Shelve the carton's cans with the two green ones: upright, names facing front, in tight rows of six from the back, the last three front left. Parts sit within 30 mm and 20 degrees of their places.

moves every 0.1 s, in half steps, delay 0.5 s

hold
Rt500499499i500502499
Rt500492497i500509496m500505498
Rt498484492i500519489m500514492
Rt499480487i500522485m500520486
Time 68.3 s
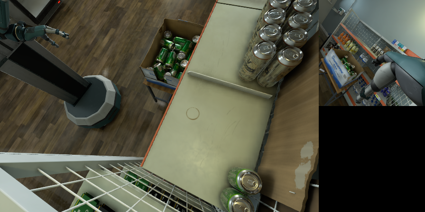C569 R346637394547588505588453502096t515488623i521606624m504606625e359541391

Rt502484487i500518485m500519485
Rt501490490
Rt499496495
hold
Rt500499499
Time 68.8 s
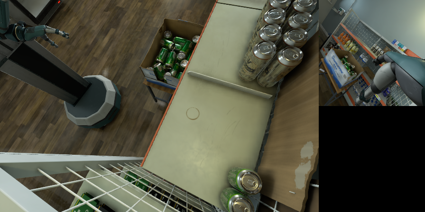C569 R346637394547588505588453502096t515480620i521612622m504612623e359541391

B503500500
B510500499
B521500497
B533500495
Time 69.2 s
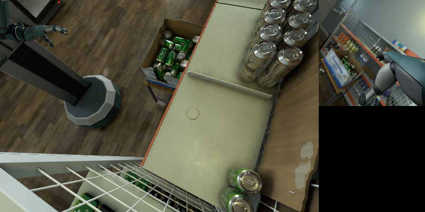C569 R346637394547588505588453502096t515464607i521629607m504630608e359541391

B543500494
B551500493
B558500492
B565499491
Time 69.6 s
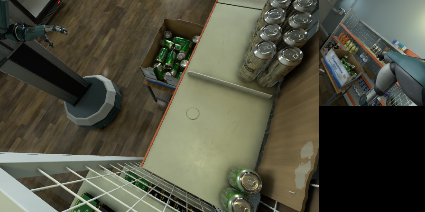C569 R347637393547588505588453502096t515463606i521630607m504631608e360541390

B569499490
B571499491
B571500492
B570500492
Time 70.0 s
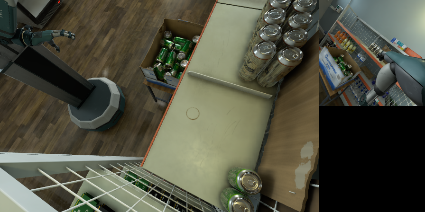C569 R361637383547588505588453501096t515463606i521630607m504631608e374541380

B567499491
B563499491
B556500493
B548500496
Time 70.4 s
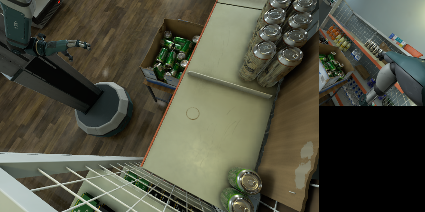C569 R384637365547588503588453498096t515463606i521630607m504631608e397541361

B538500495
B528500495
B518500497
B508500500
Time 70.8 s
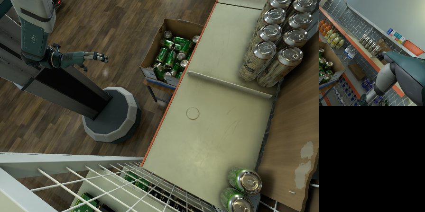C569 R407637347547588502588453496096t515463606i521630607m504631608e419541343

B504500508
B506500520
B512500535
B518501548
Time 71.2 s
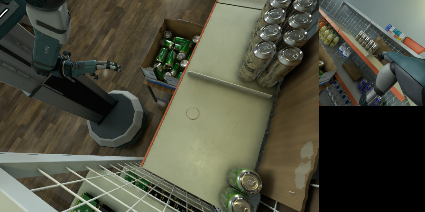C569 R420637336547588502588453495096t515463606i521630607m504631608e432541332

B522501559
R500500503 B525501568
B527502574
B529502579
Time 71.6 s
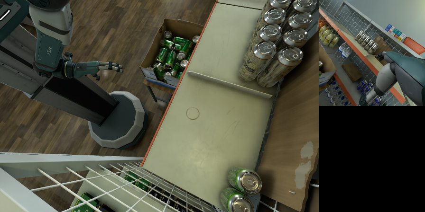C569 R422637336547588503588453497096t515463606i521630607m504631608e435541332

R500500500500500500500 B530502580
B529502578
R500500500 B528502575
B525502569
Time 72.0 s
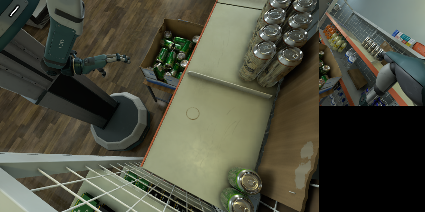C569 R430637345546588510588453511096t515463606i521630607m504631608e442541343

B522501560
B518501549
B514501537
B509500525
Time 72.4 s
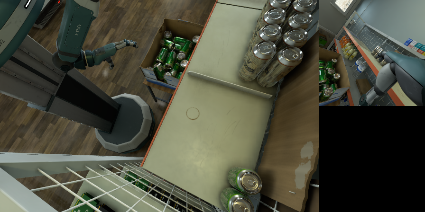C569 R437637359543588520583453530096t515463606i521630607m504631608e450541360

hold
R500500497
hold
hold
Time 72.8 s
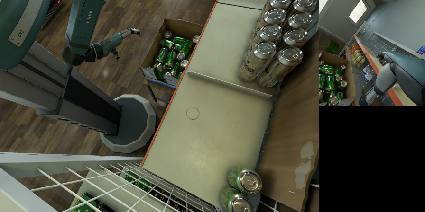C569 R440637371538588528576453545096t515463606i521630607m504631608e453541374

hold
R527500515490502513500t500504504i500494505m500494505
R554498531482502527500t500512510i500488510m500488510
R581496546473504538500m500488509
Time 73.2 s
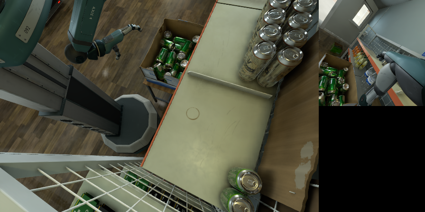C569 R440637374537588529574453548096t515463606i521630607m504631608e453541378

R596498553468504547500t500510507i500488509m500488509
R604496557466504551500t500507504i500488508m500488508
R602496556466504554500i500488507m500488507
R592496549468504550500t500504502i500487506m500487504
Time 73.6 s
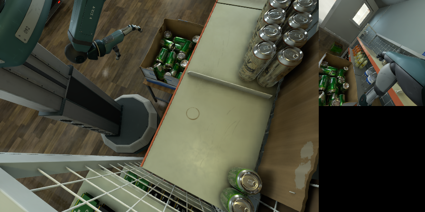C569 R442638375535590527576456548096t515464607i521629608m504629609e454538378

R578496541473502541500t500504502i500492503m500489502
R550496527482502527500t500507504i500496502m500495501
R521498510492502514500t500508504i500496500m500497500
R503500500t500511504i500497500
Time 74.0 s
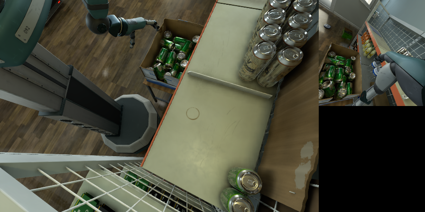C569 R460638385506600507585491552096t515477617i521614620m504614621e454503376

Rt500506501i500494501m500496500
Rt501521503i500485502m500491500
Rt500506501i500498500m500499500
Rt500499500i500505499m500503500
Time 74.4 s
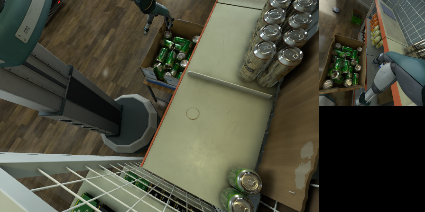C569 R475637393478597490584525549096t515483620i521602625m504601625e452492373

R499508499e500508500
R500518500e500518500
R500530500e500530500
R500538500e500538500
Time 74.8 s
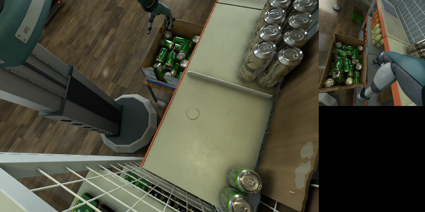C569 R475637393475596489584527548085t515495624i521594626m504596625e452492373

R500548500e501548501
R500554500e503554503
R500550500e501550501
R500548500e500548500
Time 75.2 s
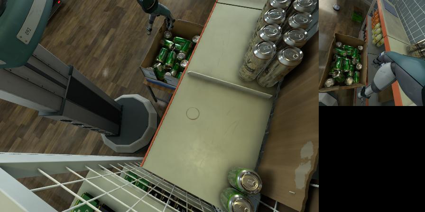C569 R475639393476596489584527548089t515495624i521599625m504599625e452494373

R500544500e500546500
R499544499e500544500
R500540500e500540500
R500540500e500540500
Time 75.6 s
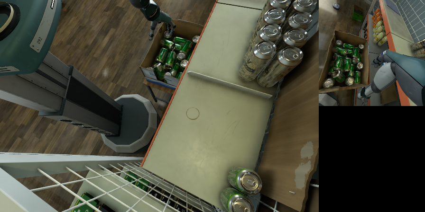C569 R475649393476596489584527548090t515494624i521599625m504599625e452504373

R500540500e500542500
R501540499e499540499
R501544499e500544500
R500544500e500544500
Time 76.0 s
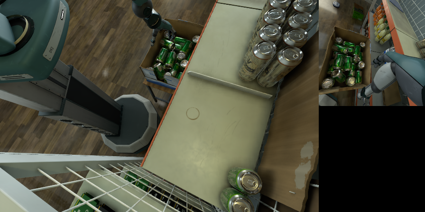C569 R475658393476596489584527548090t515494624i521599625m504599625e452513373

R499542499e500542500
R500540500e500542500
R500540500e500540500
R500540500e500542500
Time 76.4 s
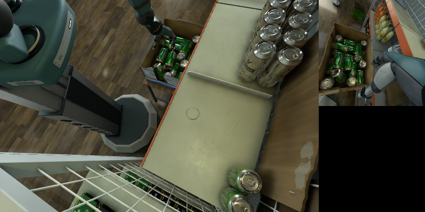C569 R475667393476596489584527548090t515494624i521599625m504599625e452522373

R500540500e500540500
R500536500e499536499
R500526500e497528497
R500514500e497514497
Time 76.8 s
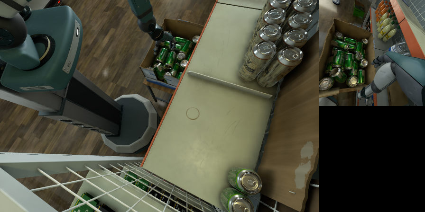C569 R475676393476596489584527548090t515494624i521599625m504599625e453531373

R499504499
hold
hold
hold
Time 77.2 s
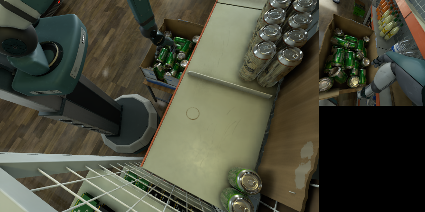C569 R475684393476596489584527548090t515494624i521599625m504599625e452539373

hold
R500500500
Re499500499
hold
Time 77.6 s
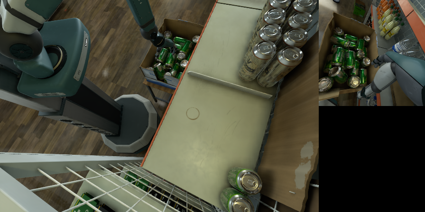C569 R475685393476596489584527548090t515494624i521599625m504599625e452540373

Re494500497
R500498500e493500496
Re491502494
Re491500494
Re491502494
Re489502492
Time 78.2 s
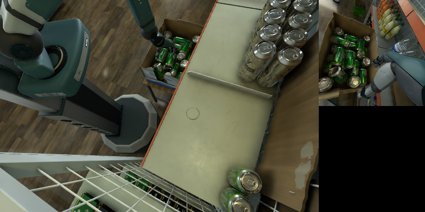C569 R475686393476596489584527548090t515494624i521599625m504599625e452541373

Re486504492
Re484504490
Re484504490
Re483504489
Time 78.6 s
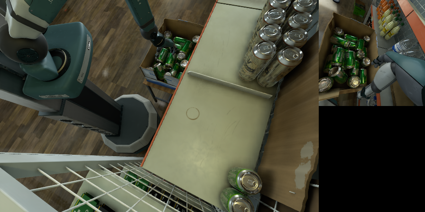C569 R475685393476596489584527548090t515494624i521599625m504599625e450541372

Re482506487
Re480506486
Re477506486
Re477508486
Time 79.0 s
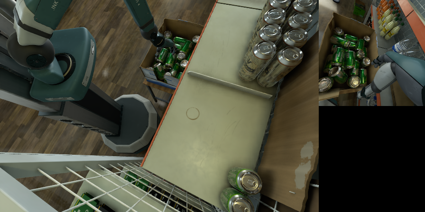C569 R475685393476596489584527548090t515494624i521599625m504599625e447542370

Re477508486
Re477508486
Re476510485
Re474512483
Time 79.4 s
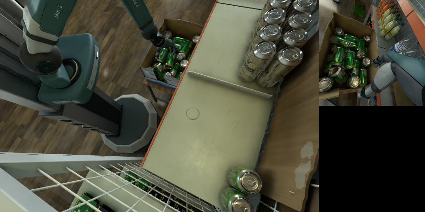C569 R475685393476596489584527548090t515494624i521599625m504599625e444543368

Re474514483
Re474514483
Re474514483
Re474516483
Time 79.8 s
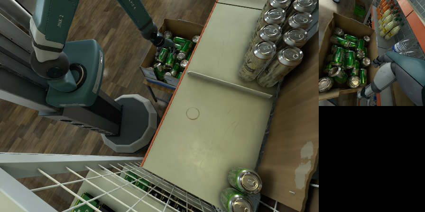C569 R475685393476596489584527548090t515494624i521599625m504599625e439544365

Re473516482
Re473518482
Re473520482
Re473520482
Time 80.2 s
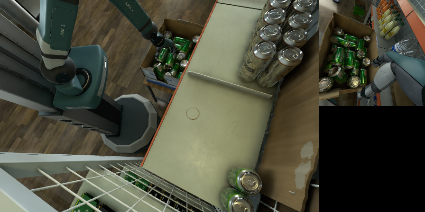C569 R475685393476596489584527548090t515494624i521599625m504599625e434547362

Re473522482
Re476520485
Re482516487
Re486514492
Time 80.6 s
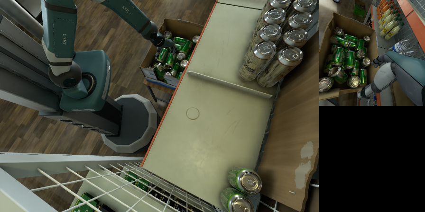C569 R475685393476596489584527548090t515494624i521599625m504599625e428551358

R500502500e489512492
Re491512494
hold
Re494506497
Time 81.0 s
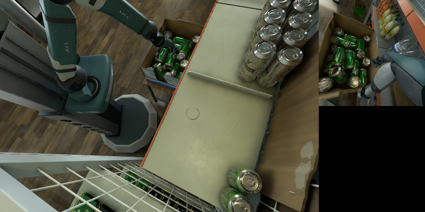C569 R475685393476596489584527548090t515494624i521599625m504599625e423555354

hold
hold
hold
hold
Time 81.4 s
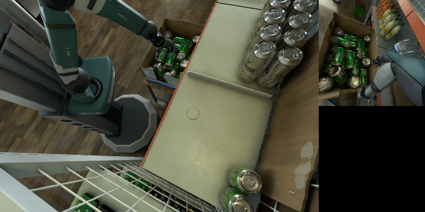C569 R475685393476596489584527548090t515494624i521599625m504599625e420557353

R501500501490482504500t500505500i500495500m500495500
R501498504480464509500
R501500504473450516500t500505501i500497501m500499500
R500506503469440520500t501520501i500488501m500494500
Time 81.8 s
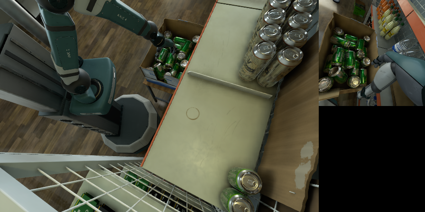C569 R475685393476596489584527548090t515494624i521599625m504599625e419558352

R499516501470434524500t500501500i500499500m500499500
R499524501472432526500t500497499
R497530500476430527500i500506499
R497536497479430530500t500495499
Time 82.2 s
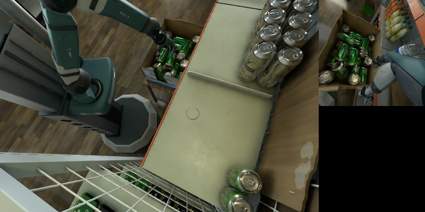C569 R475685393475594476574535558081t515499624i521595626m504595625e420559353

R497542494482432533500
R496546493486432534500
R496550493489432537500
R494552494492432540500
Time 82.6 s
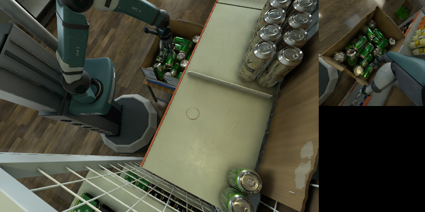C569 R475688392478581446534558574075t515503625i521592626m504593625e428565360

R496554493496434541500
R496554493499436544500
R496554493502438547500
R497554494505440549500
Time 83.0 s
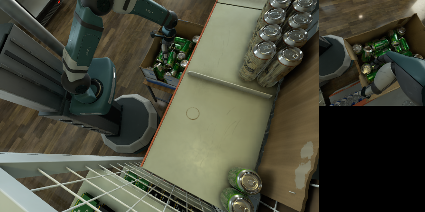C569 R475696390491571430481568571079t515499624i521594626m504594625e436576368

R497554494509442551500
R499552496510446552500
R499544499512454548500
R499534499512466540500
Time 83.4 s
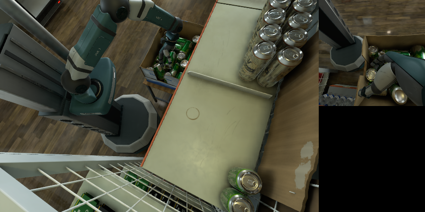C569 R474707389504568427433556549080t515499624i521594626m504594625e444592376

R499520499506480523500
hold
hold
R499500501501500499500
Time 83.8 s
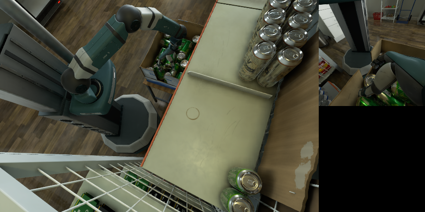C569 R474718388505575434404523519080t515499624i521594626m504594625e450610380

hold
hold
R500524500t500501500
R500548500
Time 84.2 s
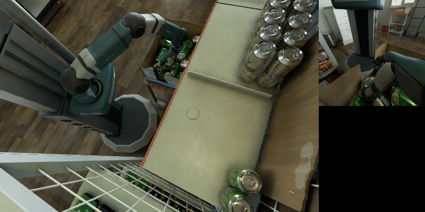C569 R474722388502578437401508507080t515499624i521594626m504594625e451619382

R499560499
R499556499500500500500
R499552499
R500550500
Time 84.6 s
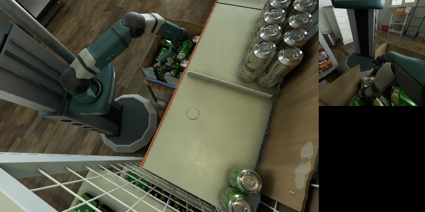C569 R474722388502578438401509507080t515499624i521594626m504594625e451619382

R500544500
R500538500
R500524500
hold
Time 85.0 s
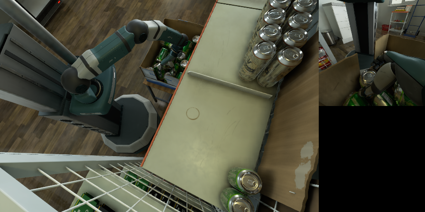C569 R474734388502578438401508507079t515500624i521594626m504594625e452628382

hold
hold
Rt500506500i500496500m500495500
hold
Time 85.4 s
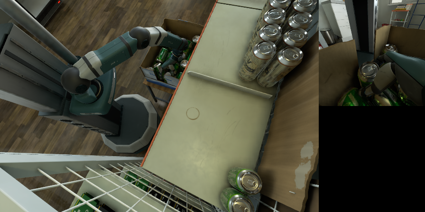C569 R474742388502578438401508507079t515500624i521594626m504594625e452638382

Rt500506500i500496500m500495500
Rt500506500i500496500m500495500
Rt500505500i500496500m500495500
Rt500505500i500496500m500495500
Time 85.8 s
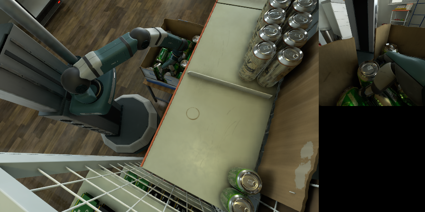C569 R474743388502578438401508507079t515500624i521594626m504594625e452639382

Rt499500500i500496500m500500499
Ri500496500m500501500
Ri500495500
Rt501512500i500494500m500496500
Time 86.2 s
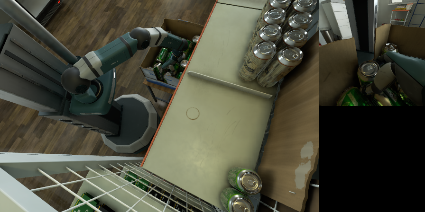C569 R474743388502578438401509507065t515508624i521588626m504587625e452639382

R500500500t502525498i500487499m500491499
Rt503534494i499480497m500488498
R500490500
R500474503t502533493i499478497m500487498
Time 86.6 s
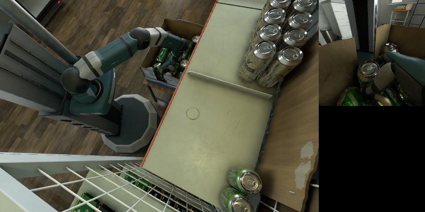C569 R474743388502578438401508507064t515507624i521585626m504587625e452639382

R501458504
R500448506
R500442506500498500500
R501438507
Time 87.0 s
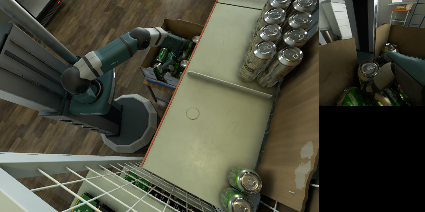C569 R474743388502578438401508507058t515511624i521584625m504585625e452639382

R501432507
R501424507
R501422507
R501424507499498501500
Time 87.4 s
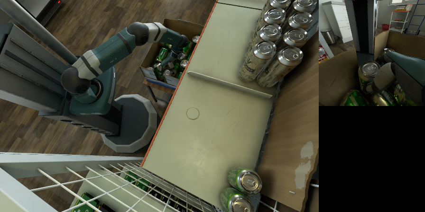C569 R474735389503578438401509507057t515512625i521584625m504585625e452632383

R501442504
R500470503
R500492500500500500500
hold
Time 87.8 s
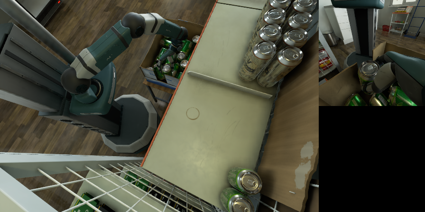C569 R474720390503578438401509506057t515512625i521584625m504585625e450620383

hold
R499484499506508480500
R497466497513518459500
R497446494517528446500
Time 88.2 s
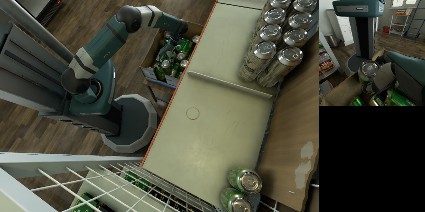C569 R474711391503578438400508505057t515512625i521584625m504585625e449612382

R497438492518536442500
R500430489521544442500
R500422483521550445500
R503418480521554450500
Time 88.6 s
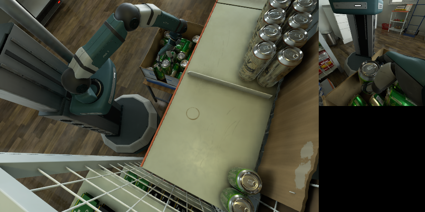C569 R474710391508579439402517509057t515512625i521584625m504585625e448609382

R506414477524556456500
R507410473522560460500
R508406469522564466500
R511406466524566470500
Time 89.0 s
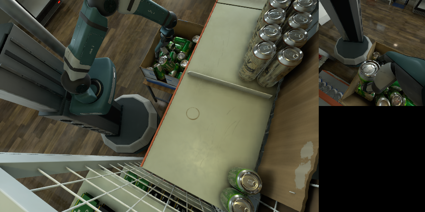C569 R474697390526580445423551538057t515512624i521584625m504585625e438582373

R513408462525566474500
R517408455525568477500
R520410449525568480500
R522412443525568483500
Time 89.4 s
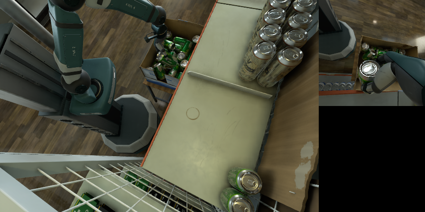C569 R475679385528580447464560571057t515512624i521584625m504585625e423562358

R524414439525570486500
R527416433527570487500
R528420429527570487500
R531424423527570487500
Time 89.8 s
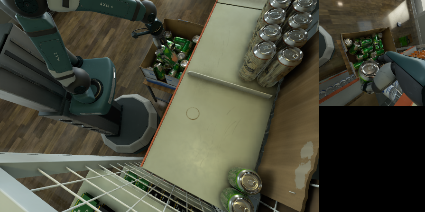C569 R478661377518585451514548587057t515512625i521584625m504585625e407551343

R532428419528570489500
R533432415527570490500
R533436412527568490500
R535440408528568489500
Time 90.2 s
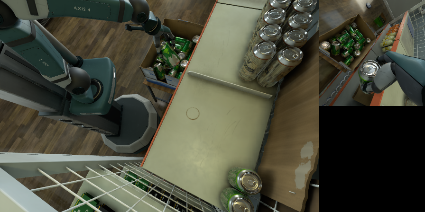C569 R482644366504593462559528576057t516512625i521584625m504585625e393548333

R536446406530568487500
R538452402530568487500
R539458398531568489500
R540464397532568487500
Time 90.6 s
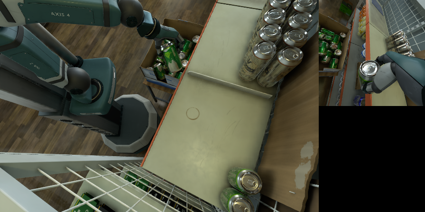C569 R487630351497598482591510541057t516512625i521584625m504585625e382547330

R542470395532568484500
R542480395532566484500
R542490395534564483500
R540506399537564483500
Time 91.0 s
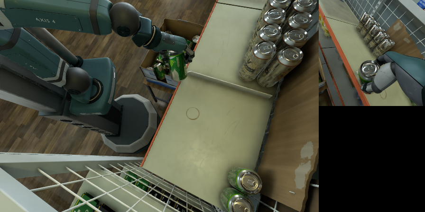C569 R495620334502600504600498494057t516512625i521584625m504585625e378548330

R538520408538562481500t501531493
R529538428538556481500
R518550450534546483500
R507548473520528489500
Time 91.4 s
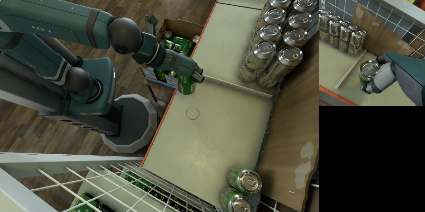C569 R504614315519595524585496448057t516512625i521584625m504585625e381547331

R501540487507510496500
R499524496
hold
R499500499
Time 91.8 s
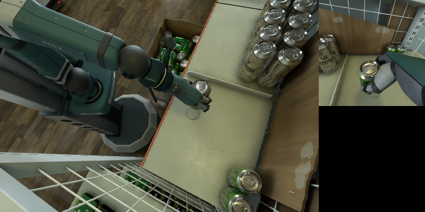C569 R512619299544583535556505418057t514512624i521583625m504585625e389547329

hold
hold
R500500500
R500504500
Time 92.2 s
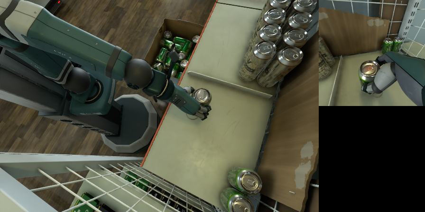C569 R513626297549579536550509414057t514512624i521583625m504585625e393548327

R500506500
R497506500
R497504500
R500504500
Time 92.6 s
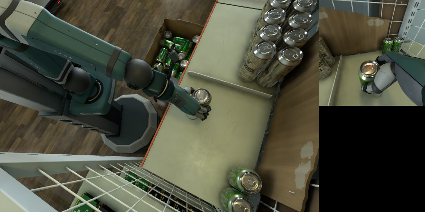C569 R512626297549579536550509414057t514512624i521583625m504585625e393548327

R500504500
R500506500
R499506499
R500506500
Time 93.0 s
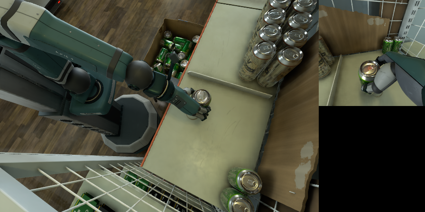C569 R512627297549579536550509414057t514512624i521583625m504585625e394548327

R500504500499500499500
R499504501t504532493
R497506500
R500506500
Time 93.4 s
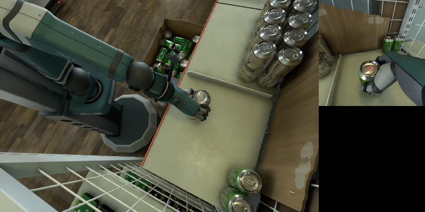C569 R512629297549579536550509414057t514512624i521583625m504585625e394548327

R500506500
R500506500
R497506500
R500504500
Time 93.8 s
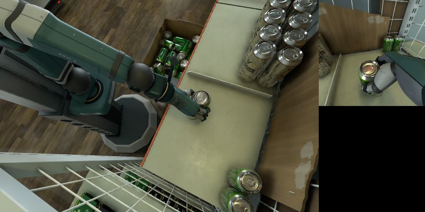C569 R512630297550579536550508414057t514512624i521583625m504585625e395548327

R500504500
R500506500
R500510500500500500500
R500498500
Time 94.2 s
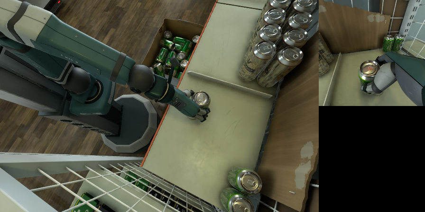C569 R512632297549579536550508414057t515512624i521583625m504585625e396548326

hold
Rt500532493m501489498
hold
hold
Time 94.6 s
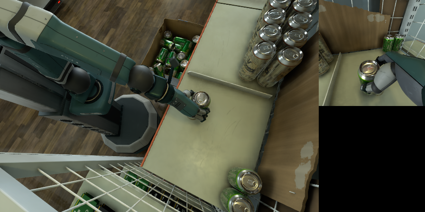C569 R512632297550579536550507414057t517511624i521583625m504584625e396548326

hold
Rt501529495i500482498m501490499
Rt500521497i500487499m501492499
Rt500516498i500490499m500494499
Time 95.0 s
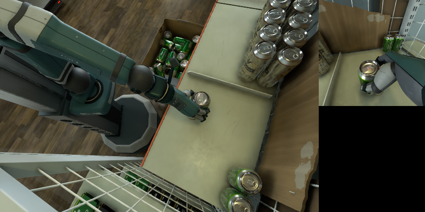C569 R512632297550579536550508414057t516511624i521583625m504584625e396548326

Rt500512499i499492500m500495500
Rt500510499i499493499m500496499
R500498500497496503500t500509500i499494500
R501498501489486511500t500507500i500495500
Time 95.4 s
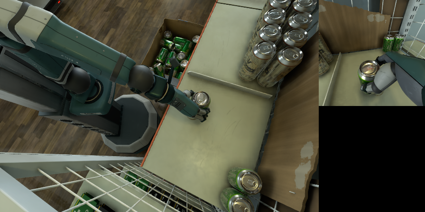C569 R512632297550579536550508414058t515511624i521583626m505585625e396548326

R504496501480474520500i500496500m500497500
R506496503470462527500t500507500
R507496504463452528500t500506500
R507498504461444526500i500496500
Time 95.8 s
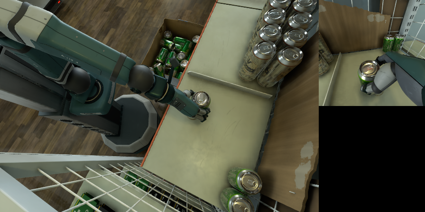C569 R512632297549579536550508414060t515510624i521584625m504586625e396548326

R506498506459442524500
R506500508459440521500m500498500
R506500508460440517500t499505500
R503500508459440513500i500497500
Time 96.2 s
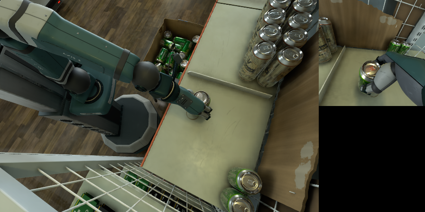C569 R513632297530591531566503425061t515509625i521585626m504586626e398548326

R500500508458440509500
R499502510456440504500i500496500
R499502510456440502500
R496502510453442496500
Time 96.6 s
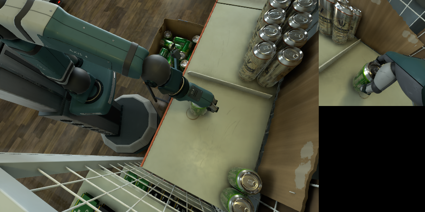C569 R513632298505599510591500458061t516509625i521585626m504585626e402549325

R494504509452444492500
R492506509449448486500
R493508507448452482500
R492508506446458475500
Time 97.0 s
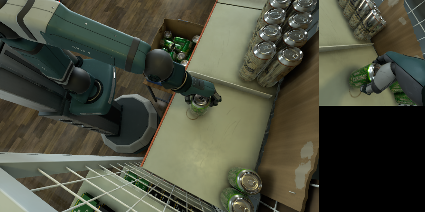C569 R513632298501598480600499500061t515509625i521585626m504585626e403550325

R492510506445462468500
R493510504445468462500
R493512504446474461500
R496510501452482463500
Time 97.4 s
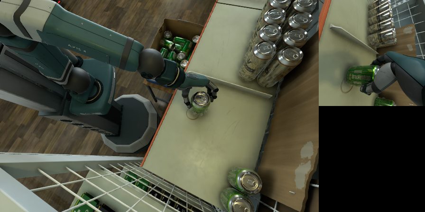C569 R512632299521585451592499538061t515509625i521584626m504585626e399549327

R496508501463488469500
R497504500479494482500
R500502500491498492500
hold
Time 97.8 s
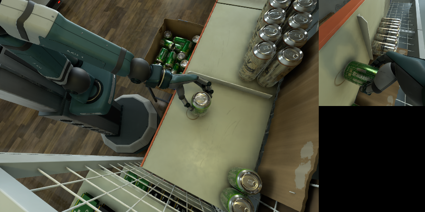C569 R512633299552553433579499561061t515509625i521584626m504585626e394548328

hold
Rt501508500
Rt501515499i499492500m500495499
Rt502522497i499487499m500493499
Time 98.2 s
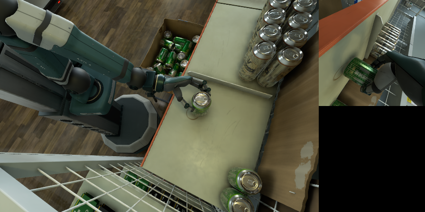C569 R512633299564527428575500566061t515509625i521584626m504585626e400549327

R501496496t502523497i499485499m500492499
R510480487500502500500
R524466476500504500500
R551464449500508500500t500522497
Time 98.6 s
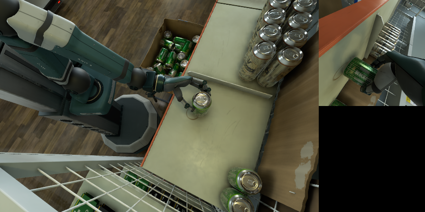C569 R512633299564526428575500567060t515509625i521584626m504585626e401549327

R575476425499512499500i500485498
R591488408499514499500
R593496403499514499500
R587504401500514500500
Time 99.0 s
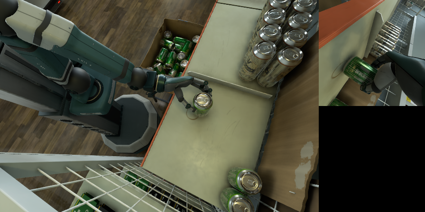C569 R513631297563526427575500566058t517511625i521584626m504584626e400549327

R577512405500512500500t498522497
R558516419501510499500
R536516435500508497500
R521516450499506499500
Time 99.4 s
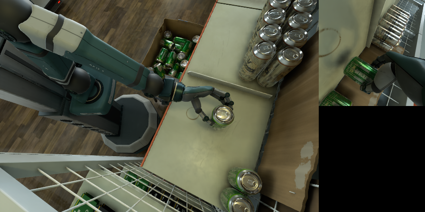C569 R529627282557526422581500559058t517511625i521583625m504584626e409551323

R514514460500506500500
R511512469500504500500
R508506474
R506502486500502500500
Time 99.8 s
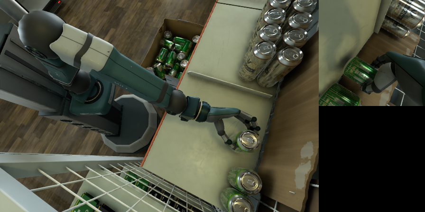C569 R543630263551527418585500552058t516511625i521583625m504584626e424559316

R501500496
hold
hold
Rt500517498i499489499m500494499
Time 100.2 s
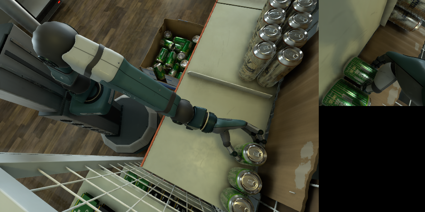C569 R546633255548526416587500549058t516511625i521583625m504584626e430563312

R500500500t500506500i500496500m500498500
Rt500499500i500501500m500501500
Rt500497500i500503500m500503500
Rt500496500i500505500m500505500
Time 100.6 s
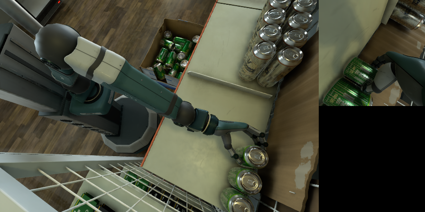C569 R546633254547526416587500549058t515511625i521583625m504584626e431563311

Rt500491500i500509500m500509500
Rt500493500i500506500m500506500
Rm500502500
R497500503t500499500
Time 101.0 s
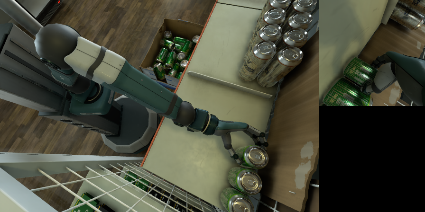C569 R546633254547526416587500549061t515509625i521585625m504586626e431563311

R487494521500498500500
R476488541500496500500
R468482552500494500500
R466482557501494501500
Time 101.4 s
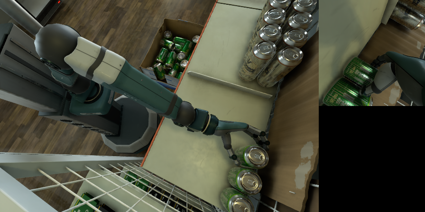C569 R546633254547526416587500549077t515501625i521593625m504593626e431563311

R459478572510492504500
R451476589520492508500
R444478605526492511500
R443486612528492514500
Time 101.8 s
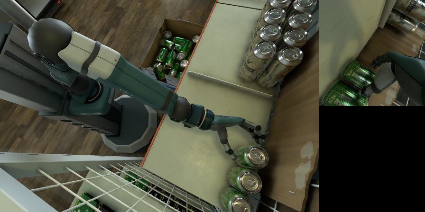C569 R543632260549526417586500551077t515501625i521593625m504593626e428561313

R444494616528490514500
R445500618528490514500
R450508619528490514500
R453514619527490515500
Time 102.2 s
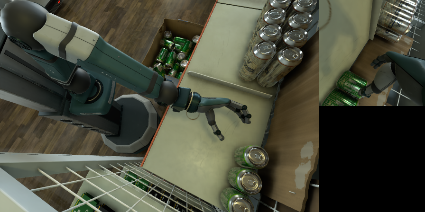C569 R534627276552535422583498555077t515501625i521593625m504593626e417555319

R454520620527488515500
R455524622526488517500
R455530622526488517500
R458534622524488518500
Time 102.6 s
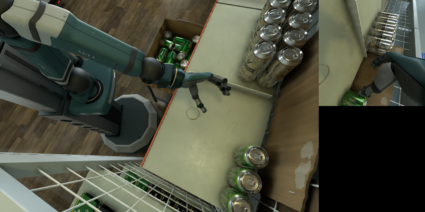C569 R523627300553554435580494560077t515501625i521593625m504593626e402549327

R461538622523488520500
R464540622521488518500
R464544622520488520500
R465546623518488518500
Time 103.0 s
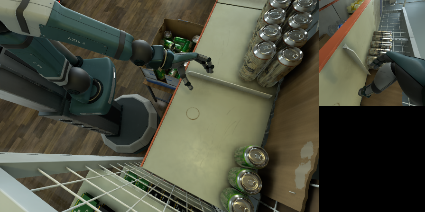C569 R513632324551570450575491565077t515501625i521593625m504593626e392548330

R468550623517490520500
R470552622516490521500
R470554622516490521500
R470558622514492520500
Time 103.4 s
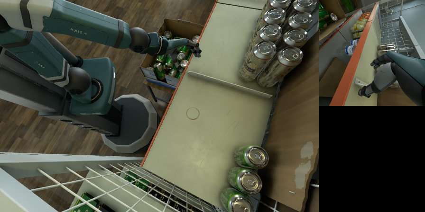C569 R505640348545582465571490570077t515501625i521593625m504593626e391548331

R471560623513494521500
R472562622510494521500
R474562620509494520500
R472564619509496520500
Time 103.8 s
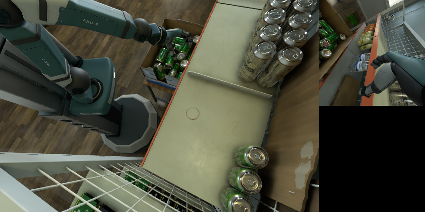C569 R499650371535591477567492574077t515501625i521593625m504593626e397548334

R474568618509498520500
R477570618507500518500
R478572616506500520500i500499500
R477574615504502518500
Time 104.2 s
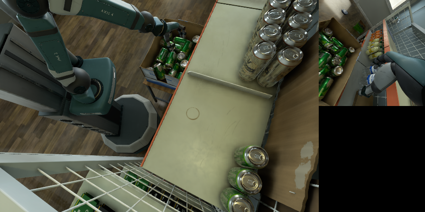C569 R492664398521597486564497576077t515501625i521593625m504593626e411553346

R477576612504504518500
R479578609503504517500m500500499
R481584608502506518500
R481588602500508517500
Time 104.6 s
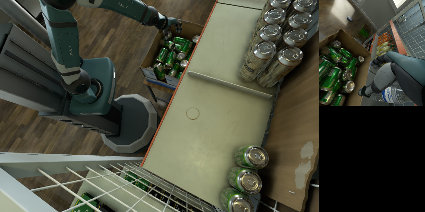C569 R488676418510599490564501577077t515501625i521593625m504593626e419559357

R481594593500510517500
R481596582499510516500
R483592559499510513500
R485578535499508510500
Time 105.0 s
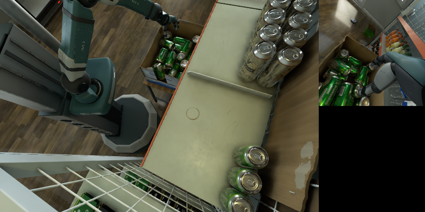C569 R484692440496600491565509575076t515501625i521592625m504592625e426572373

R492546514
R496518504
hold
R500500500
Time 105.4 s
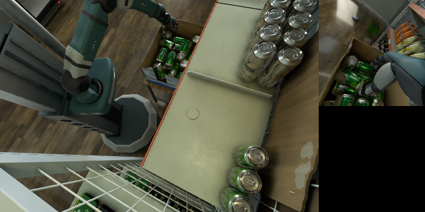C569 R480711458483598491568518571077t515501625i521592625m504592625e431591388

R500504500t500498500i500503500m500502500
R494524497
R490544496500498500500
R486558494
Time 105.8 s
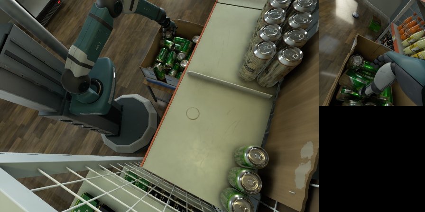C569 R478719460480598491570521569077t515501625i521592625m504592625e433600393

R489556494
R489552494
R490548496500498500500
R490542496
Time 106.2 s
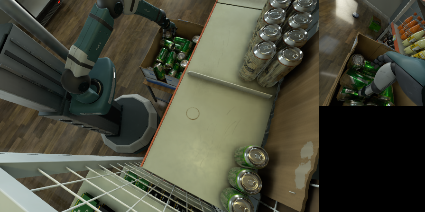C569 R477722460480598491570521569080t515499625i521595625m504594625e433601393

R491538494
R496524496
hold
hold
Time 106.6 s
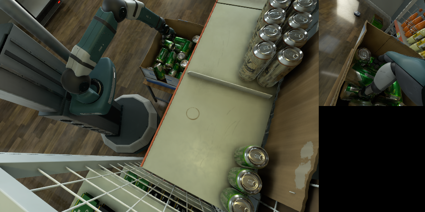C569 R475733459480598491569521569081t515499625i521595625m504594625e434608395

hold
Rt500504500i500495500m500495500
hold
Ri500495500m500495500
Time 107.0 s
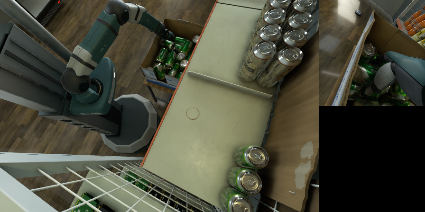C569 R474740458480598490568521570081t515499625i521595625m504594625e434613397

Rt500503500i500495500m500495500
Rt500503500i500495500m500495500
Rt500503500i500495500m500495500
Rt500503500i500495500m500495500
Rt500503500i500495500m500501500
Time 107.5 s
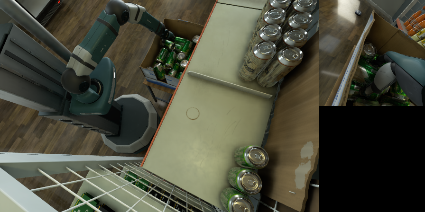C569 R474740458480598490568521570073t515502625i521590625m504590625e434613397

Rt500503500i500501500m500501500
Rt500505500i500496500m500498500
Rt501517499i499488499m500493499
Rt501528496i499479497m500489498
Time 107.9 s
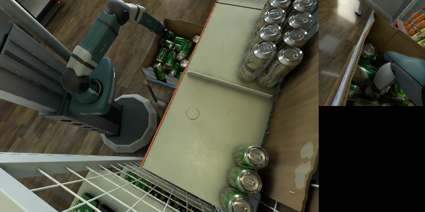C569 R474740459480598490568521570065t515505625i521585625m504585625e434613397

R500490500t502531495i499478497m500488498
R501474499t502532494i500477496m500487498
R503456497i500477496m500487498
R503448497
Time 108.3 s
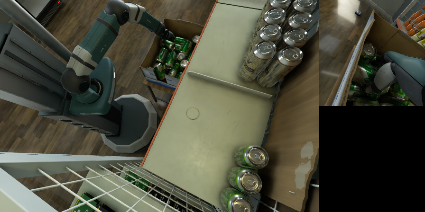C569 R474740458480598490568521570063t515507625i521585625m504585625e434613397

R503440497
R504436496500502500500
R503430494
R503424494
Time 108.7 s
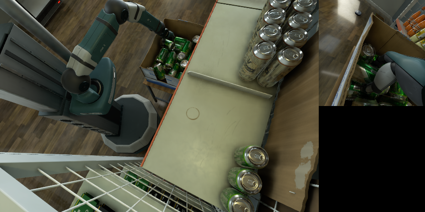C569 R474737458480598490568521570058t515510625i521582625m504583625e434612396

R503422494
R503424494
R503442497
R501470499
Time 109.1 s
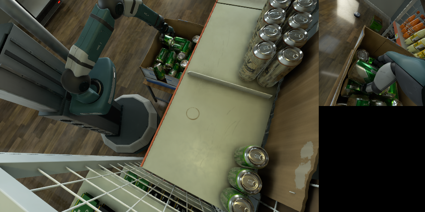C569 R475725457480598491569520569058t515510625i521582625m504583625e433603394

hold
hold
hold
R501466493501494496500
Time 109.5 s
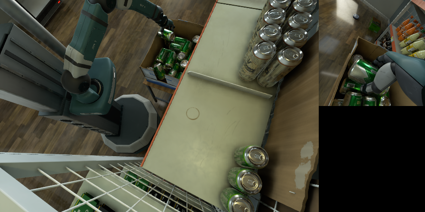C569 R475710456481598491569520569058t515510625i521582625m504583625e430592389

R504434482503486489500
R511404463503482483500
R517398443503482480500
R524396428501484479500
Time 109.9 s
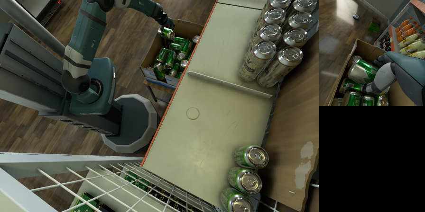C569 R475708456481598490569521569058t515510625i521582625m504583625e430589388

R525400418500486477500
R529406411500488477500
R529412408497490477500
R532416405497492477500
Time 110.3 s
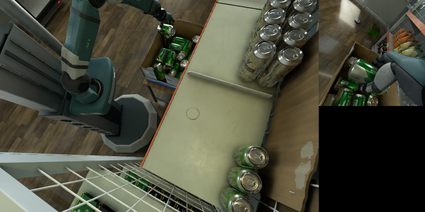C569 R477695451490599490564514576058t516510625i521582625m504583625e427581383

R532418402497494477500
R533422398496498476500
R535424397494498477500
R536428395491500477500
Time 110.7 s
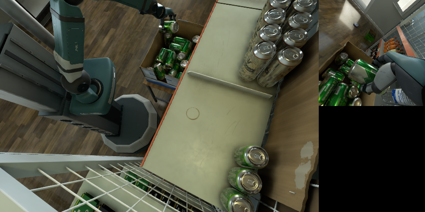C569 R483675434508599491558503582058t516509625i521582625m504583625e420565368

R536430392491502477500
R536434389490502476500
R535436388489504475500
R536438387489506475500
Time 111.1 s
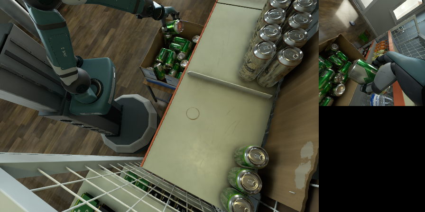C569 R489659415524596490555495584058t516509625i522582625m504583625e411555352

R536442387486506475500
R536446384484508476500
R538450382483510475500
R538454380481510473500
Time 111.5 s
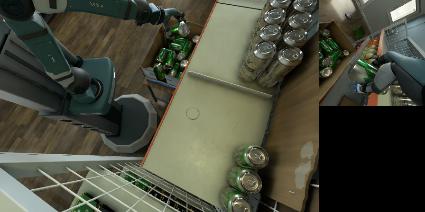C569 R497645393540590484554491584058t516509625i522582625m504583625e401549340

R538458380479510473500
R536464378477512475500
R536470375476512473500t500532494
R536482373472514472500
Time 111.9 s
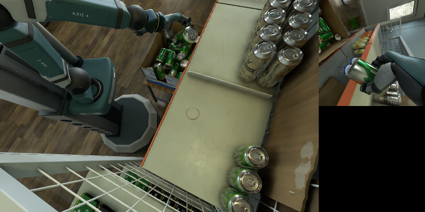C569 R504633371554580474556489582058t516509625i522582625m504582625e391548333

R536496373469514472500
R535520380467514470500
R529542394466512469500
R518560428473508476500
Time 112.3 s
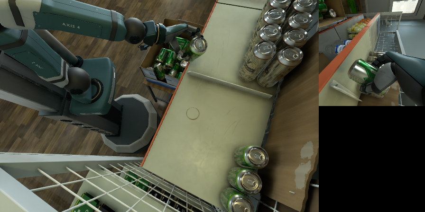C569 R511625347565564459560490580058t516509625i522582625m504582625e386547330

R508564463482504485500
R501554484491502492500
R500538494
R499518499
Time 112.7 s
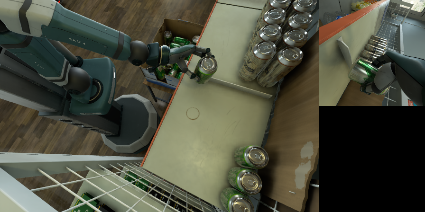C569 R518625322571539442565494576058t516509625i522582625m504582625e392548330

hold
hold
R500502500499500501500
hold
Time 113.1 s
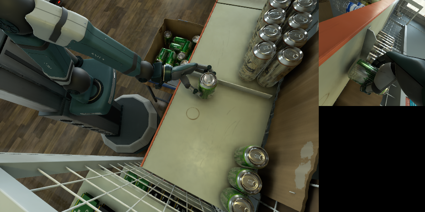C569 R520636315573525437566496575058t516509625i522582625m504582625e407550329

hold
R500500500
hold
hold
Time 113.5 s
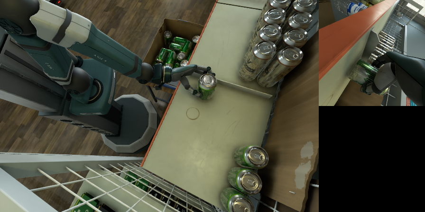C569 R519637315573525437566496575058t515509624i521582625m504582625e410551329

hold
Rt501528496i499482498m501490499
R503502500t500512499i500492499m500496499
Rt500499500i500501500m500501500
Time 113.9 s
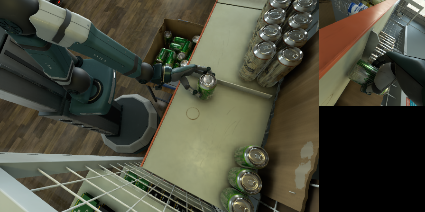C569 R519637315573525437566496575058t515509624i521582625m504582625e409551329

R503502500501500501500t500497500i500503500m500503500
Rt500497500i500505500m500505500
R501498501503500503500t501492500i500511500m500511500
R500490500510502513500t501492500i500509500m500508500
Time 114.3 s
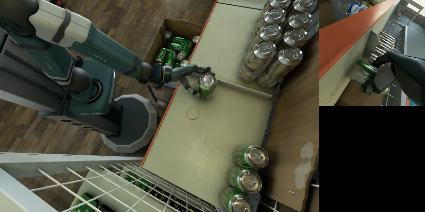C569 R519637315573525437566496575058t514509624i521582625m504583625e409551329

R501480499521506527500t501496500
R501472496534512539500i500501500
R503468497541518546500t500502500
R503470497546524548500
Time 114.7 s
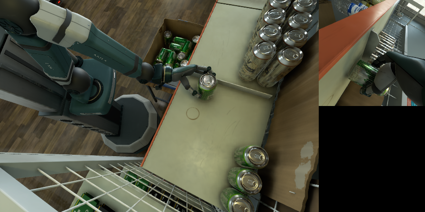C569 R520638315573526437566496575067t514504624i521586625m504587625e409551329

R506476497547530544500
R507484496550536538500
R507492496550542532500
R507496496548546525500
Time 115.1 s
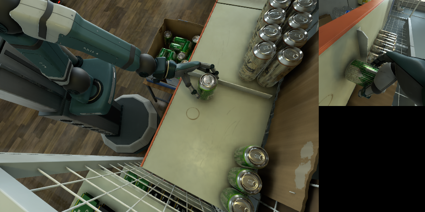C569 R520634314561551439571498570080t515499624i521593625m504593625e402549329

R506498494547550521500
R507498493547554515500
R506498491544556510500
R503498491542556503500
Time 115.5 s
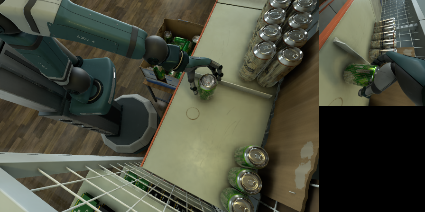C569 R520631314529583453586499552079t515500624i521593625m504593625e400549329

R500498492542558500500
R500498492541558496500
R500500492542558491500
R496502493540558486500
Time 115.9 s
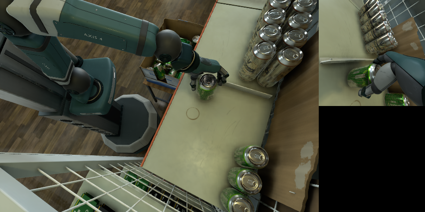C569 R520631314503598481599500512079t515500624i521593625m504593625e407550327

R494502492541556481500
R493502493539554477500
R493502493539550474500
R491502494535542473500
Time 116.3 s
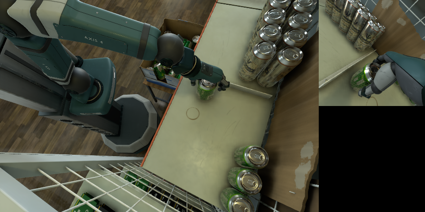C569 R520631314502600506597500476079t515500624i521593625m504593625e408551327

R493502496528532474500
R496502499517518483500
R499502499
hold
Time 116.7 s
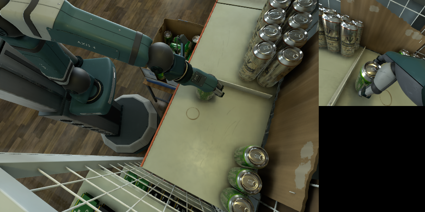C569 R520631313527591532577500437079t515500624i521593625m504593625e402549327

R500500497500500500500
Rt500505500i500494500m500495500
R500500500
Rt500505500i500494500m500495500
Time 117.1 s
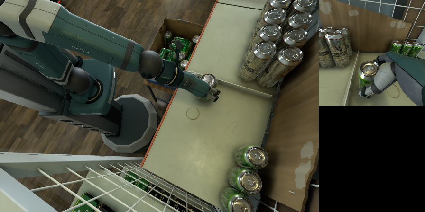C569 R520631313543582538567500425079t515500624i521593625m504593625e399549327

Rt500505500i500494500m500495500
Rt500505500i500494500m500495500
Rt500505500i500499500m500495500
Rt500500501m500495500
Rt500502500i500498500m500499500
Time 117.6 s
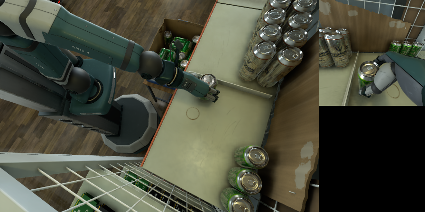C569 R520631313543582538566500425071t515503624i521589625m504590625e399549327

R500500500499498501500t500504500i500496500
R501498501489488511500t500505500
R506496503476474521500i500497500
R510496504466460528500
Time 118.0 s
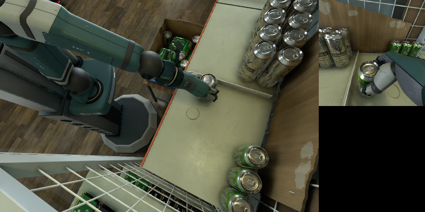C569 R520631313543582538566500425063t515507624i521585625m504585625e399549327

R509496506461450528500
R507496507458444526500
R506498508456440521500
R504498510456440516500
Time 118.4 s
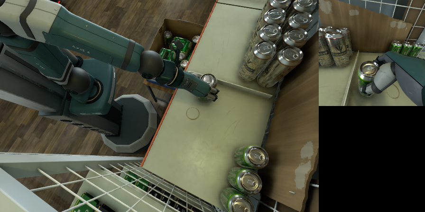C569 R520631313540584537569500427062t515508625i521585625m504584625e400549327

R501500510456438510500
R500500511456438504500
R499502510455438500500
R497502509453440496500
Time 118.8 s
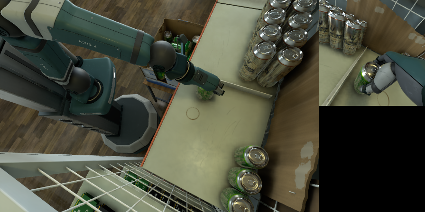C569 R520631313512597521589499454062t515508625i521584625m504584625e405550326

R494502509453440490500
R494504509452444483500
R492506509449446478500
R489506506449452472500
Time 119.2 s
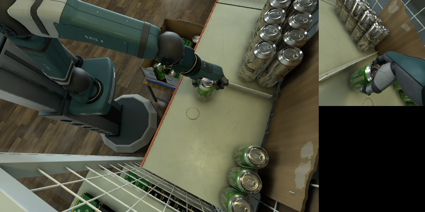C569 R520631314501600492600499497061t515508625i521584625m504584625e408551327

R490508504450458468500
R493508504456468468500
R494506503463476472500
R496504501479488482500
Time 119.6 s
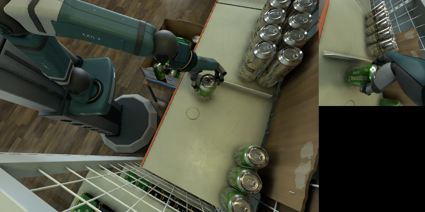C569 R520631314517591462592499538062t515508625i521584625m504585625e404550328

hold
hold
hold
Rt499509499i500495500m500496499
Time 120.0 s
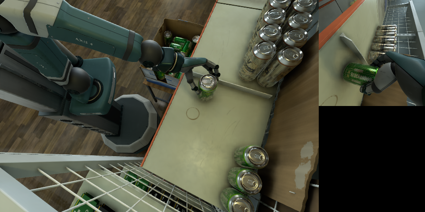C569 R519631314548567444576499564062t515508625i521584625m504585625e398548329

Rt500517498i500490499m500494499
Rt500522498i499486499m500492499
R501496499t501521498
R507482493t501523497i499485499m500491499
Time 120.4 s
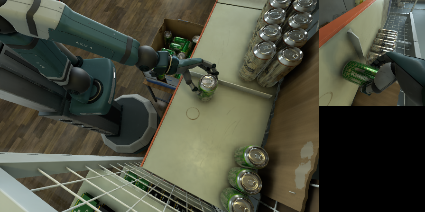C569 R519632314556557441573500569062t515508625i521584625m504585625e398548329

R517468483499502501500
R538466459499508499500
R560474436499512499500
R576486420500514500500
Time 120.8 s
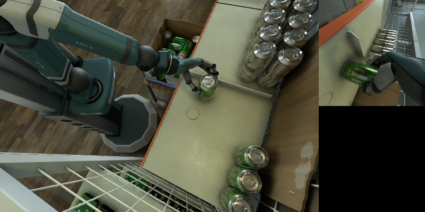C569 R519632314556558441573499569059t515509624i521583625m504584625e398548329

R580492413500514500500
R580498410499514499500
R577504410500514497500
R566510416500512497500
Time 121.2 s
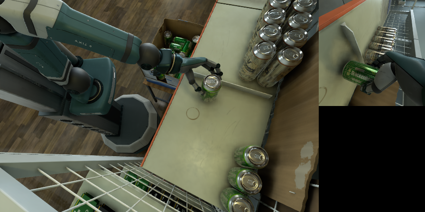C569 R523627311555557439574500567058t516510624i521583625m504583625e399549329

R551514423500510497500
R534514438499508499500
R521514450500506500500
R514510463500506500500
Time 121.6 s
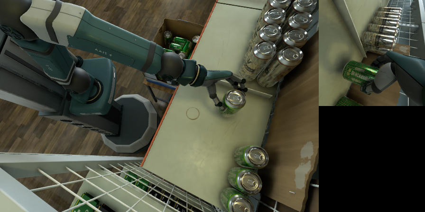C569 R541626291547558433581500558058t516510624i521583626m504583625e418554323

R511510469
R510508473499504499500
R507506479t499522497
R503502489
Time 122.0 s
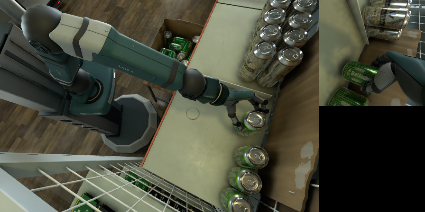C569 R550629278543558431585500553058t516510624i521583626m504583625e426559318

hold
hold
R499500499t499517498i500489499m501493499
Rt500506500i500496500m500498500
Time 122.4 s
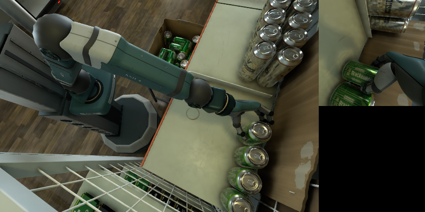C569 R552631271541558429587500550058t516510624i521583626m504583625e430562316

Rt500499500i500501500m500501500
Rt500497500i500503500m500503500
Rt500496500i500505500m500505500
Rt500493500i500510500m500509500
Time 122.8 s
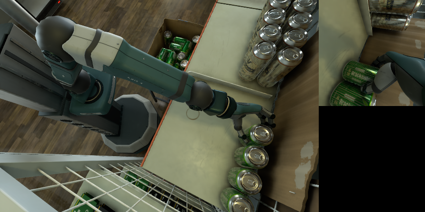C569 R553632269540557429587500549058t515510624i521582626m504583625e431562315

Rt500493500i500507500m500506500
Rt500497500
R499498501
R490486516
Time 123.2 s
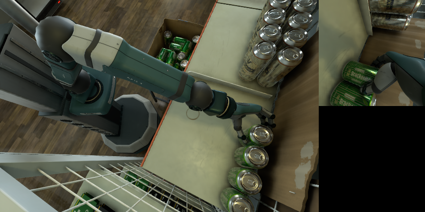C569 R553632269540557429587500549063t515507624i521584626m504585626e431562315

R480472534500496500500
R473464547500494500500
R472462551504494501500
R468466564513498507500
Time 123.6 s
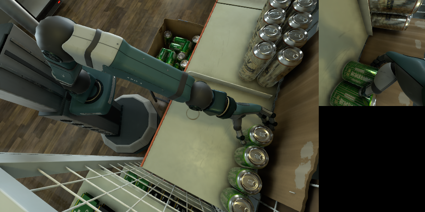C569 R553632269540557429587500549077t515500624i521592626m504592626e431562315

R459470584521498510500
R455484602526498511500
R454496615527498513500
R455508619527498513500
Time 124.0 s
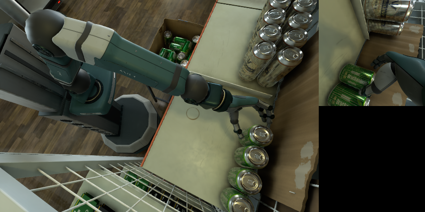C569 R550627275542557430586500551077t515501624i521592626m504592626e426559318

R455514622526496511500
R457518623524496510500
R458522625523494508500
R458524625523494508500
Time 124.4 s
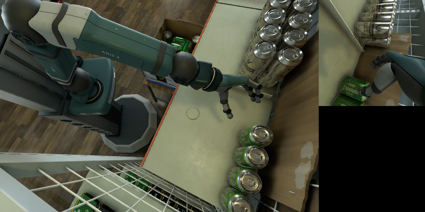C569 R542622291540567438585498553077t515501624i521592626m504592626e416554323

R458524625521494510500
R458526625520492511500
R457526626518492510500
R457528626520492508500
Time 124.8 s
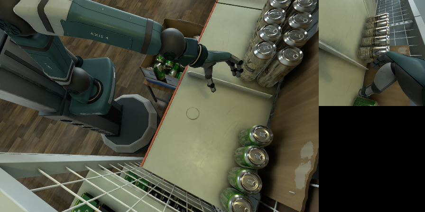C569 R532624316536580452584494554077t515501624i521592626m504592626e408551328

R458528628518492510500
R460530626518492510500
R458532625517490511500
R457534626516490510500
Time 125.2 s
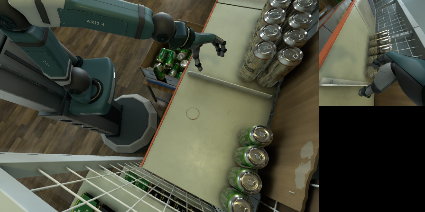C569 R524629340533588466582491557077t515501624i521592626m504592626e404549332

R457534626516492510500
R457536626517492511500
R458538625517492511500
R458540625514494511500
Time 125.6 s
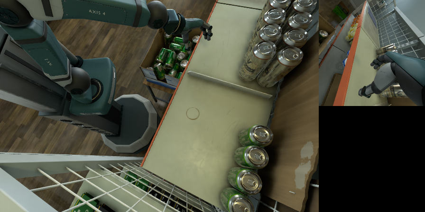C569 R515635365529593479579489560077t515501624i521592626m504592626e403549335

R458544625514494511500
R458546622514494511500
R457550620514496511500
R458552619514498514500
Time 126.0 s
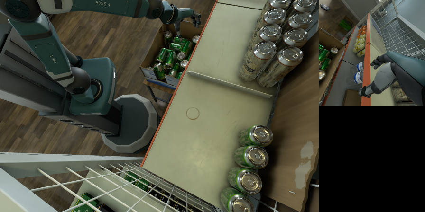C569 R507642390523597491576488564077t515501624i521592626m504592626e406551340

R460558618513498513500
R460564615513498513500
R461570611513500513500
R462574606513502513500
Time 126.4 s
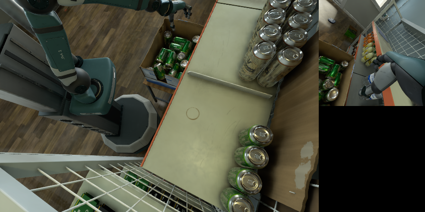C569 R498652417514599502574488566077t515501624i521592626m504592626e413555352

R465582601513504513500
R467592594513504513500
R468600586511506514500
R472608577510508513500
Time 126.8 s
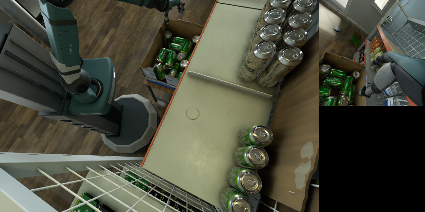C569 R491662438506599510574489566077t515501624i521592626m504592626e418561362

R476614567510508513500
R480620554510510513500
R485624541509510511500
R489618528507510510500
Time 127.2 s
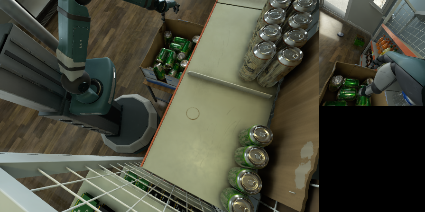C569 R484678458497598517577491564077t515501624i521592626m504592626e423572376

R493604518506508508500
R497566509504506504500
hold
hold
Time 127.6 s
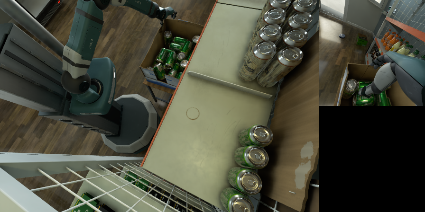C569 R478701472488596524581495559077t515501624i521592626m504592626e428589390

hold
hold
hold
R499524501
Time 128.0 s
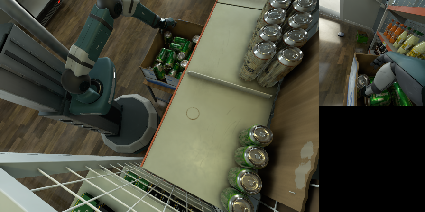C569 R476721477484595528584499554077t515501624i521592626m504592626e430605397

R497550503
R496564504
R496560504
R497554503
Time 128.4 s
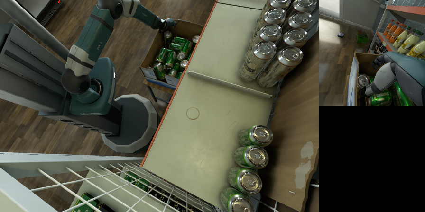C569 R477721476484595529584498554077t515501624i521592626m504592626e431605397

R499550504500500500500
R499546504
R497540503
R499524501501500499500
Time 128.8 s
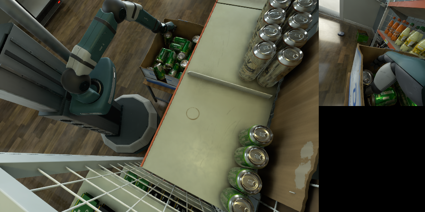C569 R476731477484594528584498554077t515501624i521592626m504592626e431612398

hold
hold
hold
Rt500505500i500496500m500495500
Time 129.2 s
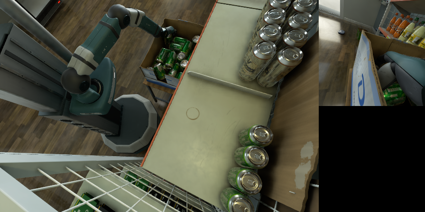C569 R476741478483594528584499554077t515501624i521592626m504592626e432622400

hold
Ri500496500m500495500
Rt500504500i500496500m500495500
Rt500504500i500496500m500495500
Rt500504500i500496500m500495500
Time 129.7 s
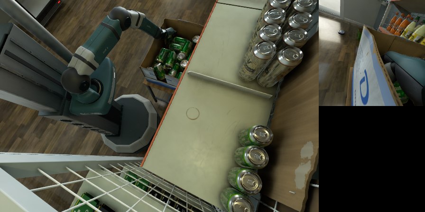C569 R475743478484594529584498554076t515501624i521592626m504592626e432625401

Rt500504500i500496500m500500499
Rt500501500i500500499m500499500
Rt500512500i500493500m500495499
Rt501524497i499485499m500490499
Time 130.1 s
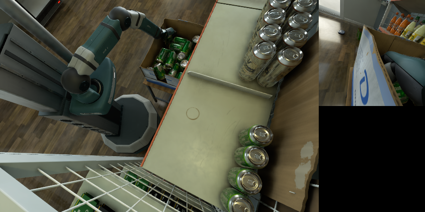C569 R475743478484594529584498554065t515506624i521587626m504586626e432625401

Rt502532495i499479498m500488498
hold
R501490499t502533493i500478496m501486497
R501474496
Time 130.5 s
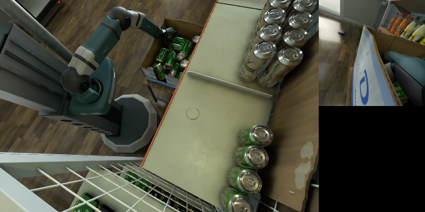C569 R475743478484594529584498554062t515508624i521585625m504585625e432625400

R503454494i499479497
R503442494
R504434493
R504428493
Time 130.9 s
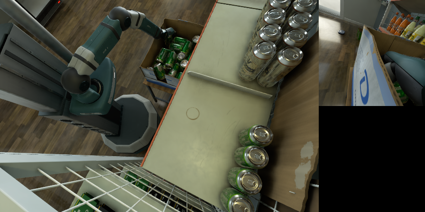C569 R475743478484594529584498554057t515511625i521583625m504583625e432625401

R503424491500502500500
R503428491
R503446494
R501472496
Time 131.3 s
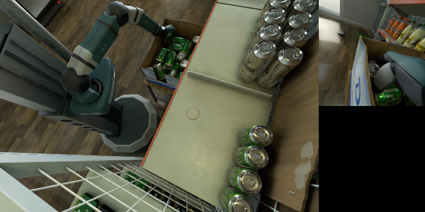C569 R476734477484594529584498554057t515511624i521583625m504582625e432618399

R499492499
hold
hold
hold
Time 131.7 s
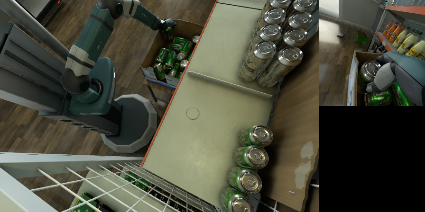C569 R477720475484594529585497553057t515511624i521583625m504582625e431605396

R501462496499496496500
R504422490499492490500
R510388479499492487500
R517380466499494487500
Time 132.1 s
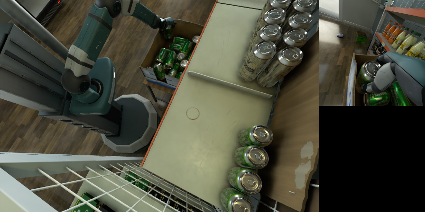C569 R477718475484594529585498553057t515511624i521583625m504582625e430602395

R524378453499498490500
R527382442499502493500t504532493
R531388432499506496500
R535394425497510497500
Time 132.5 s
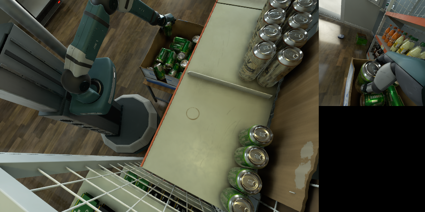C569 R477708474487595528582494556057t515511624i521583625m504582625e429597393

R539400418499514499500
R542404415500516500500
R543410411500518503500
R545414406500520503500
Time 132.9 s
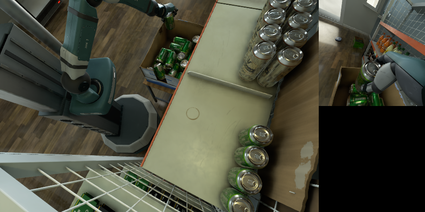C569 R482684464494596527582489557057t515511624i521583625m504582625e425579382

R545418401500522503500
R548420398501524504500
R548424395500526506500
R549428394501526504500
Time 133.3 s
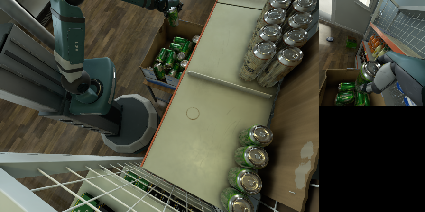C569 R490664447497596528587489549057t516511624i521583625m504582625e420565368

R547432389501528504500
R550434387501528504500t501532494m500488498
R550438384503530506500
R550444384503530506500
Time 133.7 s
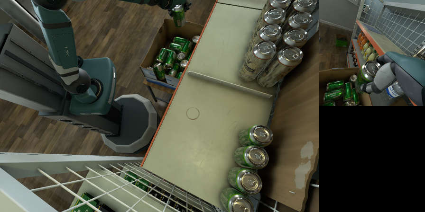C569 R499648428499596529594491534057t516511624i521583625m504582625e415557354

R550448381501530504500
R552452380503530503500
R554458377503532503500
R556462375503532503500
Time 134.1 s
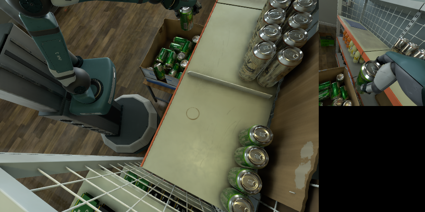C569 R508635406502595530599493516057t516511624i521583625m504582625e409552344

R554472374503530503500
R554482374501530501500
R554500377503528500500
R552520388501524499500
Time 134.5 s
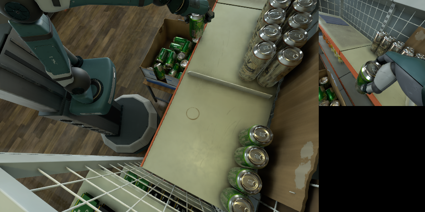C569 R518625383505595532600496494057t515511624i521582625m504582625e406550338

R536540421501516499500
R521552456499508499500
R508550480
R503536491
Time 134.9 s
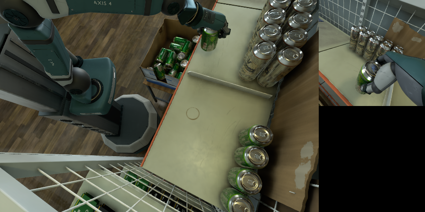C569 R529620359510594532596498474057t515511624i521582625m504582625e409551334

R500518494
hold
R499500499
hold
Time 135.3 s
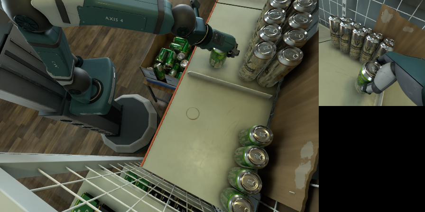C569 R535628346514594531593498464057t515511624i521582625m504582625e415553332

R500500500t502530495i500482498m501489498
Rt501522497i500487499m501492499
Rt501517498i500490499m501493499
Rt501513499i500492499m500495499
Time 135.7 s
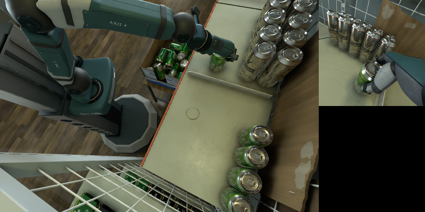C569 R535632345514594531593498464057t515511624i521582625m504582625e417554332

Rt500511499i500494499
Rt500509500i499495500m500496500
R500500500497498500500t500508500i499495500
R500498503489488503500t500507500i499496500
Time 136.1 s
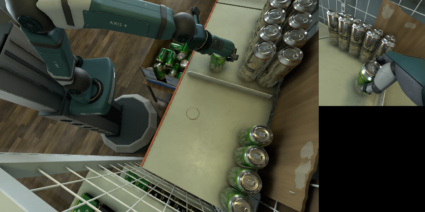C569 R535632345514594531593498464057t515510624i521583626m504583626e417554332

R501498504479474507500m500496499
R504498507468460510500t500507500i500497500
R504498507460450509500t500506500m500497499
R503498508456444504500
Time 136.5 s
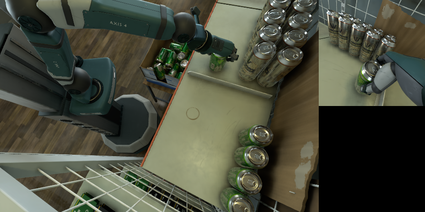C569 R535632345514594531593498464059t515509624i521584625m504583626e417554332

R500498508458442500500
R499500510458440495500
R496500510458440492500
R493502507457442486500
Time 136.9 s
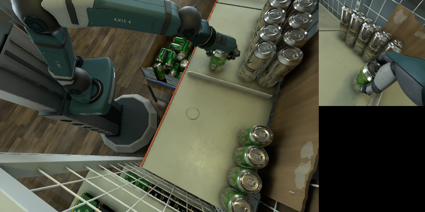C569 R535632345504599516599498485060t515508625i521584625m504583626e419555332

R493502507459444479500
R492504506459448473500t499506500
R490504504459452471500
R492504503466462472500
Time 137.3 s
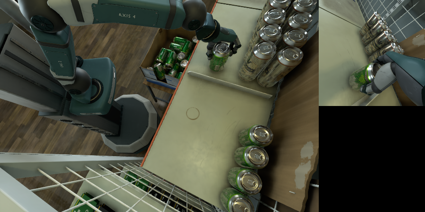C569 R535632346505599487596499527060t515508625i521584625m504583626e422556333

R493504501473472476500
R496502501484484485500
hold
hold
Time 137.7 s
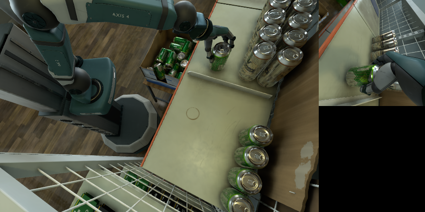C569 R535632346529589464579499562060t515508625i521584625m504583626e418554334

hold
R500502500t500503500i500499500m500498500
R501502499501502501500t501500500i500500501m500500501
R503498497511510511500t500498500i500502500m500502500
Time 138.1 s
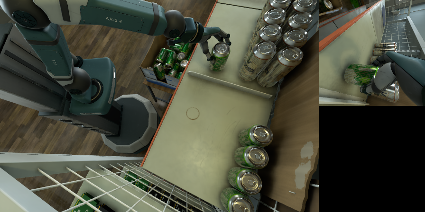C569 R534632346548577457566500575061t515508625i521584625m504583626e413552334

R504494499521522521500t501496500i500504500m500504500
R507492496531534528500t500492500i500509499m500510499
R508490494538544529500t501493500m500508500
R508490494543552528500t500497500i500505500
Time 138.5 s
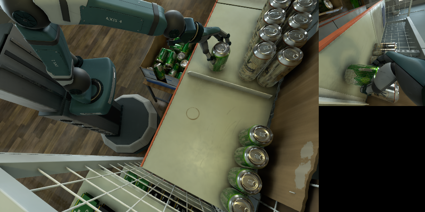C569 R535632346548577457567500575061t514507625i521584625m503584626e413552334

R507492493543556522500m501501500
R506496491543558517500t500501500
R506496491543560514500
R503498491542560508500
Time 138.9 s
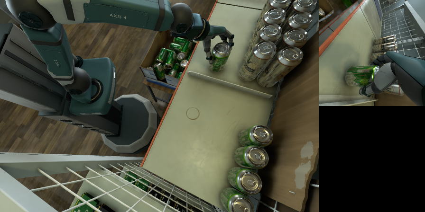C569 R535632346528589465579500561074t514502625i521591625m503591626e416553334

R501500490542560503500
R499500490542560497500
R497500492544558493500
R496502493545556488500
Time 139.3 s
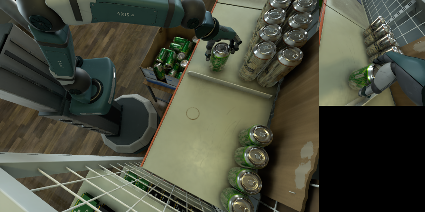C569 R535631346504599488597499525078t515500625i521594625m504593626e421555333

R494502492547554484500
R493504493548552477500
R493504493548546474500
R491504494541536473500
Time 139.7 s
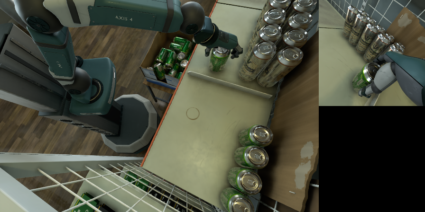C569 R535631345504598518598499483078t515500625i521594626m504593626e420555332

R493506496532526476500
R496504496521514484500
R499502499508506494500
hold
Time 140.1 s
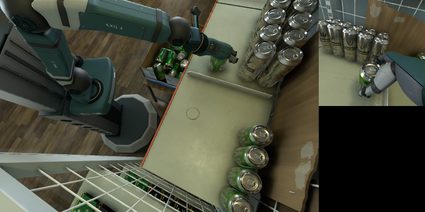C569 R535631345528586544585499447078t515500625i521594626m504593626e414553331

hold
Rt500504500i500496500m500496500
hold
Rt500504500i500496500m500496500
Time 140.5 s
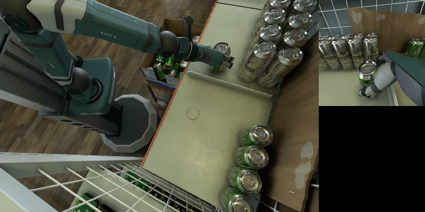C569 R535631344547570553575500434078t515500625i521594626m504593626e411551331

Rt500504500i500495500m500495500
Rt500504500m500495500
Rt500504500i500495500m500495500
Rt500504500i500495500m500500499
Rt500504500i499500500
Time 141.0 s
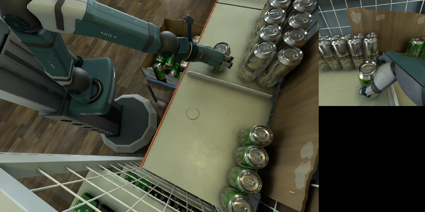C569 R535631345547570553575500434071t515504625i521590625m504590626e411551331

Rt500502500i500499500m500498500
Rt500503500i500498500
R503498500492494506500i500497500m500497500
R504496501480486514500
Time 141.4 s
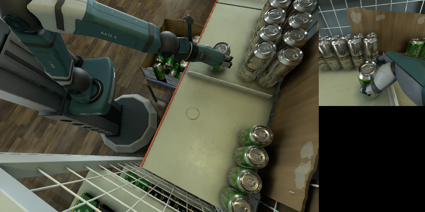C569 R535631344547570553575500434063t515507625i521586625m504586626e411551331

R507494504466474523500t500504500
R509494506456462527500
R509494506451454527500
R507496507451448524500
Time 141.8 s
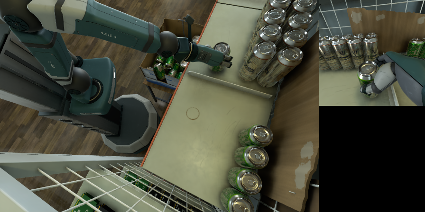C569 R535631345546571553575500434062t515508625i521585625m504585626e411551331

R506498508452442517500
R504498510452440512500
R503498508453438504500
R500500508455438500500
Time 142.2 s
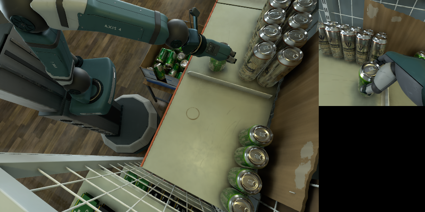C569 R535631345519591537590499456062t515508625i521585625m504585625e415553331

R497500509455438495500
R496502510456438490500
R494502509456438485500
R493502507456440479500
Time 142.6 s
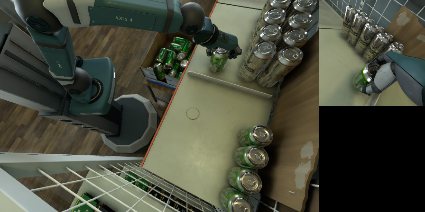C569 R536631345501599512600500491062t515508625i521585625m504585625e420555332

R492504506456444473500
R490504504456448468500
R490506504459454465500
R492506503466464466500
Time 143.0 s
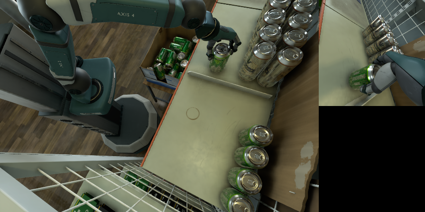C569 R535631345508598481594499535062t515508624i521585625m504585625e421556333

R494504503477478475500
R496502501489490489500
hold
R500500500500500500500
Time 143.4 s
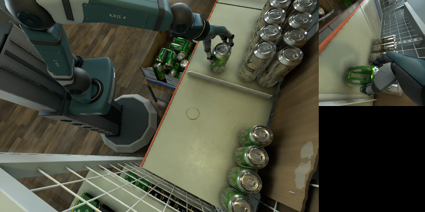C569 R535631346538584460573499568062t515508624i521585625m504585625e416553334

hold
hold
Rt499509500i500495500m500496500
Rt500516499i500490499m500494499
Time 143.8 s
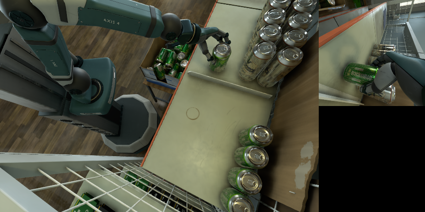C569 R535631346555571456563500578062t515508624i521585625m504585625e412552334

R500498500t500522498i500487499m500492499
R500494500
R499474496500500497500t501522497i500486499m500491499
R499452487499502496500
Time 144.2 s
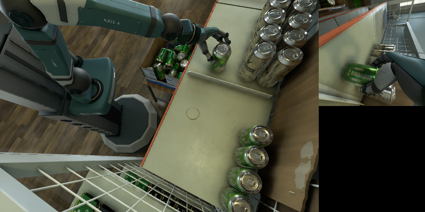C569 R535631346555571456563500578062t515508624i521585625m504585625e412552334

R497438458500508494500
R497436426500514492500t500521497m500491498
R505454398500518492500
R518478385499522493500
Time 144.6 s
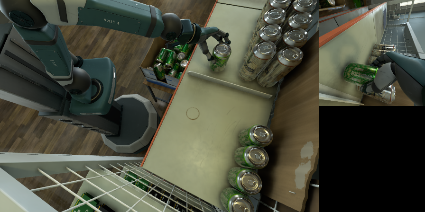C569 R535631346555571456563500578059t515510625i522583625m504584625e412552334

R535504382499522496500
R550518387500522497500
R564526392500518500500
R573532401500516503500
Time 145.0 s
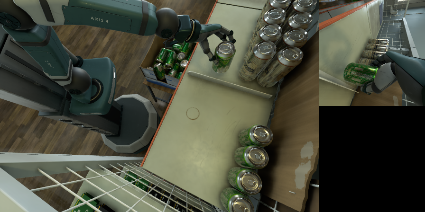C569 R534619336555568452568497574058t515510624i522583625m504584625e406550332

R573536412501514507500
R566532422501512510500
R549526436501510507500
R531520449501508504500
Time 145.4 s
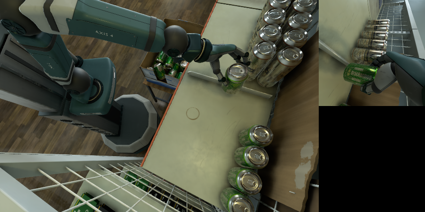C569 R542620313549567445578495563058t515510624i522582626m504584625e411552328

R517514460499506501500
R513510465500504500500
R510508470499504499500
R507508476
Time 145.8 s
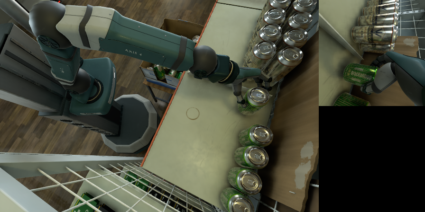C569 R556627295539571441584499555058t515510624i522582626m504584625e428559323

R504502487500502500500
hold
hold
hold
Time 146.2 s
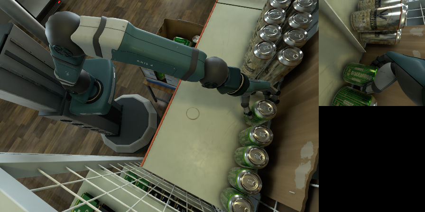C569 R559630287536571440586500551058t515510624i522582626m504584625e434564320

R499502499t499517498i499490499m500493499
Rt500506500i500497500m500498500
Rt500499500i500501500m500501500
Rt501497500i500503500m500503500
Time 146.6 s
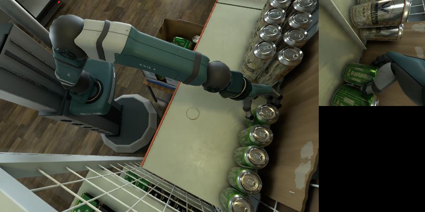C569 R560631285535571439586500550058t515510624i522582626m504584625e436565318

Rt500496500i500505500m500505500
Rt500493500i500509500m500509500
Ri500507500m500506500
Rt500497500
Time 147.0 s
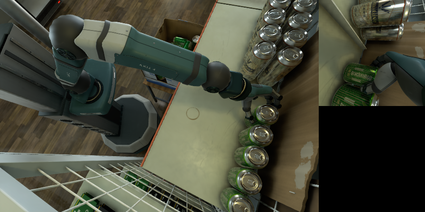C569 R560631284535571439587500550060t515509624i522583625m504584625e436565318

R497496503i499501500
R490482516500498500500
R483464528500496500500
R476452538500494500500
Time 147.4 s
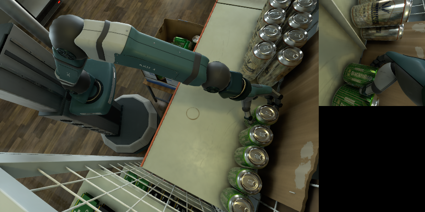C569 R560631285535571439587500550073t515503624i522590626m504591626e436565318

R472454545500494500500
R459460558503494500500
R441470574506494500500
R426488589507492501500
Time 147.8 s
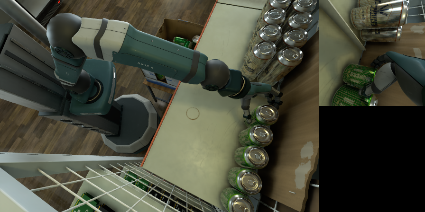C569 R559629286536571440586500551077t515501624i521593626m504592625e435564319

R417504598507490501500
R417520601509488503500
R417528601509488503500
R419536602509486506500
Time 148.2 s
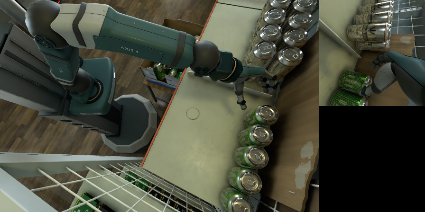C569 R552621297538572442584499555077t515501624i521593626m504592625e426559323

R420542601509486506500
R423548601509484506500
R424552599509484506500
R426554601509482506500
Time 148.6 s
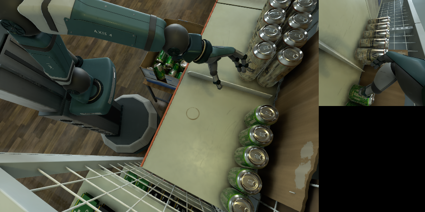C569 R535622317542575448579497561077t515501624i521593626m504592625e411551328

R428558601509482506500
R428562601507482507500
R431566601507480507500
R433568599507480507500
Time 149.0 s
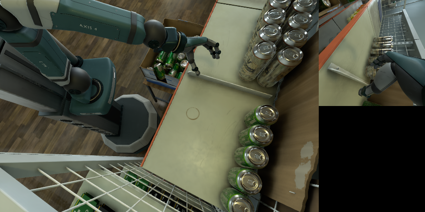C569 R519631337545578457573496568077t515501624i521593626m504592625e399549331

R434572601507480507500
R435574599506480508500
R438576599506478508500
R440580598506480508500
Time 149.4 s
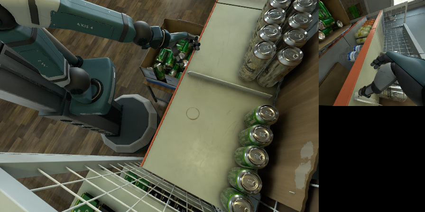C569 R505643357547582466564495577077t515501624i521593626m504592625e394548332

R441582596506480508500
R444586596504480507500
R447588594504480507500
R450592594503482508500
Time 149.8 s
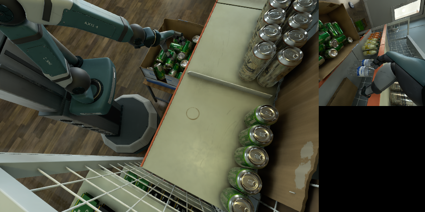C569 R492657376547585476553494585077t515501624i521593626m504592625e398549336

R452596591503484508500
R458602588503486508500
R462606584503488508500
R469610577503490508500
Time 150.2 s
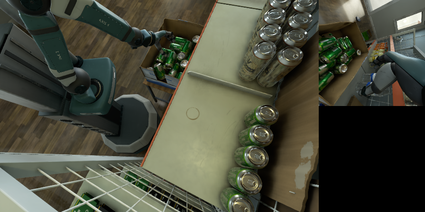C569 R481674395546588485541494591077t515501624i521593626m504592625e408552346

R478612568501492507500
R492602548500496506500
R503586528
R504550513501502501500
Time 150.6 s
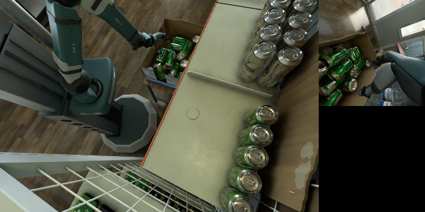C569 R473693412541591491531495595077t515501624i521593626m504592625e420562363

hold
R499502501500500500500
hold
hold
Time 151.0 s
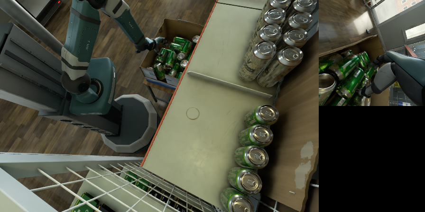C569 R470714423538592493528496596077t515501624i521593626m504592625e429579379

R500502500t500494500i500506500m500507500
R503506500t500484497i500517496m500518497
R504508499500502500500t500477493i500528488m500528490
R504510499t501476489
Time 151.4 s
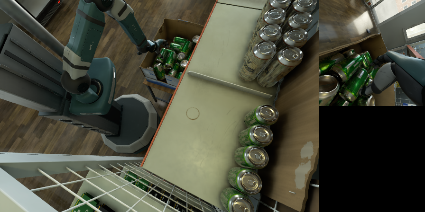C569 R470719424537593493528496596077t515501624i521593626m504592625e431584383

R504508499m500514492
R504508499500502500500t499492495
R504508499t499498498
R503510500
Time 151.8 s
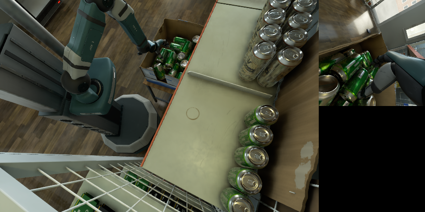C569 R471720424537593493528496596096t515491623i521604624m504604624e432585383

R503510500499502501500
R504508499
R504508499
R503508500
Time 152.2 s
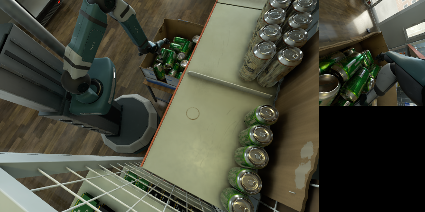C569 R472722424537593493529496596096t515471614i521622614m504623615e433587383

R503510500
R504510499500502500500
R504510499
R504508499
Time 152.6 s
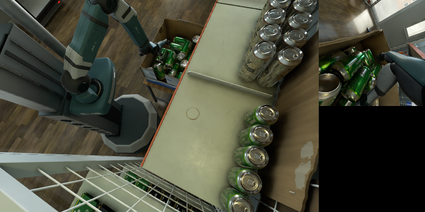C569 R472724424536593492530497595096t515471613i521622614m504623614e434588384

R504514499500502500500
R508522497
R513534496500504500500
R516544496500504500500
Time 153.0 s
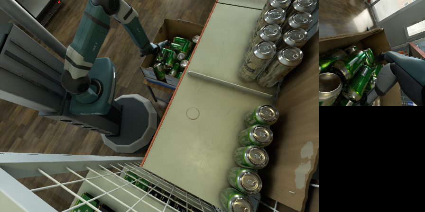C569 R473726424536593492531497595096t515471613i521622614m504623614e435590384

R518548496500504500500
R516542496
R510524496500502500500
hold
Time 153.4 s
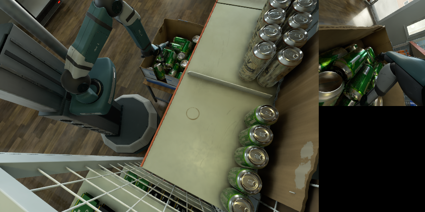C569 R474729423535593491532497595096t515471613i521622614m504623614e436593385

R500500500
hold
Rt500504502i500495504m500495504
Rt500505503
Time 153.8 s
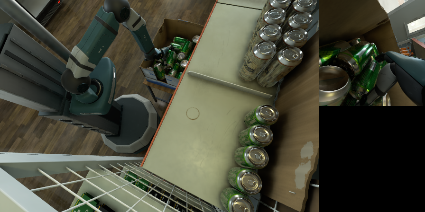C569 R478738423535593490534497594096t515471613i521622614m504623614e440601387

Ri500494504m500494504
Ri500493504m500494504
Ri500494504m500494504
Rt500501501i500499500m500495503
Rt500503501m500494503
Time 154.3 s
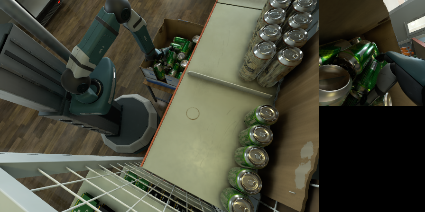C569 R478739422535593490534497594096t515473614i521620616m504621616e441603387

Rt500504502m500494503
Rt500504502m500499500
Rt500503502i500502499m500500499
Rt500503502
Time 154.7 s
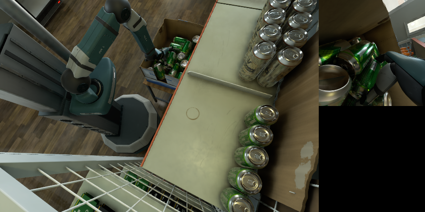C569 R478738423535593491534497594096t515477617i521615619m504614621e441602387

Rt500498499m500498501
Rt501508502i500494503m500494502
Rt501520505i500486505m500489502
Rt501529506i500481506m500487502
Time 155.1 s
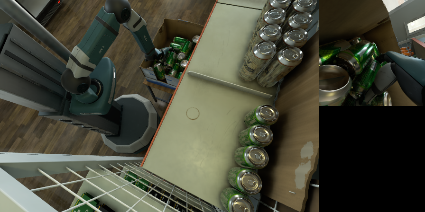C569 R478739423535593491534497594096t515481619i521615618m504612623e441602387

Rm500487502
Rt500526504i499485504m500486502
hold
R501498499
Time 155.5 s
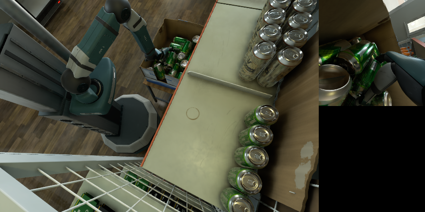C569 R478739422535593490534497594096t515483620i521614619m504612623e441603387

R503484500i500485504
R503466500
R501450501
R500442500
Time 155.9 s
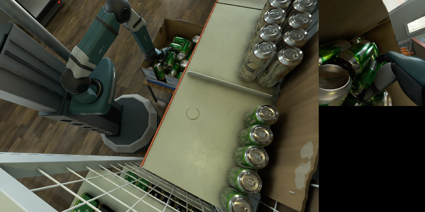C569 R478739422535593491534497594096t515487621i521610620m504610623e441602387

R500438500t498523503m500485502
R501434501
R503428500
R503420500
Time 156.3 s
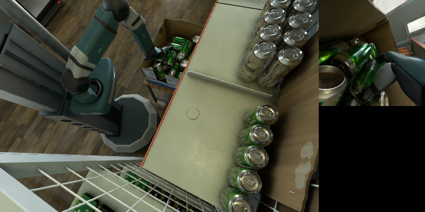C569 R478734422535593490534497594096t516488621i521611620m504610623e440600386

R501420501
R501428501t497522502
R500456500
hold
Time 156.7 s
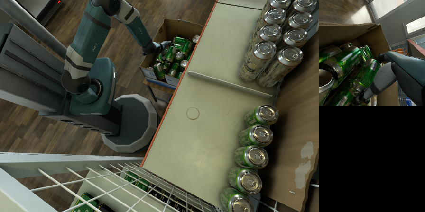C569 R478722423535593491534497594096t516488622i521611620m504610623e436589382

Rt496521502i500482505m501483502
hold
R501492499
R503462497499496496500
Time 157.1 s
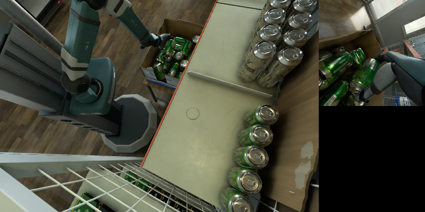C569 R478707423535593491534497594096t516489622i521612620m504611623e430577376

R504428493494490492500
R511396480491488486500
R518382467490488484500
R528378455491492483500
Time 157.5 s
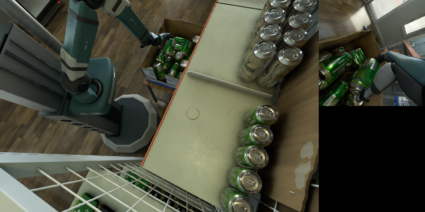C569 R478706423535593490534497594096t515489623i522612619m505612623e429576375

R534382443490494482500t497520501m499481502
R539388432490496482500
R543394425490500482500
R546400416490502482500
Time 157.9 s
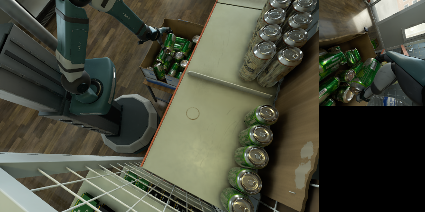C569 R481688420543589489527499596096t515490623i522612619m505612623e421564365

R550406409490504482500
R552414402490508482500
R553420398490510482500
R553428392489510480500t497518502i499480506m500480503
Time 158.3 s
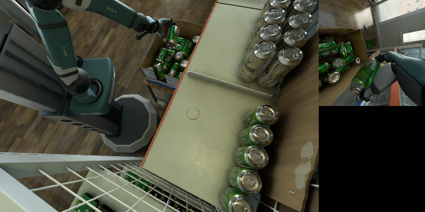C569 R487667409553583485524502597096t515490623i522613619m505612623e412555353

R555436388489512480500
R553444384489514480500
R555450379489516480500
R553460375489518477500
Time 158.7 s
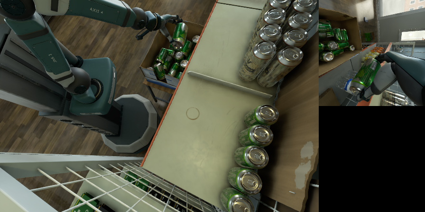C569 R497648391562575478528505596096t516490623i522613619m505612623e401550340

R553470372489520477500
R550484370489520477500
R549496368489522475500
R543518374490522473500
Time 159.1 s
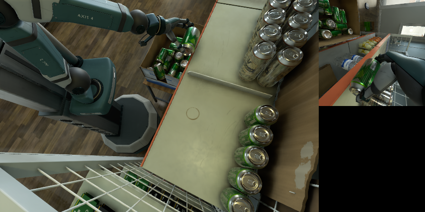C569 R507636369569564466537509593096t515488622i522612620m505611624e394548334

R536536389493520473500
R522548426497514477500
R510552462499508484500
R500550483
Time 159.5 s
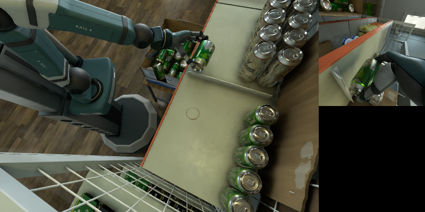C569 R517630344572550453550509586096t515488622i522612620m505611624e394548332

R503554486499502501500t504525503i501483505m502486502
R506544486
R506526489
hold
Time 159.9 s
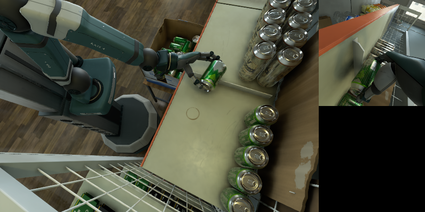C569 R523635326574535443561502580096t513488622i520612620m503611623e405550331

Rt500521501i499490502m503482502
R501500501500500500500
R501500501t498519501i498490502m504480503
Rt497516501m506476504
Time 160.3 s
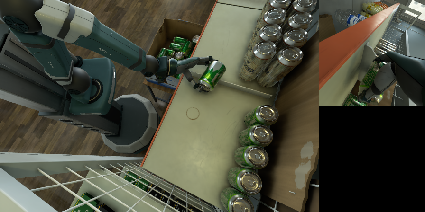C569 R523642325574534442561501579096t513492623i521608621m502613623e411552330

Rt496515501i496495501m506474504
R500498500
Rt496516500m506473504
R500500500
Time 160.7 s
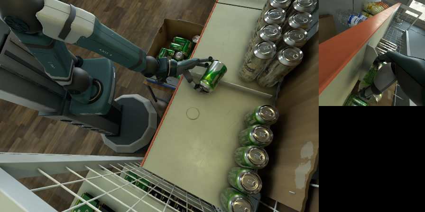C569 R523642325574534442561500579096t515497624i523602623m500617621e412552330

hold
R500498500t495516500i495495501m507473504
hold
hold
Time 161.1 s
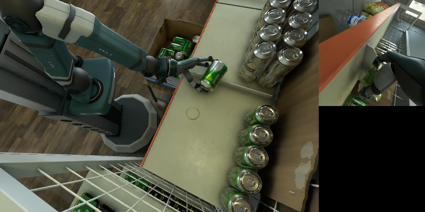C569 R523642325574534442561501579096t514496624i523603623m500618621e411552330

Rt495515500i494494501m508473504
hold
R500500500t498508501i497497501m503485504
Rt501501500i499500500m500498500
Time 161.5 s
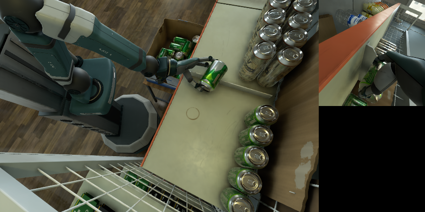C569 R523642325574534442561501579096t514497624i523603623m501619621e411552330

Rt501498500i500502500m499502499
Rt500497500i500504499m500503497
Rt500491498i500510498m501505494
Rt501482493i498516492m502512486
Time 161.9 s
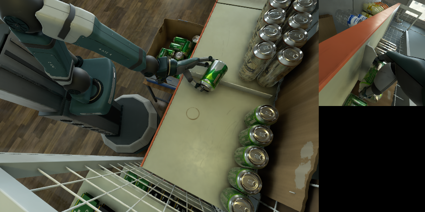C569 R523642325574534442561501579096t512497624i524604623m502619621e411552330

Rt501479489i498510494m503508490
Rt501483488m502500498
Rt505495496i499499499m501492506
Rt505503502m500489509
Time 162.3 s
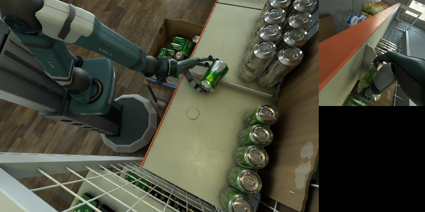C569 R523641325574534442561501579096t513492624i524607622m501623619e411552330

Rt504506503m500491507
Rt497504501i500499500
Rt496503501
hold
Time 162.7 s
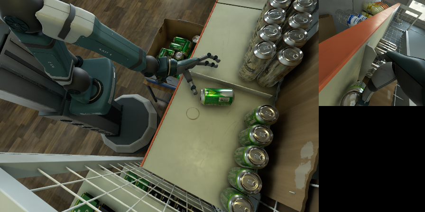C569 R523642325574534442561501579096t514470612i522619617m504629610e411552330

hold
hold
R496496501
R489484506500498503500
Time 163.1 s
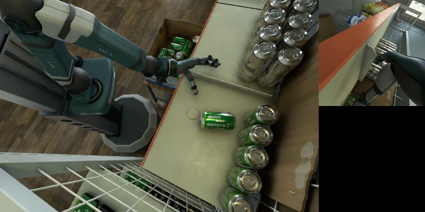C569 R523642325574534442561501579096t517475616i521617617m504619618e411552330

R484474510499498504500
R482468513496496507500
R483468514487492516500
R486468511476488530500
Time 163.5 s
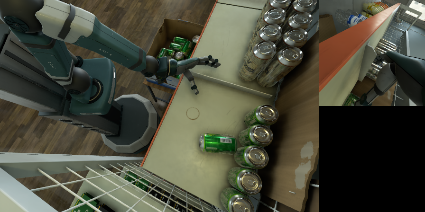C569 R523641325574534442561501579096t515477617i521617617m504618618e411551330

R489468509466482543500
R492468509462478550500
R494470506464474554500
R497470503465472555500
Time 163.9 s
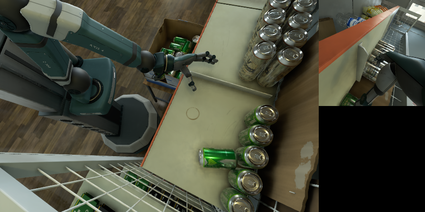C569 R520636327574536443559505581096t515477617i521617617m504618618e405550331

R497474500468468555500
R500476497471466555500
R503476494473464555500
R506480491476462555500
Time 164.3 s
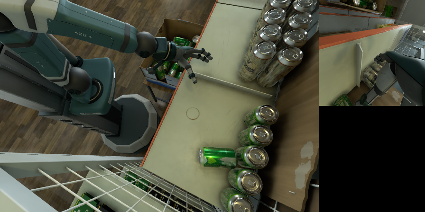C569 R517630329570544444541540582096t515477617i521617617m504618618e395548331

R507484490481460557500
R507488487485460558500
R510490487489460557500
R510494487493460555500
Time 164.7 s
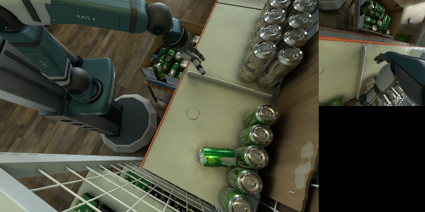C569 R517625329563557448501567575096t515477617i521617617m504618618e400549331

R508500489499464552500
R508504491502470544500
R507506496503478531500
hold
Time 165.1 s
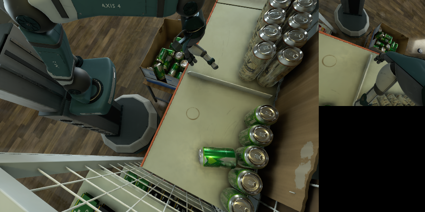C569 R517622328551574456454566559096t515477617i521617617m504618618e416553332

hold
hold
hold
R500496500496520490500t500505503i500491506m500489506
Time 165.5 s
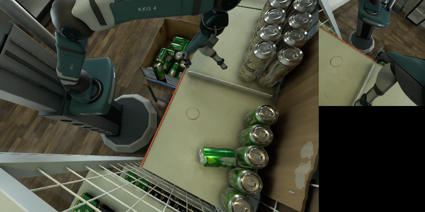C569 R518621326533588467422545543096t515477617i521617617m504618618e435563332

R499492499493540479500t500510506i500489507m500487507
R496488496491556472500i500488507m500487506
R496490490494566469500t500508504i500486504m500488502
R496492484497570469500t500514503i500488502m500489500
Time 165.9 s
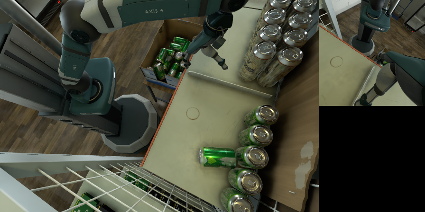C569 R518622326531590468419542541096t515477617i521617617m504618618e438566332

R493492479501570470500t500509503i500497501m500498500
R493494473504570470500t500502501i500502499m500496500
R493496470507572470500t500504500i500499499m500498500
R491498466510572470500t500503500i500497500
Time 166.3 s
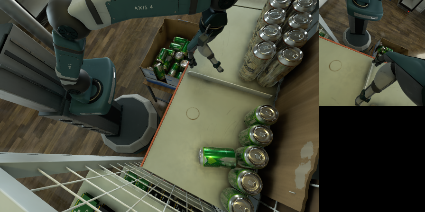C569 R518620325532583454442555560096t515485622i521607624m504605625e433562332

R490500462511570472500i500497499
R490500459514570472500t500503500i500498500m500497500
R490500456517570472500t501516501i500489501m500493500
R488502452518570473500t500504500i500497500m500498500
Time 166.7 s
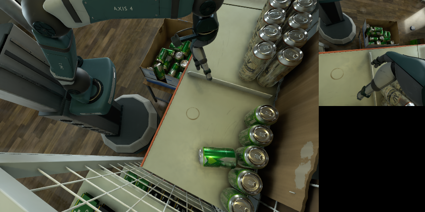C569 R517619320522578441491562578090t515493625i521600626m504598625e424557330

R488504449520570472500t500497499i500502499m500502500
R487506445522568472500i500506499m500504500
R486506444522568472500
R484506439525566472500
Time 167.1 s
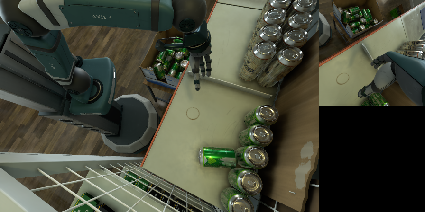C569 R514619312507580441543551575081t515499625i521595626m504594625e414553328

R483508438525566472500
R483508435527566470500t500499500
R481508434528564469500
R481510434530564467500
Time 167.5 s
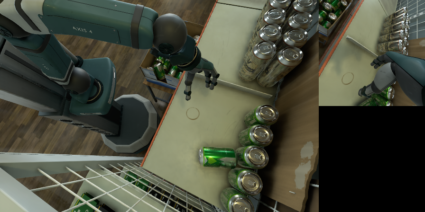C569 R511620302497588452582529549080t515500625i521594625m504595625e406550326

R480512432530564467500
R478514431531562466500
R478514431531560463500
R477516432531558463500
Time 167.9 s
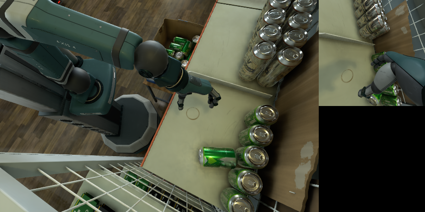C569 R508622290498596471600504508082t515498624i521595625m504595625e399549326

R477516432532558462500
R478518434535556462500
R480518435535554459500
R481520436537554457500
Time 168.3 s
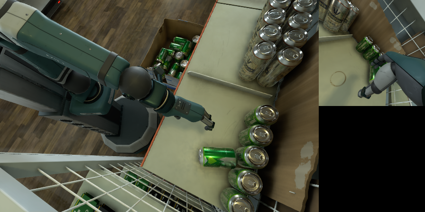C569 R504625276516598492588482457082t515498624i521595625m504595625e394548326

R483520441538552456500
R486520446539548455500
R490522453541546453500
R494522460544544453500
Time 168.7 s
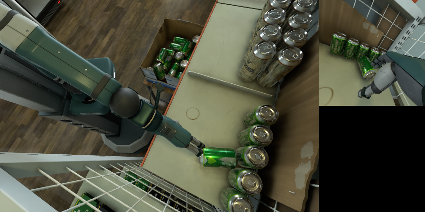C569 R501628266539592503562477425082t515498624i521595625m504595625e393548325

R498520467544538453500
R501518479541532459500
R506514489534524466500
R504508496521514479500
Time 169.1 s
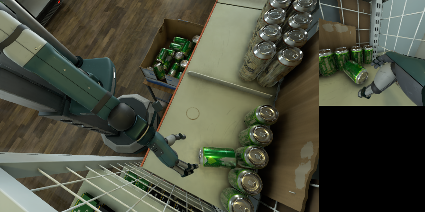C569 R500631255568573507524487404082t515498624i521595625m504595625e396548322

hold
hold
hold
R523508503501496504500i500501500m500501500
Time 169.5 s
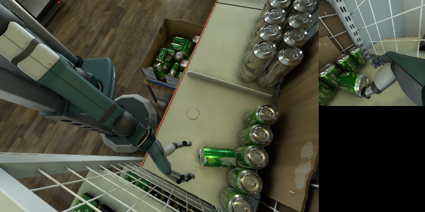C569 R501634249588546505499513401082t515498624i521595625m504595625e401550317

R547516504503492508500
R558522504501490507500
R554522505500492506500
R547520507500492503500
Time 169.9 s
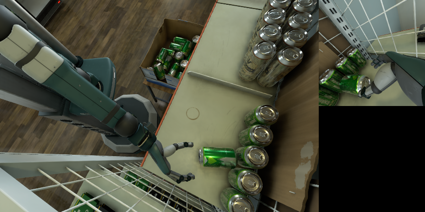C569 R501634249591540504496519402082t515498624i521595625m504595625e403550316

R544520507
R541520507500494500500
R534518505
R521510504
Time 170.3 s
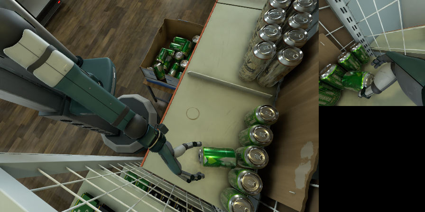C569 R510638250589544509500520402083t515498624i521596625m504596625e408552313

hold
R500500500500500500500
hold
Rt500505500i500495500m500495500
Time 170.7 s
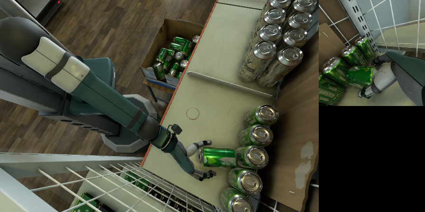C569 R519642251588545513504520402083t515498624i521596625m504596625e415556310

hold
Rt500505500i500495500m500495500
Rt500505500i500495500m500495500
Rt500505500i500495500m500495500
Rt500505500i500495500m500495500
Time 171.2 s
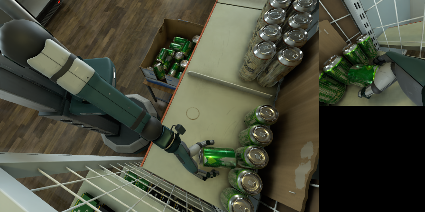C569 R520643251588545513504521402083t515498624i521596625m504596625e417557309

Rt500505500i500495500m500495500
Rt500499500i500495500m500495500
Rt500499500i500499500m500495500
Rt500505500i500497500m500499500
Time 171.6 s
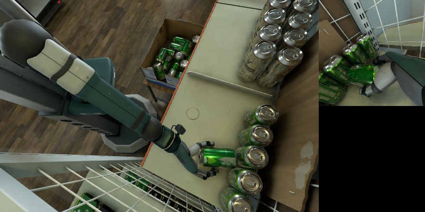C569 R520643251588545513504521402069t515505624i521589625m504589625e417557309

Rt501520499i500490500m500497500
Rt502532496i499482499m500493499
R500496500t502534494i499479497m500490498
R500480500t502533494i499477497m500488498
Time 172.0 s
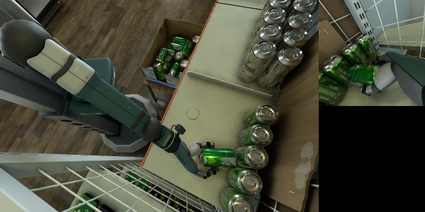C569 R520643251588545513504521402063t515506624i521585625m504583625e417557309

R500462500i499477496m501487497
R500448500
R500450500
R500466500
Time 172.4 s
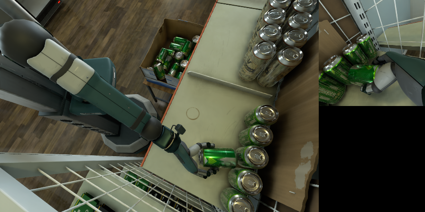C569 R520643251588545513504521402058t515510625i521584626m504583625e417557309

hold
Rt505532493m500489498
hold
R499498501497498500500
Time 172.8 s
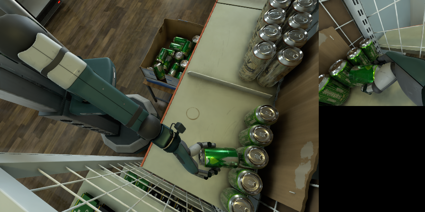C569 R520636251588545513504521402057t513511625i521583625m504582625e414555311

R497492503487492507500
R497486506476482519500
R492478514463474528500
R486478526456466536500
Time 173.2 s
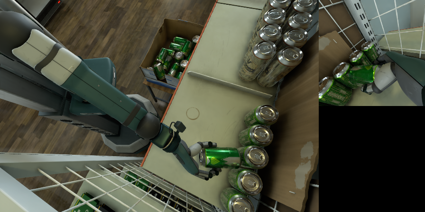C569 R520633251588545513504521402057t514511625i521583625m504582625e412554312

R482480535454462538500
R480480543455458540500
R479482547455456540500
R478484551456454538500
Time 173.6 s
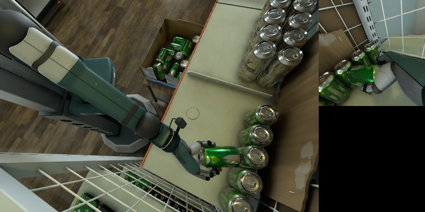C569 R520632252583554514511510401057t514511624i520583625m503582625e411553313

R480486554458452537500
R483488554458450537500
R486490554459450536500
R488492552462448536500
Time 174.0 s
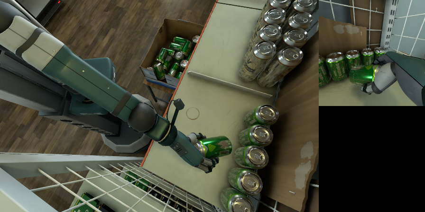C569 R515629259560579513539485409057t515511624i520583625m503582625e405551317

R489494551462446536500
R492496548462446536500
R495500542463444534500
R497502537463444531500
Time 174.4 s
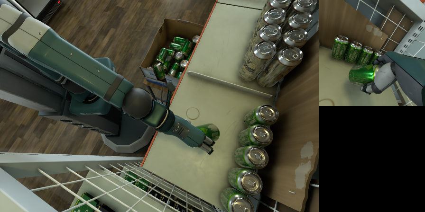C569 R510627269533594502572476435057t515510624i520583625m503582625e399549322

R496506530466444531500
R497510525468448530500
R500516514476460521500t501532494
R500524508486474514500
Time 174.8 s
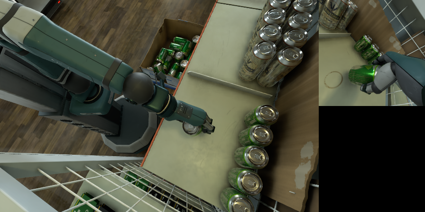C569 R507627278511598483595484473057t516510624i521583625m503582625e397548324

R500526503493488507500
R500526503
R500516500
R499506501500500500500
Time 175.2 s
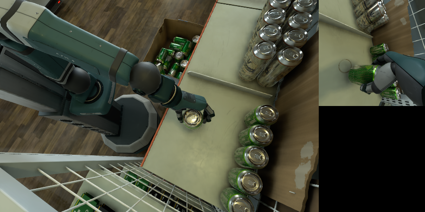C569 R506629282501593462599504512057t516510624i521583625m503582625e398549325

hold
hold
R500502500t501529495i500481498m501491499
Rt500521497i500486498m501493499
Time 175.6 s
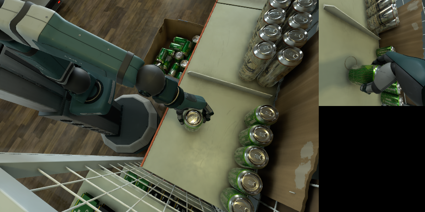C569 R506634283500591458598509520057t516510624i521583625m503582625e401549324

Rt500516498i500489499m501495499
R500502500501502501500t500513499i500491499m501496499
Rt500511500i500493500m501497500
R500502500503502500500t500509500i500494500
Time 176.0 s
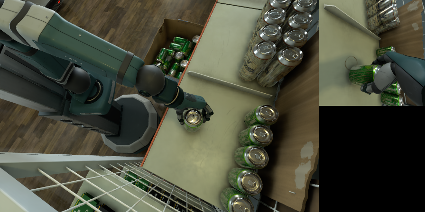C569 R506634283500591458598509520057t515510624i521583625m503582625e401549324

R500500497511514500500t500508500i500495500m500498500
R501500496520526500500t501507500
R503500494530540496500i499495500
R503498494535550493500t502506500i499496500
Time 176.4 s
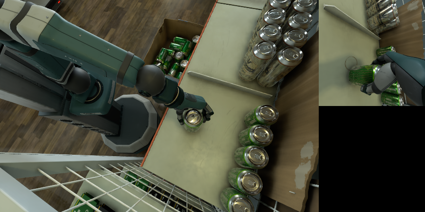C569 R506634283500591458598509519059t514509624i521584625m504582625e401549324

R501498493537556488500
R500498492537558486500m500498500
R499496493535558481500
R499498493535558479500
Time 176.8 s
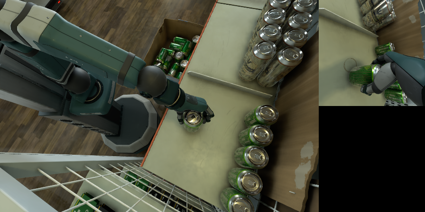C569 R506634283495594467599507508060t513508624i522584625m504583625e402549323

R496498493534558477500
R493500493534556474500t502505500i500497500
R491502494534556472500
R491502494532554467500
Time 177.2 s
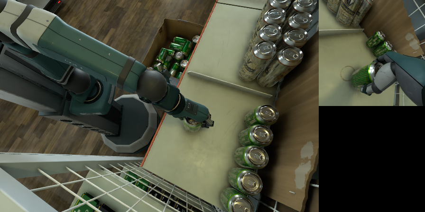C569 R506634282496600495595502469060t514508624i521584625m504583625e403550322

R493502496531550463500
R490504496528544460500
R490504499524536462500
R491504497518526467500
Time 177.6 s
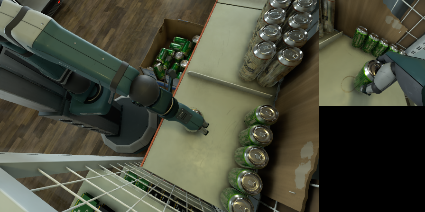C569 R506634282516597517575499434060t515508624i521584625m504584625e400549323

R496502499510514482500
hold
Rt499506500
R500500500500500500500
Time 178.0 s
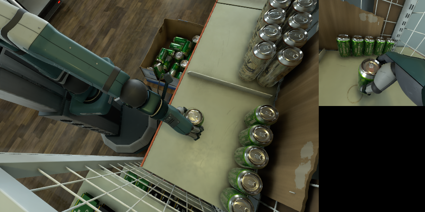C569 R505634282548584526548499412061t516508625i521584626m504584625e395548325

hold
Rt499504500i500497500m500498500
Rt500501500i500499500m500499500
R500500500499498504500t500499500i500501500m500501500
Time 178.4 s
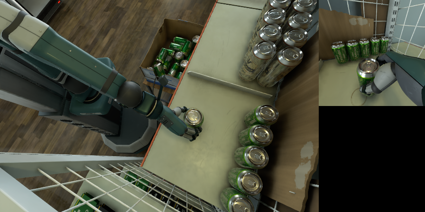C569 R505634282559576526540500408061t516508625i521584626m504583625e393548326

R503496500493490516500t500497500i500504500m500504500
R507490501486478526500t500495500i500506500m500506500
R509486503478466537500t500492500i500508500m500509500
R510486504472454543500t500495500
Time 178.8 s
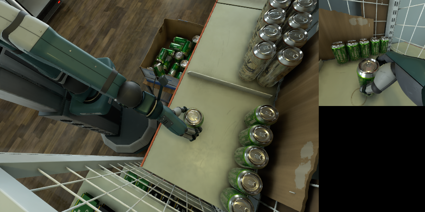C569 R505634282559576526540500408061t516508625i521584626m504583625e393548326

R510486504468446541500
R510488504465442536500t499501500
R507492507462440530500
R506496508462438524500
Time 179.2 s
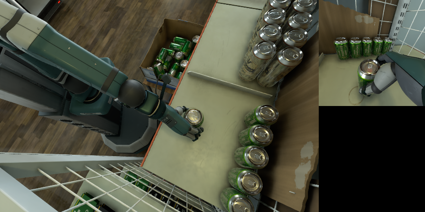C569 R505633282546585526549499413070t516504625i522589626m504588625e394548325

R504500510461438520500
R503500508459438516500
R500502508458438512500
R499502510455438506500
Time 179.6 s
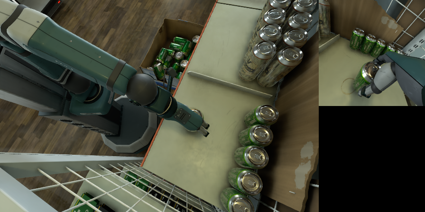C569 R506631282512598514579499438078t515500625i522593626m504593625e399549324

R497502511452442500500
R496502510450446496500
R494504509455454495500
R494504506462466493500
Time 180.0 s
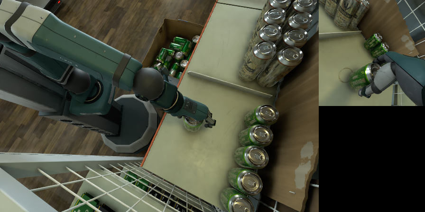C569 R506631282498599487598499478078t515500625i522593626m504593625e401549323

R497502503477480494500
hold
hold
hold
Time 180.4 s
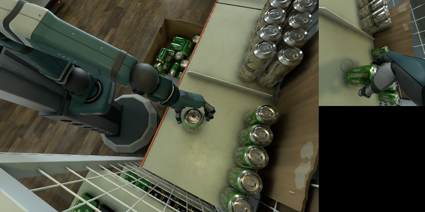C569 R506631283509589455598499519078t515500625i522593626m504594625e397548325

Rt500504500i500496500m500495500
hold
Rt500504500i500496500m500495500
Rt500504500i500496500m500495500
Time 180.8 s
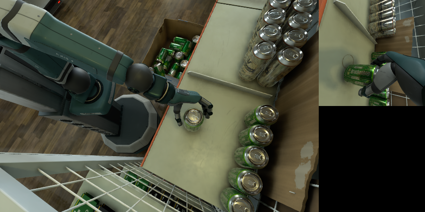C569 R506631283518582445595500531078t515500625i522593626m504594625e394548327

Rt500504500i500496500m500495500
Rt500504500i500496500m500495500
Rt500504500i500496500m500495500
Rt500499500i500495500m500501500
Rt500504500i500498500m500499500
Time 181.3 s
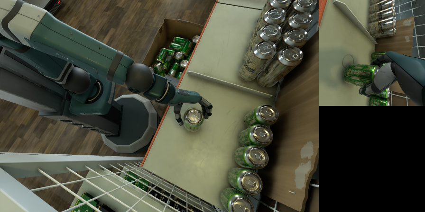C569 R506631283518582445595500531070t515504625i522589626m504588625e395548327

Rt500513499i499494499m500496499
Rt501522498i499489499m500493499
R500500500t501522498i499488499m500493499
R501496501t501523498i500485499m500490499
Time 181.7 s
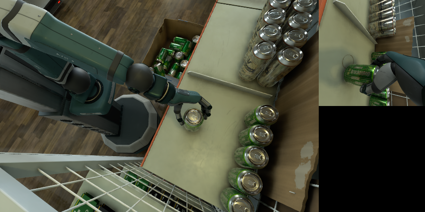C569 R506631283518582445595500531062t515507624i521585626m504584626e395548327

R511478506
R526458514503498500500t501521497
R558452529507496501500t501522497
R589460543509492503500
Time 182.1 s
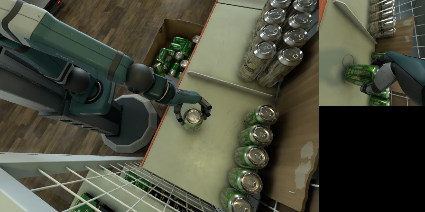C569 R506631283518582445595500531059t515510624i521584625m504584625e395548327

R613476553507490501500
R621490557506490500500
R621502557506488500500
R622512556503488500500
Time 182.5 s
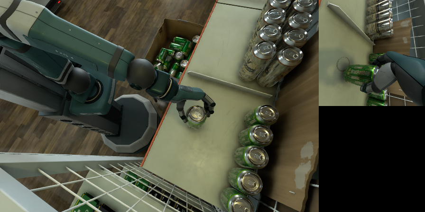C569 R511625286518583448595500532058t516510625i522583625m504583626e397548326

R619520550497486497500
R612524540491484494500
R588524519490486493500
R564520498490490493500
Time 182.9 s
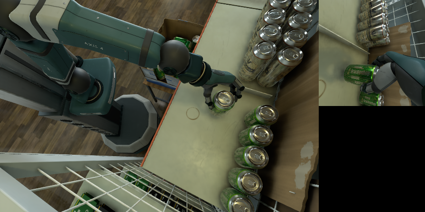C569 R535623297520586453592500539058t516510625i522583625m504583626e415553324

R545514486491494494500t499522497
R535510481496498496500
R528508483499502499500
R523506486
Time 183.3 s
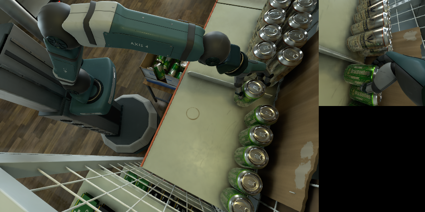C569 R556627304525584453588500547058t516510625i522583625m504583626e431561324

R513502493
hold
hold
R499500499t499517498i499489499m501494499
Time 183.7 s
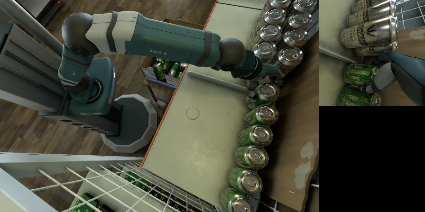C569 R565630301528582450587500549058t516510625i522583625m504583626e440568322

Rt500506500i500496500m500498500
Rt500499500i500501500m500501500
R500500500t500497500i500503500m500503500
Rt500496500i500505500m500505500
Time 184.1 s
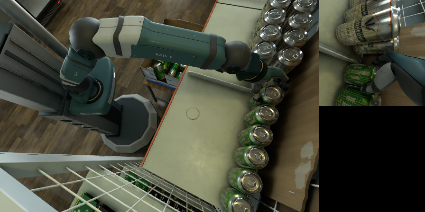C569 R568631299528582449587500549058t515510625i522583625m504583626e443571322

Rt500492500i500509500m500509500
Ri500506500m500507500
Rt500497500
R499496501
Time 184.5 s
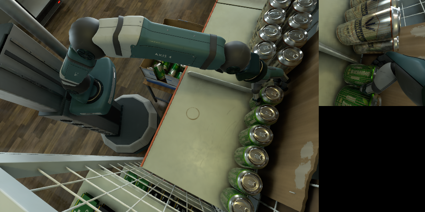C569 R568631299528582449587500549062t515508625i522585625m504584626e443571321

R497476503
R496452507
R494434509500500497500
R493428510503502491500
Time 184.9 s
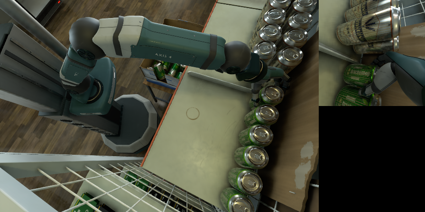C569 R568631299528582449587500549077t515500625i522592625m504592626e443571322

R483414517507506476500
R466404526511508458500
R438412546514506449500
R415436563512500450500
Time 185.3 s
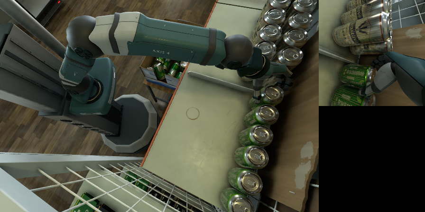C569 R567623300529581450587500549077t515501625i522592625m504593626e441569322

R404476577508494463500
R401512583504488476500
R406540587500486489500
R411556587497484494500
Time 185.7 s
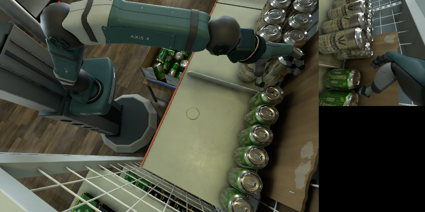C569 R563607305543576452587479545077t515501625i522592625m504593626e432562324

R417566587494482500500
R423572587493480501500
R428576587493478504500
R433582588492478506500
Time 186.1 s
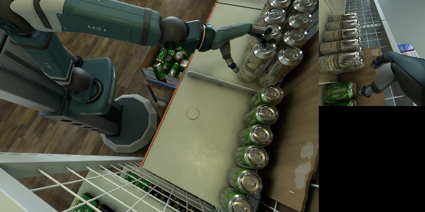C569 R544603321563566459576456548077t515501625i522592625m504593626e408551329

R435586588490476507500
R438588588490476507500
R440588589490476507500
R442590589489474509500
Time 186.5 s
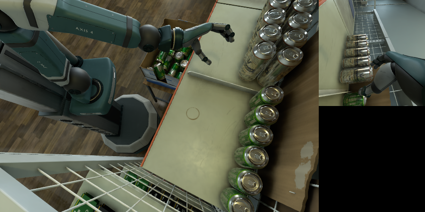C569 R527615338570563465568457559077t515501625i522592625m504593626e397548331

R445592589487474507500
R448594589487472507500
R450594591487472507500
R450596591487472507500
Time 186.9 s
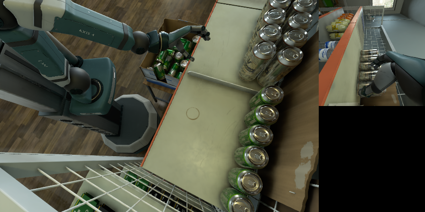C569 R514632356572563472559463571077t515501625i522592625m504593626e396548332

R452596591487472504500
R454596589487472504500
R457596589487472504500
R459598589487474504500
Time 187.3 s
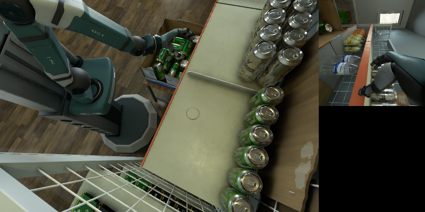C569 R503650373574564480546472584077t515501625i522592625m504593626e404550337

R461600588489474503500
R464600588489474503500
R465602586487476501500
R469604585487476501500
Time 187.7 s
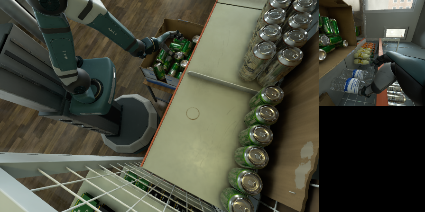C569 R494670391575565489530482594077t515501625i522592625m504593626e417556348

R475606582487478501500
R482604575489480500500
R492594557492486500500
R500578537493492501500
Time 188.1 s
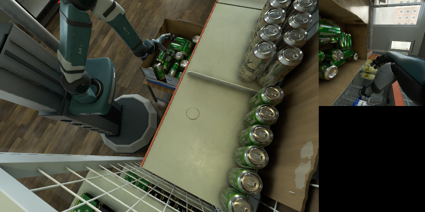C569 R487690408575566496513491599077t515501625i522592625m504593626e428568365

R503544520
R500516508
hold
hold
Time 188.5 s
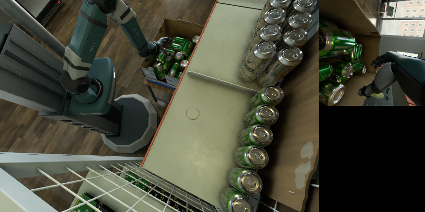C569 R483712424575566501498500600077t515501625i522592625m504593626e434585381

R510520501503502500500t500499500i499502500m500501500
R520542500503504500500
R525554500501506501500i500501500
R524552501501506501500
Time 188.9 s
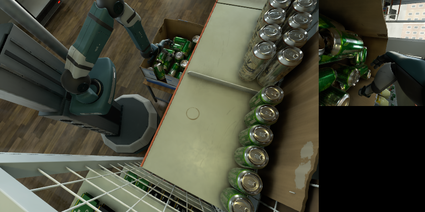C569 R484720427575566501496502600077t515501625i522592625m504593626e437595386

R521548501
R520544500
R517540500500502500500
R514534500
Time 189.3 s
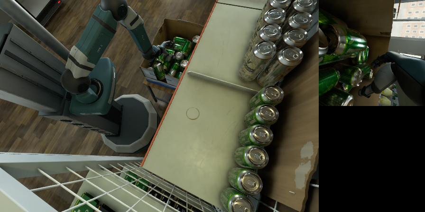C569 R487725427575566501498501600079t515500625i521594625m504593626e439599387

R508520500501502501500
R504508499
hold
R500500500
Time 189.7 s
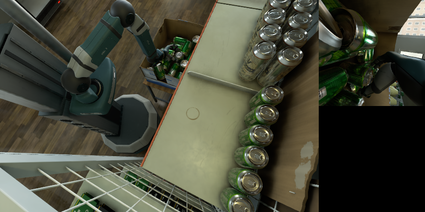C569 R491735428575567499501501600079t515500625i521594625m504593626e443609388

Rt500504500i500495500m500495500
hold
hold
Rt500504500i500495500m500495500
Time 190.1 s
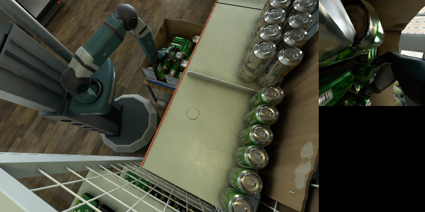C569 R493739427574567498502500600079t515500625i521594625m504593626e444614388

Rt500504500i500495500m500495500
Ri500495500m500495500
Rt500504500i500495500m500495500
Ri500501500m500500499
Rt500504500i500497500m500498499
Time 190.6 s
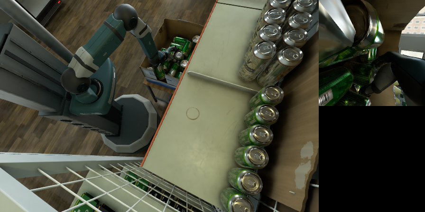C569 R493739428574567498502500600071t515503625i521589625m504589626e444614388

Rt500516499i499489499m500494499
Rt501527496i499481497m500489498
Rt502531495i499479497m500488498
R500496500t502533494i500478497m501486498
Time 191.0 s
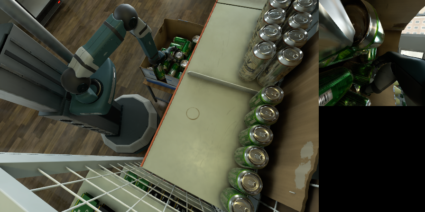C569 R493739428574567499502500600063t516507625i521585625m504585626e444614388

R500478500i500478497
R499460501
R497444500
R497436500
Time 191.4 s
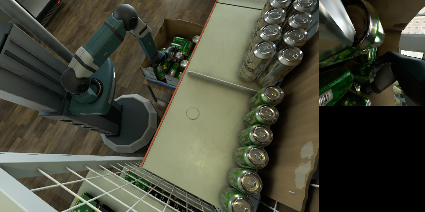C569 R493739428574567498502500600059t515509624i521583625m504584625e444614388

R499430499
R499424499
R499416499
R499410501
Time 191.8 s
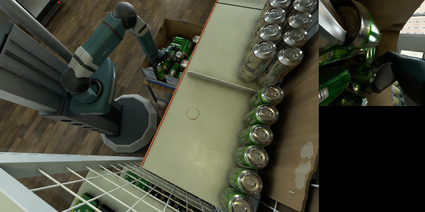C569 R493735428574567499502500600057t516510625i522581625m505582626e444610388

R497408500
R497416500499498499500
R499446499
R500478500501500499500
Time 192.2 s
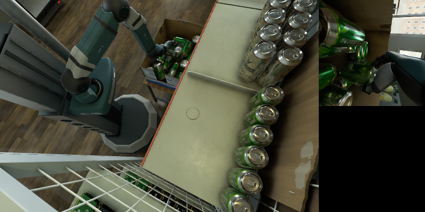C569 R492722428574567499502500600057t516509625i522581625m505582626e440598385

R501498499
hold
hold
hold
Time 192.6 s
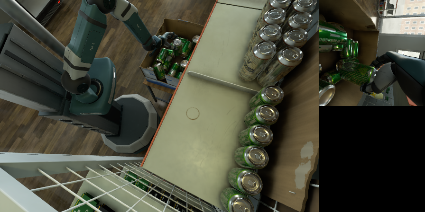C569 R491704428574567499501500600057t516509625i522581625m505582626e434582379

hold
R501498499
hold
hold
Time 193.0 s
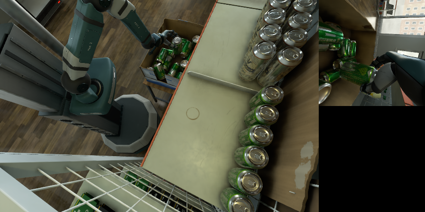C569 R491701428575567499501500600057t516509625i522581625m505582626e433581378

hold
R500464494499502504500
R500428489497504509500
R498396473497508511500
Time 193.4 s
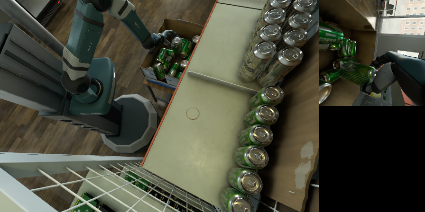C569 R492701428575567499501500600057t516509625i522581625m505582626e433581378

R498386456496510513500
R498384442496512513500
R500388429496514510500
R500396418497516509500
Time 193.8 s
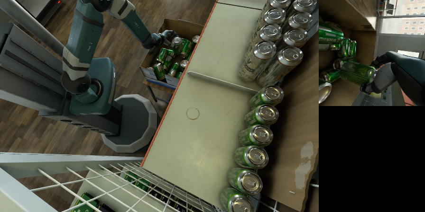C569 R492697427573568498502500600057t516509625i522581625m505582626e430575374

R501400411497518509500
R501406405496518507500
R504412400496520507500
R505418395496520504500
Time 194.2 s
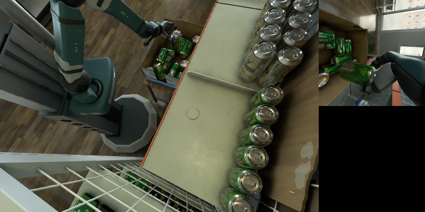C569 R491678420568573492508503600057t516509625i522581625m505582626e420562362

R508420392496522504500
R509424388497524503500
R511428384497526503500
R512434383497526503500
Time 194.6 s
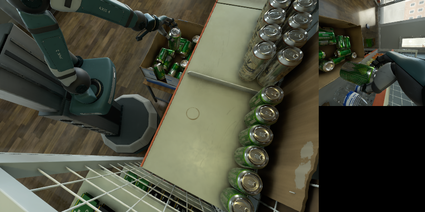C569 R490658403562577483519506598057t516509625i522581625m505582626e405551345

R514436381496528501500
R516440378497528500500
R516444375497530500500
R518450374497530497500
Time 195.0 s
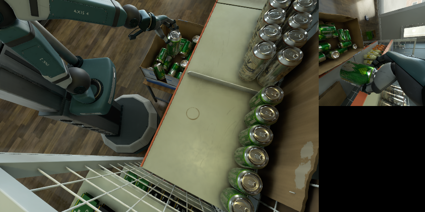C569 R490642381556578473533508594057t516509625i522581625m505582626e389548333

R521454371497530497500
R522458370497530497500
R523462368496530496500
R525468367494530494500
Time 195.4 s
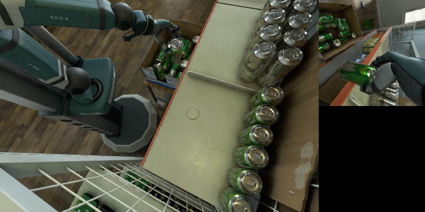C569 R492630358549579462550510586057t516509625i522581625m505582626e377548328

R526474366496530493500
R528486364494528492500
R529496365493526490500
R529512371490524487500
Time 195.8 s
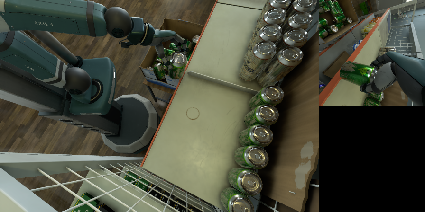C569 R495620334541578452567510574057t516509625i522581625m505582626e373548329

R528528384490520484500
R519546418491514486500
R510554456493508487500
R501548482
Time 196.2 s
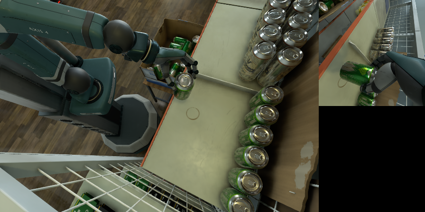C569 R500616308533575443581509558057t516509625i522581625m505582626e377548331

R499534493
R500518497
hold
hold
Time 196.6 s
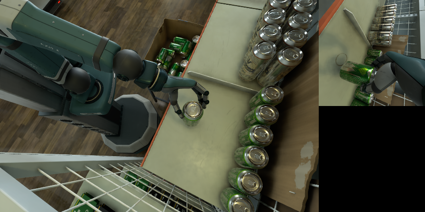C569 R505621286531569434589504546057t516509625i522581625m505582626e386547329

Rt502530495i499482497m500490498
Rt502522497i499487498m500492498
Rt502517498i499490499m500494499
Rt502514499i499492499m500495499
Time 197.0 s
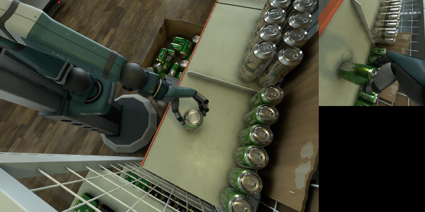C569 R505628284533566433589502545057t516509625i522581625m505582626e390548328

R500500500501500501500t502512500i500494500m500496500
R500500500504502501500t502510500i500495500m500497500
R503498497516510507500t502509500i500496500
R504496496528520511500t502508500i500496500m500497500
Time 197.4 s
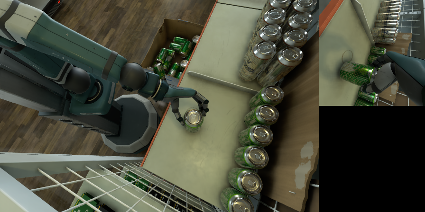C569 R505628284533566433589502545057t515509625i521581625m504582626e390548328

R507494493543532514500i500497500
R508494491551542514500t501507500
R507494490555550510500
R506494491554556505500t501506500m500497499
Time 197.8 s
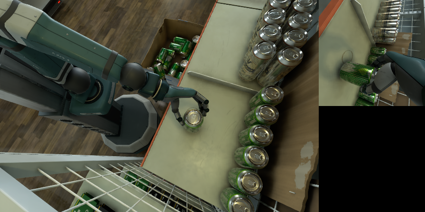C569 R505628284532567433589502545059t515508625i521582625m504582626e390548328

R504494490551558500500
R503496489548560497500
R501496490545562491500m500498500
R499498490544562487500
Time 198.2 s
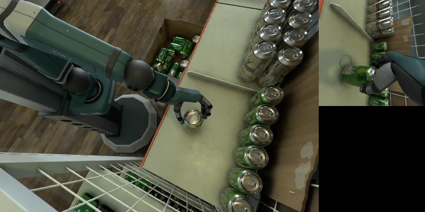C569 R506628283513586450597500526060t516508625i521583626m504583626e395548326

R496500493541562481500t500506500
R494500492539562477500
R493500493538562473500i500497500
R493502493537560469500
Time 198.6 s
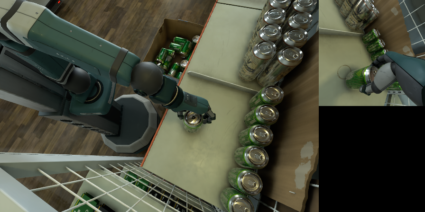C569 R506627283498598483599500485060t516507625i521582626m504583625e400549324

R490502496535556462500
R489504497531552457500
R489504497527542459500
R491504497521532465500
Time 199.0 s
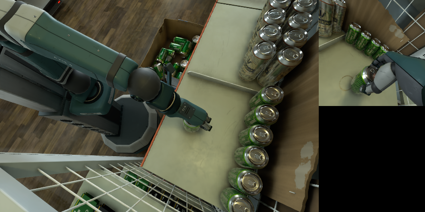C569 R506627282509599511582499443060t516508625i521582626m504583626e399549324

R494502497511518477500
hold
hold
hold
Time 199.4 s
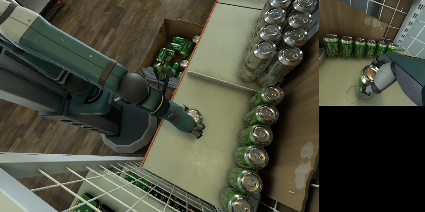C569 R506627282541588525553499415060t516508625i522582626m504583626e393548326

R501500501497494509500
R501498501492488517500t499506500
R503498500489482523500
R501496499486478526500
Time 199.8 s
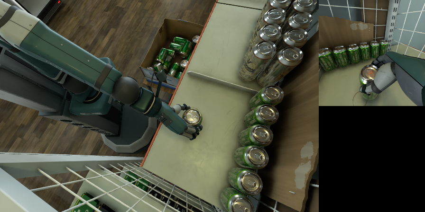C569 R505627282560576526540500408060t516507625i522582626m504583626e390548327

R503496500486478523500
R503496500489482517500
R501498501493490510500
hold
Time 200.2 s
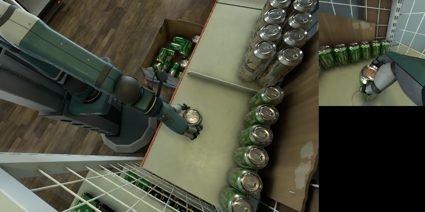C569 R505627282554580526544500410060t517507625i522582626m504583626e391548327

hold
R500500500500500500500
Rt500504500i499498500
Rt500501500i500499500m500499500
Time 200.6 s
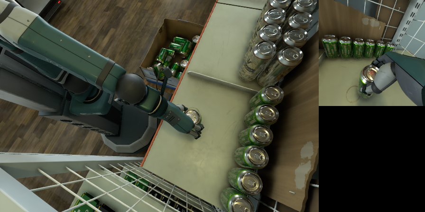C569 R505627282537590524556499417060t515508625i522582626m504583626e393548326

R500500500497498503500t500499500i500501500m500501500
R503504500492486511500t500497500i500503500m500504500
R504506501482472521500t500495500i500506500m500506500
R506508503473456527500t500492500i500510500m500509500
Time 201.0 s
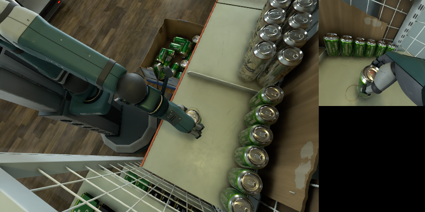C569 R505627282535590524558499418060t515508625i522582626m504583626e393548326

R504508504468446530500t500494500
R503508506465442527500t500498500
R503510506463440523500t500501500
R501508507460440517500
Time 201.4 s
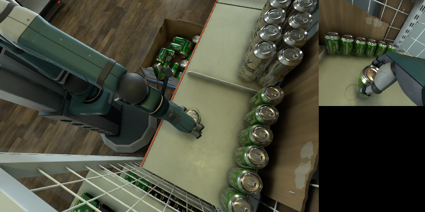C569 R505627282531592523561499421064t515506625i521584626m503585626e394548326

R500506508459438513500
R499504510456440510500
R499502510453440504500
R497504509452444500500
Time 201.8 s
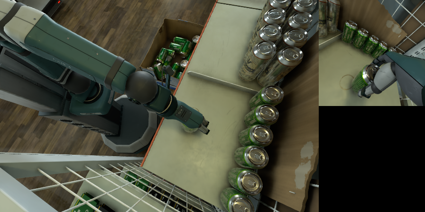C569 R505630282506599509585499447080t515499625i521593626m503593626e399549324

R494504509449446495500
R492504509446450489500
R492506509443454483500
R492508506442460479500
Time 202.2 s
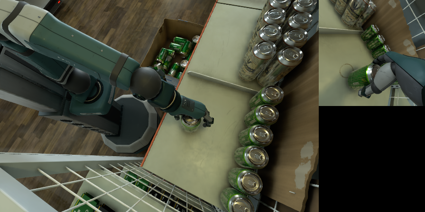C569 R504631282498598480599499487079t515500625i521593626m503593626e399549324

R494512506439466473500
R493512504439472468500
R494512503440478466500
R496510501448486468500
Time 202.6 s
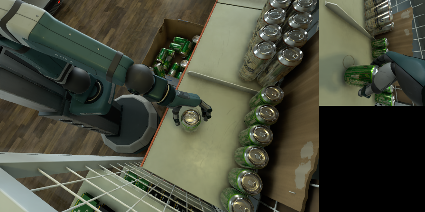C569 R504631282515584448596499526079t515500625i521593626m503594626e394548327

R499508501457490472500
R500504500474496483500
hold
hold
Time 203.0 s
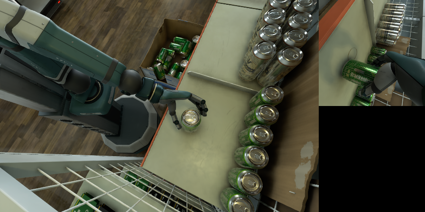C569 R504632283543551426587500550079t515500625i521593626m503594626e391548328

hold
R500500500t500504500i500496500m501496500
hold
Rt500504500m500496500
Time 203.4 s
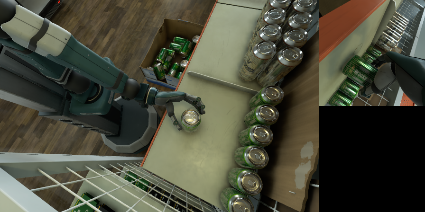C569 R503632283556518419582501557079t515500625i521593626m503594626e399549325

Rt500504500i500496500m500495500
Rt500504500
Rt500504500i500496500m500495500
Rt500504500i500496500m500495500
Rt500499500i500496500m500495499
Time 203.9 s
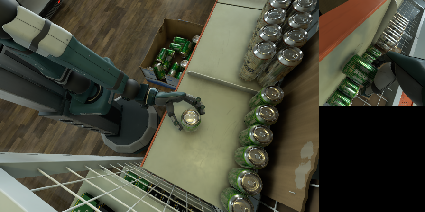C569 R503632283556518419582500557073t515502625i521590626m504591626e400549325

Ri500496500m500500499
Rt500505500i500498500m500498499
Rt500515499i500495499m500496499
Rt501523498i499490499m500493499
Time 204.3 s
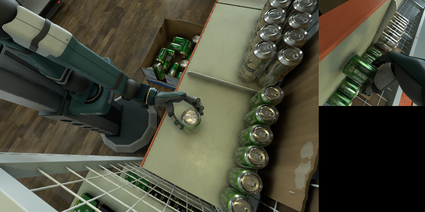C569 R503632283556518419582500557065t515506624i521586626m504586626e400549325

R500496497t501523498i499488499m500492499
R503480486500502500500t501523498i499486499m500490499
R507464467500506500500i500485499m500489499
R515464431500514500500
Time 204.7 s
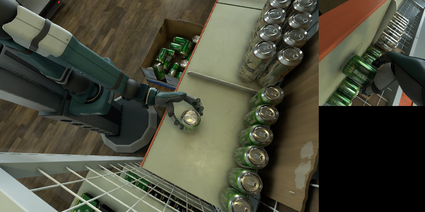C569 R503632283556518419582500557063t515505624i521583626m504584625e400549325

R522474398500520500500m500491498
R528488375500522500500
R528496370499522499500
R529506371499520499500
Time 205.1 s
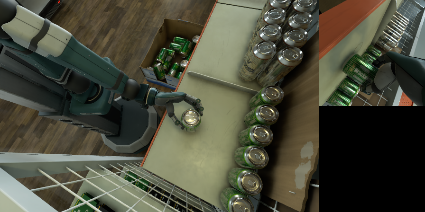C569 R504631282555518418583501556059t516509624i521583625m504583625e399549325

R529516380500518500500t498523497i499487499
R526520402500514500500
R521518428500510500500
R517516449500506500500
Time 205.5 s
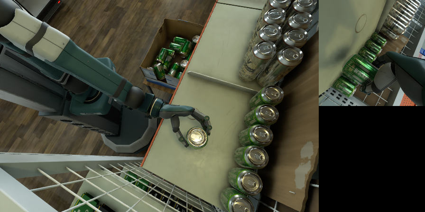C569 R508626263545518413589501546058t517509625i521582626m504582625e402550322

R514514460500504500500
R511510469500504500500
R508508474
R504504484
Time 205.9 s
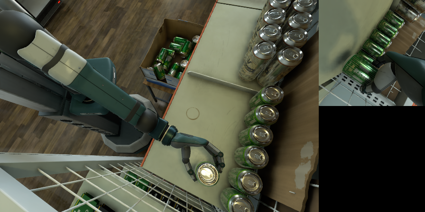C569 R513629239534518408594501535058t516509625i521582626m504582625e414555312

hold
R500500500
hold
hold
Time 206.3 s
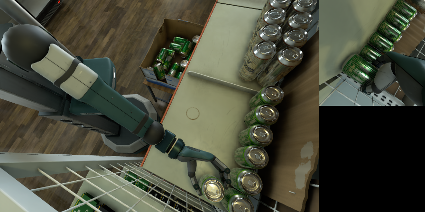C569 R516632230530518406595501531058t516509625i521582626m504582625e419558306

hold
Rt500511499i500493499m500495499
Rt501500500i500499500m500499500
Rt500498500i500502500m500502500
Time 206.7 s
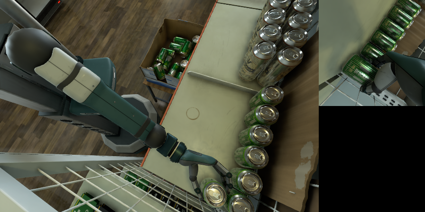C569 R517632228530518406595501530058t515509625i521582626m504582625e420559305

Rt500497500i500504500m500504500
Rt500493500i500509500m500510500
Rt500493500i500509500
Rt500496500i500505500m500505500
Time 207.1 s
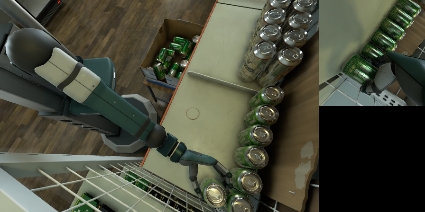C569 R517632228530518406595501530059t515509624i521582626m504582625e420559305

Rt499500500
R496498513t500501500
R487494535500496500500t500501500
R482488555500494500500
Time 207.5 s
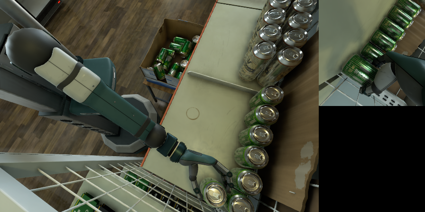C569 R517632228530518406595501530068t515504624i521587626m504587625e420559305

R479486564501492499500
R475484577508492500500
R468480595517490503500
R462478612527490504500
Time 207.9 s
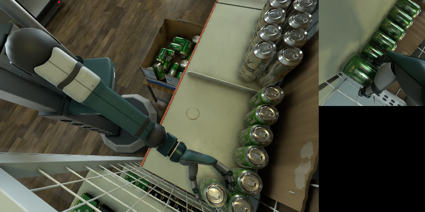C569 R516632229530518406595501531077t515501624i521592626m504593625e420559306

R461480622531488505500
R462486626531488505500
R463490629531486508500
R464494630531486508500
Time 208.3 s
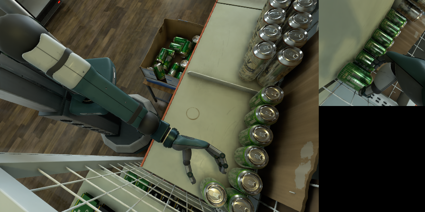C569 R512630242535520408594500535077t515501624i521592626m504593625e413554312

R467500630531484508500
R471508632530484510500
R474514632530482513500
R477520632528482514500
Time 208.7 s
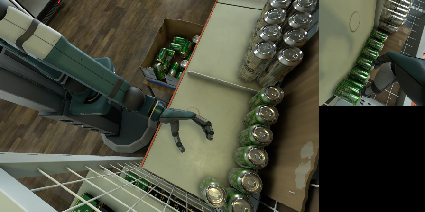C569 R505627266541538417590495542077t515501624i521592626m504592625e396548325

R479526632528482514500
R482534632526482514500
R487540630524480515500
R489546630523480517500
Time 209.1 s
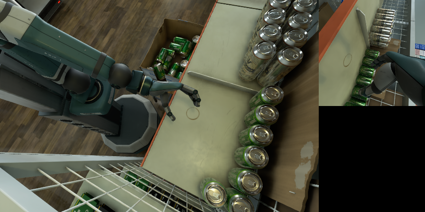C569 R498627293546556432586490550077t515501624i521592626m504592625e379548331

R492552627520482517500
R494560626520482517500
R498564624517484517500
R502570623514484517500
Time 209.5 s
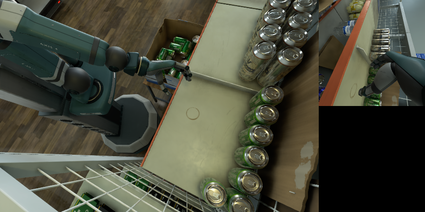C569 R493633319548572449580488558077t515501624i521592626m504592625e373548331

R503576622514486517500
R505580617511488517500
R506584613510488516500
R509588610509490514500
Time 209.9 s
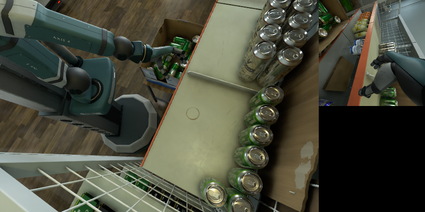C569 R491644344544583466574488566077t515501624i521592626m504592625e380547329

R510592609509492514500
R512596605507494516500
R513600600506494514500
R515604593504496513500
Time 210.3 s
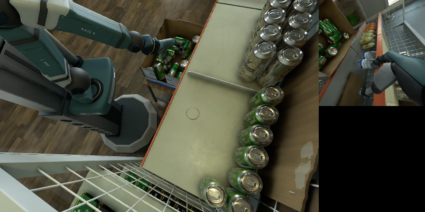C569 R492659367536590477569491572077t515501624i521592626m504592625e399549335

R516608586503496511500
R517614579504498510500
R519618569503500508500
R517614551501500507500
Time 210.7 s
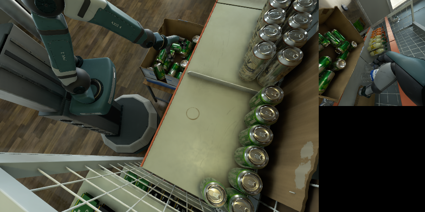C569 R494677388528595484565494576077t515501624i521592626m504592625e418556348

R516600530500500506500
R510572516500502503500
R504536507
hold
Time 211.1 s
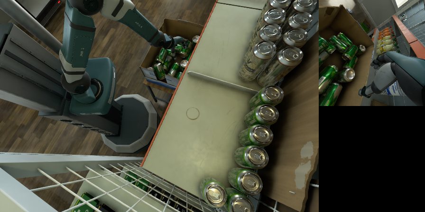C569 R498699405519597486564498577077t515501624i521592626m504592625e435572363

hold
hold
hold
R504524496t500496500i500504500m500504500
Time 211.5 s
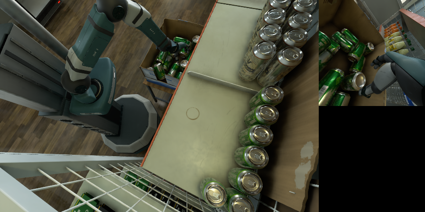C569 R501719412515598486564501577077t515501624i521592626m504592625e444588371

R507546493
R508558491500502500500
R508554491
R508552491
R507548493500502500500
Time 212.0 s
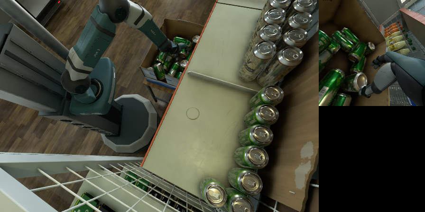C569 R501720412515598486564501577077t515501624i521592626m504592625e445589372

R507542493
R506536494
R504522496
hold
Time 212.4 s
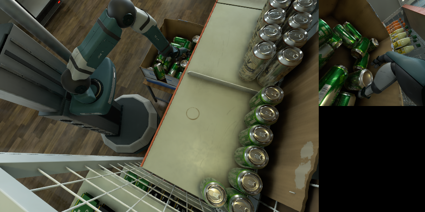C569 R502731411515598486565501576084t515497624i521596626m504596625e449597374

R500500500501500499500
R500500500
hold
Rt500505500i500496500m500495500
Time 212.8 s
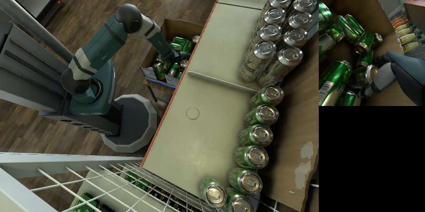C569 R504740409515598486566501575084t515497624i521596626m504596625e452605374

hold
Rt500505500m500495500
Rt500504500i500496500m500495500
Rt500505500m500495500
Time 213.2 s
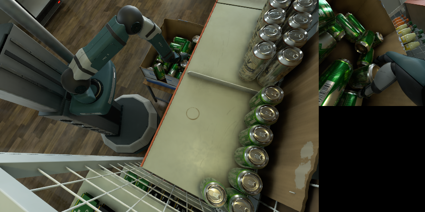C569 R504741409515598486566500575084t515497624i521596626m504596625e453606374

Ri500496500m500495500
Rt500504500i500496500m500495500
Rt500504500i500496500m500495500
Rt500504500i500496500m500495500
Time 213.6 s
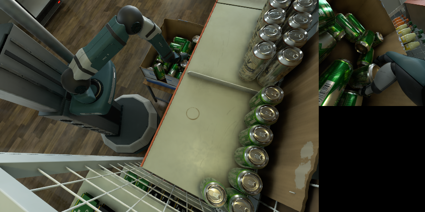C569 R504741409515598486566500575075t515502624i521592626m504592625e453606374

Rt500499500i500496500m501500500
Rt500499500i500496500
Rt500511500i500495500m500496500
Rt501525497i500488499m500491498
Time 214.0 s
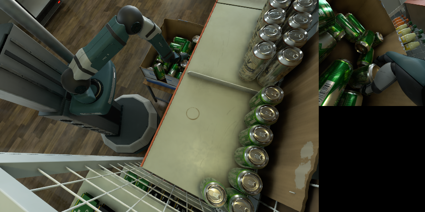C569 R504741409515598486566500575065t515506624i521588626m504586625e453606374

Rt502534494i499481498m500488498
R500498500
R499482501t502533493i499478496m500486497
R497464503
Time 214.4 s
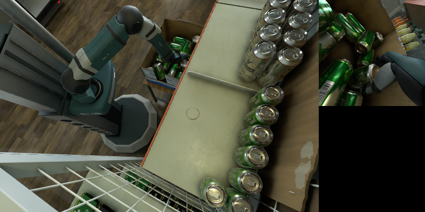C569 R504741409515598486566500575063t515506624i521584626m504584625e453606374

R497448503
R497440503
R496432504500498500500
R496426504
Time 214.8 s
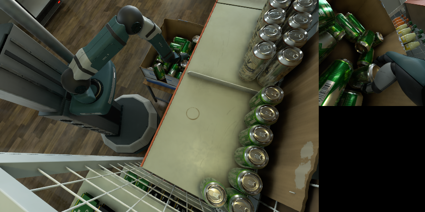C569 R504741409515598486566500575057t515511624i521583626m504583625e453606374

R496426504
R494434503
R497458503
R500482500
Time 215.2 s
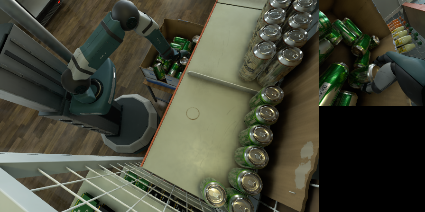C569 R503732409515598486566500575056t515511624i521583625m504582625e450599373

hold
R500498500
hold
hold
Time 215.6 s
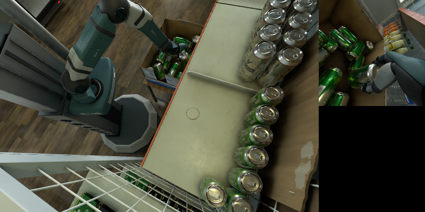C569 R502718410516598487565500576056t515511624i521583625m504582625e445587370

R501458499497508511500
R503418494497516523500
R501382487497524528500
R497374477496528530500
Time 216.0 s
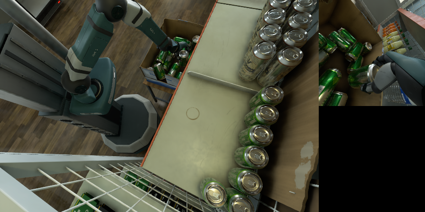C569 R502716410515598487565500576056t515511624i521582625m504582625e444586370

R494370466496528530500
R493372456494528525500
R493376445494526523500
R491380435494524520500
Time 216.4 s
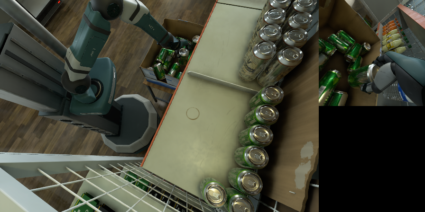C569 R502708410507599485569506572056t515511624i521582625m504582625e441580368

R490388425496524516500
R488392418496522513500t500533493i500480497m501487498
R490398408496522510500
R492404402497520506500
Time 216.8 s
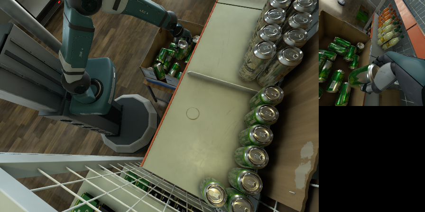C569 R500683404485597483579522558056t515511624i521582625m503582625e431567358

R495412397499520504500
R497416390499520501500
R499422384499520499500
R502428381497518497500
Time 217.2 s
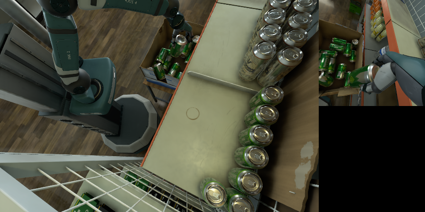C569 R497660390471595485584533543056t515511624i521582625m504582625e421557348

R506434377497518494500t503532493
R511438373497520492500
R513444370496518490500
R516452370494518489500
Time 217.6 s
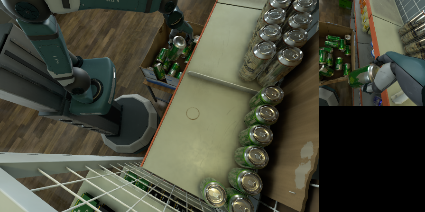C569 R495642370467594488589535530056t513511624i522582625m504583626e409551338

R522458367494516486500
R525466364493516484500t504532493i498480497
R529474365490514482500
R533484367489512480500
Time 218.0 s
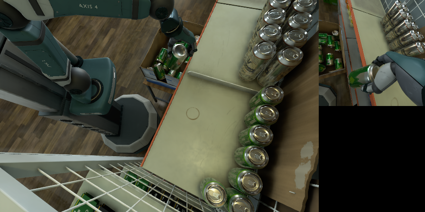C569 R496628346469595492593532517056t514511624i522582625m504582626e400549332

R536500370486510477500
R536518381484508476500
R525538415487504479500
R512550453490502484500
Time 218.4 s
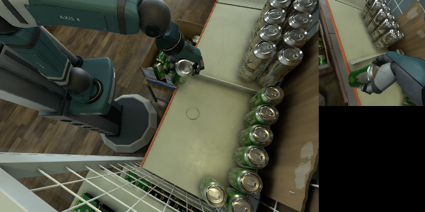C569 R500620321477597492597523505056t514511624i521583625m504582626e397548329

R504546479493500490500
R501536490
R500518497
R499506499500500500500
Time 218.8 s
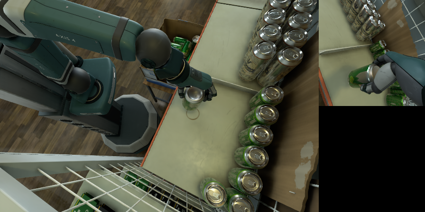C569 R508620296491598485600509496056t516511624i520583625m504582626e400549326

hold
Rt500533493
R500502500t500525496i500484498m501490498
Rt500509500i500495500m500497500
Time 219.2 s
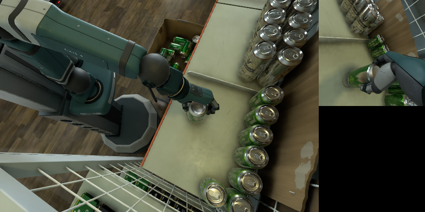C569 R510629290498598480600501495056t516511624i520583625m504582626e402549324

Rt500499500i500501500m500501500
Rt500497500i499503500m500503500
Rt500496500i499505500m500505500
Rt500489500i500513500m500513500
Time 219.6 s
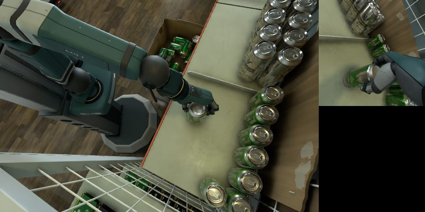C569 R510630290498598480600501495056t516511624i520583625m504582626e402549324

R500500500497496500500i501511500m500509500
R499500501489484500500t499495500i501504500
R499502504477472497500t499501500
R497502506466460495500
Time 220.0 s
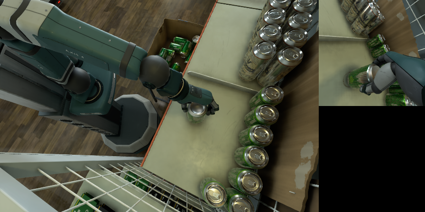C569 R510630290498598480600501495062t516507624i521585625m504584626e402549324

R496504507456452493500i500499500m500499500
R494504509450450488500
R494506509446454480500
R492506506446460475500
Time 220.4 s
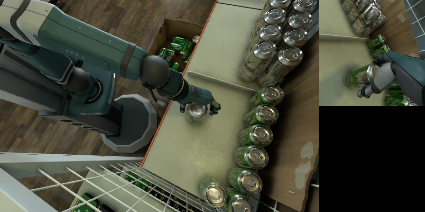C569 R510630290499597477600501499082t516498624i521596625m504594626e402549324

R493510504443464472500
R494518503442470468500
R494526503443476464500
R496538501445482459500
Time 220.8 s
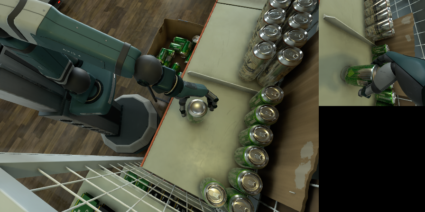C569 R510630290515586452595500530079t515500625i521594626m504593626e397548326

R497548503446486458500
R499546501452492463500
R499538499462496471500
R499520499477498480500
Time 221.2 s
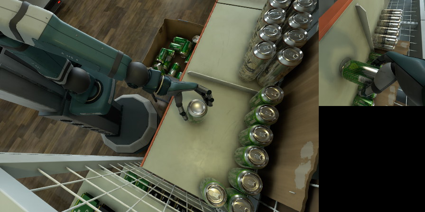C569 R509631290545556430584500554079t515500625i521594626m504593626e393548328

R500508500491500492500
hold
hold
Rt500504500i500496500m500495500
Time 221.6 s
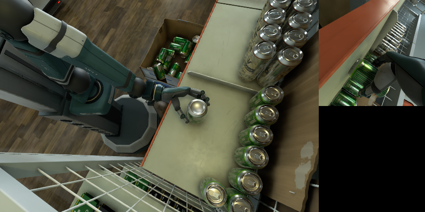C569 R509638291562513423578500563079t515500625i521594626m504593626e410552324

hold
Rt500504500i500496500
Rt500504500i500496500m500495500
Rt500504500i500496500m500495500
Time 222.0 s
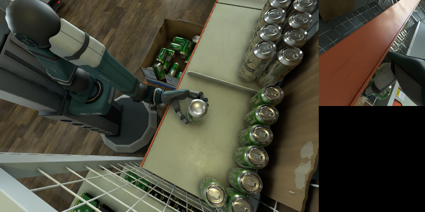C569 R509641291563500422578500563079t515500625i521594626m504593626e419555322

Rt500504500i500496500m500495500
Rt500504500i500496500m500495500
Rt500499500i500496500m500500499
Ri500495500
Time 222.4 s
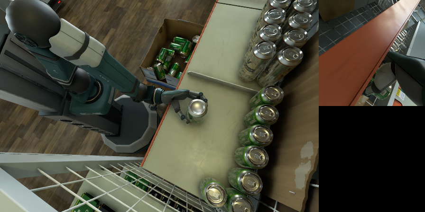C569 R509641291563500422578500563071t515503625i521590626m504589626e419555322

Rt500507500i500497500m500497499
Rt501521498i500490499m500493499
Rt502533496i500483498m500489499
R500498500t502533494i500481497m500489498
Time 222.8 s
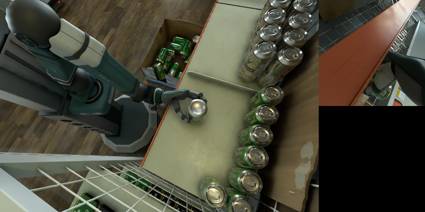C569 R509641291563500422578500563063t515507625i521585626m504584626e419555322

R500486500507500499500t502533494i499479497m501486498
R500474500518500496500
R500468500537502488500i499478497
R500472500554502483500
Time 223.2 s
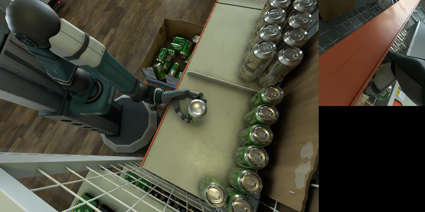C569 R509641291563500422578500563061t515507624i521583625m504583625e419555322

R500476497565502480500
R500476497571504480500
R499478496572504478500
R499480496571504477500
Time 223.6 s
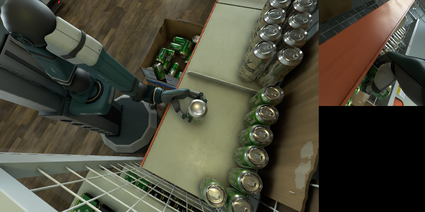C569 R509638291563504422578496563057t516510625i521582625m504582625e416554322

R499480496571504477500
R497482494571504477500
R497484494571504477500
R497488494571504477500t499534494i499481497
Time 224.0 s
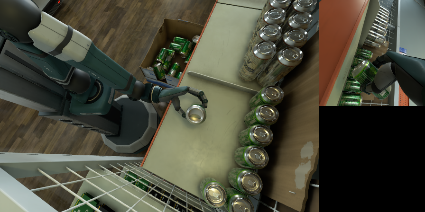C569 R509634291564529428576460552057t517509625i521582626m504582625e410551323

R497488492569504476500
R497490492571504474500
R497492492571502474500
R496494493569502476500
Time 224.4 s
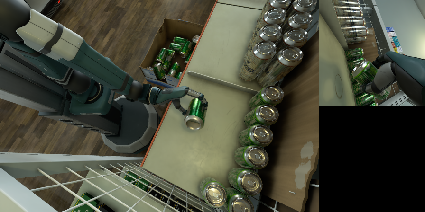C569 R509631290569550447568429521057t517509625i521581626m504581625e405550324

R494498492569502476500
R497500492571502474500
R499502493569502473500
R497502494568500474500
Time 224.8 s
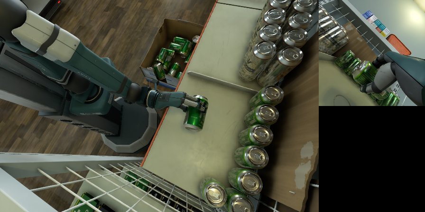C569 R509630290577558473554418480057t515509625i521581626m504581625e404550323

R496506493568500474500t503534494i500481497m500488497
R496506493569500473500
R497510494571500474500
R499512496569498476500
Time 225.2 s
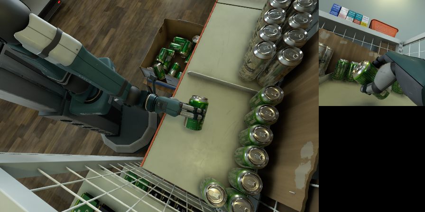C569 R509629290587549500539430440057t514509625i521581626m504582625e406551322

R500514497559498480500
R500514497545498483500
R499520499527500490500
R499524499t505534493
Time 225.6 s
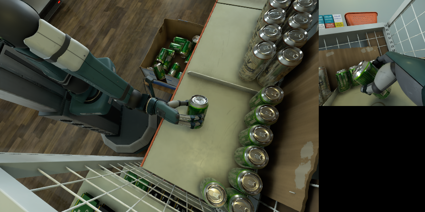C569 R509629289595527519528460413058t514509625i521581626m504582625e411552319

R500518500
hold
hold
hold
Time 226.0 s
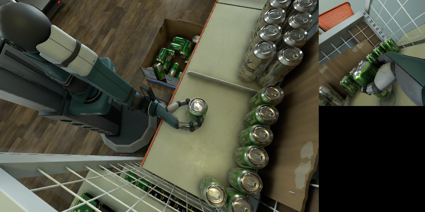C569 R509631289597502526526496403058t513509625i521581626m504582625e416554317

Rt501530495i499482497m500489498
Rt500522497i499487498m500492498
Rt500517499i499491499m500493499
Rt499514499i500493499m500495499
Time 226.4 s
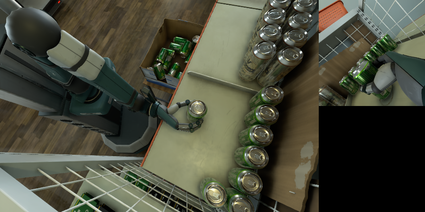C569 R509634289597499526526499403057t516509625i521581626m504582625e420556316

R500500500500500503500t499512499i500495499m500496499
R500500500500500506500t499511500i500496500
R500496500496500518500t499509500i500497500m500497500
R500494500490500535500t499508500
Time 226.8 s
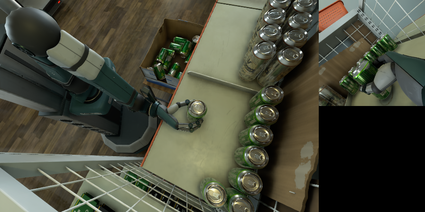C569 R509634289597500526526499403058t516509624i521581625m504582625e420556316

R500490500483496554500t499508500i500497500
R503488500481492565500i499498500
R504486501476486569500t499507500
R506486500475480571500
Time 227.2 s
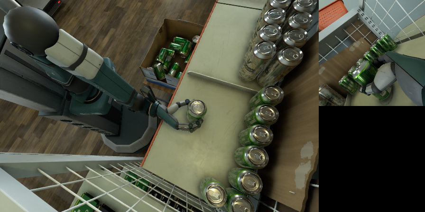C569 R509634289597501526526500403060t516507624i521582625m504582625e419556316

R506488500472474568500
R507490501472468562500
R510494501469460557500t500506500
R510494501466454551500
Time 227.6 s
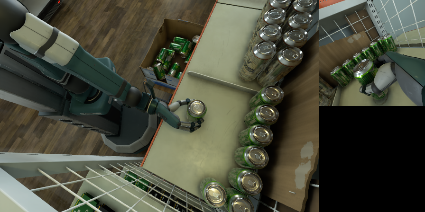C569 R509634289590535527529499404061t516507624i521583625m504583626e402549323

R509496503465448544500
R507496504463446537500i501498500
R507498507462442533500
R507498507462440527500
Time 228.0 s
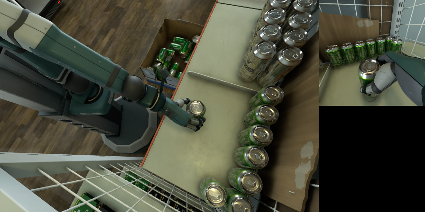C569 R509633289558576529546499411060t515507624i521583625m504583626e394548326

R506500508459438521500
R503500508459438516500
R501500510458440512500
R499502510458440506500
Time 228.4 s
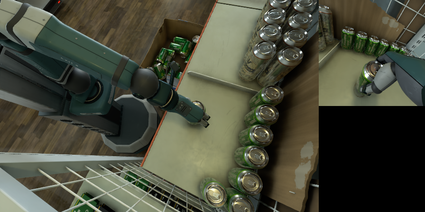C569 R509633290520596521574499433060t515507624i521582625m504583626e399549324

R497502509460446503500
R497502509466456500500
R499500504479474499500
hold
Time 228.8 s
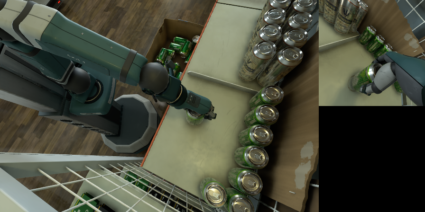C569 R509633290500600497596500471060t515508624i522582625m504583626e403550324

hold
hold
hold
R500502500t500504500i499499500m500497499
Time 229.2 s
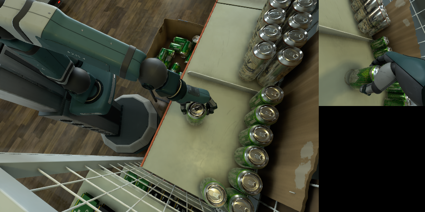C569 R509633290503595469600500509060t515508624i522582625m504583626e401549325

R500500500503504500500t500501500i500499500m500499500
R500498497513514501500t500499500i500501500m500501500
R501494493524528501500t500497500i500503500m500503500
R503492489534544500500t500495500i500506500m500505500
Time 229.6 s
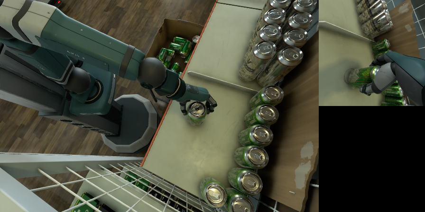C569 R509633291505594466599500513060t515508624i522582625m504583626e401549325

R501490487541556496500t500491500i500511500m500510500
R500490486542560491500t500495500i500509500m500508500
R499492484541562487500t500498500m500504500
R497494486540562483500
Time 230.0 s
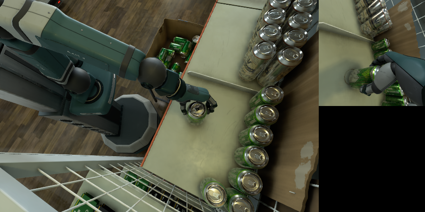C569 R509633291503595469600500509061t515507624i522582625m504584626e401549325

R494496489539562477500
R491498492537560472500
R490500493535556467500
R491502494530546470500
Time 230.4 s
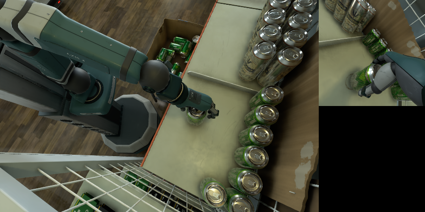C569 R510632289499600495596500473078t515499625i522592626m504593626e403549324

R493502496522534474500
R496502499513520484500
hold
hold
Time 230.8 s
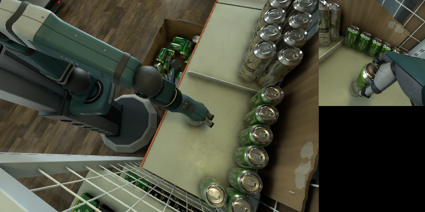C569 R509631288518596520575499434079t515500625i522594625m504593626e399549324

R501500499500500500500
hold
R500500500t500504500i500495500m500496500
hold
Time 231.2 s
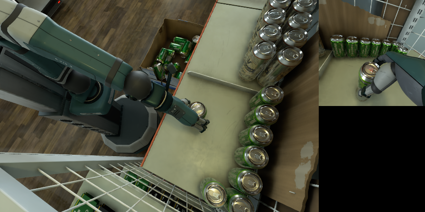C569 R509631288541587528556500417079t515500625i522594625m504593626e395548326

Rt500504500i500495500m500496499
Rt500504500i500495500m500495500
Rt500504500i500495500m500495500
Rt500504500i500495500m500495500
Rt500504500i500495500m500495500
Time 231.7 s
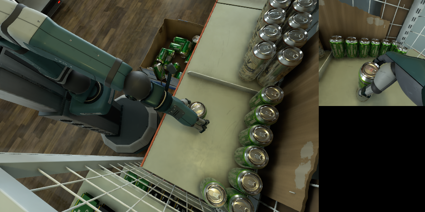C569 R509631288542586528556500417075t515502625i522591625m504591626e395548326

Rt500499500i499500500m500495500
Rt500502500i500499500m500499500
Rt500504500i500498500
R500500500499498501500t500506500i500497500
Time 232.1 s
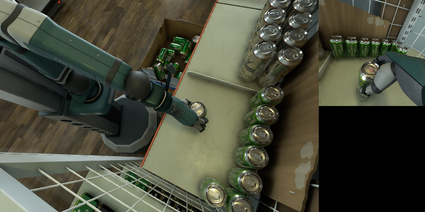C569 R509631288542586528556500417064t515506624i522585625m504586626e395548326

R503500500492488509500
R504498501485478518500m500499499
R506498503476466527500
R507498504470456530500m500498500
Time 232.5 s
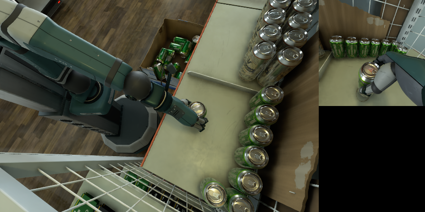C569 R509631288542586528556500417063t515506624i521584625m504583626e395548326

R507498504468450530500
R506498506466446526500
R506500508465444521500
R504500510463442517500
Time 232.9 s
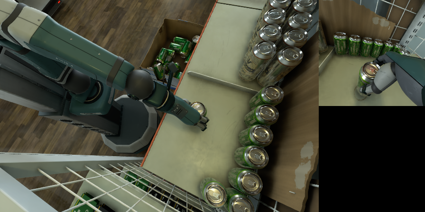C569 R509631288528593524567499426062t515507624i521584625m504584625e397548325

R501500510462444513500
R500500508460444509500
R500502508459444504500
R499502510458446500500
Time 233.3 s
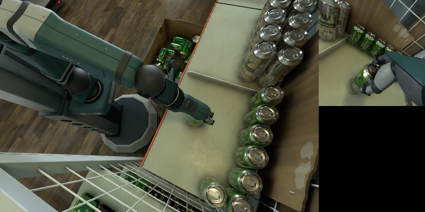C569 R509631288506599509587500451061t516507624i521584625m504584626e401549324

R494504509456448496500
R494504509456452493500
R496504507460460492500
R497504506469470492500
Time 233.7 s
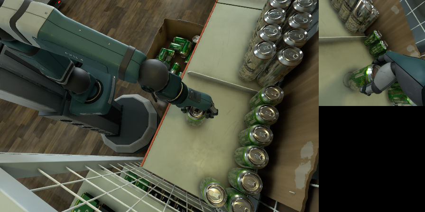C569 R509631289499598482600500490061t516507624i521583625m504584626e402549324

R497502503482484496500
hold
hold
Rt499503500i500498500
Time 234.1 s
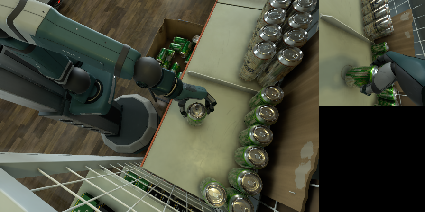C569 R509631289513588454597499526061t515507624i521583625m504584626e398549326

R500500500503502500500t500501500i500499500m500499500
R503498497511510503500t500499500i500501500m500501500
R503496494524522507500t500497500i500504500m500504500
R506496491535534510500t500495500i500506500m500506500
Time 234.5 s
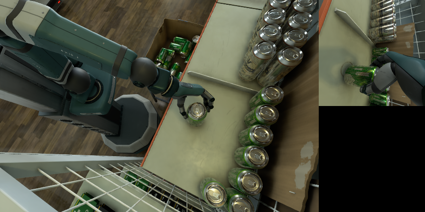C569 R509631289520582446593500536061t515507624i521583625m504584626e396548327

R506496491542544508500t500492500i500509500m500509500
R506498489544550504500t500496500
R504498490544552501500
R503498489542554497500i500501500m501501499
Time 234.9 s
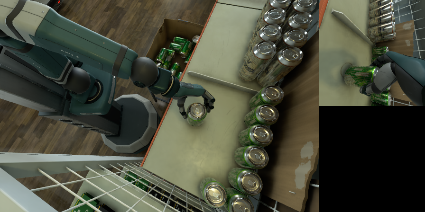C569 R509631289516585450595500531063t515506624i521584625m504585626e396548327

R501498490540556494500
R499500490538556490500
R497500492537556486500
R494500492537556480500
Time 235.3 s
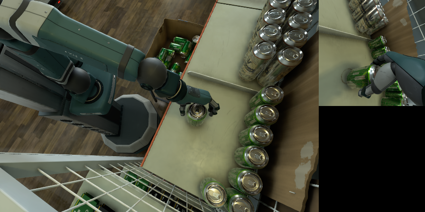C569 R509631288500597475600500500079t515499624i521593626m503593626e401549325

R493500493535556476500
R491502494532554473500
R493502496531548472500
R493502496525540472500
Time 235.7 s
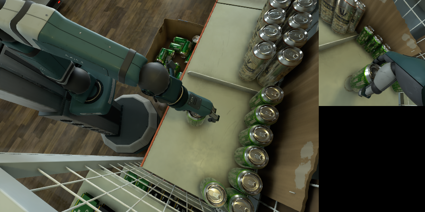C569 R510631288501600503592500461079t515500624i521593626m504594625e403550323

R494502497520532474500
R496502499513518484500
hold
hold
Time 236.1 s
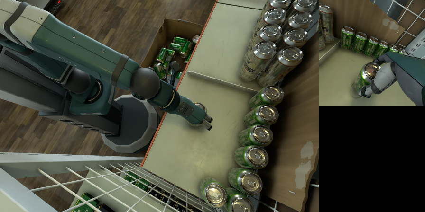C569 R509631287524594523570500429079t515500624i521593626m504594625e399549324

Rt500505500i500496500m500495500
hold
Rt500505500i500496500m500495500
Rt500505500i500496500m500495500
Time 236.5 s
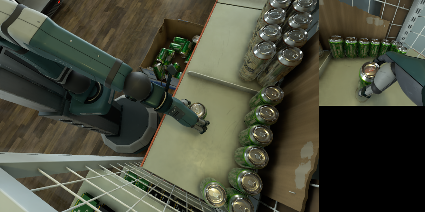C569 R509631287542586528555500417079t515500624i521593626m504594625e395548326

Rt500505500i500496500m500495500
Rt500505500i500496500m500495500
Rt500499500i500496500m500495500
Ri500496500m499500500
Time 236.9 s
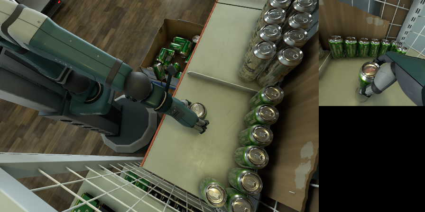C569 R509631287542586528555500417070t515504624i521590626m504589625e395548326

Ri500495500m500501500
Rt500501500i500501500m500499500
Rt500505500i500498500
hold
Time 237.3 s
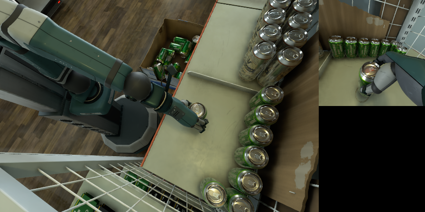C569 R509631287542587528555500417063t515507624i521585626m504585625e395548326

R500500500499498501500m500498500
R503498500492488511500i500497500
R504498501482474521500
R507496501473460530500
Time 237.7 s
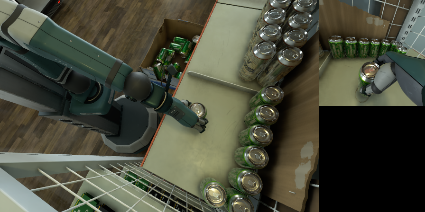C569 R509631287542587528555500417063t515506624i521584626m504584625e395548326

R507496504468450533500
R509498506465444530500
R507500507462442524500
R503500508462440519500
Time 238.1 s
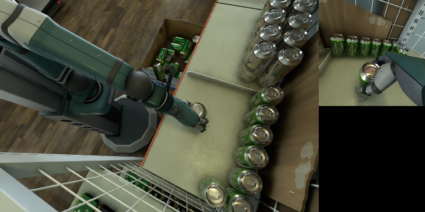C569 R509631287536590526560500420062t515507624i521583626m504584625e396548325

R501500510460440514500
R501500510459440513500
R500502508458440509500
R497502509455442503500
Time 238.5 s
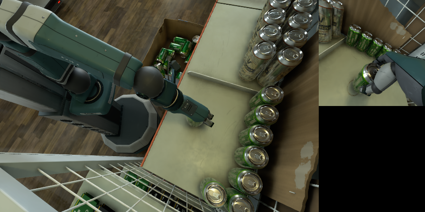C569 R509631287508599512584500446061t515507624i521583626m504584625e401549324

R496502510453444496500
R494504509452446492500
R494506509448450488500
R493506507446454483500
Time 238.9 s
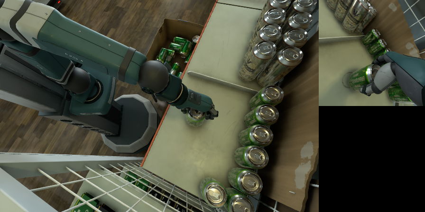C569 R509631288499598481600500492061t515507624i521583626m504584625e402549324

R492508509443460478500
R492510506443466472500
R493510504445472468500
R494510503452480469500
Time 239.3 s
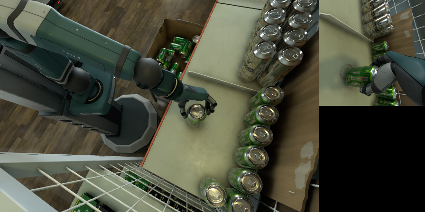C569 R509631288513588454597499526061t515507624i521583626m504584625e398549326

R497508503460486475500
R499504501476492485500
hold
R500500500
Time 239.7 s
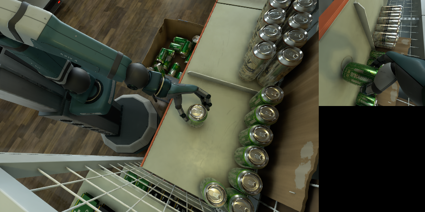C569 R509631288542559431586500552061t515507624i521583626m504584625e393548328

hold
hold
hold
hold
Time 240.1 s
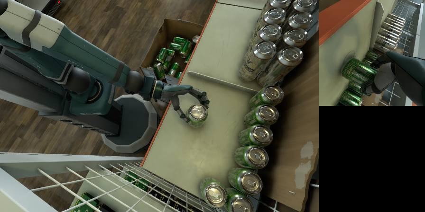C569 R508632289555534424581500559062t515507624i521583626m504584625e396548327

R497498500
hold
hold
hold
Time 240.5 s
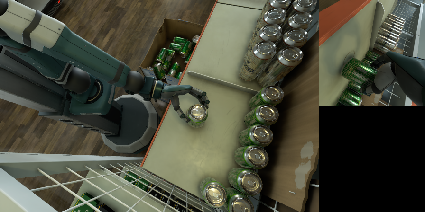C569 R508632289555534424581500559062t515507624i521583626m504584625e396548327

Rt500506500i499497500m500497500
Rt500513499i499492499m500495499
R501498499t500521499i499487499m500492499
R501496496t500522498i500486498
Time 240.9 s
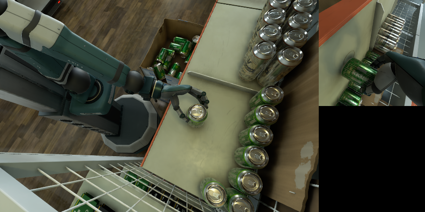C569 R508632289555535424581500559062t515507624i521583626m504584625e396548327

R504482490500502500500t500523497i500485498m500491498
R508468477500504500500m500490498
R520466446499510499500m500491498
R529476416499514499500
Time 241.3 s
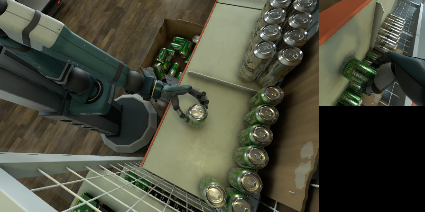C569 R508632289555535424581500559060t515508624i521582625m504583625e396548327

R539490395500518500500
R540498391500518500500
R536508398500516500500
R531514409500514500500
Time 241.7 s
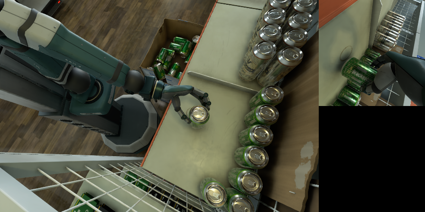C569 R509628285553535423582500557058t516509624i521581625m504582625e395548327

R524516431500510500500
R518514448499508499500
R514512460499506499500
R511510466
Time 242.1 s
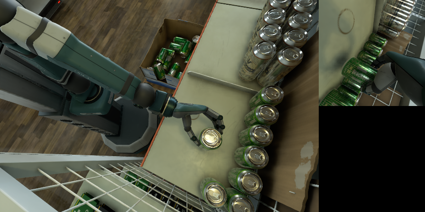C569 R517626264544535417588501547058t516509624i522581625m504582625e403550322

R510510473500504500500
R507508479
hold
hold
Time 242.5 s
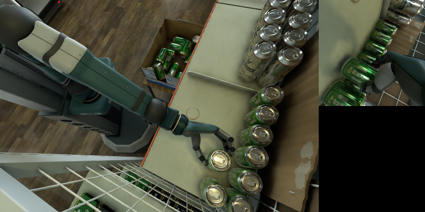C569 R522630251538535414591500541058t516509624i522581625m504582625e413553316

R500500500500500500500
hold
Rt499517499i499489499m500493499
Rt500506500i500496500m500498500
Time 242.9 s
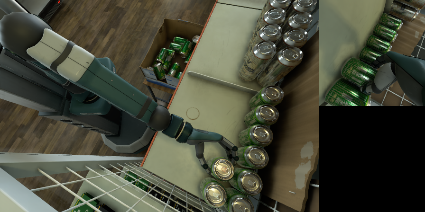C569 R523632246536535413592500538058t516509624i521581625m504582625e417556313

Rt500499500i500501500m500501500
Rt500497500i500503500m500503500
Rt500496500i500505500m500505500
Rt500492500i500511500m500510500
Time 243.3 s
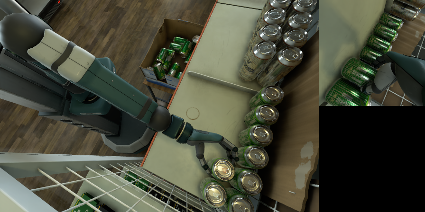C569 R524632246536535413592500538058t515509624i521581625m504582625e417556312

Rt500495500i500509500m500508500
Ri500505500m500504500
R497500503
R490492521500498500500t500501500i500499500
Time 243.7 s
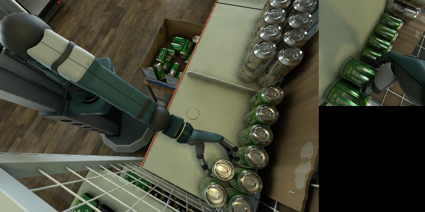C569 R524632246536535413592500538063t515506624i521584625m504585625e417556312

R482482541500494500500
R475476557500492500500
R472476562500492503500
R466474579497486511500
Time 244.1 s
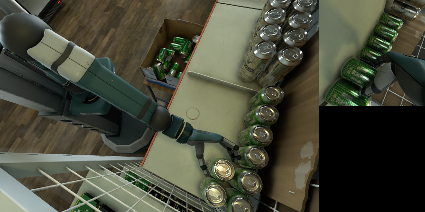C569 R523632246536535413592500538077t515501624i521593626m504593625e417556312

R460470598496482518500
R453474613497478523500
R448486620497474525500
R448498623496472527500
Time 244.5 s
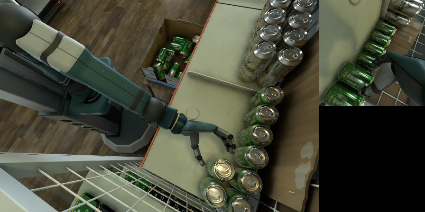C569 R520628254539535415591501542076t515501624i521592625m504592625e412553316

R450508625496470527500
R453518625497468525500
R454528623497468525500
R455538622496466527500
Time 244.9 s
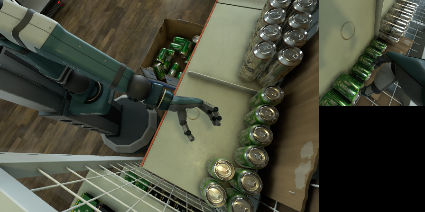C569 R511623275546538420584513553076t515501624i521592625m504592625e397548325

R457548623493464527500
R460556620493462527500
R462560618492462526500
R462568615492462526500
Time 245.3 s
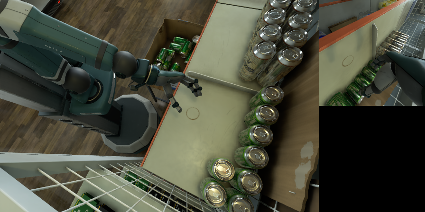C569 R501626300554544429567529569076t515501624i521592625m504592625e381547331

R464574613490460527500
R467580610489460526500
R468584606487460527500
R469590602486460526500
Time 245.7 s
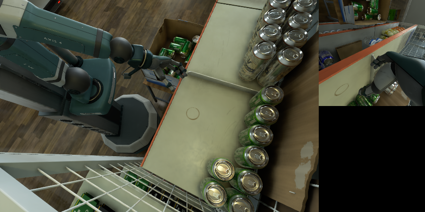C569 R493636324562552441541542581076t515501624i521592625m504592625e375548330

R471596601485460524500
R472600596485460524500
R475602593482460524500
R478608588480460526500
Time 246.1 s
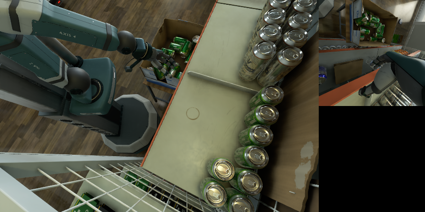C569 R486651345567559455510553584076t515501624i521592625m504592625e382547329

R479612584479460524500
R481614576479460524500
R482616569479460524500
R489620559478460526500
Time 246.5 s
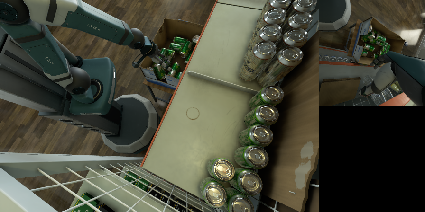C569 R481670364567566466478562576076t515501624i521592625m504592625e400549337

R496624552476458527500
R504626538476458530500
R513624524478460531500
R524606507482466530500
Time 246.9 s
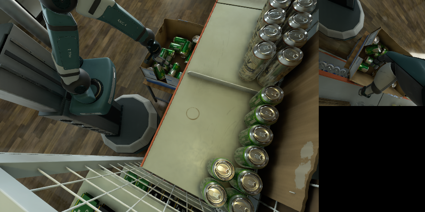C569 R477694380563573474447565555076t515501624i521592625m504592625e421559353

R527584496486472526500
R518546493493484516500
R507516496
hold
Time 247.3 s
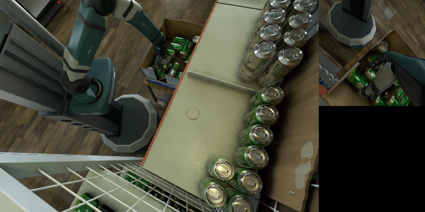C569 R477720390554581478423558525076t515501624i521592625m504592625e437579370

hold
R500500500
hold
R506512497500502500500t500499500i500501500m500501500
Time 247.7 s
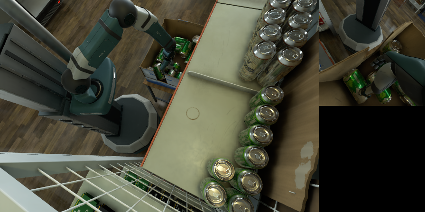C569 R481735389544587479412546507076t515501624i521592625m504592625e448599376

R516532493499508501500
R524546487497512500500
R525550486499512499500
R524548487500510500500
R521544487500508500500
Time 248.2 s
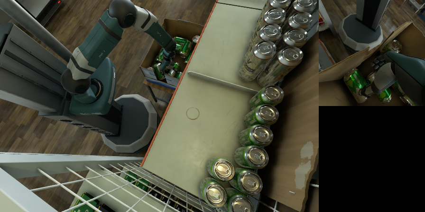C569 R481734389544587479412547507076t515501624i521592625m504592625e448599376

R520540489500506500500
R517536489501504499500
R514528491
R507514496
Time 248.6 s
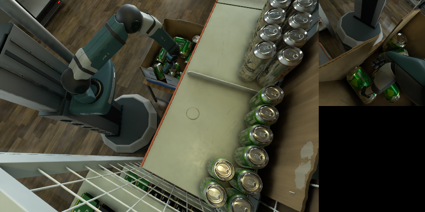C569 R485743387543587475412547513078t515500624i521593626m504593625e452607376

R501504499500500500500
hold
Rt500498500
Rt500504500i500495500m500495500
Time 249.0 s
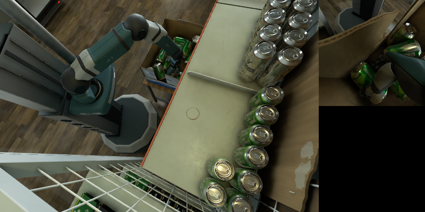C569 R489751384541587472413547516078t515500624i521593626m504593625e456616374

hold
Rm500495500
Rt500504500i500495500m500495500
Rt500504500m500495500
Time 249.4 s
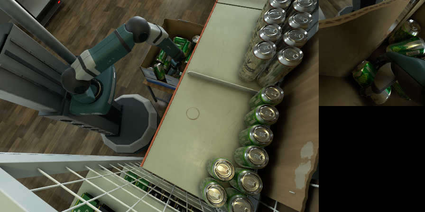C569 R490753384541587473413547517077t515501625i521593626m504593625e456618374

Rt500504500i500495500m500495500
Rt500499500i500501500m500495500
Rm500495500
Rt500506500i500496500m500499500
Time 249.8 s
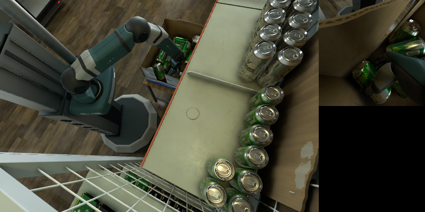C569 R490753384541587473413547517069t515505625i521588625m504589625e456618374

Rt501521499i499487500m500496499
Rt502532496i499480498m500492498
Rt502533495i499480498m500490498
R499490501t502533494i499478497m500488498
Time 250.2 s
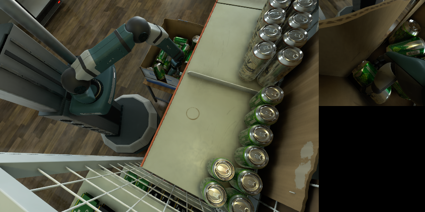C569 R490753384541587473413547517064t515506624i521586625m504583625e456618374

R497474503
R499458504
R497450506
R497444506500498500500
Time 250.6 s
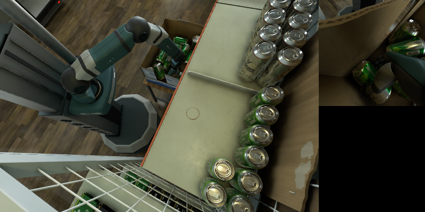C569 R490753384541587473413547517060t515508625i521585626m504582625e456618374

R497438506
R499432507500498500500
R497426509500498500500
R497424509
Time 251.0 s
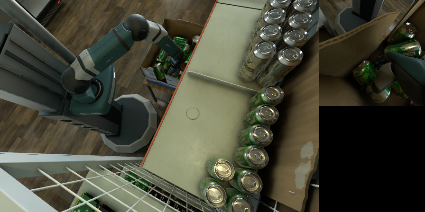C569 R490747385542587473413547517058t515510625i521585626m504582626e455612374

R496426507500498500500
R497444506
hold
R500494500
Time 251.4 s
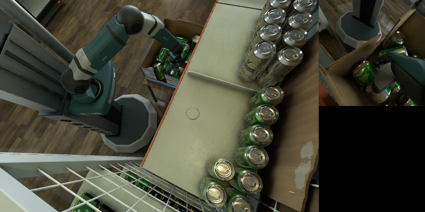C569 R489737386542587473413547516058t515510625i521585626m504582626e453604373

hold
hold
R499466516507514484500
R496434533514530469500
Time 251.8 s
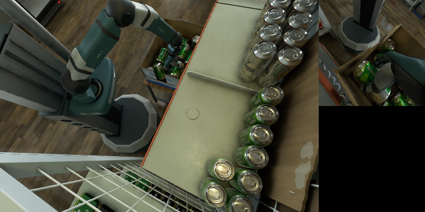C569 R488722387542587474413547515058t515510625i521585626m504582626e448593371

R495406540522542460500
R497400537529548459500
R502398530535552462500
R504400524539554466500
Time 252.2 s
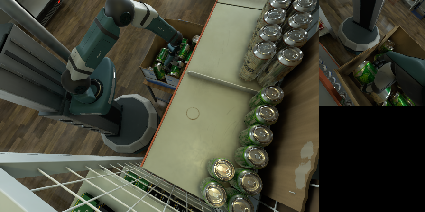C569 R488722387542587473413547515058t515510625i521585626m504582626e448593371

R507402516541554470500
R510404510544554476500
R511406503547554479500
R516408496548554480500
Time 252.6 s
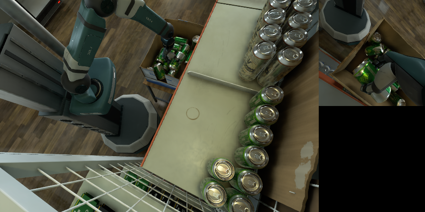C569 R489706394556578472434562543058t515510625i521585626m504582626e437576368

R518410487551552483500
R520412480552550484500
R521416473552548487500
R521418467554548488500
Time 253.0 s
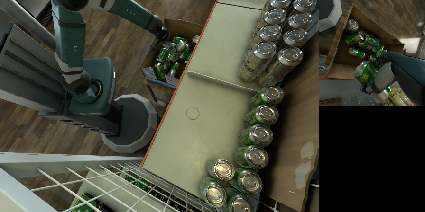C569 R490685398561573471472555579058t515510625i521585626m504582626e423562359

R522420460557548488500
R525424455558546490500t500532494i500478497m500488497
R527426448558544490500
R527430442559542488500
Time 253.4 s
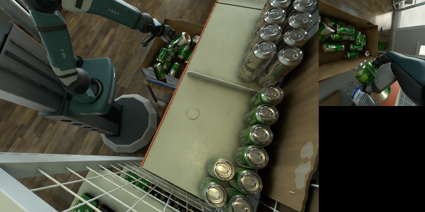C569 R494667396560575474512524596058t516510625i521585626m504582626e412554348

R525432435561540490500
R525436429561540490500
R524440422562538488500
R524444416564536487500
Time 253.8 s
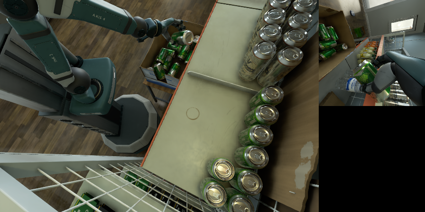C569 R498651390559579485544483588058t516510625i521585626m504582626e402550340

R524448411564534487500
R521454405565532486500
R518460399565530486500
R518466394566528484500
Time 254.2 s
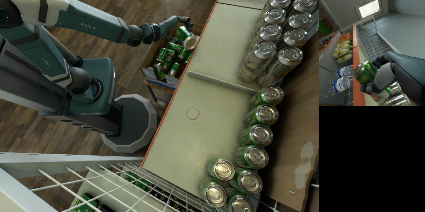C569 R503637378563578502564447556058t515510625i521584626m504582626e395548334

R515474388568526483500
R511482384568524483500
R508490381568522483500
R502500381568520483500
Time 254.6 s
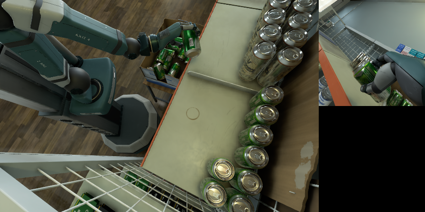C569 R508626361572566519566425510058t515509625i521584625m504582625e393548332

R498514383569516481500
R492526388571514483500
R491542404569510487500
R490554422568504491500t505532494
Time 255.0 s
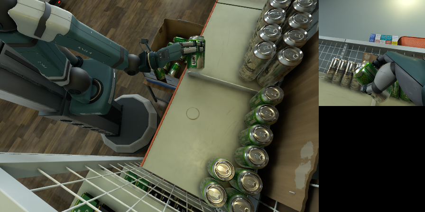C569 R511619341584544532554425461058t514509624i521584625m504581625e398548330

R493558451552502495500
R497556475534500500500
R500546492517500500500
R500536497
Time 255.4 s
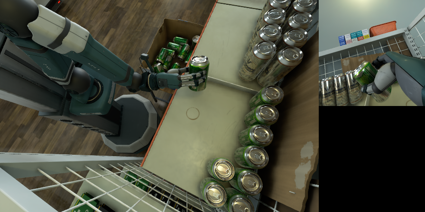C569 R510620316592511537538453420058t513509624i521584625m504582625e413553324

R499520499
hold
hold
R501502501
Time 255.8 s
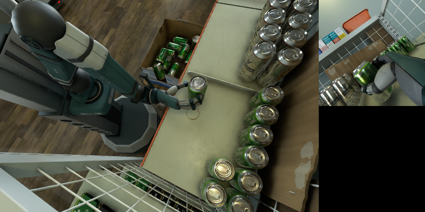C569 R509630308592497538536478409058t513509624i521584625m504582625e423557320

Rt502529495i499481498m500490498
Rt501521498i500486499m500493499
R501500501500500503500t501516498i500489499m500494499
Rt500513499i500491499m500495499
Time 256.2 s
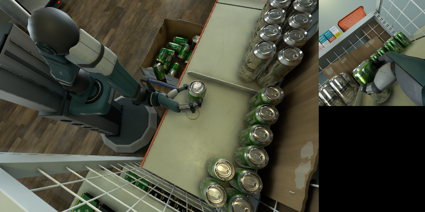C569 R509634307592495538536481409058t515509625i521584625m504581625e428560319

Rt500510499i500493499m500496499
Rt500509500i500494500m500497499
R500500500499500504500t500508500i500495500
R500498500499500518500t500507500
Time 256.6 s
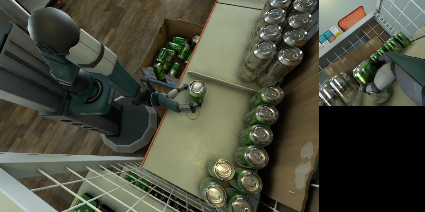C569 R509634307592495538536481409059t516509625i521584625m504582625e428560319

R503494500499500538500t499507500i499495500m500497500
R504488501497500557500t499506500i499496500
R504486501493498569500m500498500
R506486500486494574500i500497500
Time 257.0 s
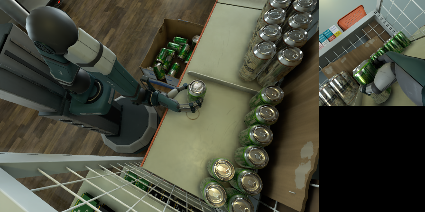C569 R509634307592497538537481409061t516508624i522585625m504582625e427559319

R506486500478486574500t501506500
R507488499469478568500i500498500
R507490499464470562500
R508492500461462557500t501505500
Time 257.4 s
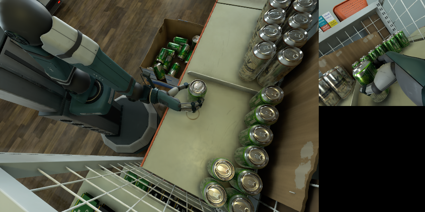C569 R510634307591518538540489409061t515507624i521584625m504582625e411552323

R509494503459456550500
R509496506458450543500
R509496506459446536500
R507498507459444530500
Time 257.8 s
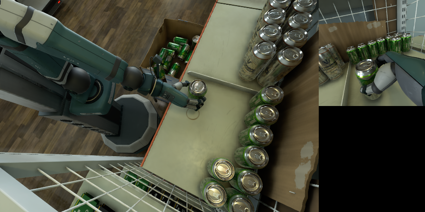C569 R510633308567564538551499414061t514507624i521584625m504583626e392548328

R506498508459442524500
R503498508462446516500
R501498507470454510500
R500500506482472504500
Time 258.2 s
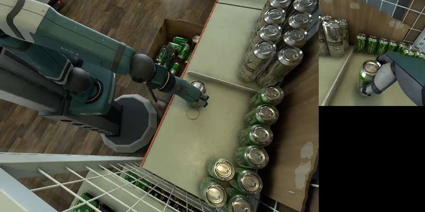C569 R510633308528591530575499433061t515507624i521584625m504583626e395548328

hold
hold
hold
R500502500t500503500i500499500m500498500
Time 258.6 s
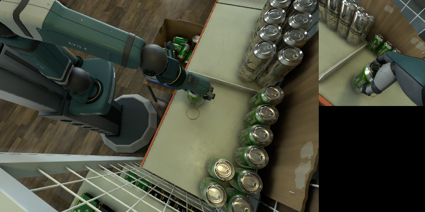C569 R511633308502600505596499472061t516507624i521584625m504583626e400549327

R500502500501502501500t501500500i500500501m500499500
R500500497508512500500t500498500i500502500m500502500
R499498496516524496500t500495500i500504500m500504500
R497496494524538490500t500492500i500509500m500511500
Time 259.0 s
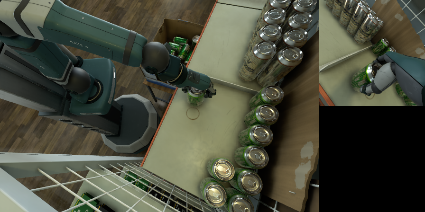C569 R511633308501600500598499480061t515507624i521584625m504583626e400549327

R496494493531546486500t500494500i500508500m500509500
R493494493534548483500t500497500
R493494493532548481500m500501500
R493496493528540483500t500501500
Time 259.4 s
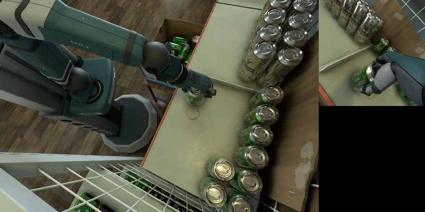C569 R511633308500600502597500477063t516506624i521584626m504584626e401549327

R494496494521530484500
R496498496511516489500
R499498499
hold
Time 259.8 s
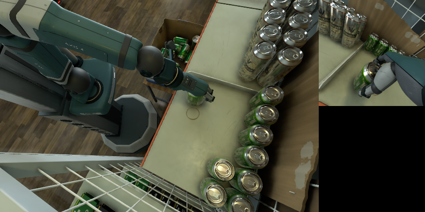C569 R510632308513597520586499449079t515500624i521593626m504594626e397548327

hold
Rt500505500i500495500m500496499
hold
Rt500505500m500495500
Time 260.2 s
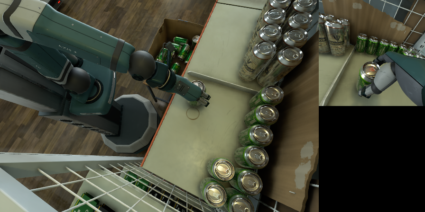C569 R510631307529591531573500432078t515500624i521593625m504594626e393548328

Rt500505500i500495500m500495500
Rt500505500i500495500m500495500
Rt500505500i500495500m500495500
Rt499500500i500495500m500495500
Ri500499500m501500500
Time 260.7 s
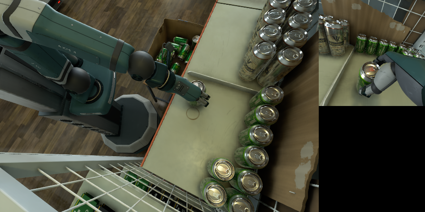C569 R510631307530590531573499431072t515504624i521590625m504591625e393548328

Rt500505500i500498500m501500500
Ri500499500
R501500501494492506500m500499500
R504498501485478513500i500497500
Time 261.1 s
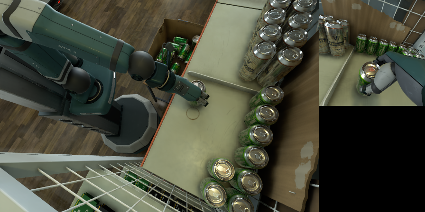C569 R510631307530590531573499431063t515507624i521585625m504585625e393548328

R506498503473464519500
R506498506465452521500m500498500
R504498507461444523500
R504500510459440519500
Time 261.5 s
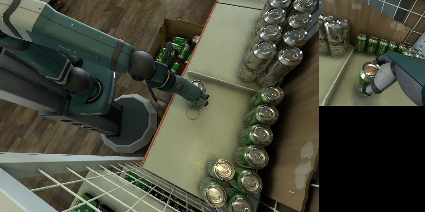C569 R510631307530590531573499431062t515508624i521585625m504585625e393548328

R503500508458438512500
R501500510456438507500
R499502510456438502500
R496502510455440497500
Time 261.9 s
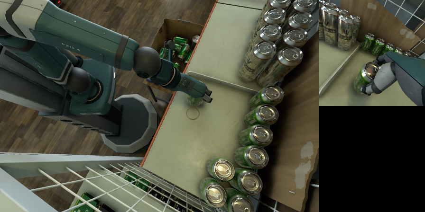C569 R510630307513597519587499450062t516508624i521585625m504585625e397548327

R493502510453442493500
R493504510450444488500
R493506507450448482500
R492506506448452476500
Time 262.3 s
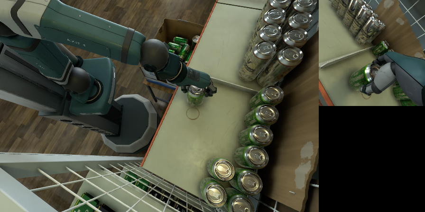C569 R510630308500600491600499492062t516508624i521585625m504585625e399549327

R492508506448456471500
R492510506446462464500
R493510504450470462500
R494510503459480465500
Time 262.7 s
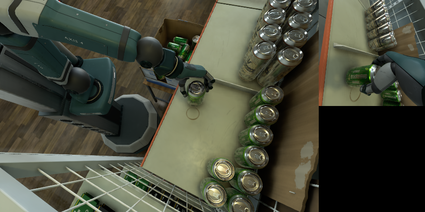C569 R510631308514591462594499533062t516508624i521585625m504585625e395548328

R496506501472488475500
hold
Rt502504500m499498499
R500500500500500500500
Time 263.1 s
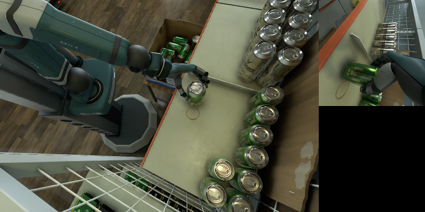C569 R509631309546566441579500561062t515508624i521585625m504585626e389547329

hold
hold
Rt501509500i500494500m500496500
Rt501517499i500489499m501494499
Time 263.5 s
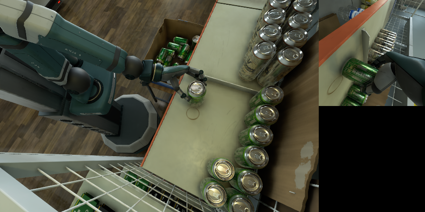C569 R509632309563543435572500569062t515508624i521585625m504585626e391548329

Rt501522498i500486499m501492499
R500496497
R506482489500502500500t502522497i499485499m500491499
R514466472500506500500
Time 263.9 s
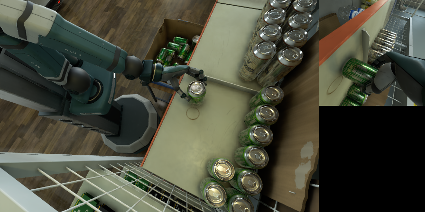C569 R509632309563542435572500569062t516508624i521585625m503585625e391548329

R531464440499512499500t500522497
R545472409499518499500
R555486391500520500500
R556496384500522500500
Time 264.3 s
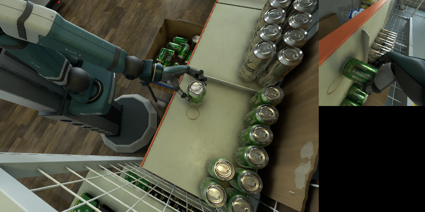C569 R509632309562543435572500569059t516510625i522584625m504584625e390548329

R553506387500520500500t498521497
R548514392499518499500
R536516412499514499500
R524516433500510500500
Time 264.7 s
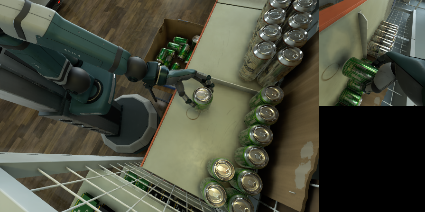C569 R515626298557542430577501563058t518510625i521584625m504584625e393548328

R517514452500508500500
R514512460499506499500
R511510469499504499500t497522497
R507506476500504500500
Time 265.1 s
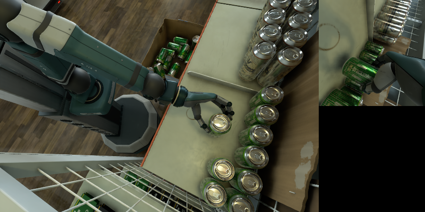C569 R525627275547543423585501552058t517510624i521584626m504584625e408551322

R504504487
hold
hold
hold
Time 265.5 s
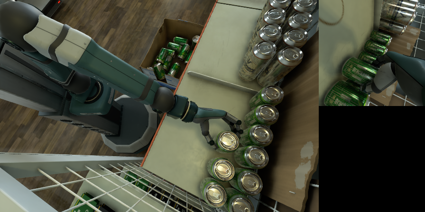C569 R529630263542543420588501547058t517510624i521583626m504584625e415554318

R499500499t500511499i500493499m500496499
Rt501500500i500500501m500499500
Rt500498500i500502500m500502500
Rt500497500i500504500m500504500
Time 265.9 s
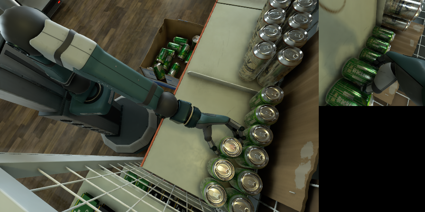C569 R531632260541543420589501546058t515510624i521583626m504584625e417555316

Rt499492500i500508500m500508500
Rt499492500i500508500
Rt500495500i500504500m500504500
Rt500499500
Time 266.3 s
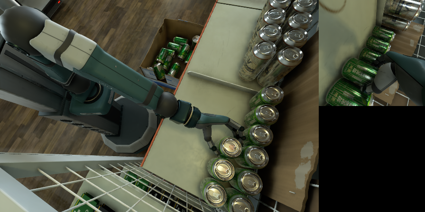C569 R531632260541543420589501546060t516509624i521584626m504584625e417555316

R494494511
R485484530500496500500t500501500
R478474545500494500500
R472472551500494500500
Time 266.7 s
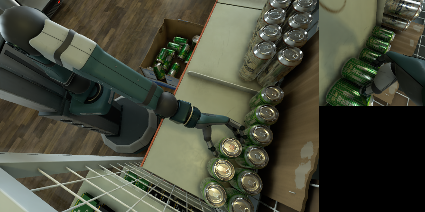C569 R531632260541543419589501546075t515502624i521592626m504592625e417555316

R469472560504494499500
R462470578510492499500
R458474596517490500500
R457484612520488500500
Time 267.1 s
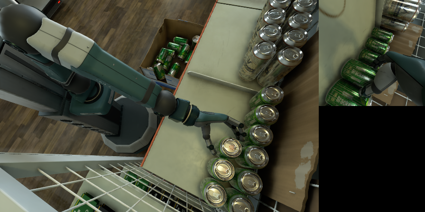C569 R529630263542543420588501547077t515501624i521592626m504592625e415554317

R460498618520486500500
R461510622521484501500
R465518623520484503500
R468524623520482503500
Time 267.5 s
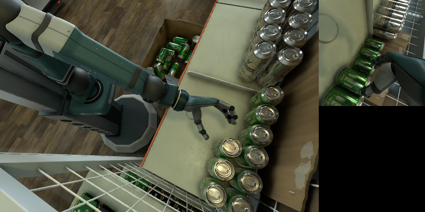C569 R522624278547546425586498552076t515501624i521592626m504592625e401549325

R470532625518482504500
R472536625520480506500
R475540625520480506500
R477544623518480507500
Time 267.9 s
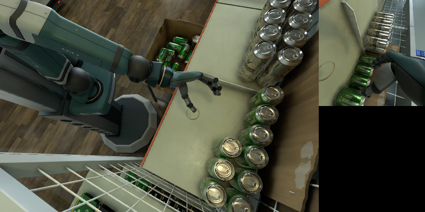C569 R515623299553554435581491558076t515501624i521592626m504592625e391548329

R478548622518480507500
R481552622517480506500
R482556620516480507500
R484558622516480510500
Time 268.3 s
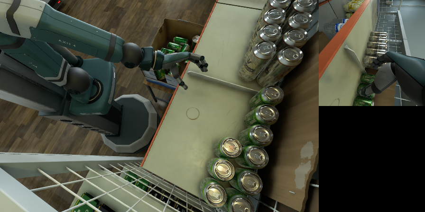C569 R508630324558563449574485566076t515501624i521592626m504592625e385547330

R485560620516482510500
R486562619516482510500
R488564617514484511500
R488566617514484511500
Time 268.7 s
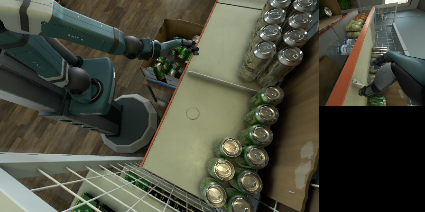C569 R504639348561571465565479573076t515501624i521592626m504592625e389547331

R489570616511486511500
R491574615511486511500
R494576612511488511500
R494580609510490513500
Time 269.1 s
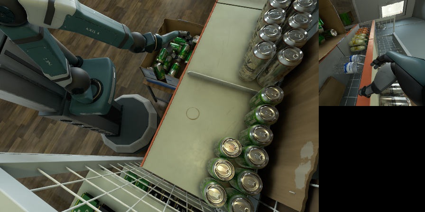C569 R501651371560577480557476578076t515501624i521592626m504592625e401549336

R495582608510490513500
R496586606510492513500
R498590602509494514500
R499592598507494513500
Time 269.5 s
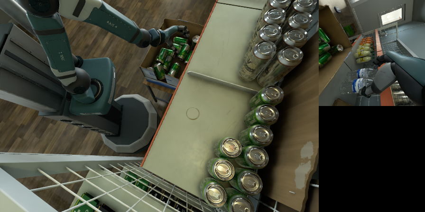C569 R500665394555583492551473582076t515501624i521592626m504592625e415555347

R500598591507496513500
R503604585507498513500
R505610575504500513500
R506614565504500513500
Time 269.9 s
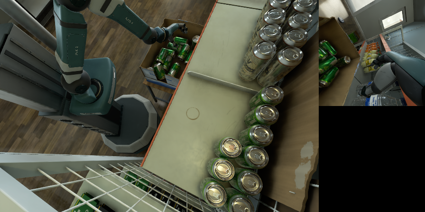C569 R499682415548588501549473583076t515501624i521592626m504592625e427566362

R507610549504502510500
R506598531503504508500
R503570517
R501536507501502501500
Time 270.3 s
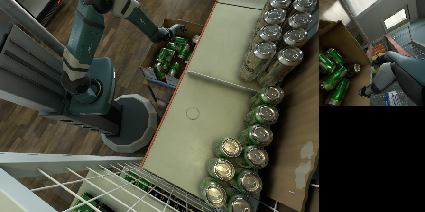C569 R499702434539592506549474583076t515501624i521592626m504592625e436582376

hold
R500500500500500500500
hold
hold
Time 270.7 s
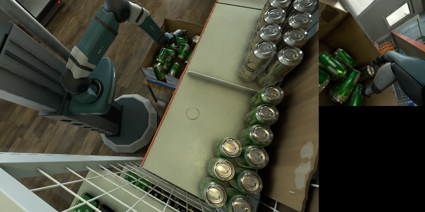C569 R501723444532594507552476582076t515501624i521592626m504592625e442602385

R500504500t500488499i500512499m500513500
R500508500t500479494i500524492m500524494
R501510499t500474490i500527488m501523492
R501510499t500480490i500518489m501517491
R501510499t497489494i500511492m500510494
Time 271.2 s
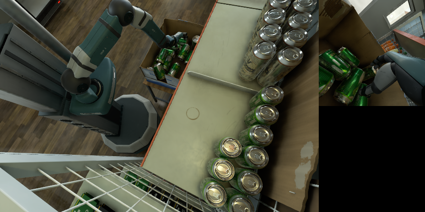C569 R501728445531595508553476581076t515501624i521592626m504592625e443606386

R501510501501502501500t500496496i500503496
R501510501i500500499
R500510500m500501499
R500510500
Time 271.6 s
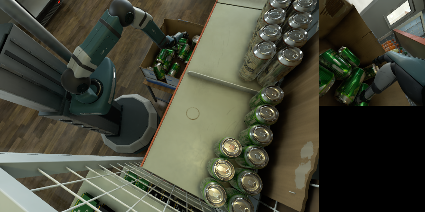C569 R501729445531595508553476581096t515482620i521614621m504613621e443607387

R500510500
R500510500
R500510500
R500510500
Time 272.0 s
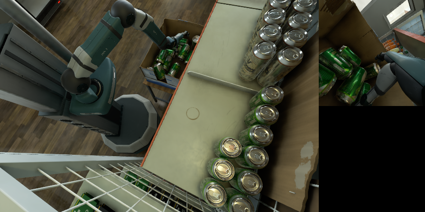C569 R501731445531595508554476581096t515471613i521622613m504623615e444609387

R500510500
R501508499
R503510500
R503516500
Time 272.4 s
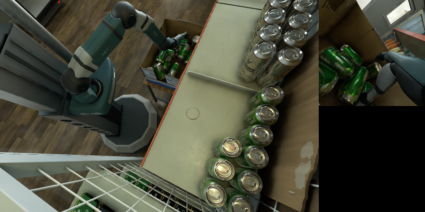C569 R501733445530595508554476581096t515471612i521622613m504623615e444611387

R500524500
R500536500
R504546501
R504552501
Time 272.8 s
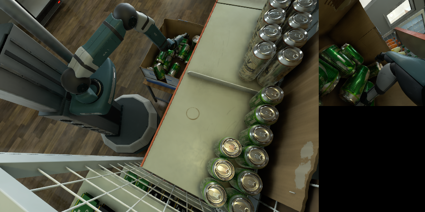C569 R501735445530595508554476581096t515471612i521622613m504623615e444613388

R503546500
R500526500
hold
R500500500
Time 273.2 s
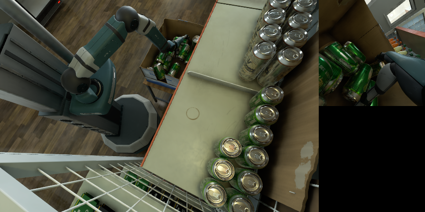C569 R502740445531595508554476581096t515471612i521622613m504623615e445617388

hold
Rt500501502i500495504m500495504
hold
Rt500502501i500495504m500495504
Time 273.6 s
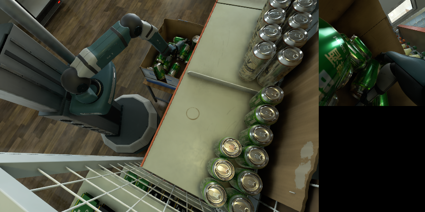C569 R502749445530595508554476581096t515471612i521622613m504623615e446626389

Rt500502501i500494504m500495504
Rt500503502i500494504m500494504
Rt500505503i500498501m500494503
Rm500494503
Rt500504502m500499500
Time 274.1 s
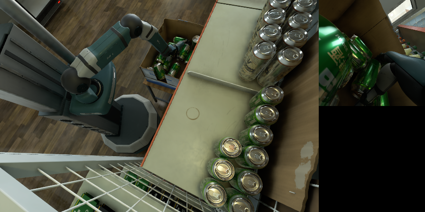C569 R502749445531595508554476581096t515472614i521619616m504620617e446626389

Rt500504502
Rt500503502
Rt500503502
hold
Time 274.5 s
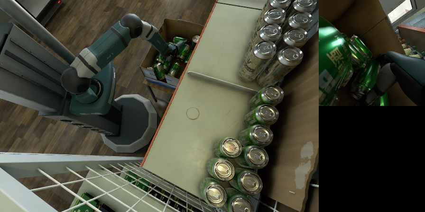C569 R502749445531595508554476581096t515476616i522615619m504614622e446626389

Rt500505503
hold
Rt500505501i500495502m500497501
Rt501518504i499488505m500492502
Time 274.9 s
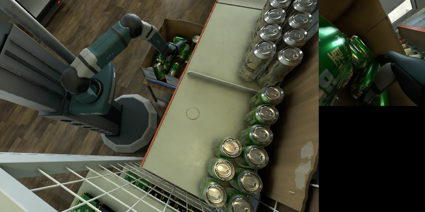C569 R502749445531595508554476581096t515481619i521615619m504614622e446626389

Rt501529504i499481506m500488502
Rt500531504i499480506m500487502
Rt500528504i499480505m500487502
hold
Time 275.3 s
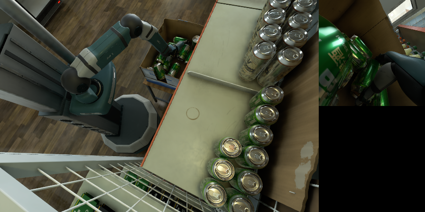C569 R502749445531595508554476581096t515482621i521616619m504614621e446626389

R501498499501502501500
hold
R501496499
R501480499
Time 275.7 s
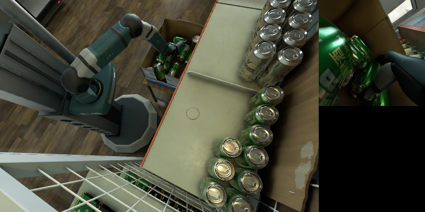C569 R502749445531595508554476581096t515489622i521612620m504612622e446626389

R500462497
R499446499
R497438497
R496432499
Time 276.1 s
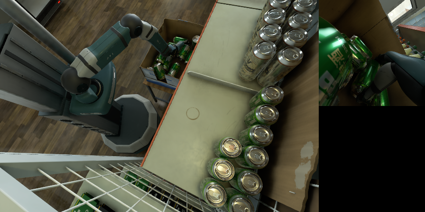C569 R502749445530595508555476580096t515489622i522611620m504611622e446626389

R496428499
R496422499
R496414496
R496412496
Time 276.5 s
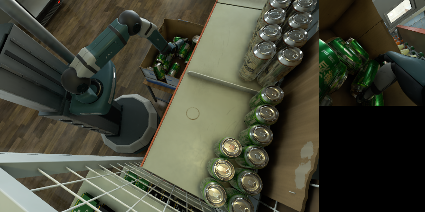C569 R502743445530595508555476580096t515488622i521611620m504611622e446620388

R497422497
R499452499
R500480500
hold
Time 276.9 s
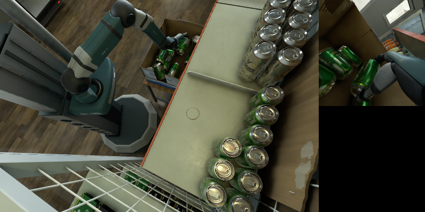C569 R501729445530595508555476580096t516489623i521612620m504612622e443607386

Rt498525503i500481505m500487502
R499492499501500499500
R499462496508506500500
R500428489520514503500
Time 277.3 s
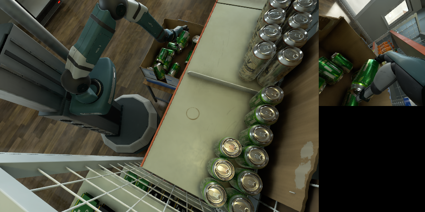C569 R501714444530595508555476580096t516489623i521612620m504612622e440595383

R500398475528520506500
R498386462533524507500
R500380449535526507500
R501382436534528508500
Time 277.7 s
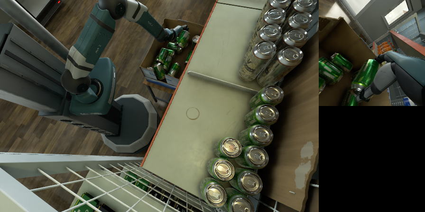C569 R501714444530595508555476580096t516489623i521612620m504612622e439594383

R502390426534528508500
R502396418534530508500
R504402411533530510500
R505406404533530510500
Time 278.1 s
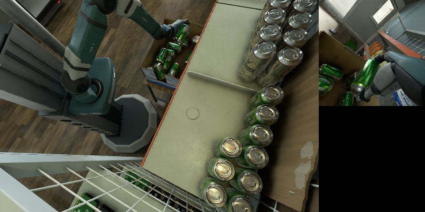C569 R500696440529593521565464567096t515489623i522612620m504612622e435581376

R507414400531532508500
R507420394531532508500
R508424390528532508500
R508428387530534507500
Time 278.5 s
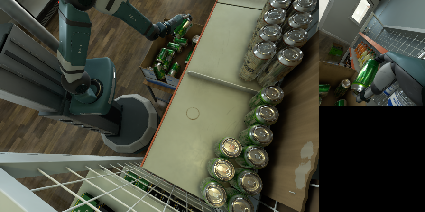C569 R500673427530588538578455542096t515489623i522612620m504612622e426566363

R511434384530534507500
R512440380530536507500
R515446377528536506500
R513452375530538504500
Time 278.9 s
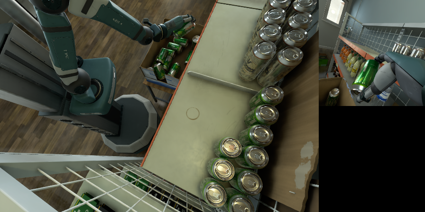C569 R501655407535579550588454513096t514489622i522612620m504612622e415555348

R515458374528538503500t501525503m500486502
R518462371528538503500
R518468368528540503500
R519474367530540501500
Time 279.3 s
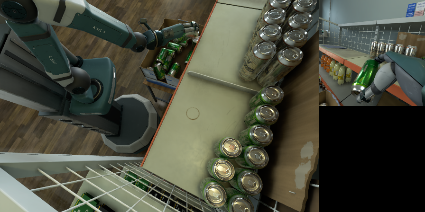C569 R503641385544570557589459482096t514489622i522612620m504612622e403550337

R519484367528540500500
R522492367528540500500
R523502366530538498500t502524503i499481505m501485502
R523514368528538497500
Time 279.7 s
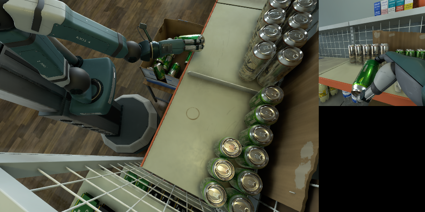C569 R506631360557559557582468452096t514489622i522612620m504612622e393548331

R522532381528534497500
R521546399528528497500
R512552433520520497500
R505552466511510497500
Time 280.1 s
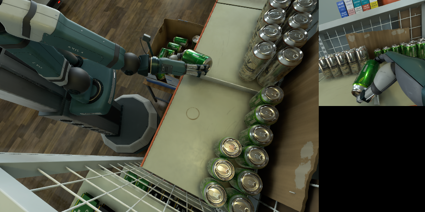C569 R510627335571548551565481426096t514489622i521612620m504612622e391548330

R500542486504504499500
R500532494
R500518497
R499506499
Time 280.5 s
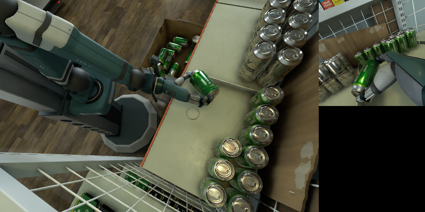C569 R515632312583537542546497411096t515489622i521612620m504612622e402549326

hold
hold
R500498500
Rt498523502
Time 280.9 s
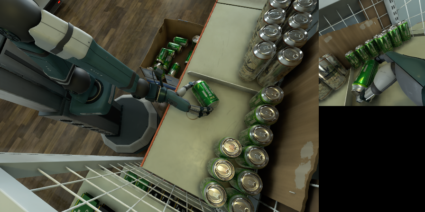C569 R516642307585534540542501409096t516489623i521612620m504612622e412552323

hold
hold
hold
Rt497522502
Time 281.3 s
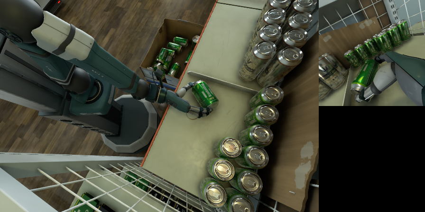C569 R515642307585534540542501409096t517489623i521612620m504612622e412552323

hold
hold
Rt497520502
Rt498510502i500491503m500493502
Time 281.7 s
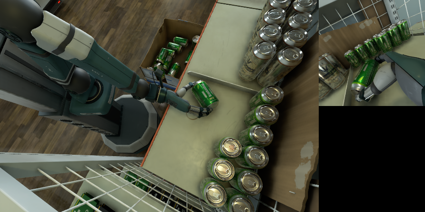C569 R515642307585534540542501409096t517490623i521612620m504612622e412552323

Rt501500500i500501500m500501500
Rt500498500i500502499m500502499
Rt501497500i500503498m500504497
Rt500491496i500510491m500510491
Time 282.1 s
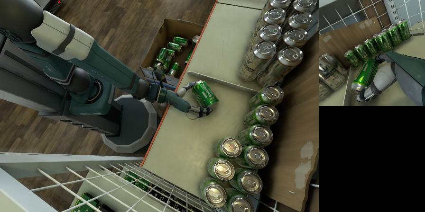C569 R515642307585534540542501409096t516490623i521613620m504612622e412552323

Rt498486491i500512489m501511490
Rt496488492i500509492m501506495
Rt498496496i500500501m500498502
R493490496t501502501i500494506m500493506
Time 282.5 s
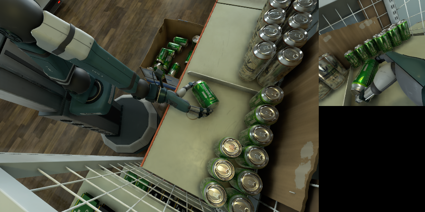C569 R515642307585534540542501409096t516487622i521616619m504615622e412552323

R483474492500502500500i500491508
R476464487504504504500
R476462487511506511500i500496503
R482466487526510522500t500501500
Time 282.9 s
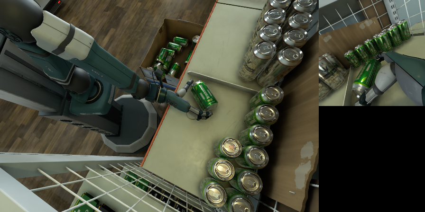C569 R515642307585534540542501409096t514474615i521627609m504625612e412552323

R486468489540516537500
R491468489547520546500
R494468492550524552500
R497472492548530553500
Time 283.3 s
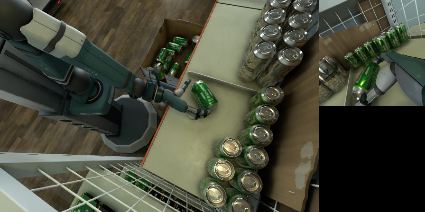C569 R513637306586534539540502409096t515475616i521619616m504618618e405550325

R500474492547532555500
R503478494543536556500
R506480497538538558500
R510484499534540559500
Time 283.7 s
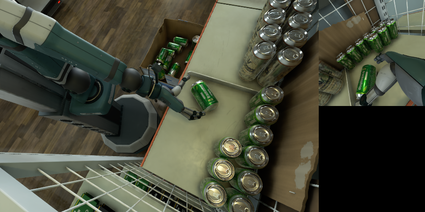C569 R509631304581543540527533410096t515476616i521618617m504618618e390548328

R511486500530542561500
R513490501524542561500
R513496504517542562500
R511500506512538557500
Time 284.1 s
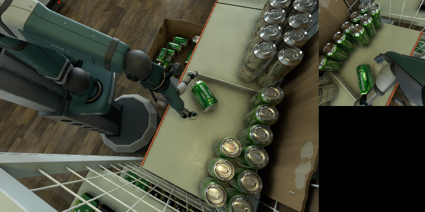C569 R509626302571558539488565425096t515476616i521618617m504618618e393548328

R510504504506532548500
R506504503503522534500
hold
hold
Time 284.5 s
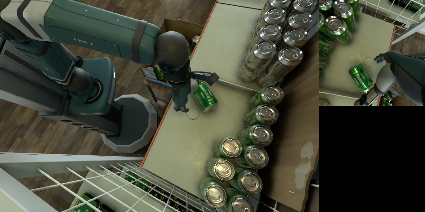C569 R510623302554577535441564450096t515476616i521618617m504618618e411552323

hold
hold
hold
hold
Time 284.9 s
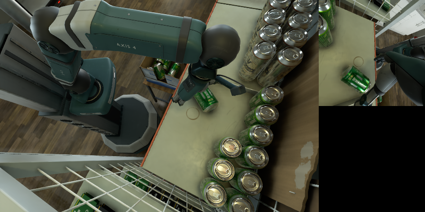C569 R511623303534590529414542471096t515476616i521618617m504618618e430561320

R501502499
hold
hold
hold
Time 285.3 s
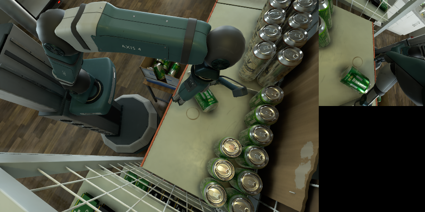C569 R511623303532590529413540472096t515476616i521618617m504618618e431562319

R501506501t500503503i500492505m500493505
R503510503t500511507i500487508m500488507
R501512504i500487507m500487506
R501512504t500511505i500487504m500487503
R501512504t500514503i500489502m500488501
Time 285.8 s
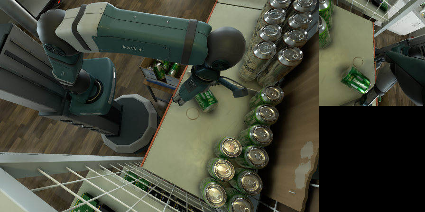C569 R511623303532590529413540472096t515476616i521618617m504618618e431562319

R503512503t500506502i500499501m500499501
R503512503t500516503i500493502m500496500
R503512503499500499500t500502500i500497500m500497500
R504512504t500500499m500497499
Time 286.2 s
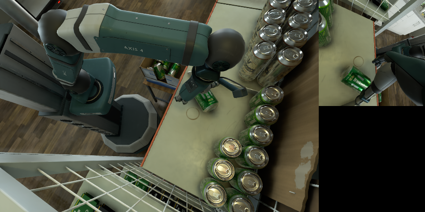C569 R512625303532590529413540472096t515486622i521606624m504606625e431562319

R501510504t500497499m500498500
R503510503t500506501i500498501m500496500
R503512503t500520501i500489501m500492500
R506518506t500502500i500498500m500499500
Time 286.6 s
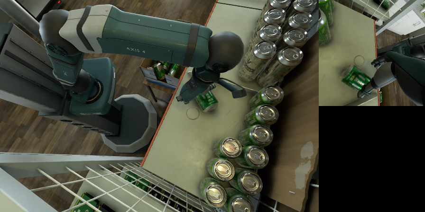C569 R512628304532590529413540472083t515500626i521597627m504599626e432562320

R509526508500498500500t500509500i500493500m500497500
R511534511500496500500t500488498i500507499m500504500
R514542514500496500500i500506499
R514544514500496500500
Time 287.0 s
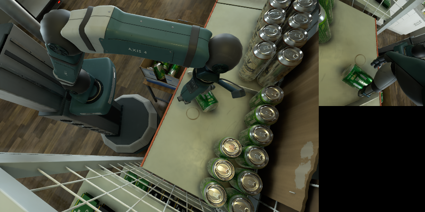C569 R513630305533590529413540471078t515501626i521594626m504594625e432563320

R514538511
R507524507t500499500
R503508503
R500500500
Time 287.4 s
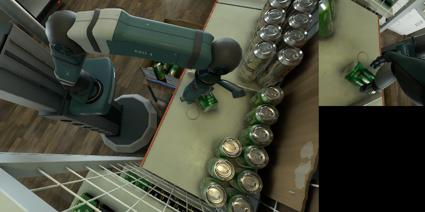C569 R515636307532590529414540470072t515505625i521591626m504593625e434564320

hold
Rt500505500i500496500m500495500
hold
Rt500505500i500496500m500495500
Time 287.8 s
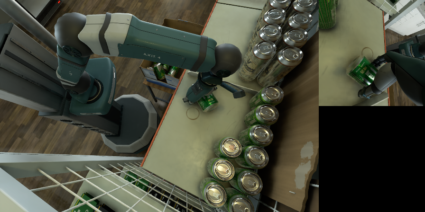C569 R517643309532590529414540469082t515498624i521595626m504595625e437566321

Rt500504500i500496500m500495500
Rt500504500i500496500m500495500
Rt500504500i500496500m500495500
Rt500504500i500495500m500495500
Rt500499500i500495500m499500500
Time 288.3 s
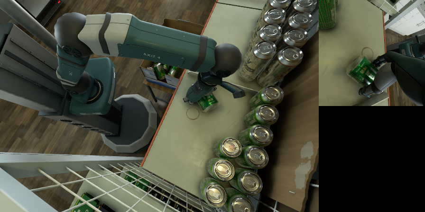C569 R517643309532590529414540469074t515503624i521592625m504591625e437566321

Ri500495500
Ri500495500
Rt500512500i500494500m500496499
Rt501525498i500487499m501491499
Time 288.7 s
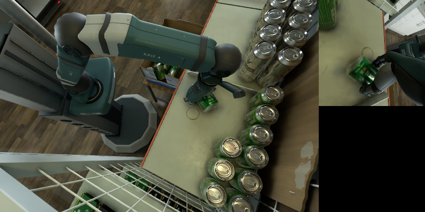C569 R517643309532590529414540469066t515506624i521587625m504586626e437566321

R500496500t502535495i500481497m501488498
R500480500t502532495i500480497
R500462500t502532494i499478496m500487498
R500450500
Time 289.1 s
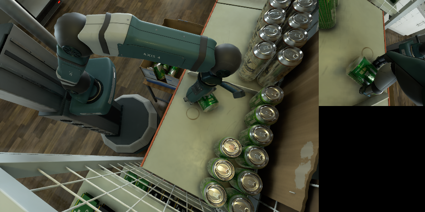C569 R517643309532590529414540469065t515505624i521583626m504586626e437566321

R497450500
R500466500
R500486500
R500498500
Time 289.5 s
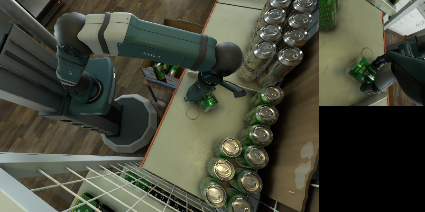C569 R517640309532590529414540469059t516510625i522582626m504584625e437566321

hold
hold
hold
R499498499503482489500
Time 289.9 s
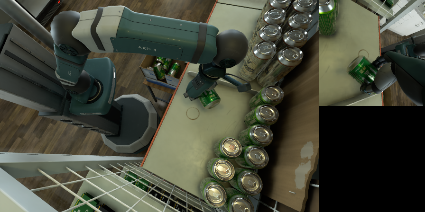C569 R517632309532590529414540469058t516510625i521582625m504584625e436565321

R497496497506462477500
R496492496506446472500
R499492496503440469500
R500492494498436465500
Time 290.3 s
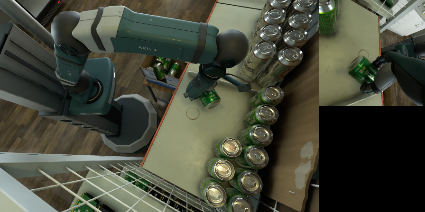C569 R517633309532590529414540469058t516510625i521582625m504584625e436565321

R497490494494434466500
R497490494490434468500
R501492496486434469500
R501492496480434469500
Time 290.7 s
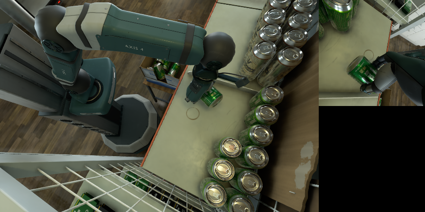C569 R517632308535584542433554448058t516510625i521582625m504584625e430561321

R499490496477434469500
R499490496474436472500
R499492499470438473500
R500492500466440475500
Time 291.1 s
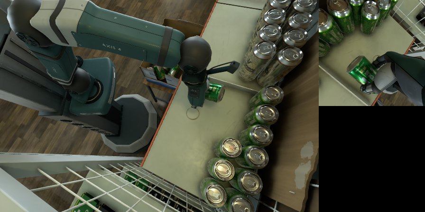C569 R517631308531578554478561424058t516510625i521582625m504584625e420555322

R499492501463440475500
R499492501460442478500
R497492503457444478500
R497492503455446478500
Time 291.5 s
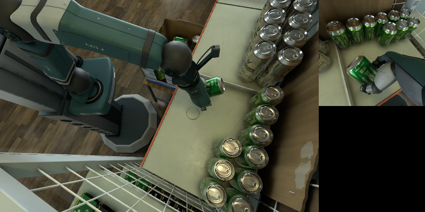C569 R517629307522582553527547416058t516510625i521582625m504584625e411552324

R497494506453448479500
R497496506450450479500
R496496507448452479500
R494496506445454479500
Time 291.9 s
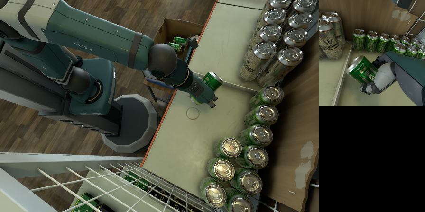C569 R516629307517591538567517428058t516510625i521582625m504584625e404550325

R494498506443456481500
R496500507440458481500
R494502509439462482500
R494502506438466481500
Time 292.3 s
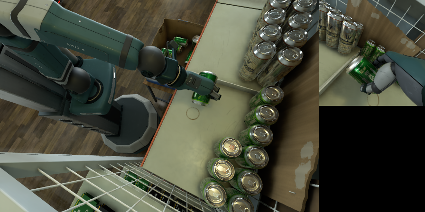C569 R516628307522597512589485457058t516509625i521582625m504583625e398549327

R494504506436468479500
R494506506435472481500
R496508507433474479500t500532494
R496508504433478479500
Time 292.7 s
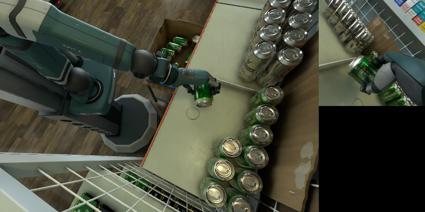C569 R516628307536591481593462498058t516509625i521581625m504583625e394548328

R496510504431482479500
R497510503431486479500
R499512501429490478500
R497514500431494476500
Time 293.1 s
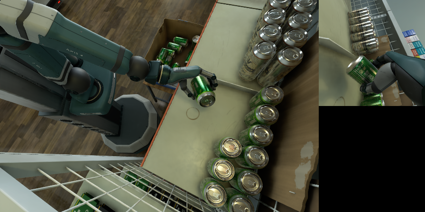C569 R515628306555569453583458536058t516509625i521581625m504583625e393548329

R499516501433498476500
R500518500448500482500
R501524499465502487500
R499526499482502493500
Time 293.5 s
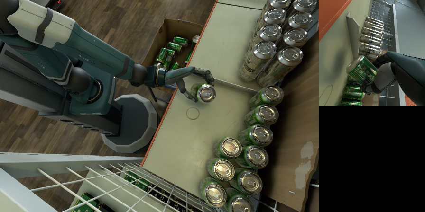C569 R515629307570532436572472564058t516509625i521581625m504583625e400549328

R500526500
R500516500
hold
hold
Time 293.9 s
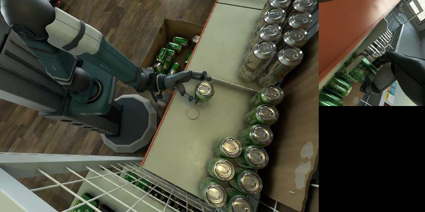C569 R515632307572494431568491572058t516509625i521581625m504583625e416553326

hold
Rt500525496i500485498m500491498
Rt499519498i500489499m500493499
R500500500501500501500t499514499i500491500m500495500
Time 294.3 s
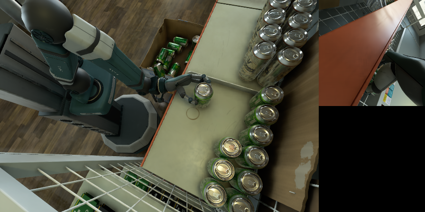C569 R515636307572488431568494573058t515509625i521581625m504583625e424557326

Rt499512500i500493500m500496500
Rt499510500i500495500
R500500500500500503500t499509500m500497500
R501496501507500513500t499508500i500496500
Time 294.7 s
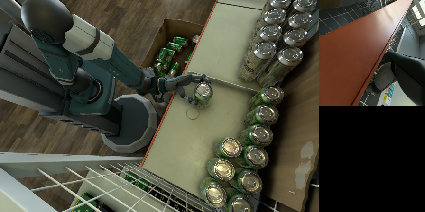C569 R515636307572488431569494573058t515509624i521581625m504583625e424557325

R501494501519500524500t500507500i500497500
R501490504528500537500
R503488506536502546500t501507500m500498500
R504488504541506552500
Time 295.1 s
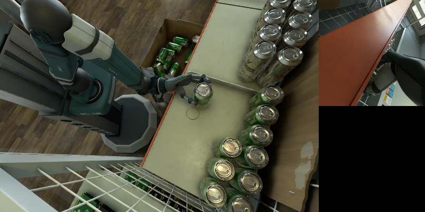C569 R515636307572489431569494573061t515507625i521582626m504584626e424557326

R504488504543510551500t501506500
R504490504537512542500
R503494503530510530500
R501496501517508517500
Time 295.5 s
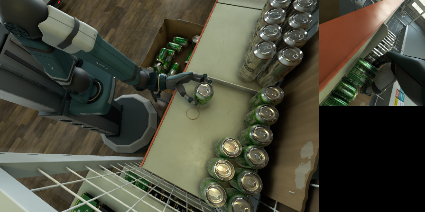C569 R516635307572513432569496572061t514506625i521582626m504584626e413552327

hold
Ri500497500
hold
Rt500508499i500495499m500499499
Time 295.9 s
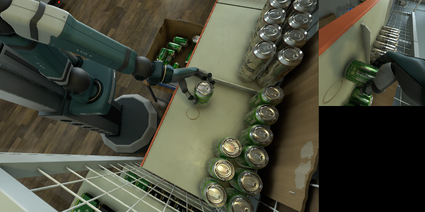C569 R516635308557552436575500567061t515507625i521583626m504583626e398548328

Rt500515499i500491499m500496499
Rt500522498i499486498m500494499
Rt501524498i499485498m500493499
R503496497i499484498
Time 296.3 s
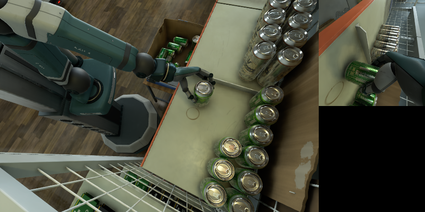C569 R516635308553558438576500565061t515507625i521583626m504583626e397548328

R511482489500502500500t501523497
R524468476500504500500
R546468450500510500500
R567478426500514500500
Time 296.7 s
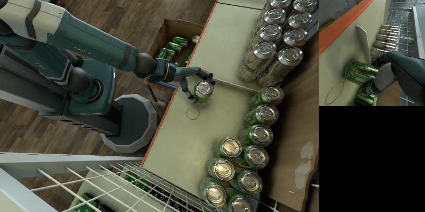C569 R516635308553558438576500565059t515508624i521582625m504582625e397548328

R577494413500514500500
R572506413500514500500
R553514426500512500500
R535516439499510499500
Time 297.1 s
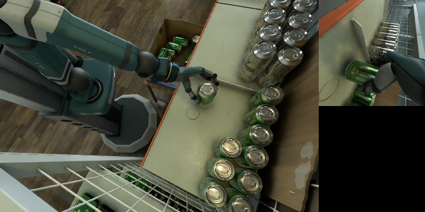C569 R519631304551558437577500563058t516509624i521582625m504582625e398548328

R518514453499508499500
R513512462499506499500
R511510469500504500500
R508508474500504500500
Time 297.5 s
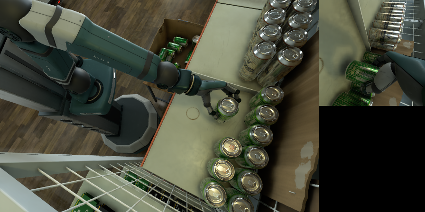C569 R534631287544559432583501555058t516509624i521582625m504582625e411552324

hold
R500500494
R500500500
hold
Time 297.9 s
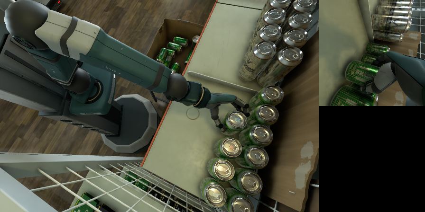C569 R538634278541558430586500551058t516509624i521582625m504582625e419555320

R500502500t500517498i500488499m501495499
Rt500506500i500496500m500498500
Rt500499500i500501500m500501500
R500500500500500500500t500497500i500503500m500504500
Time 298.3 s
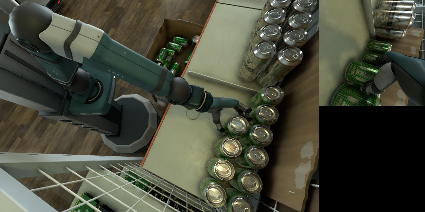C569 R539635275540558429587500550058t516509624i521582625m504582625e421556319

Rt500496500i500505500m500506500
Rt500493500i500510500m500510500
R500500500i500508500m500507500
Rt500498500i500504500
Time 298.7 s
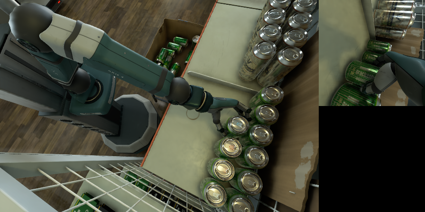C569 R539635275540558429587500550060t516507624i521582625m504582625e421556319

R499498501
R490486516500498500500m501502500
R480472534500496500500
R473462544500494500500
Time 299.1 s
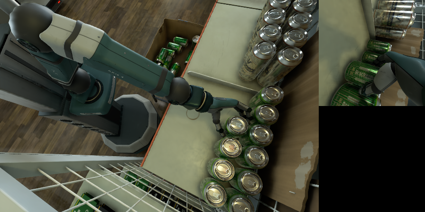C569 R539635275540558429587500550074t516501624i521590625m504590625e421556319

R472462548500494500500
R466464562504492499500m500499500
R459466581507492499500
R455474599510488499500
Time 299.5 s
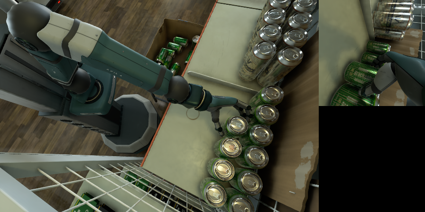C569 R538633277541558430586500551077t516500624i521592625m504592625e420556319

R453488611511486500500
R454502618513484501500
R455510622513484501500
R460520623513482501500
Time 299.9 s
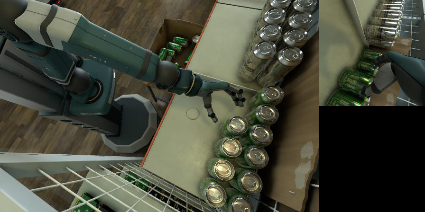C569 R531625289545559433583499555077t516501624i521592625m505593625e410551324

R462528623513480504500
R467534622513480504500
R468540623513480504500
R471546623511480506500
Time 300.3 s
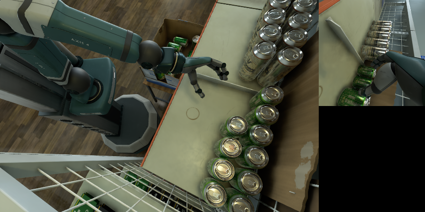C569 R521624315553564444577493564077t516501624i521592625m505592625e395548329

R472550622510480507500
R477554620510480507500
R478558619510480507500
R479564617509480508500
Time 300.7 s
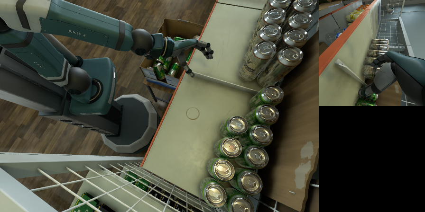C569 R515629336557569455569489572077t516501624i521592625m505592625e392548330

R481568616507482510500
R484572616509482511500
R486574613507484510500
R488578609507486510500
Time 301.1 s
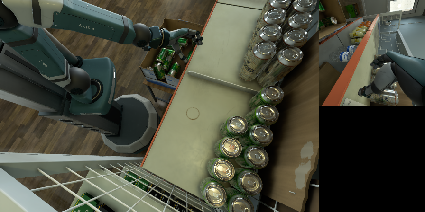C569 R510639360560574468559487580077t516501624i521592625m505592625e395548333

R491582606506486511500
R493588603504488510500
R495592599503488511500
R496596595503490511500
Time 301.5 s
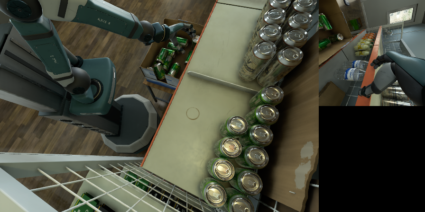C569 R506655385558579480548486586077t516501624i521592625m505592625e409552342

R499600589501492513500
R502606583501494513500
R506610576500496511500
R509614568500496511500
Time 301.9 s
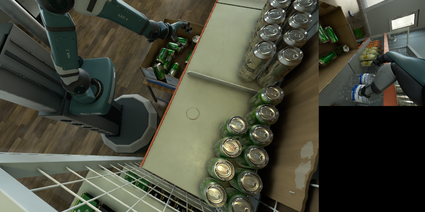C569 R505670403553583487543487590077t516501624i521592625m505592625e420558351

R512618559497498511500
R514624548497500511500
R516624535497502511500
R516612521497502509500
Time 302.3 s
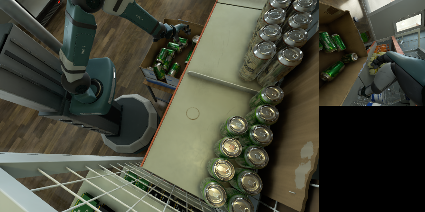C569 R506691420546588489539490591077t516501624i521592625m505592625e432571365

R513592510496502507500
R509556503499502504500
R503522500
hold
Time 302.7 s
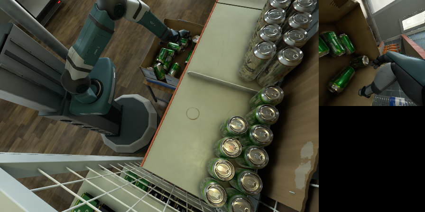C569 R508715431539591488539496592077t516501624i521592625m505592625e442590377

hold
hold
R499502499t499495500i500506500m499506500
R497504497t500485498i500517497m499518498
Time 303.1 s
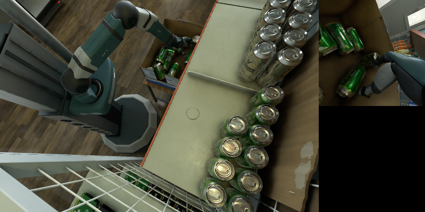C569 R511731433535593485541499591077t516501624i521592625m505592625e447606382

R497508497t500477493i500528488m500528490
R497508497t501476489
R499510499m500514492
R499510499t498492495
R499510499t499498498
R497508500
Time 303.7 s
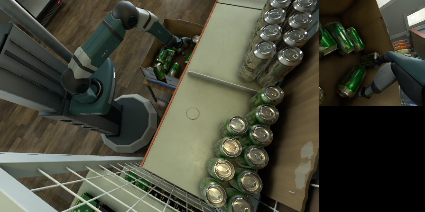C569 R510731432535593486541499591089t515495624i521599625m504599625e447607382

R497510500
R499510501
R500510500
R500510500501502501500
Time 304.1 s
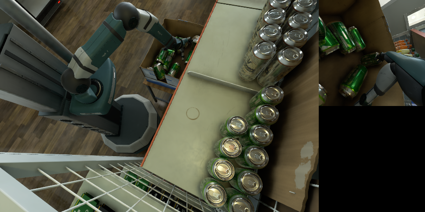C569 R510733432535593486541499591096t516472614i521621614m504622615e448608382

R500510500
R500510503
R500510503
R501510501499500501500
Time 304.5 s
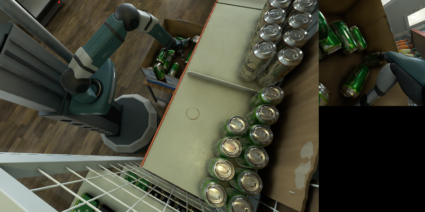C569 R509735432535593486541499591096t515472614i521622614m504623615e448610383

R501508501
R503508503501502501500
R504516501501502501500
R508524497
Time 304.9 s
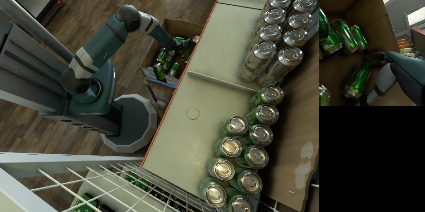C569 R510737432534593486542499591096t515472614i521622614m504623615e448612383

R513536493500502500500
R516542493500504500500
R516546493
R514542494500502500500
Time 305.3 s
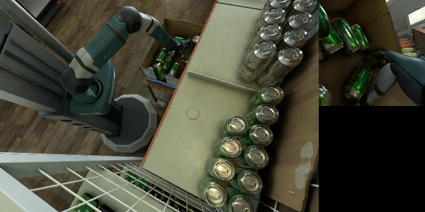C569 R510739433533593486542499591096t515472614i521622614m504623615e449614383

R508526494
hold
hold
hold
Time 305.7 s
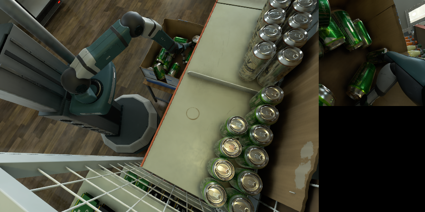C569 R512746432532593485544499590096t515472614i521622614m504623615e450620383

hold
hold
hold
R500498500
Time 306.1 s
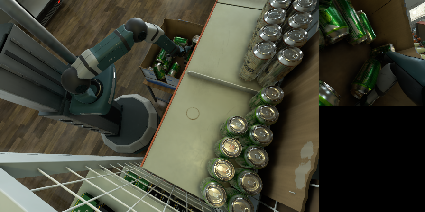C569 R514752431532593485545499590096t515472614i521622614m504623615e451626383

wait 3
Rt500505503i500496503m500495504
hold
Ri500496503m500495504
Ri500496503m500494503
Rt500501501i500496503m500494504
Rt500501501i500496503m500495503
Rt500503502i500501500m500500499
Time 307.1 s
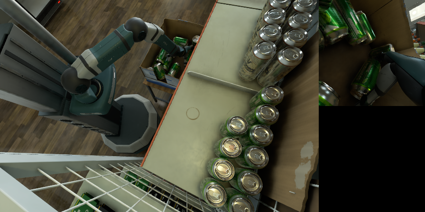C569 R514751431532593485545499590096t515472614i521621614m504622616e451626383

Rt500504502i500501499m500501499
Rt500504502
Rt500503502m500501500
hold
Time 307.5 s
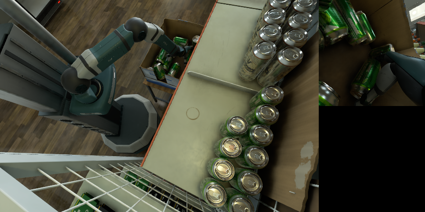C569 R514751431532593485544499590096t515477617i521616618m504615621e451626383

Rt500503502
Rt500508502i500496502m500497501
Rt500519504i499489504m500493501
Rt501530505i499483505m500489502
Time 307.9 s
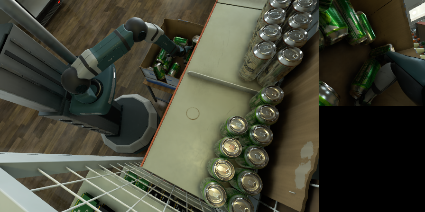C569 R514752431532593485544499590096t515481619i521616618m504614621e451626383

Rt500529504i499482505m500488502
hold
hold
hold
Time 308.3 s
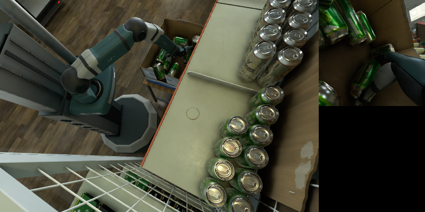C569 R514751431532593485545499590096t515482620i521615618m504614621e451626383

hold
R500490500
R497470500
R496450501
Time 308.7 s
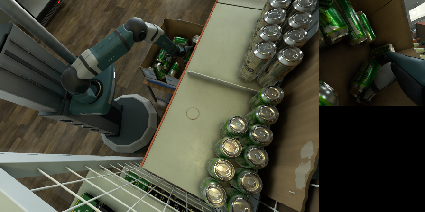C569 R514751431532593485545499590096t515489622i521612619m504612621e451626383

R494440500
R494434500
R493428501
R492418500500498500500
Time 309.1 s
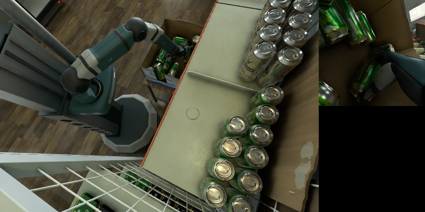C569 R514751431532593485544500590096t515489622i521612619m504612621e451625383

R492412500
R492408500t498523503i500483505m500488502
R492410500
R494430500
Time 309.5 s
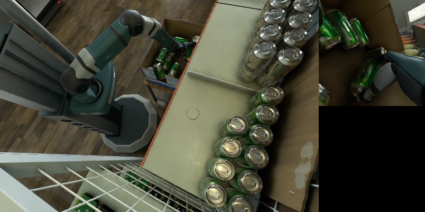C569 R513740431532593485544499590096t516490622i521612619m504612621e450615382

R499464499
R500490500
hold
hold
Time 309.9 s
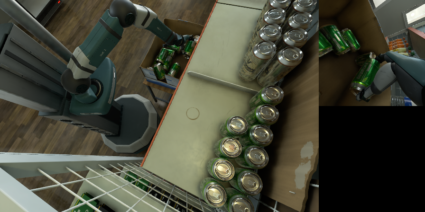C569 R511723431532593485543499590096t516491623i521613619m504613621e446600380

R499462496510508499500
R499426490521518498500
R494392480533526498500
R487382470537530500500
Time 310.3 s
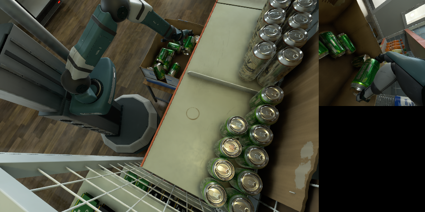C569 R510714431532594485543499590096t515490623i521613619m504613621e443593378

R483378458538532501500
R481380448538532504500
R481384436538534504500
R481388428538534507500
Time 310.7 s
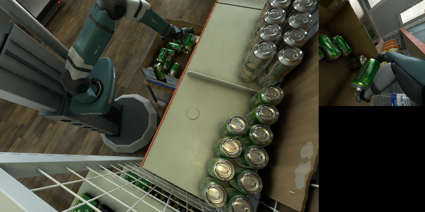C569 R510707431532594490549493587096t515490623i521613619m504613621e441588376

R483396418538534507500
R485402412535534507500
R488408404535534507500
R491412398535536507500
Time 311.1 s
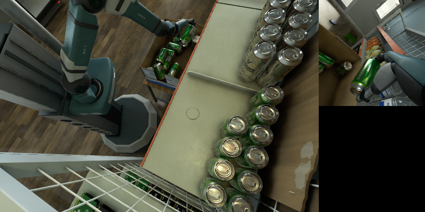C569 R507683424531595508566472569096t515490623i521612619m504613621e431570365

R495420394535538507500
R499426390533538507500t499523502m500487502
R504432383533540507500
R506438380533542507500
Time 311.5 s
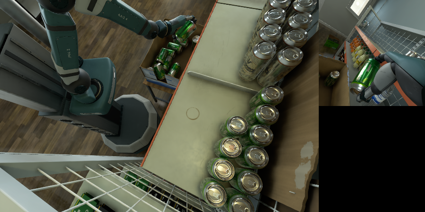C569 R503662409532591526581460542096t514490623i521612619m504613621e418557351

R512446377533542507500
R518452374531544505500
R523458371531544505500t501521502i500482505m500486502
R526466371531544505500
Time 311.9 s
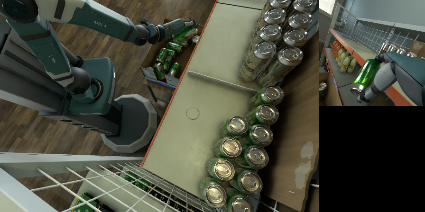C569 R501645389537584540590457508096t514490623i521612619m504613621e402549338

R530476370531544505500
R535484368530544504500
R540496368531544505500
R543508371533544504500
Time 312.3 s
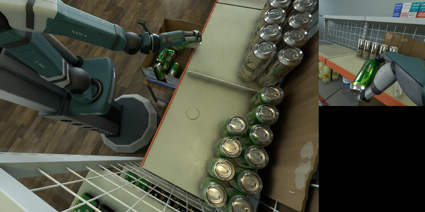C569 R503633365546575547589463472096t514491623i521613619m504613621e389547331

R542530384533540504500
R536546404530534504500
R524554439523524503500
R511550469514512503500
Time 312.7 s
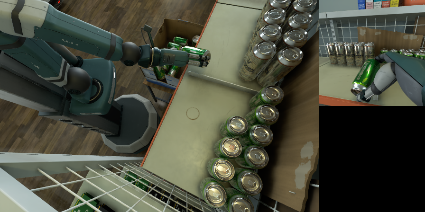C569 R509627340558567547576477439096t514491623i522613619m504613621e386547330

R501542487
R500532494500502500500
R500518497
hold
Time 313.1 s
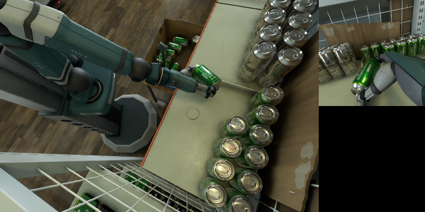C569 R518632318568558544557496418096t514491623i522613619m504613621e397548328

hold
Rt499520502i499481505m500485503
R499502499500500500500t499515502i499486504m500489502
Rt499505501i500495502m500496501
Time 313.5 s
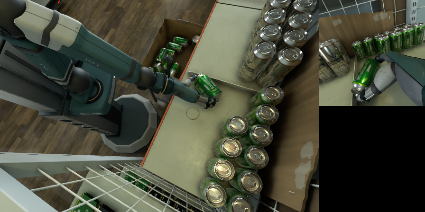C569 R519641315570556544552502415096t514491623i522613619m504613621e405550326

R500502500t500499500i501501499m500501499
Rt499497500i501503498m500503498
Rt499496499i500504497m500504496
Rt499487494i500512491m500511491
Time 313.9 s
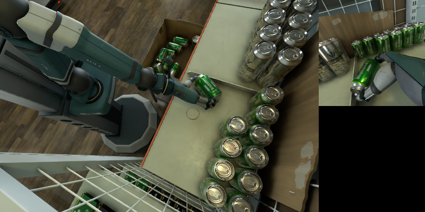C569 R519641315570556544552502415096t516491623i521613619m504613621e406550326

Rt502485490i500513489m500512490
Rt499490493i500508494m500506496
R499496499t499499498i500498502m500497503
R491480494500502500500t499504502i500492507m500491507
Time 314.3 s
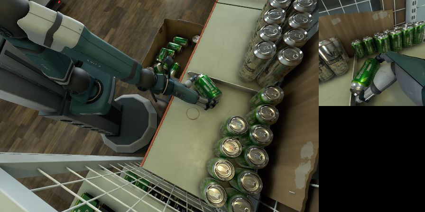C569 R519642315570556544552502415096t516486622i521616617m504616620e406550326

R483464489501504501500i500490508m500492506
R480456486506506506500t500502501i500492506
R482460487514510511500
R487466487528516522500
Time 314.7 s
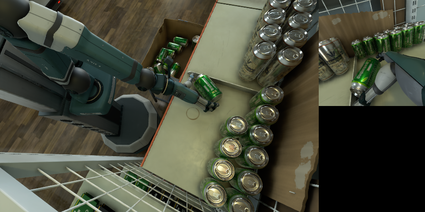C569 R519642315570556544552502415096t517472614i522629607m504627611e406550326

R491470489540524534500
R494472489545532542500
R494472489547536546500
R493476490544540549500
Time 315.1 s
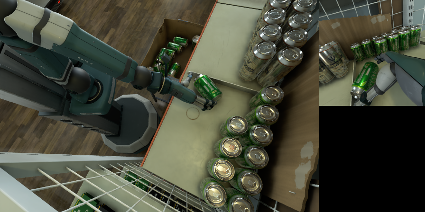C569 R516636313571556543550504414096t516476616i521619616m504618618e399549327

R496480493541542549500
R500482494536544549500
R501484496531546551500
R504488499527548552500
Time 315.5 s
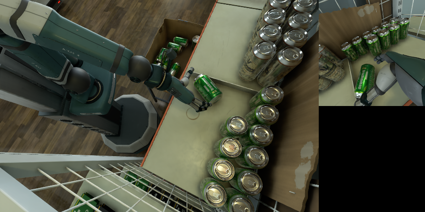C569 R514629311566559547532535412096t515477616i521617617m504618618e393548328

R504492501523550554500
R507496504517550554500
R507500504510548552500
R507502504504542547500
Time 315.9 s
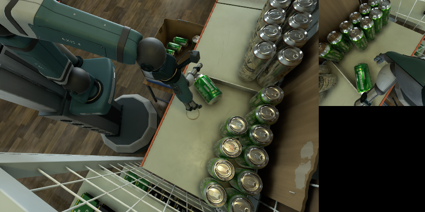C569 R513625309559566546489564424096t515477616i521617617m504618618e399549327

R507504504502532538500
R503504503500518523500
hold
hold
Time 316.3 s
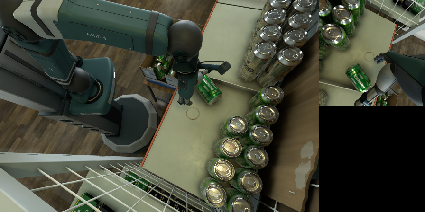C569 R513623309546581537436559451096t515477616i521617617m504618618e421556323

hold
hold
hold
R501504501t500503502i500490507m500489507
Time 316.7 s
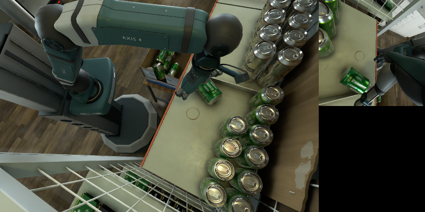C569 R514623309534589531417543466096t515477616i521617617m504618618e431561322

R503508503t500507504i500489507
R504510504500498497500t500507504i500486506m500488505
R503510503t500508504i500484503m500488502
R503510503t500507503m500489500
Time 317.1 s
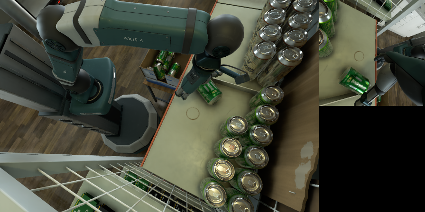C569 R514624309533589531416543466096t515477616i521617617m504618618e431561322

R503510503t500507503i500497499m500494500
R504510504500498500500t500509502i500499499m500495500
R503510503t500508501
R503510503500498497500t500507500
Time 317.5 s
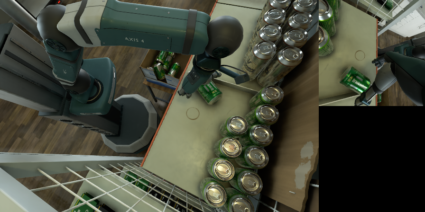C569 R514625310534589531417544465096t515483620i521603625m504605625e431561322

R503510503t500505501i500498501m500498500
R503508503t500502500i500500501m501500500
R503510503m500501500
R503510503499500499500i500501500m500501500
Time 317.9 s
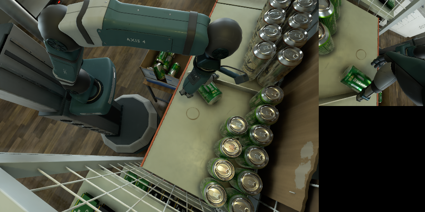C569 R515627311534589531418544465088t515493624i521595625m504596625e431562322

R504512504500498497500
R506516506
R509524508500498500500
R513534513500498500500
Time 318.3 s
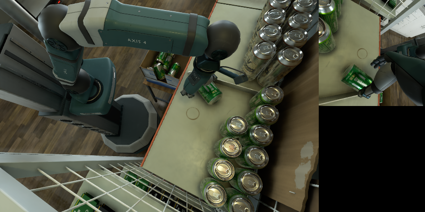C569 R516629311535588531418545464081t515499624i521594626m504594625e431562323

R516540515500496500500
R517542517500496500500
R516538513500496500500
R510524507
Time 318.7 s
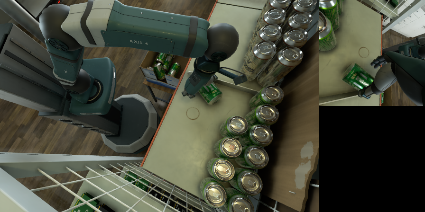C569 R517632312536588531419546463082t515498624i521595626m504595625e432562323

hold
hold
hold
Rt500507500i500497499m500495500
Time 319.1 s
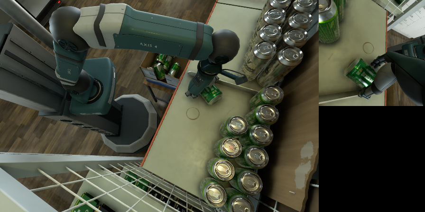C569 R520640315535588532420546461082t515498624i521595626m504595625e435564324

hold
Rt500507500i500496500m500495500
Rt500506500i500494500m500495500
Rt500506500i500494500m500495500
Rt500506500i500495500m500495500
Rt499500500i500494500m500499500
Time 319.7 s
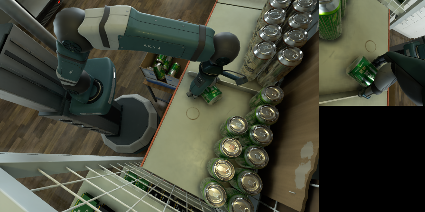C569 R521642316535588533420546461079t515500624i521594626m504594625e437565324

Ri500499500
Rt500513500i500493500m500496500
Rt502526497i499486499m500492499
R500496500t503535494i499479498m500489499
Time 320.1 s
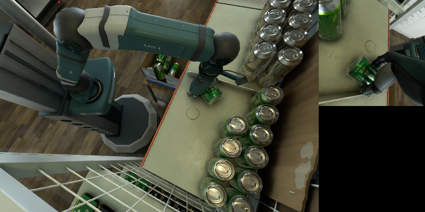C569 R521642316535588533420546461065t515507624i521587625m504587625e437565324

R500482500
R500464500t502532493i500477497m500487498
R500450500m500486498
R499450501
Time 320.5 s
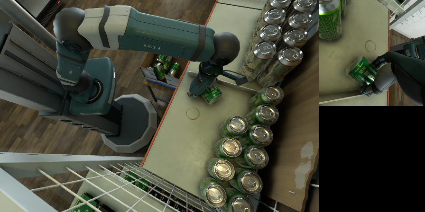C569 R521642316535588533420546461063t515508624i521585625m504587625e437565324

R500464500
hold
R499496499
hold
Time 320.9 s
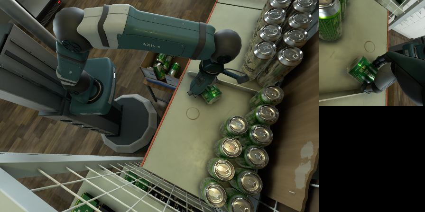C569 R521639316534588533420546461058t516512624i521585625m504586625e436565324

R499498499500498497500
R499496499503482489500
R500492497504462479500
R499490496503444472500
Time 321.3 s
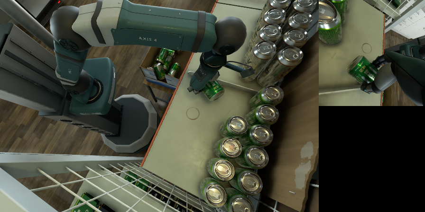C569 R521632316535588533420546461058t516512624i521584625m504586625e436564324

R497490494500436469500
R497490494496432467500
R499490496491430466500
R500490494487430468500
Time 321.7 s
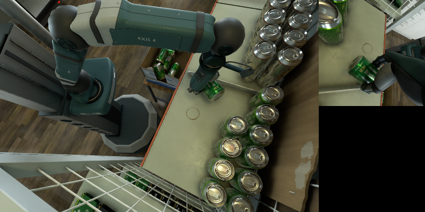C569 R521632316536587535424548457058t516512624i521584625m504586625e434563324

R500490494483432469500
R500490494479434470500
R500490497474434469500
R499490499470434470500
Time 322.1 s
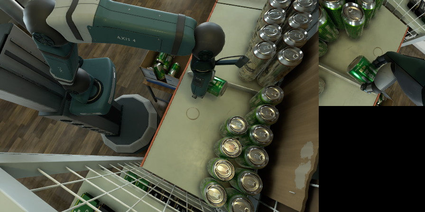C569 R521630316534579551460561432058t516512624i521584625m504586625e424557324

R497490500466436472500
R499490501463438475500
R499492501460440475500
R499492501457440475500
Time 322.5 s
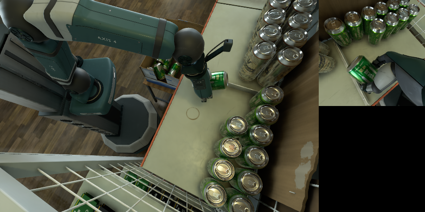C569 R521629315525579556511555417058t516512624i521584625m504586625e415553325

R497492503455442475500
R497494506450444476500
R496496507449448475500
R494496506448450476500
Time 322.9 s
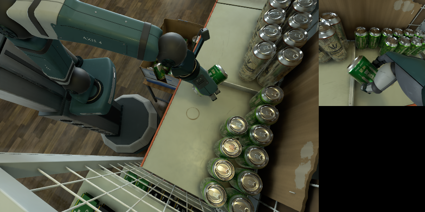C569 R520628315517587546558529424058t515512624i521584625m504586625e408551326

R494496506443452478500
R496498507442456476500
R494502509440458478500
R493502507438462478500
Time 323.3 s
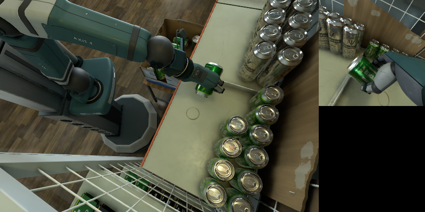C569 R520627314518596523587495450058t515512624i521584626m504585625e402549327

R493504507436464476500
R493506507435468475500
R496508507433470476500
R496510504432474475500
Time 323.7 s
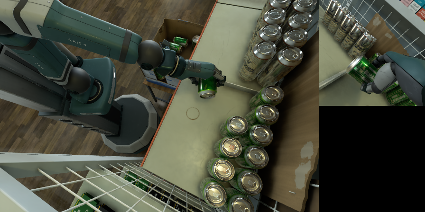C569 R520627314532595493594468490058t515511624i521583626m504585625e396548328

R496512504431478474500
R496512504429482475500
R497514503429486475500
R499516501429492472500
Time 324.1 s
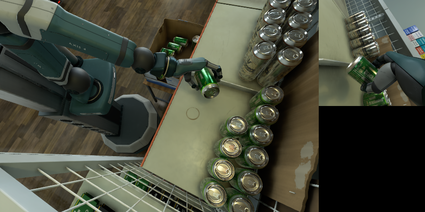C569 R519627314554574460583458536058t516511624i522583626m504585625e395548329

R499516501431496474500
R499520501445500479500
R500524500462502485500
R500530500479502490500
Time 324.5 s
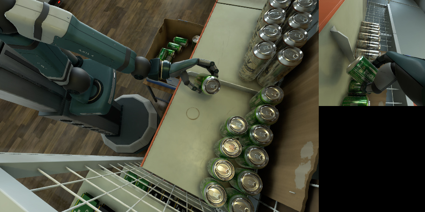C569 R519628314570543443571468563058t516511624i522583626m504585625e400549329

R500528500
R499516499
Rt500533493i498479497m501489498
hold
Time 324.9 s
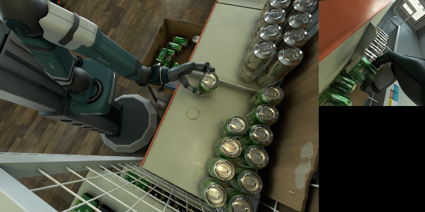C569 R519631315577501436564490576058t517511624i522583626m504585625e415553328

hold
R500500500t500530494i500481497m500490498
Rt499522497i500486499m500493499
R500500500501500501500t499517498i500489499m500494499
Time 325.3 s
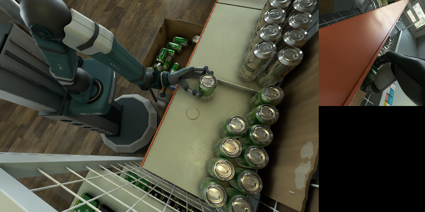C569 R519635314576491436564494577058t516511624i522583626m504585625e423557328

Rt499513499i499491499m501495499
Rt499511499i499493499m501496499
R500498500500500503500t499510500i499494500m500497500
R501496501507500513500t499509500i500496500
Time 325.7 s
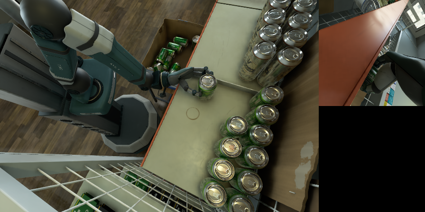C569 R519636314576492436564494577058t516511624i521583625m504585625e424557328

R501492501517500525500t500508500m500498500
R500488500526502539500i500496500
R501486501533504549500t500507500
R503486500540508554500i500497500
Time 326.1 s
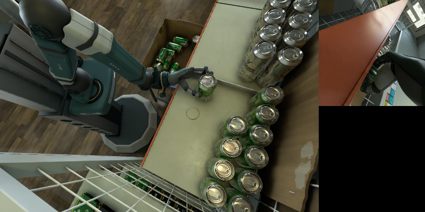C569 R519636314576493436564494576060t515509624i521583625m505585625e423557328

R504486501544514555500
R504488499546518551500
R506490500544522544500
R506492500538524535500t500506500
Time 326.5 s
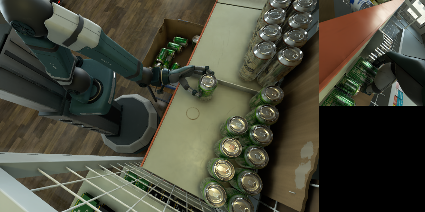C569 R519635314576512436565497576061t515509625i521584625m505586625e413552328

R504494499531520525500
R501496499517512514500m500499500
hold
hold
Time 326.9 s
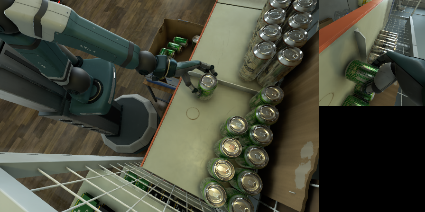C569 R519634314558555440572500569061t515509625i521585625m505585625e399549329

hold
hold
Rt501511499i499493500m499497500
Rt501519498i499488499m499495499
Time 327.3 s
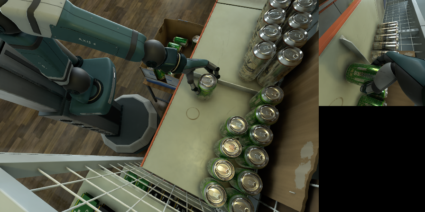C569 R519634314538577448581500559061t515509625i521585625m505585625e401549329

Rt501524496i499484498m500493499
R503496500
R511480494500502500500
R525466486t501522497
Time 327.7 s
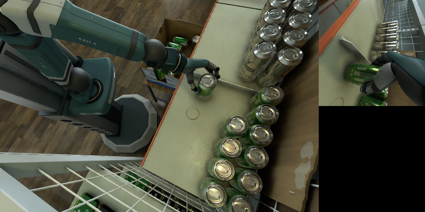C569 R519634314537577448581500559061t515509625i521585625m505585625e401549329

R555466470500504500500
R583478456500508500500
R593496446500510500500
R583508442500508500500
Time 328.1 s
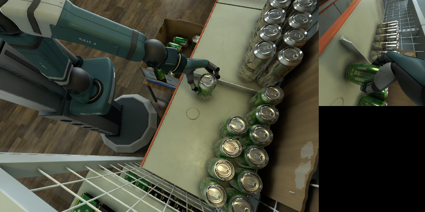C569 R519634314537577448581500559058t516511624i521584625m504584625e401549329

R558514445499508499500
R534516449500508497500
R517512457500506497500
R511510466499506499500
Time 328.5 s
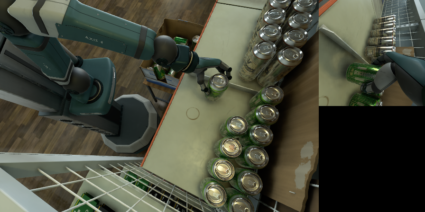C569 R530628309535577447583501556058t516511624i521584625m505584625e408551327

R508510472
R508508474500504500500
hold
hold
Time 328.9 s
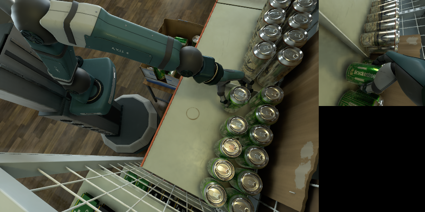C569 R543631298532577445586501551058t516511624i521584625m505584625e421556324

hold
R499500499t499517498i500488499m500495499
Rt500506500i500496500m500498500
Rt500499500i500501500m500501500
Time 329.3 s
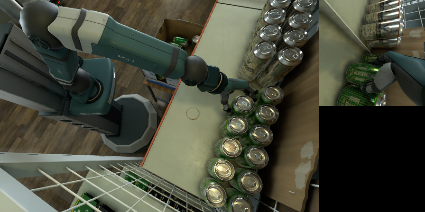C569 R545634291530577444588501548058t516511624i521584625m505584625e425558322

R500498500t500497500i500503500m500504500
Rt500496500i500505500m500505500
Rt499491500i500509500m500509500
Ri500505500m500505500
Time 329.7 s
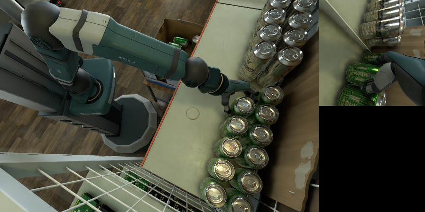C569 R545634291530577444588500547058t516511624i521584625m505584625e425558321

hold
R499498501
R494482514500498500500
R489464528500496500500t499500500
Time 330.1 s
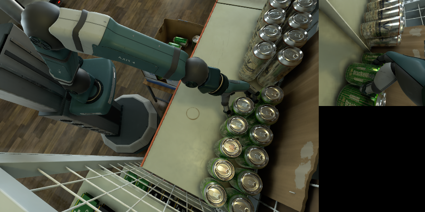C569 R545634291530577443588500547065t516507624i521587625m505587625e425558321

R483452537500494500500t500502500
R479450541503496500500
R468450552516504501500
R455454568530514504500
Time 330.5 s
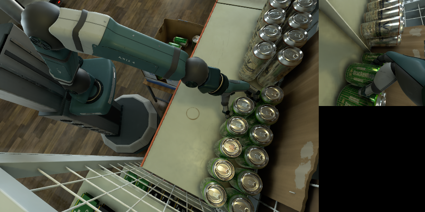C569 R545633291530577444588500547078t516500625i521592625m504592625e425558321

R440470581537518505500
R427490591538518507500
R420508592537518505500
R417522592537518505500
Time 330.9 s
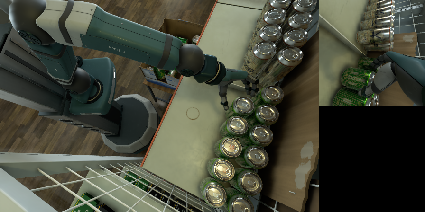C569 R542625297532577445587500550077t515501625i521592625m504592625e419555324

R418534591534516505500
R421542591533514507500
R424550588533514507500
R426556587533514507500
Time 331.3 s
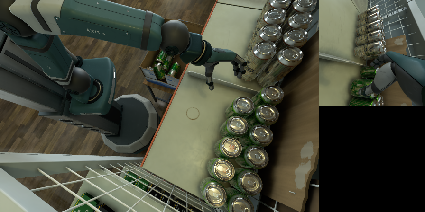C569 R530619314524589461592492539076t515501625i521592625m504592625e407550328

R428562587531512508500
R431566587531512508500
R435572585533512510500
R437576584531514511500
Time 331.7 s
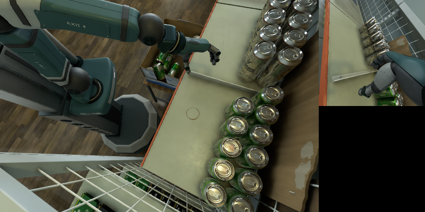C569 R513625332518597481596487526076t515501625i521592625m504592625e394548330

R442582581531512511500
R447586579531514511500
R452592577531514514500
R458596577530516515500
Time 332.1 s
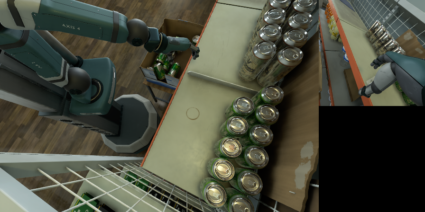C569 R498638350513599502598487514076t515501625i521592625m504592625e387547330

R465602572530516515500
R471606569528518517500
R481610565527520518500
R490612561527522518500
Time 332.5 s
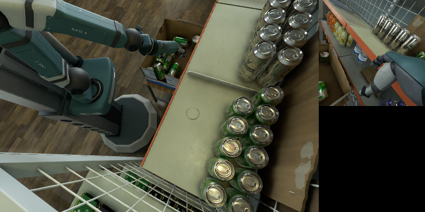C569 R486655367507597523600492502076t515501625i521592625m504592625e391548332

R502616555524524518500
R509618548520524520500
R520620542516524521500
R528620537510522524500
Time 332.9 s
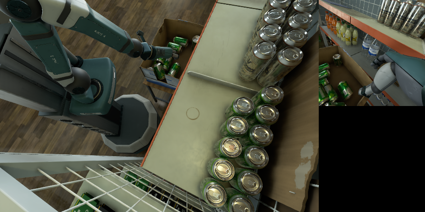C569 R479675382500591542599504490076t515501625i521592625m504592625e409552341

R538618529502518524500
R541612524493512527500
R535592518483500526500
R524568513479490524500
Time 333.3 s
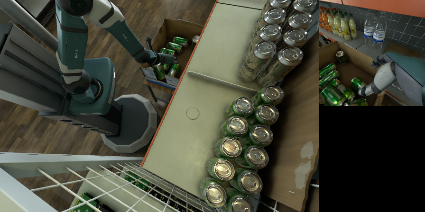C569 R479699394497582557595521476076t515501625i521592625m504592625e431566357

R513534504486490514500
R506510500
hold
R501500499500500500500
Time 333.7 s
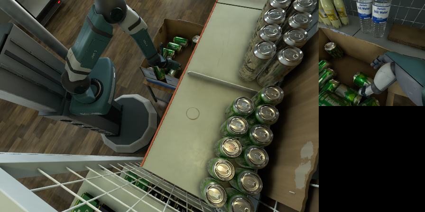C569 R485723401490580559586537465076t515501625i521592625m504592625e446586367

hold
R500504500t500499500i500501500m500501500
R497522503
R493544507
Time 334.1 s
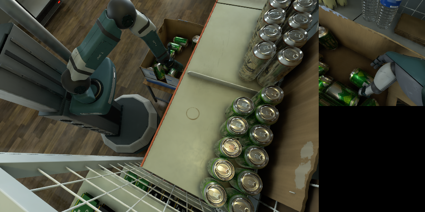C569 R488732403478583551583544465076t515501625i521592625m504592625e450594369

R492556511500498500500
R492556514
R493550513500498500500
R494546511501496499500
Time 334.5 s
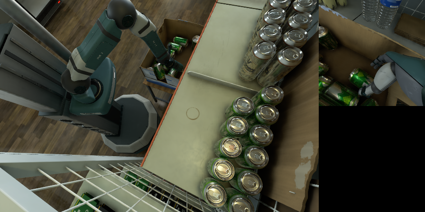C569 R488733403478583551583544465077t515501625i521593625m504593625e450594369

R493542510
R494538509500498500500
R497522506
hold
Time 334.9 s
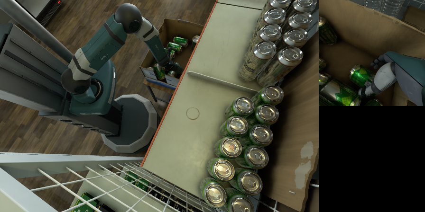C569 R486744405477583551583544466078t515501625i521593625m504593625e452603373

hold
Rt500504500i500494500m500495500
hold
Rt500504500m500495500
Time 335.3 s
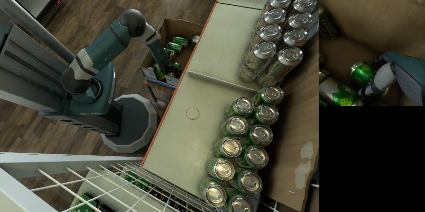C569 R485752407476583550584544468078t515501625i521593625m504593625e454611376

Rt500504500i500495500m500495500
Rt500504500i500494500m500495500
R500500500t500504500i500499500m500495500
Rt500499500i500502500m500495500
Rt499500500i500499500m499500500
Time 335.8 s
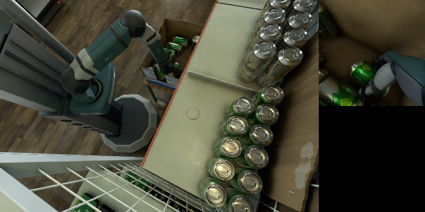C569 R485753407476583550584544468071t515503625i521589625m505590625e454612376

Rt500512500i500491500m500497500
Rt501526498i500483499m500493499
R500496500t502534494i499479497m500489498
R500480500t502532495
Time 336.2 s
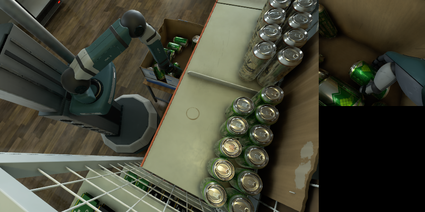C569 R485753407476583550584544468063t515506624i521585625m505584625e454612376

R500462503t502532494i499477497m500487498
R500446503500498500500
R500436503t503531494
R500430503
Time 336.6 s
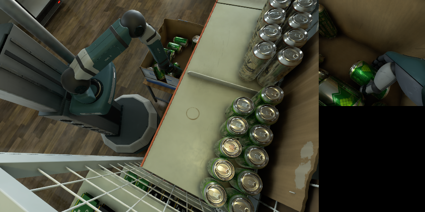C569 R485753407476583550584544468060t515508625i521584625m504583625e454612376

R500424506
R499416507
R499410507500498500500
R497408506
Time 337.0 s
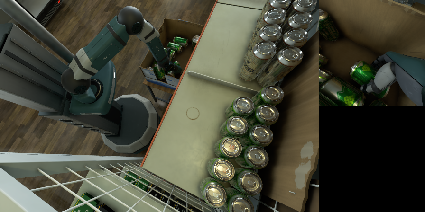C569 R485746408476583550584544468057t515510625i521583625m504583626e452606375

R499416504
R499446504
hold
R500498503
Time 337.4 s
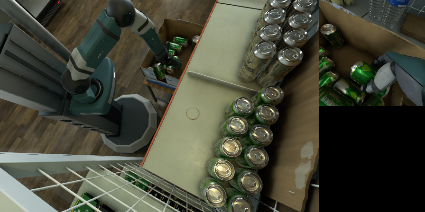C569 R485731409476583550584544468057t515510625i521583626m504583626e447593372

hold
hold
hold
hold
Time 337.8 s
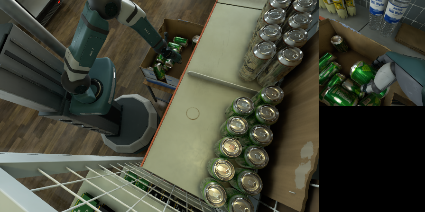C569 R485715409475583550584544469057t515510625i521583626m504583626e441580368

hold
hold
R500464500497486494500
R501426496493472487500
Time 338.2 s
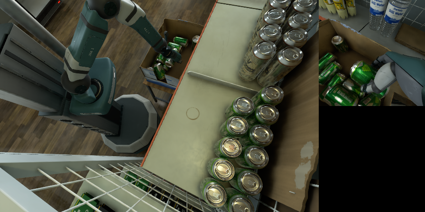C569 R485715410475583550584544469057t515510625i521583626m504583626e440580368

R504392490490460482500
R507380482487456479500
R510372473486456477500
R511372463484456476500
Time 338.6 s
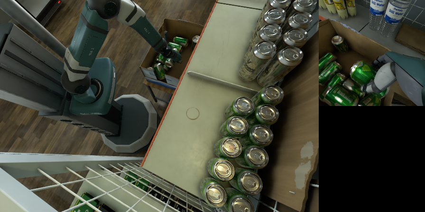C569 R485715410475583550584544469057t515510625i521583626m504583626e440580368

R514378455483458475500
R517382449483460475500
R519386443480462475500
R521390436479464473500
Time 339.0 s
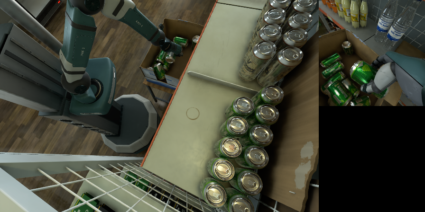C569 R486697407474589538594532489057t515510625i521583626m504583626e431568361

R524398428477466472500
R524402422476468470500
R526406416473470470500
R529412411472472472500
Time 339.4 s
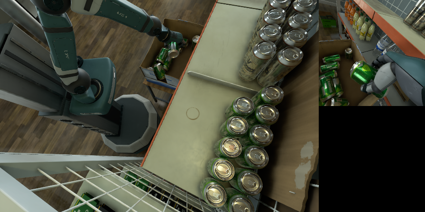C569 R489672398482596520598515515057t515510625i521583626m504582626e416555348

R532420405469474472500
R533426401467476470500
R535434397464478468500
R536442392462480468500
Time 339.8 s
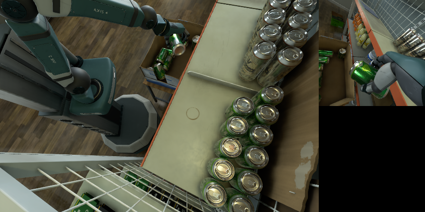C569 R494651383499600502593500538057t515510625i521583626m504582626e402549338

R538454388457482469500
R542466384455484469500
R543482380449486466500
R542500381445488465500
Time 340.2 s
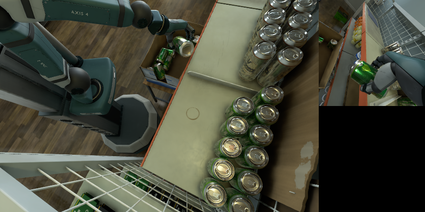C569 R501634364521596482583492555057t516510625i521583626m504582626e391548332

R538528391442488465500
R531552409443490466500
R519564440455492475500
R507564470470494482500
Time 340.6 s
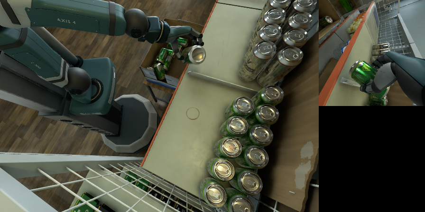C569 R509624341545580461573493568057t516510625i521583626m504582626e386547330

R500554489484496490500
R499540496
Rt499532494i499478496m501489497
R500506500
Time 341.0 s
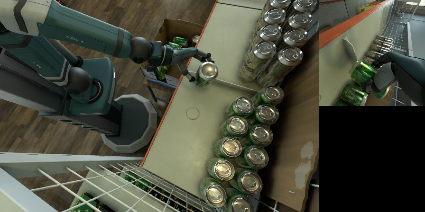C569 R517627320565547440566504575057t517510625i521583626m504582626e393548330

hold
hold
Rt501524496i500484498m500491498
Rt500508500i500495500m500497500
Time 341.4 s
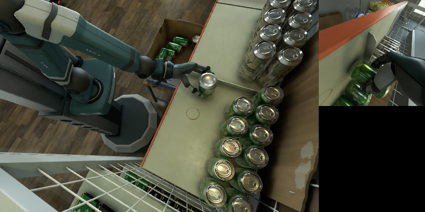C569 R519637316570533437564510576057t517510625i521583626m504582626e404549329

Rt500499500i500501500m500501500
Rt500498500i500504500m500504500
Rt500497500i500505500m500505500
R500500500500500497500t500491500i500512500m500512500
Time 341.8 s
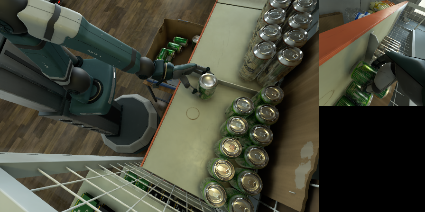C569 R519638315570533437564510576057t515510625i521582625m504582625e404550329

R499502499496498490500i500508500m500509500
R499504499491498480500t501496500i500504500m500505500
R500504497487498470500
R501506499484498465500t500502500
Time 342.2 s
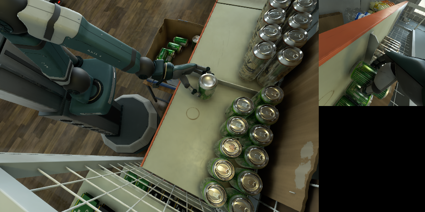C569 R519638316570533437564510576063t515506625i521584626m504584626e404550329

R501506499484498468500
R501504499487500473500
R500500497491500483500
hold
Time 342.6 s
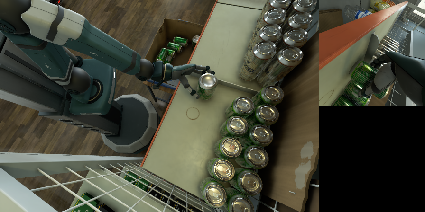C569 R519638315573526436564507576081t515498625i521594626m504594626e407550329

hold
R500500500
Rt500504500i500496500m500495500
hold
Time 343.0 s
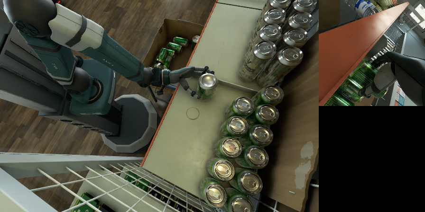C569 R519638315577504436564501577078t515500625i521593626m504593626e418554328

hold
Rt500504500i500496500m500495500
Rm500495500
Rt500504500i500497500m500495500
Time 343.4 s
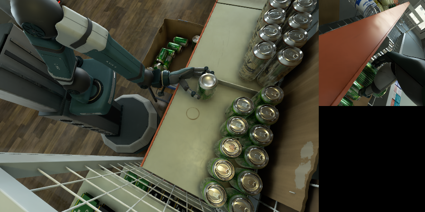C569 R519638315577500436564500577078t515500625i521593626m504593626e420555328

Rt500504500i500496500m500495500
Rm500500499
Rt500499500i500496500
Rt500505500i500498500m500497499
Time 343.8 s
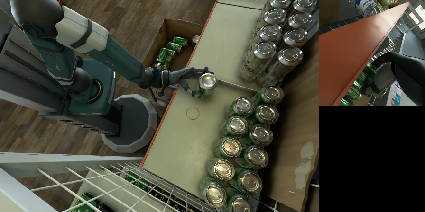C569 R519638315577500436564500577068t515505625i521588626m504587626e420555328

Rt501518499i500490499m500492499
Rt502530496i500483498m500489499
R500498500503500500500t502533494i500481497m500489498
R500486500508500500500t502533494i499480497m500487498
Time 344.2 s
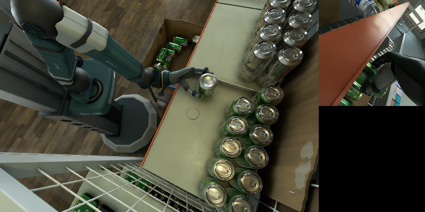C569 R519638315577500436564500577063t515507625i521585626m504585625e420555328

R500474500518500498500i499479497m500486498
R500470500538502496500
R499474499557502494500
R499480499568502494500
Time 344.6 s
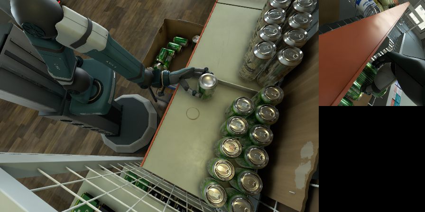C569 R519638315577500436564500577059t515509625i521583625m504583625e420555328

R500480497574502494500
R500482497574504494500t500533493
R500484494572504493500
R499486493573504491500
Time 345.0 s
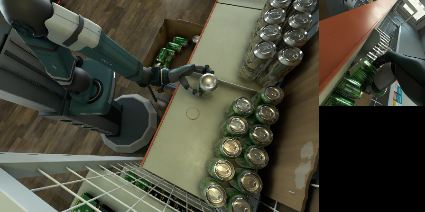C569 R519634315576512437564484575057t517510625i521582625m504582625e415553328

R499486493573504491500
R499488493573504491500
R499492493573504491500
R497494492575504490500
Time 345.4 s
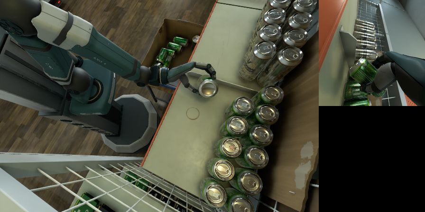C569 R519632315576539448565447555057t517510625i521582625m504582625e410551328

R499496490573504488500t499533493
R499498490573504488500
R499500490573502488500
R497502492573502488500
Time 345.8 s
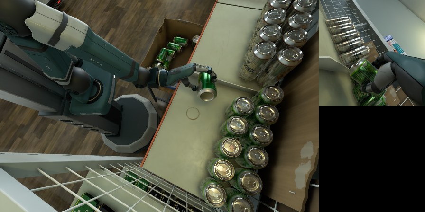C569 R519630314578555471561423518057t516509624i521582625m504582625e408551327

R497504492573502488500
R499506490573502488500
R499508490572502487500t504534494i500482497
R499510493572500487500
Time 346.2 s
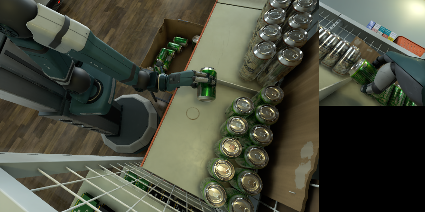C569 R519630314582557499555420475058t514509624i521581625m504582625e409551326

R499512493573500488500
R499514493573500488500
R499514496572500487500
R500516497562498488500
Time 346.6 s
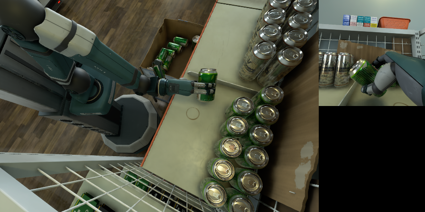C569 R519630313587543525548440436058t512509624i521581625m504582625e412552325

R500516497548498491500
R499520499530500496500t505534494
R499524499
R500518500
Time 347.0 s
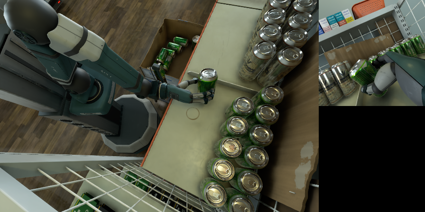C569 R519632313590517541544475414058t513509624i521581625m504582625e418554323

hold
hold
hold
Rt502531495i499483498m500489498
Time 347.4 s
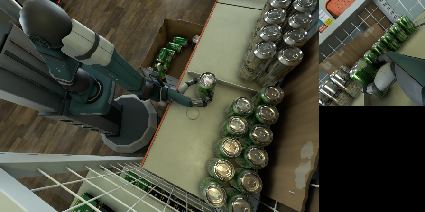C569 R519636313590500544544500410058t513509624i521581625m504582625e424557322

Rt501523497i499488499m500492498
R500500500499500501500t501518498i499491499m500493498
Rt501514499i499493500m500494499
Rt500512499i500495499m500495499
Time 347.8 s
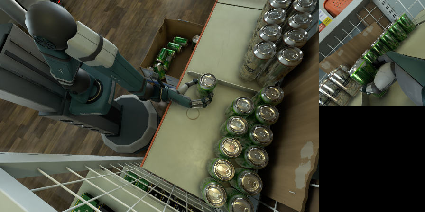C569 R519637313590499544544500410058t516509624i521581625m504582625e427559322

R500500500500500503500t500510500i500496500m500496500
R500498500493500516500t500509500i500497500
R501494501486500531500t500508500
R504490501476496547500i499498500m500497499
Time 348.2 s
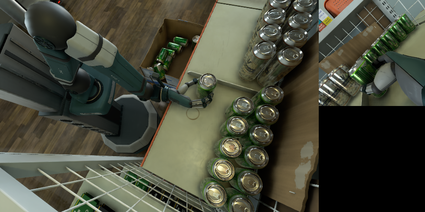C569 R519637313590500544544499410059t516508624i521582625m504582625e426559322

R506488503469492557500t499508500
R506486503466486562500t499507500i500498500
R507486501464482562500
R509488503461476560500
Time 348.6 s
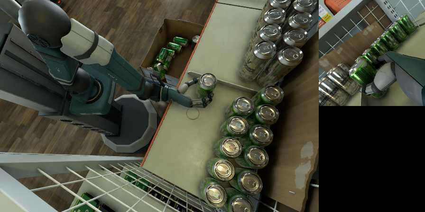C569 R519637313589508544544499410061t516507624i521583626m504583626e424557322

R509490503461468557500
R509492503461464551500t500506500
R509494503459460544500
R506496503465460533500m500497500
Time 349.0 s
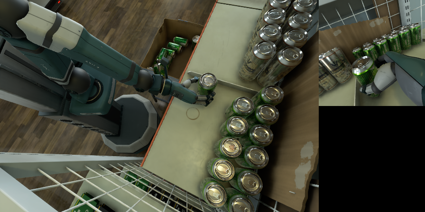C569 R519636313575550543550499414061t515507624i521584625m504583625e406550326

R504498504472466523500
R503500503485480513500
R501500501494492506500
hold
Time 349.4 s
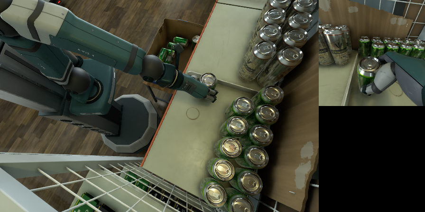C569 R520636314540584537569499428061t515507624i521584626m504583625e402549327

hold
R500502500t500504500i500498500m500498500
R500502500501502499500t500501500i500499500m500499500
R499498499510512493500t500499500i500501500m500501500
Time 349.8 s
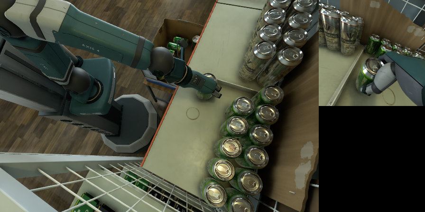C569 R520635314520594528582500443061t515507624i521584626m504583625e405550326

R496494499518522487500t500497500i500504500m500503500
R493490499527532476500t500495500i500506500m500506500
R490488499532538467500t500492500i500509500m500510500
R489486497535538462500t500495500i500506500m500508500
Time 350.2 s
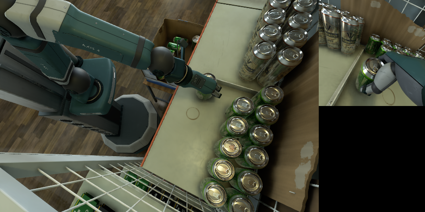C569 R520636314520594528582500443061t515507624i521584626m504583625e405550326

R489486497535532459500t500498500
R491494497529524462500m500501500
R496502499522518469500
R499502499513510482500
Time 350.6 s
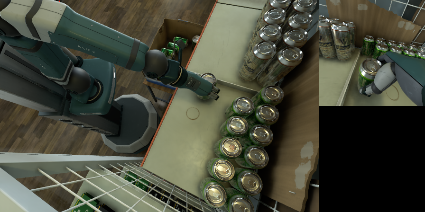C569 R520634314537586536571499430070t515503624i521588626m504587625e402549327

hold
hold
hold
Rt500505500i500496500m500495500
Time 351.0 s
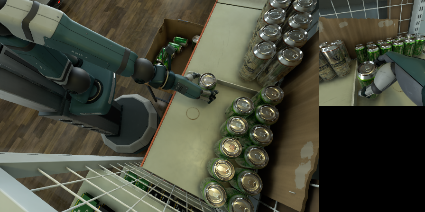C569 R519631314566562543555499416079t515500624i521593626m504594625e397548328

hold
R500500500500500500500t500505500i500496500m500495500
Rt500505500i500496500m500495500
Rt500505500i500496500m500495500
Rt500505500i500496500m500495500
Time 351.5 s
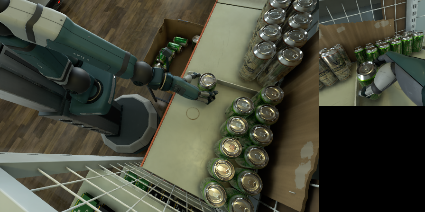C569 R519631314570557543553500415078t515500624i521593626m504593625e398548327

Rt501500500i500496500m500499500
Rt500499500i500501500
Rt500504500i500499500m500499500
Rt500505500
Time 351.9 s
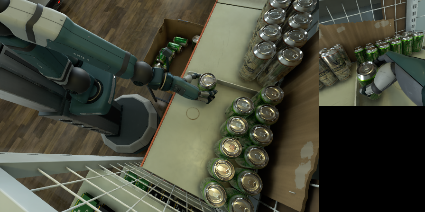C569 R519631314570557543553500415068t515505624i521588626m504588625e398548327

R500500500497498503500i500498500
R503498500490492516500i500498500m500498500
R506496503479484530500
R509494503468474541500
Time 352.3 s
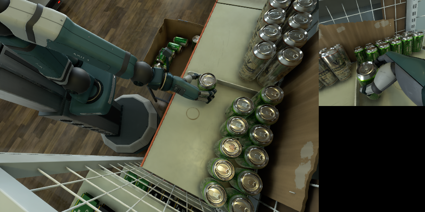C569 R519631314570557543553500415064t515506624i521586626m504585626e398548327

R510492504461464545500
R510492504458456545500
R509494506455450540500
R507496507456444533500
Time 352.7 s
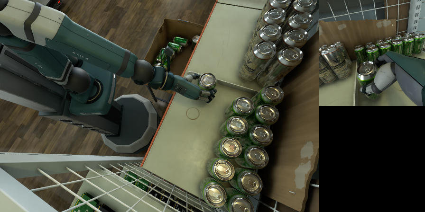C569 R519631314564564542555500417062t515508624i521585626m504585626e398548328

R509498508455442526500
R506498508456440519500
R503498508456438513500
R501500510455438509500
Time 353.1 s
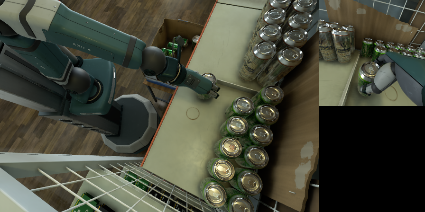C569 R520631314530589533576499435062t515508624i521585626m504585626e400549327

R500502511456438504500
R499502510455438500500
R496502510453438493500t499504500i500497500m500498499
R494502509450440488500
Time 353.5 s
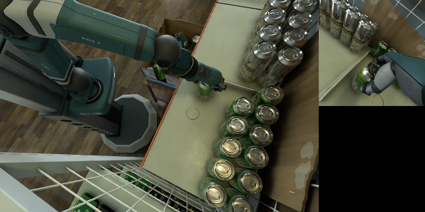C569 R520630314504599510596499472062t515508624i521585626m504585626e406550327

R492504509450444482500
R492506506450448476500
R492506506448452471500
R490508504447458465500
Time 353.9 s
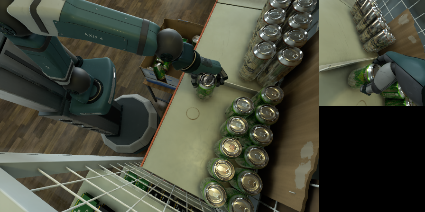C569 R520631315504598479599500516062t515508624i521585626m504585626e407550327

R490510504450464459500
R492510503456474459500
R494508503464482465500
R497504500479490479500
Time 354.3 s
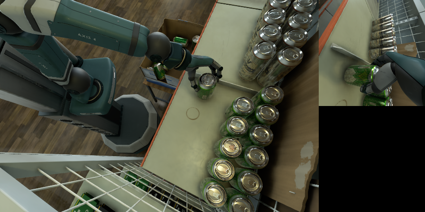C569 R519631315531582452585499553061t515508624i521585626m504585625e401549329

R500502500491496492500
hold
R500500500500500500500
Rt500503500i500499500
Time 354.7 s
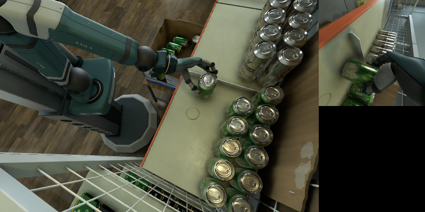C569 R519632316562551440570500571062t515508624i521585626m504585625e397548329

Rt500501500m500499500
R500498500503500503500t500499500i500501500m500501500
R501496499513506513500t500497500i500503500m500504500
R504494499526512525500t500495500i500506500m500506500
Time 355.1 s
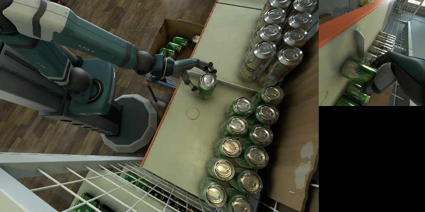C569 R519632316566543438568500573062t514508624i521584626m504585625e399548329

R508490497538520535500t500493500i500507500m500507500
R510490496547528541500t501495500
R508490494551536539500i500503500
R508492494550542535500
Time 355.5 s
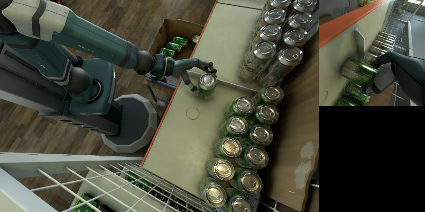C569 R519632316565545439569500573064t514507624i521585626m504585625e398548329

R508494494551548528500
R508496494550552524500
R507496493548556517500
R504496493545558511500
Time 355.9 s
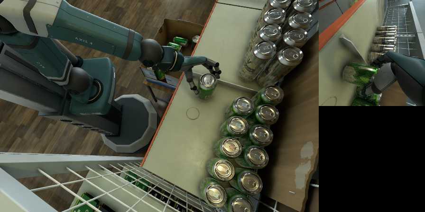C569 R519631315537578449582499558077t515500624i521592626m504593625e400549329

R503498491544558504500
R503498491542560500500
R500500492544562496500
R497500492542562491500
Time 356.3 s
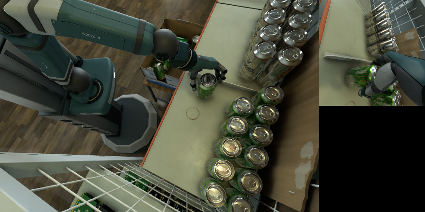C569 R520631315510595469596500529078t515500624i521593626m504593625e405550328

R494500492542560486500
R494500492542558480500
R494502492542556474500
R493504493542554469500
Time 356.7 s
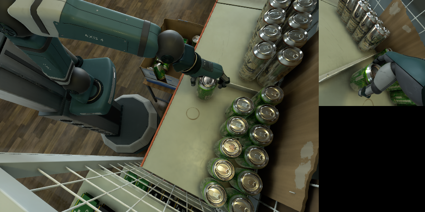C569 R520631315501600503598500482078t515500624i521593626m504593625e407550327

R490506496542548463500
R490506496541542459500
R490506496535534462500
R493506496528526466500
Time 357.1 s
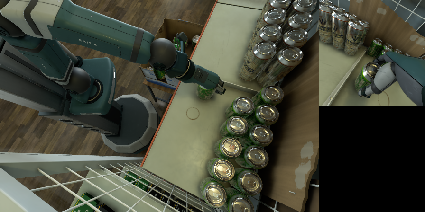C569 R520630314517595526585499447078t515500624i521593626m504593625e404550327

R496504499517514477500
hold
hold
hold
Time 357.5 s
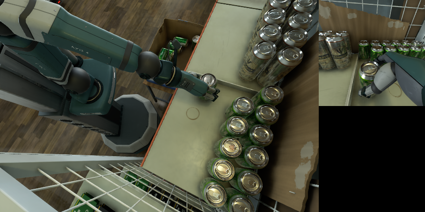C569 R519631314551576540563499422078t515500624i521593626m504593625e398548327

Rt500505500i500496500m500495500
hold
Rt500505500i500496500m500495500
Rt500505500i500496500m500495500
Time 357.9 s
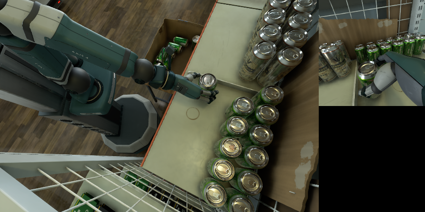C569 R519631314564564543555500417078t515500624i521593626m504593625e397548328

Rt500505500i500496500m500495500
Rt500505500i500496500m501500500
Rt500504500i500496500m500501500
Rt500502500i500499500m500499500
Rt500503500i500498500m500497500
hold
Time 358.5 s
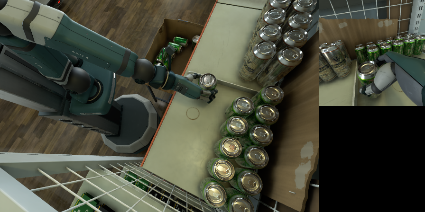C569 R519631314564564542556500417067t515506624i521588626m504588625e397548328

R500498500496496507500t500504500i500497500
R503496500487490518500
R507494501476480530500
R510494501469470537500
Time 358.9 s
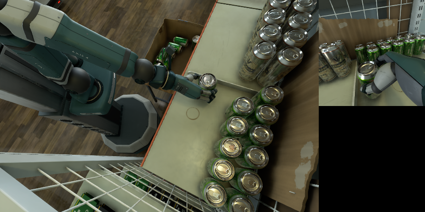C569 R519631314564564542556500417063t515509624i521586626m504587625e398548328

R510494501463462540500
R509494503461456537500
R509496506461452531500
R507498507461448526500
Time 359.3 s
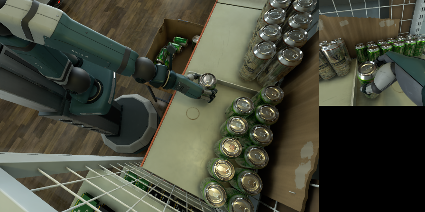C569 R519631314559569542558500419062t516509624i521586626m504586625e397548328

R506498508461446520500
R504498507459444516500
R503500508460444512500
R501500510459442507500
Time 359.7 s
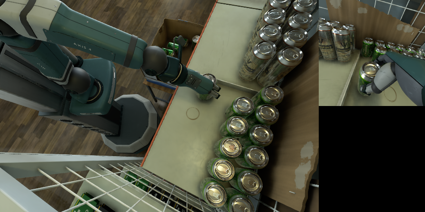C569 R520631314528590533577499436062t516509624i521586625m504586625e401549327

R499500510460442503500
R497500509459442499500
R497502509458444495500
R496502507458446492500
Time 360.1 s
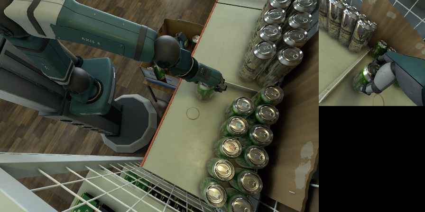C569 R520631314504599511595499469062t516509624i521586626m504586625e407550327

R494504509460452489500
R494504506466462486500
R496502504476474487500
R499500501489488494500
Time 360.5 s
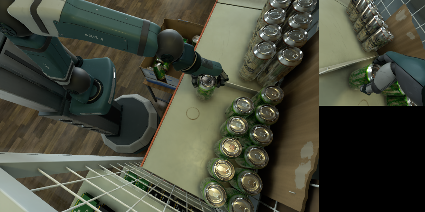C569 R520631315502599483600500510062t516509624i521585626m504586625e407550327

R500500500
hold
hold
Rt500508500i499495500m500497500
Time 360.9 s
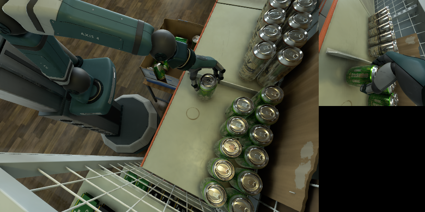C569 R520631315519589460590500543062t516509624i521585626m504586625e403549328

Rt500516499i499490500m500494499
Rt501522498i499487499m500492499
R503496500
R511482500t501522497i500486499m501491499
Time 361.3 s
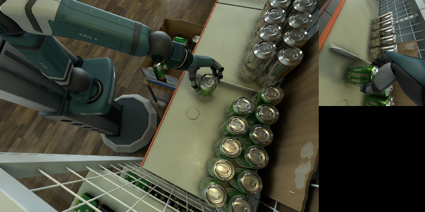C569 R520631315524587456588500548062t516509624i521585626m504586625e402549328

R525468497
R558468493497498500500
R589478490
R602498491
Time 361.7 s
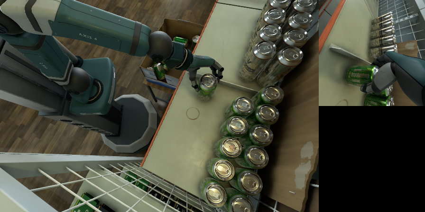C569 R520631315524587456588500547059t515510625i521584626m504585625e402549328

R592512492
R569516487501502499500
R552514481501504496500
R537510480500504497500
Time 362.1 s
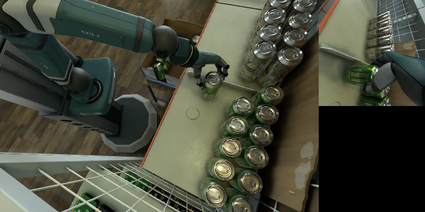C569 R525626314524587456588500548058t516511625i522584626m505585626e406550328

R530508481
R524506484500502500500
R518506487501502499500
R510502493
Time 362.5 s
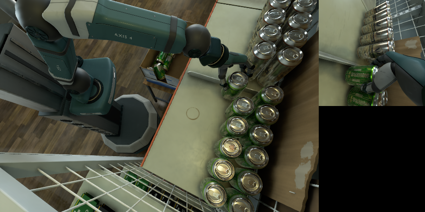C569 R544628312523587456588501548058t516511625i522584626m505585626e423557326

hold
hold
R500500500500500500500
Rt501516498i499490499m500493499
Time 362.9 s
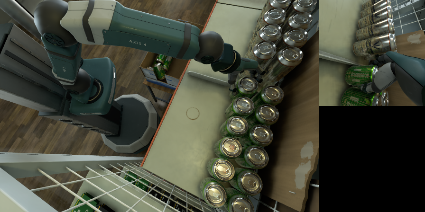C569 R551630308522587455589501546058t516511625i522584626m505585626e430560325

Rt500505500i500497500m500498500
Rt500499500i500501500m500501500
Rt500497500i500503500m500503500
Rt500496500i500505500m500505500
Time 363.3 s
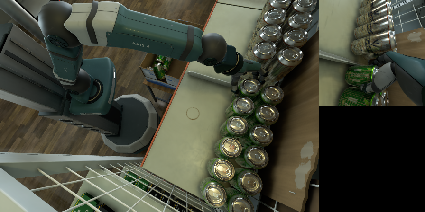C569 R552631307523587456589500545058t516511625i522584626m505585626e431561325

Rt500492500i500509500m500509500
Ri500506500m500505500
Rt500496500
R500496500
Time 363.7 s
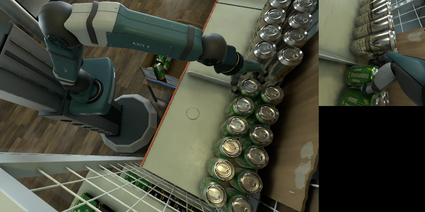C569 R552631307523587456589500545060t515509625i522584626m504585626e431561325

R499476501
R497452506
R496434507501500499500
R493428510506506497500
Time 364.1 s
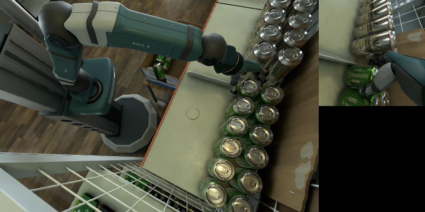C569 R552631307523587456589500545076t515502625i522593626m504593626e431561325

R483412514523520491500
R466402523538534487500
R438414540548540486500
R414444556548536488500
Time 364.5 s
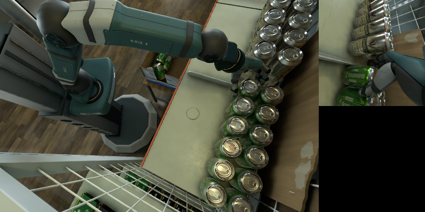C569 R552626308523587456589500545077t515501625i522593626m504593626e430560325

R400484567542528494500
R397518573537520500500
R401546574531514505500
R407562574526508508500
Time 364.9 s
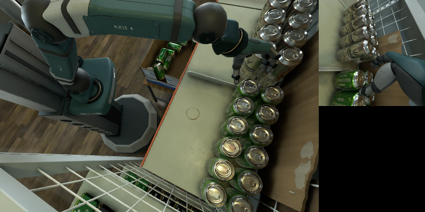C569 R548609311523591466594489532077t515501625i522593626m504593626e423556326

R414572573521504510500
R420578573518502510500
R425584573518500510500
R428590573518500510500
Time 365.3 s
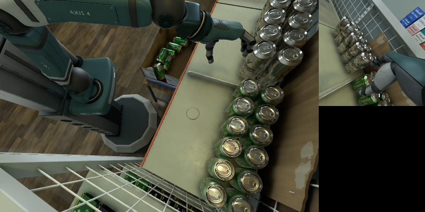C569 R529604325523597490597477507077t515501625i522593626m504593626e402549329

R434594572517500511500
R437596572517500511500
R440600572517498511500
R444602571516498510500
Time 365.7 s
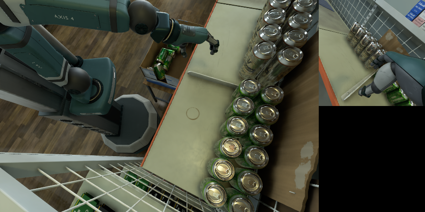C569 R511618340518598505598482499077t515501625i522593626m504593626e388547330

R447604571516500510500
R449606571517500511500
R454606572518500510500
R457608572518502510500
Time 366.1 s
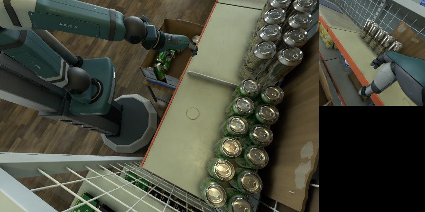C569 R497637355512598517599489497077t515501625i522593626m504593626e386547330

R459608572518502510500
R462610572518504510500
R465610572521504510500
R466610574521506510500
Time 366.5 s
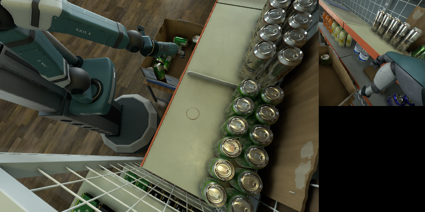C569 R486658369505596528600496496077t515501625i522593626m504593626e395548333

R471610575523508511500
R472610577524508510500
R475608579527510510500
R478606579528512511500
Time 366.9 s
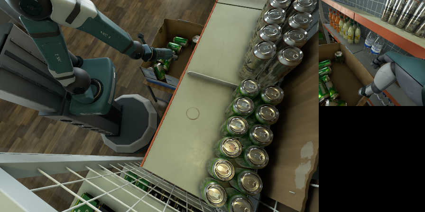C569 R478680384499592540600503495077t515501625i522593626m504593626e414554344

R482594575527510510500
R485576564523508508500
R492544537514506506500
R497516514
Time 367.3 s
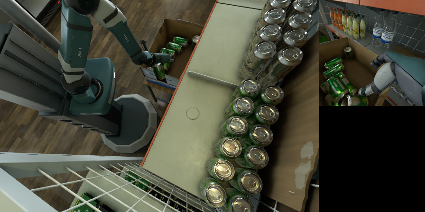C569 R471703399495584553599512491077t515501625i522593626m504593626e433570362

hold
hold
hold
hold
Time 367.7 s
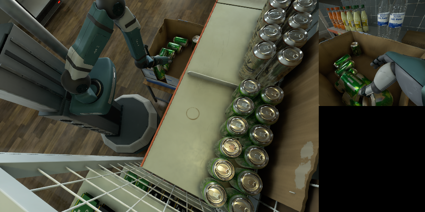C569 R467722414493573568597521487077t515501625i522593626m504593626e441591379

hold
R503498500
hold
hold
hold
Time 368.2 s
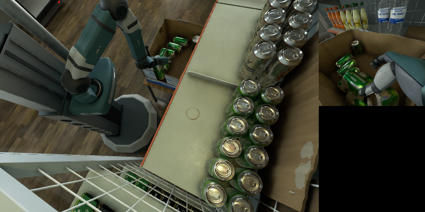C569 R467724416493571570597522486077t515501625i522593626m504593626e441594381

R496506521503496500500t500491500i499508500m500508500
R492512542504494499500
R492524554504492499500
R493532552503492500500
R495538540503494500500
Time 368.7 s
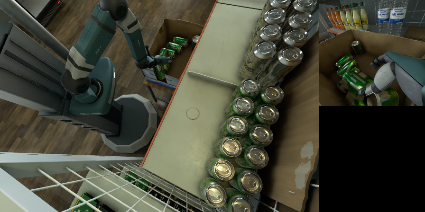C569 R467724416494571570597522486077t515501625i522593626m504593626e441594381

R494540525
R496536516500496500500
R497532514
R497526511500498500500
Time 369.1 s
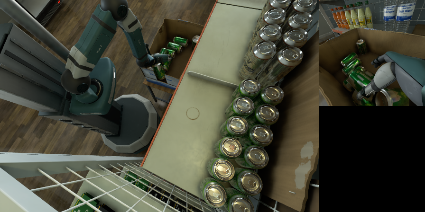C569 R466727425491569571597522491093t515493624i521601626m504600626e440597385

R499522507
R501512504
R501506501
R500500500
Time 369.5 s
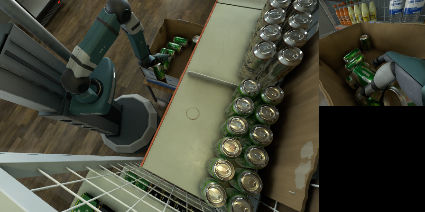C569 R465735430489569571597522494093t515492624i521601626m504601626e440606389

hold
Rt500504500i500496500m500496500
hold
Rt500504500i500497500m500496500
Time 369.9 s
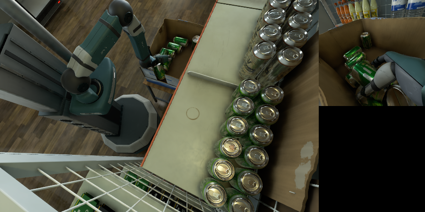C569 R465739432488569571597522495093t515492624i521601626m504601626e440610391

Rt500504500i500497500m500496500
Rt500504500i500497500m500496500
Rt500504500m500496500
Rt500504500i501497500m500496500
Rt500504500i501497500m500495500
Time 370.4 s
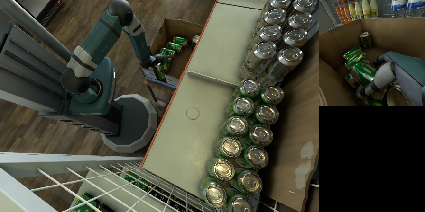C569 R465739432488569571597522495087t515496625i521597626m504598626e440610391

Rt500504500m500495500
Rt500503500i500497500m500495500
Rt500503500i500497500m500495500
Rt500504500m500495500
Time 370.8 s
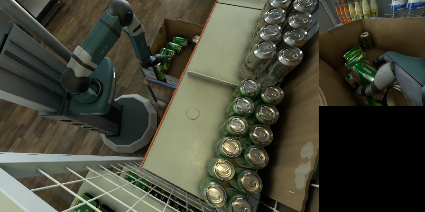C569 R465739432488569571597522495077t515501625i521594626m504593626e440610391

Rt499499500i500502500m500495500
Rt500510500i499494500m500497499
Rt501523498i499486499m500493498
Rt502533496i499479499m500490498
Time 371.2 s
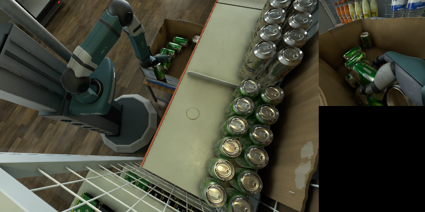C569 R465739432488569571597522495069t516505625i521590626m504587626e440610391

R500498500i500481499m500489498
R500484500t501532494i500479498m500486498
R501466499i500478498
R503450500t502531493m501484497
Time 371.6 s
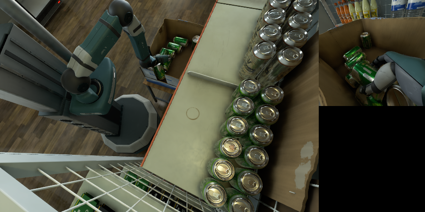C569 R465739432488569571597522495065t516506625i521589626m504585626e440610391

R503442500i499480498m501483497
R503434500
R504428499
R504428499
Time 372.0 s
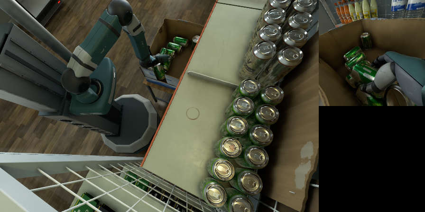C569 R465737432488569571597522495058t515511625i521585626m504584625e440609391

R503436500500500500500
R501460501
hold
hold
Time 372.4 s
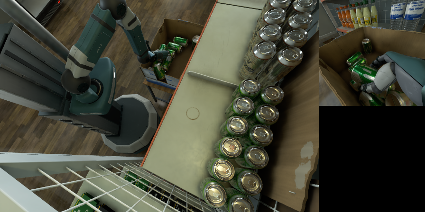C569 R465725432488569571597522494057t515511624i521584626m504583626e438599388

hold
hold
hold
hold
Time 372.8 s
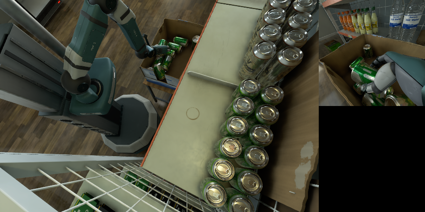C569 R466715431489569571597522494057t515511624i521584626m504583626e434587383

hold
Rt504532494
hold
hold
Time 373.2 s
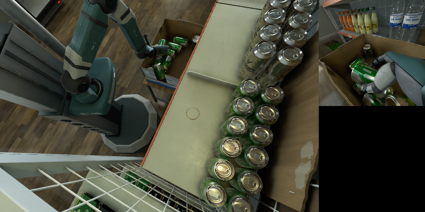C569 R466715431489569571597522494057t515511624i521584626m504583626e434587383

R500464494490492499500
R501426484477484494500
R504394465470478490500
R505388443467476490500
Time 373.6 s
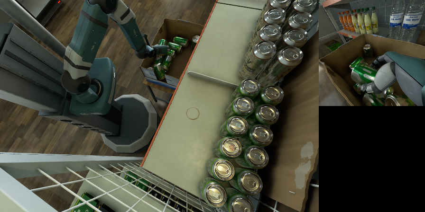C569 R466715431489569571597522494057t515511624i521584626m504583626e434587383

R508388426467478490500
R509392414467478490500
R509400405470480490500
R511406401473482490500
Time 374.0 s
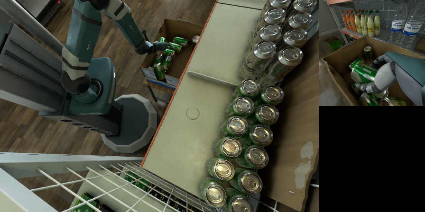C569 R466706429486576563598519499057t516511624i521583626m504583626e431580379

R512410397473484490500
R514414392474486492500
R515420388474488492500
R516424387474490492500
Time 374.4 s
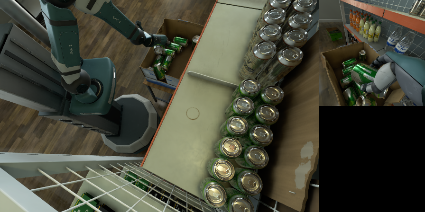C569 R468684413483589541599513511057t516511624i521583626m504583626e418560359

R516428384476490493500
R519430381476492493500t501532493m501485496
R519432378476494493500
R522434375476494493500
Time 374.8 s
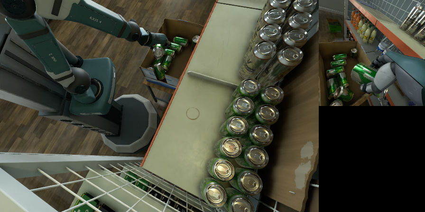C569 R470667391486596523598509519057t516511624i521583626m504583626e401550341

R521438374475496494500
R522442373475496494500
R523444371475498494500
R523448368475498494500
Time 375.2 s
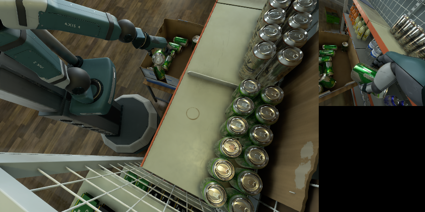C569 R473653368491599506597508524057t516511624i521583626m504583626e385547330

R525450367473496496500
R526454366472496497500
R525458364472496497500
R525462364472494497500
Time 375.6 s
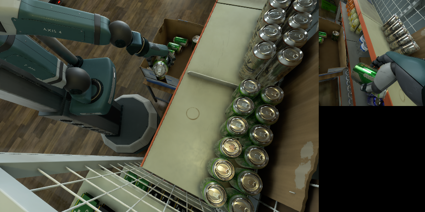C569 R477641344495599489596508525057t516511624i521583626m504583626e374548328

R525468364469492497500
R528474361469490497500
R526482360466490497500
R528490361465488496500
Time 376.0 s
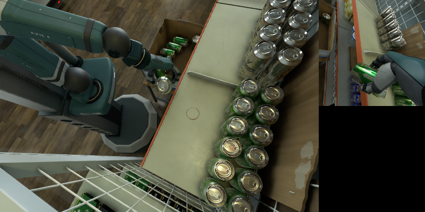C569 R482631318498596472596510526057t516511624i521583626m504583626e373548331

R526508366460484495500
R525526378458484495500
R517544412465484493500
R507556450473488493500
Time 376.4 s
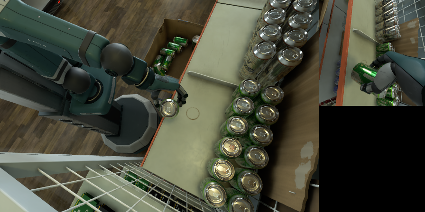C569 R487625291501588453594514529057t516511624i521583626m504583626e379548332

R500552477484494496500t500532494
R499538490
R500520497
hold
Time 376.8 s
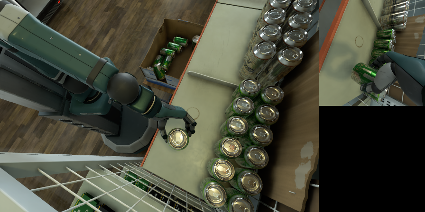C569 R493628266510573432592520535057t516511624i521583626m504583626e389547328

hold
hold
Rt501517498i500491499m500492498
Rt501500500i500501500m500500501
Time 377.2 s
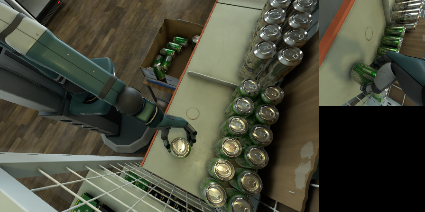C569 R493637261514566426591521537057t515511624i521583626m504583626e395548324

Rt500498500i500502500m500502500
Rt500497500i500504500m500504500
Rt500491500i500510500m500510499
R501498499503502500500t501490499i500512499m500511499
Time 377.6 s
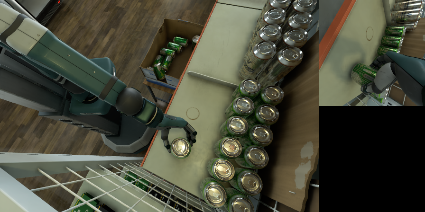C569 R493637261514566426591521536057t514510624i521583626m504582626e395548324

R501492496514512497500t501493500i500505500m500506500
R504486493527524496500t501499500
R504480490538538493500m500499500
R506476489545548491500t500502500i500499500
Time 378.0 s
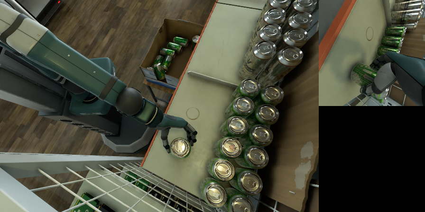C569 R493637261514566426591521537065t514506624i521586626m504586626e395548324

R506474489547554487500
R506476489547556484500t500501500
R503480489544558484500
R501488487545558486500
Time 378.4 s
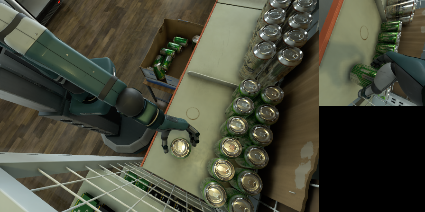C569 R494636261507575434595515528080t515498624i521594626m504594626e396548324

R500494489544560484500
R499498490542560483500
R497498492538560479500
R496498493535560476500
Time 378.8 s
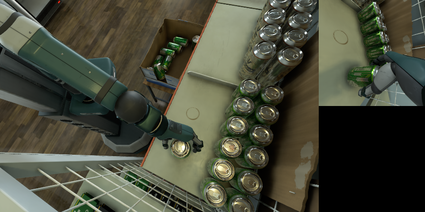C569 R494631260495592462600502492078t515500624i521593626m504593625e398549322

R493500493534560472500
R491500494531558469500
R493500496524550470500
R494502497520538474500
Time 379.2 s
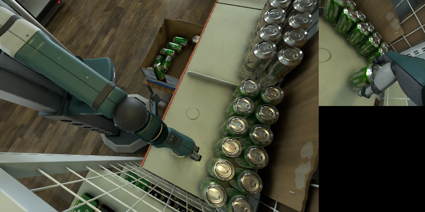C569 R494631259497600494588500452078t515500624i521593626m504593625e399549320

R497502497511522486500
R499500499504508493500
hold
R499500499500500500500
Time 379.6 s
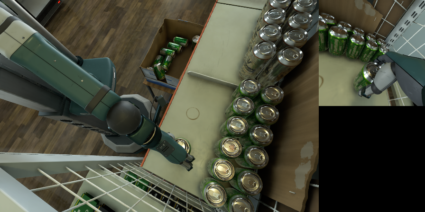C569 R494630259519597513560499420078t515500624i521593626m504593625e397549321

Rt500506500i500496500m500495500
hold
Rt500506500i500496500m500495500
Rt500505500i500496500m500495500
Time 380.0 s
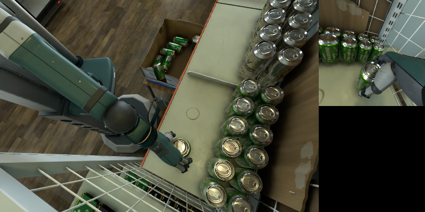C569 R494630259531594516548500412078t515500624i521593626m504593625e396548322

Rt500505500i500496500m500495500
Rt500505500i500496500m500495500
Rt500505500i500496500m500501500
Rt500502500i500499500m500499500
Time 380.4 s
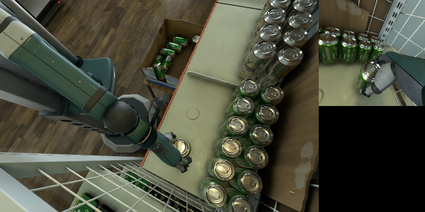C569 R494630258530594516548500412069t515505624i521590626m504589625e395548322

R501500501499498501500t500504500i500499500
R501500501492484511500m500497500
R504498501485468521500i500498500
R509498503476454530500
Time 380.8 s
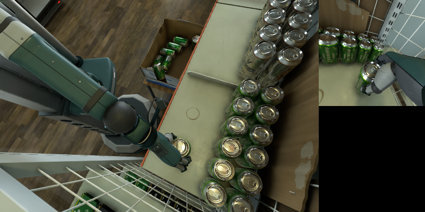C569 R494630258530594516548500412062t515509624i521586626m504586626e396548322

R509498506472444531500
R507500507468438530500
R504500507463436526500
R503500508461438523500
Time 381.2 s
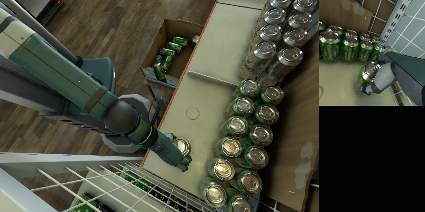C569 R494630258524596515555499416062t516509624i521586626m504586626e396548322

R501502510458438517500
R500502511453440513500
R499504510451442510500
R496504510448446505500
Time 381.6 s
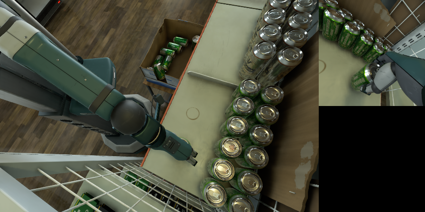C569 R494630259500600499583499444061t516509624i521586626m504586626e399549320

R496506510442450499500
R493508510439454493500
R494510509436460490500
R494510506433466485500
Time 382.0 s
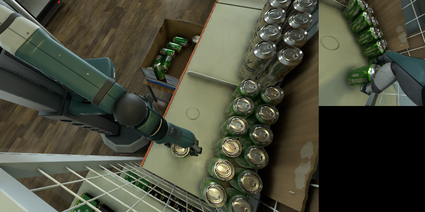C569 R494631259496594466599499485061t516509624i521586626m504586626e398549321

R494512506433474479500
R496510504442482479500
R497508503453488482500
R499504501472494489500
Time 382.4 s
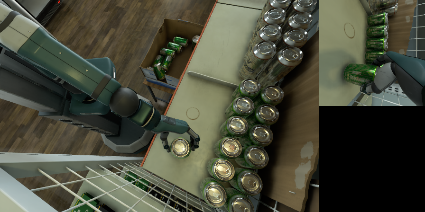C569 R494631259514572433598499520062t516509624i521586626m504586626e393548325

hold
hold
hold
hold
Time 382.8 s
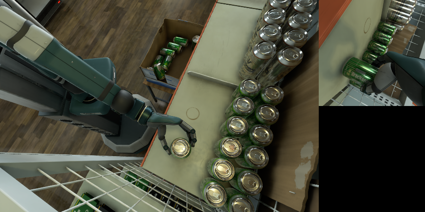C569 R494632260535535413593500537062t515509624i521586626m504586626e393548325

hold
R499500499
hold
hold
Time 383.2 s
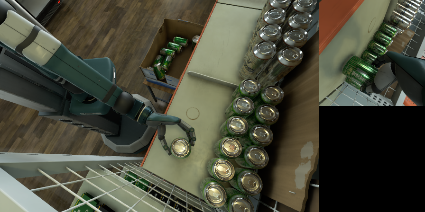C569 R494632260537526411592500538062t516509624i521586626m504586626e396548323

hold
R500498500t499509500i499495500m501495499
Rt500517499i499490500m501493499
Rt500522497i499486499m500491498
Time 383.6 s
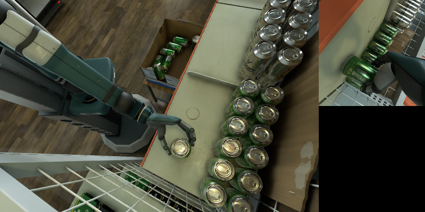C569 R494632260537526411592500538062t516509624i521586626m504586626e396548323

R500496497
R504482487500502500500t500522497i500486499m500490498
R508470472500504500500
R514476446500508500500
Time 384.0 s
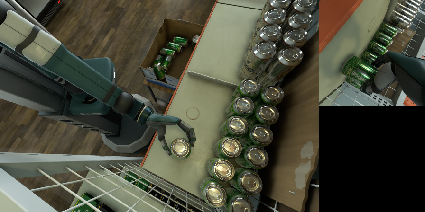C569 R494632260537526411592500538061t515510624i521586626m504586626e396548323

R519490426500512500500
R522506426500510500500
R518512442500508500500
R514512457499506499500
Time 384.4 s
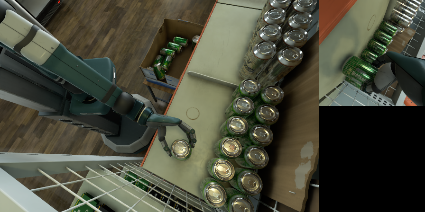C569 R494630258536527411593500537059t516511624i521584626m504585625e396548324

R513512465499504499500
R511510472500504500500
R508506477
R504502487
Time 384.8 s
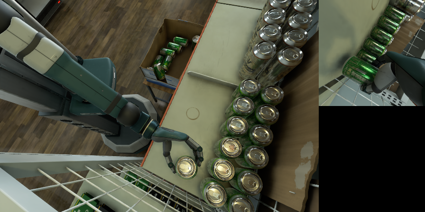C569 R498629244530527408595500531059t516511624i522584626m504585625e401550319

hold
hold
R499500501
hold
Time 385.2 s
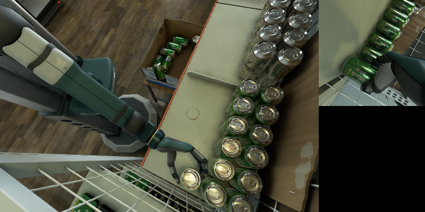C569 R500632237527527408596500528059t516511624i522584626m504585625e407552314

hold
Rt500511499i500493499m500495499
Rt501500500i501500500m500499500
Rt500498500i500502500m500502500
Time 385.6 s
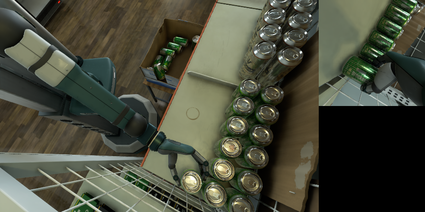C569 R501632236526527407596500527059t516511624i522584626m504585625e408552313

Rt500497500i500504500m500504500
Rt500492500i499508500m500509500
Rt500491500i499508500
Rt500494500i500503500m500503500
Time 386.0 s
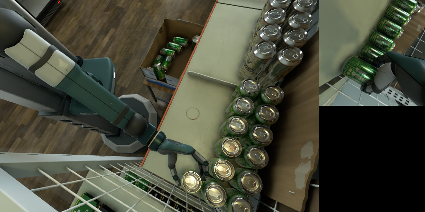C569 R501632236526527407596500528059t515510624i522584625m504585625e408552313

Rt500499500
R496498513i500499500
R489490534500496500500
R483482554500494500500
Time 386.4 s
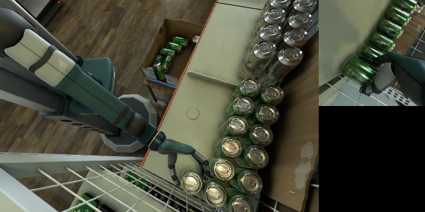C569 R501632236526527407596500528072t516504625i521591626m504592625e408552313

R479480564504492501500
R476480575514492508500
R472476593531492517500
R468476612544492524500
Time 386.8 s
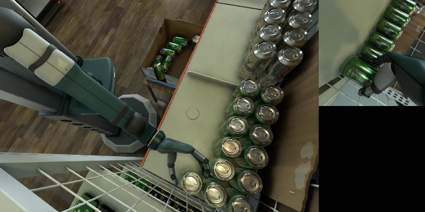C569 R500632238527527408596500528077t516501624i521592625m504593625e407552314

R465482623548494528500
R465494626548496528500
R467506627548498528500
R471516629545500528500
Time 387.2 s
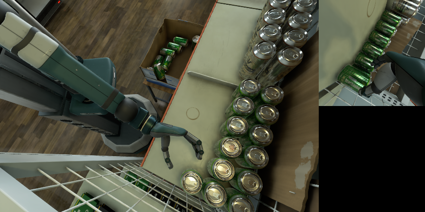C569 R496628252531534411594502534076t516501624i521593625m504593625e398549322

R474524629544500527500
R477534629541502527500
R478542627538504527500
R482548626533504527500
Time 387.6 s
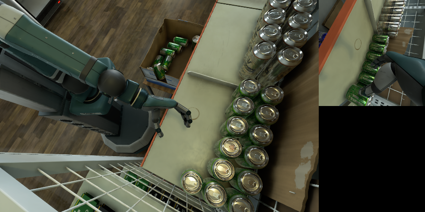C569 R488626277525565429592507539076t516501624i521593625m504593625e379548333

R485554626530504527500
R488560626528508525500
R491566626526510525500
R492572624523510525500
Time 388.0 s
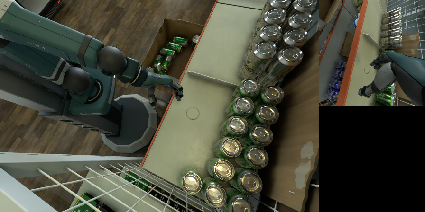C569 R482633303511586451591512541076t516501624i521593625m504593625e372548333

R496576623519512524500
R499580620517516523500
R501582619516518521500
R503586616513520518500
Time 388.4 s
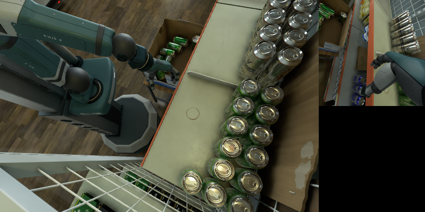C569 R478644327493595469590520540076t516501624i521593625m504593625e378548330

R506588613510524518500
R508592609510526518500
R510596606507528516500
R513598603506530514500
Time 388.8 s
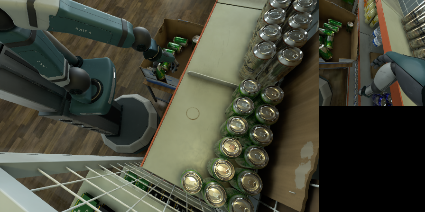C569 R477659351475595482589530535076t516501624i521593625m504593625e394548332

R515600599506534514500
R516602595506536511500
R516604592504538510500
R516606589504540510500
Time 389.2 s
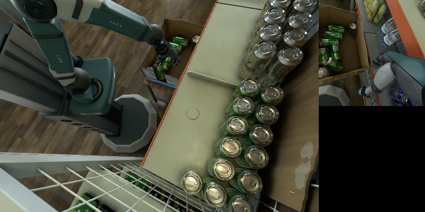C569 R478677372460592494589540522076t516501624i521593625m504593625e414553341

R516610586503542508500
R513612581503544508500
R507614575503546508500
R498606562503544506500
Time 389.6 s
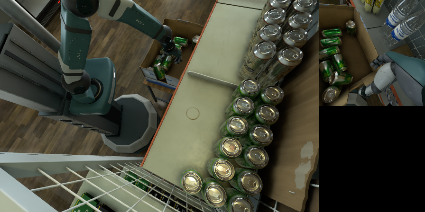C569 R481697392451587507587548503076t516501624i521593625m504593625e432566355

R486592548501538504500
R485564530503528503500
R492532511
R497508503501504499500
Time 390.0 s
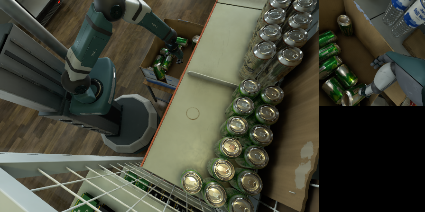C569 R484719410449583523581555479076t516501624i521593625m504593625e443585370

hold
R500500500
hold
R500502500
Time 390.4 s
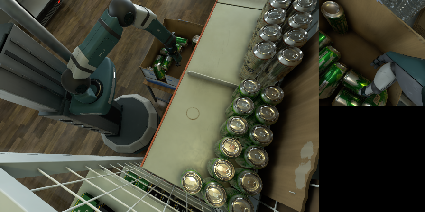C569 R482735419454581535572558461076t516501624i521593625m504593625e447600379

R489518506500496500500t500505500i500497500m500498500
R477536511499492501500t499500500i499500500m499500500
R472546514499492501500t500507501i500496501m500497500
R472546514500492500500t500499500i500501500m500499500
R475540514500494500500
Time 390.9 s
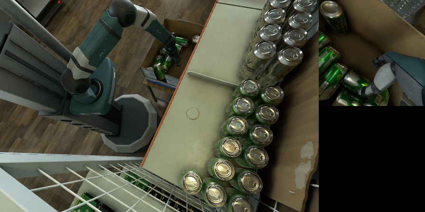C569 R482735419454581536572558461076t516501624i521593625m504593625e447601379

R479534513500494500500m500501500
R482528510
R484524510501496499500t500499500
R486522509
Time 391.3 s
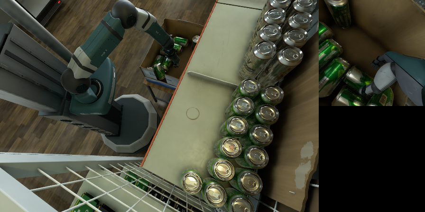C569 R476744422452581533574558465070t515505625i521590626m504591625e446607383

R489518506500498500500
R493510504
hold
hold
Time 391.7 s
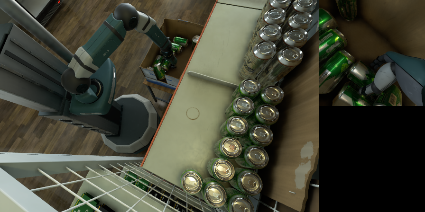C569 R473749424451581531575558467074t515503625i521592626m504591625e446611386

hold
Rt500504500i500496500m500495500
hold
Rt500504500i500496500m500495500
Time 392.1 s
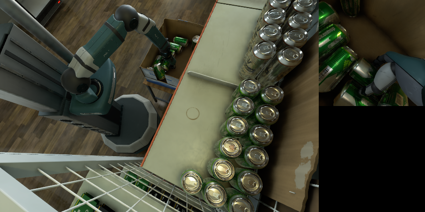C569 R471753425450581531575558468075t515502625i521592626m504591625e445614388

Rt500504500i500495500m500501500
Rt500504500m500501500
Rt500504500i500501500
Rt500504500
Rt500499500i500499500
Rt500510500i500491500m500496500
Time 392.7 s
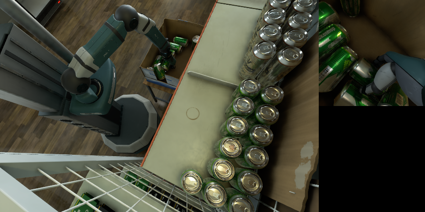C569 R471753425450581531575558468068t515505625i521589625m504588626e445614388

Rt501522497i500483499m500491499
Rt502532494i499478498m500489498
Rt502530494
R500490500t502532493i499476497m500488498
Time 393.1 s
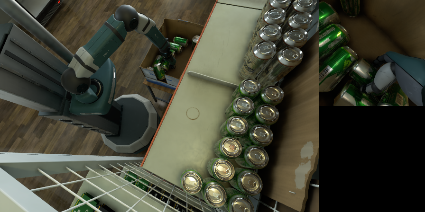C569 R471753425450581531575558468064t515509625i521588625m504589626e445614388

R501470499t502531493
R503452500m500488498
R503440500
R503434500
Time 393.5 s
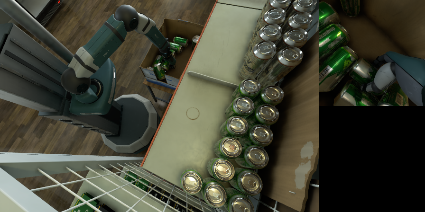C569 R471753425450581531575558468059t515512625i521586625m504586625e445614388

R504426499
R504418499
R504412501
R504408501
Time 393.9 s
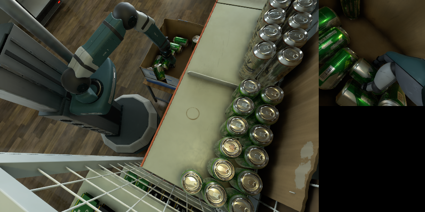C569 R471748425450581531575558468057t515513625i521586625m504586625e444610387

R504408501
R503430500
R501464501
hold
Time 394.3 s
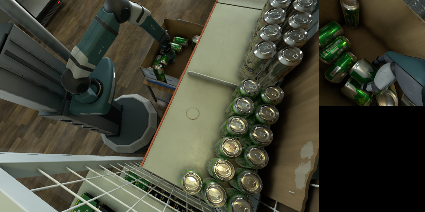C569 R472733425451581531575558468057t515513625i521586625m504586625e441598384

hold
hold
hold
hold
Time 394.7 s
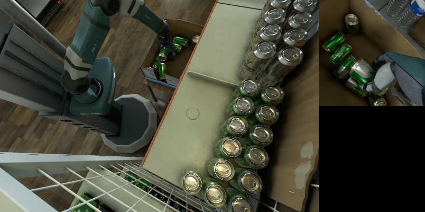C569 R473716425451581531575558468057t515513625i521586625m504586625e437586379

hold
hold
hold
hold
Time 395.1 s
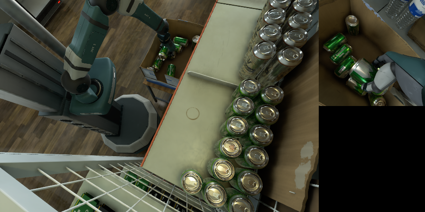C569 R473715425450581531575558468057t515513625i521586625m504586625e436585379

hold
hold
R503464494501486496500
R503430486503470491500
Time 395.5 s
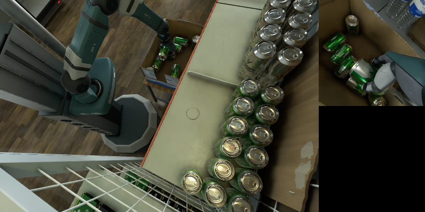C569 R473715425450581531575558468057t515513625i521586625m504586625e436585379

R504400465503458489500
R504390445503454486500
R505388429503454483500
R505394418501456482500
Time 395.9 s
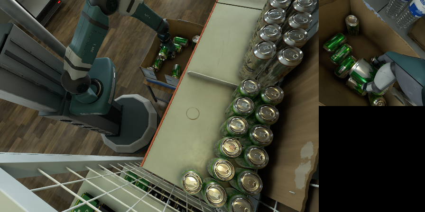C569 R473715425450581531575558468057t515513625i521586625m504586625e436585379

R508400409500460480500
R509406402498462479500
R511410398497466477500
R511414395496468476500
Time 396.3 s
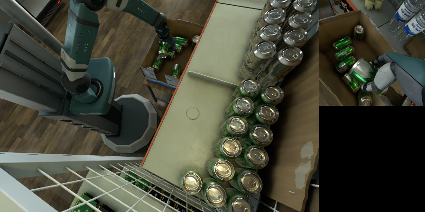C569 R473698419450585519585552490057t515513625i521586625m504586625e430572369

R511418392493472473500
R512422388490474473500
R516426387487476473500
R518428385486478472500
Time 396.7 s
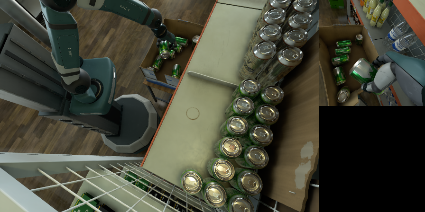C569 R475678400460591507591539516057t515513625i521586625m504586625e418557353

R518432383481482470500
R518434380480484469500
R521440377476486470500
R521442377472488469500
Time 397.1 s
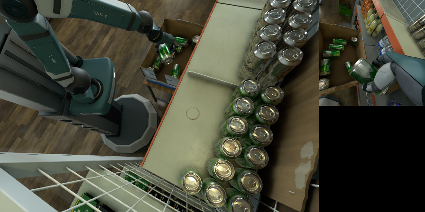C569 R477661378477597496591523534057t515513625i521585625m504586625e401549338

R522446375469490469500
R523450374466492469500
R526454371462494471500
R526458371457496469500
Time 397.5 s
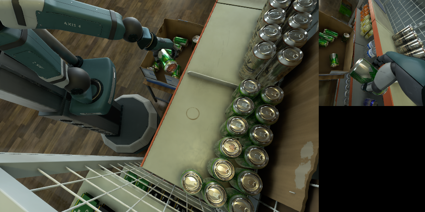C569 R481648355500598483589508545057t515513625i521585625m504586625e384547330

R528464370455496469500
R529470371450498471500
R532482368446500469500
R533492370440502466500
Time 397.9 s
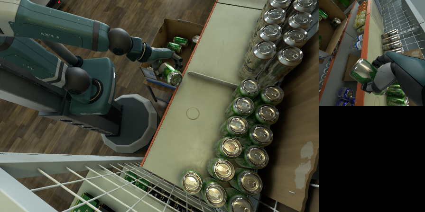C569 R486637331522591464586499551057t515513625i521585625m504586625e372548330

R532510380436502465500
R529528397438504466500
R519544429449504472500
R510550462465502479500
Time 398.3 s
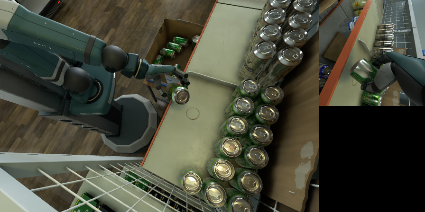C569 R492629305541569440584498554057t516513625i521585626m504586625e372548332

R500546486482502487500
R499536496
R499520499
hold
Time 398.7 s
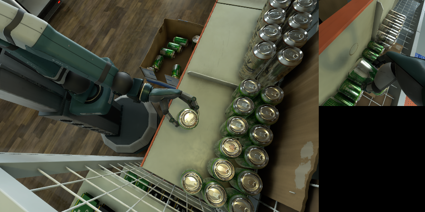C569 R499629281551527419584502554057t516513625i521585625m504585625e390548328

hold
hold
Rt500516498i500488499m500494500
Rt501500500i501500500m501500500
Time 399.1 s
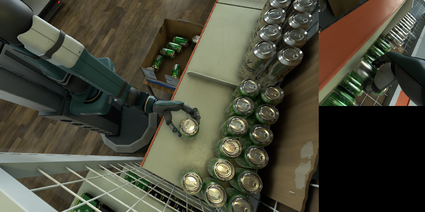C569 R500637276552509415585502552057t516513625i521585625m504585625e408551321

R500500500501500501500t500498500i500502500m500502500
Rt500497500i500504500m500504500
Rt500488500i500510500m500510500
R501498499504500501500t500487499i500511500m500510500
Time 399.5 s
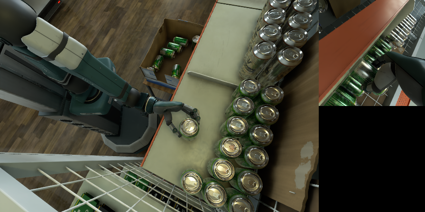C569 R500638276552509415585502552057t515513625i521585625m504585625e409551321

R503490500517502508500t500491500i500505500m500504500
R503478500531504517500t500499500i500498500m500499500
R504468499545508525500t500502500m500497500
R506462497558514529500
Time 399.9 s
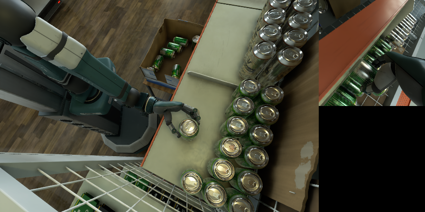C569 R500638276552509415585502552064t515509625i521588625m504588625e408551321

R507466496562520531500
R506476497564526529500
R507486496562532525500
R507490496561538521500
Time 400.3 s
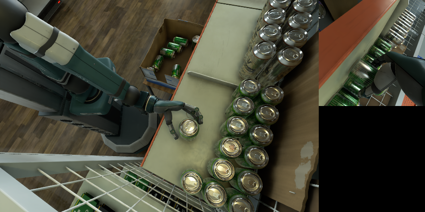C569 R501636276550522416586501551082t515498624i521595626m504595625e402549323

R506494494558542515500
R507496493557548511500
R506496491554552505500
R503496491549556498500
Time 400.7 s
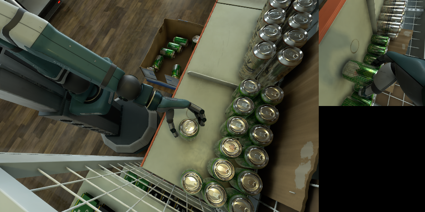C569 R501631275531563429592499539078t515500624i521593626m504593625e391548327

R501498493545558494500
R500498492544558490500
R500500492541560487500
R497500492538560481500
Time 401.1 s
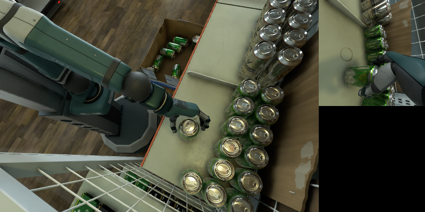C569 R502631275505590457599499510078t515500624i521593626m504593625e396548325

R496500493537560477500
R493500493534558474500
R493502493530550473500
R493502496522540474500
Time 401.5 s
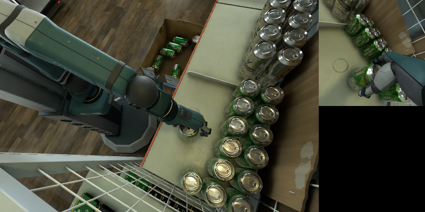C569 R502631275497599489595500470078t515500624i521593626m504593625e400549323

R496500499513524484500
R499500499506510494500
hold
hold
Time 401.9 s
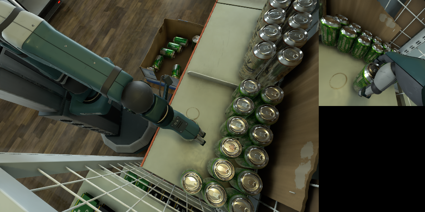C569 R502631274513598514574500433078t515500624i521593626m504593625e398549323

Rt500505500i500496500m500495500
hold
Rt500505500i500496500m500495500
Rt500505500i500496500m500495500
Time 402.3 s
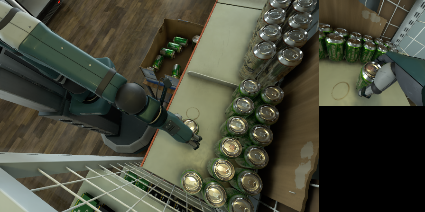C569 R501630274528594520559500420078t515500624i521593626m504593625e396548324

Rt500505500i500496500m500495500
Rt500505500i500496500m500495500
Rt500505500i500496500m500501500
Rt500499500i500496500m500501500
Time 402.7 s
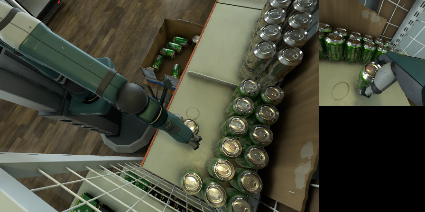C569 R502631274528594520559500420072t515503624i521590626m504590625e396548324

Rt500503500i500499500m500498500
Rt500504500
R500500500499498501500t500505500i500499500
R501500501493488507500i500498500
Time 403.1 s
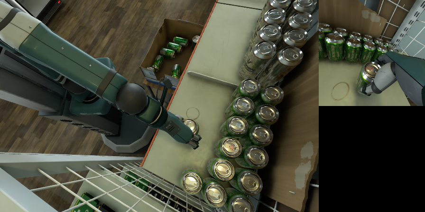C569 R502631274528594520559500420062t515508624i521586626m504585626e396548324

R504498501486474517500
R506498503477462523500
R506498503472452526500
R506498506468446524500
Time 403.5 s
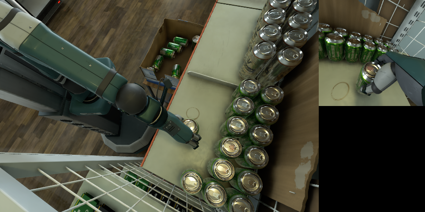C569 R502631274528594520559500420062t515508624i521586626m504586626e396548324

R504500507465442521500
R503500508463442517500
R500500508460442514500
R500502508459444510500
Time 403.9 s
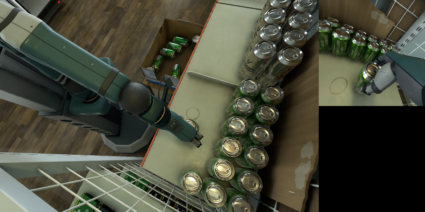C569 R502631274515598515572499430061t516509624i521585626m504586626e398549323

R499502510459448507500
R497502509463456503500
R499502507470466502500
R499502504483482500500
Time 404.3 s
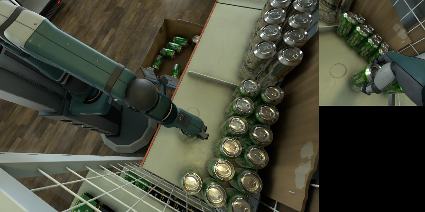C569 R502631274498600493593499464061t516509624i521585626m504586626e400549322

R500500503494494500500
R500500500
hold
Rt500503500
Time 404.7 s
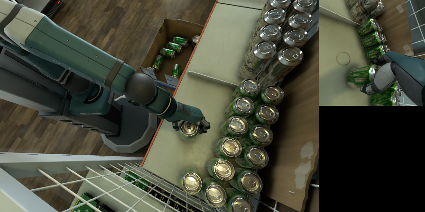C569 R502631275500594465600500500061t516509624i521585626m504586626e398549324

Rt500501500i500499500m500499500
R500500500503502500500t500499500i500501500m500501500
R501498499511512500500t500497500i500504500m500504500
R501498496520522500500t500495500i500506500m500506500
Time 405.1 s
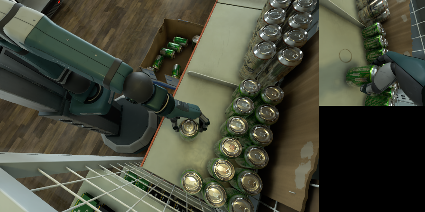C569 R502631275504591458600500509061t515509624i521585626m504586626e396548325

R501498493530536498500t500491500i500507500m500507500
R503498491538546496500t500494500i500504500
R503498491541554493500
R501498490540556488500
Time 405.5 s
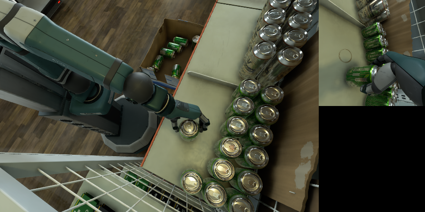C569 R502631275503591459600500508062t515508624i521586626m504586626e397548325

R499498490537556486500
R496500493534554483500
R496500493528546483500
R496500493521536484500
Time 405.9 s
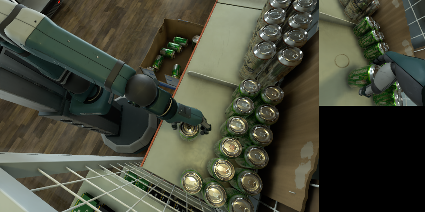C569 R502631275497597477599499485077t515501624i521593626m504593626e399549323

R497500497511520491500
hold
R500500500
hold
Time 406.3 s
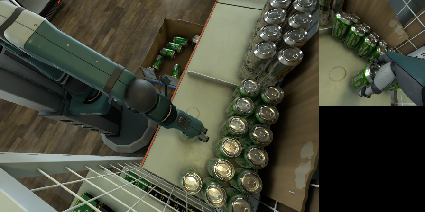C569 R502631274503600505585500447078t515500624i521593626m504594626e400549322

hold
hold
Rt500505500i500496500m500496500
hold
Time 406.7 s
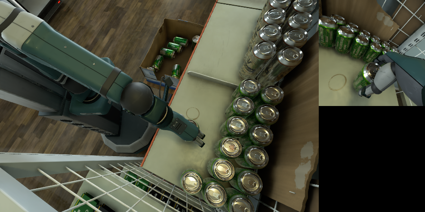C569 R502630274512598513575500434078t515500624i521593626m504594626e398549323

Rt500505500i500496500m500496500
Rt500505500i500496500m500495500
Rt500505500i500496500
Ri500496500m500495500
Rt500504500i500496500m500495500
Rt500499500i500501500m500495499
Rt500503500i500499500m500499499
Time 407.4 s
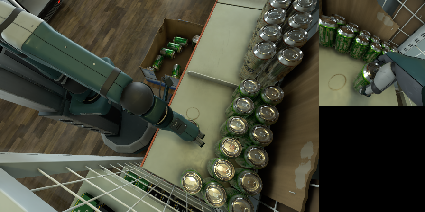C569 R502630274512598513575500434070t515505624i521589626m504590626e399549323

Rt500504500i500498500
R501500501494492503500t500505500
R503500503484476510500
R503500506475458517500m500498500
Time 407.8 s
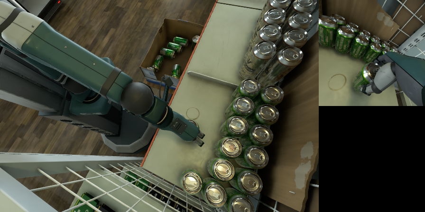C569 R502630274512598513575500434062t515508624i521586626m504585626e399549323

R503500506466446520500
R501500507460440517500
R500500508458438514500
R499502510453438510500
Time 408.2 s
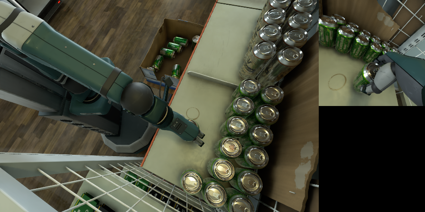C569 R502631274511599512576500435062t515509624i521586626m504586625e399549322

R499502510452440506500
R496504510449444500500
R496504510445448493500
R493506510442452488500
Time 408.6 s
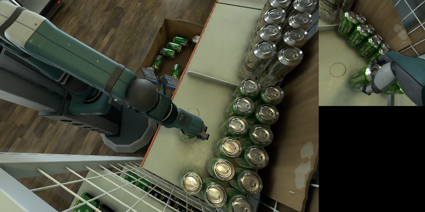C569 R502631274497599487596499471061t516509624i521586626m504585625e400549323

R492508509438458483500
R492510506436464479500
R494512506436470473500
R496512504440478472500
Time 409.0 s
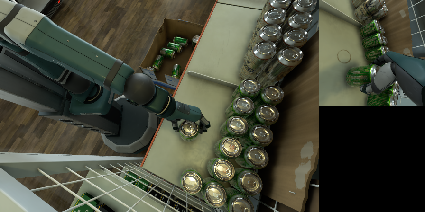C569 R502631274504591458600500508061t516509624i521586626m504586625e397548325

R497510503449484475500
R497508503465492482500
R499502501483496489500
R500500500
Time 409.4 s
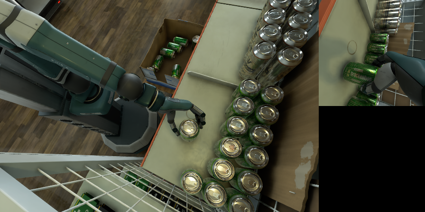C569 R501631275530563429592500539062t516509624i521586626m503586625e391548327

hold
hold
hold
hold
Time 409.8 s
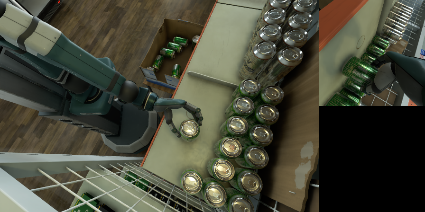C569 R501632275548529417587501550062t515509624i521586626m504586625e396548326

R499498499
hold
hold
R499500499500500500500
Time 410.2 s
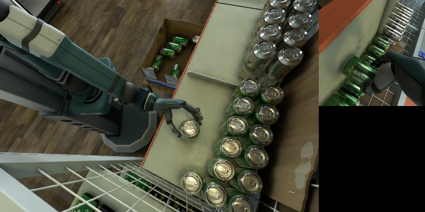C569 R501632275549526417586500550062t515509624i521586626m504586625e397548325

hold
Rt499506500i500497500m501497500
R500498500t499513499i499492499m501495499
Rt500520498i499487499m501492499
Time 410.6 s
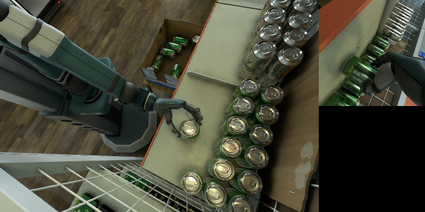C569 R501632275548526417587500550062t516509624i521586626m504586625e396548325

Rt500522497i499486499m500491499
R500496497t500523497i500486499m500490499
R503482486500502500500
R507470473500506500500
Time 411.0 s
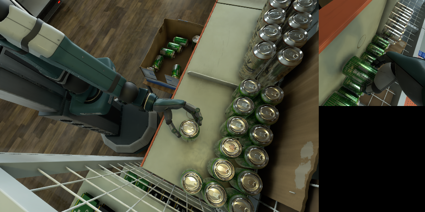C569 R501632275548526416587500550062t516509624i521586626m504586626e396548325

R512476448500510500500
R519490429500512500500
R521506431500512500500
R518512445500508500500
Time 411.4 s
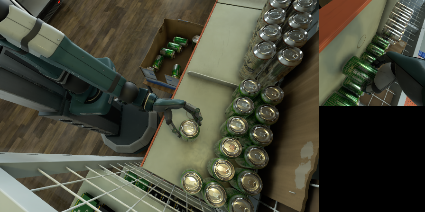C569 R501632275548526416587500550059t516511624i521584625m504585625e396548325

R513512459499506499500
R511512466499506499500
R510510470500504500500
R508508477500504500500
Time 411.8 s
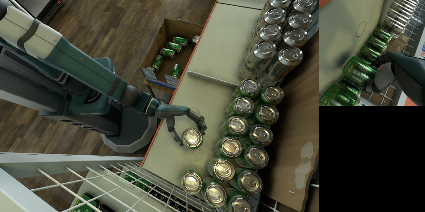C569 R503628265543527414589500545058t516511624i522584625m504584626e398549324

R504504487
hold
hold
Rt500517498i499490499m500493499
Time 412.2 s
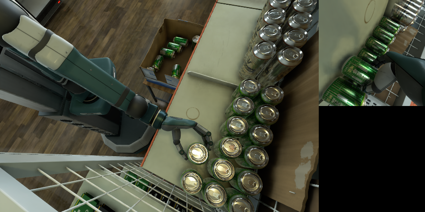C569 R506631255539526412592500540058t516511624i522584625m504584626e405551319

Rt500506500i500497500m500498500
Rt500499500i500501500m500501500
Rt500497500i500503500m500503500
Rt500495500i500505500m500505500
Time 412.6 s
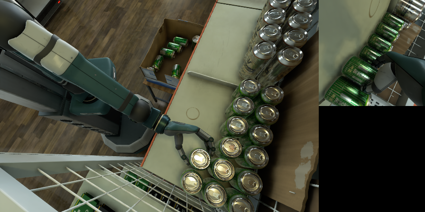C569 R508632252537526411592500539058t516511624i522584625m504584626e407551317

Rt499491500i500508500m500508500
Rt499493500
Rt500496500i499503500m500502500
R497500503i499500500
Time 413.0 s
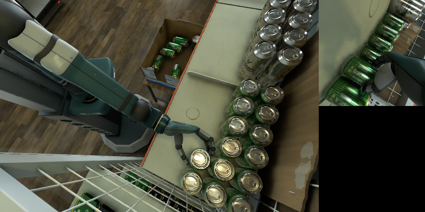C569 R508632252537526411592500539061t516509625i522585625m505586626e407551317

R490494521500498500500
R480486543500494500500t500501500
R475482557501492501500
R472480565506492506500
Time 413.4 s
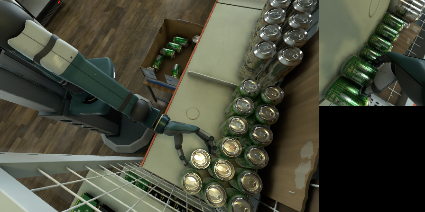C569 R507632252537526411592500539076t515502625i522593625m504593626e407551317

R468480578523492517500
R462480598538492527500
R457488612544492532500
R458500619544492532500
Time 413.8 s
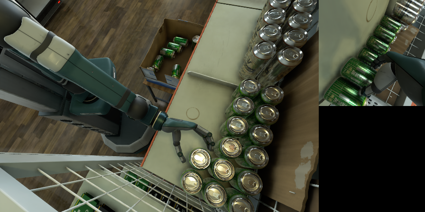C569 R506630256539526412592500540077t515501625i521593625m504593626e404550320

R460514623540492531500
R462526623537492528500
R465538623533492527500
R468546623530492524500
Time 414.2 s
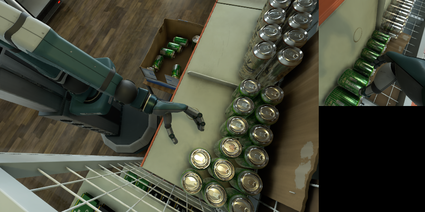C569 R499627273540542419589503546076t515501625i521593625m504593626e388547328

R470552622526490520500
R471558620524490518500
R474564620521490518500
R478570619520490517500
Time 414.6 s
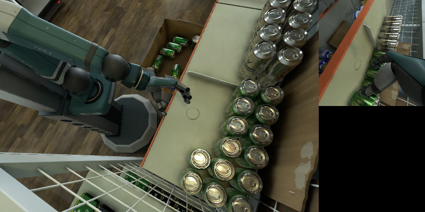C569 R490630297533570436585508552076t515501625i521593625m504593626e374548333

R479576617518490513500
R482580615518492513500
R485584612518494513500
R489588610517496511500
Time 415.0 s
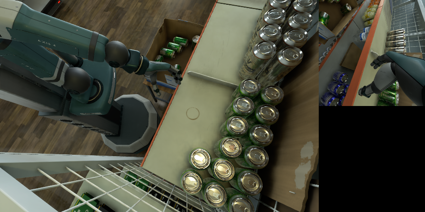C569 R483641321525584452580510559076t515501625i521593625m504593626e373548331

R492590608518498510500
R495594605518502510500
R499598600518506510500
R503602599520510511500
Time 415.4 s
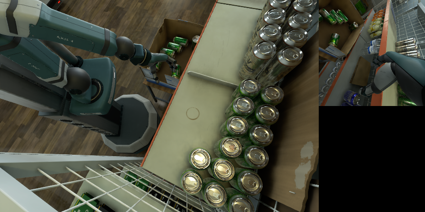C569 R479656344519591464575510565076t515501625i521593625m504593626e383547330

R509604593521514513500
R513608589521520513500
R520610582523528517500
R524612575524536518500
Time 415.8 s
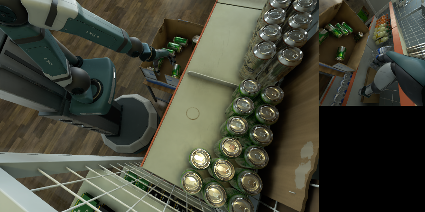C569 R478674364512596475574508567076t515501625i521593625m504593626e403550337

R529614565526548525500
R531612554526556528500
R530598538523562531500
R524582524520564534500
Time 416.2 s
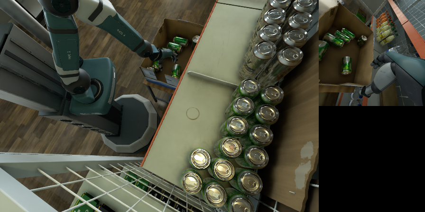C569 R479695382501599487580507560076t515501625i521593625m504593626e425561351

R517560511514562531500
R510544504510550527500
R506522500504530516500
hold
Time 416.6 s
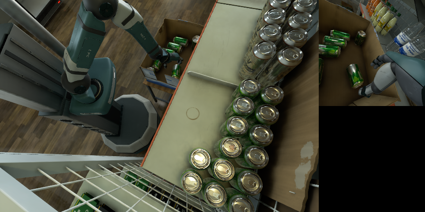C569 R484718396483598506593514534076t515501625i521593625m504593626e442579364

hold
R501500499
R501504499500500500500t500495500i500504500m500504499
R501524499499502501500
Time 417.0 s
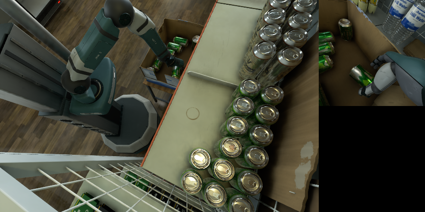C569 R487731401469591527594533496076t515501625i521593625m504593626e449592368

R501546499499502504500
R501560499
R501558499499500501500
R500554497
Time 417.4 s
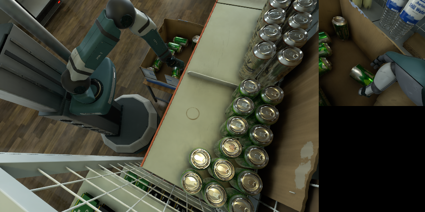C569 R487732401468590529593535492076t515501625i521593625m504593626e450592368

R500548497
R500544500500500500500
R500538500
R500524500
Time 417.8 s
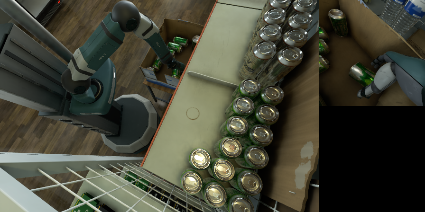C569 R488740401467590528592537491085t515496624i521596625m504596625e452599370

hold
hold
hold
Rt500505500i500495500m500494500
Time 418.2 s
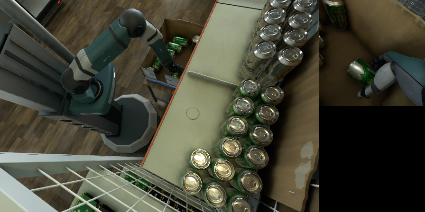C569 R488751400466590528592538491085t515496624i521596625m504597625e456610372

hold
Ri500495500m500494500
Rt500504500i500495500m500495500
Rt500504500i500495500m500495500
Rt500504500i500495500m500495500
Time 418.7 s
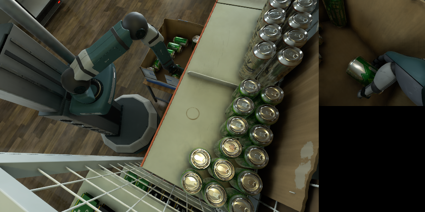C569 R488753400466590528592538491085t515496624i521596625m504597625e456611372

Rt500504500i500495500m500495500
Rt500504500i500495500m500495500
Rt500504500i500495500m500495500
Rt500505500i500497500m500499500
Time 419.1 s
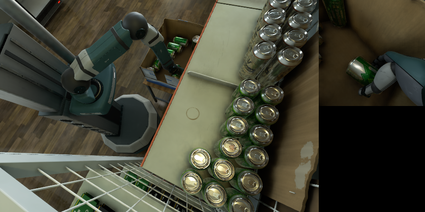C569 R488753400466590528592538491073t516502625i521590625m504590625e456611372

Rt500517499i500490499m500495499
Rt501529497i500482498m500492499
R500488500t502532495i500480497m500490498
R500466503t502533494i499478497m500487498
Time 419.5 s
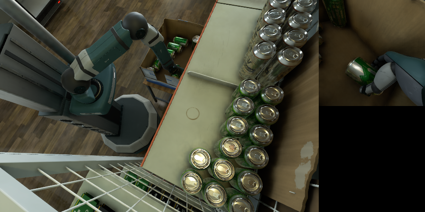C569 R488753400466590528592538491064t516506625i521585625m505584625e456611372

R500444503
R499424504500498500500i499477496
R500416506
R499414507
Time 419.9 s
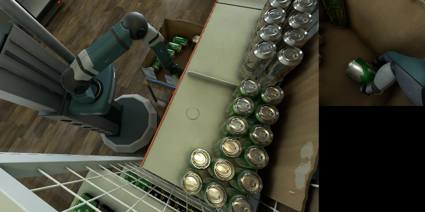C569 R488753400466590528592538491060t515508625i521583625m505583625e456611372

R497434506
R499466504
hold
hold
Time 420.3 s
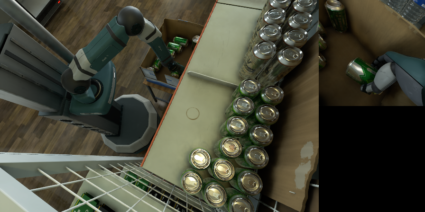C569 R487743401466590528592538491058t515510625i521583625m504582625e453602371

R499498501
hold
R499498501
R500498503
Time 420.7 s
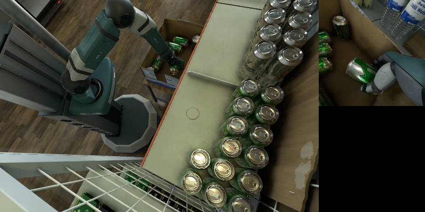C569 R487730401466590528592538491057t515510625i521582625m504582625e449592368

hold
R499498501
hold
hold
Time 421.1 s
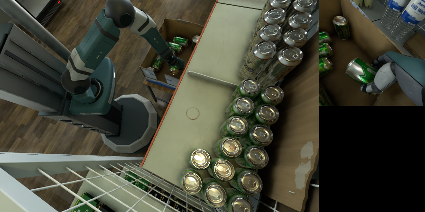C569 R487730402466590528592538491057t515510625i521582625m504582625e449592369

R497474500499480490500
R496450499496460479500
R489420492491446472500
R480402483487440470500
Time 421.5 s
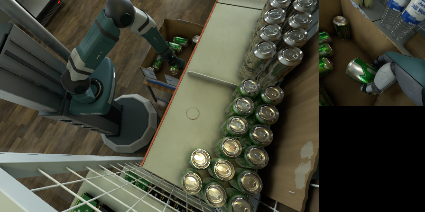C569 R487731402466590528592538491057t515510625i521582625m504582625e449592369

R474388472484438470500
R472382461481444473500
R471380449480452477500
R473382442480458480500
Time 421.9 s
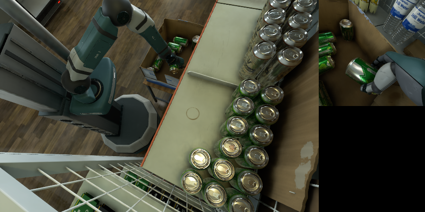C569 R487724401470593520595529508057t515510625i521582625m504582625e445584367

R477388435480466483500
R483392429480472486500
R488394424482478487500
R491396418482482487500
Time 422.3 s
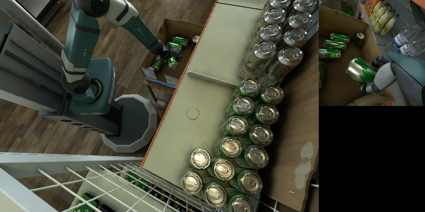C569 R483705395484599501590514541057t515510625i521582625m504582625e434570360

R497400412483488489500
R502404407482490490500
R509408402482494490500
R512410400483496489500
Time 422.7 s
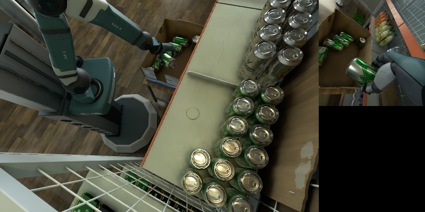C569 R479682382500599485579510561057t515510625i521582625m504582625e414554346

R518414397483500489500
R522418392482502487500
R526424388482504487500
R531428387480504486500
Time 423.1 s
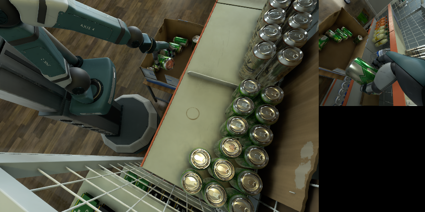C569 R478662364511596473573511568057t516510625i521582625m504582625e393548333

R535434382479504485500
R539440381477506480500
R540448380474506478500
R545456378472504475500
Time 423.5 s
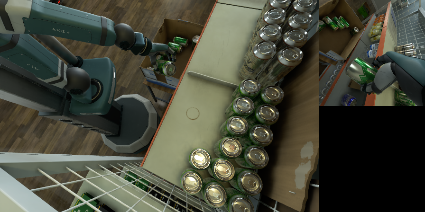C569 R481644344519591462572513568057t516509625i521582625m504582625e377548329

R549468377466504472500
R550482378462502468500
R547506389456500459500
R541528408453500454500
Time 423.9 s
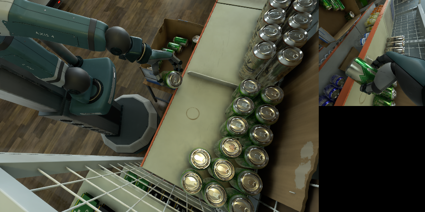C569 R489630319530580447576513563057t516509625i521582625m504582625e372548331

R524544439462500459500
R510550470474500472500t500532494i500478497
R500544489487500485500
R499534496
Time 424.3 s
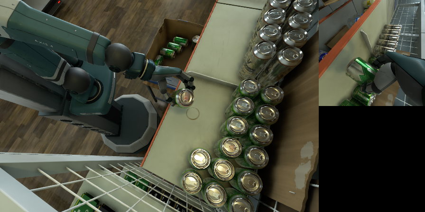C569 R498624298541561433579513560057t516509625i521582625m504582625e377548332

R499518499
R500506500
hold
hold
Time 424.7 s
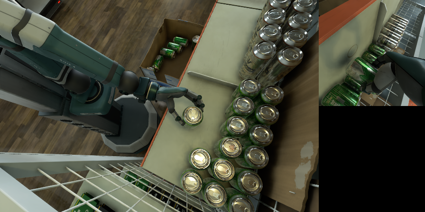C569 R504630285554529421581506558057t517509625i521582625m504582625e393548328

R500502500t500517499i499489499m500494499
Rt501500500i500501500m500500501
Rt500498500i500502500m500502500
Rt501497500i501504500m500504500
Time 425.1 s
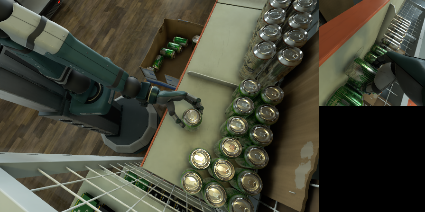C569 R504635284555526420582505558057t515509625i522582626m505582625e398548326

R501500499501500501500t500492500i500510500m500510500
R501498499503500503500t500492500i500511500m500511500
R500492500516504507500t500495500i499507500m500507500
R500486500530508515500t500499500i500501500
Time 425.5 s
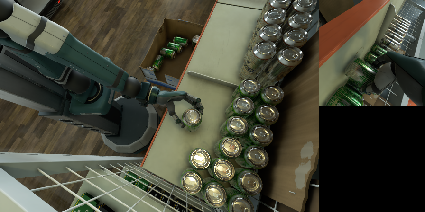C569 R504635284555526420582505558059t515508625i521582626m505582625e398548326

R503480497545516522500t500502500i500499500
R504478496555522527500
R504478496560528525500
R504482496558534524500
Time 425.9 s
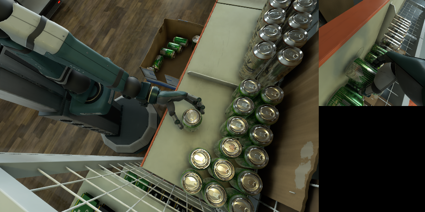C569 R504635284554527420582506557077t515500625i522592626m504591626e398548326

R506488494558538521500
R508492494555544518500
R507496493554548514500
R504496493551550508500
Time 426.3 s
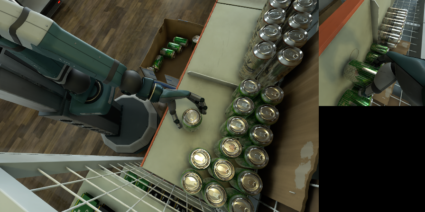C569 R504633284541556428587502550079t515500625i521593626m504594626e391548328

R504498493548554503500
R503498491545556497500
R500498492542558494500
R500498492541558490500
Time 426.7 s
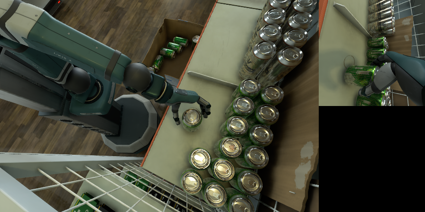C569 R504631284510588454598499521078t515500625i521593626m504594626e396548326

R497500492538558484500
R497500492537558480500
R493500493535558476500
R493502493535556473500
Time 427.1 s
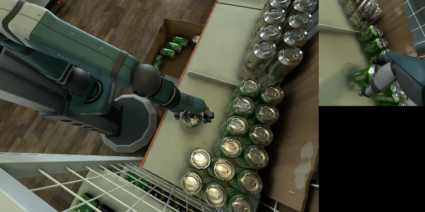C569 R504631284498598481599500487078t515500625i521593626m504594626e399549324

R491502494532554467500
R490502496531552463500
R491502497527544465500
R493504499522532469500
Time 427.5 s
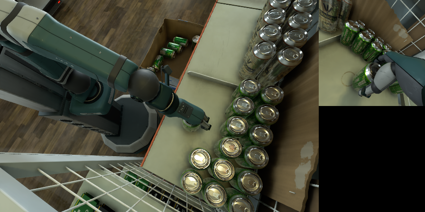C569 R504631283506599509585499448078t515500625i521593626m504594626e399549324

R496504499511518480500
hold
hold
hold
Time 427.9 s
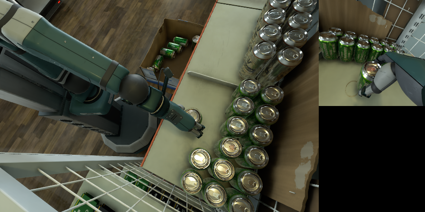C569 R504631283535591524559499419078t515500625i521593626m504594626e394548326

hold
hold
R501500499
hold
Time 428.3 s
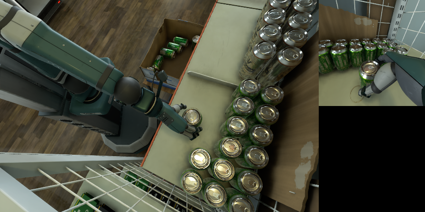C569 R504631283552582526545499411078t515500625i521593626m504594626e391548327

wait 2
Rt500504500i500496500m500495500
hold
Ri500496500
Rt500504500i500496500m500495500
Ri500496500m500495500
Rt500504500i500501500m500499500
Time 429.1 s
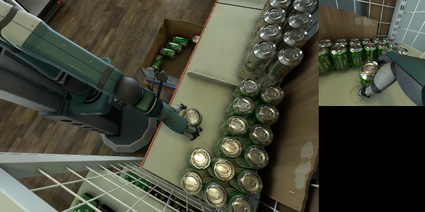C569 R504631283551582526546499411078t515501625i521593626m504594626e391548327

Rt500504500m500501500
hold
Rt500504500
Rt500501500i500499500m500499500
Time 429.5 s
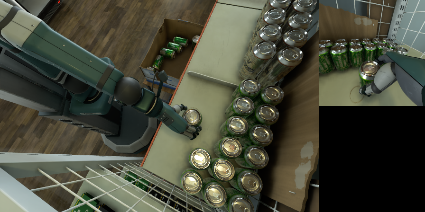C569 R504631283551582526546499411068t515505625i521588626m505588626e391548327

Rt500502500i500498500m500498500
Rt500503500
R501498499497494506500i500498500
R504498499490484518500m500498500
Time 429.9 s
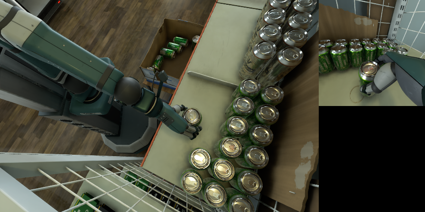C569 R504631283551582526546499411065t515509625i521589626m504588626e391548327

R507496499482472530500m500498499
R510496501473460535500t500503500
R510496501469450537500i500499500
R509496503466446534500m500498500
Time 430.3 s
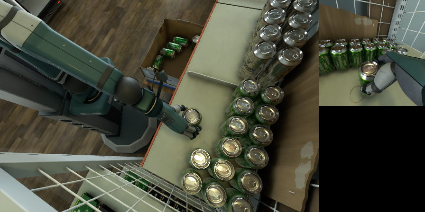C569 R504631283551582526546499411063t515509625i521588626m504587626e391548327

R507496504466444528500
R506498508465442524500
R504500510463442520500
R503500508462442516500
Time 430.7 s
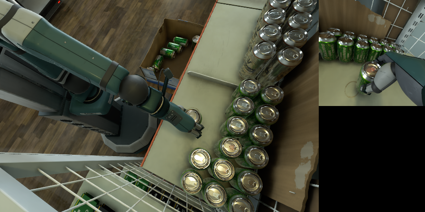C569 R504631282527594522565499424062t516510625i521587626m504587625e394548325

R500500508459442510500
R500502508458442506500
R499502510455444503500
R496504510453446499500
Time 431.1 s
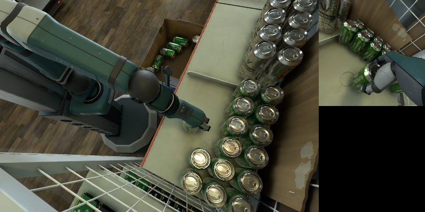C569 R505631282502600503590500456062t516510625i521587626m504586625e399549324

R494504509450450493500
R493504510449452489500
R493506507446456483500
R493508507445462479500
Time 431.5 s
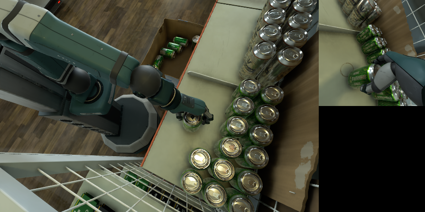C569 R505631283499596474600499496062t516510625i521587626m504586625e399549324

R492508506449470478500
R494508506456478479500
R497506503469486483500
hold
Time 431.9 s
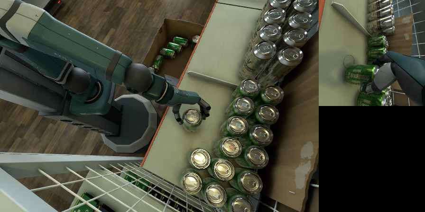C569 R504631283522578441594499535062t516510625i521587626m504587625e392548327

R500500500496498499500
hold
hold
Rt499509499i500495500m500496499
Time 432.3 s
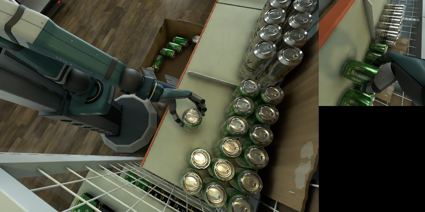C569 R504631284542554427587500550062t515510625i521587626m504587625e390548328

Rt500516498i499490500m500493499
Rt500521497i499487499m500491499
R501496499
R508484491500502500500t500522497i500486499m500490499
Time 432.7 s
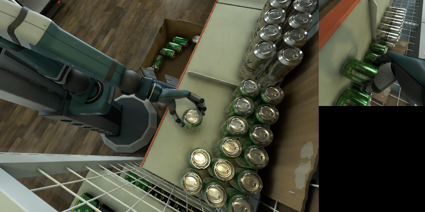C569 R504632284544550426586500551062t515510625i521587626m504587625e391548328

R517472483
R532478467500504500500
R541492456500506500500
R538506453500506500500
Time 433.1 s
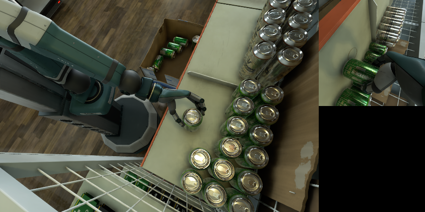C569 R504632284544550426586500551059t515512624i521585625m504586625e391548328

R524510459500506500500
R513510465499506499500
R510510470499506499500
R508508474
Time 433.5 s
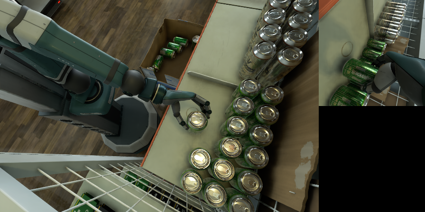C569 R509628279542551425587501549058t515511624i522585625m504585625e392548327

R507506479500504500500
R504502487
hold
hold
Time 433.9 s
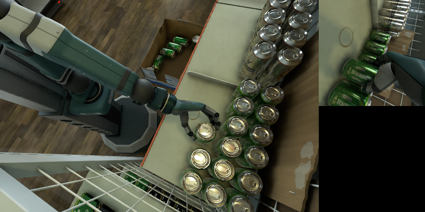C569 R513630271539550423589501545058t515511624i522585625m504585625e401549324

R500500500t500517498i499490499m500493499
Rt500506500i500497500m500498500
Rt500499500i500501500m500501500
Rt500497500i500503500m500503500
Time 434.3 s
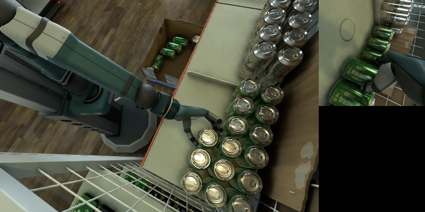C569 R515631267537551422590501543058t515511624i522585625m504585625e404550322

Rt500496500i500505500m500505500
Rt500491500i500508500m500508500
Ri500505500m500505500
Rt500495500i500502500m500502500
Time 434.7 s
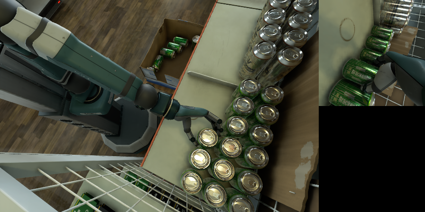C569 R515631267537550422590500543060t515510625i521585625m504585626e404550322

R497498503
R490488518500498500500i500499500
R482476538500494500500
R476468550501494499500t500501500
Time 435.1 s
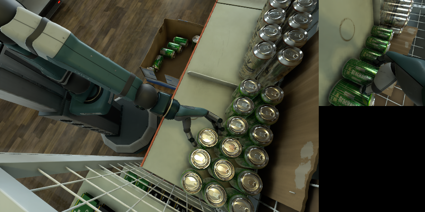C569 R515631267537550422590500543074t515504625i522592625m504592626e404550322

R472466554507494501500
R466468565524500507500
R459472581544508512500
R451486595557514517500
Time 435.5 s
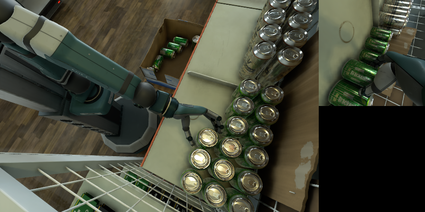C569 R514630269538550423590500545077t515501625i522593625m504593626e403550322

R448504604561518518500
R447520608561522518500
R448532609558524518500
R451542606554524520500
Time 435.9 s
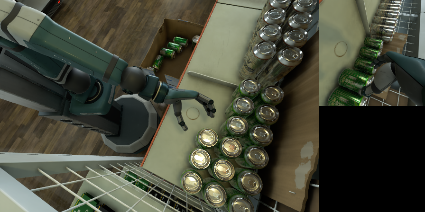C569 R507624282538559429589497546076t515501625i521592625m504593626e391548328

R454548606552526521500
R457554606550528521500
R460560606548530522500
R462564606544532524500
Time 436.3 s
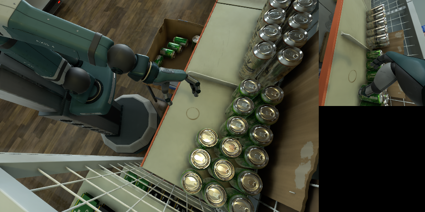C569 R495627306520589460595491529076t515501625i521592625m504593626e377548332

R464566605541532524500
R465570606537534525500
R468574606534534525500
R469578605533536527500
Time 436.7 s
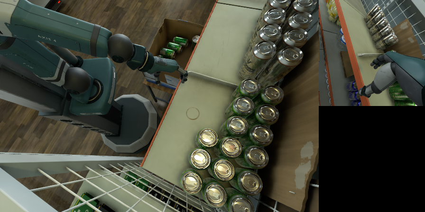C569 R486636325504599487599497511076t515501625i521592625m504593626e375548331

R471578603528538525500
R474578603524540527500
R477582603521540527500
R481584602519542527500
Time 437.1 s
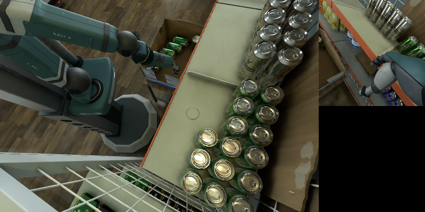C569 R478650347488598516598514489076t515501625i521592625m504593626e380547330

R481586602516544524500
R482588601513546524500
R486590599510548524500
R489592596506550523500
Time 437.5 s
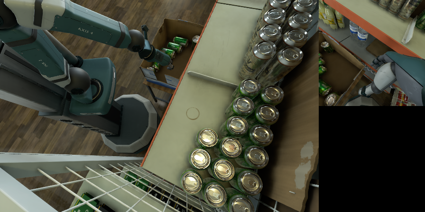C569 R472666367477590538588536468076t515501625i521592625m504593626e394548333

R491592595504552521500
R493594592502554518500
R496596589499554518500
R498598588497556517500
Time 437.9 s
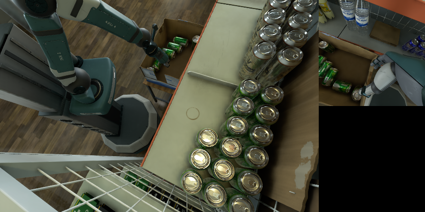C569 R469685391477580556562556445076t515501625i521592625m504593626e416556349

R502596586496556513500
R505598583494558511500
R508598581493558510500
R509590571493554507500
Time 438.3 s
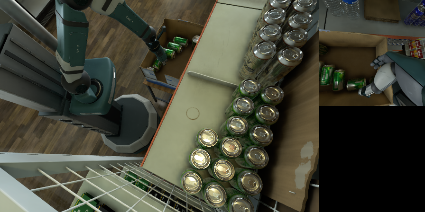C569 R468702408487577563534563430076t515501625i521592625m504593626e426566363

R507574558494546506500
R504544533497528503500
hold
hold
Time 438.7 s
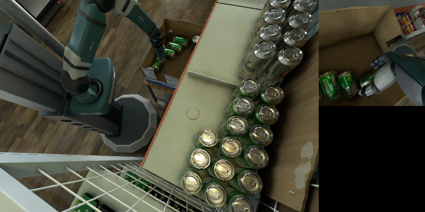C569 R469723425504579561497562421076t515501625i521592625m504593626e433584381

hold
R500500500500500500500
hold
R501508507
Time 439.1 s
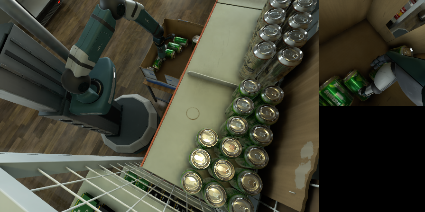C569 R471736435517581555474558423076t515501625i521592625m504593626e435602392

R506524517499496501500
R507538527
R509544531499496501500
R509540528499496501500
R507534521
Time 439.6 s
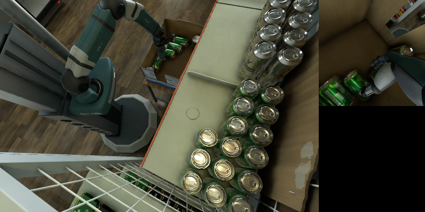C569 R471736435517581556474558423076t515501625i521592625m504593626e435602392

R506526517
R503522514
R501514510501498499500
R501506504
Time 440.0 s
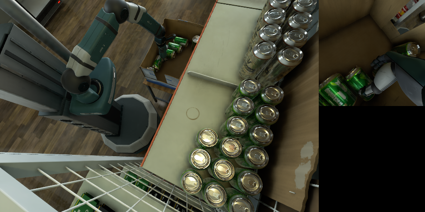C569 R472742440515582555475557422076t515501625i521592625m504593626e436610395

hold
R500500500
hold
R500502500
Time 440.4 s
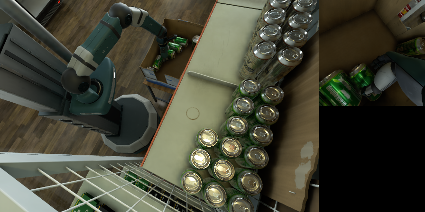C569 R473748444514582555476557421076t515501625i521592625m504593626e436618396

R500506503
R501508504
R501508507
R501508507
R501508507
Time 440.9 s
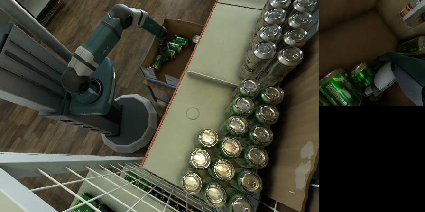C569 R473749444514582555477557421076t515501625i521592625m504593626e436619397

R501508504
R501508504
R501506504
hold
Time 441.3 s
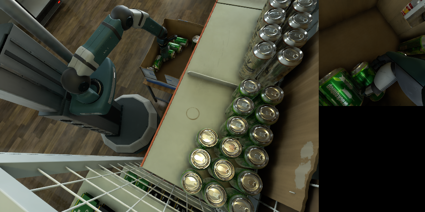C569 R474751445514582555477557421076t515501625i521592625m504593626e436621397

hold
R500500500
hold
Rt500504500i500495500m500495500
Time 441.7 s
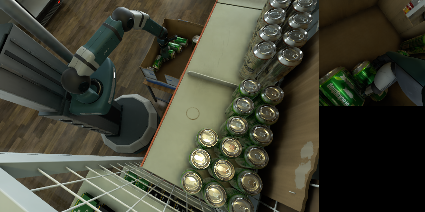C569 R474753446514582555477557421076t515501625i521592625m504593626e436623397

hold
Rt500504500i500495500m500495500
Rt500504500i500495500m500495500
Rt500504500i500495500m500495500
Rt499504500i499500500m500495500
Rt499499500i500501500m500495500
Rt500505500i500496500m500498499
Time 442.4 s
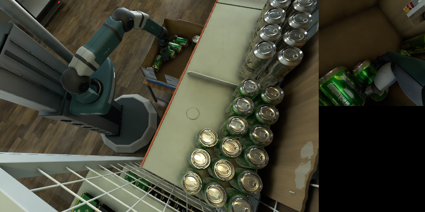C569 R474753447514582555477557421070t516504625i521589625m504589626e436624398

Rt501518499i500487500m500494499
Rt502530496i499480498m500491498
R500490500t502532495i499479498m500489498
R501474499t502533494i499478497m500488498
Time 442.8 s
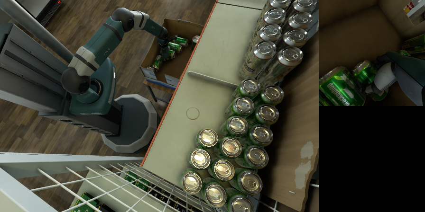C569 R474753447514582555477557421063t516507625i521586625m504584626e436624398

R501458499i500477497m500487498
R503450497m501487497
R503444497
R501438496
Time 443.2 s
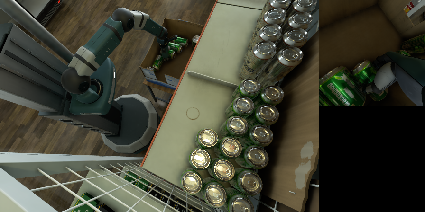C569 R474753447514582555477557421059t516509625i521584626m504583625e436624398

R501432496
R504426496
R504424496500502500500
R504424496
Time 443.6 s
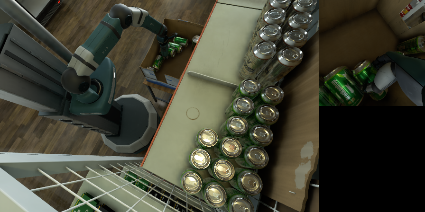C569 R474746447514582555477557421058t515511625i522584626m504583626e436618397

R501444496
R501470499
hold
hold
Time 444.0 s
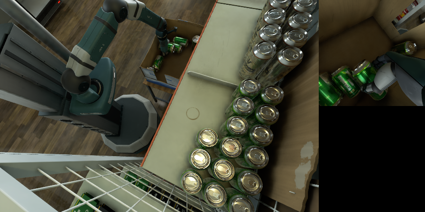C569 R475733446514582555477557421057t515511625i522584626m505582626e435607394

hold
R501468493503496497500t504532493
R503434483508492494500
R503404463513488490500
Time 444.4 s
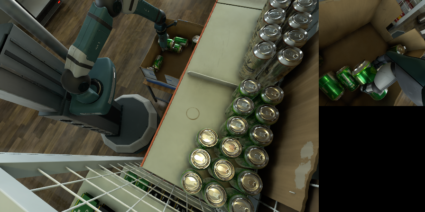C569 R475722445515582555476557422057t515511625i522584626m505582625e433598391

R504396445514486489500
R505394429513486487500
R507398419511488486500
R508404412511490486500
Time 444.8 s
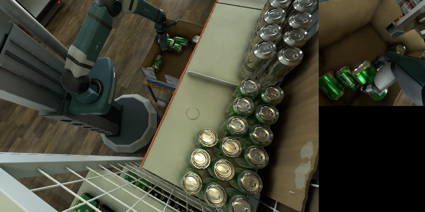C569 R476720445515582556477558422057t515511625i522584626m505582625e433597391

R511410409510492484500
R512414405508492483500
R512418402507494482500
R512420400507496482500
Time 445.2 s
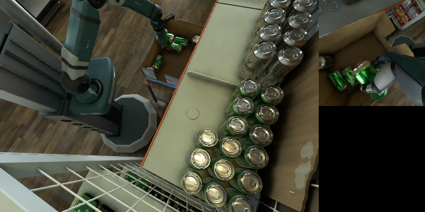C569 R477699435516575565489566426057t516511625i522584626m505582625e427577378

R515424397506498480500
R516426395504500479500
R518428394503502477500
R519430392501504476500
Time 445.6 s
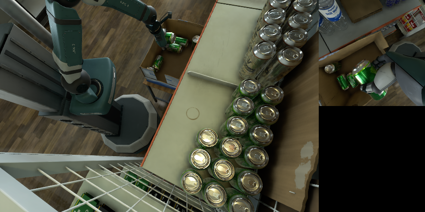C569 R478680417519568571502572431057t516511625i522584626m505582625e418560360

R519432390500506475500
R522434390498508473500
R525436387496508473500
R528440387493510470500
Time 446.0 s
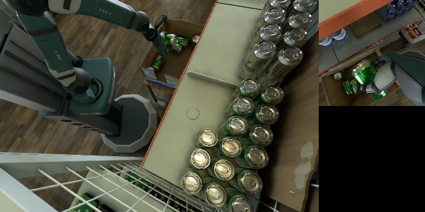C569 R481664396527561574514574434057t516511624i522584626m505582625e405551343

R529440385490512470500
R528444384489512469500
R530446384486514469500
R532450382483514469500
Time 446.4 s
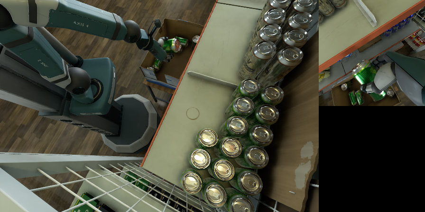C569 R485650375541555573525570433057t516511624i522584626m505582625e389547332

R536450381481516468500
R539456381479516465500
R542462381476516465500
R543470380473516462500
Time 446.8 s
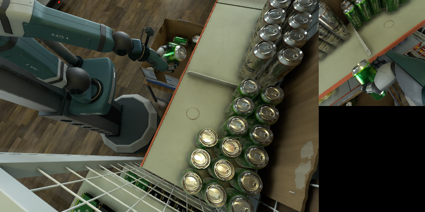C569 R490638352556549567534559427057t516511624i522584626m505582625e376548329

R545480381469516458500
R546502388467516451500
R543522402467514448500
R528540435474510458500
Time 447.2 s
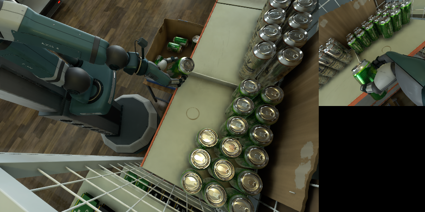C569 R497628329573542554538541417057t516511624i522584626m505582625e373548331

R513548467484506470500
R503544489494502483500
R500536494t505532494i498478497m499488498
R500518497
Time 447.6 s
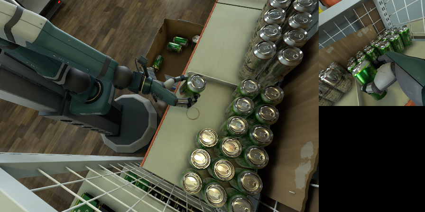C569 R507624306588528538537510408057t516511624i522584626m505582625e388547329

hold
hold
Rt502525496i500484498m501492499
R500502500t500509500i500494500m500498500
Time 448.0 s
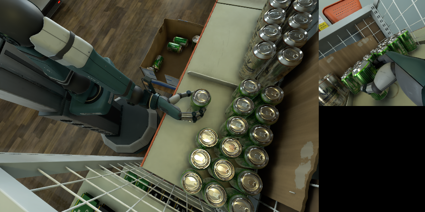C569 R511632297594513531532490406057t515510624i522583626m505582625e413553320

Rt499499500i500501500m500501500
Rt499497500i500503500m500503500
Rt499496500i500505500m500505500
R501500499501500499500t498490499i500513499m500512499
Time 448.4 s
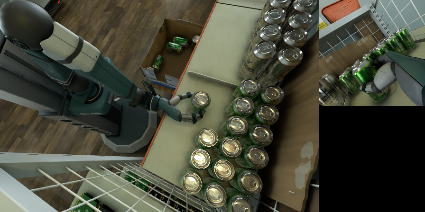C569 R510634297594512531532490406057t518510625i520583626m503581625e416554319

R501494501507500496500i500508500m500510500
R500490503514500491500t498496500i501503500m501506500
R499486504517498489500t499501500
R500488503517498489500
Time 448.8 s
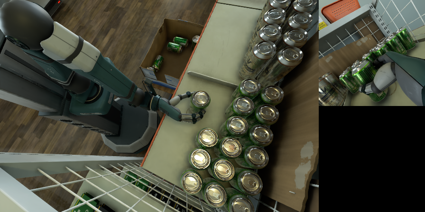C569 R510635297594512531532490406063t518506625i520585626m503583626e417554319

R501492501513500493500
R501496501506500497500
hold
hold
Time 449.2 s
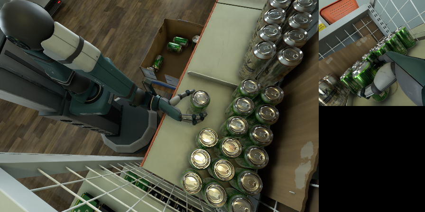C569 R511633297595507532532494406081t516498624i521595625m504594626e417554319

Rt499506500i500496500m500495500
hold
Rt500506500i500496500m500495500
Rt500506500i500496500m500495500
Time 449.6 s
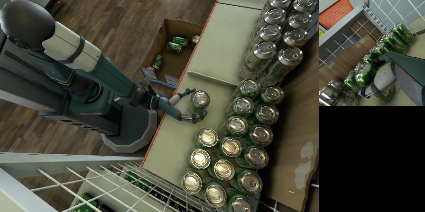C569 R511631298595500532532500405078t516500624i521593626m504594626e417554319

Rt500505500i500496500m500495500
Rt500505500i500496500m500495500
Rt500500501i500496500m500500499
Rt500503500i500499500m500499499
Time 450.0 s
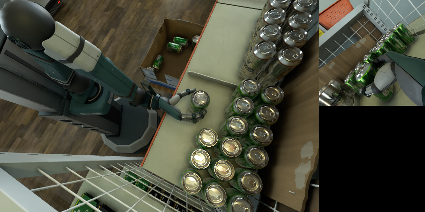C569 R511631298595500533533500405070t515505624i521590626m504589626e417554319

R500500500499500504500t500505500i500499500
R501496501493500521500
R503492500485498541500
R504488501478494557500m500498500
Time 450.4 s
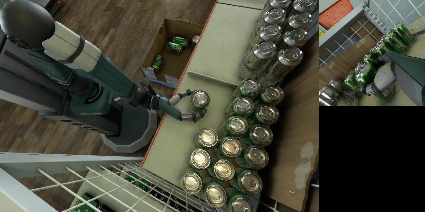C569 R511631298595500533533500405063t515508624i521586626m504586626e417554319

R507488499473490567500
R508488500471484569500
R507488499468478569500
R508490500466470565500
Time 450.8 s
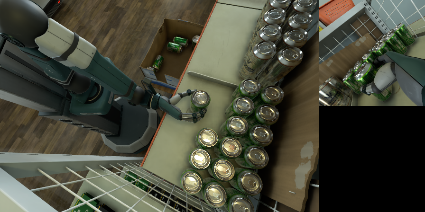C569 R511632298594510533533500406063t515509624i521586625m504586625e414553321

R508492500465464561500
R510494501464456554500
R510496504461450548500
R509498506461446540500
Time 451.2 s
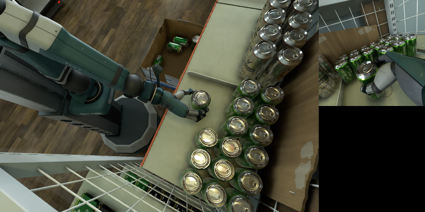C569 R512631298576555534541499409062t515509624i521587625m504586625e396548326

R507498507461442534500
R506500508459440527500
R506500508459438521500
R503500508458436517500i500497500
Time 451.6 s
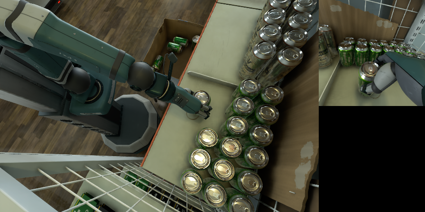C569 R512630298537588530565499424062t515509624i521587625m504586625e395548327

R501502510455436512500
R500502511455436506500
R499502510453438502500
R496504510452440495500
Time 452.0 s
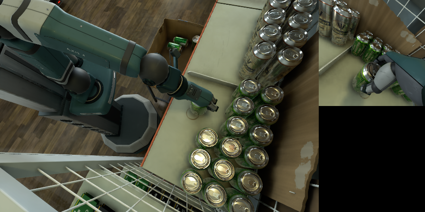C569 R513630298506599511590499457062t515510624i521587625m504586625e401549325

R493504510449442489500
R492504509446446483500
R492506506445450479500
R492508506443456472500
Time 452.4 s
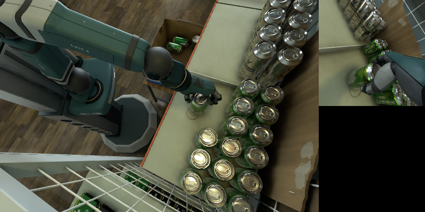C569 R512630299501598480600500501061t515510624i521586625m504586625e403549325

R492510506443462466500
R493512504443470461500
R494512503443476458500
R494512503449482458500
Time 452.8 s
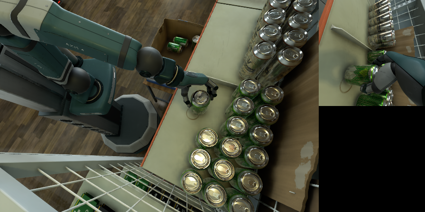C569 R512631299523584450591499540061t515510624i521586625m504586625e397548327

R496510501456488462500
R497506500473494476500
hold
hold
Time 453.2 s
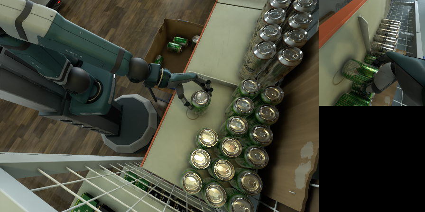C569 R512631299554549432578500562062t515509624i521586625m504586625e393548328

hold
hold
hold
hold
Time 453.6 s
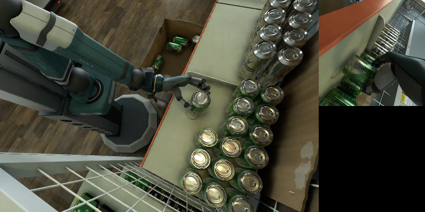C569 R511632300567518428574501568062t515509624i521586625m504586625e402549327

hold
Rt500502500i500499500m500499500
R501498499504500501500t500499500i500499500m500499500
R503494497517504514500t500498500i500502500m500502500
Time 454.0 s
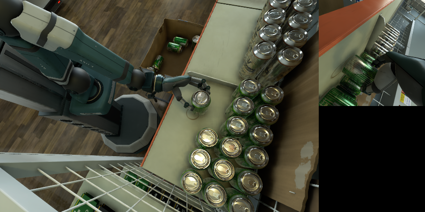C569 R511632300567518428574501568062t515509624i521586625m504586625e402549327

R503492497531508528500t500496500i500505500m500505500
R503490497545514539500t500492500i500508500m500508500
R506488497555520544500i500505500m500505500
R508488497560528542500
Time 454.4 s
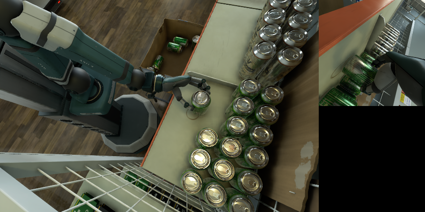C569 R512632300567518428574500568062t515509624i521586625m504587625e402549327

R510488496560534539500
R508492494558540532500
R508494494557546528500
R506496494555552521500
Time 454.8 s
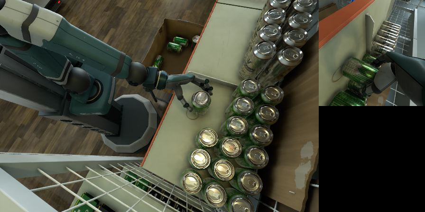C569 R512632299555548431578500562074t515503624i522592626m504593625e395548328

R507496493554556514500
R506496491550560507500
R503498491548562503500
R500500492547562496500
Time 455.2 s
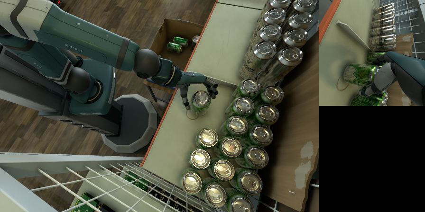C569 R512631299523584450592499540078t515500624i522593625m504593625e396548328

R499500490544564490500
R497500492542564486500
R496500493542562483500
R494502492541562476500
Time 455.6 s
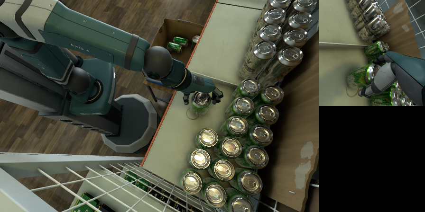C569 R513630299500598481600500500078t515500624i522593625m504593625e402549326

R491502492539560469500
R490504493539556463500
R490504496539552457500
R489506497538546450500
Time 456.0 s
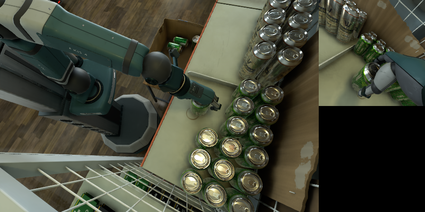C569 R513630298506599512590499456078t515500624i522593625m504593625e402549325

R489508497536540443500
R490510499534534438500
R491512497532526436500
R493510499527518439500
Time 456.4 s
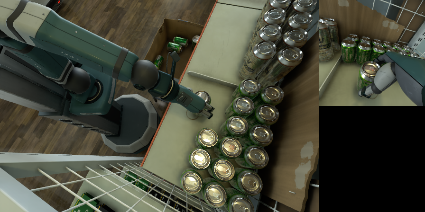C569 R513631298537588530564499423078t515500624i522593625m504593625e397548326

R494510500521512448500
R497506500513506467500
hold
hold
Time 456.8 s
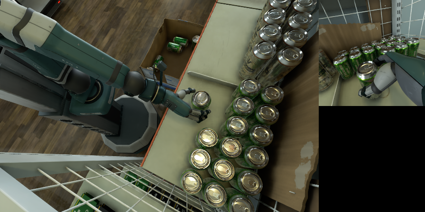C569 R512631298576555533541499409078t515500624i522593625m504593625e394548327

hold
hold
hold
hold
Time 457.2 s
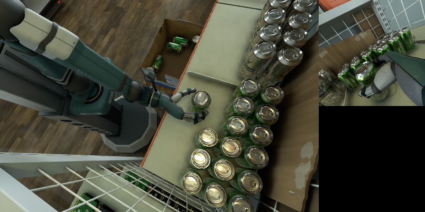C569 R511631297591526532534500406078t515500624i522593625m504593625e403550324

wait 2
Rt500505500i500495500m500495500
hold
Rt500505500i500495500m500495500
Rt500505500i500495500m500495500
Rt500505500i500495500m500495500
Rt500505500i500495500m500495500
Rt499500500i500501500m500501500
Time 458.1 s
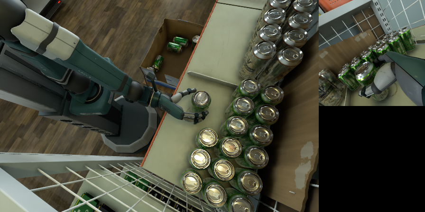C569 R511631297591526532534500406077t515501624i522592625m504593625e404550324

Rt500504500i500498500m500499500
R501498501496498510500
R504496501489496528500
R507492501482490547500i499497500m500498500
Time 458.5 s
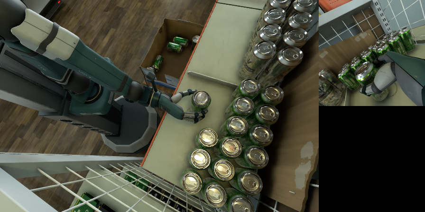C569 R511631297591526532534500406064t515507624i521586625m504586625e404550324

R508490500475484560500
R510488499469476562500
R510488499466468562500
R510492501465462558500
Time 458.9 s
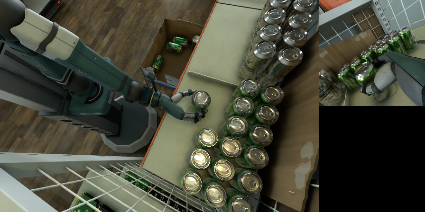C569 R512631297590528532534500406063t515508624i522586625m504586625e403550324

R510494504464456551500
R510496504462450544500
R509496506462446538500
R507498507461442531500
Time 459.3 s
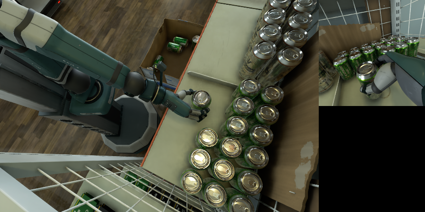C569 R512631298569564534544499410062t515508624i521585625m504585625e394548327

R506498508459440527500
R506500508459438521500
R503500508458438514500
R501502510456438510500
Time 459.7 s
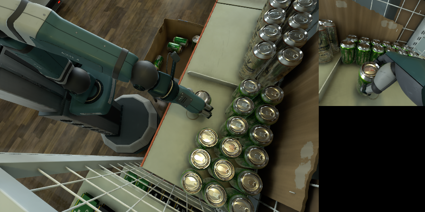C569 R513630298530591528570499428062t515508624i521585625m504585625e398548326

R499502510455438506500
R499502510453438502500
R496504510452440495500
R493504510449444489500
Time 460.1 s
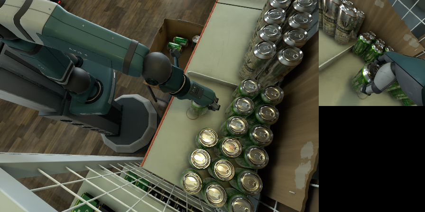C569 R513630298503600507593500463062t515508624i521585625m504585625e403550325

R492504509448448485500
R490506507446452478500t499504500i501497500m500498500
R492508506443456472500
R492510506446464469500
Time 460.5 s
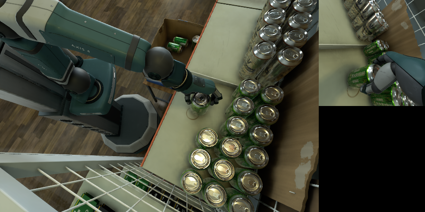C569 R513631298502597475600500507062t515508624i521585625m504585625e403549326

R493510504453474471500
R497506503467484476500
R499502501
hold
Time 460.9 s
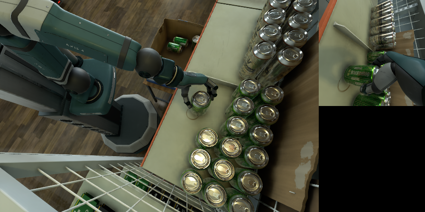C569 R513631299527580447590499544062t515508624i521585625m504585626e396548328

R500500500500500500500
hold
hold
Rt501510500i500494500m500496499
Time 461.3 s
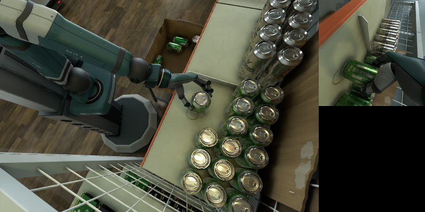C569 R512631299552552433579500561062t514508624i522585625m504585626e394548328

Rt501517499i499490500m500494499
R500498500t502523498i499486499m500492499
R501496499
R507484493t502522497i500486498m500491498
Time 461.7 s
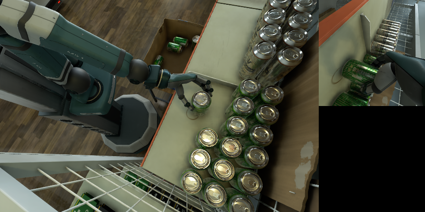C569 R512631299554550432579500562062t514508624i522584625m504585626e394548328

R515474484500502500500
R528478469500506500500t500522497
R535492459500508500500
R531504457500508500500
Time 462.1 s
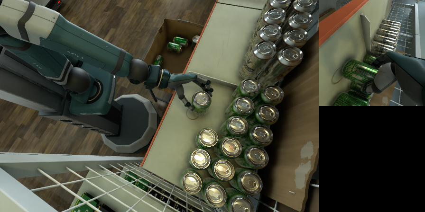C569 R512631299553550432579500562059t515510625i521583626m504584625e394548328

R521510462500508500500
R511510466499506499500
R510510470499506499500
R508506474
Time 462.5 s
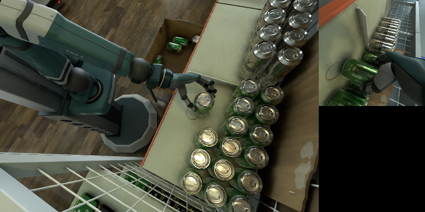C569 R515628296552551431580500560058t516510625i522583625m504583625e395548328

R508506480500504500500
R504502490
hold
R499500499
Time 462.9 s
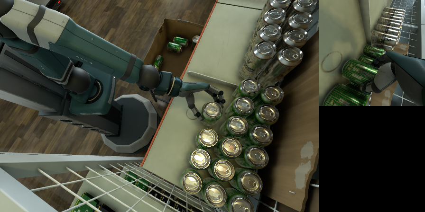C569 R520630288548551429583500556058t516510625i522583625m504583625e402549325

hold
Rt499517498i499490499m500494499
Rt500506500i500497500m500498500
Rt500499500i500501500m500501500
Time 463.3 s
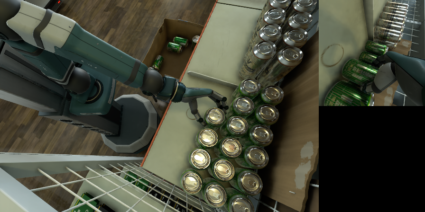C569 R522631284547551428584500554058t516510625i522583625m504583625e405550324

Rt500497500i500503500m500503500
Rt500495500i500505500m500505500
Rt500492500i500509500m500508500
Rt500494500m500507500
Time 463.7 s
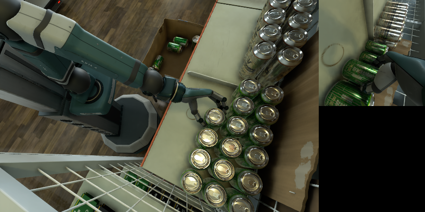C569 R522631284547551428584500554058t515510625i522583625m504583625e405550324

Ri499503500m500503500
R497500503
R489488517500498500500
R478476534500494500500
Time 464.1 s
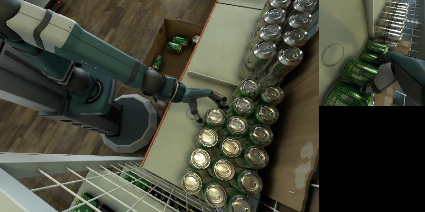C569 R522631284547551427584500554065t515507625i522587625m504587625e405550324

R471468544500494500500t500501500
R466468548506494503500
R464468560524500510500
R457470575544508518500
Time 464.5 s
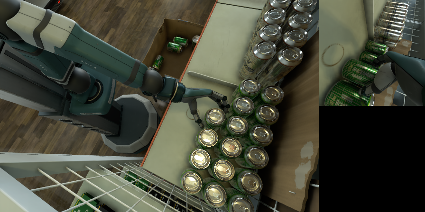C569 R522631284547551428584500554077t515501625i521593625m504593625e405550324

R452482591558516524500
R451500604564522527500
R453518611562524528500
R455530613560526528500
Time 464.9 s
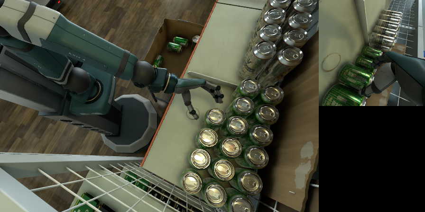C569 R516626292549552430582500558077t515501625i521593625m504593625e396548327

R460538612557528528500
R462546612551530528500
R465554612548532528500
R465558612544534529500
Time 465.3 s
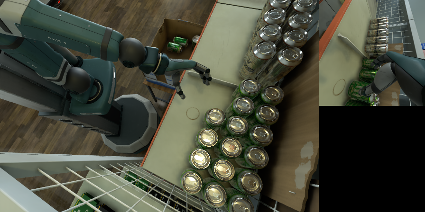C569 R506623310534580450587492548076t515501625i521593625m504593625e384547330

R467562610541536529500
R469564610538536529500
R472568610533538530500
R474568609530538530500
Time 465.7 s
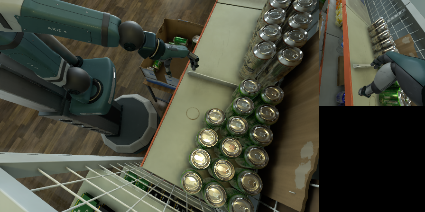C569 R497631333511598481596495527076t515501625i521593625m504593625e383547330

R475572608527540530500
R475574608524542527500
R477576606521544527500
R478578605519546527500
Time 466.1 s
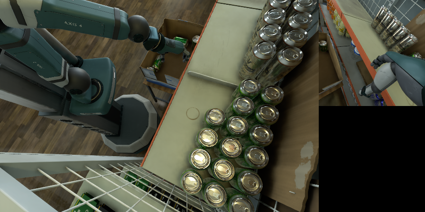C569 R489644355490599510599510503076t515501625i521593625m504593625e390547331

R482580603514548528500
R482582603513550527500
R485582600510552524500
R485584598506554523500
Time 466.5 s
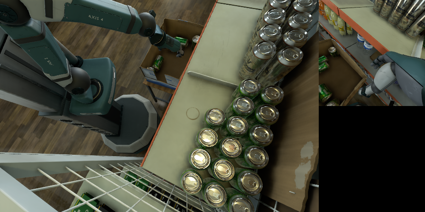C569 R484658377476591533593532479076t515501625i521593625m504593625e402549337

R488588595504556521500
R491590592503556520500
R493592589502558518500
R496594586499560516500
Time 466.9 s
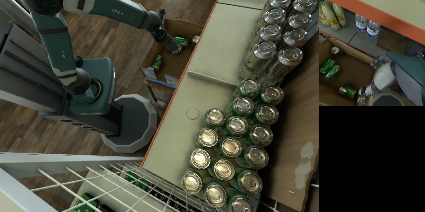C569 R480674399474582551573552455076t515501625i521593625m504593625e416556349

R498598585496562516500
R502600583496564513500
R506602576494564511500
R509602571494564509500
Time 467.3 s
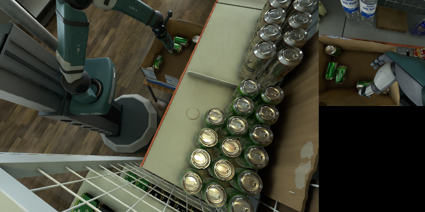C569 R478692419483576562542563434076t515501625i521593625m504593625e427568366

R510594558494558506500
R510580547496550504500
R506546525497530503500
R503516508
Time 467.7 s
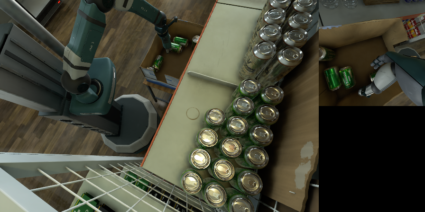C569 R479712437502577563503563423076t515501625i521593625m504593625e433587383

hold
R501498499
R501502501i500499500
R504520510500498500500t500505500i500496500m500498500
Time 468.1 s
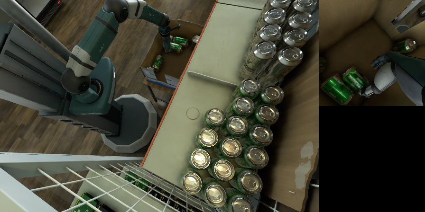C569 R482732449523581554468559426076t515501625i521593625m504593625e436610394

R510540518500496500500t500501500i500499500m500499500
R511552523500496500500
R511548523500496500500t500498500
R509542520
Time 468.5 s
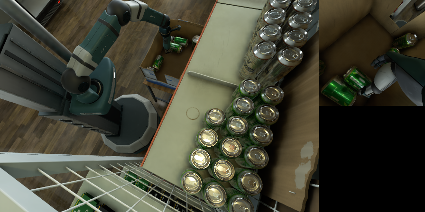C569 R482734450525581553464558427076t515501625i521593625m504593625e436613395

R507538518
R506532514
R506526511
R504522510
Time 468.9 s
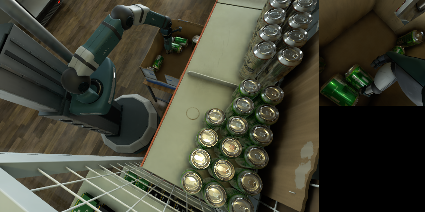C569 R484741454524581553466558426073t515503625i521591625m504592625e437622397

R503520508501498499500
R503512506
hold
R500500500
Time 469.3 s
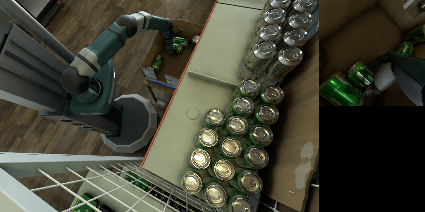C569 R485749457523581553467558426074t515502625i521591625m504592625e437634398

hold
Rt500504500i500494500m500495500
hold
Rt500504500m500495500
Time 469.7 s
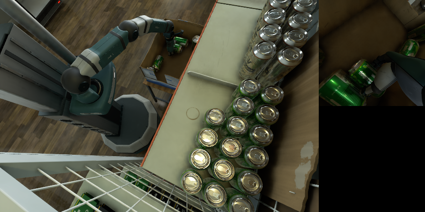C569 R486753459523581554467559426074t515502625i521591625m504592625e437640397

Rt500504500i500495500m500495500
Rt500504500i500495500m500495500
Ri500499500m500495500
Rt500505500i500496500m500499500
Rt501517499i500489499m500495499
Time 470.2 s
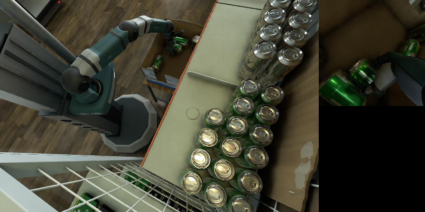C569 R486753459523581554467559426068t515505625i521587625m504588625e437640397

Rt502529496i500481498m500491498
Rt502532495i499479497m500489498
R500496500t502532494i499477497m500487498
R500482500t502532494
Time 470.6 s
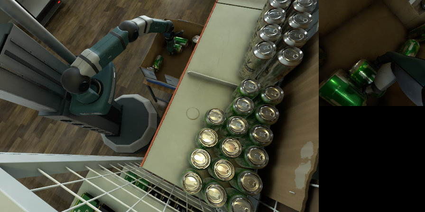C569 R486753459523581554467559426062t515507625i521584625m504584626e437640397

R500466497
R500452497i500477496
R501446496
R501440496500502500500
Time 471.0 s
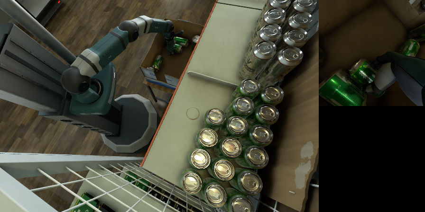C569 R486753459523581554467559426058t515510625i521583625m504583625e437641397

R500434494
R500428494
R500424494
R500424494
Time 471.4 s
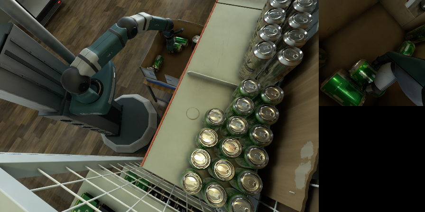C569 R486747459523581554467559426057t515511625i521583625m504583625e437634398

R500432494
R501456496
hold
hold
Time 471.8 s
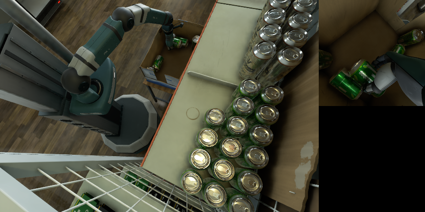C569 R486735458524581554467559426057t515510625i521582625m504583625e437621397

R500498500
R499492499
R501462493507494496500
R504428484514486489500
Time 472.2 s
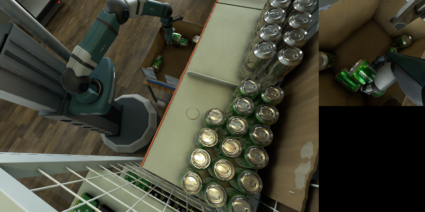C569 R486722457524581554467559426057t515510625i521582625m504583625e436610395

R507398467521480482500
R510386450521480479500
R514384435521480476500
R517388426518484476500
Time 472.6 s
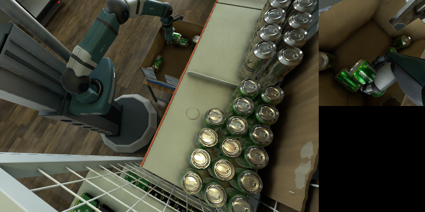C569 R486721457523581554467559426057t515510625i521582625m504583625e436610395

R517394418517488474500
R519398412514490474500
R522404407513492473500
R524408402511494472500
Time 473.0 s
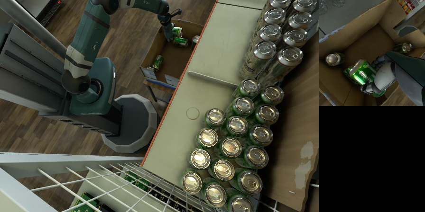C569 R488703452525571566483571431057t515510625i521582625m504583625e432589386

R524412399510496470500
R523414397507498470500
R525418392505502469500
R526422391503504469500t504532493
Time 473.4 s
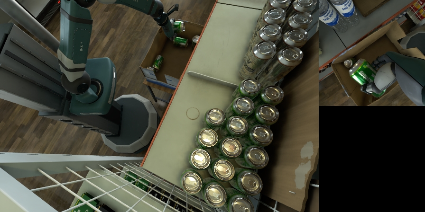C569 R492678433531555578506580441057t515510625i521582625m504583625e422564364

R526426388501506467500
R526428388498508467500
R526432385497510466500
R526436382494512466500
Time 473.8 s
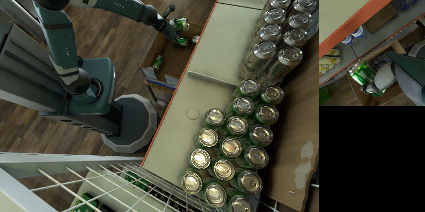C569 R496662416538544581523581446057t515510625i521582625m504583625e414556352

R528440378491514466500
R528444378490516465500
R528448375489518466500
R529452374486520466500
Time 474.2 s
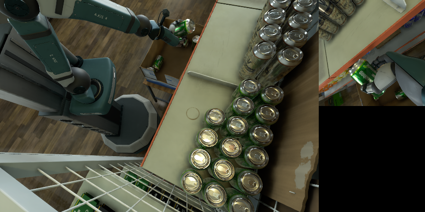C569 R501646393549533580539574445057t515511624i521582625m504583625e402550339

R529460371483520466500
R528466370480522466500
R528478367477522466500
R529488365474524463500
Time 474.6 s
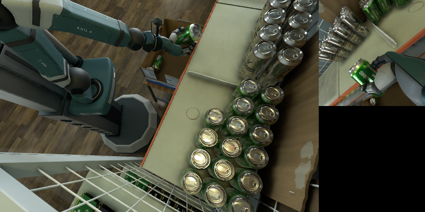C569 R506633369563524574551560438057t515511624i521582625m504583625e392548332

R528512370472524463500
R525534381470522465500
R518554416474516472500
R510564453483510480500
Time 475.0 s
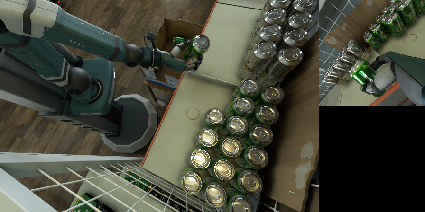C569 R511624344576515563554539425057t515511624i521582625m504583625e391548330

R504556482491504489500
R501540493
R500520497
hold
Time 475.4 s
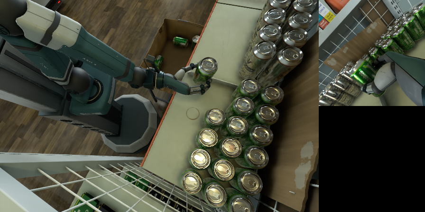C569 R517625319588506548547509412057t515510624i521582625m504583625e407550327

hold
hold
Rt502517499i499489499m500494499
R500500500t499500500i500499500m500499500
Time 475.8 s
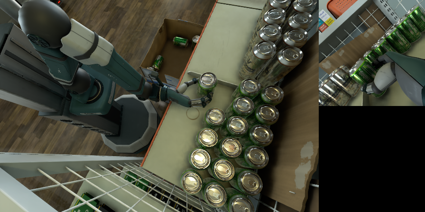C569 R518636313590501544544498410057t515510624i521582625m504583625e425558322

Rt500498500i500502500m500502500
R500500500500500503500t500497500i500504500m500505500
Rt500491500i500510500m500511500
R500498500499500504500t500490500i500512500m500511500
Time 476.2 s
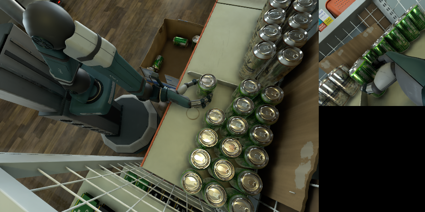C569 R518637312590501544544498410057t516510624i521582625m504582625e426558322

R503490500492500517500t500494500i500506500m500506500
R504478501483498534500t500499500
R506466503475494551500t500502500m500499500
R507464504469490562500
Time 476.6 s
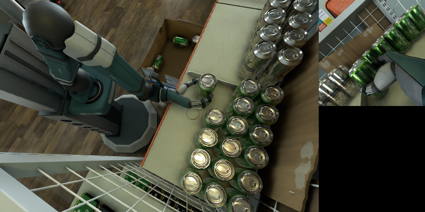C569 R518637312590502544544498410063t516507624i521585625m504585626e425558322

R509468503465484567500
R509476503461478565500
R509484503458470562500
R509490503458464557500
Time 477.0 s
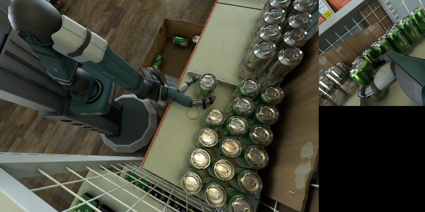C569 R519635312589515543544498410081t515498625i521594625m504594626e417554324

R509494503456458550500
R509498503456452541500
R509498506456446536500
R507498507456442530500
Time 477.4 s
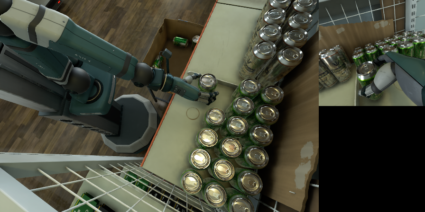C569 R520631313567561542554499416079t515500625i521594625m504594626e398548327

R506498508456440521500
R503500508456438516500
R503500508456438510500
R501500510456438507500
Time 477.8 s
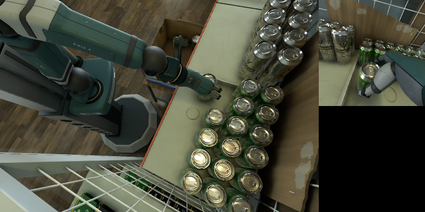C569 R520630313529590532577499436078t515500625i521594625m504594626e401549327

R499500510455438500500
R496502510453438496500
R494504509452440489500
R493504507452444486500
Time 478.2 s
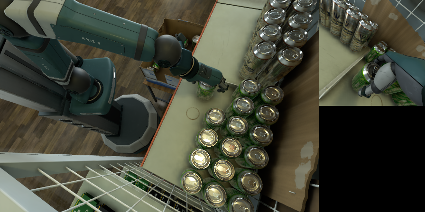C569 R520630314502600505598499479078t515500625i521594625m504594626e407550327

R492504506456452482500
R493502504463462483500
R496502504477478489500
hold
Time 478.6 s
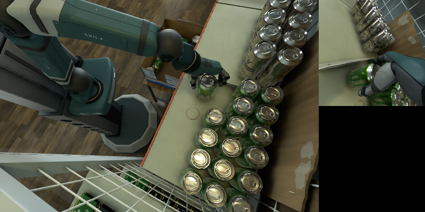C569 R520630314505597477598499518078t515500625i521594625m504594626e407550327

R500502500
hold
hold
hold
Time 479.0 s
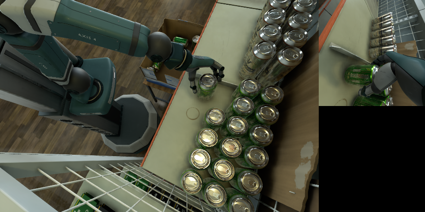C569 R519631314527584454586500550078t515500625i521594625m504594626e401549329

Rt500504500i500495500m500495500
hold
Rt500504500i500495500
Rt500504500i500495500m500495500
Rt500504500i500495500m500495500
Rt500504500i500495500m500495500
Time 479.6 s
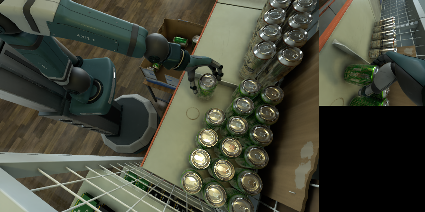C569 R519631315531582452585500553078t515500625i521594625m504594626e401549329

Rt500504500i500501500m500495500
Rt500499500m500498500
Rt500507500i500495500m500498499
Rt500515499i500489499m500495498
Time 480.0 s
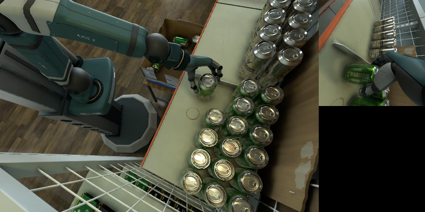C569 R519631315530582452585500553068t516505625i521587625m504588626e401549329

Rt501522498i500485499m500493499
Rm500493499
R504492496t501522497i499485499m500491499
R511478489500502500500
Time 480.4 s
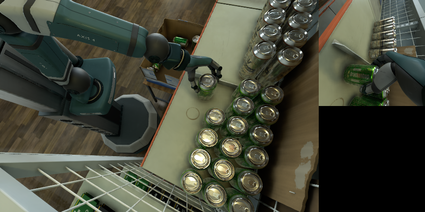C569 R520631315530582452585500553063t516507625i521587625m504584626e401549329

R521474476500504500500
R532482462500508500500
R535496453500510500500
R528506455500508500500
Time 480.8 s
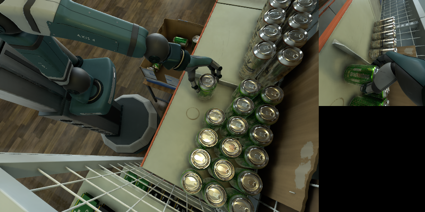C569 R520631315530582452585500553059t515510624i521584625m504583625e401549329

R515510462499506499500
R510510467499506499500
R508508472
R508506474500504500500
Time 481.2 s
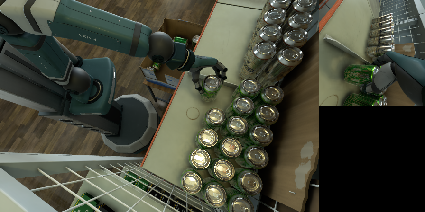C569 R523627310529582451586500551058t516510624i521583625m504583625e404549328

R506502483500504500500
R503502491
hold
R499498499499500499500
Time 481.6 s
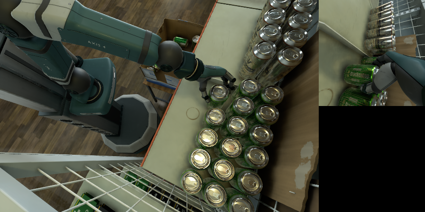C569 R528629302526582449589500546058t516510624i521583625m504583625e409551326

hold
hold
R499500501t499511499i500492499m500496499
Rt499500500i500499500m500499500
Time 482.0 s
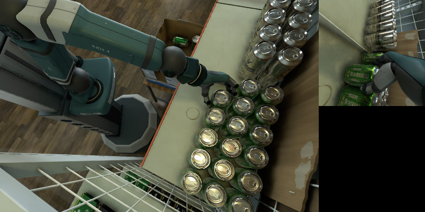C569 R529631298525582449590500544058t516510624i521583625m504583625e411552325

Rt500498500i500502500m500502500
Rt500497500i500504500m500504500
Rt500493500i500509500m500509500
Rt500492500i500508500m500509500
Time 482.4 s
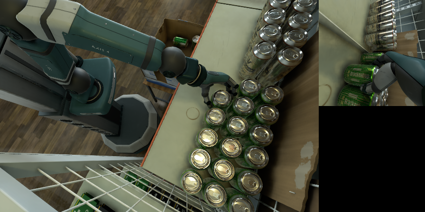C569 R529631298525582449590500544058t516510624i521583625m504583625e411552325

Rt500495500i500504500m500505500
Rt500499500
R497490506500500500500
R490470518500498500500
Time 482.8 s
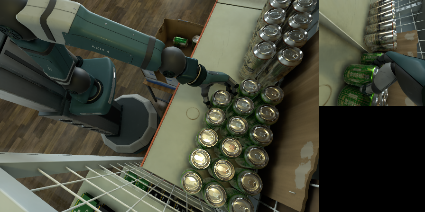C569 R529631298525582449590500544064t516507624i521586625m504585625e411552325

R483452528500496500500
R482446533500494500500m501500500
R475456545503494503500
R461474565504492507500
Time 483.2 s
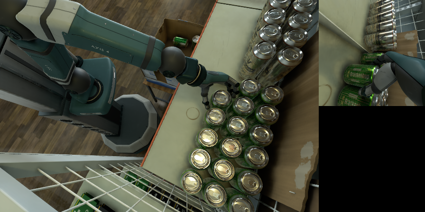C569 R529631298525582449590500544077t516500624i521593625m503593625e411552325

R444498582507490510500
R434524592509488511500
R433546597510488513500
R433558597509488514500
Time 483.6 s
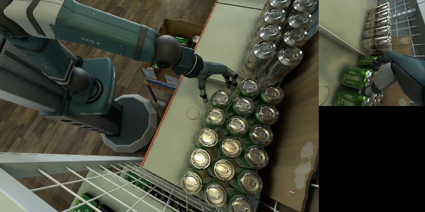C569 R526623303527582450588500547077t516501624i521592625m504593625e405550327

R434566595509488514500
R434570595509488514500
R434570595507486513500
R435572594507486513500
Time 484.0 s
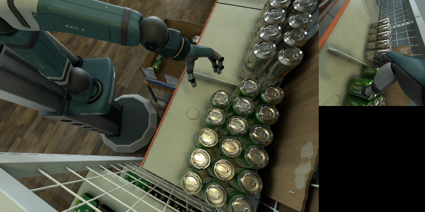C569 R516622319525585455585503553077t516501624i521592625m504593625e396548329

R435574594507486513500
R435576594506486514500
R435578594506484514500
R435578594504484516500
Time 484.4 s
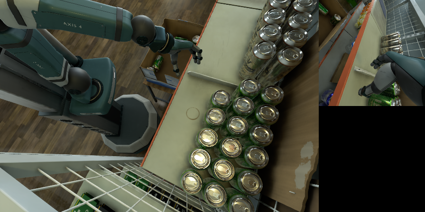C569 R502634338521590462580507560077t516501624i521592625m504593625e390548330

R438580594503484514500
R438580594503484514500
R437582592503484514500
R437584592501484513500
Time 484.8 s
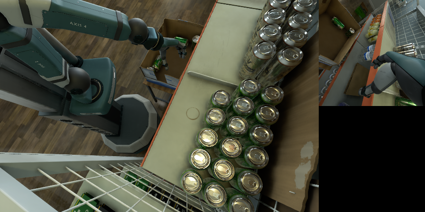C569 R489649356517593467572511568077t516501624i521592625m504593625e391548332

R438586591500484514500
R440588592500484514500
R440590589499486513500
R440592587499486513500
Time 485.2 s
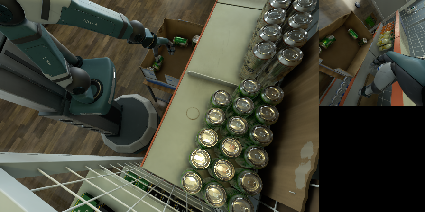C569 R477665373511595471563517576077t516501624i521592625m504593625e398549337

R444594582496490513500
R448600578496492513500
R459598564494496511500
R471588544496498510500
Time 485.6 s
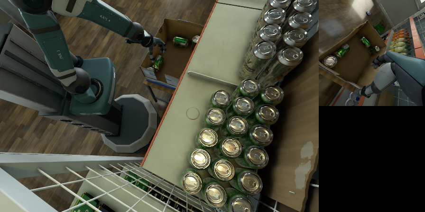C569 R463685393504596471550523583077t516501624i521592625m504593625e412555353

R482562524497500506500
R492530511
R496508504
hold
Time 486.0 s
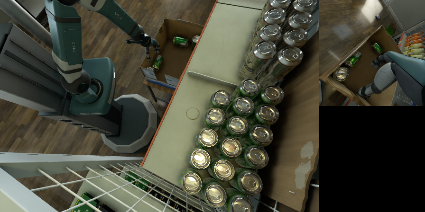C569 R454702406498595468543529586077t516501624i521592625m504593625e419564367

hold
hold
R500528500t500496500i500504500m500504500
R500556500
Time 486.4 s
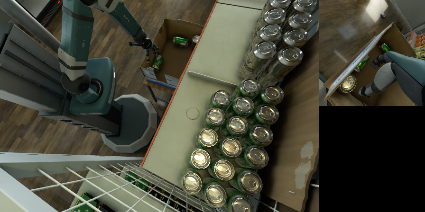C569 R450715412494594466540534585076t516501624i521592625m504593625e424574378

R500574500
R500570500
R500560500
R500546500
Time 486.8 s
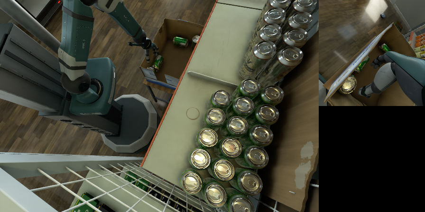C569 R450715412494594466541533585077t516501624i521592625m504593625e424574378

R500532500
R501522499500502500500
R511512500500504500500
R524502498500506500500
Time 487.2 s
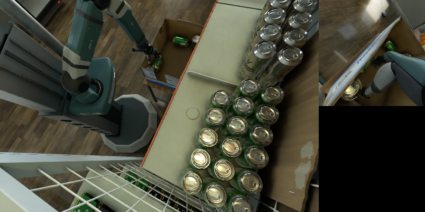C569 R450729412494594466540534585084t515497624i521596626m504597625e429584384

R531500497501506499500t499501500
R535502496501508499500
R537504497500508500500t499502501
R540506497500508500500t499503501
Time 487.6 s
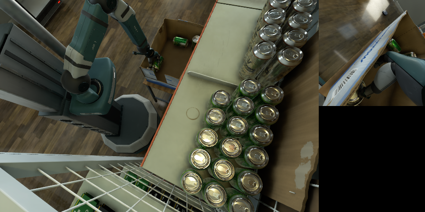C569 R450736412493594466541534585085t515496624i521596626m504597625e432591388

R542508497500508500500
R541508496501508499500
R533502496t500503500
R520492497500504500500t501503500
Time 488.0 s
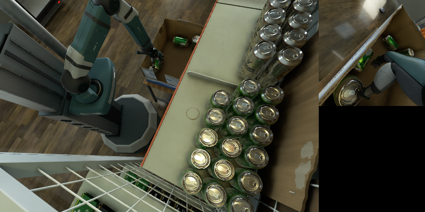C569 R456736412492594466545534583086t515495624i521596626m504597625e434592386

R510478499500502500500
R504464499t501499500
R500450500t500498500
R500446500
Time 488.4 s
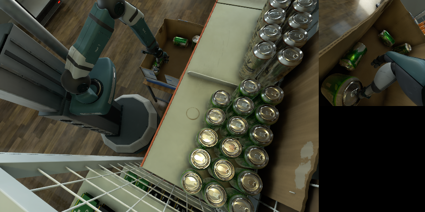C569 R465737411490594467550534580085t514497625i521596626m504597625e438594384

R500462500t500499500
hold
hold
hold
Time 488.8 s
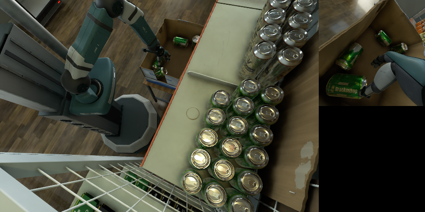C569 R466732411490594467551534579083t515499625i521596626m504597625e438591382

R496512501494486500500t500502500i500499500m500499500
R490530504487468501500t501509501i500494501m500497500
R486556503480452503500t500503500i500498500m500499500
R486576497477444503500t500510501i500493501m500496500
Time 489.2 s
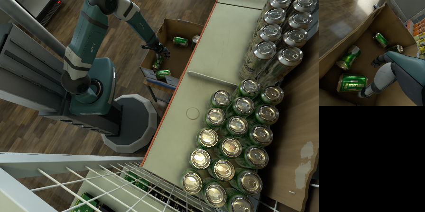C569 R466726411490594467551533579084t515497625i521596626m504597625e436585379

R489574489482450504500t500501500i500500499m500498500
R496562482486464503500t500496499i500502499m499500500
R500552475493482501500t500494499i500504499m500501500
R501548473497498500500
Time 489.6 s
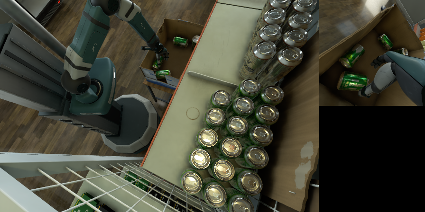C569 R465730411494592460539539584077t515502625i521593626m504595625e436588381

R501544473500504500500
R503538477500506500500
R503524486
hold
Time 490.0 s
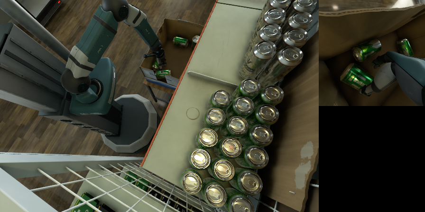C569 R464744408506586449510550586076t515502625i521593625m504593625e439600387

hold
hold
Rt500505500i500494500m500495500
hold
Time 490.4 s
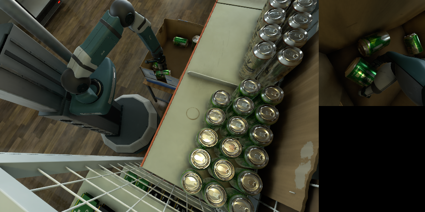C569 R464753403505586449512551585079t515500624i521594625m504594625e443608387

Ri500494500m500495500
Rt500504500i500494500m500495500
Rt500504500i500494500m500495500
Rt500504500i500494500m500501500
Rt500499500i500499500m499500500
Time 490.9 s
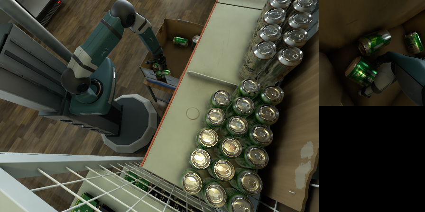C569 R465753403505586449512550586074t515502624i521591625m504591625e444609387

Rt500511500i500493500m500496499
Rt501524498i500485499m500491499
Rt502533495i499479497m500488498
R500490500
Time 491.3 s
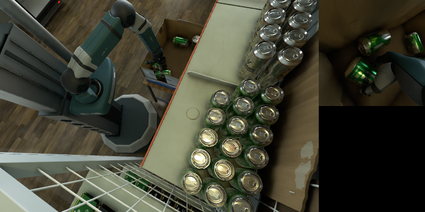C569 R465753403505586449512550586064t515506624i521584625m504586625e444609387

R501474501t503533494i499478496m500487498
R503460503t502532494i500477496
R503450503
R503442503
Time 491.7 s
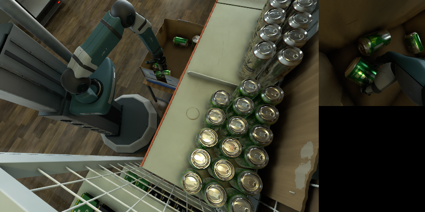C569 R465753403505586449512550586060t515508625i521582625m504585625e444609387

R504438504
R504432504
R503426506
R503424506
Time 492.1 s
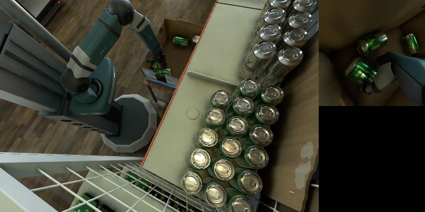C569 R465748403505586449512550586058t516510625i521582625m504585625e443605386

R504426504
R503444503
R501470501
hold
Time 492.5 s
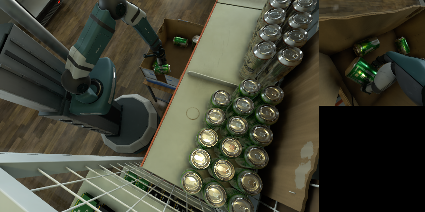C569 R466735404505586449512550586058t516510625i521582625m504585625e440594383

hold
hold
R500464497507496493500
R500428494513492484500
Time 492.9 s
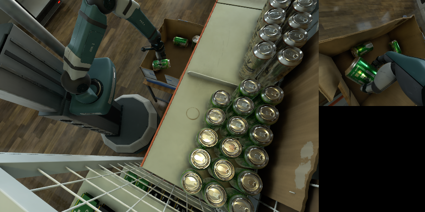C569 R466722405505586449512550586058t516510625i521582625m504585625e435584379

R503394489518490479500
R507382482518490476500
R514376477518492473500
R518376470518494470500
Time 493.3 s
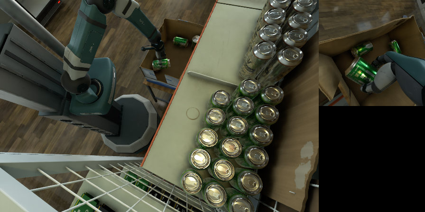C569 R466721405505586449512550586058t516510625i521582625m504585625e435583378

R525380463517496469500
R529382459514496469500
R537386455513498467500
R542390452511500466500
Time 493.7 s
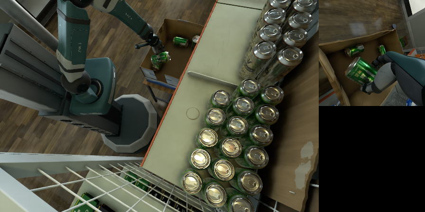C569 R468700403523589461513537592058t516510625i521582625m504585625e425568368

R548396446510504465500
R551400443508506463500
R556404440507506462500
R562410437505508460500t500532494
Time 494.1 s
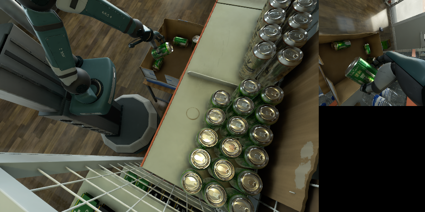C569 R474675396544586473517522596058t516510625i521582625m504584625e409554350

R568416435503510460500
R572424430500512458500
R577430427497512458500
R583440427496514456500
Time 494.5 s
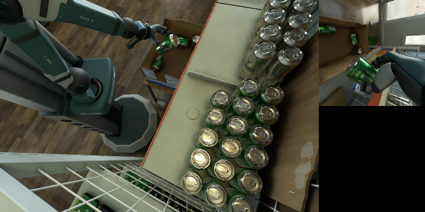C569 R484654386563574478523509597058t516510625i521582625m504584625e395548337

R590452426494516455500
R593464426493516453500
R596486426490516451500
R589508433488516452500
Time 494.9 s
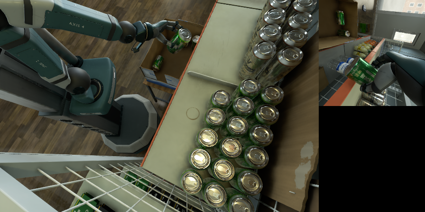C569 R498636373580553474531500595058t516510625i521582625m504584625e388547331

R563534453491512460500
R534548474494506472500
R511548489
R501538496
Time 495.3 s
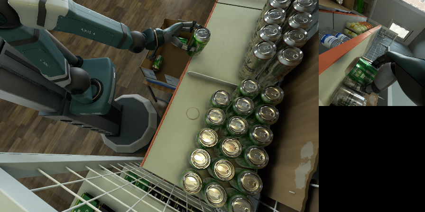C569 R516626358590525463539493592058t516510625i521582625m504584625e396548333

R499520499499500499500t499532493i499478496m501489498
hold
hold
hold
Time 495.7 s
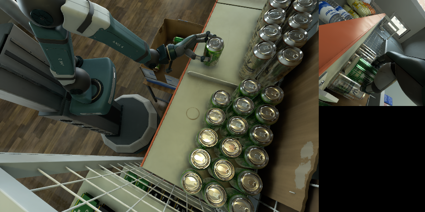C569 R527632350590500456543488589058t516510625i521582625m504584625e419555337

Rt500529495i499481497m500490499
Rt500521497i499486498m500492499
R500500500501500501500t500516499i499489499m500494500
Rt500513499i500491499m500495499
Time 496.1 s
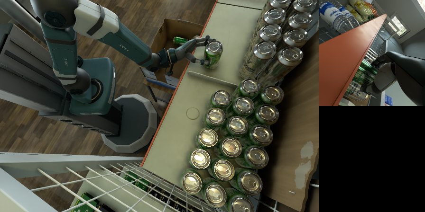C569 R527635349590499456543488589058t515509624i521582625m505584625e425558338

Rt500511500i500493500m500496500
R501498499500500503500t500509500i500494500m500497500
R501496499501500516500t500508500i499495500
R501494499506500531500i499496500m500498500
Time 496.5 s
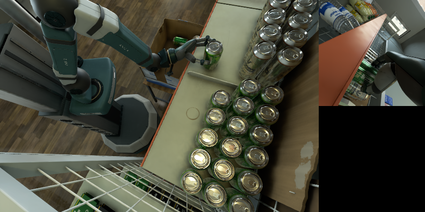C569 R527635349590499456543488589059t514509624i521582625m505584625e425558338

R501490499512502548500t501507500
R503488497514506559500
R504486499520510565500t501506500
R504488499526514565500i500496500
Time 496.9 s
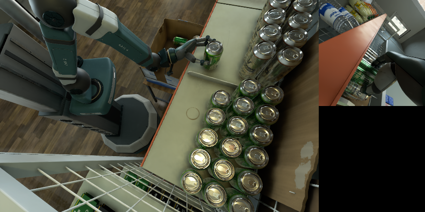C569 R527635349590501456544488589061t514507624i521582626m505585626e425558338

R506488500531520559500
R506490500534528554500m500499500
R508492500537532548500
R508492500536536544500t499505500
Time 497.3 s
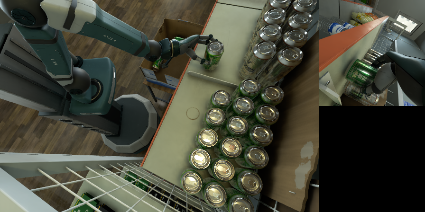C569 R528635349583535456548497587062t515507624i520582626m505585626e412552335

R507494499531534534500
R504496499524530524500
R501498499516518513500
hold
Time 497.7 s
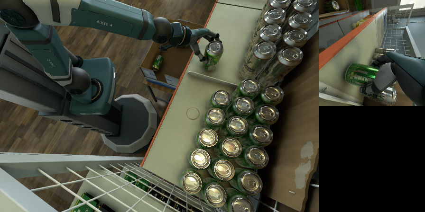C569 R528634349553573458563499578061t515507624i521583626m505584626e407550334

hold
R499500499500500500500t500508500i500495499
Rt501514499i500491499m499496499
R501498499t501522498i500486498m499494499
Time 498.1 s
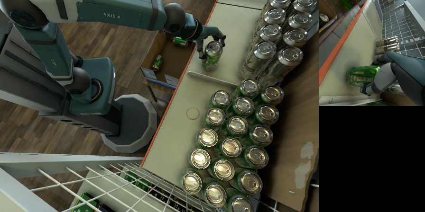C569 R528634349527590466579500562061t515507624i521583626m505584626e412552334

R501494499t502523498i500485498m500493499
R500474497t501523497i500484498m500493499
R497450489497500500500
R493432459496504501500i499484498
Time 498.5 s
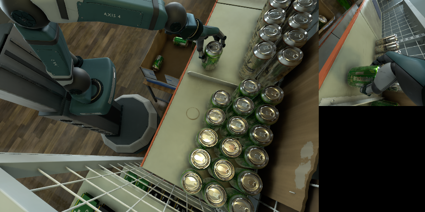C569 R528634349525591467580500561061t515507624i521582625m505584626e412552334

R488434427494508503500m500493499
R488458398494514503500
R491492387494516503500
R507534402499520501500
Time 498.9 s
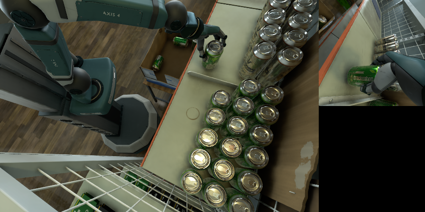C569 R528631348525591466580500561058t515509624i522582625m504583625e412552334

R519560426504520499500
R532556450507516496500
R534536466504512496500
R537532477503508497500t506524498
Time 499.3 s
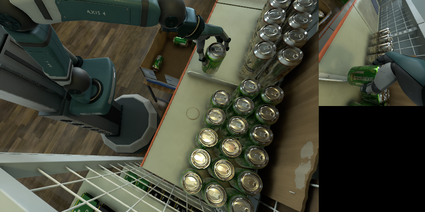C569 R526620333521590462583504555058t515510624i521582625m504583625e407550331

R535524481501506499500t510525498i500488498
R530516484t513525498m500495499
R527516487t515526498
hold
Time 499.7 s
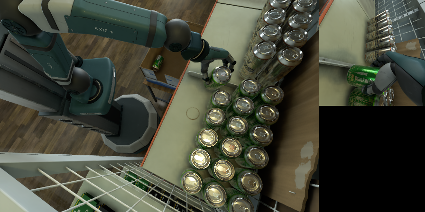C569 R530629319518591462590501544058t510508624i521580625m504582625e411552329

R510506499t509527497
Rt507526498i498489499
hold
hold
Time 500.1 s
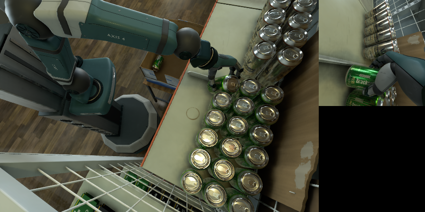C569 R535632315517591462591501541058t508506623i522577625m504581625e418554327

R503504506499498496500
R503504506496496493500
R503504506494494492500
R503506506494494489500
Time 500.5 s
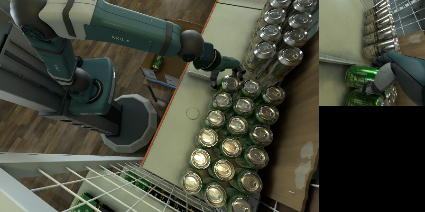C569 R537633314517591461591501541058t515507624i521579625m504581625e420555327

R503506508494494489500
R503506508493492490500
R503508508493492490500
R503508508493494490500
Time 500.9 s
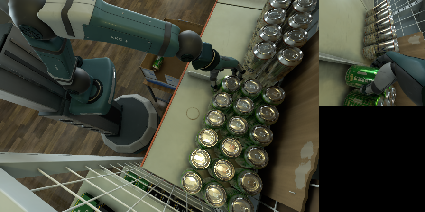C569 R537633314520589460590500543058t516507624i521579625m504581625e419555327

R503508508494494492500t504526497
R503508508494494492500
R504510510493494490500
R503510508493494490500
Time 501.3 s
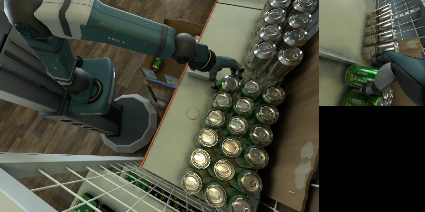C569 R537633314527586456588497548058t516507624i521579625m504581625e418554327

R503510508493494490500
R504510507493494490500
R504510507493494490500
R504510507494494492500
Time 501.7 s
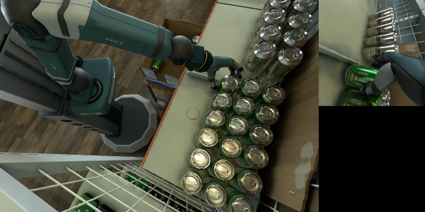C569 R537633314534581453585494552058t515507624i521579625m504581625e416553328

R504510507496496493500
R504508507
Rt507525497
hold
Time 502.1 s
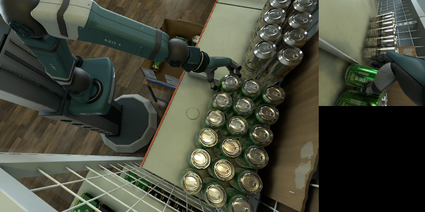C569 R537633315541577450582492556058t514507624i521579625m504582625e415553328

R501506507
R489502514501498499500
R475496523501496499500
R466488528501496499500t505526497i499487498
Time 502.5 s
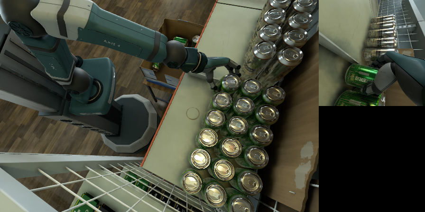C569 R537634315544574449581492558058t514507624i521579625m504582625e415553328

R462480530499494499500t502525497
R468464530491488497500t500525497
R478448537484482496500t499524498
R493446567482474493500
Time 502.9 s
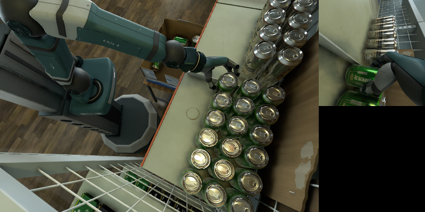C569 R535634316544574450581492558058t517507624i521580626m504581625e414553328

R510458598484470490500t498524497i500486498
R520494610491472489500
R522526606496476490500
R516550578499484493500
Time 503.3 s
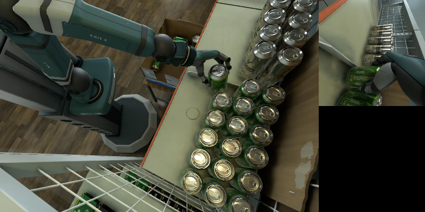C569 R529629321548572449577493563058t519508624i520580626m504581625e406550329

R509554545500492494500t497523497i500485498
R502548518
R499536507
R500518503500500500500
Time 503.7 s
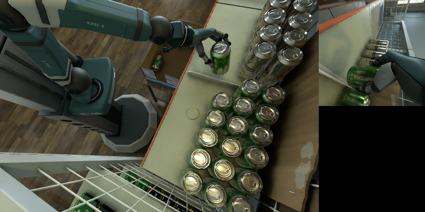C569 R532623340562563453564495577058t519509625i521581626m504583625e403549332

R499508501
Rm501492499
hold
R499506499500502503500
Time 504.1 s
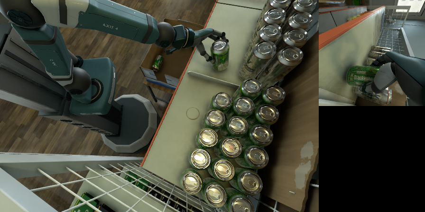C569 R534633348566561457559494581058t517509625i521581626m504583625e411551334

R503504494506506508500
R510502490513510513500t503522498
R514500489517514517500
R513500487517516517500
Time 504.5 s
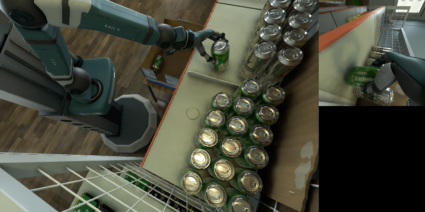C569 R534634348566561457559493581058t514510624i521581626m504584626e412552334

R513498487517516517500
R514498489516514515500t504523497m500492499
R510498493510510510500
hold
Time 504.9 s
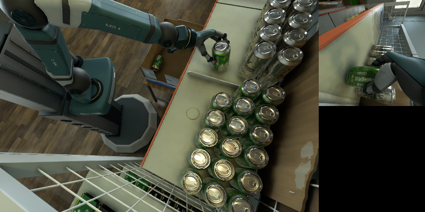C569 R535634347561567458563492577058t513509624i521581625m504584626e412552334

hold
Rt501517498i499489498m500494499
Rt500506500i500496500m500498500
Rt500499500i500501500m500501500
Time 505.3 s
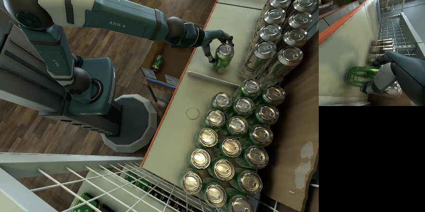C569 R537634345548578460571491569058t515509625i521581625m504583626e415553334

Rt500497500i500503500m500503500
Rt500495500i500505500m500505500
R499500499499498499500t500491500i500512500m500510500
R499500499491494494500t500493500
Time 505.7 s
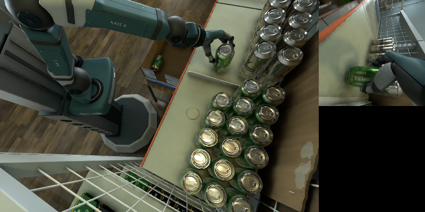C569 R537634345548579461572491569058t516509625i521581625m504583626e416553334

R499498499484488490500t500497500i500506500m500504500
R497496497476482485500i500500499
R497494494472480480500i500499500
R497494494473482482500m500499499
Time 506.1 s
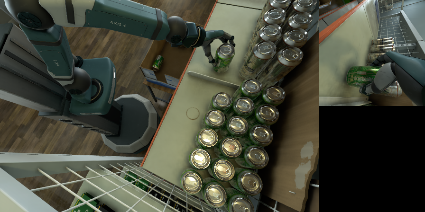C569 R537634345548579461572491569067t516505625i521586625m504588626e415553334

R499496496477486486500
R499498499487492490500
hold
R500500500500500500500
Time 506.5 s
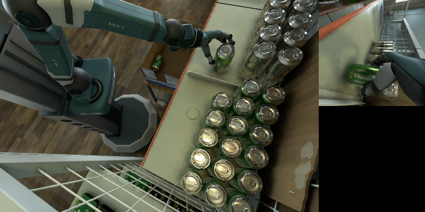C569 R537633344560566455563495578079t516500625i521593625m504594626e414553334

hold
hold
hold
hold
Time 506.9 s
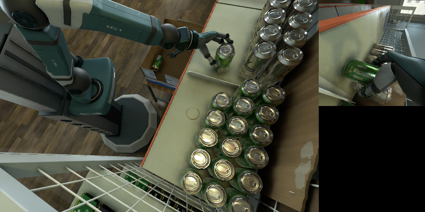C569 R537632344567557453558499582078t516500625i521594626m504593625e413552334

R500500497
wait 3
Rt500504500i500496500m500495500
hold
Ri500496500m500495500
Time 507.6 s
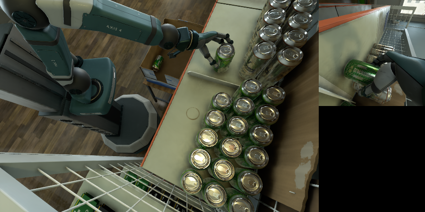C569 R537632343567557453558500582078t516500625i521594626m504593625e413552334

Rt499504500i500496500m500500501
Rt499504500i500495500
Ri499500500m500501500
Rt500504500i500501500
hold
Rt500504500
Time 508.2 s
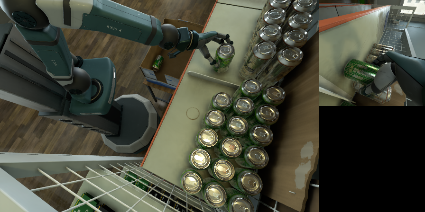C569 R537632343567557453558500582071t516503625i521590625m504589625e413552334

Rt500503500
Rt500504500
Rt500502500i500498500m500499500
Rt500502500i500497500
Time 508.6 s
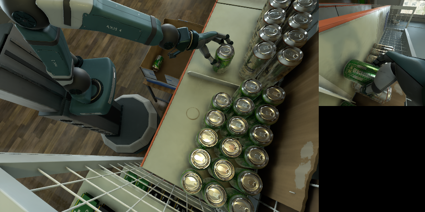C569 R537632343567557453558500582067t515507625i521589625m504590625e413552334

Rt500502500m500498500
R501498501504502507500t500503500
R503496500511508517500
R506492500521516527500m500499500
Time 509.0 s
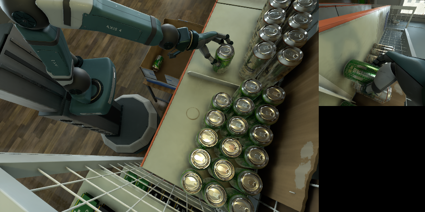C569 R537632343567557453558500582064t515510625i521589625m504590625e413552334

R508490500531526534500
R510490499533530535500
R508492500530528530500i500497500
R506494500520520520500m500499500
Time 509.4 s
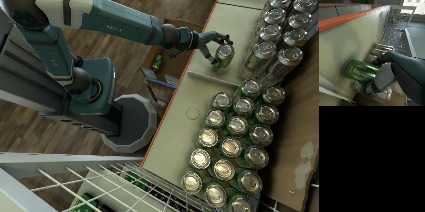C569 R537632343566559453558500581063t515510625i521588625m504589625e413552334

R501496499509510508500t500504500
hold
hold
Ri499497500
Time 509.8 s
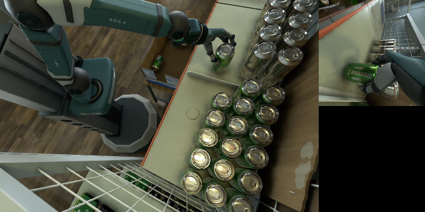C569 R538631343544579458570499571063t515510625i521588625m504588625e416553334

Rt500509499i499494500m500498500
R500498500t501516498i499489500m500495499
Rt501521497i499486500m500493499
Ri499485499
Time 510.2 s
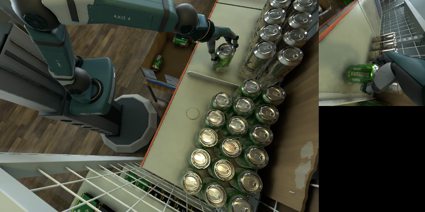C569 R538631343533586462577500564062t515511625i522588625m504587625e418554334

R499484499t501521497i500484499m500492499
R497462494499500501500
R490442476497502500500m500493499
R477432446496504501500
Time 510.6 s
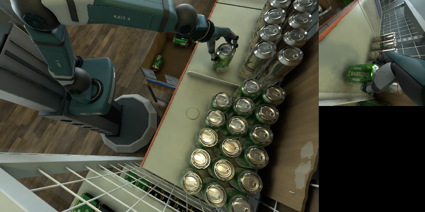C569 R538631343533586461577500564060t515512625i521587625m504587625e418554334

R466446418494510503500
R458474397494514503500
R463514401497516500500
R474548424501518499500
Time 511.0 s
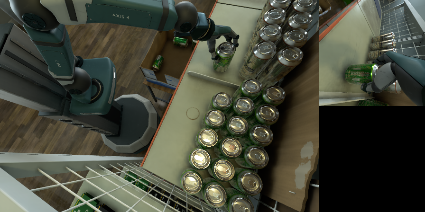C569 R538628343532586461577500564058t516513625i522586625m504585625e417554333

R495560448506516497500
R517546463506514497500
R530526473504510496500
R532512479501506499500
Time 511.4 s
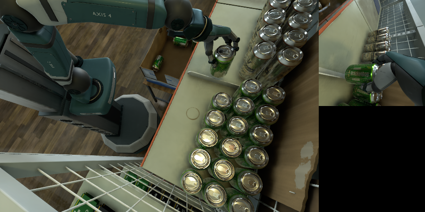C569 R532618328529585456580503559058t516513625i522586625m504585625e409551330

R528508483
R524506484500502500500
R517502489
hold
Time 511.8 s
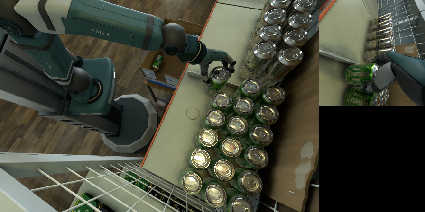C569 R530628317525586456587500550058t515513625i522586625m504585625e410551328

hold
hold
R499500499t500517498i499489500m500495500
Rt500506500i500496500m500498500
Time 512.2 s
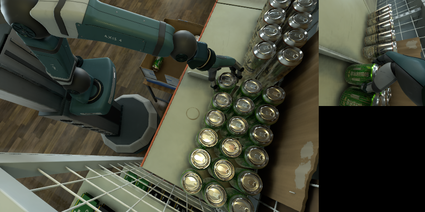C569 R536631313524586456588500547058t515513625i522586625m504585625e417554327

Rt500499500i500501500m500501500
R500500500t500497500i500503500m500503500
R500500500500500500500t500495500i500505500m500505500
Rt500489500i500508500m500508500
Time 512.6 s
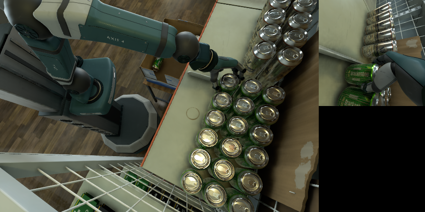C569 R537631312524586456588499547058t515513625i522586625m504585625e417554327

Rt500491500i500505500m500504500
Rt500495500i499500500
R499496501
R497478506
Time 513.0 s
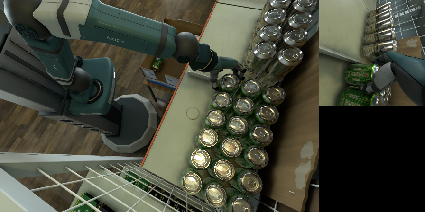C569 R537631312524586456588499547062t515510625i522588626m504587625e417554327

R497456511500498500500
R496442516
R492440520503500503500
R479446535517510511500
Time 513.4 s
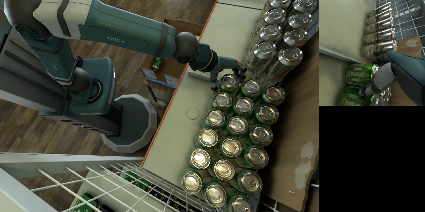C569 R537631312524586456588499547078t515501625i521594626m504593625e417554327

R464456554531524520500
R447482574540532528500
R434508587541536529500
R431530592538538529500
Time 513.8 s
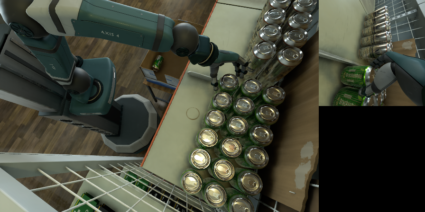C569 R536624314525586456588499548076t515501625i521592626m504592625e415553327

R430540594536538530500
R434548592530538530500
R435554594527538530500
R437560592524540530500
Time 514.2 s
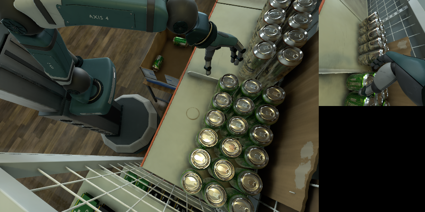C569 R529616325509595471593502536076t515501625i521592626m504592625e411551329

R437562592520542531500
R440566592516542530500
R441570591513542530500
R442574589507542530500
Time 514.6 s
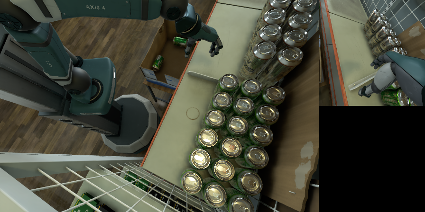C569 R514623344485599496598516512076t515501625i521592626m504592625e407550332

R444574588504544530500
R445578587500544528500
R447582585496546527500
R448584581492546526500
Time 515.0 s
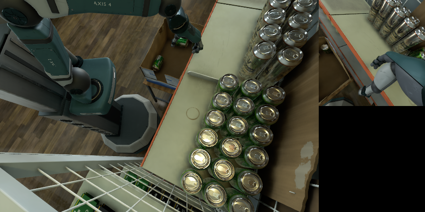C569 R500636363466593518592536487076t515501625i521592626m504592625e408551335

R451586578487546524500
R452590577483546523500
R454592575477548520500
R455596571475548517500
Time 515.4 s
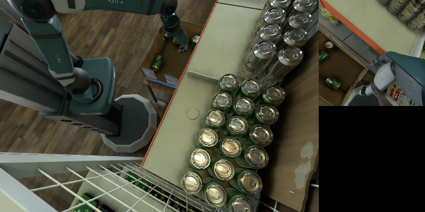C569 R488651382456583533575555463076t515501625i521592626m504592625e414553342

R458598565470550513500
R461602562468550510500
R462604558463548506500
R464608554460548503500
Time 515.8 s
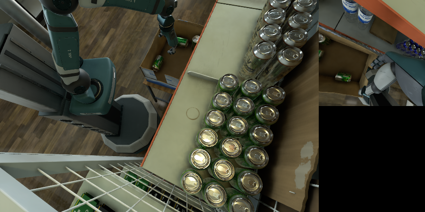C569 R478669398454579541548561437076t515501625i521592626m504592625e423560354

R466610548458548500500
R468614541455548495500
R469614534455544492500
R473606524459538490500
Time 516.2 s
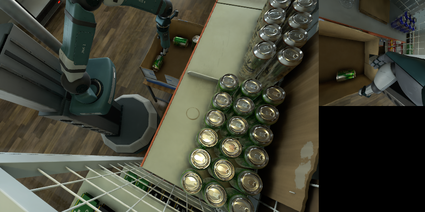C569 R469689413459582540516549414076t515501625i521592626m504592625e431574371

R480590514465532490500
R490552504479520493500
R497518500
hold
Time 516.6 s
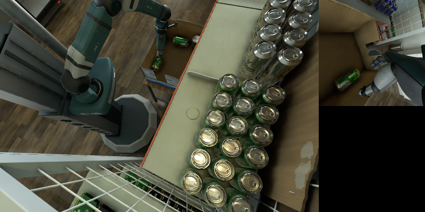C569 R461715424472593522480516403076t515501625i521592626m504592625e436604392

hold
R501500501
R500500500500500500500
R500502500t500487499i500510500m500513500
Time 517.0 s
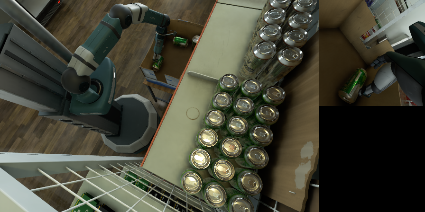C569 R458731426479598506463498407076t515501625i521592626m504592625e435620398

R500506500t500479494i500525492m500524494
R497508500t500473489i500527487m500526490
R497510500t501480490m500517491
R497510500t499489493m500509494
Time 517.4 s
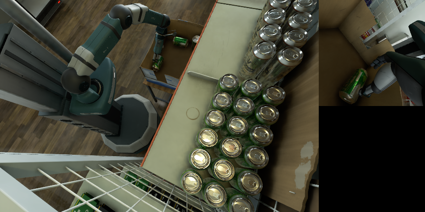C569 R458731426480598506463498407076t515501625i521592626m504592625e435620398

R497510500501500499500t500496497
R497510500
R497508500
R499510499
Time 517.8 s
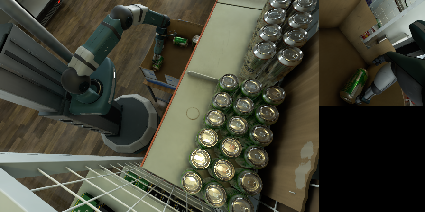C569 R458732426480598506463498407096t515482620i521613620m504613621e435621398

R499510499
R497510500
R499508501501500499500
R499510501
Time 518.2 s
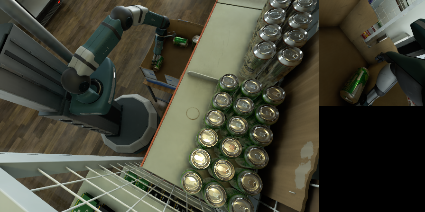C569 R457734426480598506463498407096t515471613i521622613m504622615e435622398

R497510500
R497510500
R497510500
R497514500
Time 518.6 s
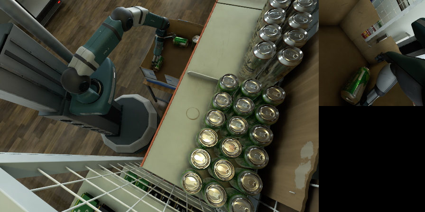C569 R457736426480598506463498407096t515471613i521622613m504622615e435624398

R496520501501498499500
R494530503
R492540503500498500500
R492548503500498500500
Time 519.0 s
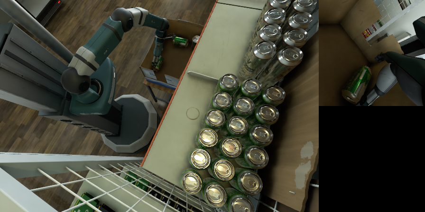C569 R456738426481598506463499407096t515471613i521622613m504622615e435625399

R492548503500498500500
R493534501500498500500
R497516500
R500504500
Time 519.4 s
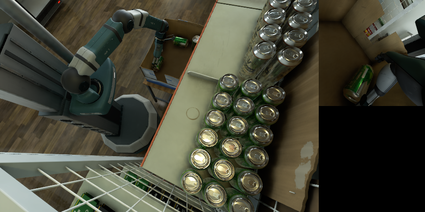C569 R455742427481598507464500407096t515471613i521622613m504622615e435628399

hold
hold
hold
hold
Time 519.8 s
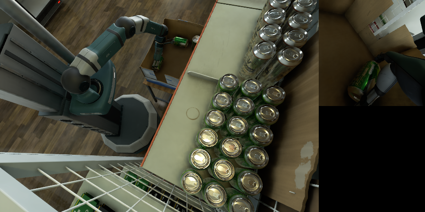C569 R454751427481598506465499406096t515471613i521622613m504622615e433637400

R501498501
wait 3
Rt500505503i500497503m500495504
hold
Ri500496503
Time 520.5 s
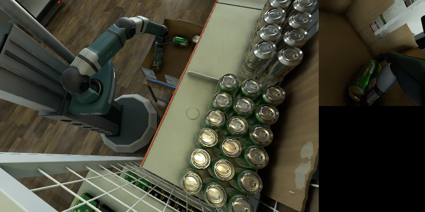C569 R454752427481598506466499406096t515471613i521622613m504622615e433638400

Rt500502501i500495503m500495503
Ri500495503m500495503
Rt500499500i500496503m500495503
Rt500496497i500497502m500495503
Ri500496503m500496503
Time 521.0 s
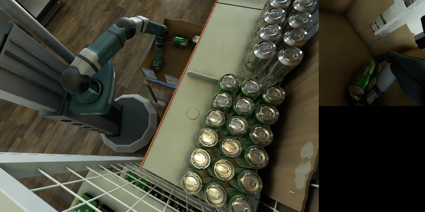C569 R454752427481598506466499406096t515475616i521620616m504618618e433638400

Ri500496503m500496503
Rt500499499m500495502
Ri500500499m500494501
Rm500494500
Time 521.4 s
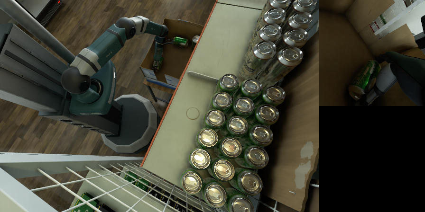C569 R454752427481598506466499406096t515475616i521614619m504613622e433638400

Rm500495500
R500500500t501505503i500493503m500497501
hold
hold
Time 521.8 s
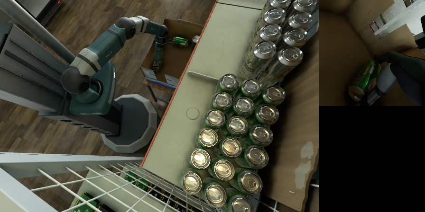C569 R454751427481598506466499406096t515473614i521613621m504607625e433638400

Rt500503502i500494503m500497501
Rt500504502i500492504m500495501
Rt500505502i500491504
Ri499489503m500495500
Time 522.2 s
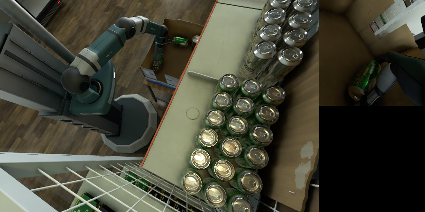C569 R453751427481598506466499406096t515476616i521611621m504605625e433638400

Rt499504501i498488504m500496500
Rt499504501
R504490499t499505501m500496500
R507470499t499506502i499489503
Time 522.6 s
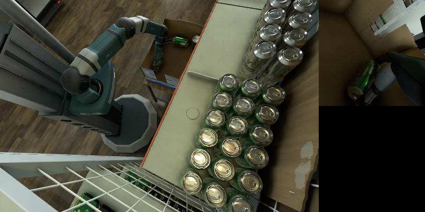C569 R453751427481598506466499406096t516479618i522611622m504603626e433638400

R510446499
R508426497501502499500t499508503i500489503m500495501
R508416497
R508414500500502500500t498509503i499488504m500494501
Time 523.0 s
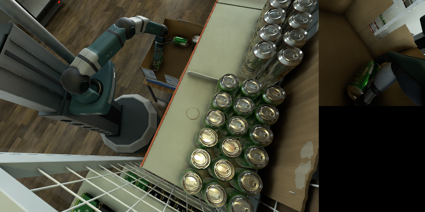C569 R453751428481598505466498406096t516480618i521610623m504602625e433638400

R508432500
R503464500t498510502i499486504m501492500
Rt498510502i499484504
hold
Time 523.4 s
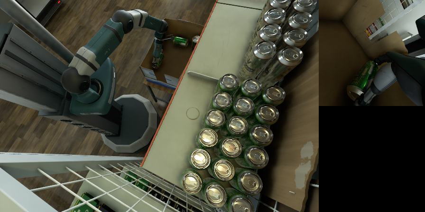C569 R455740427481598507465500406096t516481619i521608623m504602626e434628400

Rt498511503i499483505m501491501
Rt498512503
R501494499503500500500t498513503i499482504m500490500
R506468491516498493500t498515503i499481504m500490500
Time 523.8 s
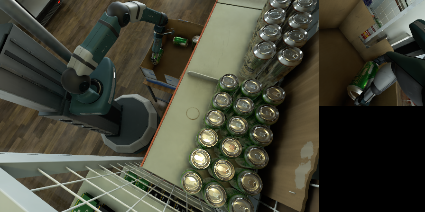C569 R456729427481598507464500407096t516483620i521608623m504602626e434617398

R511438480531498486500
R522406466542494480500t498516503i499480504m501489500
R532388453544492479500
R538382447541490479500t498517504i499478505m501487501
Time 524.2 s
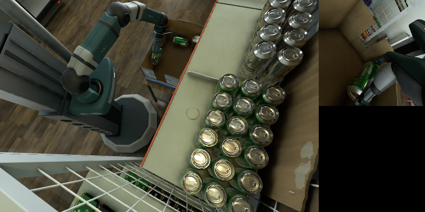C569 R456729427481598507464500407096t516483620i522608623m504602626e434618398

R539382443538488479500t498518504
R541384442534488477500t498519504i499477505
R544384442531488474500
R545388440527486473500
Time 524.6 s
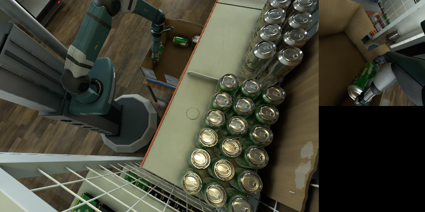C569 R460716424491595529469525408096t516484620i522607623m504602626e432597391

R546390439524486470500
R549392436521486467500
R552392436517486466500
R555396433514486463500
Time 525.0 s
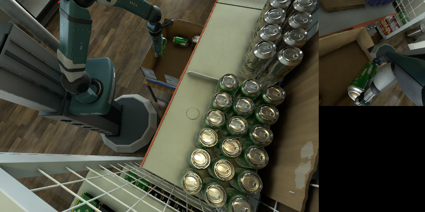C569 R469691413503585553482552417096t516483620i522607624m504602626e426569370

R558400430510486462500
R559402426507486459500
R562404426503488458500t501518503i498477504m500486500
R566410422498488453500
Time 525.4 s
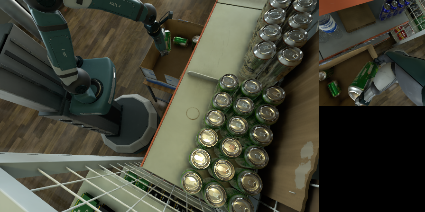C569 R479669401514573567504568426096t515483620i522607624m504602626e413555351

R572416419493488451500
R575424416488490449500
R580434413484492448500
R586452408477492444500
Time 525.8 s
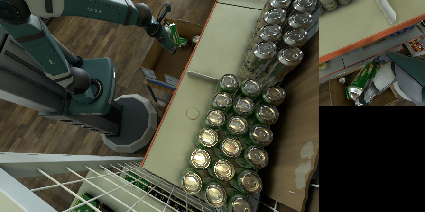C569 R491648387526563574531567432096t514483620i522607624m504602626e400549337

R589474408471494441500
R583514416470496439500
R568550432471498444500
R541566459480500461500
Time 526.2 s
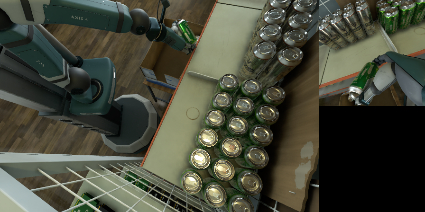C569 R505631371540556573557548433096t516484621i521607623m503602626e391548332

R517562480490500476500
R503548494t500516503m502486501
R500536497
R500520500500500500500
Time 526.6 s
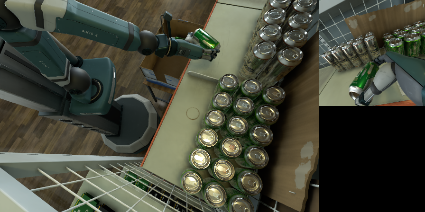C569 R523628354558550564571507430096t515484620i521606623m503601626e399548332

hold
hold
hold
R500500500t496516503
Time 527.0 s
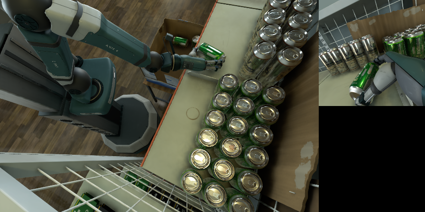C569 R527640350565545561571491431096t515483620i521606623m504601626e415553332

hold
R500500500
hold
R500498500
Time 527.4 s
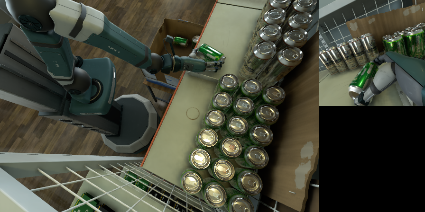C569 R527641350565545561571490431096t517483620i521606623m504601626e417554332

hold
hold
hold
hold
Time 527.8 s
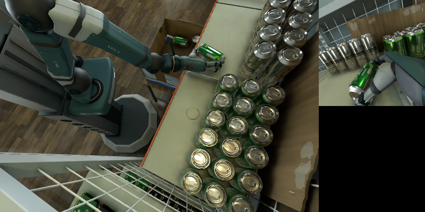C569 R527640350565545561571491431096t516483620i521606623m504601626e416553332

hold
R500498500
hold
hold
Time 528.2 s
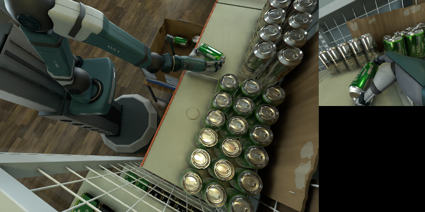C569 R527640350565545561571491431096t515483620i521606624m504601626e416553332

R500500500t499511503i499487503m501491501
Rt500501501i500498501m500498501
Rt500498499i500502499m500502500
Rt500497498i500503498m500503500
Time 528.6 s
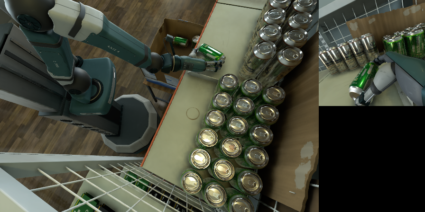C569 R527640350565545561571491431096t515483620i521606624m504601626e416553332

Rt500494496i500507495m500511495
Rt500492494i500508494m500515491
Rt500494496
Rt500501500i500503498m500506496
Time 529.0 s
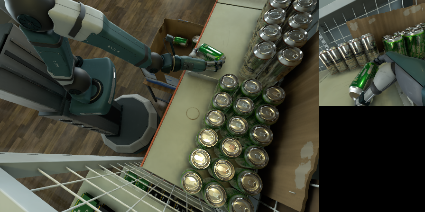C569 R527640350565545561571491431096t515482620i521608623m504603626e416553332

R496496496m500501500
R489484489500502500500
R484472485501504501500
R484464485503504506500
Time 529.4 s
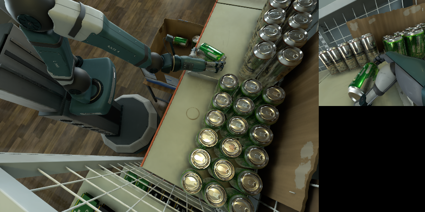C569 R527640350565545561571491431096t516474615i521615618m504615620e416553332

R487466485510506516500
R491472486519512532500
R496476487527516547500
R500476489530522555500
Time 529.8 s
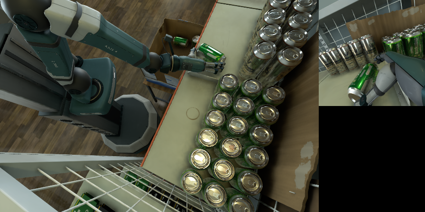C569 R525638348566545561571491430096t515476616i522617617m504618618e414553332

R503476489530526558500
R506478489529528559500
R508480489526532559500
R508482489523534559500
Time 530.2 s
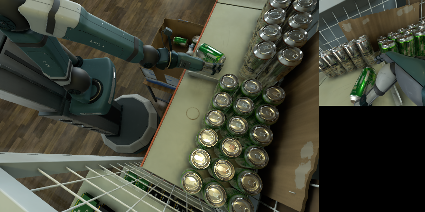C569 R523632346562549561566509426096t515476616i522617617m504618619e404550331

R508484491519536558500
R510486493516538558500
R510488496512540559500
R511490497507540558500
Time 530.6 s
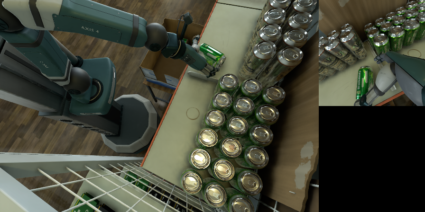C569 R523628344552558562540548422096t515476616i522617617m504618619e401549331

R511494500503540557500
R511498503497540557500
R510500504495538554500
R507502504493532544500
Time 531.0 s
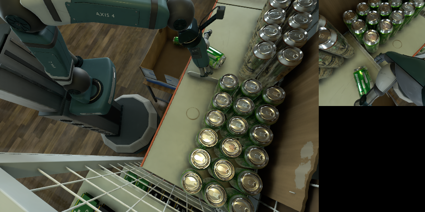C569 R525624342542570558495566425096t515476616i522617617m504618619e412552331

R503504503493522533500
hold
R500502500499502504500
R499500499500500500500
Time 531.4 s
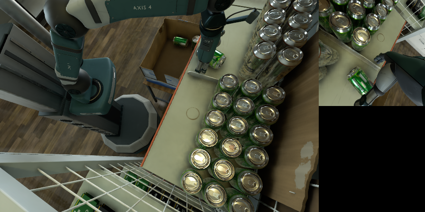C569 R527623341527583549449555435096t515476616i522617617m504618619e432562332

hold
R503504500t500506504i500493505m500490506
R503506503t500512507i500491507m500487507
R503510506i500490506m500487505
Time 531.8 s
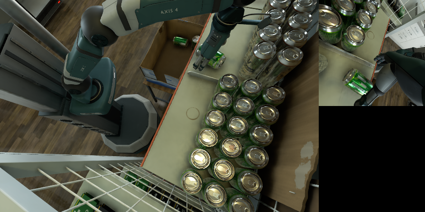C569 R527624342517589542431542441096t515476616i522617617m504618619e446574334

R503512506i500487505m500487502
R503512506500498500500t500510502m500496500
R503512506t500508503i500496502m500500501
R503512506500498503500t500499500m500497500
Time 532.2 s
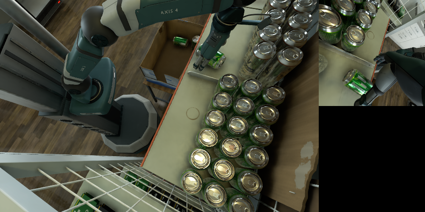C569 R527624342517589542431542441096t515479618i521614619m504614622e446574334

R503512506t500503500i500496500m500499500
R503512506t500514502i499490502m500495500
R503512506t500503500i500499499m500498500
R503512506t500505501i500499500m500497500
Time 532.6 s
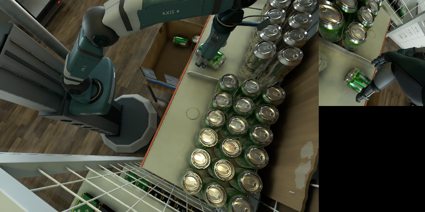C569 R528627343517589543431542440094t515492624i521601625m504601625e447574334

R503512506t500515501i500491501m500493500
R503514506500498500500t500501500i500499500m500499500
R503520508t500509500i500494500m500496500
R506530514500498500500t500489498i500506498m500503500
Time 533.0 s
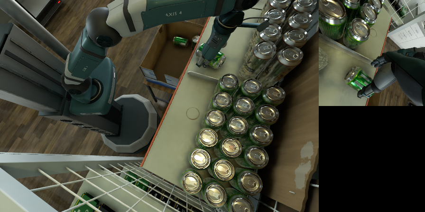C569 R528629344516589542431541440082t515500625i521595627m504599625e448576335

R507538518500496500500m500502500
R507540521500496500500i500505499
R506540520500496500500
R504534516
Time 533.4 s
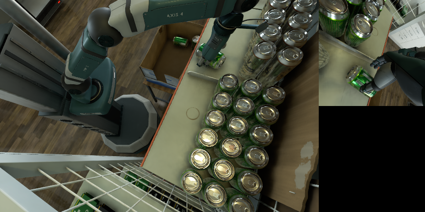C569 R529632346515589543432541439072t515506626i521592627m504594625e449577335

R503518508500498500500
hold
hold
Rt500504500i500496500m500497500
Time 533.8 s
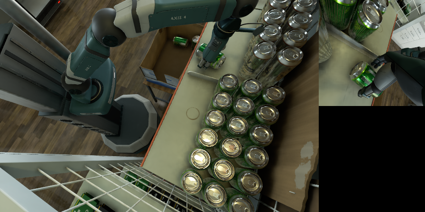C569 R530640349514589543433540438083t515498624i521596625m504596625e450579337

Rt500505500i500494500m500495500
Rt500505500i500494500
Rt500505500i500494500m500495500
Rt500505500i500494500m500495500
Rt500505500i500494500m500495500
Rt499505500i500494500m500495500
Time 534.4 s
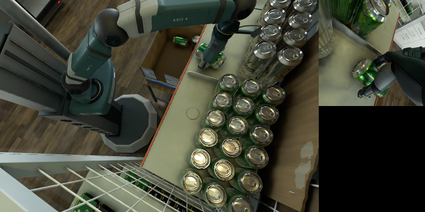C569 R531643351513589543434540437083t515498624i521595625m504596625e451580338

Rt499504500i500499500m500495500
Rt500499500m500499500
Rt501510500i500493500m500498500
Rt501522498i500485499m500494499
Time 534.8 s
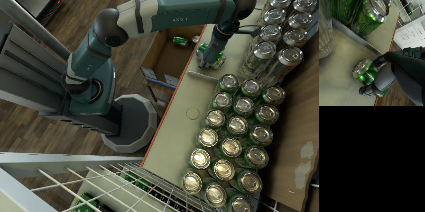C569 R531643351513589543434540437069t516505624i521587625m504589625e451580338

Rt502534494i499478497m500489498
Rt502532495
R499484499t502532494i499476496m500487498
R499466499
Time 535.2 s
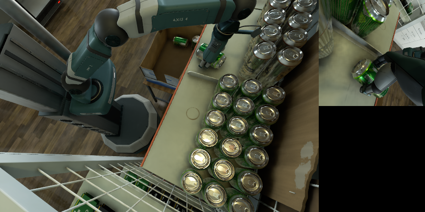C569 R531643351513589543434540437064t515506624i521585625m504586626e451580338

R499452499
R499448499
R500462500
hold
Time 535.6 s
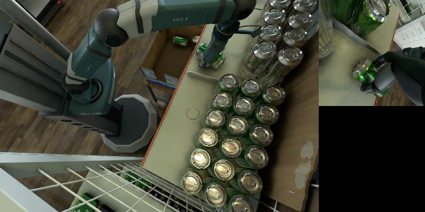C569 R531643351513589543434540437058t515511624i521583625m504585625e451580338

R500496497
hold
hold
hold
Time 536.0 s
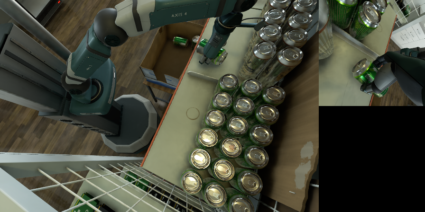C569 R531635351514589543434540437058t515511625i521583625m504584625e451580338

R499494499504492484500
R496490496510482467500
R490484493510474450500
R490484493508468441500
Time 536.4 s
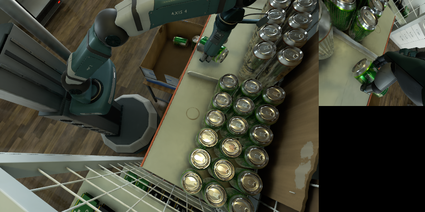C569 R531633351513589543434540437058t515511625i521583625m504584625e451580338

R490486493505466435500
R490486490501466431500
R491490489497468429500
R491492489491468429500
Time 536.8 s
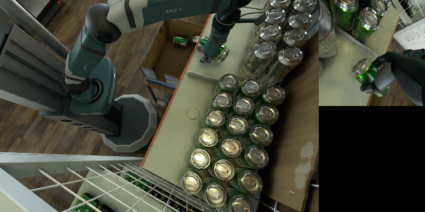C569 R531633351520586547442549435058t515511625i521583625m504584625e445573337

R493496490487470431500
R493498490484474431500
R496500490480476429500
R494502492477480429500
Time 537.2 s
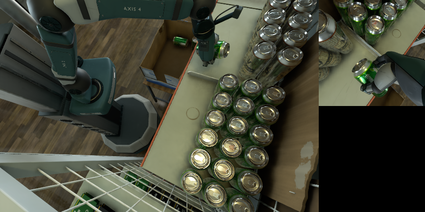C569 R530629350546567558492569428058t515511625i521583625m504584625e417554333

R496508493476484431500
R496510496474488435500
R499516499480492449500
R499522499487496465500
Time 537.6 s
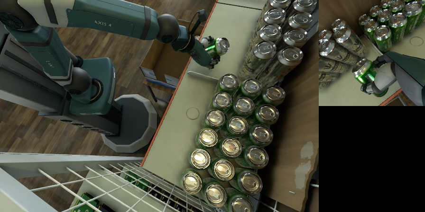C569 R529628349560549563533557425058t515511624i521583625m504584625e407550332

R500526500493498482500
R500526500
R499516501501500499500
hold
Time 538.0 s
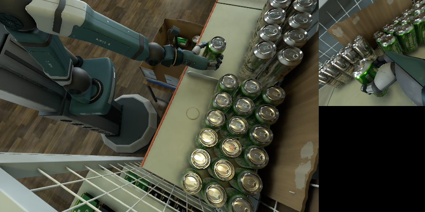C569 R529629348571529565562519424058t514511624i521582625m504584625e409551332

hold
hold
Rt502525496i500482497m501491498
Rt501518498i500486499m501493499
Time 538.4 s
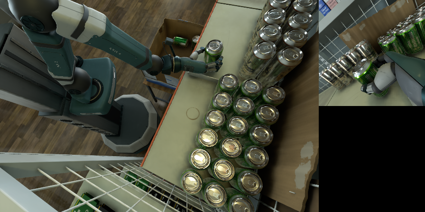C569 R529634348573522564565503424058t514511624i521582625m504584625e418554332

Rt501514498i500489499m500495499
R500500500499500501500t500512499i500491499
Rt500510500i500493500m500496500
R500498500499500501500t500509500m500497500
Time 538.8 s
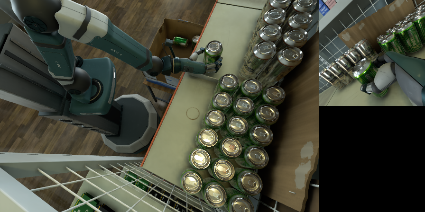C569 R529635348573521564565504424058t515511625i521582625m504584625e419555332

R501496499490498507500t500508500i500494500
R500494497482496513500t500507500i500494500
R500492497476494519500i500495500
R500494497476494519500t500507500m500498500
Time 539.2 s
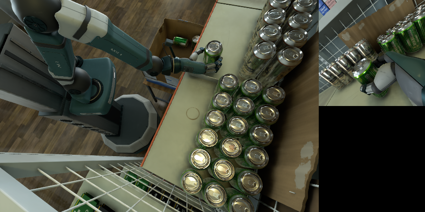C569 R529635348573522564565504424059t516509624i521583625m504584625e419554332

R499496499486496511500t499506500
R499498499
R499500499499500501500i500495500
Rt500506500
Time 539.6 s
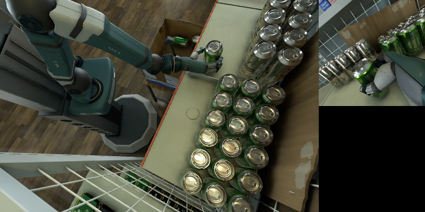C569 R529635347571529564566502425061t516508624i521583626m504585626e416553332

R500500500
Rt500508499i500494499m500497499
Rt500515499i499490499m500494499
R500498500t501522497i499485498m501492498
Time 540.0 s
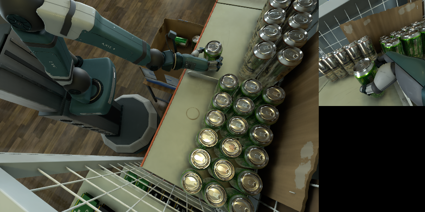C569 R528634347567542562568500427061t515508624i521583626m504585626e412552332

Rt501524497i499484498
R500494500
R499476496m500492499
R496452490500502500500
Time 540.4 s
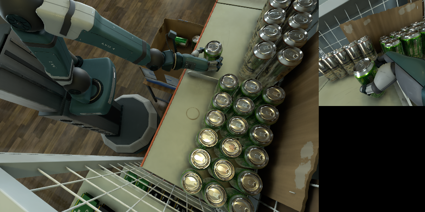C569 R528634347566542562568500427061t515508624i521583625m504585626e412552331

R480436466499506501500t503522498
R464436439499512501500
R450456417499516501500
R444480403499520501500
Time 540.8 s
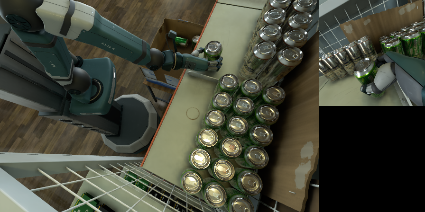C569 R528634347566543562568500427059t515510624i521582625m504584625e411552331

R440502396499524501500
R439516394501526501500
R441526394501526501500
R446534396500526500500t504523497
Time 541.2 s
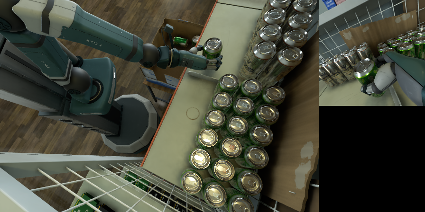C569 R524622338569543557564500423059t514509624i520582625m504584625e396548330

R456538403500524497500
R468536412500522497500
R487530428500518497500
R503522443501512499500
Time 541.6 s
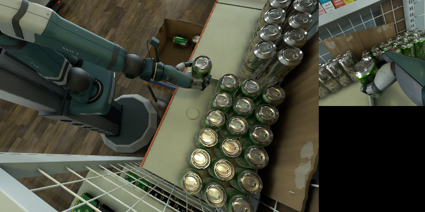C569 R513622320576544547552501415059t514509624i520582625m504584625e388547329

R510516456500510500500
R511512463
R507508470500506500500
R507508476
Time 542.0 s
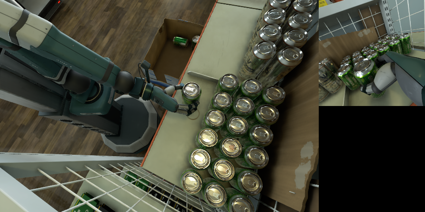C569 R504630299584543533536501407059t515509624i520582625m504584625e391548328

R504504484
R501500493500502500500
hold
hold
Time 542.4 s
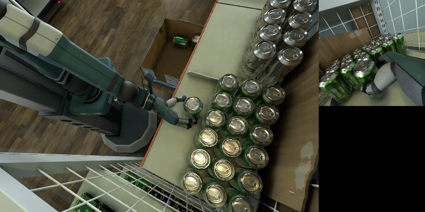C569 R506634291586542528530501405059t515509624i520582625m504584625e397548325

R499500501t501517498i500489499m500494499
Rt500506500i500496500m500498500
Rt500499500i500501500m500501500
R500500500t500497500i500503500m500503500
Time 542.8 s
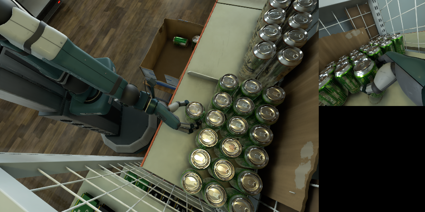C569 R507634288587542526528501404058t516509624i520582625m504584625e398549324

Rt500496500i500505500m500505500
Rt500492500i500509500m500509500
Rt500494500m500506500
Rt500497500i500504500
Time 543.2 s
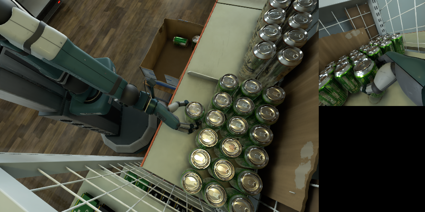C569 R507634288587542526528501404059t516509624i521582625m504584625e398549324

R497498500
R482484496500502500500
R463468489499506499500m501499500
R452458486497506500500
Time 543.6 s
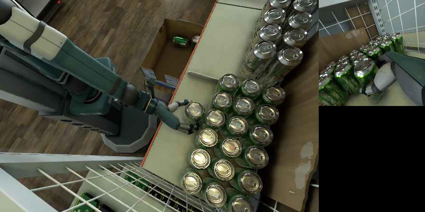C569 R507634288587542526528501404070t515504624i521589625m504590626e398549324

R452454489493504504500
R463440500476494510500
R476430521456482516500
R500440562448468516500
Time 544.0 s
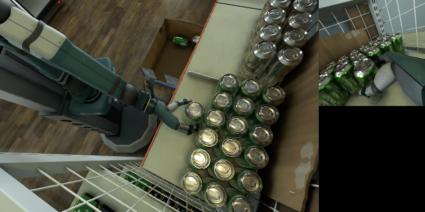C569 R506633288587542526528501404077t515501624i521593625m504593626e396548325

R522462600449458514500
R530490623456454510500
R526508633463454509500
R521524636468454507500
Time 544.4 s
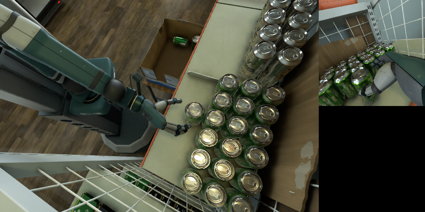C569 R496624286586546521526495404077t515501624i521593625m504592626e381547332

R516532637472456506500
R511540637475456506500
R506544636477458506500
R504550636479458504500
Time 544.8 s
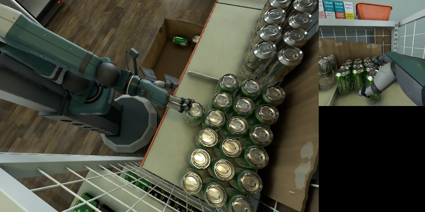C569 R498616303575562523552467421077t515501624i521593625m504592626e371549334

R501554636477458503500
R498558633477458503500
R496558632479460502500
R494562629480462500500
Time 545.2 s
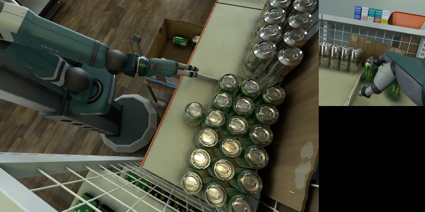C569 R501622329563572529574455449077t515501624i521593625m504592626e374548331

R491566629479462499500
R489568627480462497500
R488572626480464497500
R487574625480464494500
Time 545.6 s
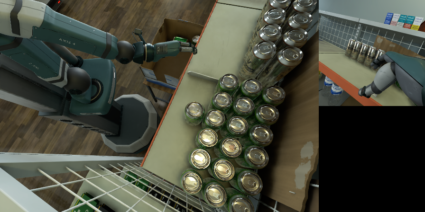C569 R501632355552579532585452480077t515501624i521593625m504592626e384547330

R487578622480464494500
R485580620482466493500
R485582617482468490500
R484586613482468490500
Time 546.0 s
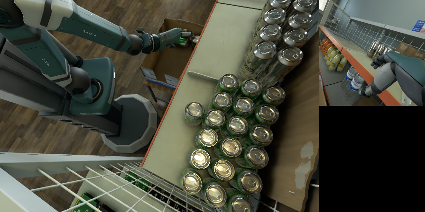C569 R500645379544584532586450511077t515501624i521593625m504592626e400549336

R485590609482470487500
R486594608483470486500
R486598605483472486500
R486602599484472485500
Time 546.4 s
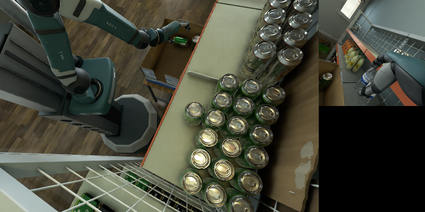C569 R498661402540587530578451539077t515501624i521593625m504592626e415555348

R489606593484474482500
R492610588487476479500
R493614583489476477500
R496620575487478476500
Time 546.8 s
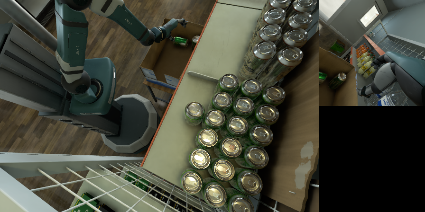C569 R496678424542587526563452561077t515501624i521593625m504592626e427567365

R498622568489480475500
R502618555491484475500
R503604542493486476500
R502566524496492484500
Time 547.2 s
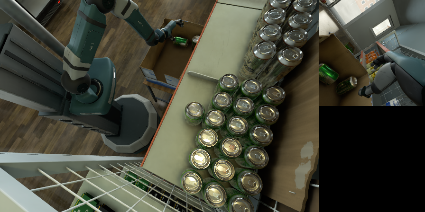C569 R495699443548584524544453576077t515501624i521593625m504592626e435586381

R497528509
hold
hold
hold
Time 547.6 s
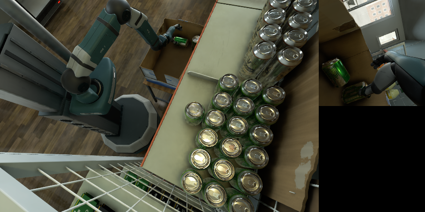C569 R496722456559577524525454585077t515501624i521593625m504592626e439611392

hold
R499500501
hold
hold
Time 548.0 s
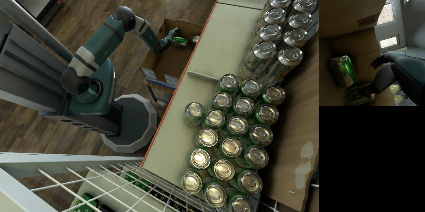C569 R496730459563573525518455587077t515501624i521593625m504592626e439621394

hold
R504526507t500496500i501504500m500505500
R507550516500500500500
R509568520
R509566520i500501500
R506556517500500500500
R504542513
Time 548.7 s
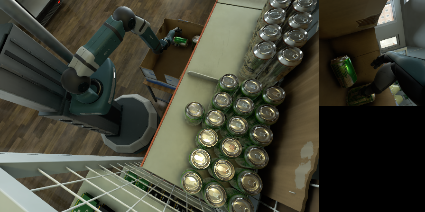C569 R496730460563573525518455587077t515501624i521593625m504592626e439621395

R503530511
R501522507
R497512497
R494502489
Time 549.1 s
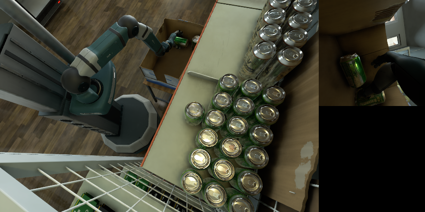C569 R498742463563574525518455587085t515497624i521596625m504597626e440634395

R489498477
R486496472
R484496468
R484496468500502500500
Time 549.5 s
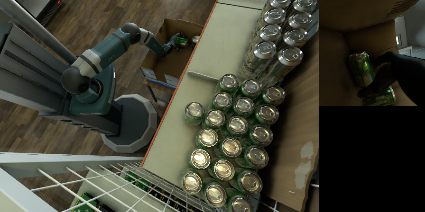C569 R499749465563574526518455587085t515497624i521597625m504597626e439643395

R489490475
R494482486i500499500
R500472494
R501460499
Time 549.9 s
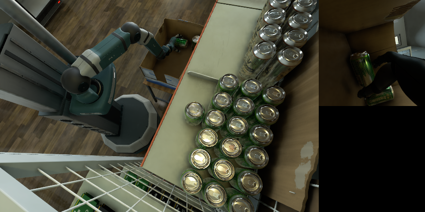C569 R497749462563573525518454587085t515497624i521597625m504597626e439640395

R500452500
R500448500
R500464500
hold
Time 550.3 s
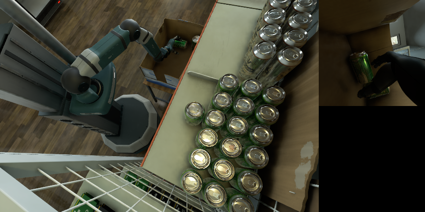C569 R494747457563573525519454587085t515497624i521597625m504597626e440636395

hold
hold
R517506520503504511500t500501500i500499500
R531512539506508523500t500506501i500496501m500498500
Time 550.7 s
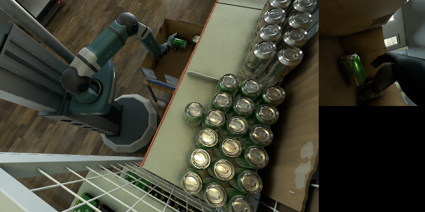C569 R494738456563573525519454587085t515497624i521596625m504597626e440627395

R527526549509510531500t500502500i500499500
R510538547510508530500t500508501i500495501m500498500
R500548531507506518500t500499500i500501500m499500500
R499552513m500499500
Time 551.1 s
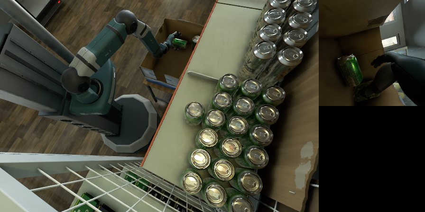C569 R494736456563573525519454587085t515497624i521596625m504597626e440625395

R499552501
R499546499
R499528499
hold
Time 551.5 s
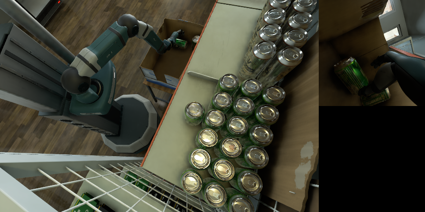C569 R499742465550583526532455583079t515501625i521594626m504595626e440632395

hold
Rt500503500i500497500m500495500
hold
Ri500497500m500495500
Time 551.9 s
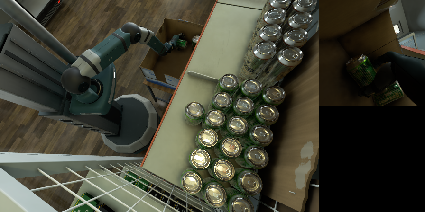C569 R499752467548584526535455582080t515500625i521595626m504594626e439643395

Rt500502500i500497500m500495500
Rt500502500i500497500m500495500
R500500500i500497500m500501500
Rt500502500i500497500
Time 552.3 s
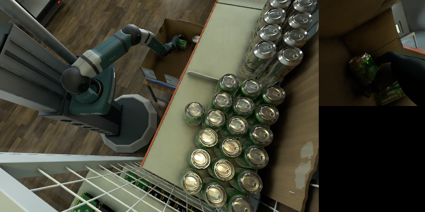C569 R498754467548584526534454582075t515502625i521592626m504591626e439644395

Ri500497500m500502500
Rt500502500i500502500
Rt500502500
Rt500502500
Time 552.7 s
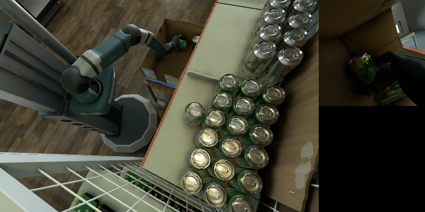C569 R498753467548584526534454582070t515504625i521590626m504588626e439644395

Rt500502500i500501500
Rt500502500i500501500
Rt500502500
Rt500502500i500501500
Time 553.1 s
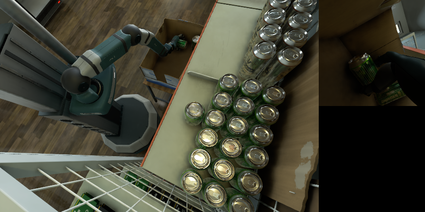C569 R498754467548584526534454582070t515505625i521590626m504590626e439644395

Rt500502500i500501500
Rt500502500i500501500
Rt500502500i500501500
Rt499502500i500502500
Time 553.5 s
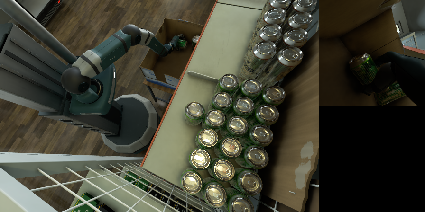C569 R498754467548584526534454582068t516507625i521592626m504590626e439644395

hold
Rt500502500
Ri500502500
hold
Rt500504499i500497500m500498499
Rt501520497i500485501m500492499
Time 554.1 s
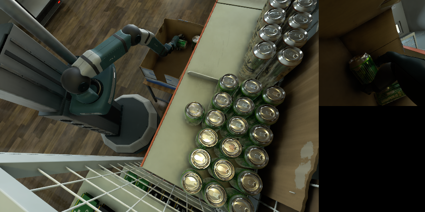C569 R498754467548584526534454582066t515510625i521593626m504590626e439644395

Rt503535492i499475500m500487498
R500496500t503538490i499475499m500485498
R499478499t503539488i499474497m500482497
R500458497t503539488i500473497m500481497
R500442497t503539487m500482497
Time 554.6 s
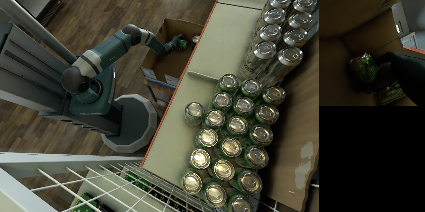C569 R498754467548584526534454582066t515512625i521595626m504590625e439644395

R500436494t503540487i500475497
R499430493
R499426493
R499416493
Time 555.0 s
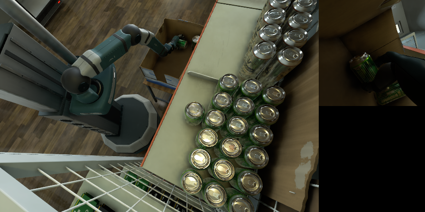C569 R498753467548584526535455582057t516516624i521588626m504588625e439643395

R497410492
R497408492
R497416492
R499446496
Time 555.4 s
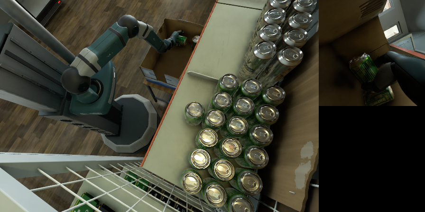C569 R498740466548584526535454582057t516515625i521587626m504587625e440630395

hold
R500498500
hold
hold
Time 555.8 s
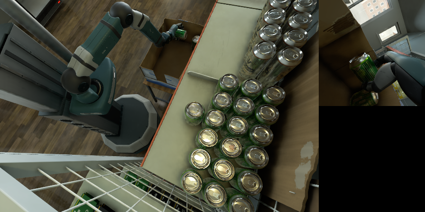C569 R498723464548584526535454582057t516515625i521587626m504587625e438613393

hold
R500464494511506506500
R501426487524512513500
R503392472534518517500
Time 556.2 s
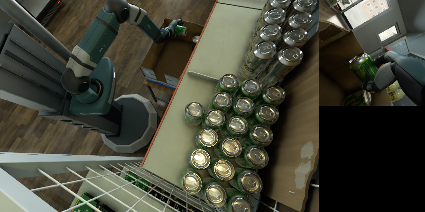C569 R497716464548584526535455582057t516515625i521587626m504587625e437607392

R503382458538520518500
R505380443540522520500
R508384432538522521500
R511390421538524521500
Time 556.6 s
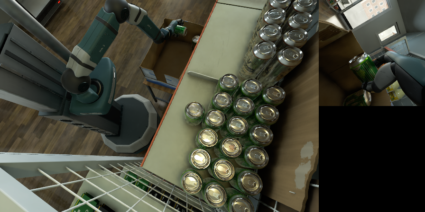C569 R497715463548584527537453580057t516515625i521587626m504587625e437605391

R514396412537524520500
R515402405537524520500
R515406402535524518500
R518412397534524517500
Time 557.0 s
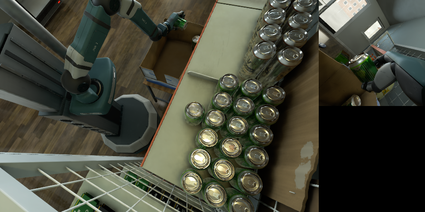C569 R498691456542580542553440560057t516515625i521587626m504587625e435588383

R519416392534526517500
R523422388534526517500
R525428387534528517500
R529434385533528515500
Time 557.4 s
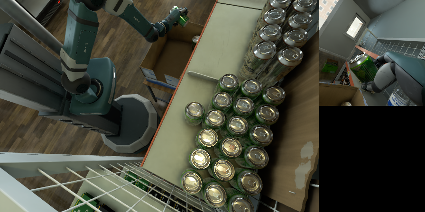C569 R500670440539573556570437533057t515515625i521587626m504587625e430573370

R532438382533530515500
R533442378533530513500
R535448377533530513500
R539454375533532513500
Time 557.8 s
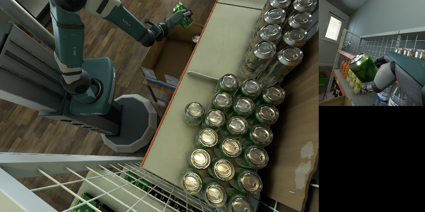C569 R503652419542563565581441505057t515515625i521587626m504587625e423561356

R542460375533532513500
R545468372534532511500
R547478372535534513500
R552494374537532514500
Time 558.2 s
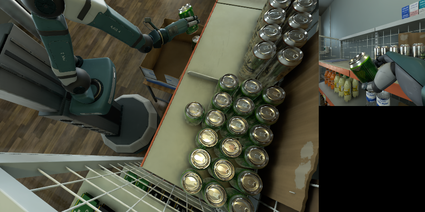C569 R509639396550551570584452475057t515515624i521587626m504587625e416554344

R549512382535530515500
R536536415528522514500
R522548449521514510500
R510548476
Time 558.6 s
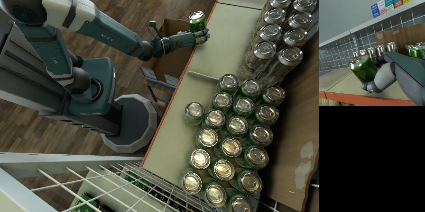C569 R517631372561540569579469448057t514515624i521587626m504587625e410552336

R503538489
R500520494
R500506497500500500500
hold
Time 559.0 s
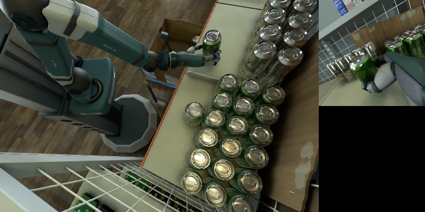C569 R526632350571530564569491428057t514515624i521587626m504587625e414553332

hold
R500498500
hold
hold
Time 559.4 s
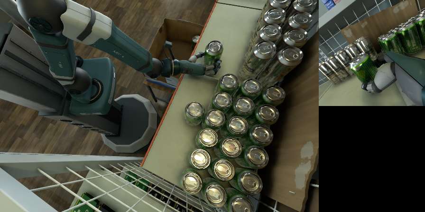C569 R528640348572528563567496426057t515515625i521587626m504587625e421556332

hold
hold
hold
hold
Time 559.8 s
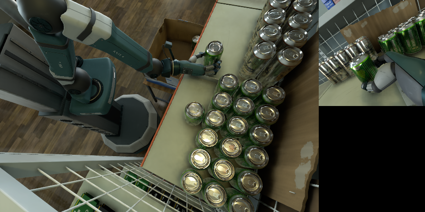C569 R528640347572529563567496426057t516515625i521587626m504587625e421556332

hold
R499502499t502529493i499483499m501488499
Rt500509499i500495500m500496500
R499502499499500501500t500499500i500501500m500501500
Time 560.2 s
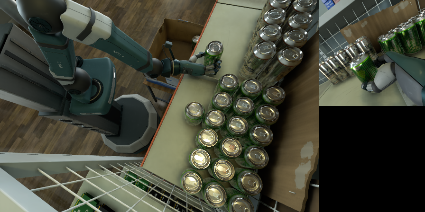C569 R528640348572529563567496426057t516515625i521587626m504587625e421556332

Rt500497500i500503500m500503500
Rt500495500i500505501m500505500
R500498500497500503500t499483499i500510500m500512500
R504486501487498516500t499485499i500511499m500509500
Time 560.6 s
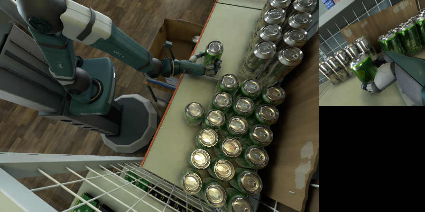C569 R528640347572529563567496426057t516515625i521588626m504587625e421556332

R507472501476494530500t499491500i500504499m500502500
R510458501462488544500t500499500i500496499m500495500
R513454501454480550500t500502500i500493500
R513458501448472550500t500502500i500495500
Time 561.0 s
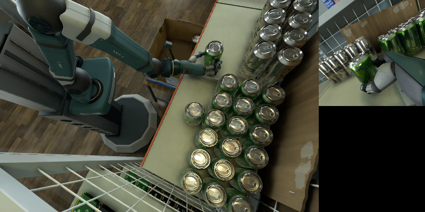C569 R528640347572530563567496426065t516511625i521592626m504591625e421555332

R511468503447464546500
R510480504446456537500t500501500i500499500
R507490504448450530500
R506498506449446523500
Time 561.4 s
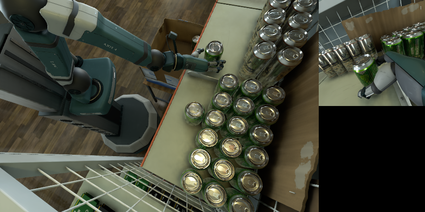C569 R529636348561552560571498429085t515498624i521598626m504597626e411552332

R504498507449442517500
R501500510452440512500
R501500510453438504500
R499500510455436497500
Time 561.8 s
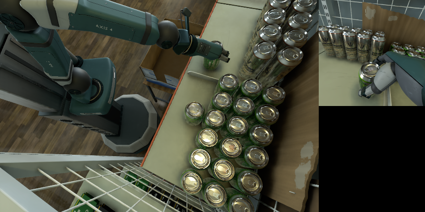C569 R530630348527586544586499449079t515500624i521594626m504594626e409551332

R497500509455436495500
R496500510456438490500
R494502509456438485500
R493504507456440476500
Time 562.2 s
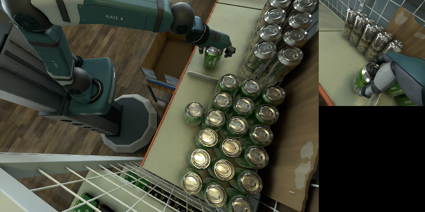C569 R530630348502599516599500488078t515500624i521593626m504594626e415553332

R490504504456442471500
R490506504456448465500
R490508504456452459500
R490508501457458452500
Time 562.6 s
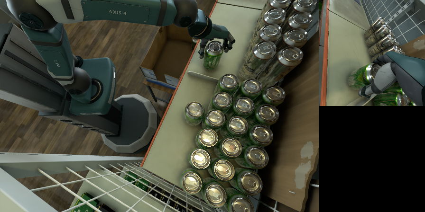C569 R530630348505599484595500532078t515500624i521593626m504594626e416553334

R490508501459464448500
R492510500466472449500
R494508500471482455500
R497506500483490472500
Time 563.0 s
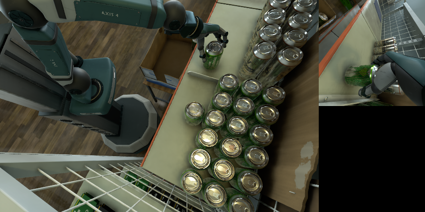C569 R529631348535586463574499568078t515500624i521593626m504594626e410551334

hold
hold
hold
Rt500506500i500496500m500495500
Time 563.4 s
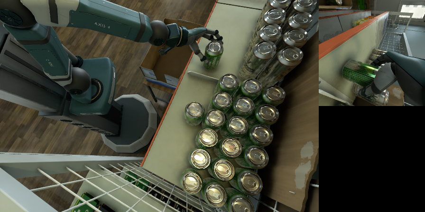C569 R529631349571555456553500585078t515500624i521593626m504594626e406550334

hold
Rm500495500
Rt500505500i500496500m500495500
Rt500505500m500495500
Rt500505500i500497500m500495500
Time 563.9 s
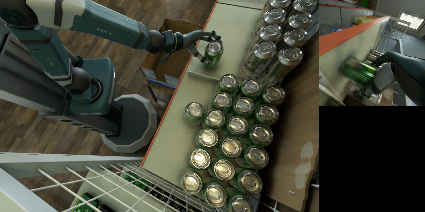C569 R529632349579542455549500587078t515501624i521593626m504594626e407550334

Rt500499500i500496500m500495500
Rm499500500
Rt500501500i500501500
Rt500507500i500501500m500499499
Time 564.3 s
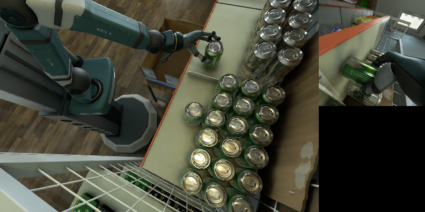C569 R529632349579542455549500587067t515506624i521589626m504588626e407550334

R501498499506504508500
R503494500514510525500t500505500i500498500
R506490500526518542500
R507490499534526551500m500497500
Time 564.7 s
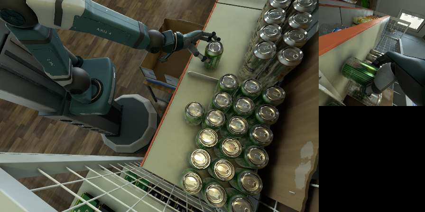C569 R529632349579542455549500587064t515506624i521585626m504585626e407550334

R508490497540534551500
R508492497543542548500
R508494497543546542500
R510496496543552537500
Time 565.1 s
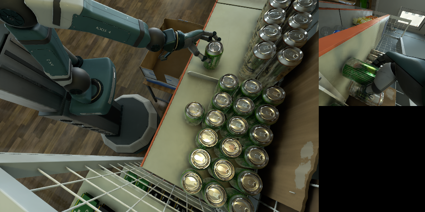C569 R529632348574550455552500586063t515509624i521587626m504586625e406550334

R508496494544556529500
R507496493544558524500
R504498493544560518500
R504498493544562512500
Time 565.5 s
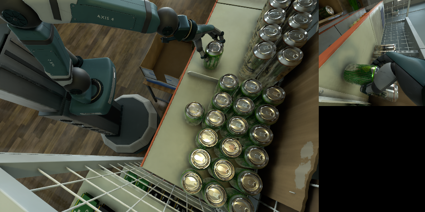C569 R529631348541582461570499571062t515508624i521586626m504585625e409551334

R503500491544562507500
R501500490544562501500
R499500490545562497500
R496502490548562491500
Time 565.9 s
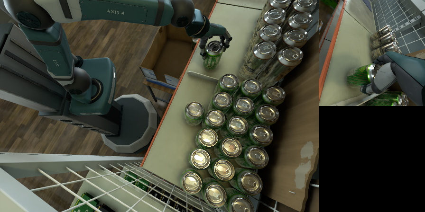C569 R529631348509598480592500539062t515509624i521586626m504585625e416553334

R494502492548558486500
R493502490548554480500
R491504492551550474500t502504500m500499500
R491506492554546469500
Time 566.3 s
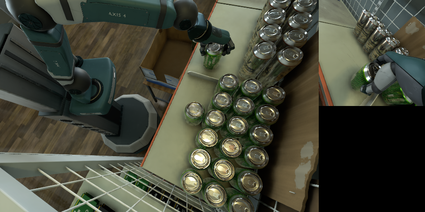C569 R530631348500600510600500496062t515509624i521586626m504584625e416553333

R491508494552540462500
R491510494552532456500
R493510496549526456500
R494510497544518459500
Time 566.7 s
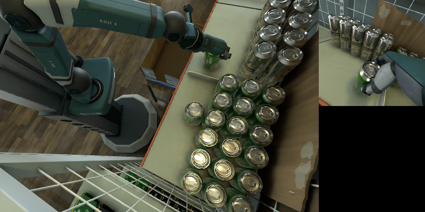C569 R529631348520590539590499456062t515509624i521586626m504584625e410551332

R497506497531510469500
R499504499515504484500
hold
Rt499503500
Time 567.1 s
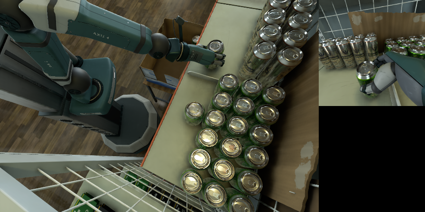C569 R529631347554561557573499432062t516509624i521586626m504585625e407550331

hold
hold
hold
R501498499
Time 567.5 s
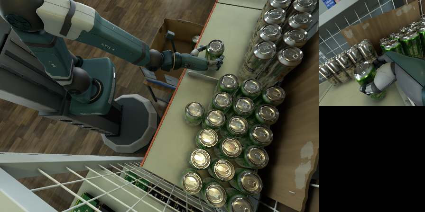C569 R529631347570534563567500425062t516509624i521586626m504585625e412552331

hold
hold
hold
Rt500502500i500499500m500499500
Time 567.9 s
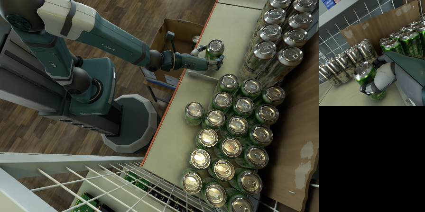C569 R529631347570534563567500425062t516508624i521586626m504585625e412552332

R501498499497500503500t501500500i501500500m500499500
R504496501486496514500t500498500i500502500m500502500
R506494503473490527500t500496500i500505500m500505500
R509492506461484537500t500492500i500508500m500508500
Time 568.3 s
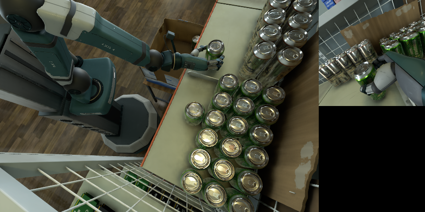C569 R529631347570534563567500425062t515508624i521586626m504585625e412552331

R513490507454476544500t500493500i500505500
R513490507448468544500t500496500m500504500
R510492507446462540500
R507494507448456533500
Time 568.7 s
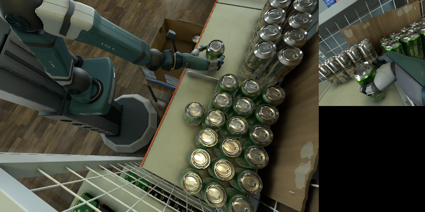C569 R529631347568539562567500426063t515507624i522586626m504585625e411551331

R507496507449452529500i500501500
R507496507451446521500
R504498507451442516500
R503498508452440509500
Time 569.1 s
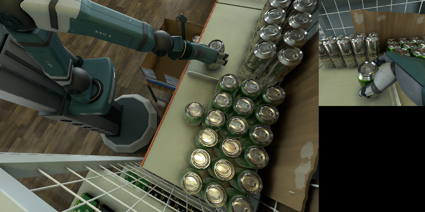C569 R531631348543573553578499438078t515500624i521593626m504593625e408551331

R501498510455440503500
R499500510456440499500
R497502509458438495500
R496502507458438489500
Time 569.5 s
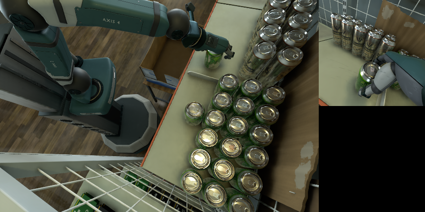C569 R531630348511595530595500468078t515500624i521593626m504593625e414552332

R494502509456438485500
R493502507457442478500
R492504506459446473500
R492504503463454472500
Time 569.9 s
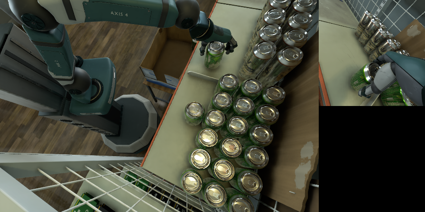C569 R531630349500600500599500511078t515500624i521593626m504593625e417554333

R492504503469464475500
R496502501482480485500
hold
hold
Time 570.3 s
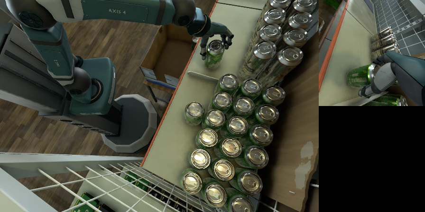C569 R530631349517595472586500552078t515500624i521593626m504593625e415553334

R500500500500500500500
hold
Rt500505500i500497500m500495500
hold
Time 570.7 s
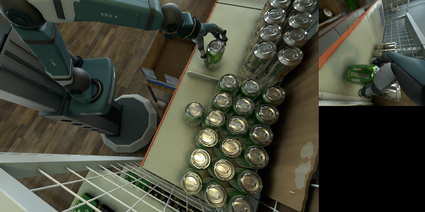C569 R530631349541582460569500572078t515500624i521593626m504593625e410551334

Rt500505500i500497500m500495500
Rt500505500i500497500m500495500
Rt500505500i500497500m500495500
Rt500505500i500497500m500495500
Rt500505500i500497500m500501500
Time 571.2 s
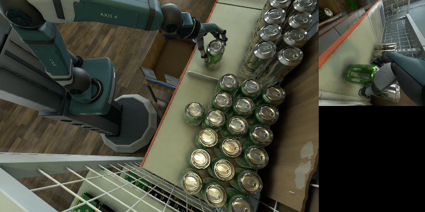C569 R530631349541582460569500572074t515502624i521592626m504591625e410551334

Rt500499500i500496500m500501500
Rt500499500
Rt500505500i500499500m500497500
Rt500514499i499494500m500495499
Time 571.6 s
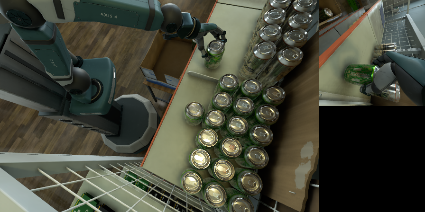C569 R530631349541582460569500572064t515508624i521588626m504586626e410551334

Rt501522498i499488500m500492499
R500496500t501522497i499487499
R499476499t501522497i500486499m500491499
R494454492500502500500i500486499
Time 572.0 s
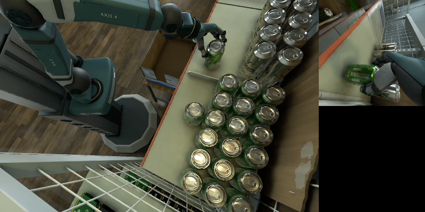C569 R530631349541582460569500572064t515508624i521586626m504587626e410551334

R480436466500506500500
R466434441500510500500
R453452417497514500500
R446478404497516500500
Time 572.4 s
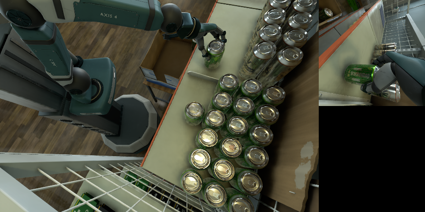C569 R530631349541582460569501572058t516512624i521585626m504585625e410551334

R444508400499520501500
R447528400500522500500
R459544411500520500500
R471550424500518500500
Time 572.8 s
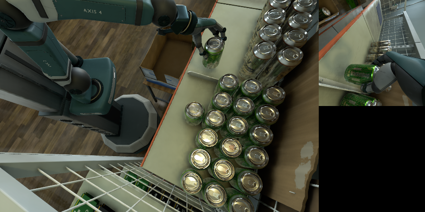C569 R525619341539582458572500569058t516512624i521585626m504585625e403549332

R490540439501514501500
R505524449500512500500
R513514459500510500500
R513510465500508500500
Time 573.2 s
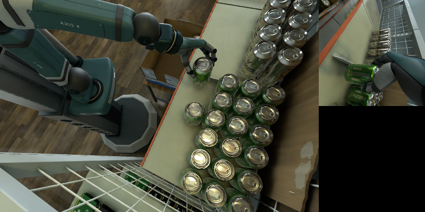C569 R514621322533582453581501558058t516512624i521585626m504584625e392548330

R510508470500506500500
R507506476
R504502487500502500500
hold
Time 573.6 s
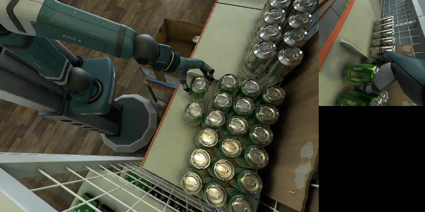C569 R512629310528582451586500550058t516512624i521585626m504584625e393548329

hold
R499500499t499516498i500490499m501494499
Rt500505500i500496500m500498500
Rt500499500i500501500m500501500
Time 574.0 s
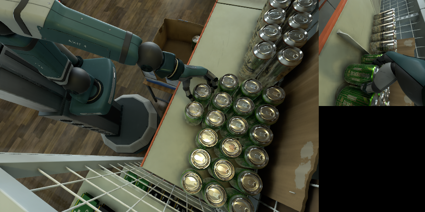C569 R514631305526582449588501547058t516512624i521585626m504584625e397548328

Rt500497500i500503500m500503500
Rt500496500i500505500m500505500
Rt500490500i500509500m500508500
Rt500492500i500506500m500505500
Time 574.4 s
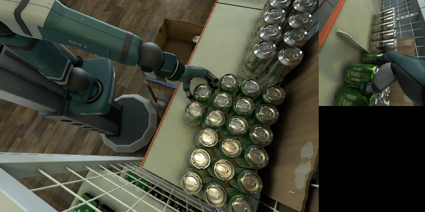C569 R514631305526582449588500547058t516511624i521585626m504585625e397548328

Rt500495500i500501500
R500498500
R500478503
R499454507500498500500
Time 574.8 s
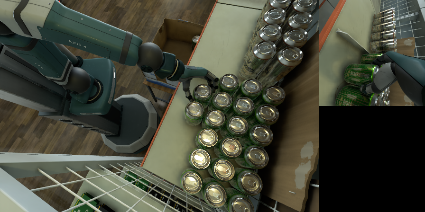C569 R514631305526582449588500547067t516507624i522590626m504589626e397548328

R499438510
R497438517499496499500
R493452544500490494500
R486470574499484490500
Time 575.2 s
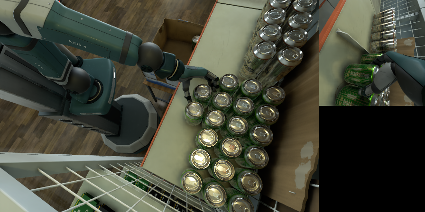C569 R514630305526582449588501547077t516501624i522593626m504593626e397548328

R481500599499478490500
R481526613500474492500
R484546622501472493500
R487552622501472493500
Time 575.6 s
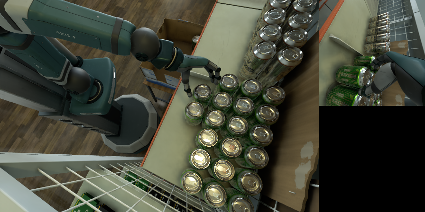C569 R514619308528582450587500549077t516501624i522593626m504593626e393548329

R489558622501474493500
R491562620503474494500
R494564620503474494500
R495566619501474496500
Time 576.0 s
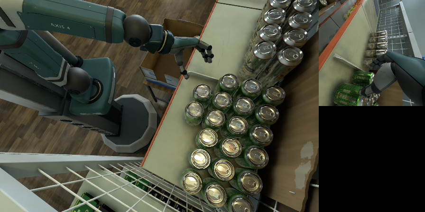C569 R511620328541579455578495562077t516501625i522593626m504593626e386547330

R496568617503476497500
R499570617503476497500
R501572616503478497500
R502572615503478497500
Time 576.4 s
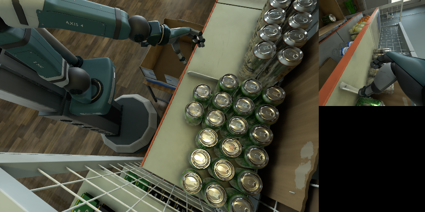C569 R510631351552577464565491575077t516501625i522593626m504593626e389547331

R503574613503480497500
R506576613503480497500
R508578612503482497500
R509578610504484499500
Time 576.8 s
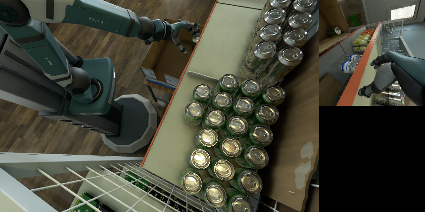C569 R510645374559576474551489585077t516501625i522593626m504593626e401549336

R512580607504484499500
R513582606501486499500
R515586602501486499500
R516588600501488499500
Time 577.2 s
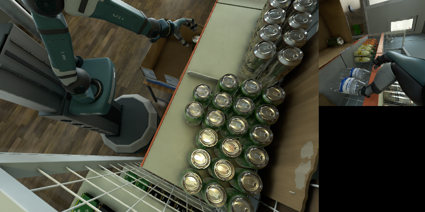C569 R512659397564575483539487591077t516501625i522593626m504593626e416555347

R517592596503490500500
R519594592503490500500
R520598585501492499500
R520600573501494499500
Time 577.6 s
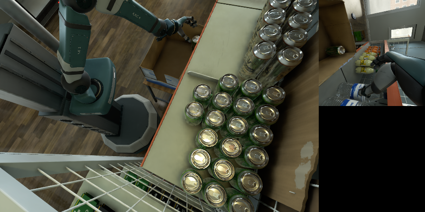C569 R515675418566575491529486595077t516501625i522593626m504593626e429567361

R513594552501496499500
R507580532
R503548514500498500500
hold
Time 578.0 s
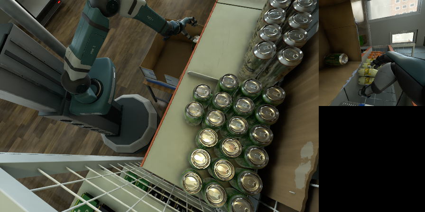C569 R519694437566575496523485596077t516501625i522593626m504593626e439584374

R499502501
hold
R500506500t500496500i500504500m500504500
R500530500
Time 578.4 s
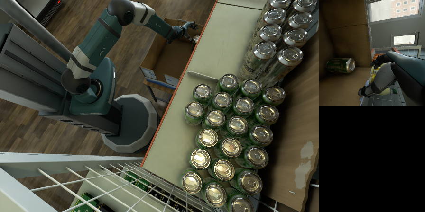C569 R522712446566575499520484597077t516501625i522593626m504593626e445602383

R500558500
R500574500
R500574500
R499560499
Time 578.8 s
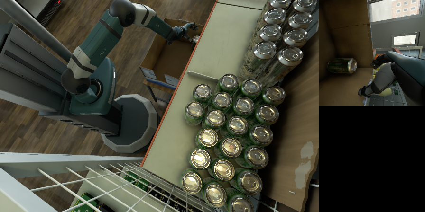C569 R522713447566575499520484597077t516501625i522593626m504593626e445604383

R499544499
R497528500
R494520500
R484512501
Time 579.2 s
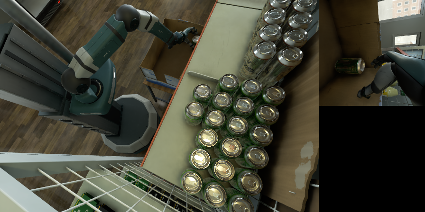C569 R522724447566575499520485597085t516497624i522597626m504597626e447612385

R472508500500496500500
R462506499499496501500
R459508499499496501500
R459510499499494501500i503497500
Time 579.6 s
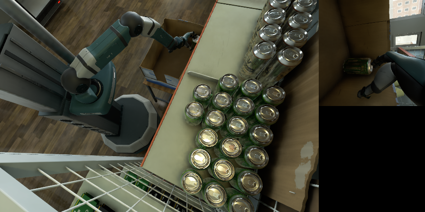C569 R522732447566575499520484597085t516497624i521597626m504597626e448621386

R459512499i503496501
R467508499496496501500
R477500497496496501500i502495501
R489482497
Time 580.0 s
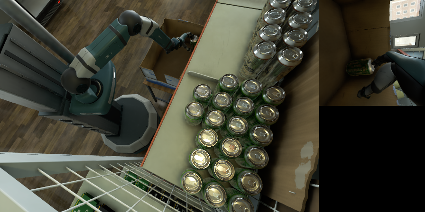C569 R516733447567575501518483597086t516497624i520599625m504597626e447620387

R497464497
R501448499i499501500
R501444499i498502500
R500462500
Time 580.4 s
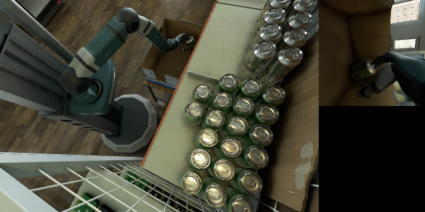C569 R508734447566575503514484598085t516497624i522596626m504597626e444618389

R500484500i499501500
hold
hold
R492520511496496499500t500499500i500501500m500501500
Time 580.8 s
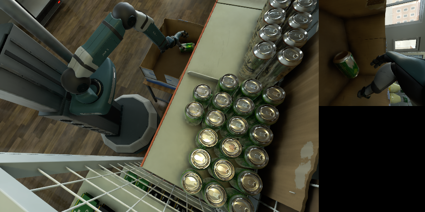C569 R508727447566575503514484598084t516497624i522595626m504597626e443612388

R482544524491490497500
R470576536486484497500
R466590543483482497500
R478590537484484496500
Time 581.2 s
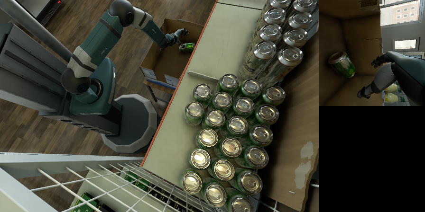C569 R508723447566575503514484598085t516497624i521596626m504597626e443608388

R496574527487488496500
R516556513493496499500
R527544507497502500500
R531538503500504500500
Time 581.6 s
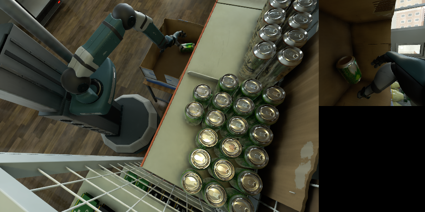C569 R504734452567574502506492599087t515496624i521598626m504597626e442615391

R530532501
R518518501
R506506500
hold
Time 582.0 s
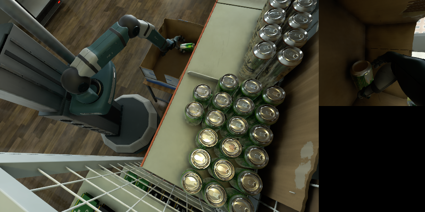C569 R504749457568573501500499600087t515496624i521598626m504597626e441630394

hold
hold
hold
hold
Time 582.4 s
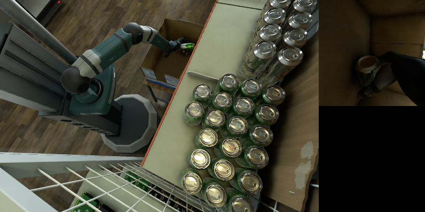C569 R510754457568573499501500600087t515496624i521598626m504597626e443640392

hold
R499500501
hold
R500500500
hold
Rt500505500i500496500m500496500
hold
Rm500496500
Rt499504500i500497500m500495500
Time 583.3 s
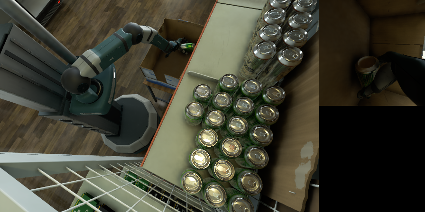C569 R509754457568573500501499600087t515496624i521598626m504597626e442640392

Rt499504500i500497500m500495500
Rt500504500i500497500m500495500
Rt500504500i500497500m500495500
Rt500504500i500497500m500495500
Rt500504500i500497500m500495500
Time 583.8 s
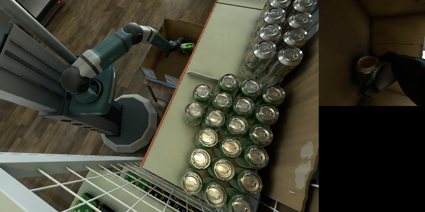C569 R509754457568573500501499600078t516501625i521593626m504593626e442640392

Rt500504500i500497500m500495500
Rt500499500i500497500m500500499
Ri500497500
Ri500496500
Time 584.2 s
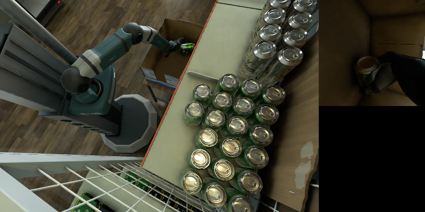C569 R509754457568573500501499600068t515505625i521590626m504587626e442640392

hold
Rt500501500i500501500
Rt500513500i500494500m500496500
Rt501525498i500486499m500492500
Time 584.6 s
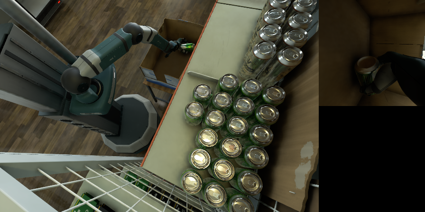C569 R509754457568573500501500600064t515506624i521586626m504585625e442640392

Rt502532495i500480497m500489499
R500488500
R499466499t502532494i499478497m500487498
R497440497m500487498
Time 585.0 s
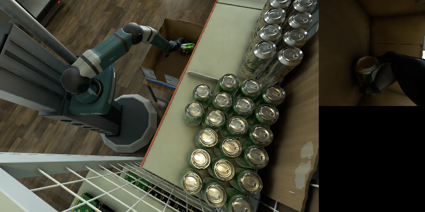C569 R509754457568573500501499600064t515506625i521585626m504585625e442640392

R494424497
R493418496i499479496
R494416494
R497432494
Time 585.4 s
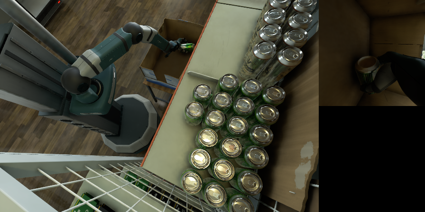C569 R509753457568573499501500600058t516511625i522583626m504583625e443639392

R500464497
hold
hold
hold
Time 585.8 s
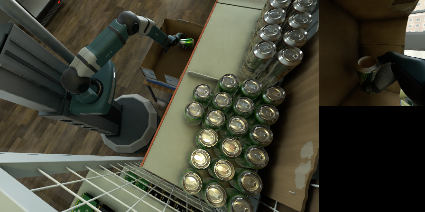C569 R508738456568573500501499600057t516510625i521582625m504582625e442625393

hold
R500460497510510507500
R501418496521520515500t500533493
R503382491528526522500
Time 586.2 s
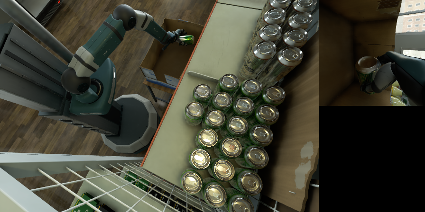C569 R508732456568573500501499600057t516510625i521582625m504582625e441617392

R501374484531530525500
R501368476533532527500
R501366467533534527500
R503368460533534527500
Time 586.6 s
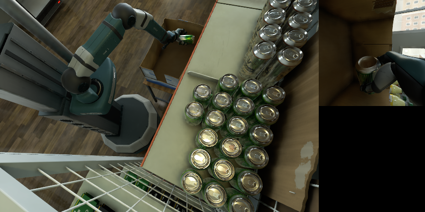C569 R508727456566575500505495600057t516510625i521582625m504582625e441615391

R504370456534534525500
R507374448534536525500
R508376441535536527500
R511380432533538527500
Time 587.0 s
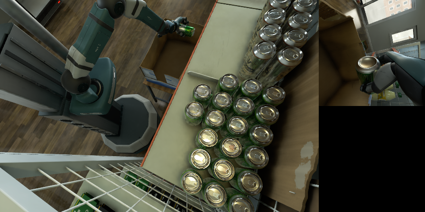C569 R507702453552585505529476593057t516510625i521582625m504582625e438595385

R514386426534538525500
R519392418533538524500
R524396414533540524500
R529402408533542524500
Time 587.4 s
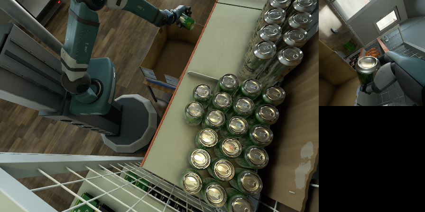C569 R507677444538591516555463575057t515510625i521582625m503582625e431575373

R535410402534542522500
R540420397533544521500
R546428391531544520500
R553438389530544518500
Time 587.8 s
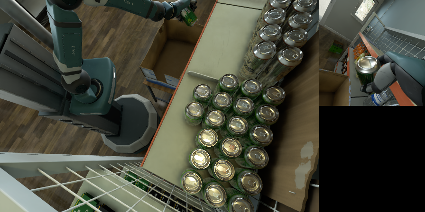C569 R509654429528591530579460548057t515510625i521582625m503582625e422561359

R559446387530544518500
R566460385530546518500
R570472384530546515500
R573494389530544515500
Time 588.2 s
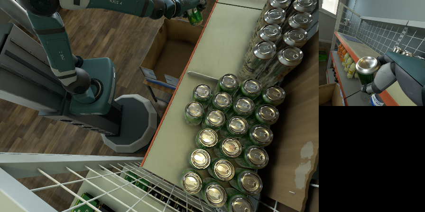C569 R516636410525587544594467512057t514510625i521582625m503582625e413554346

R572514399530542515500
R552536428523532514500
R529548456516520510500
R513544479507510504500
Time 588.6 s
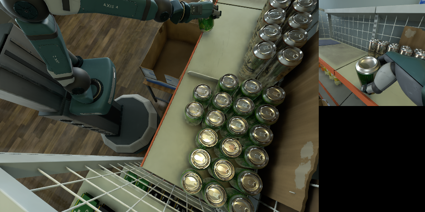C569 R528626389529579553595481476057t514510625i521582625m503582625e410552339

R504536490
R501518496
hold
hold
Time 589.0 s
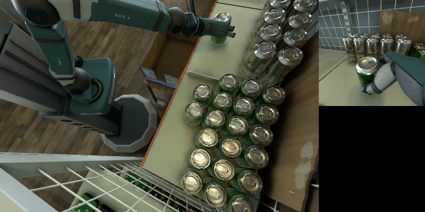C569 R539630373536572559587498450057t514510624i521582625m503582625e417554337

hold
R500502500t501517498i500490499m501494499
Rt499500500i500499500m500499500
Rt500498500i500502500m500502500
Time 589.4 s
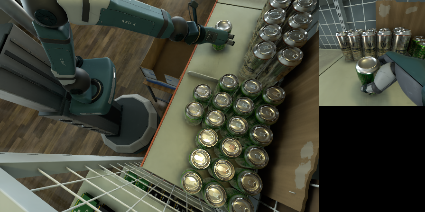C569 R541636371537571560585499448057t514510625i521582625m503582625e421556337

Rt499496500i500504500m500504500
R500500500499498501500t500491500i500510500m500510500
R500500500496498501500t500490500i500512500m500512500
R501498501484490507500t500494500i500506500m500506500
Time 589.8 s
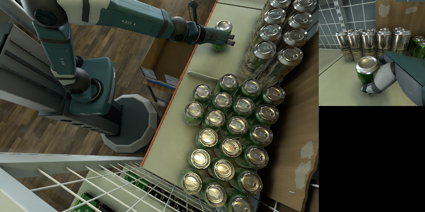C569 R541636371537571560585499448058t515510624i521582625m504583625e421556337

R504496504470480516500t500499500
R506494506458468520500t500502500
R506494506449458520500i500499500m501499500
R506496506448450516500
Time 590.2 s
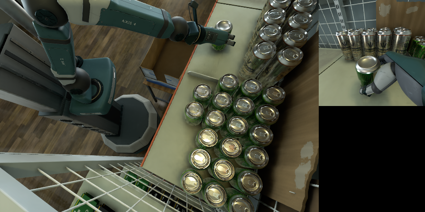C569 R541637371536572559586499448073t515502625i521590625m503590626e421556337

R504496507449446512500
R501498507452442506500
R500498508453440502500
R500498508455438495500
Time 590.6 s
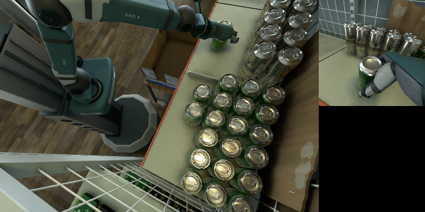C569 R541637371519587546593499464080t515499625i521594625m503594625e423557338

R497500509458438489500
R494502509459440485500
R493502507460440480500
R494502506460442475500
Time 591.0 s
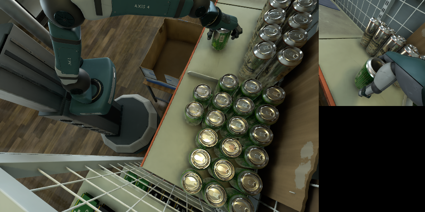C569 R541636371500599515600500503078t515500625i521593625m504594625e429560340

R492502506460442469500
R489504503460446463500
R490506501463450458500
R490508501463456452500
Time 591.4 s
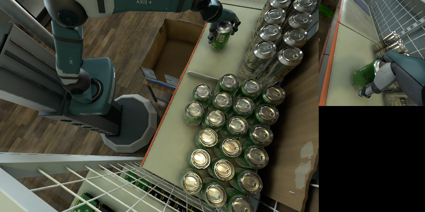C569 R540636372508599485589500545078t515500625i521593625m504594625e430561341

R490510501466462446500
R490512499469468441500
R491516497470474437500
R494520497470480434500
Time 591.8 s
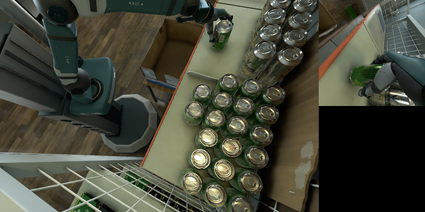C569 R540637372539586468564499577078t515500625i521593625m504594625e425558342

R497522500473486434500
R499520499477492438500
R499516499483496449500
R500508500489498469500
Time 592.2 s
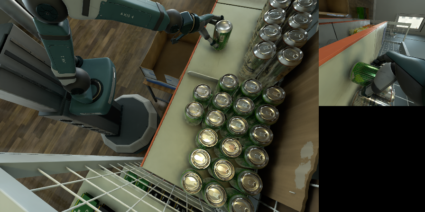C569 R539638372576554465542499591078t515500625i521593625m504594625e420556341

R500504500496500487500
hold
R501500499
hold
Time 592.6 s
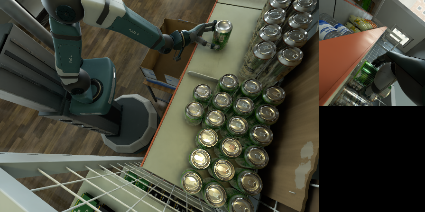C569 R539640372594510467533500594078t515500625i521593625m504594625e428560344

hold
Rt501504500i500495500m500495500
hold
Rt500504500i500495500m500495500
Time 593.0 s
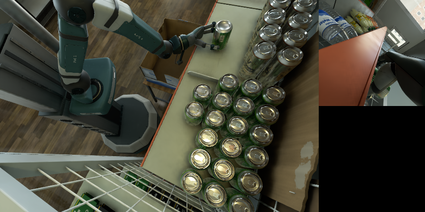C569 R539640372595500468532500595078t515500625i521593625m504594625e432564346

Rt500504500i500495500m500495500
Rt500504500i500495500m500495500
Rt500504500i500499500m500495500
Rt500504500i500501500m500501500
Rt500505500i500496500m500498500
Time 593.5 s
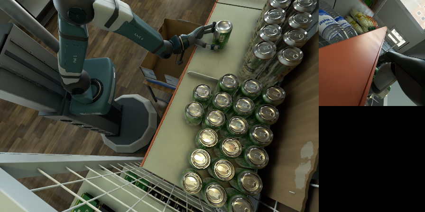C569 R539640372595500468532500595072t515503625i521590625m504590625e432564346

Rt501517499i500488499m500494499
Rt502528496i500480498m500489498
R500492500504500501500t502531495i500479498m500488498
R500478500511500503500t502532494i499478497m500487498
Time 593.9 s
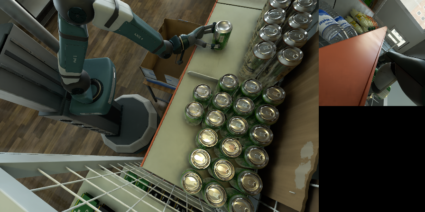C569 R539640372595500468532500595064t515507625i521586625m504585626e432564346

R500470500527500507500t502532494i499478497m500486498
R499470499547502512500t501532494m500487498
R500474497561502518500
R500474497568502519500
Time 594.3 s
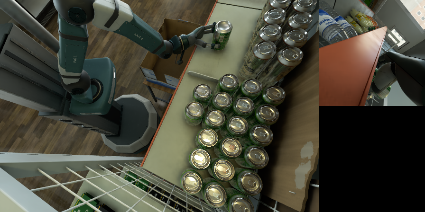C569 R539640372595500468532500595060t515509625i521584625m504584625e432564346

R500476497571502522500
R500478497572502521500
R501480496571502519500
R500480494571502519500t499533493
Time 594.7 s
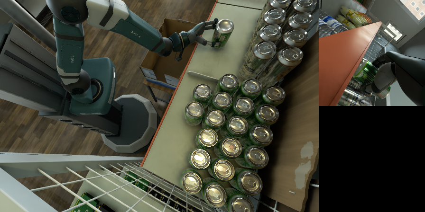C569 R539636372594511468533484593058t517510625i521582625m505582625e429561344

R500482494572504518500
R500486492572504518500
R501488493572502518500
R501490493572502518500
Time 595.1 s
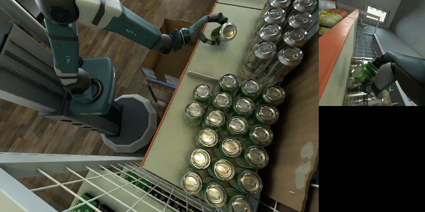C569 R539633371590539479540447575058t517509625i521582625m505582625e425559342

R500490492572502518500
R501494490572502518500
R500496492572502518500
R501498493571502517500
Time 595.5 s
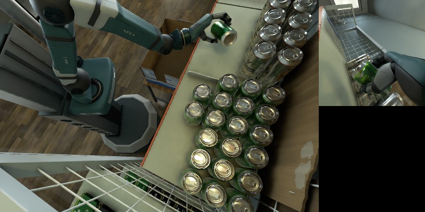C569 R539630371583555502550423540058t515509624i521582625m505582626e424557340

R501500493572502515500
R501502493572502515500
R501506493574500517500t503533494
R501508493574500517500
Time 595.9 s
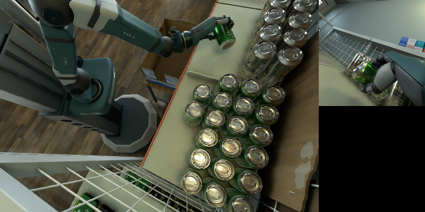C569 R539629371576557530561421497058t514509624i521581625m504582626e424557339

R500510494571500517500
R501510496571500517500t504534494
R500512497567500515500
R500514497557500514500
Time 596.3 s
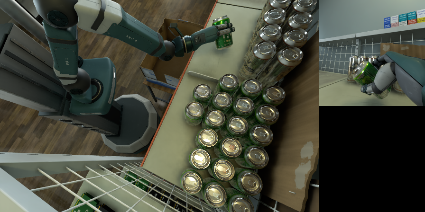C569 R539629371571543556569440460058t513509624i521581625m504582626e426559339

R499516499538500510500
R499522499518500504500
R500522500t505534494
hold
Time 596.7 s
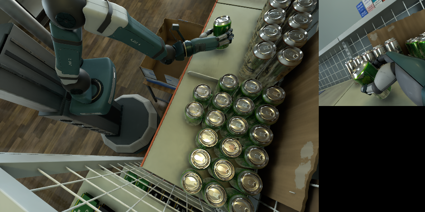C569 R539630371567518572574476437058t513509624i521581625m504582626e430561339

hold
hold
Rt502517498i500489499m500494499
Rt499500500i500500501m500500501
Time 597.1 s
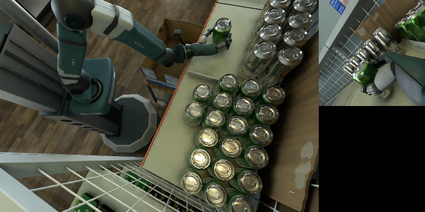C569 R539633371566500575575500434058t513509624i521581625m504582626e434564340

Rt500498500i500502500m500502500
R500500500499500501500t500497500i500504500m500504500
Rt500491499i500510499m500510499
R500500500497500503500t500491499i500512499m500511499
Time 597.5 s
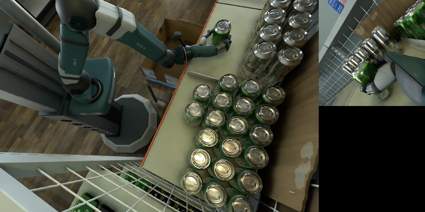C569 R539635371566500575575500434058t515509624i521582625m504582626e435564340

R501494499485500513500t500494500i500507500m500506500
R501486501469498526500t500499501i500501500
R501476501454494538500t500502501m500499500
R503474503444490546500
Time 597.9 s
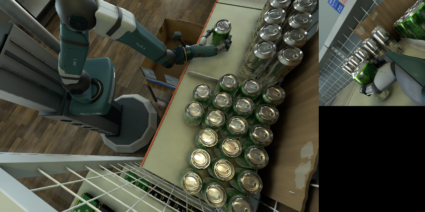C569 R539635371566501575575500434064t515506624i521585626m504585626e435564340

R504476501439484547500
R504480501438478546500
R506486503439470541500
R507490504439464536500
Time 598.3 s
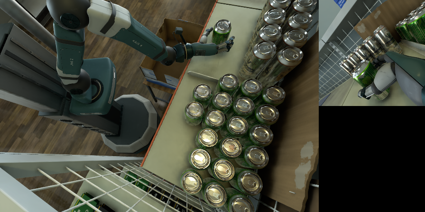C569 R540634371565515574575500434081t515498624i521594625m504594626e430561339

R507494507441456529500
R507496507444450523500
R504498507445446516500
R503498508448442510500
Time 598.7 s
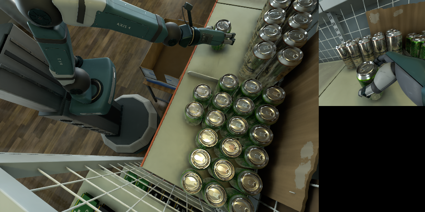C569 R540631371545561565582499443078t515500625i521593625m504593625e418554337

R501498510452440503500
R500500508453438499500
R500500508455438492500
R497500509456436488500
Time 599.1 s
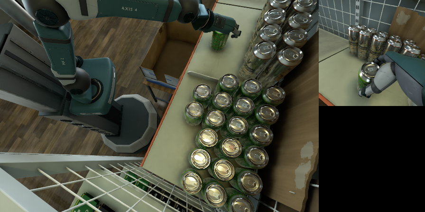C569 R540630371510593537597499475078t515500625i521593625m504593625e424558339

R494500509457438483500
R493502507459438479500
R492504506460440472500
R490504504460442466500
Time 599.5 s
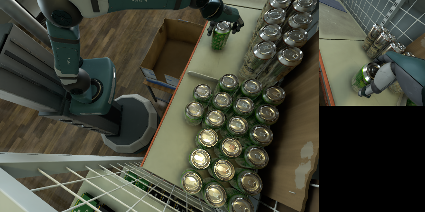C569 R540630372499600508599500512078t515500625i521593625m504593625e428560340

R489504503462446459500
R489506500463452452500
R489508500464458445500
R490510501466464444500
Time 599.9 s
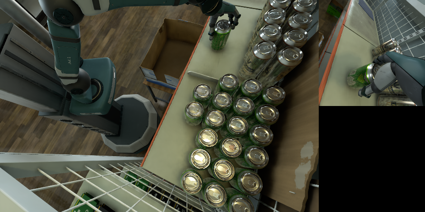C569 R540631372513597480584500554078t515500625i521593625m504593625e427559341

R492510500470472445500
R494508497477482452500
R497504497487490470500
hold
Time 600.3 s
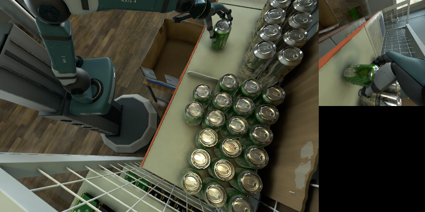C569 R539631372550580466557499582078t515500625i521593625m504593625e420556341

hold
hold
Rt500504500i500495500m500495500
hold
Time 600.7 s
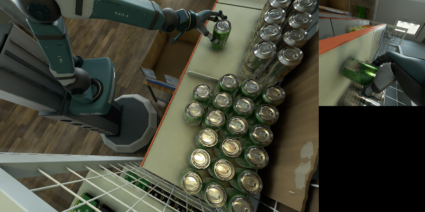C569 R539631372581547466539500592078t515500625i521593625m504593625e417554340

R500500500i500495500m500495500
Rt500503500i500495500m500495500
Rt500503500i500495500m500495500
Rt500503500i500499500m500499500
Rt500503500i500501500m500501500
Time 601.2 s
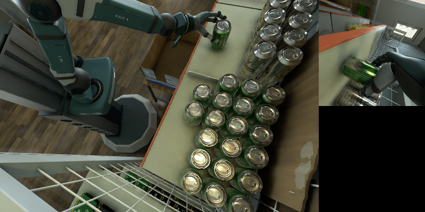C569 R539631372584542466537500593077t515501625i521592625m504592625e417554340

Rt500504500i500502500
hold
Rt500502500i500497500m500498500
Rt500502500
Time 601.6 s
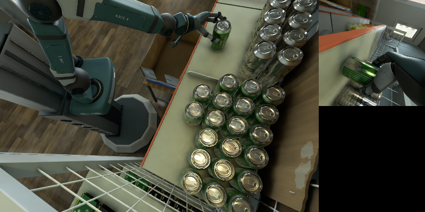C569 R539632372584543466537500593066t515505625i521586625m504586625e417554340

Ri500496500
R503498500503502508500t500503500m500498500
R504496501511508525500
R507492501520516542500t500504500
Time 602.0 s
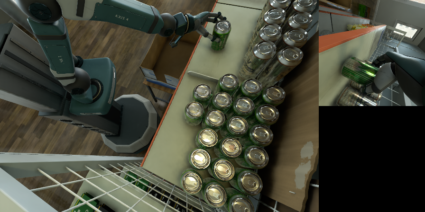C569 R539632372584543466537500593064t515507625i521587625m504587625e417554340

R509490503527524552500
R510490501530532555500
R510492501534538554500
R508492500537544548500
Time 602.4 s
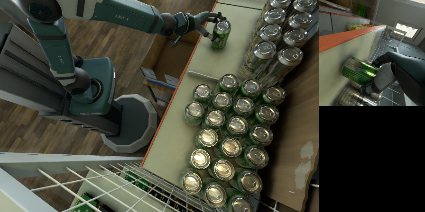C569 R539632372583544466538500593063t515507625i521585625m504585625e417554340

R510494499537550542500
R508496497538552535500
R508496494538556529500
R507496493540558525500t501504500i500497500m500498500
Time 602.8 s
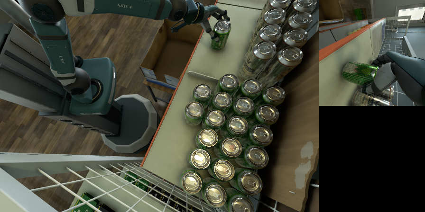C569 R539631372557574465552500585062t515508625i521585625m504585626e419555341

R506498494540560520500
R504500493541560513500
R501500490542560508500
R500500489544560504500
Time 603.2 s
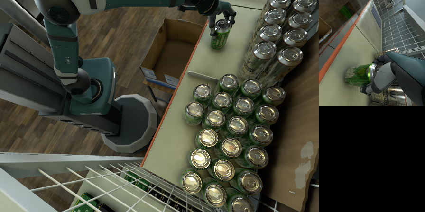C569 R540631373517596477581500559062t515508625i521585625m504584625e427560342

R499500490547560501500
R497500492548558497500
R494502492549554490500
R494504492552550484500
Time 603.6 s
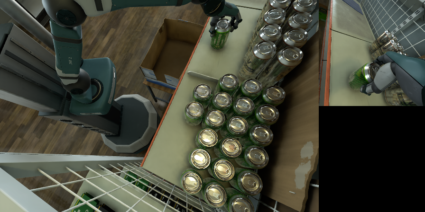C569 R540631372500600499597500525061t515508625i521585625m504583626e429560341

R493504490554546480500
R491506492556542474500
R491508492556536469500
R491508494552528467500
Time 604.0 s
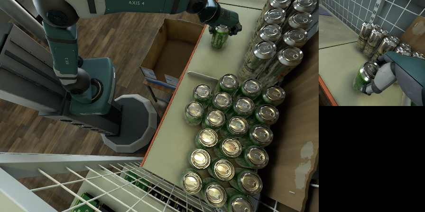C569 R540631372506595531598500482061t515508625i521585625m504583626e425558339

R496508496545520469500
R497506497532512476500
R499504499515506487500
R500500500
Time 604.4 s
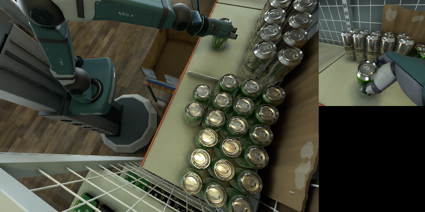C569 R540631372533575558587500451061t515508625i521585625m504583626e419555337

R500500500500500500500
hold
Rt501502500i500499500
Rt499500500i501500500m500499500
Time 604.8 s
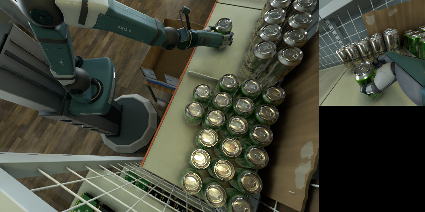C569 R539631371555545570578500438061t515508625i521584625m504583626e420555337

R503498503492498506500t500498500i500502500m500502500
R506494506477492517500t500496500i500505500m500505500
R509492508462484527500t500492500i499509500m500511500
R510490510449476534500i500507500m500509500
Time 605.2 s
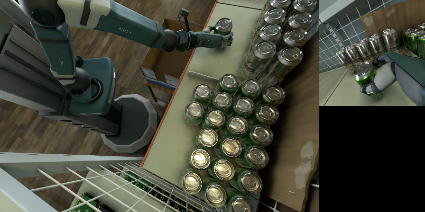C569 R539631371557542571578500438061t515508625i521584625m504583626e420555337

R510490510442468533500t500497500i500504500m500505500
R510490510442460530500
R509494508442454524500
R509496508445450519500
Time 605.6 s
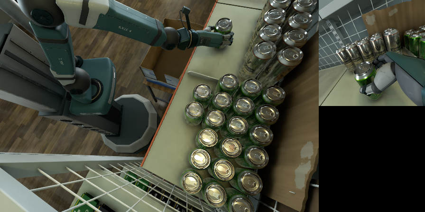C569 R540631372552550569580500439065t515506625i522586625m504585626e419555337

R506498508448446513500
R501498510449442506500
R500498508452440500500
R499498510455438495500
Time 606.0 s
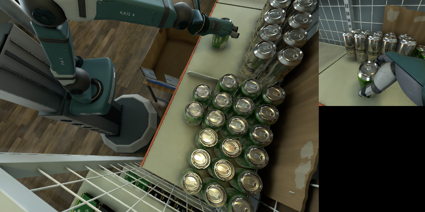C569 R541631373524582552591499458078t515500625i521593625m504593626e421556338

R497500509456438490500
R496502507457438486500
R494502506459438482500
R493502507459440476500
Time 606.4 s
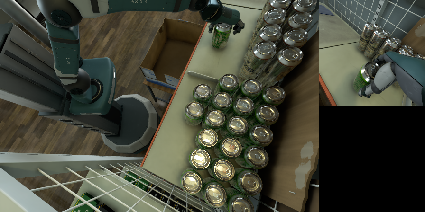C569 R541631373501598521600500496078t515501625i521593625m504593626e428560340

R492502506460442469500
R490504504460444463500
R489506503463450458500
R490508501464454451500
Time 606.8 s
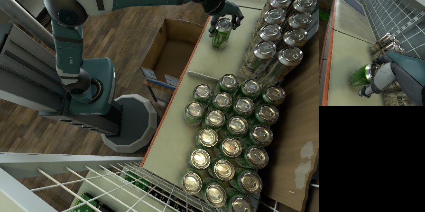C569 R541631374507599487590500544078t515501625i521593625m504593626e429561342

R489506500467462451500
R490506499473470453500
R494506500483482466500
R499504499491492483500
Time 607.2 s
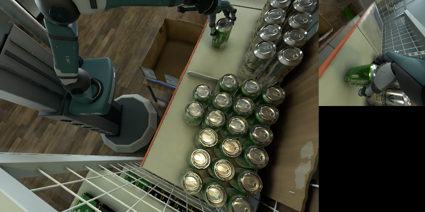C569 R541631374533589470568500573078t515501625i521593625m504593626e425558342

hold
hold
hold
Rt500504500i500495500m500495500
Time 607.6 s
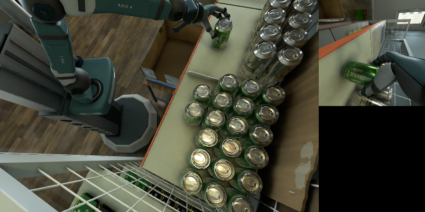C569 R540631374569564466545500589078t515501625i521593625m504593626e418555341

hold
Rt500504500i500495500
Rt500504500i500495500m500495500
Rt500504500i500495500m500495500
Rt500504500i499500500m500495500
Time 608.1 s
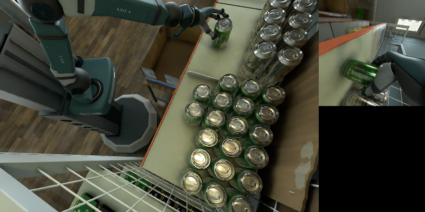C569 R540631374574557466542500591078t515501625i521593625m504593626e418555341

Rt500504500i500502500m500495500
Rt500501500i500499500m500499500
Rt500503500i500496500m500499499
hold
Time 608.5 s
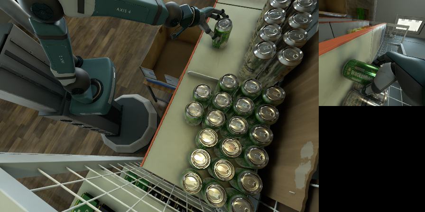C569 R540631374574558466542500591068t515505625i521588625m504588626e418555341

R501498501503502506500m500497499
R503496500510508518500i500497500
R506494500517518531500t500503500
R508492500523526542500
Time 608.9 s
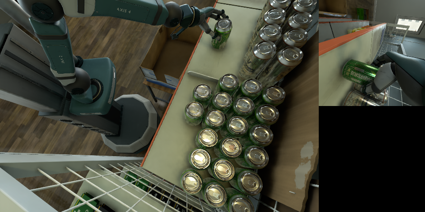C569 R540631374574558466542500591064t515508625i521587625m504585626e418555341

R508492500529534545500m500498500
R508494500531540545500
R507494499528540537500
R507496499524534527500
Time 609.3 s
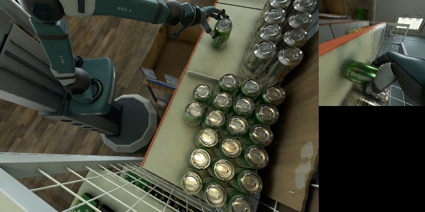C569 R540631374570562466544500590062t515508625i521585625m504585625e418555341

R504498499517524517500
hold
hold
hold
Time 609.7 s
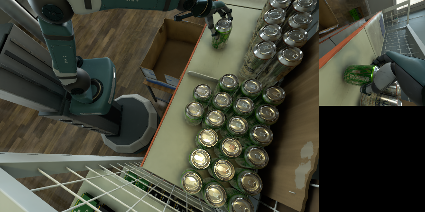C569 R540631374540586468563500578062t515508625i521585625m504584625e423557342

R500498500500500500500t501509500i500494500m500497500
Rt501517499i500490500m500495500
Rt501522498i499486499m500493500
R500496497m500493499
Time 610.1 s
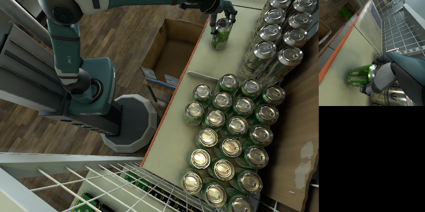C569 R541631374522594474576501565062t515508625i521585625m504584625e427560342

R496480490t501522497i499485498m500492499
R487462476499502499500
R471450449497504500500
R459448422496506501500
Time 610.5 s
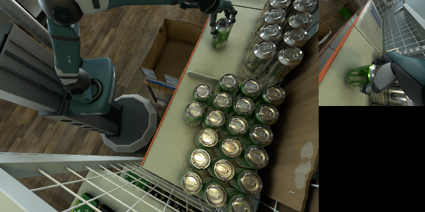C569 R541631374522594474576501565060t516509625i521584626m504583625e427560342

R450454403496510501500
R444464394496512501500
R441474391494514503500
R440482390494514503500
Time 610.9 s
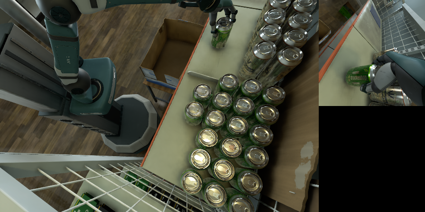C569 R540627372522594473576501565058t516510625i521583625m504582626e425558341

R436496391497516503500
R437514396499520501500t499522497
R451542418503522500500
R474562444507520499500
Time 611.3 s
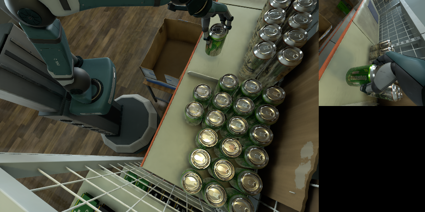C569 R530619354520593469580503560058t516510624i521583625m504582626e413552335

R503554463507518499500
R524538470504514499500
R535532476503508500500t506523498i500488499
R534526480500504500500t509523498i500489499
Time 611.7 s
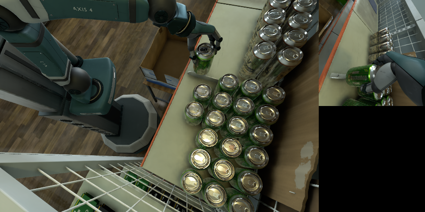C569 R517618333515593466586505550058t516510624i521583625m504582626e399549331

R530514484500504500500t511524498i499491499
R525510489t511525498
R516502493
Rt503524497i499488499
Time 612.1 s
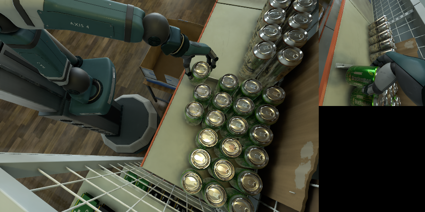C569 R515626325513594468592500539058t509509624i521581625m504582625e400549330

hold
hold
R499500501497498497500t500523497
R499500504494494497500
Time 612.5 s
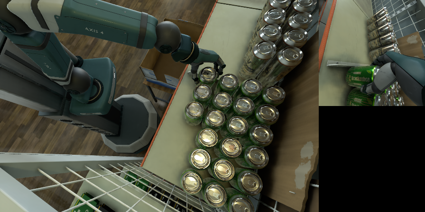C569 R521631321511594468593502536058t515509624i521582625m504582626e406550329

R499500504493492499500
R499500504493492499500
R499502504494492497500
R499502504494492497500
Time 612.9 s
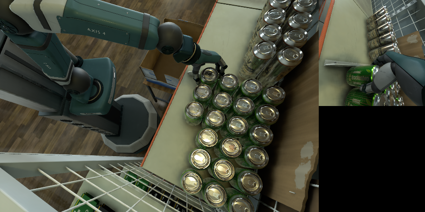C569 R522631321511594468593501536058t517509625i521582625m504582626e407550329

R500502503493492499500
R500502503493492499500
hold
hold
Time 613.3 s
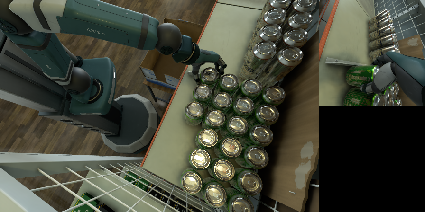C569 R522631321514592465591502541058t516509624i521582625m504582626e406550329

R500500500
hold
R500502500t500517498i499490499m501495499
Rt500506500i500497500m500498500
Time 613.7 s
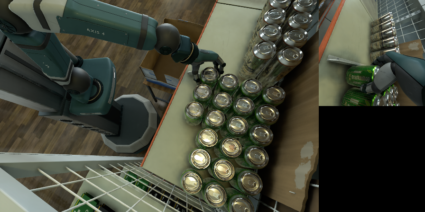C569 R522632321518590461589502546058t516509624i521582625m504582626e406550329

Rt500499500i500501500m500501500
Rt500497500i500503500m500503500
Rt500495500i500505500m500505500
Rt499490500i500512500m500512500
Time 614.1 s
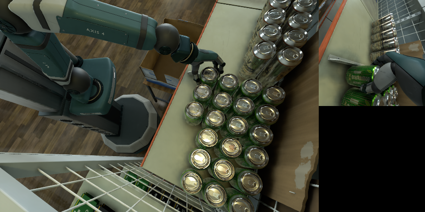C569 R522632321518590461588502547058t516510624i521582625m504582626e406550329

Ri500509500m500510500
Rt499496500m500506500
R499496501
R494480509500498500500
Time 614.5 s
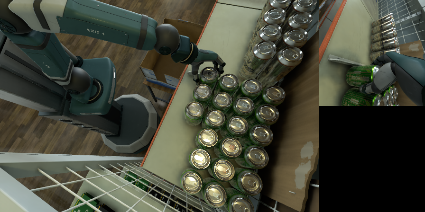C569 R522632321518590461588502547062t516507624i521584625m504584626e406550329

R490460516500496500500m500500499
R486448520500496500500
R483444520500496500500
R476438521500494500500
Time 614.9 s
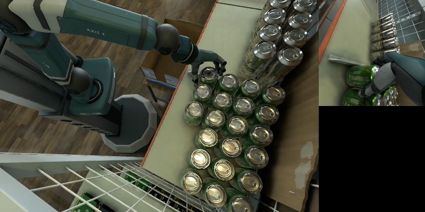C569 R522632321518590461588502547082t515498625i521595625m504595626e406550329

R470428521
R461418520500496500500
R453414519500496500500
R458422517500496500500
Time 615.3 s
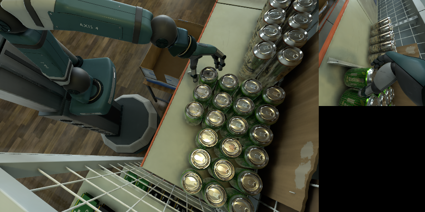C569 R520625324519590461587502548081t515499625i521595625m504595625e402549330

R469438514
R484468507500498503500
hold
R500500500
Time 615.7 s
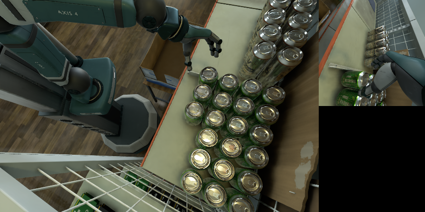C569 R514611328521590462586502551081t515499625i521595625m504595625e393548330

hold
hold
hold
hold
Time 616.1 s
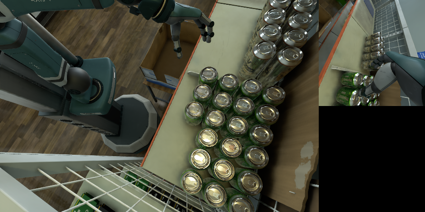C569 R507598331521590462585502553081t515499625i521595625m504595625e385547330

hold
hold
hold
hold
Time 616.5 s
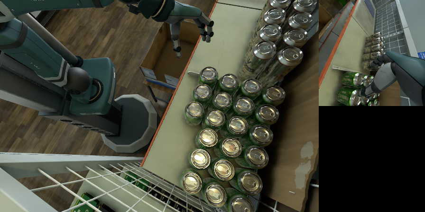C569 R507598331521590462585503553081t515499625i521595625m504595625e385547330

hold
hold
hold
hold
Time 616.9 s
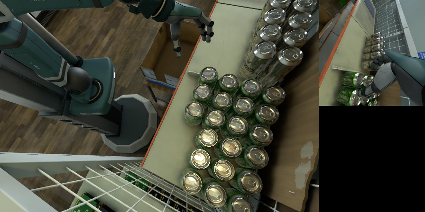C569 R507598331521590462585503553081t515499625i521595625m504595625e385547330

done
